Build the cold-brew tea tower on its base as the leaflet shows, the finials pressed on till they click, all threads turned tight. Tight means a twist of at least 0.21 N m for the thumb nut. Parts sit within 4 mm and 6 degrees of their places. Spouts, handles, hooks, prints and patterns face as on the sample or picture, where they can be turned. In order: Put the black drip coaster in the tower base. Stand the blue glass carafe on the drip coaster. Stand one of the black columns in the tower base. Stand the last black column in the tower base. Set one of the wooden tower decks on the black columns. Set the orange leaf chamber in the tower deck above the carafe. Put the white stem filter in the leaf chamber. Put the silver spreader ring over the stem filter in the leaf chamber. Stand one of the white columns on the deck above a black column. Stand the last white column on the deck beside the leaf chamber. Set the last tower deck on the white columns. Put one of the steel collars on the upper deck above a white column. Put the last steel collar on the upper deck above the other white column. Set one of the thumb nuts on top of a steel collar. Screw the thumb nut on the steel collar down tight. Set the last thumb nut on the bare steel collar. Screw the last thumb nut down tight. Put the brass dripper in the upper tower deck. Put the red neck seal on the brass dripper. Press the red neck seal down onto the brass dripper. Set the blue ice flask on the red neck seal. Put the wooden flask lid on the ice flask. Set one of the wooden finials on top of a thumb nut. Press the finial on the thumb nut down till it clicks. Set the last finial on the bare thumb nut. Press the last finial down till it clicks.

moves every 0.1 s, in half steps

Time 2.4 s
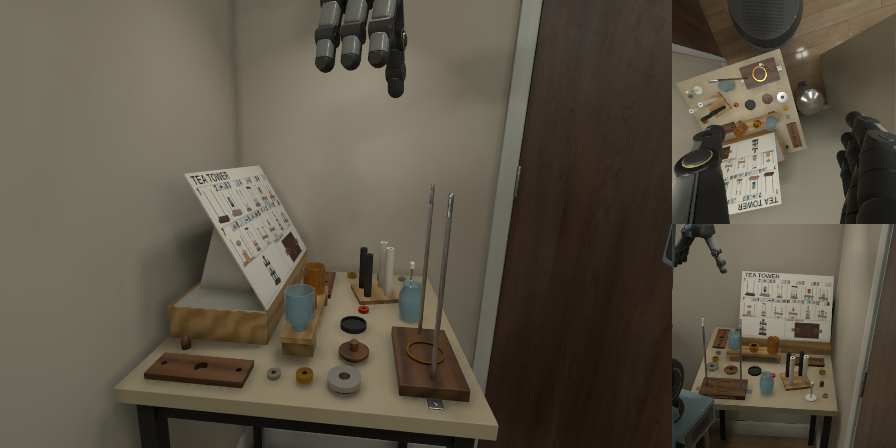C513 R512473357501600499457500409152t500408676i530590678m500590678r470590678e624376352

hold
R500500516t500503500i500497500m500497500r500497500
R501500538t500507500i500493500m500493500r500493500
R501518560t500510500i500490500m500490500r500490500
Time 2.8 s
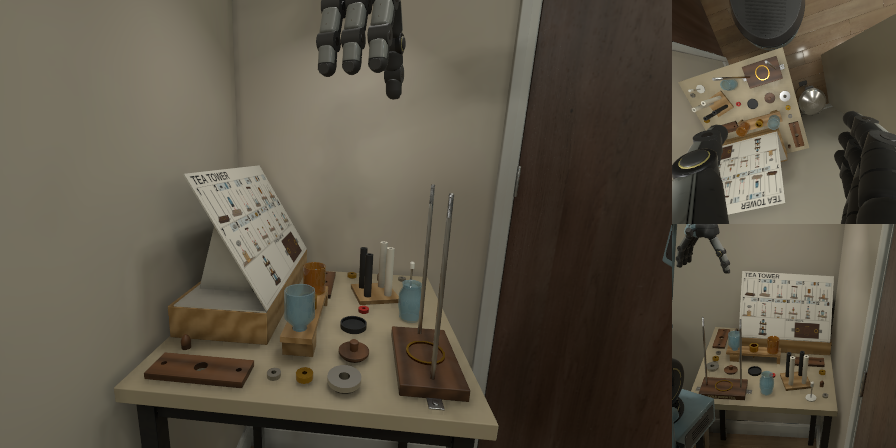C513 R512474363501600499458500409149t500413677i530585679m500585679r470585679e624376352

R500542571500498500500t500510500i500489500m500489500r500489500
R499568567500494500500t500509499i500490499m500490499r500490499
R501588557500492500500t500508499i500490499m500490499r500490499
R502598548501494502500t500507500i500490500m500490500r500490500
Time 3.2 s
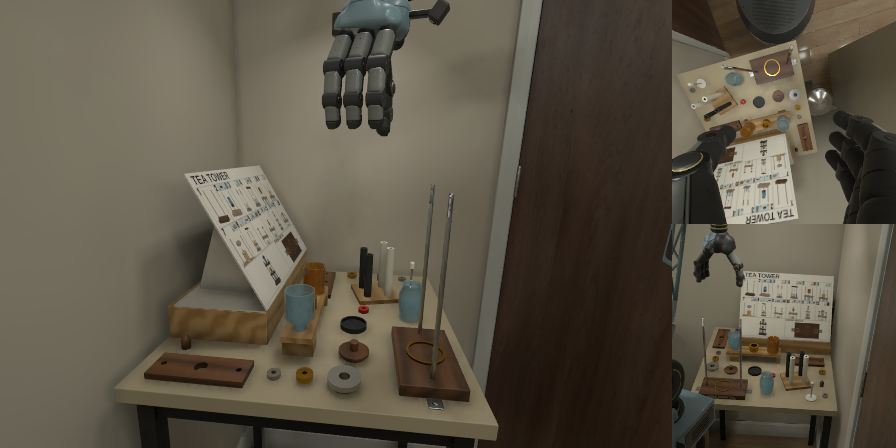C513 R512490376501600499461499408124t500423676i530571678m500571678r470571678e619378358

R501600547501494502500t500506500i500489500m500489500r500489500
R499600545500492500500t500507500i500489500m500489500r500489500
R499600545500492500500t500508500i500488500m500488500r500488500
R501600547501494502500t500509499i500488500m500488500r500488500
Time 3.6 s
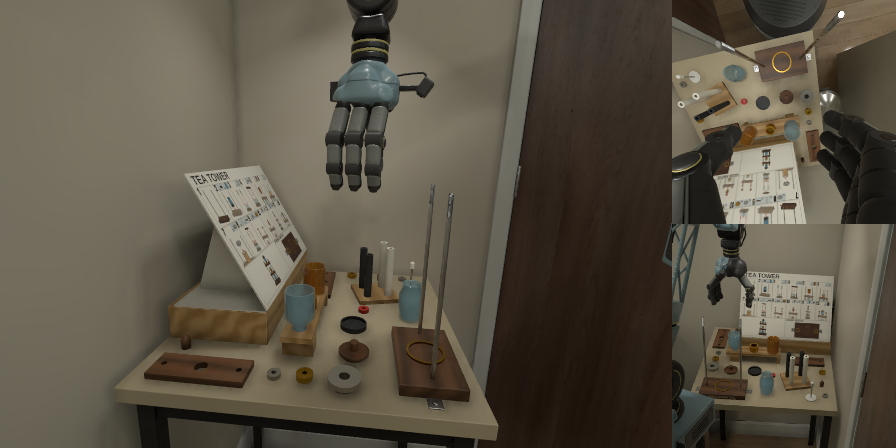C513 R512509385501600499466499406107t500430676i530560678m500560678r470560678e610382366

R501598547500494503500t500509499i500488500m500488500r500488500
R501598544500492503500t500509500i500495500m500495500r500495500
R501600544501492502500t500510500i500495500m500495500r500495500
R501598541501494502500t500510500i500497500m500497500r500497500
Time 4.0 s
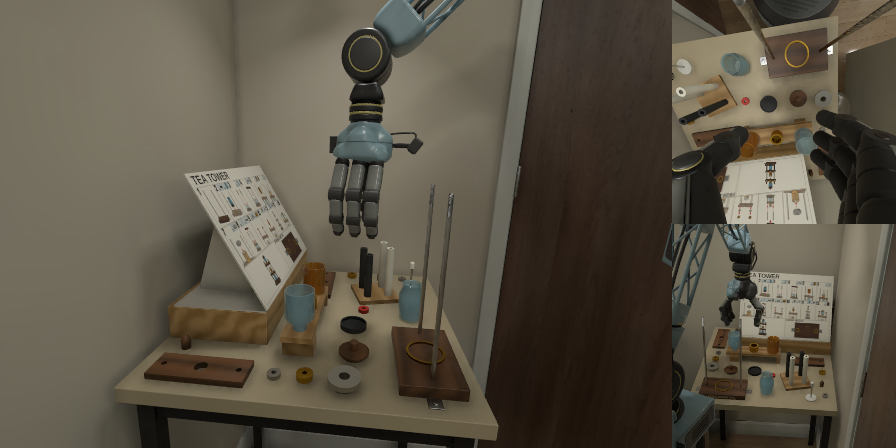C513 R512533396501600499471499404085t500441676i530550678m500550678r470550678e600389375

R501598538501494502500t500511500
R500598534501492502500t500502500i500498500m500498500r500498500
R500598531500492500500t500511499i500492499m500492499r500492499
R499596527500494500500t500502500i500499500m500499500r500499500
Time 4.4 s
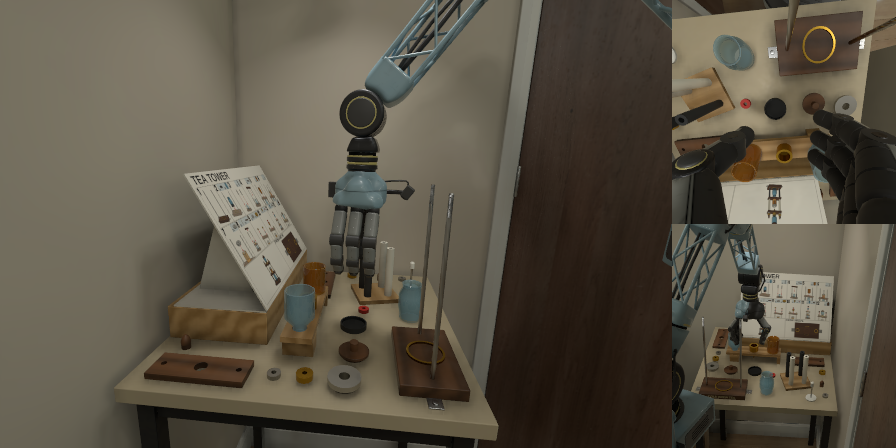C513 R512552402501600499476499403075t500448676i530546678m500546678r470546678e590399385

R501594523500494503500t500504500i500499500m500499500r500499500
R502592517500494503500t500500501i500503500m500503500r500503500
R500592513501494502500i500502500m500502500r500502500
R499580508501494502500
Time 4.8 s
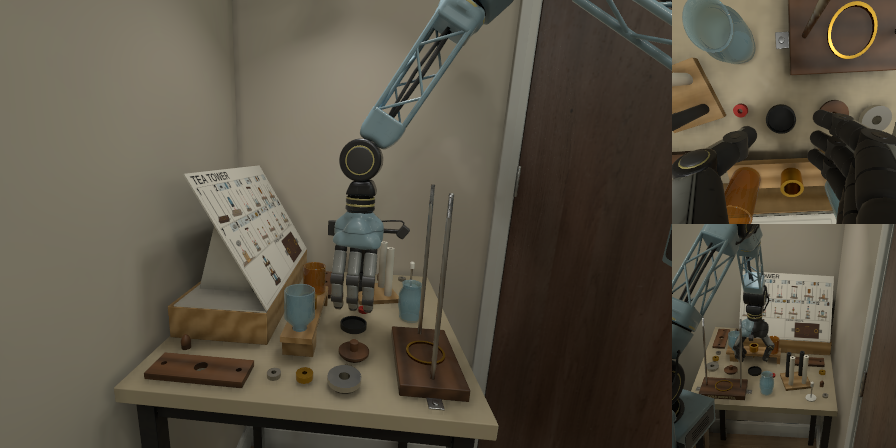C513 R512575406500600498481498402072t500451676i530546678m500546678r470546678e580411392

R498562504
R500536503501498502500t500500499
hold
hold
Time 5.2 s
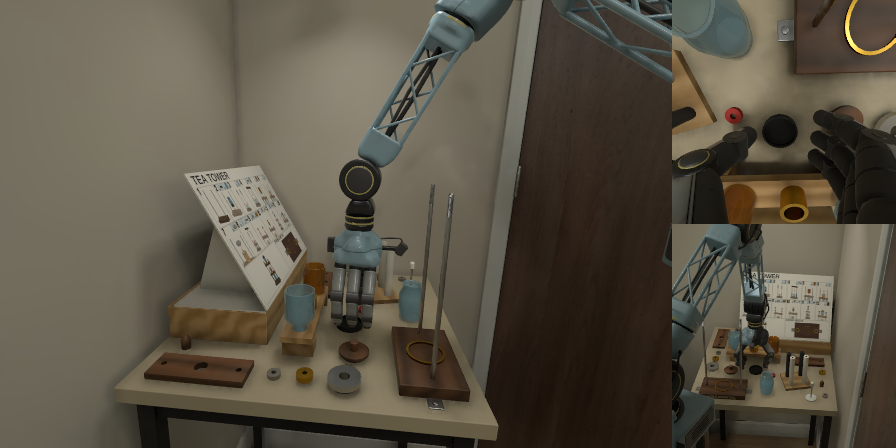C513 R512582407500600499482499402072t500451676i530547678m500547678r470547678e576416395

hold
hold
hold
R500478500500498500500t500501500i500499500m500499500r500499500
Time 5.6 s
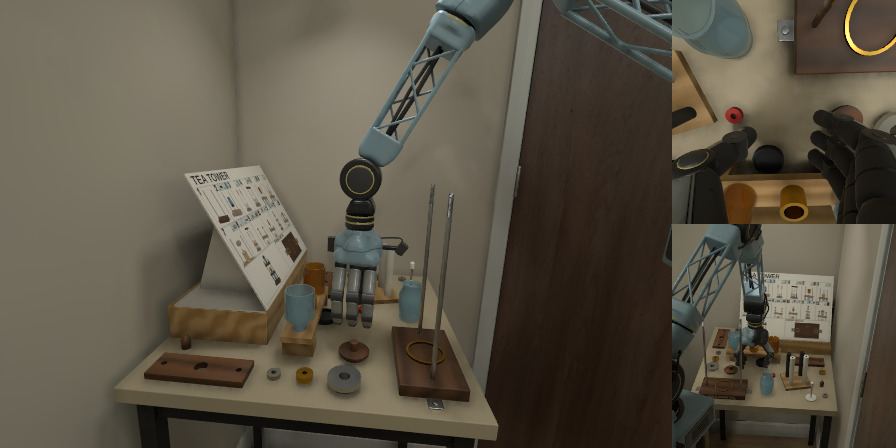C513 R512581407500600499482499402072t500451676i530547678m500547678r470547678e576416394

R501456502500494500500t500505500i500495500m500495500r500495500
R498438501500484500500t500508500i500492500m500492500r500492500
R497434500500474500500t500511500i500489500m500489500r500489500
R490446501502474499500t500512500i500488500m500488500r500488500
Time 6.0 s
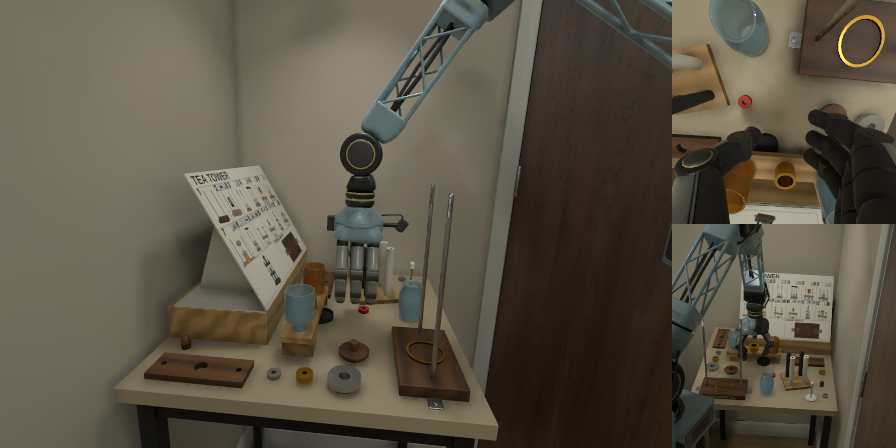C513 R511570407499600499494499400059t500457676i530540678m500540678r470540678e583409394

R486466502502480499500t500512500i500488500m500488500r500488500
R482496500500482500500t500502500i500499500m500499500r500499500
R483524502500482500500t500511497i500495499m500495499r500495499
R487548500500478500500t500502500i500498500m500498500r500498500
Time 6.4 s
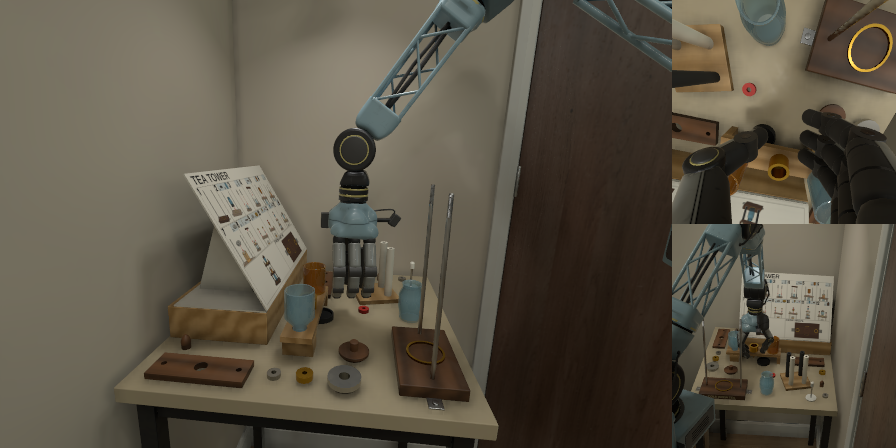C513 R508569407500600500511500401039t500468675i530531677m500531677r470531677e583410395

R490560501500476500500t500504500i500496500m500496500r500496500
R496554501500478500500t500505500i500497500m500497500r500497500
R500542500500484500500t500516495i500492498m500492498r500492498
R502522499501492502500t500500501i500499501m500499501r500499501
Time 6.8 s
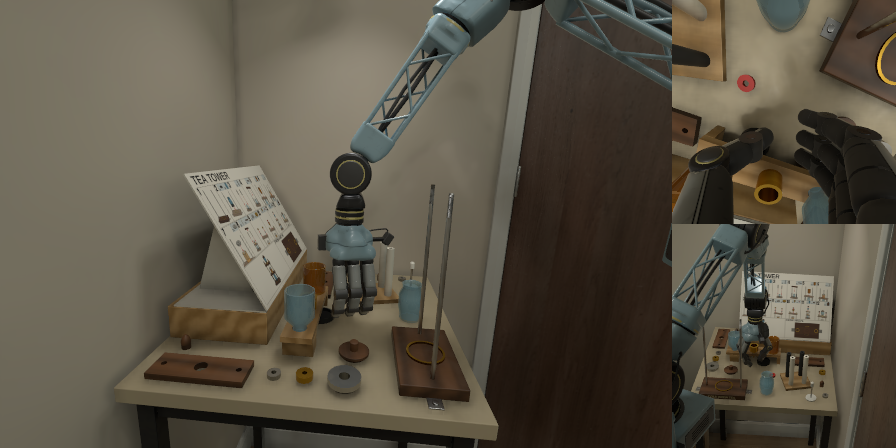C513 R507580407500600499525499403025t500477673i530525677m500525677r470525677e578418400

Ri500501501m500501501r500501501
hold
hold
R500482500
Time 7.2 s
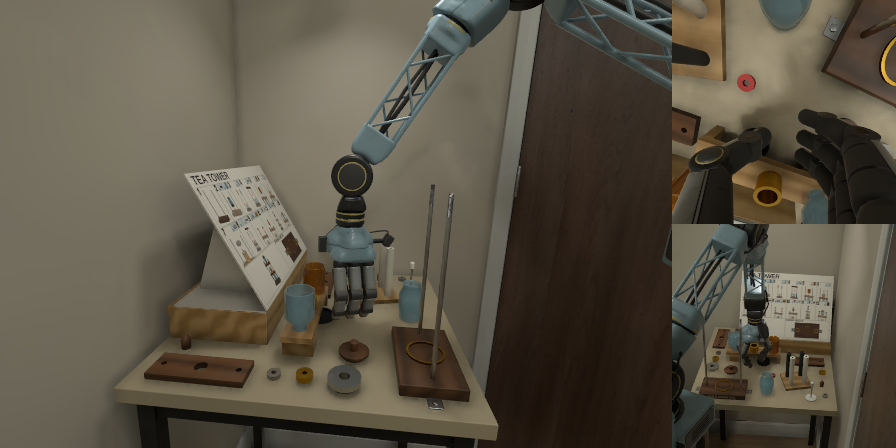C513 R507580407500600500525500403033t500471676i530527678m500527678r470527678e577418399

R500460500
R501440502e525464483
R501430502
R499426498
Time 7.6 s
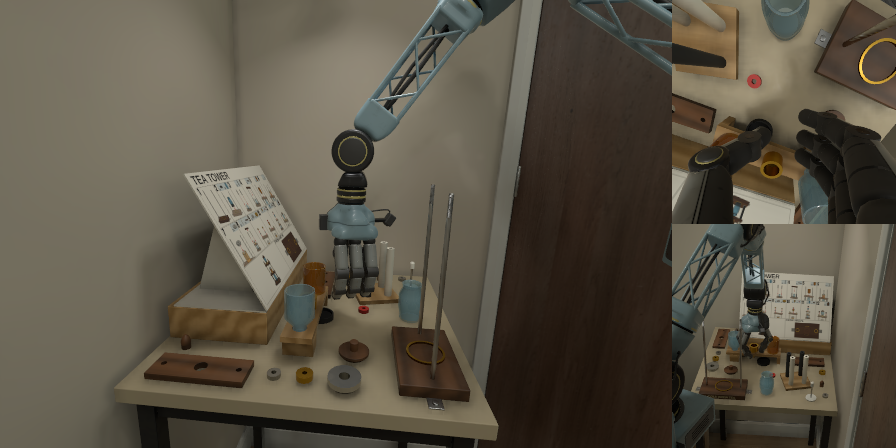C513 R507569407499600500525500403033t500470676i530527678m500527678r470527678e583411397

R500428500
R500442500
R500460500
R500480500
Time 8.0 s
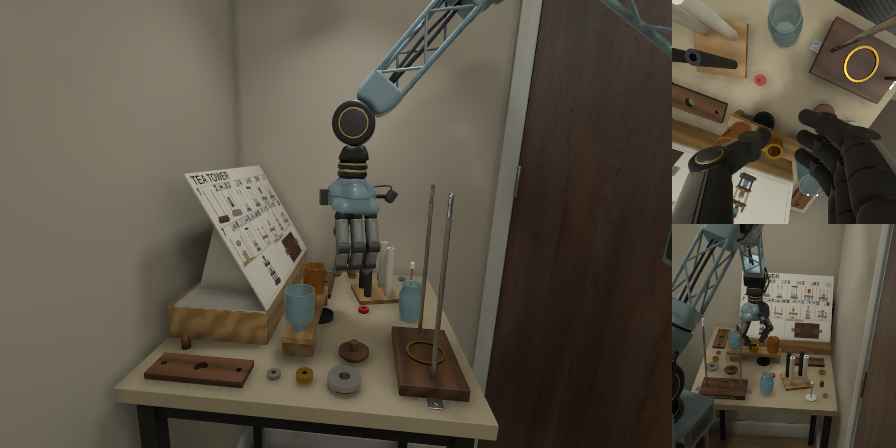C513 R507555407499600500525500403033t500470676i530527678m500527678r470527678e589405394

R500494500
hold
hold
R502514511504500499500
R505530525508502501500
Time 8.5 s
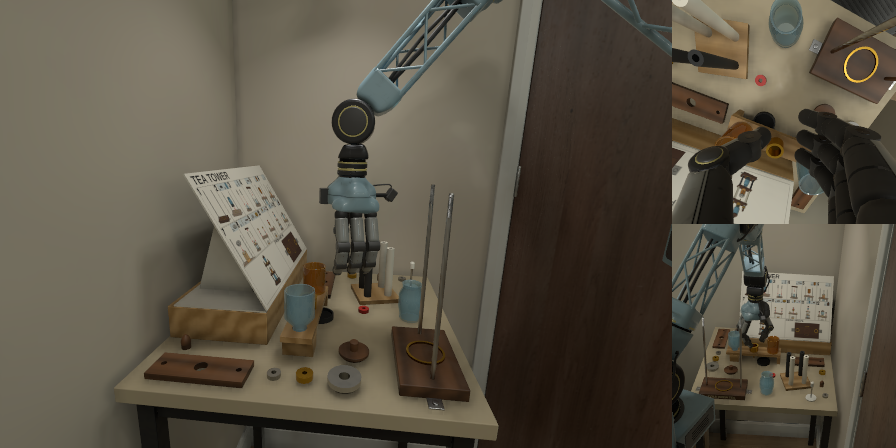C513 R507556408500600501525501403033t500470676i530527678m500527678r470527678e589405394

R506544537513502502500
R509552545515504505500
R508554546517504504500
R507554544517504504500
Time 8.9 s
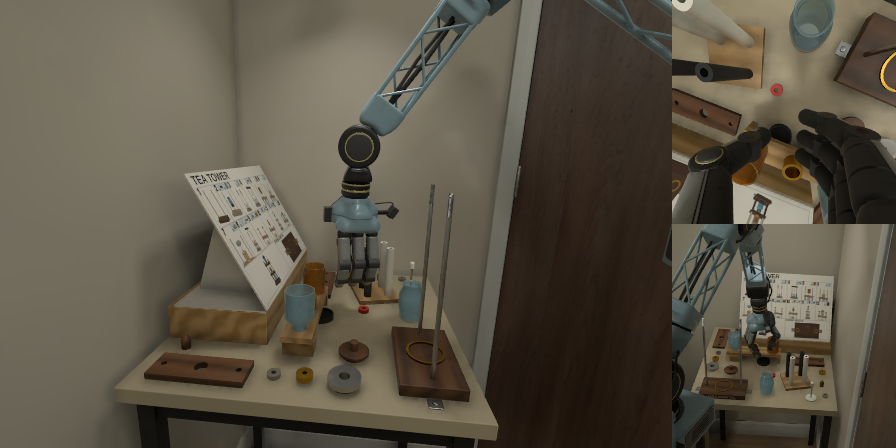C513 R509566416498600509523510403033t500470676i530527678m500527678r470527678e583409393

R502554536514502504500
R495550525510502502500
R490546516
R487540509504500502500
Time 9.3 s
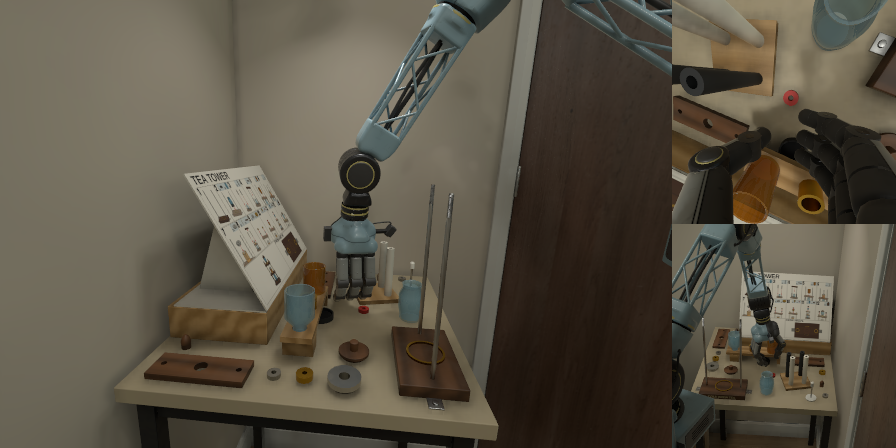C513 R508578424497598518521518404033t500470676i530527678m500527678r470527678e575415391

R488534505
R489528502
R493516501
hold
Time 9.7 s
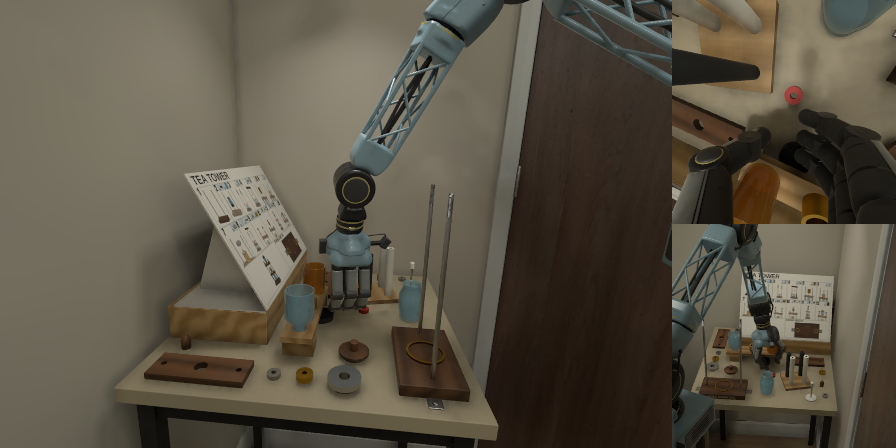C513 R506584424496598519521519404033t500470676i530527678m500527678r470527678e571420391

hold
R500500500
R498502501
R494506502
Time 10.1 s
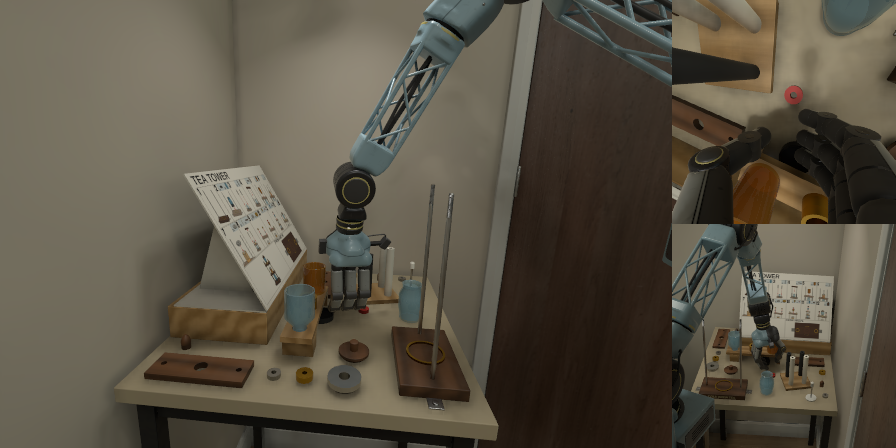C513 R505584424496598519521519404033t500470676i530527678m500527678r470527678e570420391

R490512501
R493516501
R500514500
R514512498
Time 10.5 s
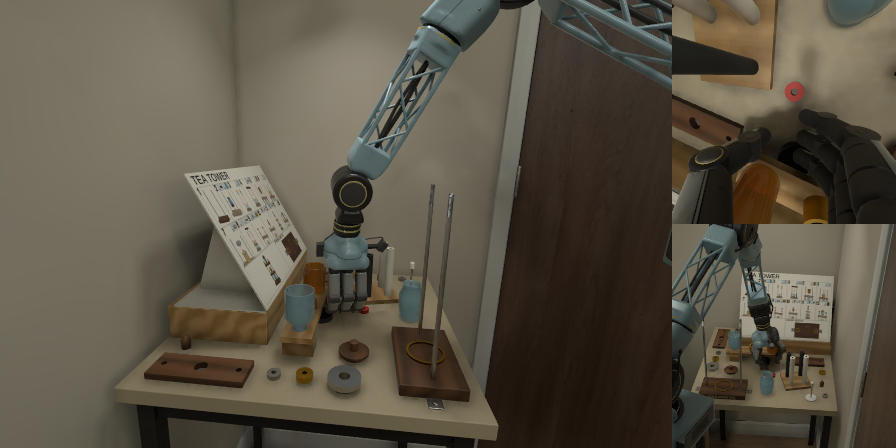C513 R504586424496598519521519404033t500470676i530527678m500527678r470525677e569422392

R527510498r500504502
R537508497r500506503
R539506496r500508504
R537506494r500510504
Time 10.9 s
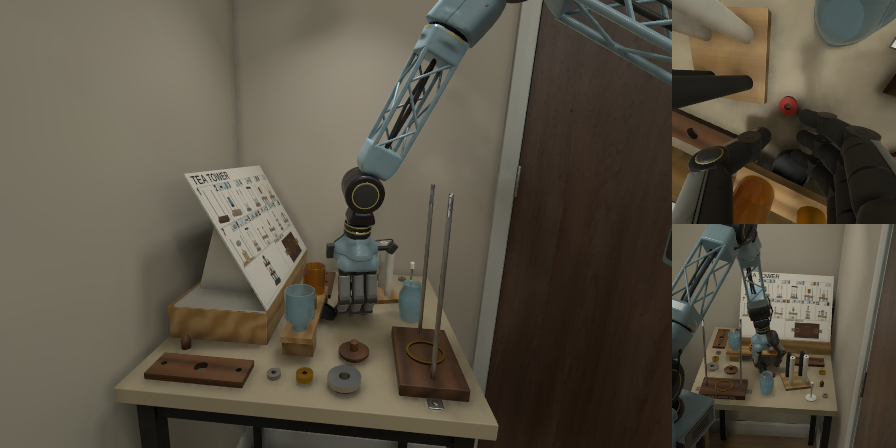C513 R510587424495598519521519404033t500470676i530527678m500527678r470522676e571419391

R536506493r500511504
R532500494r500502500
R526492496r500498499
R511482498r500496499
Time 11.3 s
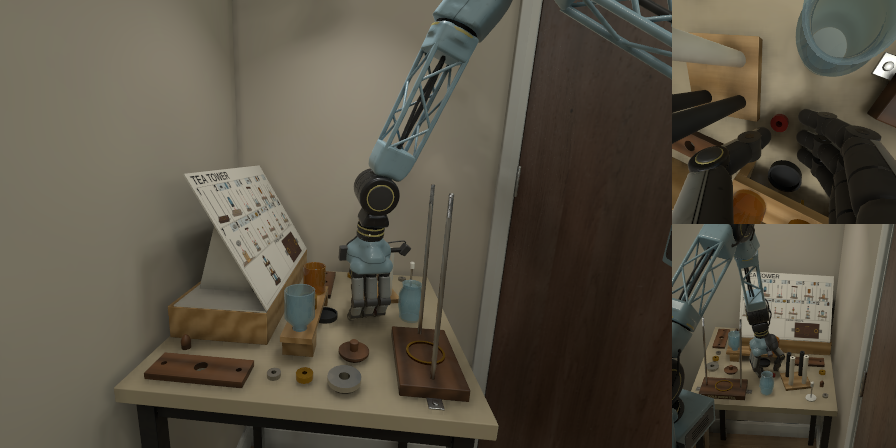C513 R517587423496598519521519404033t500470676i530527678m500527678r470530679e572417389

R500474500r500497499
R497480500
hold
hold
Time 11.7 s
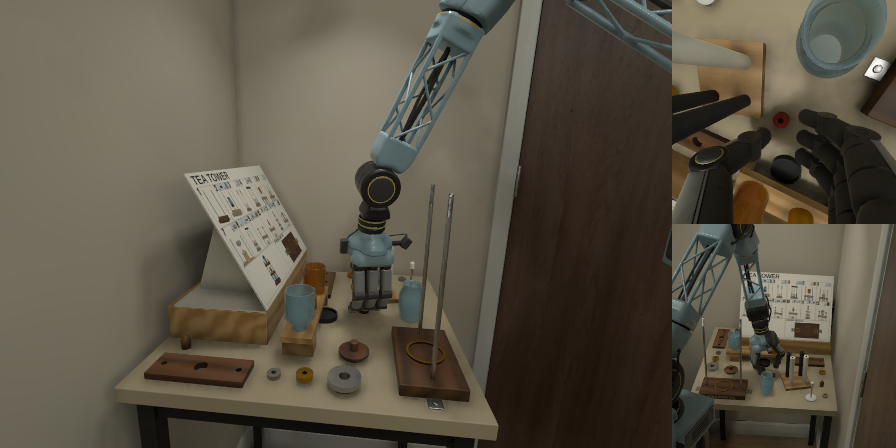C513 R517583423496598519521519404033t500470676i530527678m500527678r470528678e574414389

hold
R485498507499502496500t500499500i500502500m500502500r500501500
R469498513499504490500t500495500i500505500m500505500r500505500
R459498517500506487500t500492500i500508500m500508500r500508500
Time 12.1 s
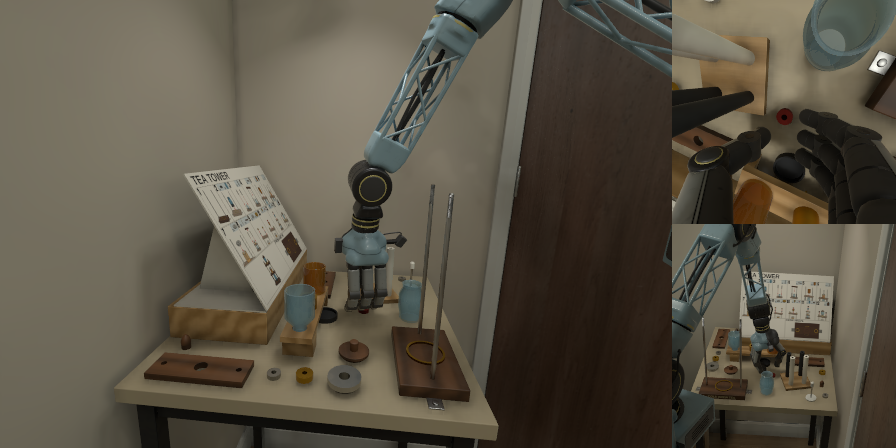C513 R514583424500598519520518404036t500469676i530529678m500529678r470529678e573417391

R461498515500506487500
R464502513499504490500
R469510510499502493500
R481514506
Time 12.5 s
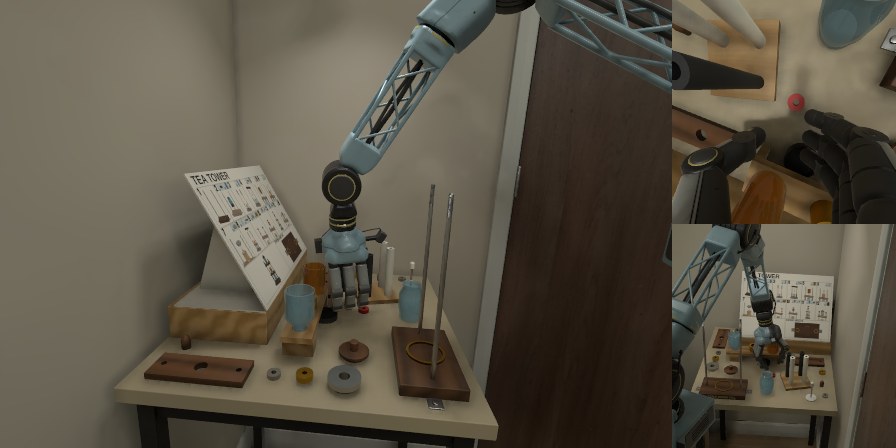C513 R507583427508598518519516403049t500463676i530535678m500535678r470535678e569423394

R491514502
R496512501
R497512500
R500508500
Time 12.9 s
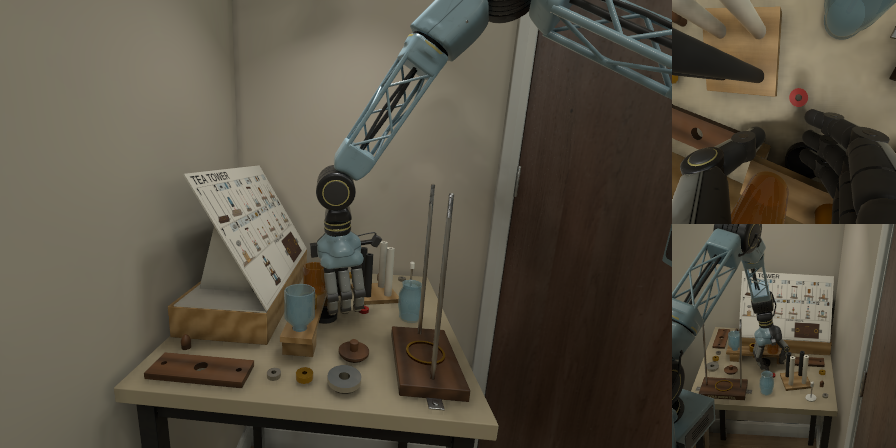C513 R505586427508598518519516403049t500463676i530535678m500535678r470534678e567426394

hold
Rr500502501
hold
hold
R507504499r500503501
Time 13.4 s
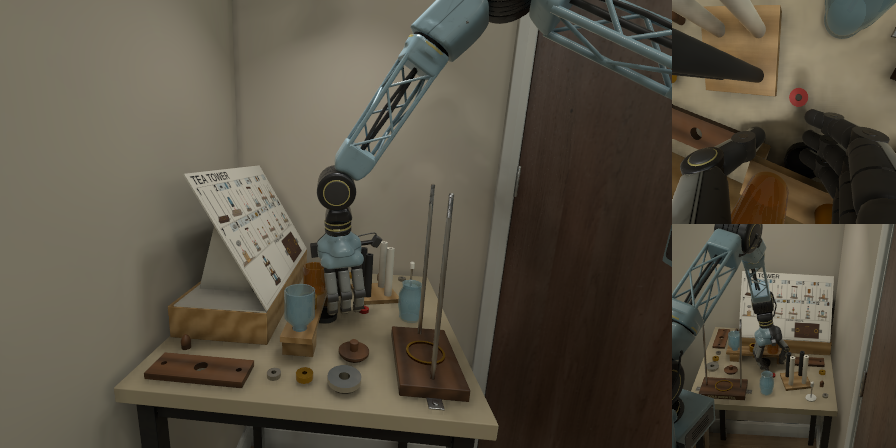C513 R505586427508598517519516403049t500463676i530535678m500535678r470534678e567426395

R511502498
R520502496
R525502495
R527502495r500504502
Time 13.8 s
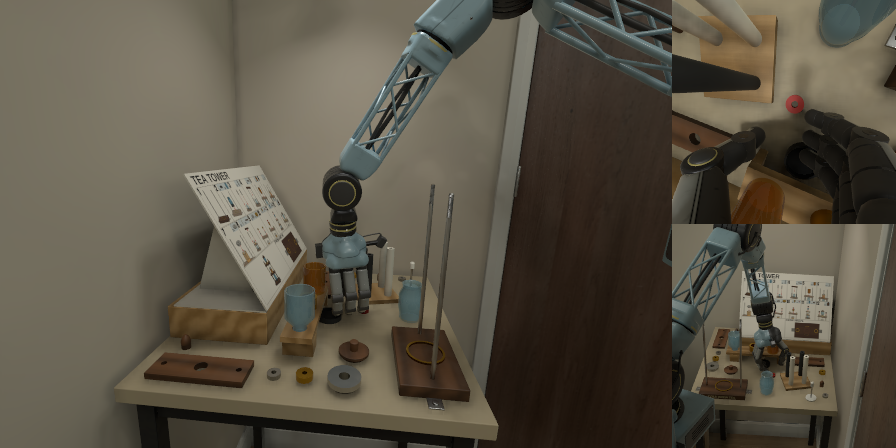C513 R508586426508598517518516403049t500463676i530535678m500535678r470534678e568424394

R527502495
R527502495
R529504494r500504501
R529504494r500505501
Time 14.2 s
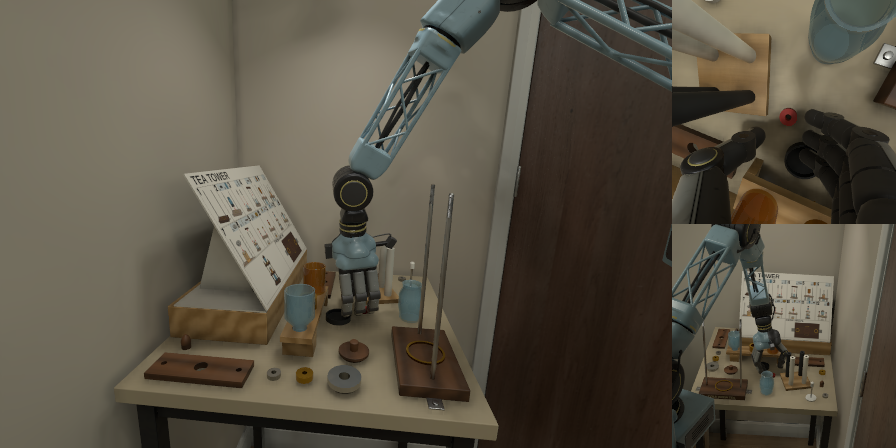C513 R514586425507598518518516403049t500463676i530535678m500535678r470534678e570421393

R527504495
R516504497
R509504498r500505501
hold
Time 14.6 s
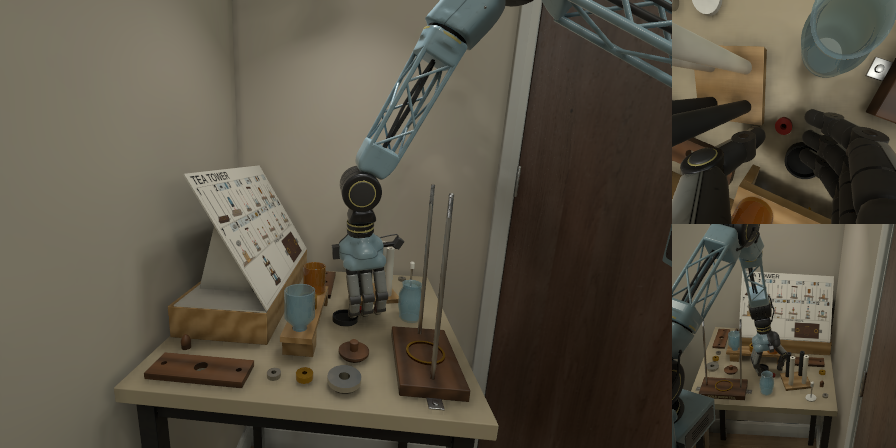C513 R517586424507598517518516403049t500463676i530535678m500535678r470535678e571420393

R503504500r500506501
hold
R502498499t500498500i500502500m500502500r500508501
R502478499499502498500t500494500i500505500m500505500r500512501
R497460497496504501500t500491500i500509500m500509500r500515500
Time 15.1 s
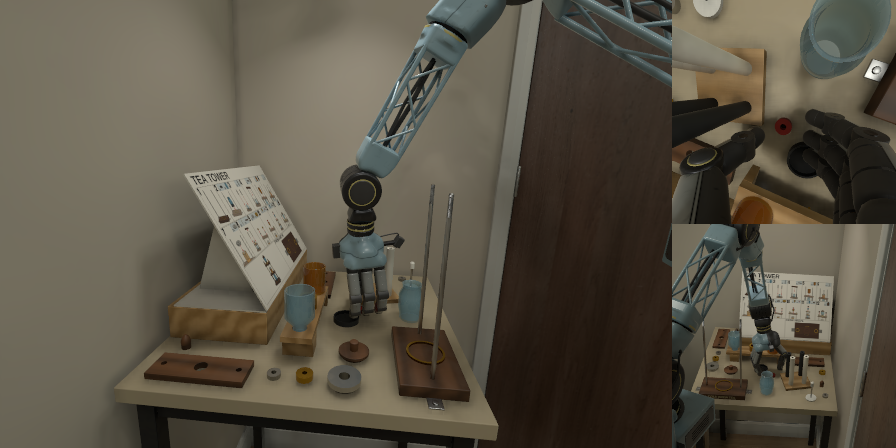C513 R517585424508598517518516403051t500462676i530536678m500536678r470539679e572419393

R487454490491510505500t500490500i500510500m500510500r500508499
R476464478485516507500r500502499
R460486466481518509500
R457506463481516509500r500498500
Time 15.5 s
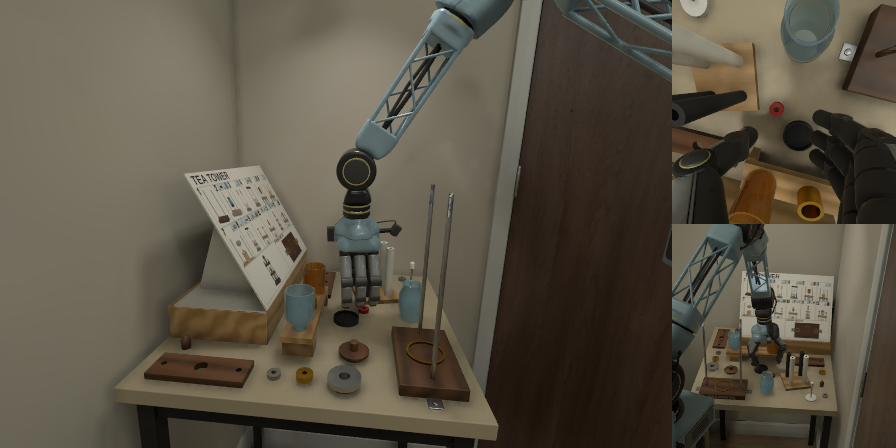C513 R512577420504600507507507400071t500452676i530546678m500546678r470548678e578416397

R469524474485514507500
R485530486490510506500e495522522
R497518497494506505500e499512514
Re502504506
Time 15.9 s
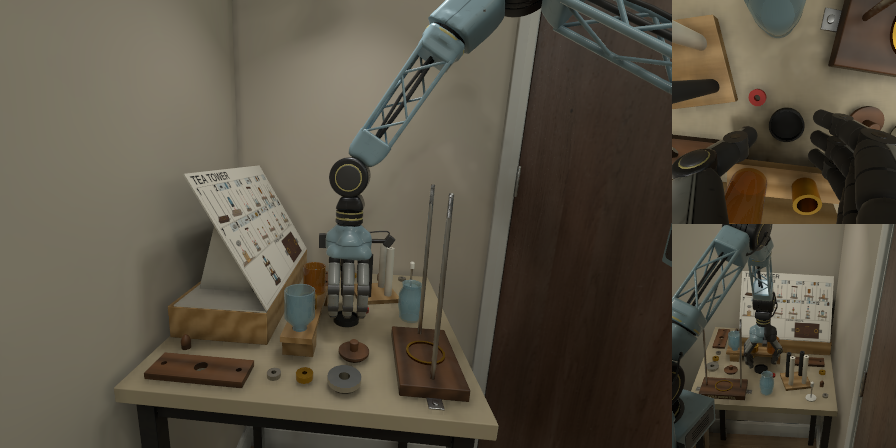C513 R507582416501600499499499400072t500452676i530547678m500547678r470547678e577420401

hold
hold
R502518496500498500500
R503536492
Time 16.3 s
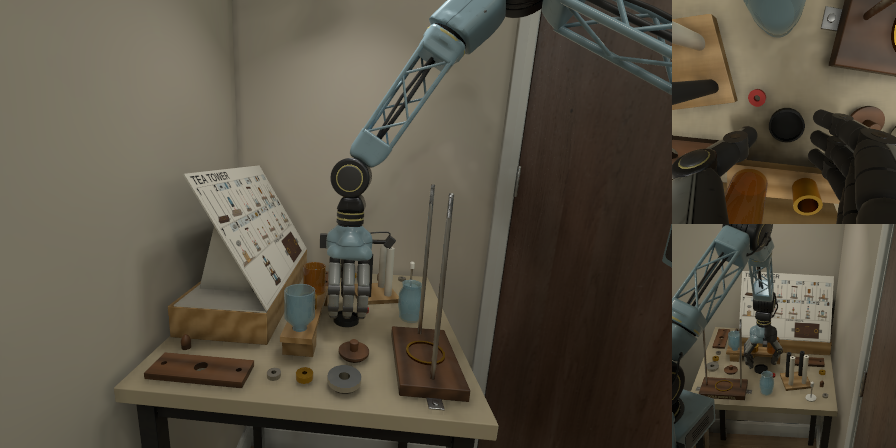C513 R508582416500600499499499400072t500451676i530547678m500547678r470547678e577421402

R502540493
R500530497
R500516500
hold
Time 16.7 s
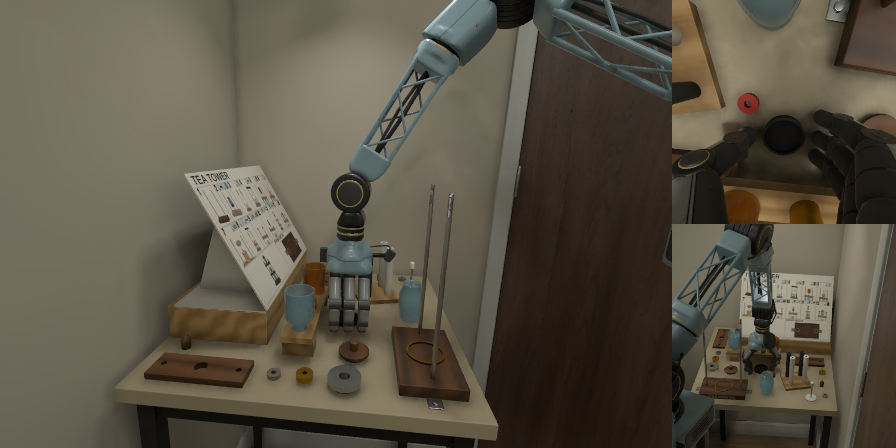C513 R508589414500600498500498400072t500452676i530547678m500547678r470547678e574425402

hold
Rt500502500i500498500m500498500r500498500
Rt500505500i500495500m500495500r500495500
Rt500509500i500491500m500491500r500491500
Rt500512500i500489500m500489500r500489500
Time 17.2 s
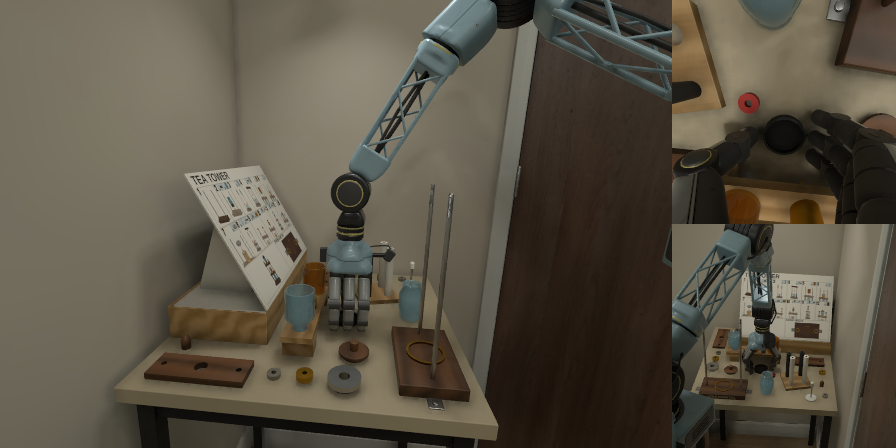C513 R508589415500600499500499400062t500456676i530542678m500541678r470541678e574425402

Rt500512500i500488500m500489500r500488500
Rt500504500i500498500m500498500r500498500
Rt500506498i500499499m500497499r500499499
Rt500508498i500499499m500495499r500499499
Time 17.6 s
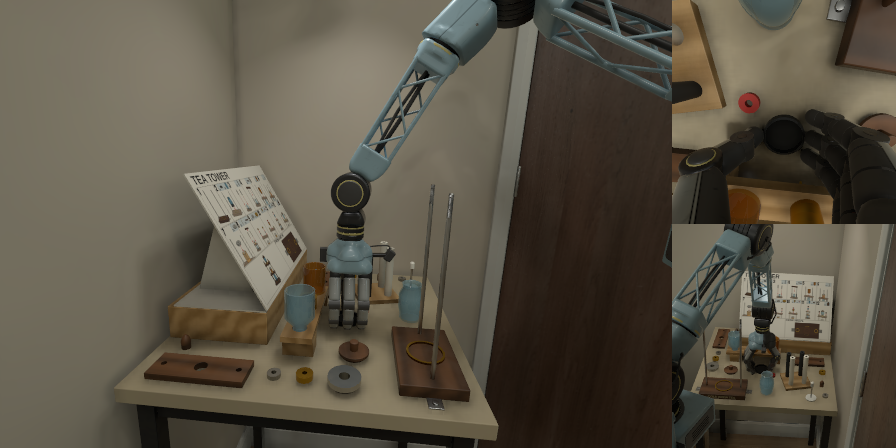C513 R508589415500600499500499400054t500461676i530536678m500538678r470535678e574425402

Rr500498499
Rt500508499i500497500m500492499r500497500
Ri500497500r500497500
Rt500508499
Rt500509499i500498500m500491499r500498500
hold
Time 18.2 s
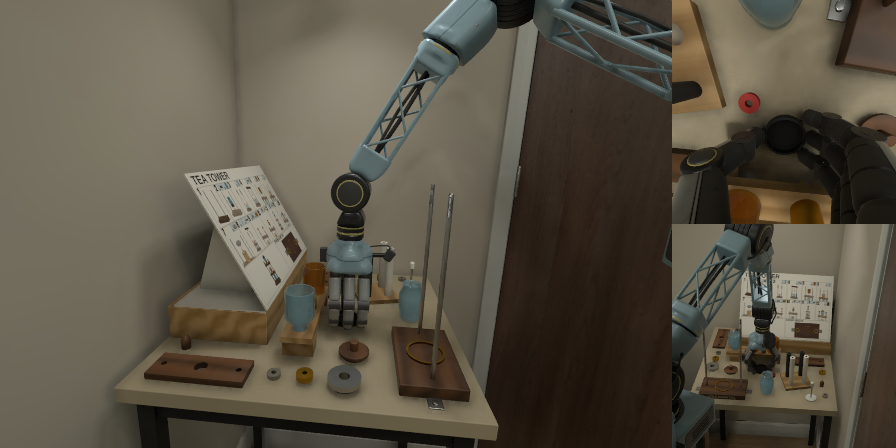C513 R508589415500600499500499400053t500462676i530531677m500539678r470531677e574425402

R500494500
R500482500t500509498i500499500m500489498r500499500
R500462500
R502442499
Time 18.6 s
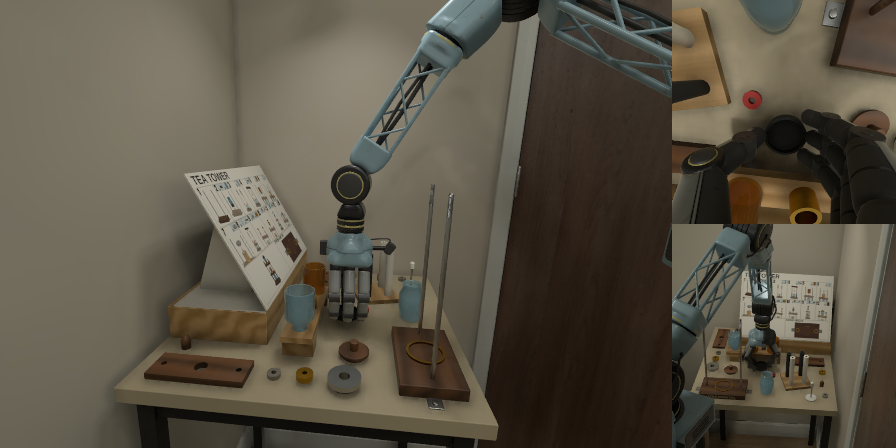C513 R508584414500600499500499400053t500463676i530530677m500540679r470530677e576422402

R502420496500502500500
R499402490499504498500
R495398473499510498500
R492404457500518500500
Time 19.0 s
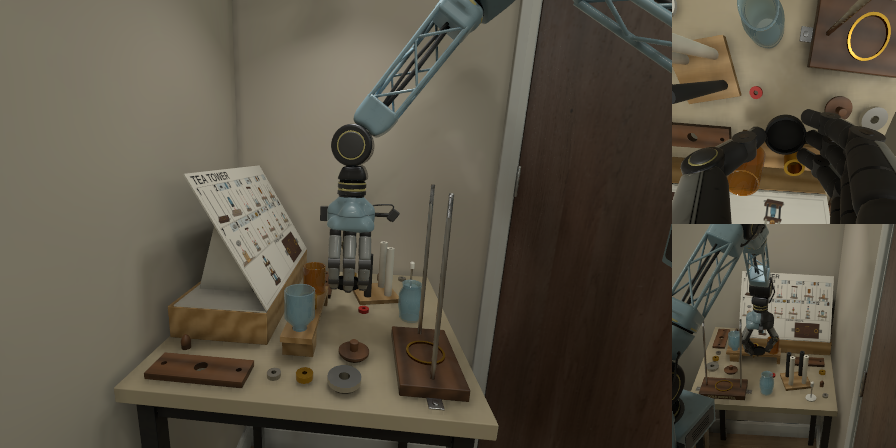C513 R507563411500600498494498400053t500464676i530530677m500540679r470530677e584410397

R489412438500526500500
R488420428499532498500
R489428423499534498500
R492432423500536500500
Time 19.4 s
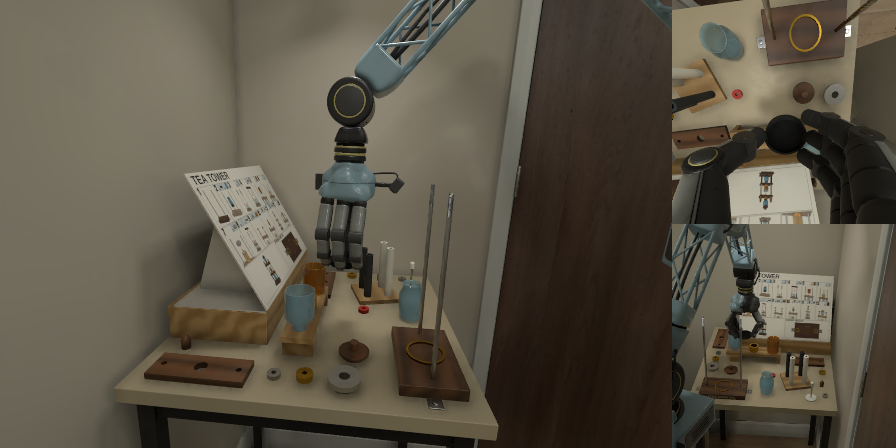C513 R505546395499600499471499404053t500464676i530530677m500540679r470530677e589399383

R503438426500538500500
R511444433497538500500
R521452442497536500500
R531458450499536498500
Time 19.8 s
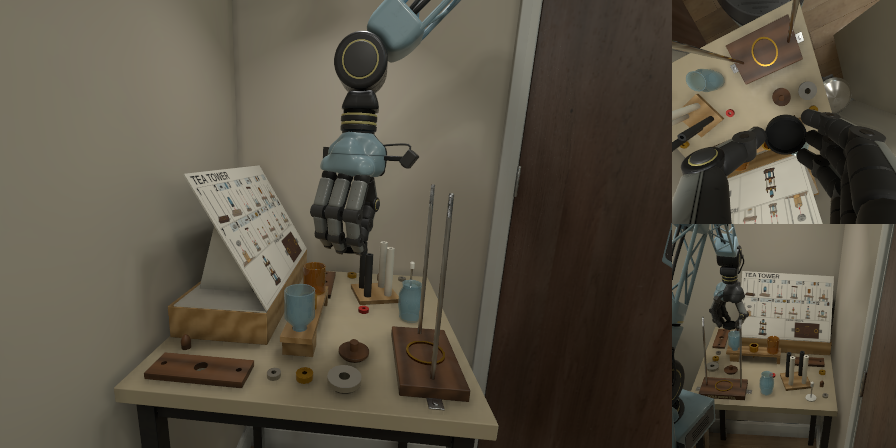C513 R507536383499600499448498415053t500464676i530530677m500540679r470530677e596391370

R543466458500538500500
R554474467500538500500
R570482480499536498500
R582492490497536500500
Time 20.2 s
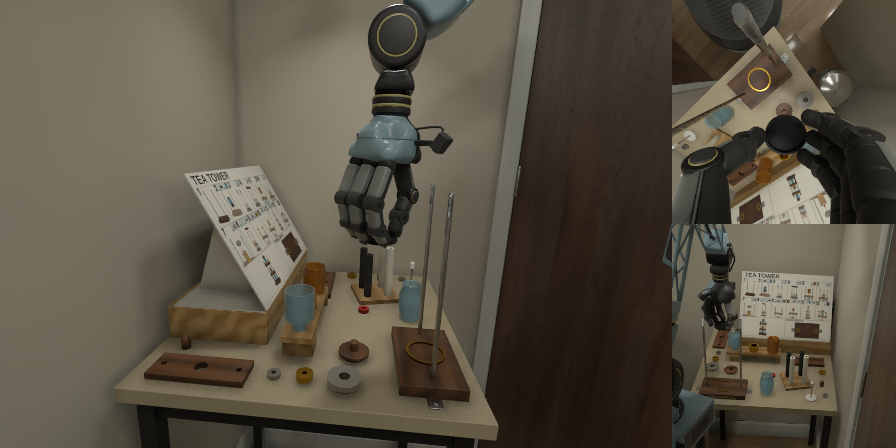C513 R521530375498600499424498435053t500464676i530530677m500540679r470530677e606383362

R592506500499536498500
R596518507499534498500
R582538509500526500500
R560554509500520500500i500499500m500487498r500499500
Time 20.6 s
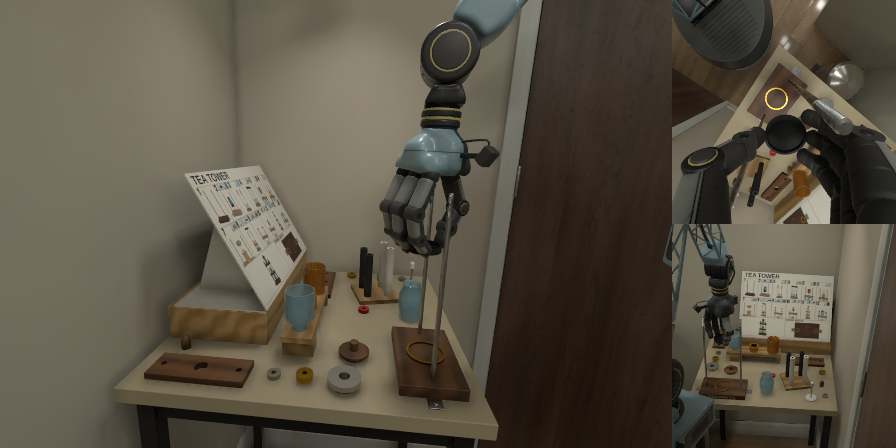C513 R540535376498600499411498454053t500464676i530530677m500540679r470530677e616379358

R535564504499512498500
R515568503
R504568502
R500566500
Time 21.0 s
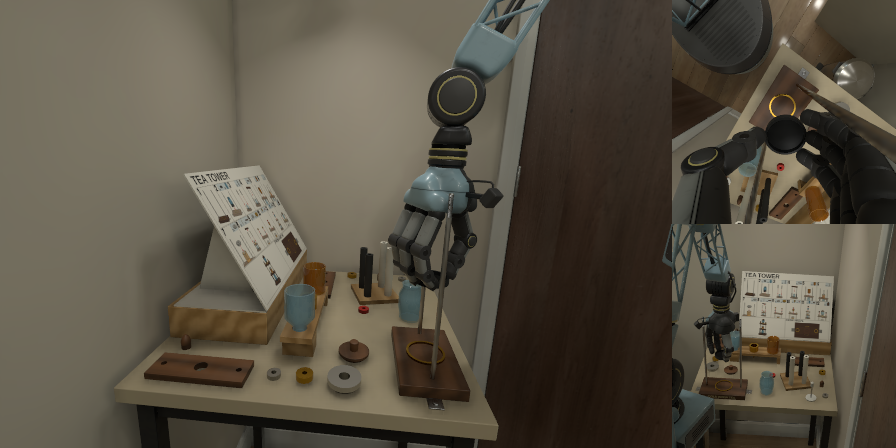C513 R543550377498600499409498458053t500464676i530529677m500540679r470529677e608383362

R500566500
R500566500
R500566500
R502566499
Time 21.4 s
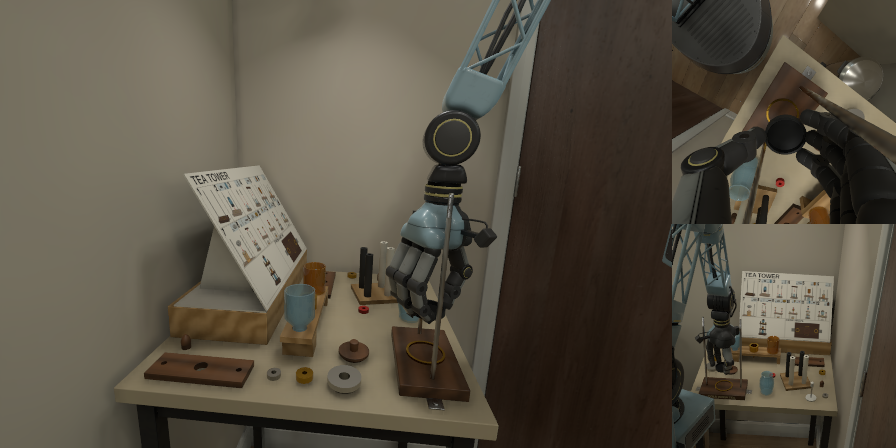C513 R543565377499600499409498458053t500464676i530529677m500540679r470529677e595390367

R502566499
R500564500
R500556500
R500546500
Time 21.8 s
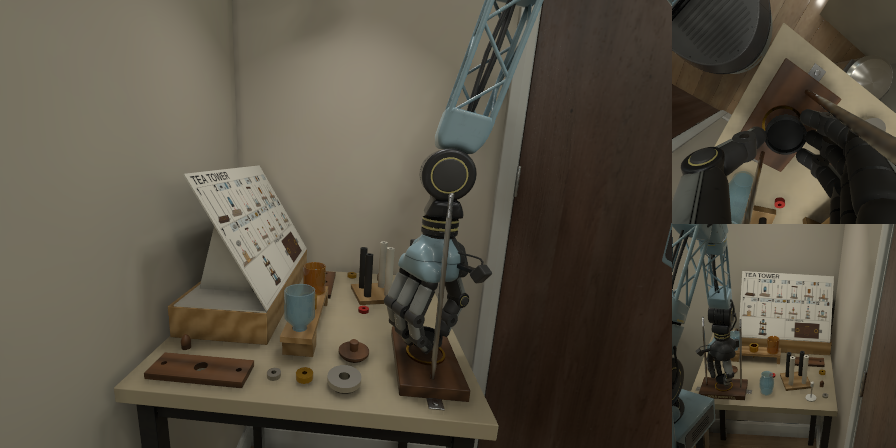C513 R543577377499600499409498458053t500464676i530529677m500540679r470529677e584398370

R500526500
hold
hold
hold
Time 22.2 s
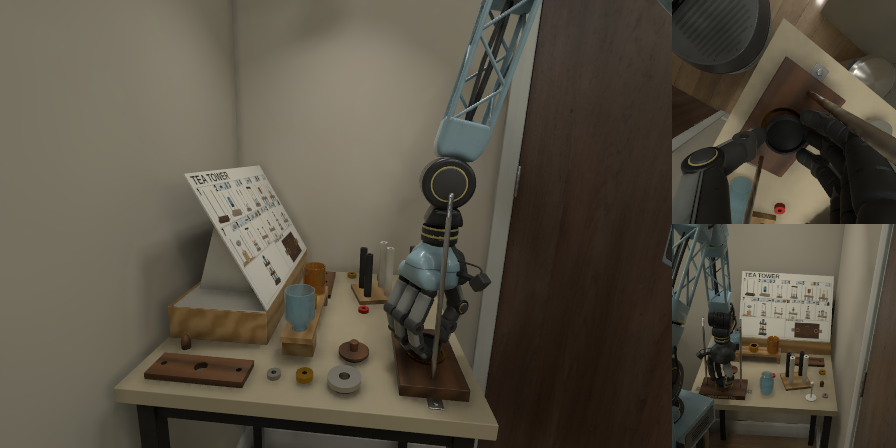C513 R543580377498600499409498458053t500464676i530529677m500540679r470529677e581401371

hold
R504508502
R505514503
R504514502
R501510502
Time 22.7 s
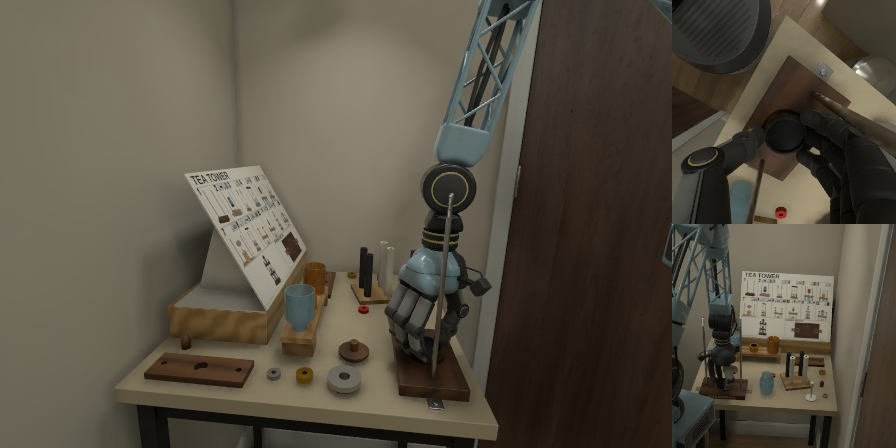C513 R544582377498600499409498458053t500464676i530529677m500540679r470529677e579402371

hold
R500502500
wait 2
Rt500505499m500490498
Rt500502500m500497500
Rt500499500m500501500
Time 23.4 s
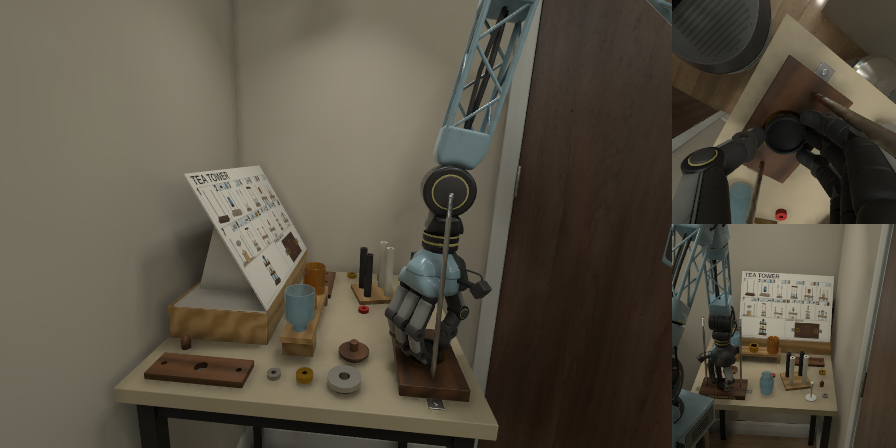C513 R544583377498600499409498458053t500463676i530529677m500540679r470529677e579403371

Ri500501500r500501500
Rt500499500i500502500m500501500r500502500
Rt500499500
Rt500497500i500504500m500503500r500504500
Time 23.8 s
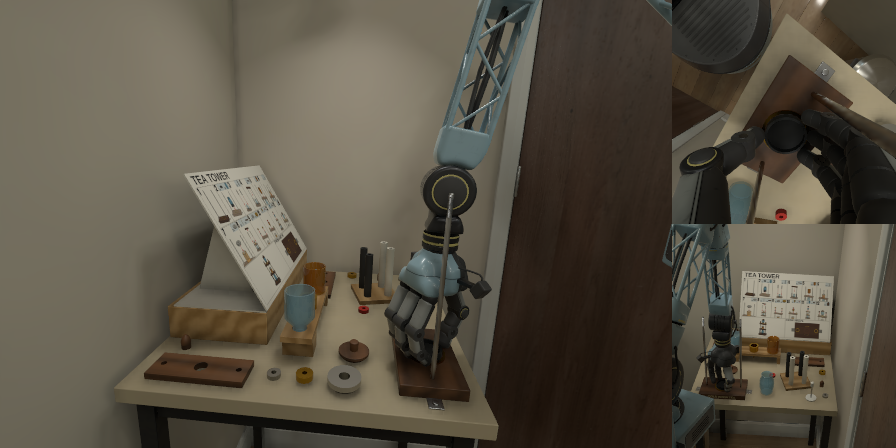C513 R544583377498600499409498458057t500462676i530531677m500542679r470531677e579403371

Rt500493499i500509500m500506499r500509500
Rt500490500i500513501m500508499r500513501
Rt500490500i500514501m500508499r500514501
Rm500505499
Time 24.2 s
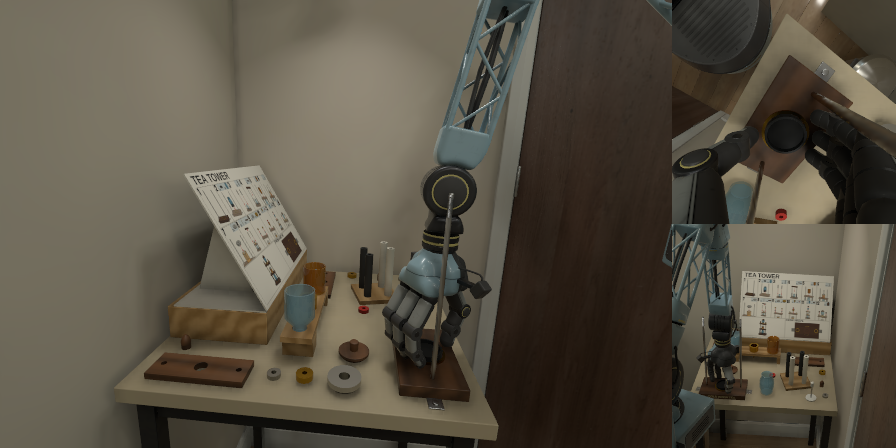C513 R544583377498600499409498458074t500453676i530545678m500550678r470544678e579403371

Ri500505500m500501500
Rm500499500
Rm500497500
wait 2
R500478500
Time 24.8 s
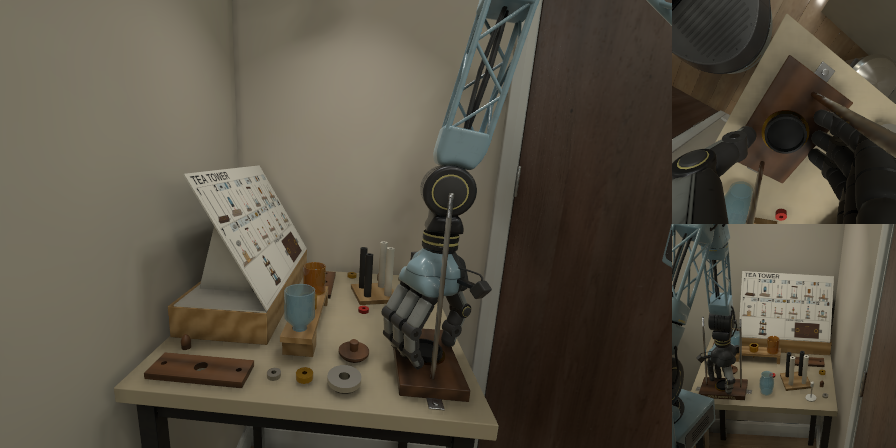C513 R544583377499600499409498458075t500450676i530547678m500548678r470547678e579403371

R500452500500502500500
R500424500500504500500
R500410500502504499500e570442468
R500400500502504499500e578440465
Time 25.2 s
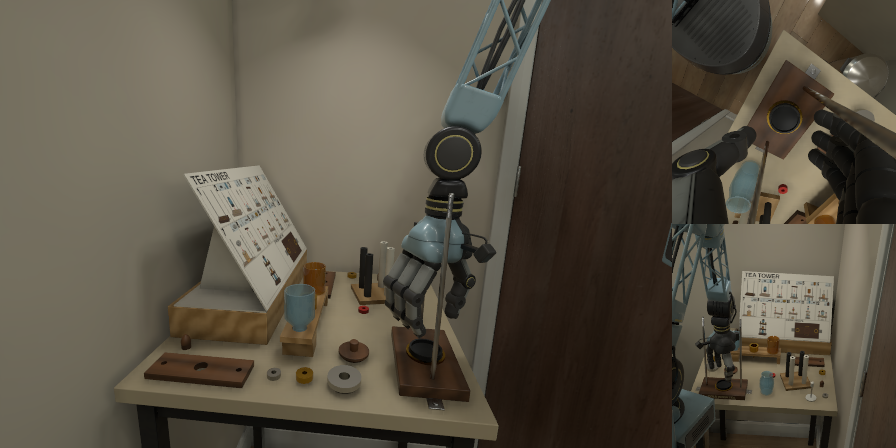C513 R544566377498600500408498460075t500450676i530548678m500548678r470547678e591393367

R500398500500506500500e583444468
R503396503499506498500e586450468
R501396504499506498500
R499398514500506497500
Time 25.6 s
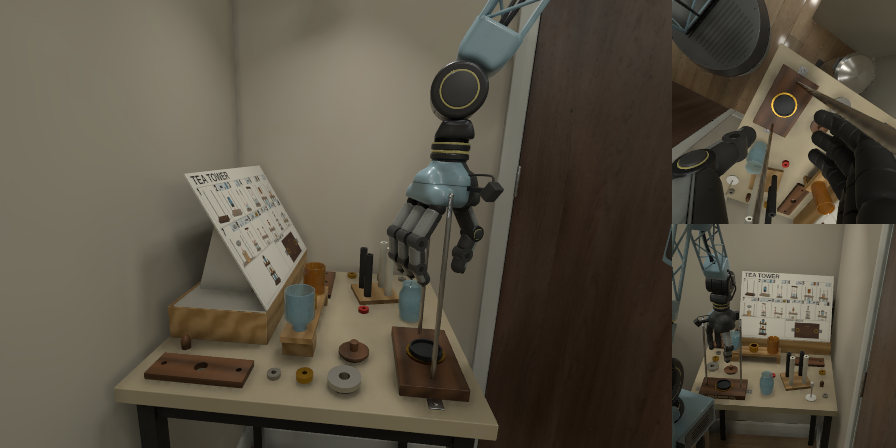C513 R544543378498600500407498464075t500450676i530548678m500548678r470547678e609381360

R502406530500506497500
R502426554499508498500
R503450574499508498500
R503478592502508499500
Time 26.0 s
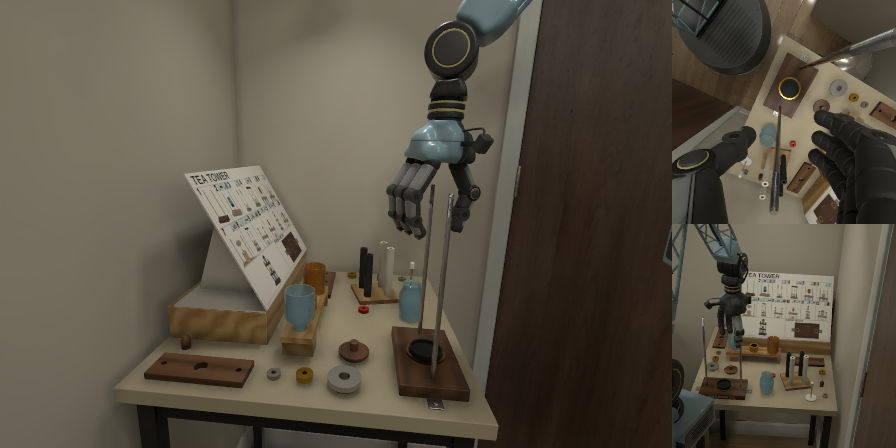C513 R544529388499600499405499468075t500450676i530548678m500548678r470547678e621377358

R504504600502506499500
R505524598502506499500
R506538595502506499500
R505554583502504499500
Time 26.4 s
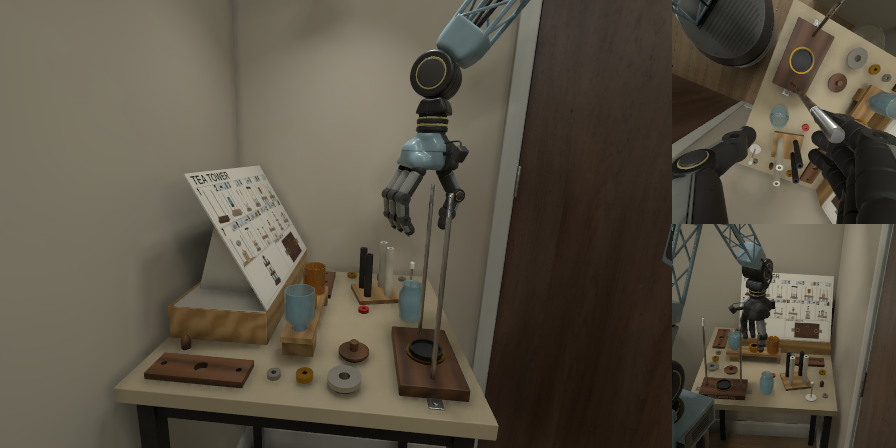C513 R545535411500600500404500473075t500450676i530548678m500548678r470547678e615381367

R504568566500504500500
R502578543
R501582523
R501584507
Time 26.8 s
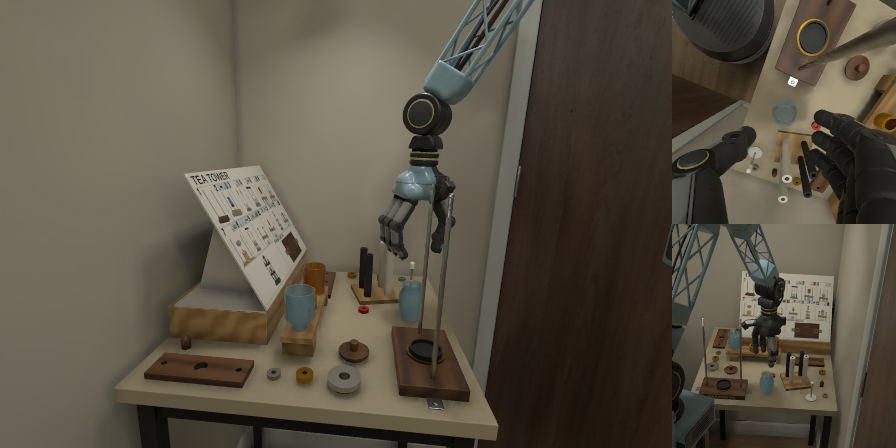C513 R546550419500600499403500475075t500450676i530548678m500548678r470547678e604389379

R500580500
R500566500
R500548500
R500526500
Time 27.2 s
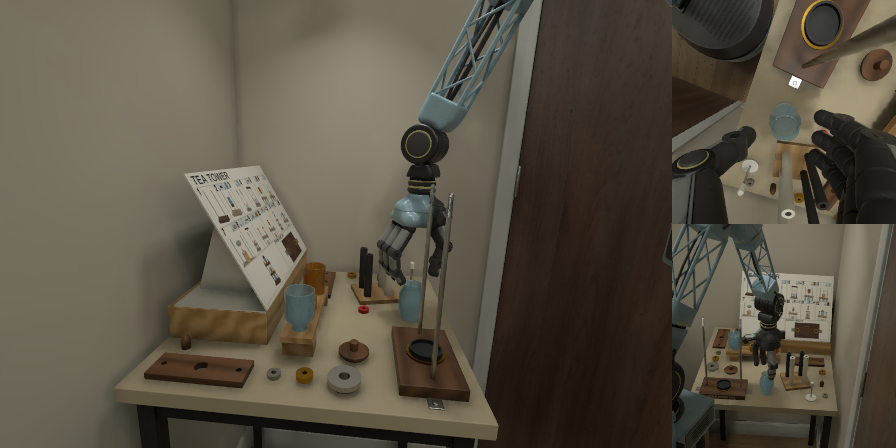C513 R546565419500600499403500475075t500450676i530548678m500548678r470547678e596396385

hold
hold
hold
R497520500
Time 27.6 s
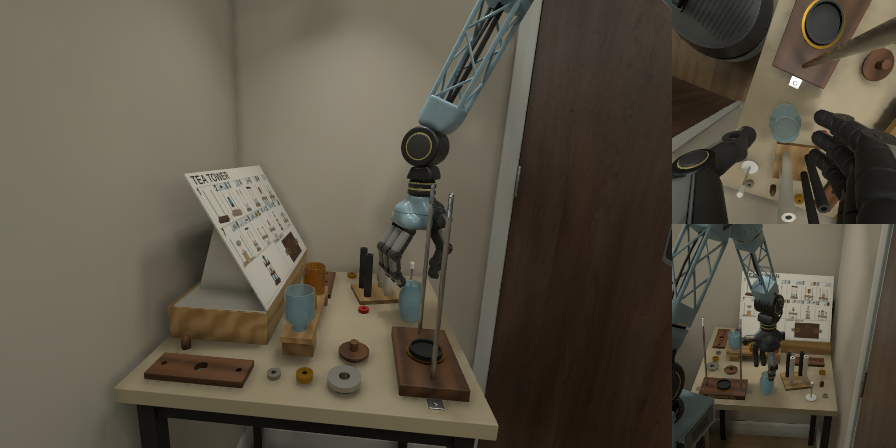C513 R546566419500600500403500475075t500450676i530548678m500548678r470547678e595396386

R497542500
R497554500
R500552500
R500544500
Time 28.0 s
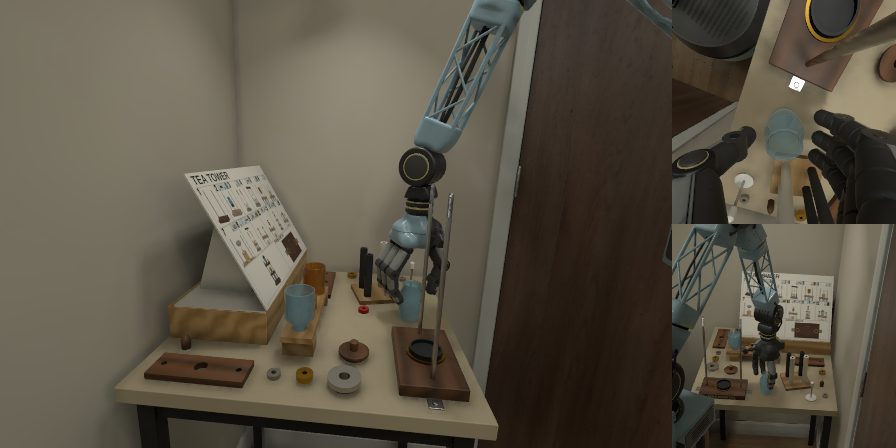C513 R546575419500600500403500475075t500450676i530548678m500548678r470547678e589403390

R500534500
R500518500
hold
hold
Rt500511500m500490500
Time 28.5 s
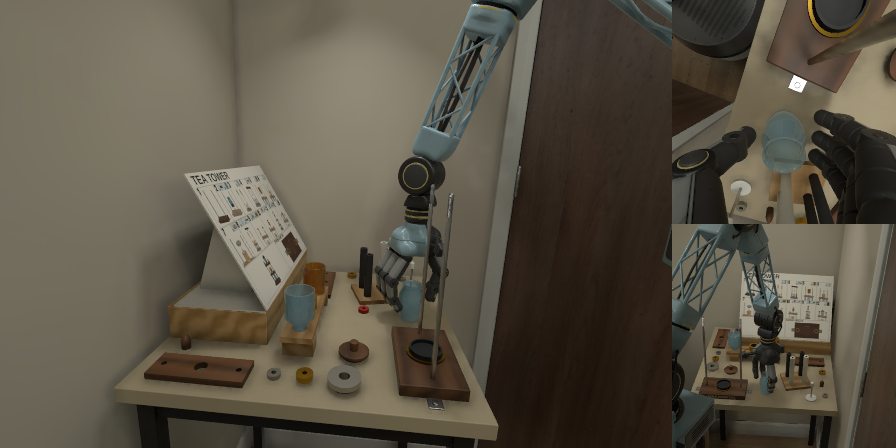C513 R545580419500600500403500475075t500450676i530548678m500548678r470547678e586405392

Rt500513500m500495503
Rm500487499
Rm500487498
Rt500504500m500486498
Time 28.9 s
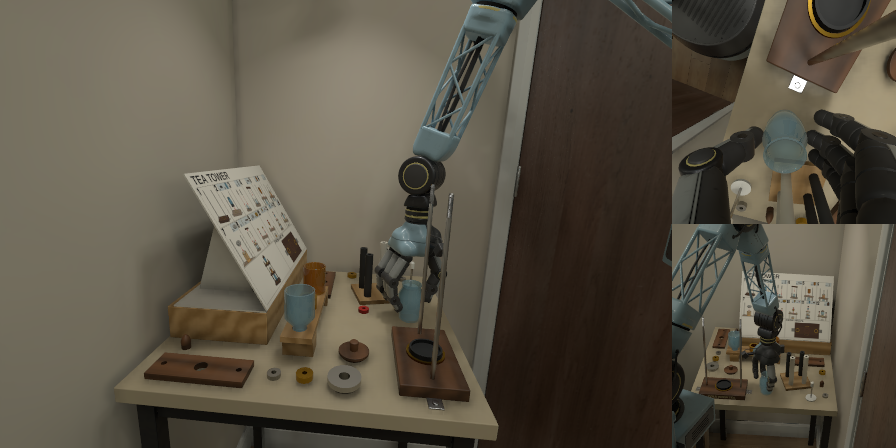C513 R545580419500600500403500475054t500461676i530548678m500538678r470547678e586405392

Rt500504500m500487497
Rt500507499m500487497
Rt500510498
Rt500514497
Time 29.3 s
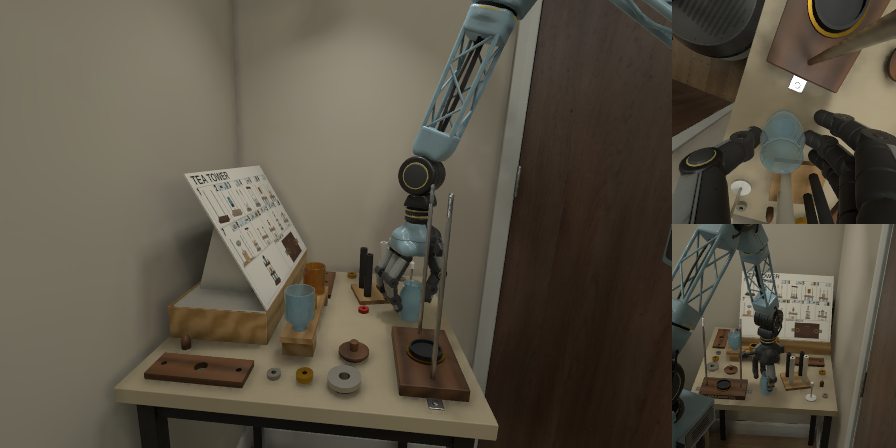C513 R545580419500600500403500475052t500460677i530548678m500535678r470547678e586405392

Rt500517496
Rt500518496
hold
R500496500
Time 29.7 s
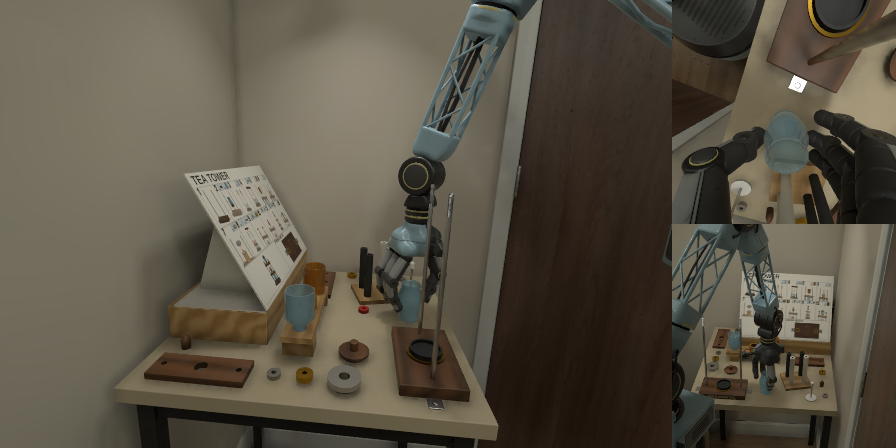C513 R545580419500600500403500475051t500465676i530548678m500540678r470547678e586405392

R500476500
R502452499
R502422499
R500404500
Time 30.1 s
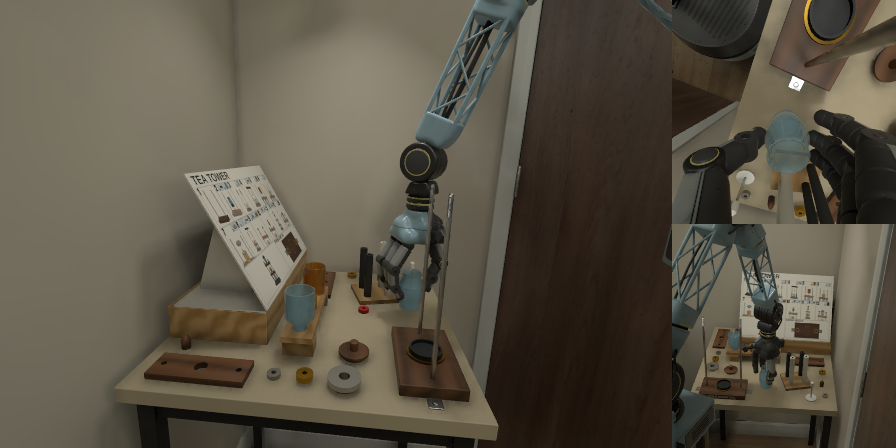C513 R546571419500600500403500475051t500466676i530548678m500540678r470547678e592399388

R500394500
R501392502
R501392502
R500392500
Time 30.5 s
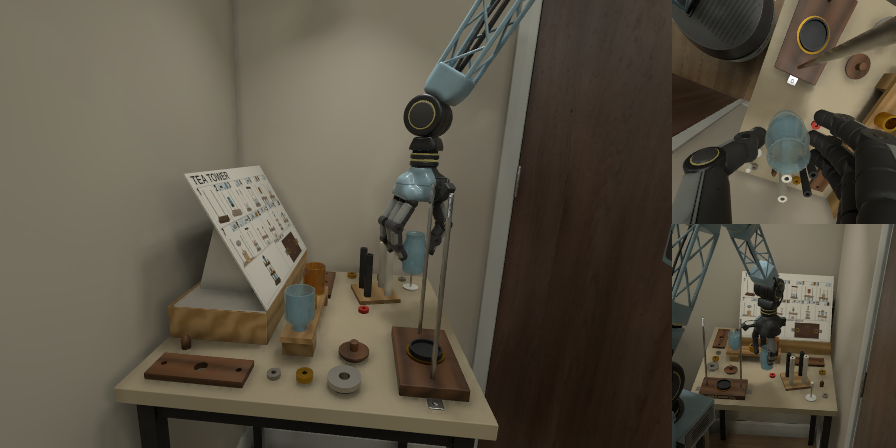C513 R546547419500600500403500475051t500466676i530548678m500540678r470547678e606387378

R499392498
R499394498
R495394494
R488396486502500499500
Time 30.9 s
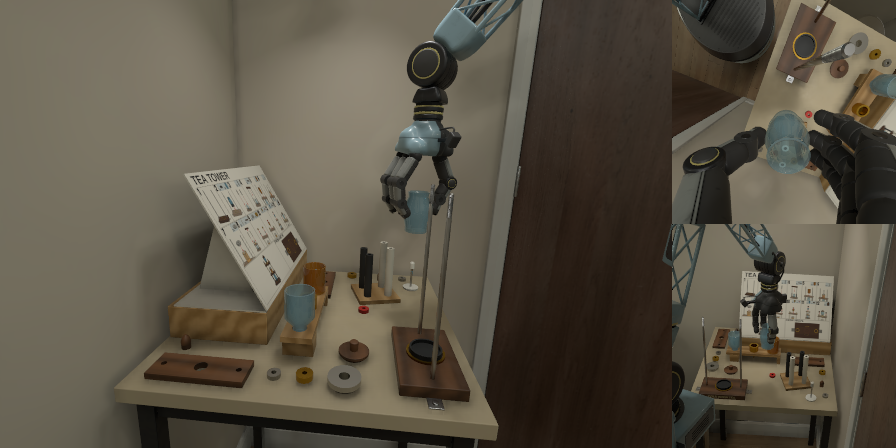C513 R545524419499600500403499475051t500466676i530548678m500540678r470547678e619380369

R477404470
R465412456
R457422444
R455432433
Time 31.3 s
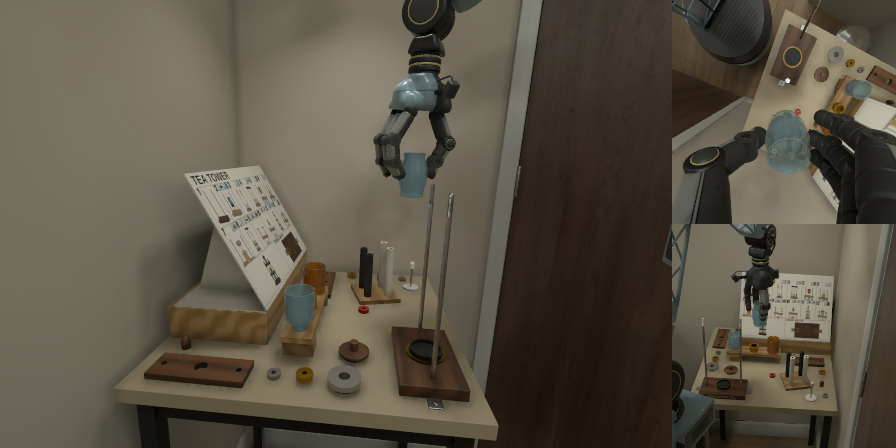C513 R539505410500600501403500475051t500466676i530548678m500540678r470547678e626376360

R460446423
R472464418
R493494421
R514524424
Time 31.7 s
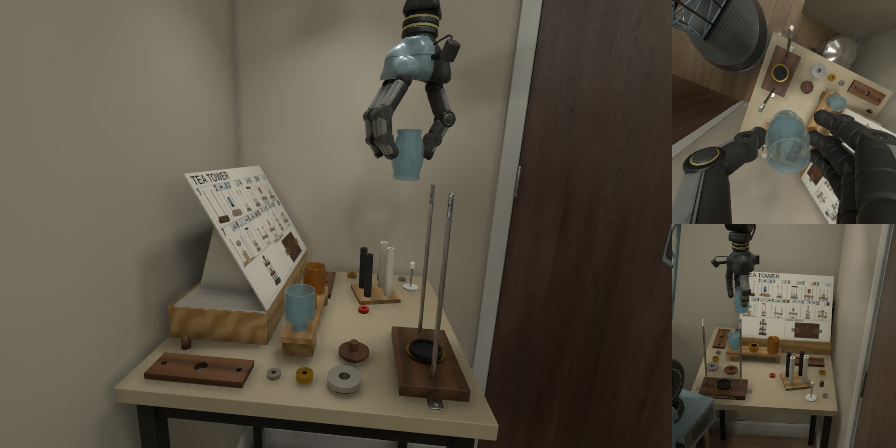C513 R533497393500600501403501474051t500466676i530548678m500540678r470547678e629375354

R530552437
R536570450498500501500
R533582461
R525584471
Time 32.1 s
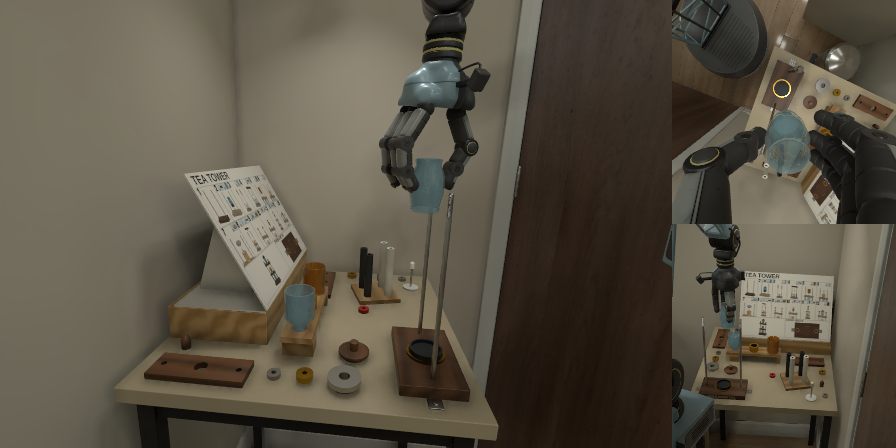C513 R539509382500600501403500475051t500466676i530548678m500540678r470547678e630374352

R516582478
R512578487
R508576491
R505572493
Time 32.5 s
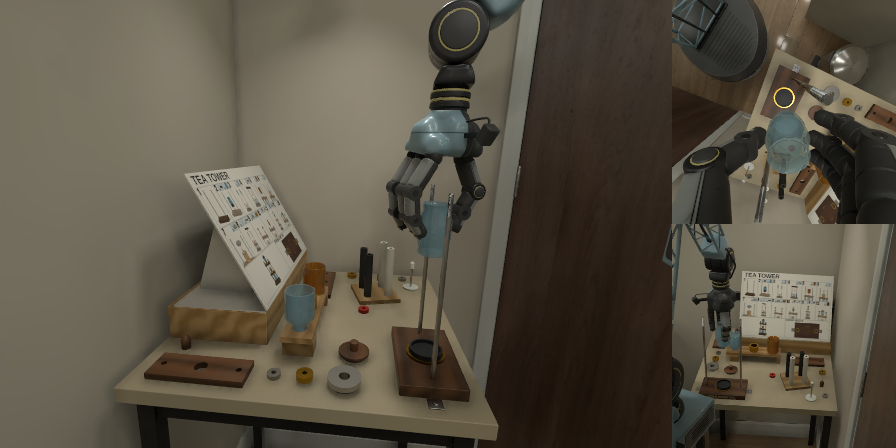C513 R543529378500600501403500475051t500466676i530548678m500540678r470547678e621377356

R505570496
R503568497
R502566499
R500564500
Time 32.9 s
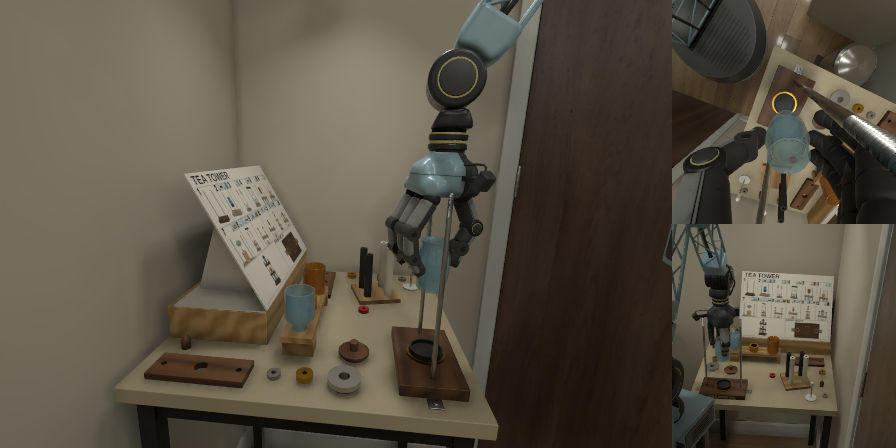C513 R543544377500600500403500475051t500466676i530548678m500540678r470547678e610381360

R500564500
R500564500e445528513
R500564500e445530513
R500562500e446532514
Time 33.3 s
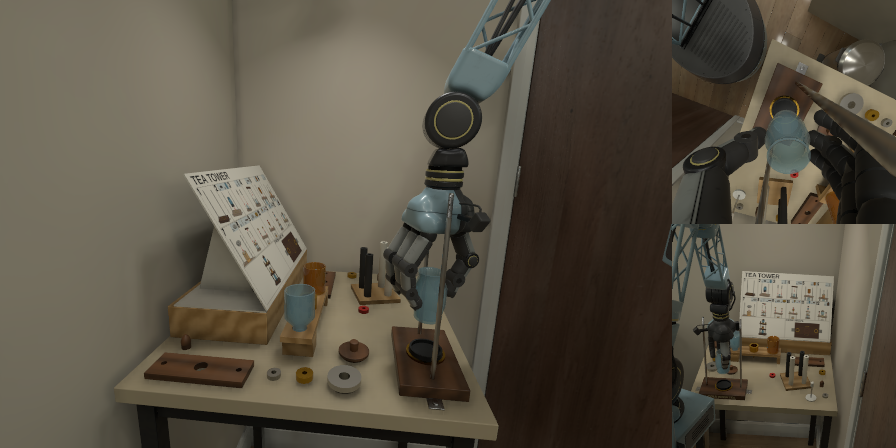C513 R543558377500600500403500475051t500466676i530548678m500540678r470547678e598387364

R501556502e454530514
R500544500e462526509
R500524497e480514504
Re493504501
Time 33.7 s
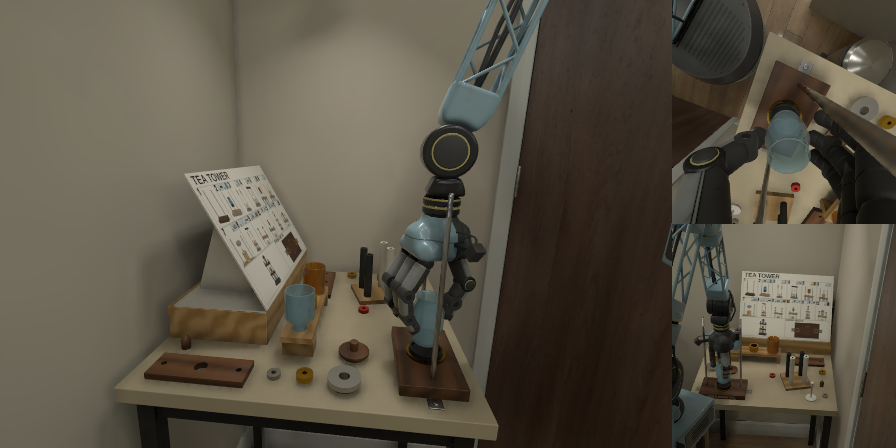C513 R543568377500600501403500475051t500466676i530548678m500540678r470547678e590393366

hold
hold
R504512502498500501500
R505524503497500503500
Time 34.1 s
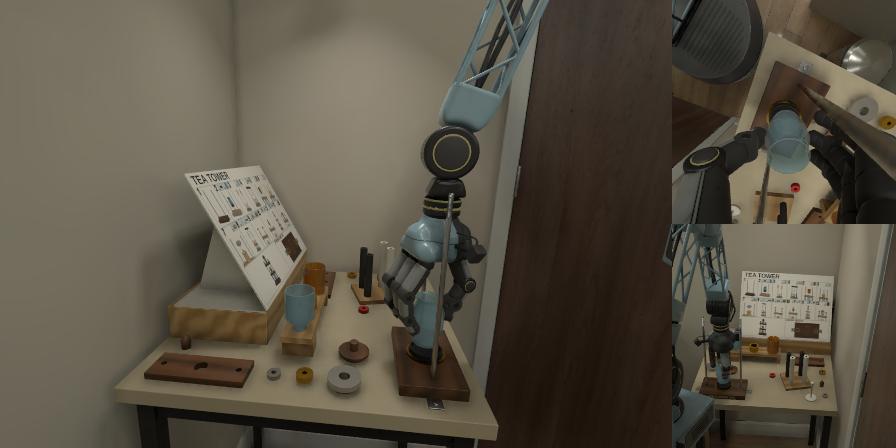C513 R543568377500600501403500475051t500466676i530548678m500540678r470547678e589393367

R505526503
R501518502
R502510499
hold
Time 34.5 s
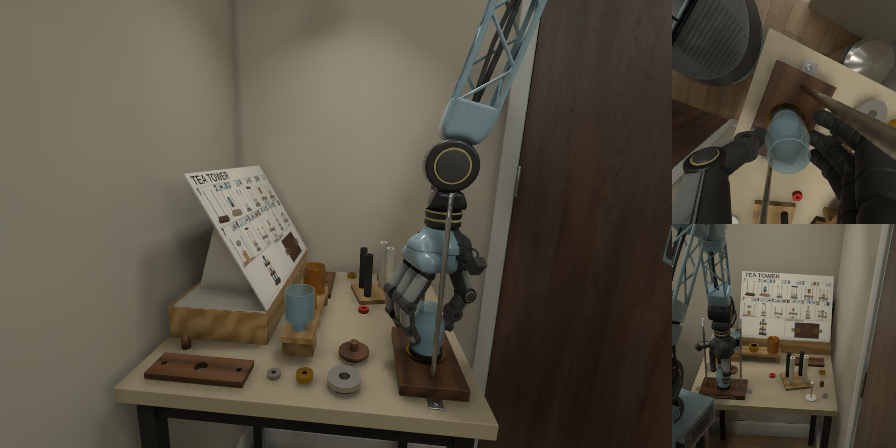C513 R544573377499600499403499475051t500466676i530548678m500540678r470547678e586396369

hold
hold
Rt500486500i500511500m500512500r500511500
Rt500480501m500514501
Rt500478501m500514501
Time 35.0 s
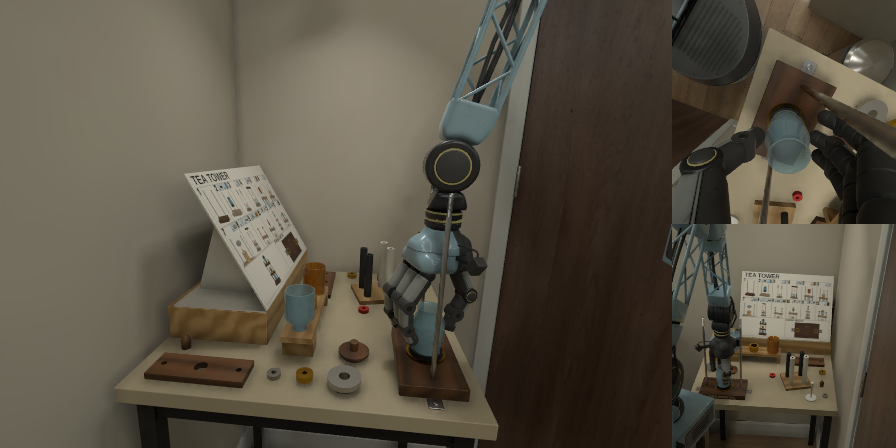C513 R544573377499600499403499475065t500459676i530555678m500547679r470555679e586396369

Rt500481500m500514500
Rt500494499m500508499
Rt500500499m500504499
Rt500504500m500500499
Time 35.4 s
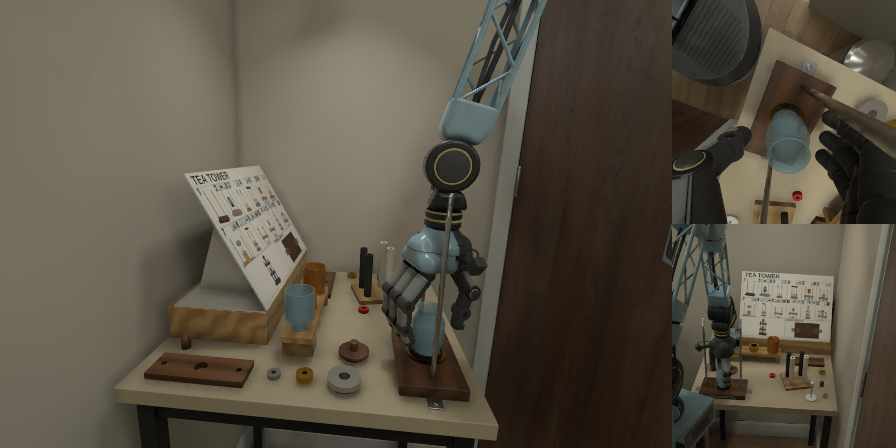C513 R544573377499600499403499475091t500445676i530558678m500559679r470558678e586396369

Rt500503500
hold
hold
R497474500t500501500i500499500m500498500r500499500
R493446498t500504500i500495500m500495500r500495500
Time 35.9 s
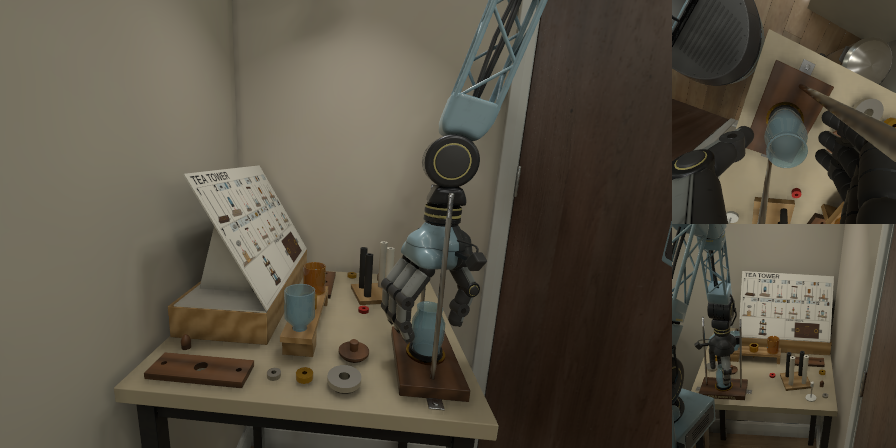C513 R544570377499600499403499475087t500447676i530558678m500558678r470558678e588394368

R496418498t500508500i500492500m500492500r500492500
R500402500t500511500i500489500m500489500r500489500
R500390500t500511500i500488500m500489500r500489500
R496388501499498498500t500512500i500488500m500488500r500488500
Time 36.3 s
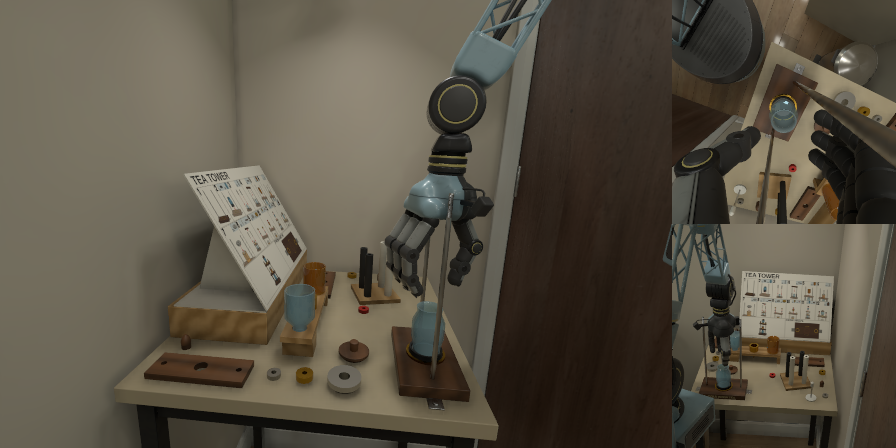C513 R543548377498600499403498474065t500457676i530546678m500546678r470546678e605384363

R489390502497494497500t500512500i500488500m500488500r500488500
R480392504496492498500t500511500i500488500m500488500r500488500
R463396506492484497500t500505500i500488500m500488500r500488500
R444406509490476495500t500505500i500495500m500495500r500494500
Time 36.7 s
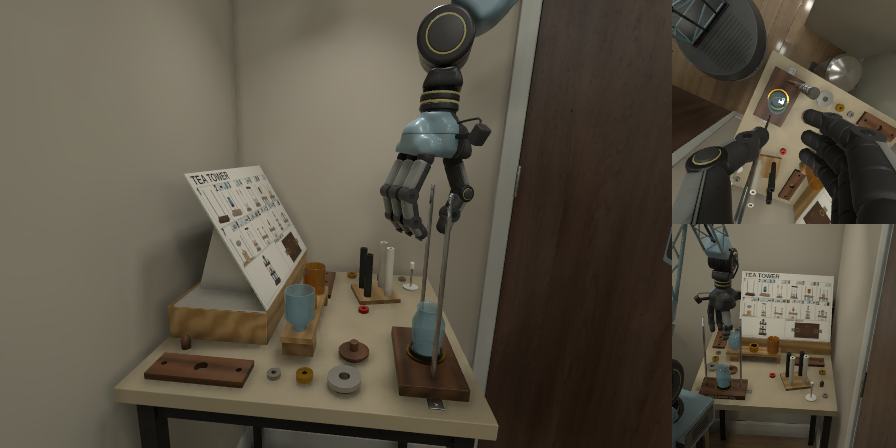C513 R539528378499600496405498468043t500468676i530533678m500534678r470534678e619377358

R422430514488468492500i500495500m500495500r500494500
R413454522484460490500t500503499i500499499m500499499r500499499e437530541
R420476542480452486500t500508498i500496499m500496499r500496499
R434490565480448483500t500501500i500498500m500497500r500498500
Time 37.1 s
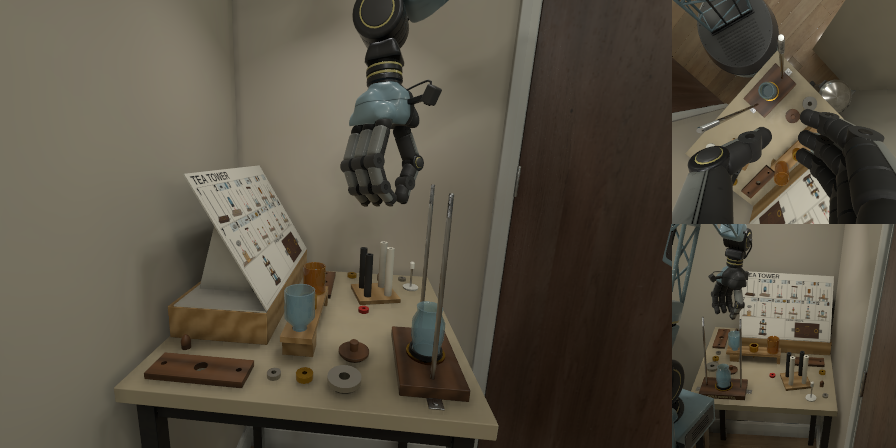C513 R521516384512598485422500438033t500473675i530529678m500529677r470528678e609383366

R457502588482446482500t500503499m500499500r500498500
R474510602482446482500t500497501m500499501
R489516607486446481500
R499520612487446479500
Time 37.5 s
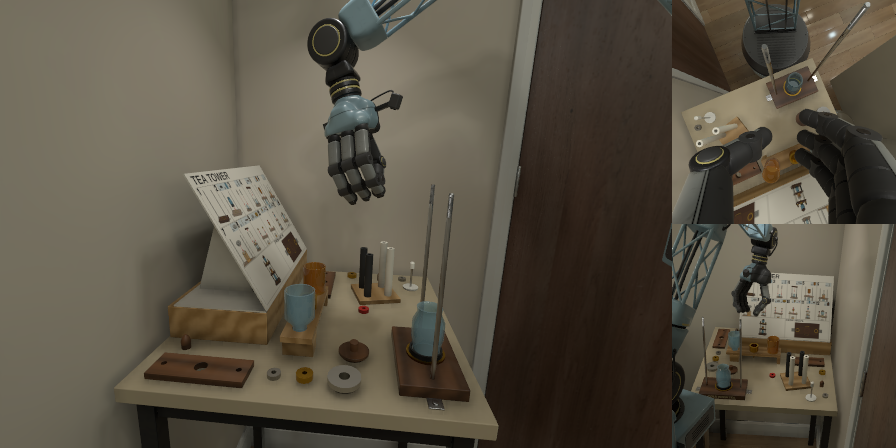C513 R516517405532593482452499412033t500471676i530528678m500528678r470527678e594396383

R506522611492448478500
R512524611495452478500
R516528608496452477500
R514536602498450476500
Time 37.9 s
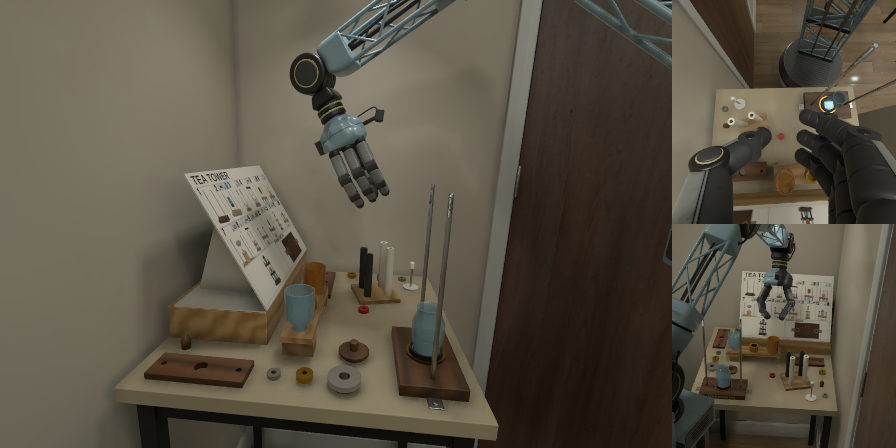C513 R519521426548587490482499402033t500471676i530528678m500527678r470527678e583410395

R511552586502448475500
R508566564503450476500
R504582536505452478500
R502592517506454479500
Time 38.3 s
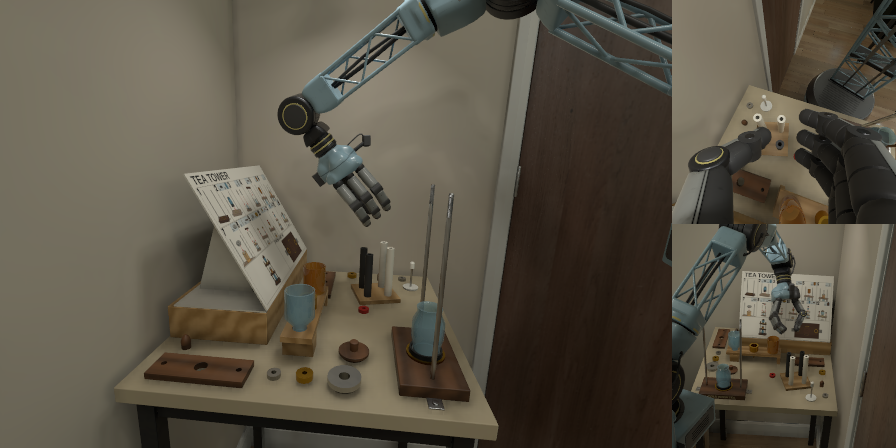C513 R521534441562578510518499402033t500471676i530528678m500527678r470527678e573422399

R500596503508458482500
R497594497508460485500
R499580496507466486500
R499562496505476490500
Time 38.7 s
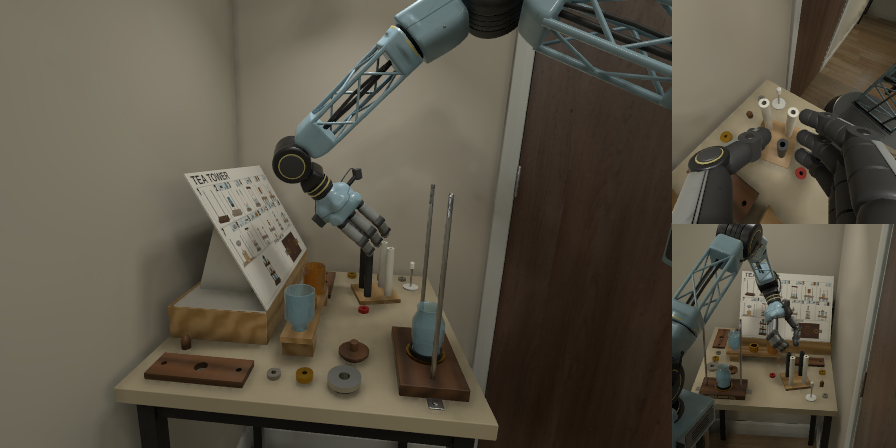C513 R521554441566568533546499411033t500471676i530528678m500527678r470527678e563432395

R499534498505486496500
hold
hold
hold
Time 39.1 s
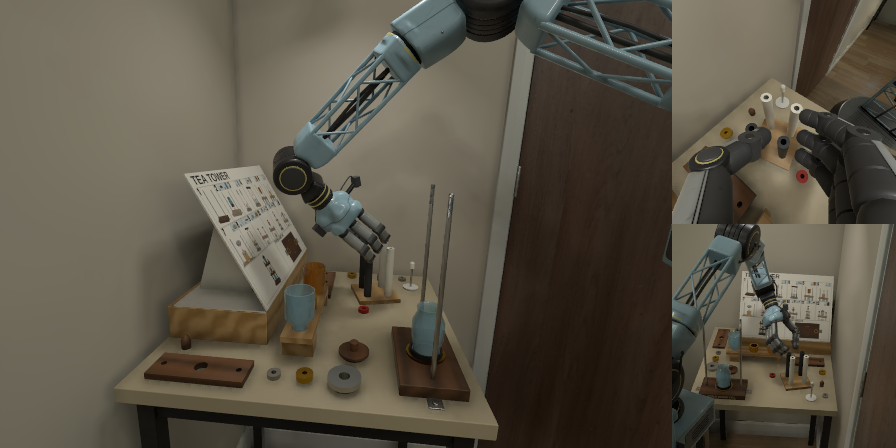C513 R521556441565567537549500413033t500471676i530528678m500527678r470527678e561434394

R500516500
R500532500
R500542500
R500540500
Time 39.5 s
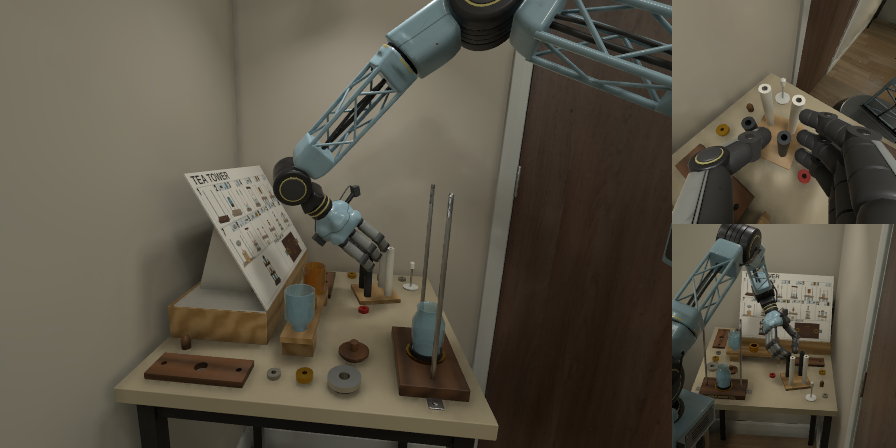C513 R521563441565567537549500413033t500471676i530528678m500527678r470527678e559437394

R500532500
R500522500
R500512500
hold
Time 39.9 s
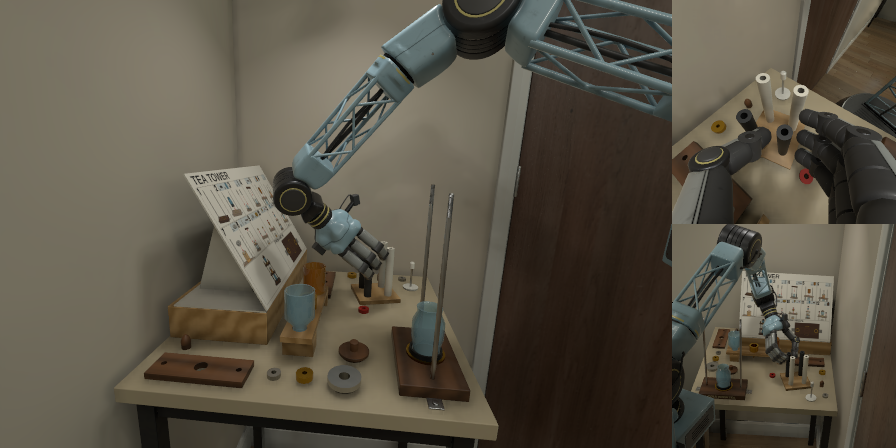C513 R521567441565567537549500413033t500471676i530528678m500527678r470527678e558441395

R500500500
hold
Rt500506501m500496501
Rt500512497m500492497
Rt500512497m500492498
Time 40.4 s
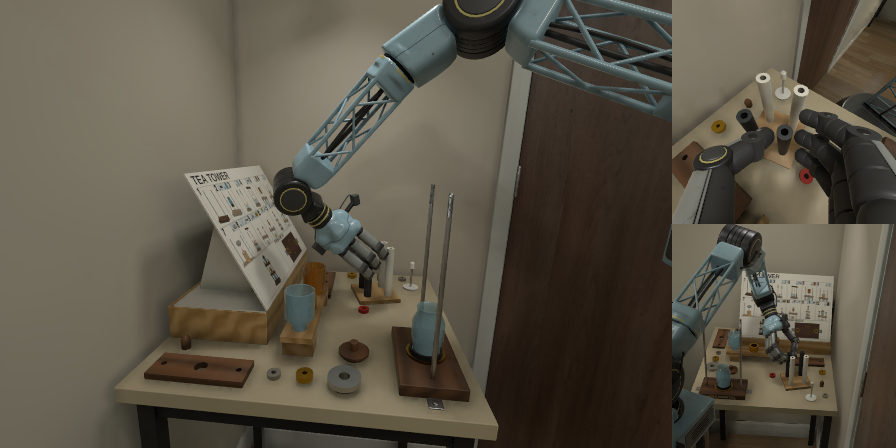C513 R521567441565567537549500413022t500477675i530528678m500522677r470527678e558441395

Rt500513496m500492497
Rt500511497m500492497
Rt500509498m500492497
Rt500509498
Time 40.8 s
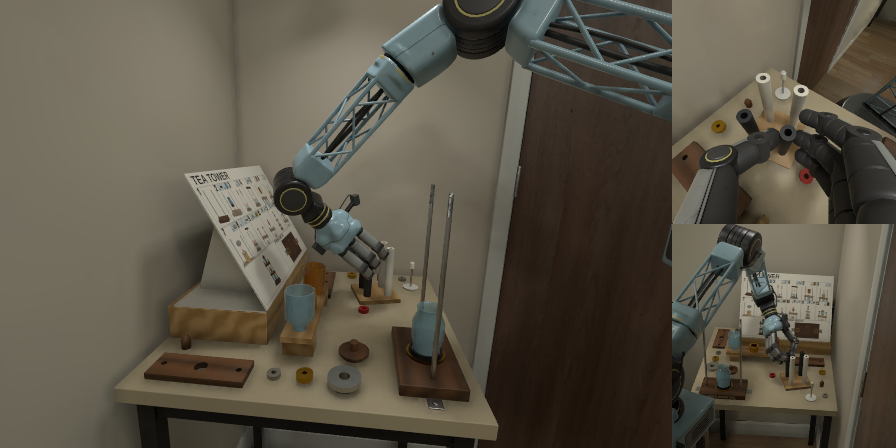C513 R521567441565567537549500413014t500484674i530528678m500521677r470527678e558441395

hold
Rt500509498
Rt500509498
Rm500490497
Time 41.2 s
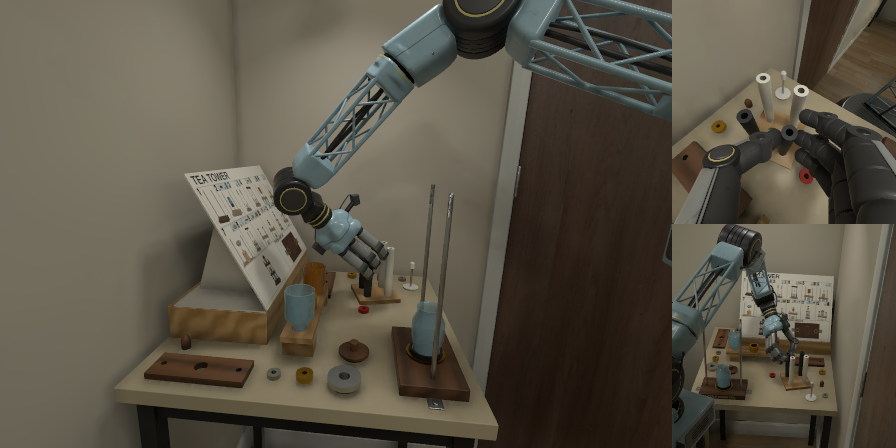C513 R521567441565567537549500413013t500486675i530528678m500523677r470527678e558441395

hold
hold
R500484500
R500466500
R502452499500504500500
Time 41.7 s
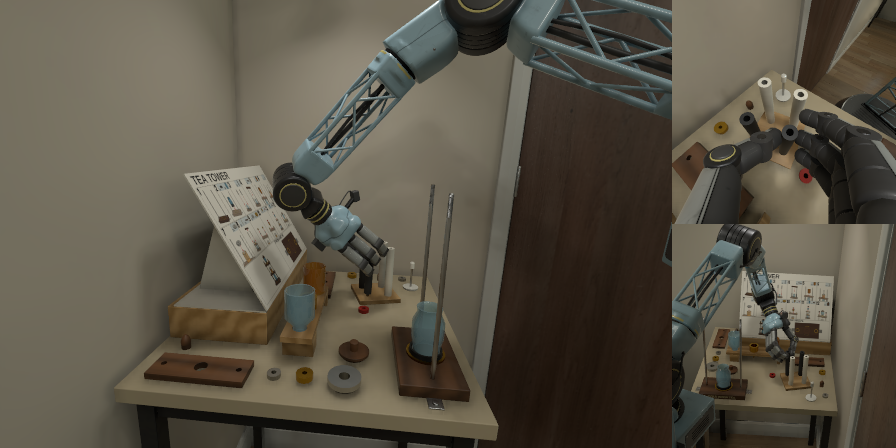C513 R521565441565567537550500413013t500486675i530528678m500523677r470527678e559438394

R502446499500510500500
R502432496500520500500
R505418490499530498500
R508408482499536498500
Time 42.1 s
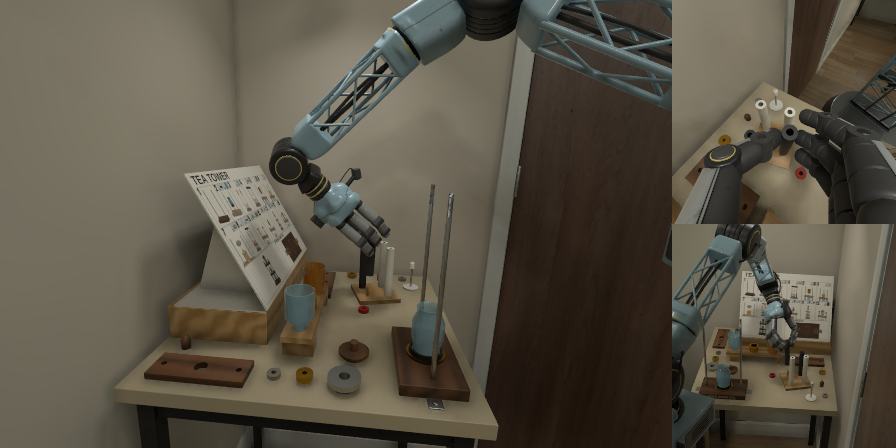C513 R521549440569567528537500407013t500486675i530528678m500523677r470527678e562432394

R513408475500538500500
R515408469500538500500
R519410460499538498500
R519414455499538498500
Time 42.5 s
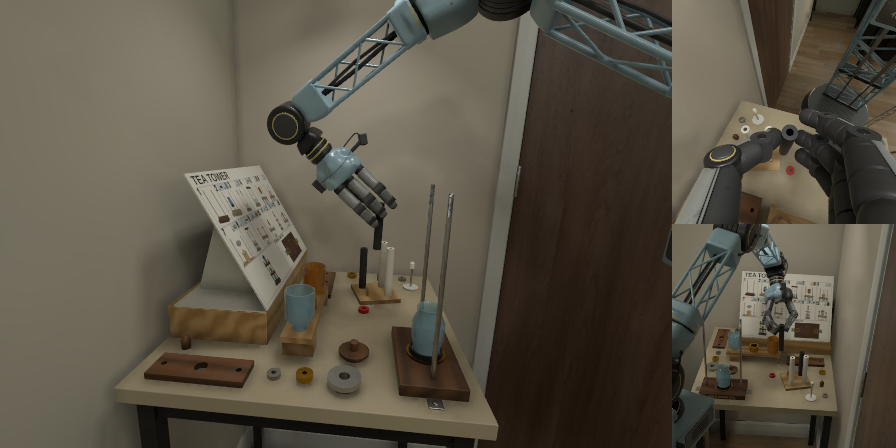C513 R524530433573567508511500401013t500486675i530528678m500523677r470527678e568424394

R522416449499538498500
R525418444499540498500
R529418441499540498500
R529420438499538498500
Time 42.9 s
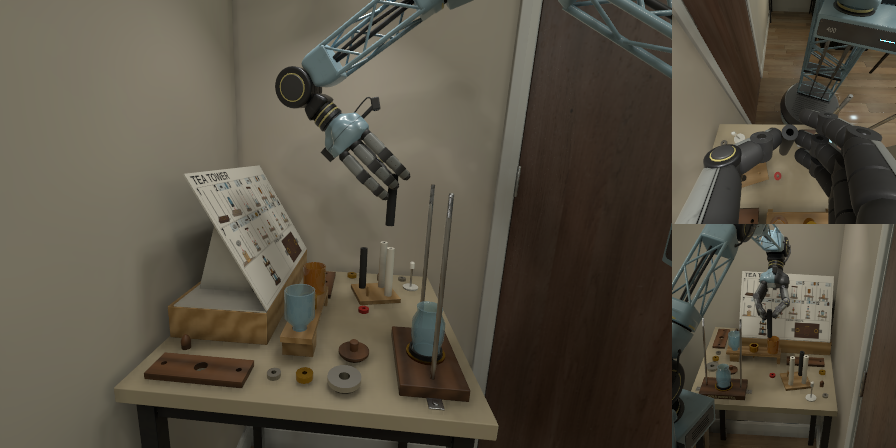C513 R530512421573567487483500401013t500486675i530528678m500523677r470527678e576414391

R530420437499538498500
R530420437499540498500
R530420437499540498500
R530420437499540498500
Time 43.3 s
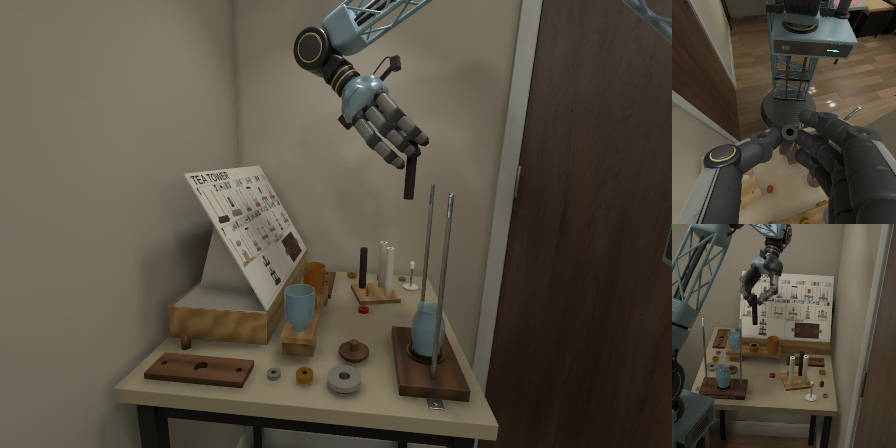C513 R536495407567567468456500410013t500486675i530528678m500523677r470527678e587401386

R529426438497538500500
R524444448497534500500
R519466460499532498500
R512496477499526498500
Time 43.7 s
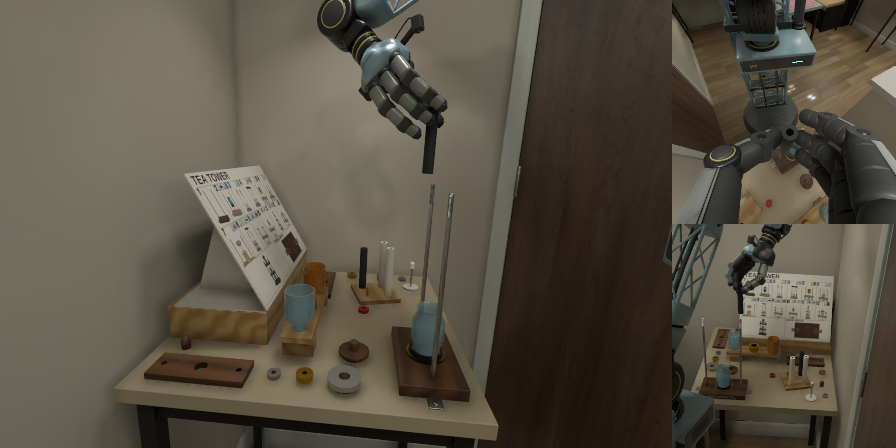C513 R541482395556567452435500424013t500486675i530528678m500523677r470527678e598392380

R506518492499518498500
R502518499500510500500
hold
hold
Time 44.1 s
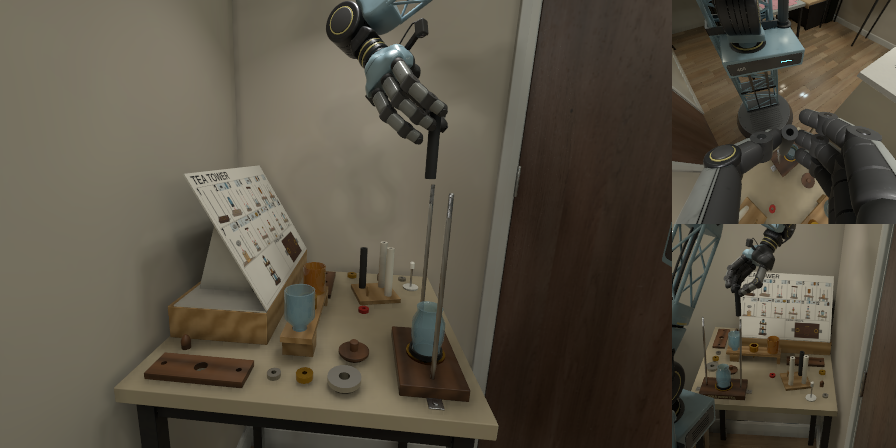C513 R541485394552567447429500430013t500486675i530528678m500523677r470527678e599392380

hold
R509506511497500503500
R517510517494500505500
R514512517
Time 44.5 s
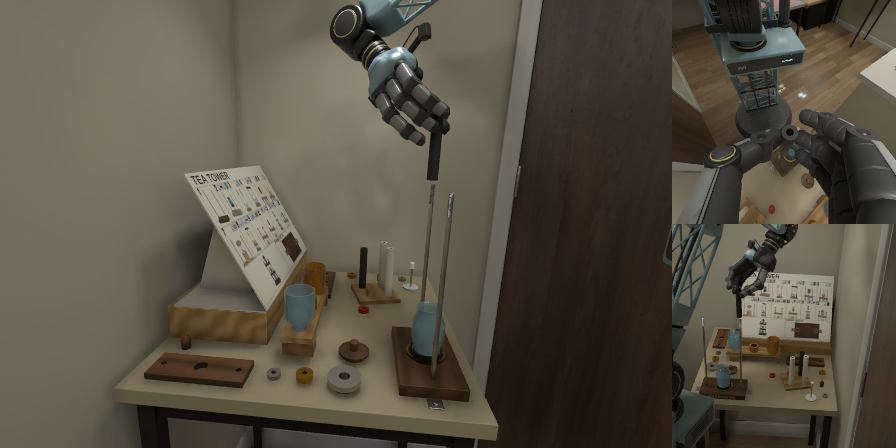C513 R543486395551567446429498430013t500486675i530528678m500523677r470527678e600391381

R504514507
R500514500
R502512499
hold
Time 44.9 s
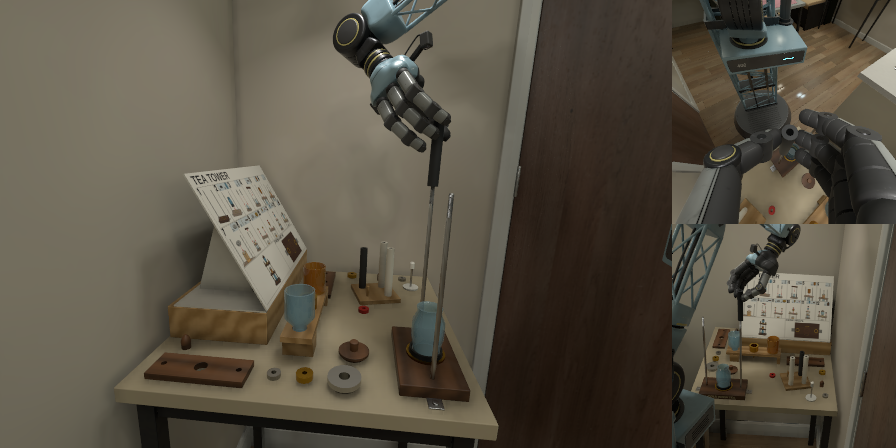C513 R544489396551567446429497430013t500486675i530528678m500523677r470527678e600392382

hold
hold
hold
R500522500
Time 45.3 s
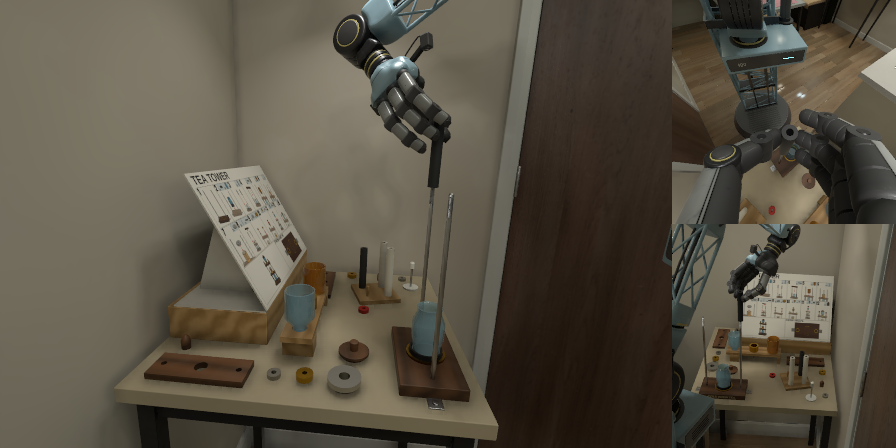C513 R544490396551567446429497430013t500486675i530528678m500523677r470527678e600392382

R500548500
R498570501
R498584501
R500590500
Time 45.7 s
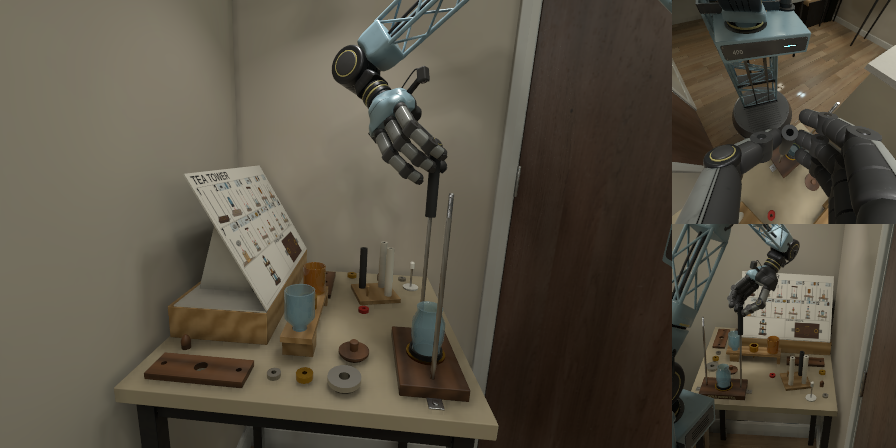C513 R544506396551566445429497430013t500486675i530528678m500523677r470527678e595396386

R500592500
R500592500
R500592500
R498592501
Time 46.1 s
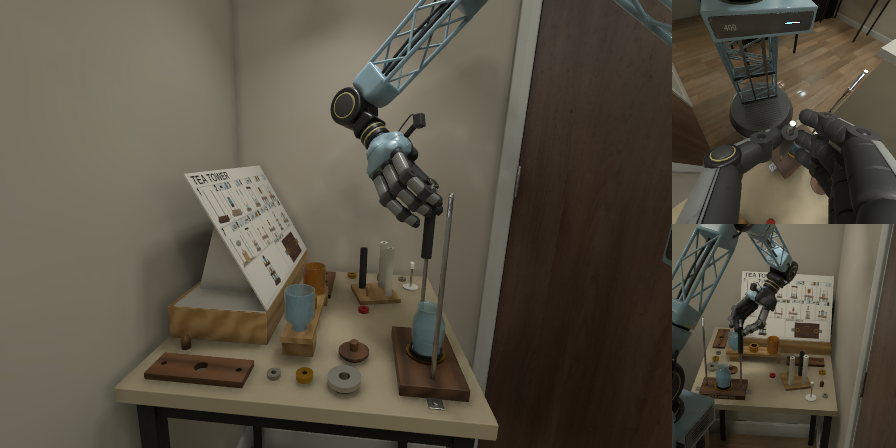C513 R544526396551566445429497430013t500486675i530528678m500523677r470527678e588404392

R498592501
R500592500
R500592500
R500592500
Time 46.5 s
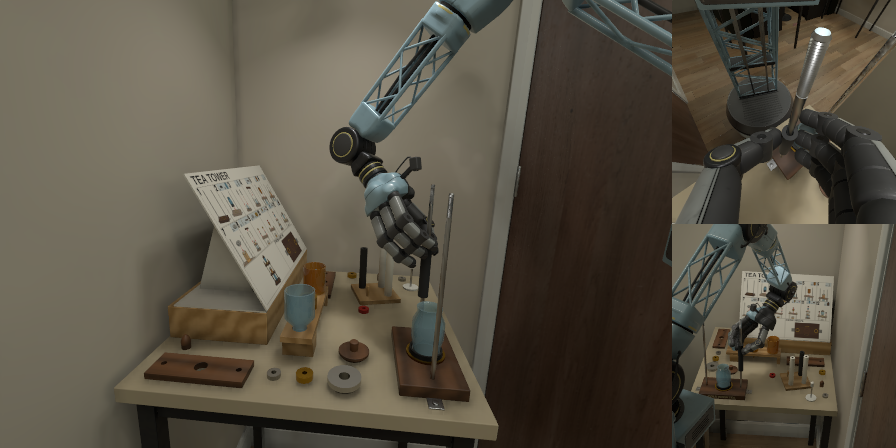C513 R544544396551566445429497430013t500486675i530528678m500523677r470527678e580414398

R500590500e465548517
R500578500
R500562500
R500542503
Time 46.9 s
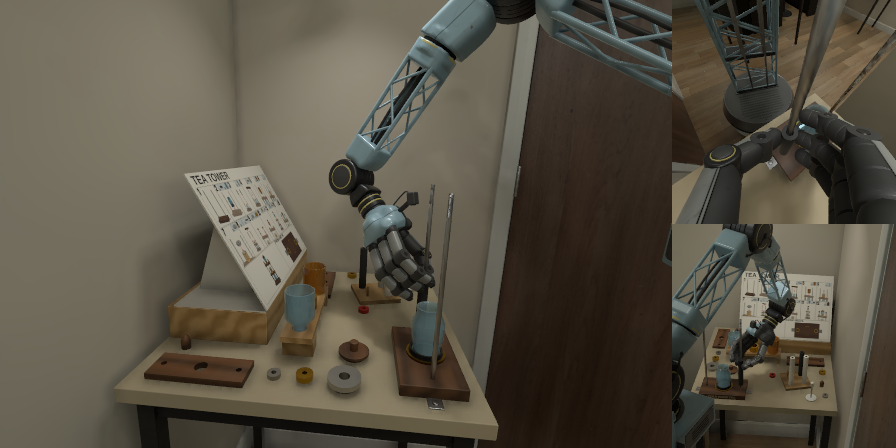C513 R544562396551566445429497430013t500486675i530528678m500523677r470527678e574424402

R501526502
R500512500
hold
hold
Rt500494499i500505500m500505500r500505500
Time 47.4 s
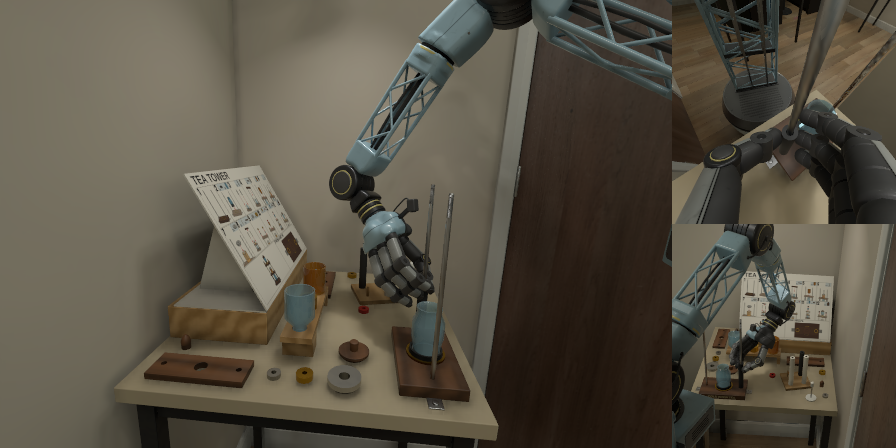C513 R544564396551567446429497430013t500486675i530528678m500523677r470527678e573426402

Rt500495498m500504499
Ri500504500
Rt500493500m500505500
Rt500493502m500506501
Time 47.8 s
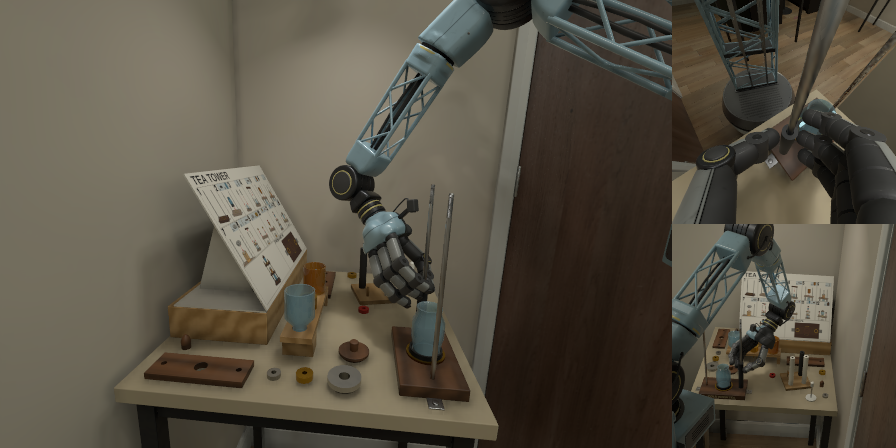C513 R544565396551567446429497430023t500481673i530532678m500527677r470532678e573426402

hold
Rm500503501
Rt500498501
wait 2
R482498513t500495500i500495500m500495500r500495500
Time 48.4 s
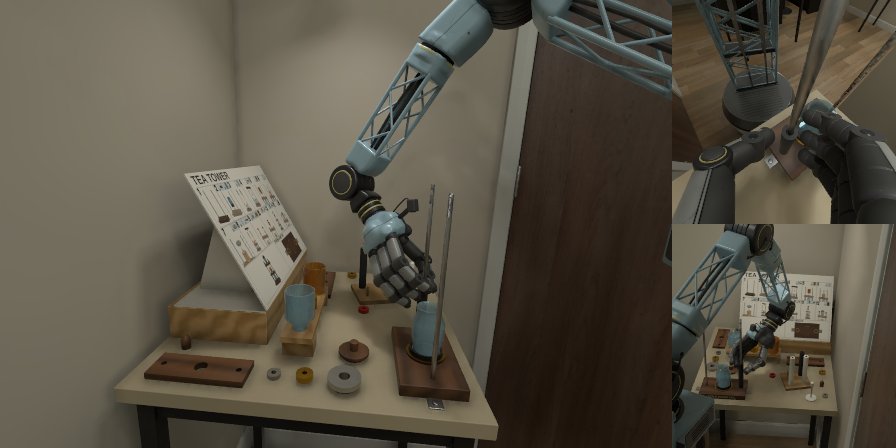C513 R544564396551567446429497430033t500476675i530532678m500532678r470532678e573426402

R464498528500498500500
R454494550500492500500r500496500
R451488569500484500500
R456480578500474500500
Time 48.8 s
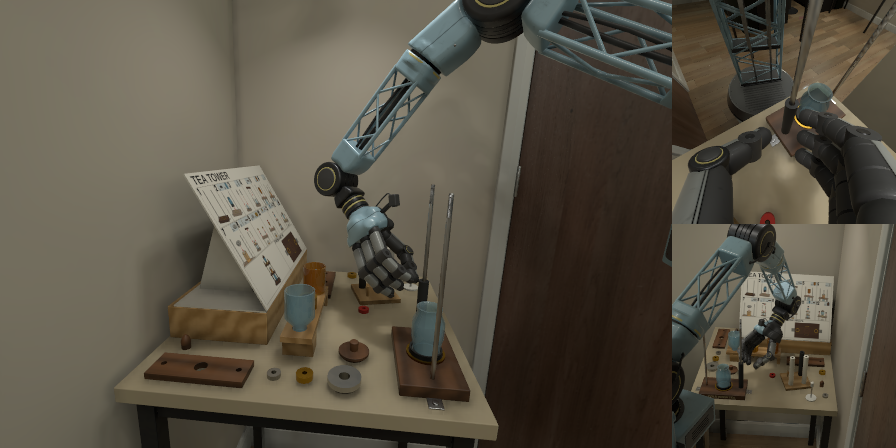C513 R535563407554567449433497426033t500471675i530528678m500528678r470528678e569433405

R463478579502466499500
R472474574502464499500
R476474571502464499500
R478472569502462499500
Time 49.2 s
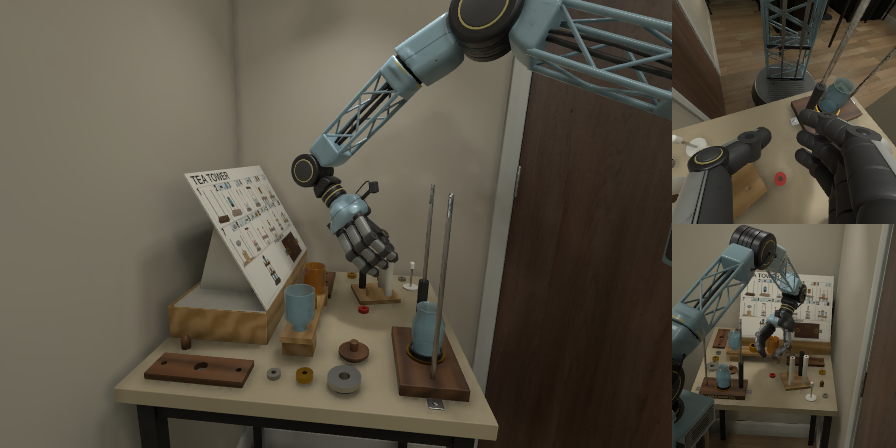C513 R528558424565567464454497411033t500471675i530528678m500527678r470528678e565440405

R478474569503462497500
R478474569503462497500
R478474569502462499500
R480476565503462500500
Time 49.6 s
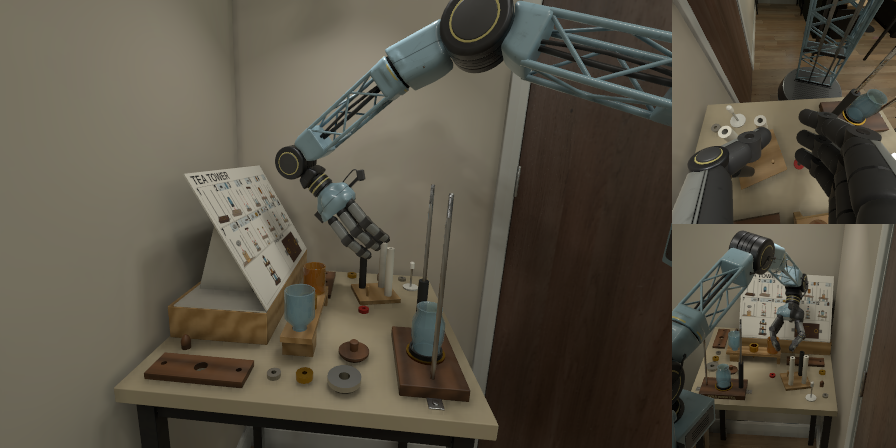C513 R524553437572567481476498403033t500471675i530528678m500527678r470528678e561445404

R481480561503464500500
R483490554502464499500
R485502547502464499500
R487516535503466500500
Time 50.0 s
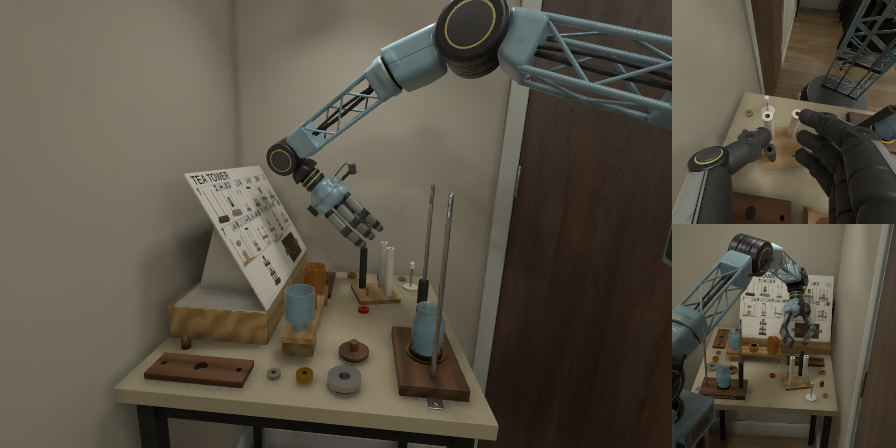C513 R520550452574567502505498400033t500471675i530528678m500527678r470528678e559448403

R491526523503468500500
R496532514503474500500
R498528504503480500500
R500516500
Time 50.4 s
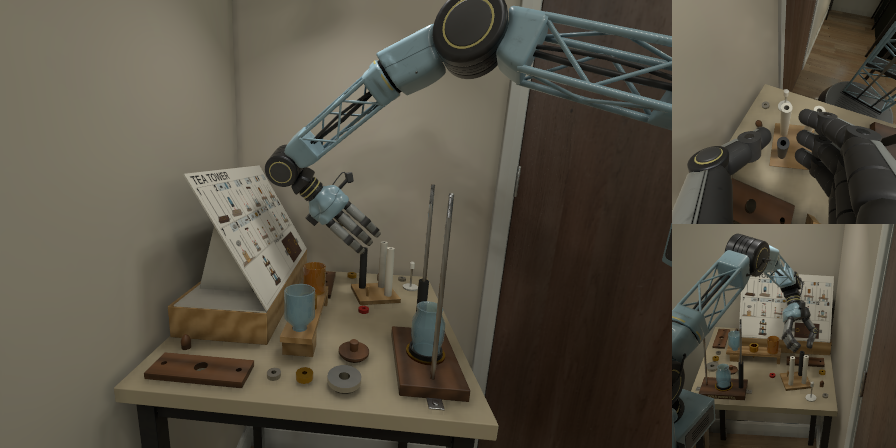C513 R518556456572567517524500403033t500471675i530528678m500527678r470528678e557448401

R500504500500496500500
hold
hold
R500516500
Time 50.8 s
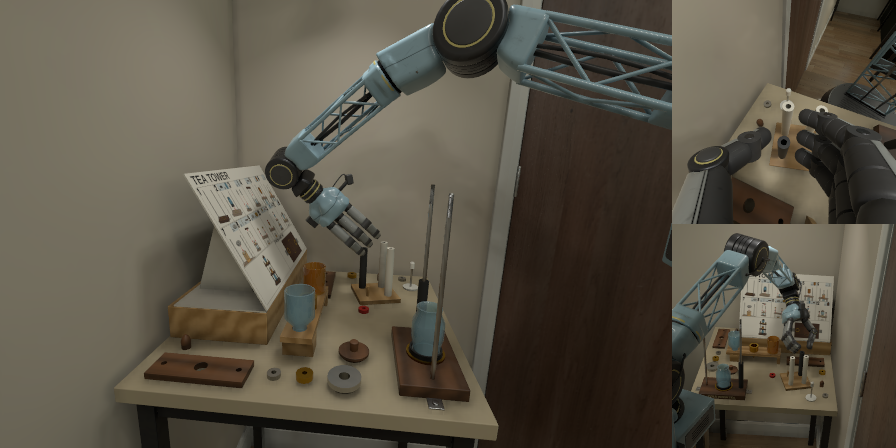C513 R518557456572567519525499403033t500471675i530528678m500527678r470528678e557448400

R500532500501500502500
R500540500
R499538498
R500534500
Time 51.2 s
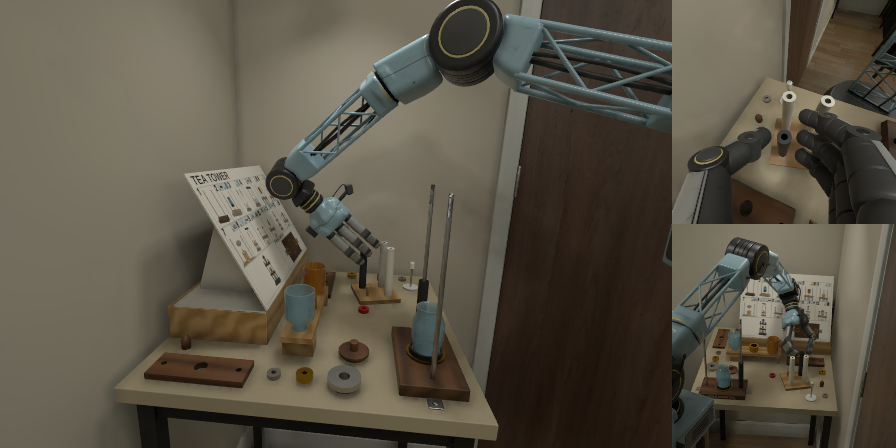C513 R518563456572567519525500403033t500471675i530528678m500527678r470528678e555452401

R500524500
R500510500
hold
hold
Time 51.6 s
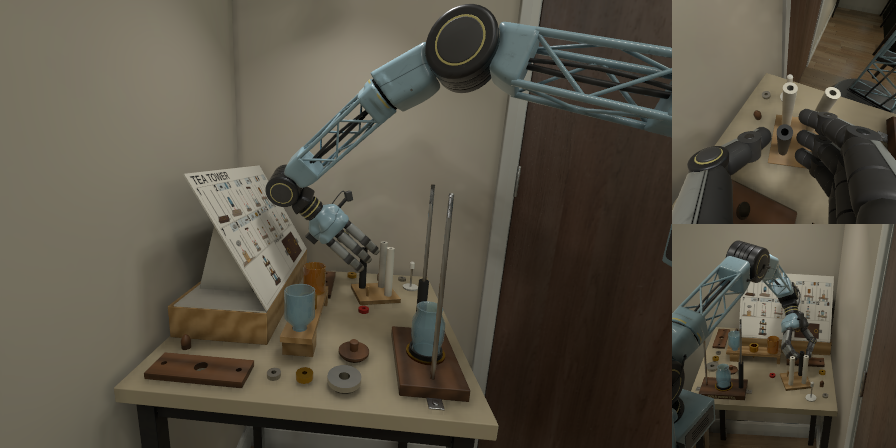C513 R518567456572567519525500403033t500471675i530528678m500527678r470528678e555455401

hold
Rt500506501m500496501
Rt500511498m500492498
Rt500511498m500492498
Rt500512497m500492497
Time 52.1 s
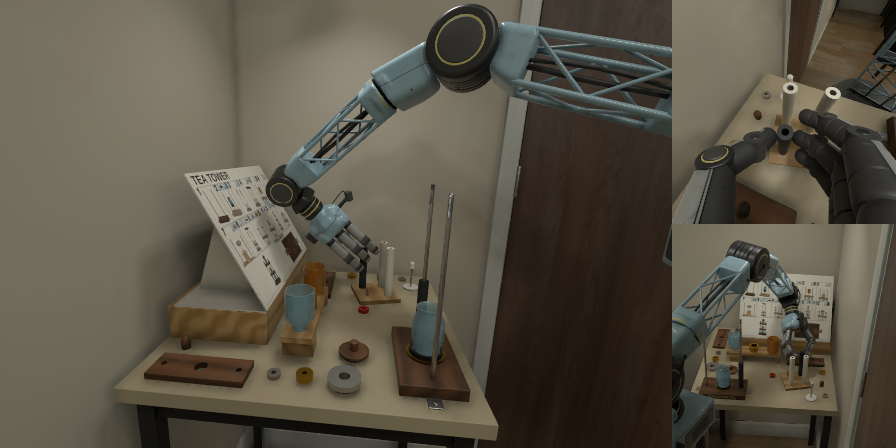C513 R518567456572567519525500403018t500480674i530528678m500521677r470528678e555454401

Rt500511497m500492497
Rt500510497m500492497
Rt500510498
hold
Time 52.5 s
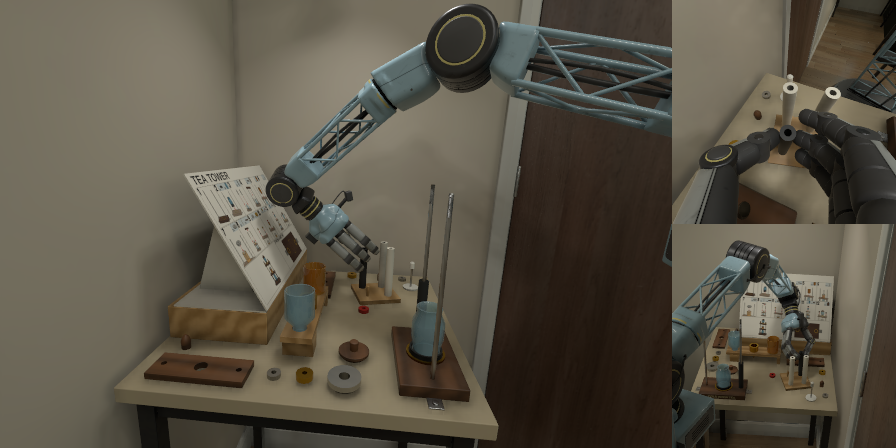C513 R518567456572567519525500403014t500483674i530528678m500521677r470528678e555454401

Rm500491497
Rm500490497
Rt500507497
hold
R500498500
R500484500
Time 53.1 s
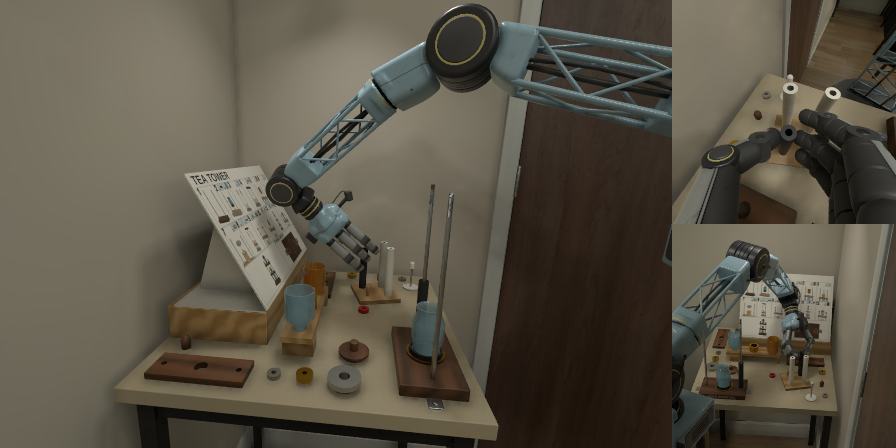C513 R518567456572567519525500403014t500485675i530528678m500522677r470528678e555454401

R502466499
R502450499
R502442496
R506430482
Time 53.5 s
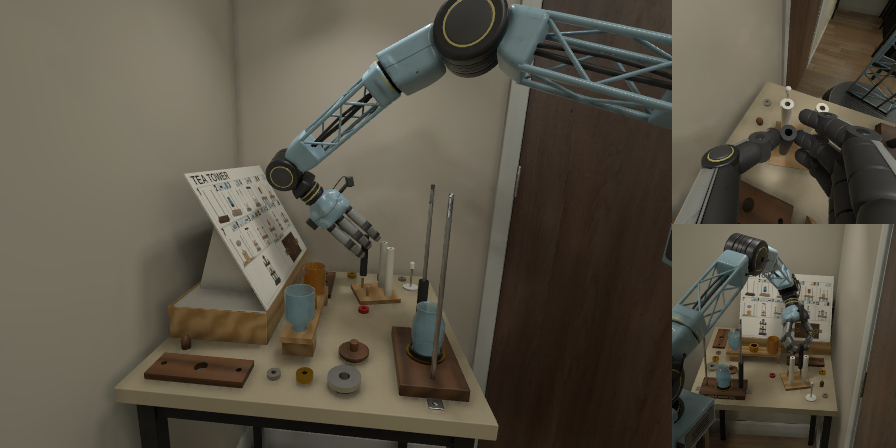C513 R519556455572567519525500403014t500485675i530528678m500522677r470528678e557448400

R508414467
R513412444
R515420429
R518428416
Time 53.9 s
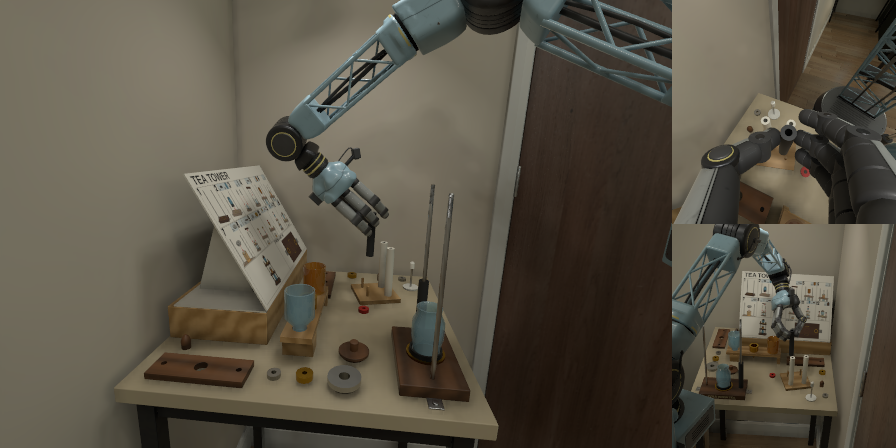C513 R521538442571567520526501403014t500485675i530528678m500522677r470528678e562431393

R519432412
R521436411
R521438411
R521438411
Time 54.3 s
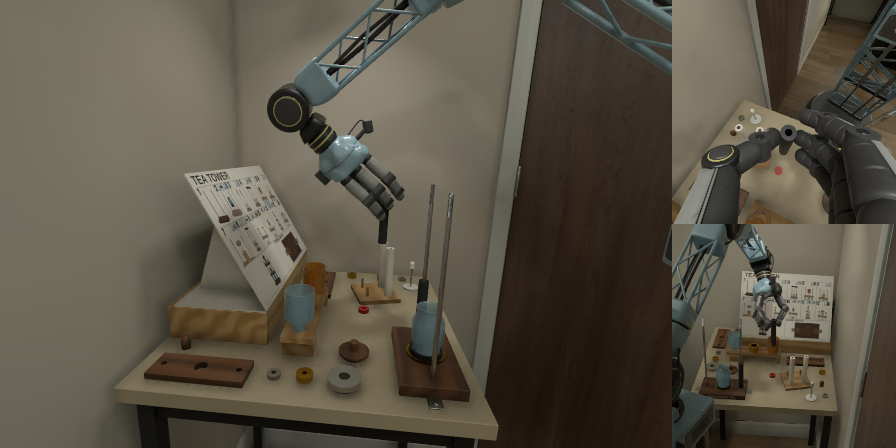C513 R525526426571567520526501403014t500485675i530528678m500522677r470528678e569416383

R520438409
R520438409
R518436411
R519436412
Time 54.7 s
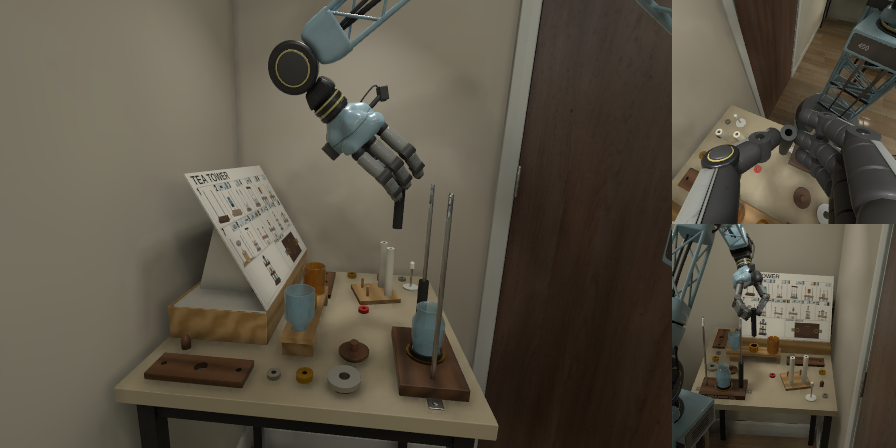C513 R530510404571567520526501403014t500485675i530528678m500522677r470528678e577404373

R521438411
R521438411
R520438409
R520438409
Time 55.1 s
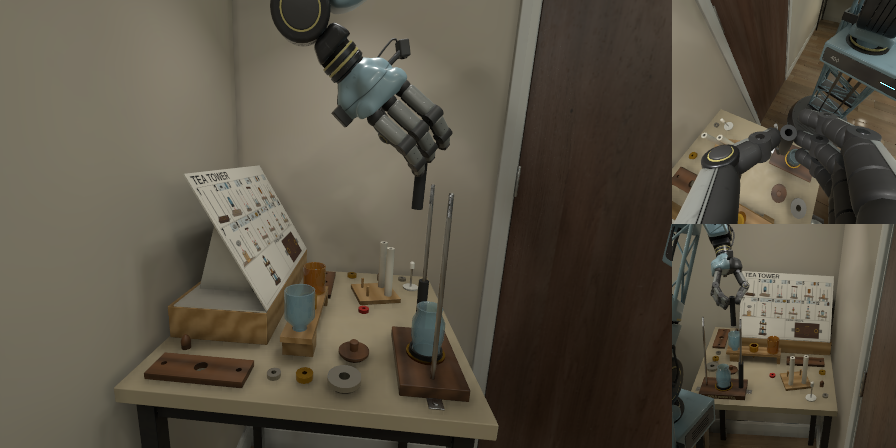C513 R535497385571567520526501403014t500485675i530528678m500522677r470528678e586395363

R520438409
R518436411
R519438412
R519452421
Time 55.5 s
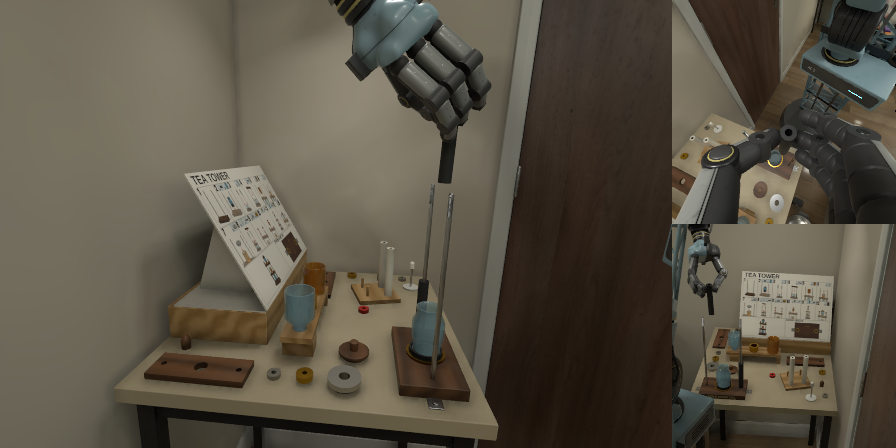C513 R539484366571567520526501403014t500485675i530528678m500522677r470528678e594388355

R515470434
R507498457
R503520476
R501520492
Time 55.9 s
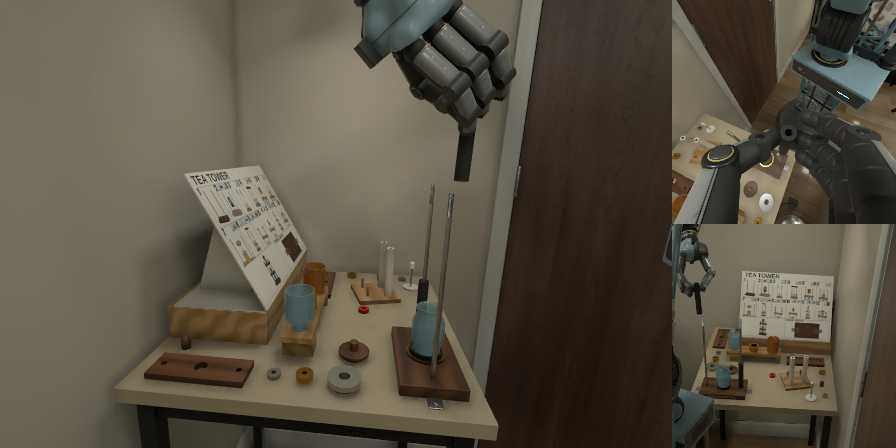C513 R541484357572567520526501403014t500485675i530528678m500522677r470528678e596387352

hold
hold
R501498502498500501500
hold
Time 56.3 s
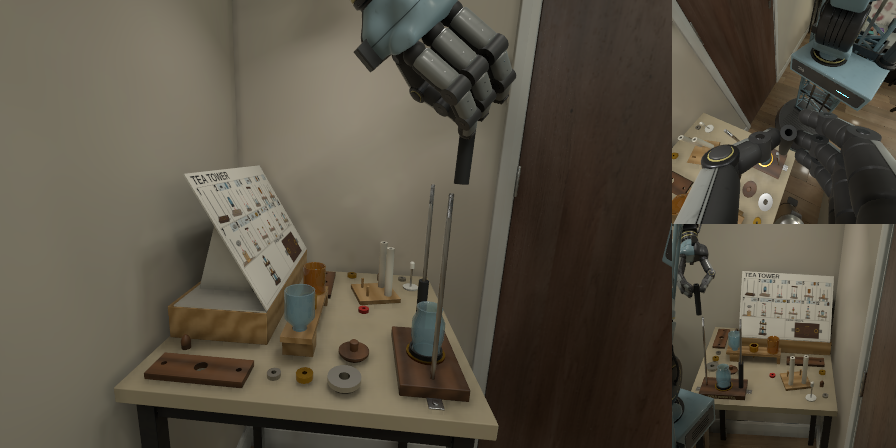C513 R541484357572567519526500403014t500485675i530528678m500522677r470528678e596387352

R500500503
R492508512497500500500
R487516522494500500500
R491520521494500500500
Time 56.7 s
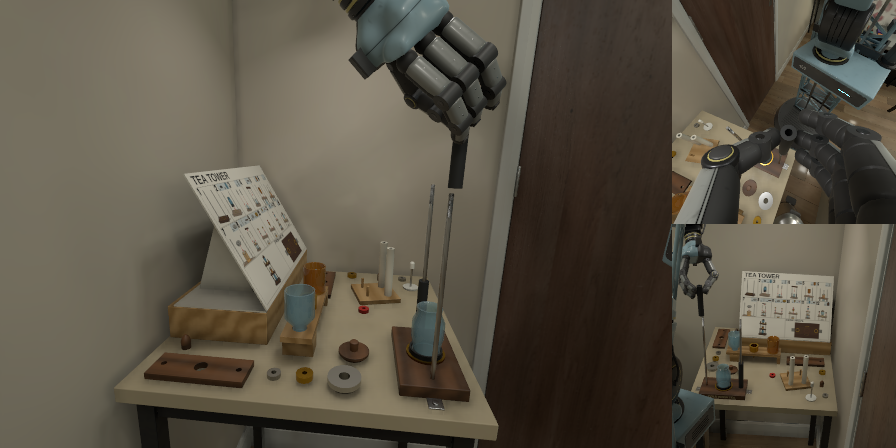C513 R539487360572567517525497403014t500485675i530528678m500522677r470528678e594388354

R495518510
R498514501
R500512500
R501508502
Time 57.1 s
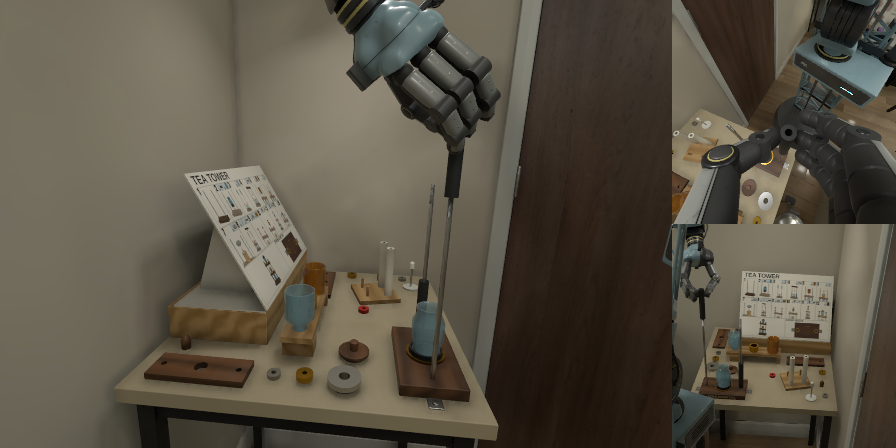C513 R539489361572568517526497403014t500485675i530528678m500522677r470528678e593389355

hold
hold
hold
R500522500
R500546500
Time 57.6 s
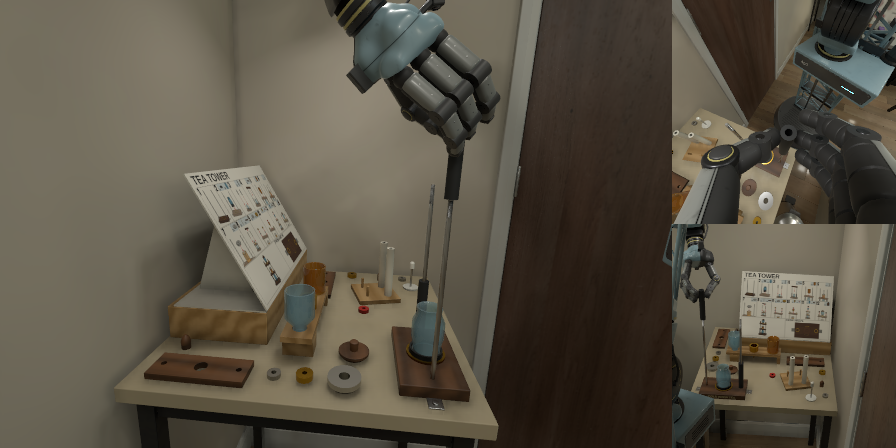C513 R539491361572568517526497403014t500485675i530528678m500522677r470528678e592389355

R499570498e470518499
R500584500
R500592500
R498592501
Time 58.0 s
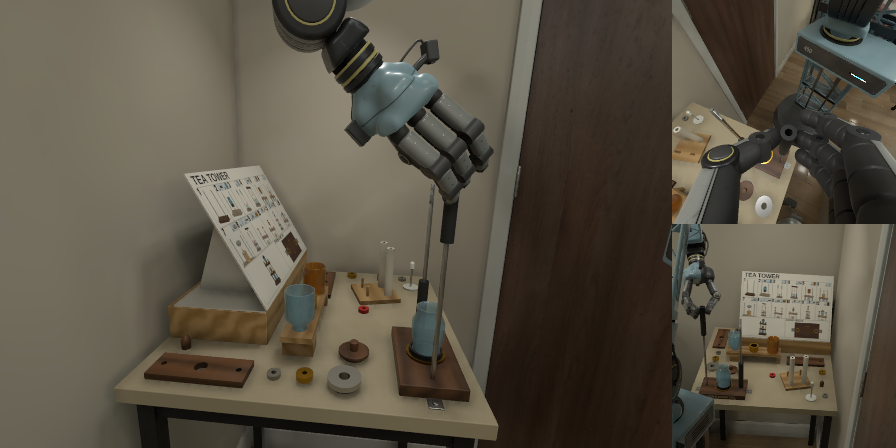C513 R539509361572567517526497403014t500485675i530528678m500522677r470528678e584395356

R498590501
R500592500
R500592500
R500592500
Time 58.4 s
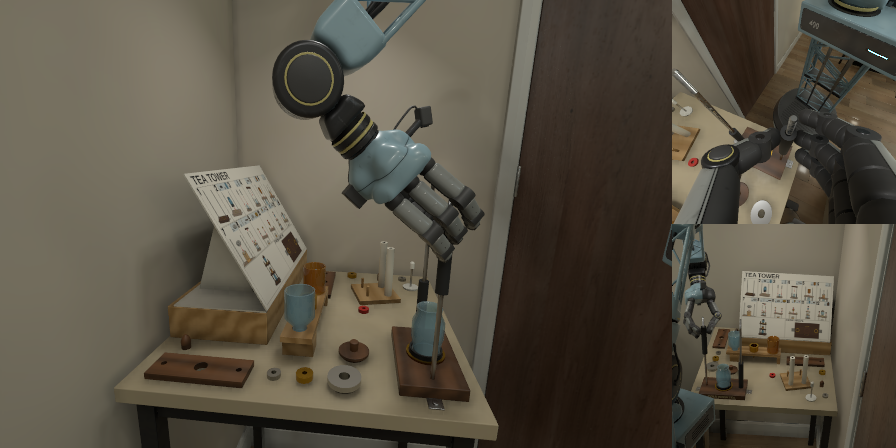C513 R539529361572567517525497403014t500485675i530528678m500522677r470528678e574403358

R500592500
R500592500
R500592500
R500588500
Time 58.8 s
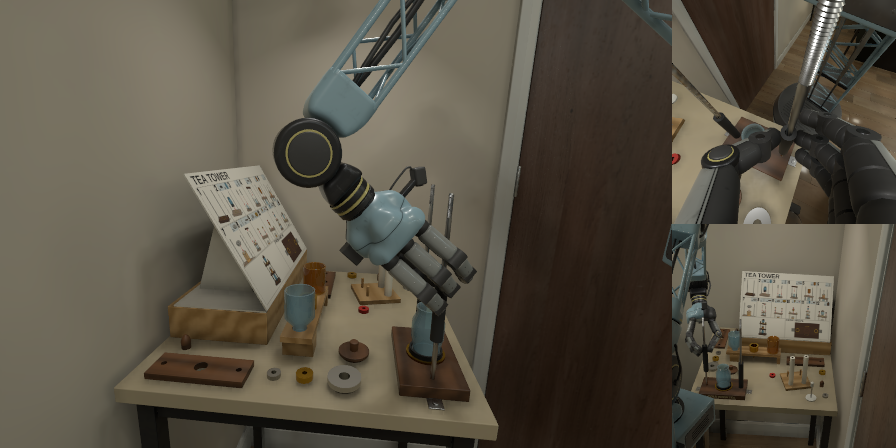C513 R539549361572567517525497403014t500485675i530528678m500522677r470528678e563414360

R500578500
R500564500e470536496
R500542500
R500524500
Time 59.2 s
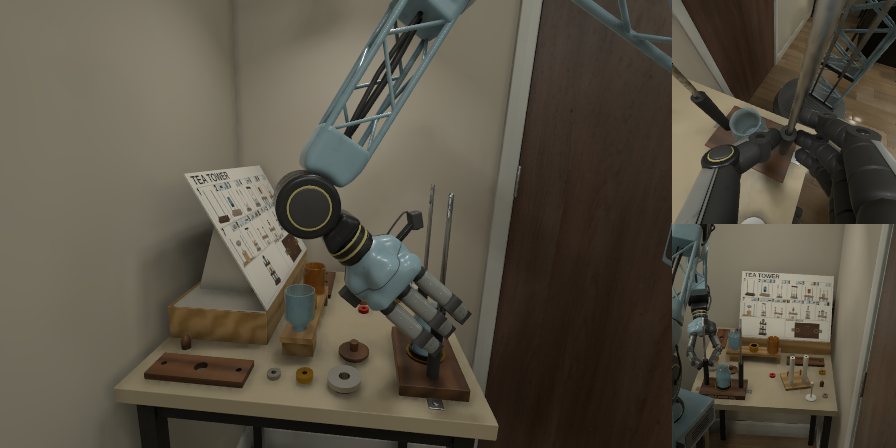C513 R539564361572567517525497403014t500485675i530528678m500522677r470528678e556422360

R498510501
hold
R500502500
hold
Rt500493500i500505500m500504500r500505500
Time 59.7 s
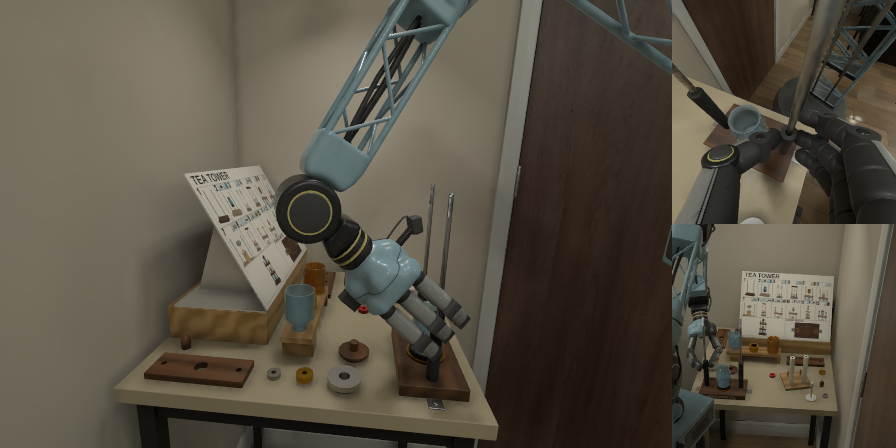C513 R539565361572567517526497403014t500485674i530528678m500522677r470528678e556423360

Rt500495498m500503499
Rt500495498m500504499
Rt500493499m500504499
Rt500495501m500507501
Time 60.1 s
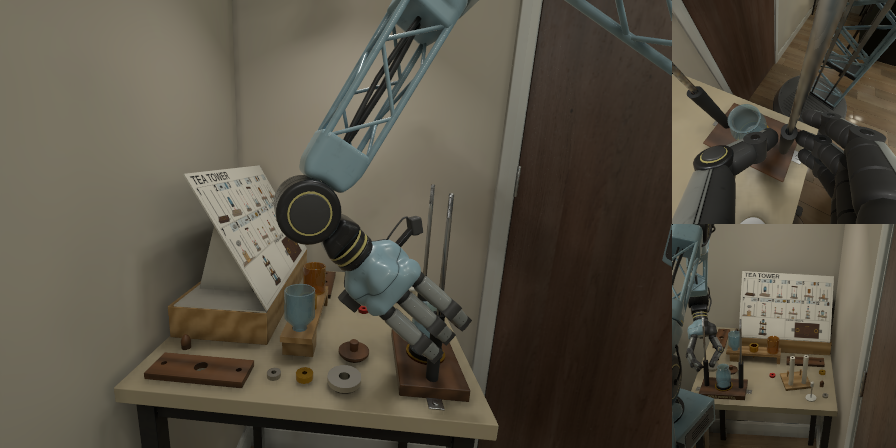C513 R539565361572568517526497403023t500479673i530532678m500526676r470532678e556423360

Rt500496503
Rm500504502
Rm500502501
Rm500501501
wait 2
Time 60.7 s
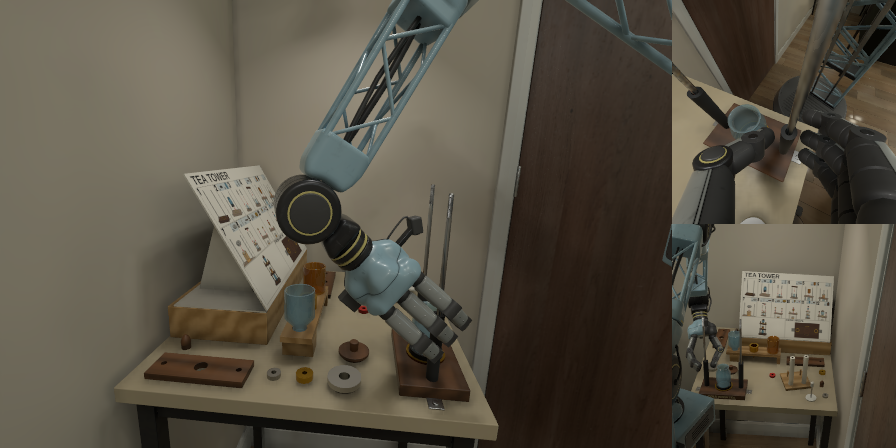C513 R539565361572568517526497403034t500475676i530532678m500533678r470532678e556423360

R479500491500502503500t500491500i500499500m500499500r500499500
R454500484498502507500t500488500i500503500m500502500r500503500
R428500480496506514500t500485500i500506500m500506500r500506500
R409500483494510521500t500486500i500510500m500510500r500509500
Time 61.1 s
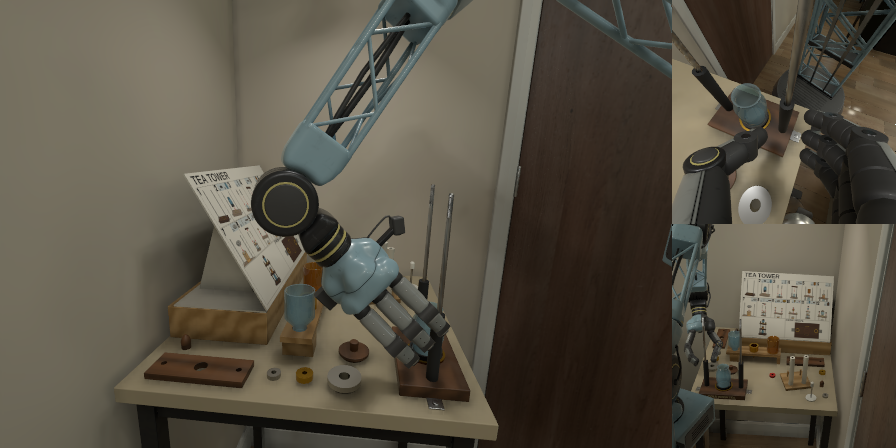C513 R527565357567573513522497403049t500464676i530536678m500536678r470536678e555425359

R400502488495512525500t500487500i500511500m500511500r500511500
R397504491495512528500t500490500i500509500m500509500r500509500
R397506494495512528500t500493500
R397508499495512528500
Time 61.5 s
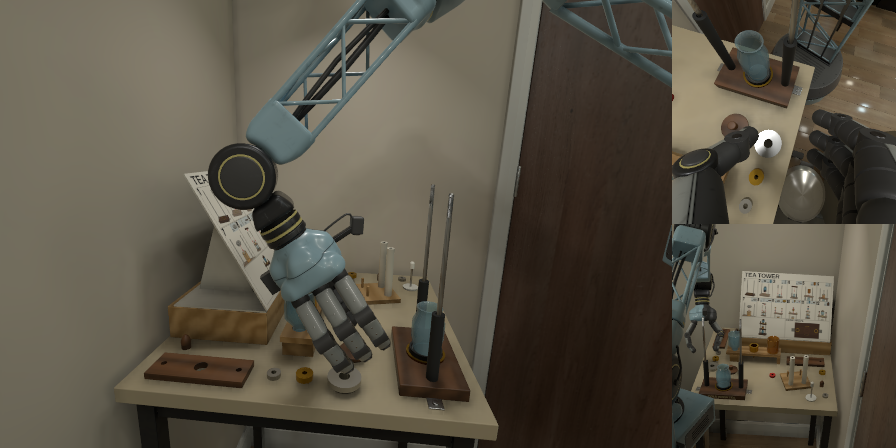C513 R505566355553585505514497401069t500453676i530546678m500545678r470545678e553428361

R395512503496512530500
R396512505498512528500
R397514507498512528500
R397516509499512530500
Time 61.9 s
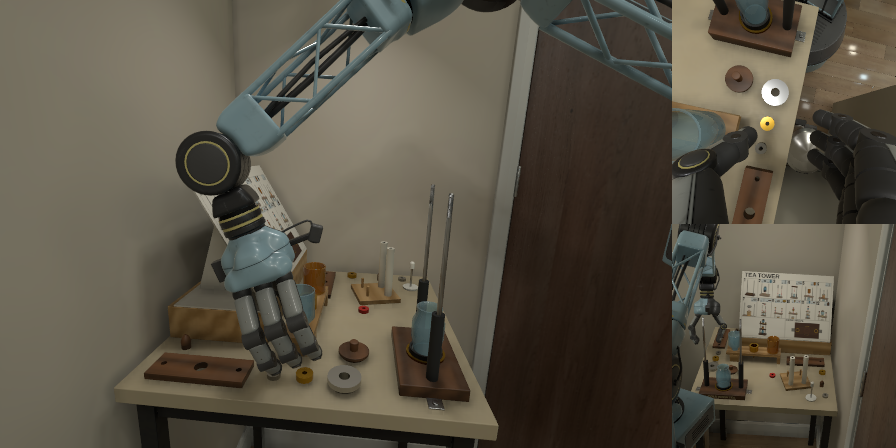C513 R482570356536593500506497400071t500452676i530546678m500546678r470546678e550433363

R398516514499512530500
R397516515499512530500
R398518517502512530500
R399520518502514530500
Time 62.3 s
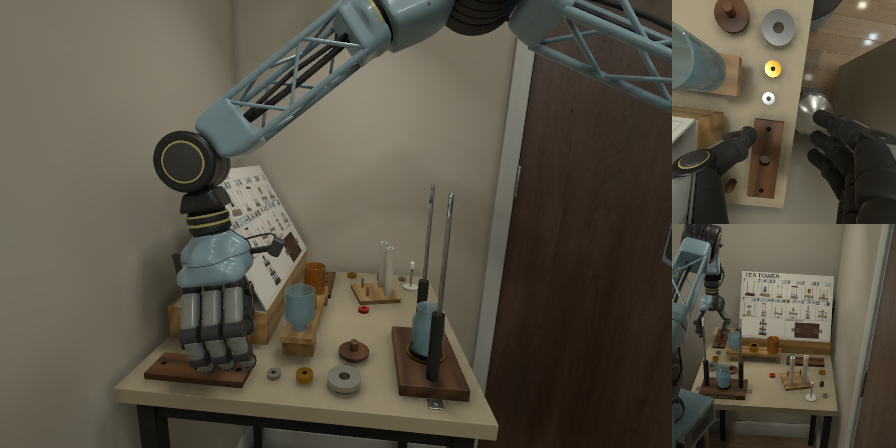C513 R459574359516599498497498400071t500452676i530546678m500546678r470546678e546441364

R404522517501512528500
R412526515502510527500
R440532510503508519500
R467534505502504511500
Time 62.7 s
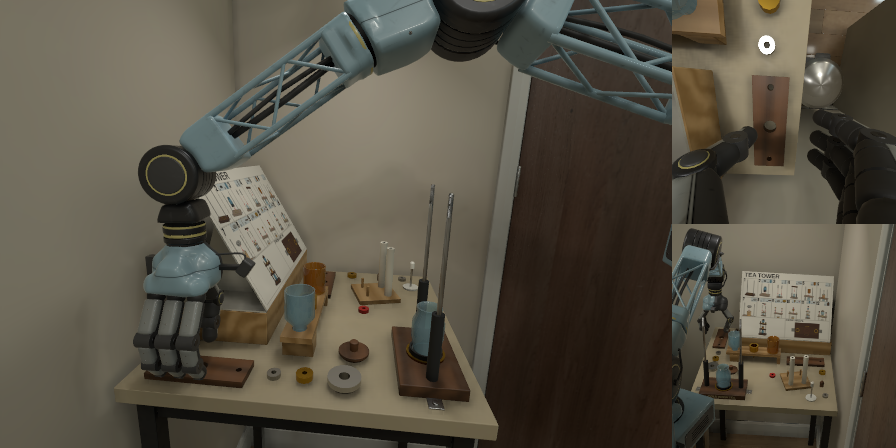C513 R443580362502600498490498401071t500452676i530546678m500546678r470546678e542449364

R487522503
hold
hold
R500500500
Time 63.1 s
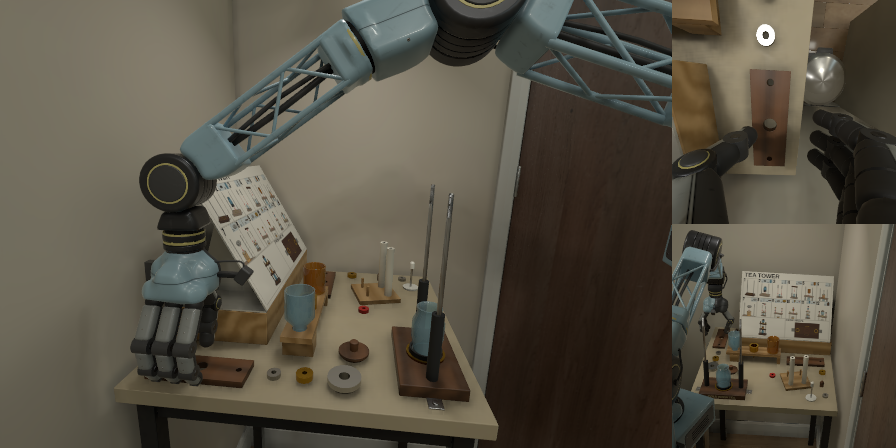C513 R442582362500600498490498401071t500452676i530546678m500546678r470546678e541451364

Rt500488500i500489500m500489500r500489500
Rt500481500i500489501m500489501r500490501
Rt500482500i500489501m500489501r500490501
Rt500486499i500489500m500489500r500490500
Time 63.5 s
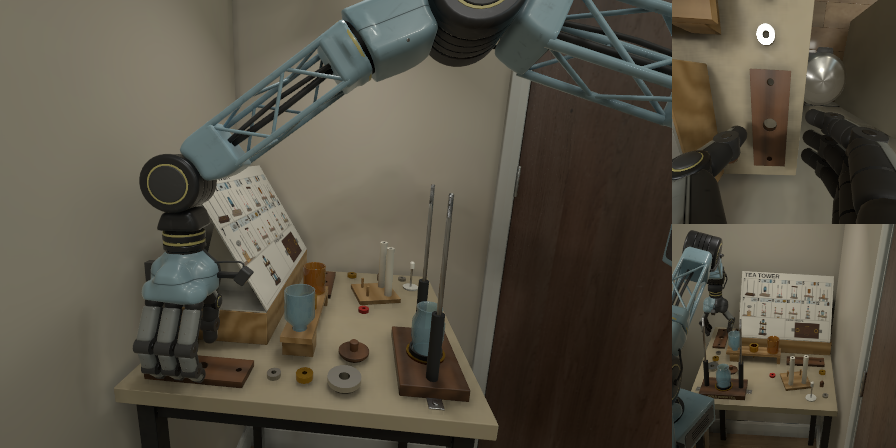C513 R442582362500600498490498401075t500437676i530536679m500536679r470537679e541451364

Rt500489500i500488500m500488500r500489500
Rt500492500i500489499m500489499r500488499
hold
hold
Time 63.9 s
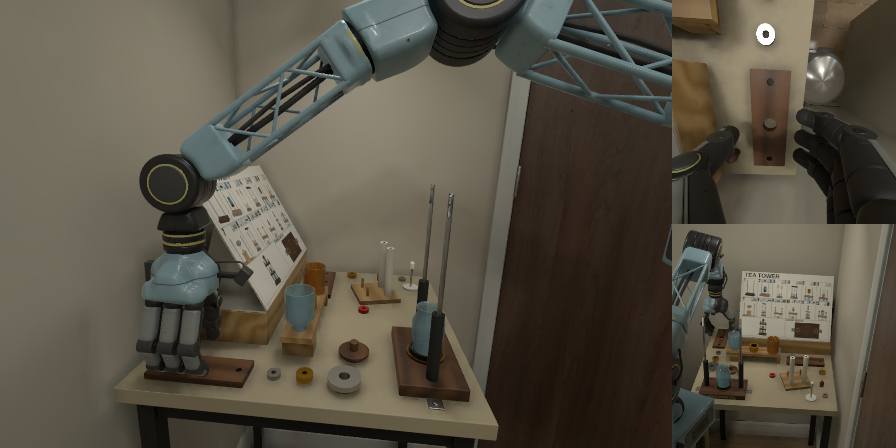C513 R442582362500600498490498401074t500427676i530524678m500524678r470525678e541451364

hold
hold
R502520499
R503538497
R502542499
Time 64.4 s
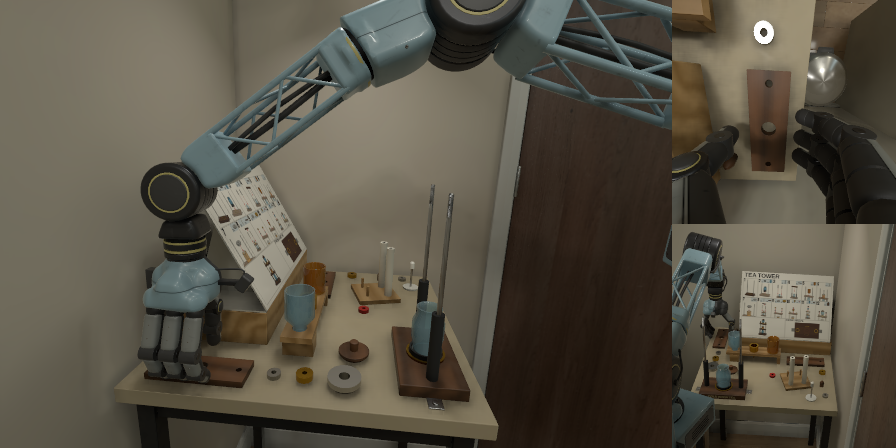C513 R443586362500600498490498401073t500426676i530523678m500523678r470523678e540454364

R500530500
R501516502
hold
hold
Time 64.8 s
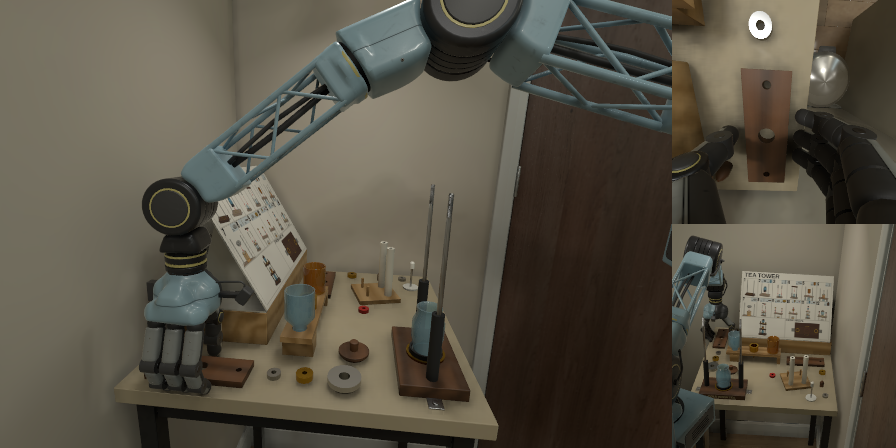C513 R443590362500600498490498401073t500426676i530523678m500523678r470523678e540456364

R500502500i500499501
Rt500511500i500499500m500499500r500499500
Rt500514500i500495500m500495500r500495500
Rt500513500i500495500
Rt500510500m500495500r500495500
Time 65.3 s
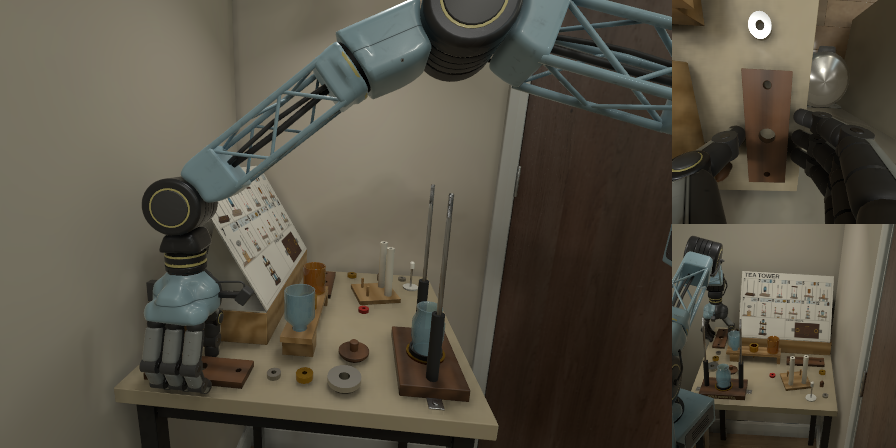C513 R443590362500600498490498401062t500435676i530521678m500520678r470521678e540456364

Rt500507500i500495500m500495500r500495500
Rt500501500i500495500m500499500r500495500
Rt500503500i500499500r500499500
Rt500508500i500498499m500497499r500498499
Rt500514500i500496498m500495498r500496498
Rt500515500i500495498m500494498r500495498
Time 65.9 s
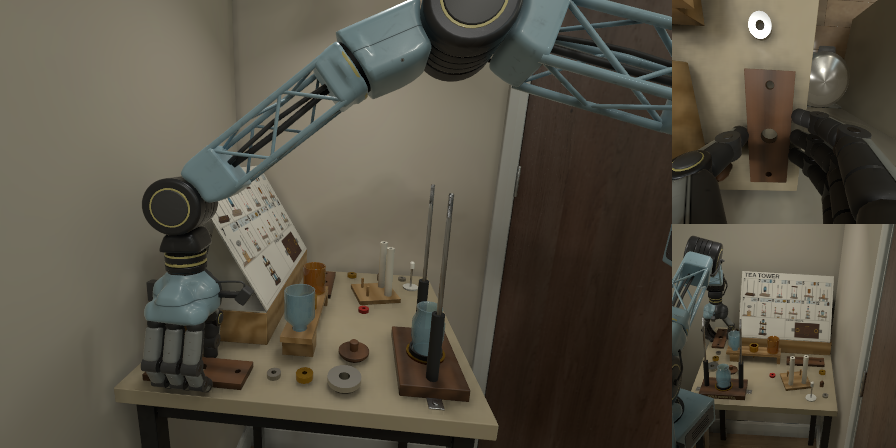C513 R443590362500600498490498401054t500440676i530518678m500518678r470518678e540456364

Ri500494498m500493498r500493498
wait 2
R500498500
R500494500
R500490500
R500488500
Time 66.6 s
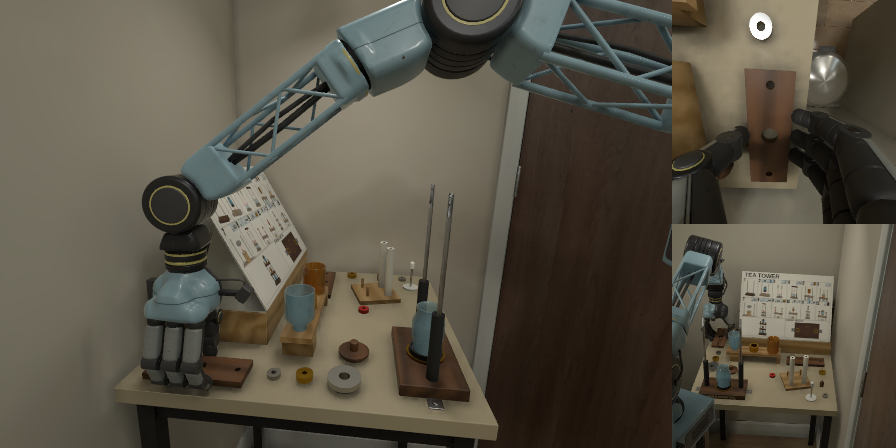C513 R443589362500600498490498401053t500441676i530518678m500518678r470518678e540455364

hold
hold
hold
R501490502
R503482500
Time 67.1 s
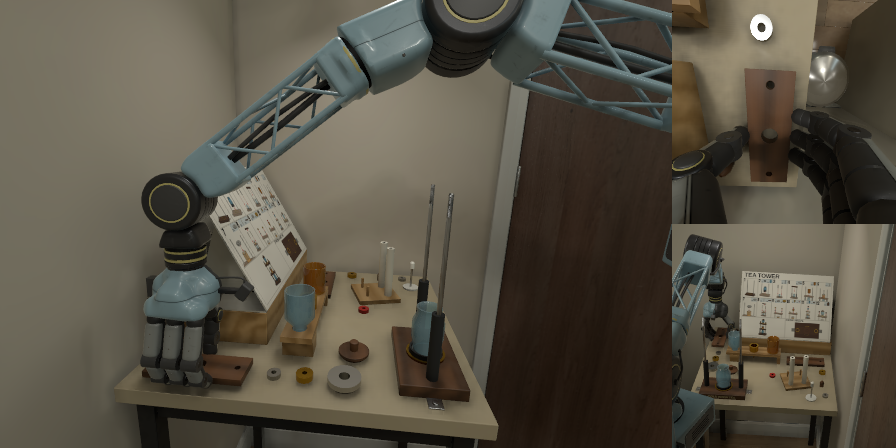C513 R443588362500600498490498401053t500441676i530518678m500518678r470518678e540454364

R502476499
R500478500
R498478501
R500476500500502500500
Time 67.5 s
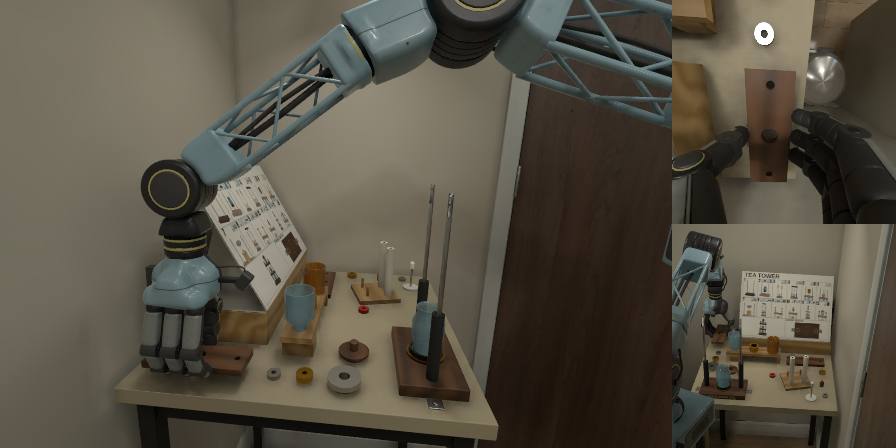C513 R443583362500600498490498401053t500441676i530518678m500518678r470518678e541451364

R502466499500508500500e508476488
R504452499500516500500
R514430498500526500500
R527416498500532500500
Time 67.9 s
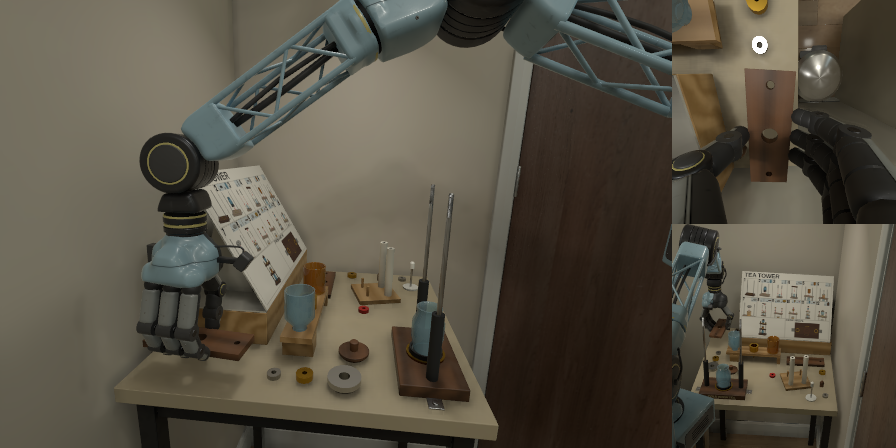C513 R444573361499600498478498402053t500441676i530518678m500518678r470518678e544443362

R547412494500536500500
R564418492502538499500
R574422494500538500500
R581426499499538498500
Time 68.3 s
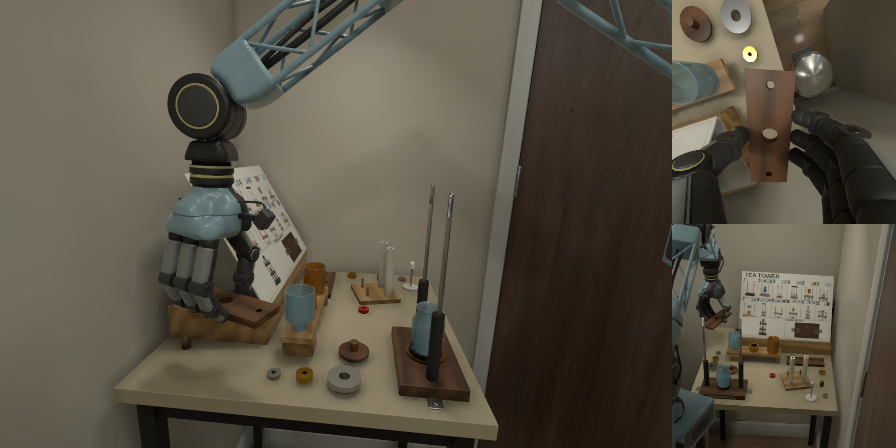C513 R454557360498600499455498411053t500441676i530518678m500518678r470518678e556423358

R585430506499540498500
R584430512500540497500
R582430516500538497500
R584432520500538497500
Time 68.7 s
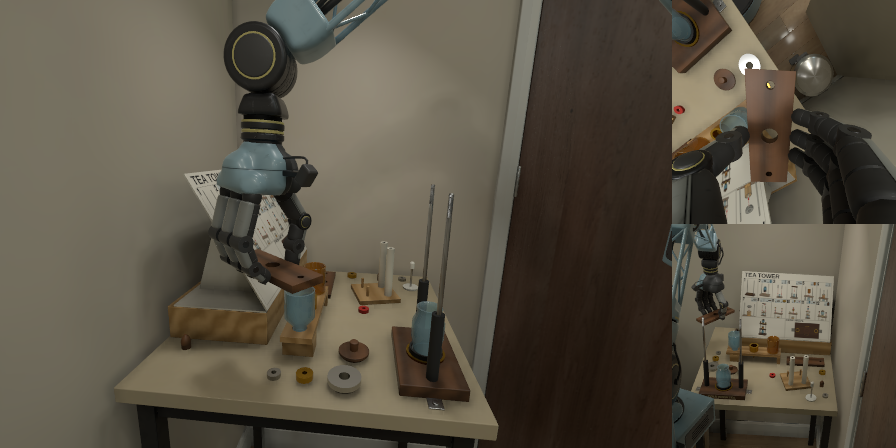C513 R474540362498600500429498430053t500441676i530518678m500518678r470518678e572405355

R585434525499538498500
R585432525499538498500
R584432528500540497500
R586434529500538497500
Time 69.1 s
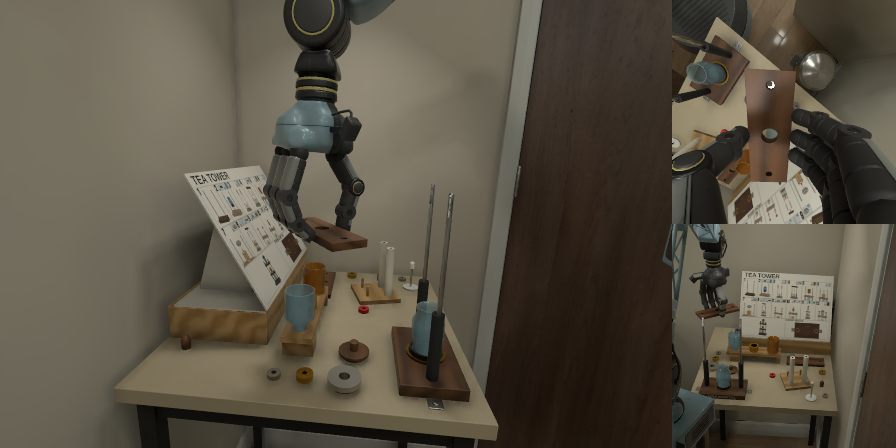C513 R492525368498600500411498454053t500441676i530518678m500518678r470518678e589391352

R584434530499538498500
R586434532499540498500
R586434529500538497500
R583436529500538497500
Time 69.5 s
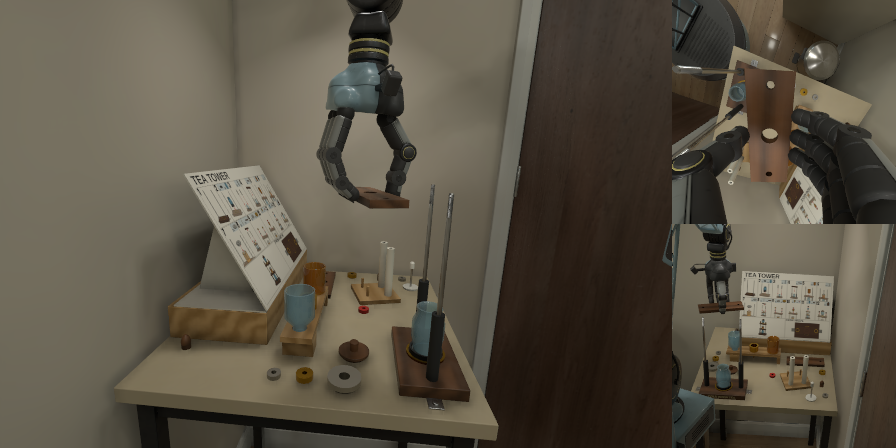C513 R511511374497600500402498481053t500441676i530518678m500518678r470518678e609381350

R576444527500536497500
R566460525500534497500
R543486516500526497500
R521508509499518498500
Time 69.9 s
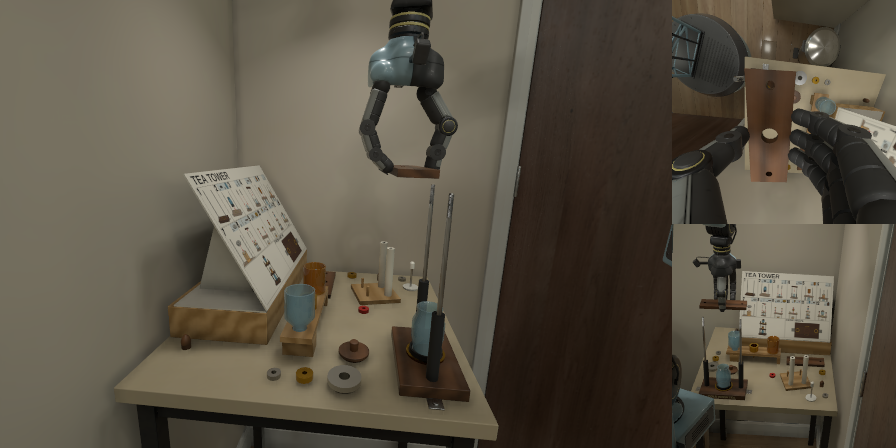C513 R524502379498600501400498506053t500441676i530518678m500518678r470518678e622376348

R505514503499510498500
hold
R500498500502500499500
hold
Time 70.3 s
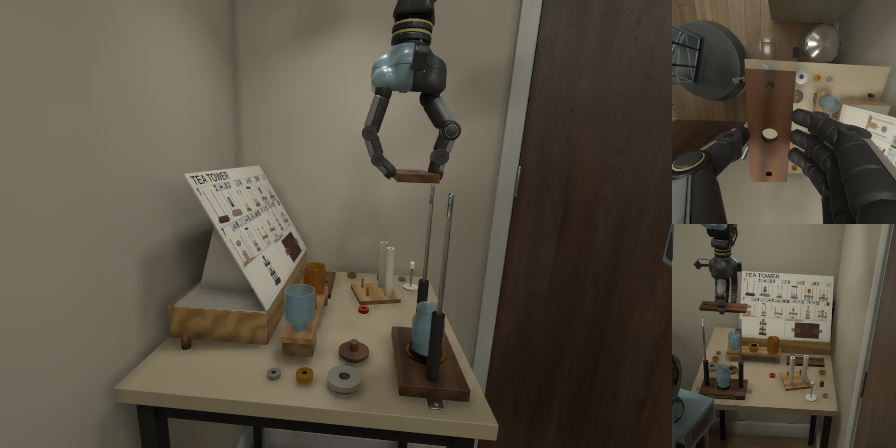C513 R525504379499600500401499510053t500441676i530518678m500518678r470518678e622376348

R500500500
R503500500
R517502498
R533504495
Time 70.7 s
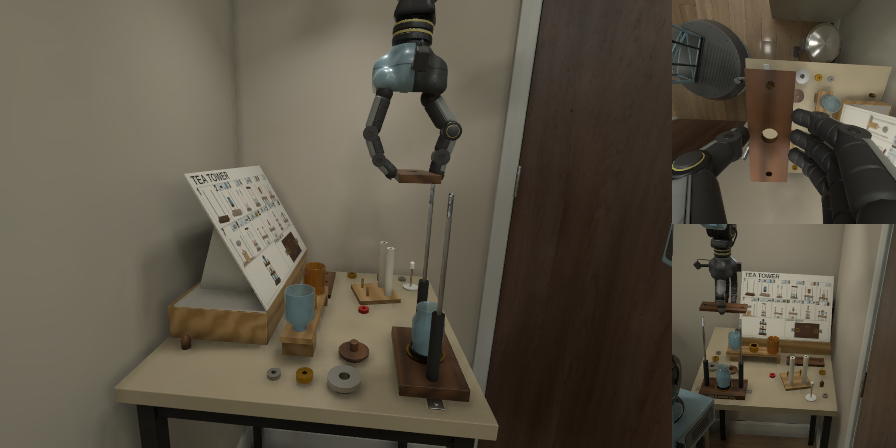C513 R526504379499600501401499510053t500441676i530518678m500518678r470518678e623376348

R544504493501500502500
R547504494
R540506494r500492496
R530510498500498500500
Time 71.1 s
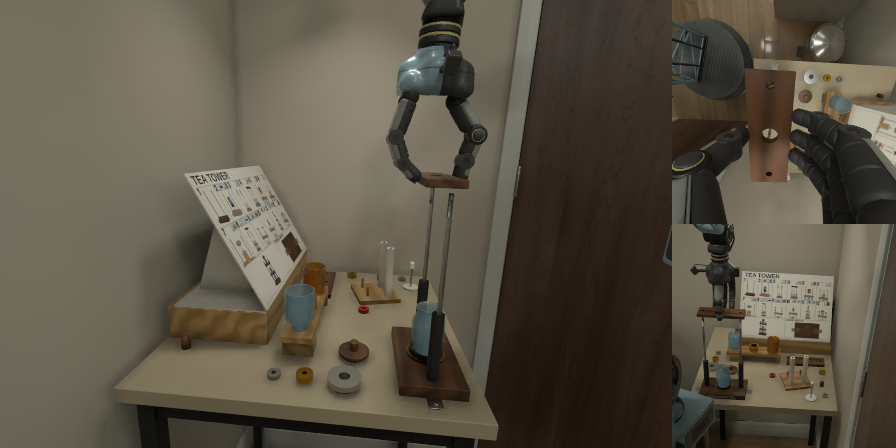C513 R536505378498600501401498510053t500441676i530518678m500518678r470517678e630374347

R516508500
R504502499500500500500
hold
hold
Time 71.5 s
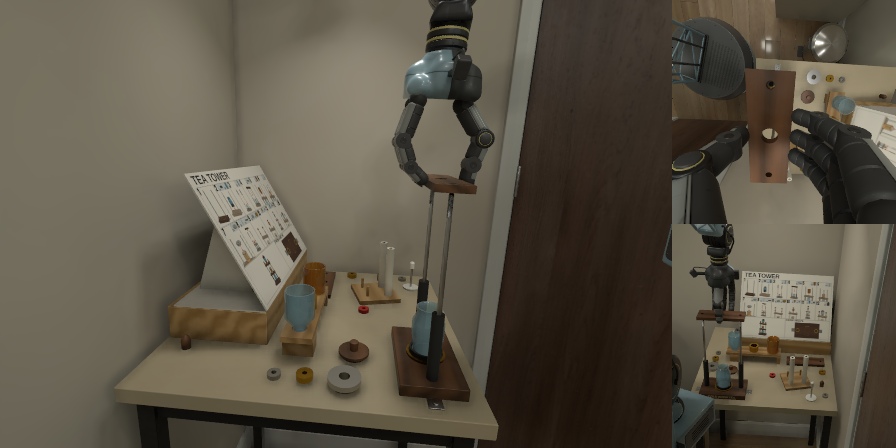C513 R538506378498600501400497509053t500441676i530518678m500518678r470517678e632373346

R501500502499500498500
R501502502497500500500
R500504500497500500500r500493498
R500504500
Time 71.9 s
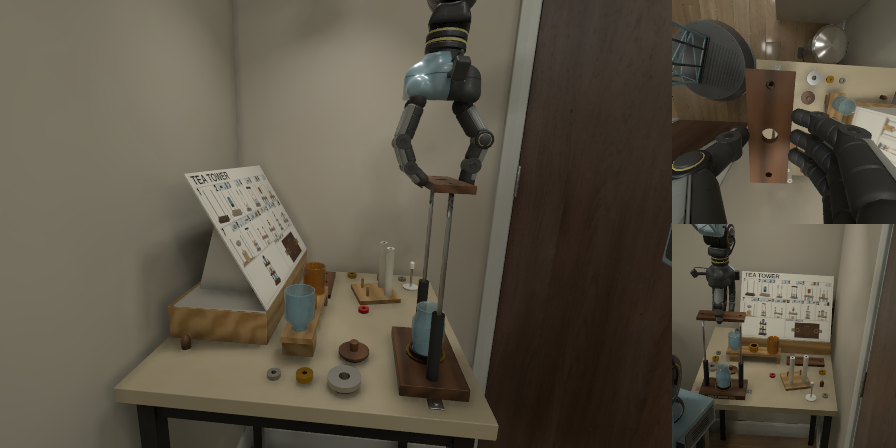C513 R538507378498600500400498509053t500441676i530518678m500518678r470517678e631374347

R500508500499500498500
R500510500
hold
R500502500
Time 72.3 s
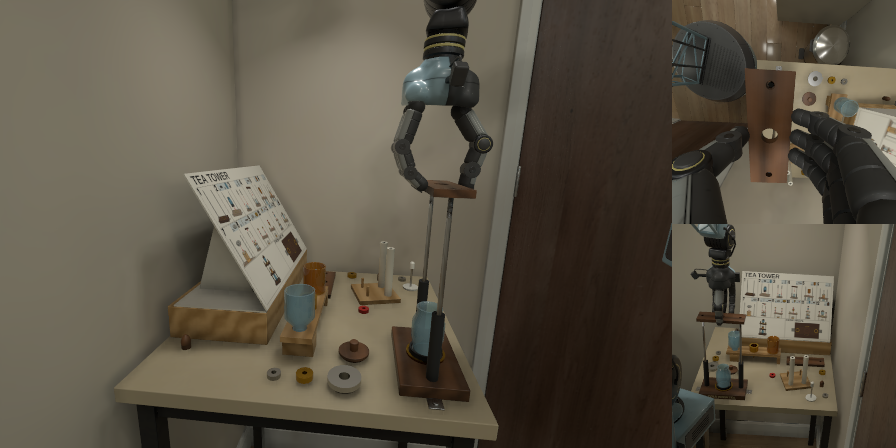C513 R538509378499600499400499509053t500441676i530518678m500518678r470518678e630374347

hold
hold
R500522500
R500548500
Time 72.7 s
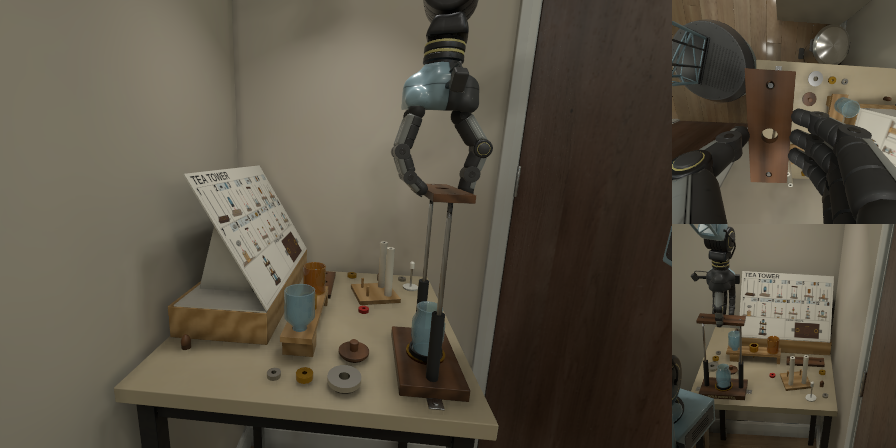C513 R538512378498600499400499509053t500441676i530518678m500518678r470518678e629374347

R500574500
R500586500
R500592500
R500596500
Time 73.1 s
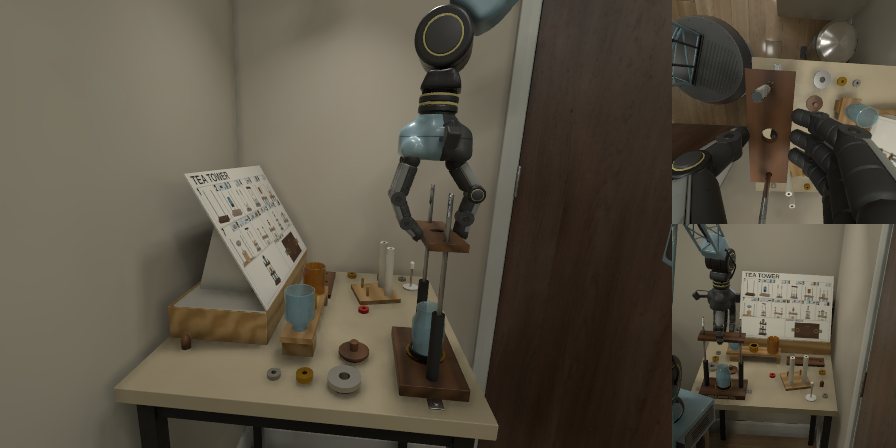C513 R538531378499600499400499509053t500441676i530518678m500518678r470518678e616378350

R500596500e428528512
R500592500e430530513
R500580500e438530517
R501568502e448526516
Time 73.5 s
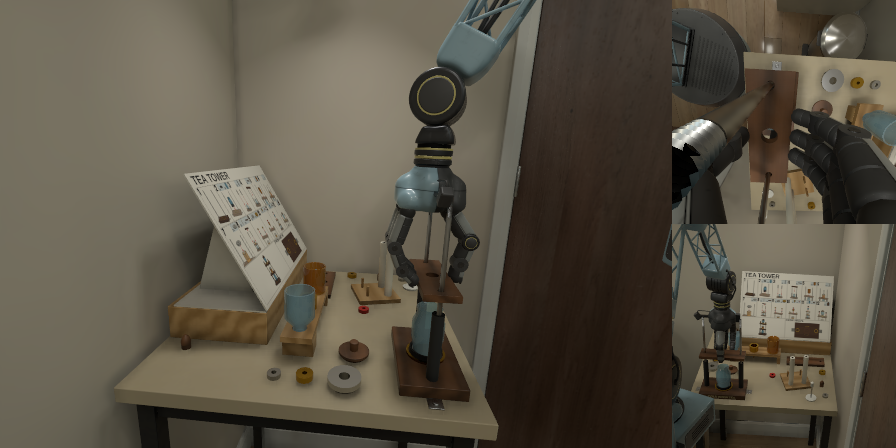C513 R538550378499600499400499510053t500441676i530518678m500518678r470517678e601384354

R500546500e465520512
R500526500e480512507
R500510500e491504502
Re498502501
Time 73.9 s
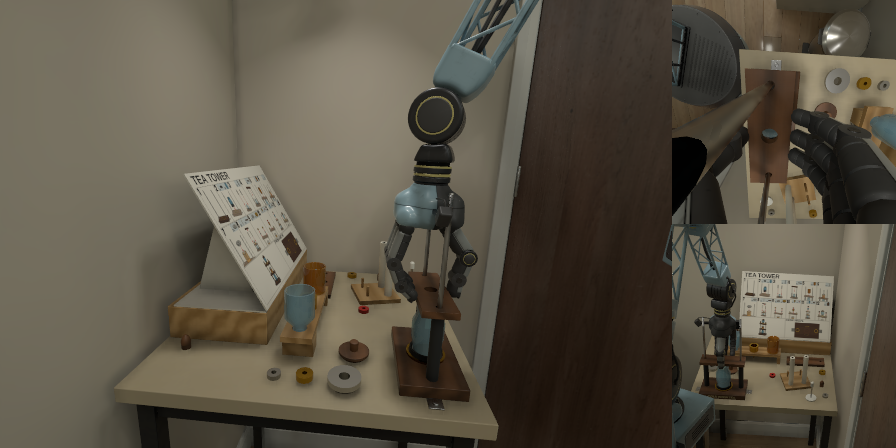C513 R538555378499600500400499510053t500441676i530518678m500518678r470517678e596387355

R500502500
hold
Rt500492499i500503499m500503499r500503499
Rt500489498
Rt500489498
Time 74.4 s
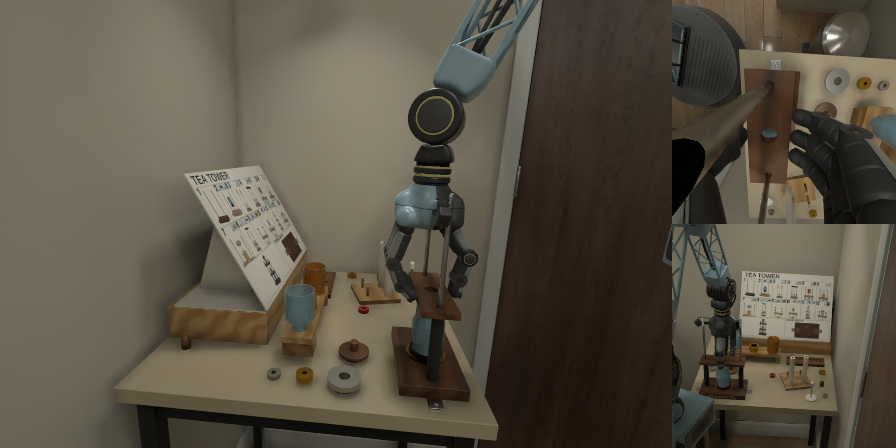C513 R538555378499600500400499510059t500437675i530519677m500519677r470519677e596387355

Rt500492499i500505500m500505500r500505500
Rt500498501i500506501m500505501r500506501
Rm500506501r500506501
hold
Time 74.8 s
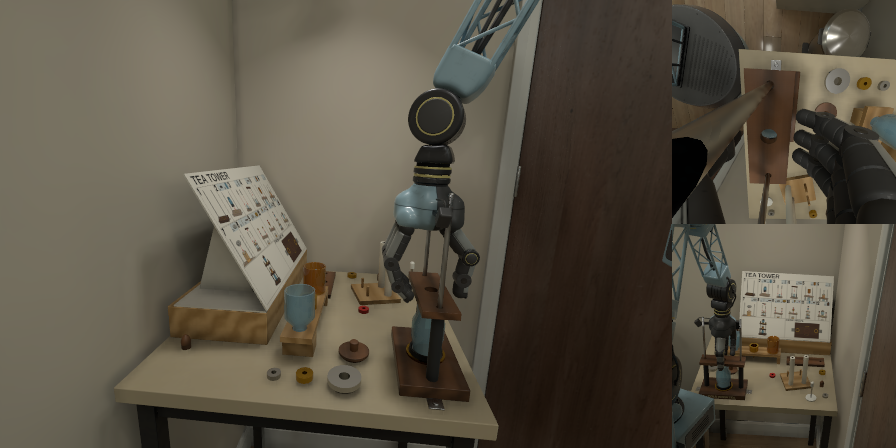C513 R538555378499600500400499510070t500430675i530524677m500523678r470524677e596387355

Rt500502501
hold
hold
R500474500t500522500i500519500m500518500r500518500
R497448500
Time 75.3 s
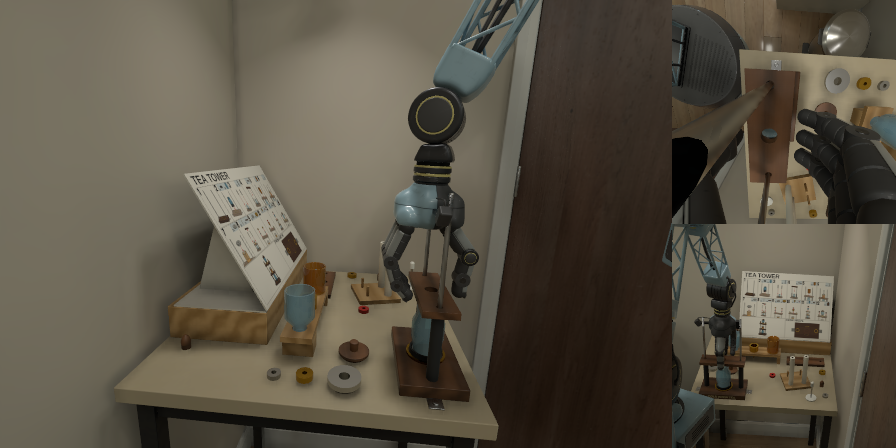C513 R538555378499600499400499510071t500432676i530526678m500527678r470527678e597386355

R483432502
R461434507
R443452520500502500500
R435474532500504500500t500501500r500501500
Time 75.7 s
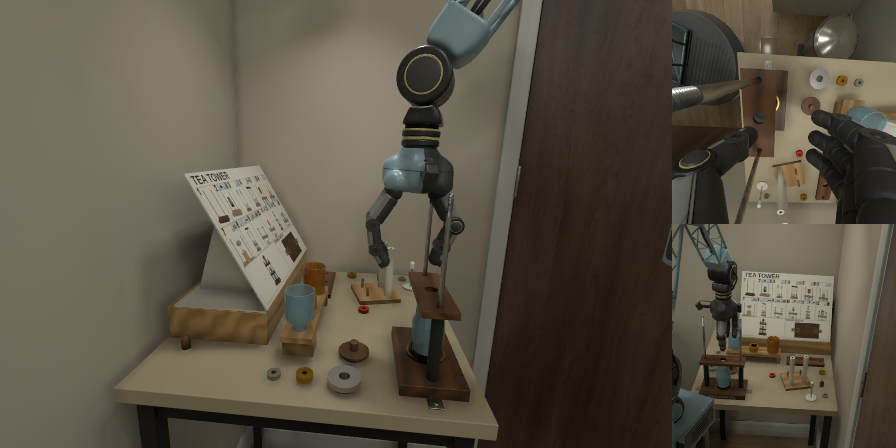C513 R530540379498600500401498510068t500453676i530544678m500544678r470544678e603383353

R428496554499504498500
R422508572499504498500
R426516582500504500500
R431520586503504500500
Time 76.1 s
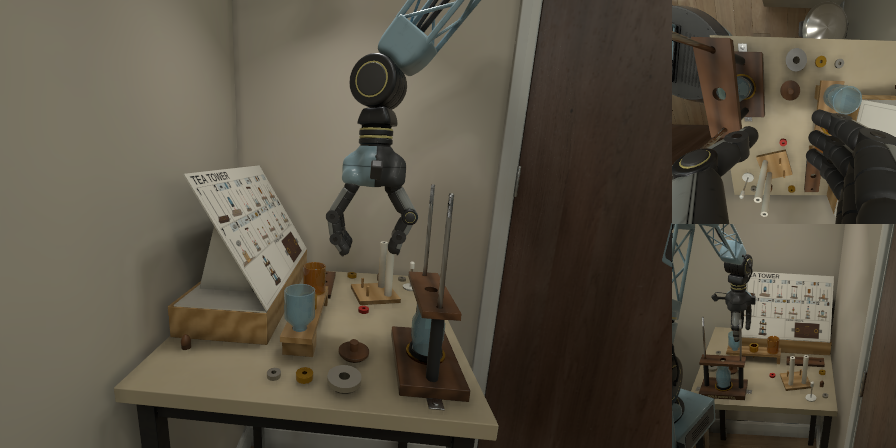C513 R514541394500600499401500513068t500453676i530545678m500544678r470544678e591391360

R433522587503504500500
R434524589e440552541
R437526589501504502500e442556542
R438528588501504502500e447560546
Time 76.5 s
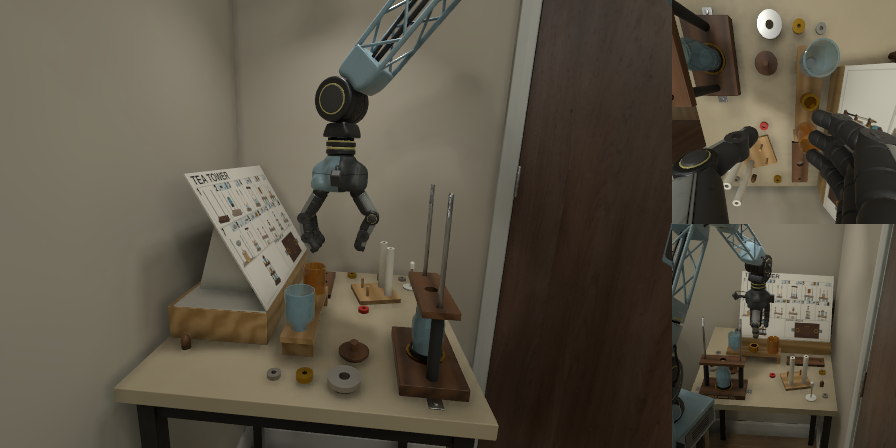C513 R501546410500600500401500515068t500453676i530545678m500544678r470544678e578403369

R442538579e450564546
R449546570501502502500
R467548544
R484544522501502502500
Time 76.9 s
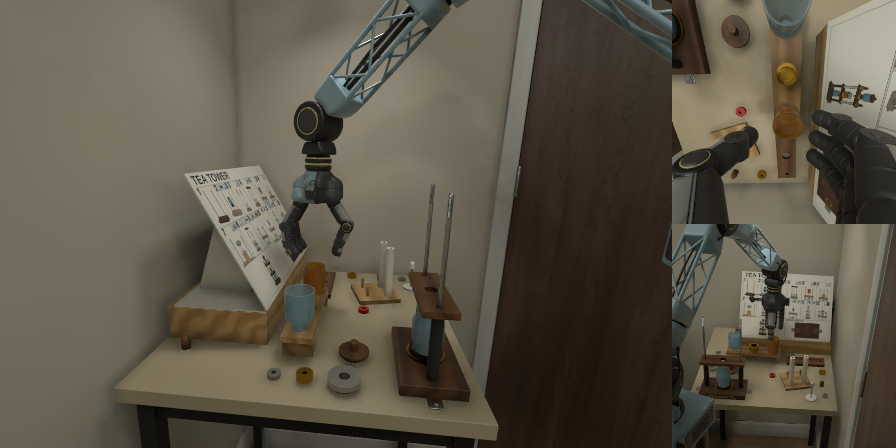C513 R489556427501600500402501517068t500453676i530545678m500544678r470544678e567416378

R495526504
R500510500
hold
hold
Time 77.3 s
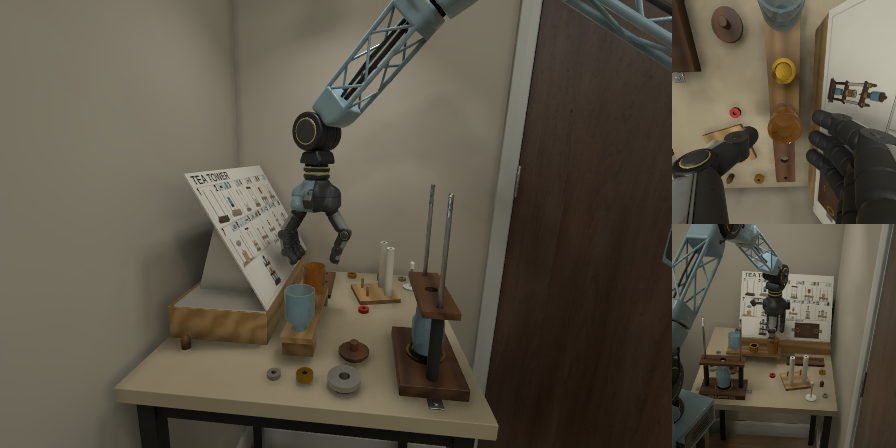C513 R488559428500600500402500518068t500453676i530545678m500544678r470544678e566418379

R500514500
R500530500
R500538500
R500538500
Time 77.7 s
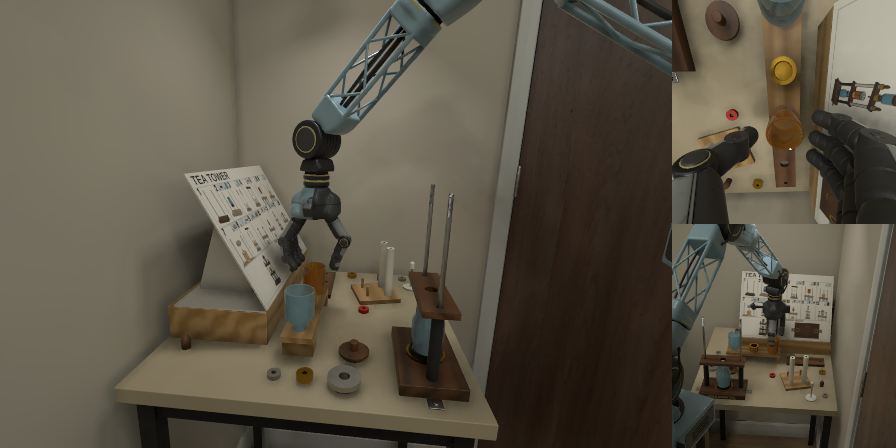C513 R488564428500600500402500518068t500453676i530545678m500544678r470544678e564421380

R500532500
R500522500
R500510500
hold
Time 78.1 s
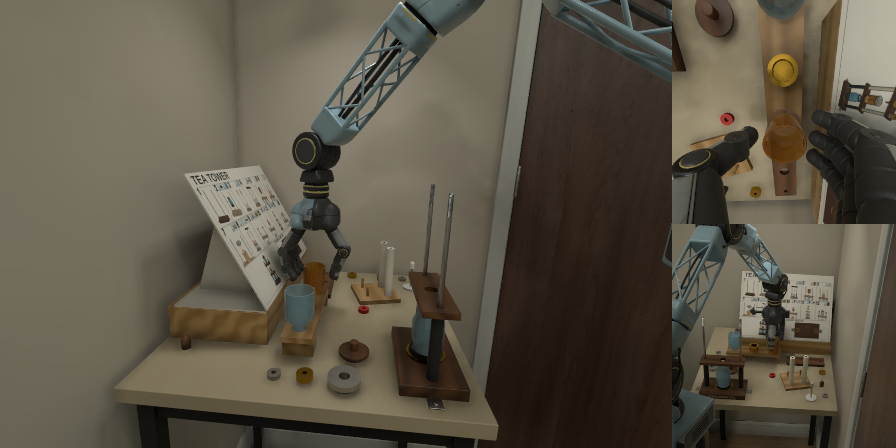C513 R488569428500600500402500518068t500453676i530545678m500544678r470544678e562424381

hold
hold
Rt500512500i500495501m500495501r500495501
Ri500490499m500490499r500490499
Rt500512500
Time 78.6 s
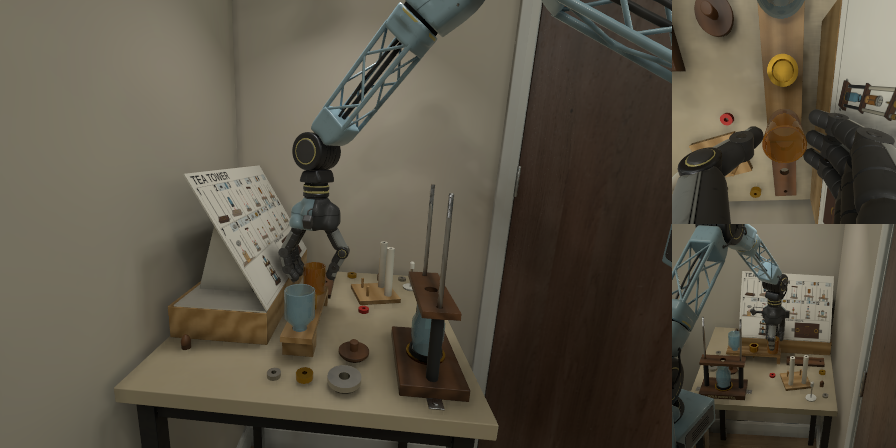C513 R488569428500600500402500518057t500460676i530541678m500540679r470540678e562424381

Rt500508499i500490498m500490498r500490498
Rt500507500i500491498m500491498r500491498
Rt500510499i500491498r500491498
Rt500512498i500491497m500491498r500491497
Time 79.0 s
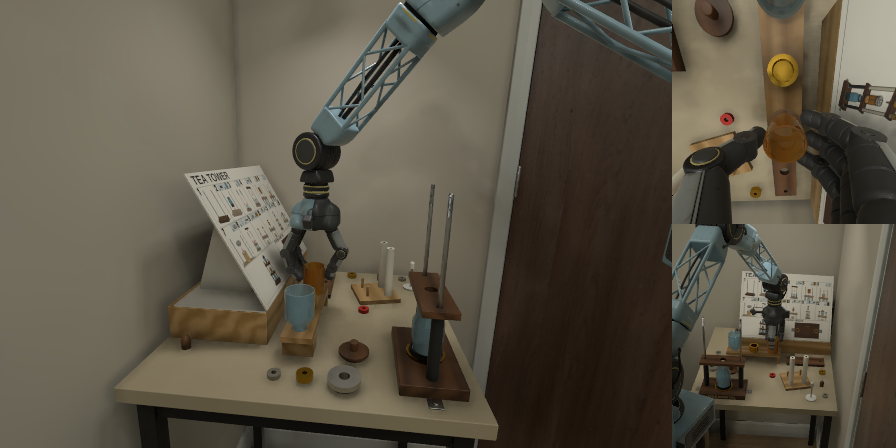C513 R488569428500600500402500518049t500465677i530528675m500537678r470527675e562424381

Rt500513497i500491497r500491497
Rt500514497i500491497r500491497
Rt500514496i500492498r500492498
hold
hold
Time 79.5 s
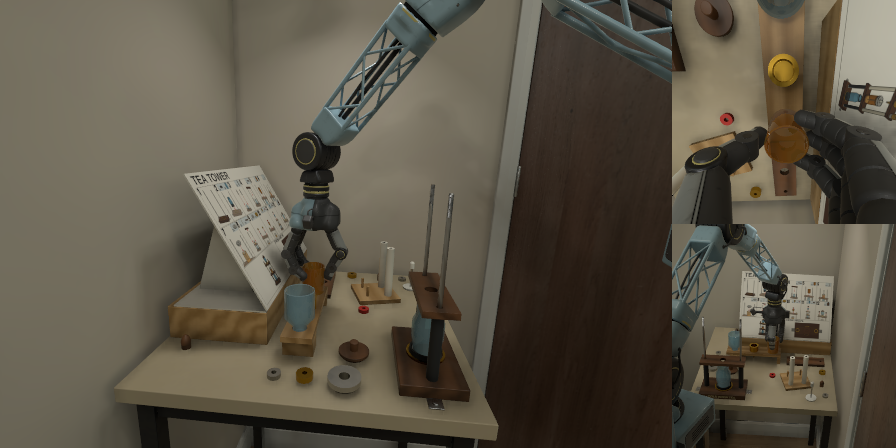C513 R488570428500600500402500518048t500467676i530521673m500538678r470522674e562424381

R501482502t500501499
R503464500t500502499
R505448496500502500500t500503498
R511440488500504500500t500508498i499498499r501497499
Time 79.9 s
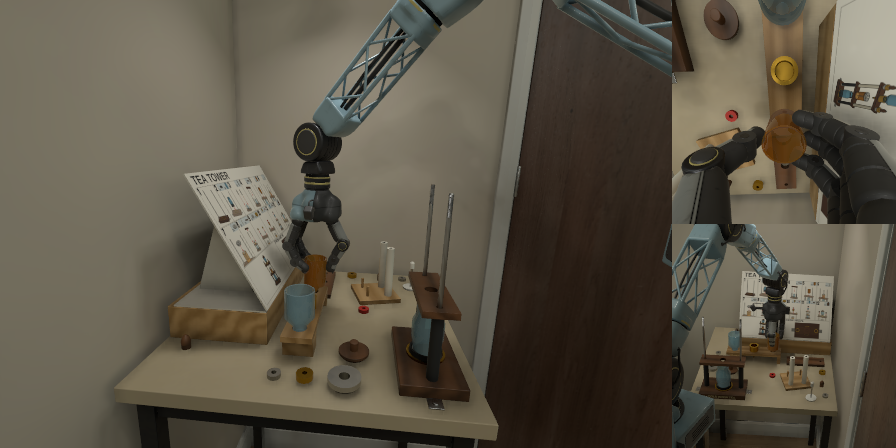C513 R489563428500600500402500518049t500463676i530519673m500535677r470519673e565420380

R529436470500506500500t500512497i499498499r501498499
R548434451500508500500t500515497i499497500r501498500
R560440438500508500500
R566448433499510498500
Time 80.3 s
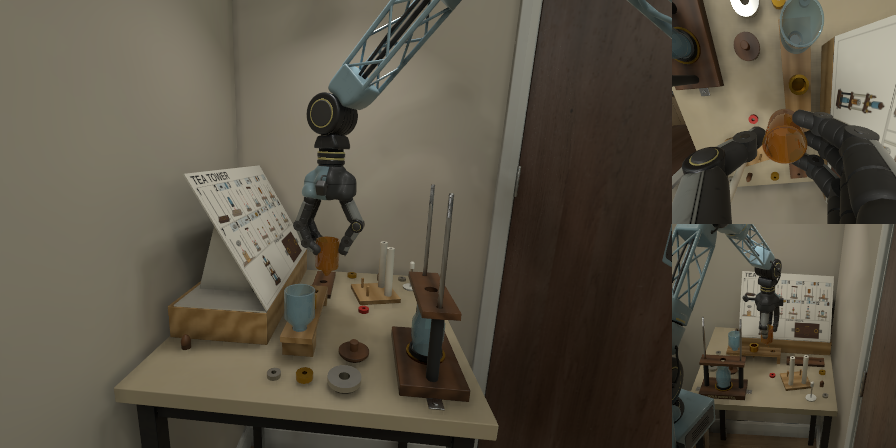C513 R498550418499600501403499524048t500465676i530519673m500536678r470520674e575406372

R569454430499510498500t500503500
R569456433499508498500t500505500
R570458432499508498500t500508499
R572460430499508498500t500512498
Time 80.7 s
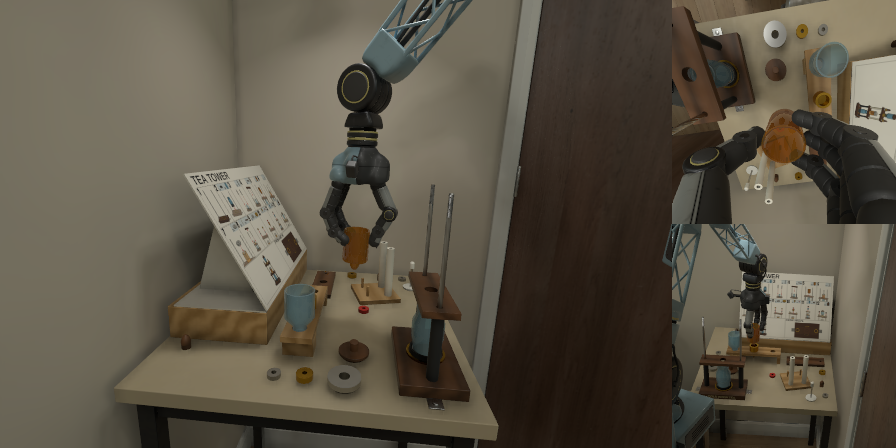C513 R511541406499600500404499529049t500463677i530518674m500535677r470519674e589393362

R573464429499508498500t500516496
R575468430499510498500t500517495
R576472432499510498500
R576478432499508498500
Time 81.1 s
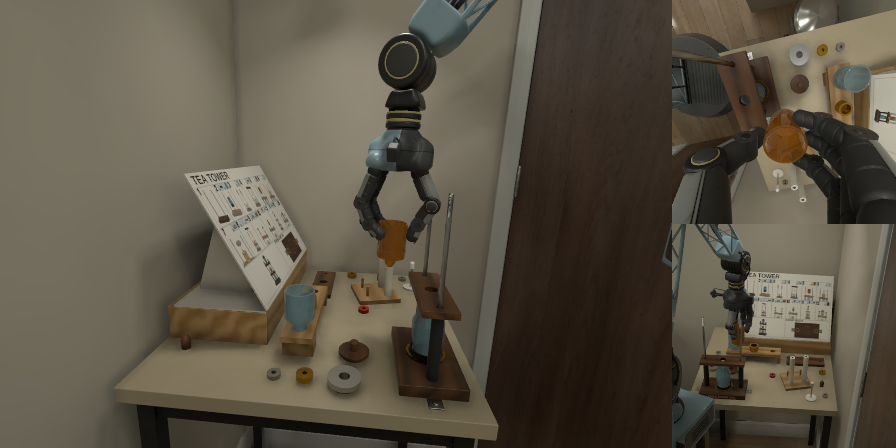C513 R527534391499600500407499536048t500465676i530519674m500537678r470520674e605382353

R573488437499508498500
R563500448499508498500
R544516465499506498500
R523526480500504497500
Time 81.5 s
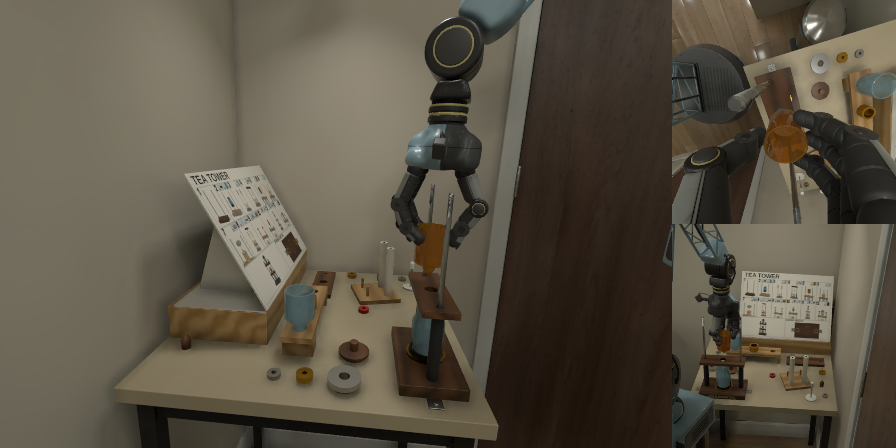C513 R542532378499600500409499541048t500466676i530520674m500537678r470521674e616378348

R506520492
R502506499499500498500
hold
hold
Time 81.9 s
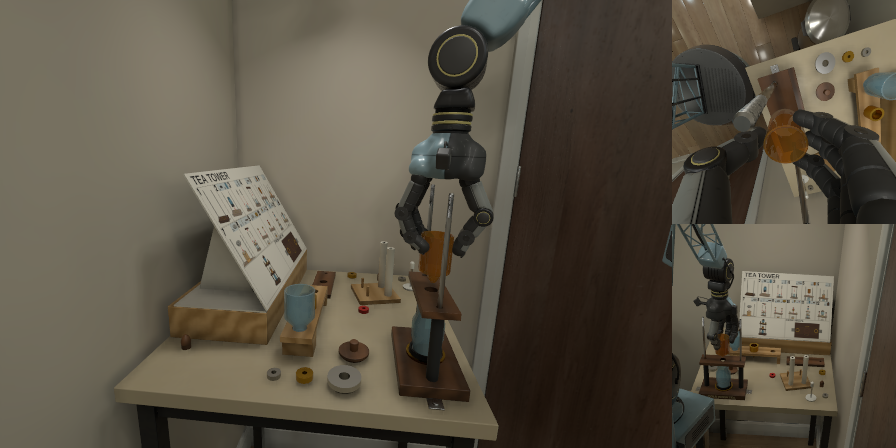C513 R544535377500600500410500543048t500466676i530520674m500537678r470521674e615378348

R499514498
R497528500e472508498
R498532501
R500528500
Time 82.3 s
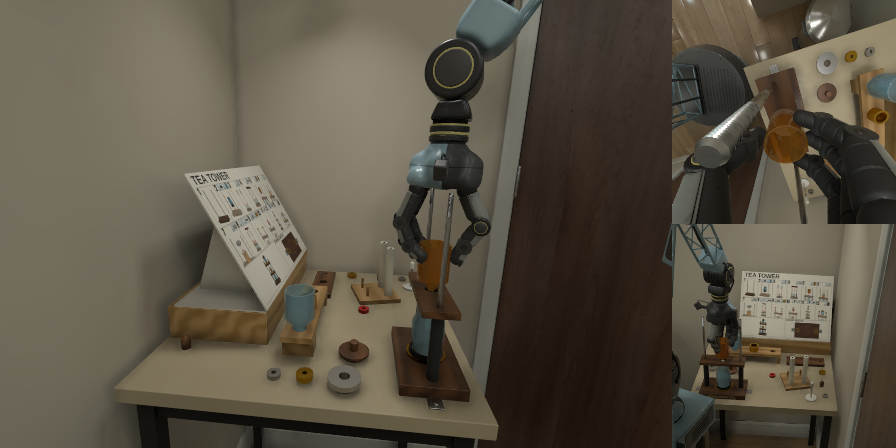C513 R543539377500600500409500542048t500466676i530520674m500537678r470521674e610380348

R501524502
R500520500
R500510500
R500502500
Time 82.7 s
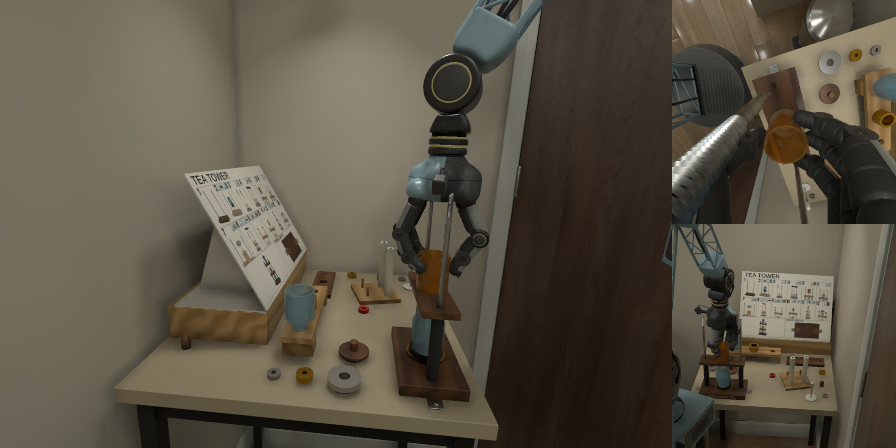C513 R543544377500600500409500542048t500466676i530520674m500537678r470521674e607381349

hold
hold
Rt500488500i500504499m500508500r500504499
Rt500486501i500506501m500510501r500506501
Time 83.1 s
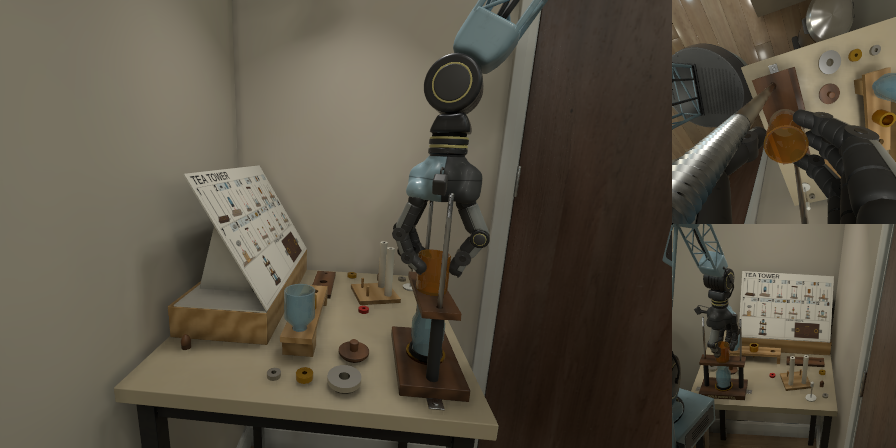C513 R543544377500600500409500542048t500466676i530520674m500537678r470521674e607381349

Rt500484501i500507501r500507501
Rt500486500i500508502m500510501r500508502
Rt500492499i500509502m500508500r500509502
Rt500497499i500509502m500507499r500509502
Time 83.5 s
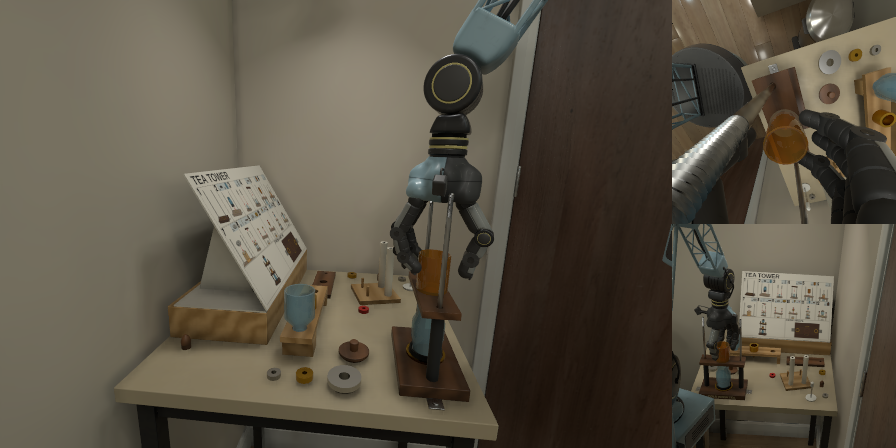C513 R543544377500600500409500542075t500450677i530528675m500549679r470529675e606381349

Ri500509502r500509502
Rt500501500i500510502r500510502
Ri500510501m500501500r500510501
Ri500510501r500510501
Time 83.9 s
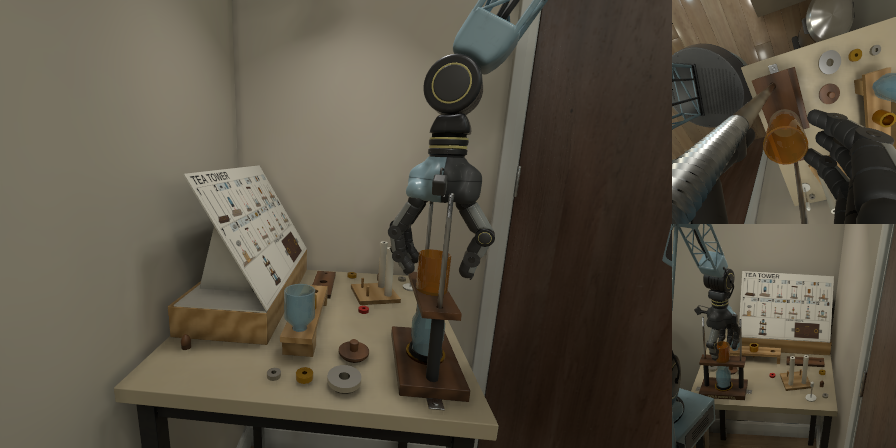C513 R543544377500600500409500542082t500449676i530540678m500554678r470542678e607381349

Ri500510501r500509500
Ri500510500r500509500
R500496500t500502500i500497500m500498500r500497500
R498476501t500505500i500491500m500495500r500491500
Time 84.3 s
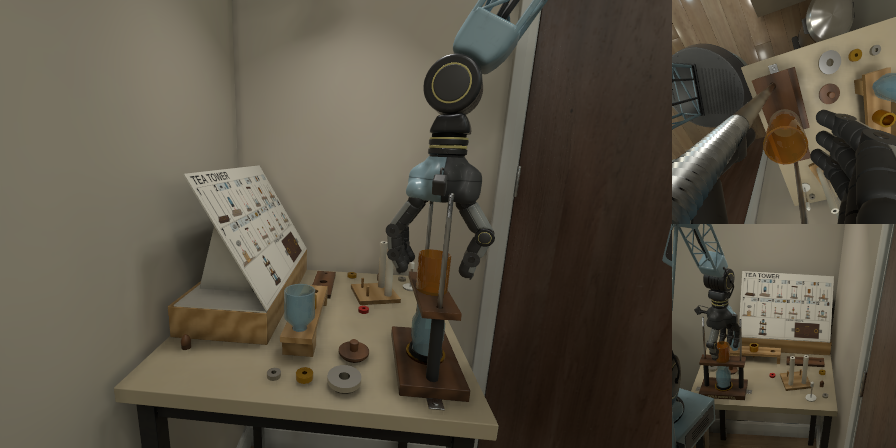C513 R543544377500600500409500542082t500449676i530550678m500554678r470550678e607381349

R497450503500502500500t500509500i500488500m500491500r500488500
R498420501t500511500i500489500m500489500r500489500
R500402500500504500500t500512500i500489500m500488500r500489500
R500392500t500512500i500488500m500488500r500488500
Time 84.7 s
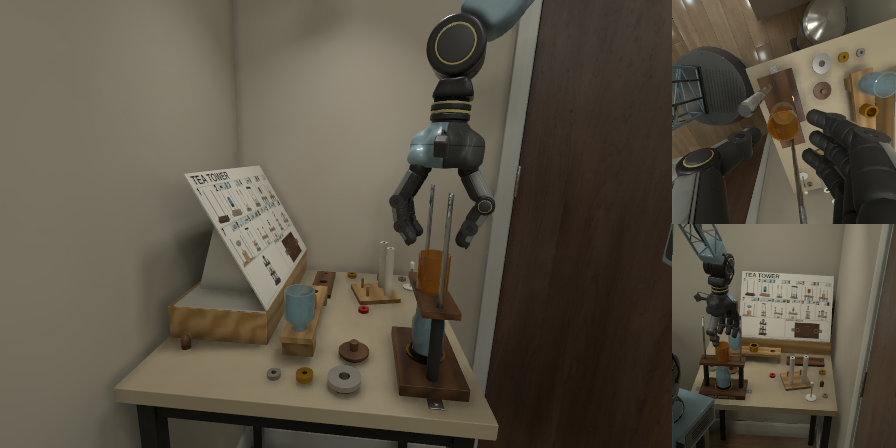C513 R543528377499600500410499544061t500459676i530536678m500543678r470537678e619377347

R501392502499504498500t500512500i500488500m500488500r500488500
R502406509499504498500t500511500i500494500m500488500r500494500
R504424520499504498500t500506500i500496500m500488500r500495500
R507458544502504499500t500505500m500495500
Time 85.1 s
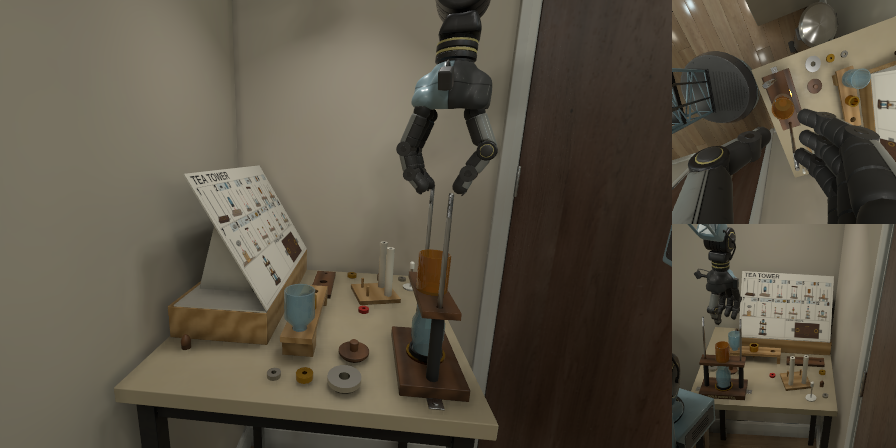C513 R543510378499600500411499546037t500470676i530526678m500531678r470527678e633373345

R511494567502504499500m500495500
R511526583499504498500t500504499i500498499m500500499r500498499
R513546592499506498500t500501500i500499500m500498500r500499500
R517556596
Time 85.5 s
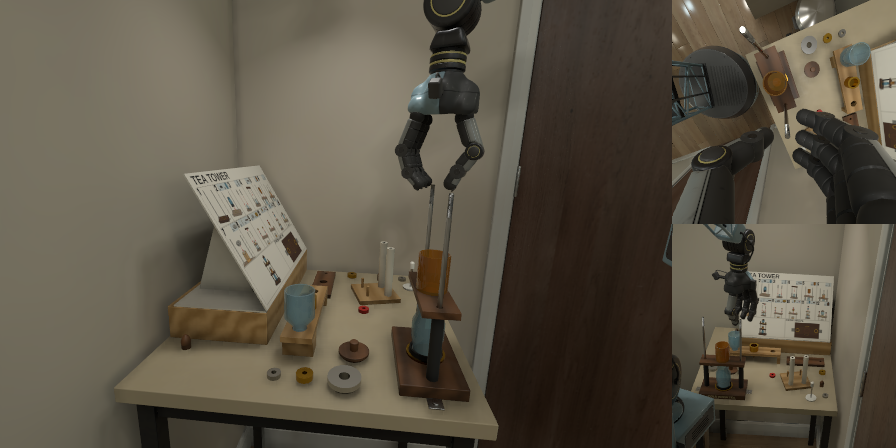C513 R545511396500600499413501550028t500474676i530524678m500526678r470524678e627374349

R516558595501504502500t500499500
R516558595501504502500
R516558595503504500500
R516558595503504500500
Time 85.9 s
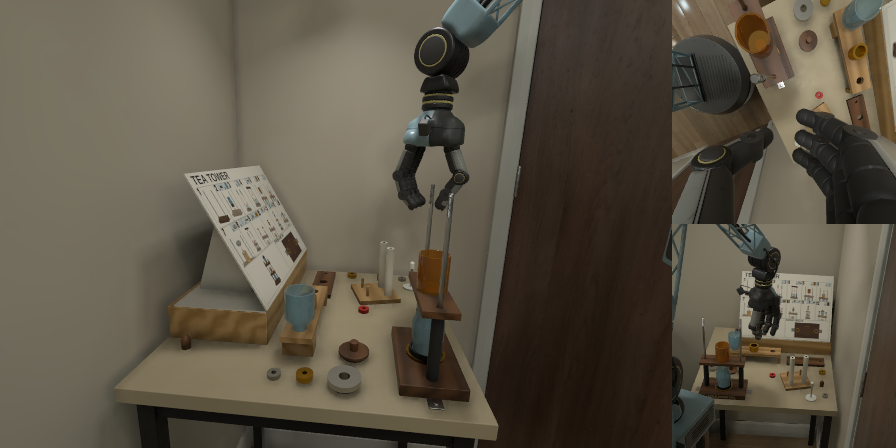C513 R549524416500600499415500552028t500473676i530524678m500525678r470524678e615379358

R516556592
R516556592500504500500
R516558592500504500500
R514558593501504502500e452540560
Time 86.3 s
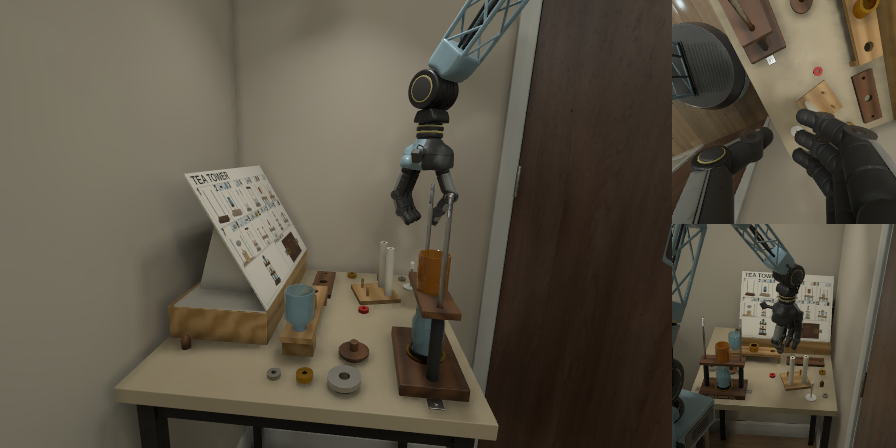C513 R552535434500600499416501554028t500473676i530524678m500525678r470524678e604387372

R516558592503504500500e456542562
R513562586503504500500e462546567
R514566580501504502500
R511574565
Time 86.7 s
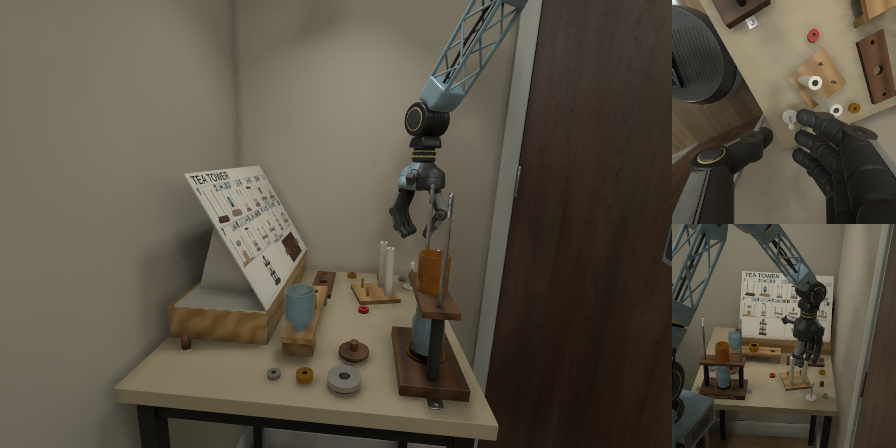C513 R555550455500600499418501557028t500473676i530524678m500525678r470524678e595397386

R508578549503502500500
R504568529503502500500
R499550511
R501526502
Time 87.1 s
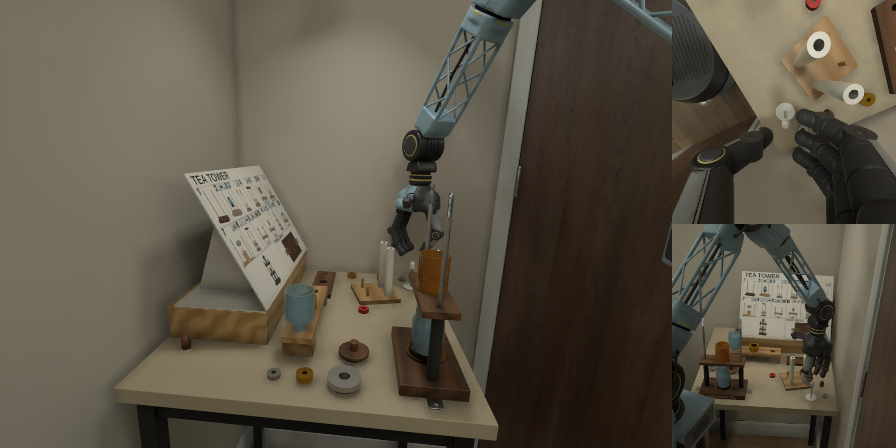C513 R556565463500600499418501558028t500473676i530524678m500525678r470524678e589406397

hold
hold
hold
R497518500
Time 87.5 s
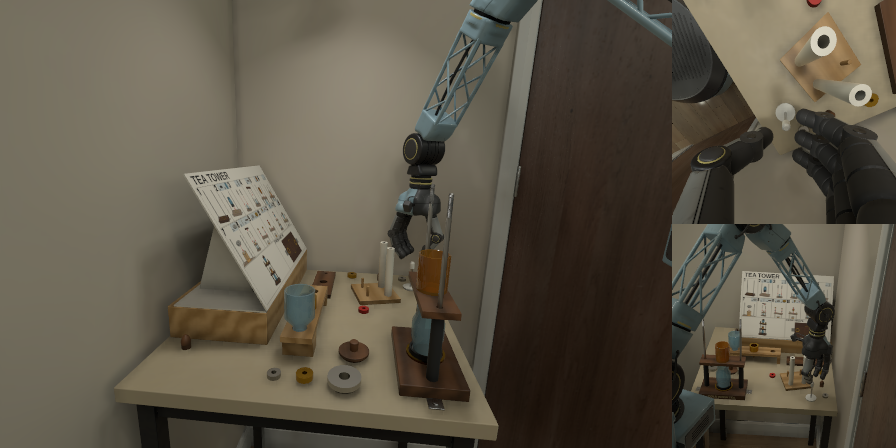C513 R556566463500600500418500558028t500473676i530524678m500525678r470524678e589407397

R496536501
R496540501
R498530501
R500514500
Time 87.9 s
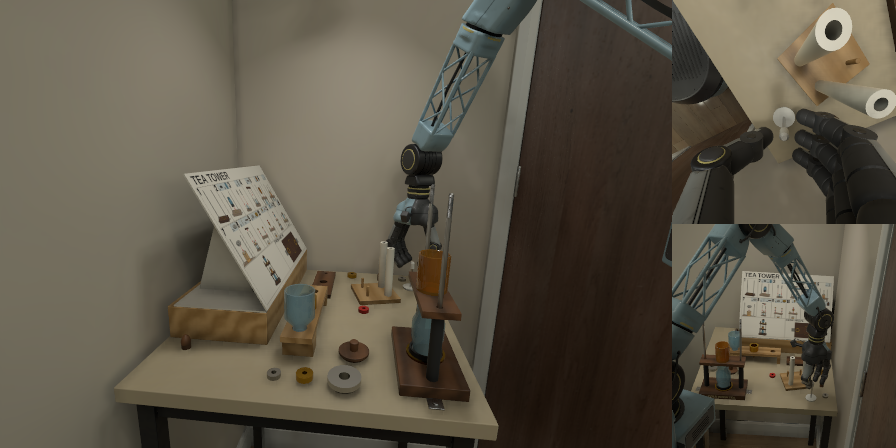C513 R556573463500600500418500558028t500473676i530524678m500525678r470524678e587411401

hold
R502500499
hold
Rt500503501m500498501
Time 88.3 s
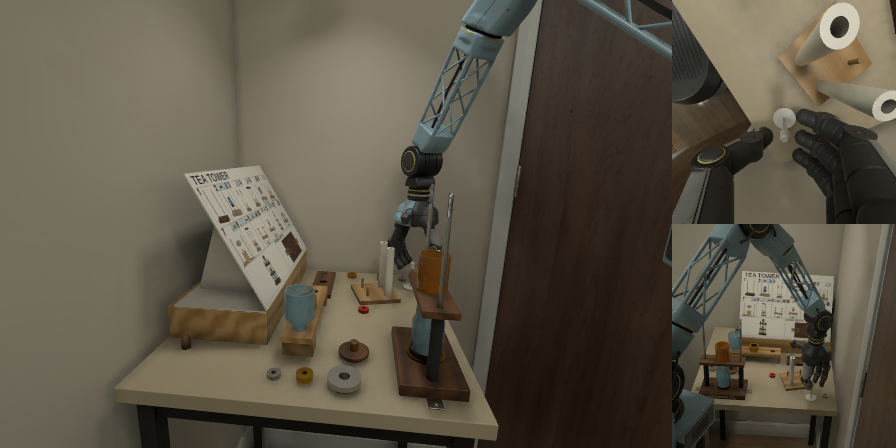C513 R556574463500600500418500558028t500473676i530524678m500525678r470524678e587411401

Rt500508498m500494499
Rt500509498
Rt500509497m500494498
Rt500508498m500495499
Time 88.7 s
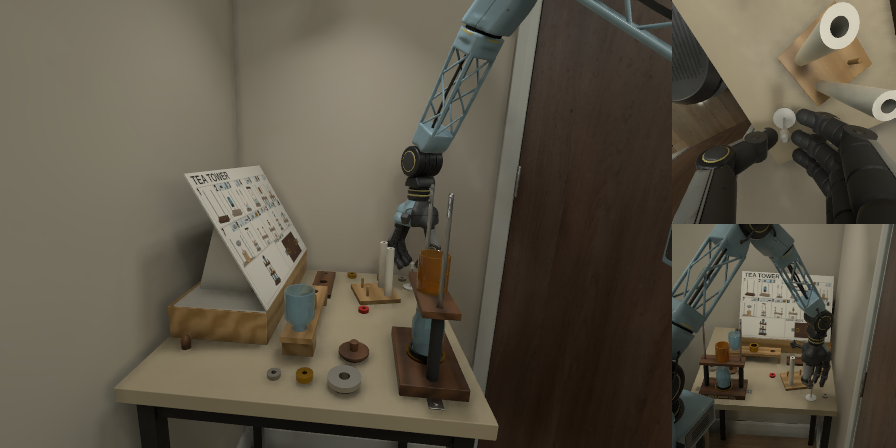C513 R556574463500600500418500558015t500481674i530524678m500519677r470524678e587411401

Rt500507498m500495498
Rt500507498m500495498
Rt500507498
Rm500494498
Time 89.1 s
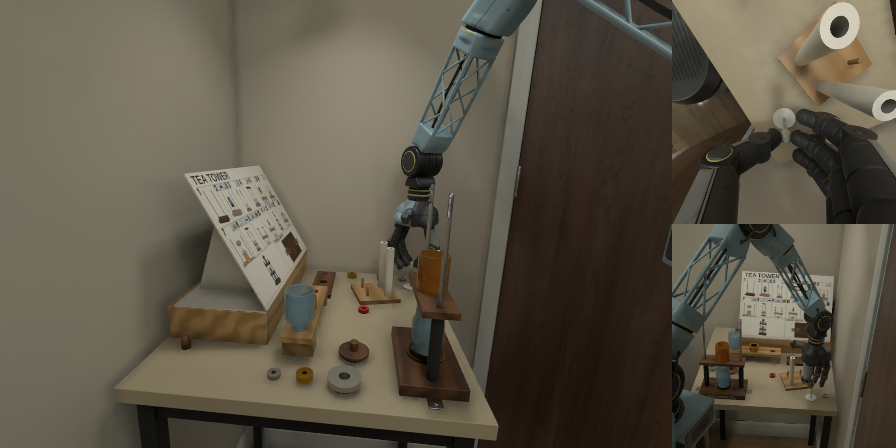C513 R556574463500600500418500558009t500486673i530524678m500518677r470524678e587411401

hold
hold
R502476499
R500450494
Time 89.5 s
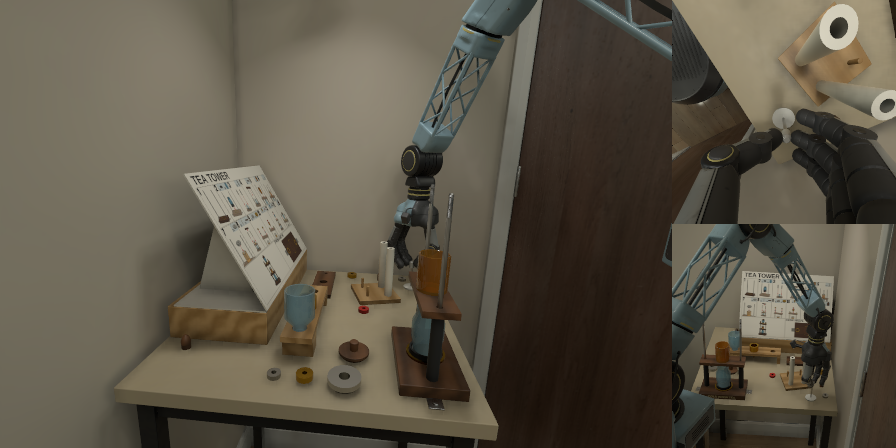C513 R556572463500600500418500558009t500486673i530524678m500519677r470524678e587410400

R503424482
R505410469
R508406454
R512410440
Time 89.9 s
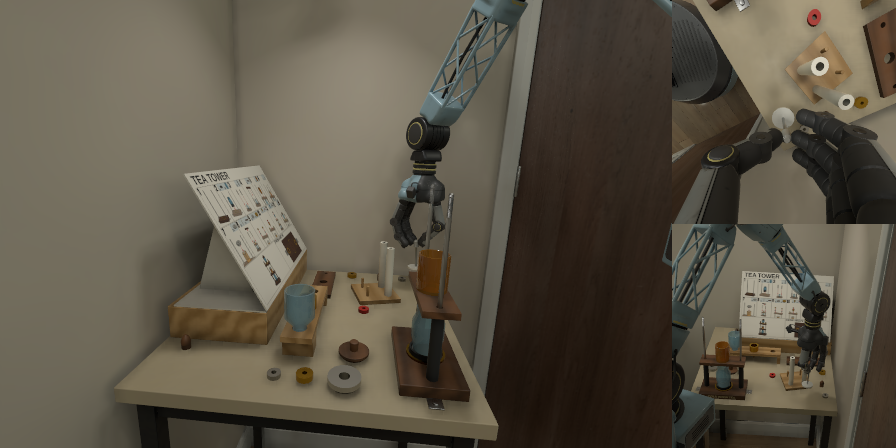C513 R557554457500600500418499558009t500486673i530524678m500519677r470524678e595398389

R511418430e543442421
R511422424
R513426420
R513426420
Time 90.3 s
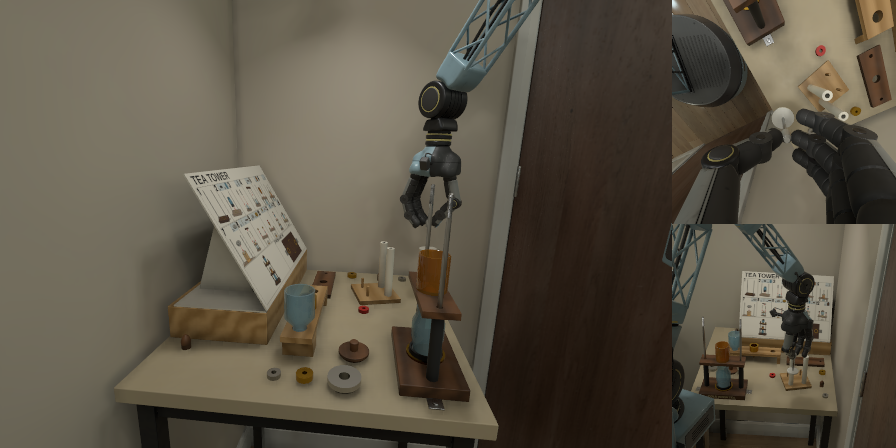C513 R560537441499600501418499558009t500486673i530524678m500519677r470524678e606386372

R513428420
R513428420
R512430419
R509430418
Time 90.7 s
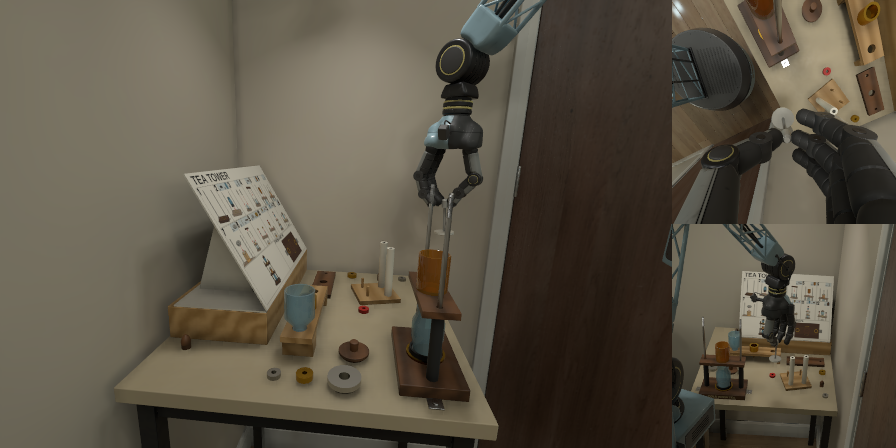C513 R562523426499600501418499558009t500486673i530524678m500519677r470524678e623377358

R504432415
R501434412
R491440410
R480450406
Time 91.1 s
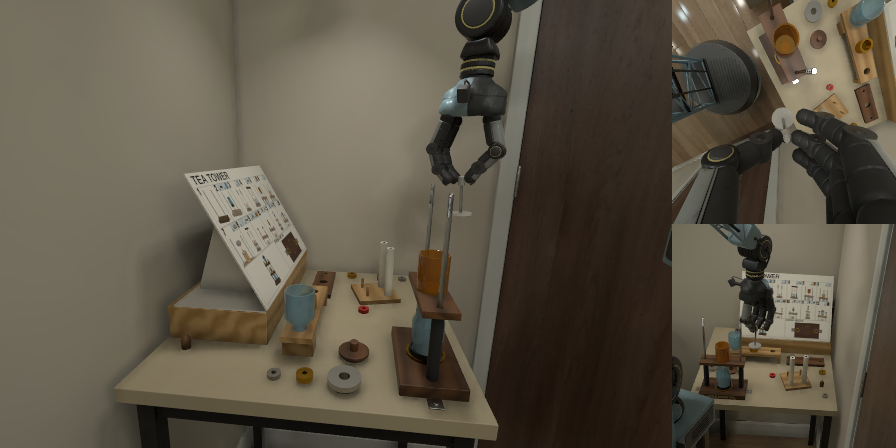C513 R563507405500600501418499558009t500486673i530524678m500519677r470524678e641372348

R462464406
R450478408
R437500417
R433522428
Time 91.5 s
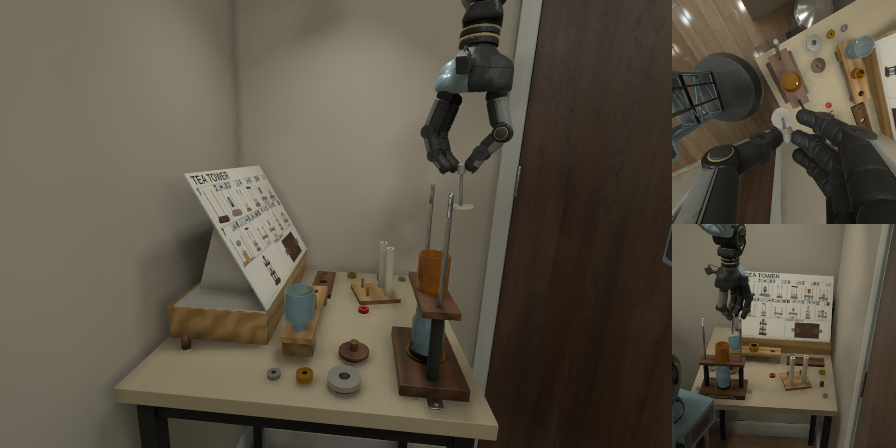C513 R553502385500600501418500558009t500486673i530524678m500519677r470524678e643372345

R442546447
R459560464
R479560481
R492550494
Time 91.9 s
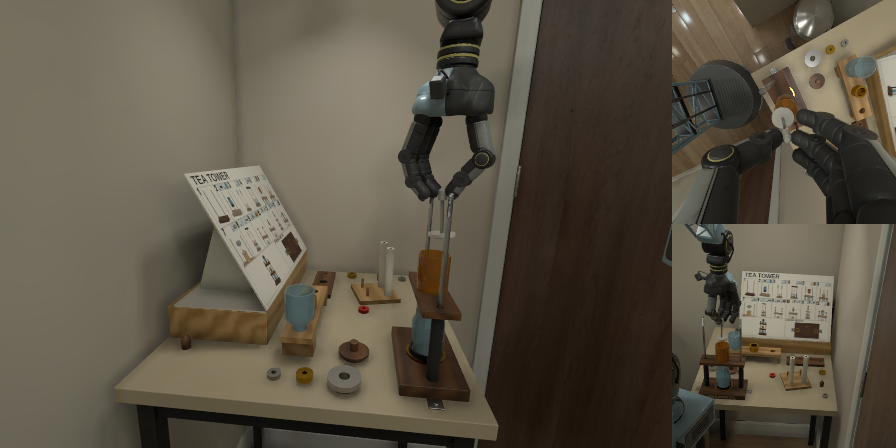C513 R544514377501600500418501558009t500486673i530524678m500519677r470524678e630374346

R499528498
hold
hold
hold
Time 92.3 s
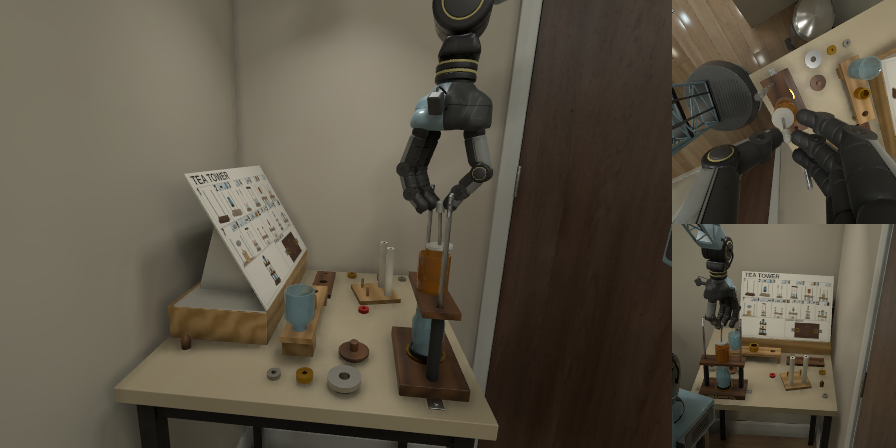C513 R543517376500600500418500558009t500486673i530524678m500519677r470524678e628374346

R500504500502500506500
R500508500506500510500
R502512499506500510500
R502514499504500507500
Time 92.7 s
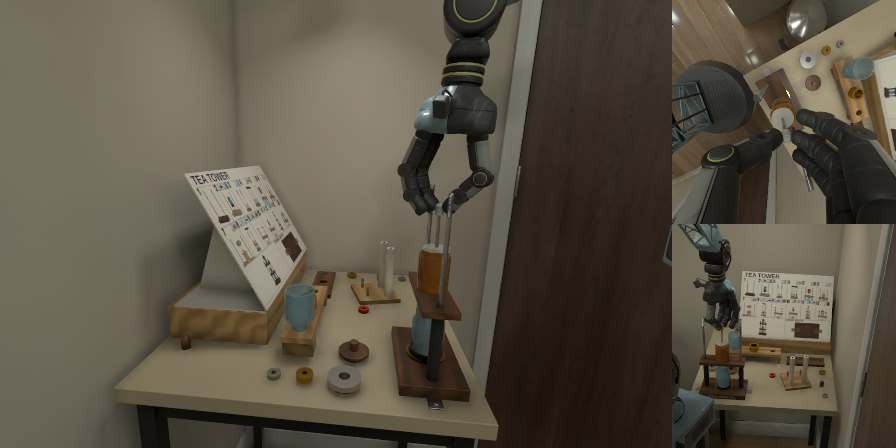C513 R543519376495600503419494558009t500486673i530524678m500519677r470524678e630374345

R500514500
R500512500
R500508500
hold
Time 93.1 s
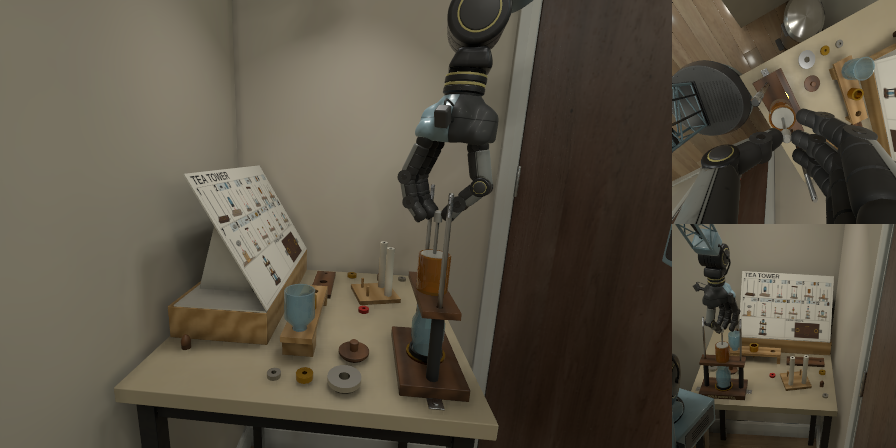C513 R543522376493600504419492558009t500486673i530524678m500519677r470524678e629374345

hold
hold
R500516500
R500530500
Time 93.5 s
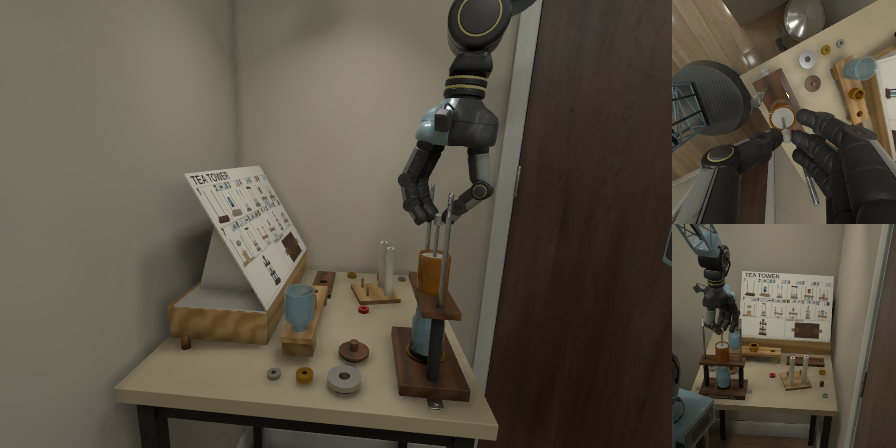C513 R544523376493600504419492558009t500486673i530524678m500519677r470524678e628374346

R500538500
R500538500
R500538500
R500536500
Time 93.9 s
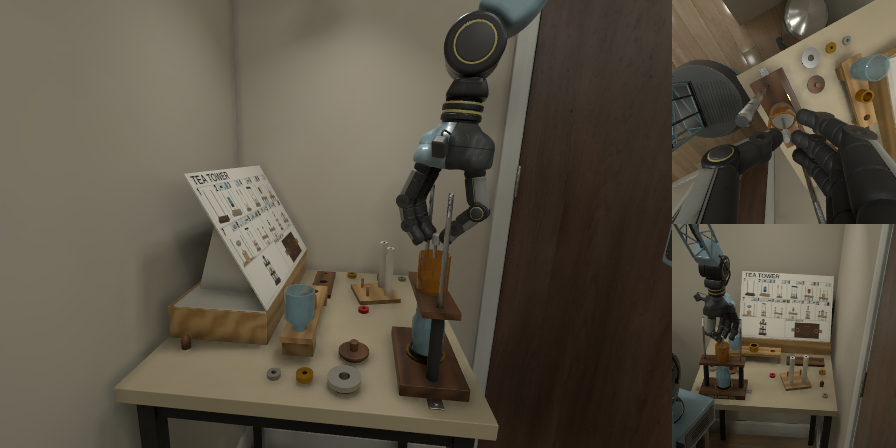C513 R543532376494600504419493558009t500486673i530524678m500519677r470524678e621376347

R500528500
R500520500
hold
R501502502
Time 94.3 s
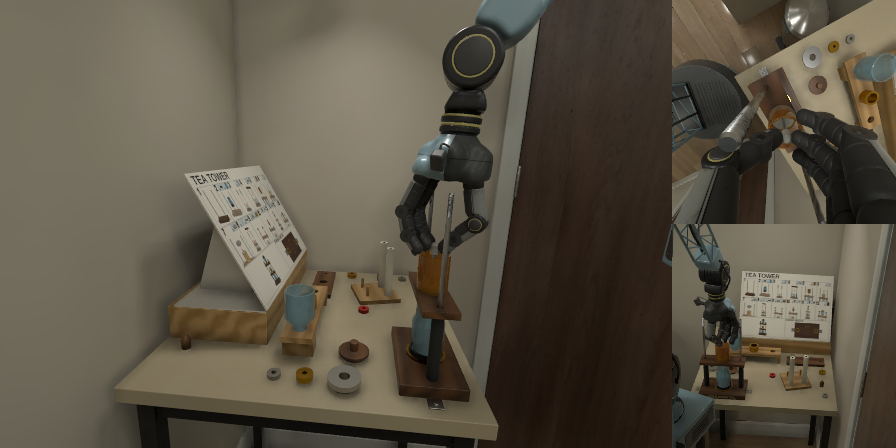C513 R543536376494600504419492558009t500487673i530524678m500519677r470524678e617377347

hold
hold
Rt500496500i500503500m500502500r500503500
Rt500497499
Rt500497499
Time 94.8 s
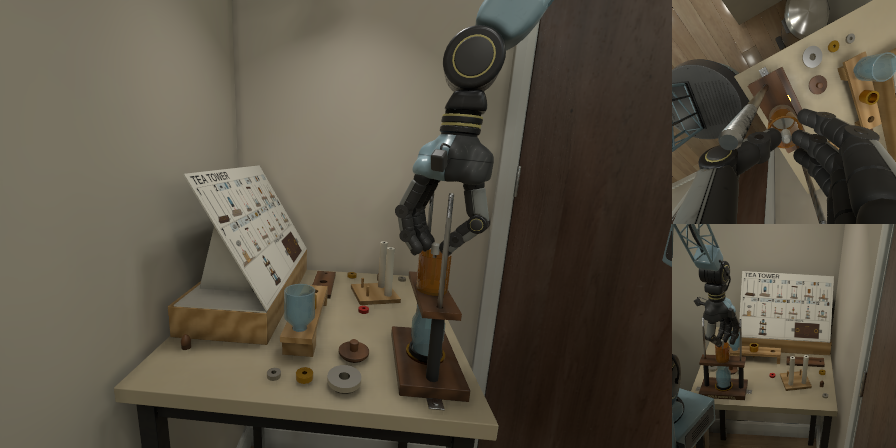C513 R544536376493600504419492558013t500484673i530526678m500521677r470526678e617377347

Rt500497499i500503500m500502499r500503500
Rt500496501
Rt500495502m500504500
Rm500505502
Rt500497503m500506502
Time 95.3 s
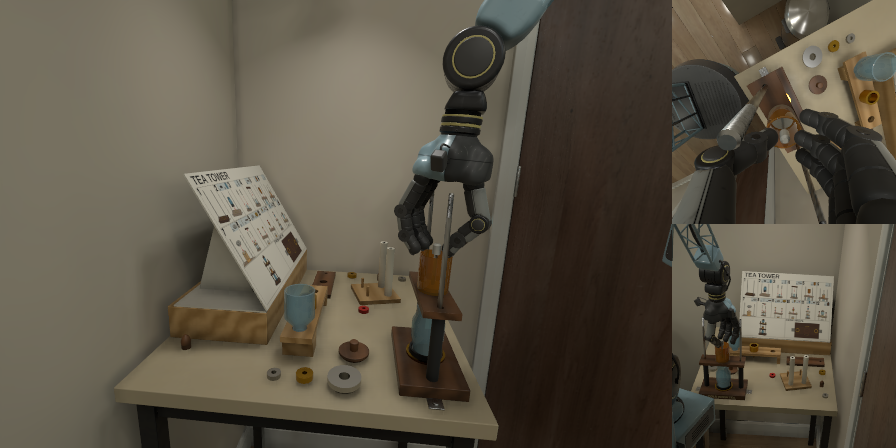C513 R543536376494600504419492558020t500480674i530529678m500524677r470528678e617377347

Rt500497502
Rt500498502
Rt500497502
Rt500497502
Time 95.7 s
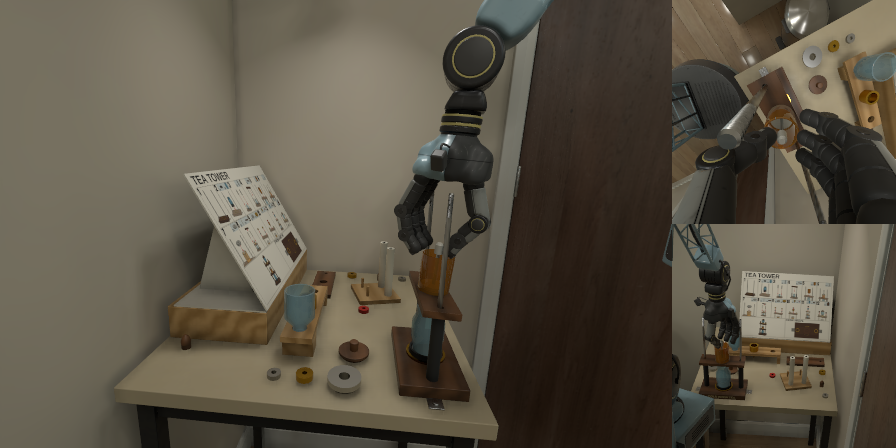C513 R543536376494600504419492558027t500478676i530529678m500528678r470528678e617377347

hold
hold
R498480501500496500500t500497499i500495500m500496500r500496500
R494460502502488499500t500493499i500499500m500499500r500499500
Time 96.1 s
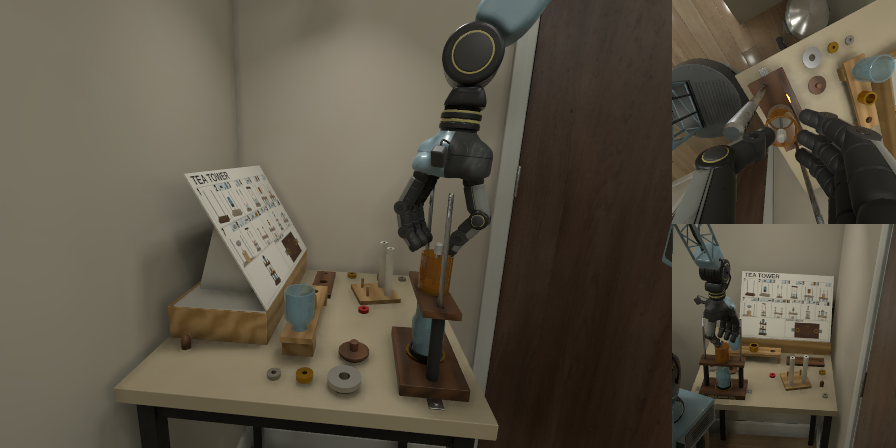C513 R543533377494600504417493556028t500475676i530527678m500527678r470527678e619377347

R493446501502474499500t500489499i500503500m500504500r500503500
R490444498500460500500t500488500i500508500m500509500r500508500
R476450494499450498500t500488500i500511500m500511500r500511500
R461460486500444497500t500489500i500512500m500512500r500512500
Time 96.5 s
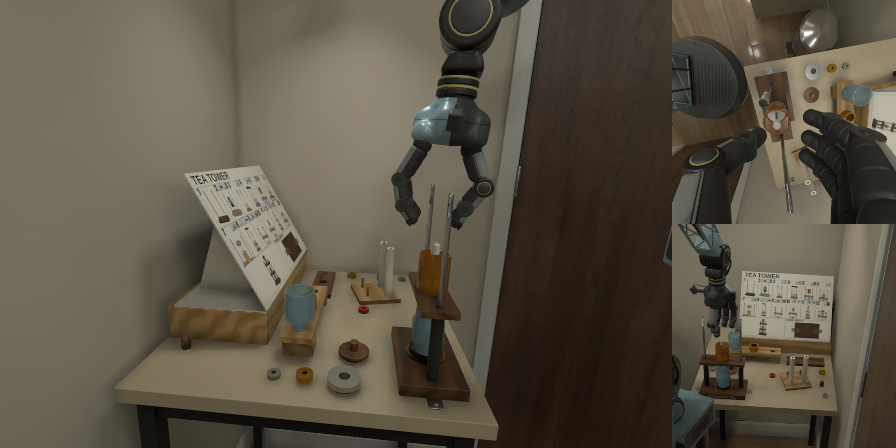C513 R539522376493600502404493527049t500463676i530535679m500535678r470535678e626375347

R442480479500442497500t500488500i500512500m500512500r500512500
R431496475500440497500r500509500
R427512473500440497500i500505500
R427522473499442498500
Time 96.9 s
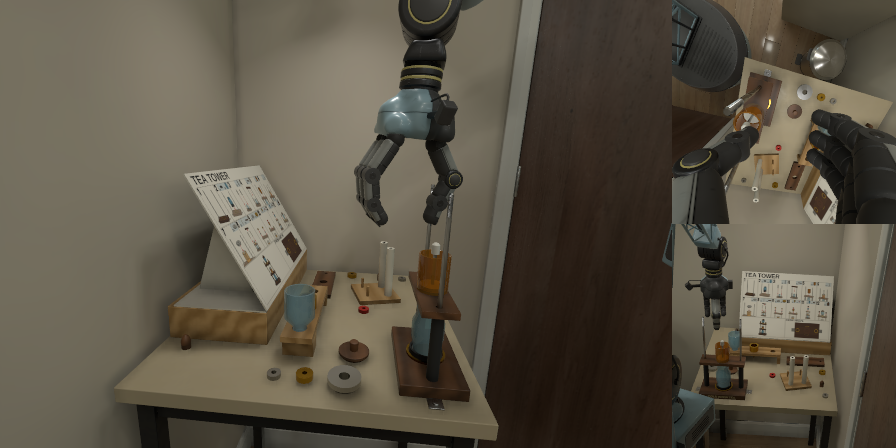C513 R525522370495600499402495482068t500453676i530545679m500545678r470545678e617378349

R434528475500444500500t500498500
R441534480500444500500m500501500e437526509
R450540482500446500500
R457544484500446500500
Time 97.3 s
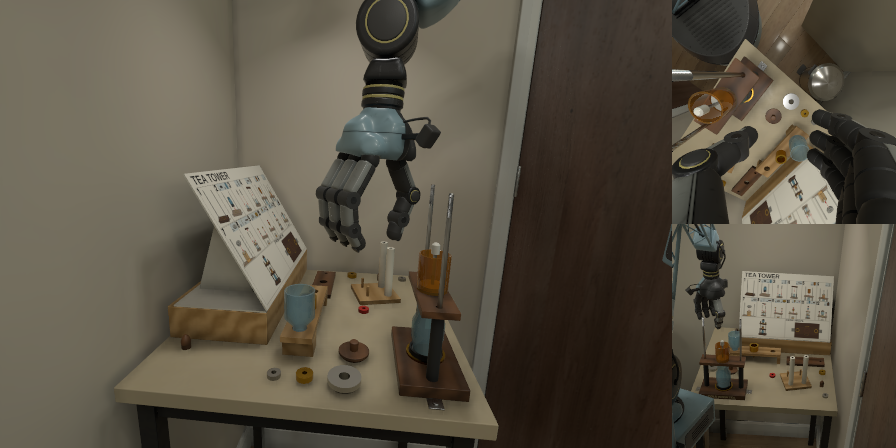C513 R512530365497600497417496444070t500452676i530545679m500546678r470546678e602383351

R464550486502446499500
R468554491503448500500
R474558491501450502500
R482560494500450500500
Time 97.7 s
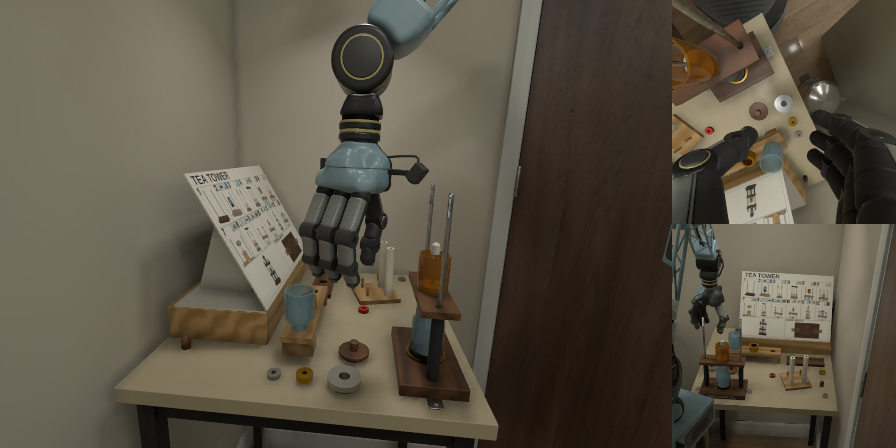C513 R506542363499600497446497416070t500452676i530545679m500546678r470546678e591390356

R489566496500450500500
R492570497503450500500
R496570498503452500500
R499572498501452502500
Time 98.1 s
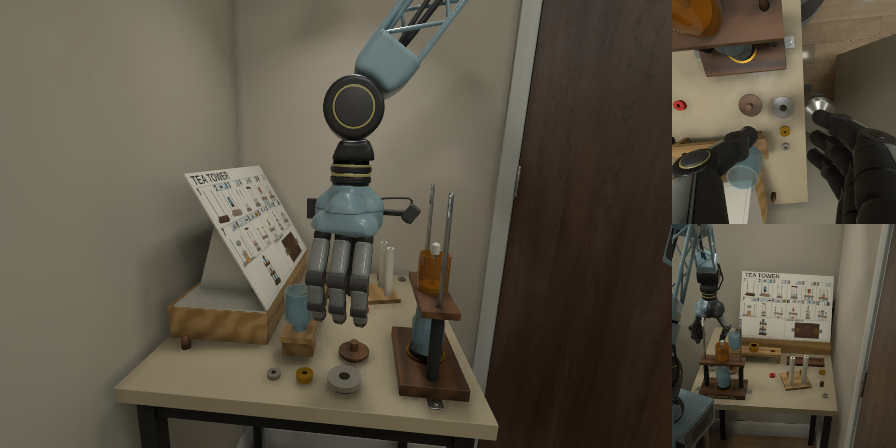C513 R505557362501600498480498402070t500452676i530545679m500546678r470546678e581398361

R500574500501452502500
R500574500501452502500
R499574498501452502500
R500572500503454500500
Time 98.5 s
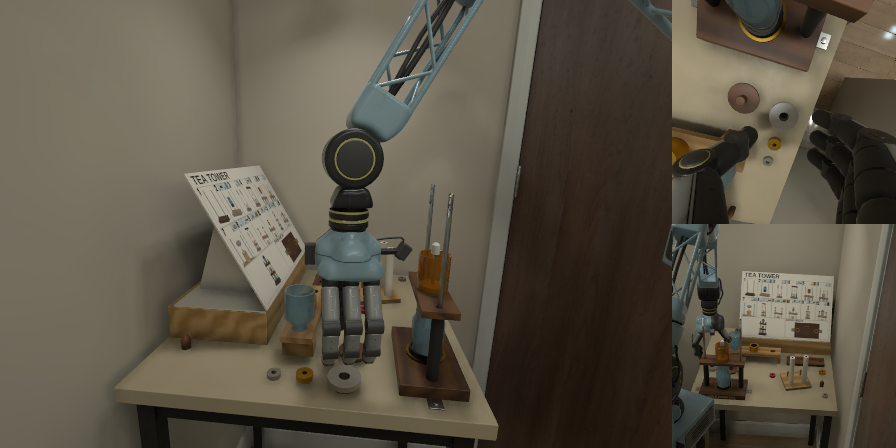C513 R505574362501600499517499401070t500452676i530545679m500546678r470546678e572407367

R500558500503462500500
R500542500500472500500
R501522502500486500500
hold
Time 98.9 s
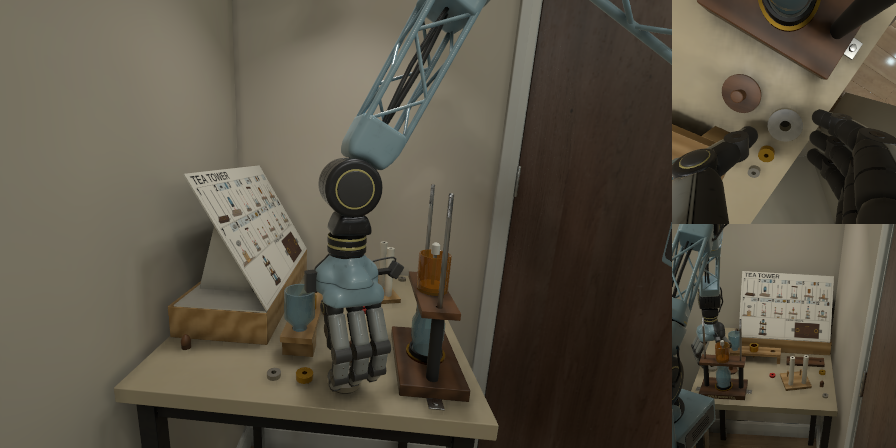C513 R505581362501600500534499406070t500452676i530545679m500546678r470546678e566414370

hold
hold
R504520502498500501500
R506536500
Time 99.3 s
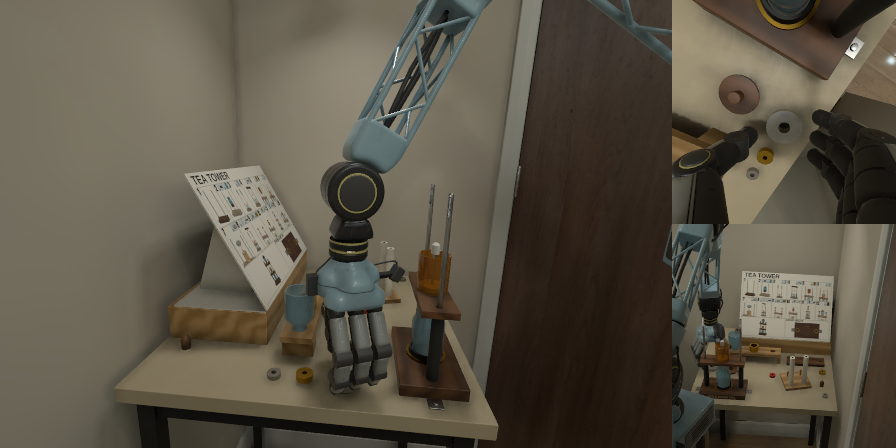C513 R505584362500600499534499406070t500452676i530545679m500546678r470546678e566415370

R503540500501500502500
R500528500
R502516499
hold
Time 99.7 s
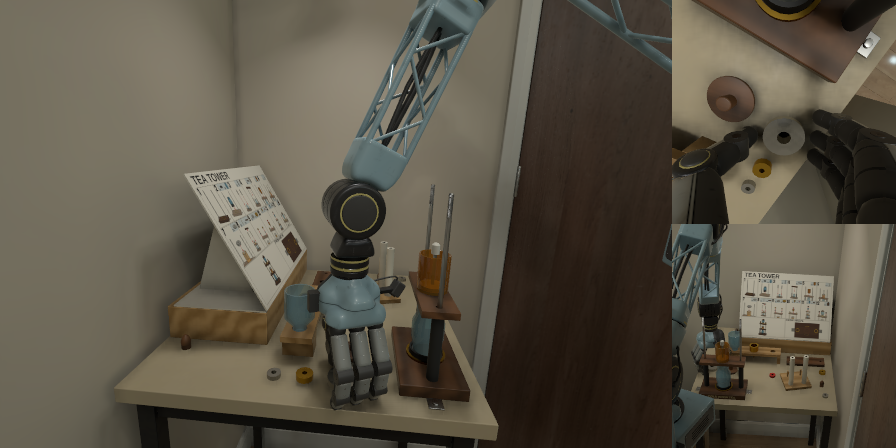C513 R505589362500600500534500406070t500452676i530545678m500546678r470546678e562418370

Ri500501500
hold
Rt500502500i500498500m500498500r500498500
Rt500505500i500495500m500495500r500494500
Rt500509500i500491500m500491500r500491500
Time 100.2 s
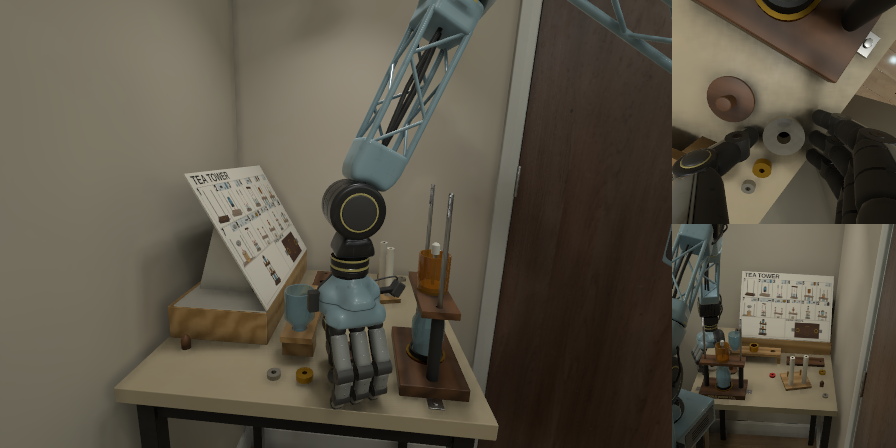C513 R505589362500600500534500406065t500454676i530543678m500543678r470543679e562418370

Rt500511500i500488500m500489500r500489500
Rt500508500i500493500m500493500r500494500
Rt500504499i500498499m500498499r500497499
Rt500506498i500498499m500497499r500497499
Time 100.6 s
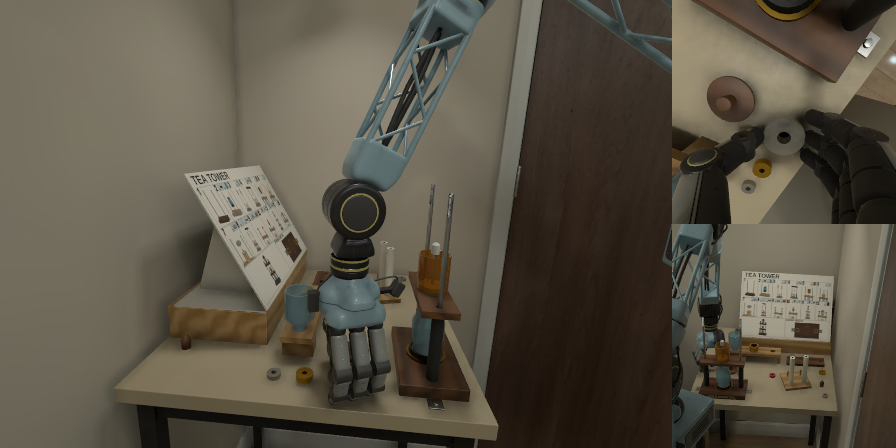C513 R505589362500600500534500406051t500462676i530535678m500536678r470535678e562418370

Rt500509498i500496499m500495499r500495499
Rm500494499
Ri500496500m500492499
Rt500507499m500491499r500497500
Ri500498500m500490499
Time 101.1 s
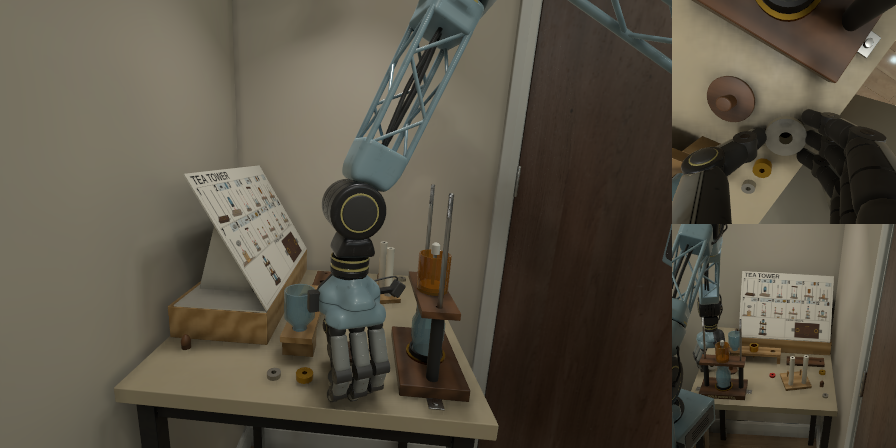C513 R505589362500600500534500406049t500465675i530530677m500537678r470529677e562418369

Ri500498500
R500496500t500507499r500498500
R500478500500506500500
R500456500500514500500t500508499i500499500m500488498e522470489
R501432502500524500500e535454483
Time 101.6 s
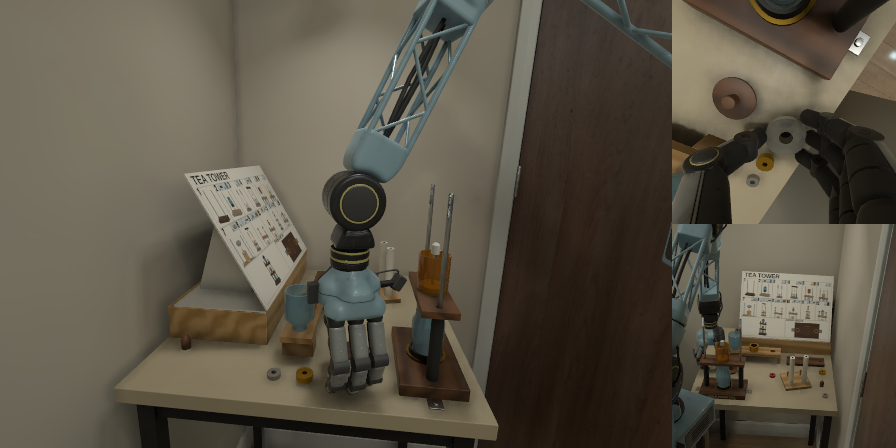C513 R505584362500600500529500404048t500466676i530529677m500538679r470528677e565415368

R500416500500532500500e547444481
R502406499500536500500e554442480
R503404500499538498500e555444479
R501404502499538498500
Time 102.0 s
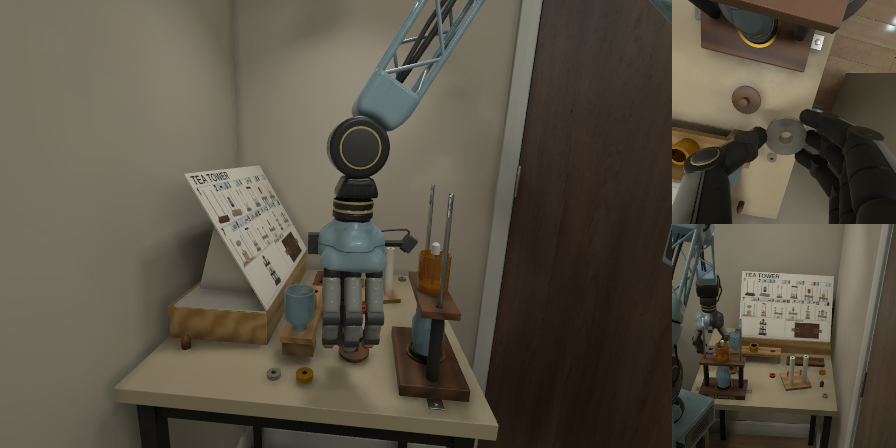C513 R506565362500600500503500400048t500466676i530529677m500538679r470527677e576403364

R500404500499538498500
R504406502500536500500
R508410503500536500500
R514414507499538498500
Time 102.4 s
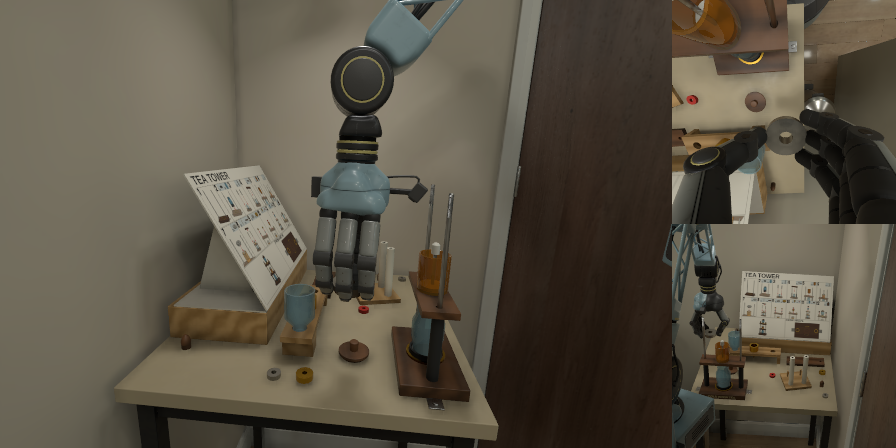C513 R506547363499600500479500402048t500466676i530529677m500538679r470527677e588392359

R518418508499538498500
R528424511500536500500
R537432516500536500500
R551442522499538498500
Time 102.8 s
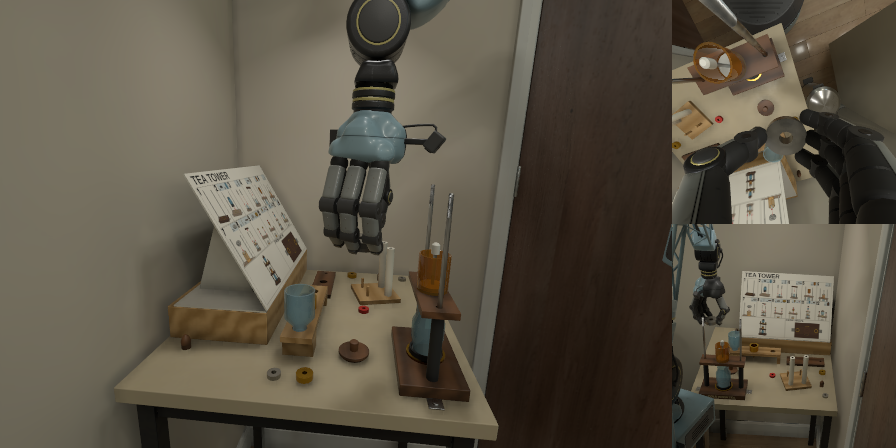C513 R512528365499600500449500414048t500466676i530529677m500538679r470527677e601384355

R562450529499538498500
R574460531500536497500
R580468531502536499500
R583480532500536500500
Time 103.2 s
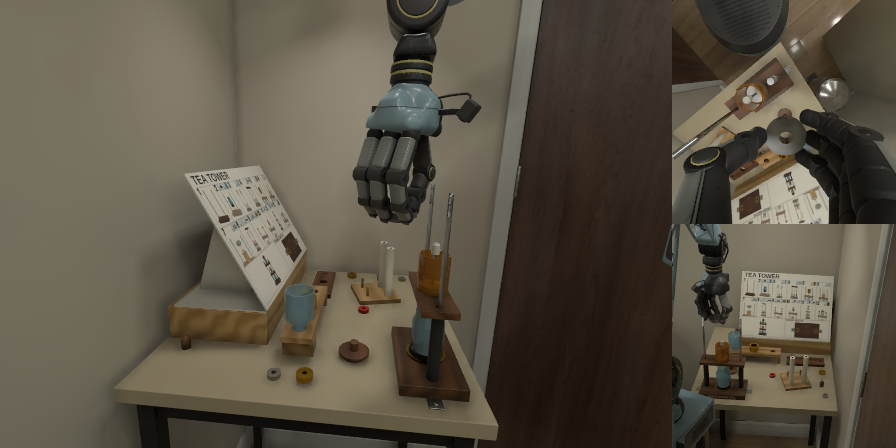C513 R527519372499600500427500431048t500466676i530529677m500538679r470527677e617378352

R580490529499534498500
R566514525499528498500
R548536516500520497500
R529548509500512497500
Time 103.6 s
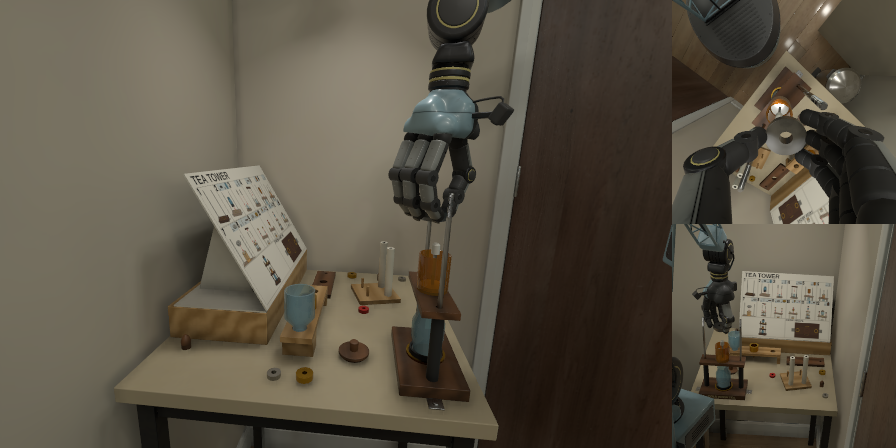C513 R542521377499600500414499448048t500466676i530529677m500538679r470527677e625375351

R513544502
R503526500
R500508500
hold
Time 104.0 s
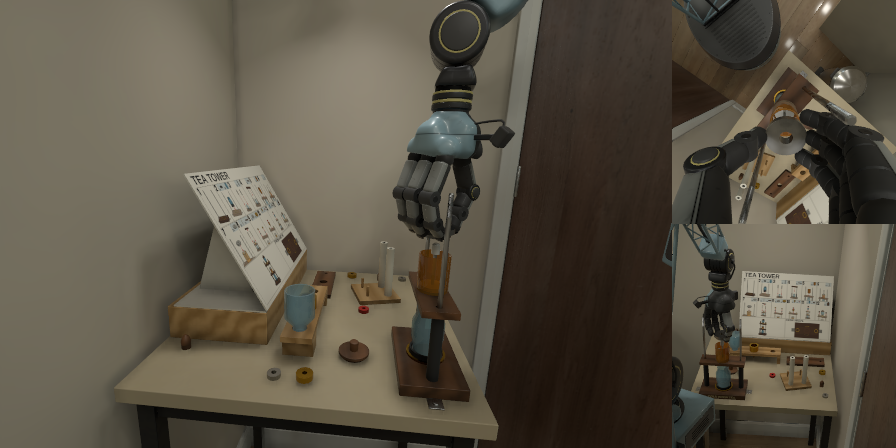C513 R543527377500600500413500450048t500466676i530529677m500538679r470527677e622376352

R500500500
R500502500
R501514502
R501526502
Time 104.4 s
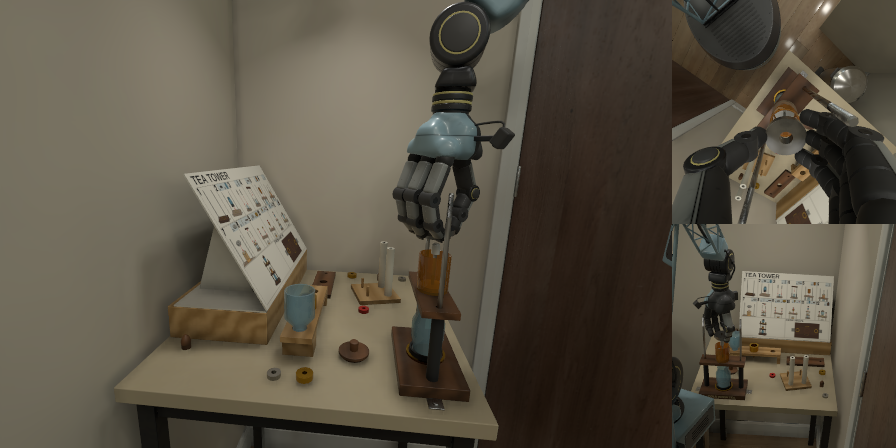C513 R543529377500600500413500450048t500466676i530529677m500538679r470527677e621376352

R500534500
R500534500
R500530500
R498524501
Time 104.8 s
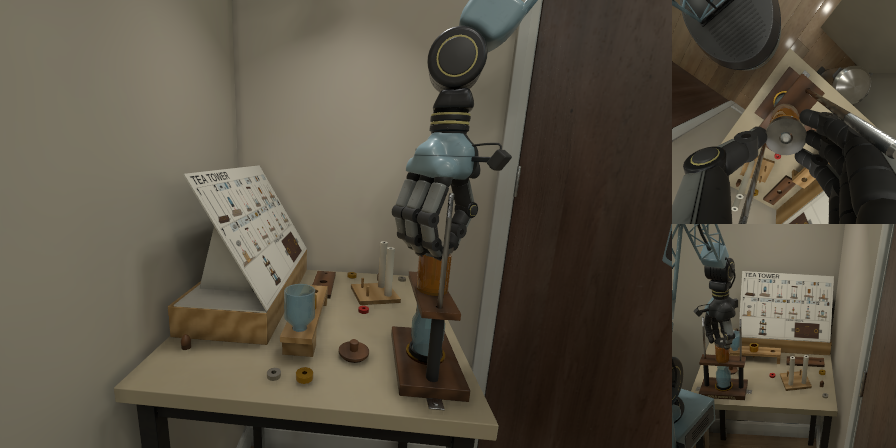C513 R543536377500600500413500450048t500466676i530529677m500538679r470527677e615378354

R500512500
R500504500
hold
hold
Rt500505499m500490498
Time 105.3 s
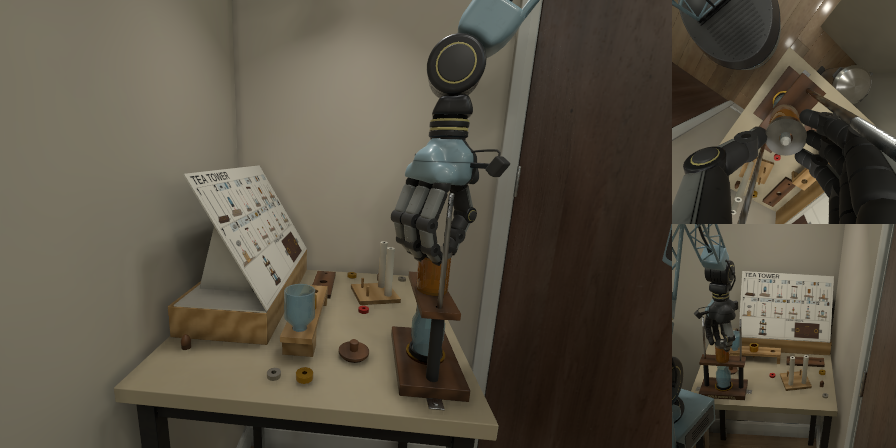C513 R543537377500600500413500450048t500466676i530529677m500537679r470527677e614379355

Rt500502500m500497500
Rt500499500m500501500
Ri500501500r500501500
Rt500499500i500502500m500501500r500502500
Rt500499500m500501500
Rt500497500i500504500m500503500r500504500
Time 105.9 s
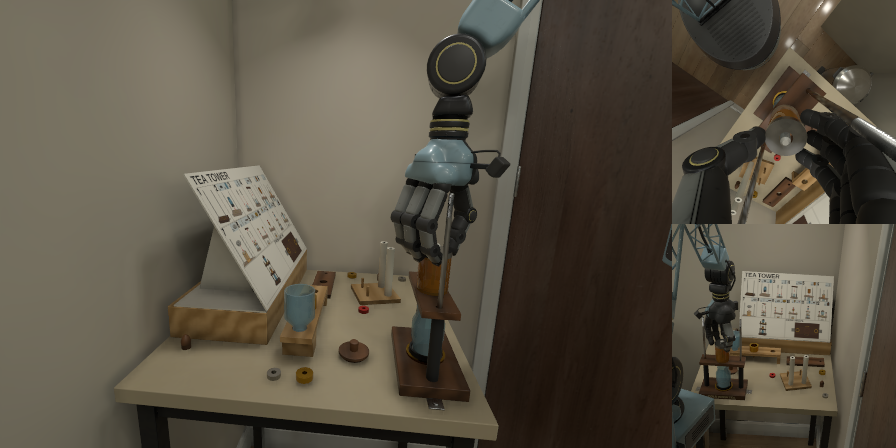C513 R543538377500600500413500450052t500464676i530530677m500540679r470529677e614379355

Rt500492499i500509500m500506499r500509500
Rt500490499i500512500m500508499r500513500
Rt500489500i500513501m500509500r500515501
Rt500489500i500513500m500510499r500514500
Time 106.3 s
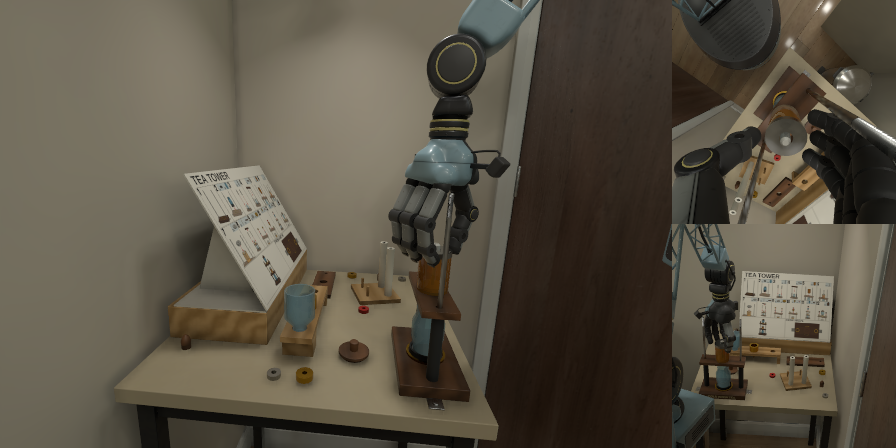C513 R543538377500600500413500450065t500457676i530539677m500546678r470538678e614379355

Rt500491500i500510500m500508500r500511500
Rm500504500
Rm500501500
Rm500498500
hold
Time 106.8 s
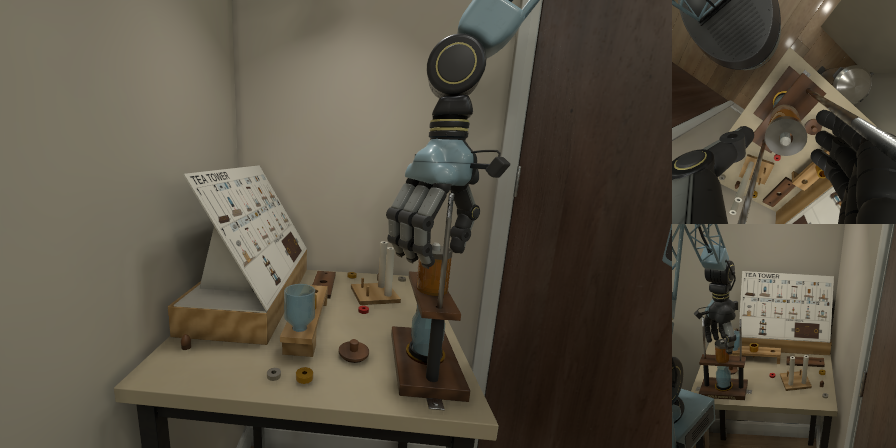C513 R543538377500600500413500450082t500447676i530551678m500553678r470551678e614379355

Rm500498500
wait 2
R500476500t500504500i500496500m500497500r500496500
R501448502496498498500t500507500i500493500m500493500r500493500
R502420509489498494500t500511500i500490500m500490500r500490500
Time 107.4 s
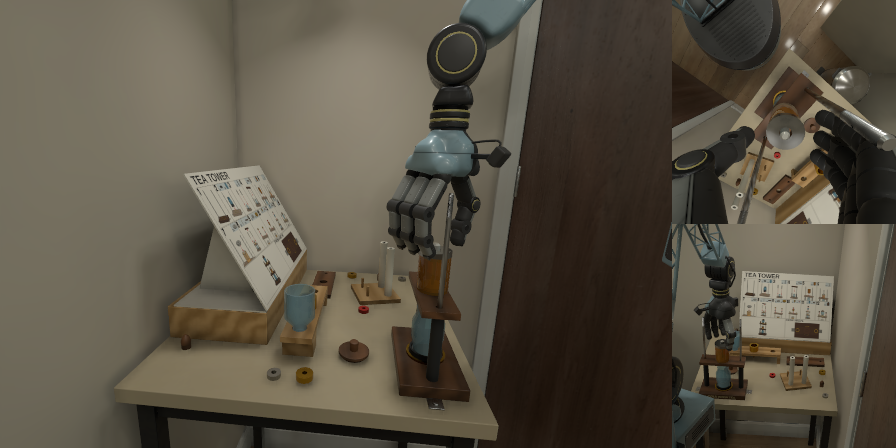C513 R543532377501600499414500450077t500449676i530548678m500550678r470548678e618378354

R500406521484496490500t500512500i500489500m500489500r500489500
R500404540480494489500t500512500i500488500m500488500r500488500
R501410557478494487500t500512500i500489500m500488500r500488500
R503428577478494484500t500511500i500489500m500488500r500489500
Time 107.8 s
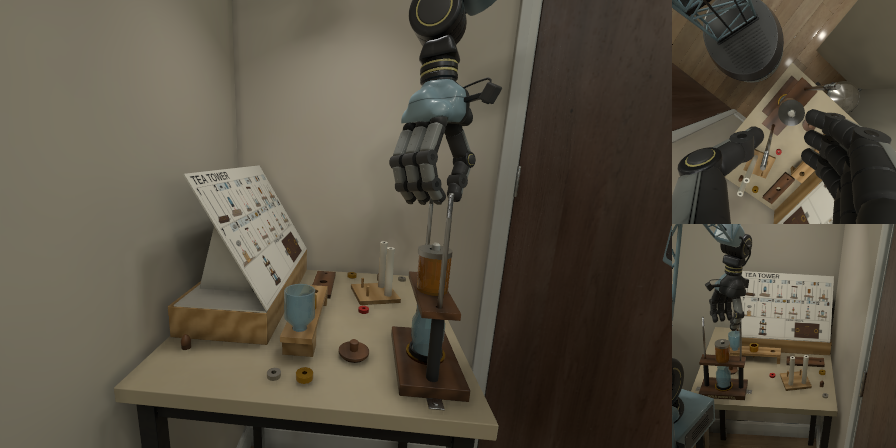C513 R544512385508599486416499446051t500462676i530535678m500536678r470535678e624376356

R502450594478494484500t500504500i500499500m500498500r500499500
R498482605478494484500t500512497i500494499m500494499r500494499
R492510607478494484500t500502500i500499500m500498500r500498500e418546576
R488534603480496483500t500504499m500497499r500498500
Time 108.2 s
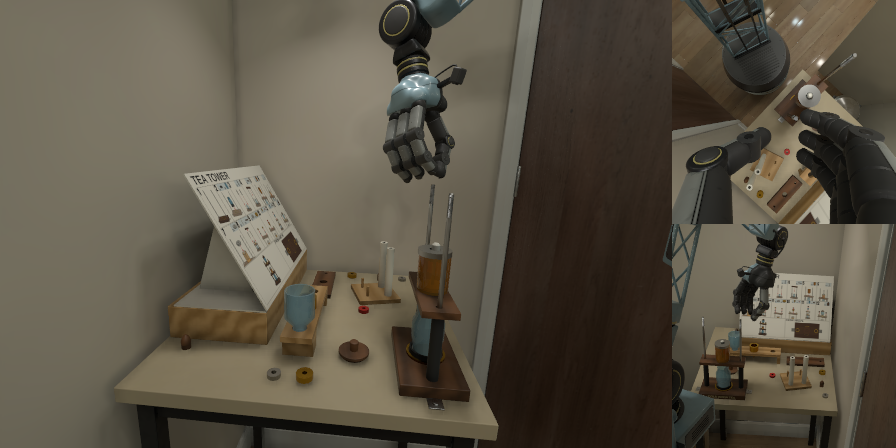C513 R543506405519594471418499443034t500472675i530529677m500529678r470529677e613382369

R486548594481496484500t500498501i500501500m500500501
R486558588483494486500t500500501i500500501m500499500r500499500
R485562581484494487500t500508498i500496499m500496499r500496499
R485564574485496489500t500500501i500500501m500499500r500500501
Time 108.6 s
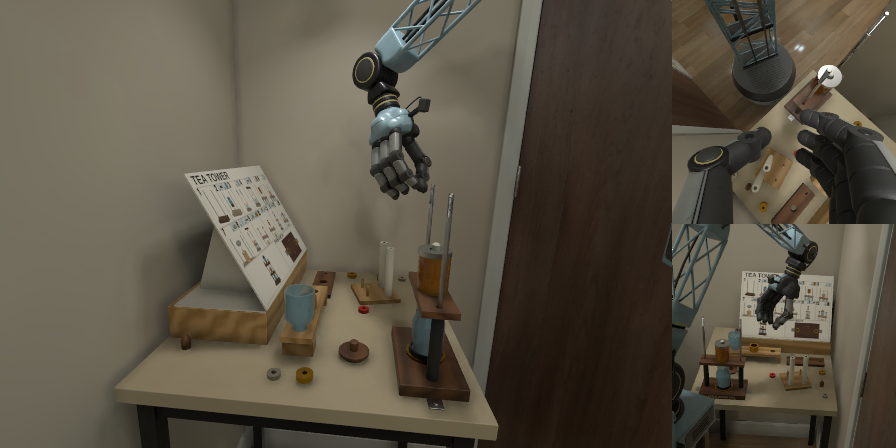C513 R541516422529587461420500440034t500471675i530529678m500529678r470528678e595397388

R483566570485496489500i500499500r500500501
R484570567488496489500
R485576563488496489500
R487578556489496491500
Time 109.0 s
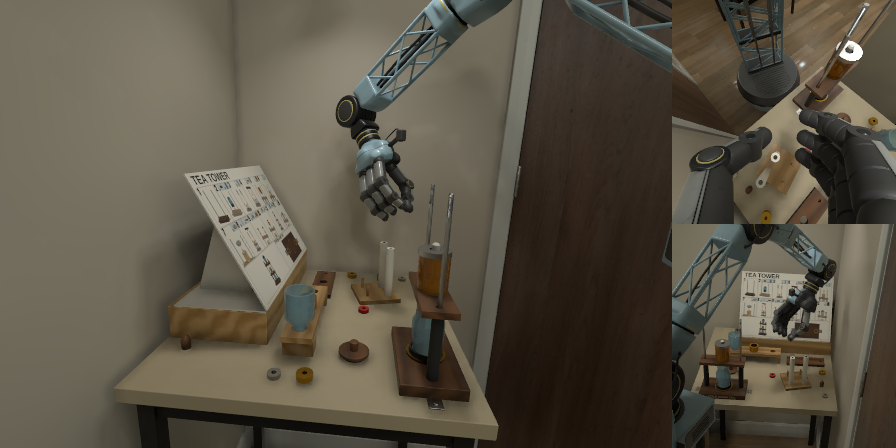C513 R537532438539579452422500437033t500471676i530528678m500528678r470528678e583417404

R491584545492498494500t500499500
R493584532495498497500
R497570515497498497500
R498552504e481532509
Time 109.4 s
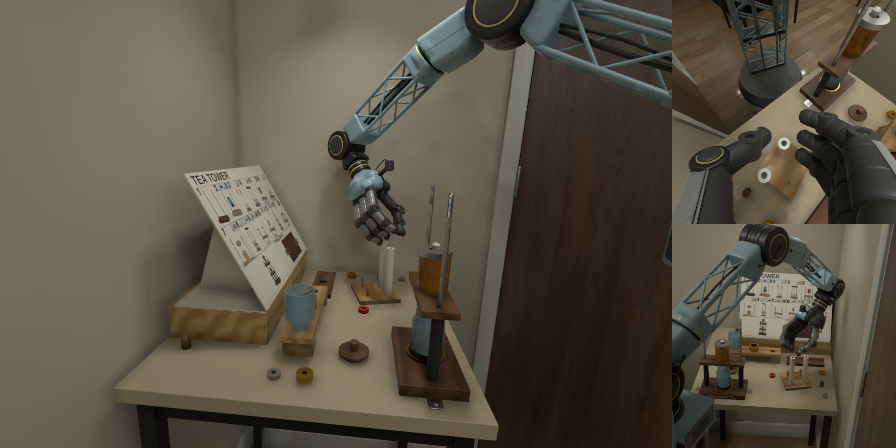C513 R536549446543574448423500436034t500471676i530528678m500528678r470528678e576434414

R500526500e489512499
hold
hold
hold
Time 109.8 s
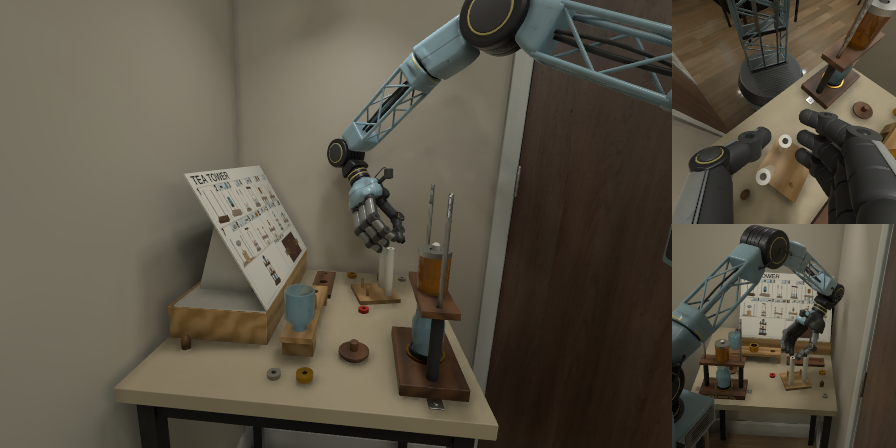C513 R536553446543574449423500436034t500471676i530528678m500528678r470528678e574436414

R496514498
R496530498
R497540500
R500538500
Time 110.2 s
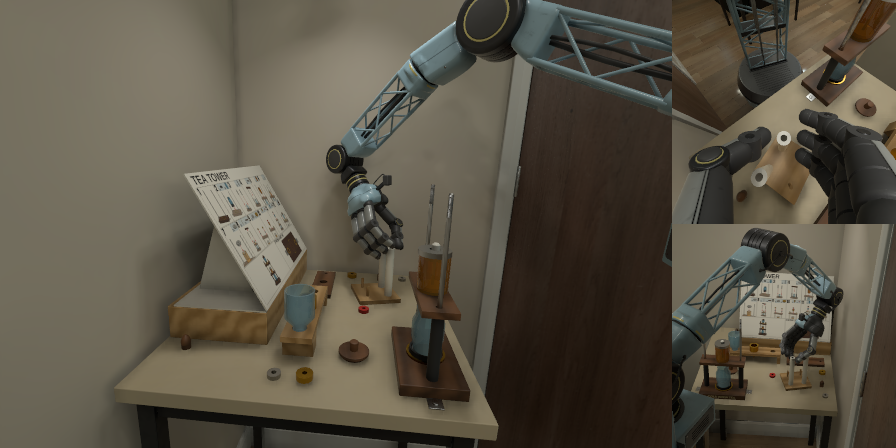C513 R535558446543574449423500436034t500471676i530528678m500528678r470528678e573439415

R500530500
R500524500
R500512500
hold
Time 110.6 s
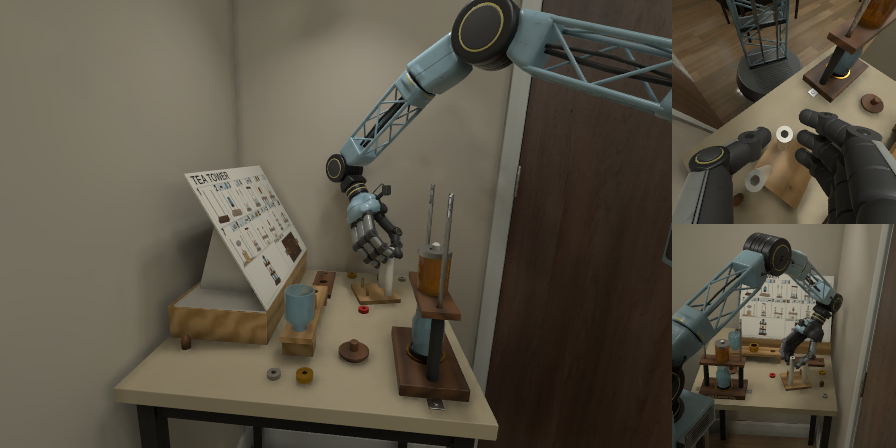C513 R535563446543574449423500436034t500471676i530528678m500528678r470528678e572442416

hold
hold
Rt500507501m500496501
Rt500511498m500492498
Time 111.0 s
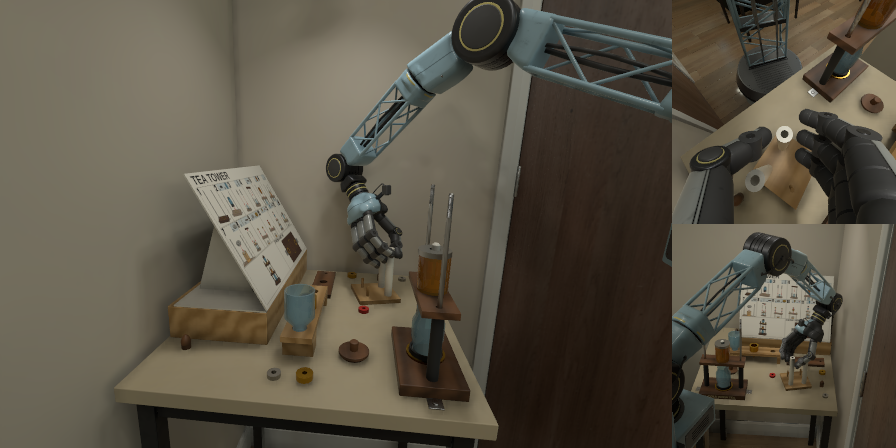C513 R535563446543574449423500436030t500473676i530528678m500526679r470528678e572442416

Rt500512497m500492497
Rt500512496m500492497
Rt500511497m500492497
Rt500509498m500492497
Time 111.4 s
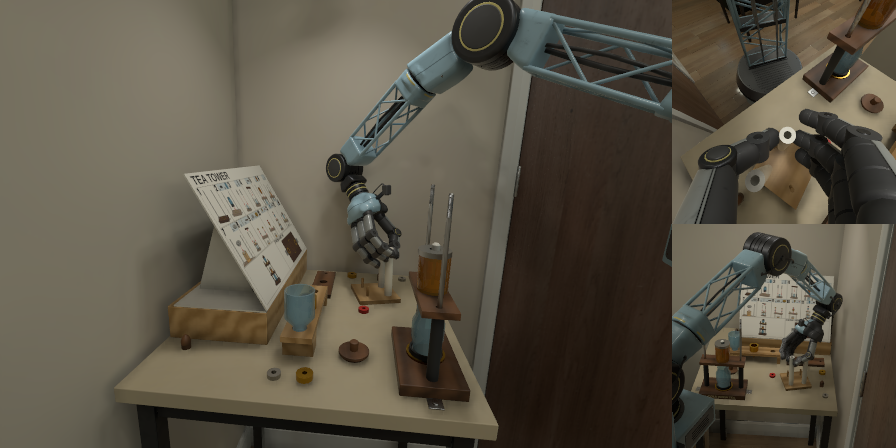C513 R535563446543574449423500436014t500483674i530528678m500521676r470528678e572442416

hold
Rm500491497
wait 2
R500484500
R500466500
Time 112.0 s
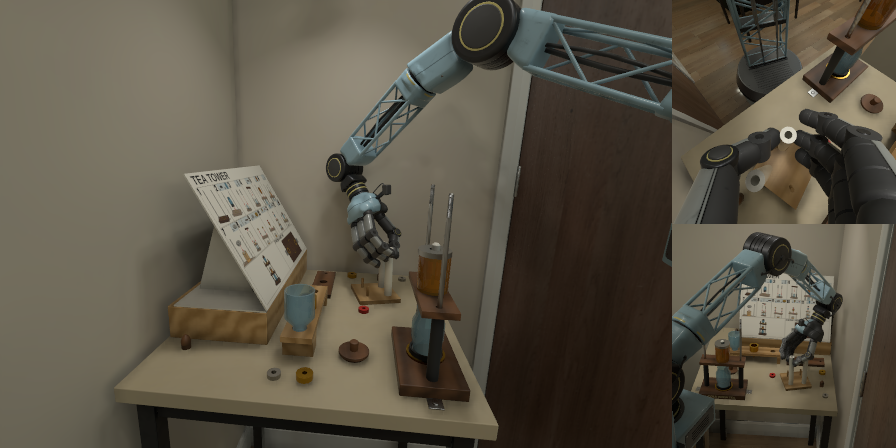C513 R535562446543574449423500436014t500484674i530528678m500521676r470528678e572441416

R502454499
R502450496500502500500
R501434492500504500500
R503418482500504500500
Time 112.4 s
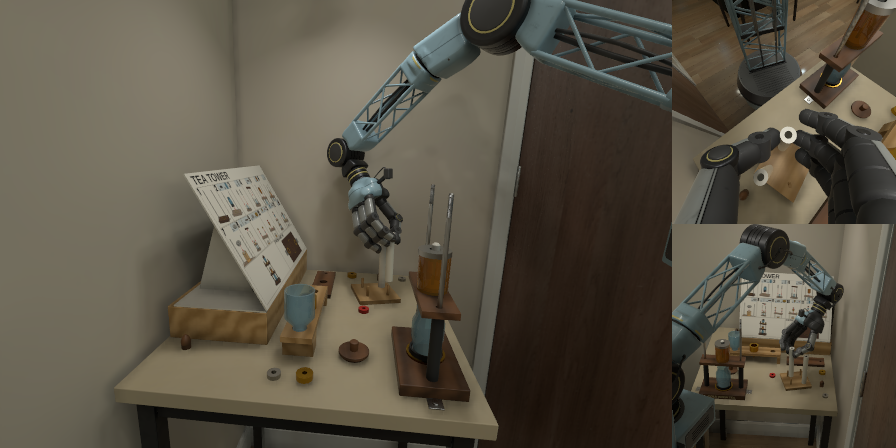C513 R535553445542575448423500437014t500484674i530528678m500521676r470528678e575434413

R504408468500504500500
R505408456500506500500e524432458
R505410448499506498500e525432452
R506414442499506498500
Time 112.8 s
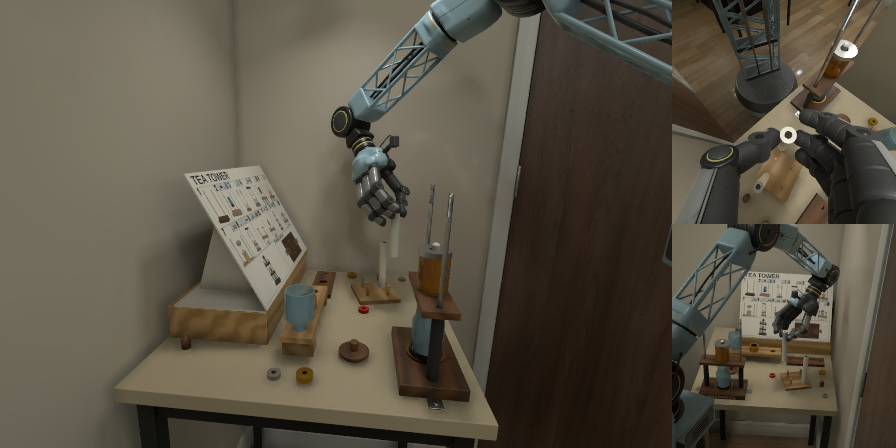C513 R536531436540575447420500440014t500484674i530528678m500521676r470528678e581419404

R506416439
R507416438497504500500
R507416438497506500500
R509418440499506498500
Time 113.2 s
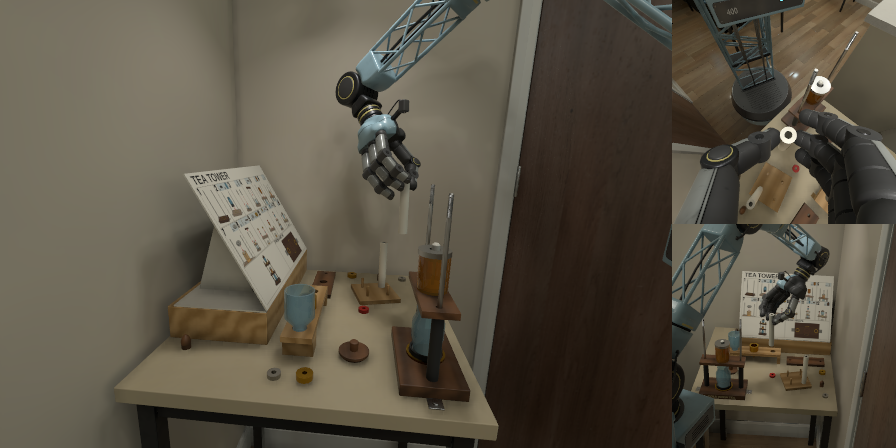C513 R537513423538575445418500443014t500484674i530528678m500521676r470528678e589405394

R507418438499506498500
R506418437499506498500
R506416439500506500500
R506418439498506501500
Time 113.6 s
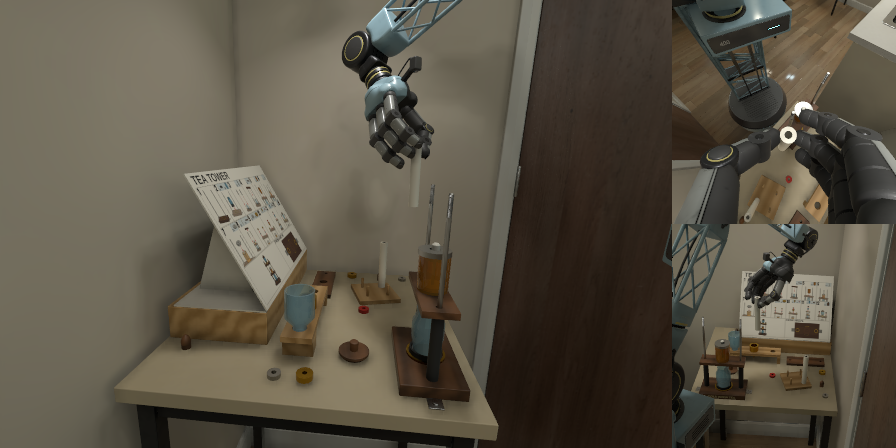C513 R539495409535575444415500447014t500484674i530528678m500521676r470528678e598394384

R507420441497504500500
R507426444499504498500
R505446451499504498500
R504470459499504498500
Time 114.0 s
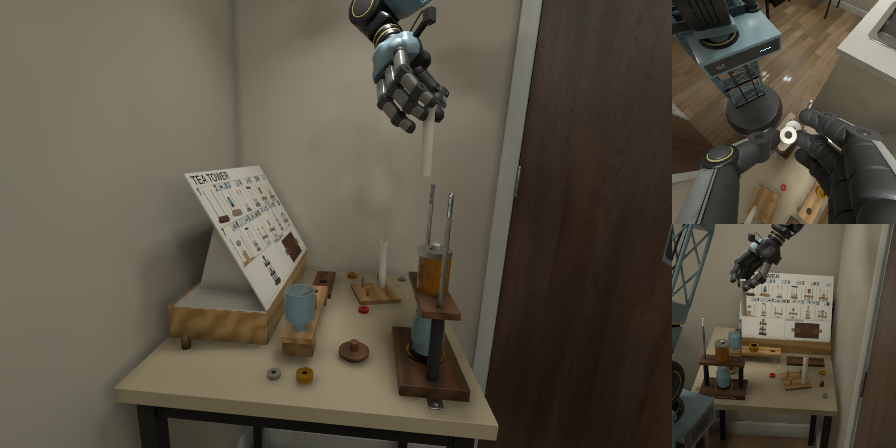C513 R540479397533575443414500449014t500484674i530528678m500521676r470528678e607386375

R502500475
R501518489
R500518497
R500508500
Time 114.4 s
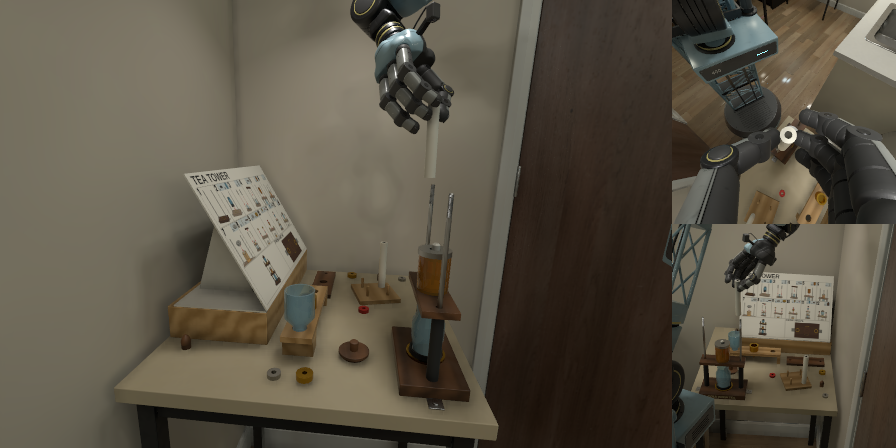C513 R541481393534575442413500450014t500484674i530528678m500521676r470528678e607385374

hold
hold
R501498489498502501500
R502498477
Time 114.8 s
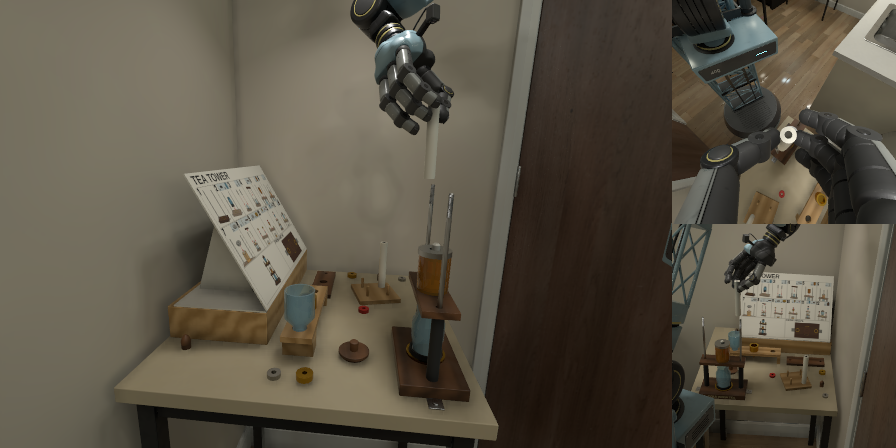C513 R541481393533574442413500451014t500484674i530528678m500521676r470528678e608385373

R503498482
hold
hold
hold
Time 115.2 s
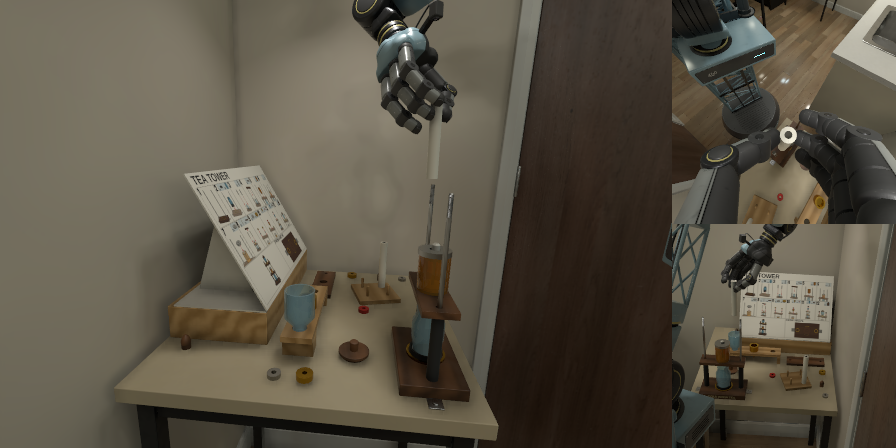C513 R541481390533574442413500451014t500484674i530528678m500521676r470528678e608385372

R508502512500500503500
R515506524498500504500
R518510527498500504500
R513512521
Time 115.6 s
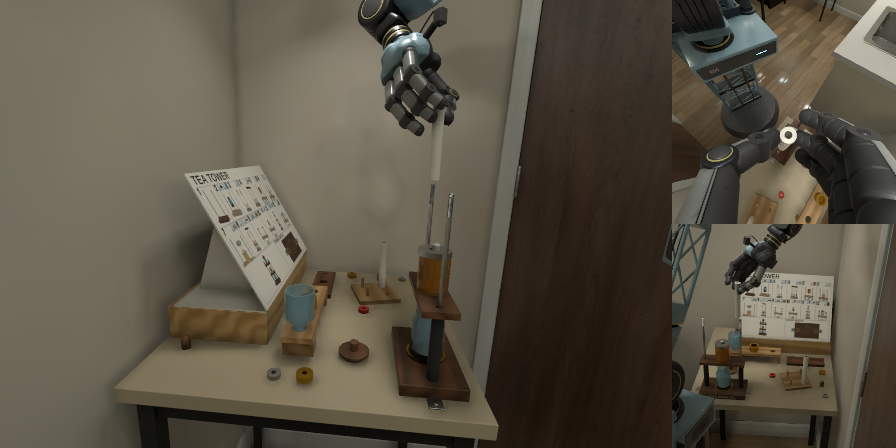C513 R543482394531575441413497451014t500484674i530528678m500521676r470528678e609384374

R506512513
R502512506
R500512500
R500510497
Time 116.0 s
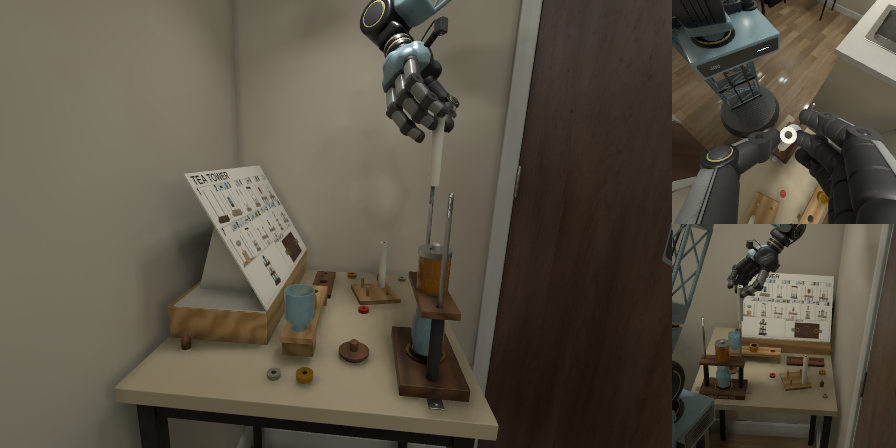C513 R544485396531575441413497451014t500484674i530528678m500521676r470528678e609385375

R500506500
hold
hold
hold
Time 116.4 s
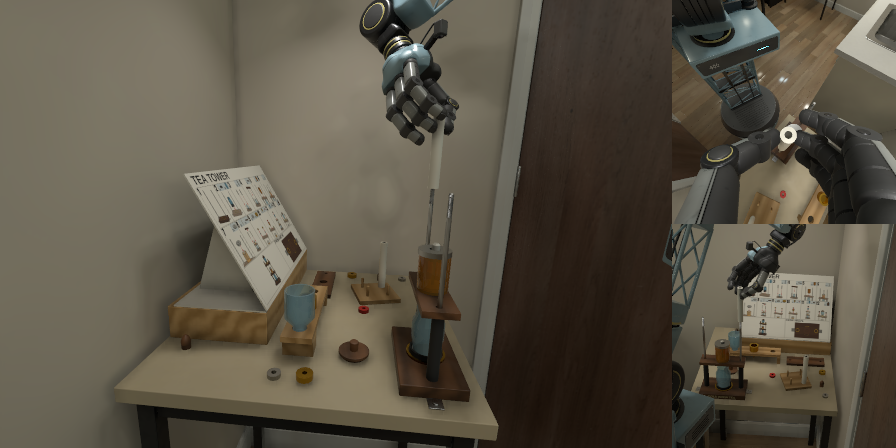C513 R544486396531575441413497451014t500484674i530528678m500521676r470528678e609385375

R500520500e490504498
R500544500
R500568500
R500582500
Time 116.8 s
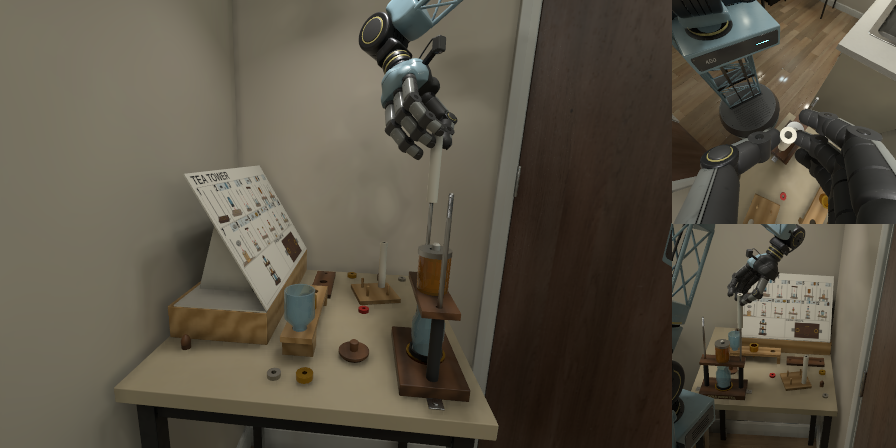C513 R544492396531575441413497451014t500484674i530528678m500521676r470528678e605387376

R500590500
R500590500
R500588500
R500586500
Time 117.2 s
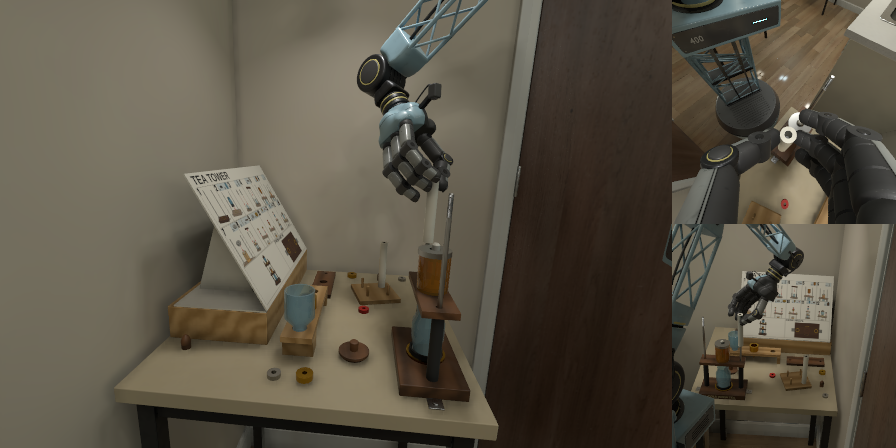C513 R544512396531574441413497451014t500484674i530528678m500521676r470528678e598393382

R498576501
R501562502
R501542502501500502500
R500524500
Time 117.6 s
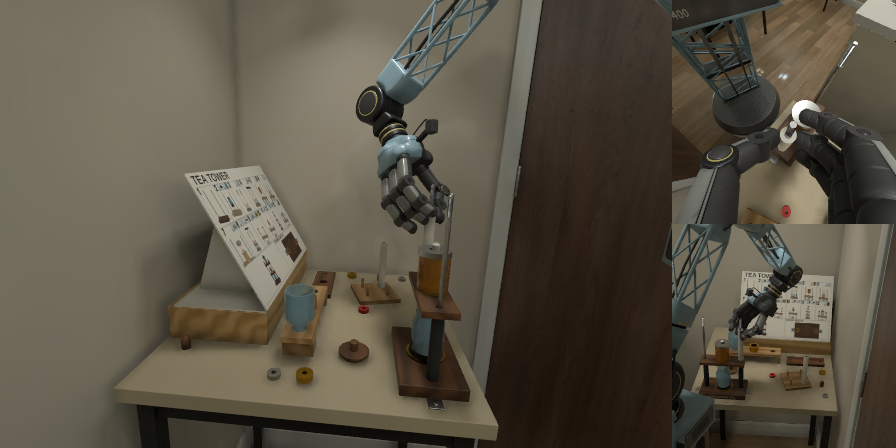C513 R544527396531574441413497451014t500484674i530528678m500521676r470528678e593398386

hold
R500502500
hold
hold
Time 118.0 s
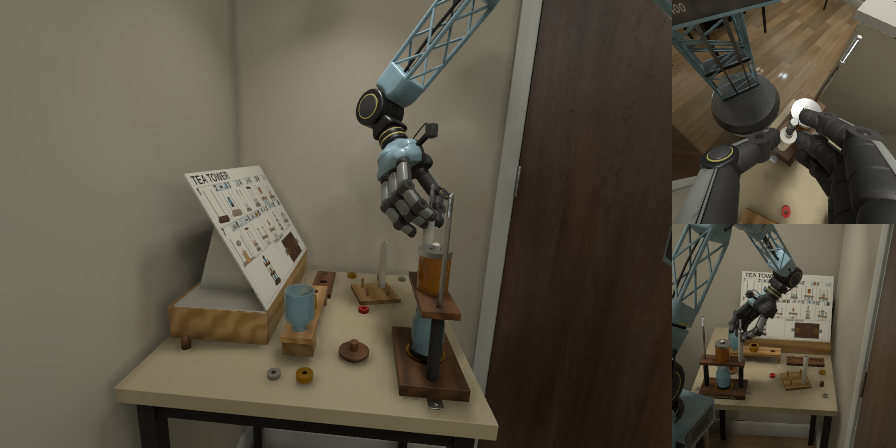C513 R544529396531575441413497451014t500484674i530528678m500521676r470528678e592398386

Rt500493499i500503500m500504499r500503499
Rt500495499
Rt500495498
Rt500492500i500501500m500506500r500501500
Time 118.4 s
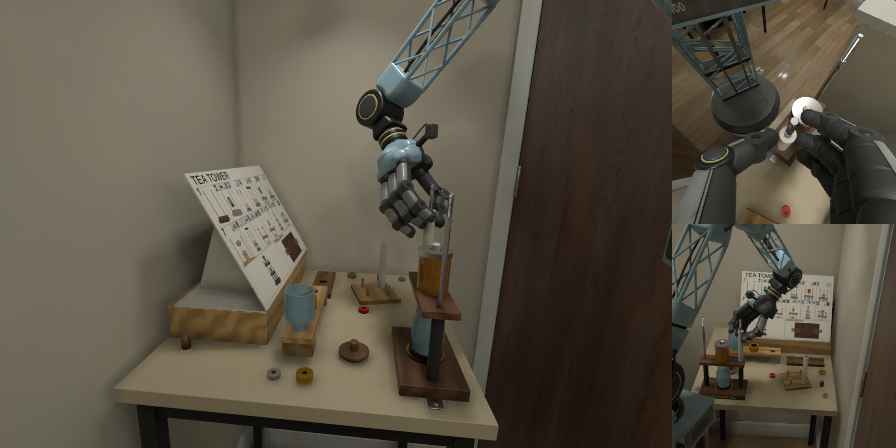C513 R544529396531575441413497451021t500480673i530530678m500525675r470530678e592399386

Rt500494502m500507502
Rm500505502
hold
Rt500499501
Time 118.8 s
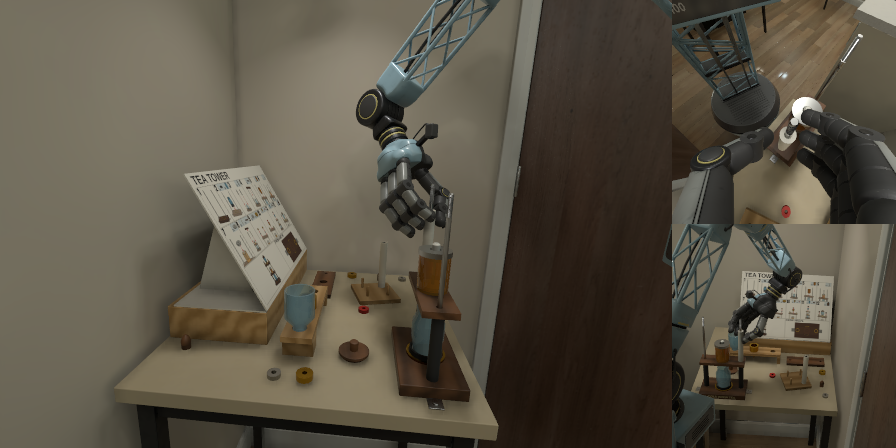C513 R544529396531575441413497451033t500474675i530531678m500531677r470531678e592398386

Rm500500501
hold
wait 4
R491496511t500497500i500497500m500497500r500497500
R483490520500498500500e487510503
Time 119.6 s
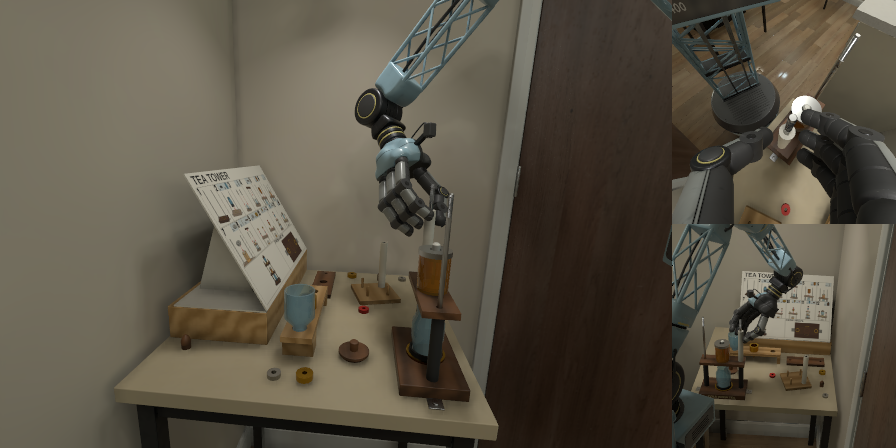C513 R543528397531575441413497451034t500473675i530529678m500530678r470529678e592399387

R479476521499492498500m500497500e489508499
R477462520499488498500e490508498
R465464536499484498500e477522510
R452478560497480497500
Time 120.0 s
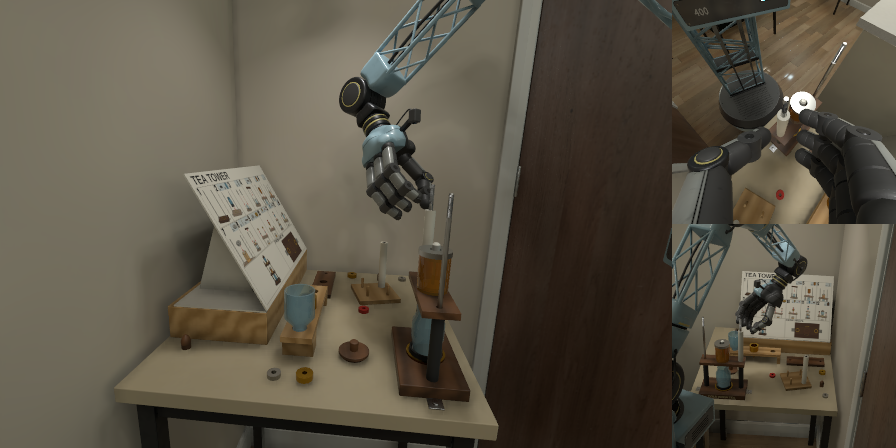C513 R537521404537574444418497442033t500471675i530528678m500528678r470528678e589401387

R453502583496476495500
R467522594496474495500
R481538598498474494500
R491546600499476496500
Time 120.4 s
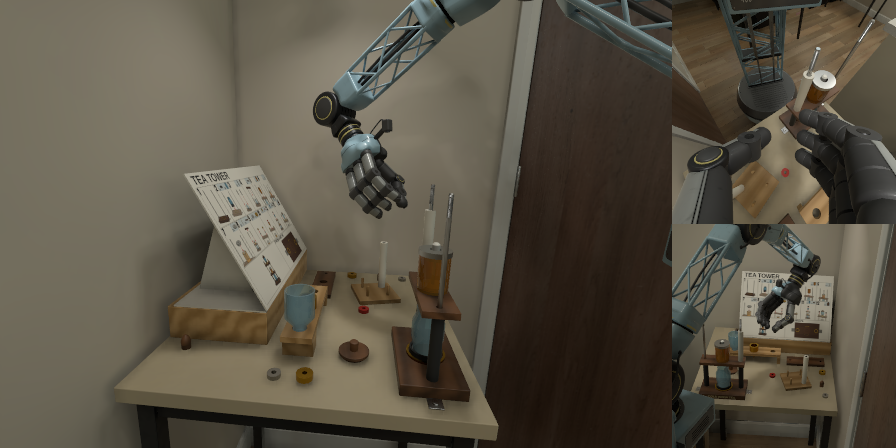C513 R530526424549571450430498428033t500471675i530528678m500527678r470528678e578417398

R497552598499476496500
R504554597499476496500
R507556594499478496500
R509558593500478494500
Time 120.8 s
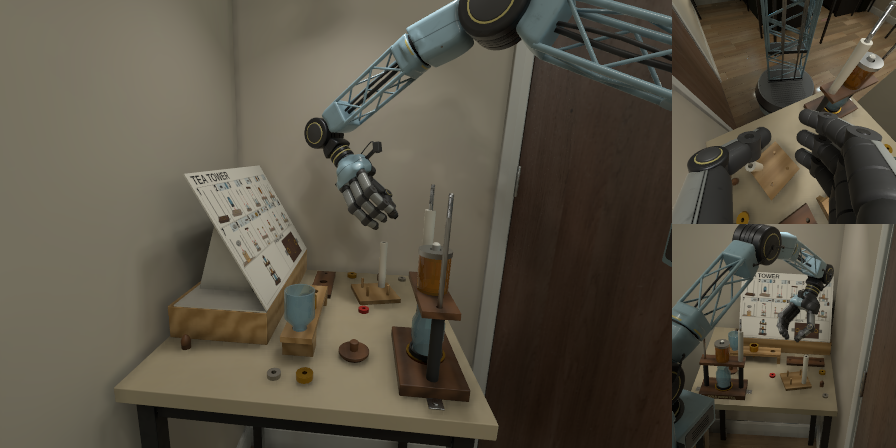C513 R531537445559569458443498418033t500471675i530528678m500527678r470528678e571434408

R509562587502476496500
R509564574500478497500
R506558547500482497500
R503550521500486497500
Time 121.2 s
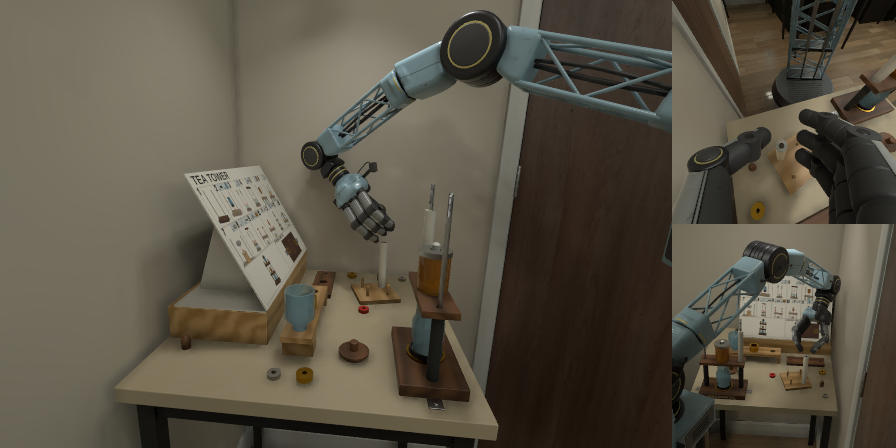C513 R532550459566567466455499411033t500471675i530528678m500527678r470528678e566450415

R498530504502492499500
hold
hold
hold
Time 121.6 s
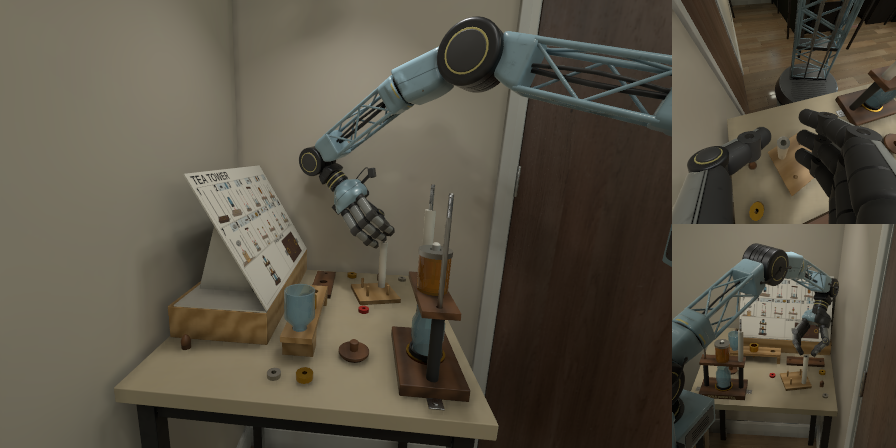C513 R532552459567567468457500410033t500471675i530528678m500527678r470528678e565453415

R498516501
R498532501
R498542501e490524498
R500540500
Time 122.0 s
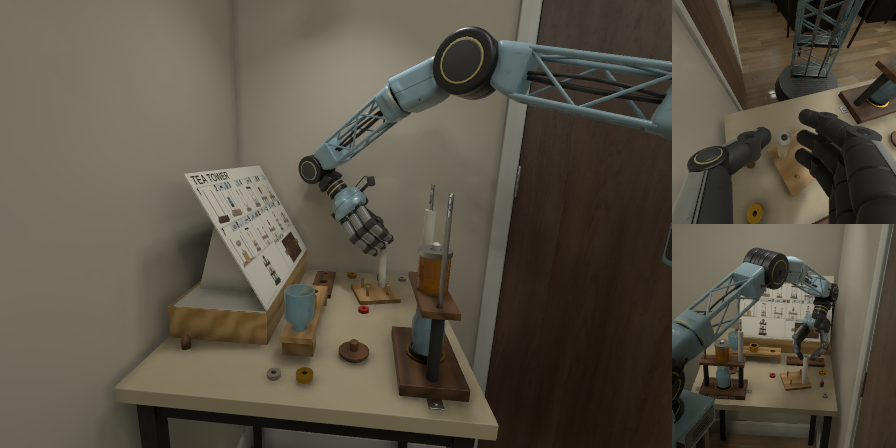C513 R532559459567567468457500410033t500471675i530528678m500527678r470528678e564456415

R500532500
R500524500
R500514500
hold
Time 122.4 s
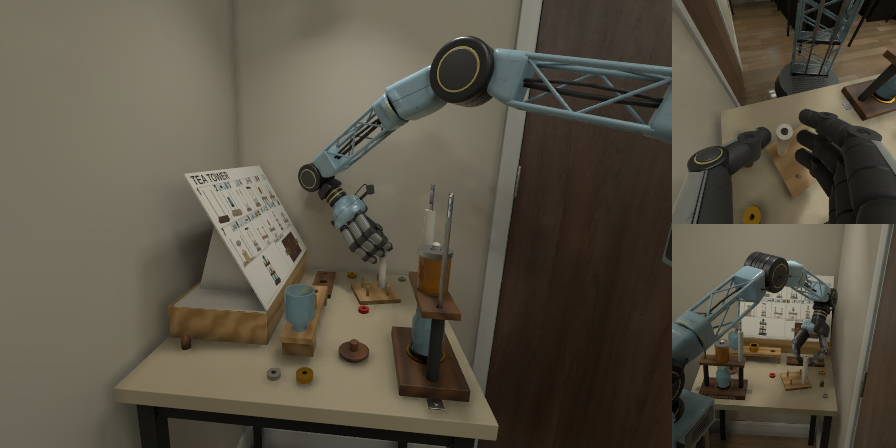C513 R532564459567567468457500410033t500471675i530528678m500527678r470528678e563460416

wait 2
Rt500507500m500494499
Rt500510498m500492497
Rt500510498m500492497
Rt500510498m500492497
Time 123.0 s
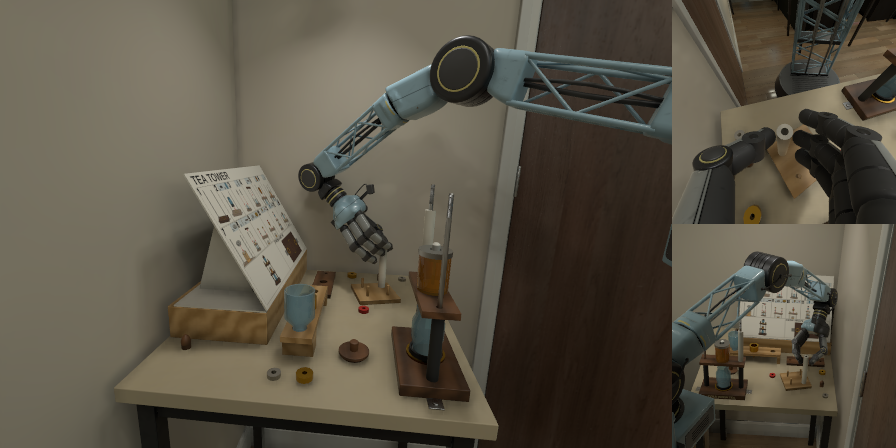C513 R532564459567567468457500410019t500478674i530528678m500521676r470528678e563460416

Rt500509498m500492497
Rt500508499m500492497
Rt500507500
hold
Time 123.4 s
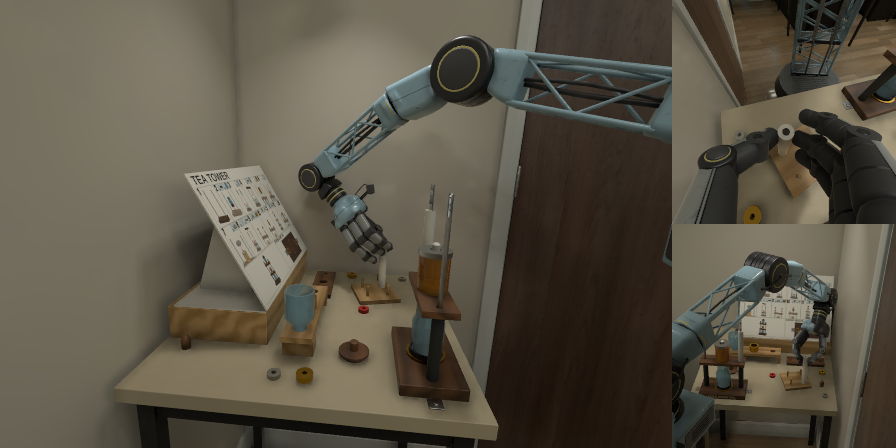C513 R532564459567567468457500410014t500482675i530528678m500520675r470528678e563460416

Rt500507500
Rt500509498
Rt500508498
hold
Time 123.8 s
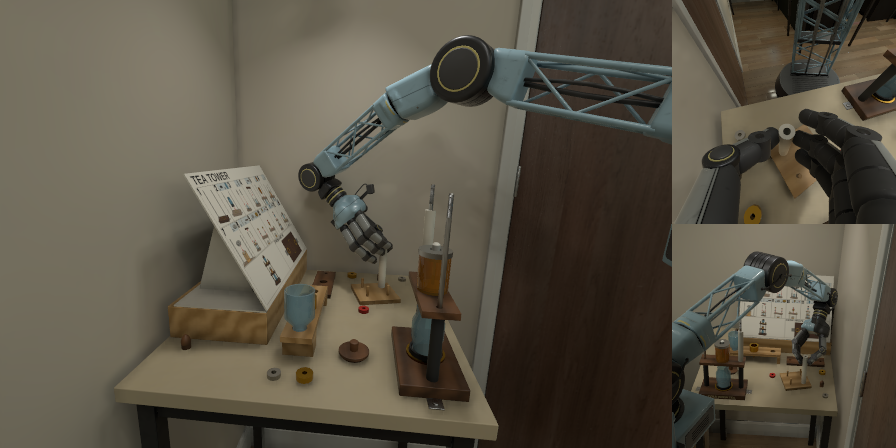C513 R532564459567567468457500410014t500484676i530528678m500521676r470528678e563460416

R502498499
R502482499
R500466500
R499452498
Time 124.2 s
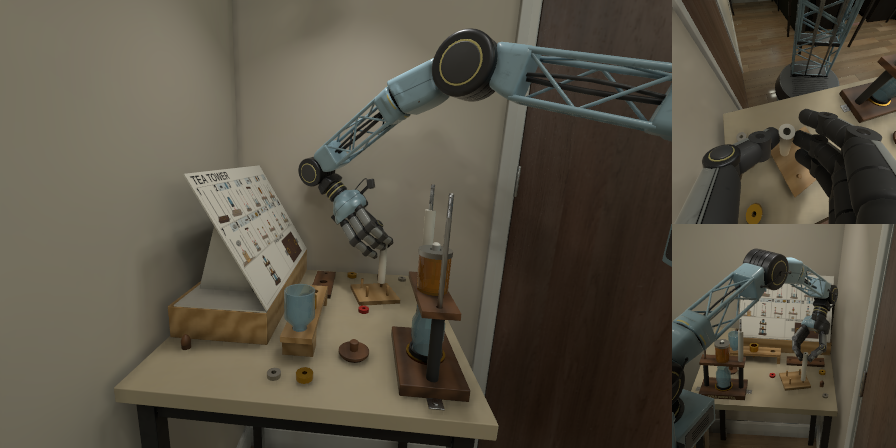C513 R532559459567567468457500410014t500484676i530528678m500521676r470528678e563457415

R500446494500504500500
R502432477500508500500
R503422458500510500500
R501420436500512500500
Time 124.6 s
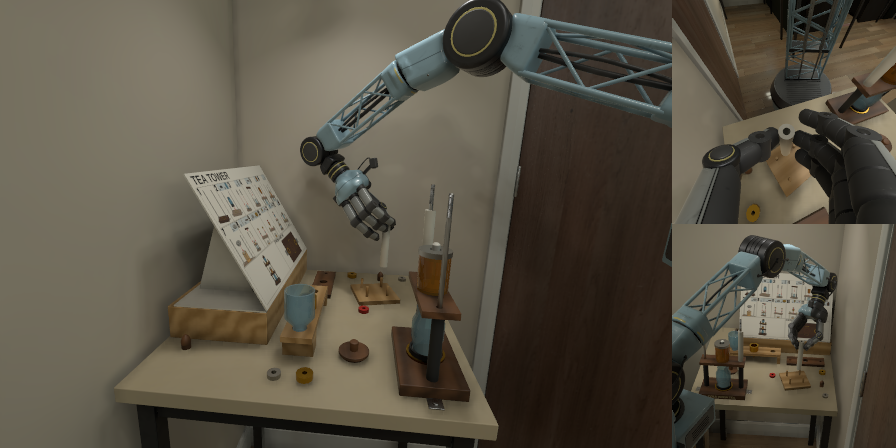C513 R532546454565567465453500412014t500484676i530528678m500521676r470528678e566446412

R500426423500512500500
R500430418499512498500
R502430416497512500500
R502430416497514500500
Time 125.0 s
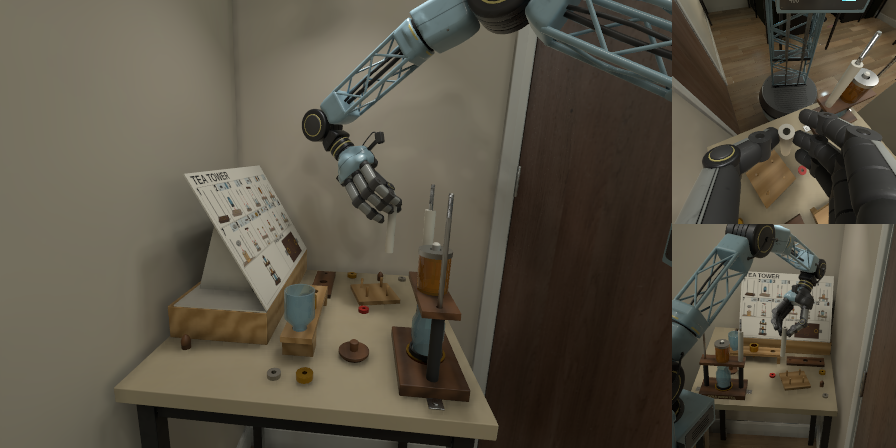C513 R533529435561567459445500417014t500484676i530528678m500521676r470528678e571428403

R502430416499514498500
R500432418500512500500
R500432418500512500500e528438450
R502430416497514500500e528442450
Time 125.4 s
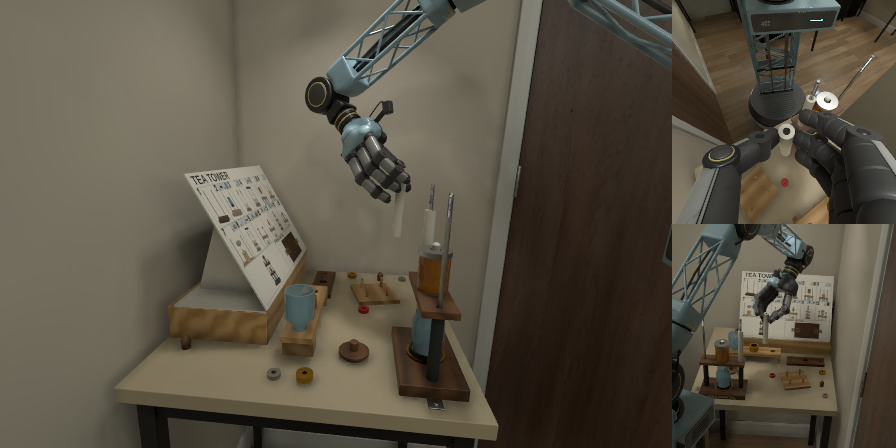C513 R533515419558568455438501421014t500484676i530528678m500521676r470528678e578414393

R501432415497514500500
R503434415499512498500
R504434412499512498500
R504436412497514500500
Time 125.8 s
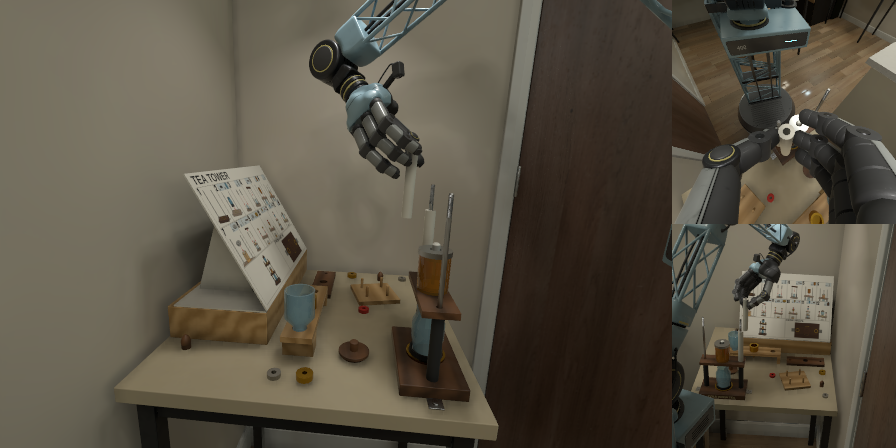C513 R533499398553567449430500428014t500484676i530528678m500521676r470528678e585402383

R504438412498514501500
R505440411500512500500
R505442408499512498500
R507446407497512500500
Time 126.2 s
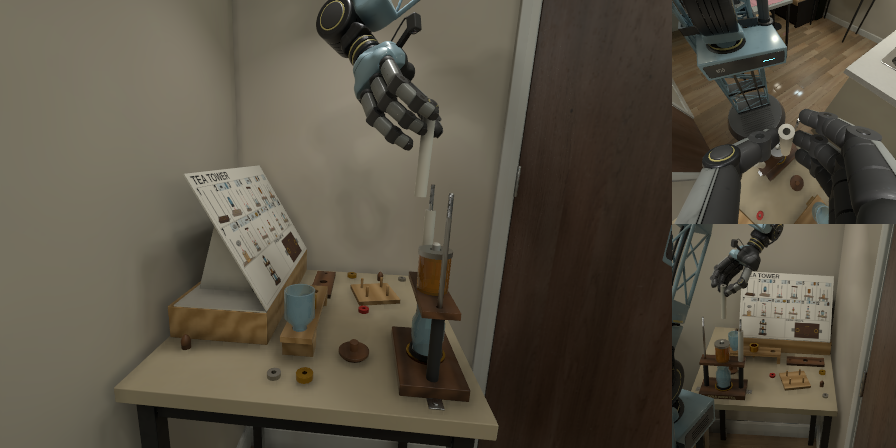C513 R535487379548568444424501435014t500484676i530528678m500521676r470528678e595391372

R510450410497512500500
R509458416499512498500
R507472431500510500500
R503496455498508501500
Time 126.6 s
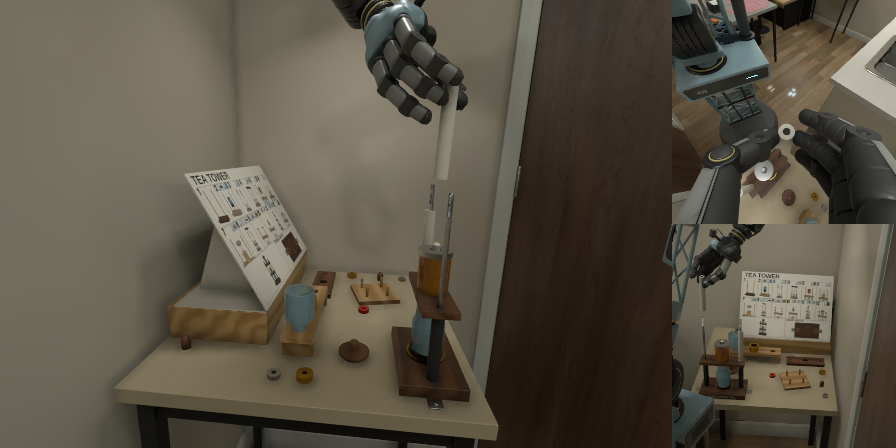C513 R536479362544568441419500441014t500484676i530528678m500521676r470528678e604385364

R502514475497508500500
R499514490
hold
hold
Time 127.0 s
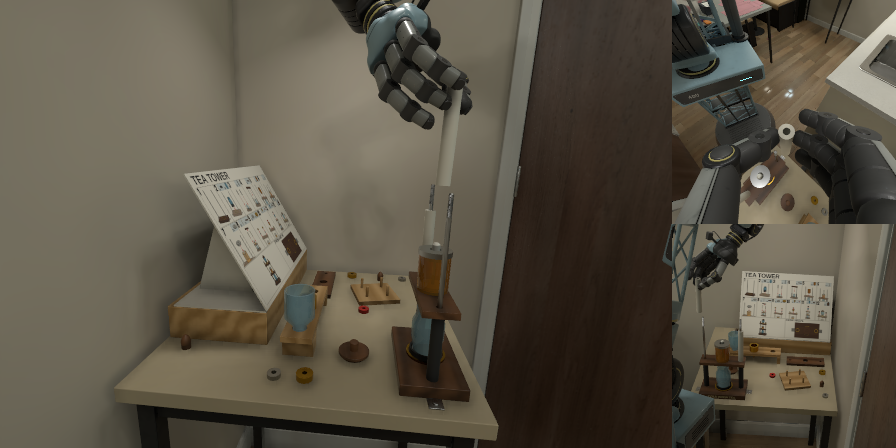C513 R537481360542567439418500443014t500484676i530528678m500521676r470528678e605384363

R501500502
hold
hold
R513506510503500497500
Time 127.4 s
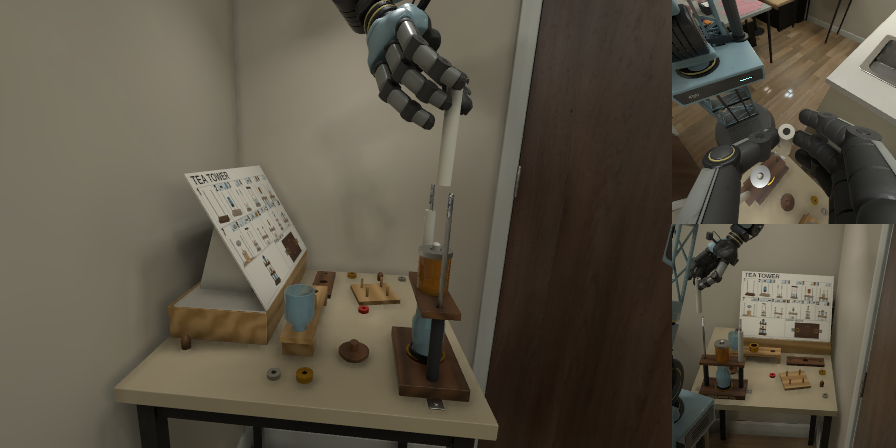C513 R537481360543567439418500443014t500484676i530528678m500521676r470528678e605384363

R523512517505500493500
R519514513
R508516506
R501516502
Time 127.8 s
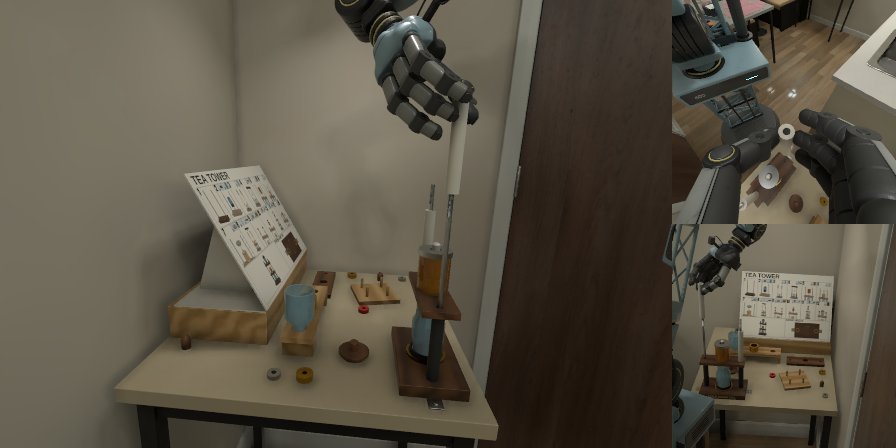C513 R540485362544567440418504443014t500484676i530528678m500521676r470528678e605384364

R500512500
R500506500
hold
hold
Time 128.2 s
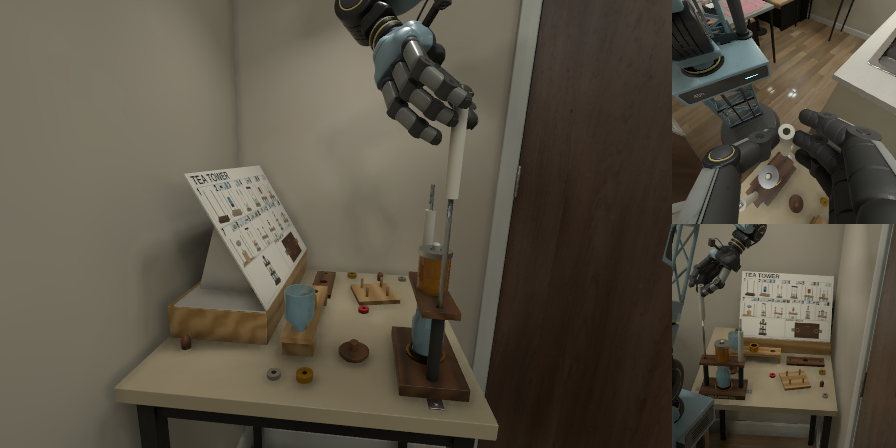C513 R540486362544567440418504443014t500484676i530528678m500521676r470528678e604385364

R500522500
R500546500
R500568500
R498580501
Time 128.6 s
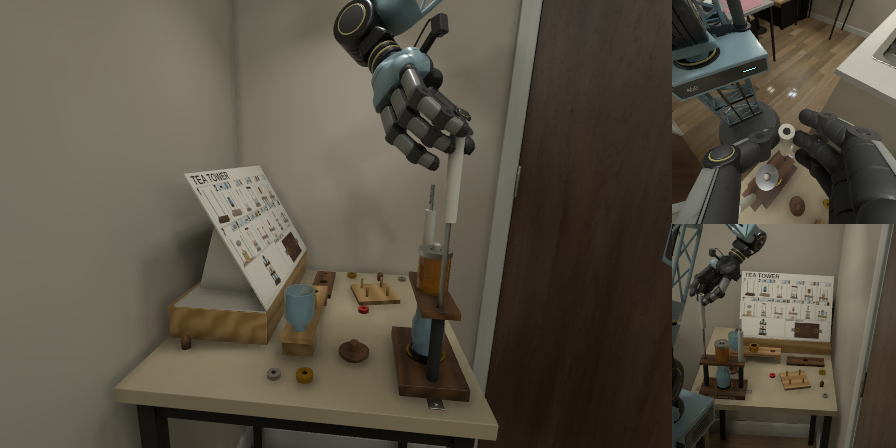C513 R540497362544567440418504443014t500484676i530528678m500521676r470528678e601387366

R500590500e458524510
R500590500
R500590500
R500588503
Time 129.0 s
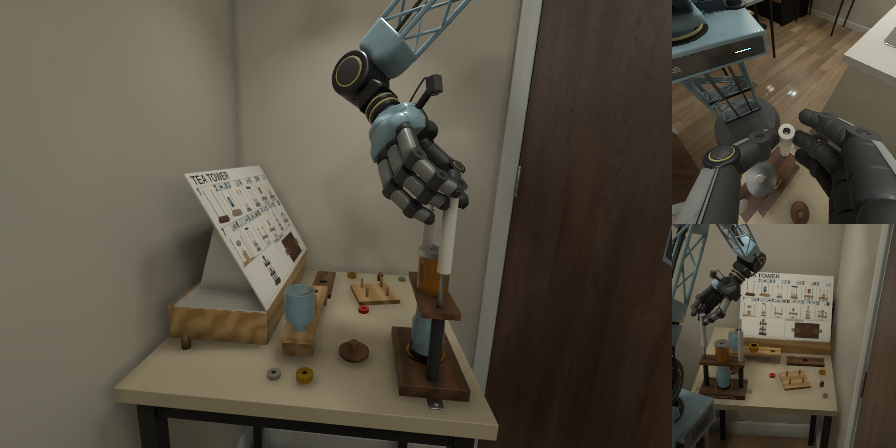C513 R540517362545566440418504443014t500484676i530528678m500521676r470528678e591393369

R498576501
R500560500
R503540500
R501524502
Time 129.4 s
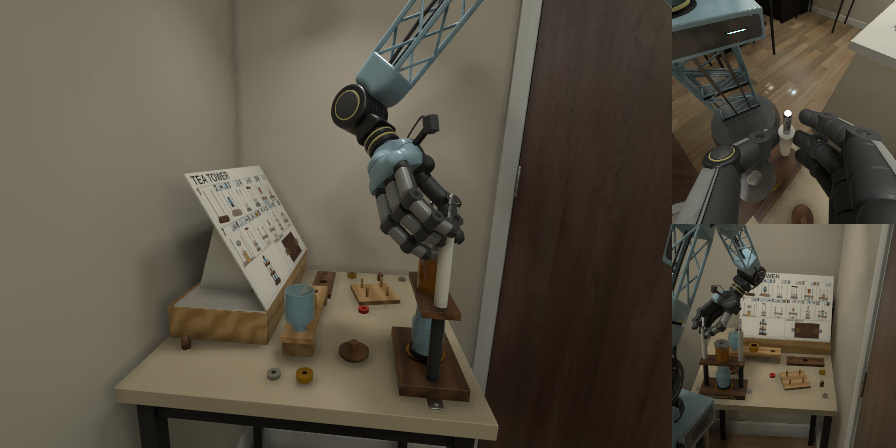C513 R540528362545566440418504443014t500483676i530528678m500521676r470528678e584398373

R500510500
hold
R500502500
hold
Rt500494499i500503500m500504499r500503500
Rt500495498
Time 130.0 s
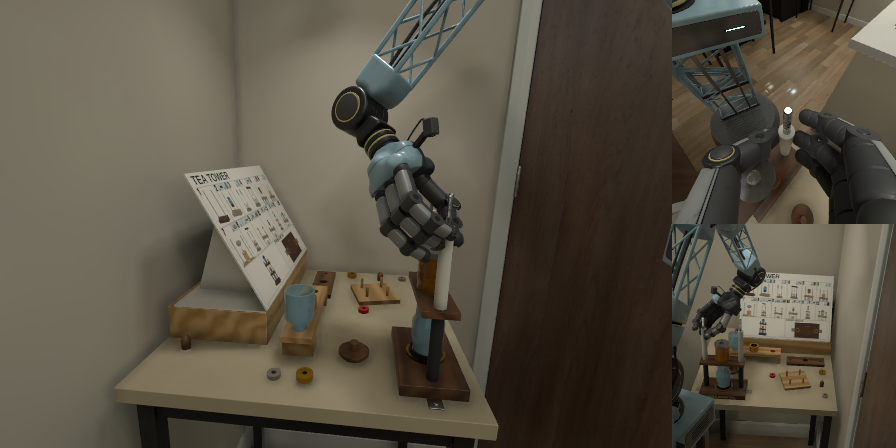C513 R540529362544567440418504443015t500483676i530528678m500521675r470528678e584399373

hold
Rt500493499m500505500
Rt500493501m500507502
Rm500504502
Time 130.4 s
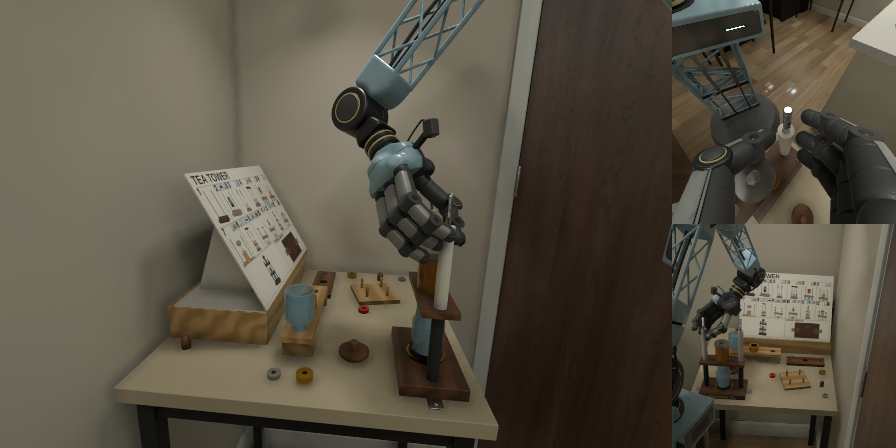C513 R540529362544567440418504443027t500476675i530530678m500527675r470530678e584399373

Rt500497501
Rt500499501m500501501
Rm500501501
Rm500501501
Rm500501501
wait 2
R485500516503498500500t500497500i500497500m500497500r500497500
R468500536504496502500
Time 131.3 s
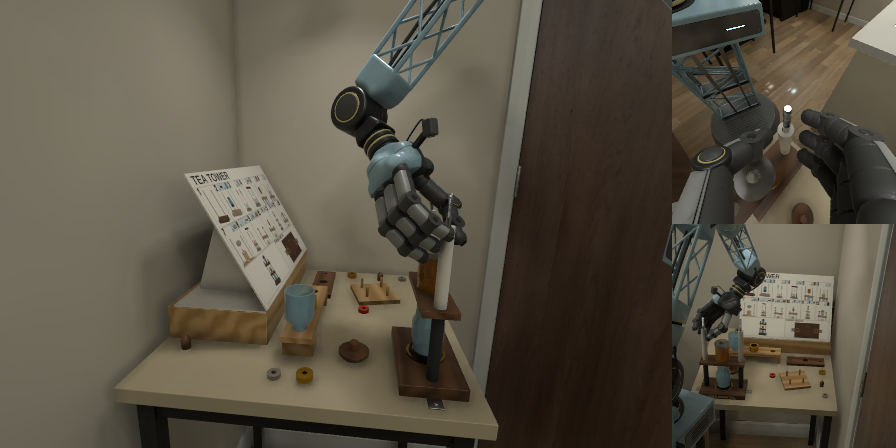C513 R540529363544567440418504443034t500473676i530530678m500531678r470530678e583399373

R455502558507490508500
R446504573510486515500
R446510581513484518500
R448520584514482519500e479522510
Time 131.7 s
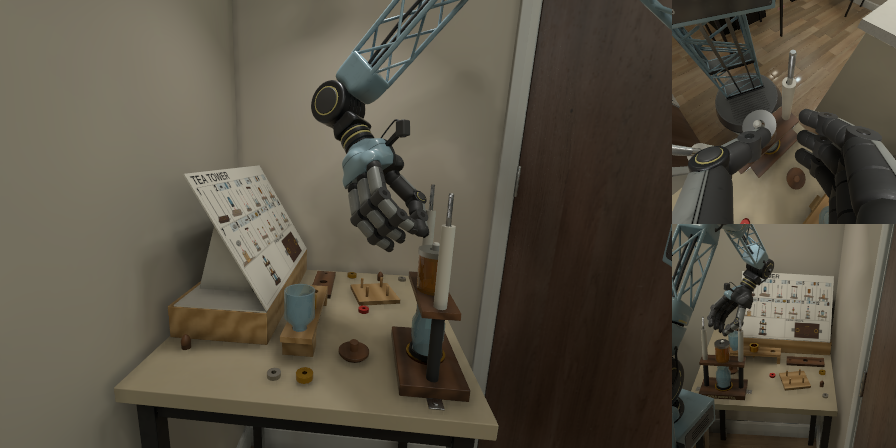C513 R528530378543575450423501436034t500470676i530528678m500528678r470528678e580404377

R454532584514482519500
R458538583511480519500
R461542586510480521500
R462546585511482522500
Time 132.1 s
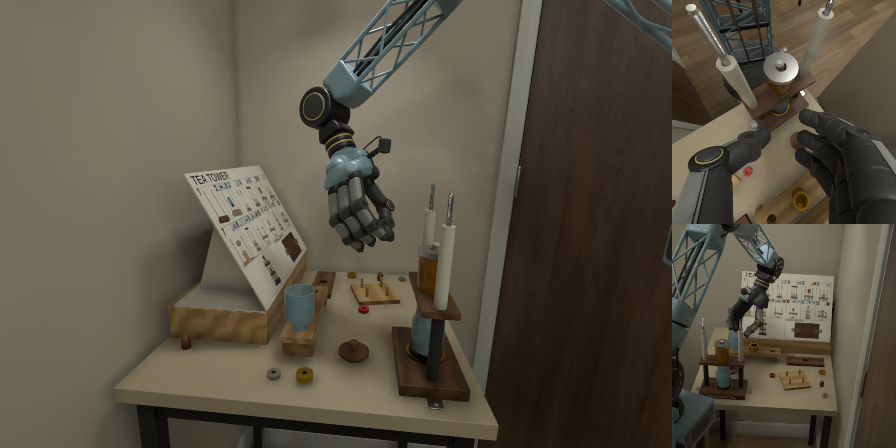C513 R518538397538584461433496426034t500470676i530528678m500528678r470528678e575410382

R464548584510482523500
R464548584507480523500
R465548588507480523500
R465548585507480523500
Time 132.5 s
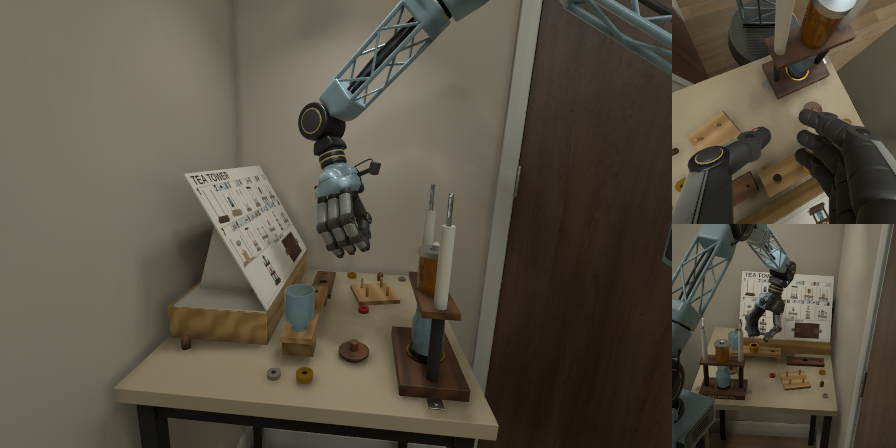C513 R510549416529591470446490417034t500470676i530528678m500528678r470528678e572417390

R464546584505480525500
R462548585504478523500
R465550585502478524500
R465550585502480524500e499546551
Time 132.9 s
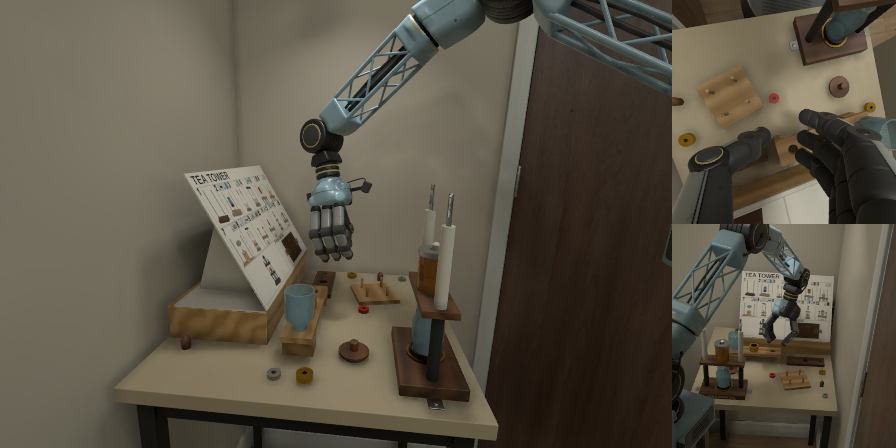C513 R502559434518595476462484409034t500470676i530528678m500528678r470528678e571426401

R467548587500480524500e500552555
R465548585500478524500
R469554580498478525500
R472558566497478524500
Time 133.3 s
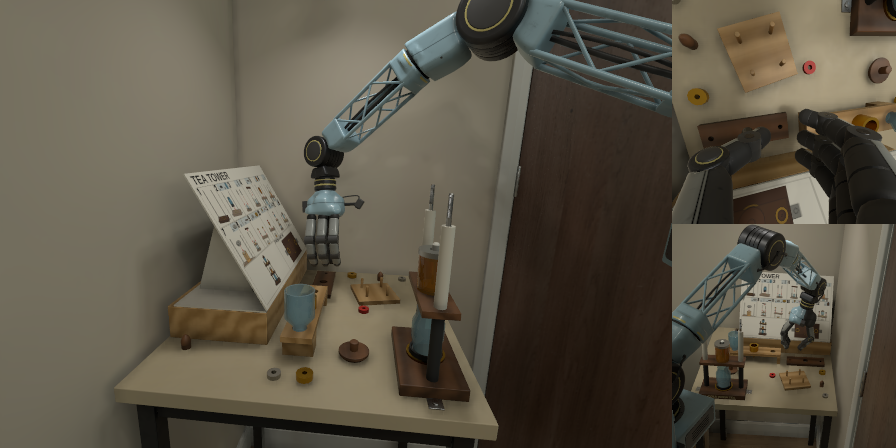C513 R495568450507597476477478405034t500470676i530528678m500528678r470528678e571439414

R483554544497482518500
R491546521499488514500
R497524505
R501508502
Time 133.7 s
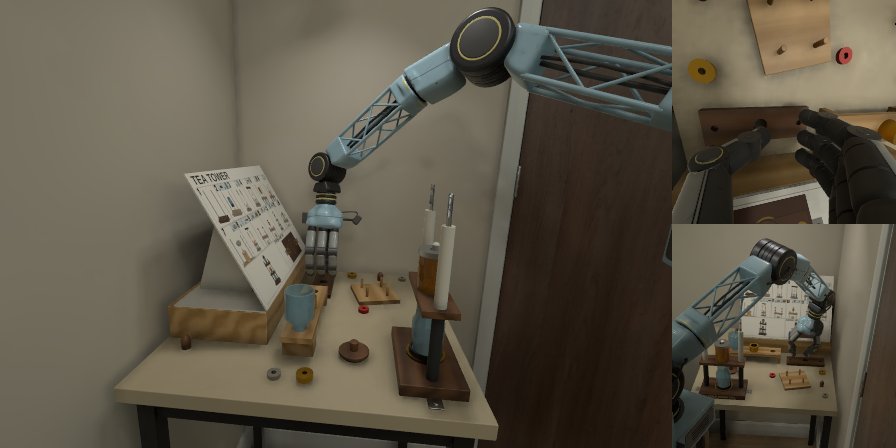C513 R492579458498597474491474404034t500470676i530528678m500528678r470528678e573448421

hold
hold
hold
R499516498
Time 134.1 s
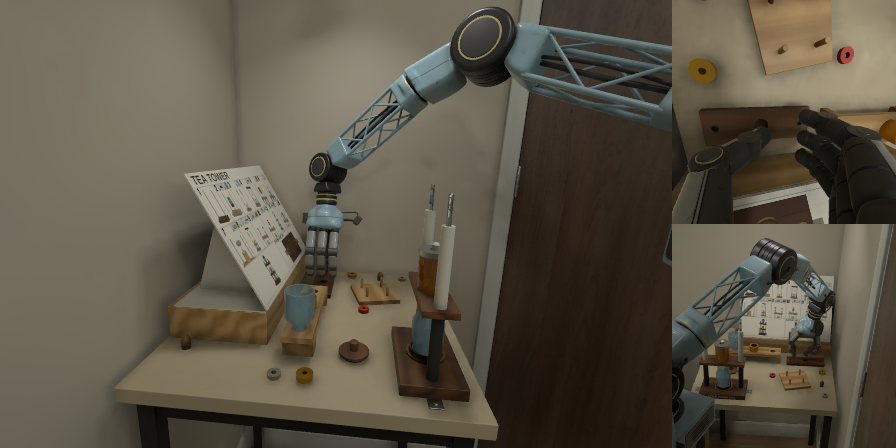C513 R492579458498597474491474404034t500470676i530528678m500528678r470528678e573447421

R497530497
R499532498
R500520500
R500516500
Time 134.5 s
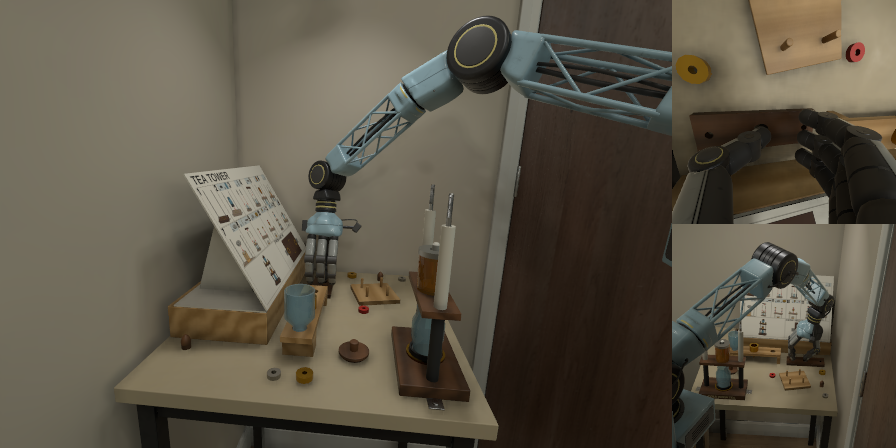C513 R492584458498597474491474404034t500470676i530528678m500528678r470528678e572451422

R500516500
hold
R500500500
hold
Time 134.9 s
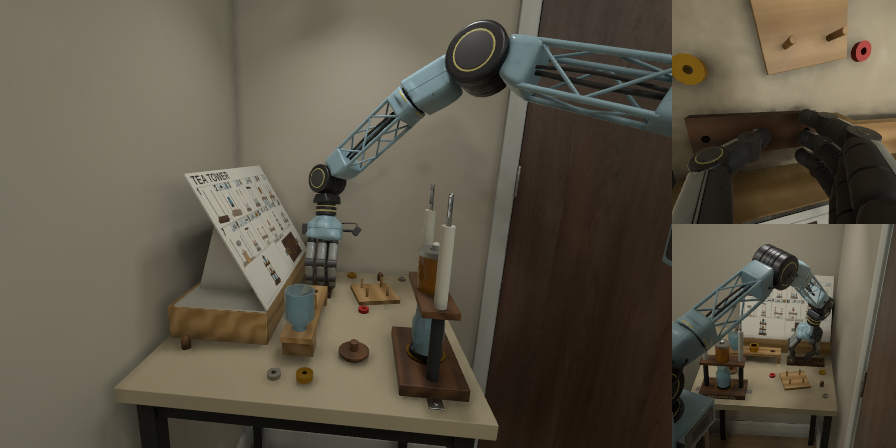C513 R492587458498597474491474404034t500470676i530528678m500528678r470528678e572452422

hold
R510500505
R522500510
R529500515
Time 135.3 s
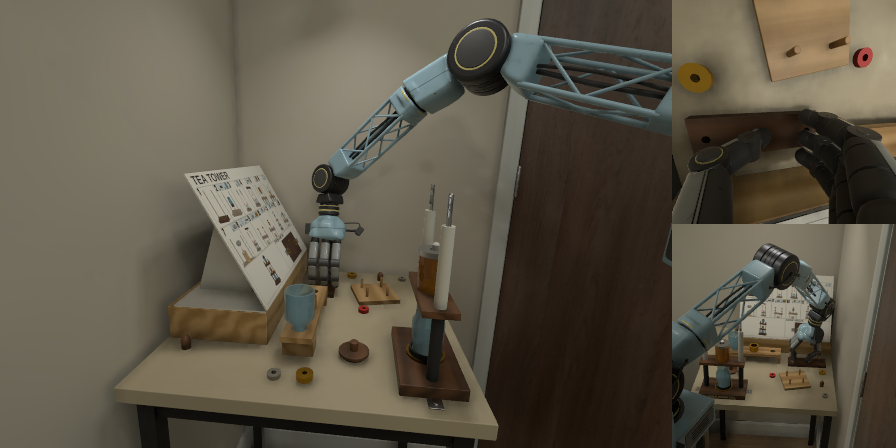C513 R495587459498597475491474404034t500470676i530528678m500528678r470528678e573451423

R527500513
R522496510
R517492507
R508482503
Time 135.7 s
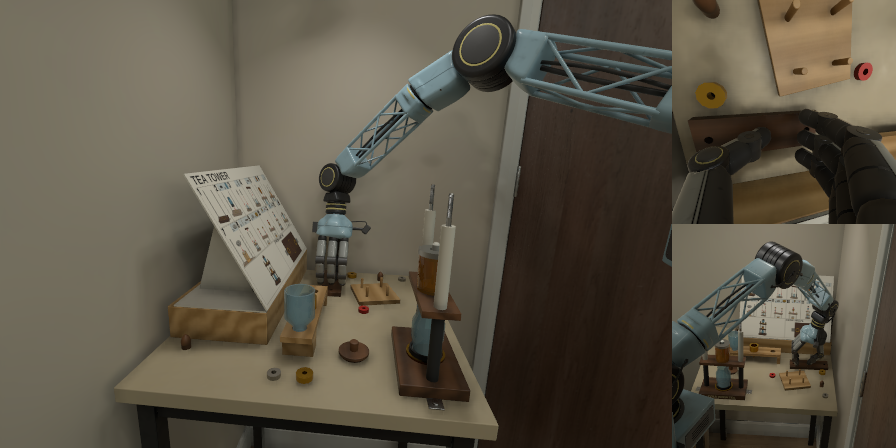C513 R499586461498597474491474404034t500470676i530528678m500528678r470528678e576449424

R501476502
R500482500
hold
hold
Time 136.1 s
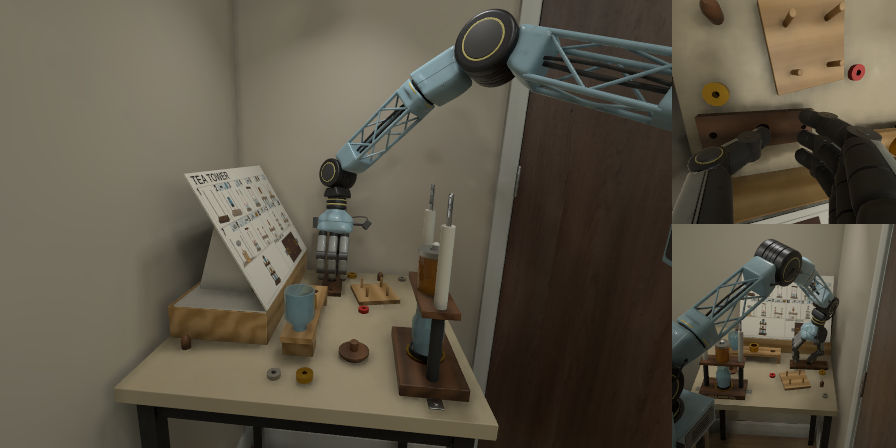C513 R499583461498597475491474404034t500470676i530528678m500528678r470528678e577447424

hold
R500484500500502500500t500498500i500502500m500502500r500502500
R500472500501508502500t500494500i500506500m500505500r500506500
R500470500503520500500t500491500i500509500m500509500r500509500
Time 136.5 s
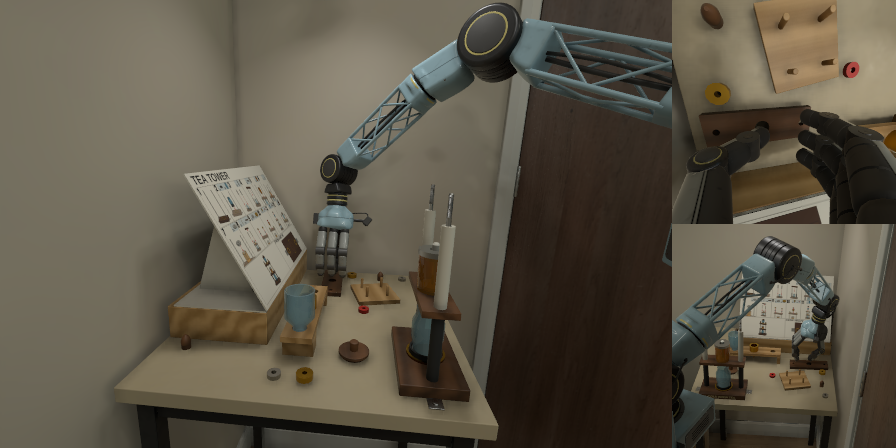C513 R499579461496597475487475404040t500467676i530531678m500531678r470531678e577445423

R502476499504534499500t500489500i500511500m500511500r500511500e502462475
R502476499506546498500t500488500i500511500m500512500r500511500e497456466
R502470499509556498500t500488500i500511500m500511500r500511500
R502470499510560497500
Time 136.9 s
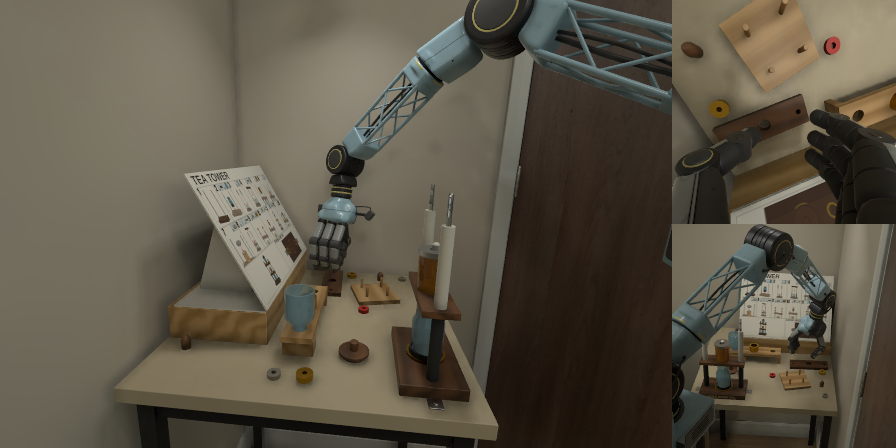C513 R499574461490598483452480414066t500455676i530543678m500544678r470544678e577435417

R502474499509560495500t500495500
R498482501508560493500
R500492506506558492500
R499502508505558493500
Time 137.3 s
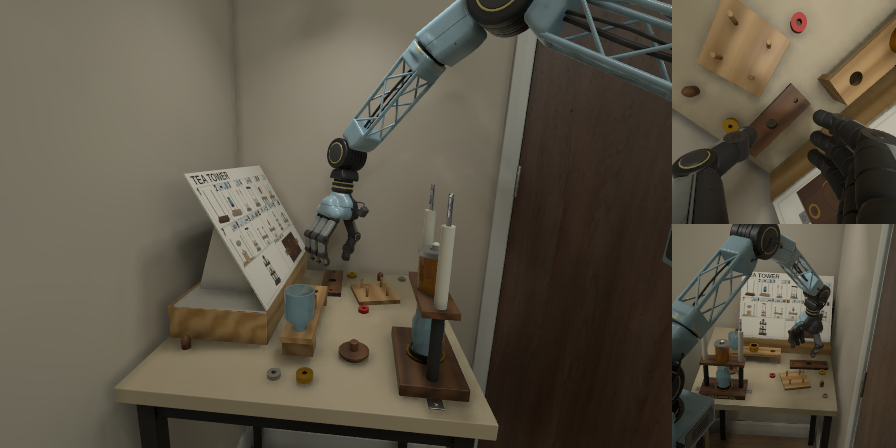C513 R499571462490599493419488443071t500452676i530546678m500546678r470546678e574429407

R499510511505560493500
R500516513505560490500
R498522513504558489500e455528463
R498526513502554490500e455536470
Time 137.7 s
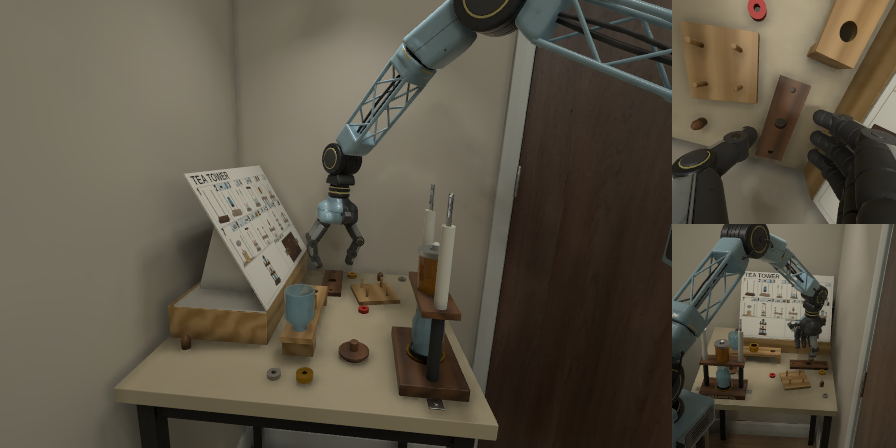C513 R499574465494600499402494479071t500452676i530546678m500546678r470546678e566433400

R499528514502548493500e462538480
R499536511502534496500
R500538506500520497500
R500524500
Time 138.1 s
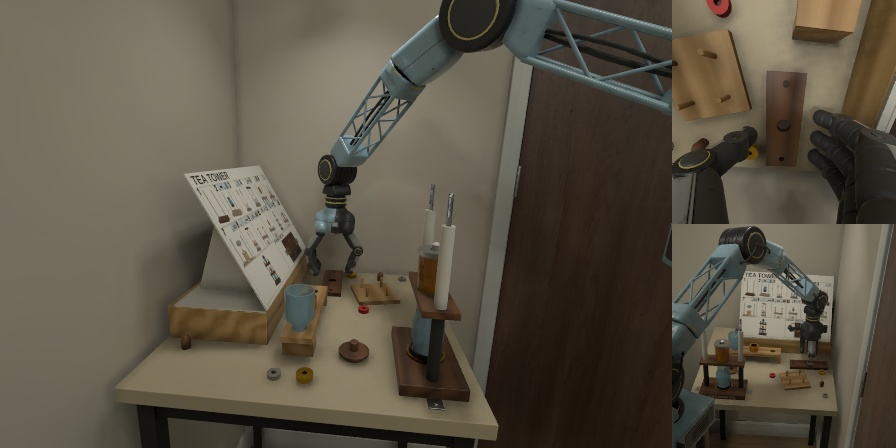C513 R499581467498600500400498506071t500452676i530546678m500546678r470546678e559440397

R500508500500502500500
hold
hold
R500518500
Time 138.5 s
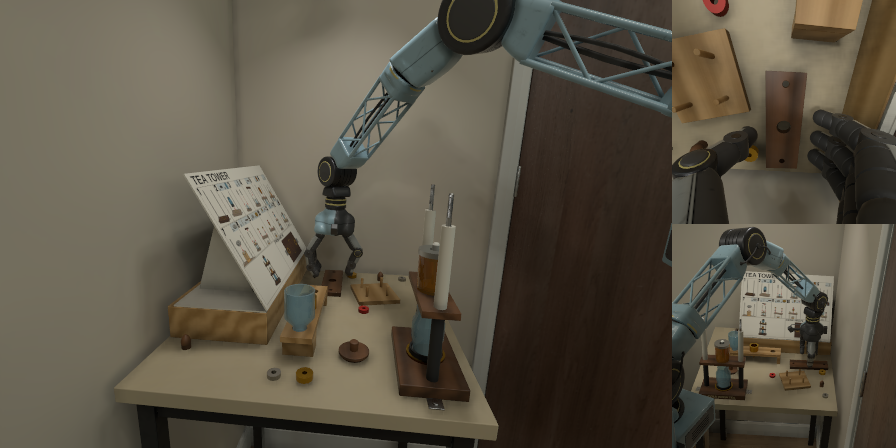C513 R499582467499600500400499507071t500452676i530546678m500546678r470546678e559441398

R500534500
R500540500
R500530500
R502514499
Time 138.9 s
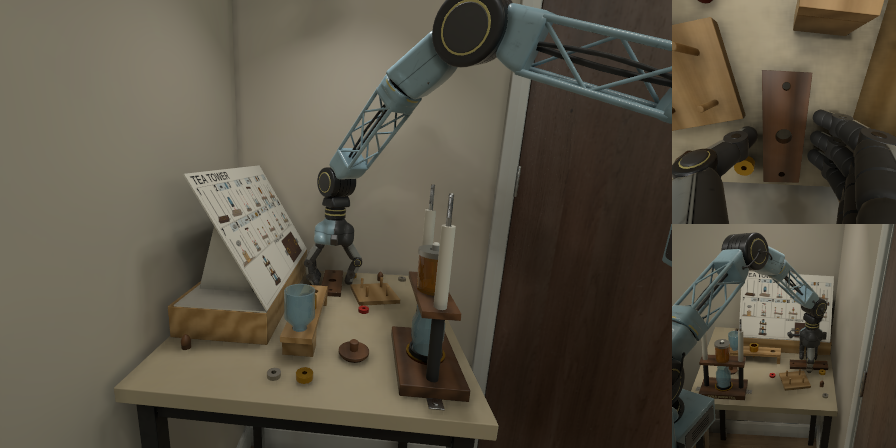C513 R499590467499600500400499507071t500452676i530546678m500546678r470546678e558446399

R501504502
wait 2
Rt500504500i500497500m500497500r500497500
Rt500505500i500495500m500495500r500495500
hold
Rt500505500i500495500m500495500r500495500
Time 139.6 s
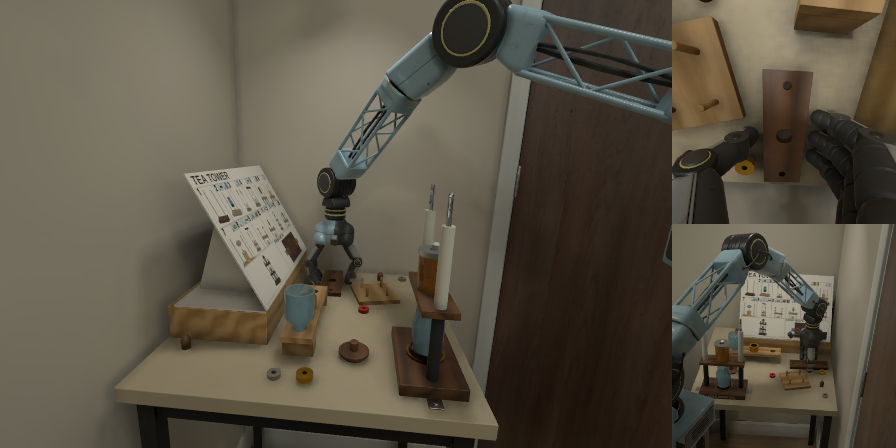C513 R499590468499600500400499507066t500454676i530543678m500543678r470543678e557446399

Rt500505500i500495500m500495500r500495500
Rt500505500i500495500r500495500
Rt500505500i500495500m500495500r500495500
Rt500505500i500495500m500495500r500495500
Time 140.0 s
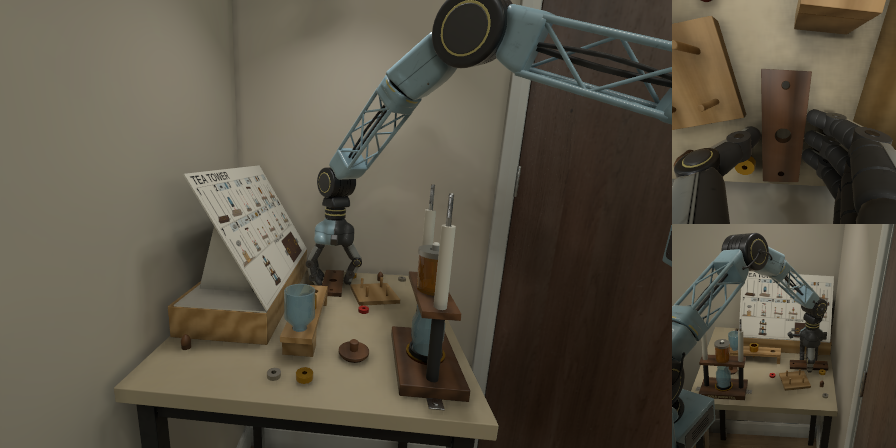C513 R499590468499600500400499507058t500456676i530537678m500538678r470537678e557446399

Rt500505500i500495500r500495500
Rt500501500i500495500m500495500r500495500
Rt500503499i500499500m500499500r500499500
Rt500508498i500498499m500498499r500498499
Rt500514498i500496499m500497499r500497499
Rt500514498i500495499m500496499r500496499
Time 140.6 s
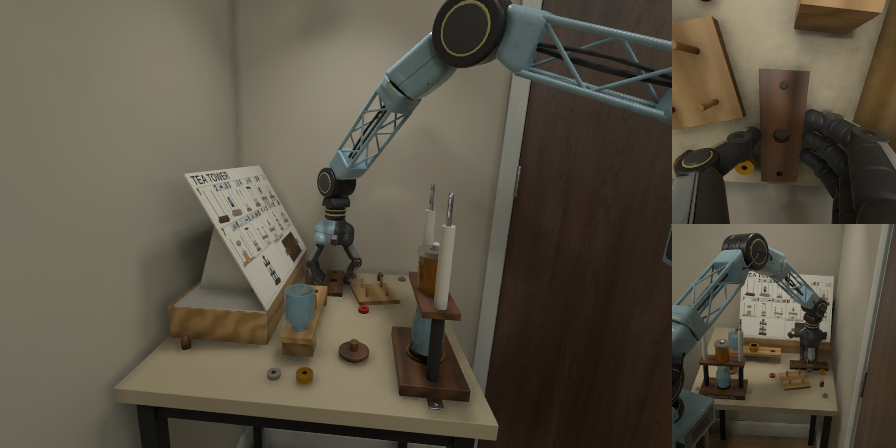C513 R499590468499600500400499507053t500458676i530535678m500535678r470535678e557446399

Ri500494499m500495499r500495499
Rm500494499r500494499
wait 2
R499500498
R499496498
R502492499
R502488499
R500492500
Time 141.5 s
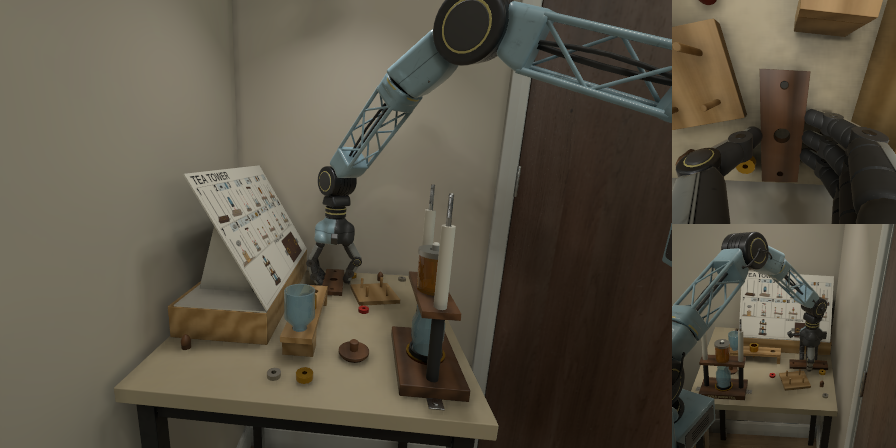C513 R499589467499600500400499507053t500458676i530535678m500535678r470535678e558445399

hold
hold
hold
R500490500
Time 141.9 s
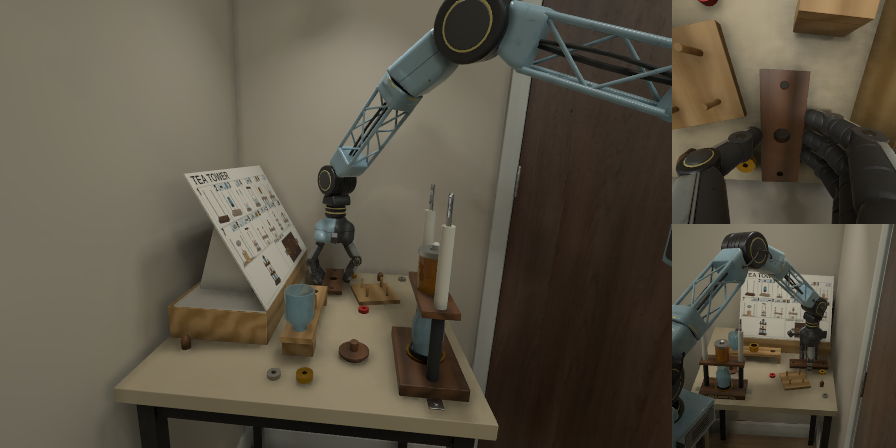C513 R499588467498600500400498507053t500458676i530535678m500535678r470535678e558445399

R500480500
R500476500
R500480500
R500480500
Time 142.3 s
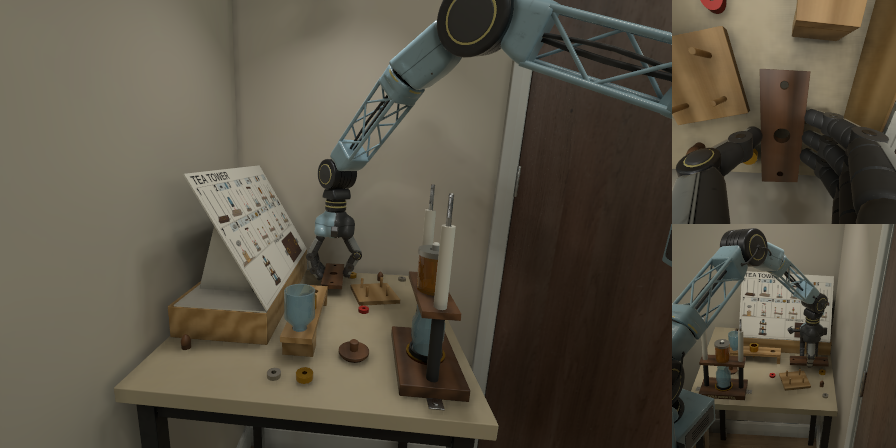C513 R499584468498600500400498507053t500458676i530535678m500535678r470535678e559442398

R502476499
R502464496
R503452492
R511434472
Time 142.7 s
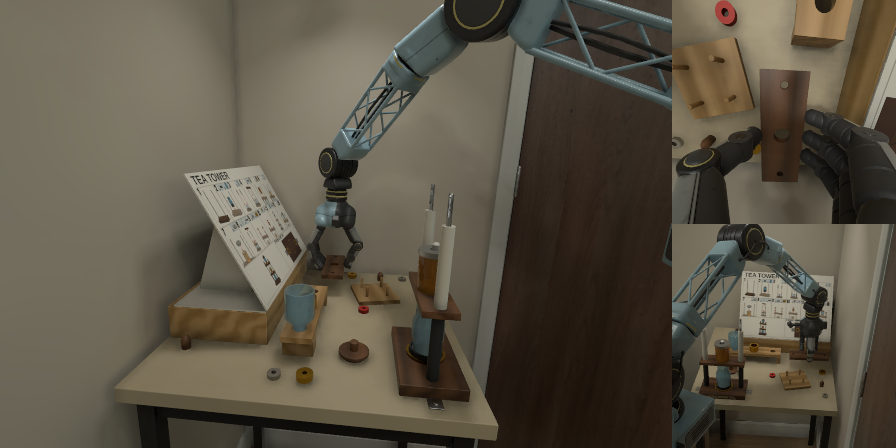C513 R500575466498600500400498507053t500458676i530535678m500535678r470535678e561437396

R518420450e521428448
R524418429
R527426418
R529430417499502498500
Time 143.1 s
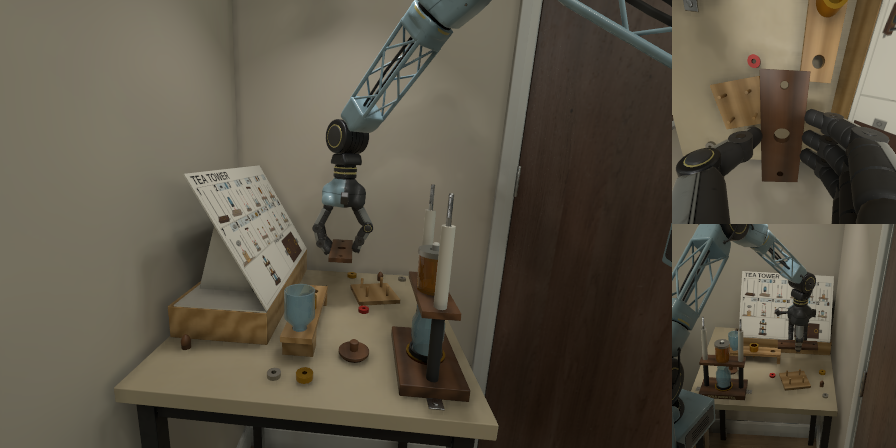C513 R505558451498600501400498507053t500458676i530535678m500535678r470535678e567420384

R530432416
R529432414
R529430414
R529430414
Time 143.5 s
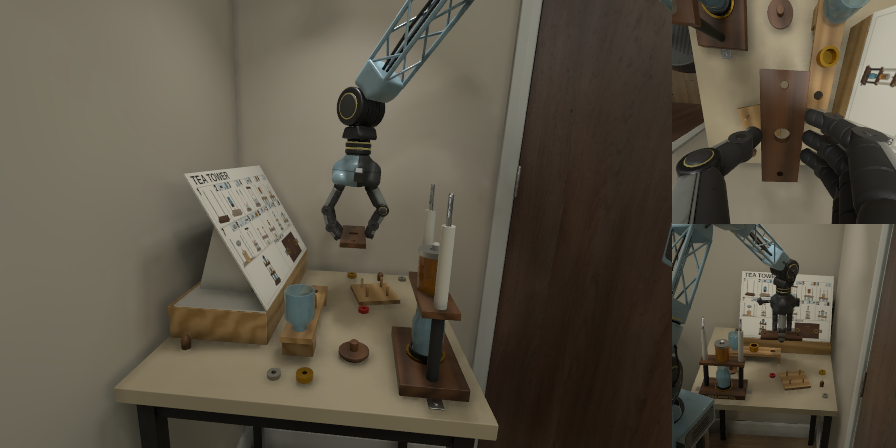C513 R511543433498600501400498508053t500458676i530535678m500535678r470535678e577404370

R529432414499502498500
R529432414
R530432416
R530430416
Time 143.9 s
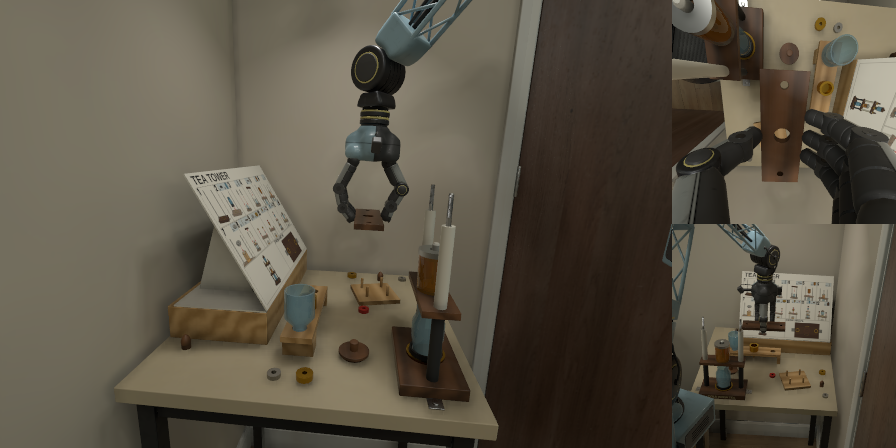C513 R517530416497600501400497508053t500458676i530535678m500535678r470535678e590391358

R529430414e566454445
R529432414499502498500
R529432414
R530430416
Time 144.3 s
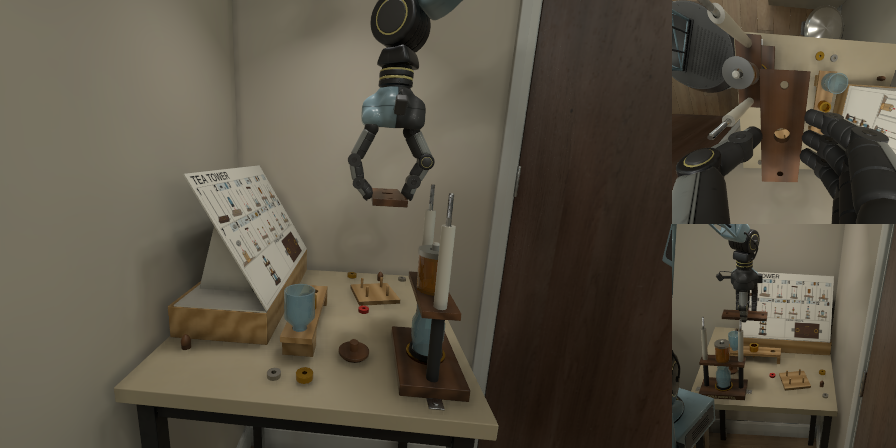C513 R524514396498600501400497509053t500458676i530535678m500535678r470535678e607381347

R529432417
R525442425
R520454438499502498500
R515480456
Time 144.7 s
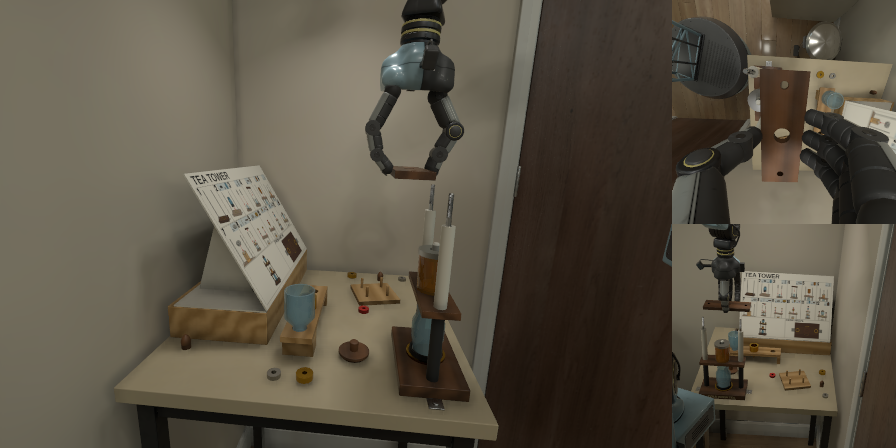C513 R529502381498600501401498510053t500459676i530535678m500535678r470535678e623375343

R509504474
R502510487
hold
hold
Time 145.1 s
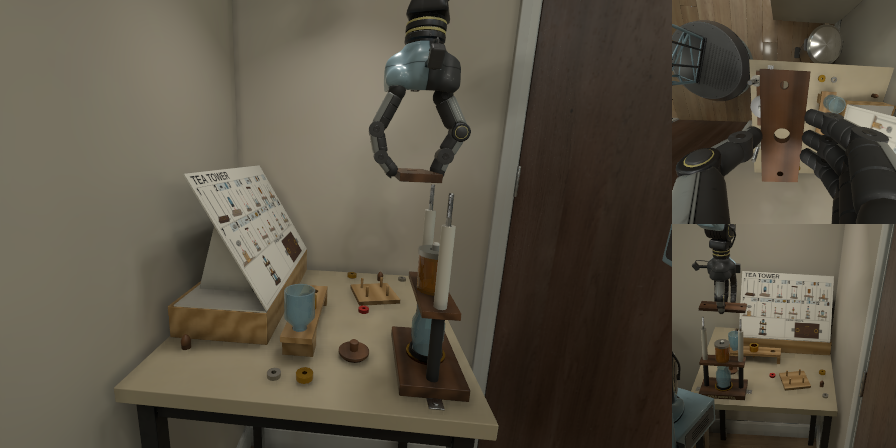C513 R530503378498600500401498510053t500459676i530535678m500535678r470535678e625375342

hold
R516502500
R533504498
R543504498
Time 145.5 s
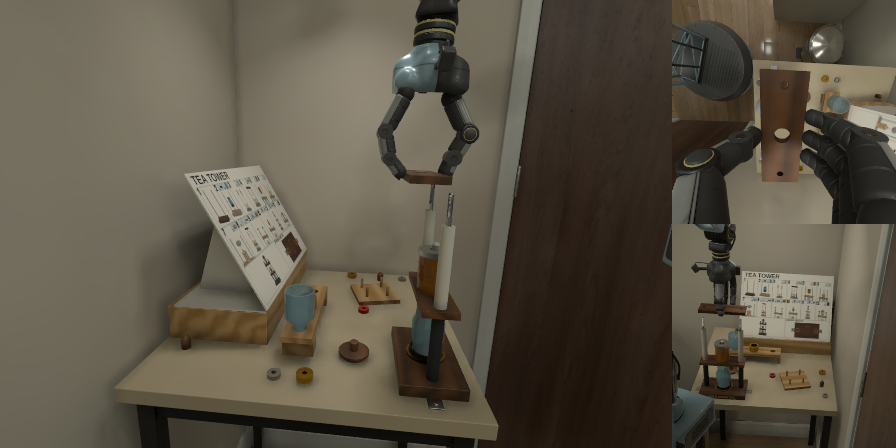C513 R533504378498600500401498510053t500459676i530535678m500535678r470535678e627374342

R543506498
R537510497
R529510496
R517506498
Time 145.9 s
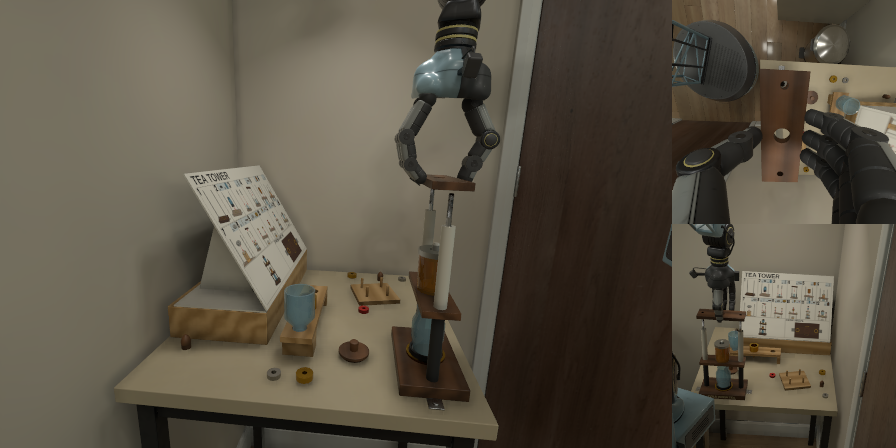C513 R542506377498600500401498510053t500459676i530535678m500535678r470535678e634373343

hold
hold
hold
R497504500
R497508500
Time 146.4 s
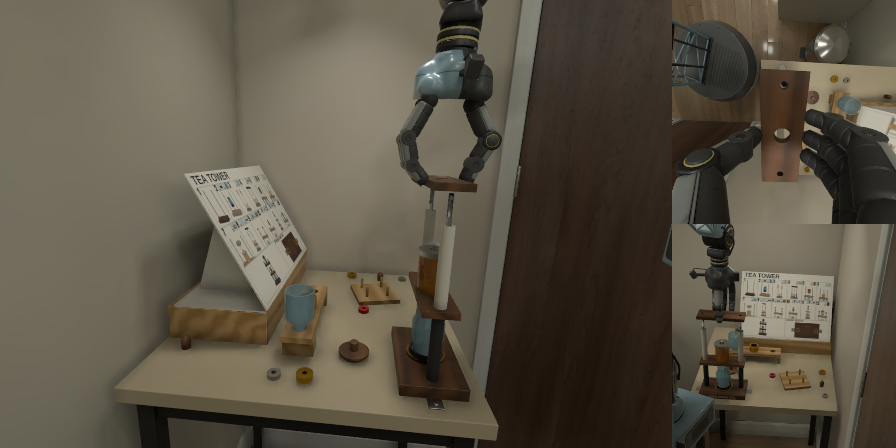C513 R542507377498600500401498510053t500459676i530535678m500535678r470535678e634373343

R498510501
R500510500
R500506500
hold
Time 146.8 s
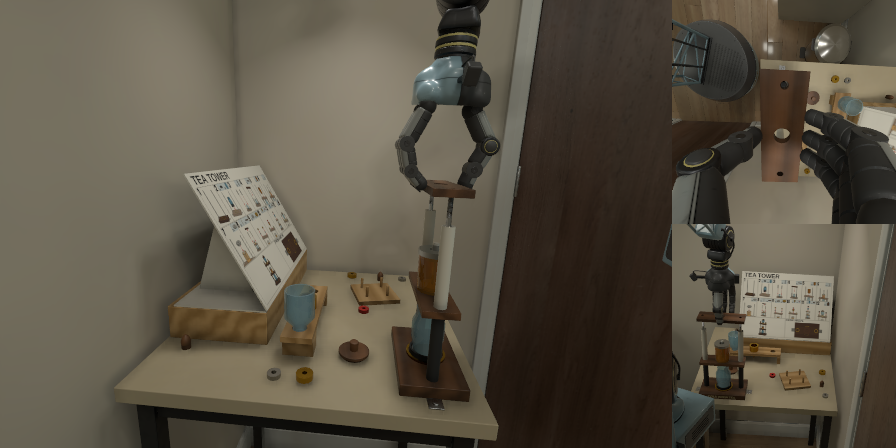C513 R542509377498600500401498510053t500458676i530535678m500535678r470535678e632373343

hold
R500516500
R500534500
R500542500
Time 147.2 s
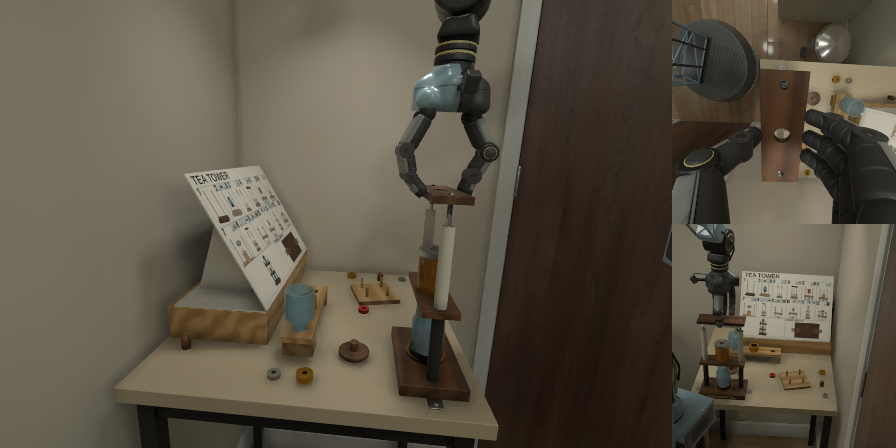C513 R542511377498600500401498510053t500458676i530535678m500535678r470535678e630374343

R500538500
R500532500
R500522500
R501512502
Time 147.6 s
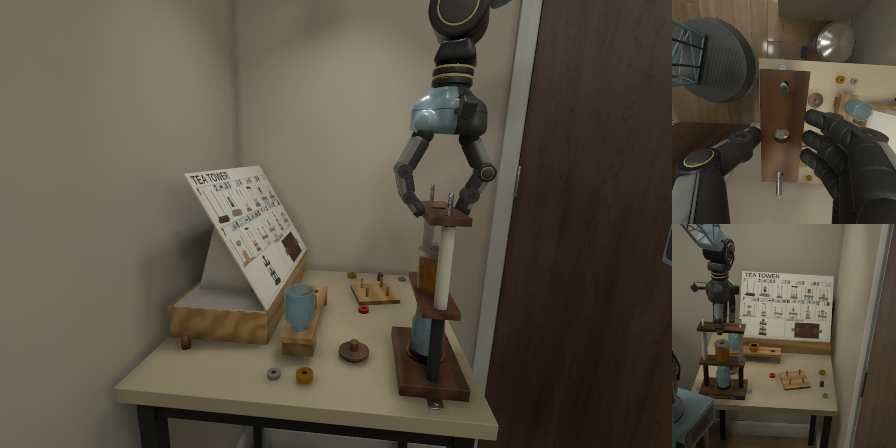C513 R542519377499600500401499510053t500458676i530535678m500535678r470535678e625375343

hold
R500500500
hold
R500500500t500511498
Rt500503502i500504501m500503502r500504501
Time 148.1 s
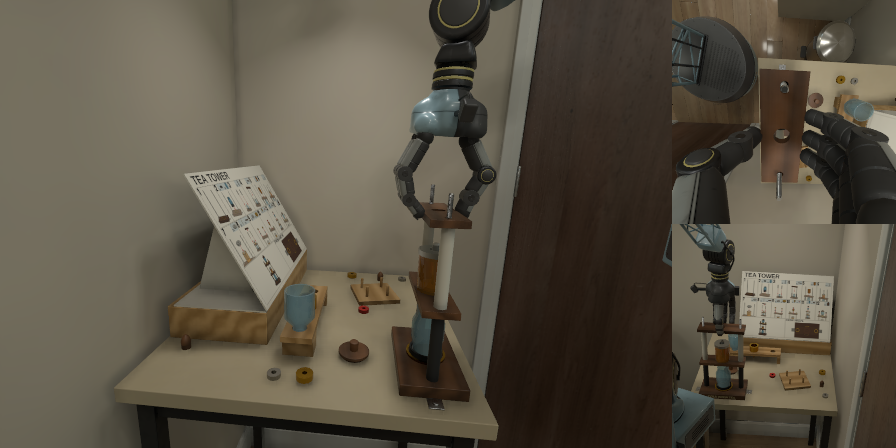C513 R542520377498600500401498510053t500458676i530535678m500535678r470535678e624375343

Rt500483506i500530505m500519505r500531505
Rt500461504i500564495m500543503r500568494
Rt500452498i500574484m500548499r500580479
Ri500555480m500533496r500558476
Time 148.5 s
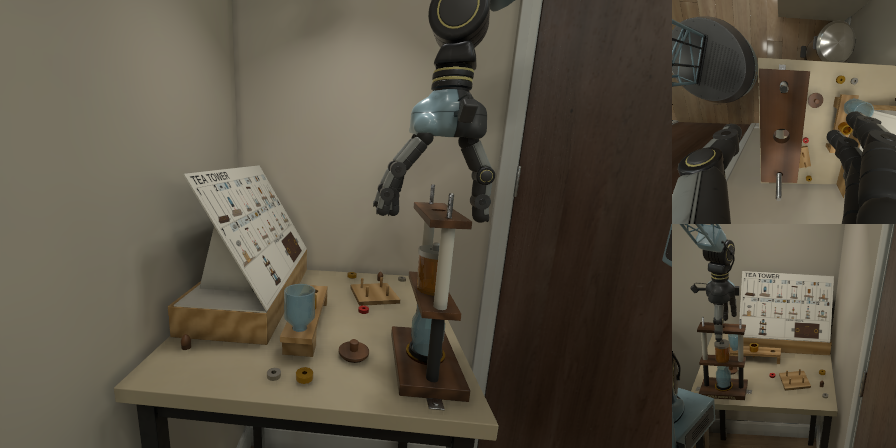C513 R542520377498600500401498510133t500421680i530601673m500578681r470606671e624375343

Ri500528485m500519496
Rt500491497i500515489r500511491
Rt500497499i500509492r500505496
R498498501t500499499m500499499
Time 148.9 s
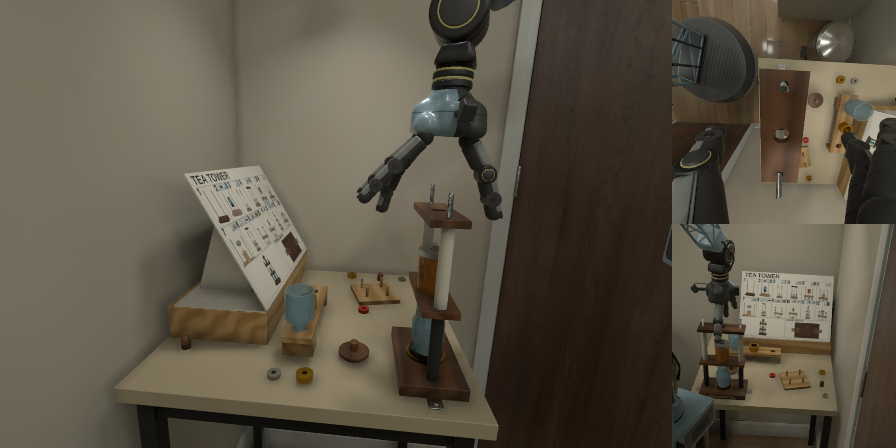C513 R542520377498600500401498510152t500409676i530622659m500590678r470625657e624375343

R489486499500498500500t500504500m500494500
R482470497500494500500t500507499m500492499
R486446496499484498500t500509500m500491500
R494424500497476500500t500510499m500490499
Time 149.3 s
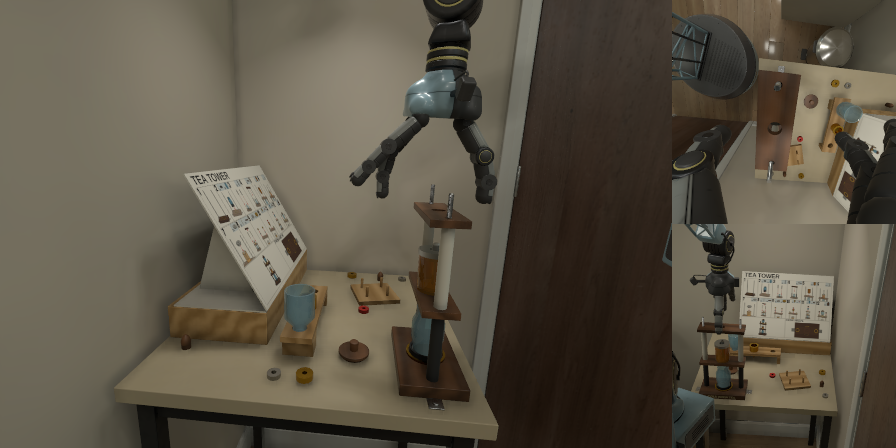C513 R539513377499600500400499504142t500416676i530624657m500581678r470625657e627374343

R498410501497468500500t500509500m500489500
R496406501497464500500t500508500m500489500
R485420497496464498500t500506500m500489500
R476438497496464498500t500506499m500489500
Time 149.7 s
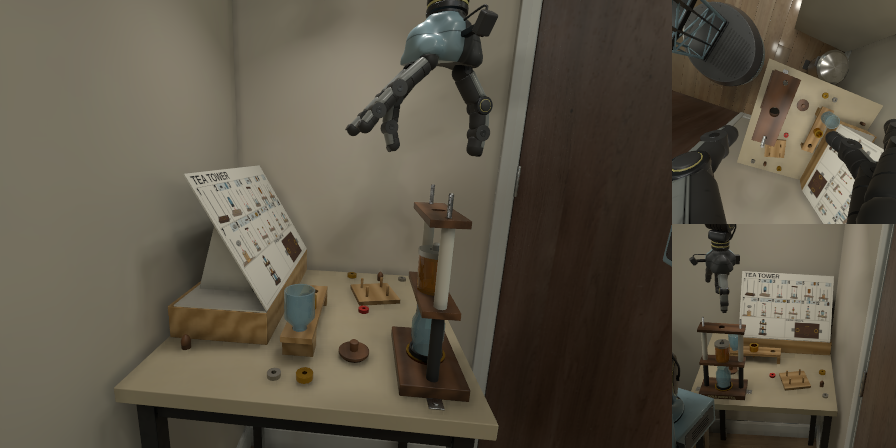C513 R537492377499600497403498475117t500426677i530624657m500566678r470625657e636372344

R466462497497462497500t500507499m500489500
R459478496497462497500t500508499m500489500
R451494492497462497500t500508500m500488500
R445508492497462497500t500509500m500488500
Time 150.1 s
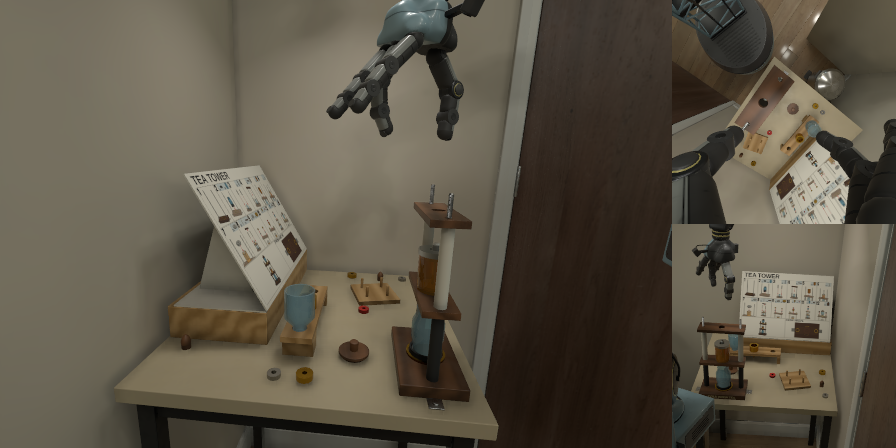C513 R528488375502600495414499448095t500434676i530624657m500553678r470625657e629374344

R440522491497462497500t500509500m500488494e425520493
R434534491496464498500t500509500m500488489
R427544489496464498500t500509500m500489485
R423554490499464498500t500510500m500490487
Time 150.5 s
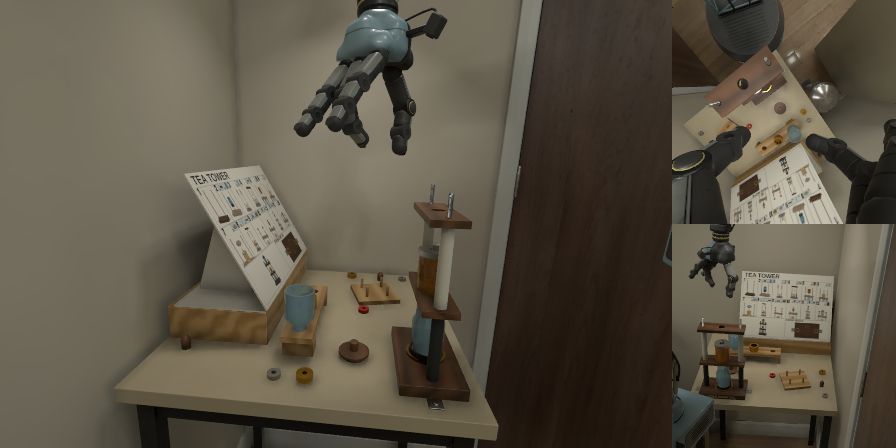C513 R513496373506600493432499427070t500444676i530624657m500537665r470625657e611379343

R419564488499462498500t500510499m500491492
R419568485499462498500t500510494m500496497
R419572488499464498500t500511489m500497499
R417572490499464498500t500511485
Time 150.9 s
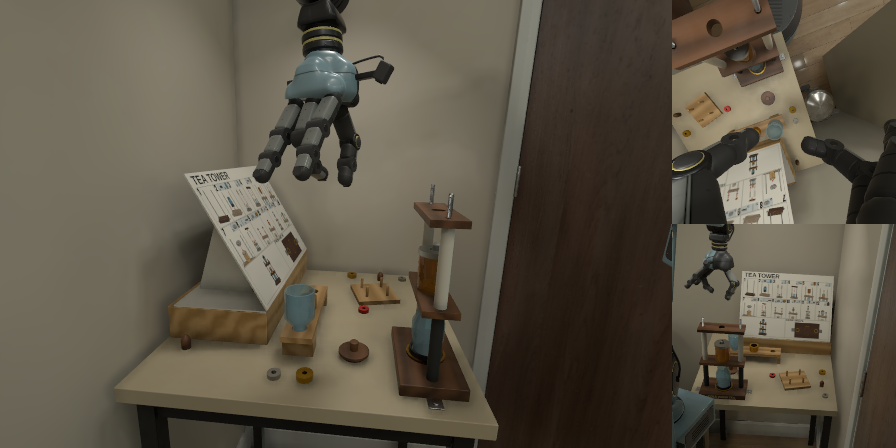C513 R498510371510599494452500412052t500455671i530624657m500531660r470625657e590389344

R417574487499464498500t500510487
R420574487499464498500t500508493
R430576489500464500500t500502503i500498502m500492497r500498501e423564500
R441578490502464499500t500495504i500501500m500499500r500500499
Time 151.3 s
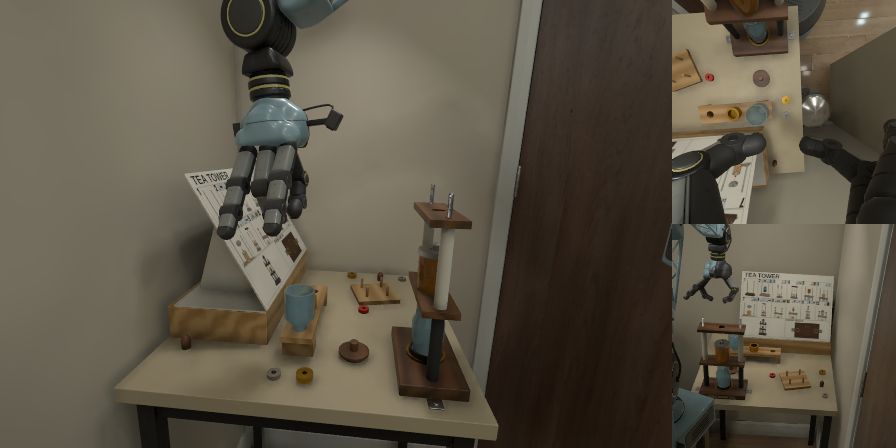C513 R479528368515599497482500402038t500465661i530624657m500527659r470623658e571404346

R457580493502466499500t500498499r500501499
R469584495500468500500t500502496
R483586499500468500500t500504496
R496588498502468499500t500504498
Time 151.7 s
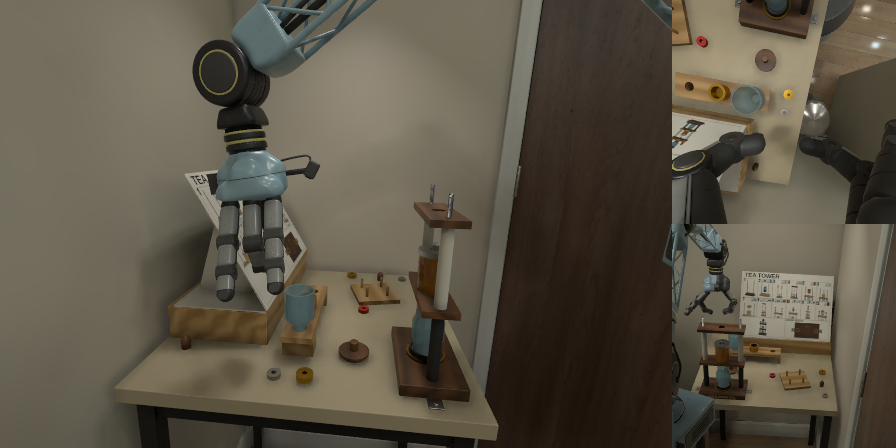C513 R473547367517599501507500400040t500466658i530625656m500529660r470625656e560416347

R500588500502470499500
R500590500502470499500t500502500e467542499
R500590500502470499500e468544496
R500590497502470499500e469546498
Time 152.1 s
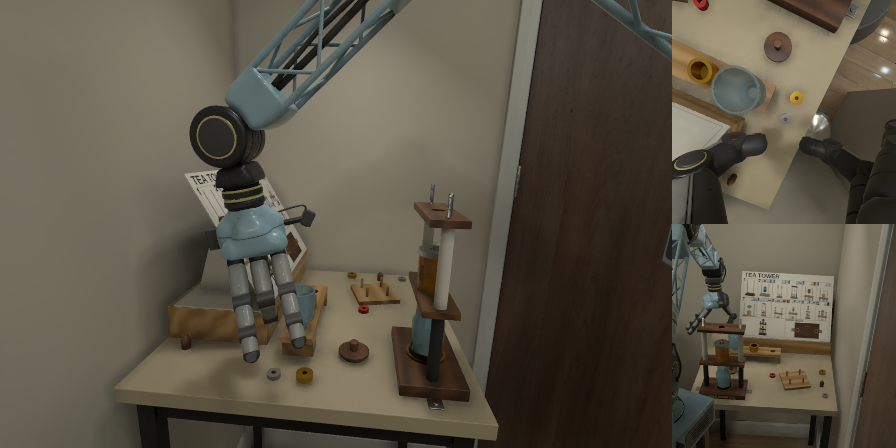C513 R473566367518598506529500404038t500468658i530625656m500529660r470625657e552426347

R502588499502470499500e470548499
R500586500502472499500e470548499
R499572498502476499500e476540500
R500552500502482499500e483530499
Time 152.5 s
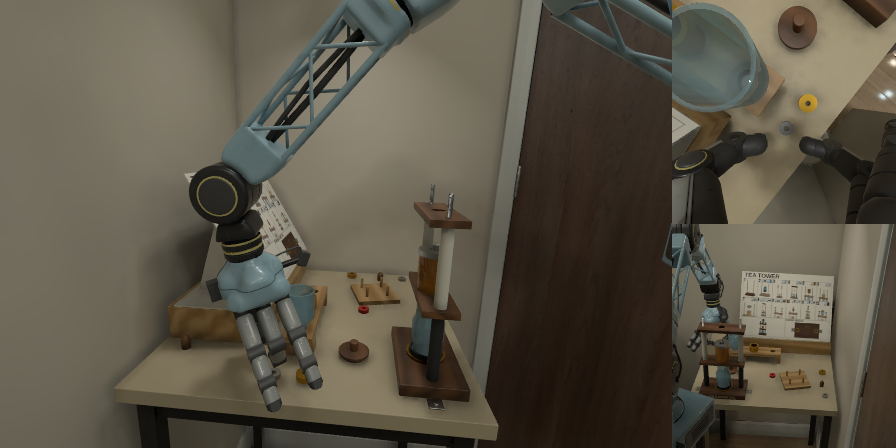C513 R473583367518598510548500412037t500468658i530625657m500529660r470625657e546436347

R500526500500490500500e493516498
hold
hold
R501498502
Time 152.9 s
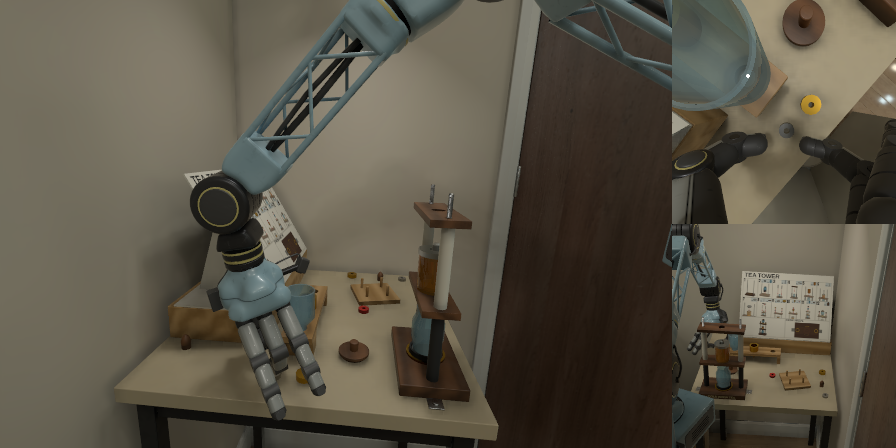C513 R474586367518598511550500413037t500468658i530625657m500529660r470625657e545438347

hold
hold
R507518499
R513536500
R510540499
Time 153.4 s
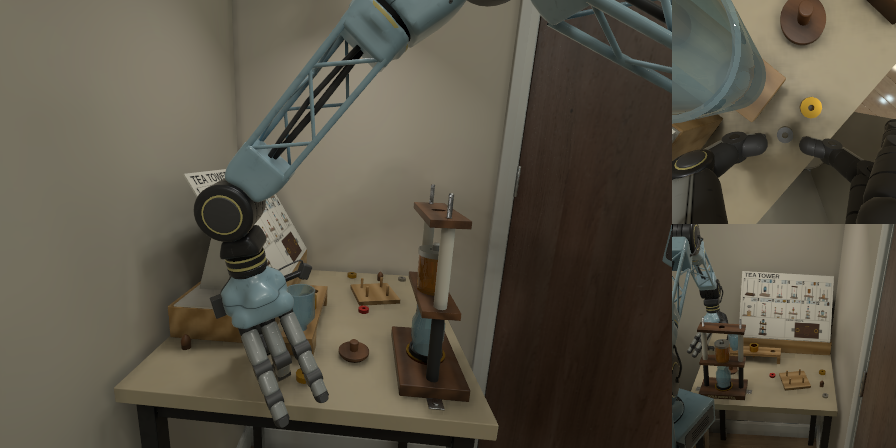C513 R475588367518598510550500413037t500468658i530625657m500529660r470625657e544440347

R503530500
R500518500
hold
hold
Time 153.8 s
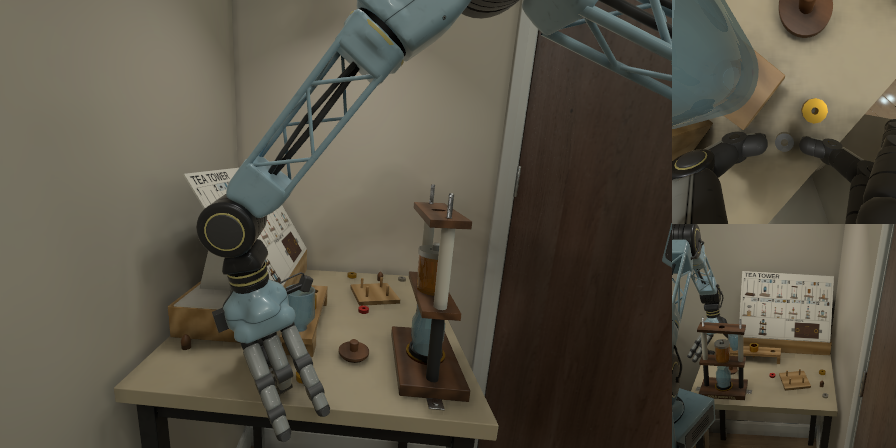C513 R475594367518598511550500413037t500468658i530625657m500529660r470625657e543443348

hold
Rt500502500m500499500
Rt500505500m500495500
hold
Rt500505500m500495500
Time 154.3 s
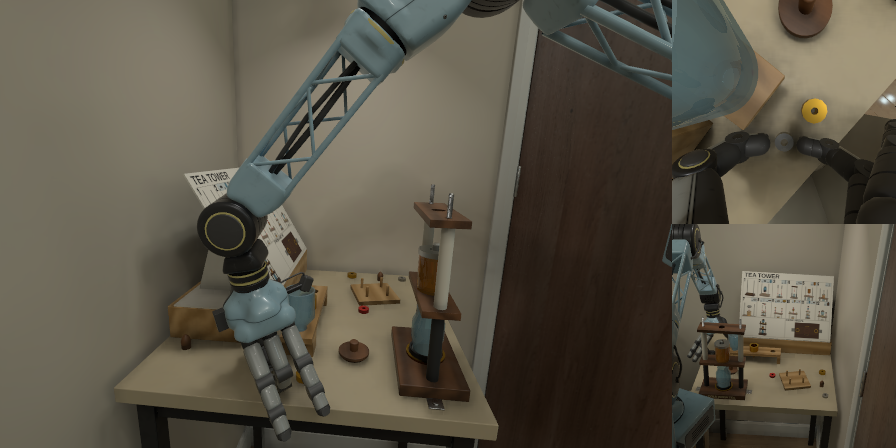C513 R475594367518598511550500413030t500472658i530625657m500525660r470625657e543442348

Rm500495500
Rt500503499m500495500
Rt500503499m500495500
Rt500504499m500495500
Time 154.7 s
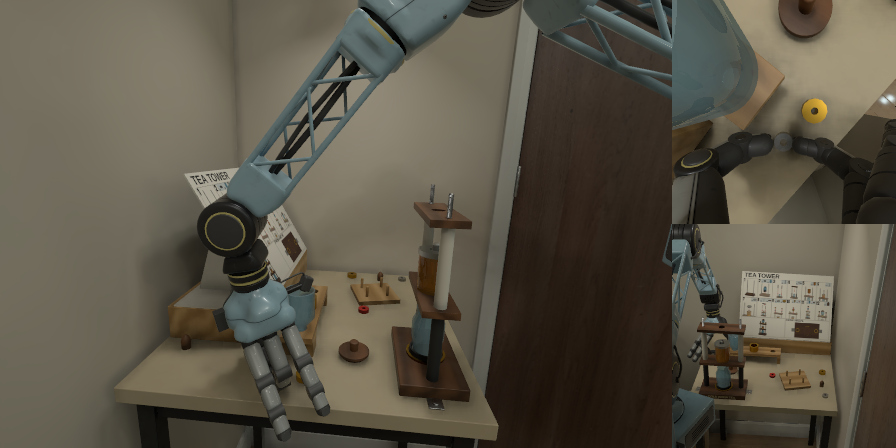C513 R475594367518598511550500413021t500475658i530625657m500519660r470625657e543442348

Rt500504500m500495500
Rt500504500m500495500
Rt500499500m500499500
Rt500501499i500497502m500497498r500498502
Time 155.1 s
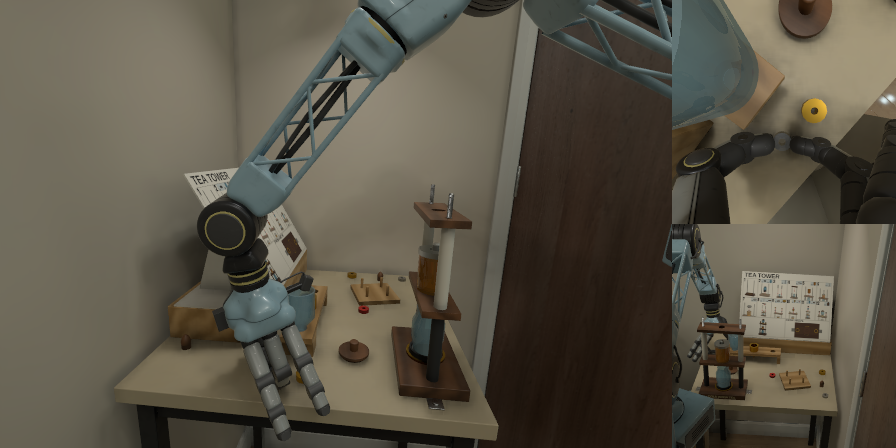C513 R475593367518598511550500413017t500477658i530625657m500517661r470625657e543442348

Ri500495505m500496497r500494505
Rt500504499i500493506m500495498r500493506
Ri500492506r500494505
Ri500493505r500493505
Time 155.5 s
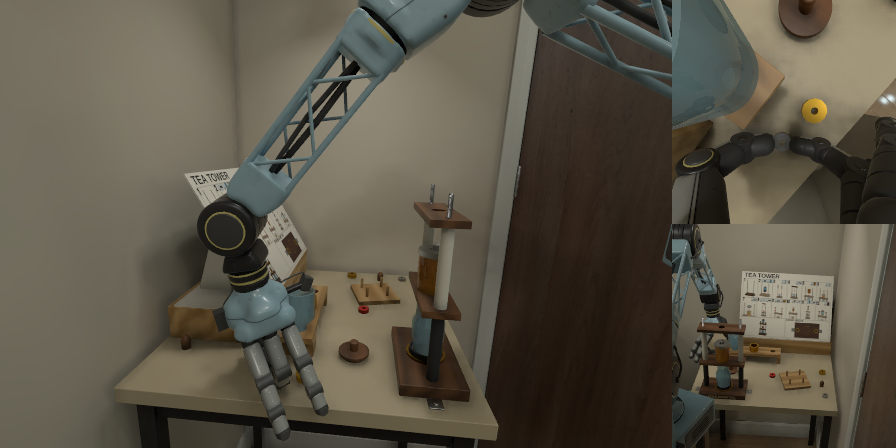C513 R475594367518598511550500413016t500477658i530616664m500516660r470618662e543442348

Rt500504498i500493505m500494498r500494505
R500500500t500505498i500492505m500493497r500493505
R501494502i500492505m500492497r500493505
R501484502500502500500t500506497i500492505m500491496r500496503
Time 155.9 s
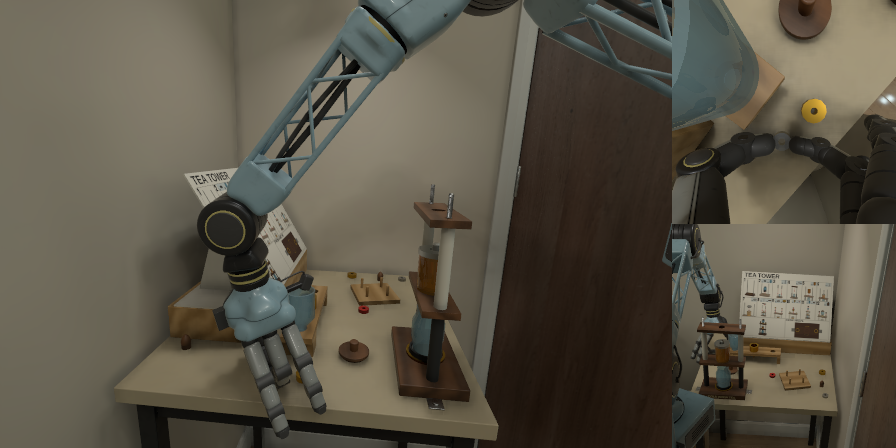C513 R476593367518598511550500413015t500477658i530608669m500516660r470610669e543442348

R500464500500508500500i500492505m500490496r500494503
R500446500500516500500t500506497i500492504r500495503
R500424500500526500500t500505498i500492504m500494497
R500406503500532500500t500504498m500495498r500495503e529448494
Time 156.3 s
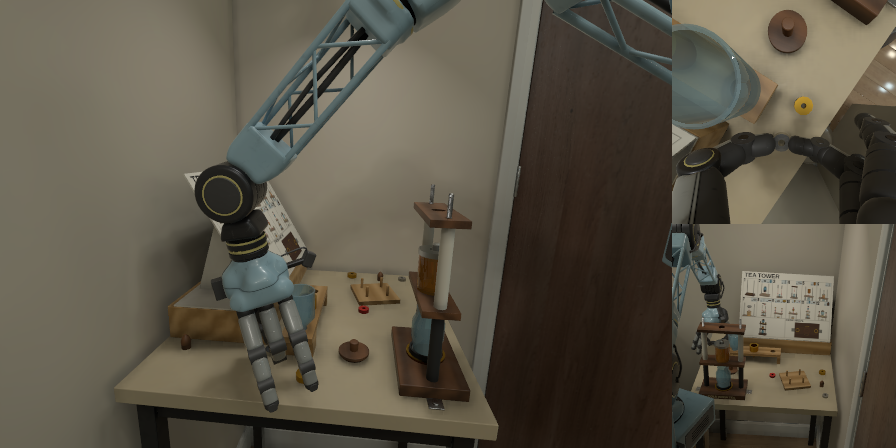C513 R475579367519598508536500407014t500478658i530599674m500515660r470605672e547435348

R501396502500534500500m500494497r500496502e530446492
R500394500500534500500t500505498i500498501m500493497e533448495
R501394502499534498500t500506497m500492496r500497501e533452498
R503396500499536498500i500498501r500496502
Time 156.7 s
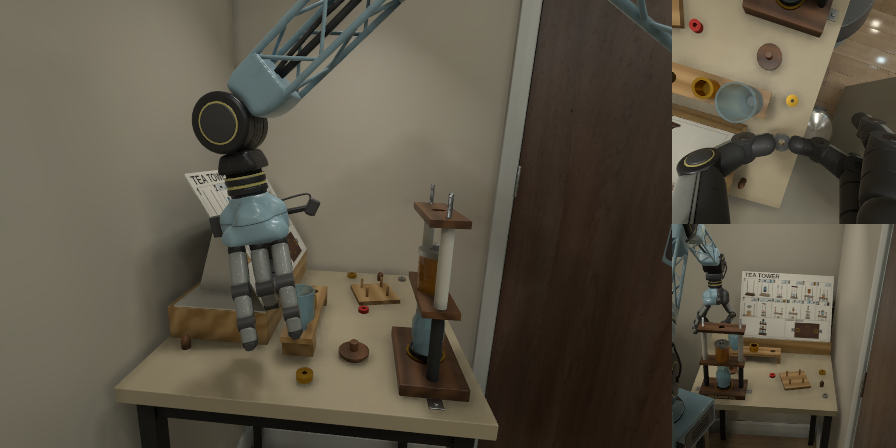C513 R475556367520598503511500401014t500478658i530596675m500515660r470600674e554423347

R507398499499536498500m500491495r500496502
R518402500499536498500r500496502
R537412500500536500500
R554422496500536500500r500498501
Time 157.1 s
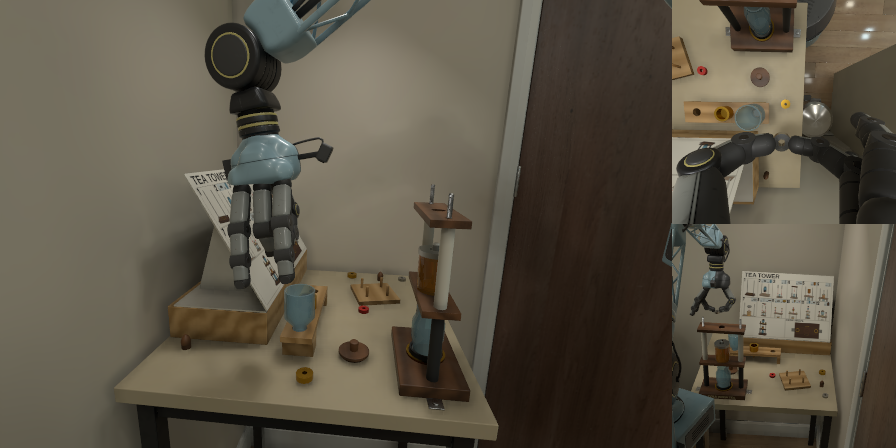C513 R480538367520598498487500401014t500478658i530595676m500515660r470596676e564411346

R570432495499536498500e564436485
R580438495499534498500e569436485
R587444494500534497500
R591444493500534497500
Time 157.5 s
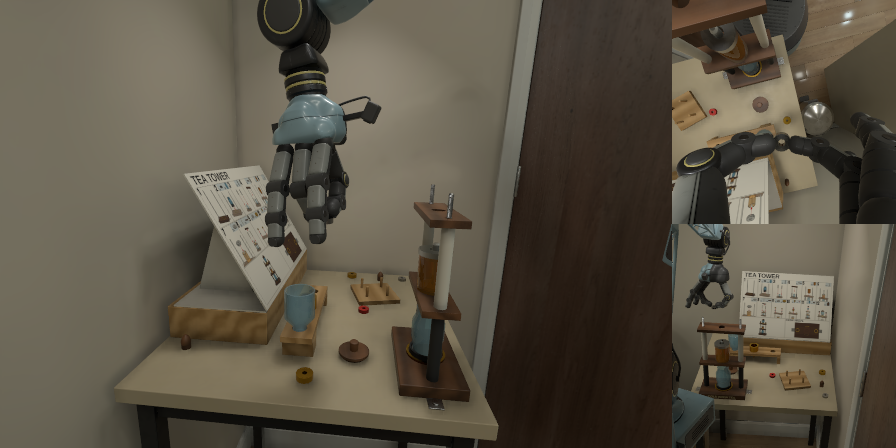C513 R499523365518598492458500409014t500478658i530595676m500515660r470595676e580397343

R591446493499536498500
R591446493499534498500
R593446494499534498500
R590446494499534498500
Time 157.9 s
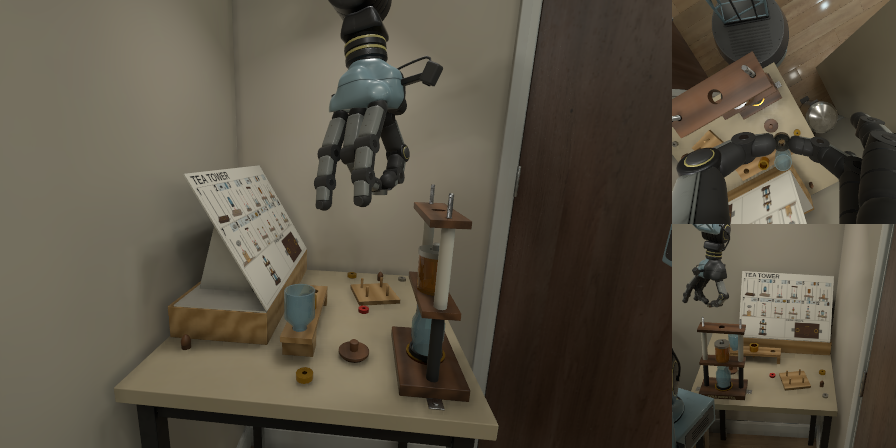C513 R518511363515598487436500423014t500478658i530595676m500515660r470595676e600384343

R590450494500534497500
R583458495500534497500
R567478495499532498500
R550500497499528498500
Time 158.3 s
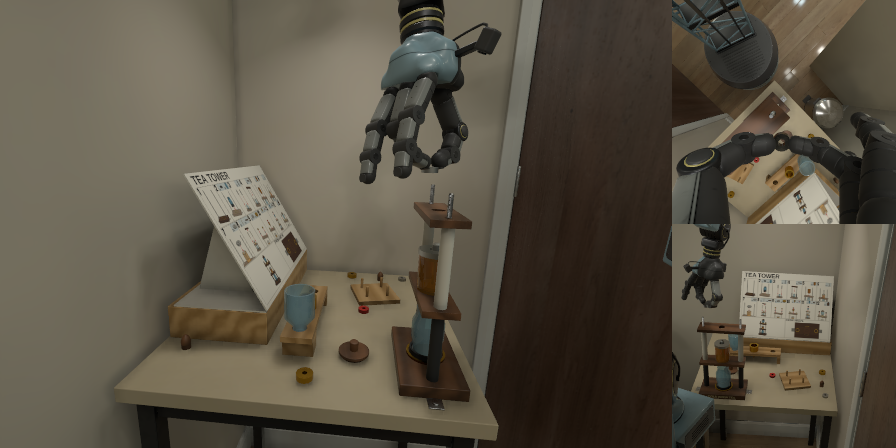C513 R534504362511598483419499442014t500478658i530595676m500515660r470595676e620376343

R530518498500522497500
R514526498500516497500
R506518500499510498500
R501506502i500499500m500492496r500499500
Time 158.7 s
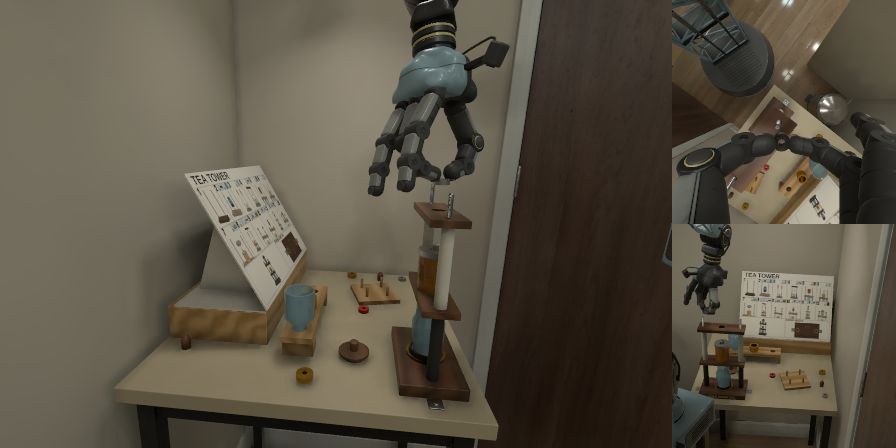C513 R537508362511598482413500451014t500478658i530595676m500515660r470595676e622376343

Rt500504498m500495498
Rt500503498i500504498m500496498r500504498
R502502499i500507497r500507497
R512506492501500502500i500508497r500508496
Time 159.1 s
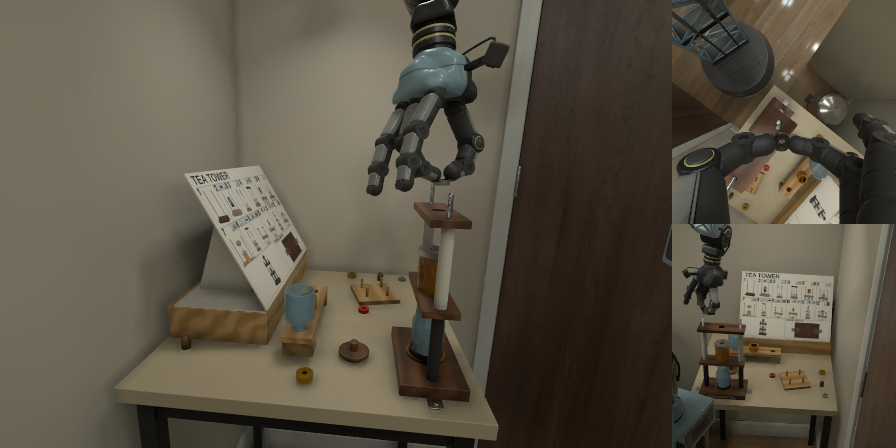C513 R538508362511598482413500451014t500478658i530599674m500515661r470599674e621376343

R519510486503500503500i500506497r500506497
R518514487503500503500
R508514493
R502514499
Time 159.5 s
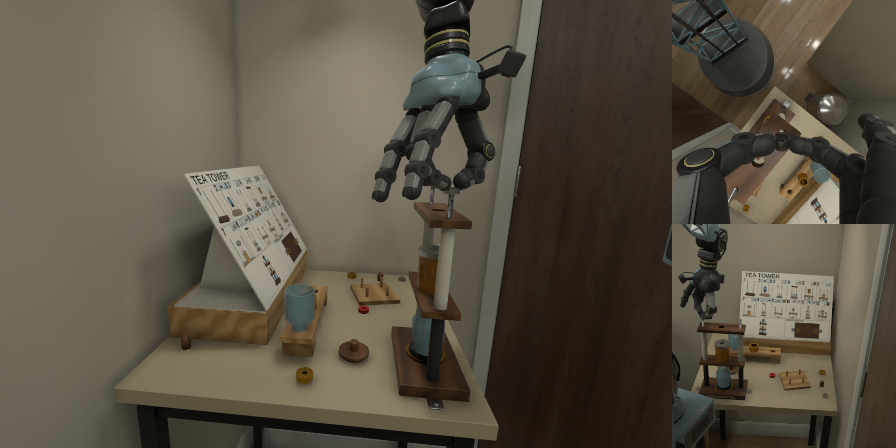C513 R540511359509598483413500451014t500478658i530603672m500516661r470604672e624375342

R502512499
Ri500501499r500501499
hold
R498500501
hold
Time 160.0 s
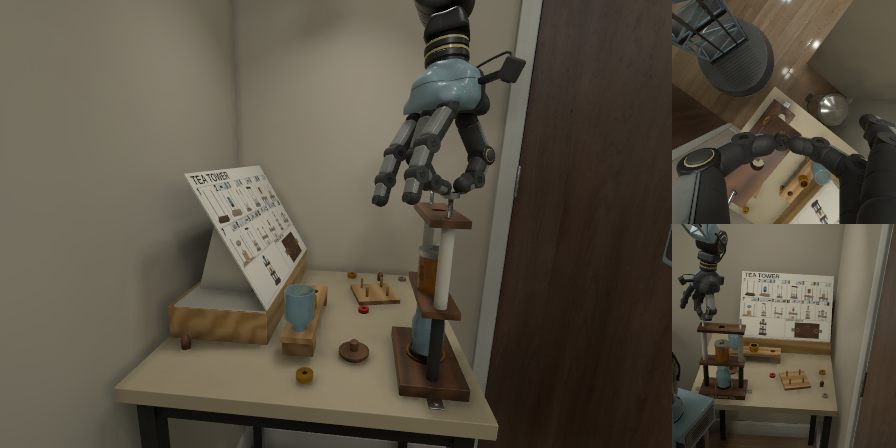C513 R541513359509598483413500451014t500478658i530604671m500516661r470604671e623375342

hold
hold
R500512500
R500524500
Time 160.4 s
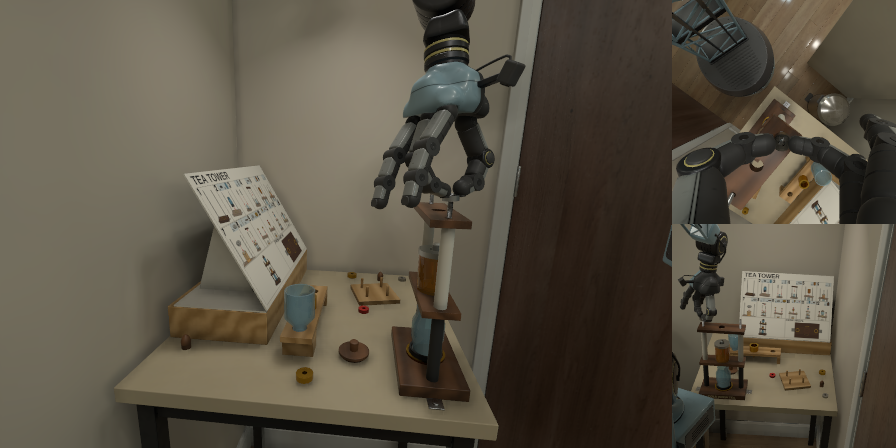C513 R541514359509598483413500451014t500478658i530604671m500515661r470604671e622375342

R500528500
R500526500
R500522500
R500516500e488504492
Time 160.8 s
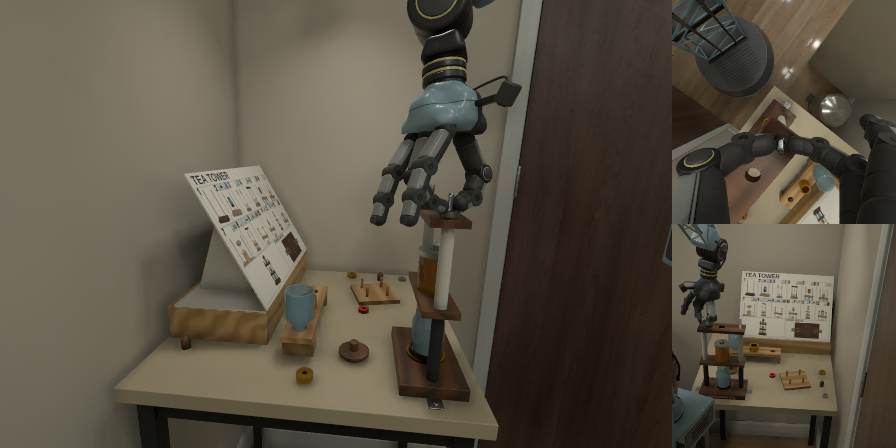C513 R540519359509598483413500451014t500478658i530604671m500515660r470604671e619377342

R500506500501500502500
R500502500
Rt500504498i500499501m500495497r500499500
Ri500498502r500498501
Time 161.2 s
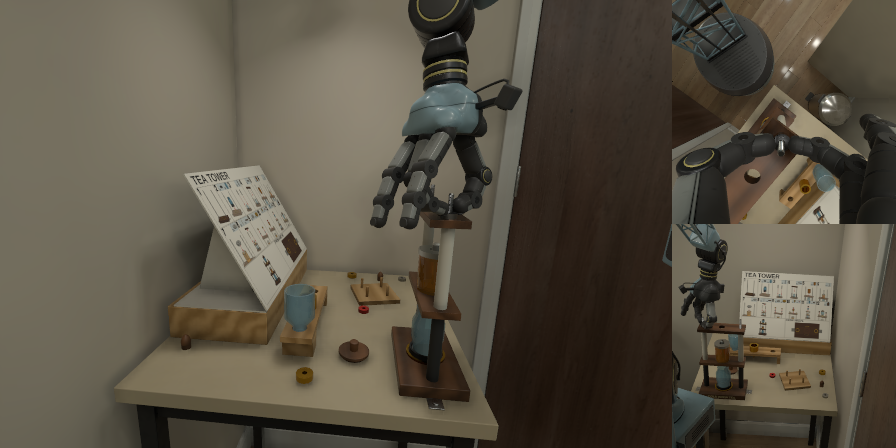C513 R541520359509598484413500451014t500478658i530604671m500515660r470604671e618377341

Rt500503499m500496498
Rt500501500i500499500m500498500r500501500
Rt500499500i500501499m500501500
hold
Rt500498500m500502500
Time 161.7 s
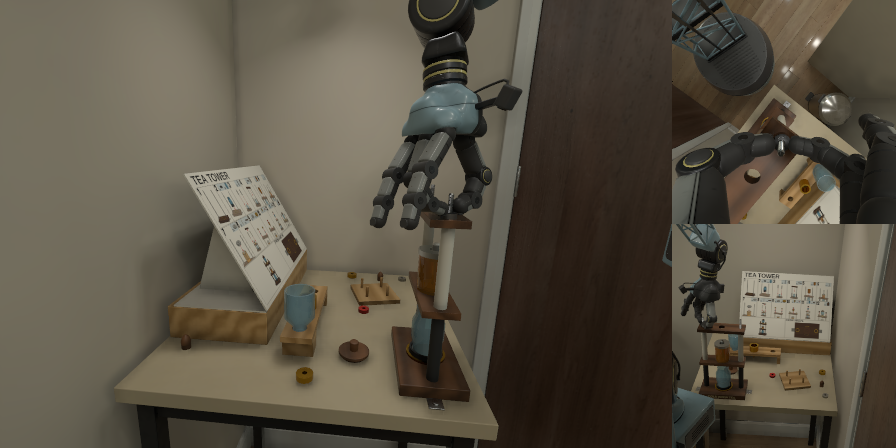C513 R540520359509598484413500451016t500477658i530604672m500516660r470604672e618377341

Rm500502500
Rt500496500i500502499m500504500r500501499
Rt500494500i500511493m500508500r500510493
Rt500492500i500514491m500511500r500515490
Rt500490500i500514490m500512500r500516489
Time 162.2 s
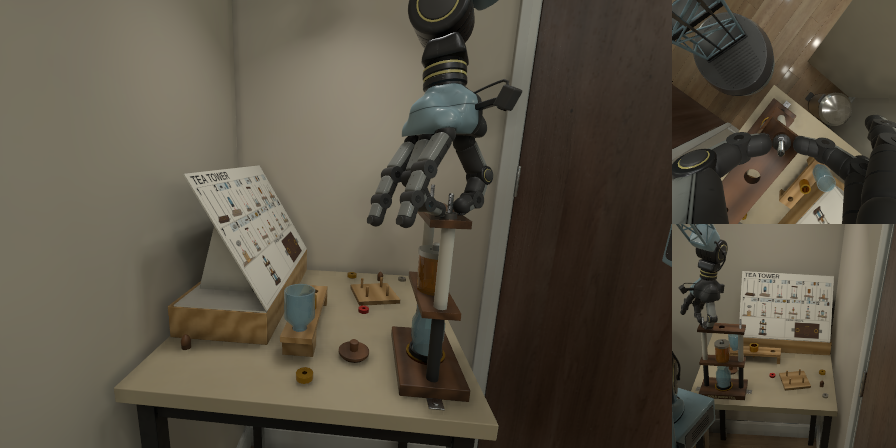C513 R540520359509598484413500451028t500472658i530612666m500523660r470612666e618377341

Rt500493500i500511492r500511492
Rt500496500i500507494r500506495
Rt500499500i500504496r500503497
Ri500501499
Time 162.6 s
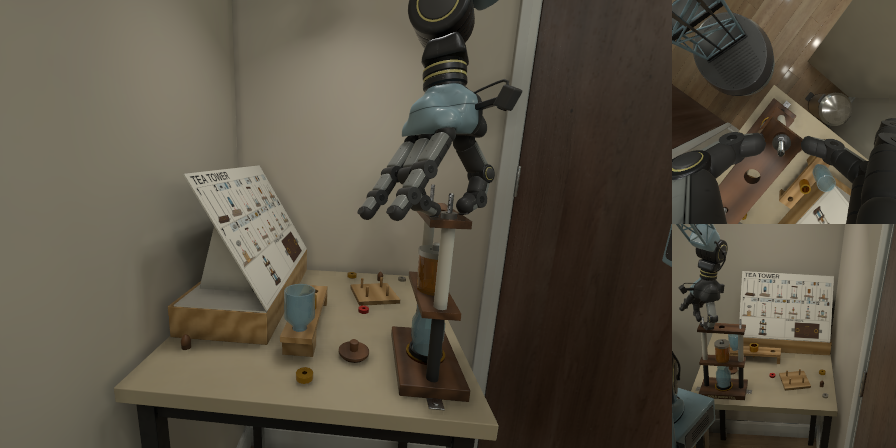C513 R540520359509598484413500451043t500465658i530621660m500532660r470623659e618377341

Ri500505496r500503497
Ri500505496
hold
R500496500t500503500m500498500r500503497
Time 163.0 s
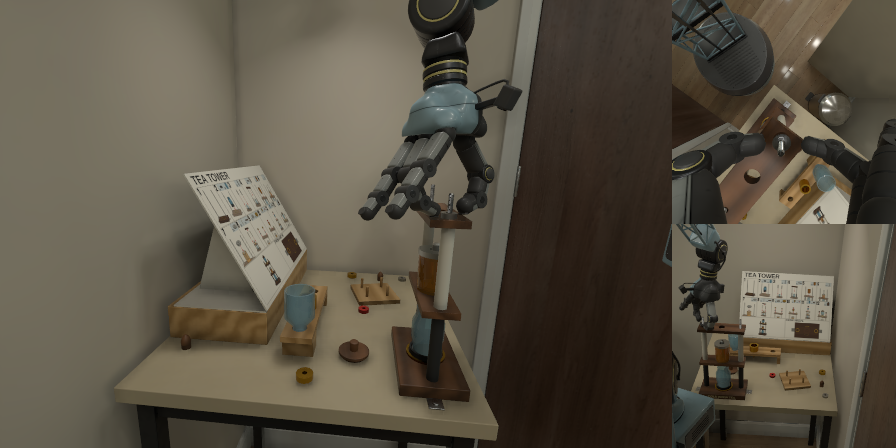C513 R540520359509598484413500451043t500465658i530624657m500532660r470622659e618377341

R500474500m500497499r500502498
R498454504500498500500m500498500
R490448519499492498500t500502500i500501499m500497499
R476458536499486498500t500501500i500502498m500500501r500505496
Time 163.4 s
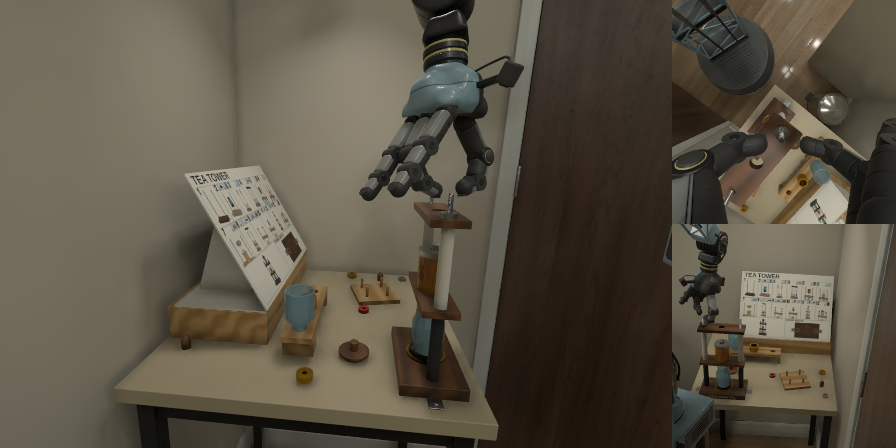C513 R540512361509598484414500448038t500468658i530623658m500529660r470621660e622376342

R457482561499478498500m500501500
R447506580499470498500m500501500r500503497
R445524592499464498500
R452532597499464498500
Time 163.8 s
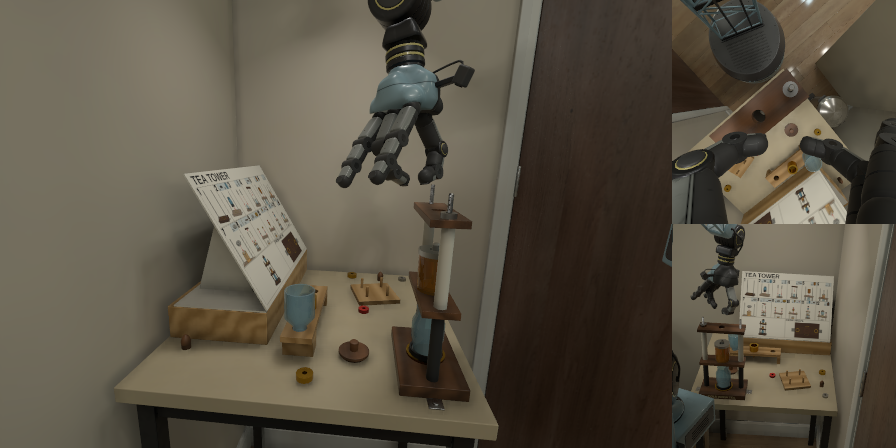C513 R529512377514598485427499431038t500469658i530623659m500530660r470625657e608380346

R464538597499464498500
R473544597499462498500
R486548597499462498500
R496550596499462498500e446538541
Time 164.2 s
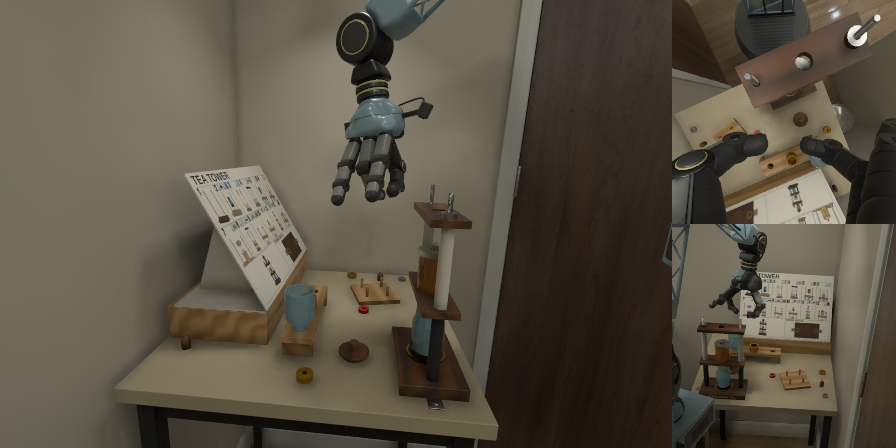C513 R523521398519597487450499414038t500469658i530623659m500530660r470625657e593389356

R507554594500462500500
R514558590502462499500
R525560590502464499500
R530562587502466499500
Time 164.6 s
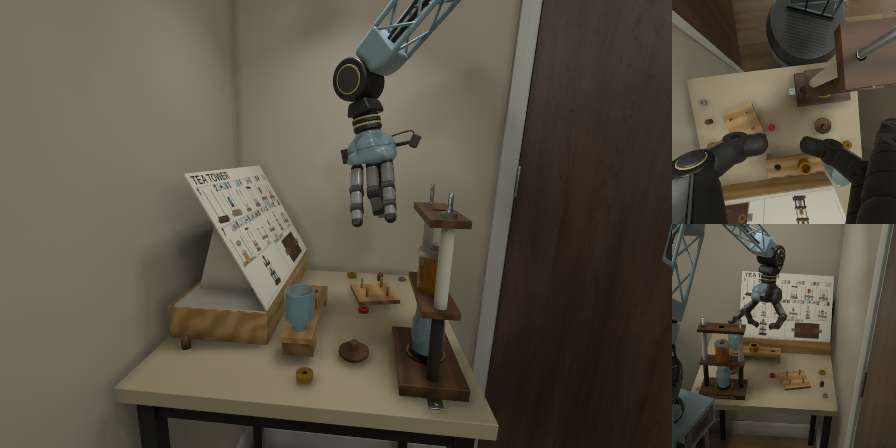C513 R525532416523597491473498404038t500469658i530623659m500530660r470625657e584397366

R533562585502466499500
R536562582500466497500
R538562581500466497500e481532545
R539562582502466499500e483532544
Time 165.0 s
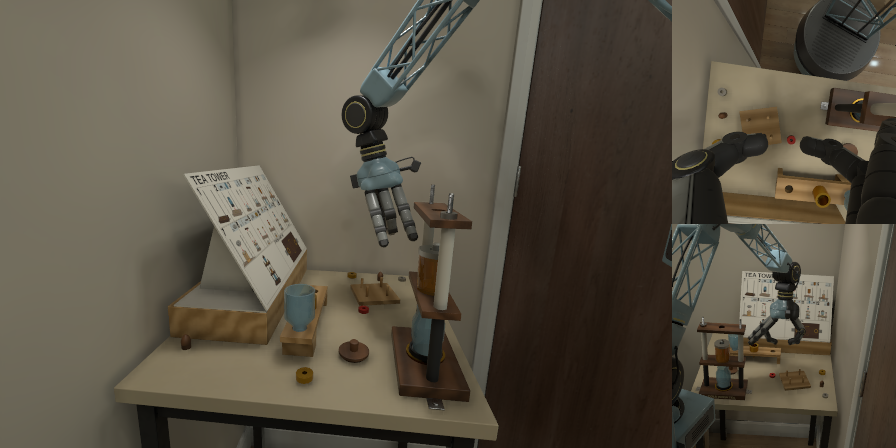C513 R534547437527596498502497400038t500469658i530623659m500530660r470625657e579404378

R539562582502466499500e485532547
R539562582502466499500e488534550
R538562584502466499500
R538562581502466499500
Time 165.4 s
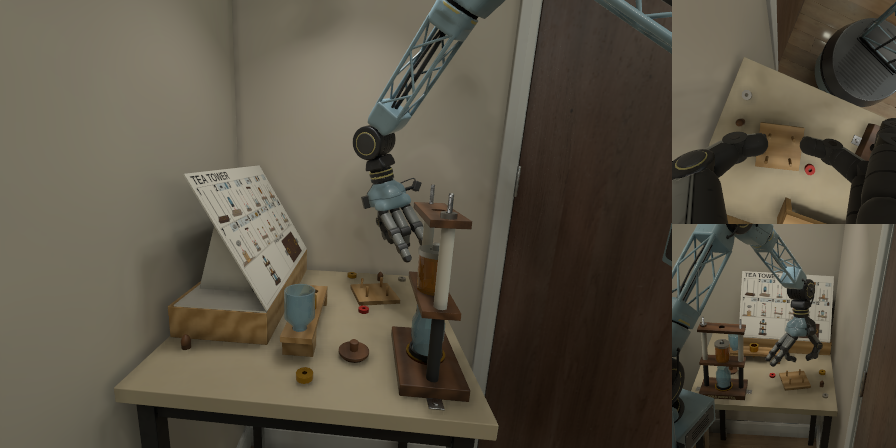C513 R541559452528596504524497403038t500469658i530623659m500530660r470625657e577412389

R538562581503466497500
R537562579503466497500
R534566573502466499500
R532568565502468499500e519538568
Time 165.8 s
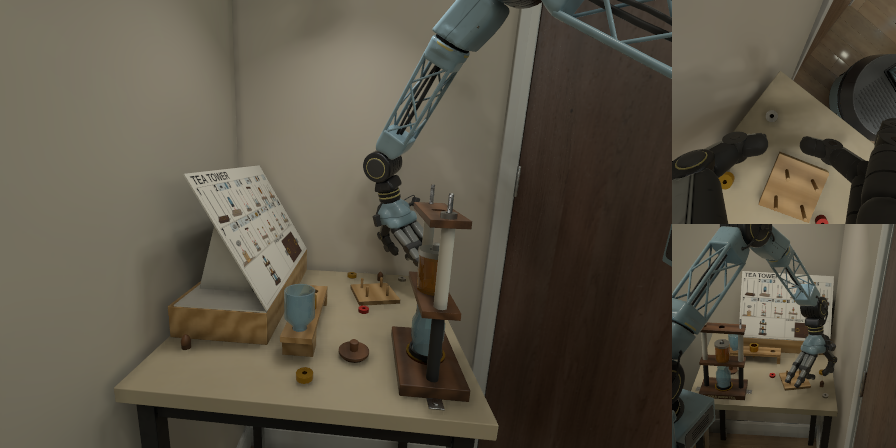C513 R549573470528595511548496412038t500469658i530623659m500530660r470625657e576421402

R520560541503474500500e522532560
R509548519503480500500e509524535
R500526503
R497508500
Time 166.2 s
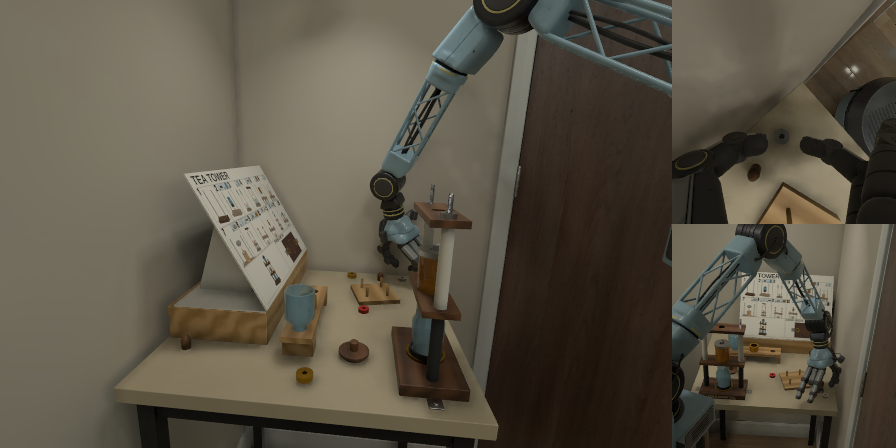C513 R553586478526595517563496423038t500469658i530623659m500530660r470625657e579427411

hold
hold
hold
hold
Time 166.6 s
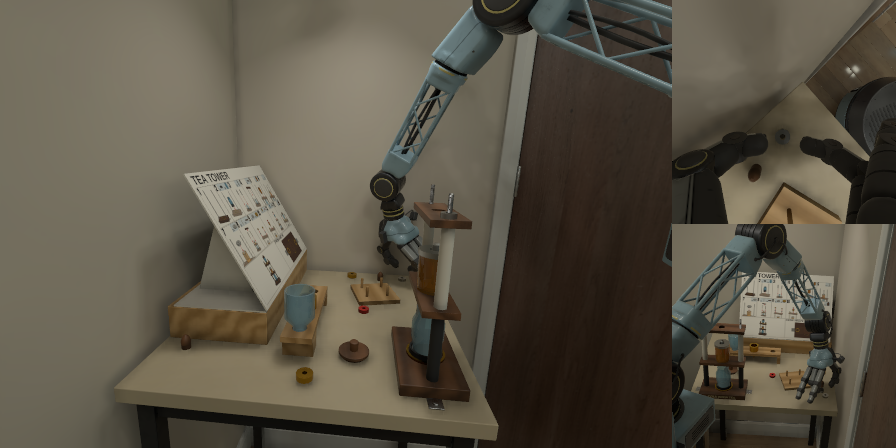C513 R553586478526595517563497422038t500469658i530623659m500530660r470625657e579427411

R500518500
R498538501
R498540501
R500530500
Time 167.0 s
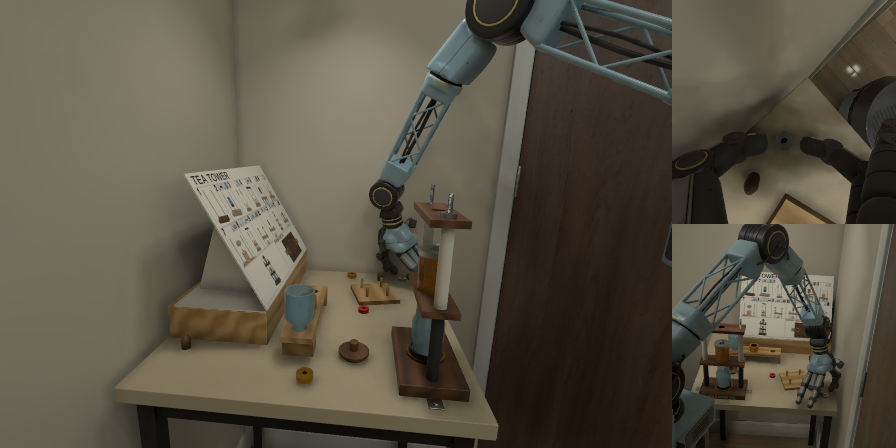C513 R553592478526595517563496422038t500469658i530623659m500530660r470625657e577431413

R502514499
hold
R500500500
hold
Rt500502500i500502498m500498500
Rt500505500m500495500
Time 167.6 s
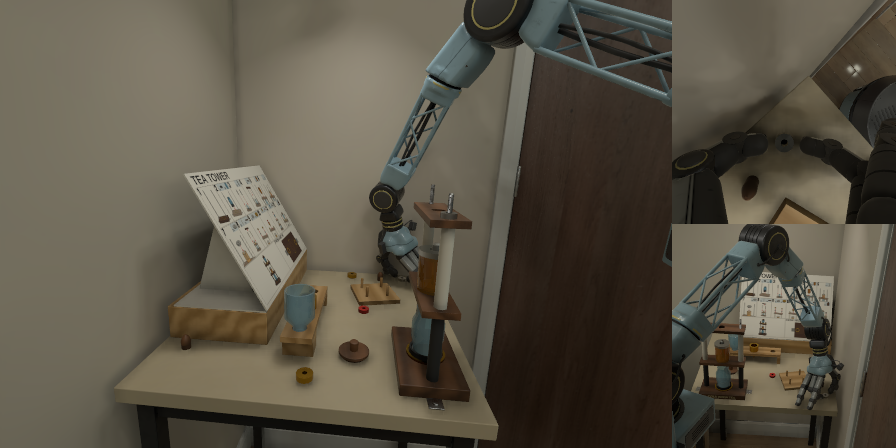C513 R553594478526595517563497422037t500469658i530623659m500529660r470625657e576433413

hold
Rt500504500m500495500
Rt500503500m500495500
Rm500495500
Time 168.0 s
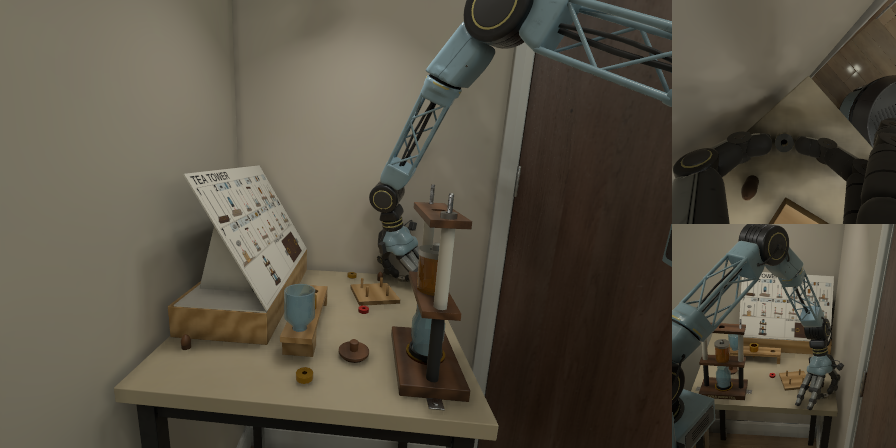C513 R553594478526595517563497422027t500473658i530622659m500523660r470625657e576433413

Rt500503500m500495500
Rt500503500m500495500
Rt500504500m500495500
Rt500504499m500495500
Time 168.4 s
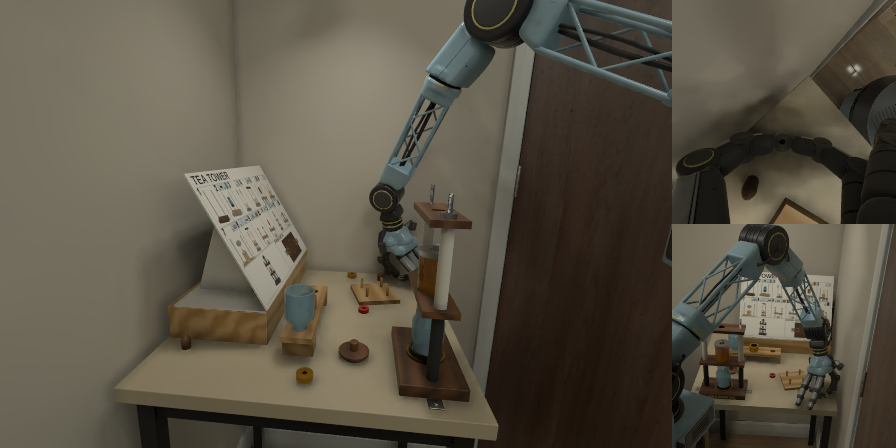C513 R553594478526595517563497422018t500476658i530622659m500518660r470625657e576433413

Rt500501499m500500501
Ri500502498m500497498r500499501
Rt500502498i500499501m500495497r500494505
Rt500502499i500497502r500493506
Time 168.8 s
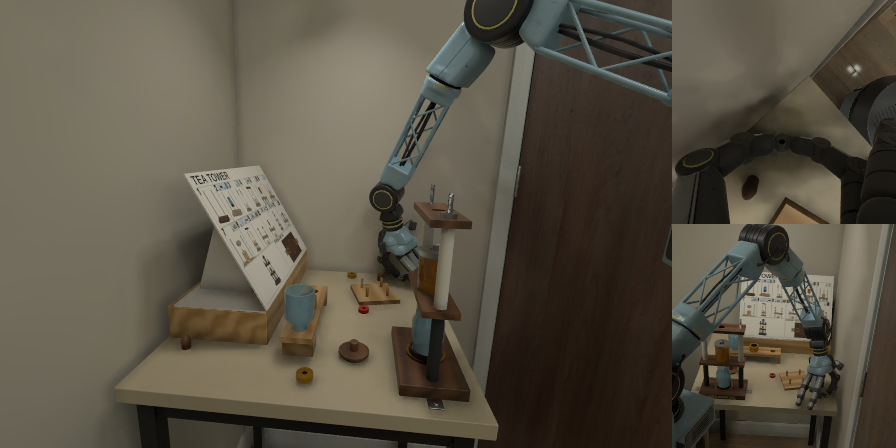C513 R553593478526595517563497422016t500477658i530621661m500517660r470622659e576433413

Rt500503499i500496503m500495498r500492506
Rt500504499i500496503r500492506
Ri500492506m500494497
R500500500t500505498i500492506m500493497r500492506
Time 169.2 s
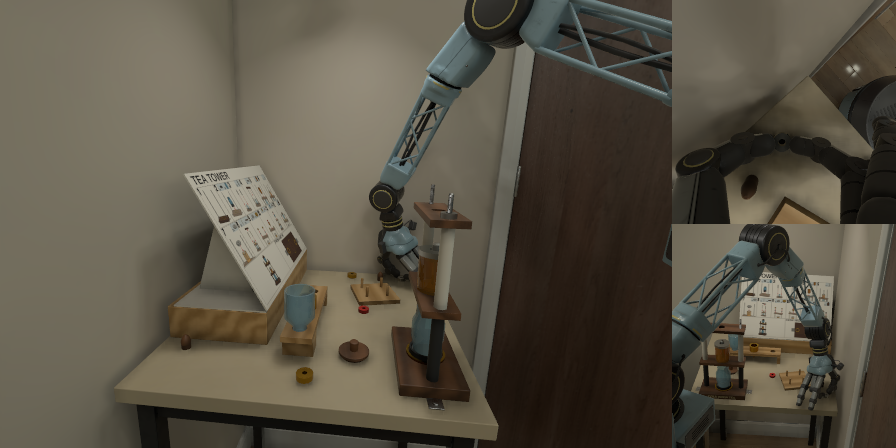C513 R553593478526595516563496423016t500477658i530616664m500517660r470620661e576433413

R500494500t500505498i500492505m500491496
R500484500503502500500t500506498i500493505r500492506
R499470498503508500500i500493504m500490496r500492506
R495456494501518502500t500506497i500492504r500492505
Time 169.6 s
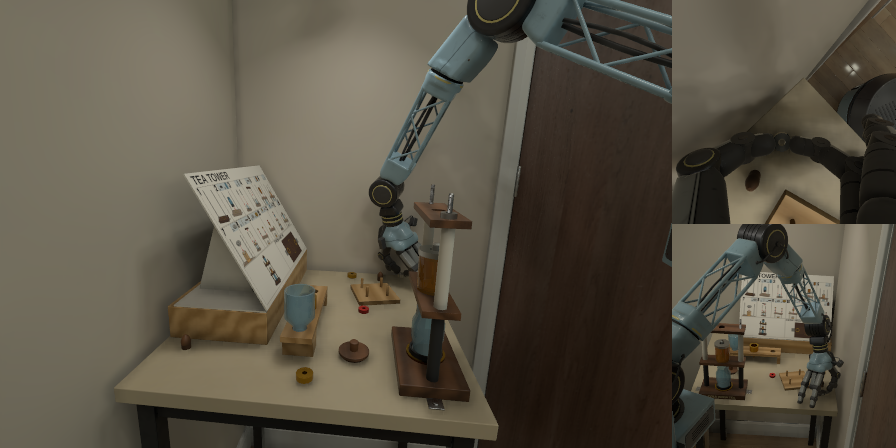C513 R553590478527595516561497421016t500477658i530607671m500516660r470612667e577430412

R490440485501526502500t500505497i500495503m500492496r500492505
R484430472500532500500i500494503m500493496r500492505
R478428459499536498500i500494503m500492496r500492505
R474432451499538498500t500506497i500496502m500491495r500492504e499466459
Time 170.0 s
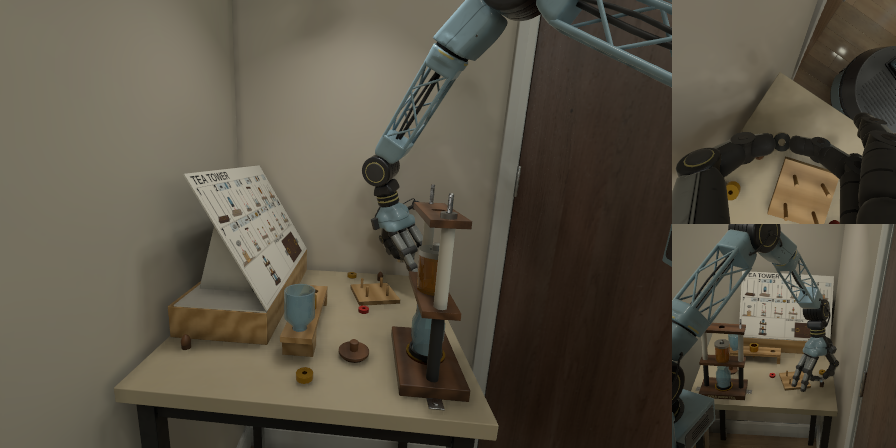C513 R549574471529595509538497408016t500477658i530598675m500516660r470602673e579422406

R470434447500536500500i500497501r500494503e496468456
R469432445500536500500i500497501r500496502e499468459
R469434445497538500500r500496502e503470463
R469434445497538500500r500497501
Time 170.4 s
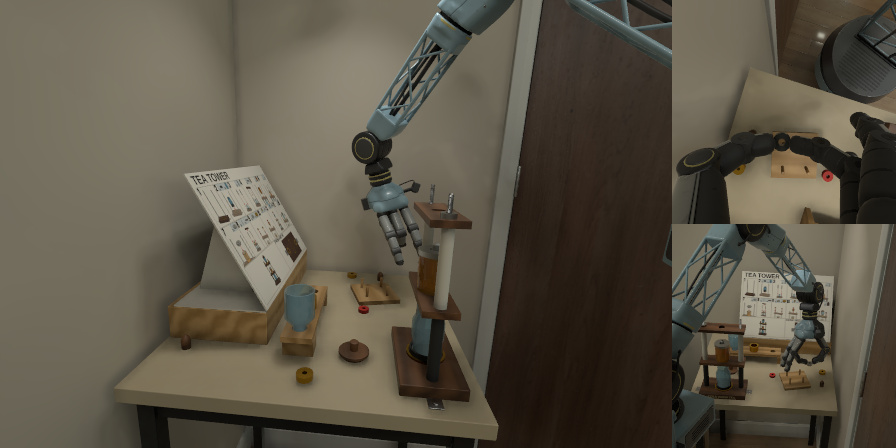C513 R543561460530595502515497401016t500477658i530595676m500516660r470597676e579415397

R469434445499536498500
R469434445499536498500
R471436445497536500500
R473436444498536501500
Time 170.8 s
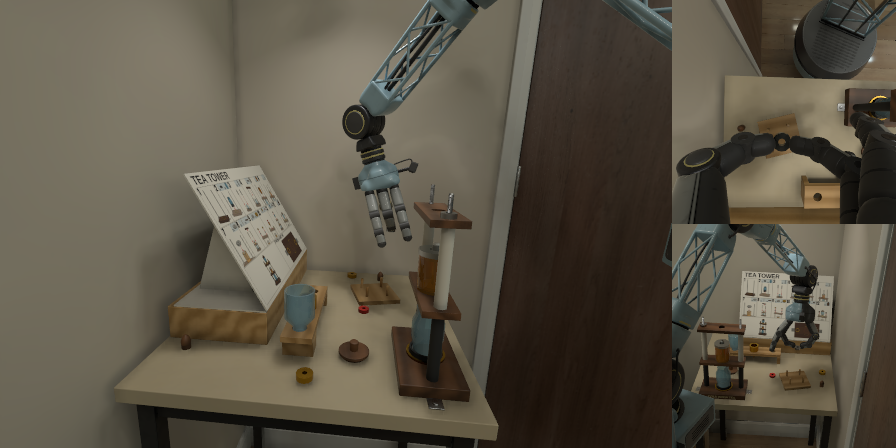C513 R536545447530595492484497401016t500477658i530594676m500516660r470594676e581409389

R477436443500538500500
R482438442499538498500
R486440441497536500500
R490440440497536500500
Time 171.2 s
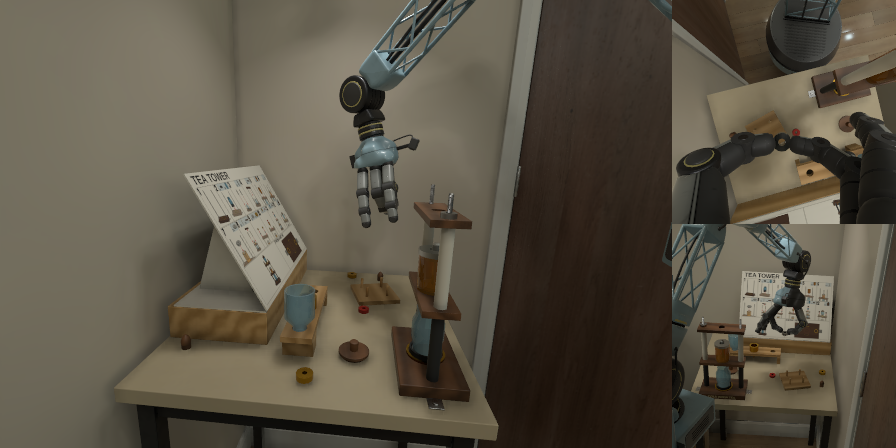C513 R532534435527595486461497408016t500477658i530594676m500516660r470594676e585401381

R495442439499536498500e523468459
R499444440499536498500e527466458
R503446436498536501500e534464460
R510446436498536501500
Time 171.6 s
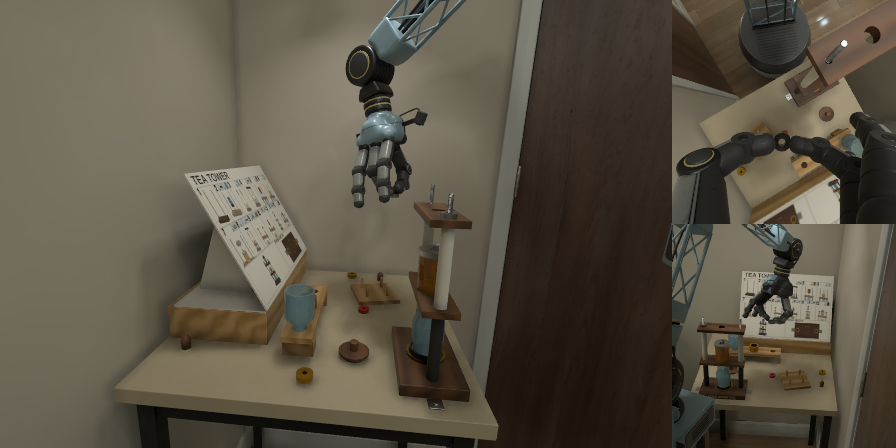C513 R532520420521595478434497425016t500477658i530594676m500516660r470594676e592394372

R515448434497536500500
R518450432499536498500
R523452432499538498500
R528454431498536501500
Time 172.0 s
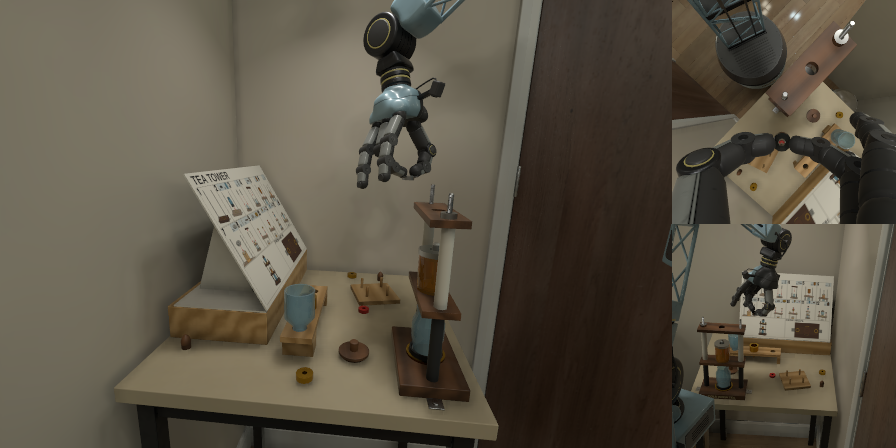C513 R536509405514595473416497446016t500477658i530594676m500516660r470594676e603385363

R530466440498534501500
R526482451497532500500
R516502470499524498500
R507516486499518498500
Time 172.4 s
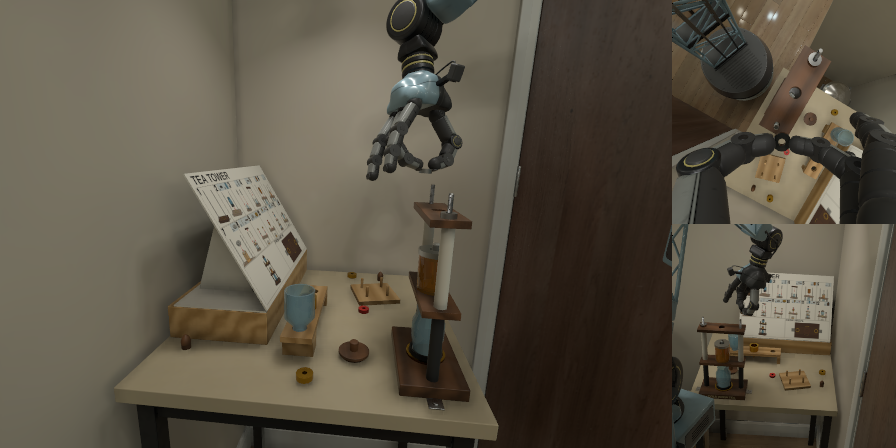C513 R540507396508595471407497465016t500477658i530594676m500516660r470594676e614379357

R502514496
Rt500505497m500492495
R502500499t500503498m500494497
Ri500504498m500495497r500504498
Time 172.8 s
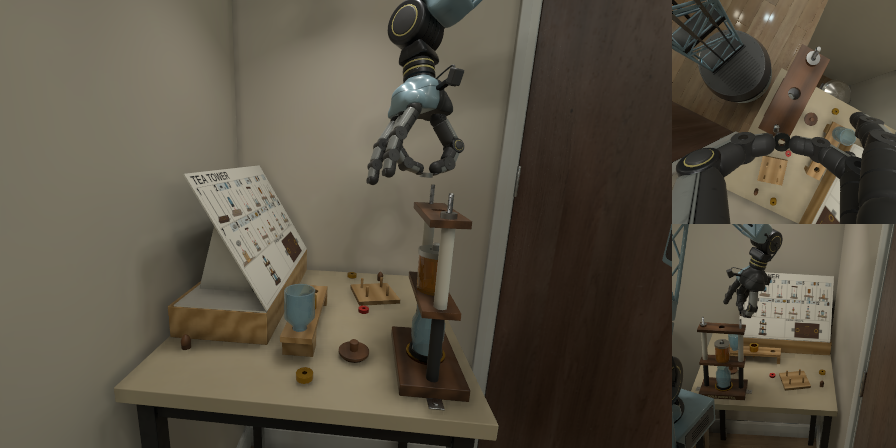C513 R541508395508595470406497467015t500477658i530595676m500516660r470594676e614379357

R502502499i500507497r500507497
R510506494i500508496r500508496
R518512490t500503499i500506497r500506497
R515514490i500504498r500504498
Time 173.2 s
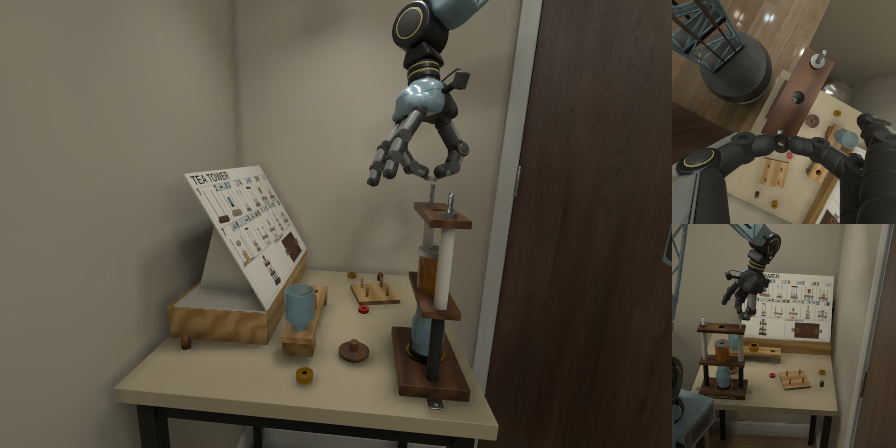C513 R543510394508595470406497467014t500477658i530602673m500515660r470602672e615379357

R507516496m500496498
R502514499i500502499r500502499
R500510500
R500506500
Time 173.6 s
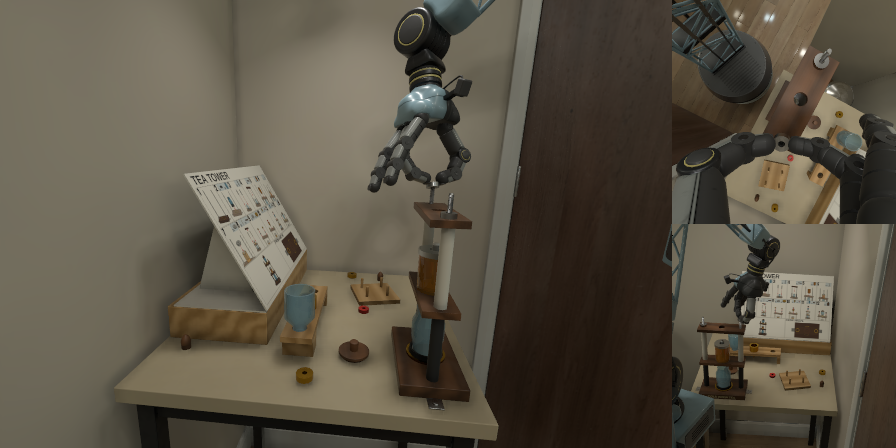C513 R544512393508595470406497467014t500478658i530605672m500515660r470604671e614379357

hold
hold
hold
R500512500
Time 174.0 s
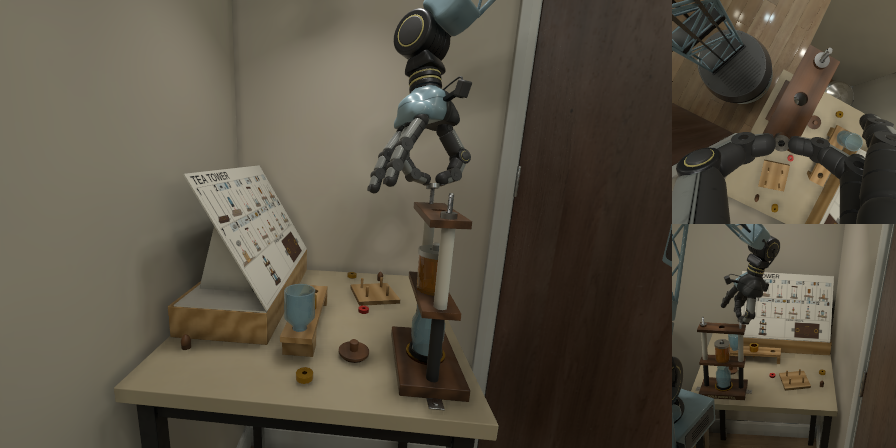C513 R543513393508595470406497467014t500478658i530605671m500515660r470605671e614379357

R500524500
R500532500
R501530502
R501522502
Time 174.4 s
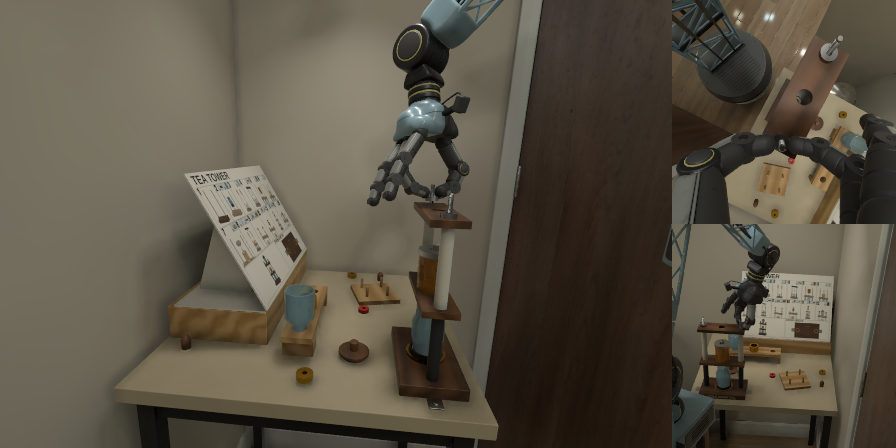C513 R544519393508595470406497467014t500478658i530605671m500515660r470605671e611381359

R500514500
R500508500
Rm500495498
Rt500504499i500498501m500494498r500498501
Rt500504498i500496502m500493497r500495503
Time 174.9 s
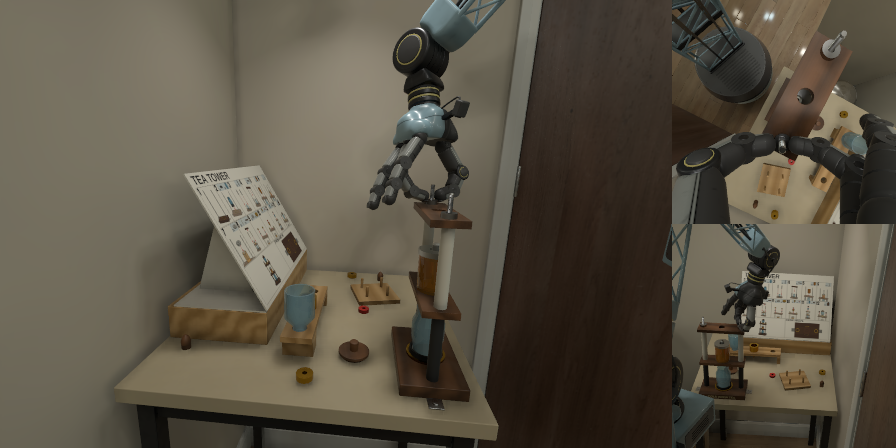C513 R544520393508595470406497467015t500478658i530604672m500516660r470604671e610381359

Ri500495502r500494503
Rt500499504i500495503m500499502r500494503
Rt500475519i500494503m500526519r500494503
Rt500447522i500492504m500556522r500493503
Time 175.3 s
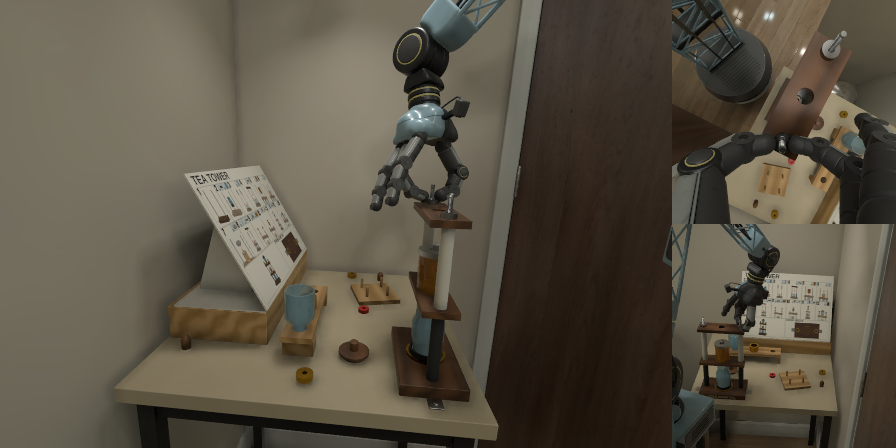C513 R544520394508595470406497467019t500476661i530599675m500519665r470598675e610381359

Rt500437517i500492503m500567515r500493503
Rt500439509m500555509
Rt500464498i500497501m500526497
Rt500485496m500514496
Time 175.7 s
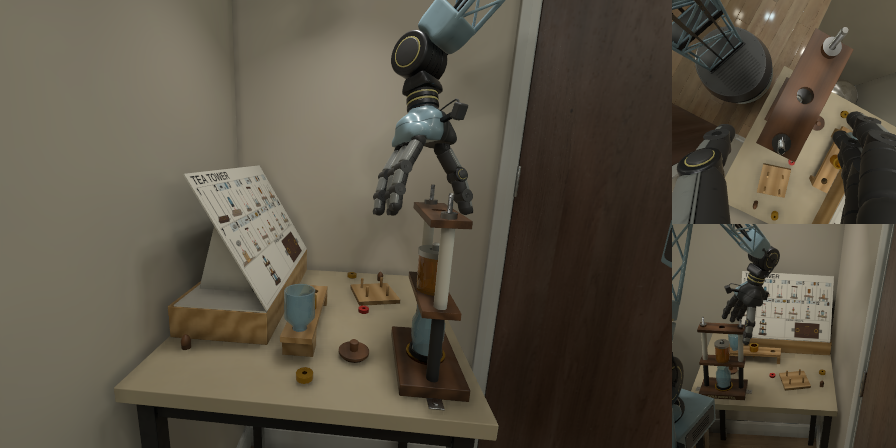C513 R543521394508595470406498467141t500416679i530591678m500581681r470591678e609382359

Rt500491497
R498496501t500496498i500497501m500503498r500498501
R500482500t500501498i500494500m500496499r500494500
R500464497t500507499i500491500m500491500r500491500
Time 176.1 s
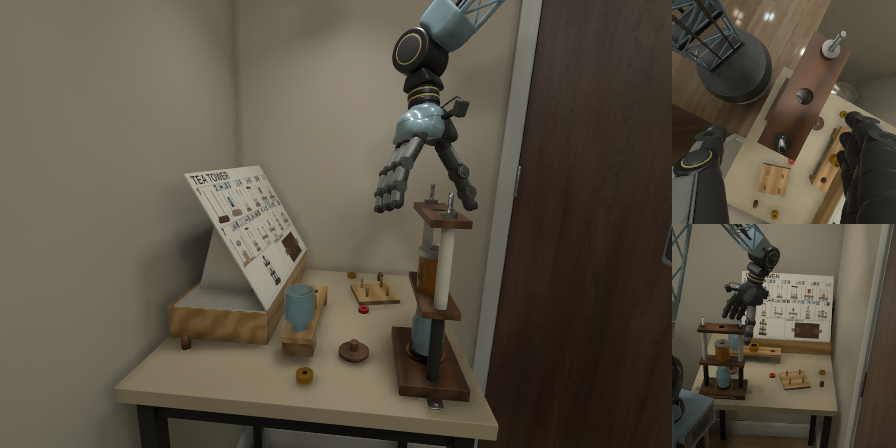C513 R544520393508595470406497467152t500410677i530589678m500588678r470590678e611381359

R495444494t500509499i500490500m500490500r500489500
R487432490503500500500t500510500i500490500m500490500r500490500
R477432480504500502500t500509500i500490500m500490500r500490500
R465442469504500502500t500507500i500489500m500490500r500490500
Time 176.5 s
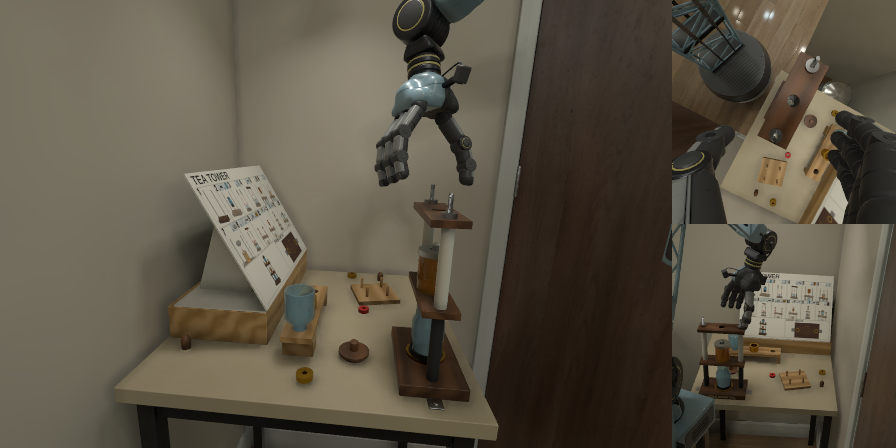C513 R541506391507596472406497467129t500422676i530575678m500574679r470575679e618378355

R454466465507500502500t500506500i500489500m500489500r500489500
R446488465508500501500t500506500i500489500m500489500r500489500
R440514464510500502500t500507500i500489500m500489500r500489500
R433532465510500502500t500508500i500489500m500489500r500489500e456514485
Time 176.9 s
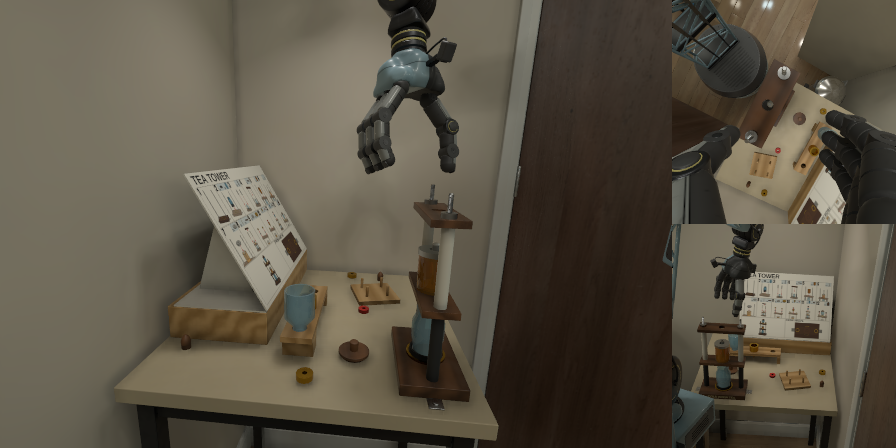C513 R531502384506597477406498467111t500428677i530563678m500563678r470564678e615378352

R433546465508500503500t500508499i500489500m500489500r500489500e446518486
R436554468510500505500t500509499i500489500m500489500r500489500
R441558474510500505500t500510500i500488500m500489500r500489500
R444560475508500503500t500510500i500488500m500488500r500488500
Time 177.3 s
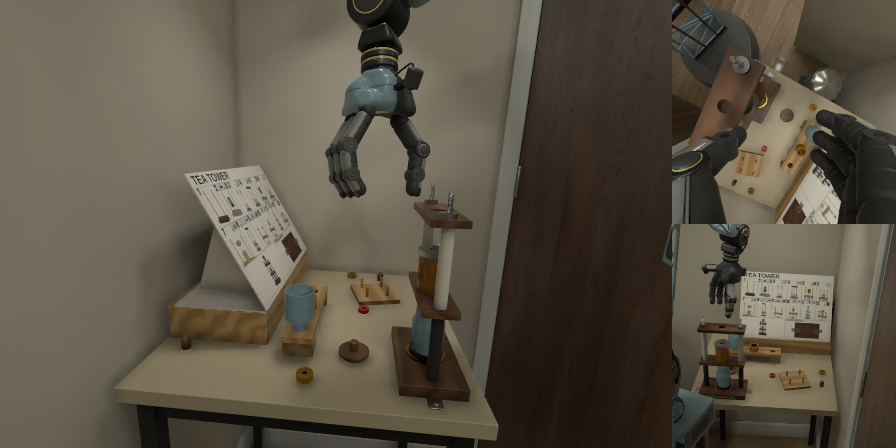C513 R516514377504599485406499467087t500438676i530548678m500548678r470549678e603383350

R444564475508500503500t500511500i500488500m500488500r500488500
R444564477510500505500t500510500i500488500m500488500r500488500
R446564478510500505500t500510500i500495500m500494500r500494500
R448564479508500503500t500510500i500495500m500494500r500494500
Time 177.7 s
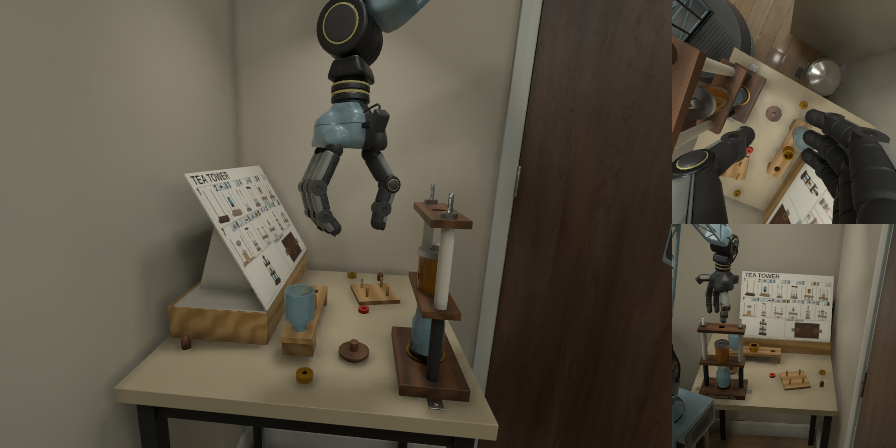C513 R504528372503600491406499466062t500449676i530536678m500535679r470536679e590390347

R448566479508500503500t500511500i500497500
R450566479508500503500t500512500
R453566479508500503500t500503499i500497499m500498499r500497499
R459570483505500503500t500511497i500493498m500494498r500493498e446542478
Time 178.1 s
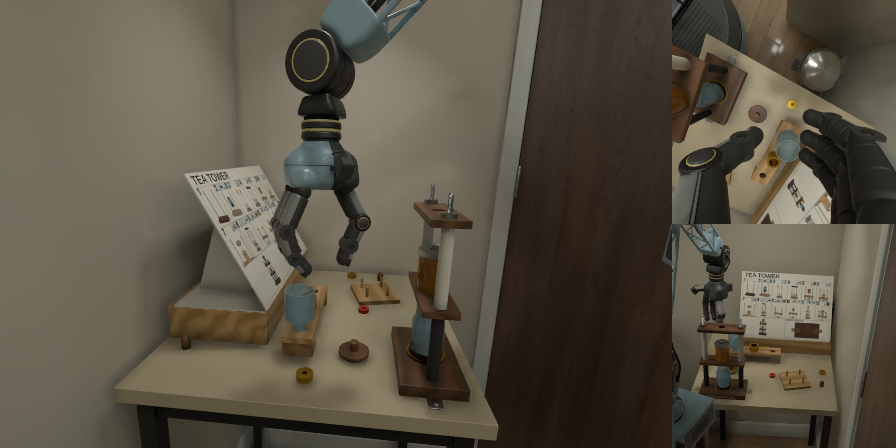C513 R494540368502600496406500466049t500460676i530533678m500532679r470533678e577398344

R467572489505500503500t500502500i500499500m500500499r500499500e450542482
R475572490t500501500m500501500e456542488
R485572495503500503500t500507499i500498500m500498500r500498500
R493572498t500502500i500502500m500502501r500502500
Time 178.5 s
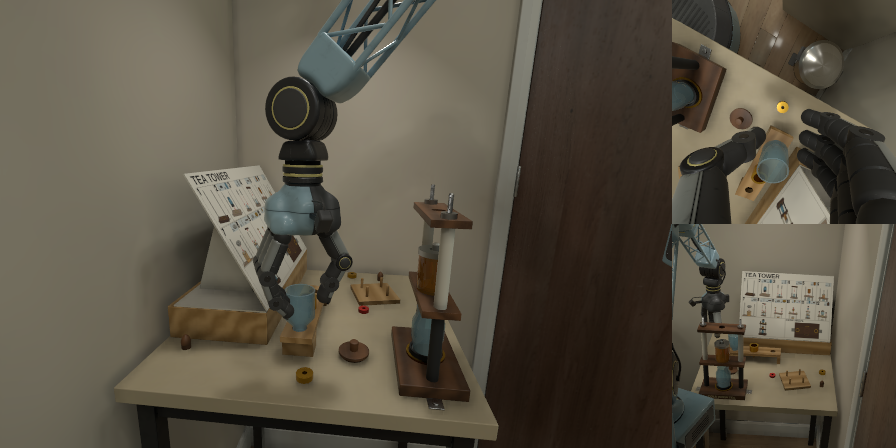C513 R487558365501600500406500467043t500464675i530531678m500530677r470531678e567408341

R499570498
R500570500t500499501
R500570500
R500566500
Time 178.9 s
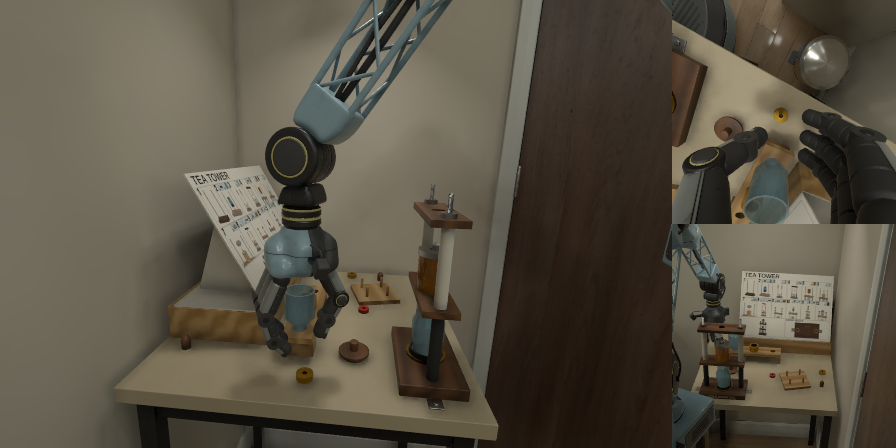C513 R487573365500600500406500467043t500466676i530532678m500532678r470532678e559416342

R500552500
R501536502
R501518502
hold
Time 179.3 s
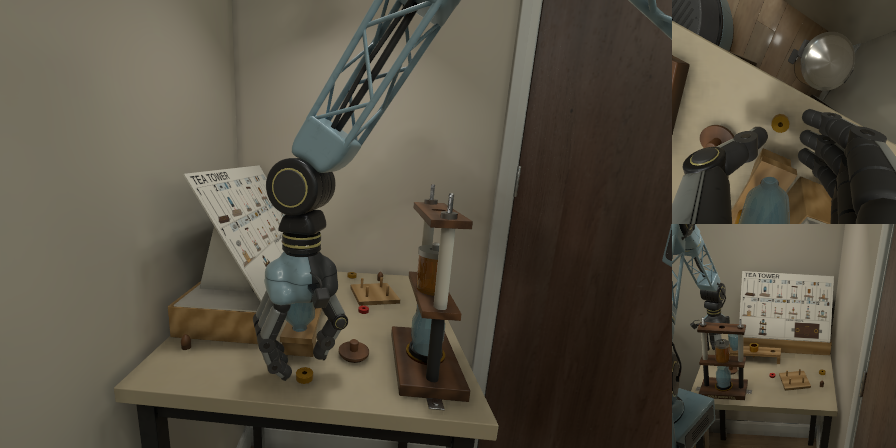C513 R487582365500600500406500467043t500466676i530532678m500532678r470532678e556421344

hold
hold
R506518498
R513534497500498500500
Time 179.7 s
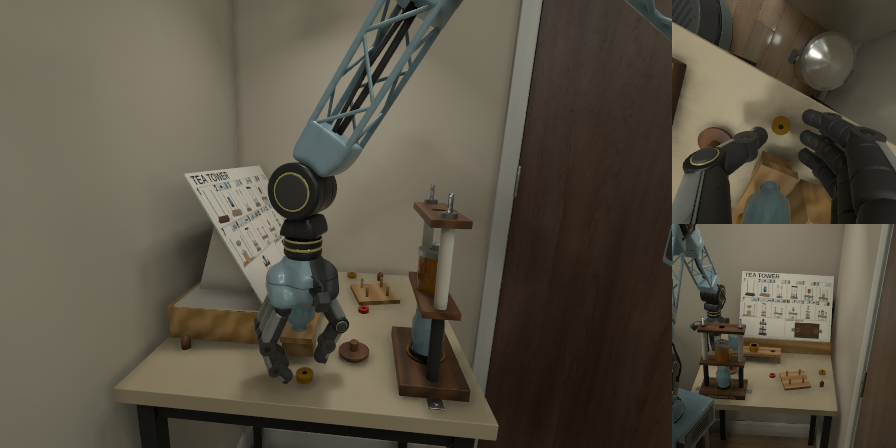C513 R488585365500600500406500466043t500466676i530532678m500532678r470532678e555422344

R511538498
R504530499
R500518500
hold
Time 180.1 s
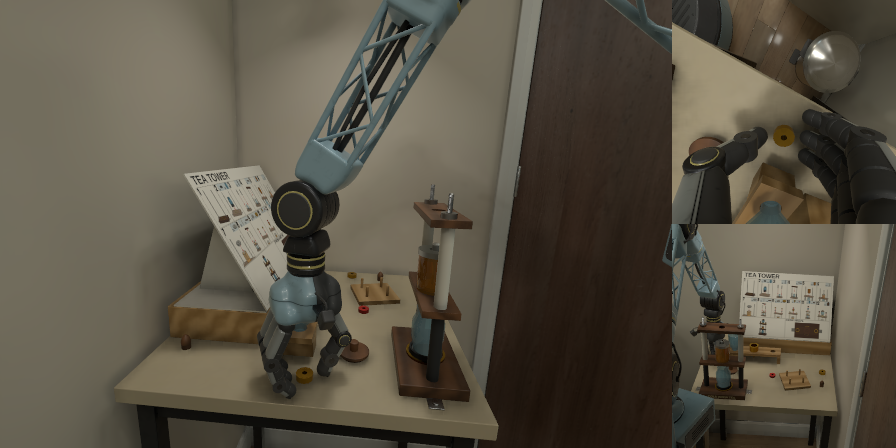C513 R488589364500600500406500466043t500466676i530532678m500532678r470532678e553425345

hold
Rt500501500i500499500m500498500r500499500
Rt500505500i500495500m500495500r500495500
Rt500508500i500492500m500491500r500492500
Rt500511500i500489500m500489500r500489500
Rt500512500i500490500m500495500r500490500
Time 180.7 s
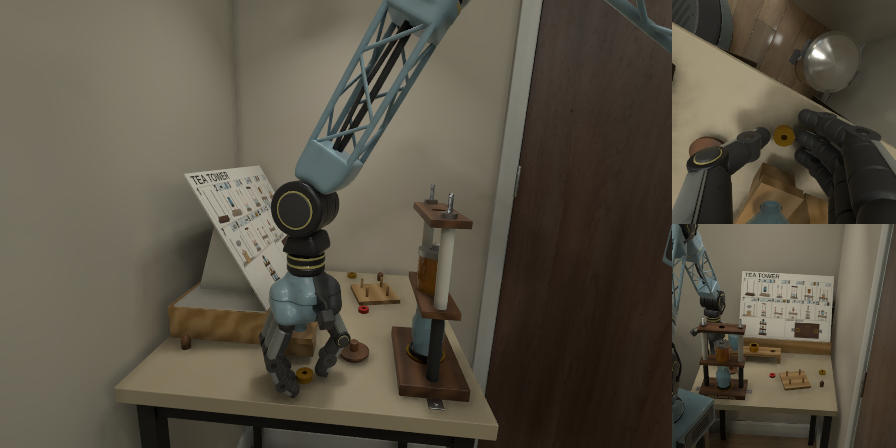C513 R489589364500600500406500466030t500471676i530525678m500524678r470525678e553425345

Rt500505500i500495500m500495500r500495500
Rt500501500i500501500m500499500r500501500
Rt500502499i500501500m500496499r500500499
Rt500506497i500498499m500495498r500498499
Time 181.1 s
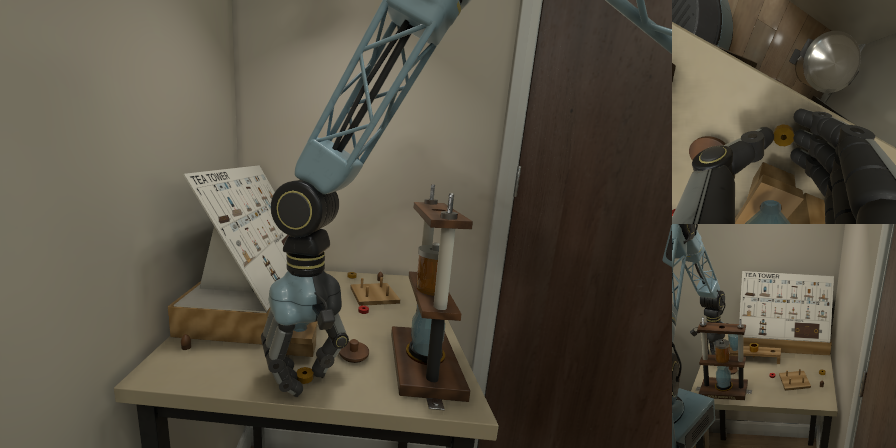C513 R488589364500600500406500466025t500474676i530521678m500523678r470521678e553425344

Rt500509497i500496499m500494498r500496499
hold
Ri500497499m500493498
Rr500498499
Rm500492498
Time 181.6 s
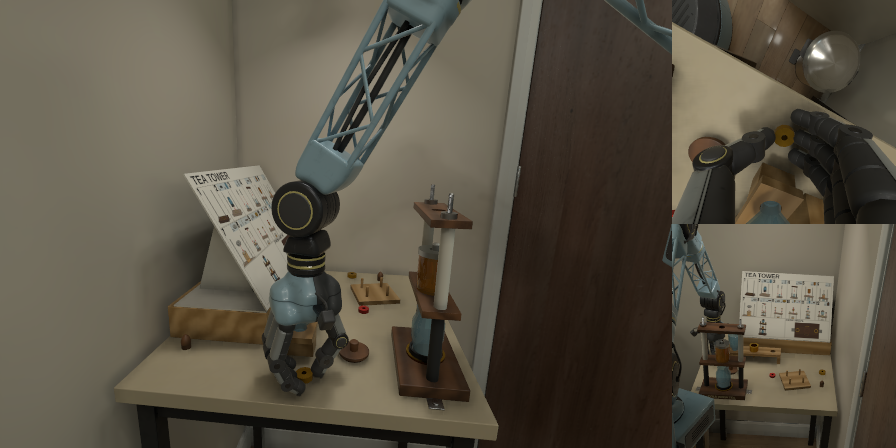C513 R488590364500600500406500466023t500476675i530517676m500523678r470517676e553425345

Rr500499500
R500498500
R500478500
R500452500
R501420502e535452483
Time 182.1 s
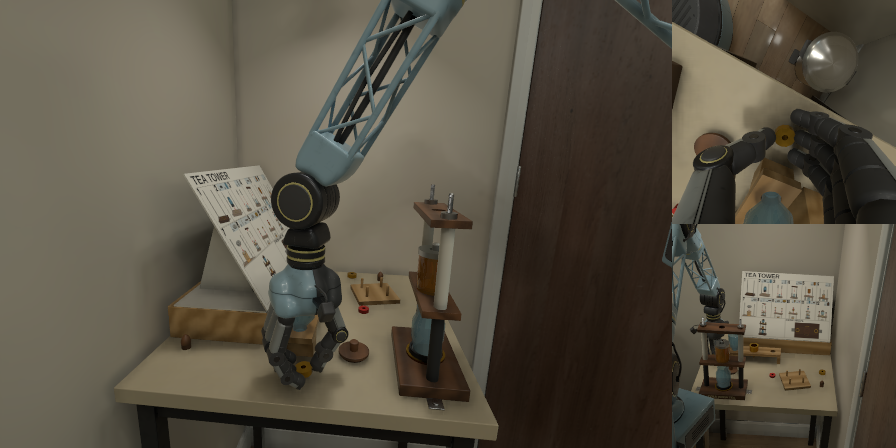C513 R488587364500600500406500466023t500477675i530517676m500523678r470517677e555422344

R503402500e544442481
R506394498
R513392500
R523394502i500499500m500490497r500499500
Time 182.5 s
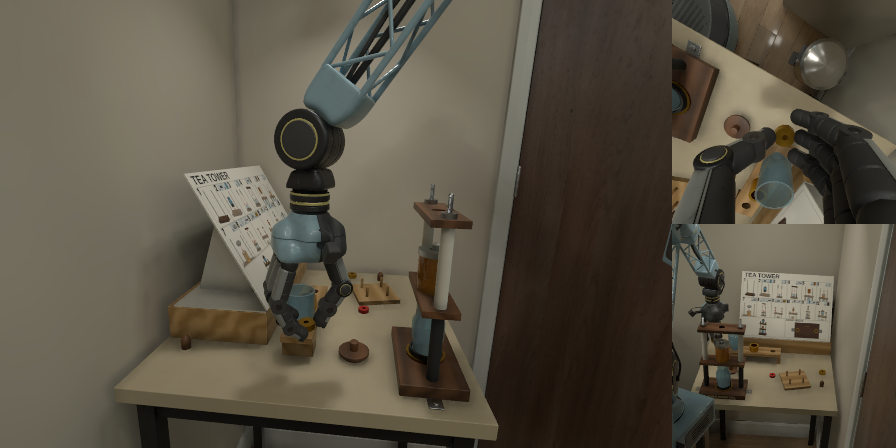C513 R490563364499600500406499466023t500477675i530517676m500523679r470517677e566408341

R533396501
R544400499
R550404497
R558408497
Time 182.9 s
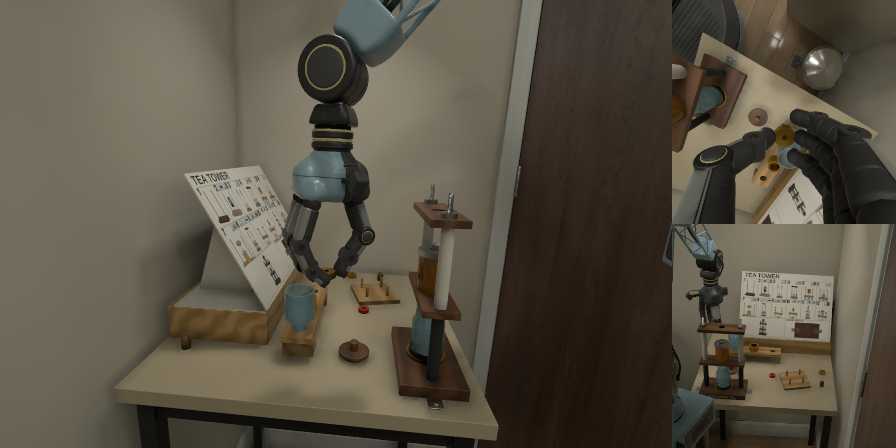C513 R497543364499600500406499466023t500477675i530516676m500523678r470516677e583394340

R564412498
R571418500
R575420499
R577424497
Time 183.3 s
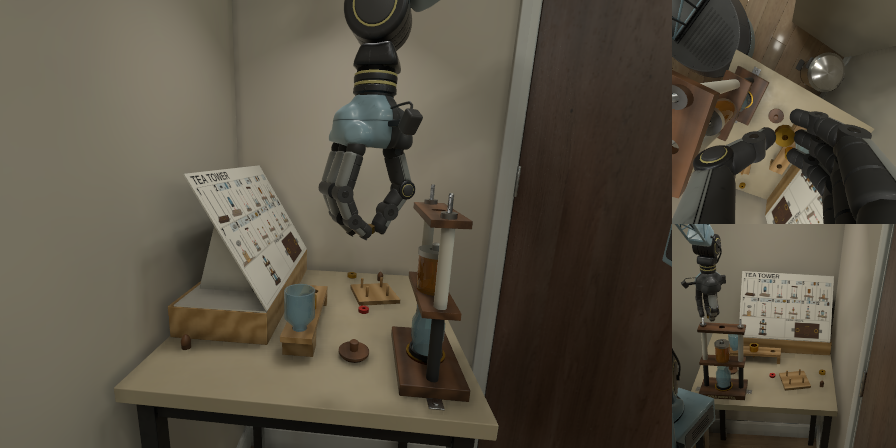C513 R513523364499600500406499466023t500477675i530516676m500523678r470516677e603382340

R580426497
R582430498
R582432498
R572444498
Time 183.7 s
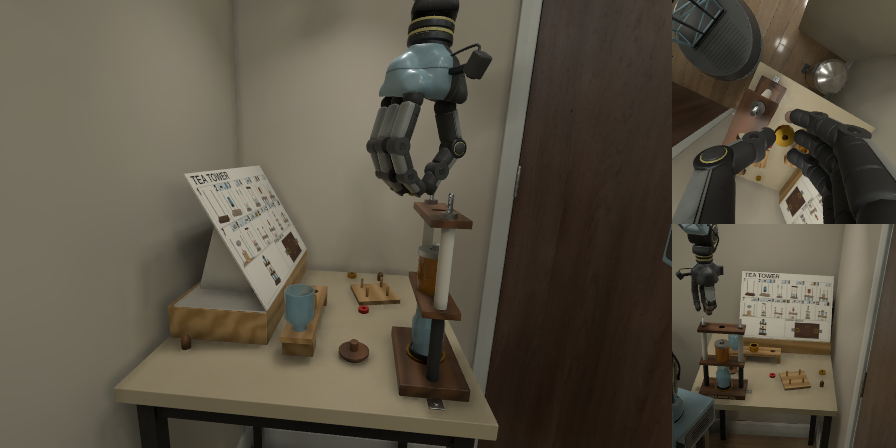C513 R531507363499600500406499466023t500477675i530516676m500523678r470516677e626374341

R560460499
R540488500
R523510499
R509514498
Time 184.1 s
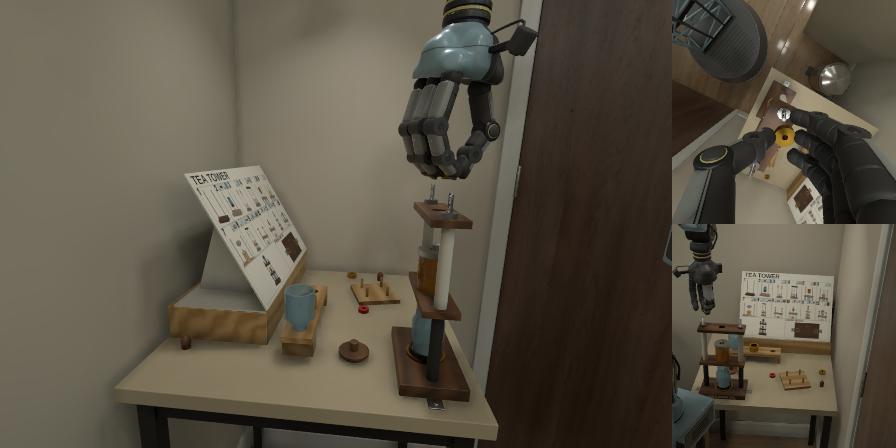C513 R540503363499600500406499466023t500477675i530516676m500523678r470516677e637372342

hold
hold
hold
R503506495498500504500
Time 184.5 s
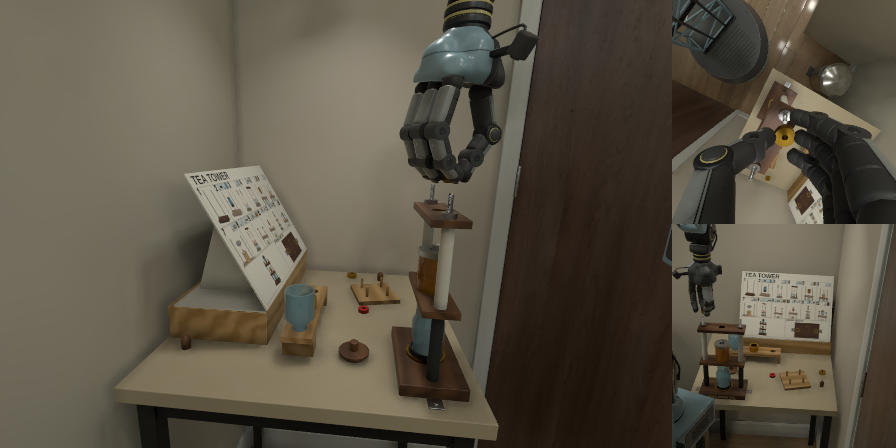C513 R540504363500600500406500466023t500477675i530516676m500523678r470516677e637372342

R506512489498500510500
R506516489498502510500
R503516492500500506500
R502516496500500503500
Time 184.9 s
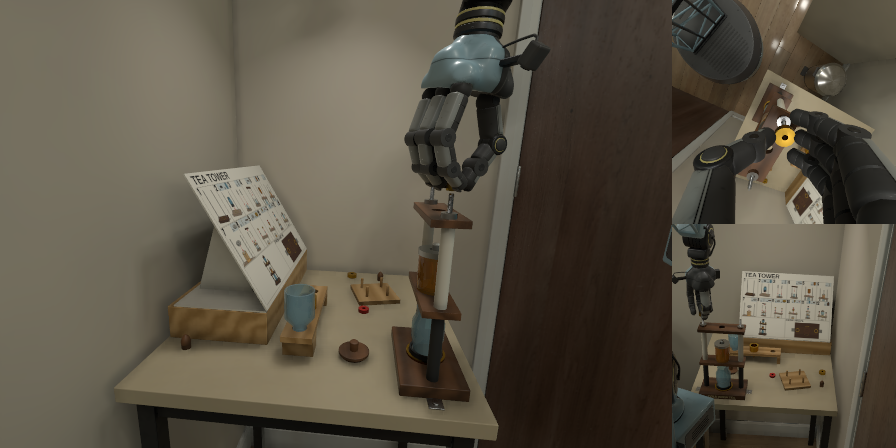C513 R541507361494600499406494466023t500477675i530516676m500523678r470516677e639372342

R502512499
R500506500t500506499m500489497
hold
R500500500
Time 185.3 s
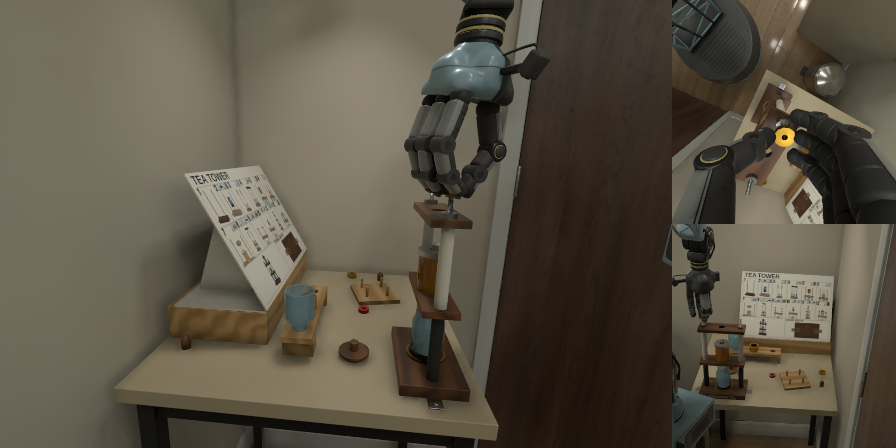C513 R541509360494600499406494466023t500477675i530516676m500523679r470516677e638372342

hold
R500502500
R500512500
R500522500
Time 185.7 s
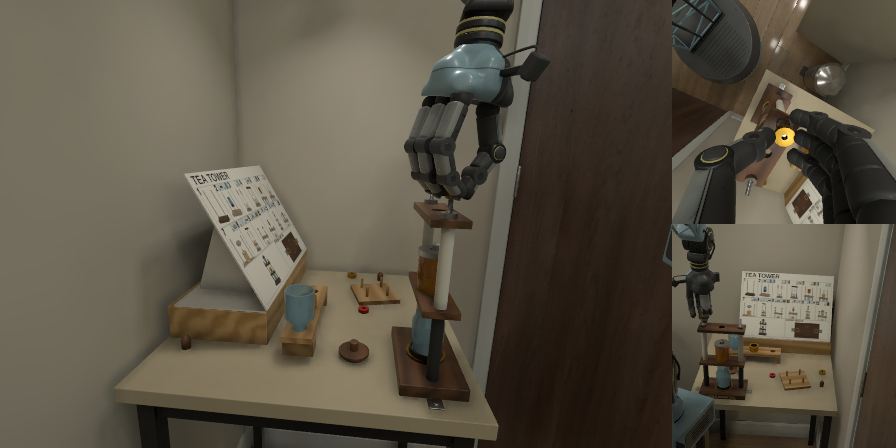C513 R541510360493600499406493466023t500477676i530516676m500523679r470516677e638372342

R500522500
R500516500
hold
hold
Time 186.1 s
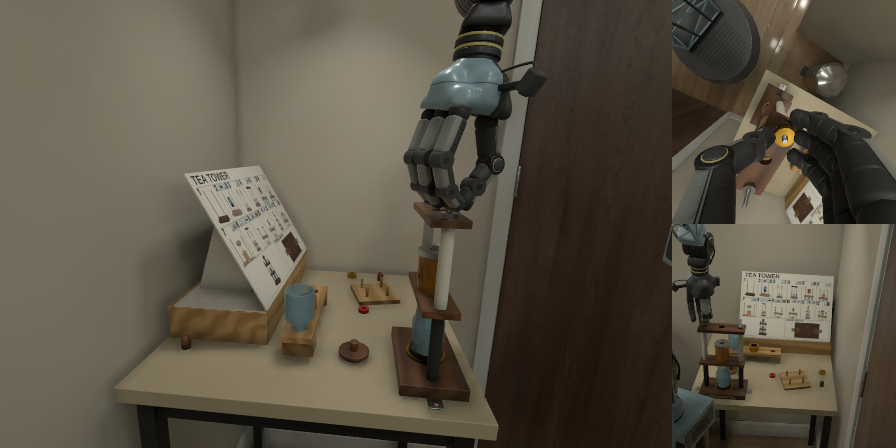C513 R541513360494600499406494466023t500477676i530516676m500523679r470516677e635372342

hold
R500502500500504500500t500505498i500499500m500491497r500499500
R500502500500510500500t500502499m500497499r500499500
R500502500500512500500t500499500i500501500m500501500r500501500
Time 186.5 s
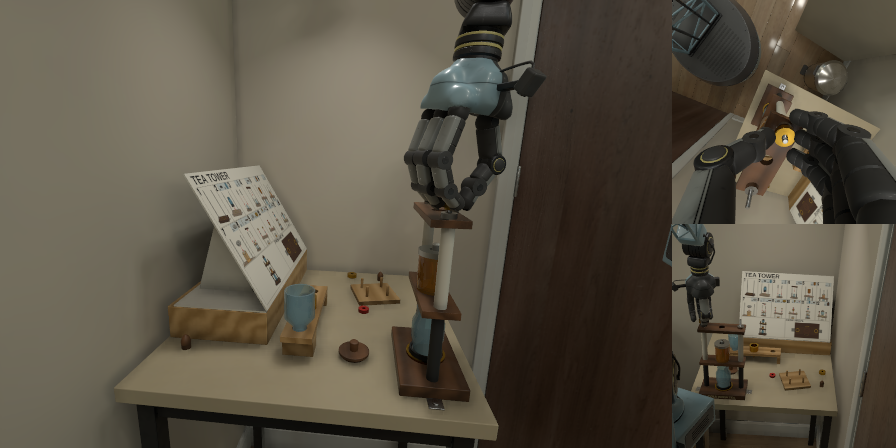C513 R541513360494600499405494470024t500477675i530515676m500524679r470515677e635372342

hold
R500500500500480500500t500499500i500502500m500501500r500502500
R498500501500452500500t500499500i500502500m500501500r500502500
R498500501500432500500t500496500i500504500m500503500r500504500
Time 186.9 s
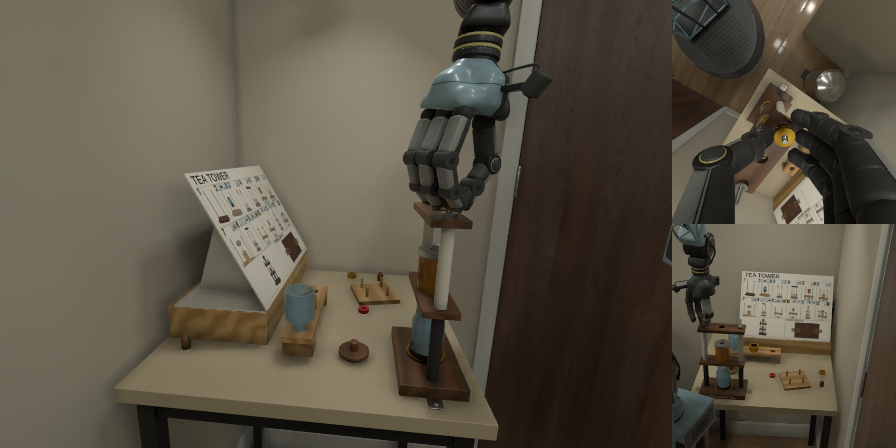C513 R541513360494600498413494451027t500475676i530517676m500525679r470517677e635373342

R496500498502424499500t500492500i500509501m500506500r500510501
R495500497503420497500t500488500i500513501m500508499r500513501
R496502495503418497500t500487500i500515501m500509499r500515501
R500500494503418497500t500488500i500515501m500510500r500514501
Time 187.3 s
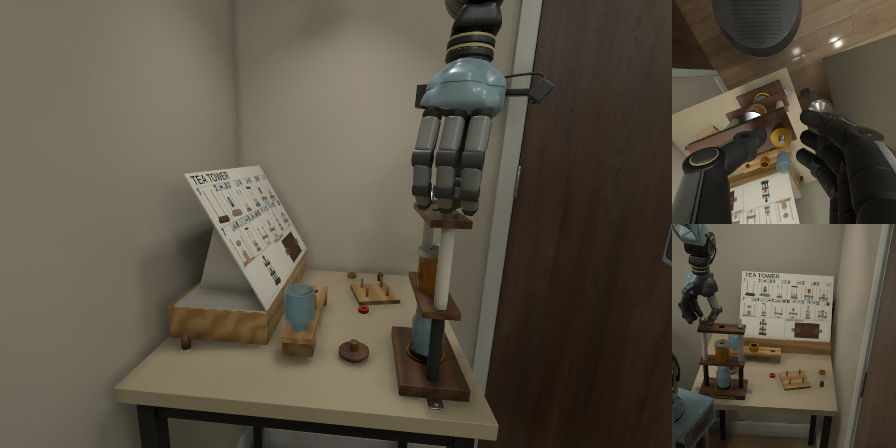C513 R541514360497600496457496410047t500463676i530531678m500534678r470531678e632373343

R502500493502418499500t500493500m500507500
R502500493503416500500t500497500r500506500
R503502495504416499500
R509500495504418499500
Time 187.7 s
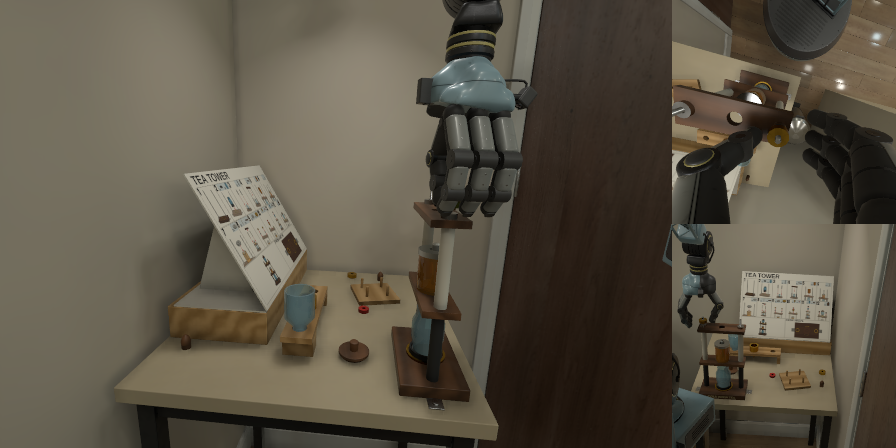C513 R541514358500600498518498402057t500459676i530539678m500539678r470539678e632373343

R509500495503418500500
R510500499503418500500
R511500501503418500500
R513502502503418500500
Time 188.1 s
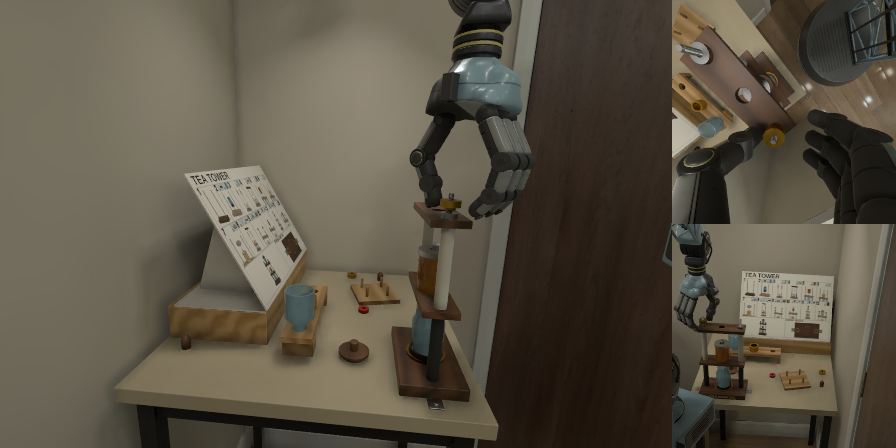C513 R544514358500600499572499431057t500459676i530539678m500539678r470539678e633373343

R511500504501422502500
R508500503501448502500
hold
hold
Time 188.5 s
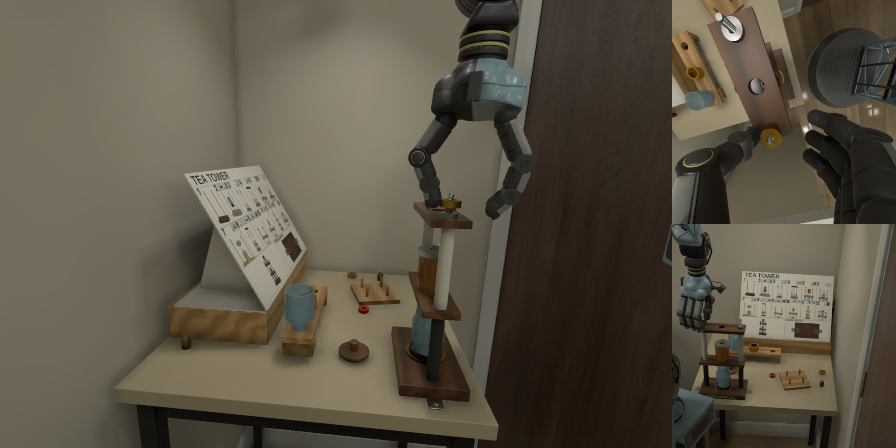C513 R545514359500600500590500456059t500457676i530539678m500539678r470539678e635372343

hold
R526500515
R552500524t500502500
R562500502
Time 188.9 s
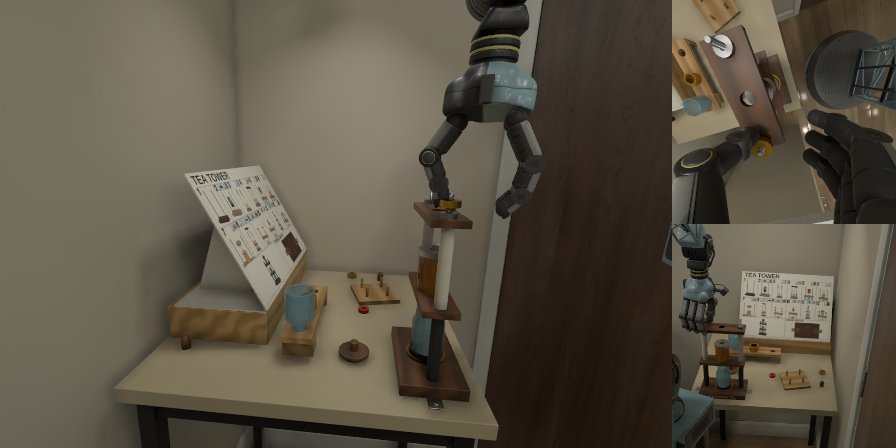C513 R552514362499600500590501456061t500455676i530539678m500539678r470539678e639372343

R552500466t500506499
R517502440
R481500432t500505499
R446502456t500501500
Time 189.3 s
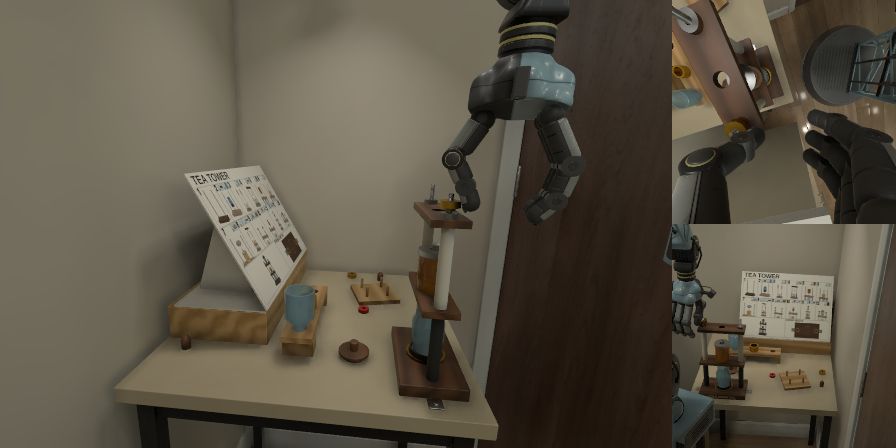C513 R553514350499600501589501455053t500463675i530539678m500539678r470539678e645371342

R436502497t500498501
R453502538t500497501
R478500564t500494501
R522500568t500493501
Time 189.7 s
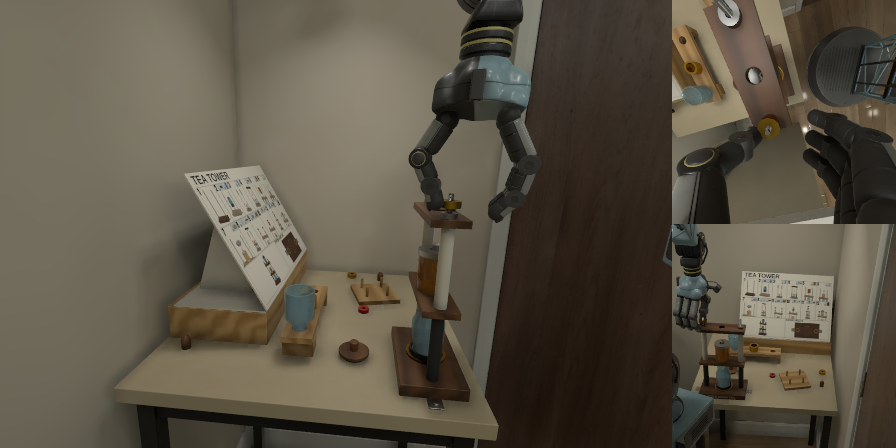C513 R545514357500600500590500457059t500457676i530539678m500539678r470539678e635372343

R557502551t500498500
R565500502
R550500463t500503500
R517500440
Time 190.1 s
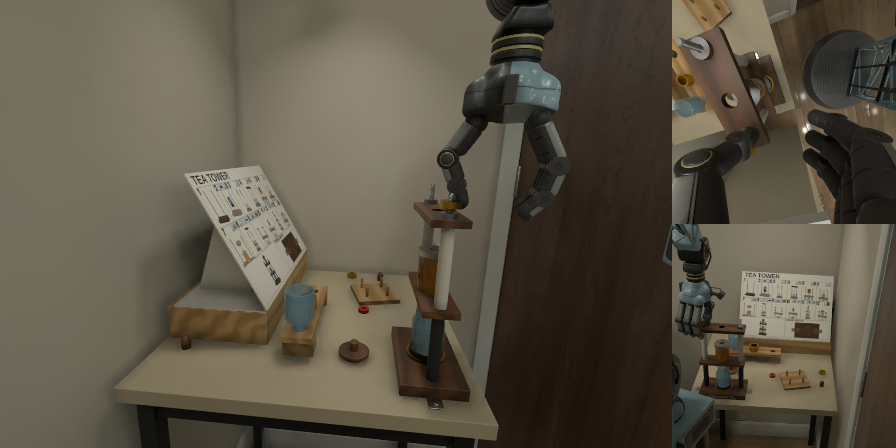C513 R556514359499600500589501455061t500455676i530539678m500539678r470539678e645371343

R479500433t500504500
R444500453
R432502495
R452502539t500495501
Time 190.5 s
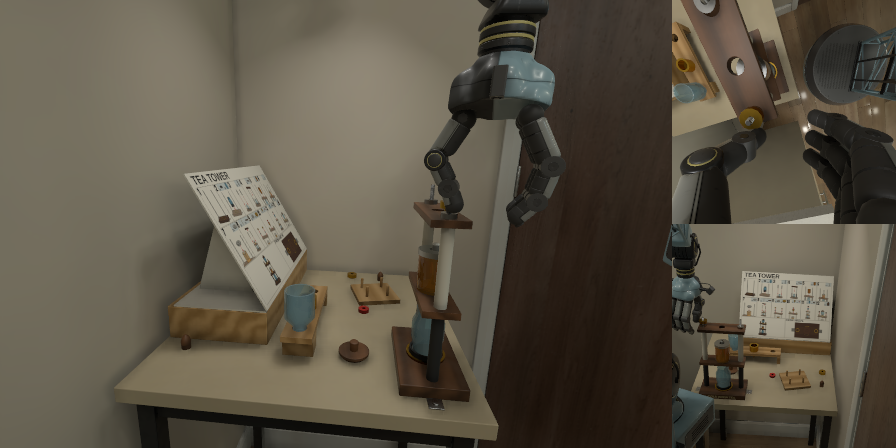C513 R547514351500600500590500456052t500464675i530539678m500539678r470539678e638372342

R478502564t500493501
R522500565t500493501
R556500547t500498500
R562500502
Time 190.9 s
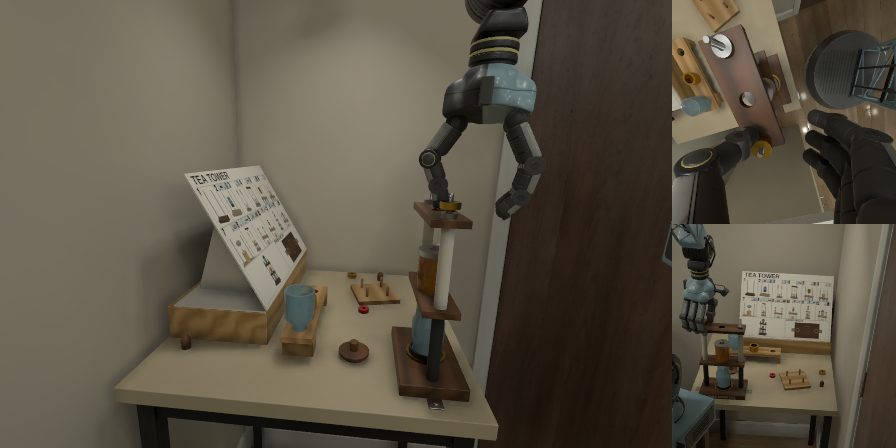C513 R552514362499600500590500456062t500453677i530539678m500539678r470539678e639372344

R551500464t500503499
R518500442t500505499
R482500433t500506499
R441500448t500504500
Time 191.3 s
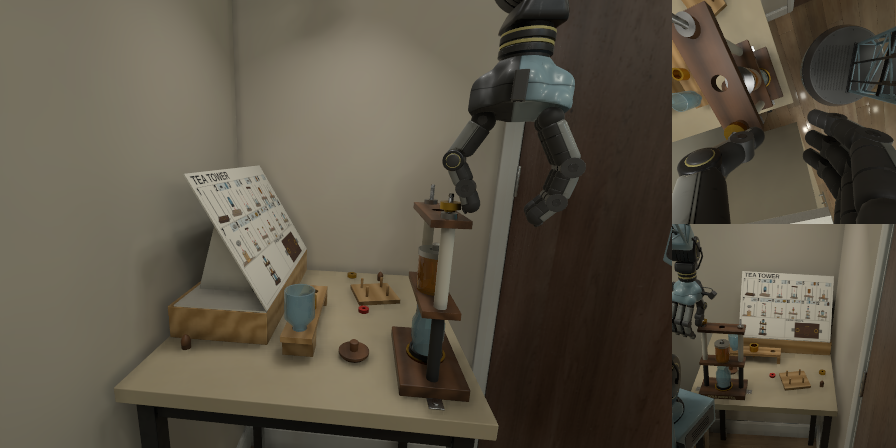C513 R555514352500600500589501454054t500462675i530539678m500539678r470539678e644371342

R431502491
R452502539t500496501
R481500564t500494501e474506504
R523500567t500494501
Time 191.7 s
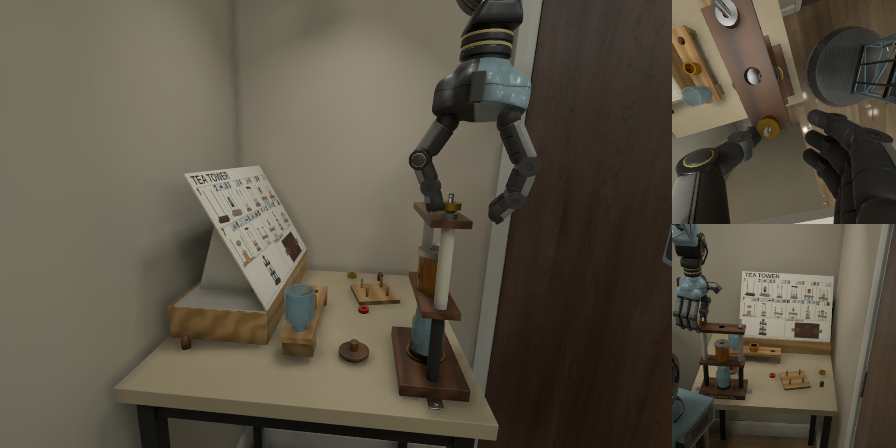C513 R545515357500600500590500457060t500456676i530539678m500539678r470539678e635373343

R554502551t500499500
R565500508
R551500464t500504500
R517500440t500505500
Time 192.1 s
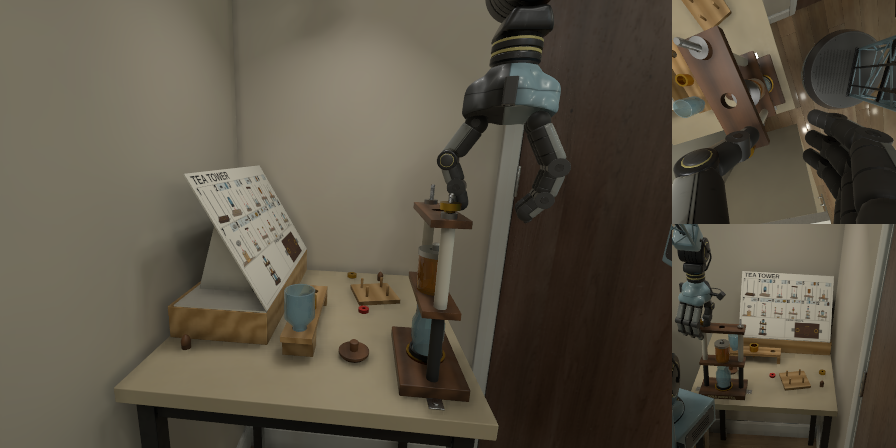C513 R557515358499600500589501454060t500455676i530539678m500539678r470539678e644371343

R479500433t500505499
R444502453t500501500
R435502495
R453500538t500495501
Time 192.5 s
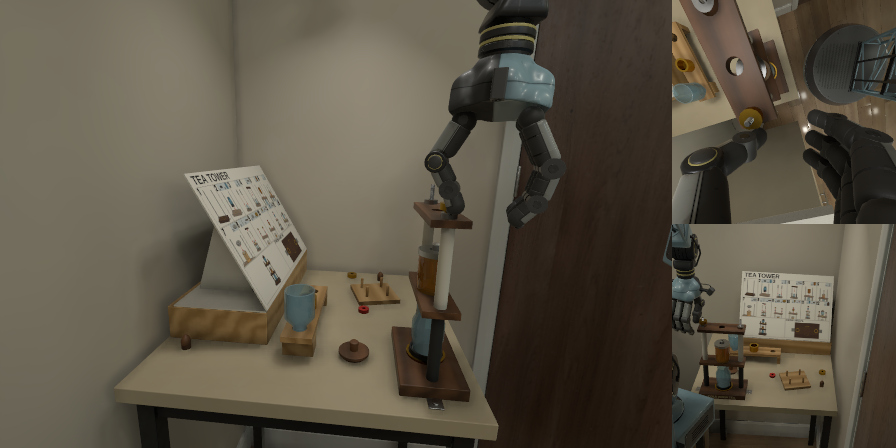C513 R548515350500600501590501456051t500465675i530539678m500539678r470539678e638372342

R474502562t500492501
R481504561t500491501
R478504542
R478502514t500499500
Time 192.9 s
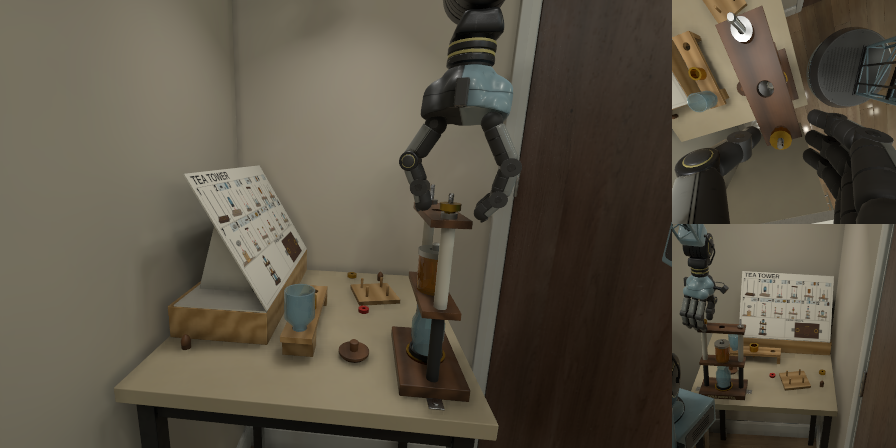C513 R542516361500600500590500456060t500456676i530539678m500539678r470539678e631373343

Rt500501500
Rt500502500
hold
hold
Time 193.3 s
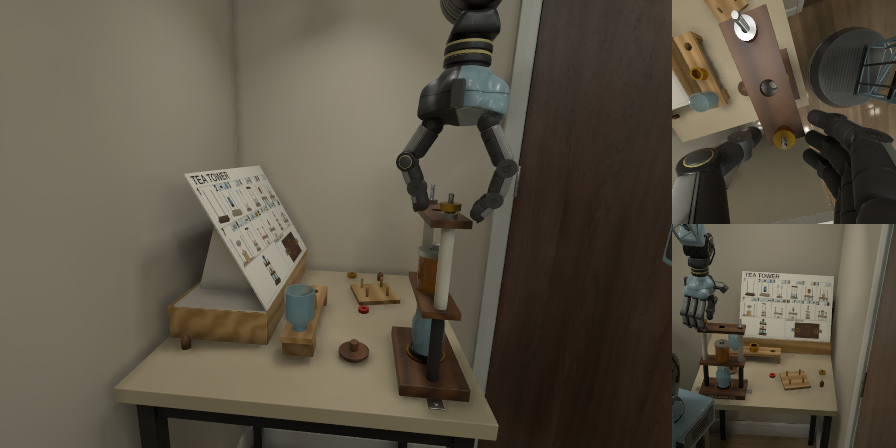C513 R541516361500600500590500456058t500458676i530539678m500539678r470539678e630374344

R499500498
hold
R499500498
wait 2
Rt500511500m500489500
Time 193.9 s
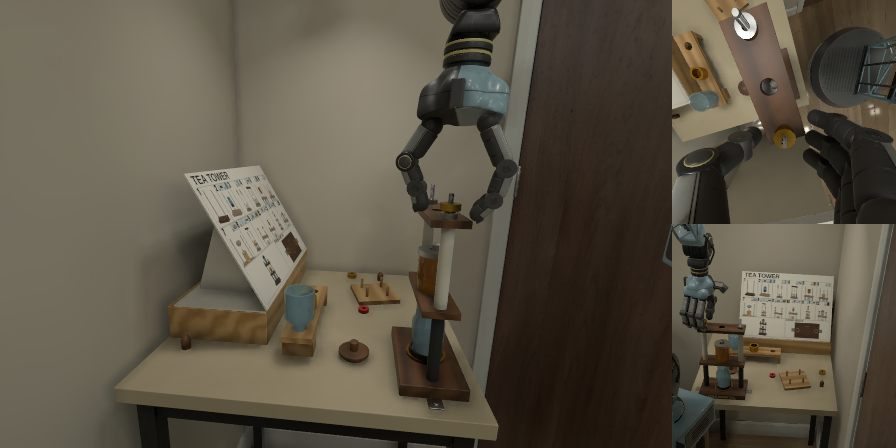C513 R541516360500600500590500456058t500458676i530539678m500539678r470539678e630374343

Rt500518500
Rt500522497m500484496
Rt500522496m500484496
Rt500522495m500484495
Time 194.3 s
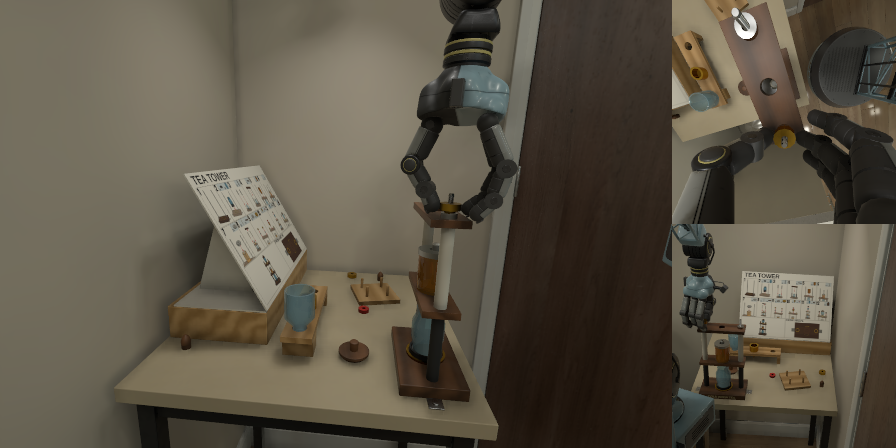C513 R541516360500600500590500456026t500476675i530539678m500525676r470539678e630374343

Rt500522494m500485495
Rt500521493m500484494
hold
R506500498m500483494
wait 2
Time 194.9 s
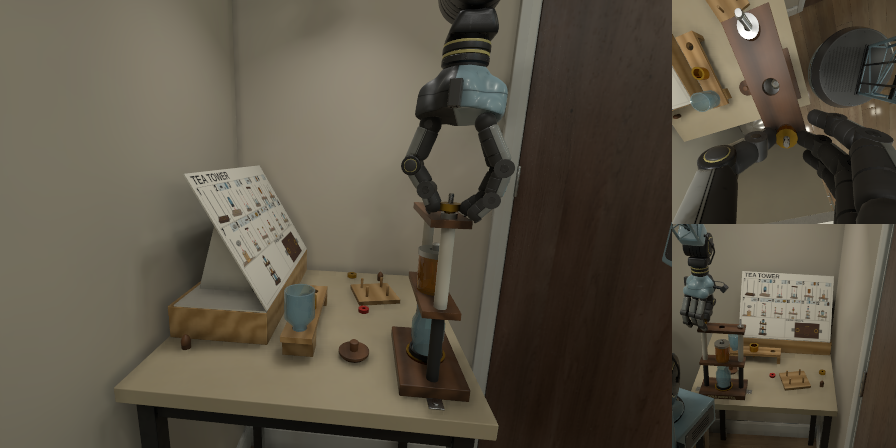C513 R540516361499600500590501456023t500479676i530539678m500526676r470539678e630374343

R506500498499534498500
R506500498499568498500
R505500496500582500500
R505500496500584500500
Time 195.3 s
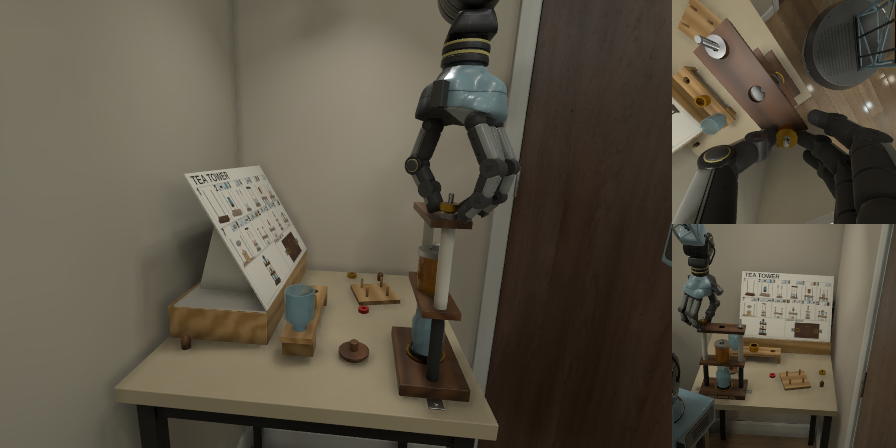C513 R540516361500600500565501424023t500479676i530539678m500525676r470539678e630374343

R505500496498584501500
R503500495497584500500
R503500495499586498500
R502500493499586498500
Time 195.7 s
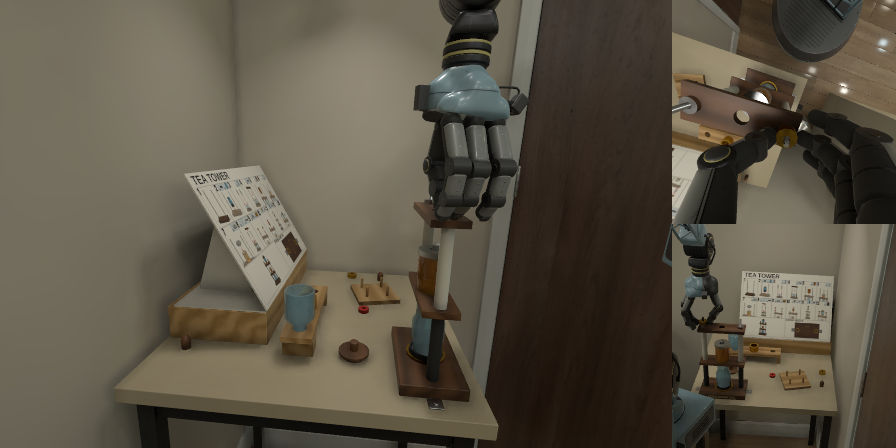C513 R541516361500600500516500401023t500479676i530539678m500525676r470539678e630374343

R502500493500584500500
R500500494498584501500
R499500493498584501500
R499500493498584501500
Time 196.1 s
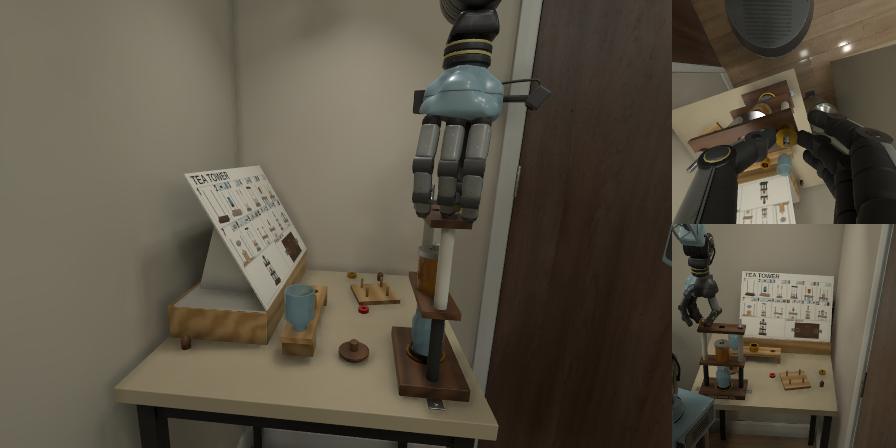C513 R541516361500600500448500414022t500479676i530539678m500525676r470539678e630374342

R498500494500584500500
R498500494498584501500
R496500495498586501500
R496498495498586501500e495502488
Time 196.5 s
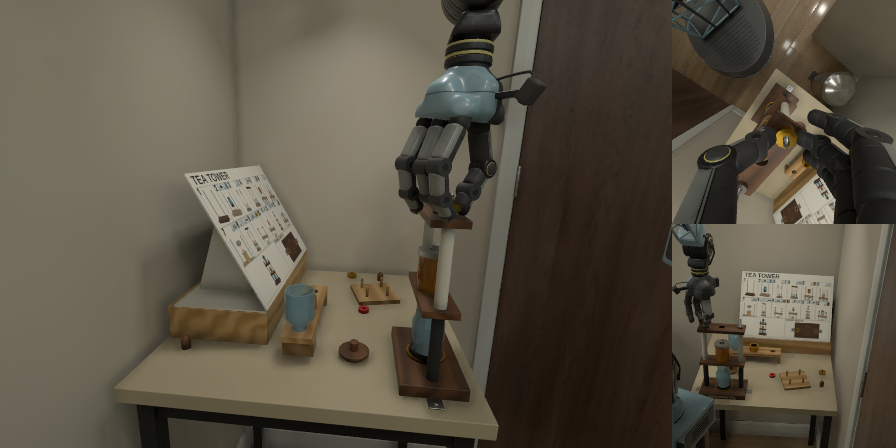C513 R542516361500600501408500461022t500479676i530539678m500525676r470539678e630374341

R495500497498584501500
R495500497498584501500
R493498498498586501500
R493498498500580500500
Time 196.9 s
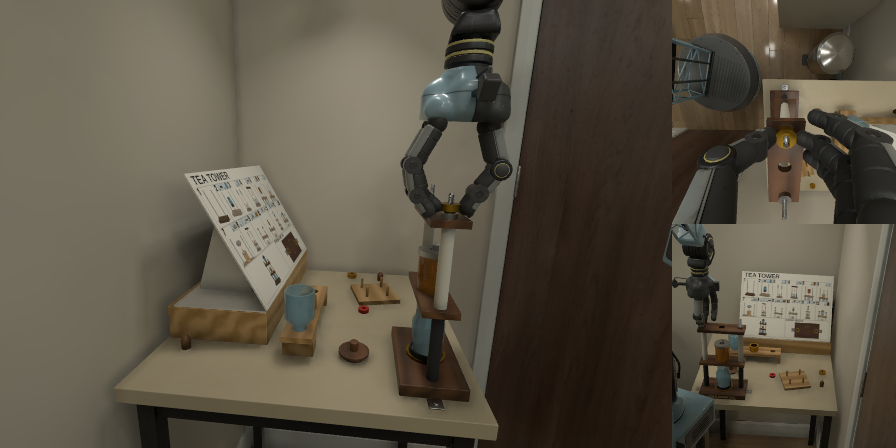C513 R542516360500600500402500521022t500479676i530539678m500525676r470539678e629374340

R494498500500560500500
R494500500498540501500
R500500500500492500500
R498500501
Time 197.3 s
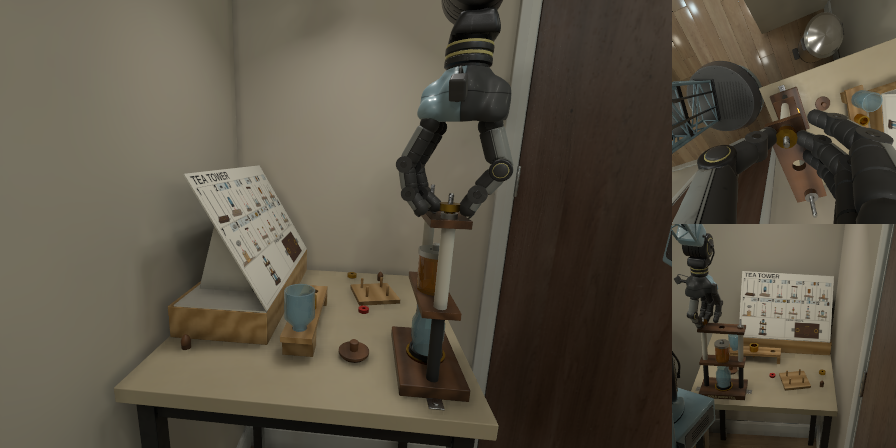C513 R542516360501600500412501547022t500480676i530539678m500525676r470539678e629374339

hold
hold
hold
Rt500492500i500497500m500510500r500497500
Rt500485499m500509499
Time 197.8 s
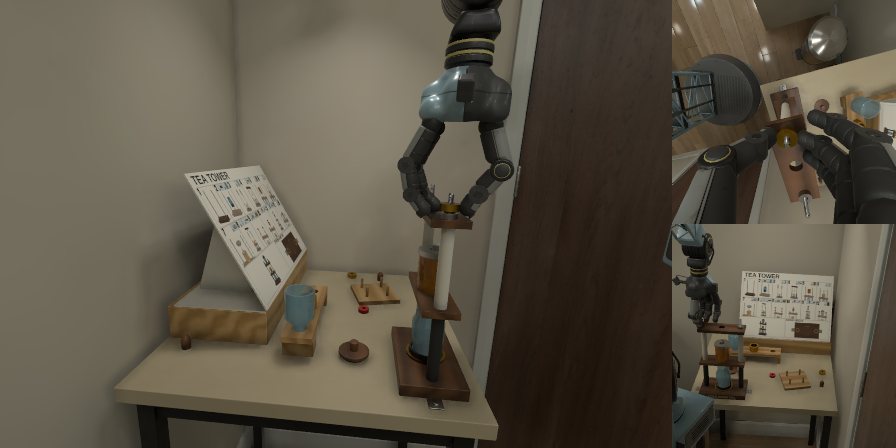C513 R542516360501600500408501539027t500478676i530538678m500528676r470538678e629374339

Rt500487498i500498500
Rt500486499m500511500
Rt500496500m500505501
Rt500501501m500502502
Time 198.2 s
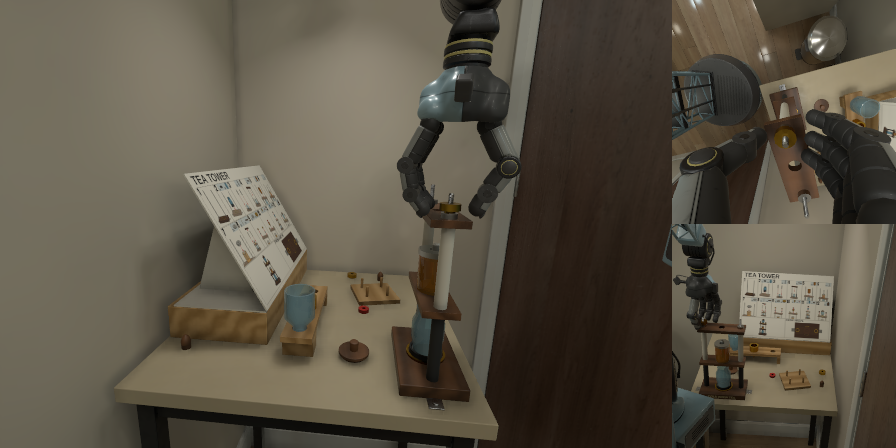C513 R541516360501600500408501540050t500465675i530537678m500538676r470537678e629374339

Rt500504501
hold
Rm500499501
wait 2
R498476501500498500500t500497500i500496500m500498500r500497500
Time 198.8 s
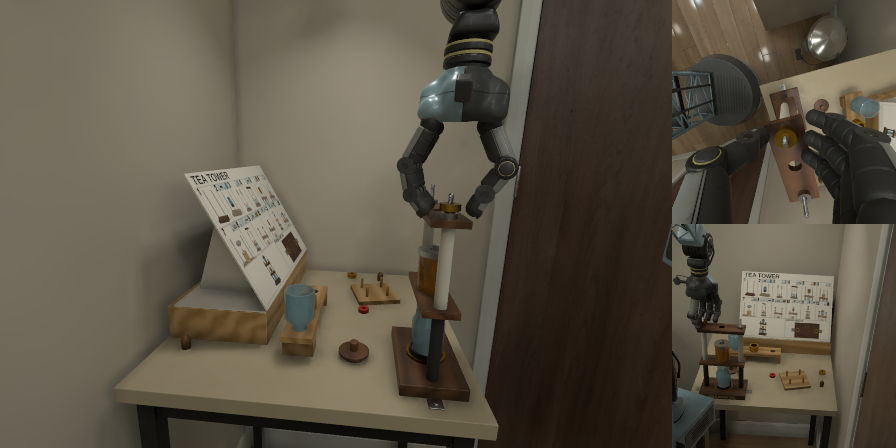C513 R541516360501600500408501540045t500469675i530537678m500537678r470537678e629374339

R492452507500496500500i500499500m500500501r500499500
R487446522500490500500t500501500i500499500m500499500r500499500
R478460542500486500500t500498500i500499500m500499500r500499500
R467482568500484500500t500499500i500499500r500499500
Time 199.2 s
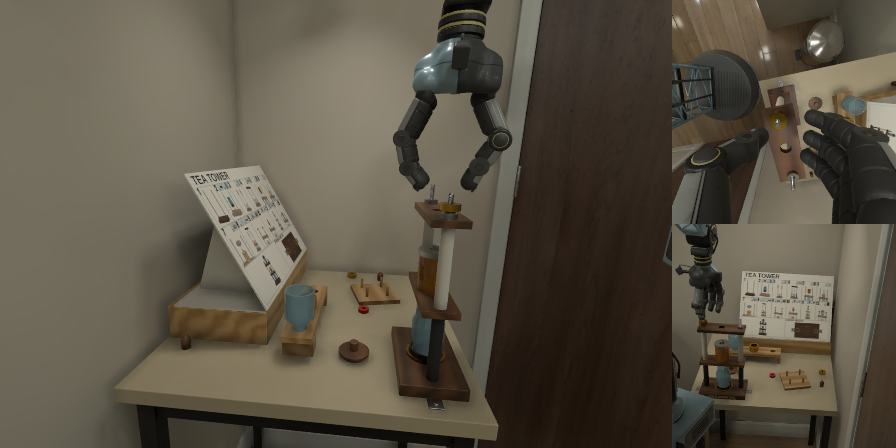C513 R539507363501600500406501534046t500467675i530535678m500536678r470535678e632373341

R458502589500482500500t500501500i500498500m500498500r500498500
R456516599500482500500t500505499i500497499m500496499r500497499
R457524600502482499500t500508498i500496499m500496499r500496499
R461530599501482502500t500498500i500499500m500498500r500499500
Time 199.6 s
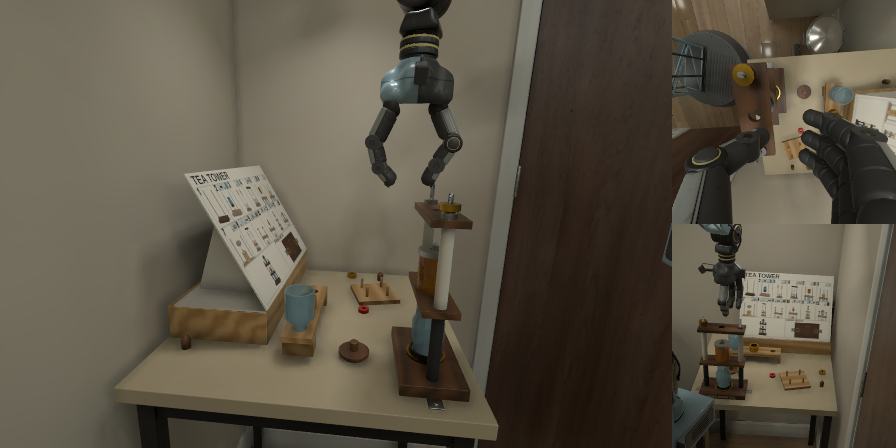C513 R529508385501600500402501520039t500470675i530532677m500533677r470532677e617377344

R464536599501482502500
R468540601501482502500
R471544599501480502500t500497501
R476548597501482502500
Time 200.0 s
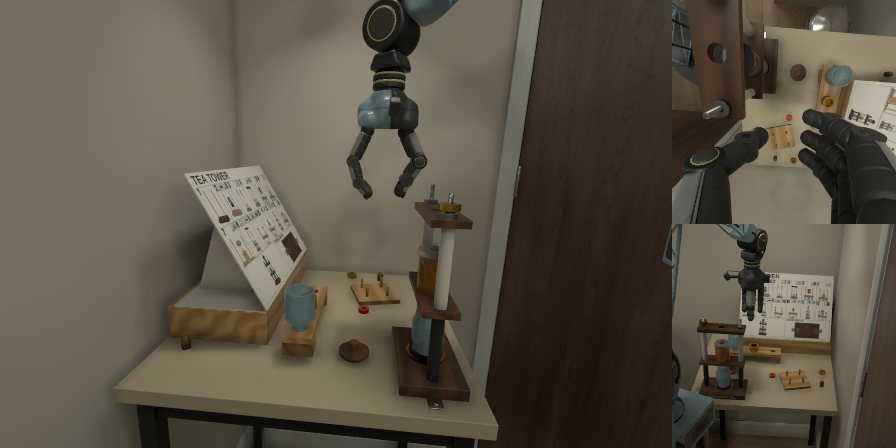C513 R522517407501600499400501506043t500467675i530532678m500533678r470533678e602384352

R479552595501482502500
R480556594501482502500e442542550
R484558595501482502500
R487560593501482502500
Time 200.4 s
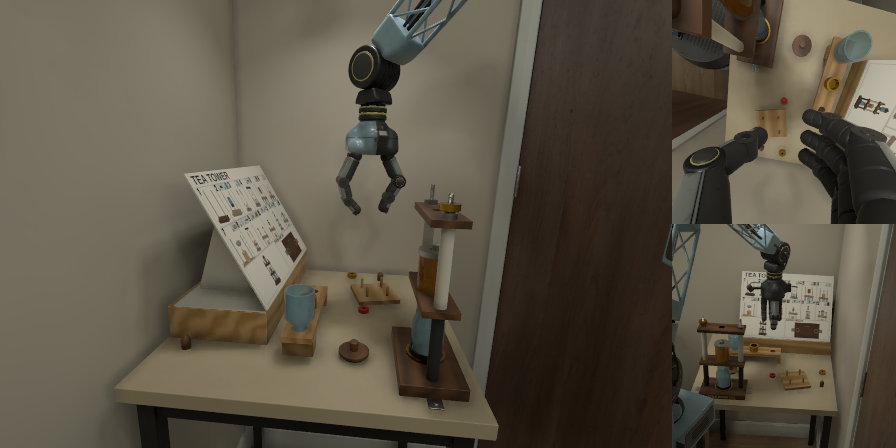C513 R518529427501600499400501492043t500466676i530532678m500533678r470533678e588393364

R489562591501482502500
R488562590501482502500
R488562590501482502500
R489562591503484503500
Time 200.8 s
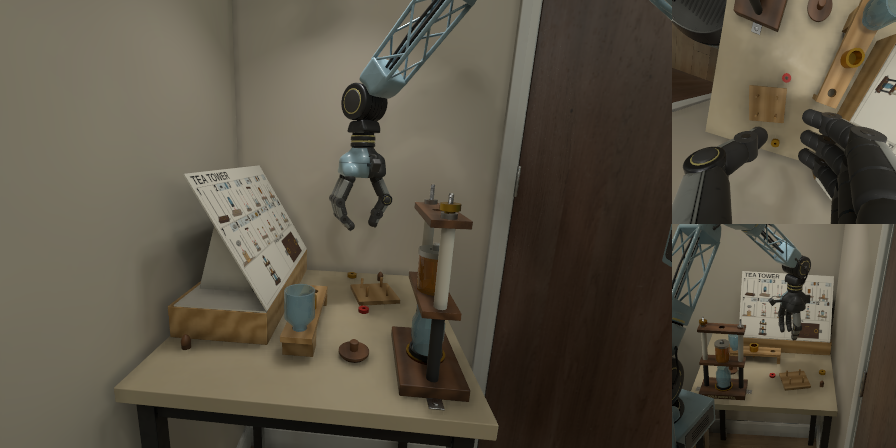C513 R515543447501600499402501478043t500466676i530532678m500533678r470533678e579405380

R488562590503484503500
R486564588501482502500
R488566584501484502500
R489572576501486502500e474570559
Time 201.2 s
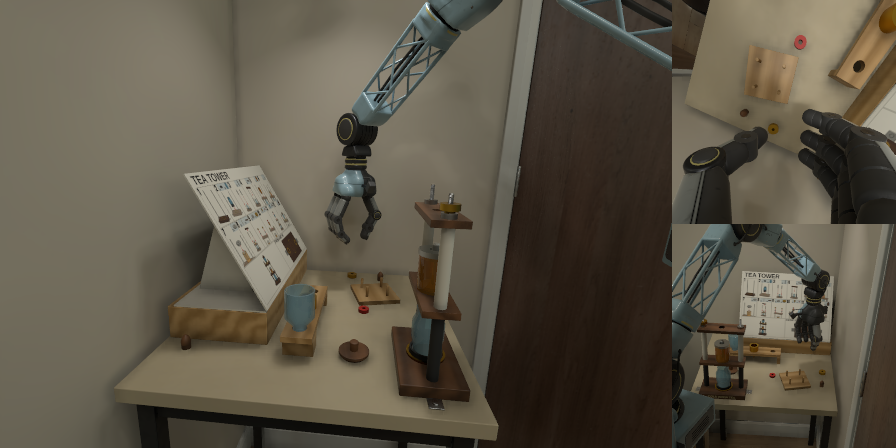C513 R512557466501600499406500466043t500466676i530532678m500533678r470533678e574419395

R490576564501488502500
R491584550501490502500
R496584538501492502500
R497572521
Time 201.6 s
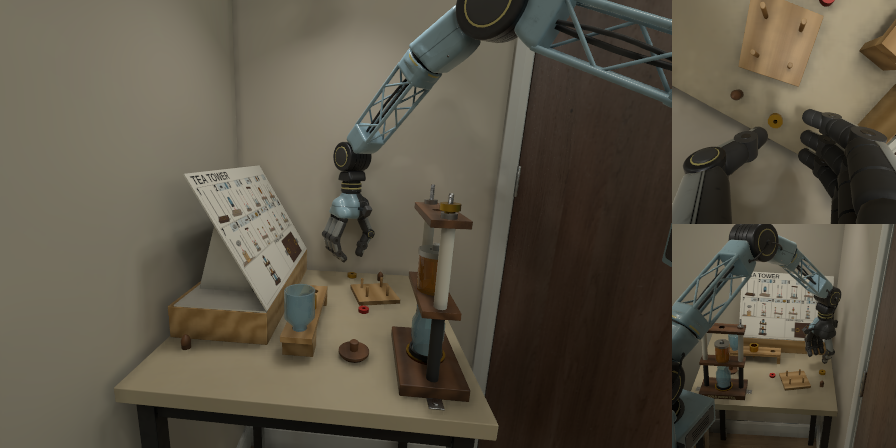C513 R511575478501600499409500459043t500466676i530532678m500533678r470533678e569435407

R498554507
R497528500
hold
hold
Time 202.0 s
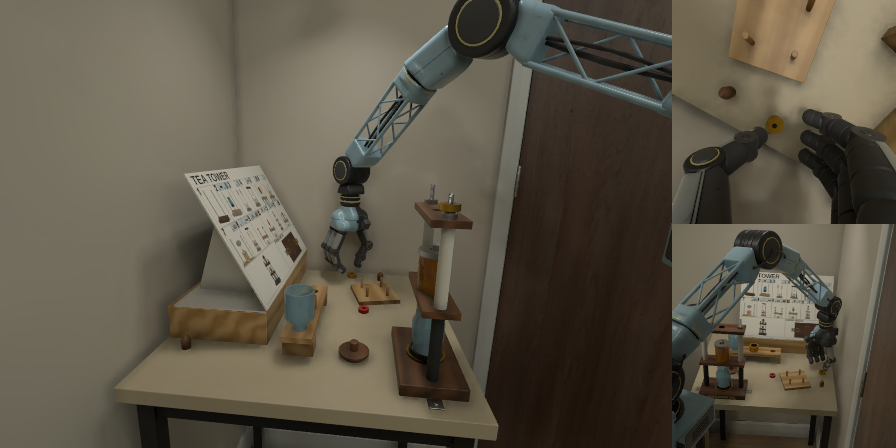C513 R510582479500600500409500459043t500466676i530532678m500533678r470533678e568440409

hold
Rt500485500i500491500m500490500r500491500
Rt500481500i500493502m500492502r500493502
Rt500483500i500492502m500492502r500492502
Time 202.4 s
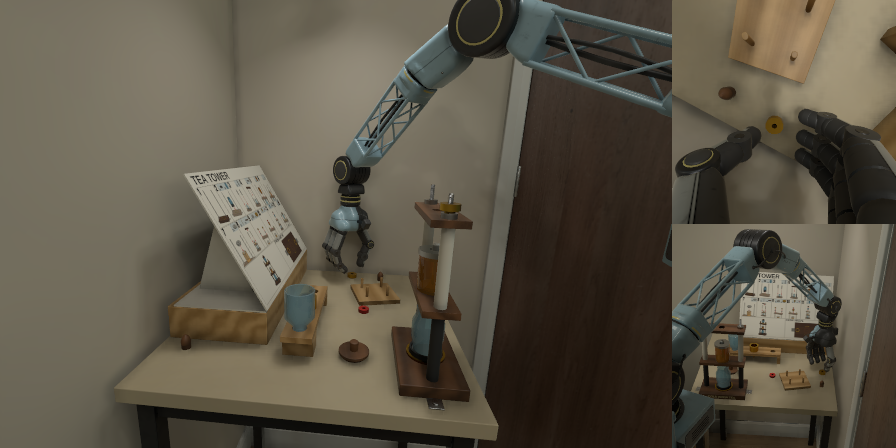C513 R510582479500600500409500459047t500457676i530527678m500527679r470527678e568440409

Ri500491500m500491500r500491500
Ri500489499m500489499r500489499
hold
Rm500495499
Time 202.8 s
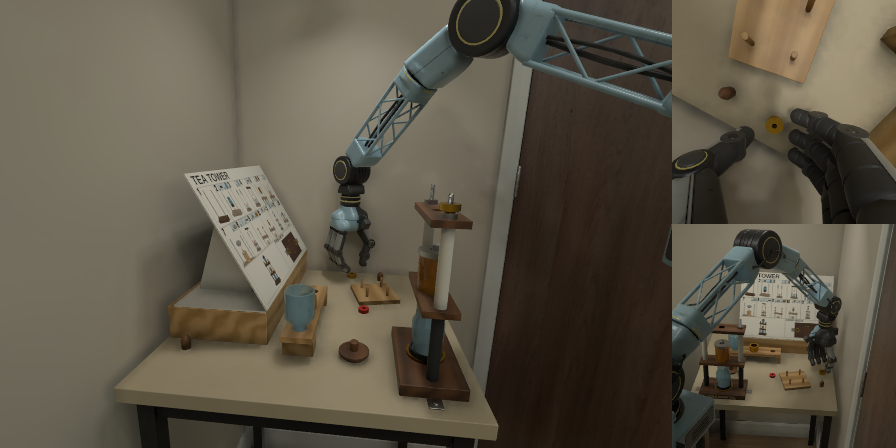C513 R510582479500600500409500459045t500448676i530516679m500516679r470516679e568440409

hold
Rr500499500
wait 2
R499518498
R497536497500498500500
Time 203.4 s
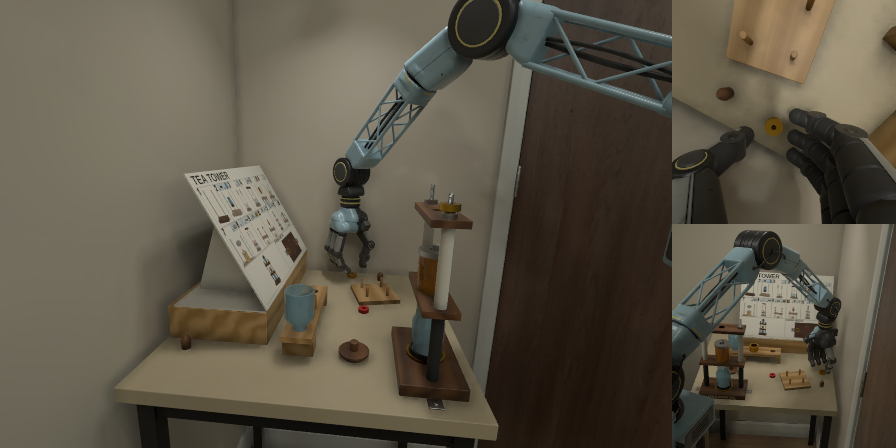C513 R510584479500600500409500458044t500448676i530515678m500515678r470515678e567440409

R497542497
R500530500
R503516500
hold
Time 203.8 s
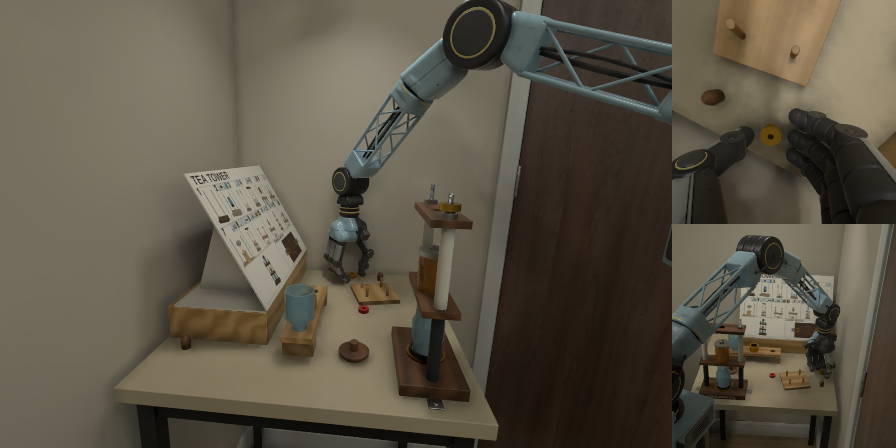C513 R510590479500600500409500458044t500447676i530515678m500515678r470515678e566445411

hold
Rt500503500i500496500m500496500r500496500
Rt500505500i500495500m500495500r500494500
Ri500495500m500495500
Rt500505500i500495500m500495500r500494500
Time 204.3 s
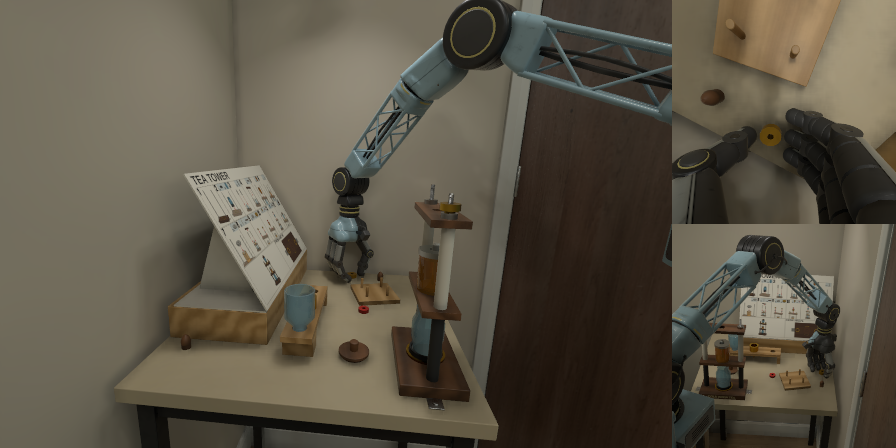C513 R510590478500600500409500458035t500451676i530510678m500510678r470510678e566444411

Rt500505500i500496500m500496500
Rt500505500
Rt500505500
Rt500505500
Rt500502500r500499500
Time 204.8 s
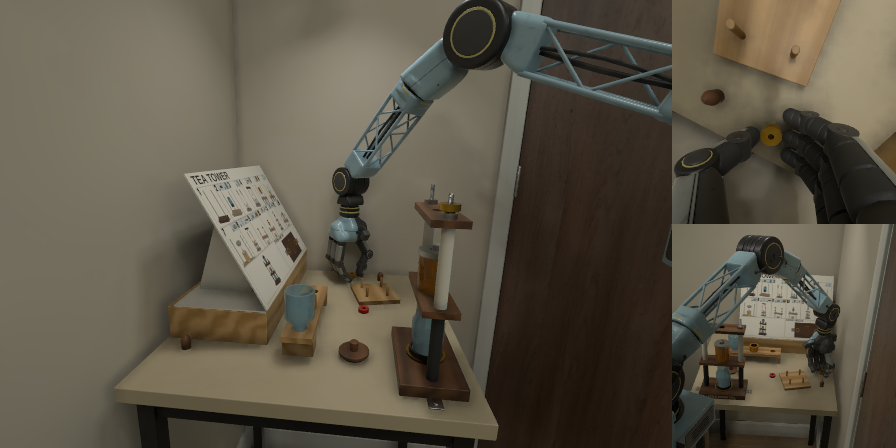C513 R510590479500600500409500458028t500456676i530507678m500507678r470506678e566444411

Rt500504499i500497499m500497499r500497499
Rt500508499i500496498m500494498r500495498
Rt500509498i500496498
Rt500509498i500496498m500492497r500495498
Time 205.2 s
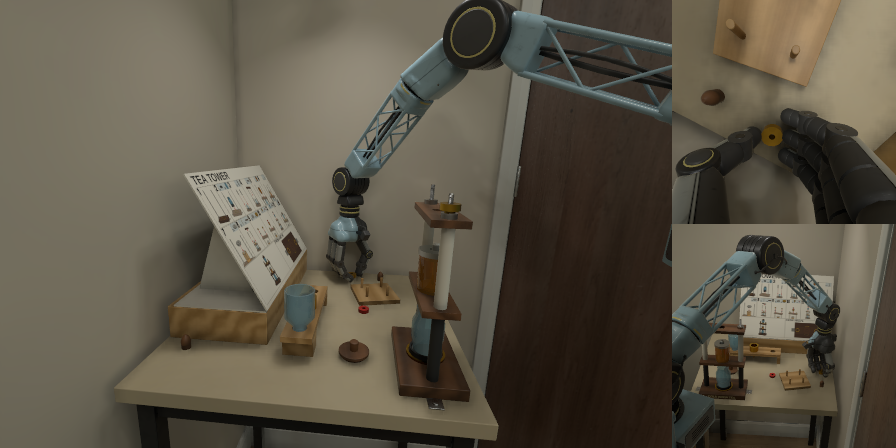C513 R510590479500600500409500458026t500458676i530504677m500507678r470502677e566444411

Ri500497499
Rt500508499
Ri500498500
hold
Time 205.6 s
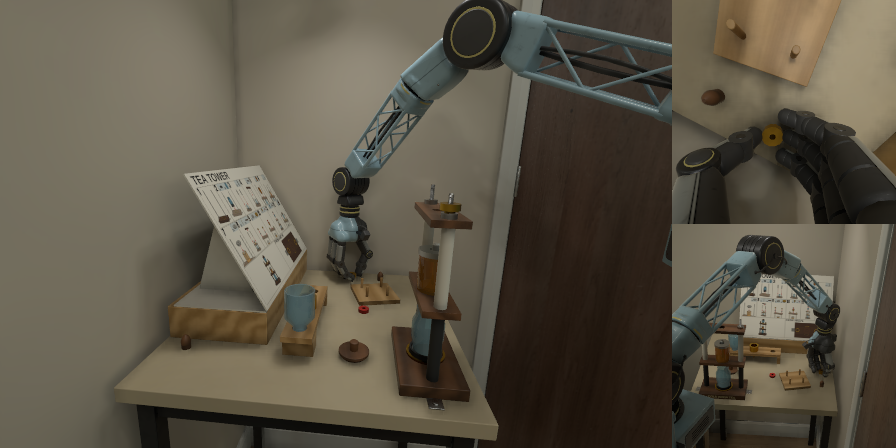C513 R510590479500600500409500458025t500459676i530501676m500508678r470499676e566444411

R502490499
R502468496
R505440488i500499500m500489496r500499500e506456474
R511418472e513434460
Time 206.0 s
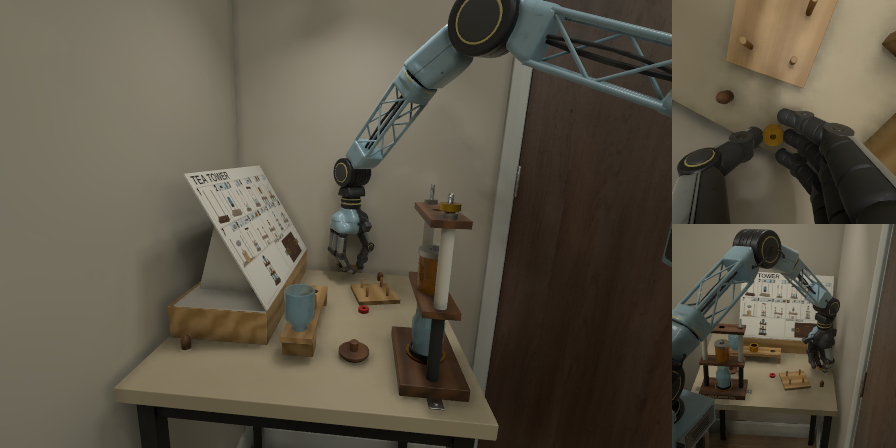C513 R511581477500600500409500458025t500460676i530500676m500508679r470499676e567439408

R513412454e521420453
R520416443
R523422435
R525426428
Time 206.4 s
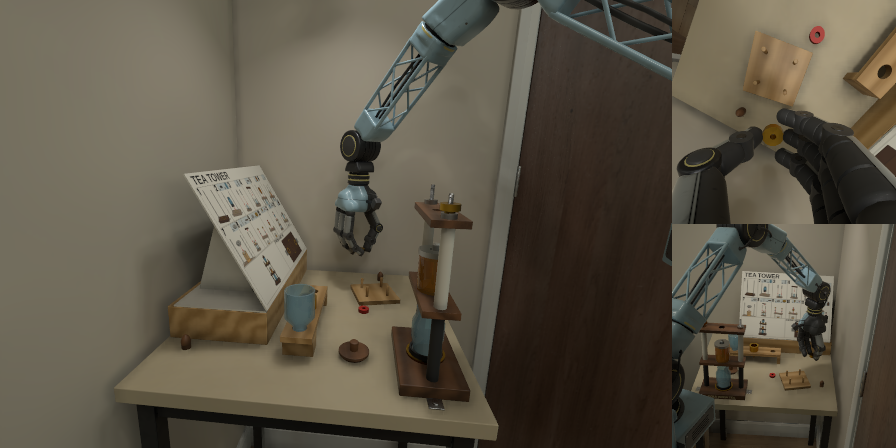C513 R515563464499600500409500458025t500460676i530499676m500508679r470499676e573422398

R527428424t500508499m500488495r500499500
R526430423
R525430425
R525430425
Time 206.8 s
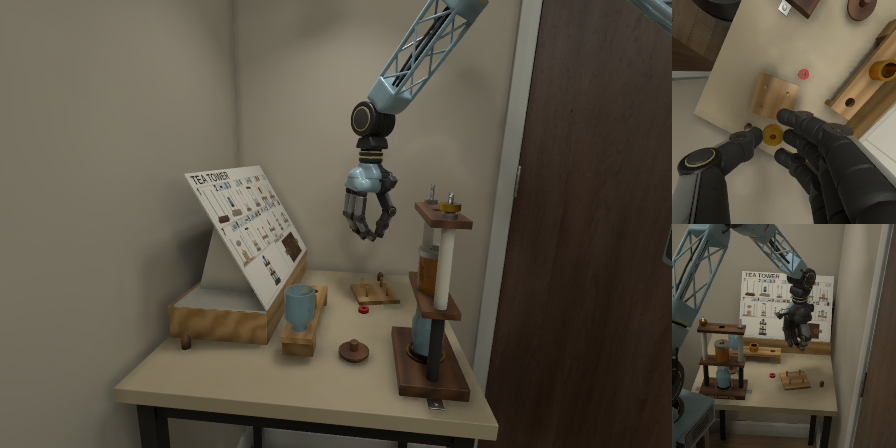C513 R520550450499600500409500458025t500460676i530499676m500508679r470498676e581405385

R526428422
R526428422
R527430424
R525430425
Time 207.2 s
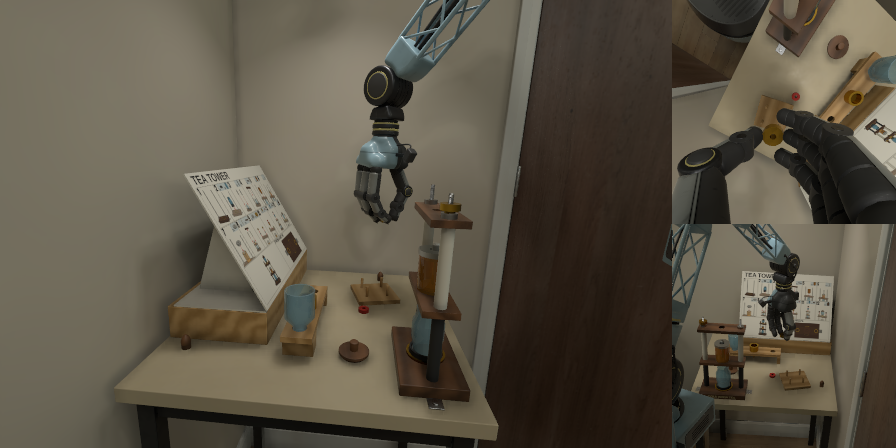C513 R526535433499600500409500458025t500460676i530499676m500508679r470498676e593392372

R525430425e557454438
R525430425
R526430422i500499500m500487495
R525428425
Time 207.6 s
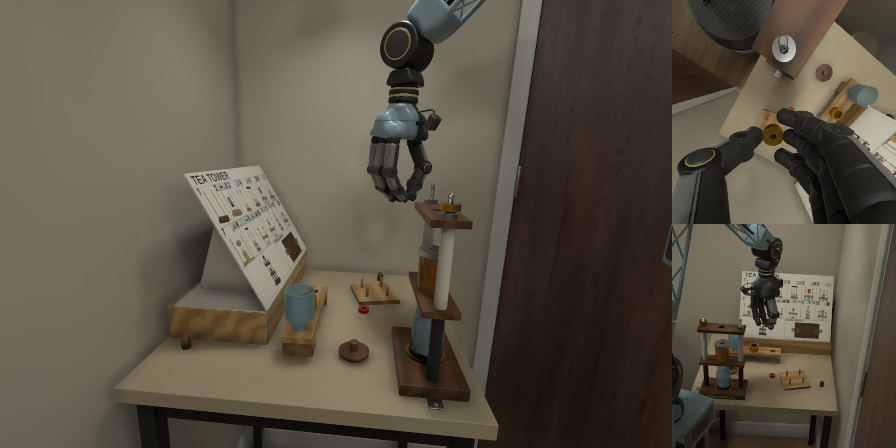C513 R532518415499600501409500458025t500460676i530499676m500508679r470498676e607382359

R525428425
R524430427
R523440432
R520454441
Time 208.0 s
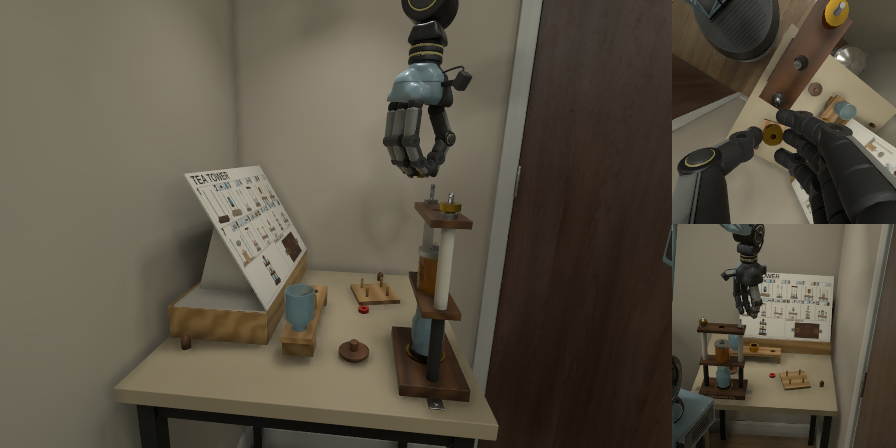C513 R538504400500600501409500458025t500460676i530498676m500508680r470498676e623376351

R513478454
R508504475
R502516487
hold
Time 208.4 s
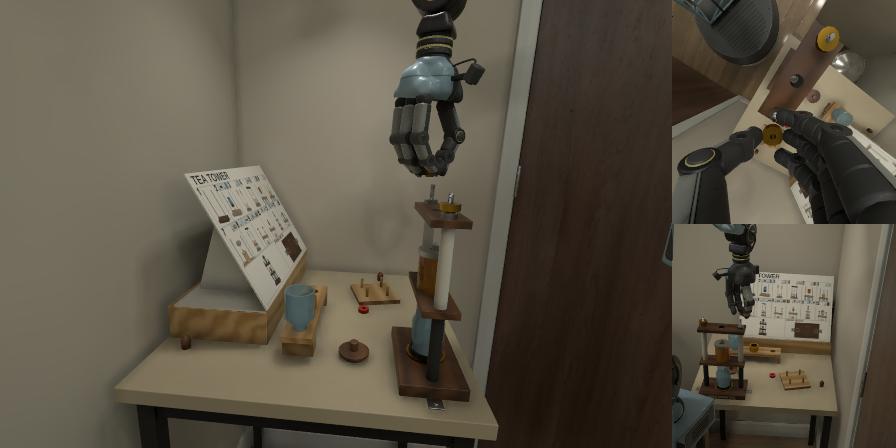C513 R539504395500600500409500458025t500460676i530498676m500508680r470498676e628374349

hold
hold
hold
R506504495500500506500m500486494
R509508489498500510500
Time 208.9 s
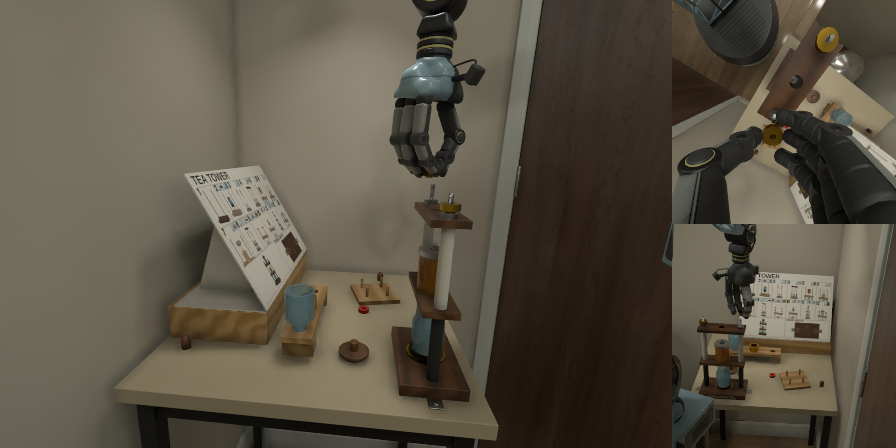C513 R539504395500600500409500458025t500460676i530498676m500508680r470498676e629374349

R509510489496500511500
R505514493498500507500
R502514496
R500512497500500503500
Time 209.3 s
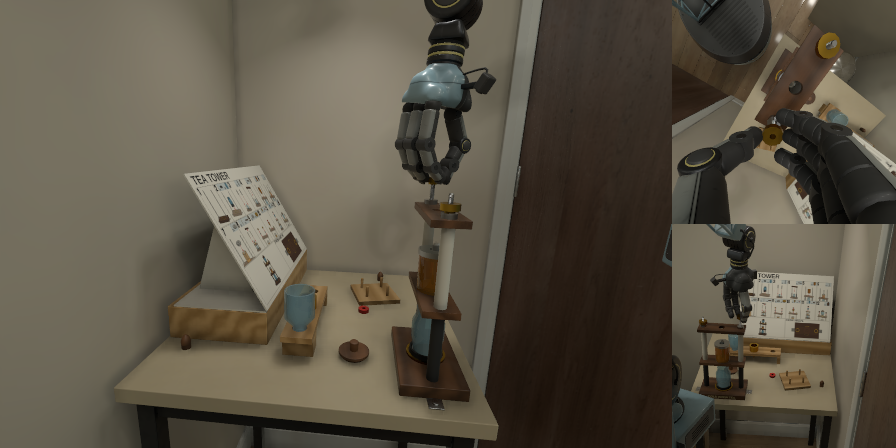C513 R541507393494600499410494458025t500460676i530498676m500508680r470498676e631374348

R500508500
hold
hold
hold
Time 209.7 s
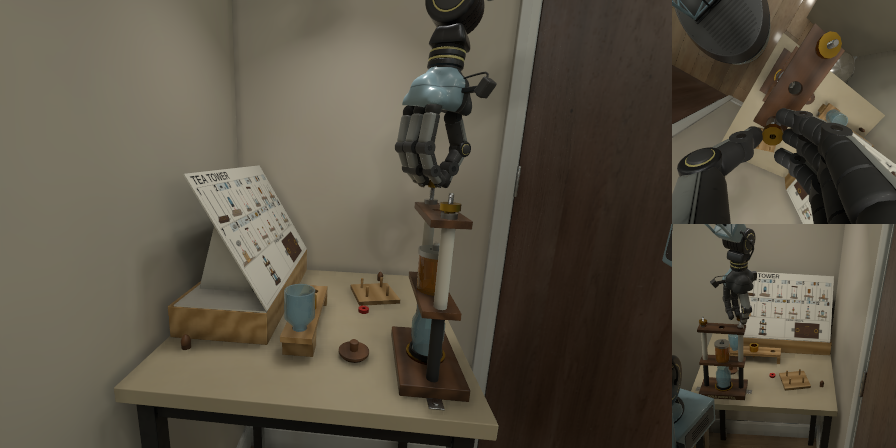C513 R541508393492600498410493458025t500459676i530498676m500508680r470498676e631374349

R500510500
R500522500
R500524500
R500518500
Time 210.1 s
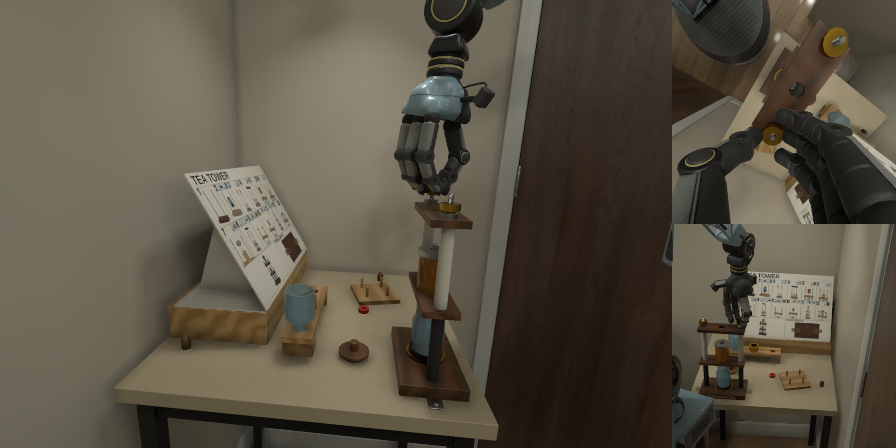C513 R541512393493600498410493458025t500459676i530498676m500508679r470498676e629374349

hold
hold
hold
R500500500500506500500t500506499m500489495
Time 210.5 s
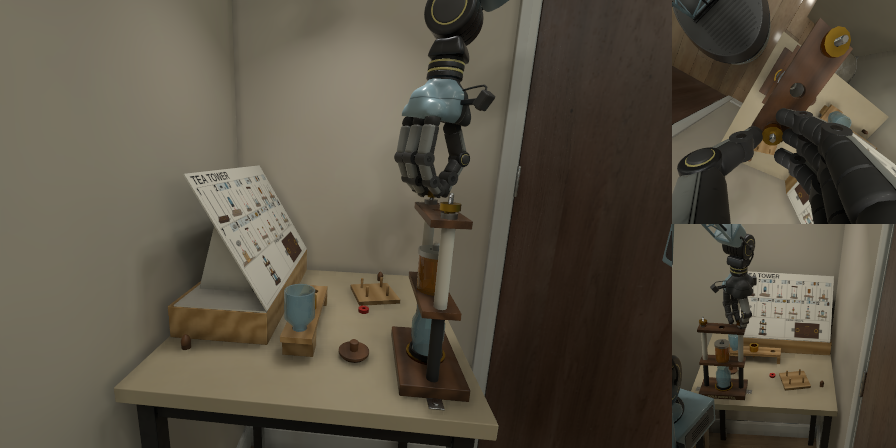C513 R541513393493600498409493458025t500459676i530498676m500507679r470498676e628374349

R500500503500510500500t500502500m500496499
R500500503500512500500t500499500m500501500
R498500501500506500500i500501500r500501500
R502500499500474500500t500499500i500502500r500502500
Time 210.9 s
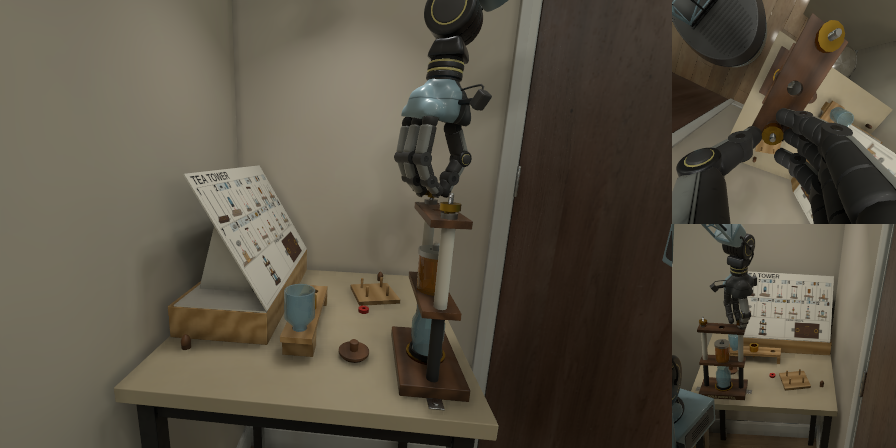C513 R541513393493600499408493462028t500458676i530499676m500509680r470498676e628374349

R505500493500440500500t500499500m500501500
R506500492502422499500t500497500i500504500m500503499r500504500
R506502492503416497500t500493500i500510501m500508499r500510501
R506502492503414497500t500491500i500518502m500513499r500518502
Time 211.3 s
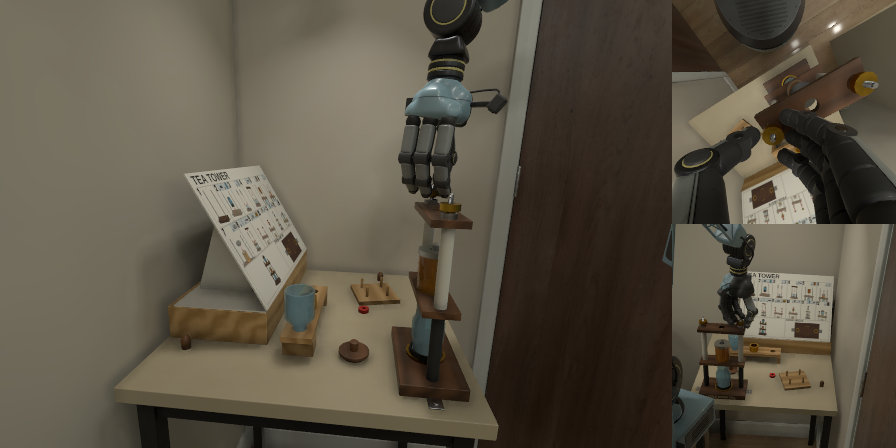C513 R542513391495600496438494422033t500456676i530503676m500512679r470502676e628374350

R509502492503414497500t500489500i500523502m500517499r500518501
R512502495503414497500t500488499i500523501m500519499r500524501
R511502498505412496500t500492500i500521501m500518500r500521501
R510502499504412499500t500496500i500517501m500513500r500520501
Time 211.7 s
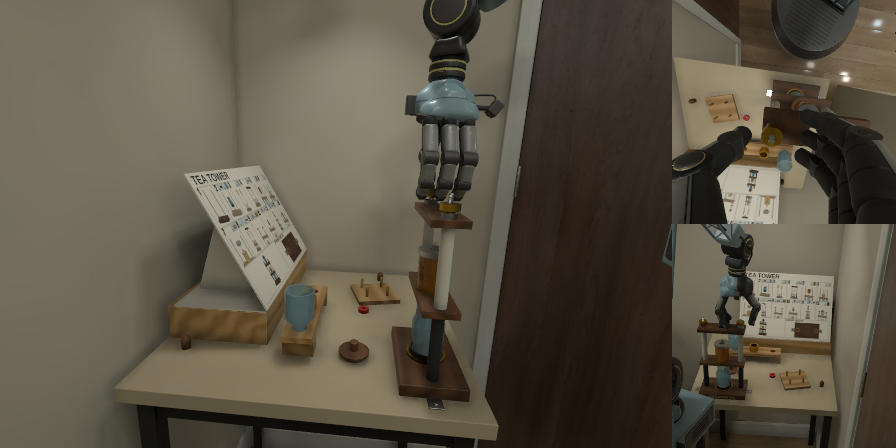C513 R544514390499600497507497400068t500443676i530531678m500534678r470530678e628374351

R511500501504412499500
R514500504504414499500t500501500i500506500
R512502505504416502500t500502500
R510502505503430500500t500503500
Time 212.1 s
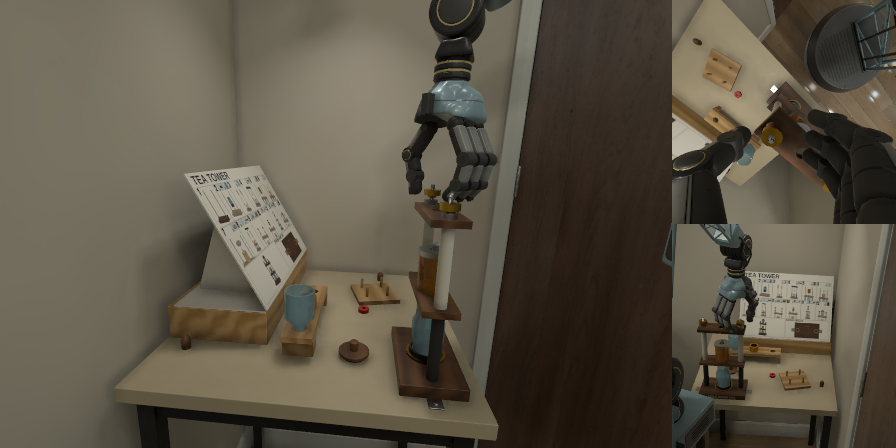C513 R547514391500600499565500424072t500444676i530539678m500539678r470539678e630374352

R507500502503462500500t500504500
Rt500504500
R500500500500500500500t500504500
hold
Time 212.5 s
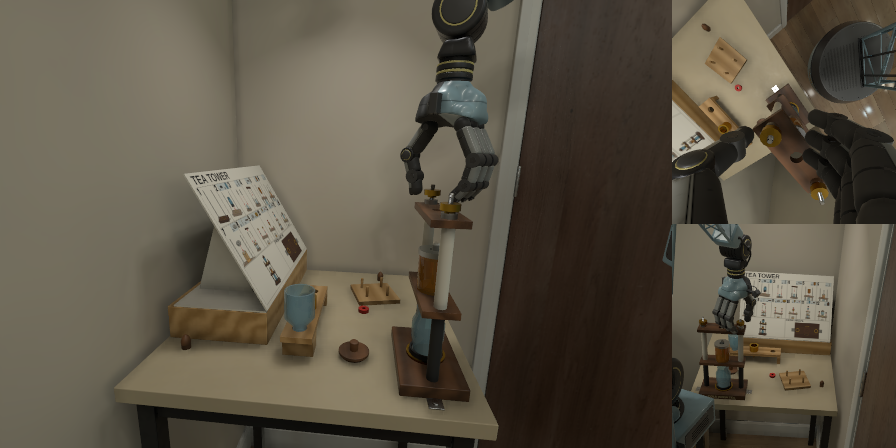C513 R547514391500600500572500431068t500448676i530540678m500539678r470539678e631374352

Rt500503500
Rt500503500
Rt500504500
Rt500504500
Rt500504500
Rt500504500
hold
Rt500503500
Rt500503500
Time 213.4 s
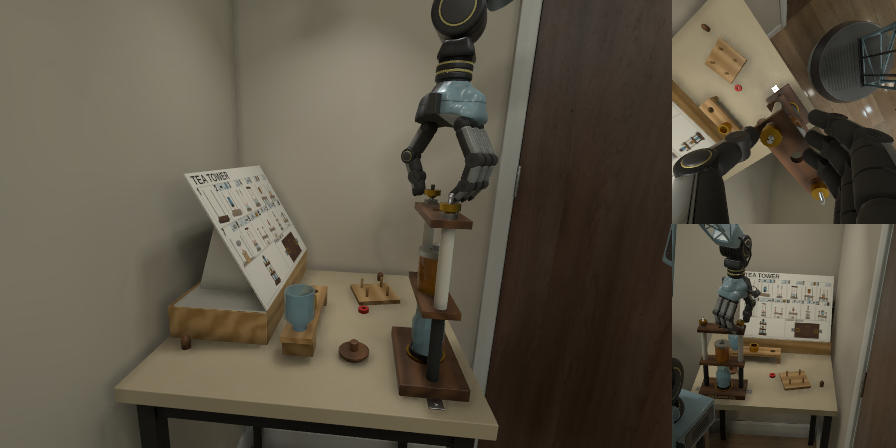C513 R547514391500600500572500431060t500455676i530540678m500539678r470539678e631374352

Rt500504500
hold
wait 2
R529500506
R556500507
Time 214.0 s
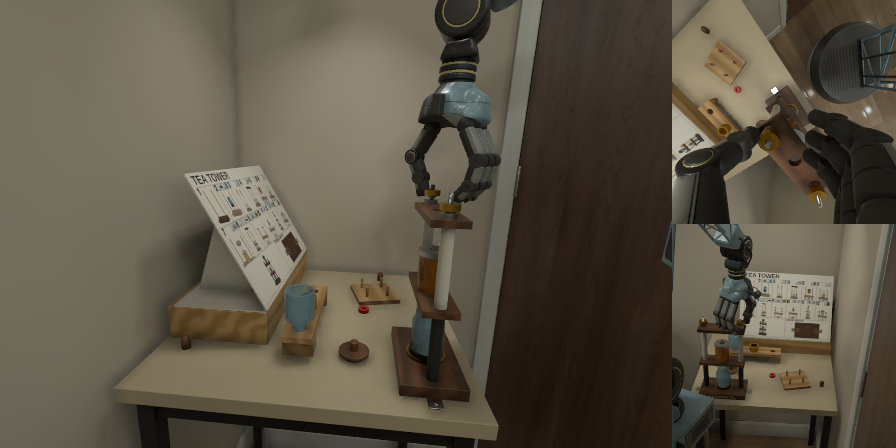C513 R551514392500600500572500431061t500455676i530540678m500539678r470539678e632374351

R561500482t500503499
R539500450t500505499
R499500438t500506499
R460500442
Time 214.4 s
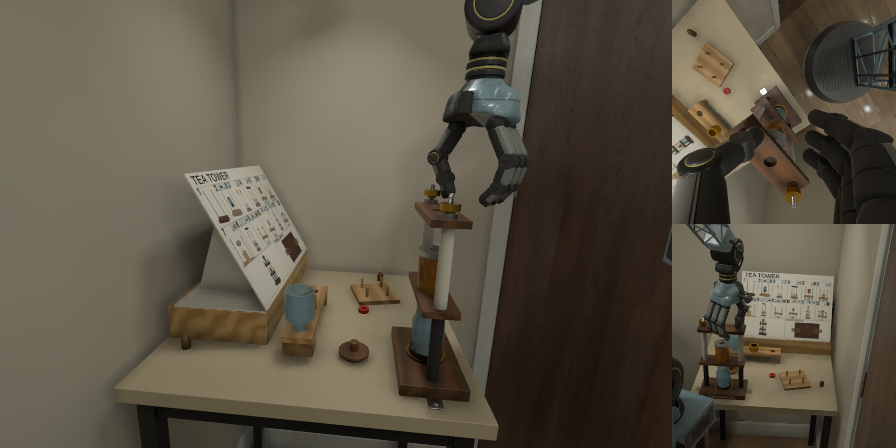C513 R558514385500600500571500429055t500461675i530540678m500539678r470539678e640372347

R434502475
R436502515
R466500550t500495501
R501500565t500493501
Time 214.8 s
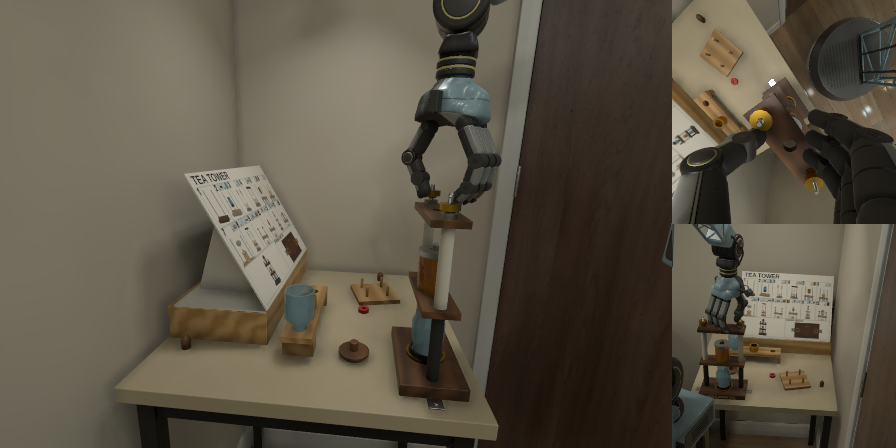C513 R546514385500600500572500431052t500464675i530540678m500539678r470539678e632374350

R541502557t500492501
R569502531
R561498482
R538500449t500503500
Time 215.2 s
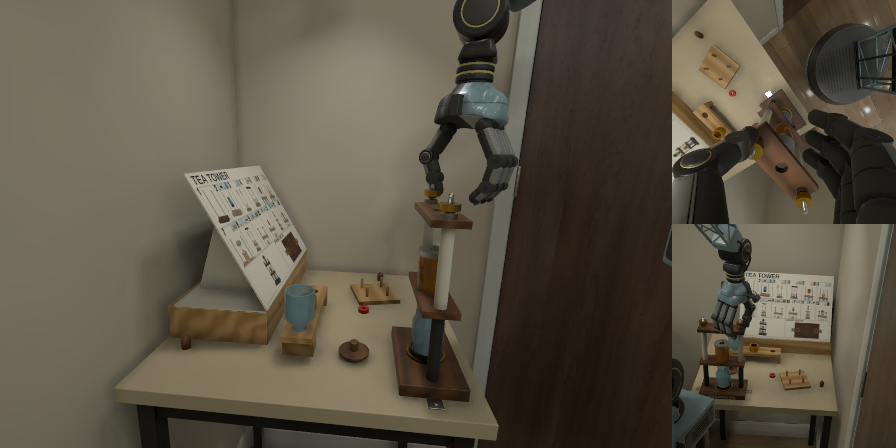C513 R557514390500600500572500430062t500454676i530540678m500539678r470539678e637373350

R499500438t500504500
R462500443t500505500
R430500468t500503500
R432502514t500498501
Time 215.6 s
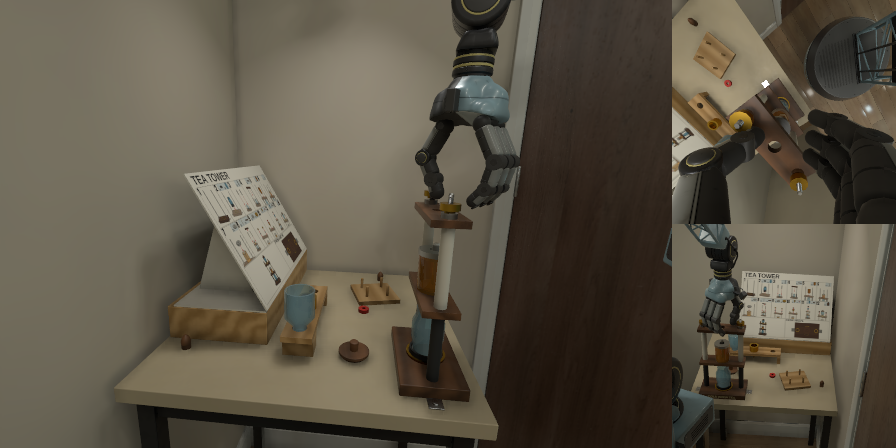C513 R549514381500600501571500430053t500463675i530540678m500539678r470539678e636373348

R465502551t500497501
R501502565t500495501
R543502556t500495500
R567500529t500499500
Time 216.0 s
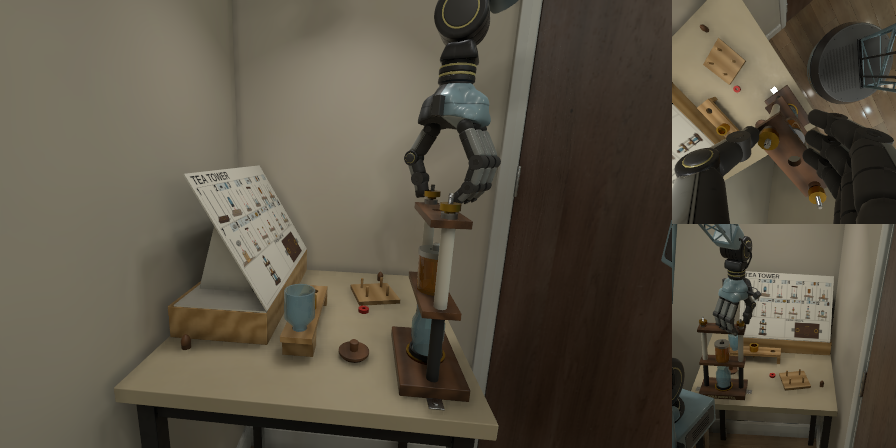C513 R551515392500600500572500431061t500455676i530540678m500539678r470539678e632374352

R562498483
R538500449t500503499
R497502439t500504499
R460500442t500505499
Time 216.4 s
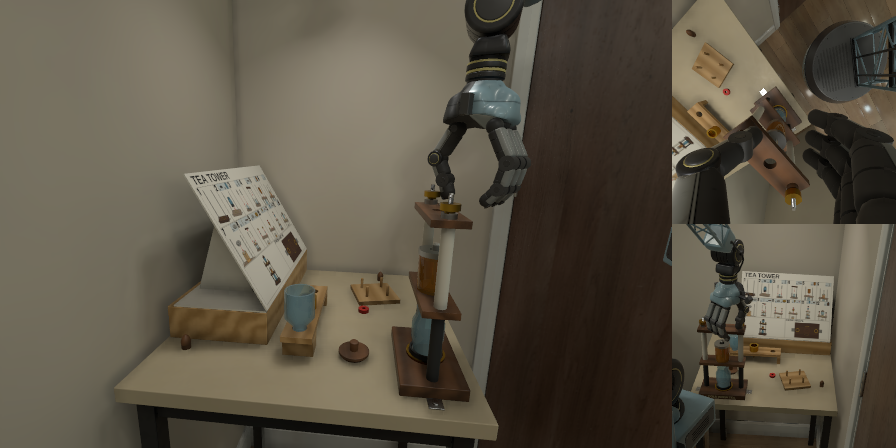C513 R557514383500600500571500429055t500460675i530540678m500539678r470539678e640372348

R431500472
R435500514
R466502553t500497501
R501502568t500495501
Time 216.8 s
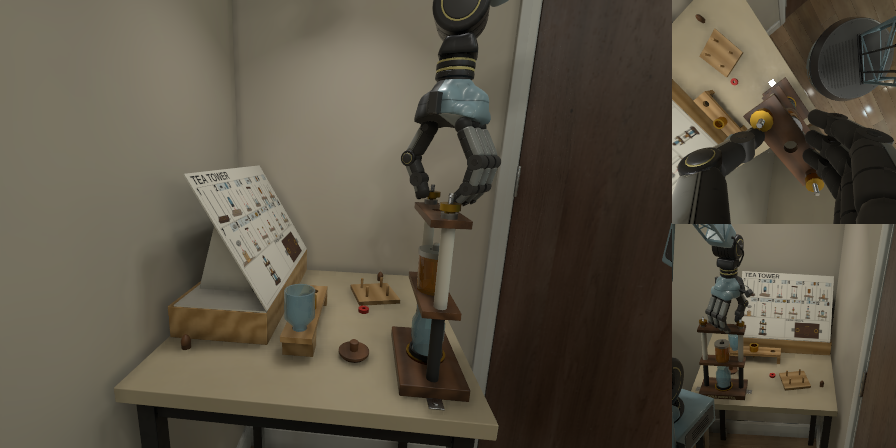C513 R546514385500600500572500431054t500462675i530540678m500539678r470539678e631374351

R541502554t500495501
R567500526
R561498482
R539500450t500504500
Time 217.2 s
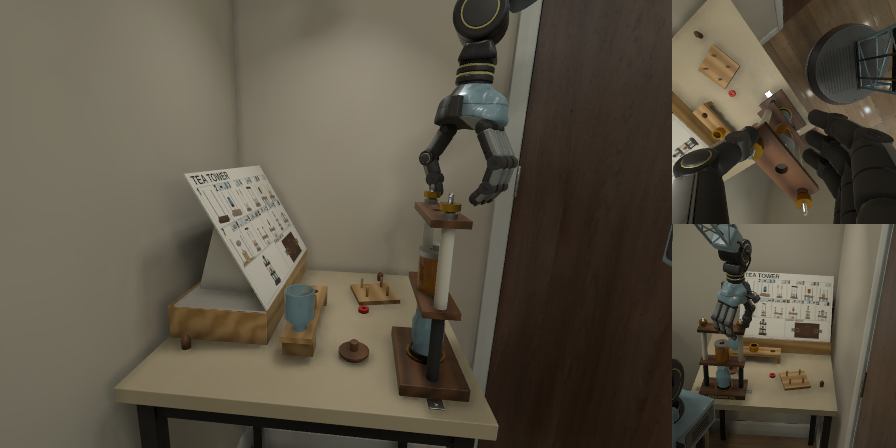C513 R557515390500600500572500430062t500453676i530540678m500539678r470539678e637373350

R497502439t500505500
R460500442t500506499
R431500472t500501500
R436500515t500498500
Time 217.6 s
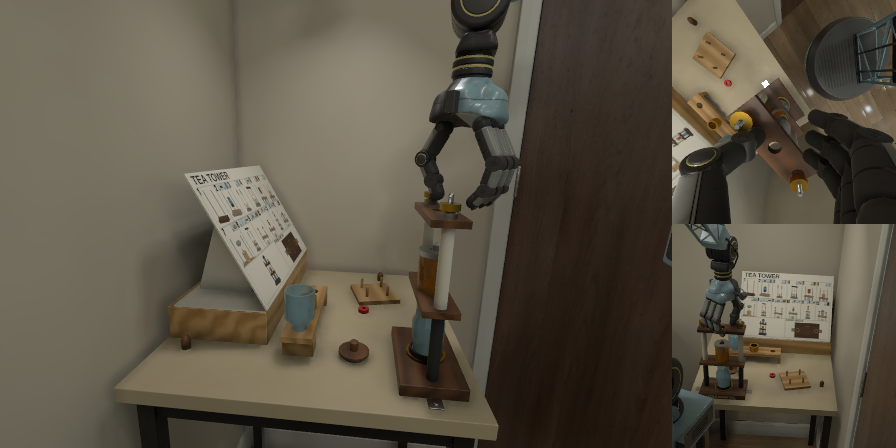C513 R549515381500600500572500430052t500463675i530540678m500539678r470539678e636373349

R466502550t500496501
R495502565t500494501e476506515
R500504561t500493501e478506511
R490504543
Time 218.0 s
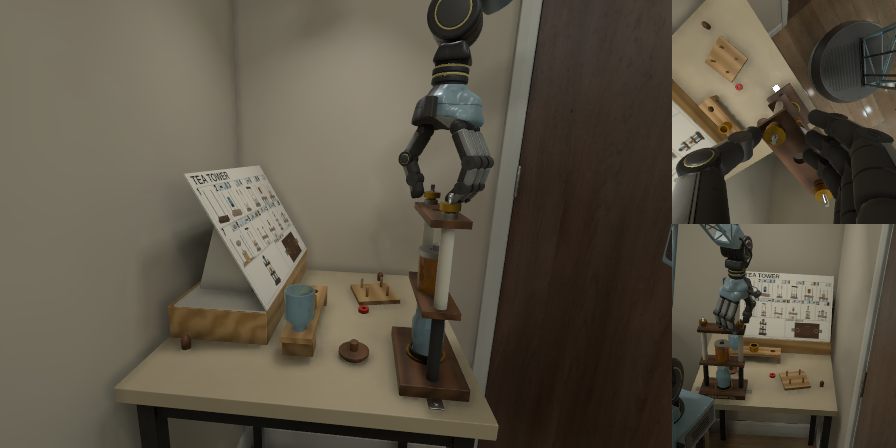C513 R546515393500600499572500431058t500458676i530540678m500539678r470539678e629374352

R486504520t500499500
Rt500501500
R501500502
hold
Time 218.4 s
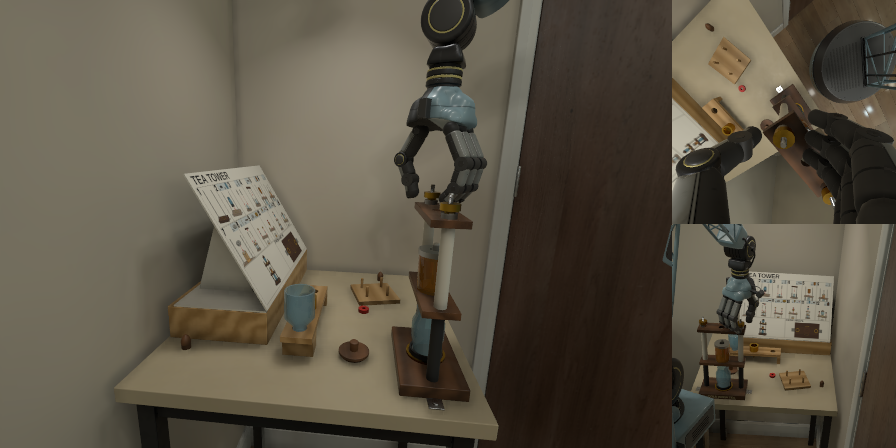C513 R544515394500600500572500431058t500458676i530540678m500539678r470539678e627375354

hold
hold
Rt500517501m500491502
Rt500522497m500484496
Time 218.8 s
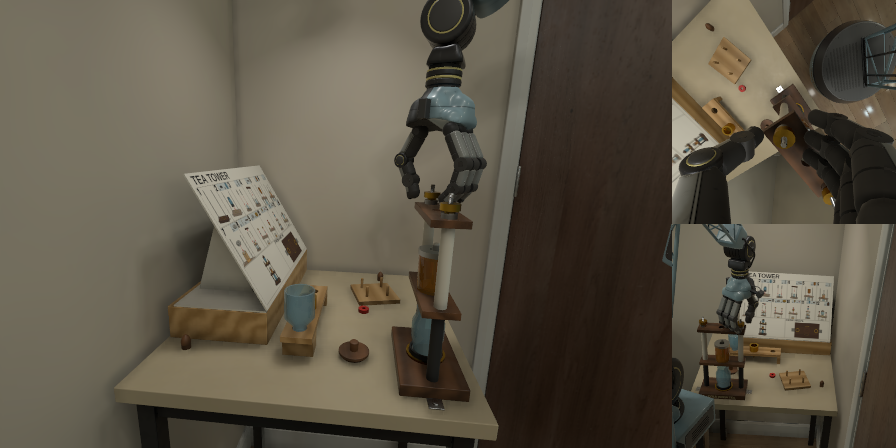C513 R544516394500600500572500431054t500460676i530540678m500538679r470539678e627375353

Rt500522496m500484496
Rt500523495m500484496
Rt500521494m500485495
Rm500485494
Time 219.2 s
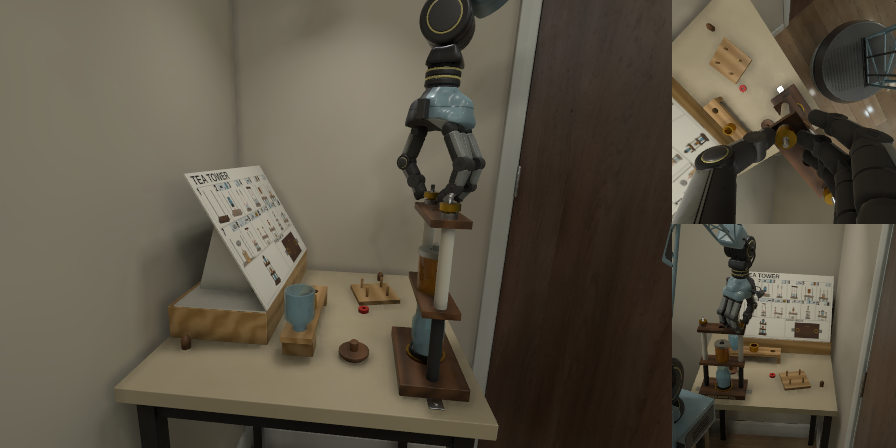C513 R544516395500600500572500430024t500478675i530540678m500525676r470539678e627375354

Rm500484494
hold
hold
R505500496500534500500
R505500496500568500500
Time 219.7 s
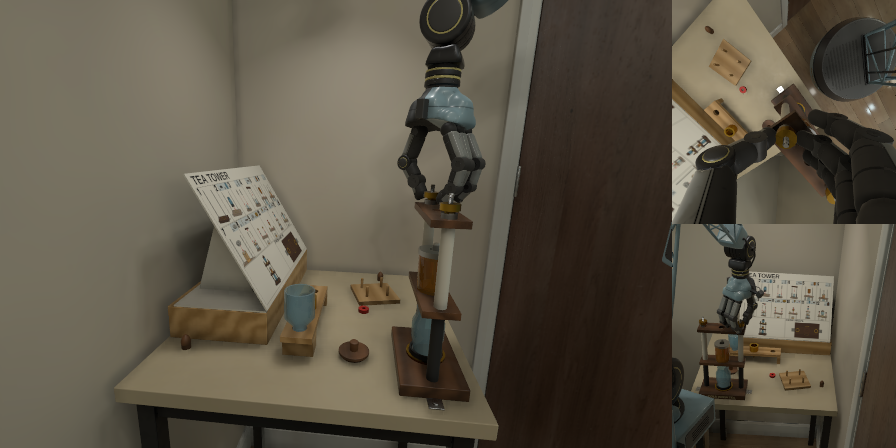C513 R544516395500600500565500424023t500479675i530540678m500525676r470539678e627375353

R503500497498582501500
R502500496497584500500
R502498496497584500500
R500500494500584500500
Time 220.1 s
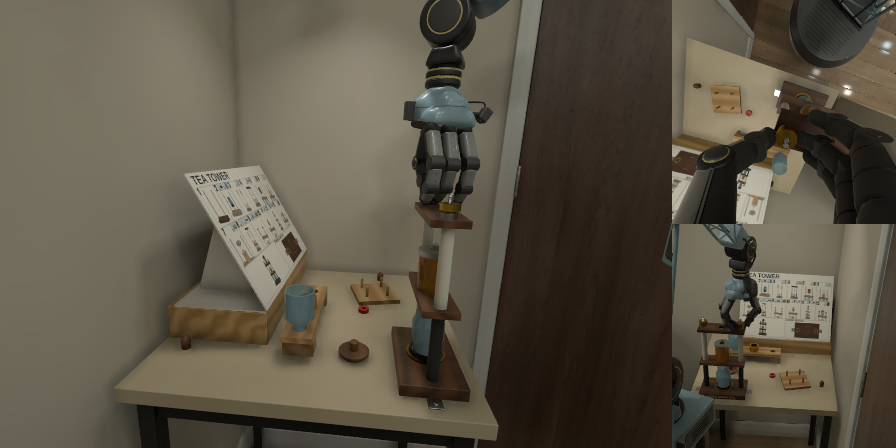C513 R544516395500600500509500400023t500479675i530540678m500525676r470539678e626375352

R500498494500584500500
R500498494500584500500
R499500496498584501500
R499498496498582501500
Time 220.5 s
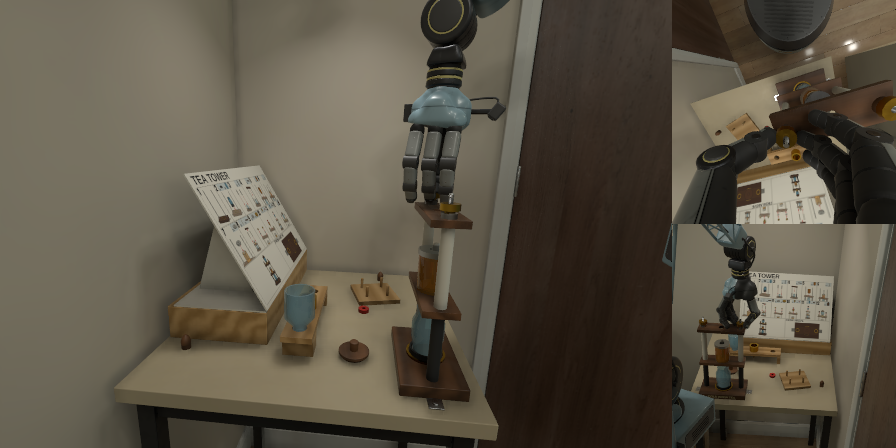C513 R544516395500600500456500410023t500479675i530540678m500525676r470539678e626375351

R499498496498582501500
R496500495500584500500
R496498495500584500500
R495498497498584501500
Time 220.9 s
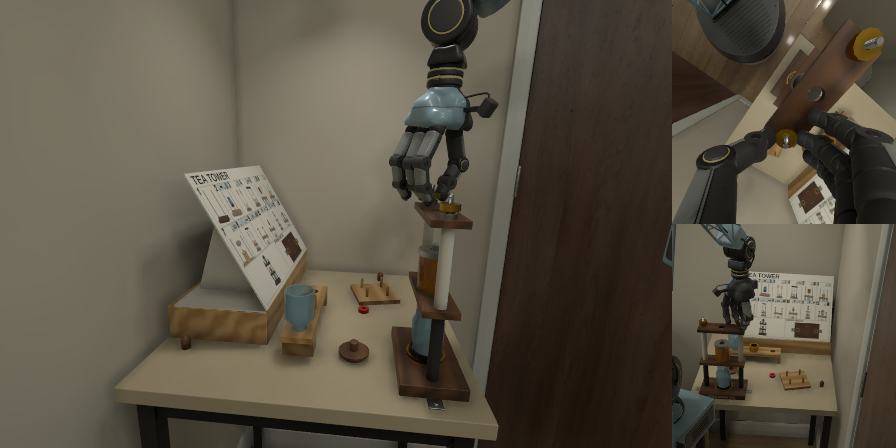C513 R545516394500600501412500453023t500479675i530540678m500525676r470539678e625375350

R496498498498584501500
R496498498498584501500e491500487
R494500500500584500500
R494498500501584502500
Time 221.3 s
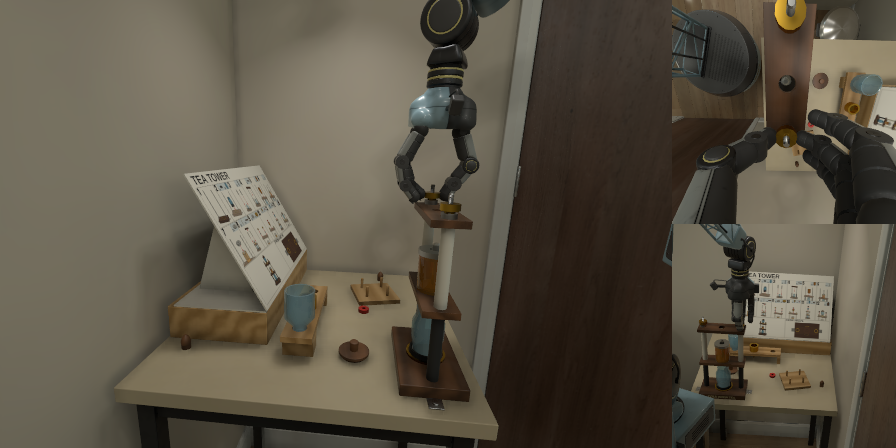C513 R545516394501600500402501520022t500479675i530540678m500525676r470539678e624375348

R494498500501586502500
R494498500500588503500
R494498500498588501500
R494498502498588501500
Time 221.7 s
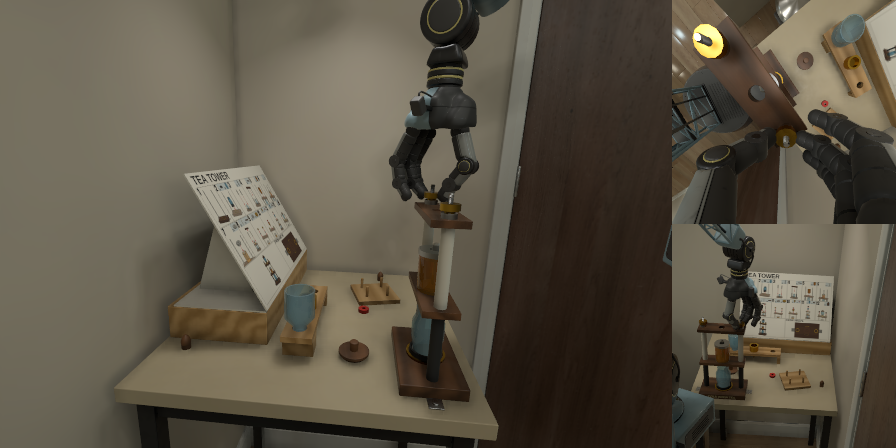C513 R545516394500600500434500575022t500479675i530540678m500525676r470539678e623375346

R494500502500588500500
R495498504501590502500
R495498504501590502500
R498498504500586500500
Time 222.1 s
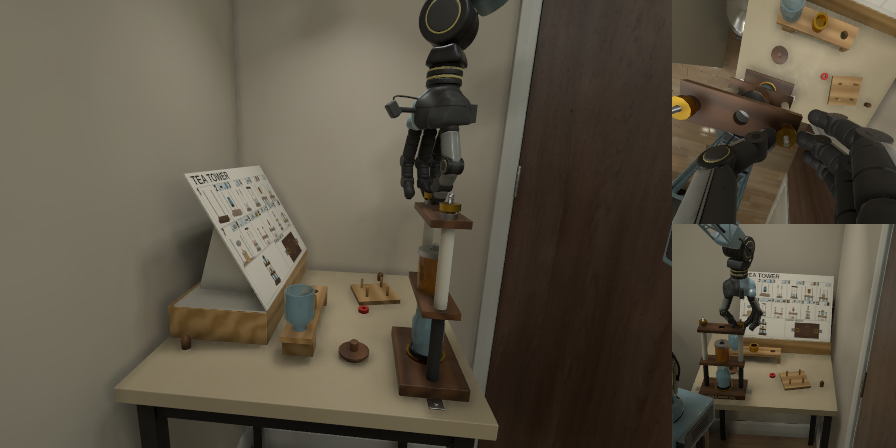C513 R545516393501600500492500600023t500479675i530540678m500525676r470539678e622376345

R497500505500566500500
R492500507501544502500
R492498507501534502500
R491498508501532502500
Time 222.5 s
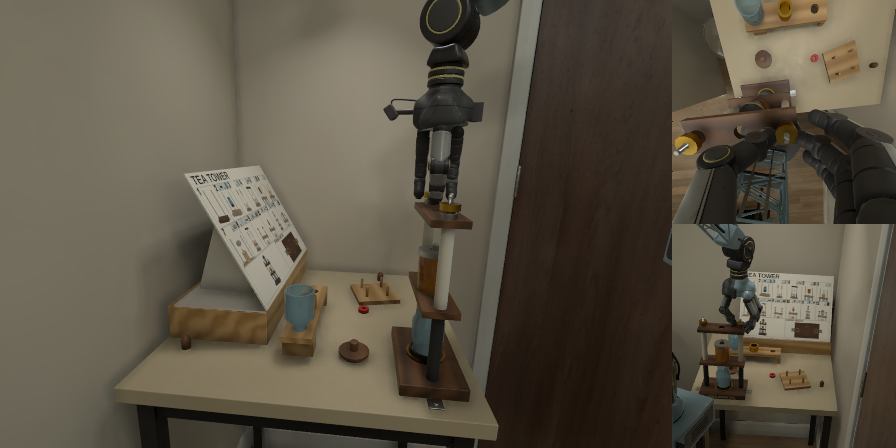C513 R545516393501600500529500596022t500479675i530540678m500524675r470539678e622376343

R491500508501530502500
R495500507501532502500
R498498507500548503500
R498500507498570501500e490504485
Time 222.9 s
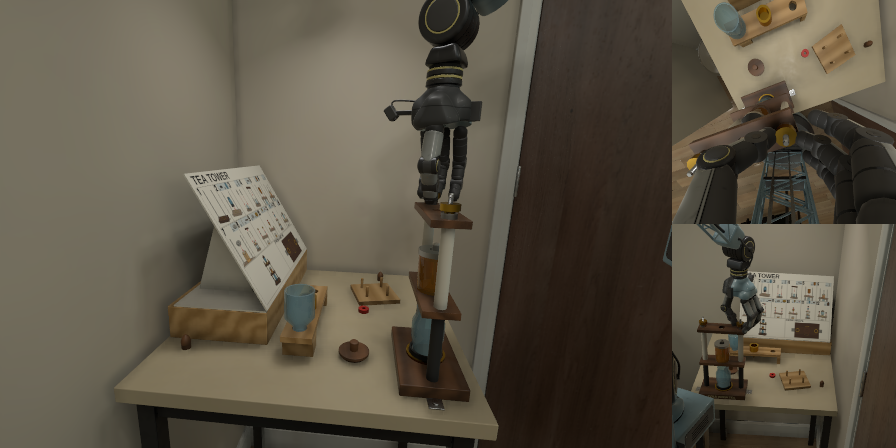C513 R544516393501600500549500587022t500479675i530540678m500524675r470539678e621376343

R500500506500584500500
R498500507500590500500
R496500511500578500500
R498498513501554502500
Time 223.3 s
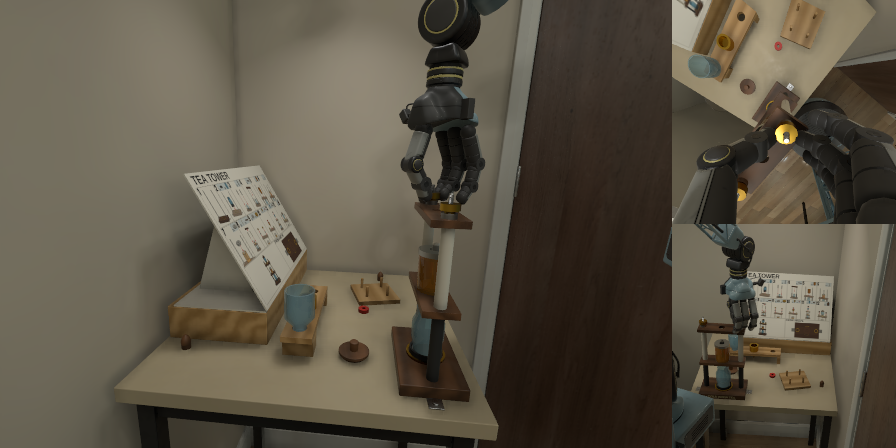C513 R544516392500600499589500545021t500479675i530540678m500524675r470539678e619377339

R502500511503538500500
R504500507502532499500
R502500509500532500500
R504500507500532500500
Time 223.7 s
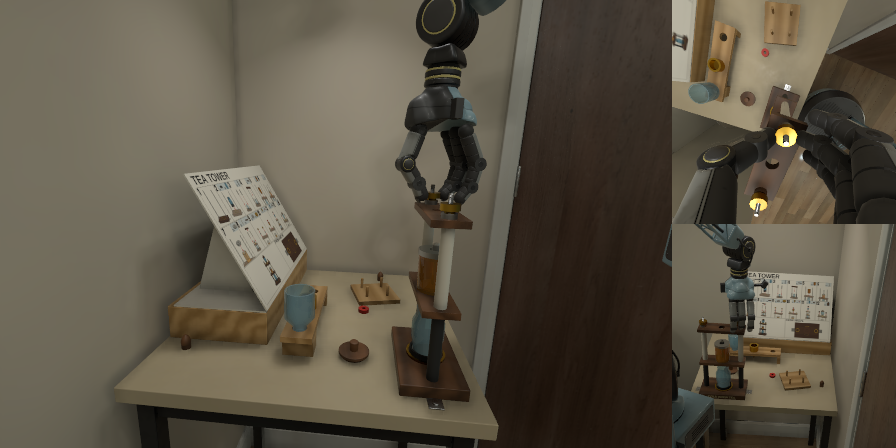C513 R544516393500600500599500516022t500479675i530540678m500525675r470539678e618377338

R505500506500532500500
R500500500500498500500
hold
hold
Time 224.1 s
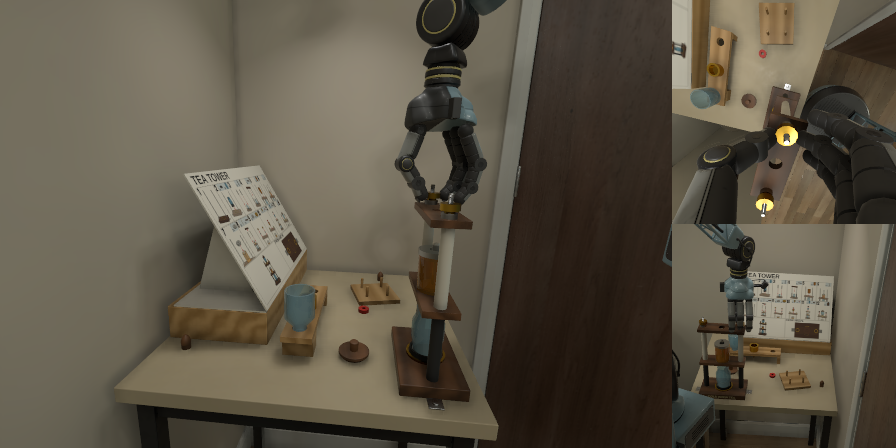C513 R544516393500600500599500512022t500480675i530540678m500525676r470539678e618377338

R503500503500502500500
hold
Rt500506497i500497500m500495498r500498500
Rt500485499m500509499
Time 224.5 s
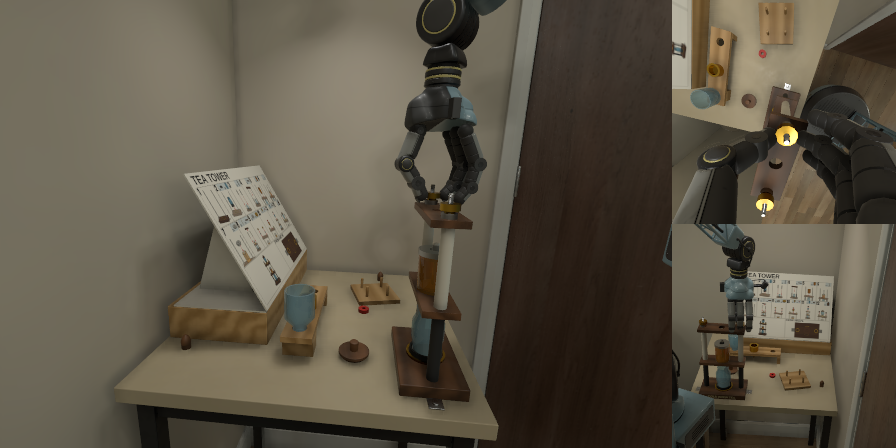C513 R544516393500600500599500511023t500479675i530539678m500526676r470538678e618377338

Rt500487498
Rt500487498m500509499
Rt500492500m500509501r500499500
Rt500499502m500505503
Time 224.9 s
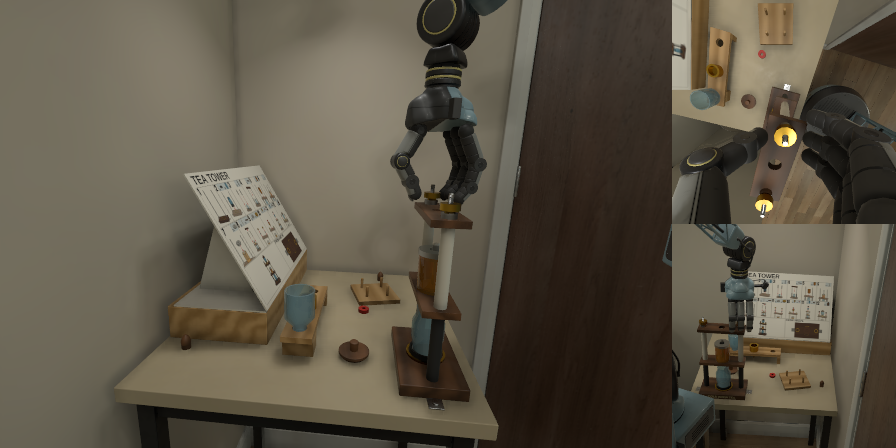C513 R544516393500600500599500511045t500467674i530537678m500535675r470537678e618377338

Rt500502502m500501503
Rm500499502
Rt500503501
hold
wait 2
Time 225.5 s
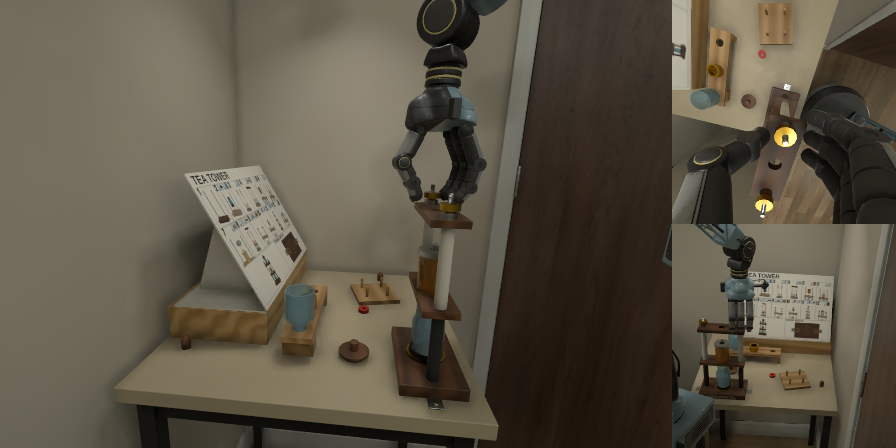C513 R544516393500600500599500511045t500469676i530537678m500537678r470537678e618377338

R504476502500498500500t500495500i500497500m500497500r500497500
R504454502500496500500t500491500i500500499m500500501r500501500
R493440498500490500500i500501500m500501500
R472444492500484500500m500502500
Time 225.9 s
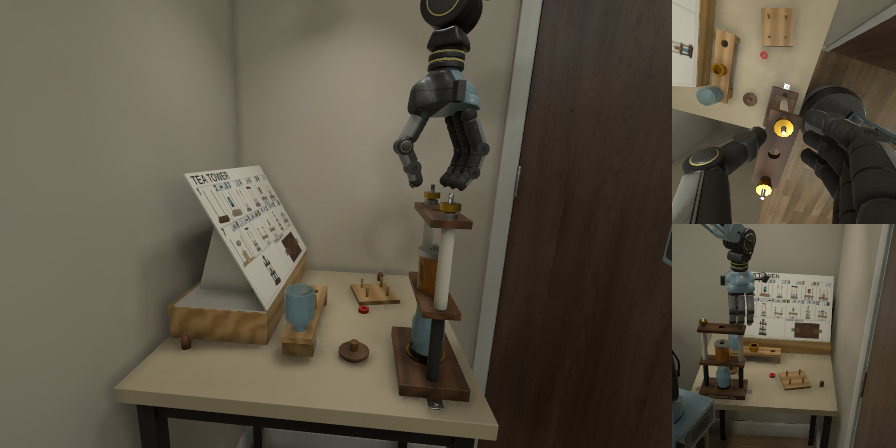C513 R544509394500600500599500513048t500464676i530536678m500536678r470536678e624375339

R442468484500480500500
R422496483500480500500
R409526486502480499500
R408546495500478500500
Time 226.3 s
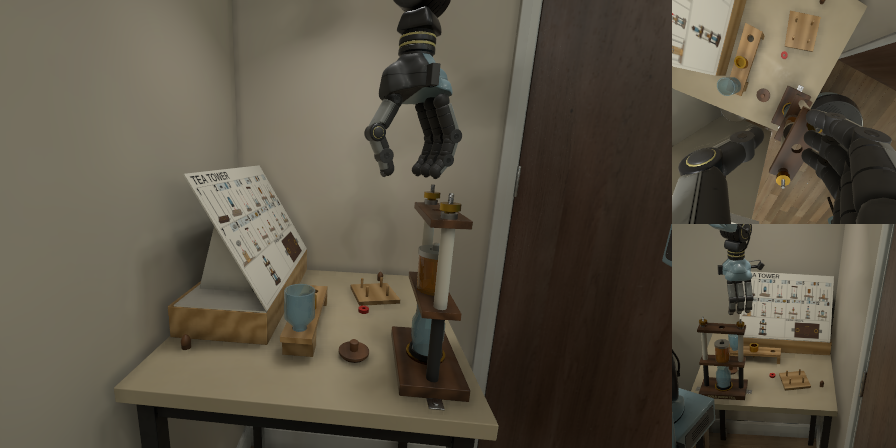C513 R528505390500600500596500529054t500461676i530537678m500537678r470538678e613379336

R415562505500478500500
R421572515500478503500
R428578520500478503500
R436580526500480503500
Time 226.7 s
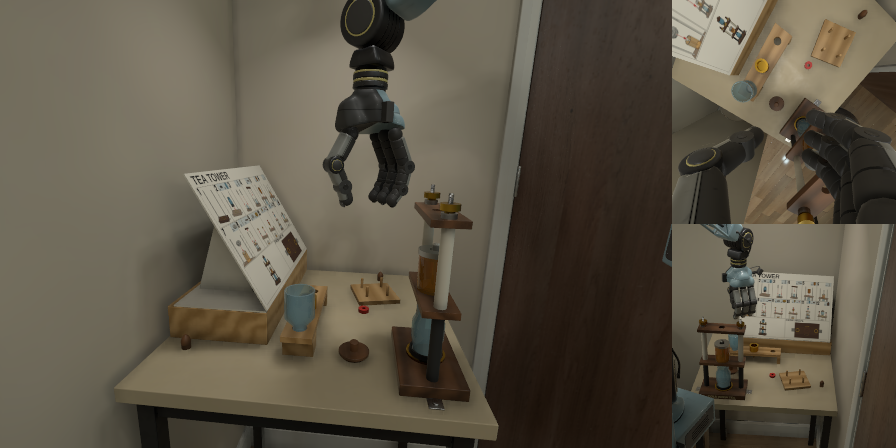C513 R511520392501600500589499545054t500460676i530537678m500538678r470538678e591389336

R440584531501480502500
R441586532501480502500
R444586533500480503500
R446586536500480503500
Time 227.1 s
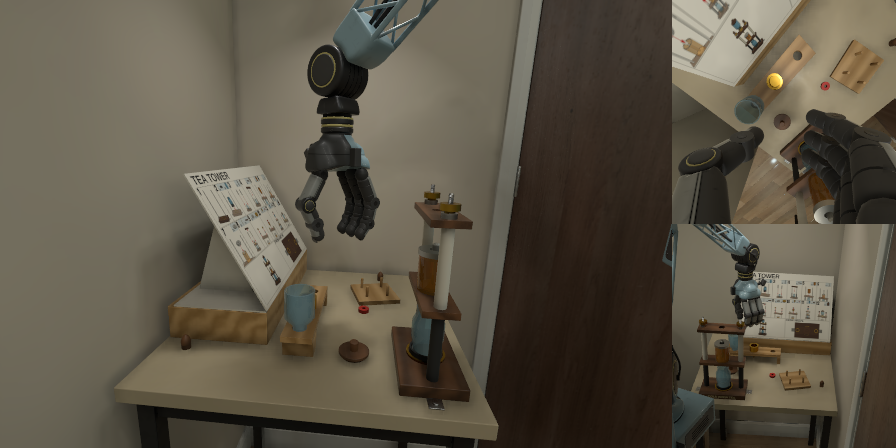C513 R498538399501600500581499558054t500460676i530537678m500538678r470538678e574402342

R449586536500482503500
R452588533501484502500
R460588530503486503500
R470586523501488504500
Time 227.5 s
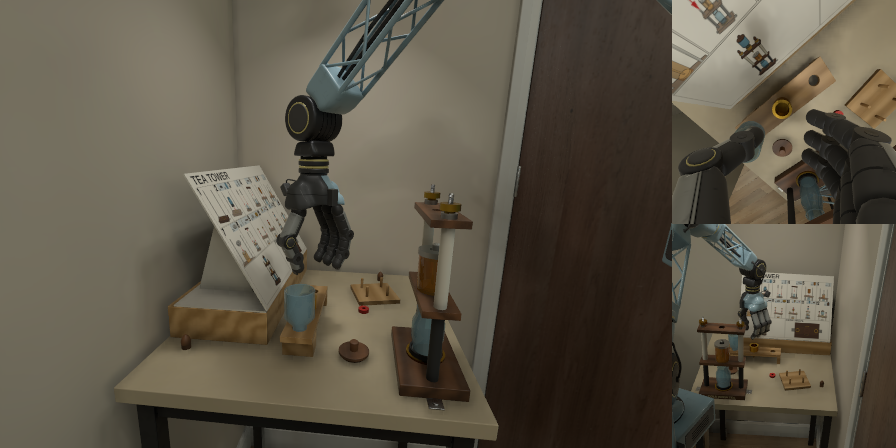C513 R488557405501600500573499568054t500460676i530537678m500538678r470538678e560416350

R483570514
R492552507501498502500
R497526503
hold
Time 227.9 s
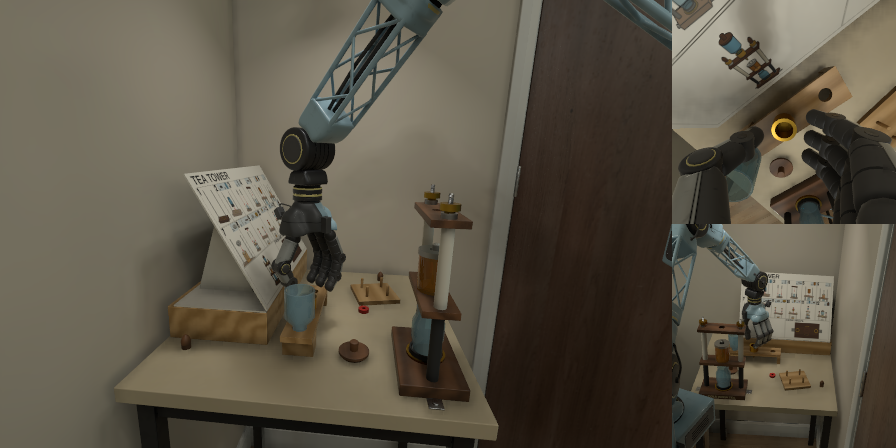C513 R485569407501600500571499570054t500460676i530537678m500538678r470538678e555424353

R501500502
hold
R500504500
R503518497
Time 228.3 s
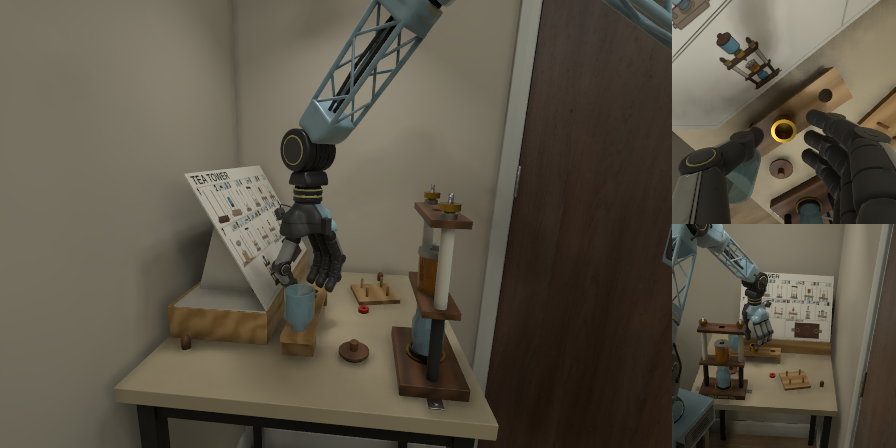C513 R485569407500600500571500570054t500460676i530537678m500538678r470538678e555424353

R505534496498498501500
R503538497
R503532500
R500518500
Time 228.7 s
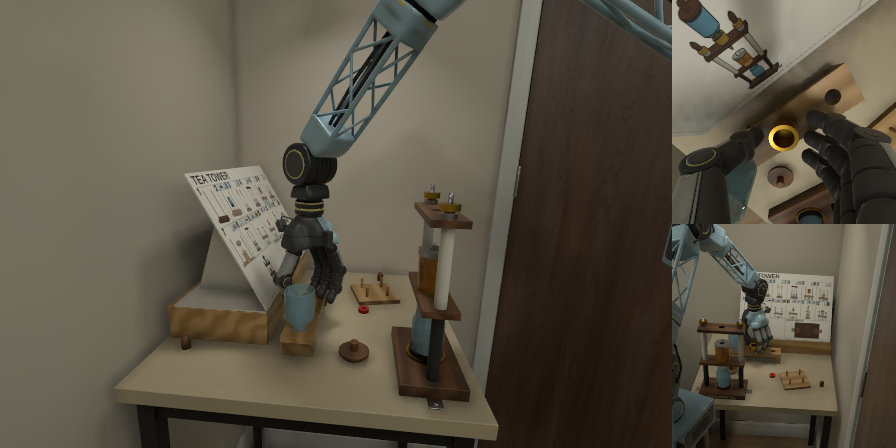C513 R486576407500600500571501571054t500460676i530537678m500538678r470538678e553427355

hold
hold
hold
Rt500511500m500490500
Rm500488499
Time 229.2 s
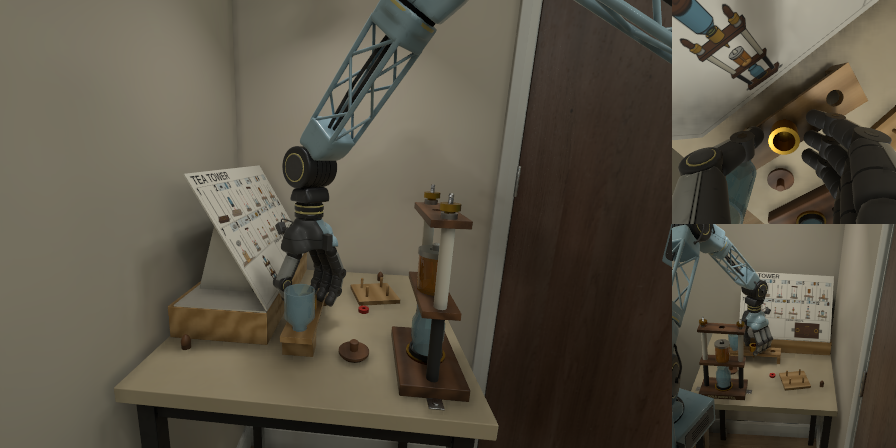C513 R486577407500600500571501571051t500462676i530537678m500536678r470538678e552427355

Rm500484496
Rm500484495
Rt500504499m500484495
Rt500506499m500484495
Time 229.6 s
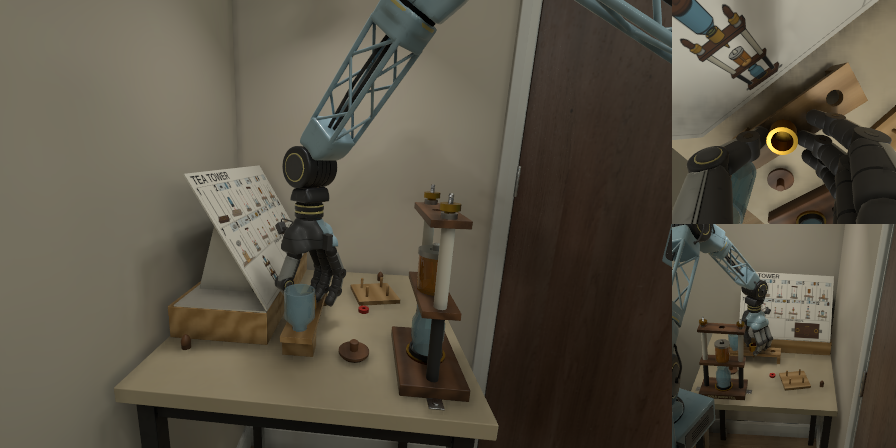C513 R486577407499600500571501571034t500468677i530537678m500525676r470538678e552427355

Rt500510498
Rt500513497m500485495
Rt500516496
Rt500519494
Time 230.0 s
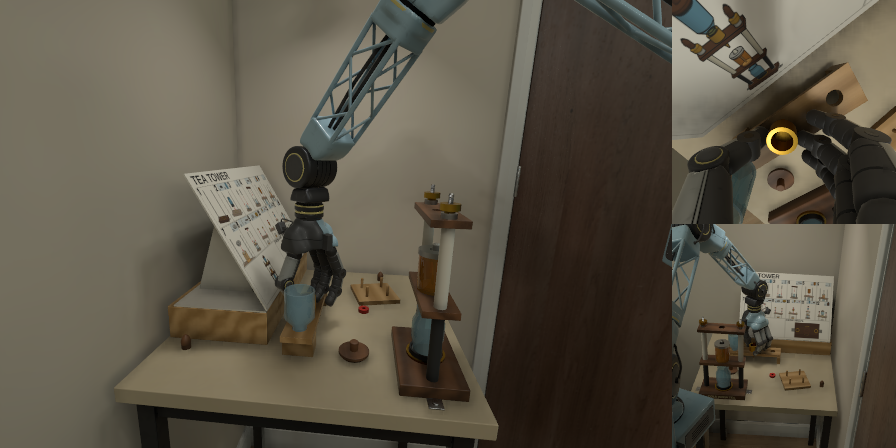C513 R486577407499600500571501571033t500469677i530537678m500526676r470538678e552427355

hold
hold
R500480500
R502462499
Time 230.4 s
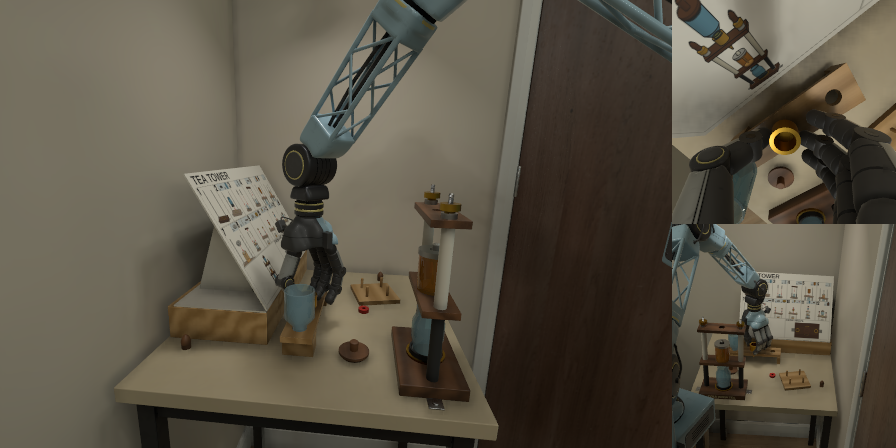C513 R486575407499600500571501571033t500472676i530537678m500528677r470538678e553427355

R502452499
R501452502500498500500
R501440502500486497500
R506428498500472497500
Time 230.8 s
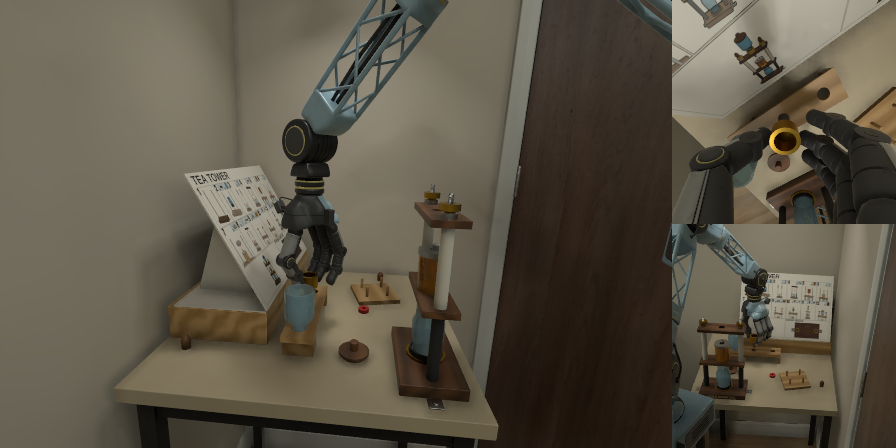C513 R486563407500600500565500576033t500472676i530537678m500528677r470538678e557420353

R516410491500456500500
R528400486500446500500
R540394482500442500500
R546402474499440498500
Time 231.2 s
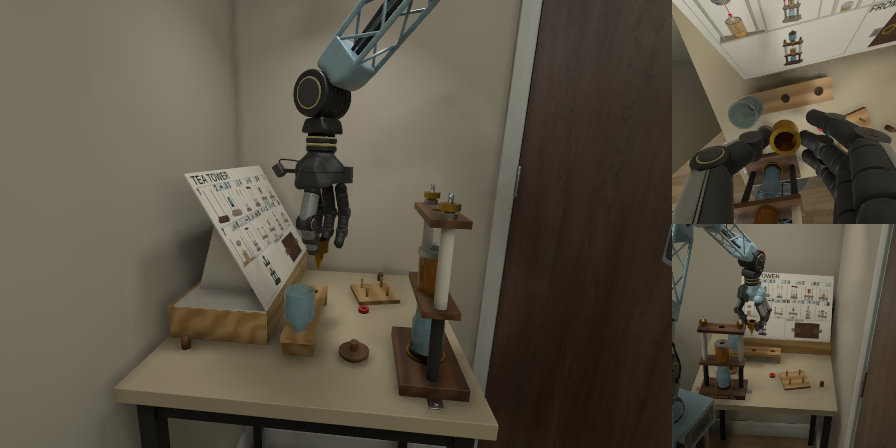C513 R493542403499600500531500595033t500472676i530537678m500529677r470538678e570406353

R555408471500440497500
R562412468500442497500
R569416464499442498500
R574422460499444498500
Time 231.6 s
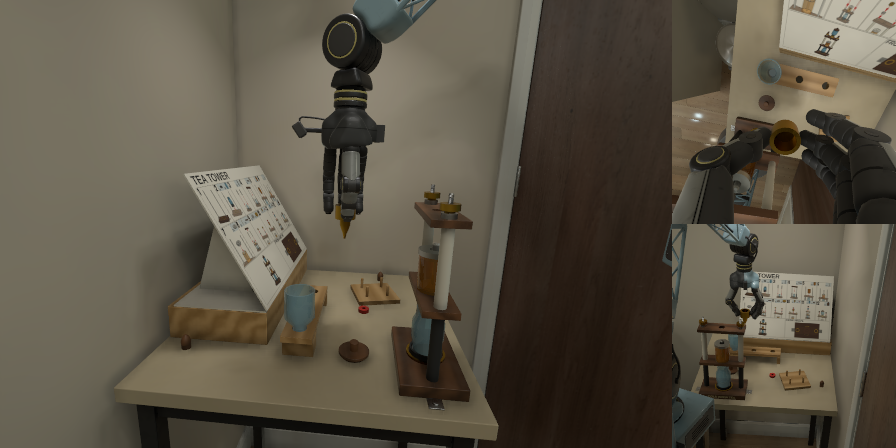C513 R504525397500600500492500600033t500472676i530537678m500529677r470538678e590390352

R577428460499446498500
R578432456500446497500
R580432458500446497500
R581434456500446497500
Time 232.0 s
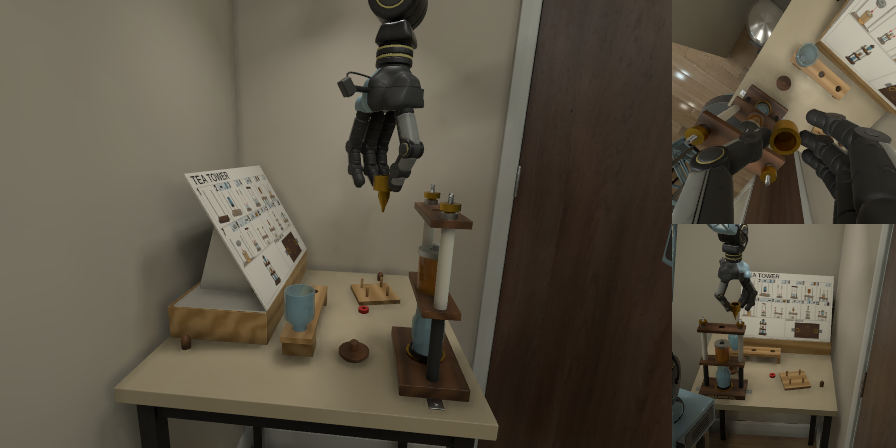C513 R521510388499600500453499588033t500472676i530537678m500529677r470538678e612379349

R581436456499446498500
R577444458499446498500
R567464464500446497500
R552490471500450497500
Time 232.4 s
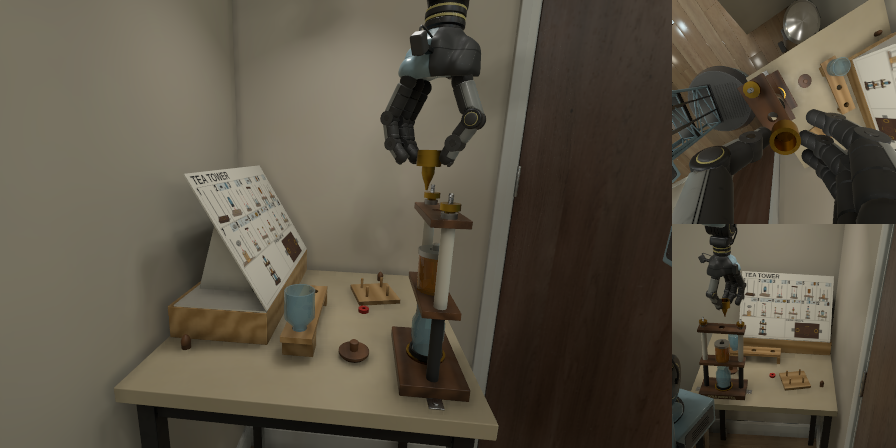C513 R539498379499600501419499558033t500472676i530537678m500529677r470538678e634373346

R531516484499460496500
R515528493497472497500
R503522497499484498500
hold
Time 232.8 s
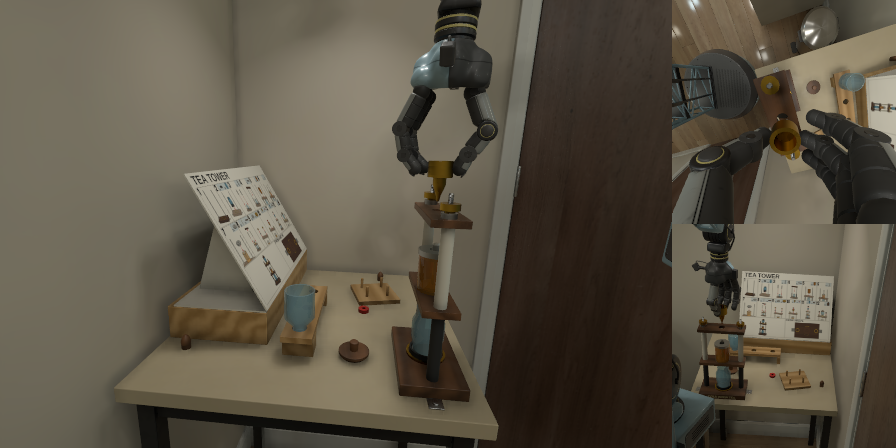C513 R542503377500600500410500543033t500472676i530537678m500529677r470538678e636373345

hold
hold
R503514500
R507526499
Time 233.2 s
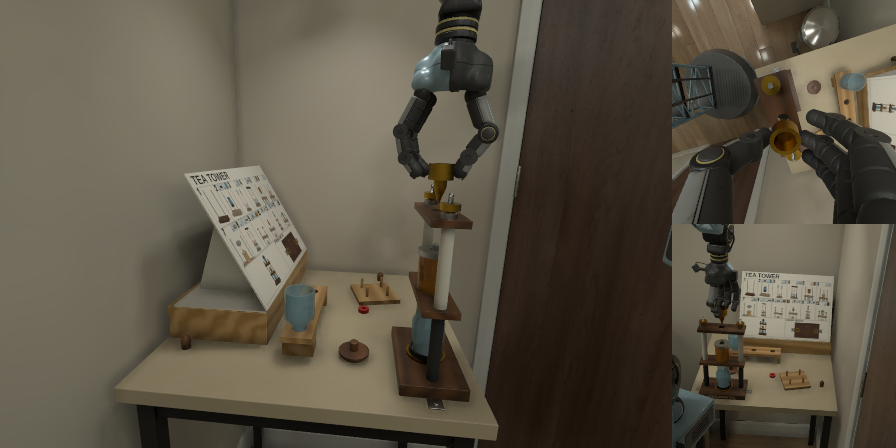C513 R543505377500600500409500543033t500472676i530537678m500529677r470538678e635373345

R504532499
R502530499498500501500
R500534500
R501538502
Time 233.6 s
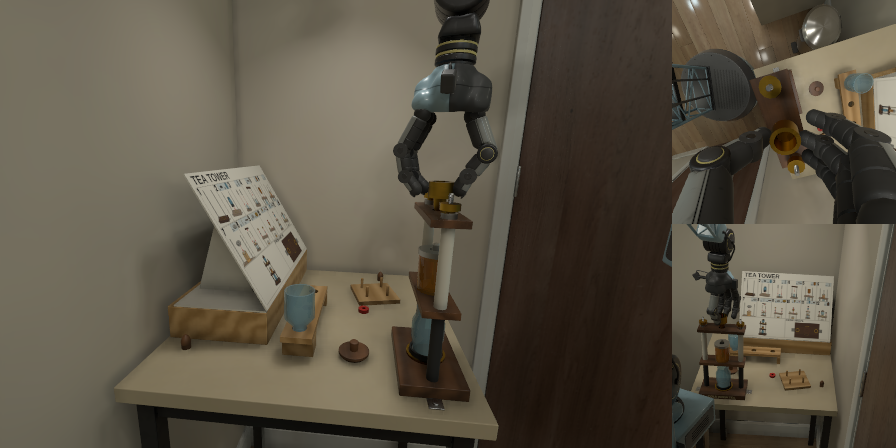C513 R543512377500600499409500542033t500472676i530537678m500529677r470538678e632373346

R500532500
R500522500
R502510499
hold
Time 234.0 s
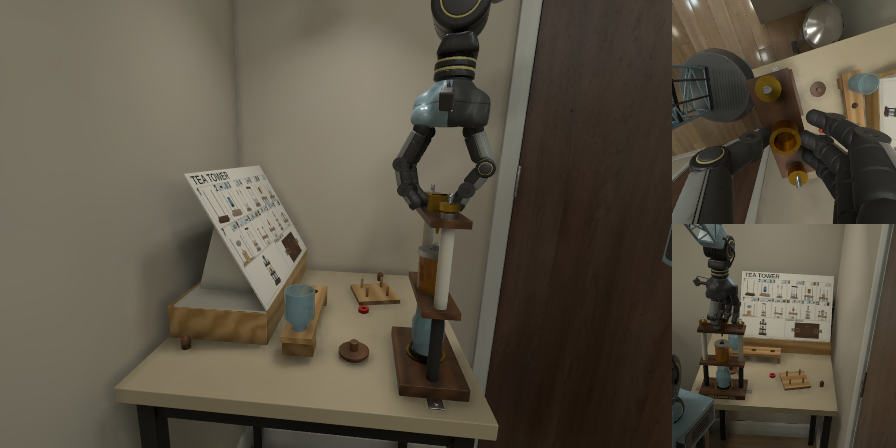C513 R543516377500600499410500543033t500472676i530537678m500529677r470538678e628374347

R500500500
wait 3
Rt500496502i500505501m500485496r500505501
Rt500483505i500521502m500503503r500520502
Rt500458506i500555498m500531507r500553498
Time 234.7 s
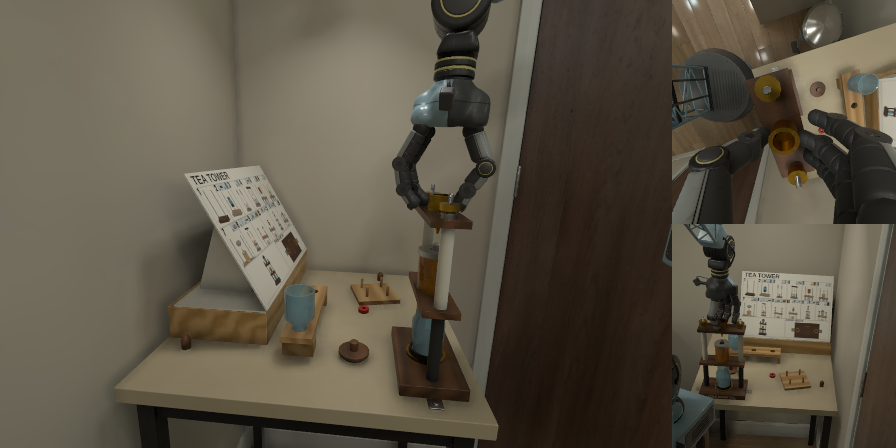C513 R543516377500600499410500543036t500468677i530543679m500527677r470543679e628374347

Rt500446501i500572485m500557503r500569487
Rt500451496i500564477m500555500r500557484
Ri500529486m500539494r500538480
Rt500484495i500515489r500519487
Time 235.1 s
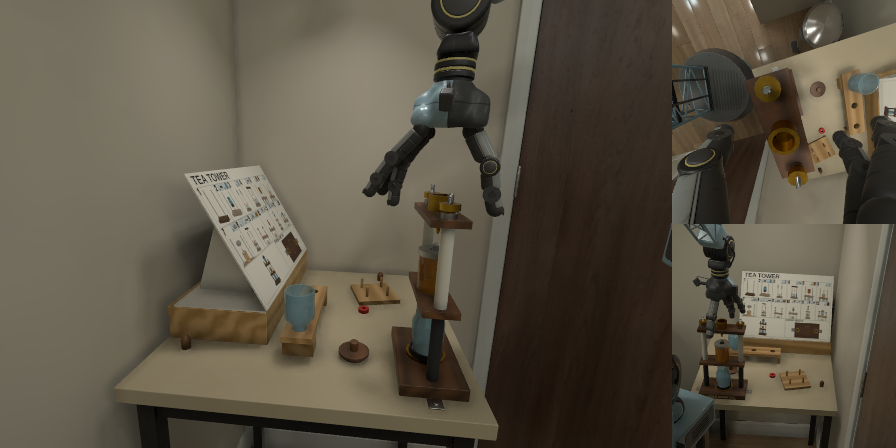C513 R543516377500600499410500543145t500415679i530617663m500584681r470614666e628374347

Rt500492497i500508494r500511491
R500500500t500496498m500502499
R497500505t500501499m500497499
R492500518t500506500m500493500
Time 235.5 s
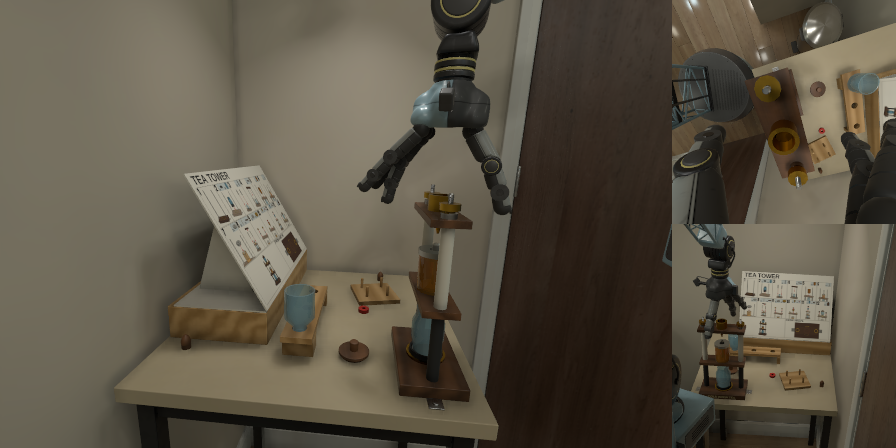C513 R543516377500600499410500543152t500409676i530624657m500589678r470624657e628374347

R488502526t500509500m500491500
R488504532t500510500m500490500
R494512536500502500500t500510499m500490499
R501524541498504501500t500508499m500489499
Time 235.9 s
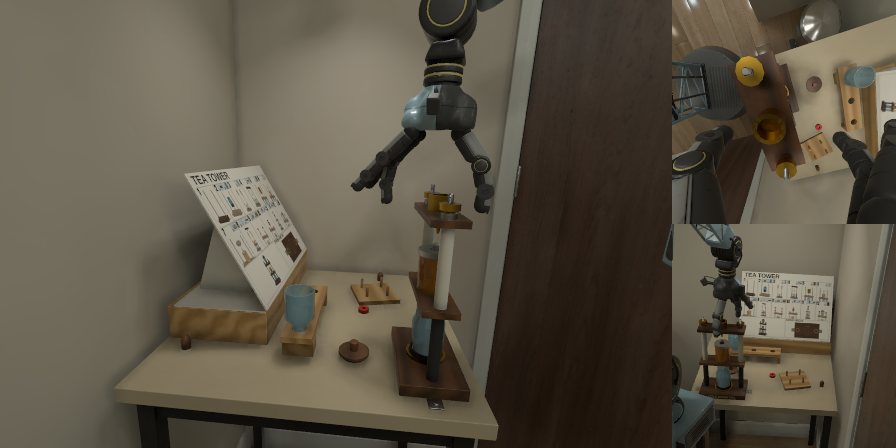C513 R541517383500600499410500543136t500419677i530625657m500578679r470625657e624375349

R506534547497506503500t500507499m500489499
R510540552497508503500t500506500m500489500
R513542555498508501500t500507500m500489501
R513542555498508501500t500507500m500489501
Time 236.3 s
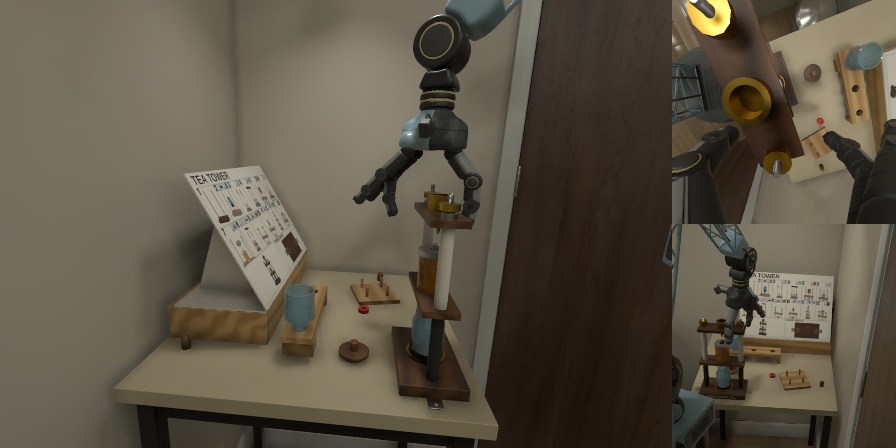C513 R542525393499600497412500547115t500427676i530625657m500565678r470625657e617378354

R513542555497508503500t500508500m500489500
R512544553497508503500t500509500m500489500
R509544553497510503500t500509500m500489499
R509544553497510503500t500509500m500488494
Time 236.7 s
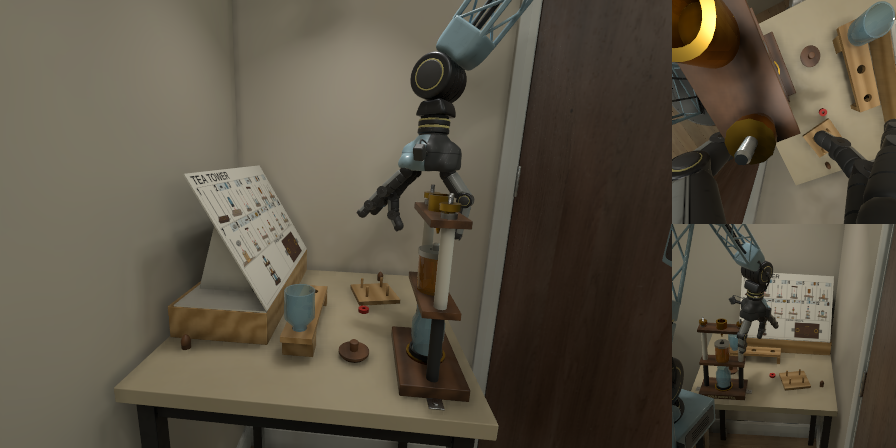C513 R545534405497600495415501552093t500435676i530625657m500552678r470625657e610382362

R506546553498508504500t500509500m500488488e462524535
R502548551498508504500t500509499m500489484e462526538
R496550548497510503500t500509500m500490488
R491552548497510503500t500509497m500497493
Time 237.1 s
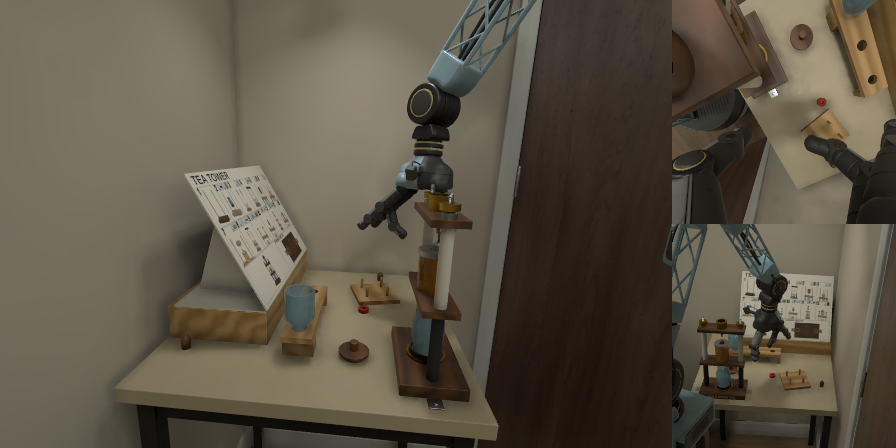C513 R545546417495600492419500559065t500446676i530625657m500535663r470625657e602387371

R484552543497510503500t500510493m500497498
R479554537497510503500t500511487m500497499
R472552532498510504500t500511484
R464552526497512505500t500511488
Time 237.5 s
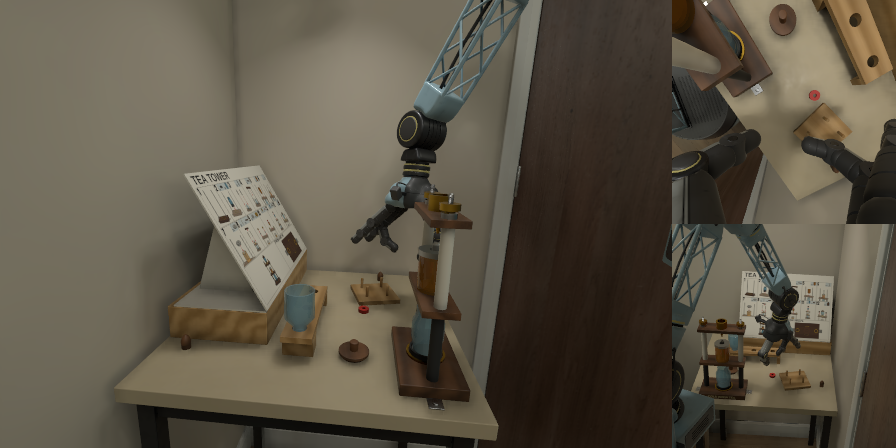C513 R540558426492599490424501565048t500460665i530625657m500531660r470625657e593396382

R458550515497510505500t500506498i500499501m500496498r500499501
R450548509498510504500t500505503i500496504m500487495r500494505
R446544502498510504500t500496502i500500499m500501500r500501500
R445540494498508504500t500499498i500501499m500504502
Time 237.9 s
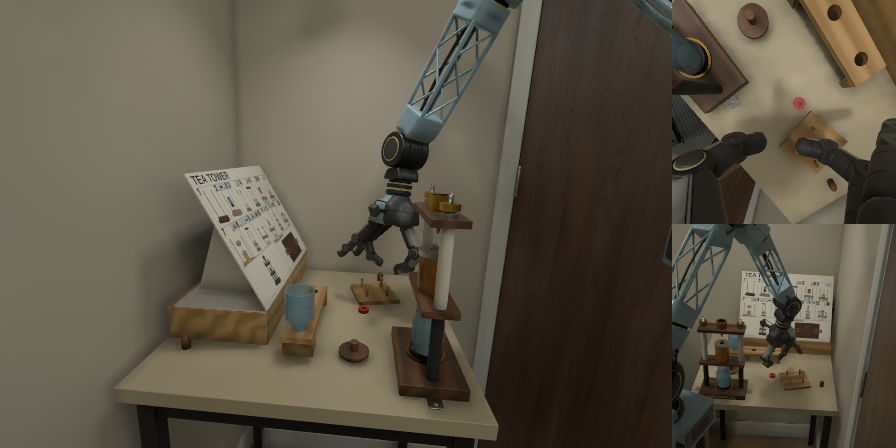C513 R530568428489599488429501571034t500466661i530622659m500523657r470621660e584405388

R448540492498508504500t500500497r500503497
R454544492498508504500t500500499i500503497m500499500r500501499
R465548493498508504500t500505498i500499500m500489496r500495504
R476548497498508504500t500500499i500503498m500501500r500501500
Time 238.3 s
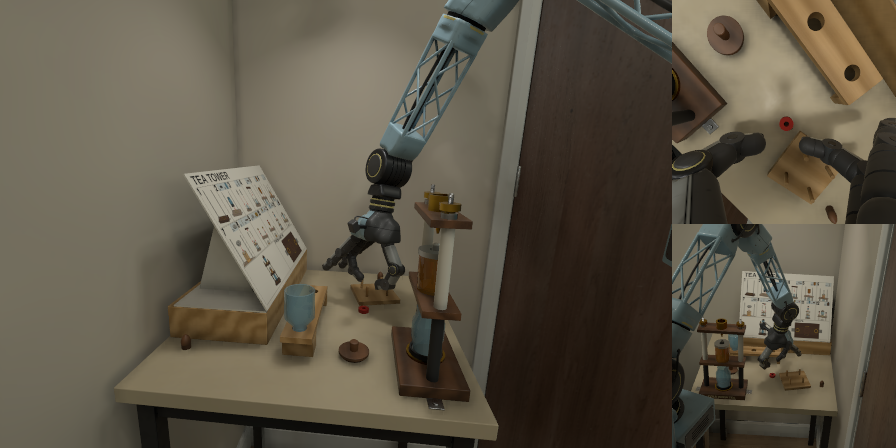C513 R520578426487598487434501575037t500466659i530621661m500527659r470624658e577413392

R489542499498506504500t500501499i500505496
R496532501498504504500i500505496
R499518498i500503497
R500508500
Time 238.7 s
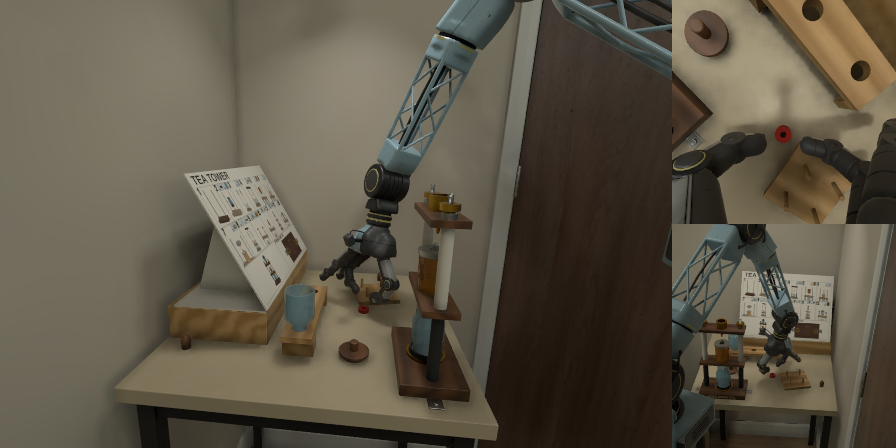C513 R518585426484598486436500577040t500467658i530624658m500530660r470625657e575418396

Ri500501498
Ri500504496
Ri500503497
R502508499i500503497
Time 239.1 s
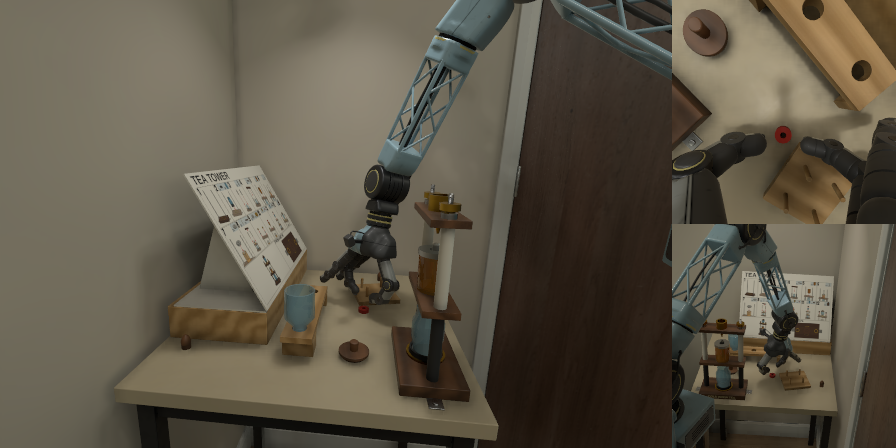C513 R518586426484598487436500577040t500467657i530621660m500530660r470625657e575418397

R502526499i500503497
R502536499i500503497
R500534500i500503497
R500522500
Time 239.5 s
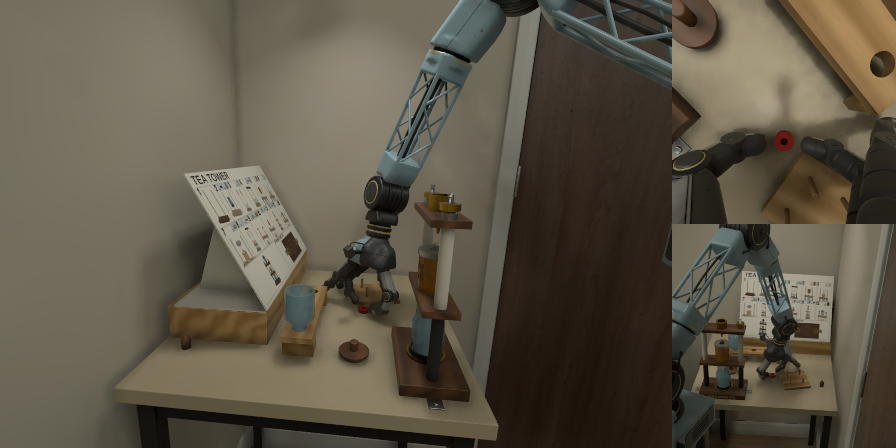C513 R518592426484598486436500577040t500467658i530619662m500530660r470625657e573423399

Ri500503497
Ri500503497
R503500500i500503497
Ri500503497
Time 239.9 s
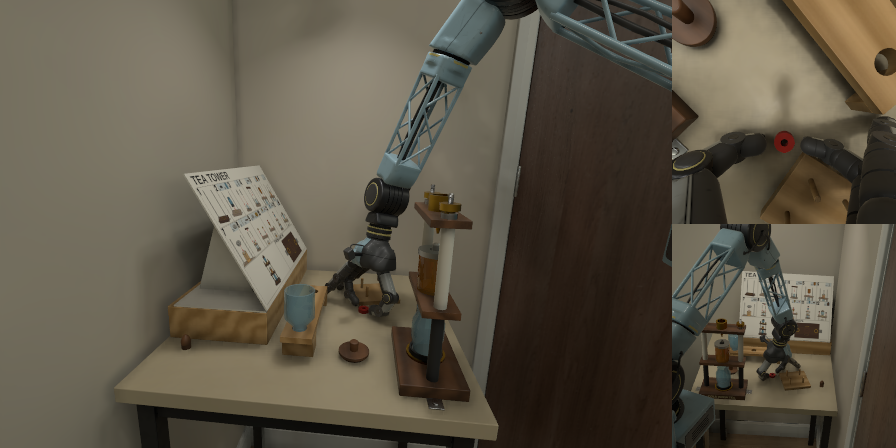C513 R518593426484598487436500577040t500467658i530616664m500530660r470625657e573423400

R500500500
Rt500502500i500509493m500499500
Rt500506500m500495500
hold
Rm500495500
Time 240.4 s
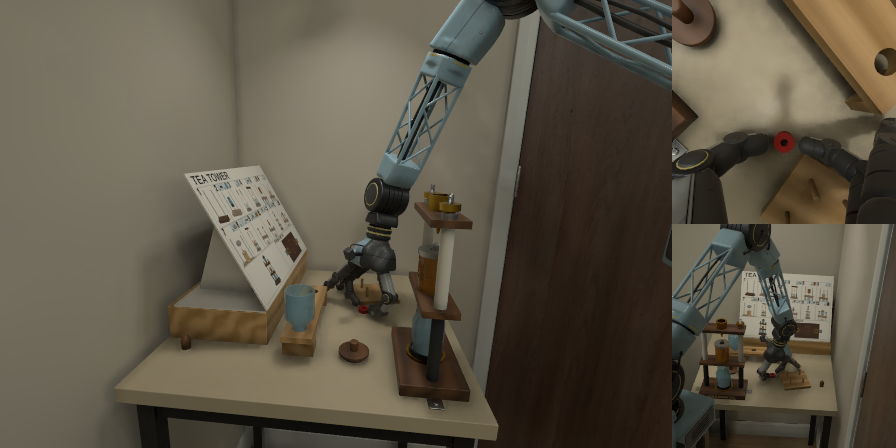C513 R518593426484598487436500577033t500471657i530622659m500527660r470625657e573423400

Rt500503500m500495500
Rm500495500
Rt500503500m500495500
Rt500503500m500495500
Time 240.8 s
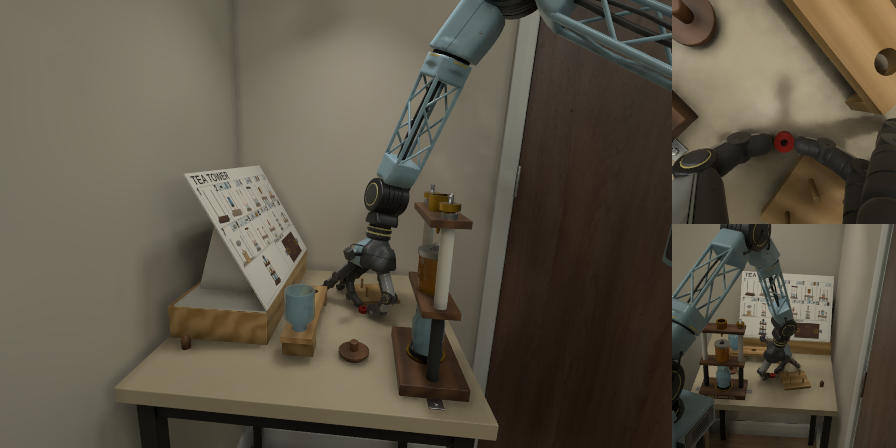C513 R518593426484598487436500577025t500473658i530623658m500521660r470625657e573423400

Rt500504500m500495500
Rt500504500m500495500
Rt500504500m500495500
Rt500499500m500500501
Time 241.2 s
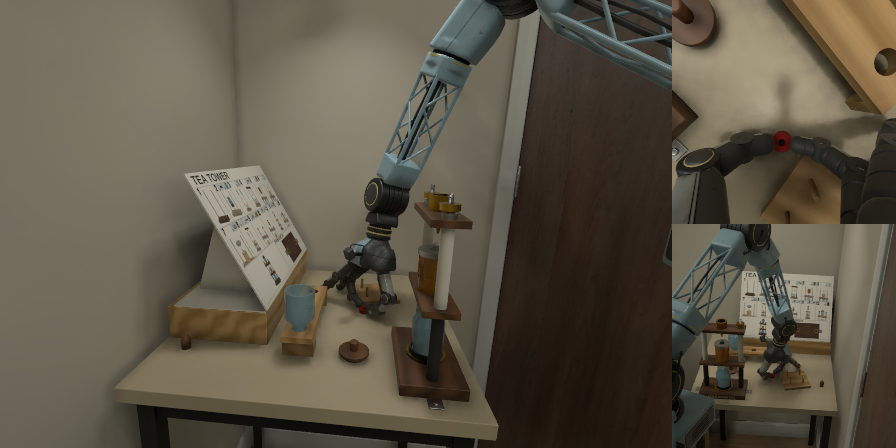C513 R518593426484598487436500577017t500476658i530623658m500517660r470625657e573423400

Rt500501499i500500499m500497499r500498502
Rt500502498i500497503m500496497r500494505
Ri500494505r500493506
Rt500504498i500494504m500494497r500492506
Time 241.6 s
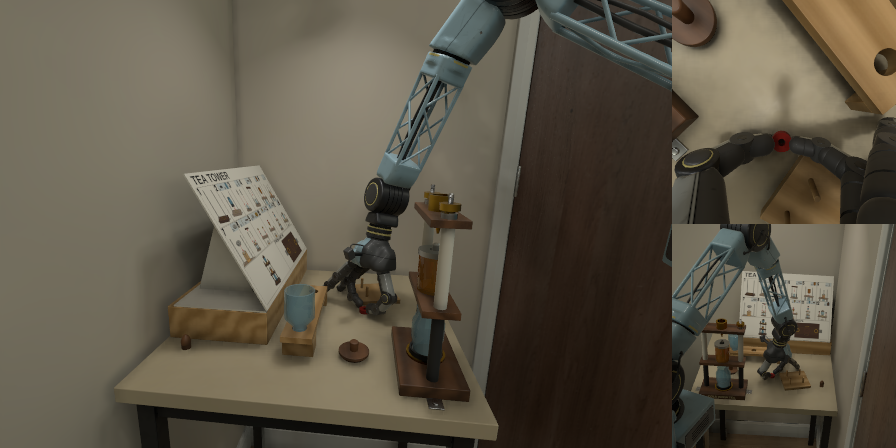C513 R518593426484598487436500577017t500476658i530619662m500517660r470621661e573423400

Ri500493505r500492506
Ri500492506r500492506
Ri500492505r500492506
Ri500492505
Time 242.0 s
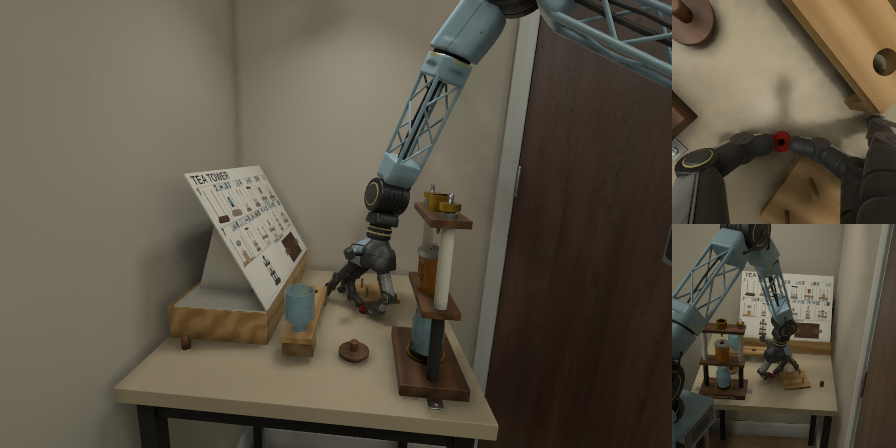C513 R518593426484598487436499577017t500476658i530609669m500516660r470617663e573423400

R502494499i500493504r500492506
R502482499i500492505
R500460500i500492504r500492505
R498438501i500495503m500495498r500492505
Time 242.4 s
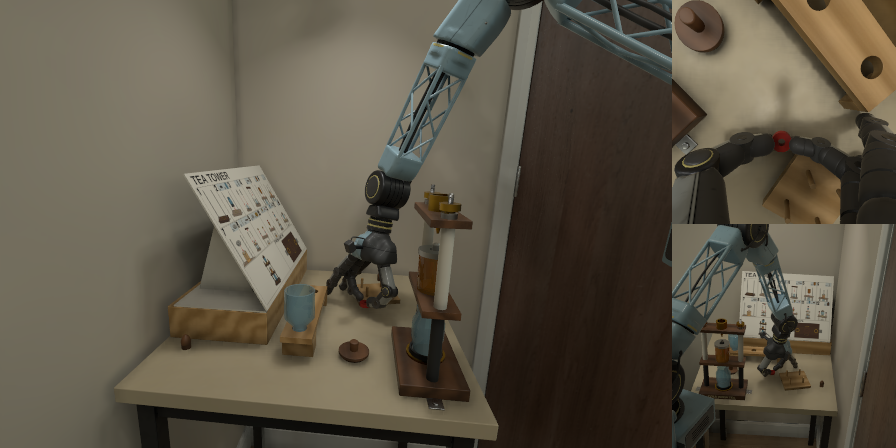C513 R518587426484598487436500577017t500476658i530599674m500516660r470608669e575420398

R500412500t500503499i500500499m500497499r500495503
R499396498i500505497e528438444
R500388497i500507496r500501499
R502388496i500507496m500496498r500502498
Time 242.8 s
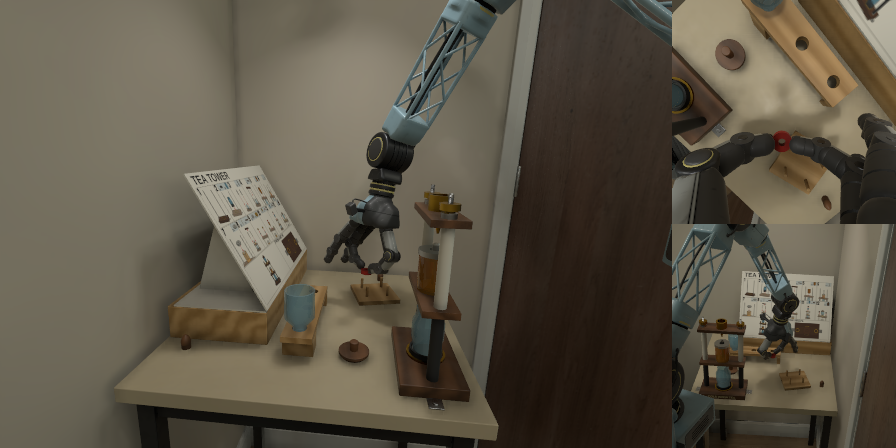C513 R518568426483598487436499577017t500477658i530603672m500517660r470605671e582407388

R505388493i500504498m500495498r500501499
R505388485t500503499i500499500r500499500
R508390475t500504498i500496502m500494497r500496502
R511394470500498497500i500494503m500493497r500494504
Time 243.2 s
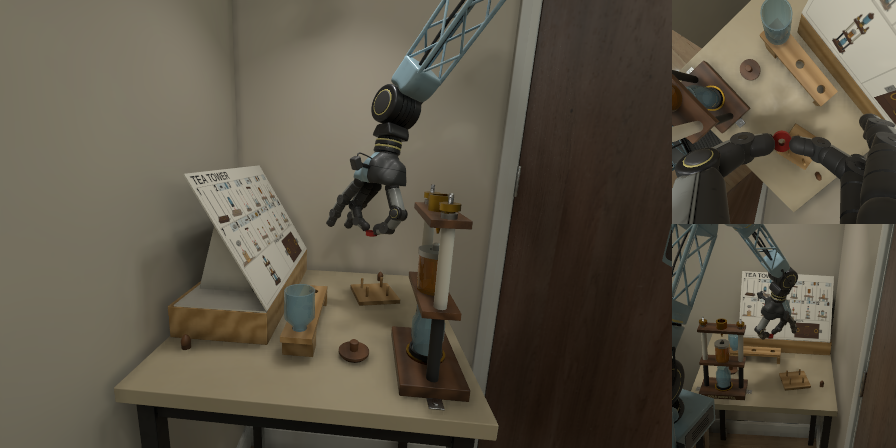C513 R520540422483598487436499577016t500477658i530604672m500517660r470604671e593394376

R514398459499496498500i500493504r500493504
R518404447499496498500i500493503r500493503
R523410438499496498500i500495503r500495502
R528418428499496498500
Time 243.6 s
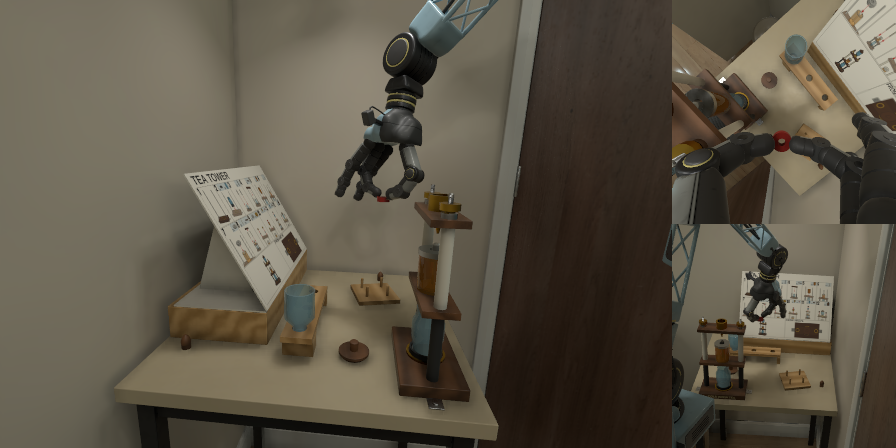C513 R524520410484598487434500575016t500477658i530597675m500516660r470596675e607383365

R534430420499496498500i500498501r500498501
R539440414499494498500
R544452410
R548466409499496498500
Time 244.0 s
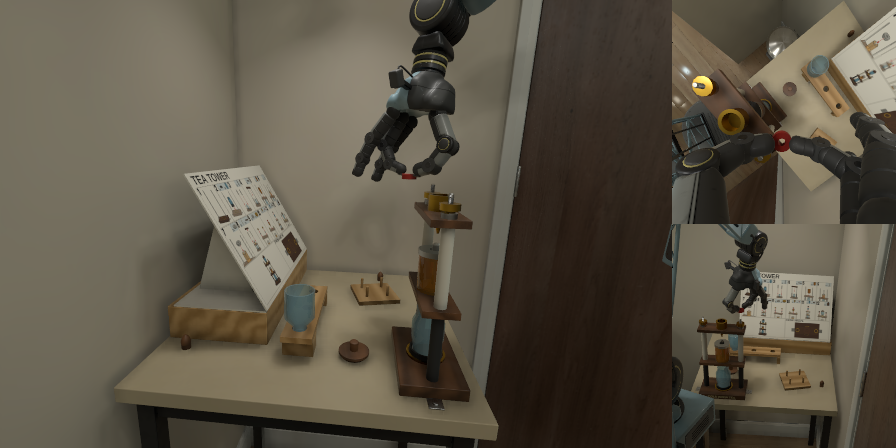C513 R533508392485598486432500573016t500477658i530595676m500516660r470595676e625376353

R550482414499496498500
R545498424499496498500
R532516449499496498500
R518528472t500503499i500502499m500495498r500502499
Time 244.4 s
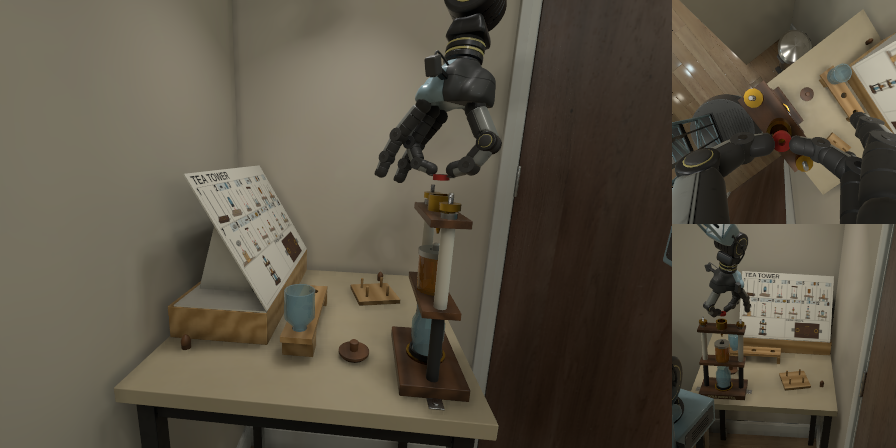C513 R542507378485598486430500571016t500477658i530595676m500516660r470595676e637373347

R505522490i500505498m500496498r500505498
Rt500502499i500509496r500509496
Ri500510495r500510495
R501500502i500509495r500509495
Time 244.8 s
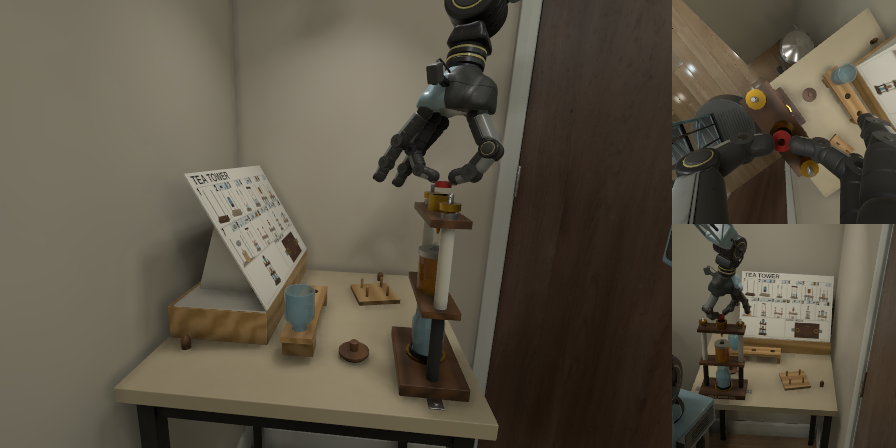C513 R542510377486598485430500571016t500477658i530604672m500516660r470604672e636373348

Ri500506496r500506496
hold
R500506500i500503498r500503498
R498514501
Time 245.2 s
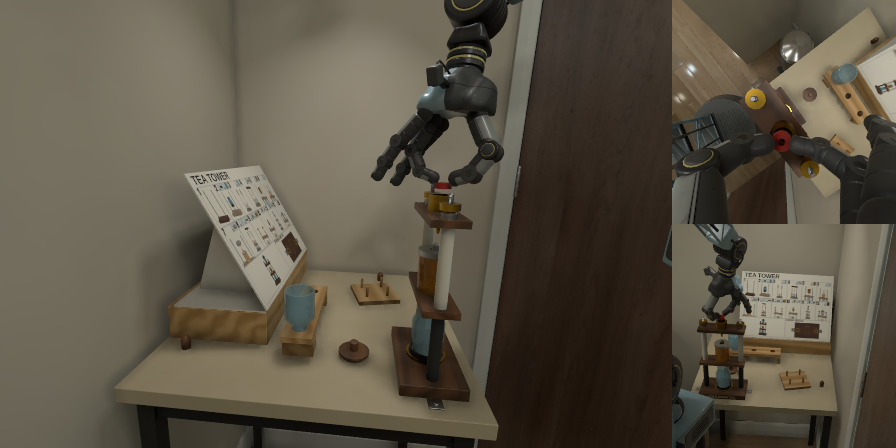C513 R542511377486598485430500571016t500477658i530608669m500516660r470608669e636373348

R497518503
R498514501
R500510500
R500510500
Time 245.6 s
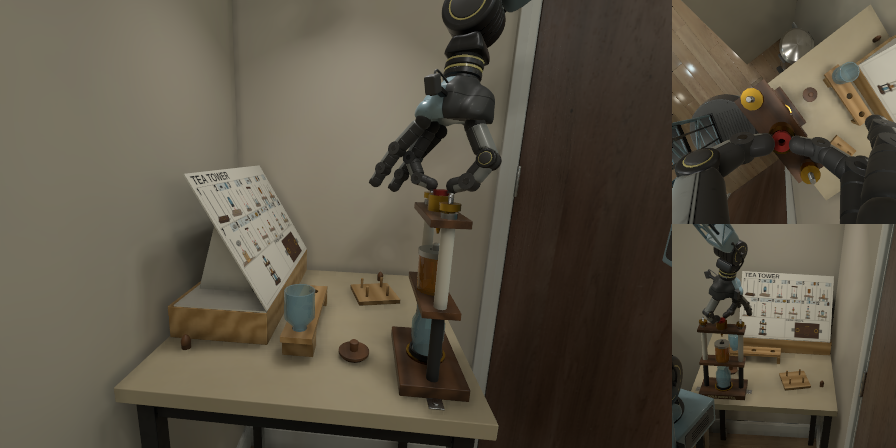C513 R542514377486598485430500571016t500476658i530610668m500516660r470610668e634373349

R500510500
Rt500503499
Ri500498501r500498501
Rt500504499i500496503m500495498r500496503
Ri500493504r500493504
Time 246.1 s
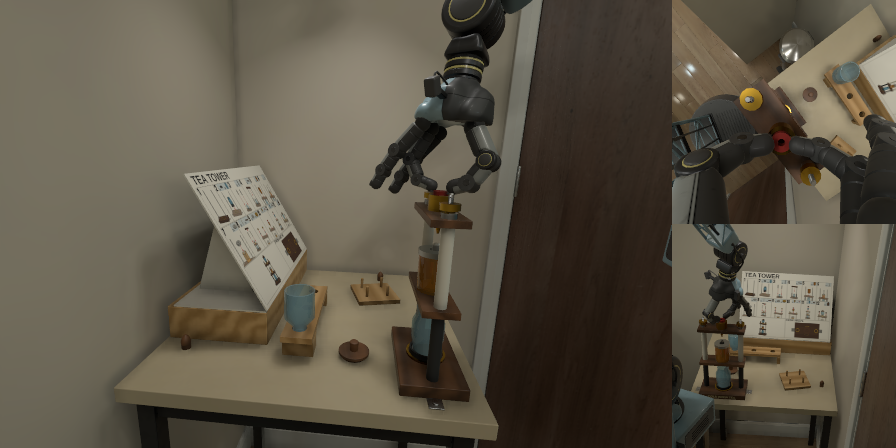C513 R542514377486598485430500571017t500476658i530607670m500516660r470608670e633373349

Rt500502502m500497501
Rt500489512i500493504m500514513r500493504
Rt500464521i500491504m500541522r500491504
Rt500439518i500489505m500563519r500489505
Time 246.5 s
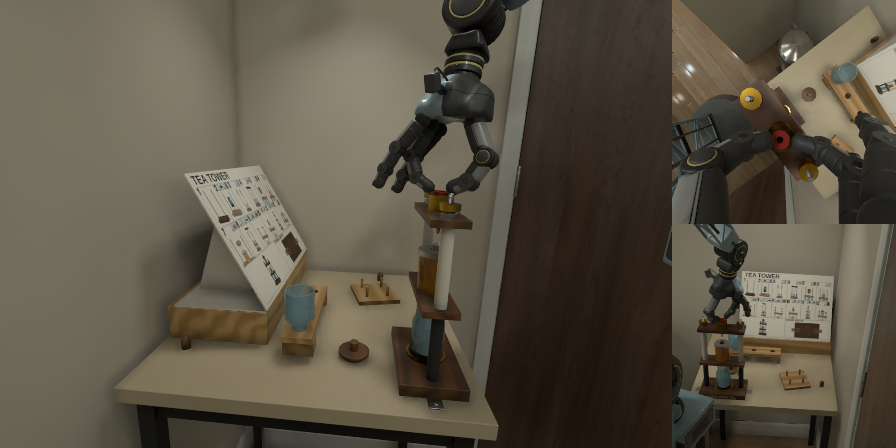C513 R542512378485598486430500571039t500473667i530598675m500535676r470598675e634373348

Rt500435512i500491504m500564512r500491504
R505528493500500500500t500439507m500536498
R509538492t500448498m500515497
R514542485t500446493m500510498
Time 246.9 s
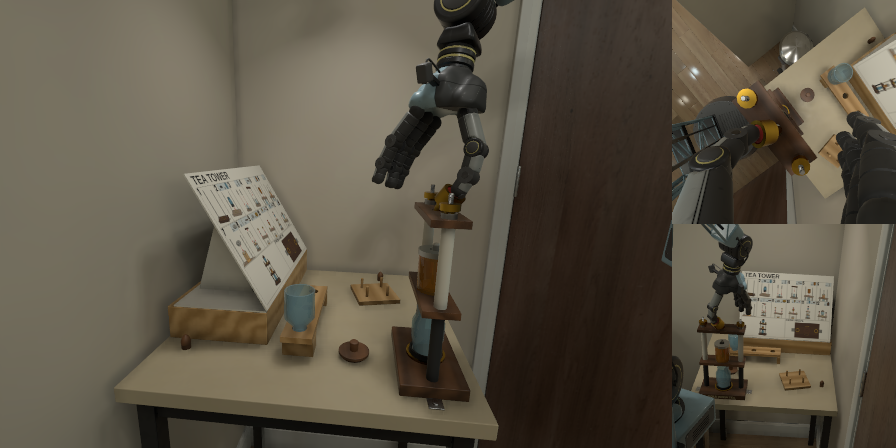C513 R540509380486598483431503572108t500454683i530591678m500585679r470591678e633373349

Rt500441487
Rt500436482m500504499
R500500497500500500500t500433478i500496500m500498499r500496500
Rt500428473
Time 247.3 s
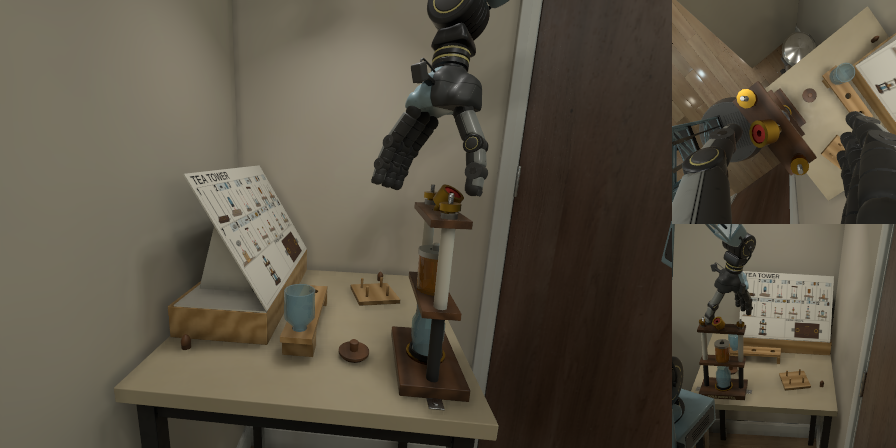C513 R539509380488597480431506572152t500411677i530589678m500588678r470589678e632374350

Rt500460482r500497500
Rt500505502
R500498503t500520511
Rt500520510
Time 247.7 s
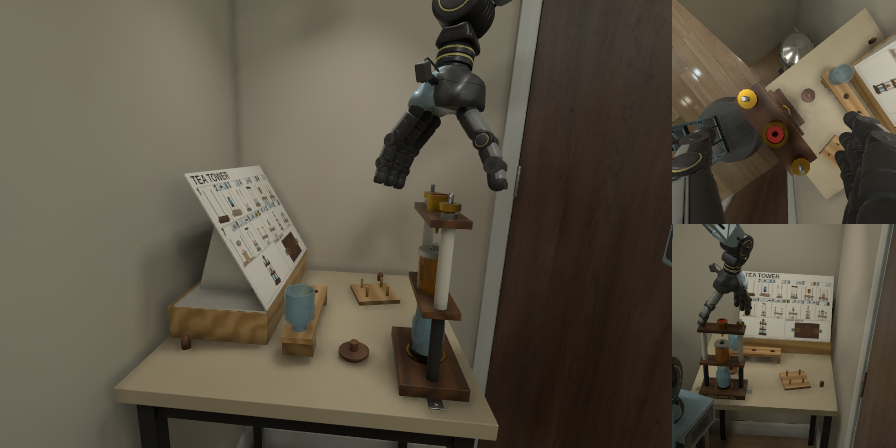C513 R540509380487597482431504572152t500402672i530587678m500587678r470587678e633373349

R495484507503500497500
R488464513508500493500
R468454530512500490500t500503501
R445458553515500484500
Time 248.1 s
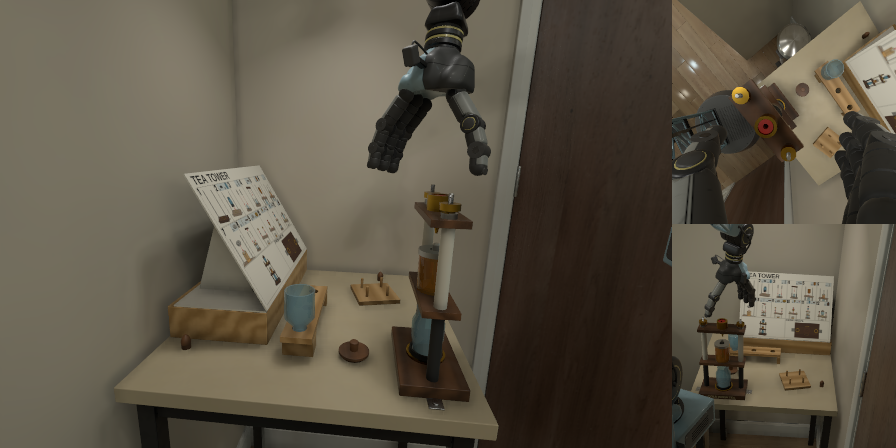C513 R535501385492599489431503572152t500410675i530587678m500587678r470587678e632373349

R436472563515500484500
R440488559512500487500
R460508540509500492500
R479528521
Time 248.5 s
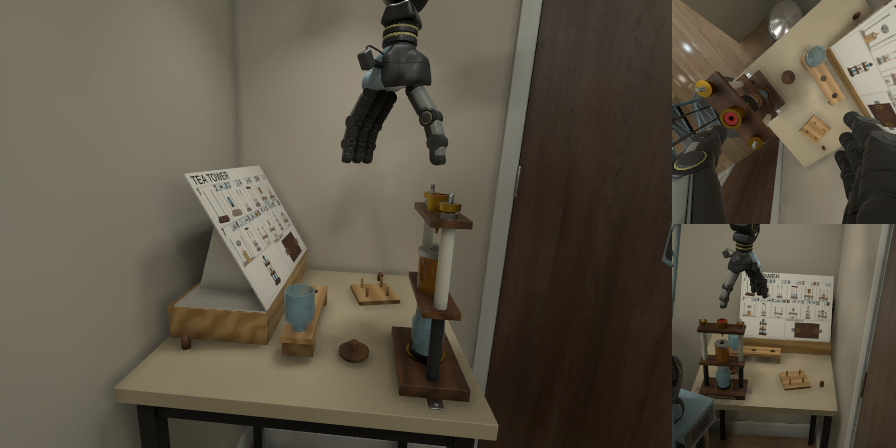C513 R524500396501600496431503572152t500411676i530587678m500587678r470587678e618377353

R492532507503500500500
R498526501
R500522500
R500520500
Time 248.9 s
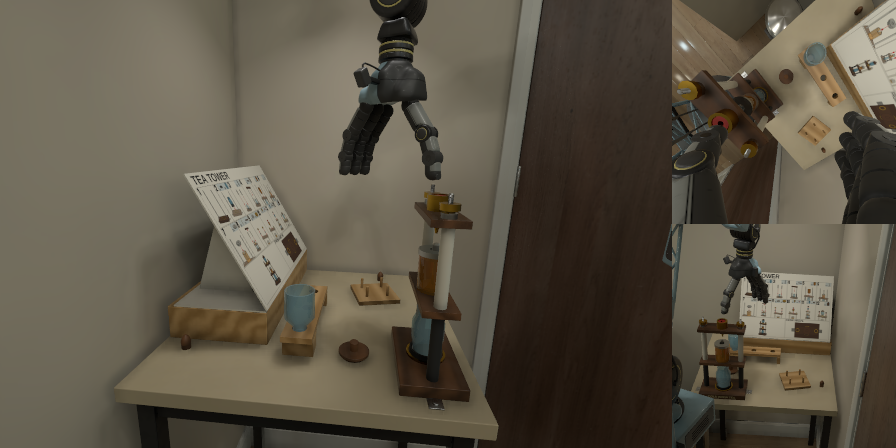C513 R524506396501600497431503572152t500411676i530587678m500587678r470587678e614379354

R500518500
R500518500
R500518500
R500518500
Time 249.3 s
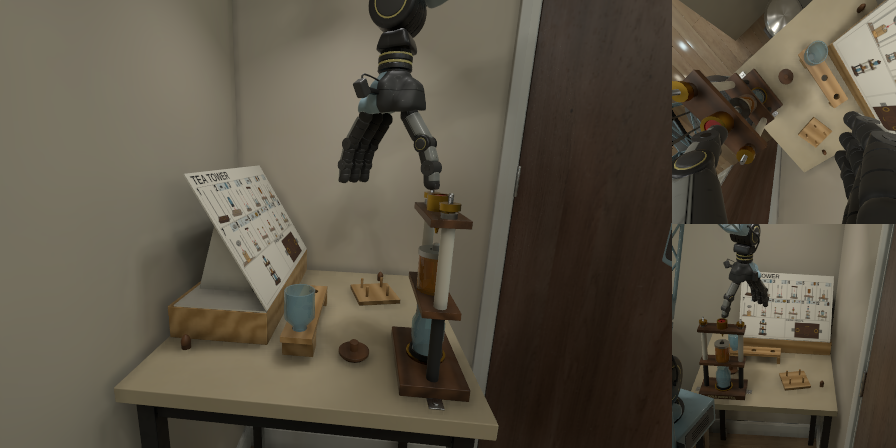C513 R524510396500600497431502572152t500411676i530587678m500587678r470587678e612380354

R502512499
R500506500
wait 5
R501500502
hold
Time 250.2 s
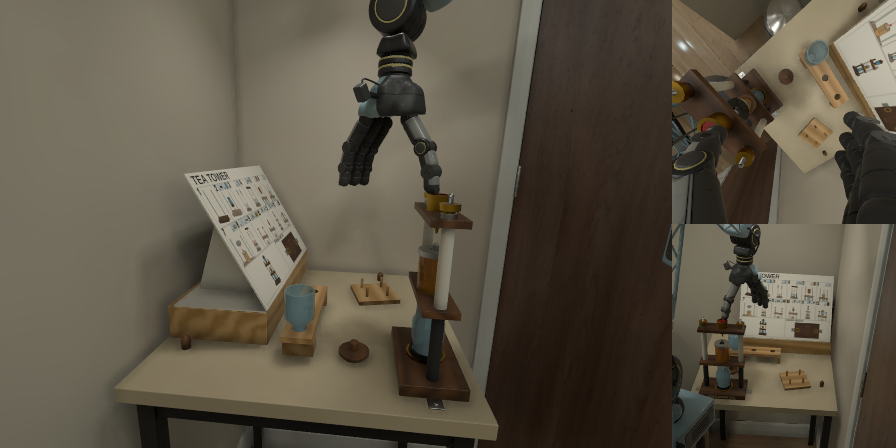C513 R524511396500600497431502572152t500411676i530587678m500587678r470587678e612380354

hold
R500506500
R500510500
R500512500
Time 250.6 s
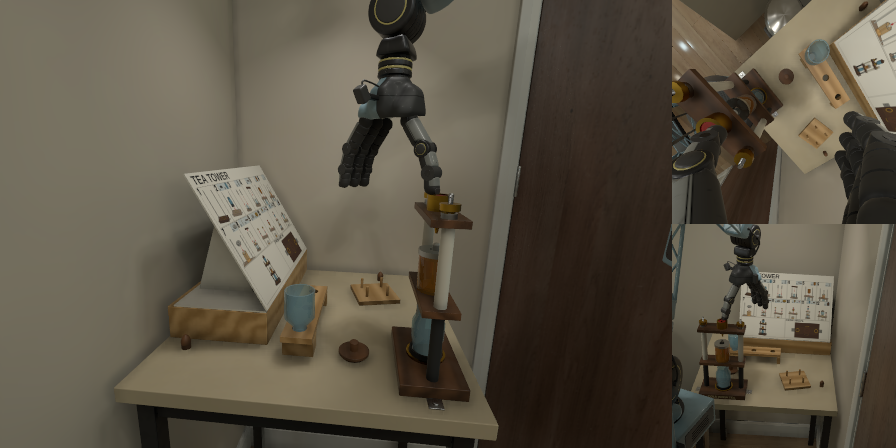C513 R524512396501600497431503572152t500410675i530587678m500587678r470587678e611380355

R500514500
Rt500501501
R500512500
R502510499504500502500t500502502
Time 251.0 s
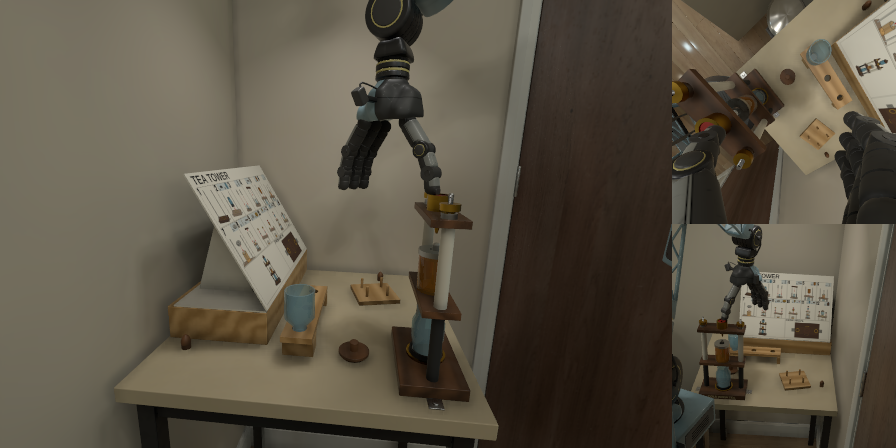C513 R524513397502600495431505572152t500409675i530587678m500587678r470587678e610381355

Rt500503502
Rt500503502
hold
R503516497t500503501
R505520496507500505500t500504501
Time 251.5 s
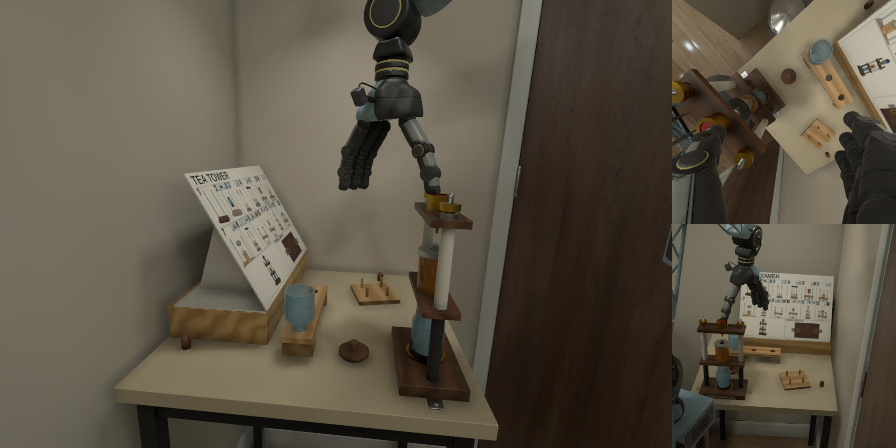C513 R524513396503600495431506572152t500409676i530587678m500587678r470587678e609381355

R505524496508500506500
R506528495t500504502
R506534495509500508500
R503530497511500509500t500508504
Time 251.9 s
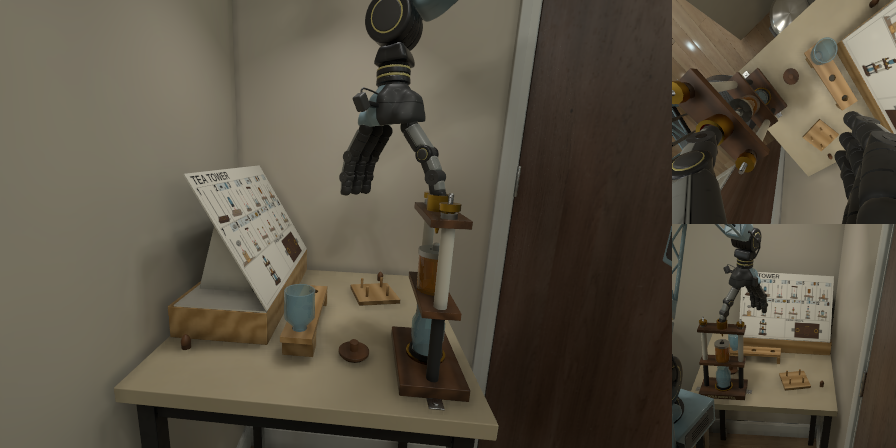C513 R525515395503600495431506572152t500404673i530587678m500587678r470587678e608381356

R503524497511500509500t500512505
R502522499t500514505
R503528497509500508500t500515506
R503532497512500508500t500516506
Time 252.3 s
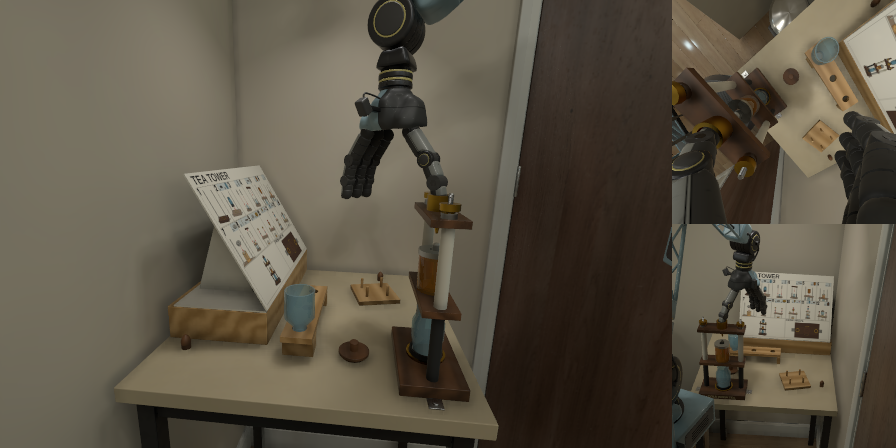C513 R525517395503600495430506572152t500404673i530587678m500587678r470587678e608381355

R505536496513500510500t500517507
R506540495515498511500t500518507
R506546495517500514500t500519507
R506548495t500519507
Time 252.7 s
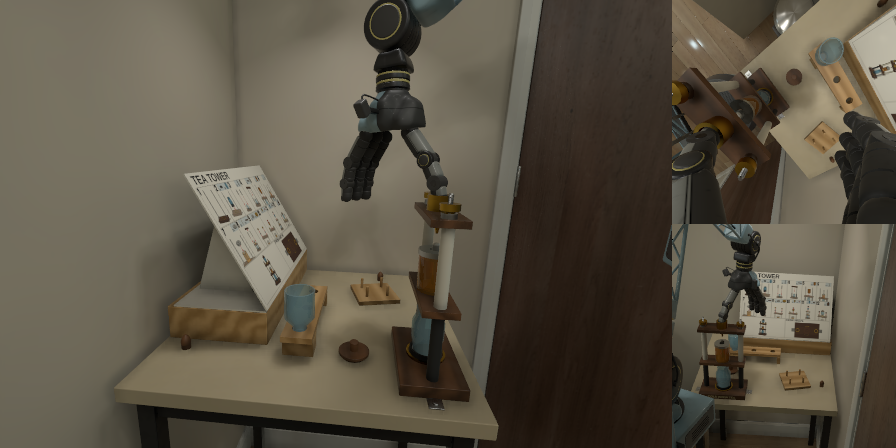C513 R525517395504600494430508571152t500403673i530587678m500587678r470587678e607382356

R512548492t500523508
Rt500527510
R519544489520504511500t500531511
Rt500535513
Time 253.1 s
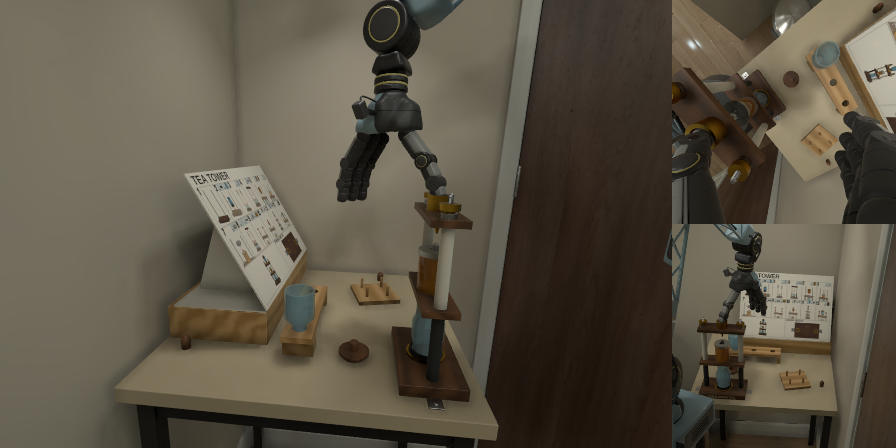C513 R524518395503600493428507569152t500398670i530587678m500587678r470587678e606382357

Rt500538513
R524548488t500541514
R524550488t500543514
Rt500546514
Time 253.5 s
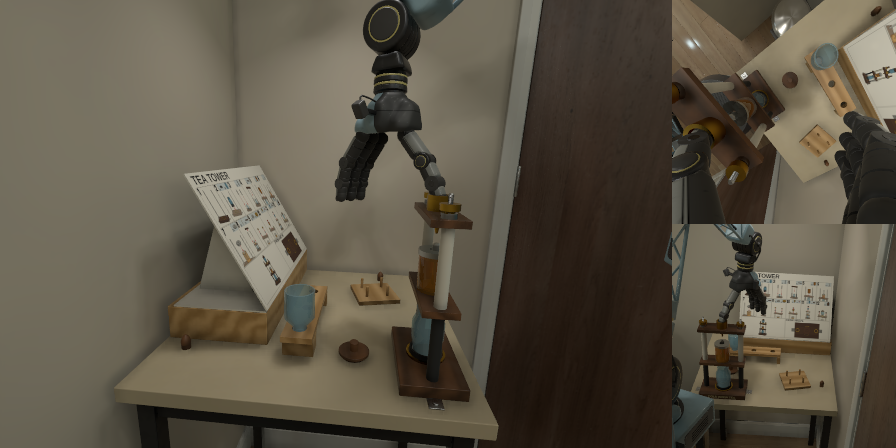C513 R523518395502600493427506568152t500396669i530587678m500587678r470587678e606383357

Rt500548514
R528550486t500550515
hold
R529552488t500552514
R531554487
R531558487
hold
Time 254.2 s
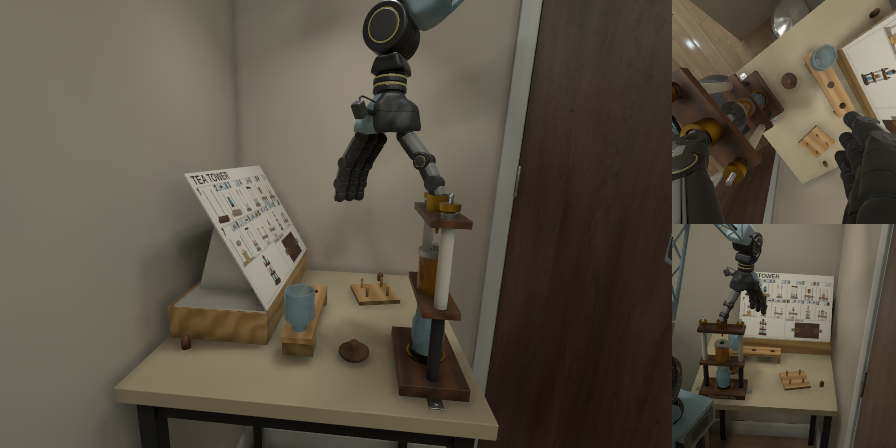C513 R522518395501600493427506568152t500395668i530587678m500587678r470587678e605383358

Rt500555515
hold
Rt500557516
R535554483t500538515i500498500m500497500r500498500
R535544483t500524511i500494500m500494500r500494500
R535530483t500520510i500491500m500491500r500491500
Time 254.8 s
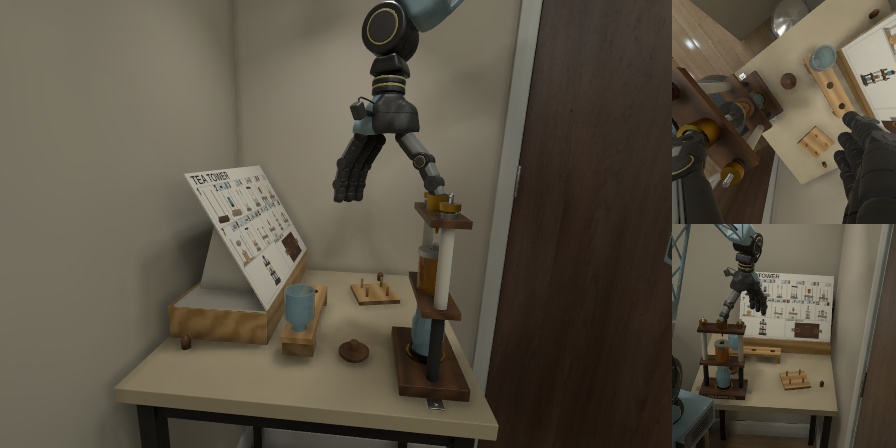C513 R522519396501600493427506568152t500392666i530584678m500584678r470584678e605383358

R534510481t500519510i500490500m500490500r500490500
R527490485t500516509i500490500m500490500r500490500
R515474495i500489500m500489500r500490500
R504460502i500489500m500489500r500489500
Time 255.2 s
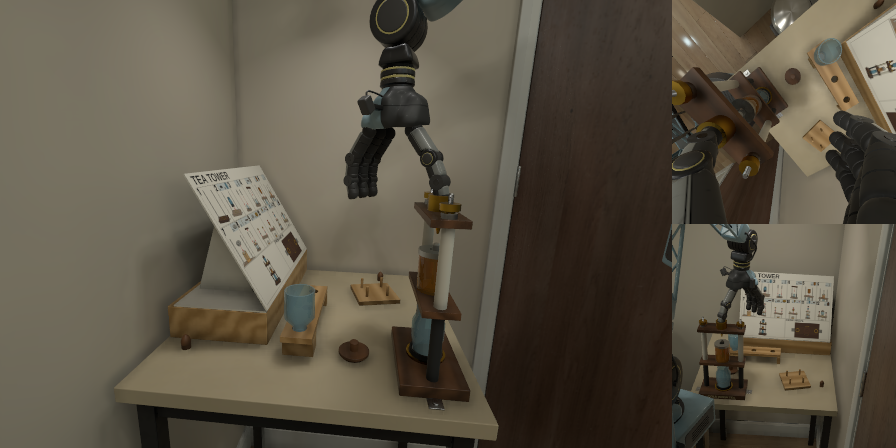C513 R526516393503600496429505570144t500406674i530573678m500573678r470573678e611380354

R498458501i500489500m500489500r500488500
R494466500i500489500m500489500r500488500
R486482499i500488500m500488500r500488500
R479494497t500501500i500488500m500488500r500489500
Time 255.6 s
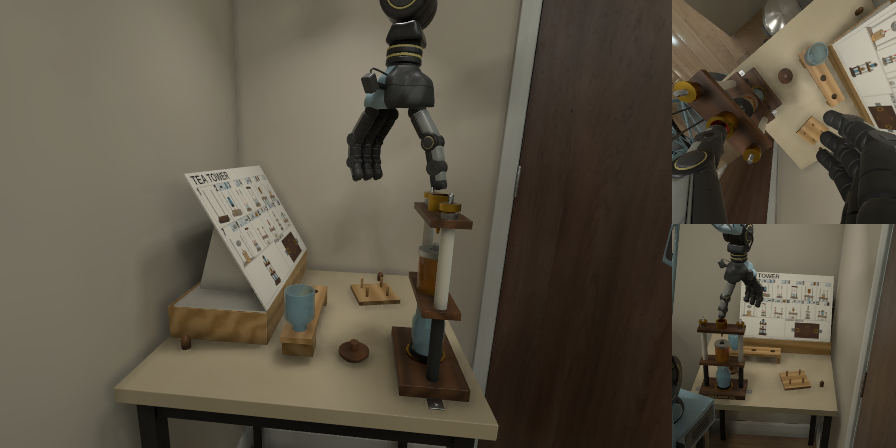C513 R525508394498600502430497571125t500410676i530558678m500558678r470558678e617378351

R471508494i500488500m500488500r500489500
R465520493t500512502i500497500m500497500r500497500
R459532493t500507500i500499500m500499500
R454540492t500509499i500498500m500498500r500498500
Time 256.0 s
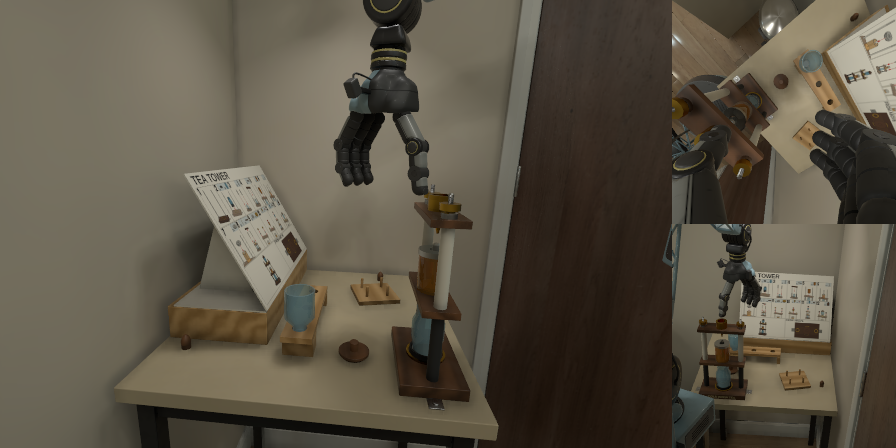C513 R518511392498600502430497571109t500417677i530550678m500550678r470550678e610380352

R451544489t500507498i500497500m500497500r500496500
R451544489t500509499
R452544491t500511500r500498500
R452544491t500512500
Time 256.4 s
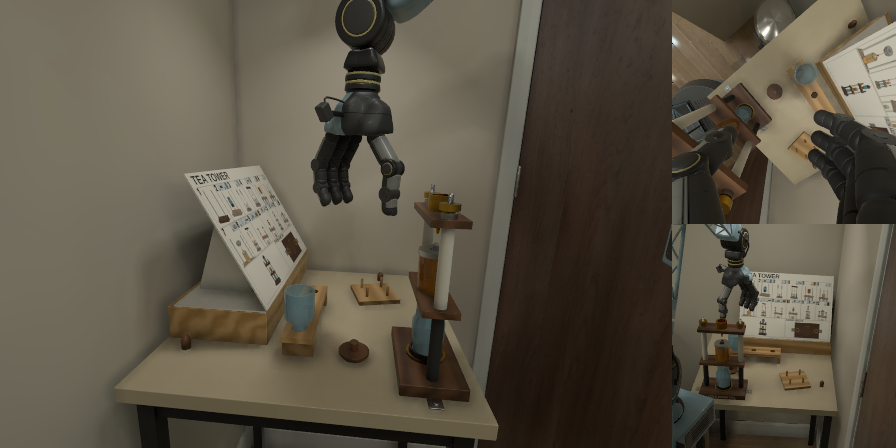C513 R507521390499600502430497571097t500426676i530547678m500547678r470547678e598386353

R452544491t500512500
R452544491t500512500
R455546491t500512500
R458546491t500512500
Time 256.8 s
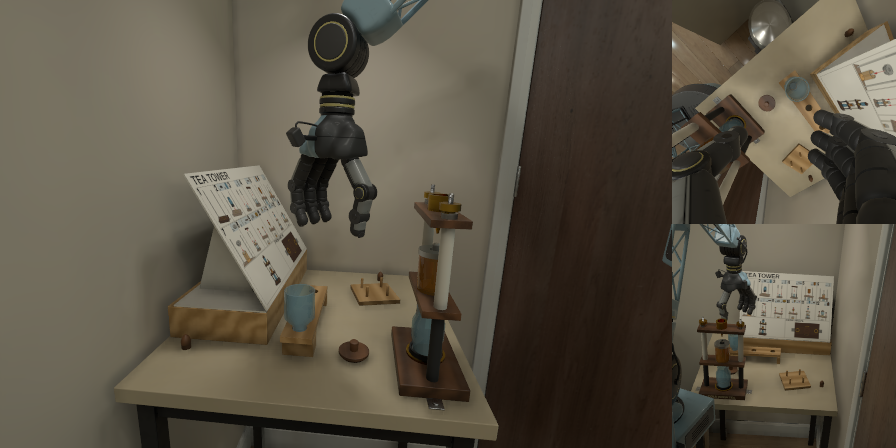C513 R497530388499600502430498571084t500440676i530547678m500547678r470547678e586393354

R459546493t500504500i500498500m500498500r500498500
R464548494t500514499i500492499m500492499r500492499
R468550493t500501500i500499500m500499500r500499500
R474552494t500503500i500502500r500502500
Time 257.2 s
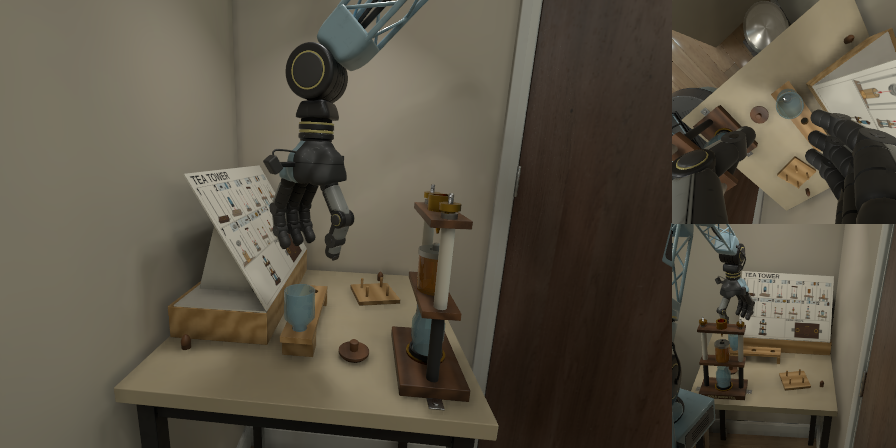C513 R489541386499600502430498571069t500451676i530543678m500543677r470542678e577400355

R475552495t500501500
R480552496i500502500m500502500
R487548498
R492542499
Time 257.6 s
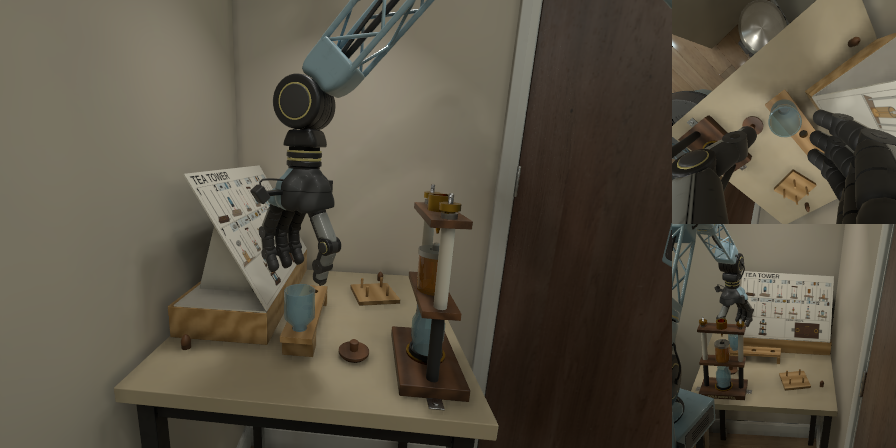C513 R485551385499600502430498571072t500451676i530546678m500546678r470546678e569407356

R496532501
R499524498
R502512499
hold
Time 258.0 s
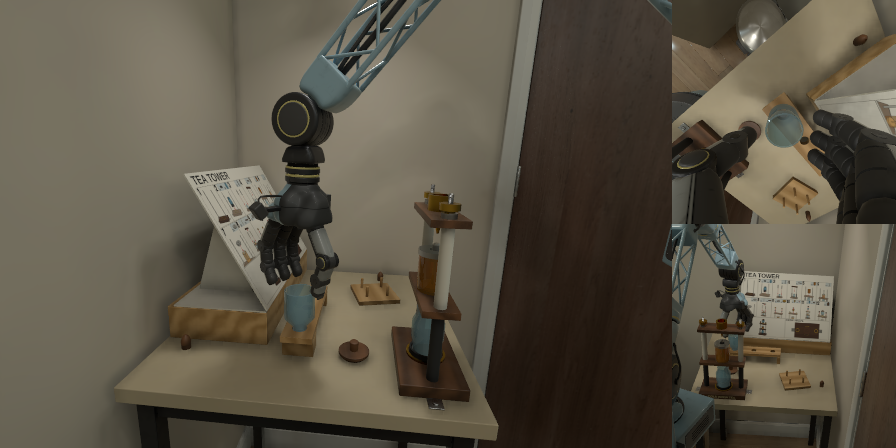C513 R484557385498600502430497571072t500451676i530546678m500546678r470546678e567410357

hold
hold
R498514501499500498500
R498528501496500498500
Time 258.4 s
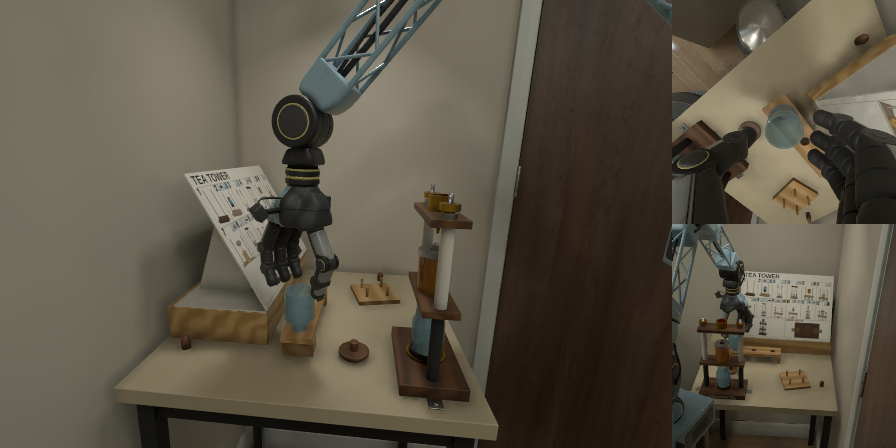C513 R484559385499600502430498571072t500451676i530546678m500546678r470546678e566410357

R498538501
R500538500
R502530499
R501520502
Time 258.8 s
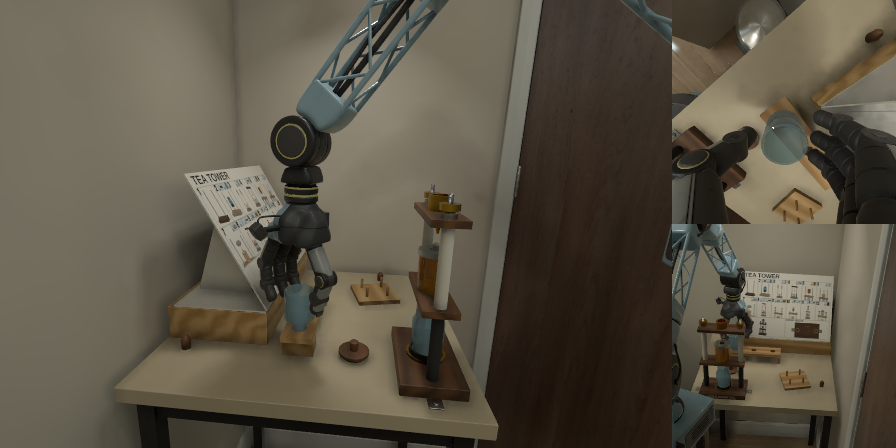C513 R484566385499600500430499571072t500451676i530546678m500546678r470546678e563414359

R501510502
hold
hold
hold
Rt500512500i500488500m500488500r500488500
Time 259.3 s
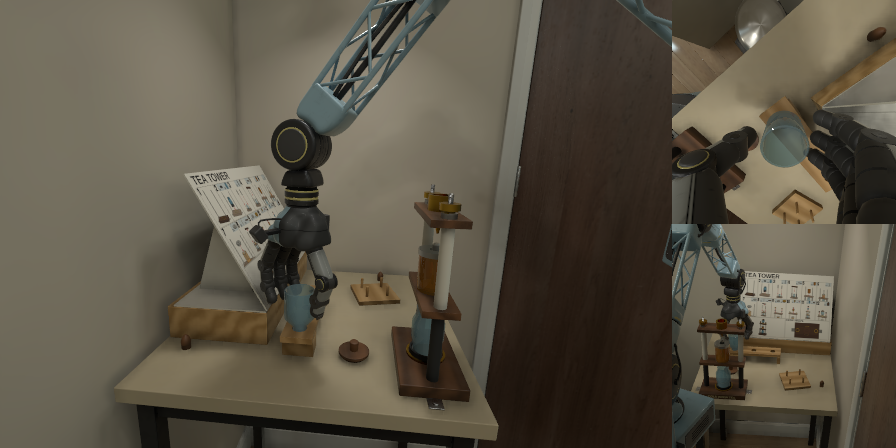C513 R484567385499600500430499571071t500451676i530546678m500546678r470546678e562415359

Rt500519500i500493503m500493503r500493503
Rt500519500i500484497m500486498r500484497
Ri500484497m500485498r500484497
Rt500516499i500484496m500483497r500484496
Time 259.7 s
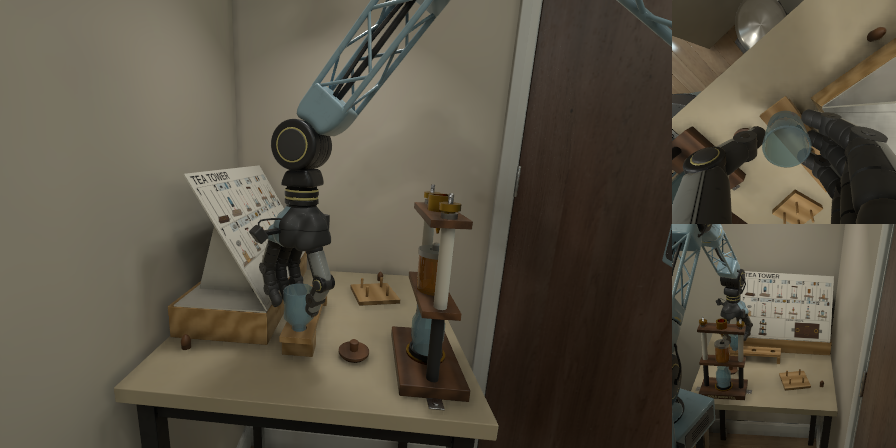C513 R484567385499600500430499571052t500464677i530531677m500540679r470531677e562415359

Rt500520497i500485496r500485496
Rt500522496i500486496r500485495
Rt500526493i500485494m500484497r500485495
Rt500529490i500485494
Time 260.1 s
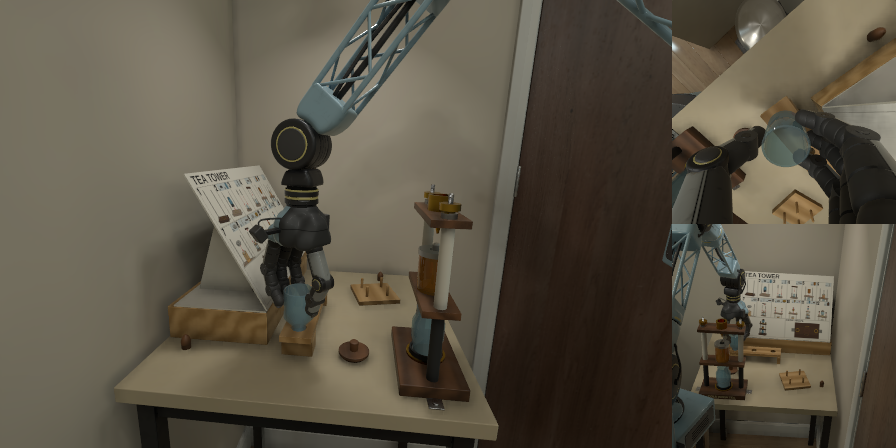C513 R484567385499600500430499571051t500464678i530523675m500539679r470525676e562415359

Rr500488496
hold
hold
R500482500
R503460500
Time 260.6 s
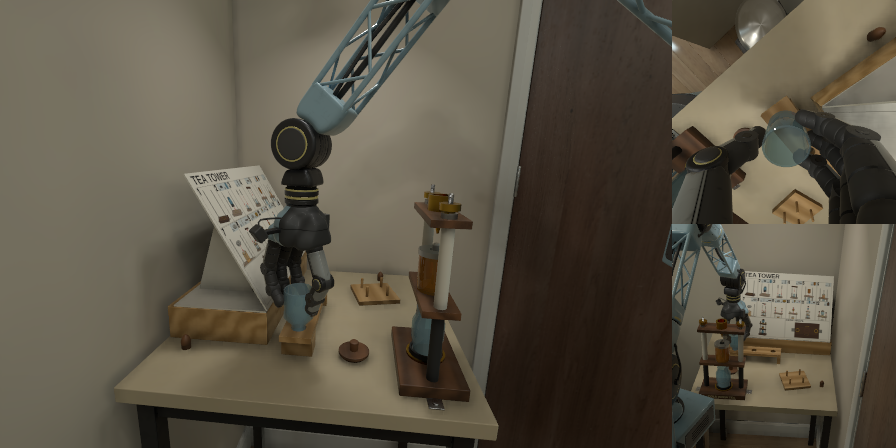C513 R484566385499600500430499571051t500465678i530522675m500539679r470525676e563414359

R507432499
R513414500
R521402497
R533400495
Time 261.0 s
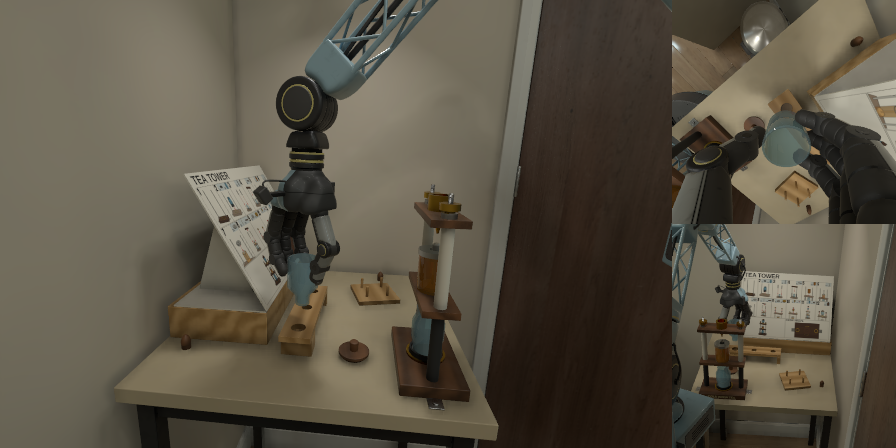C513 R487549385498600501430499571051t500465678i530522675m500539679r470525676e572404357

R544402496
R551404495
R560408493
R566412494500500497500
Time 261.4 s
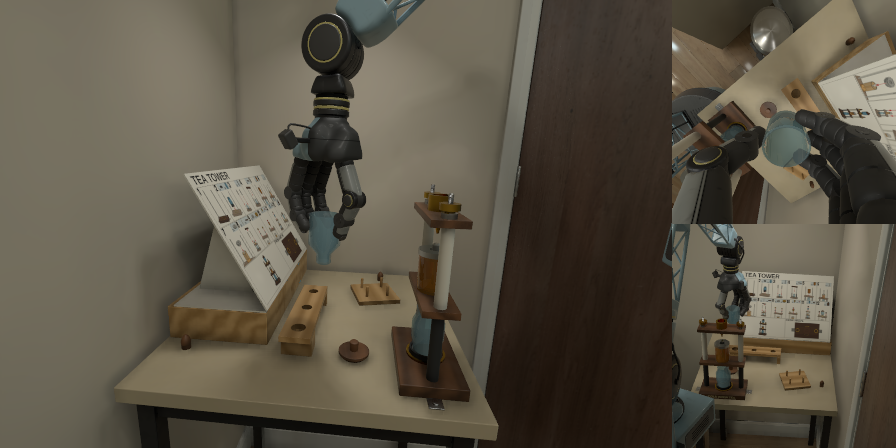C513 R497528384498600501430498571051t500465678i530522675m500539679r470525676e589391354

R571418494
R574422494
R579424490
R582426490
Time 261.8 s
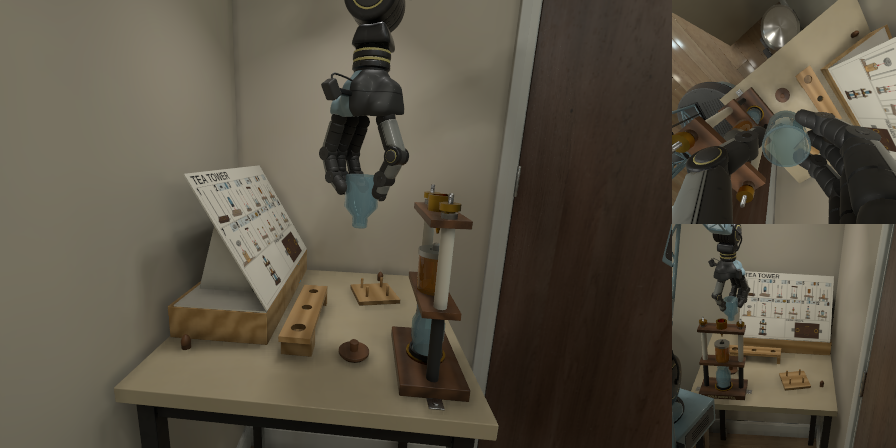C513 R511513383498600501430498571051t500465678i530522675m500539679r470525676e608381350

R582430490
R583430492
R583432492
R580436492
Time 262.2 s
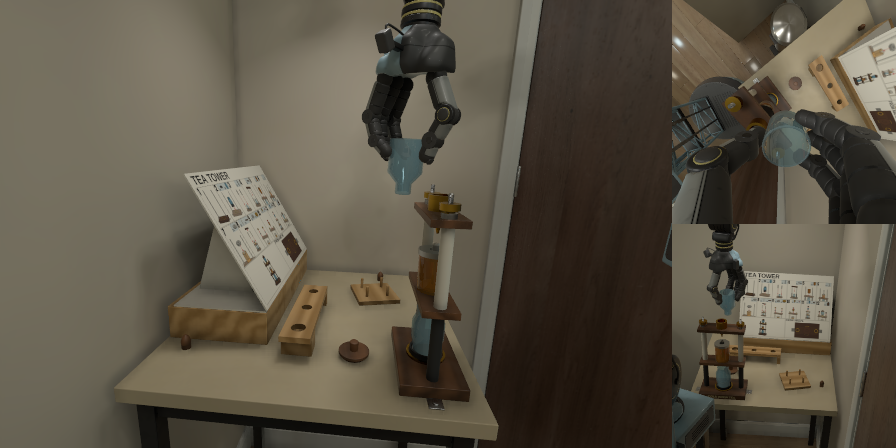C513 R529497381498600501430498571051t500465678i530522675m500539679r470525676e630374347

R569456494
R556482494
R534510497
R517526498
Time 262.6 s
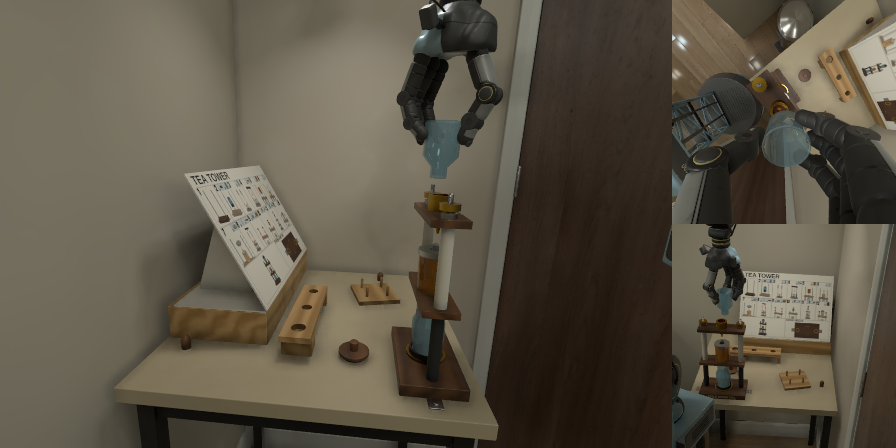C513 R542490380499600501430498571051t500465678i530522675m500539679r470525676e643372345

R507522499
hold
hold
hold
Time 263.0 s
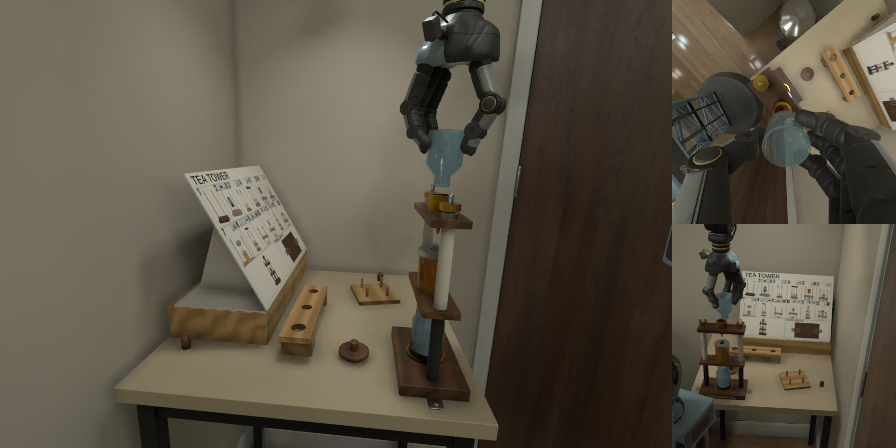C513 R544493379499600501430499571051t500465678i530522675m500539679r470525676e642372345

R497506490
R494512481499500498500
R496514483
R496514493
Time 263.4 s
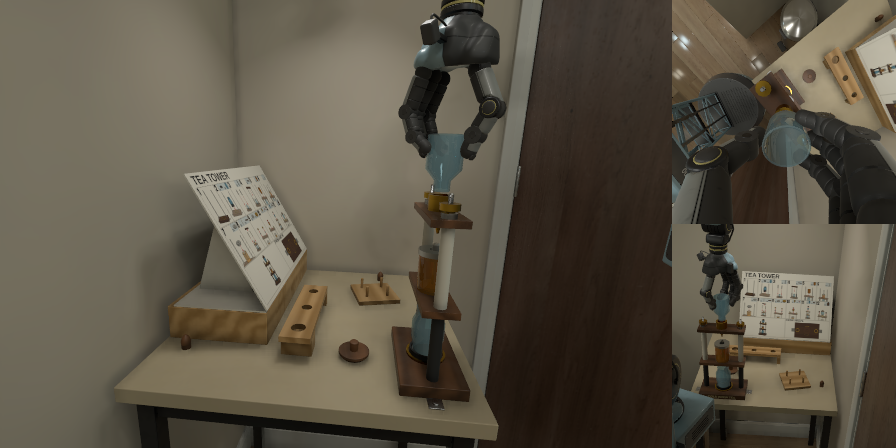C513 R543496377500600500430500571051t500465678i530522675m500539679r470525676e641372345

R500512497
R500510500
R500506500
hold
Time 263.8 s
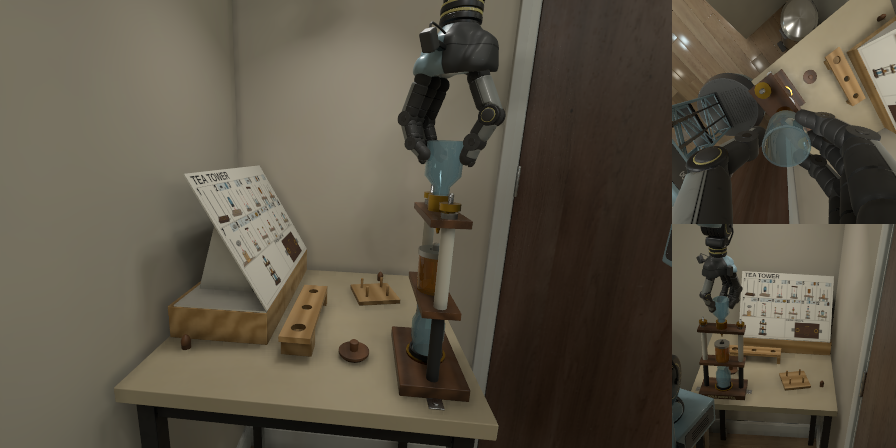C513 R543498376500600500430500571051t500465678i530522675m500539679r470525676e640372345

hold
R500504500
R500510500
R498512501
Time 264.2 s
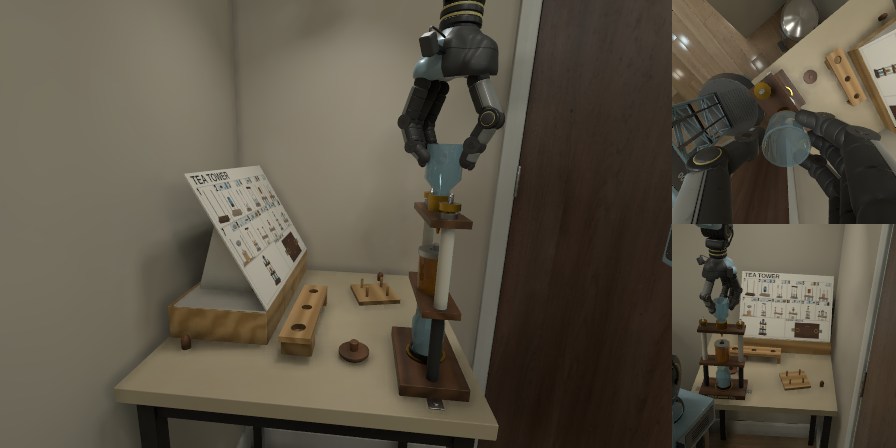C513 R543499376500600500430500571051t500465678i530522675m500539679r470525676e639372345

R498510501
R500506500
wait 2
Rt500524493i500494498m500487498r500495499
Rt500505502i500519507m500503503r500515505
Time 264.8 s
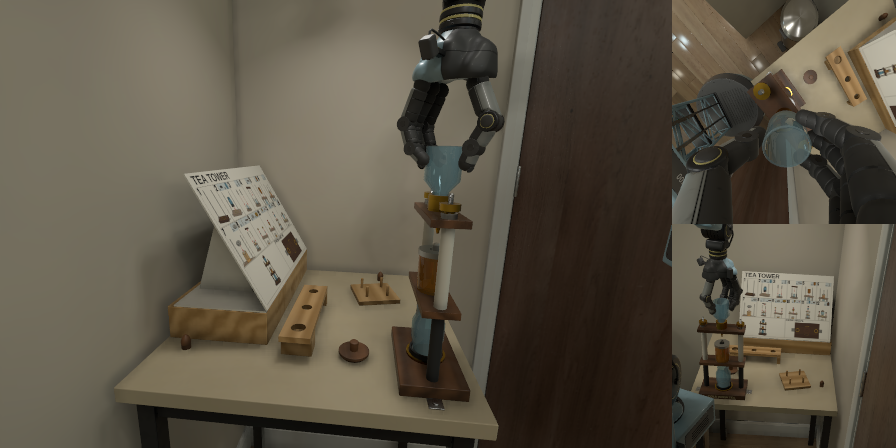C513 R543500376500600500430500571051t500466677i530524675m500540679r470526676e638372345

Rt500473506i500560505m500527504r500554506
Rt500448501i500591487m500539501r500585489
Rt500445497i500581476m500543496r500574482
Rt500463494r500542482
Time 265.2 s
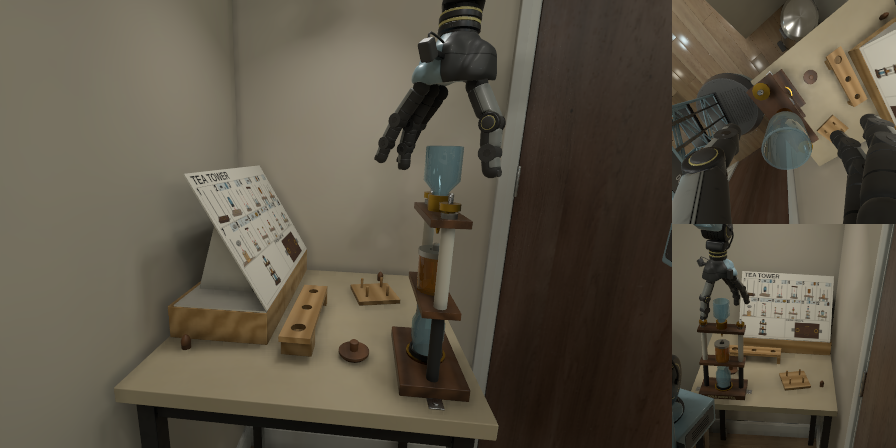C513 R543501376500600500430500571138t500421681i530613666m500582681r470607670e638372345

Rt500480494i500520486r500517489
Rt500490496r500512491
Rt500495497r500510493
R500494500t500501499m500497500r500508494
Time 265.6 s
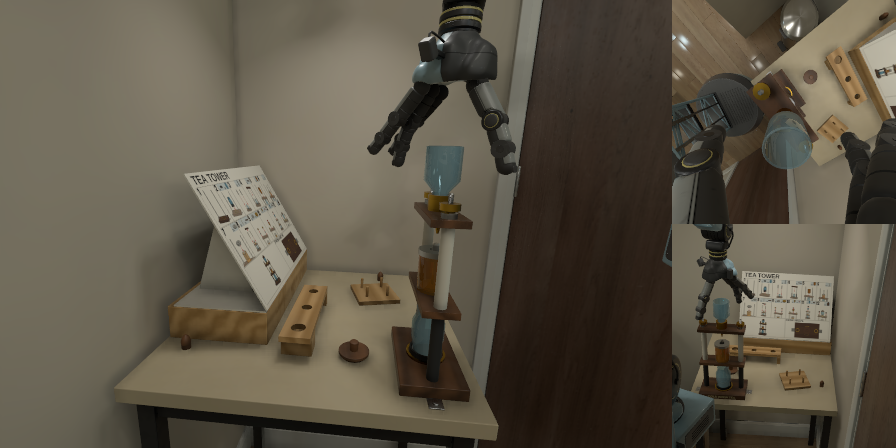C513 R543500376500600500430500571152t500408677i530623658m500590678r470621660e638372345

R500482500t500506500m500494500
R498472501t500509500m500491500
R497466500t500510499m500490499
R490474498502502499500t500509499m500490499
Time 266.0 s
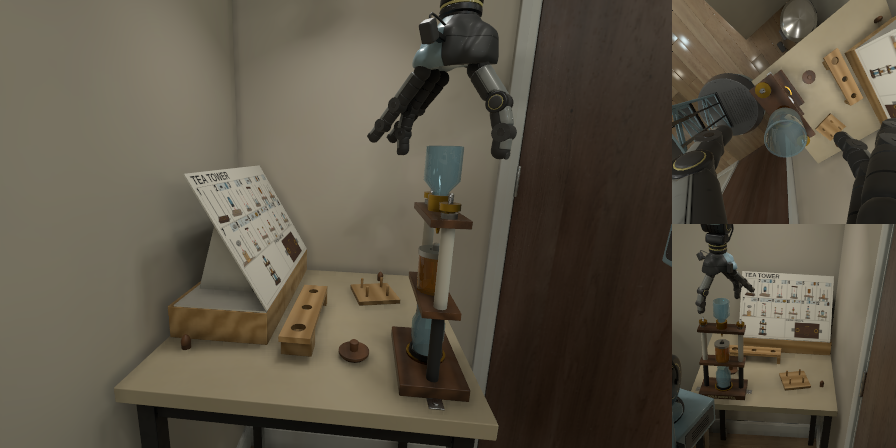C513 R543495376500600500430500571139t500417677i530623659m500580679r470625657e641372345

R483486496502506499500t500508499m500490499
R472502495502508499500t500507500m500490500
R462518493502508499500t500507500m500489500
R454530492502512499500t500507500m500489500
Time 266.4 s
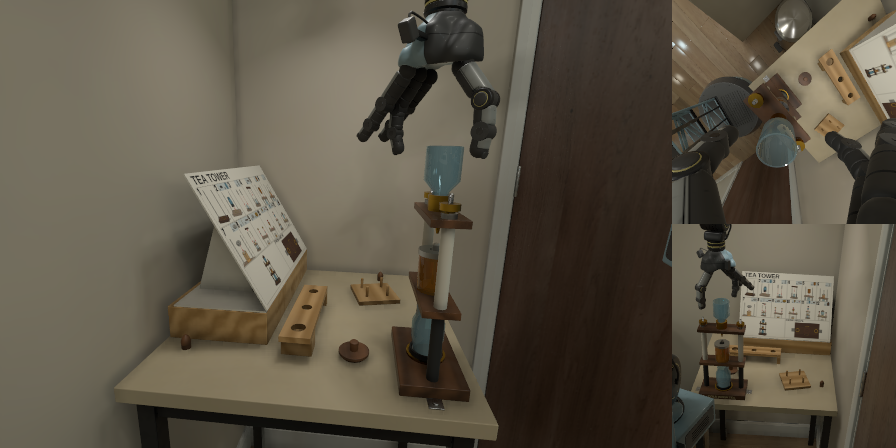C513 R537495375501600501433500575118t500426676i530623659m500567678r470625657e636373345

R451538492502514496500t500507500m500488500
R451544495502516496500t500508499m500488500
R451548498503516497500t500508499m500488500
R453550501503516497500t500509500m500488498e431520496
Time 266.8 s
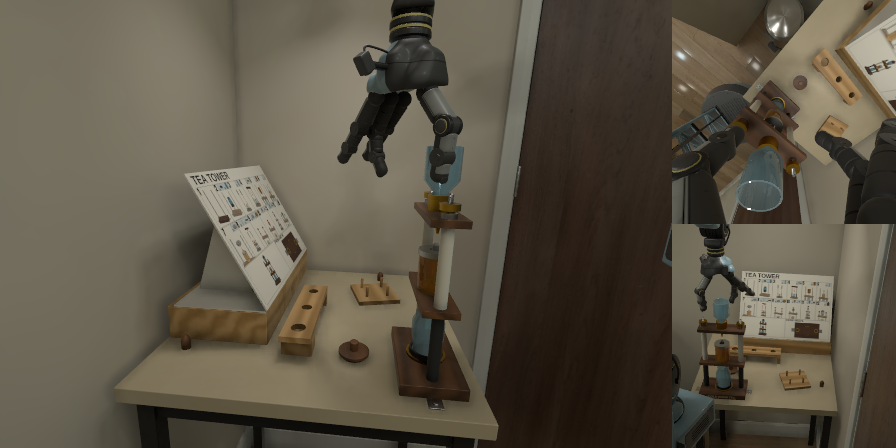C513 R525506374505600503444500583092t500436676i530623659m500551678r470625657e620376346

R459554504502516499500t500509500m500488493
R463558506502516499500t500509500m500489488
R468560512503516497500t500510500m500490485
R472562514503514497500t500509500m500490489
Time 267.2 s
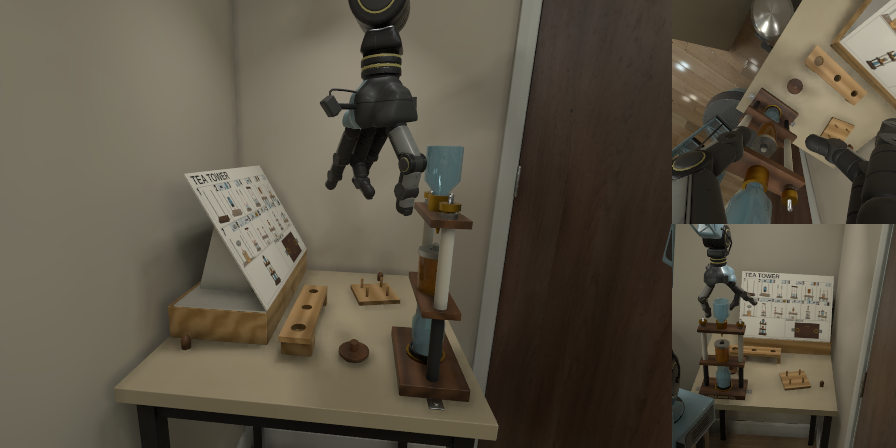C513 R517518376508600504454500589067t500445676i530623659m500536664r470625657e605382346

R478564514502514499500t500510496m500490494
R482564516502514499500t500511491m500491498
R485562516502514499500t500511486m500497499
R486564515503514497500t500511485m500497499
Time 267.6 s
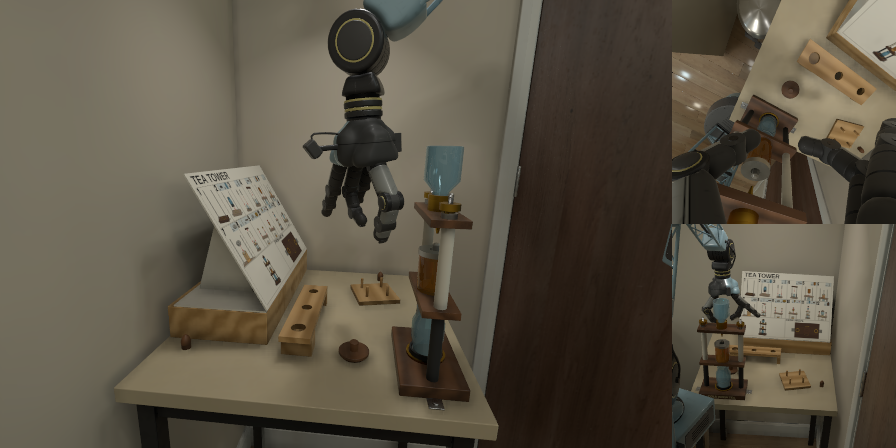C513 R513532379511599504464500593045t500459666i530623659m500528660r470625657e592388348

R489564512503514497500t500510490m500498500
R491562508502514499500t500508495
R492562507502514499500t500507498
R495562507500514497500t500501502m500499500
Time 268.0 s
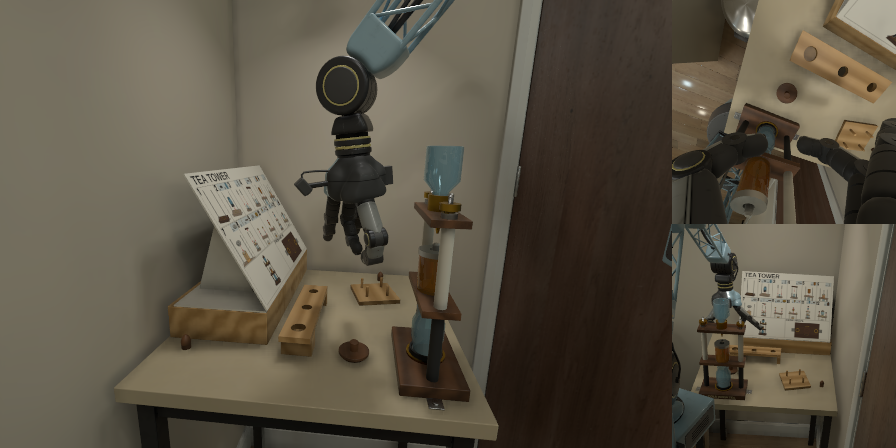C513 R512546381514599504474500597033t500469657i530623659m500526660r470625657e581396348

R494562505500514497500t500498502i500500499m500492497r500498501
R494560505500514497500t500503501i500502498m500500499r500499500
R495558504502512499500t500504499i500503497m500501500r500501499
R498558504502512499500
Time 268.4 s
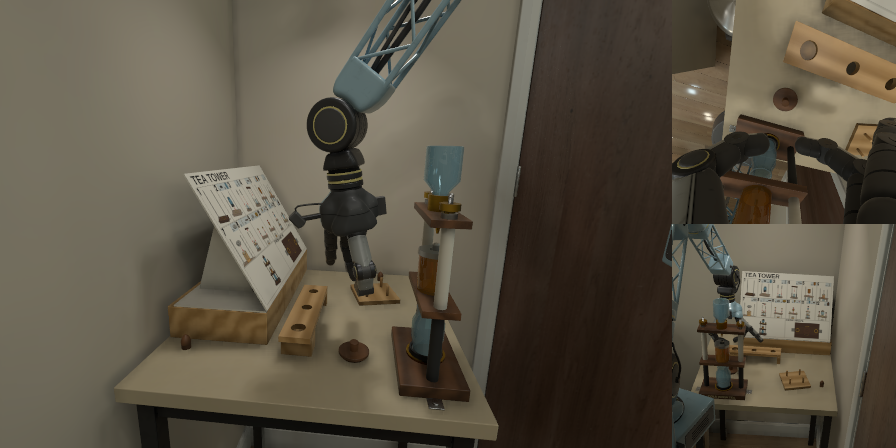C513 R511560382516599503484500599030t500471658i530621660m500524659r470625657e572404349

R498558501500512497500m500502501
R498558501500512497500i500505496
R498556501500512497500
R500554500502512499500i500503497
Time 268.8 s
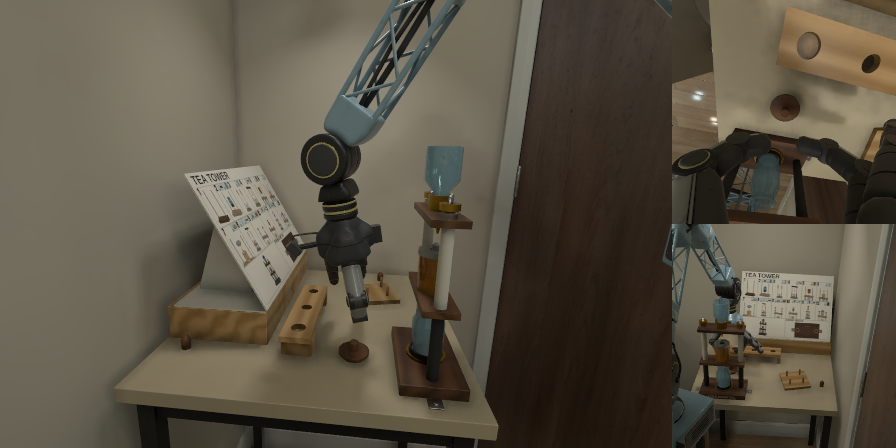C513 R510571382519598501492500600030t500472658i530624657m500525660r470625656e564412350

R500552500502512499500
R500542500500510497500
R498532501499506498500i500499500
R500520500500504500500
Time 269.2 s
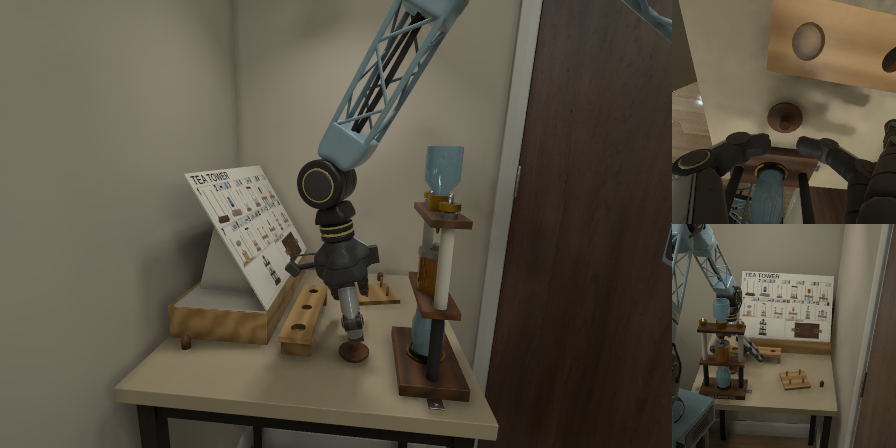C513 R510581382521598500500500600030t500472658i530624657m500525660r470625656e558419351

hold
Ri500501500
Ri500500501
Ri500500501
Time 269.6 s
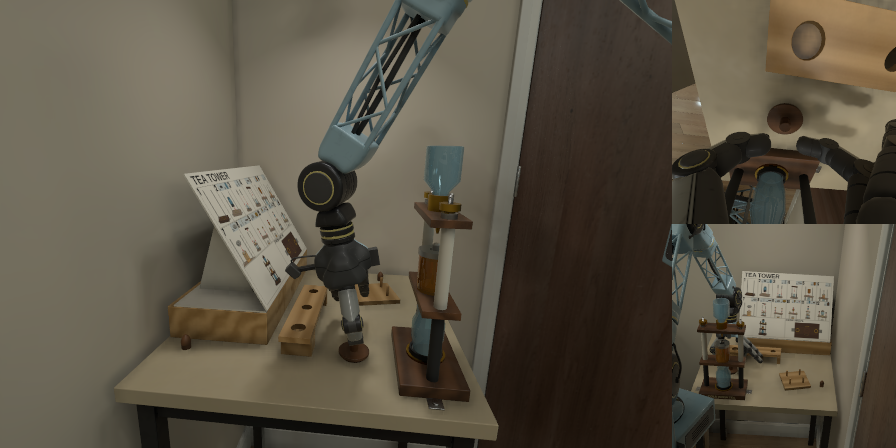C513 R510581382521598500501499600030t500472658i530625657m500525660r470625656e557419351

R501510502
R501528502
R501536502
R501532502
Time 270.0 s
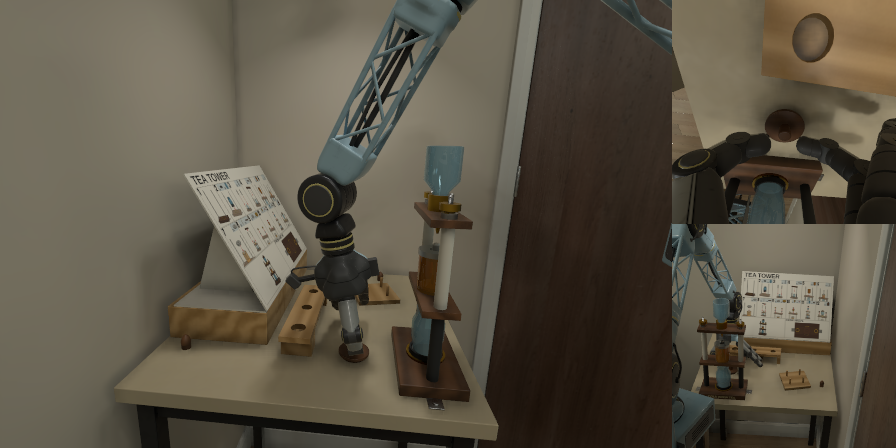C513 R511587382521598500501500600030t500472658i530624658m500525660r470625656e555423352

R501520502i500501499
R500510500
hold
hold
Ri500502498
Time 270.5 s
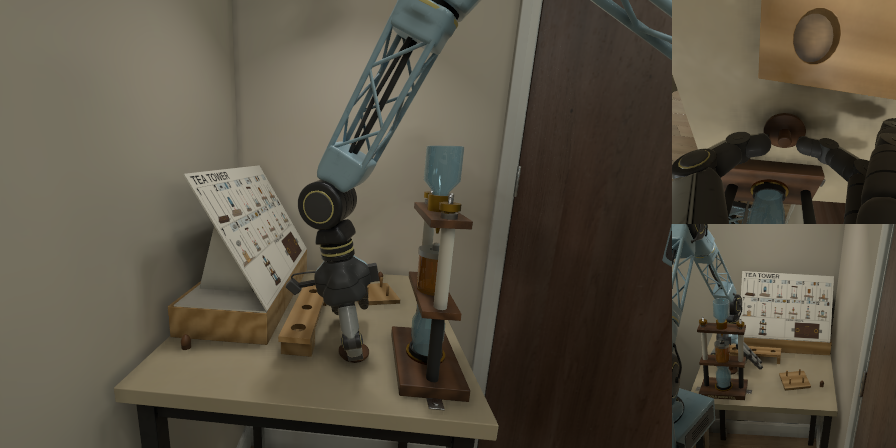C513 R511589382521598500501499600030t500472658i530623658m500525660r470625656e554424352

Rt500503500m500497500
Rt500505500m500495500
Ri500502498
Rt500504500m500495500
Rt500503500m500495500
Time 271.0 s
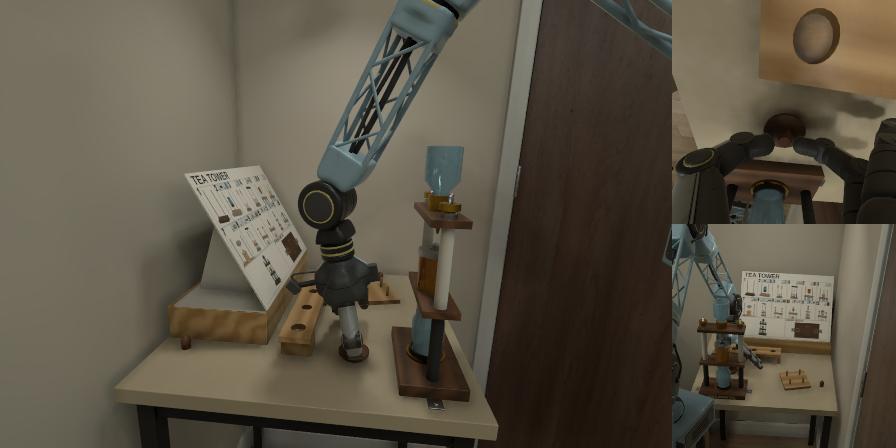C513 R511589382521598500501499600020t500477658i530622659m500520660r470625656e554424352

Rt500503500m500495500
Rt500503500m500495500
Rt500504500m500495500
Rt500504500m500495500
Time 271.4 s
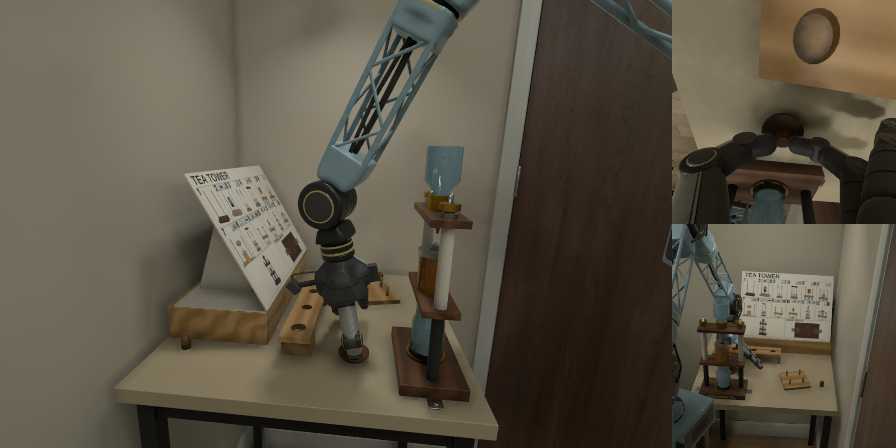C513 R511589382521598500501499600012t500480658i530622659m500515660r470625656e554424352

Rt500500499m500499499r500499501
Rt500502498i500500499m500496497r500496504
Ri500498502r500493506
Rt500503498i500497503m500495498
Rt500503499i500498502r500495504
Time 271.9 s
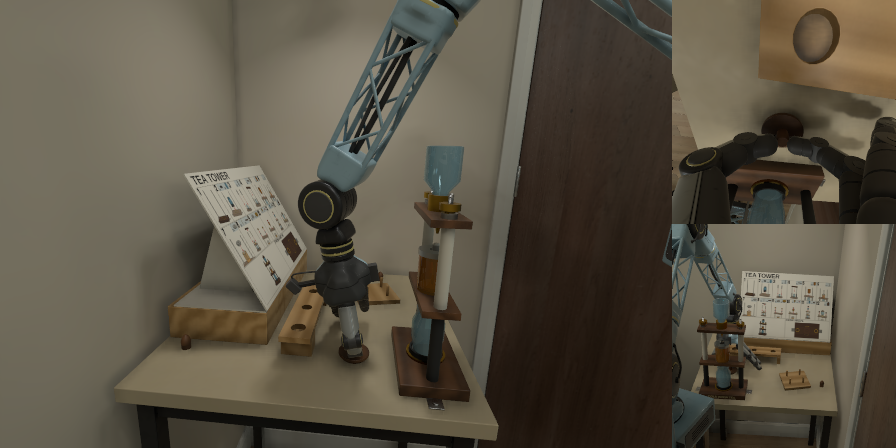C513 R511589382521598500501499600010t500480657i530619662m500514659r470620661e554424352

Rr500495504
Ri500498502m500495498r500494504
Rt500504499i500497502m500494498r500494504
R500496500t500504498i500497502m500493497r500494504
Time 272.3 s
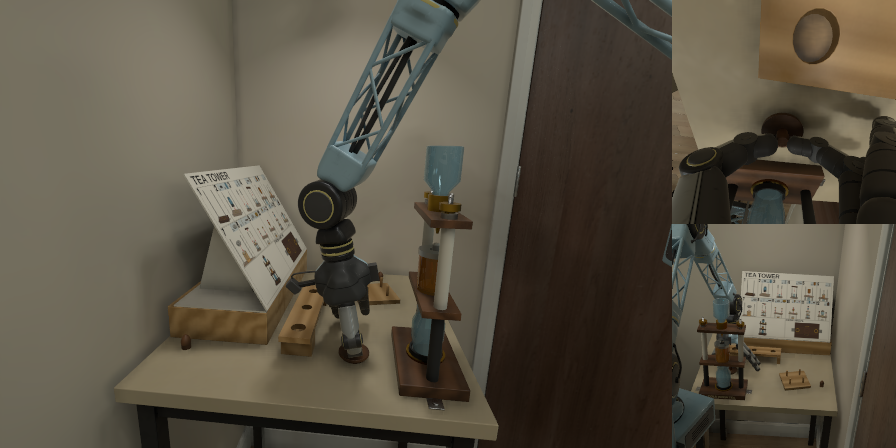C513 R511589382521598500501499600010t500480658i530616664m500514659r470614666e554424352

R500488500t500505498i500496503m500492497r500492505
R501474502i500493505m500491496r500492505
R501456502t500506497i500492505r500492505
R500432500i500495503r500492504
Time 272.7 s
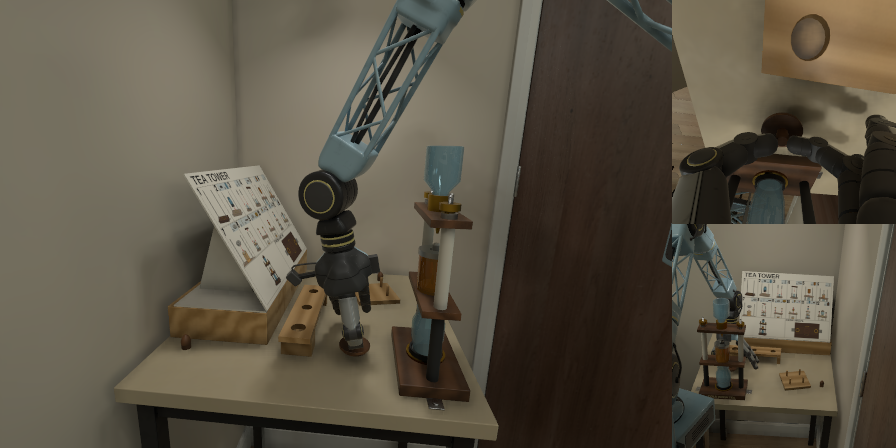C513 R511583382521598500501499600010t500480658i530609669m500513660r470605671e557421351

R500410500i500496502m500491495r500493504
R500396500i500495503r500495503
R500392500i500494503r500495502
R500392500
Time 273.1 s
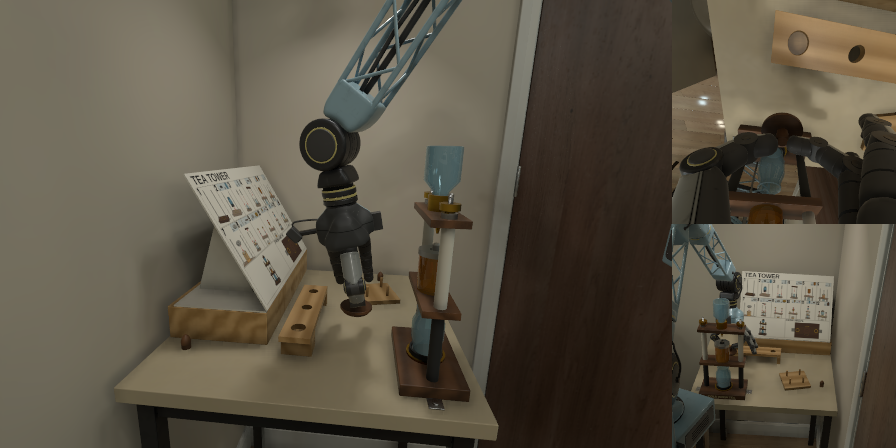C513 R511562382520598501501499600010t500481658i530603673m500513660r470597675e567408348

R500394500i500496502r500498500
R500394500i500496502r500499500
R500392500
R503392500499498498500
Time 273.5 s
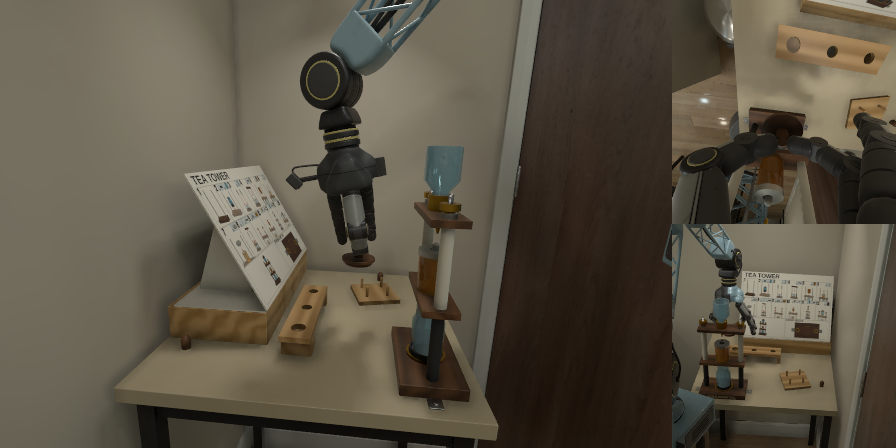C513 R510538382520598501501499600010t500481658i530598675m500513660r470595676e579397346

R504392502i500497501
R504394502499498498500
R506394500499496498500
R513394502499492498500
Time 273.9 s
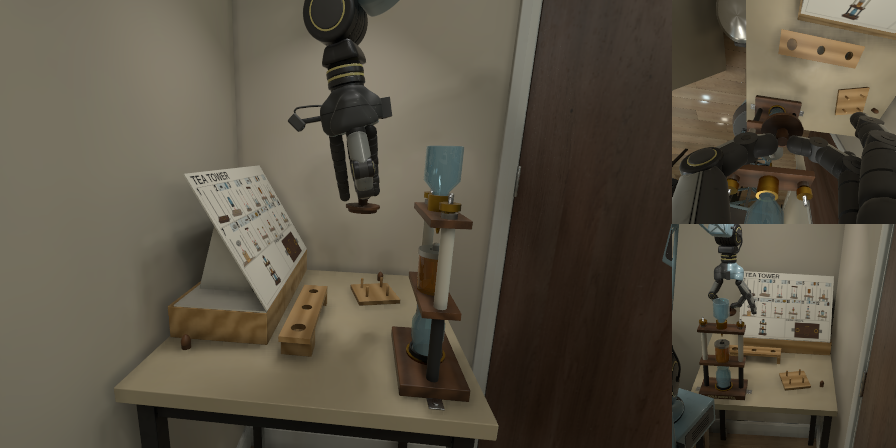C513 R511518382520598500499500600010t500481658i530595676m500513660r470594676e591389345

R517394504502490499500
R531402502502486499500
R548412498499480498500
R569428494499476498500
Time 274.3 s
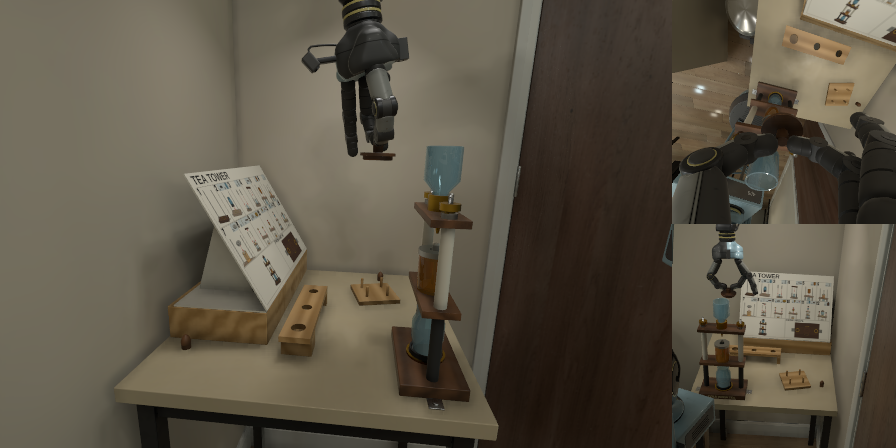C513 R518494383520598503487500599010t500481658i530595676m500513660r470594676e606381345

R586446487500476497500
R591464477500476497500
R588478474499480498500
R570494480500484500500
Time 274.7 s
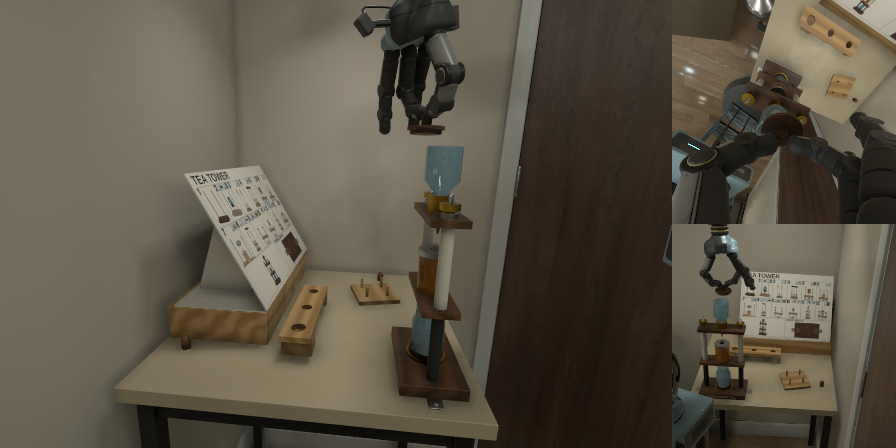C513 R537485379519598506471500596010t500481658i530595676m500513660r470594676e627374343

R542512488502490499500
R520518493500496497500
R506512498
hold
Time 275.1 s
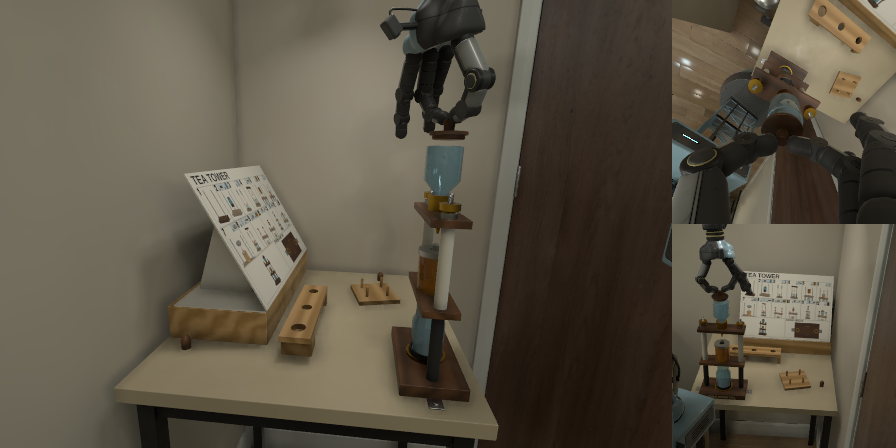C513 R543487377519598507466500594010t500481658i530595676m500513660r470594676e633373343

hold
hold
R497510503501500502500
R495520504505500503500
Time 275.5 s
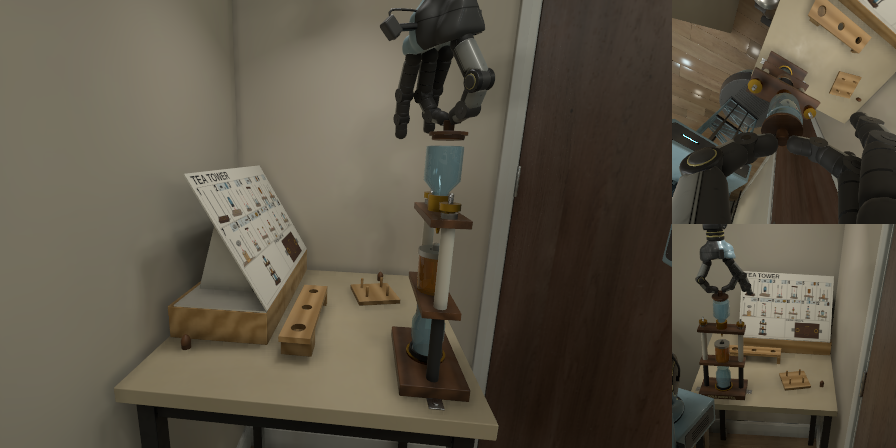C513 R543488377519598508466499594010t500481658i530595676m500513660r470594676e632373343

R497522503
R498518501
R500512500
R500504500
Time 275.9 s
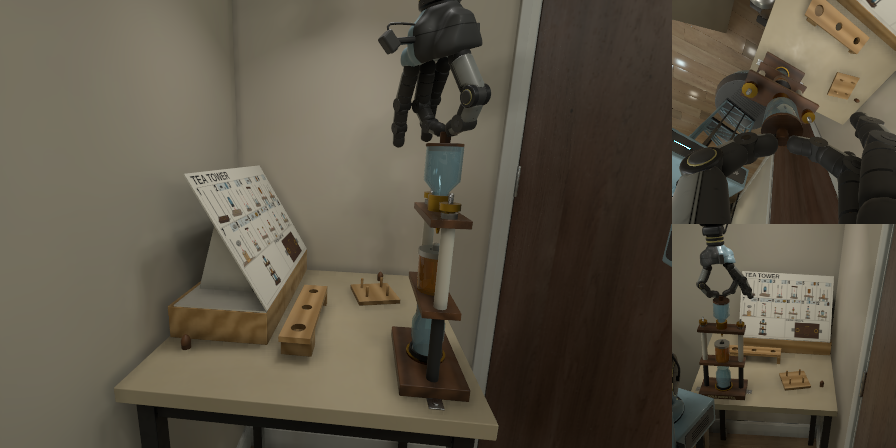C513 R542492378518598510466497594010t500481658i530595676m500514660r470594676e631373343

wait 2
Rt500503499m500495498
Rt500500501m500499500
Rt500499500m500501500
hold
Rt500498500m500502500
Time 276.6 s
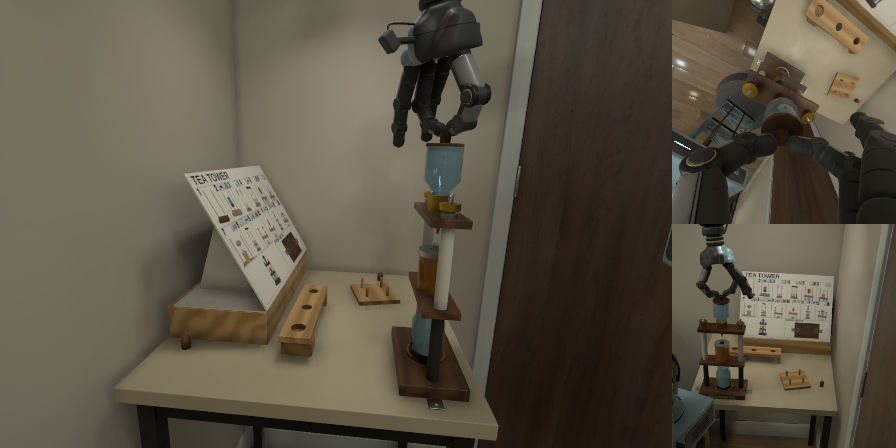C513 R542492378518598509466497594011t500480658i530595676m500514660r470594676e631373343

Rt500498500m500502500
Rt500494500i500502499m500506500r500502499
Rt500492500i500515492m500510500r500514493
Rt500491500i500517491m500511500r500517491
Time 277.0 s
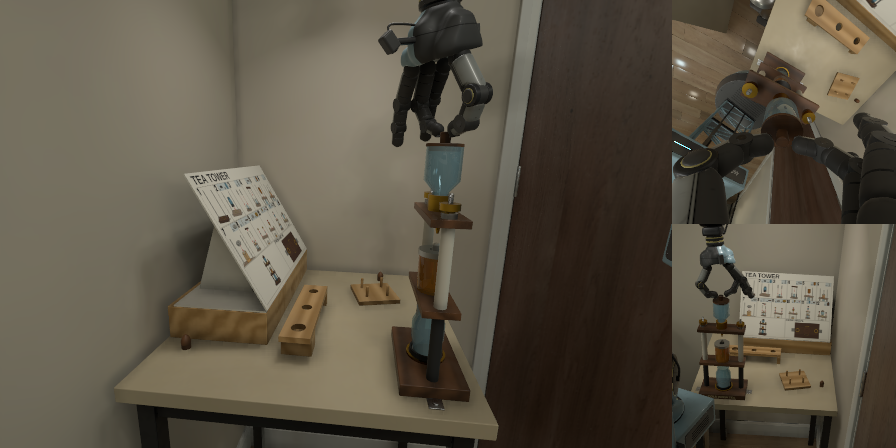C513 R542492378518598510466497594024t500474658i530602673m500522660r470602673e631373343

Rt500495500i500516490r500520488
Ri500516489m500504500r500517488
Ri500513490r500513490
Ri500510492r500508493
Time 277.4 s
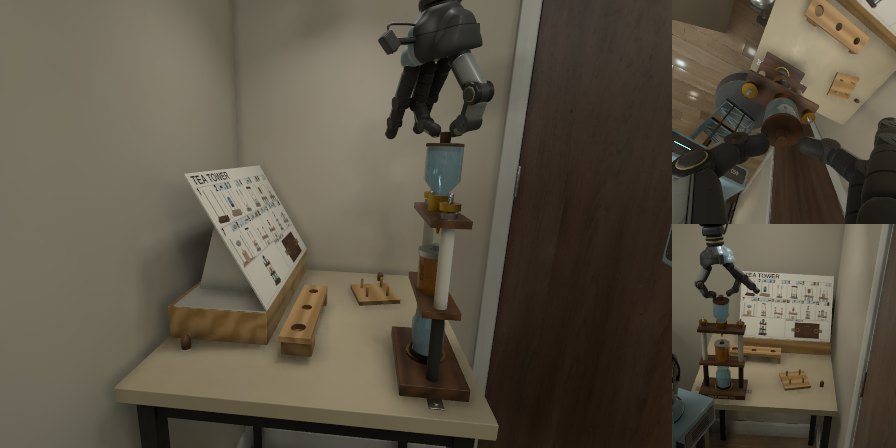C513 R542492378518598510466497594033t500470658i530622660m500527660r470621660e631373343

Rr500504496
Ri500504496r500502498
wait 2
Rt500498503i500504496m500502503r500501500
Rt500486512m500516512
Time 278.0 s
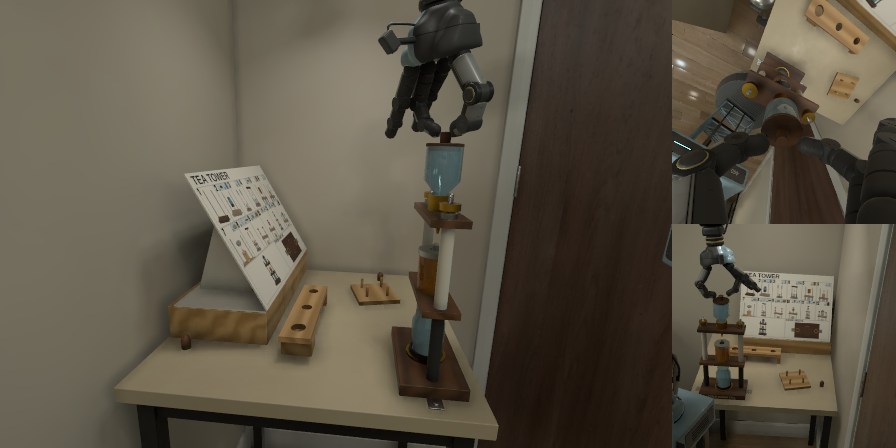C513 R542492378518598510466497594034t500470658i530622660m500528661r470625656e631373343

Rt500465520m500539519
Rt500446516m500549515
Rt500452507m500542506
Rt500469499m500525499
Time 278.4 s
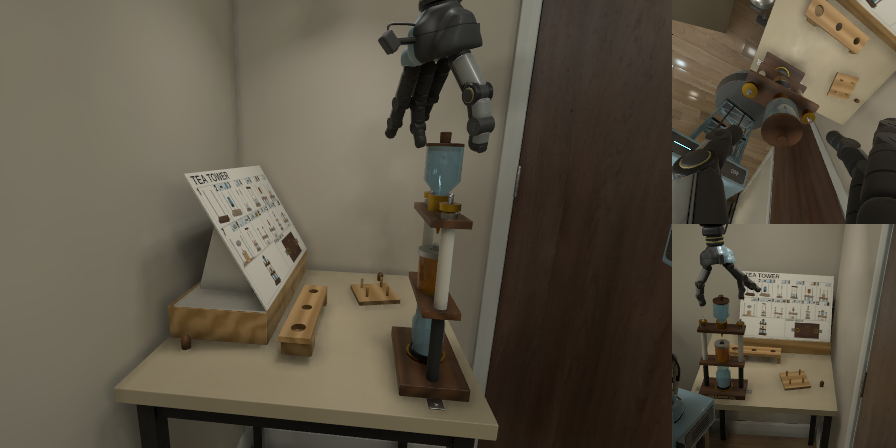C513 R542492378518598510466497594130t500423679i530622660m500576680r470625657e631373343

Rt500485497m500515498
hold
Rt500497499
R500490500t500502500i500503497m500495500
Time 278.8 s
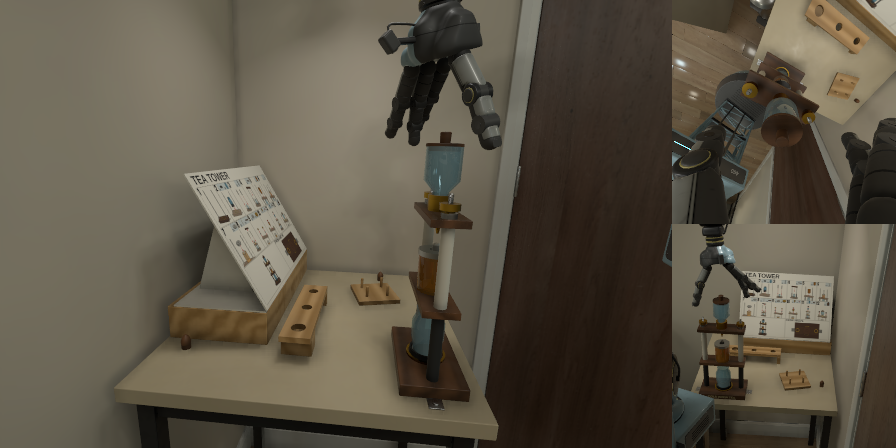C513 R542492378518598510466497594152t500408676i530622660m500591678r470625657e631373343

R500474500t500506500m500490500
R504470505500496500500t500509500m500488500
R507478515500492500500t500510499m500490499
R512492532500490500500t500510499m500490499
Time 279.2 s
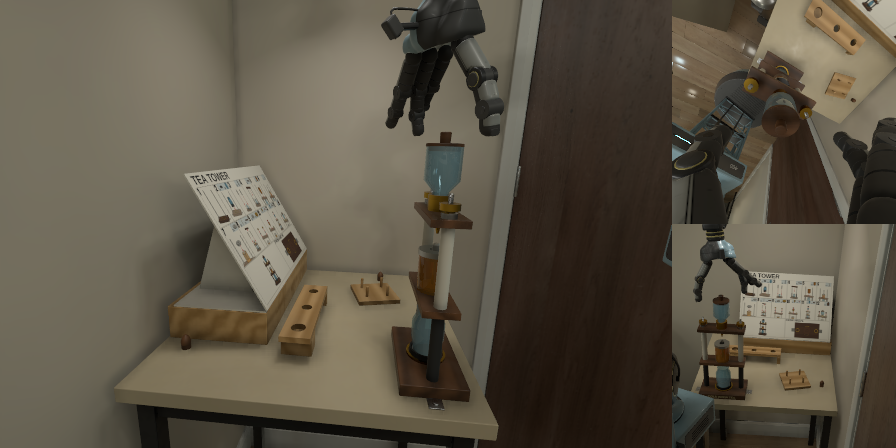C513 R543487379517598510463497593137t500417677i530621660m500578678r470625657e634373343

R517508551498490501500t500508500m500490500
R522524565498488501500t500507500m500489500
R523534575500484500500t500507500m500489501
R521538580500482500500t500507499m500489500
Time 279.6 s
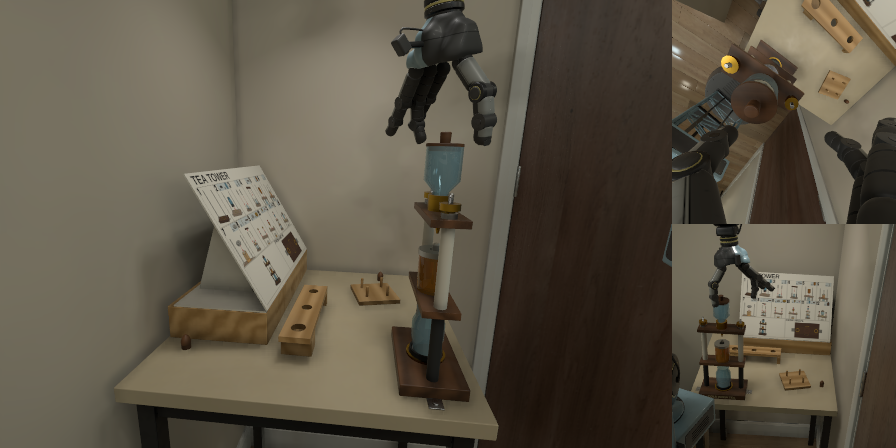C513 R547491392516598511454498589115t500426676i530621660m500565678r470625657e633373345

R520540581500482500500t500508499m500489500
R517546581500482500500t500508500m500489500
R511550577502482499500t500509500m500489500
R507552576503482500500t500509500m500488500
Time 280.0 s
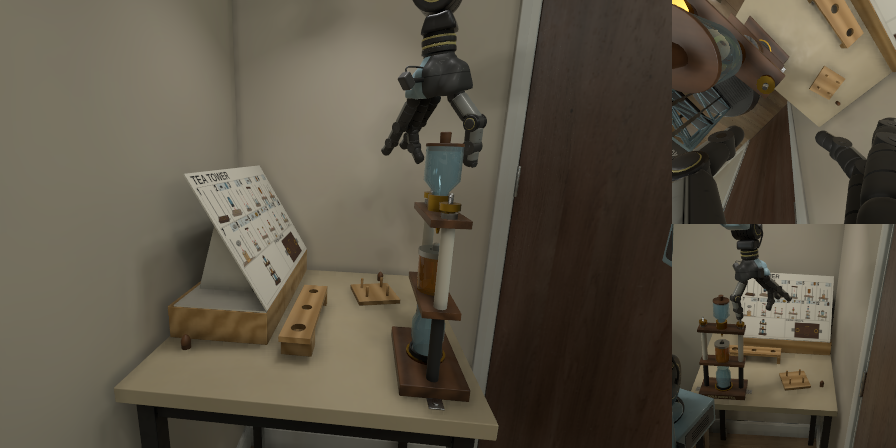C513 R550499408515598511444499583097t500434676i530621660m500554678r470625657e626375349

R501554575501482502500t500509500m500488500
R500556574500482500500t500509500m500488500
R495560571500482500500t500510500m500488500
R491562566501484502500t500509500m500488500
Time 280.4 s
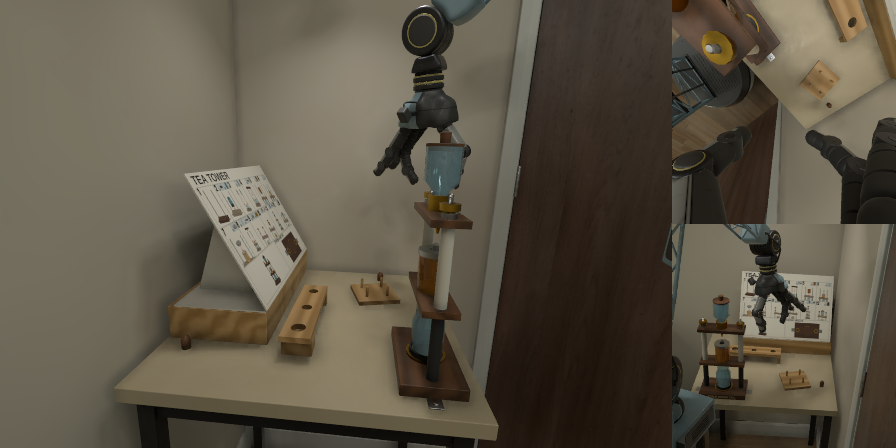C513 R550513426513598513432500573070t500445676i530621660m500538678r470625657e615379356

R490564564501484502500t500510500m500489500
R485566563501482502500t500510500m500495500
R481568561501482502500t500512500m500496500
R483568560501484502500t500512500
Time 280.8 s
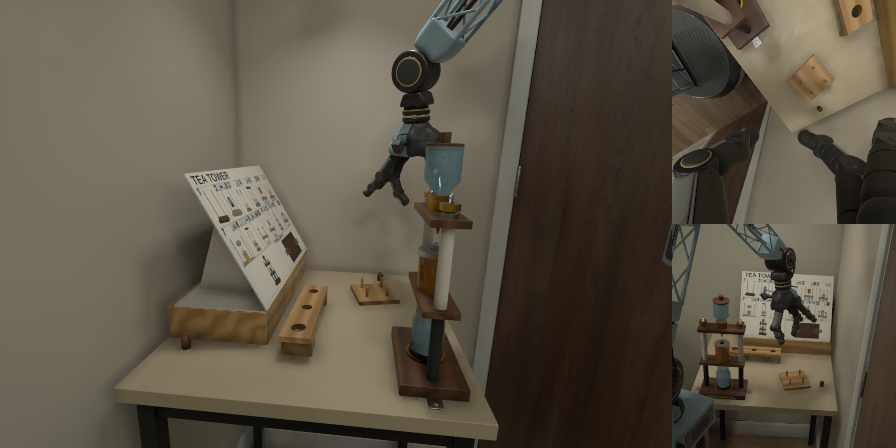C513 R547528440511598515423499564050t500456676i530621660m500529678r470625657e603386366

R481568558500484500500t500512500m500498500
R481568558500482500500t500512500
R480568559501482502500t500506498i500503498m500489497r500498501
R481568558500484503500t500501500i500504496m500499500r500499500
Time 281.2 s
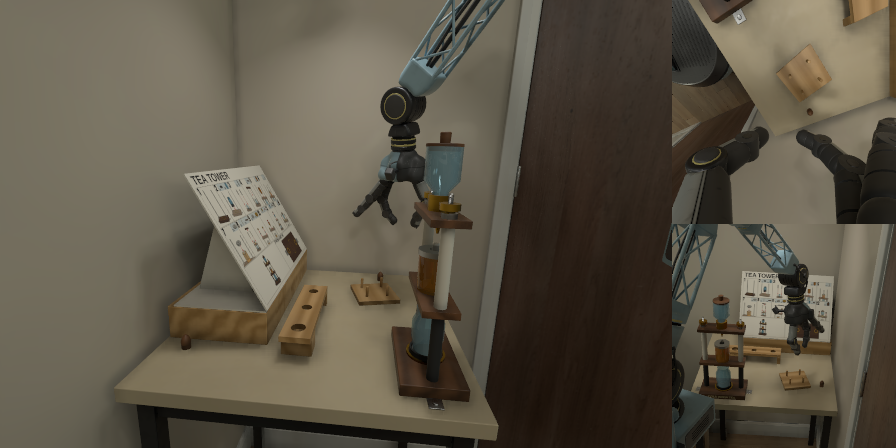C513 R543543453510598515415500553034t500468676i530621660m500526678r470624657e592395378

R480568559500484503500t500502500m500501500r500501499
R480568559501482502500
R481568558501482502500t500503500i500501499
R483568557501484502500
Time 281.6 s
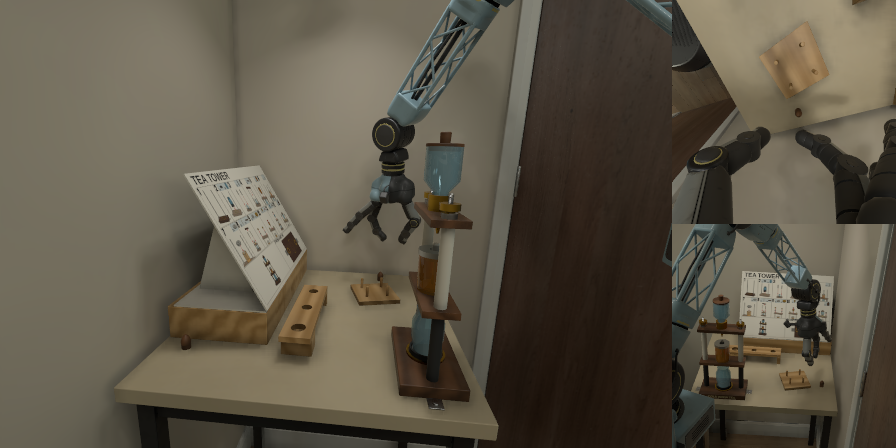C513 R540556464508598516410500544033t500469676i530624657m500526678r470625656e585406391

R485570553500484500500
R484572543500484500500
R489572533501484502500
R494562521501486502500
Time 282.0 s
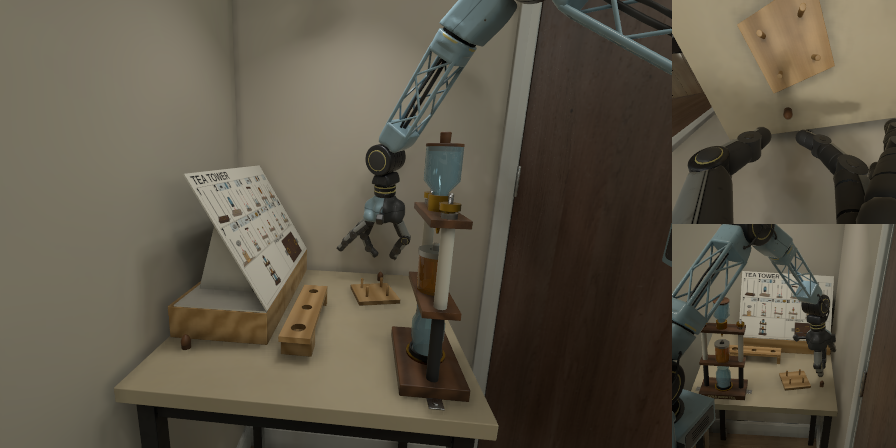C513 R537571475507598516405501533032t500471676i530625657m500526678r470625656e580419403

R498548510501490502500
R497530503
R499512498501498502500
hold
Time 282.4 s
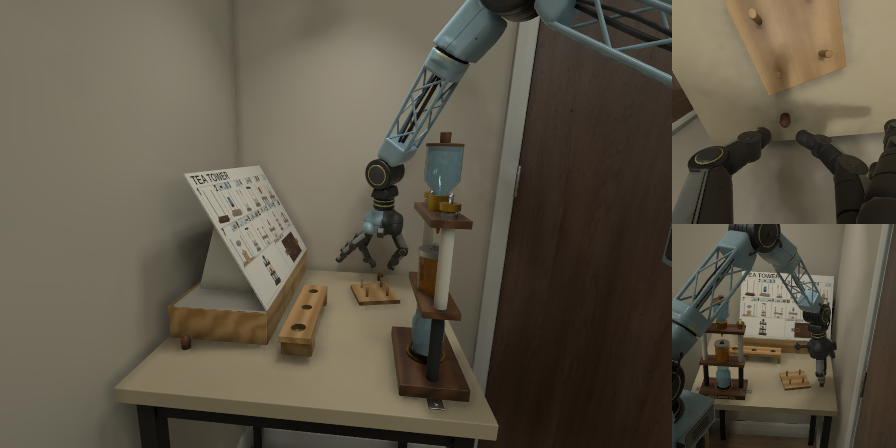C513 R536581477505598517404500527032t500471676i530625657m500526678r470625656e578423406

hold
R500500500
R500508500
R497520500498500501500
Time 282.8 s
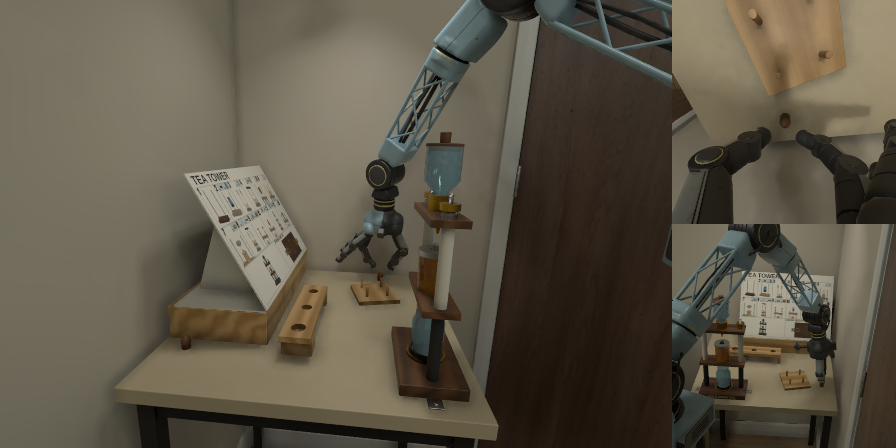C513 R536581477505598517404500526032t500471676i530625657m500526678r470625656e578423406

R497530500
R498532501
R499528498
R502522499
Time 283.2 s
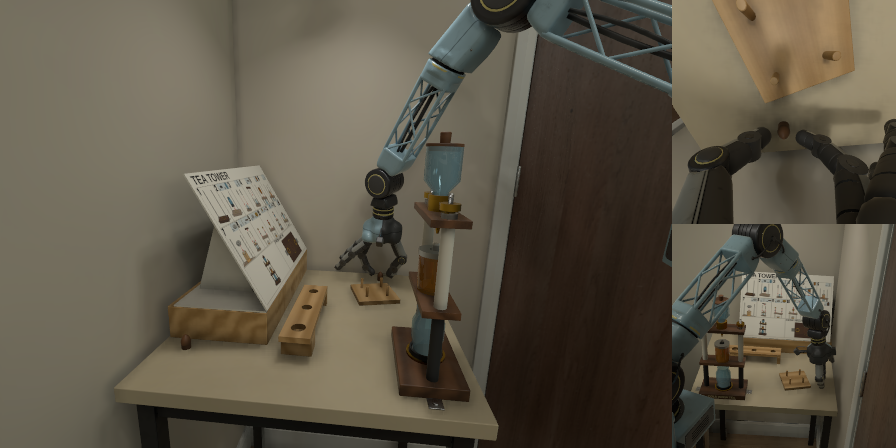C513 R535588477504599516404500526032t500471676i530625657m500526678r470625656e576428409

R500514500
R500506500
hold
hold
Rt500503500m500497500
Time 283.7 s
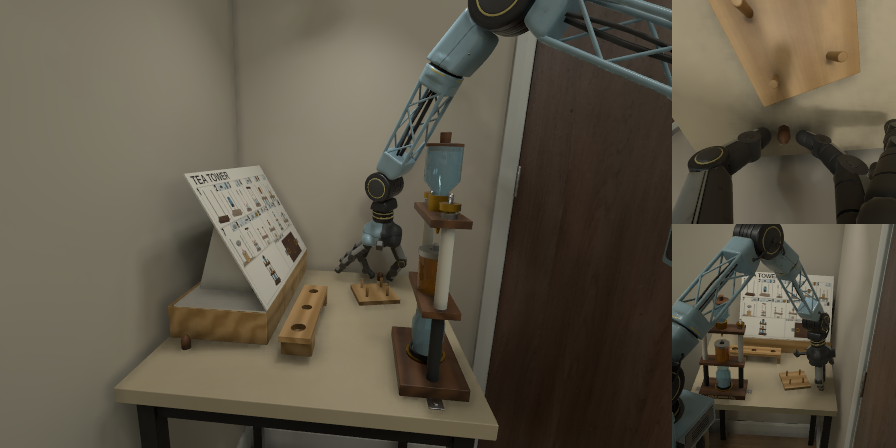C513 R535589477504599517404500526032t500471676i530625657m500526678r470625656e576429409

Rt500506500m500494500
Rt500510500m500491500
Rt500511500m500490500
Rt500502499i500499501m500497499r500499501
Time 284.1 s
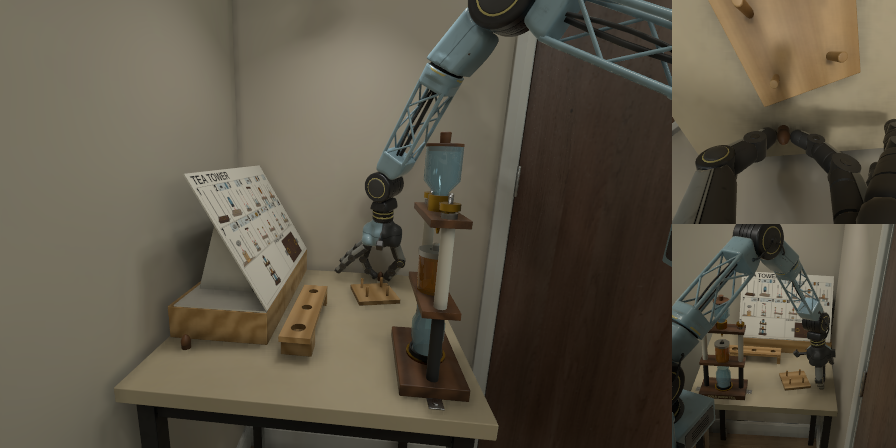C513 R536589477504599516404500526016t500479676i530625657m500518678r470625656e576429409

Rt500505498i500495504m500492497r500495504
Rt500508497i500493506m500486494r500493506
Rt500511497i500492506m500484494r500493506
Ri500492506r500492506
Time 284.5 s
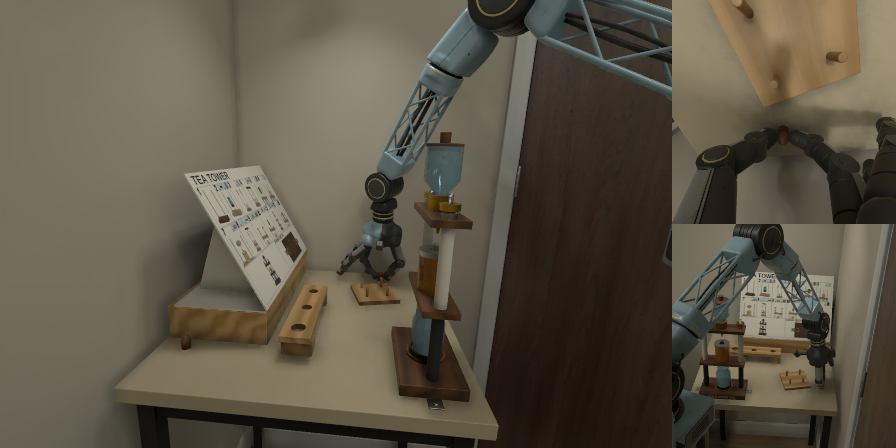C513 R535589477504599516404500526013t500479675i530617663m500516677r470619662e576429409

Ri500492506r500492506
Ri500492505m500485494r500492506
Rt500510496i500492505r500492505
Ri500492505r500492505
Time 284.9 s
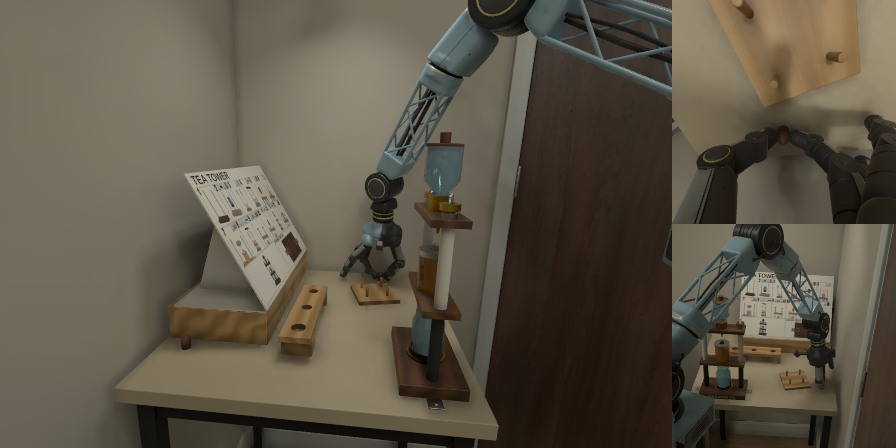C513 R535589477504599516404500526013t500480675i530608669m500516677r470608669e576429409

R502488499i500492505r500492505
R502466496i500492504r500492505
R501440486i500492504
R502420469i500493504r500496502
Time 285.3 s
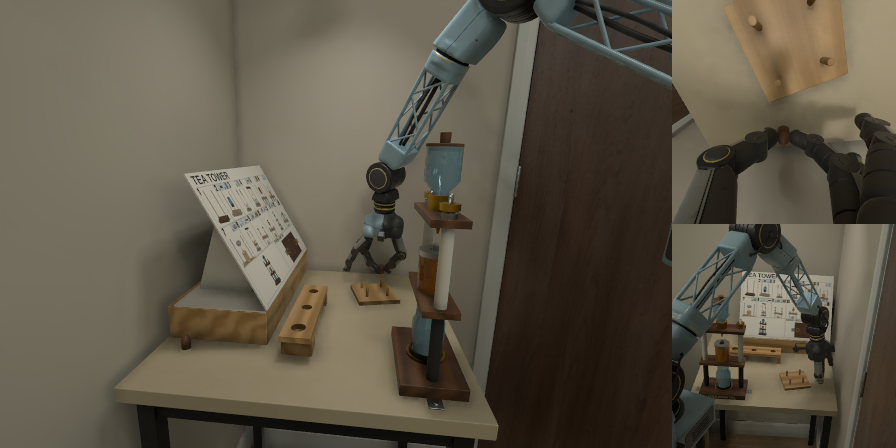C513 R536583475504599517403500526013t500480675i530599674m500517677r470601674e578424407

R505412451
R506414437
R507418431r500499500
R508420427
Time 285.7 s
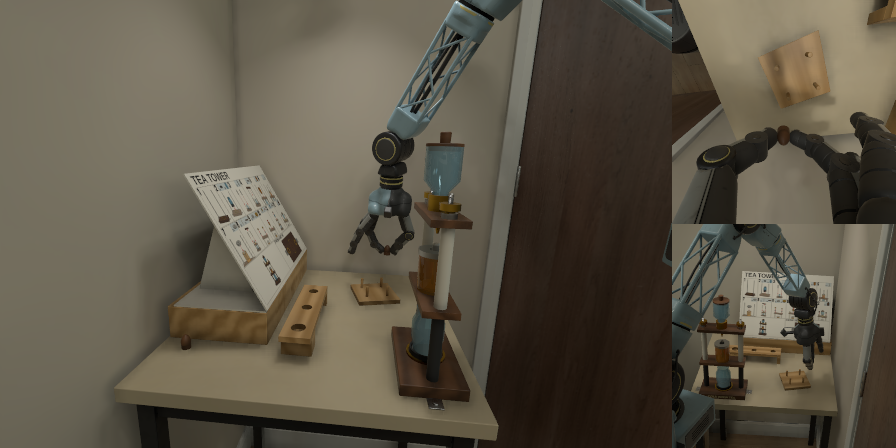C513 R537564463504598517403499526013t500480675i530595676m500517677r470599675e585408394

R509422424r500498501
R507422425r500497501
R505422427
R507422425
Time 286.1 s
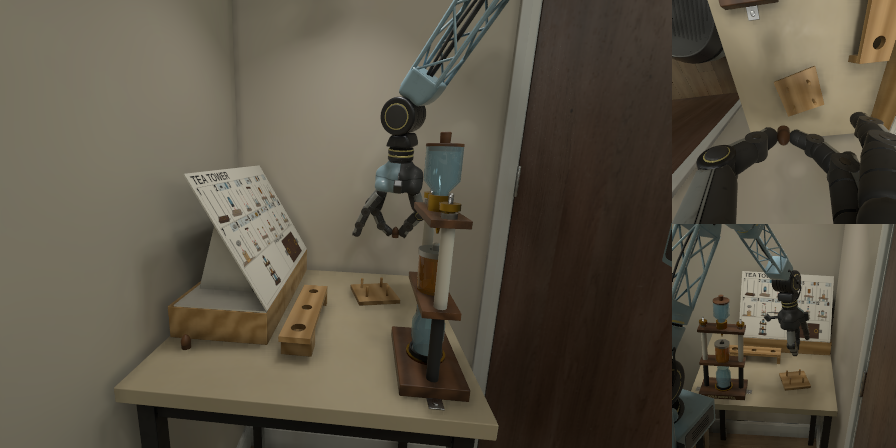C513 R539547447504598517403499526013t500480675i530595677m500517677r470595676e594395379

R506424424
R507424425
R507422425
R507420425
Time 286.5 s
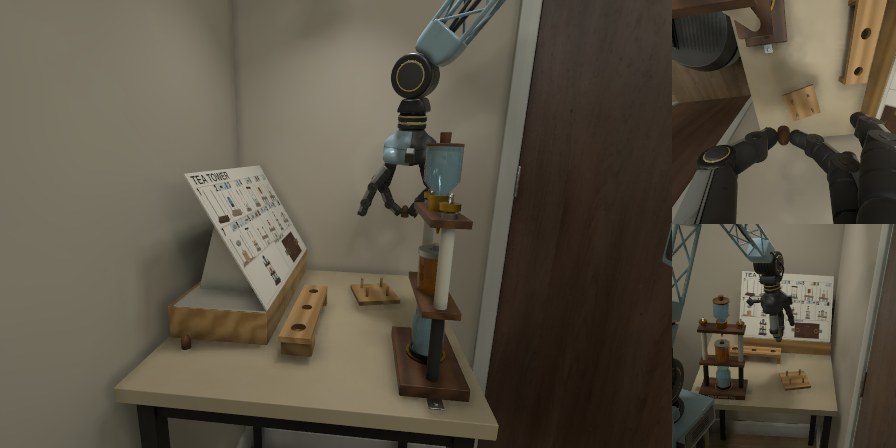C513 R540528428504598517403499526013t500480675i530595677m500517677r470595676e606384365

R507422425
R507422425
R507422425
R505422427
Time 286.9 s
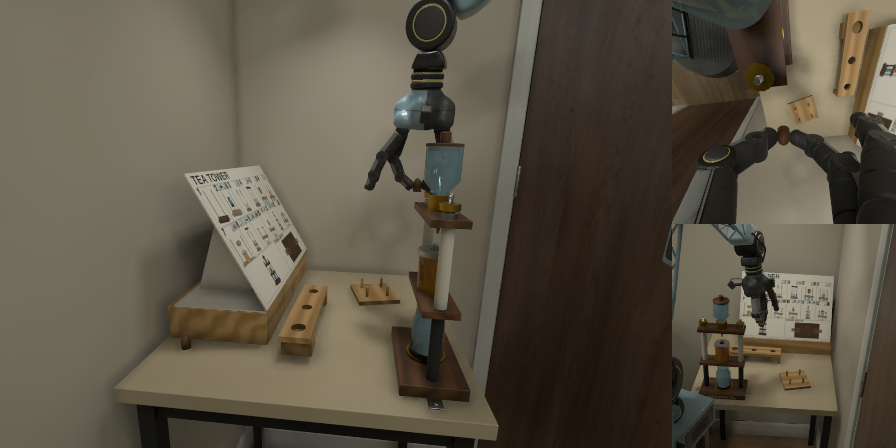C513 R542511412504598517403499526013t500480675i530595677m500517677r470595676e621377354

R505430432
R504442441
R505464456
R503492473
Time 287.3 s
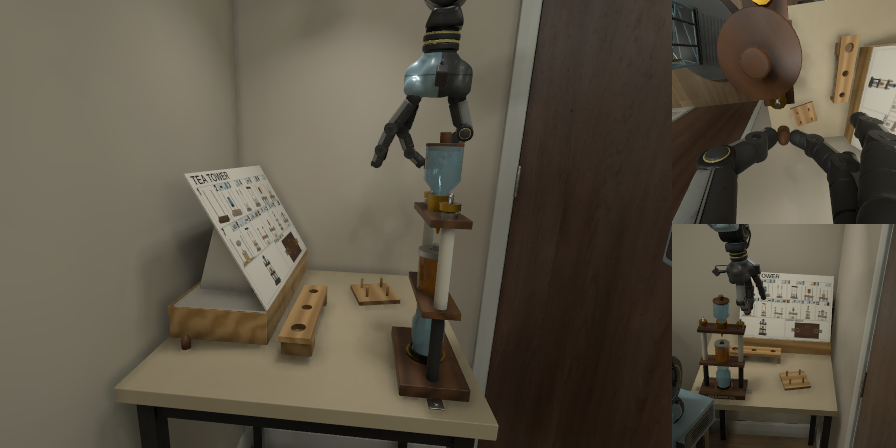C513 R543501401504598517403499526013t500480675i530595677m500517677r470595676e632374349

R501506486
R498506494
hold
hold
hold
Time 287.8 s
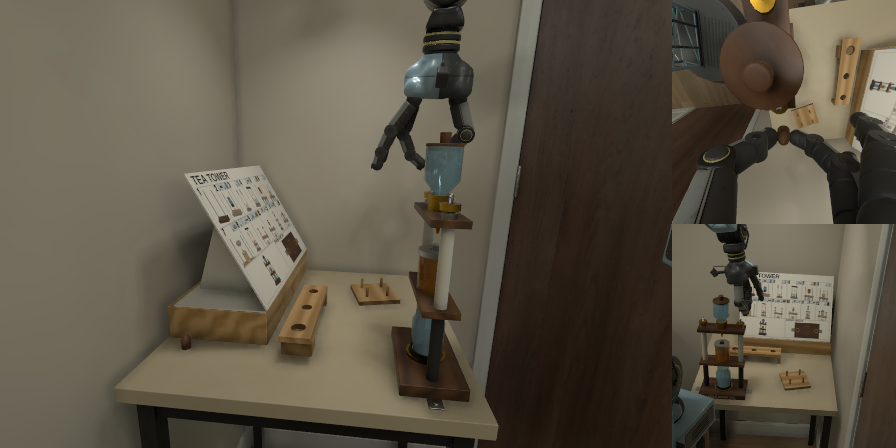C513 R543502399504598517403500526013t500480675i530595677m500517677r470595676e632374348

R502506487
R503514476501500502500
R502518472
R503518476501500502500
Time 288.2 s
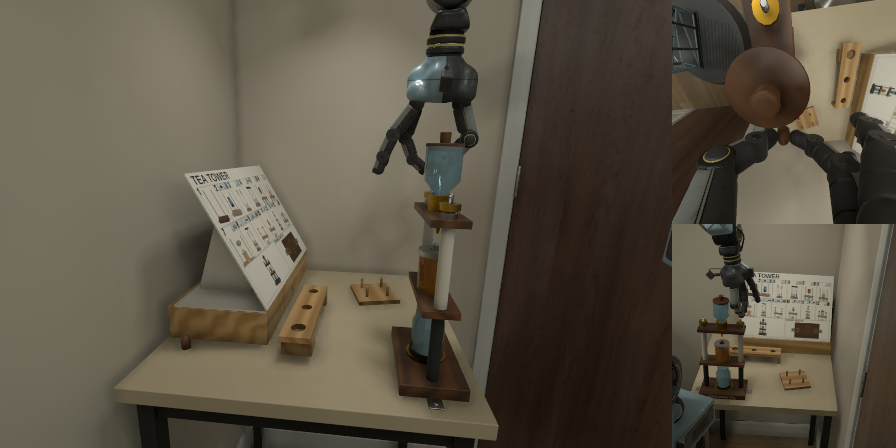C513 R544504395504598517403499526013t500480675i530595677m500517677r470595676e632373348

R502518487
R502514496
R500514500
R500512500
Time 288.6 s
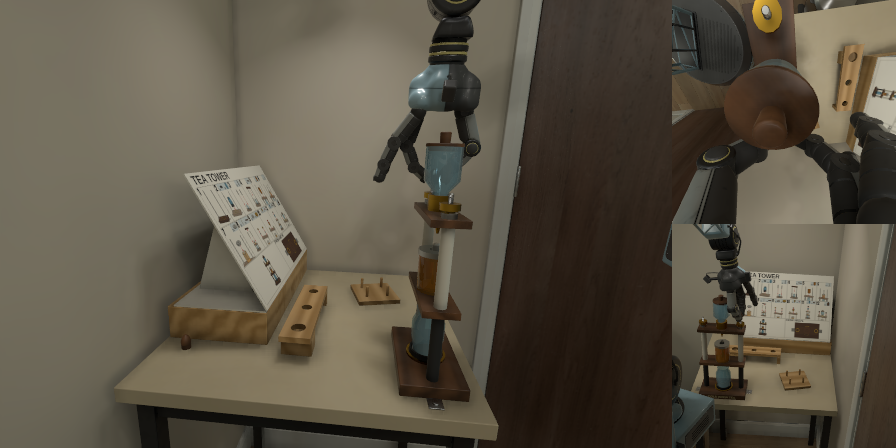C513 R544507394503598518403499526013t500480675i530595677m500517677r470595676e631374348

R500506500
hold
hold
R500502500
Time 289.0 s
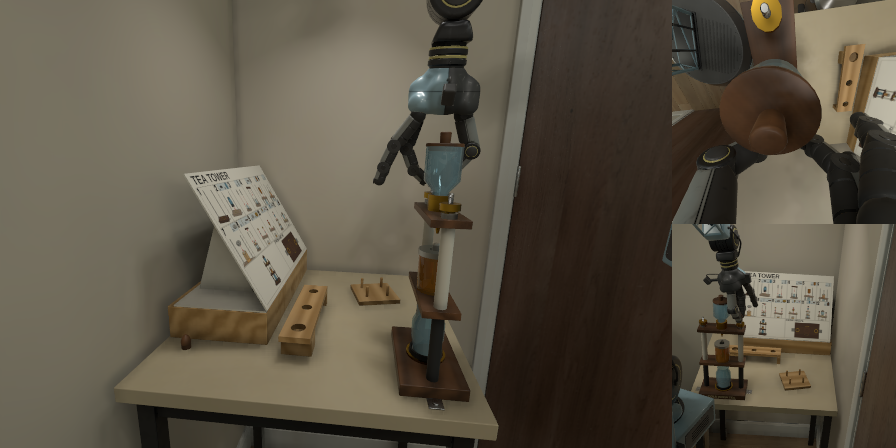C513 R544509394503598518403499526013t500480675i530595677m500517677r470595676e631374348

R500506500
hold
hold
hold
Rt500505498m500492497
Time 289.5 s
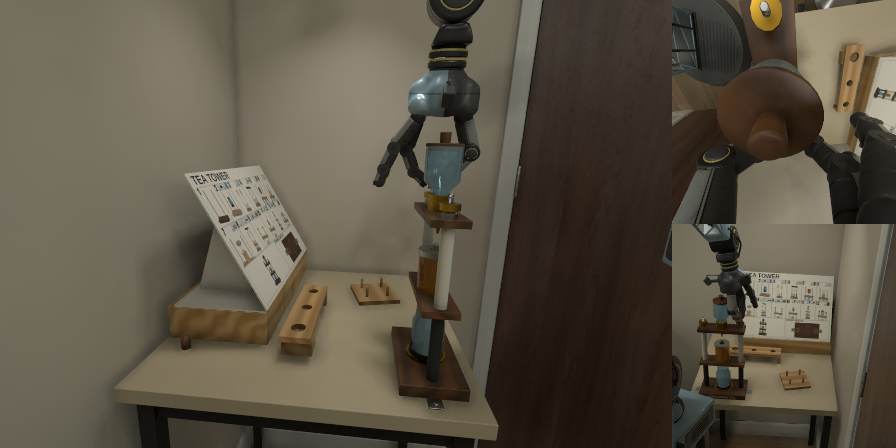C513 R544509394503598518404499526013t500480675i530595677m500517677r470595676e630374348

Rt500499500m500499500
Rm500501500
hold
Rt500499500m500501500
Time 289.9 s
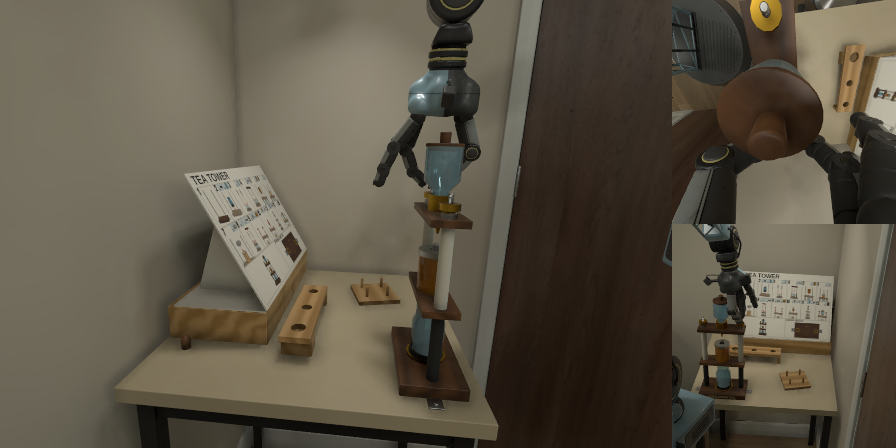C513 R544509394503598518403499526017t500478675i530595677m500518678r470595676e630374348

hold
Rt500495500i500502499m500505500r500502499
Rt500491500i500515491m500508500r500515492
Rt500493500i500517491r500520489
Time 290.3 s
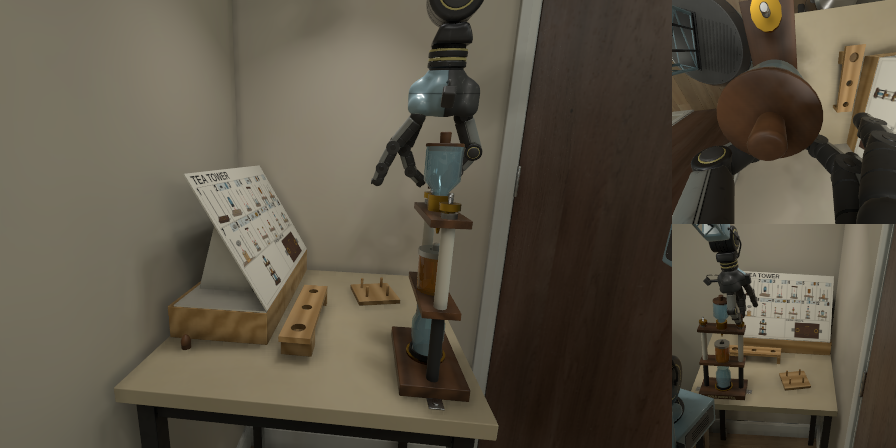C513 R544509394503598518403499526027t500473675i530602673m500524678r470602673e630374348

Ri500516490r500520488
Ri500516489r500516489
Ri500512490m500501500r500510491
Ri500510492r500507494
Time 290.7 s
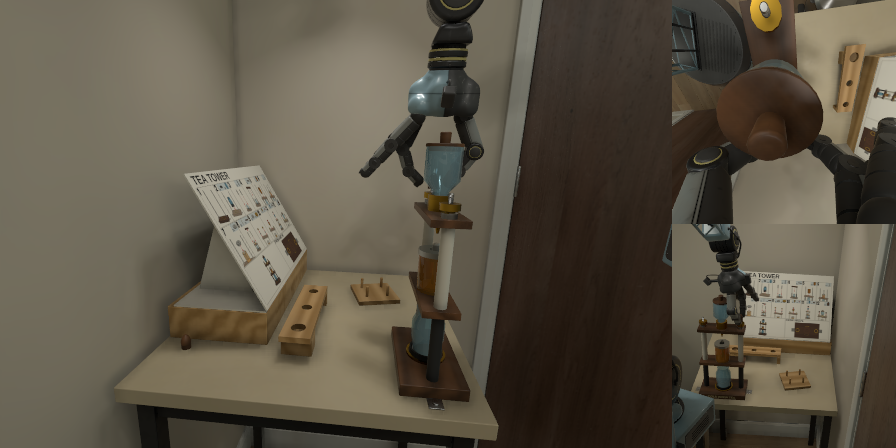C513 R544509394503598518403499526033t500470675i530621660m500527678r470621660e630374348

hold
R498488501498500501500i500505496
R497468503491500502500
R490454506486500502500
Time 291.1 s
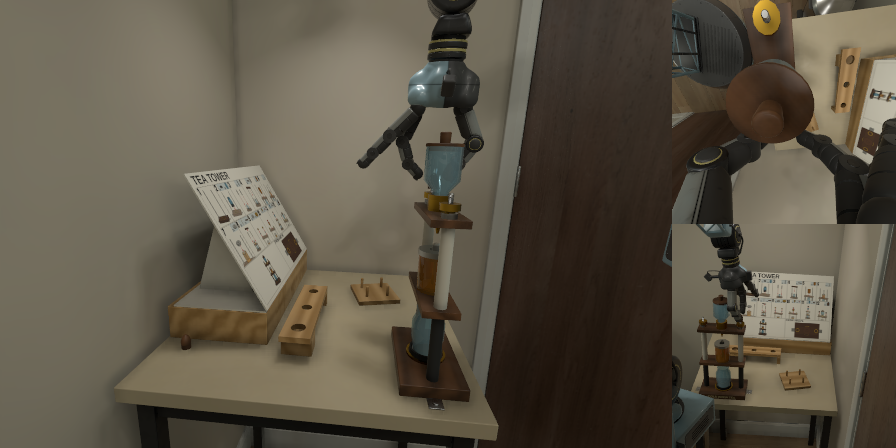C513 R543505394502599514404499526033t500470675i530624657m500527678r470624657e632373348

R476452512481500503500i500501499
R468470515481500503500
R474498512484502503500
R484516506489500502500
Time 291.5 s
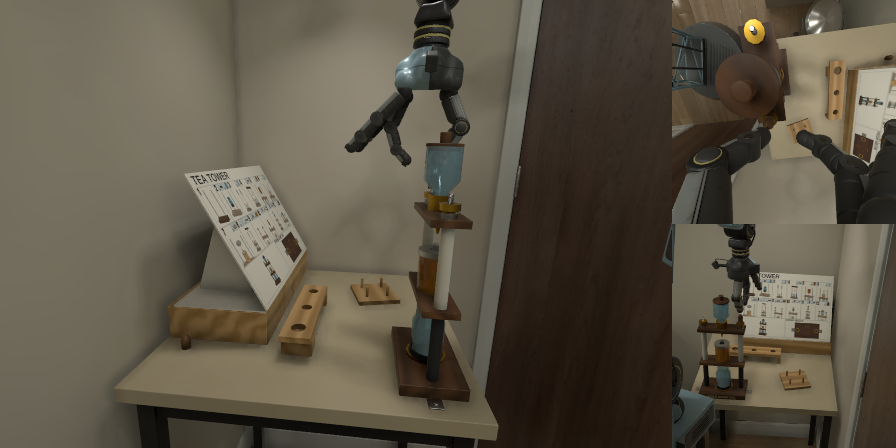C513 R538501396500600501404500527033t500470675i530625657m500527678r470624657e629374350

R494522502
R498520501498500501500
R500518500
R500518500t500500501
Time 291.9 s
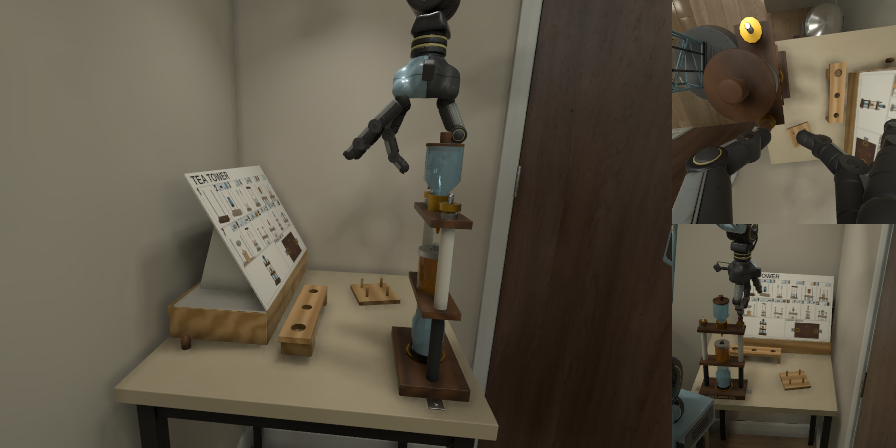C513 R537503396500600500404500526033t500471675i530625657m500527678r470624657e627375352

R500524500
R497524500
R497524500t500499502
hold
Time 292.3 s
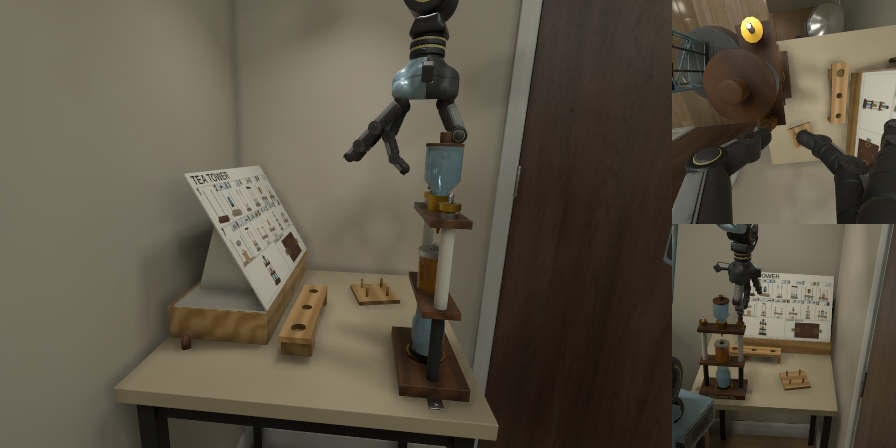C513 R537504396502600499404502527032t500471674i530625657m500527678r470624657e625375352

Rt500499503
hold
R497514500t500498503
R498494501t500498503
R493476504
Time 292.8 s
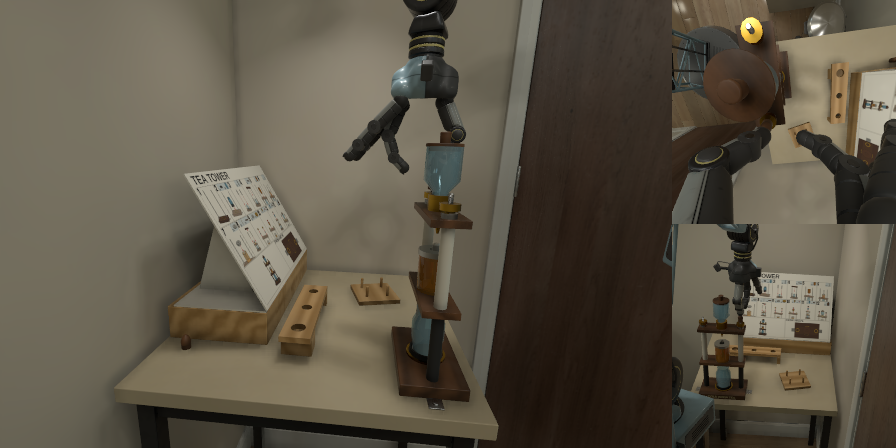C513 R537503396502600499404502526034t500470677i530625657m500527678r470624657e626375352

R485462507
R470454518t500501499
R451454529
R446460533t500501498
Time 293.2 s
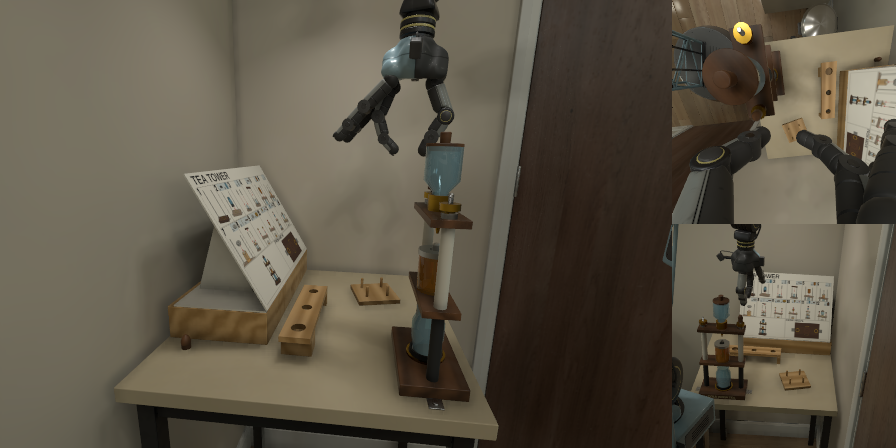C513 R531494400500600500404500526034t500470677i530625657m500527678r470624657e625375353

R457468527
R473480515
R490492506
R498498501
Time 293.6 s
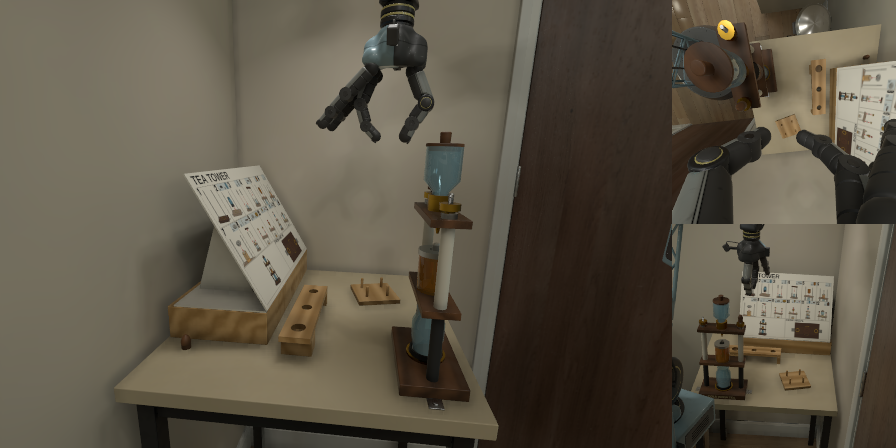C513 R524489404500600500404500526033t500470676i530625657m500527678r470624657e620377354

hold
R500500500
hold
R500502500500498500500
R497502500500496500500
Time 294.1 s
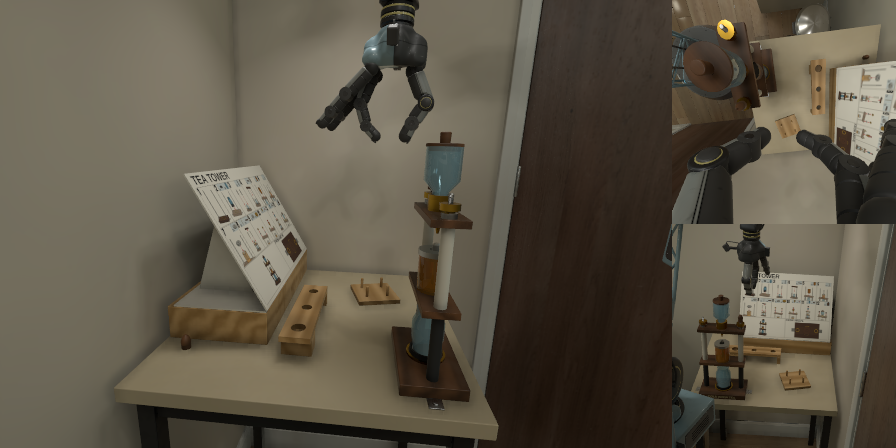C513 R524489404500600500404500526033t500470676i530625657m500527678r470624657e620377354

R493504501502492499500
R490506501502490499500e483504496
R489508499500486497500
R486508496500482497500
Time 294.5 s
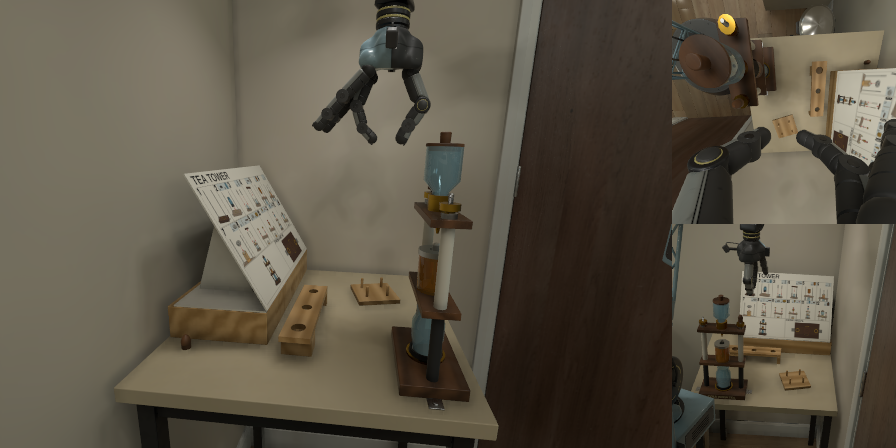C513 R522491404501600500402501518033t500470676i530625657m500527678r470624657e617378354

R483510499503480497500
R482512500503476497500
R477514498503472497500e473510497
R475516498505470496500e471510494
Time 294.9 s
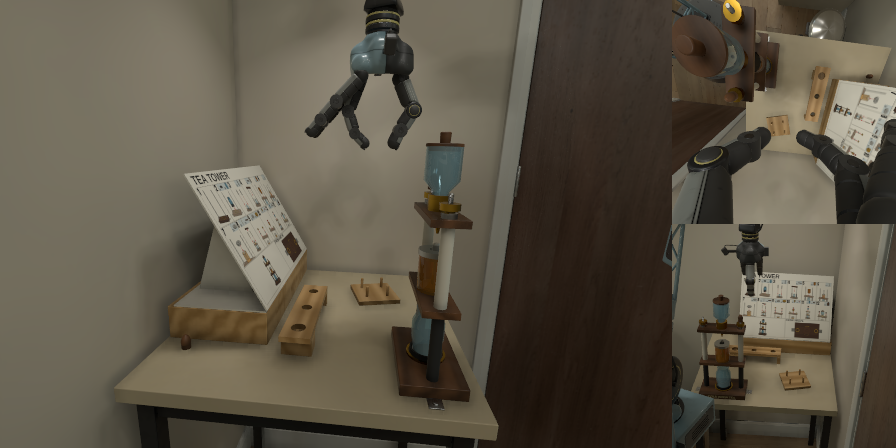C513 R518493403503600502400503500033t500470676i530625657m500527678r470624657e613379355

R475516495505468496500e470510496
R472518495503466495500e467512499
R470518496503462495500e465516496
R468520493503460495500e464516494
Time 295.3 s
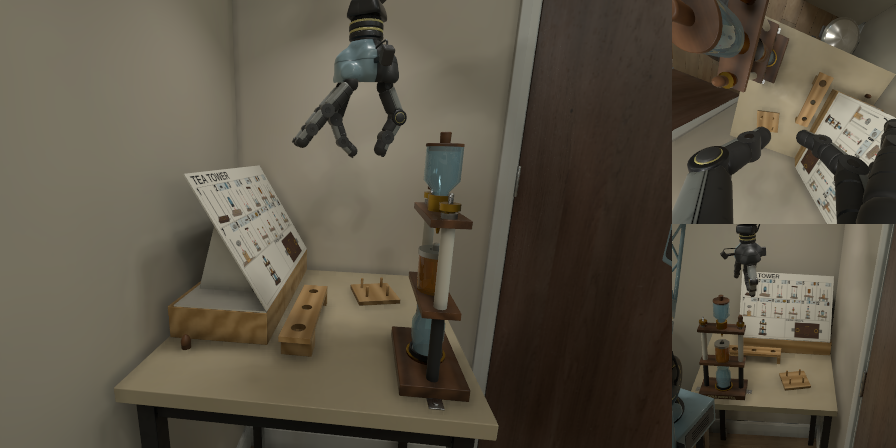C513 R512497403506600506404507475033t500470676i530625657m500527678r470624657e606382354

R467522492505458493500e462518496
R465524493503456492500e459518496
R464526492503456492500e458520491
R462526490503454492500e458522488
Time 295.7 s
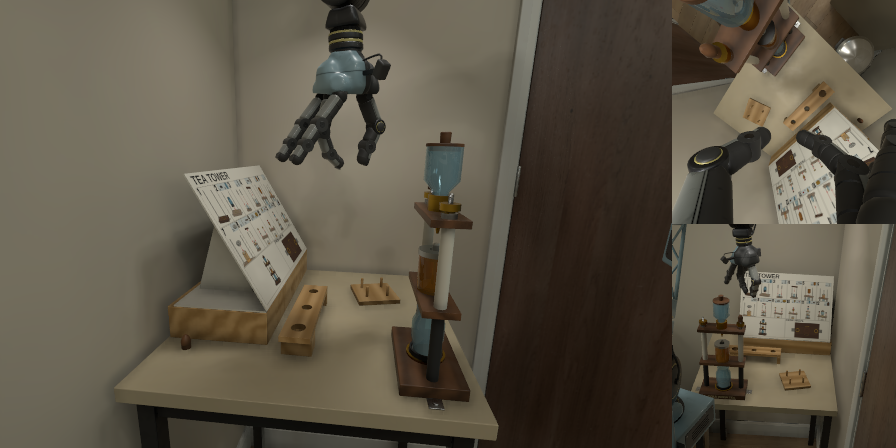C513 R505502401509599511418513445033t500470676i530625657m500527678r470624657e597386353

R463528487505452490500e458524488
R460530487504450489500e457524487
R459530486504448489500e456526485
R460530484504448489500e457526481
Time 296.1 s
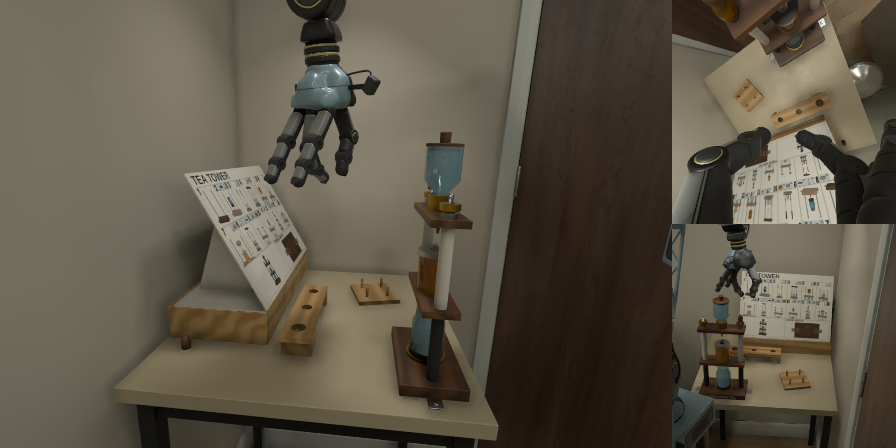C513 R496508398512598517445520419033t500470676i530625657m500527678r470624657e587392350

R462530483502448487500e459528480
R460530481502448487500e459528480
R459532480504448486500e459530477
R460532479504448486500e459530477
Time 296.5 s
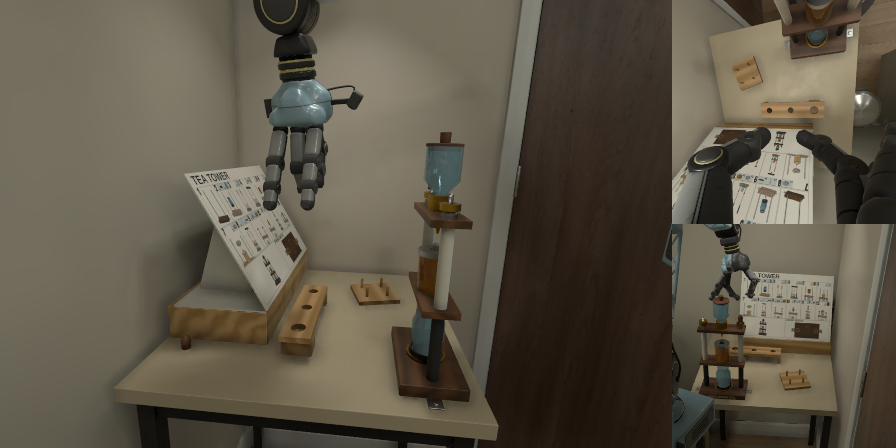C513 R487515394514596523483526405033t500470676i530625657m500527678r470624657e578398346

R462534477503448485500e461532476
R462532477503450485500e462532474
R462532474504450483500e465532472
R465530475504450483500e467532471
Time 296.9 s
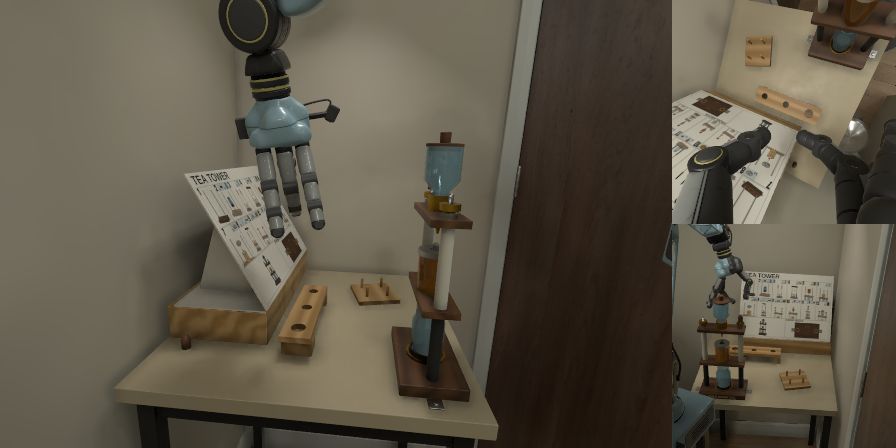C513 R479522389515594531524527407033t500470676i530625657m500527678r470624657e569405341

R466530476503452485500e470532471
R466530476503454485500e471532472
R468530475504456483500e471532472
R469528474504458483500e474530473
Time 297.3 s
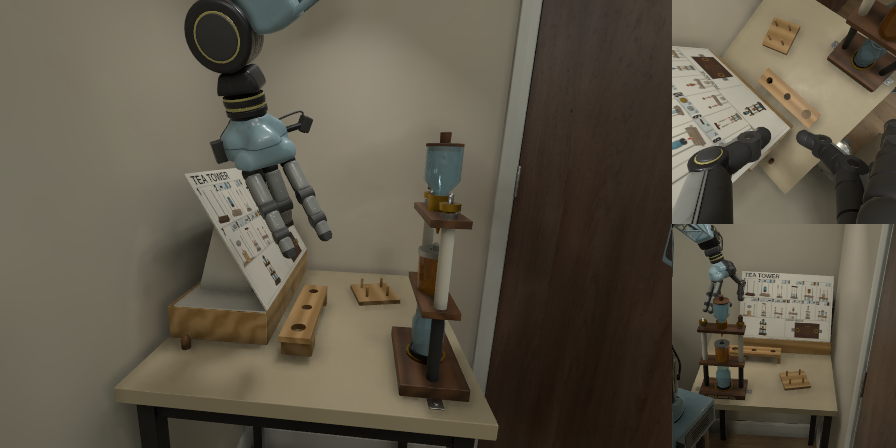C513 R472529384515591538558523422033t500470676i530625657m500527678r470624657e563413335

R472526474503460485500e478528471
R475526477503462485500e479528473
R476524476503464485500e481528474
R478524477504466486500e483526475
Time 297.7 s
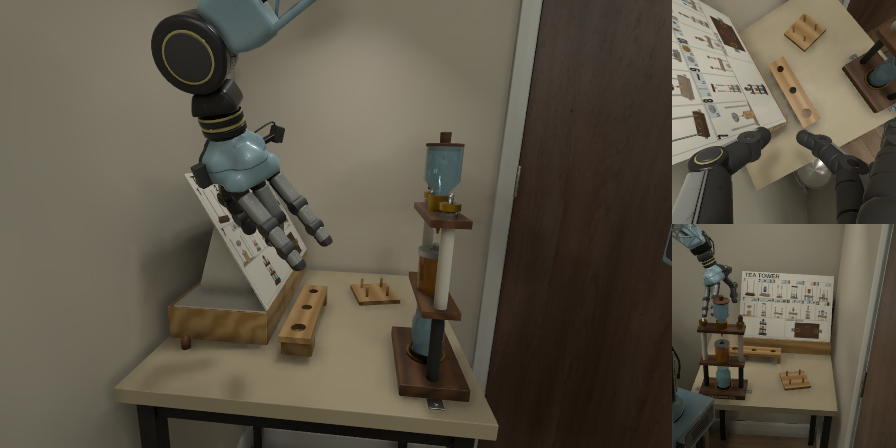C513 R466534379514589544580515443033t500470676i530625657m500527678r470624657e558419329

R480522477504468486500e485524476
R482518479502470487500e487522479
R483516483501474489500e489520481
R486516483502478490500
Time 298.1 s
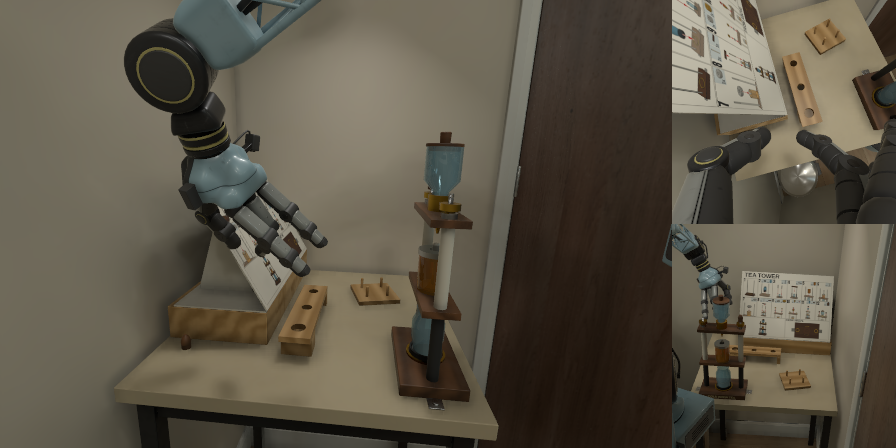C513 R462539375513587548592507462033t500470676i530625657m500527678r470624657e555424324

R487514485502480490500
R490512488502484493500e493514485
R492510491502486493500
R494508490500488494500
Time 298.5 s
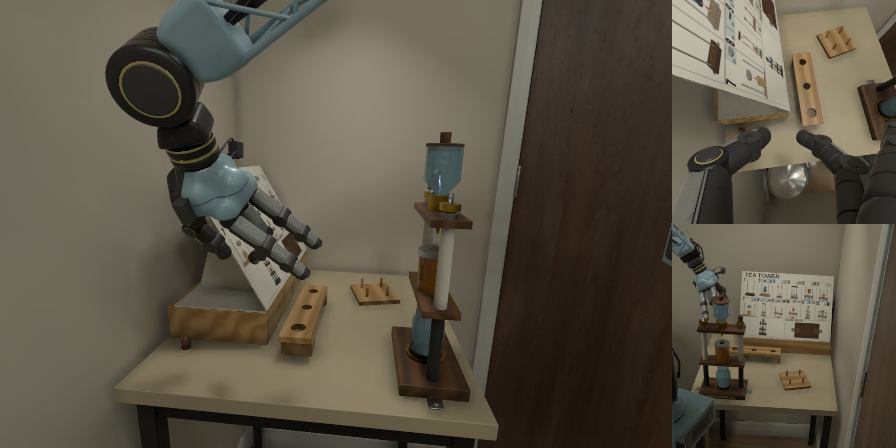C513 R460542372512585551597502475033t500470676i530625657m500527678r470624657e553427322

R495504494500492497500
R499502498502496499500
hold
hold
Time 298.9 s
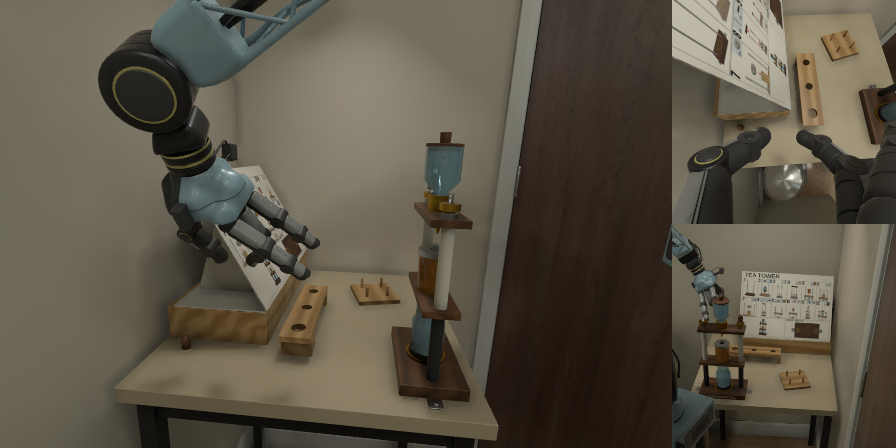C513 R459542371511585552598500479033t500470676i530625657m500527678r470624657e552428321

hold
hold
Rt500491500m500494500r500497503
Rt500483500m500492501r500493506
Rm500492501
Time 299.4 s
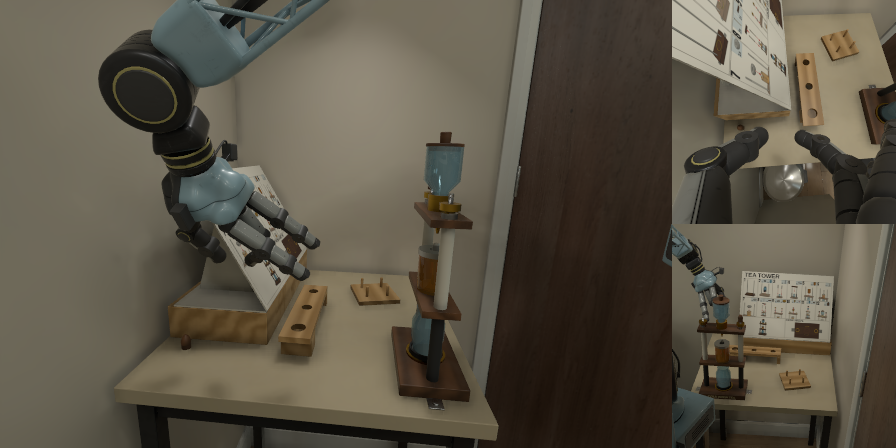C513 R459542371511585552598500479036t500464676i530625657m500523678r470622660e552428321

Rm500491500r500497503
Rm500489499r500498502
Rm500490498r500499500
Rr500502498
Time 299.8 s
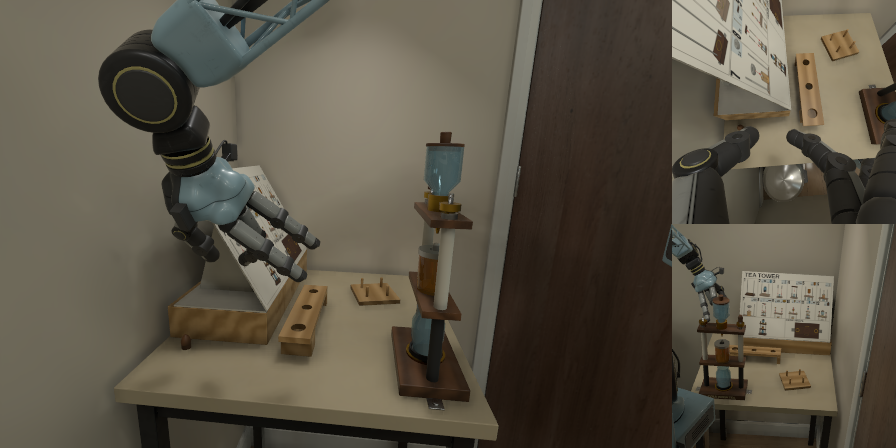C513 R459542371511585552598500479034t500454676i530625657m500512678r470617664e552428321

Rr500501499
Rr500499500
hold
hold
R485514505
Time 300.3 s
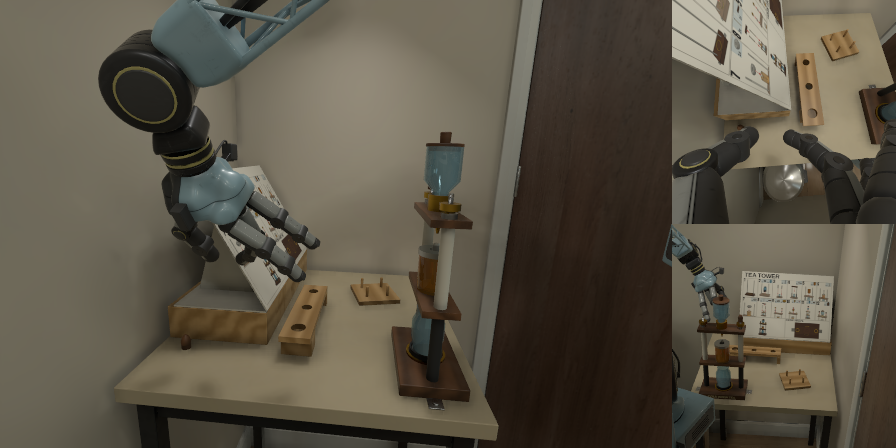C513 R459542371511585552598500479032t500454676i530625657m500509677r470616663e552428321

R469532510
R455548518
R449554520500498500500
R447558522e461576515
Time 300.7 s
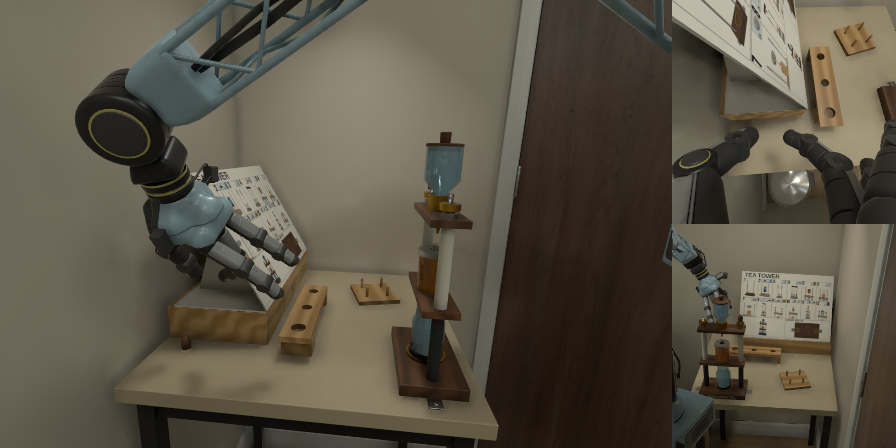C513 R449553374512585552598499479032t500454676i530625657m500509677r470616663e545440325

R447558522e462580517
R452558521e467578520
R456556519500498503500e471574522
R462554517e474570519
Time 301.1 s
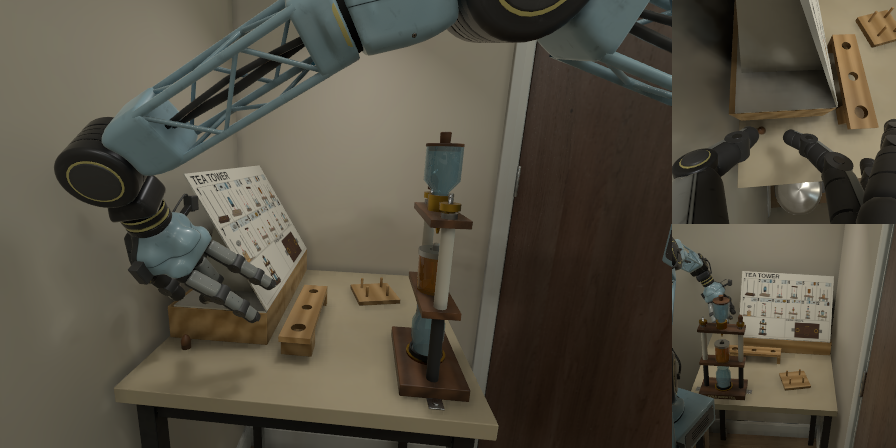C513 R440564378511585552598499479032t500454676i530625657m500509677r470616663e537458329

R466554516e480568520
R475552514500498500500e485562516
R485550513500498500500
R491544508
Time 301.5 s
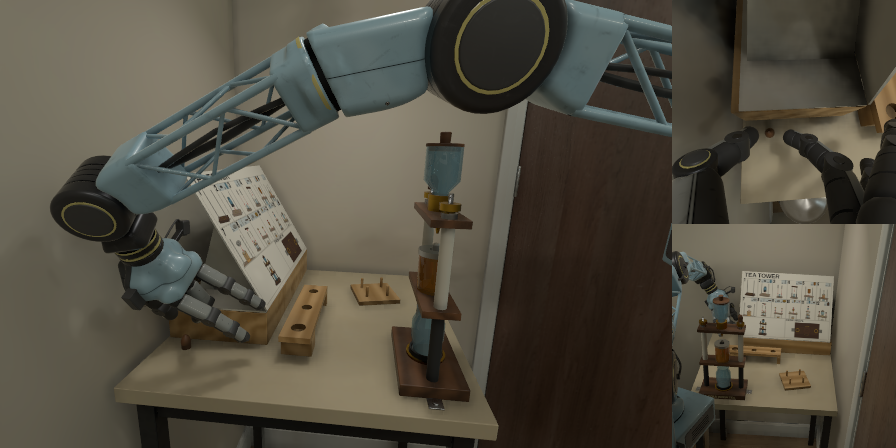C513 R434577381511585552598499480032t500454676i530625657m500509677r470616663e533472333

R495538507
R498522504
hold
hold
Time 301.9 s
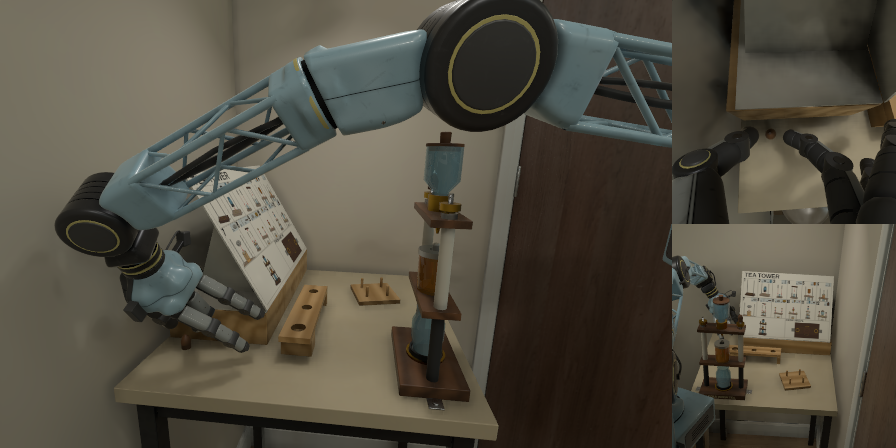C513 R434580382511585552598500480032t500454676i530625657m500509677r470616663e532476334

hold
R498514507496500498500r500499501
R496526511493500498500
R496534511
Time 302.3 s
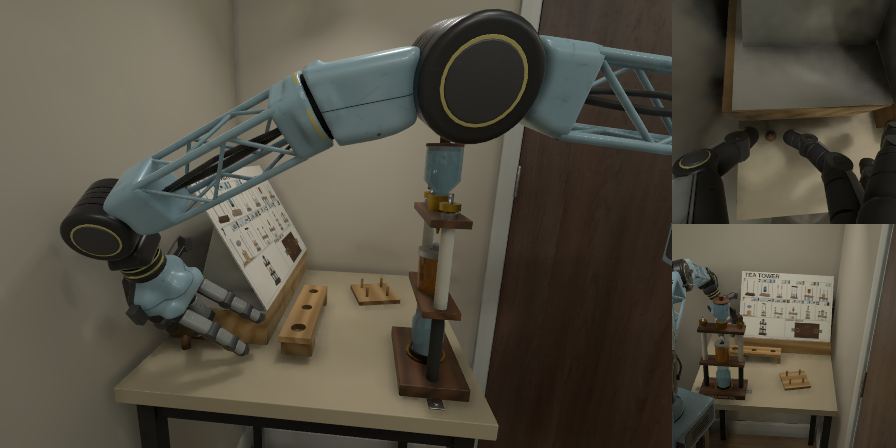C513 R433584384512586549598498480032t500454676i530625657m500509677r470615664e532479336

R498530504497498500500
R500526500
R498522501r500501500
hold
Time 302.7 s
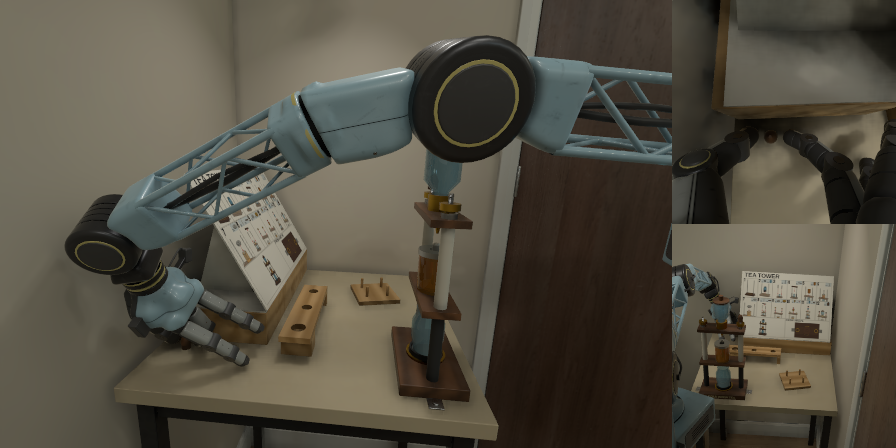C513 R433590384511587549598498481032t500454676i530625657m500509677r470616664e531484338

hold
hold
R501500502r500501499
Rt500509500m500494497
Rt500505502m500493497
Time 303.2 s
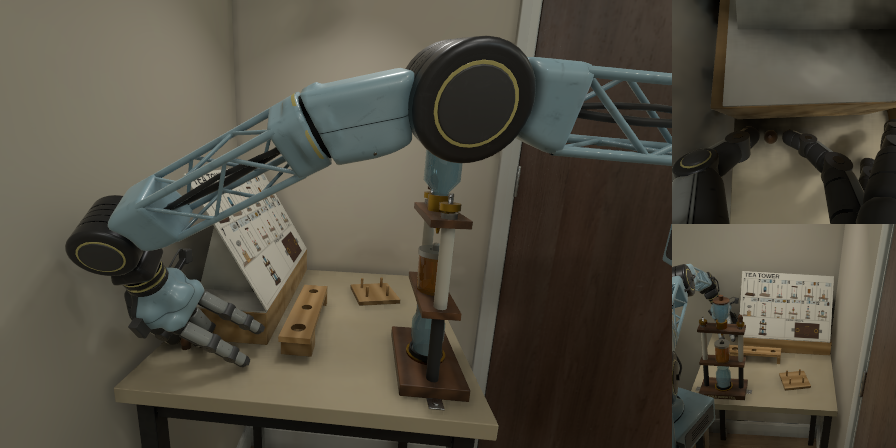C513 R433590384511587549598498481026t500457676i530625657m500506675r470617663e531484338

Rt500505502m500493497r500499500
Rt500505502m500493497r500499500
Rt500505502m500493497
Rt500505501m500493496
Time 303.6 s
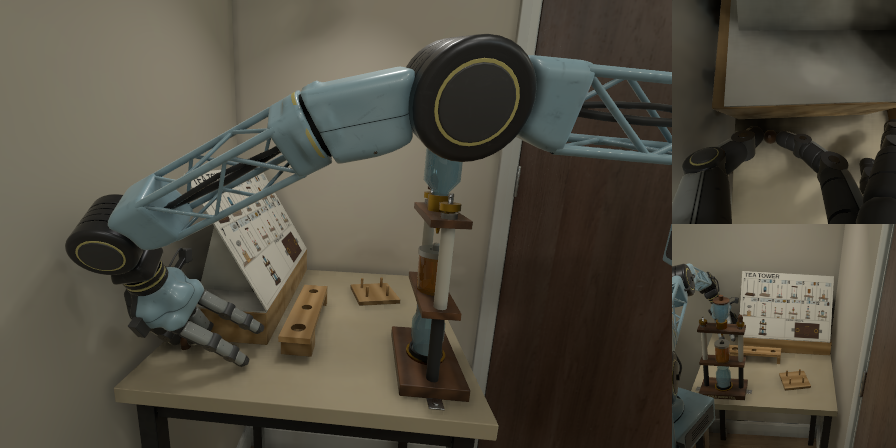C513 R433589384511587549598498481016t500460678i530625657m500499673r470616664e531484338

Rt500507501m500493496r500499501
Rt500507500
hold
Rr500501500
hold
R503504500
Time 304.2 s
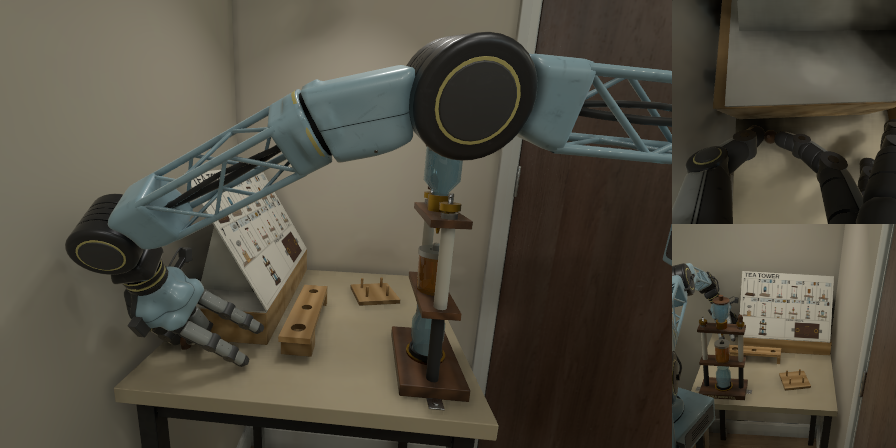C513 R433589384511587549598499481013t500461679i530625657m500498671r470617664e531483338

Rm500495498
Rt500490500m500506503r500505496
Rm500507503
Rt500489500m500507503
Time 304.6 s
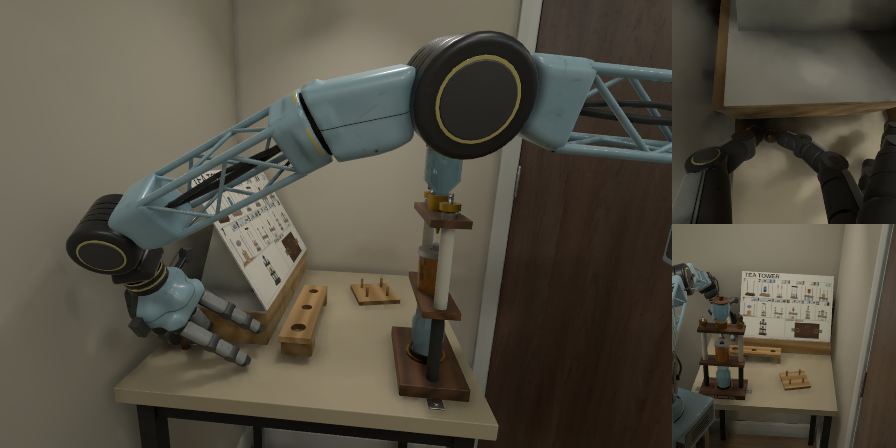C513 R433589384511587549598499481020t500458679i530625657m500501673r470620661e531483337

Rt500489500m500507503r500503497
Rt500489500m500507503
Rt500490499r500503497
Rt500491499m500504502r500504496
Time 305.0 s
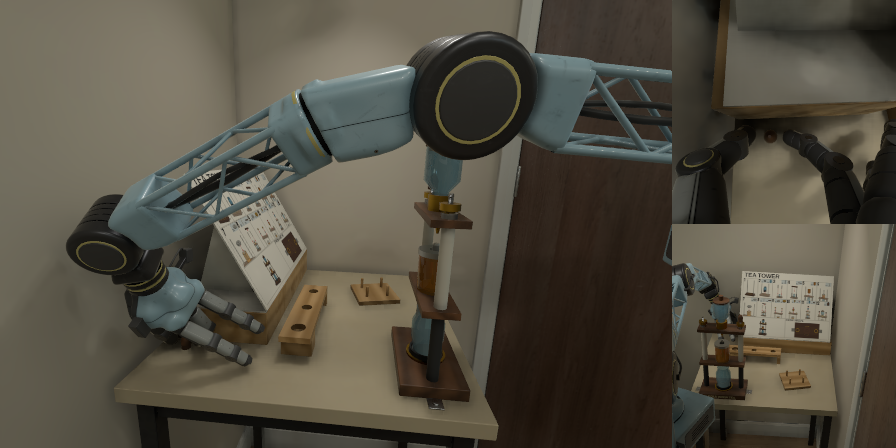C513 R433589384511587549598499481036t500449679i530625657m500508676r470622659e531483338

Rt500493498
Rt500496498
Rt500501498m500502501r500501500
Rt500506499r500500501
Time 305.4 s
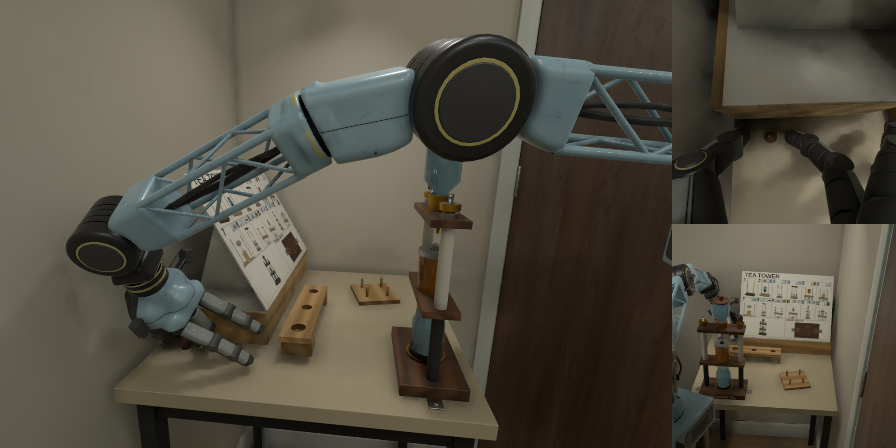C513 R433590384511587549598498481045t500442677i530625657m500511678r470626656e531484338

Rt500507501r500500501
Rt500507501
Rt500500499m500502499r500498501
Rt500502499
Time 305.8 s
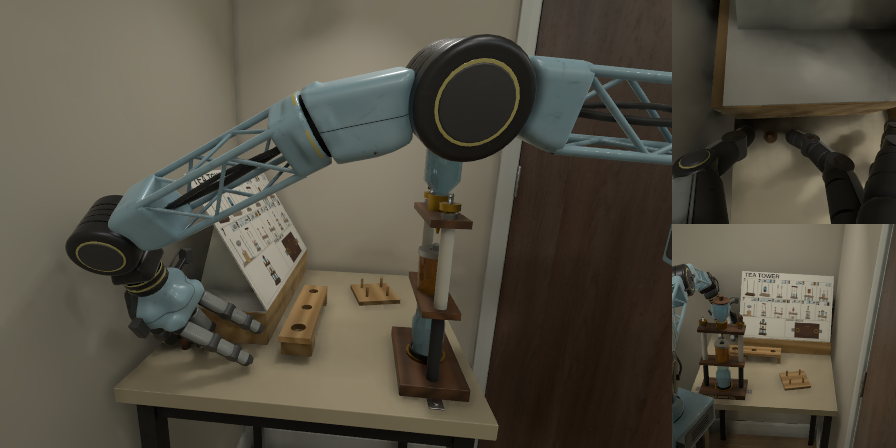C513 R433590384511587549598498481041t500448677i530625657m500512678r470625656e531484338

R500500500t500505499m500501500
R500498500500500503500t500509499
R498498501t500511500
R498496501500498503500t500512500
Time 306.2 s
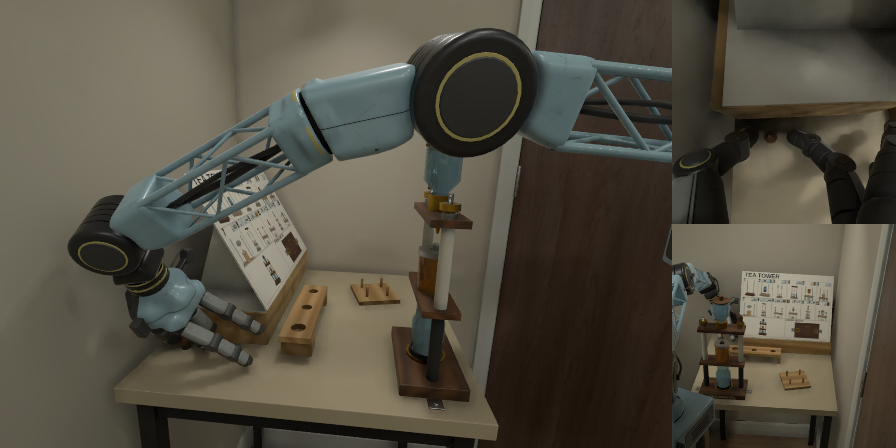C513 R433589384510587549598499481035t500455676i530625657m500514678r470624657e531483337

R496498501t500512500
R496496501t500512500
R496500501t500512500
R496500501t500513500
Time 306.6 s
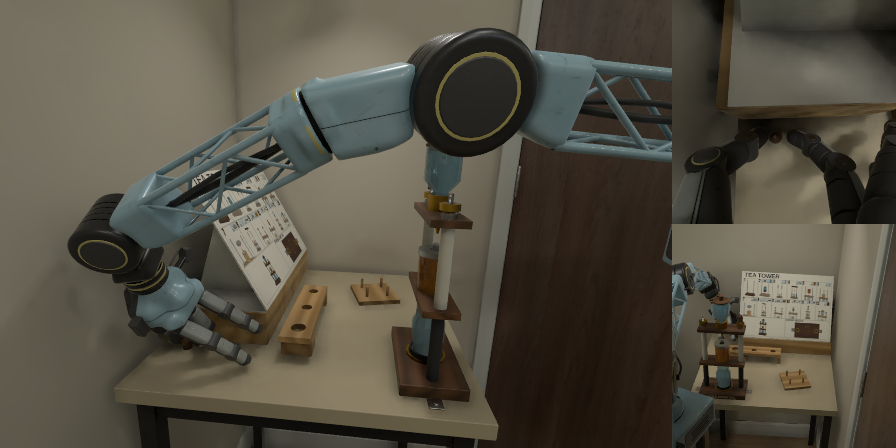C513 R432589384509587549598500482022t500468676i530625657m500514678r470624657e531483338

R496500501t500513500
Rt500512500
R496500501t500502499i500498501m500491497r500500501
R496500501t500503497i500494505m500483493r500497503
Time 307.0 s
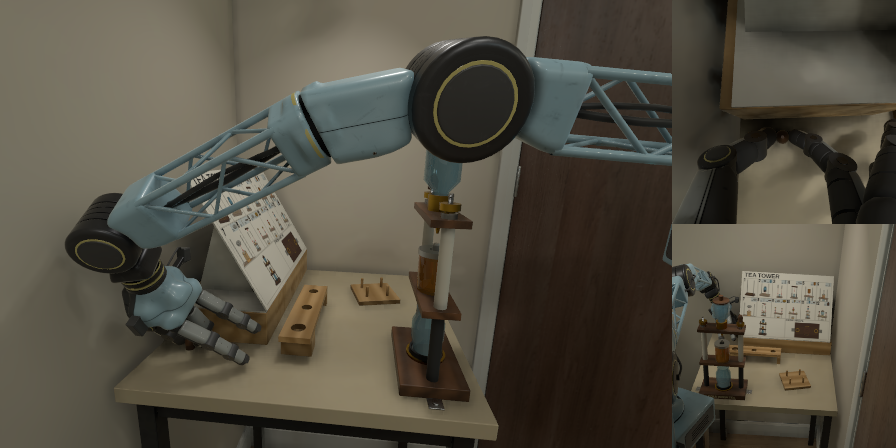C513 R431589384509587549598500482015t500478677i530624657m500516679r470625656e531485338

Rt500506496i500493506m500477490r500493506
R498500501t500509496i500492506m500481492r500493506
Rt500513496i500492506r500492506
Ri500492506r500492506
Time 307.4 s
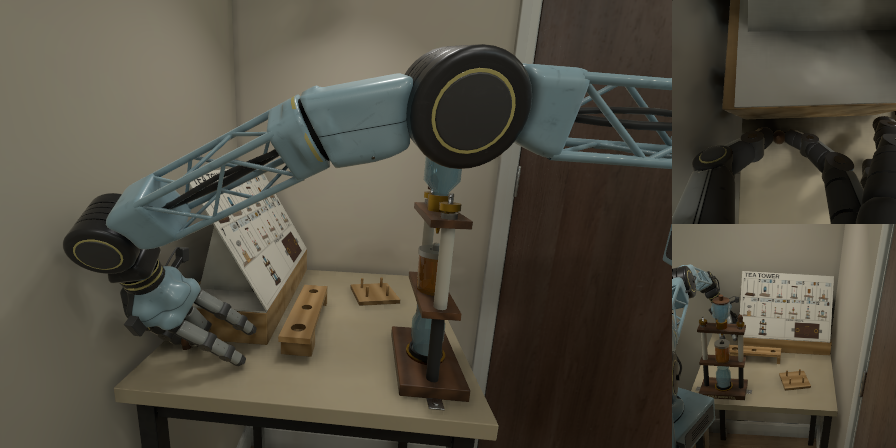C513 R430589384509587549598500482013t500474676i530615665m500510677r470618663e531486339

Ri500492505r500492506
Ri500492505r500492505
Ri500492505r500492505
Ri500492505r500492505
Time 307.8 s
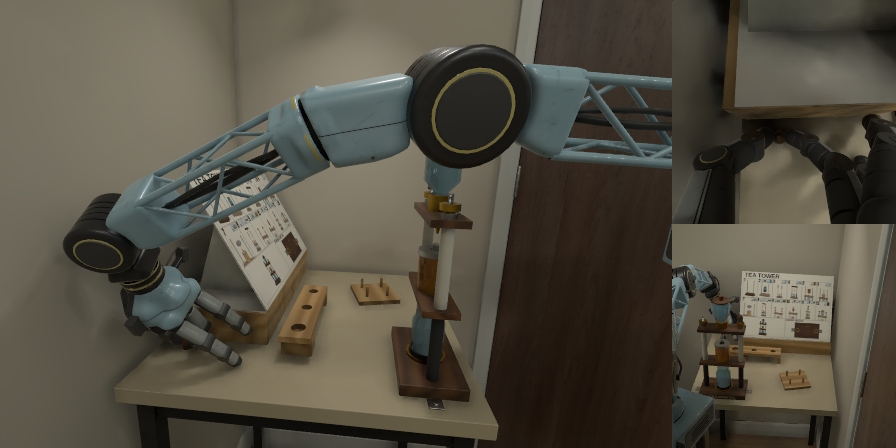C513 R430589384509587549598500482013t500475676i530606671m500511678r470609669e531486339

Ri500492505r500492505
Ri500494503r500492505
hold
R498502501501500502500i500498501r500492504
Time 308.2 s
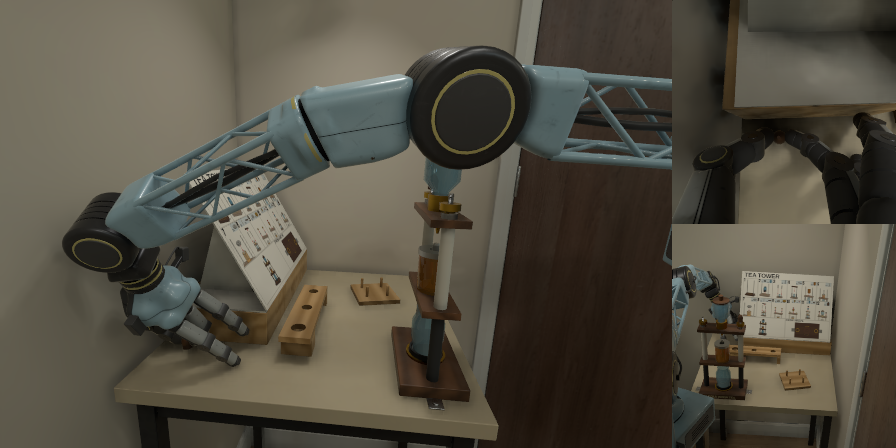C513 R431589384510587548598499482013t500475676i530598675m500511678r470606671e531486339

Ri500497501r500493504
hold
hold
R500490497
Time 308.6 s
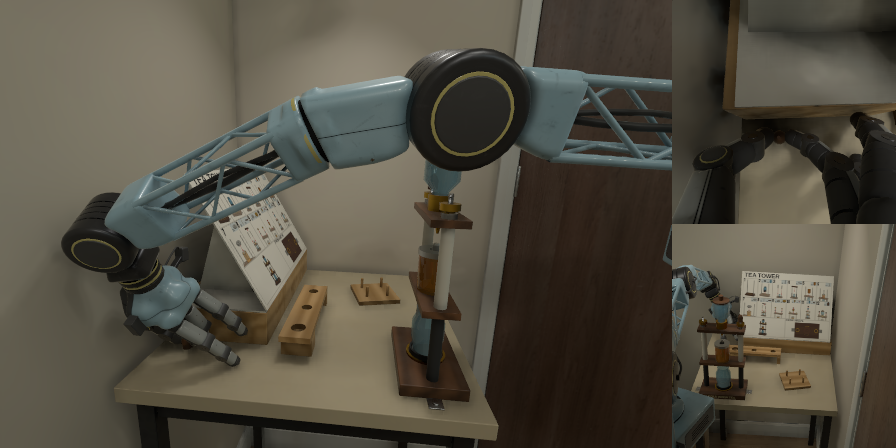C513 R431589384510587549598499482013t500475676i530595676m500511678r470605672e531486339

R505474493
R511454488
R520438483
R532422475500502500500
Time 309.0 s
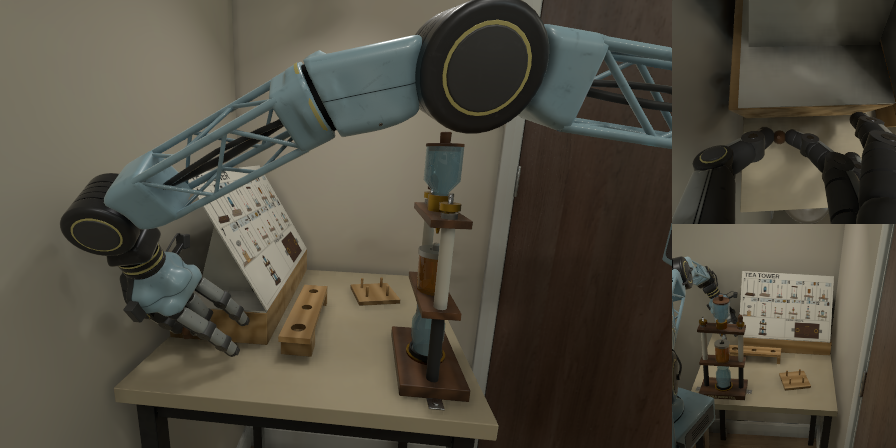C513 R433580382509587549598500482013t500475676i530595676m500511678r470599675e533474336

R545414469e527392461
R556414467500504500500
R563418466500506500500
R571424466500506497500
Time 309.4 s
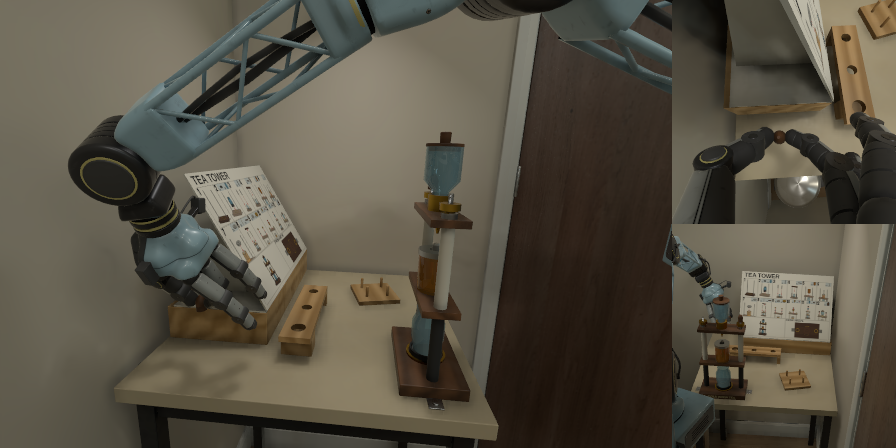C513 R442565376509587549598501480013t500475676i530595676m500511678r470599675e540450327

R575428467500506497500
R576430466500506497500
R578430467499508498500
R579432466499508498500e557420472
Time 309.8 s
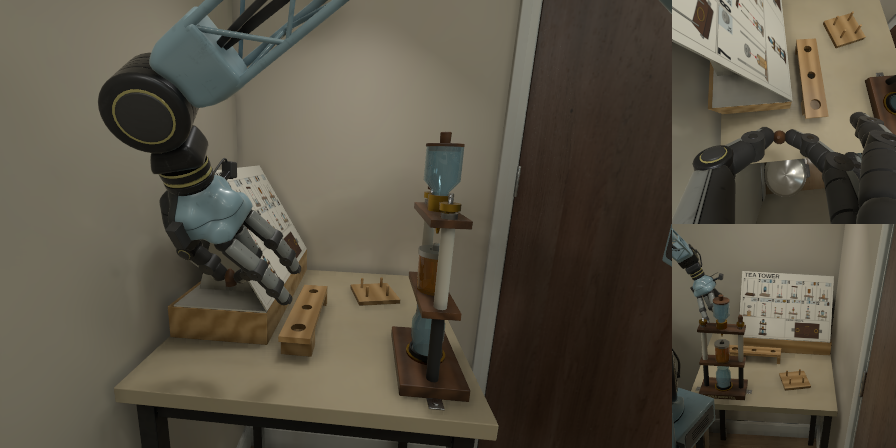C513 R460547368511587548597501476013t500475676i530595676m500511678r470599675e552428322

R580434468500508497500
R580434468500508497500
R581434472500508497500
R584436475500506497500
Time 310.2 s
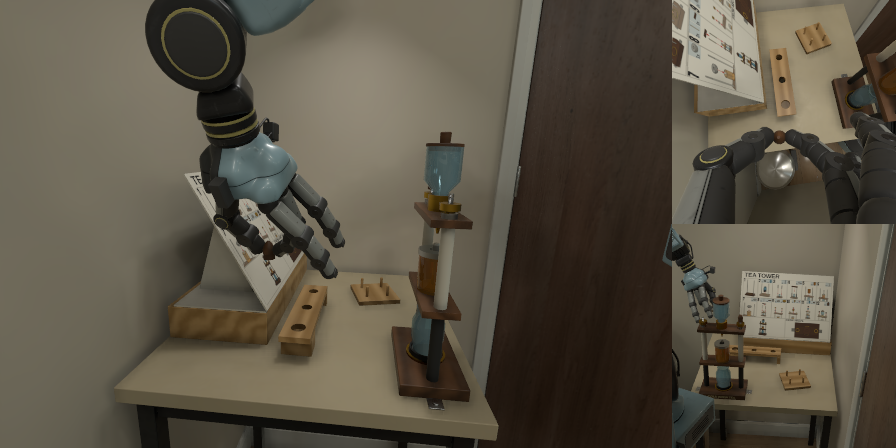C513 R478533361513587548596501471013t500475676i530595676m500511678r470599675e567411317

R585438477500506497500e570436490
R587440478500508497500e573440493
R589442481500508497500e575440499
R592444487500508497500e578442504
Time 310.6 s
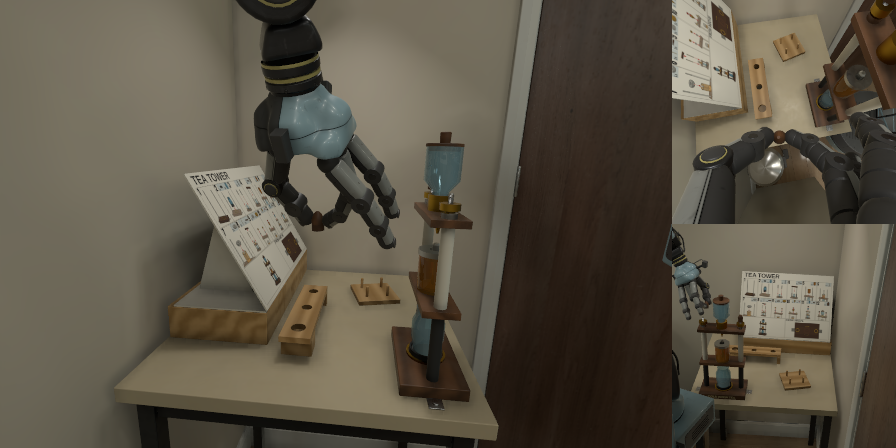C513 R494521357515587547595501468013t500475676i530595676m500511678r470599675e584397316

R592444490499508498500e580446510
R593448491499508498500e581448515
R595450494500508497500
R597452499
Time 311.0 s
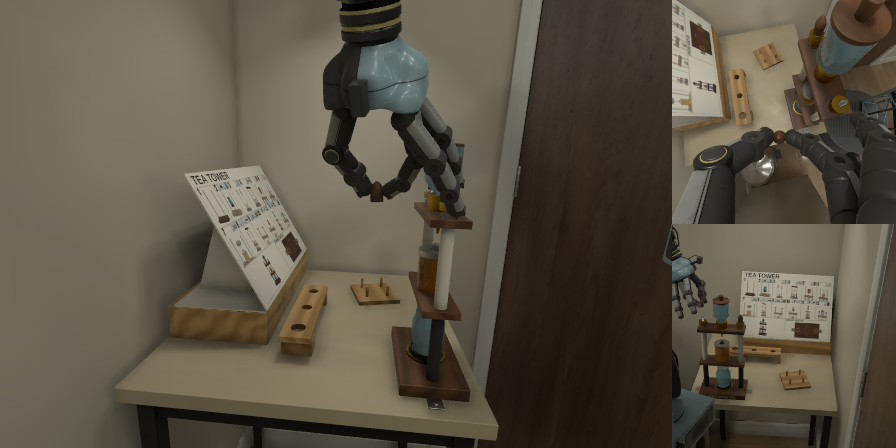C513 R517509354518587546593501463013t500475676i530595676m500511678r470599675e602385319

R596456502500506497500
R588466501500508497500
R574480503500508497500
R548502504500506497500
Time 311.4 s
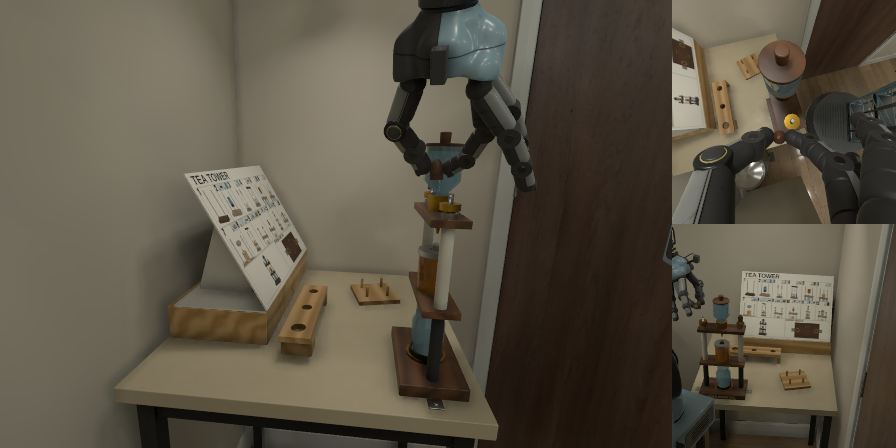C513 R534502354520587545591500460013t500475676i530595676m500511678r470599675e619377326

R525520502
R510518499502502499500t500513495m500484494r500499500
hold
hold
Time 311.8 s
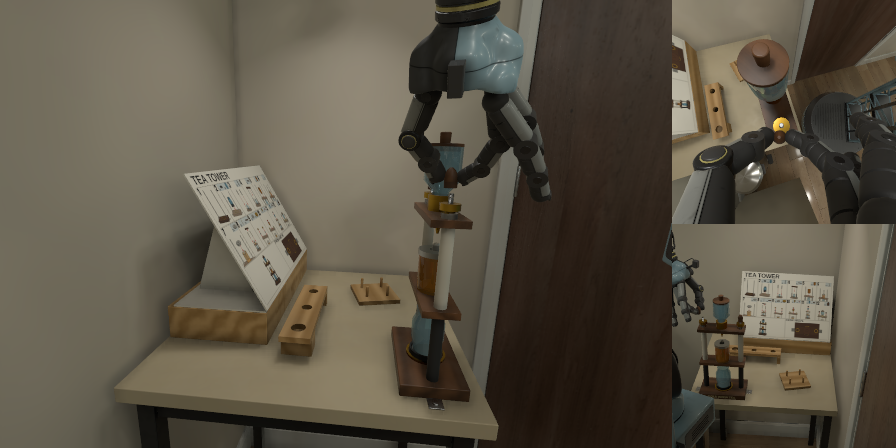C513 R540504355521587546591500458013t500475676i530595676m500511678r470598675e620377326

R498500501m500483493r500497501
hold
hold
R506504513497500497500
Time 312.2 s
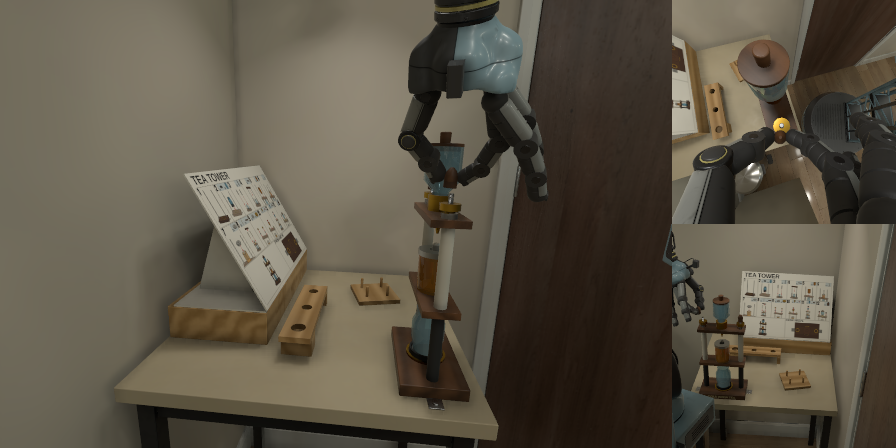C513 R540504355521587545591500458013t500476675i530595676m500512679r470595676e620377326

R511508525495500494500
R510512523
R508514512497502497500
R504514502
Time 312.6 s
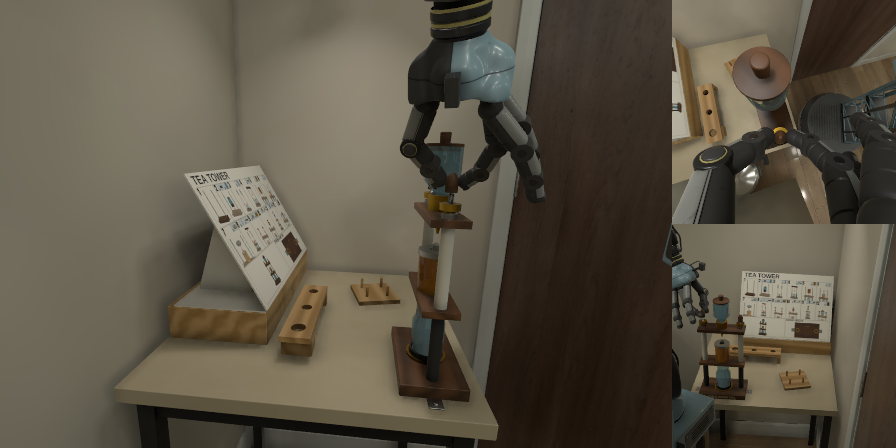C513 R542507359524587543590496457013t500476675i530595676m500512679r470595676e618377327

R500512500
hold
R500502500
hold
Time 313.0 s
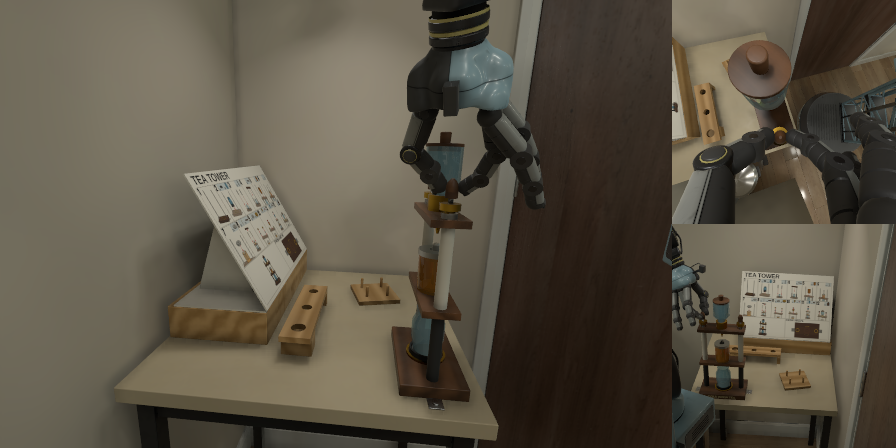C513 R542508359525587543590496457013t500476675i530595676m500512679r470595676e617378326

Rt500511496m500482492
hold
R500504500
R500506500
R500506500
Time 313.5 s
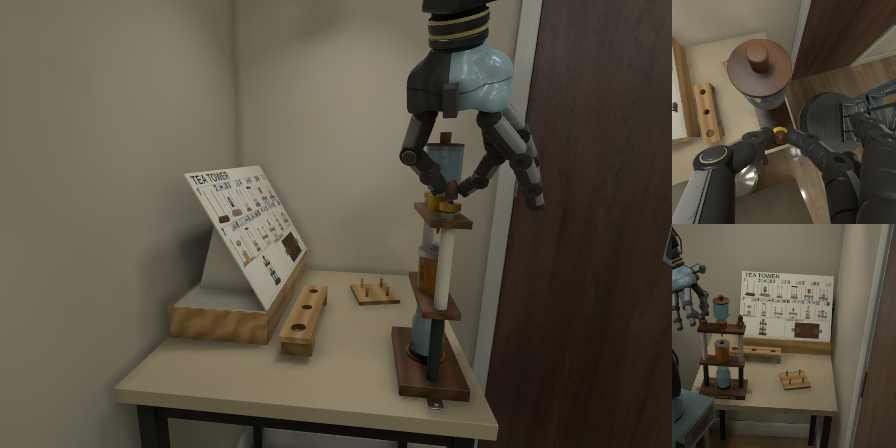C513 R542509359525587543590496457013t500476675i530595676m500512678r470595676e617378326

hold
hold
R500500500
hold
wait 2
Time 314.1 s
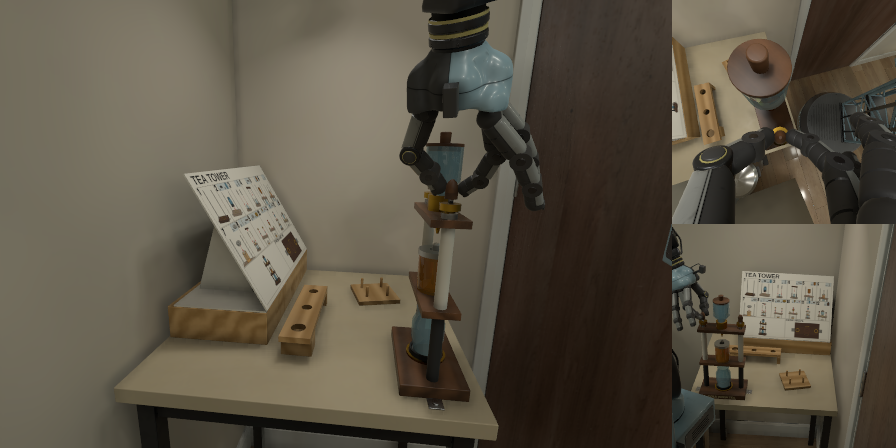C513 R542509359525587543590496457013t500476675i530595676m500512678r470595676e617378326

R500500500
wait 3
Rt500510497
Rt500505499m500491497
Rt500500499m500500501
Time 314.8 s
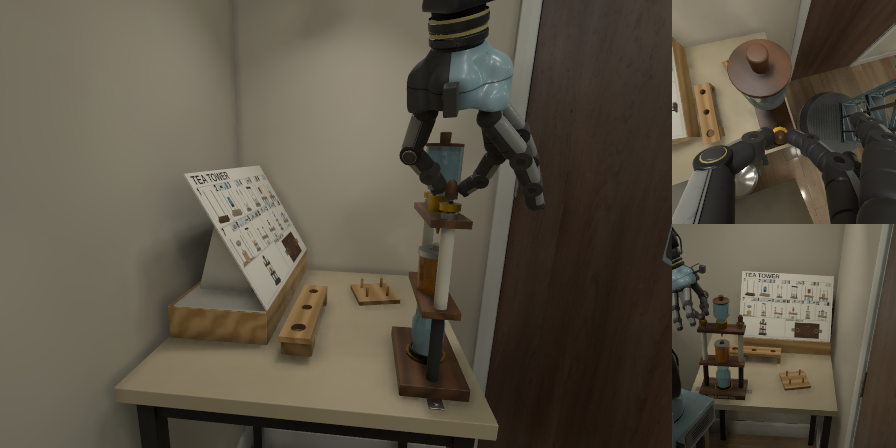C513 R542509359525587543590496457013t500475676i530595676m500512679r470595676e617378326

Rt500499500m500501500
hold
Rt500499500m500500499
Rt500498500m500501499
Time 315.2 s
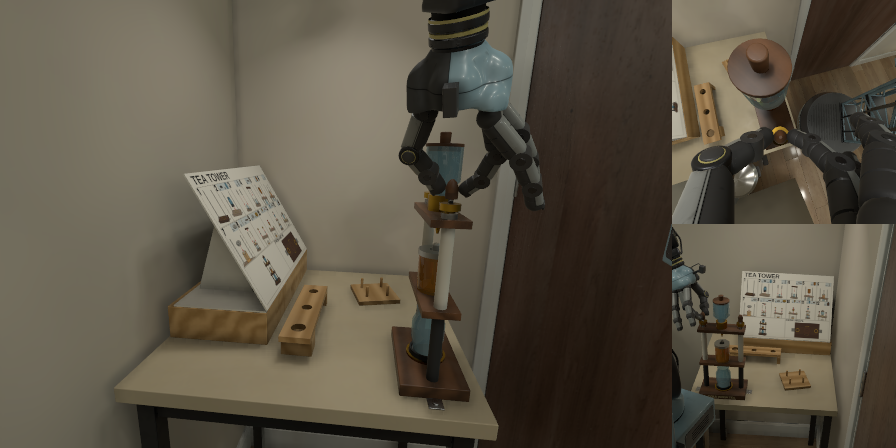C513 R541509359525587543590496457017t500474676i530595676m500514679r470595676e617378326

Rt500494500i500504498m500505499r500504498
Rt500489500i500516491m500513499r500515492
Rt500488500i500517491m500516500r500517491
Ri500516490m500513500r500516490
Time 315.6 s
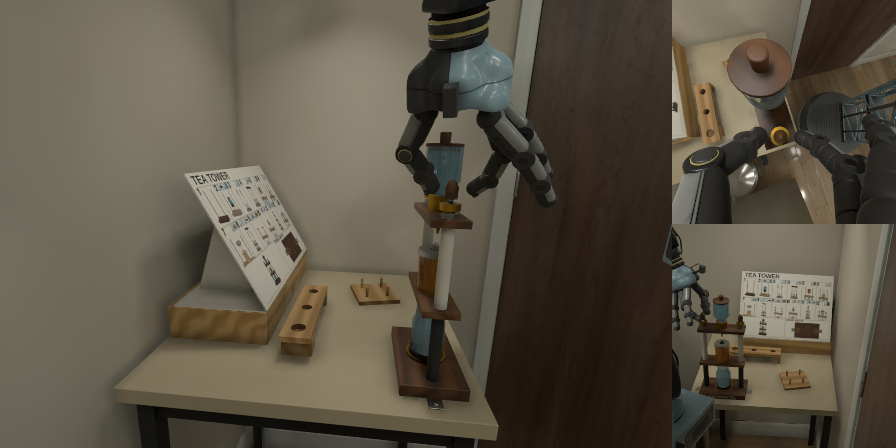C513 R541509359525587543590496457035t500465676i530607670m500524678r470607670e617378326

Rt500496500i500515490r500515489
Rt500499500i500513490r500512490
Rt500502500r500509493
Rt500503500r500505496
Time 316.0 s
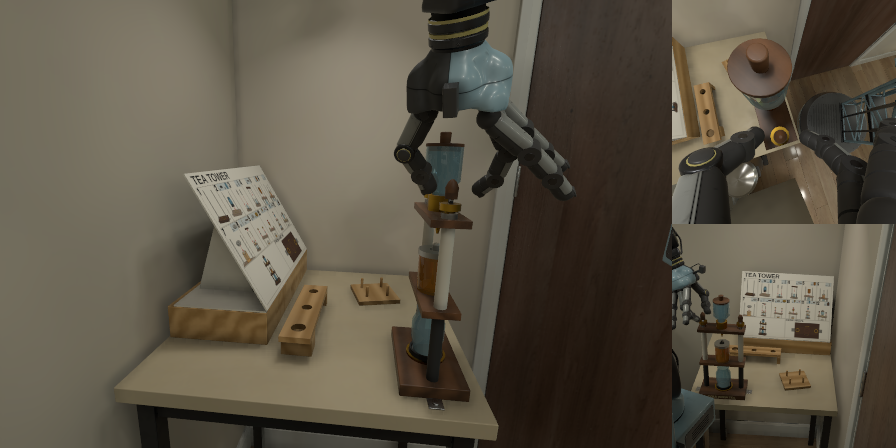C513 R541509359525587543590496457046t500462676i530622660m500531678r470622659e617378326

R501492502497500503500t500503500i500504497
R503478503491498505500t500503500
R504458505482498510500t500503500i500502498
R507442505475500514500i500501499
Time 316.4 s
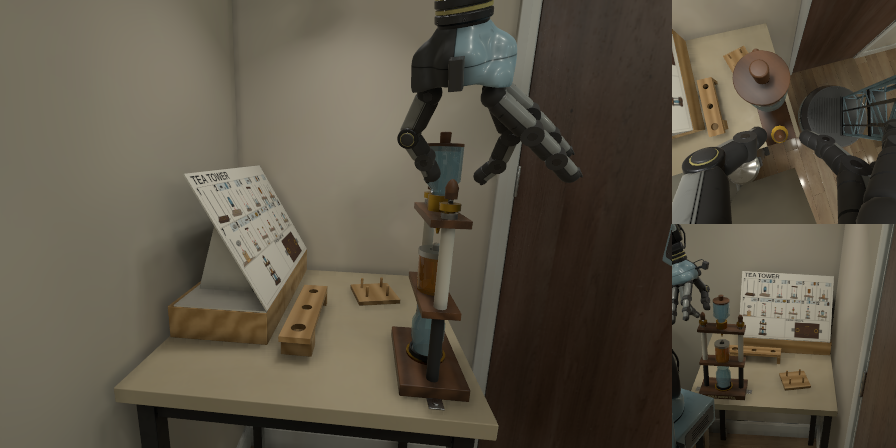C513 R542503359520592535591497458043t500465676i530624657m500531678r470624657e623375330

R513438502473500515500
R520444499475498514500
R522466495476498512500
R524490495478500511500
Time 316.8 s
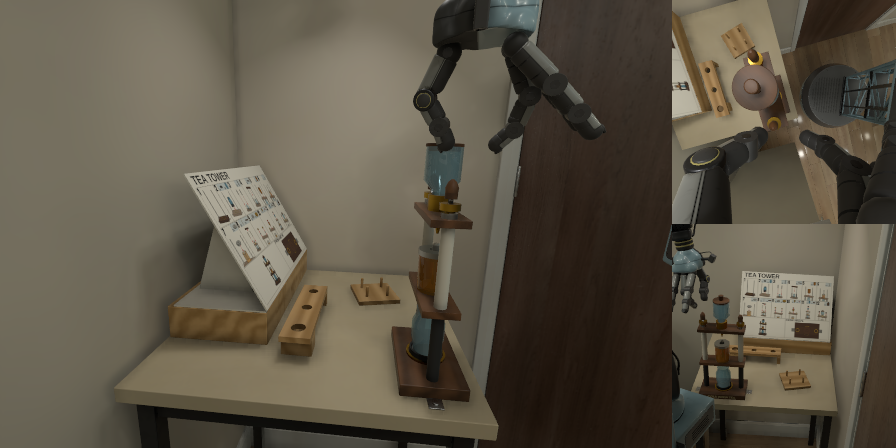C513 R546493358509598517591498459042t500466676i530625657m500531678r470624657e641372339

R520512496479500510500
R514526498481500511500
R508534501482500510500
R506534500485500507500
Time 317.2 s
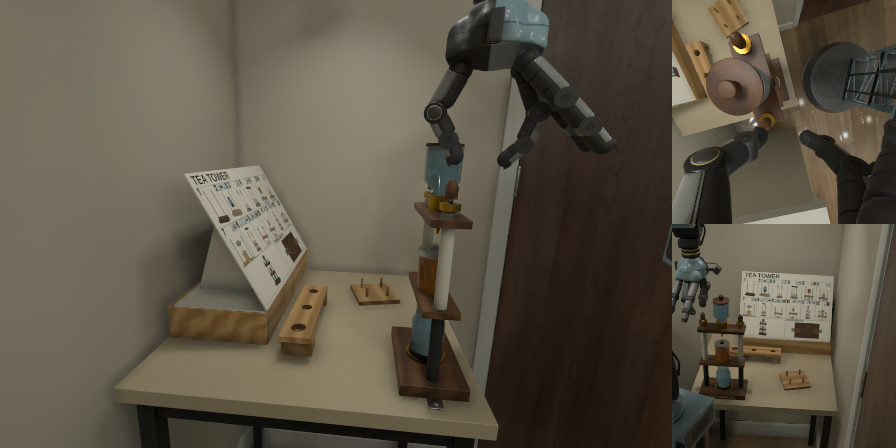C513 R548499357502600504591500459042t500466676i530625657m500531678r470624657e647371342

R501530502488500505500
R501524502
R500518500
R500516500
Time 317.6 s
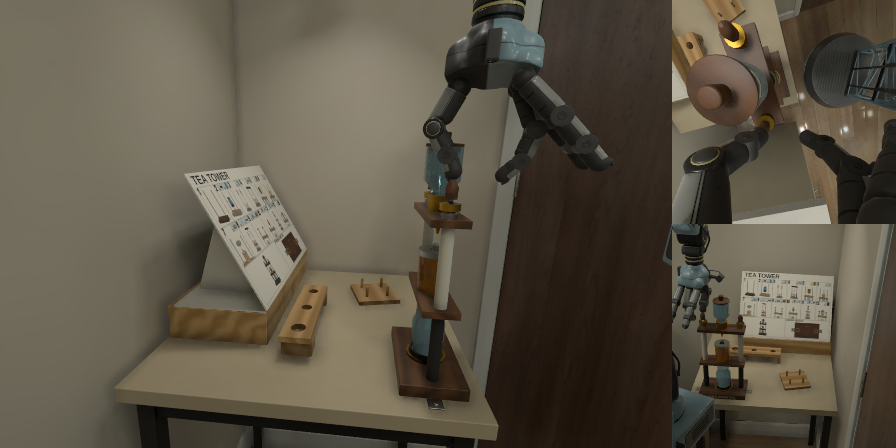C513 R548503357500600500591500459041t500467675i530625657m500531678r470624657e645371342

R502518499
R502522499
R503524497499500498500t500498501
Rt500497502
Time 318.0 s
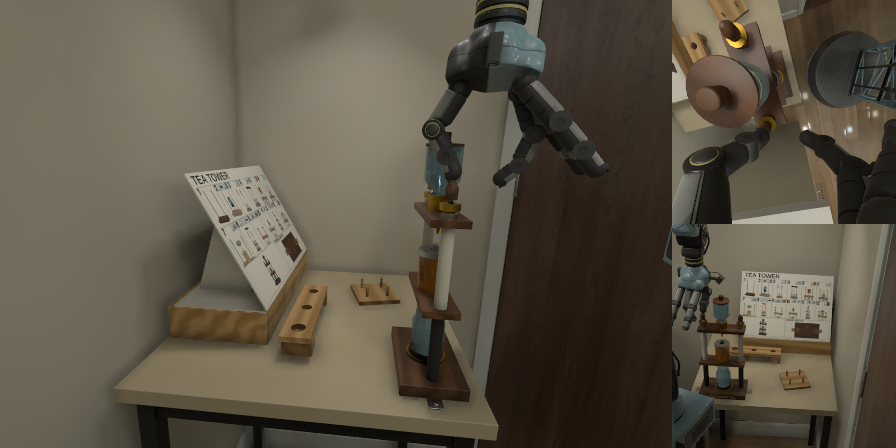C513 R548504358497600501591503459039t500469674i530625657m500531678r470624657e645371342

Rt500496503
hold
Rt500496504
R503506495t500495504
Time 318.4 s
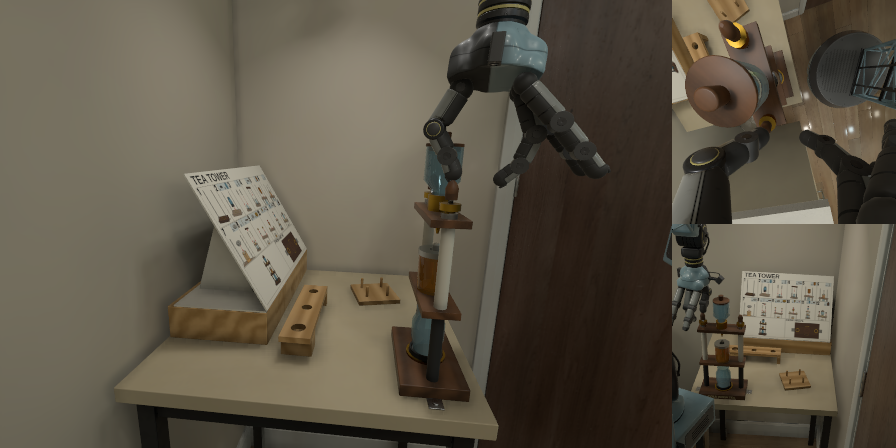C513 R548504358497600501591503459040t500468675i530625657m500531678r470624657e646371342

R503484492
R508456475
R513432454t500499500
R520420443t500502499
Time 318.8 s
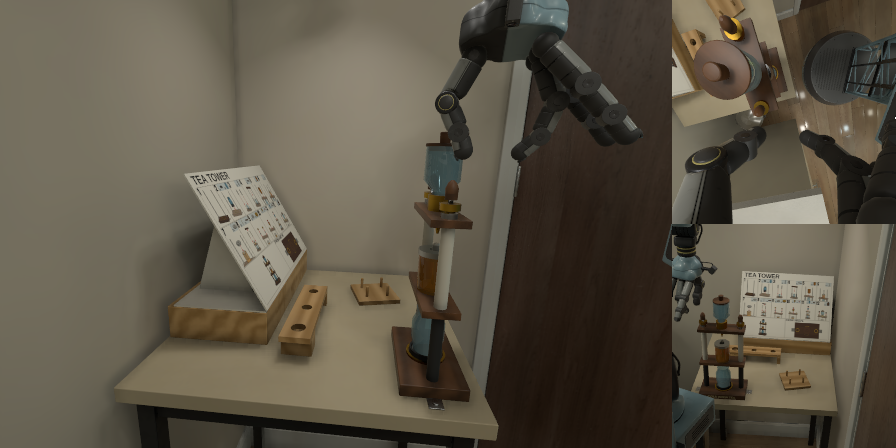C513 R551493350499600500591500459044t500464678i530625657m500531678r470624657e652371344

R519420442t500503498
R513432457
R506444479t500501499
R502464493
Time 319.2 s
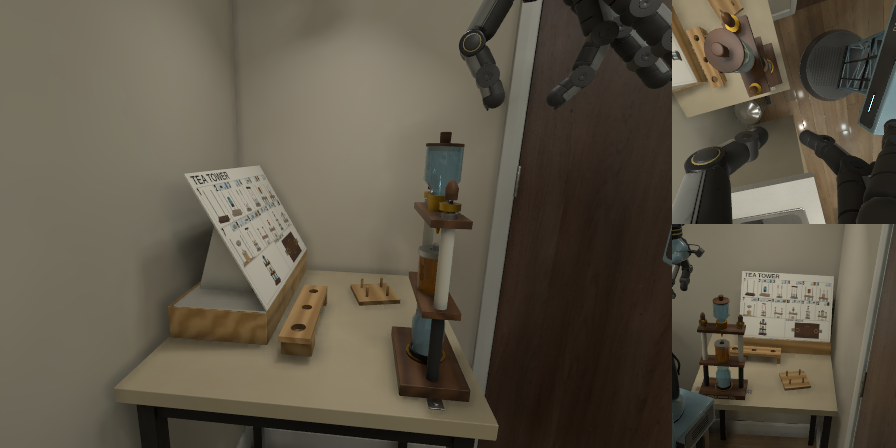C513 R553479343500600500591500459041t500466676i530625657m500531678r470624657e662371347

R500484500
R500498500
hold
hold
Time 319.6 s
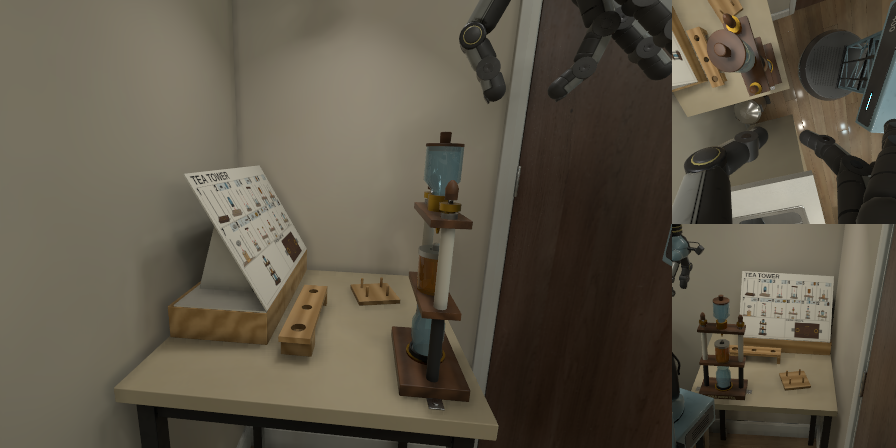C513 R553478343500600500591500459042t500466676i530625657m500531678r470624657e663371347

hold
hold
hold
hold
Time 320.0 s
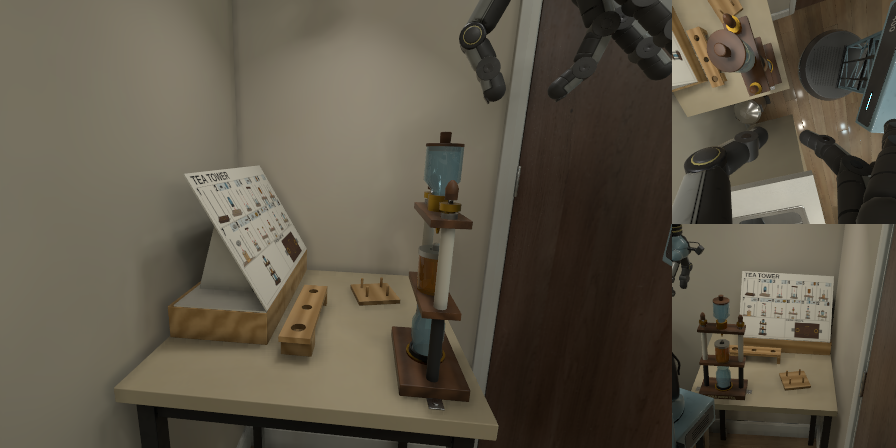C513 R553478343500600500591500459042t500466676i530625657m500531678r470624657e663371347

hold
hold
hold
hold
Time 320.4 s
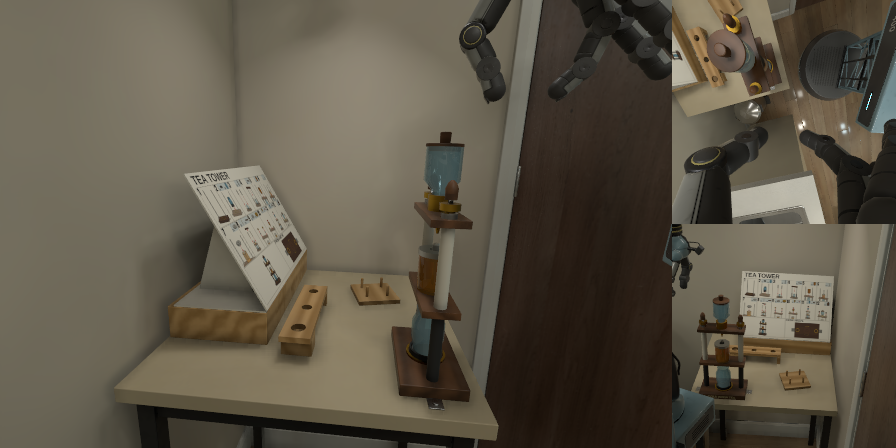C513 R553478343500600500591500459042t500466676i530625657m500531678r470624657e663371347

done
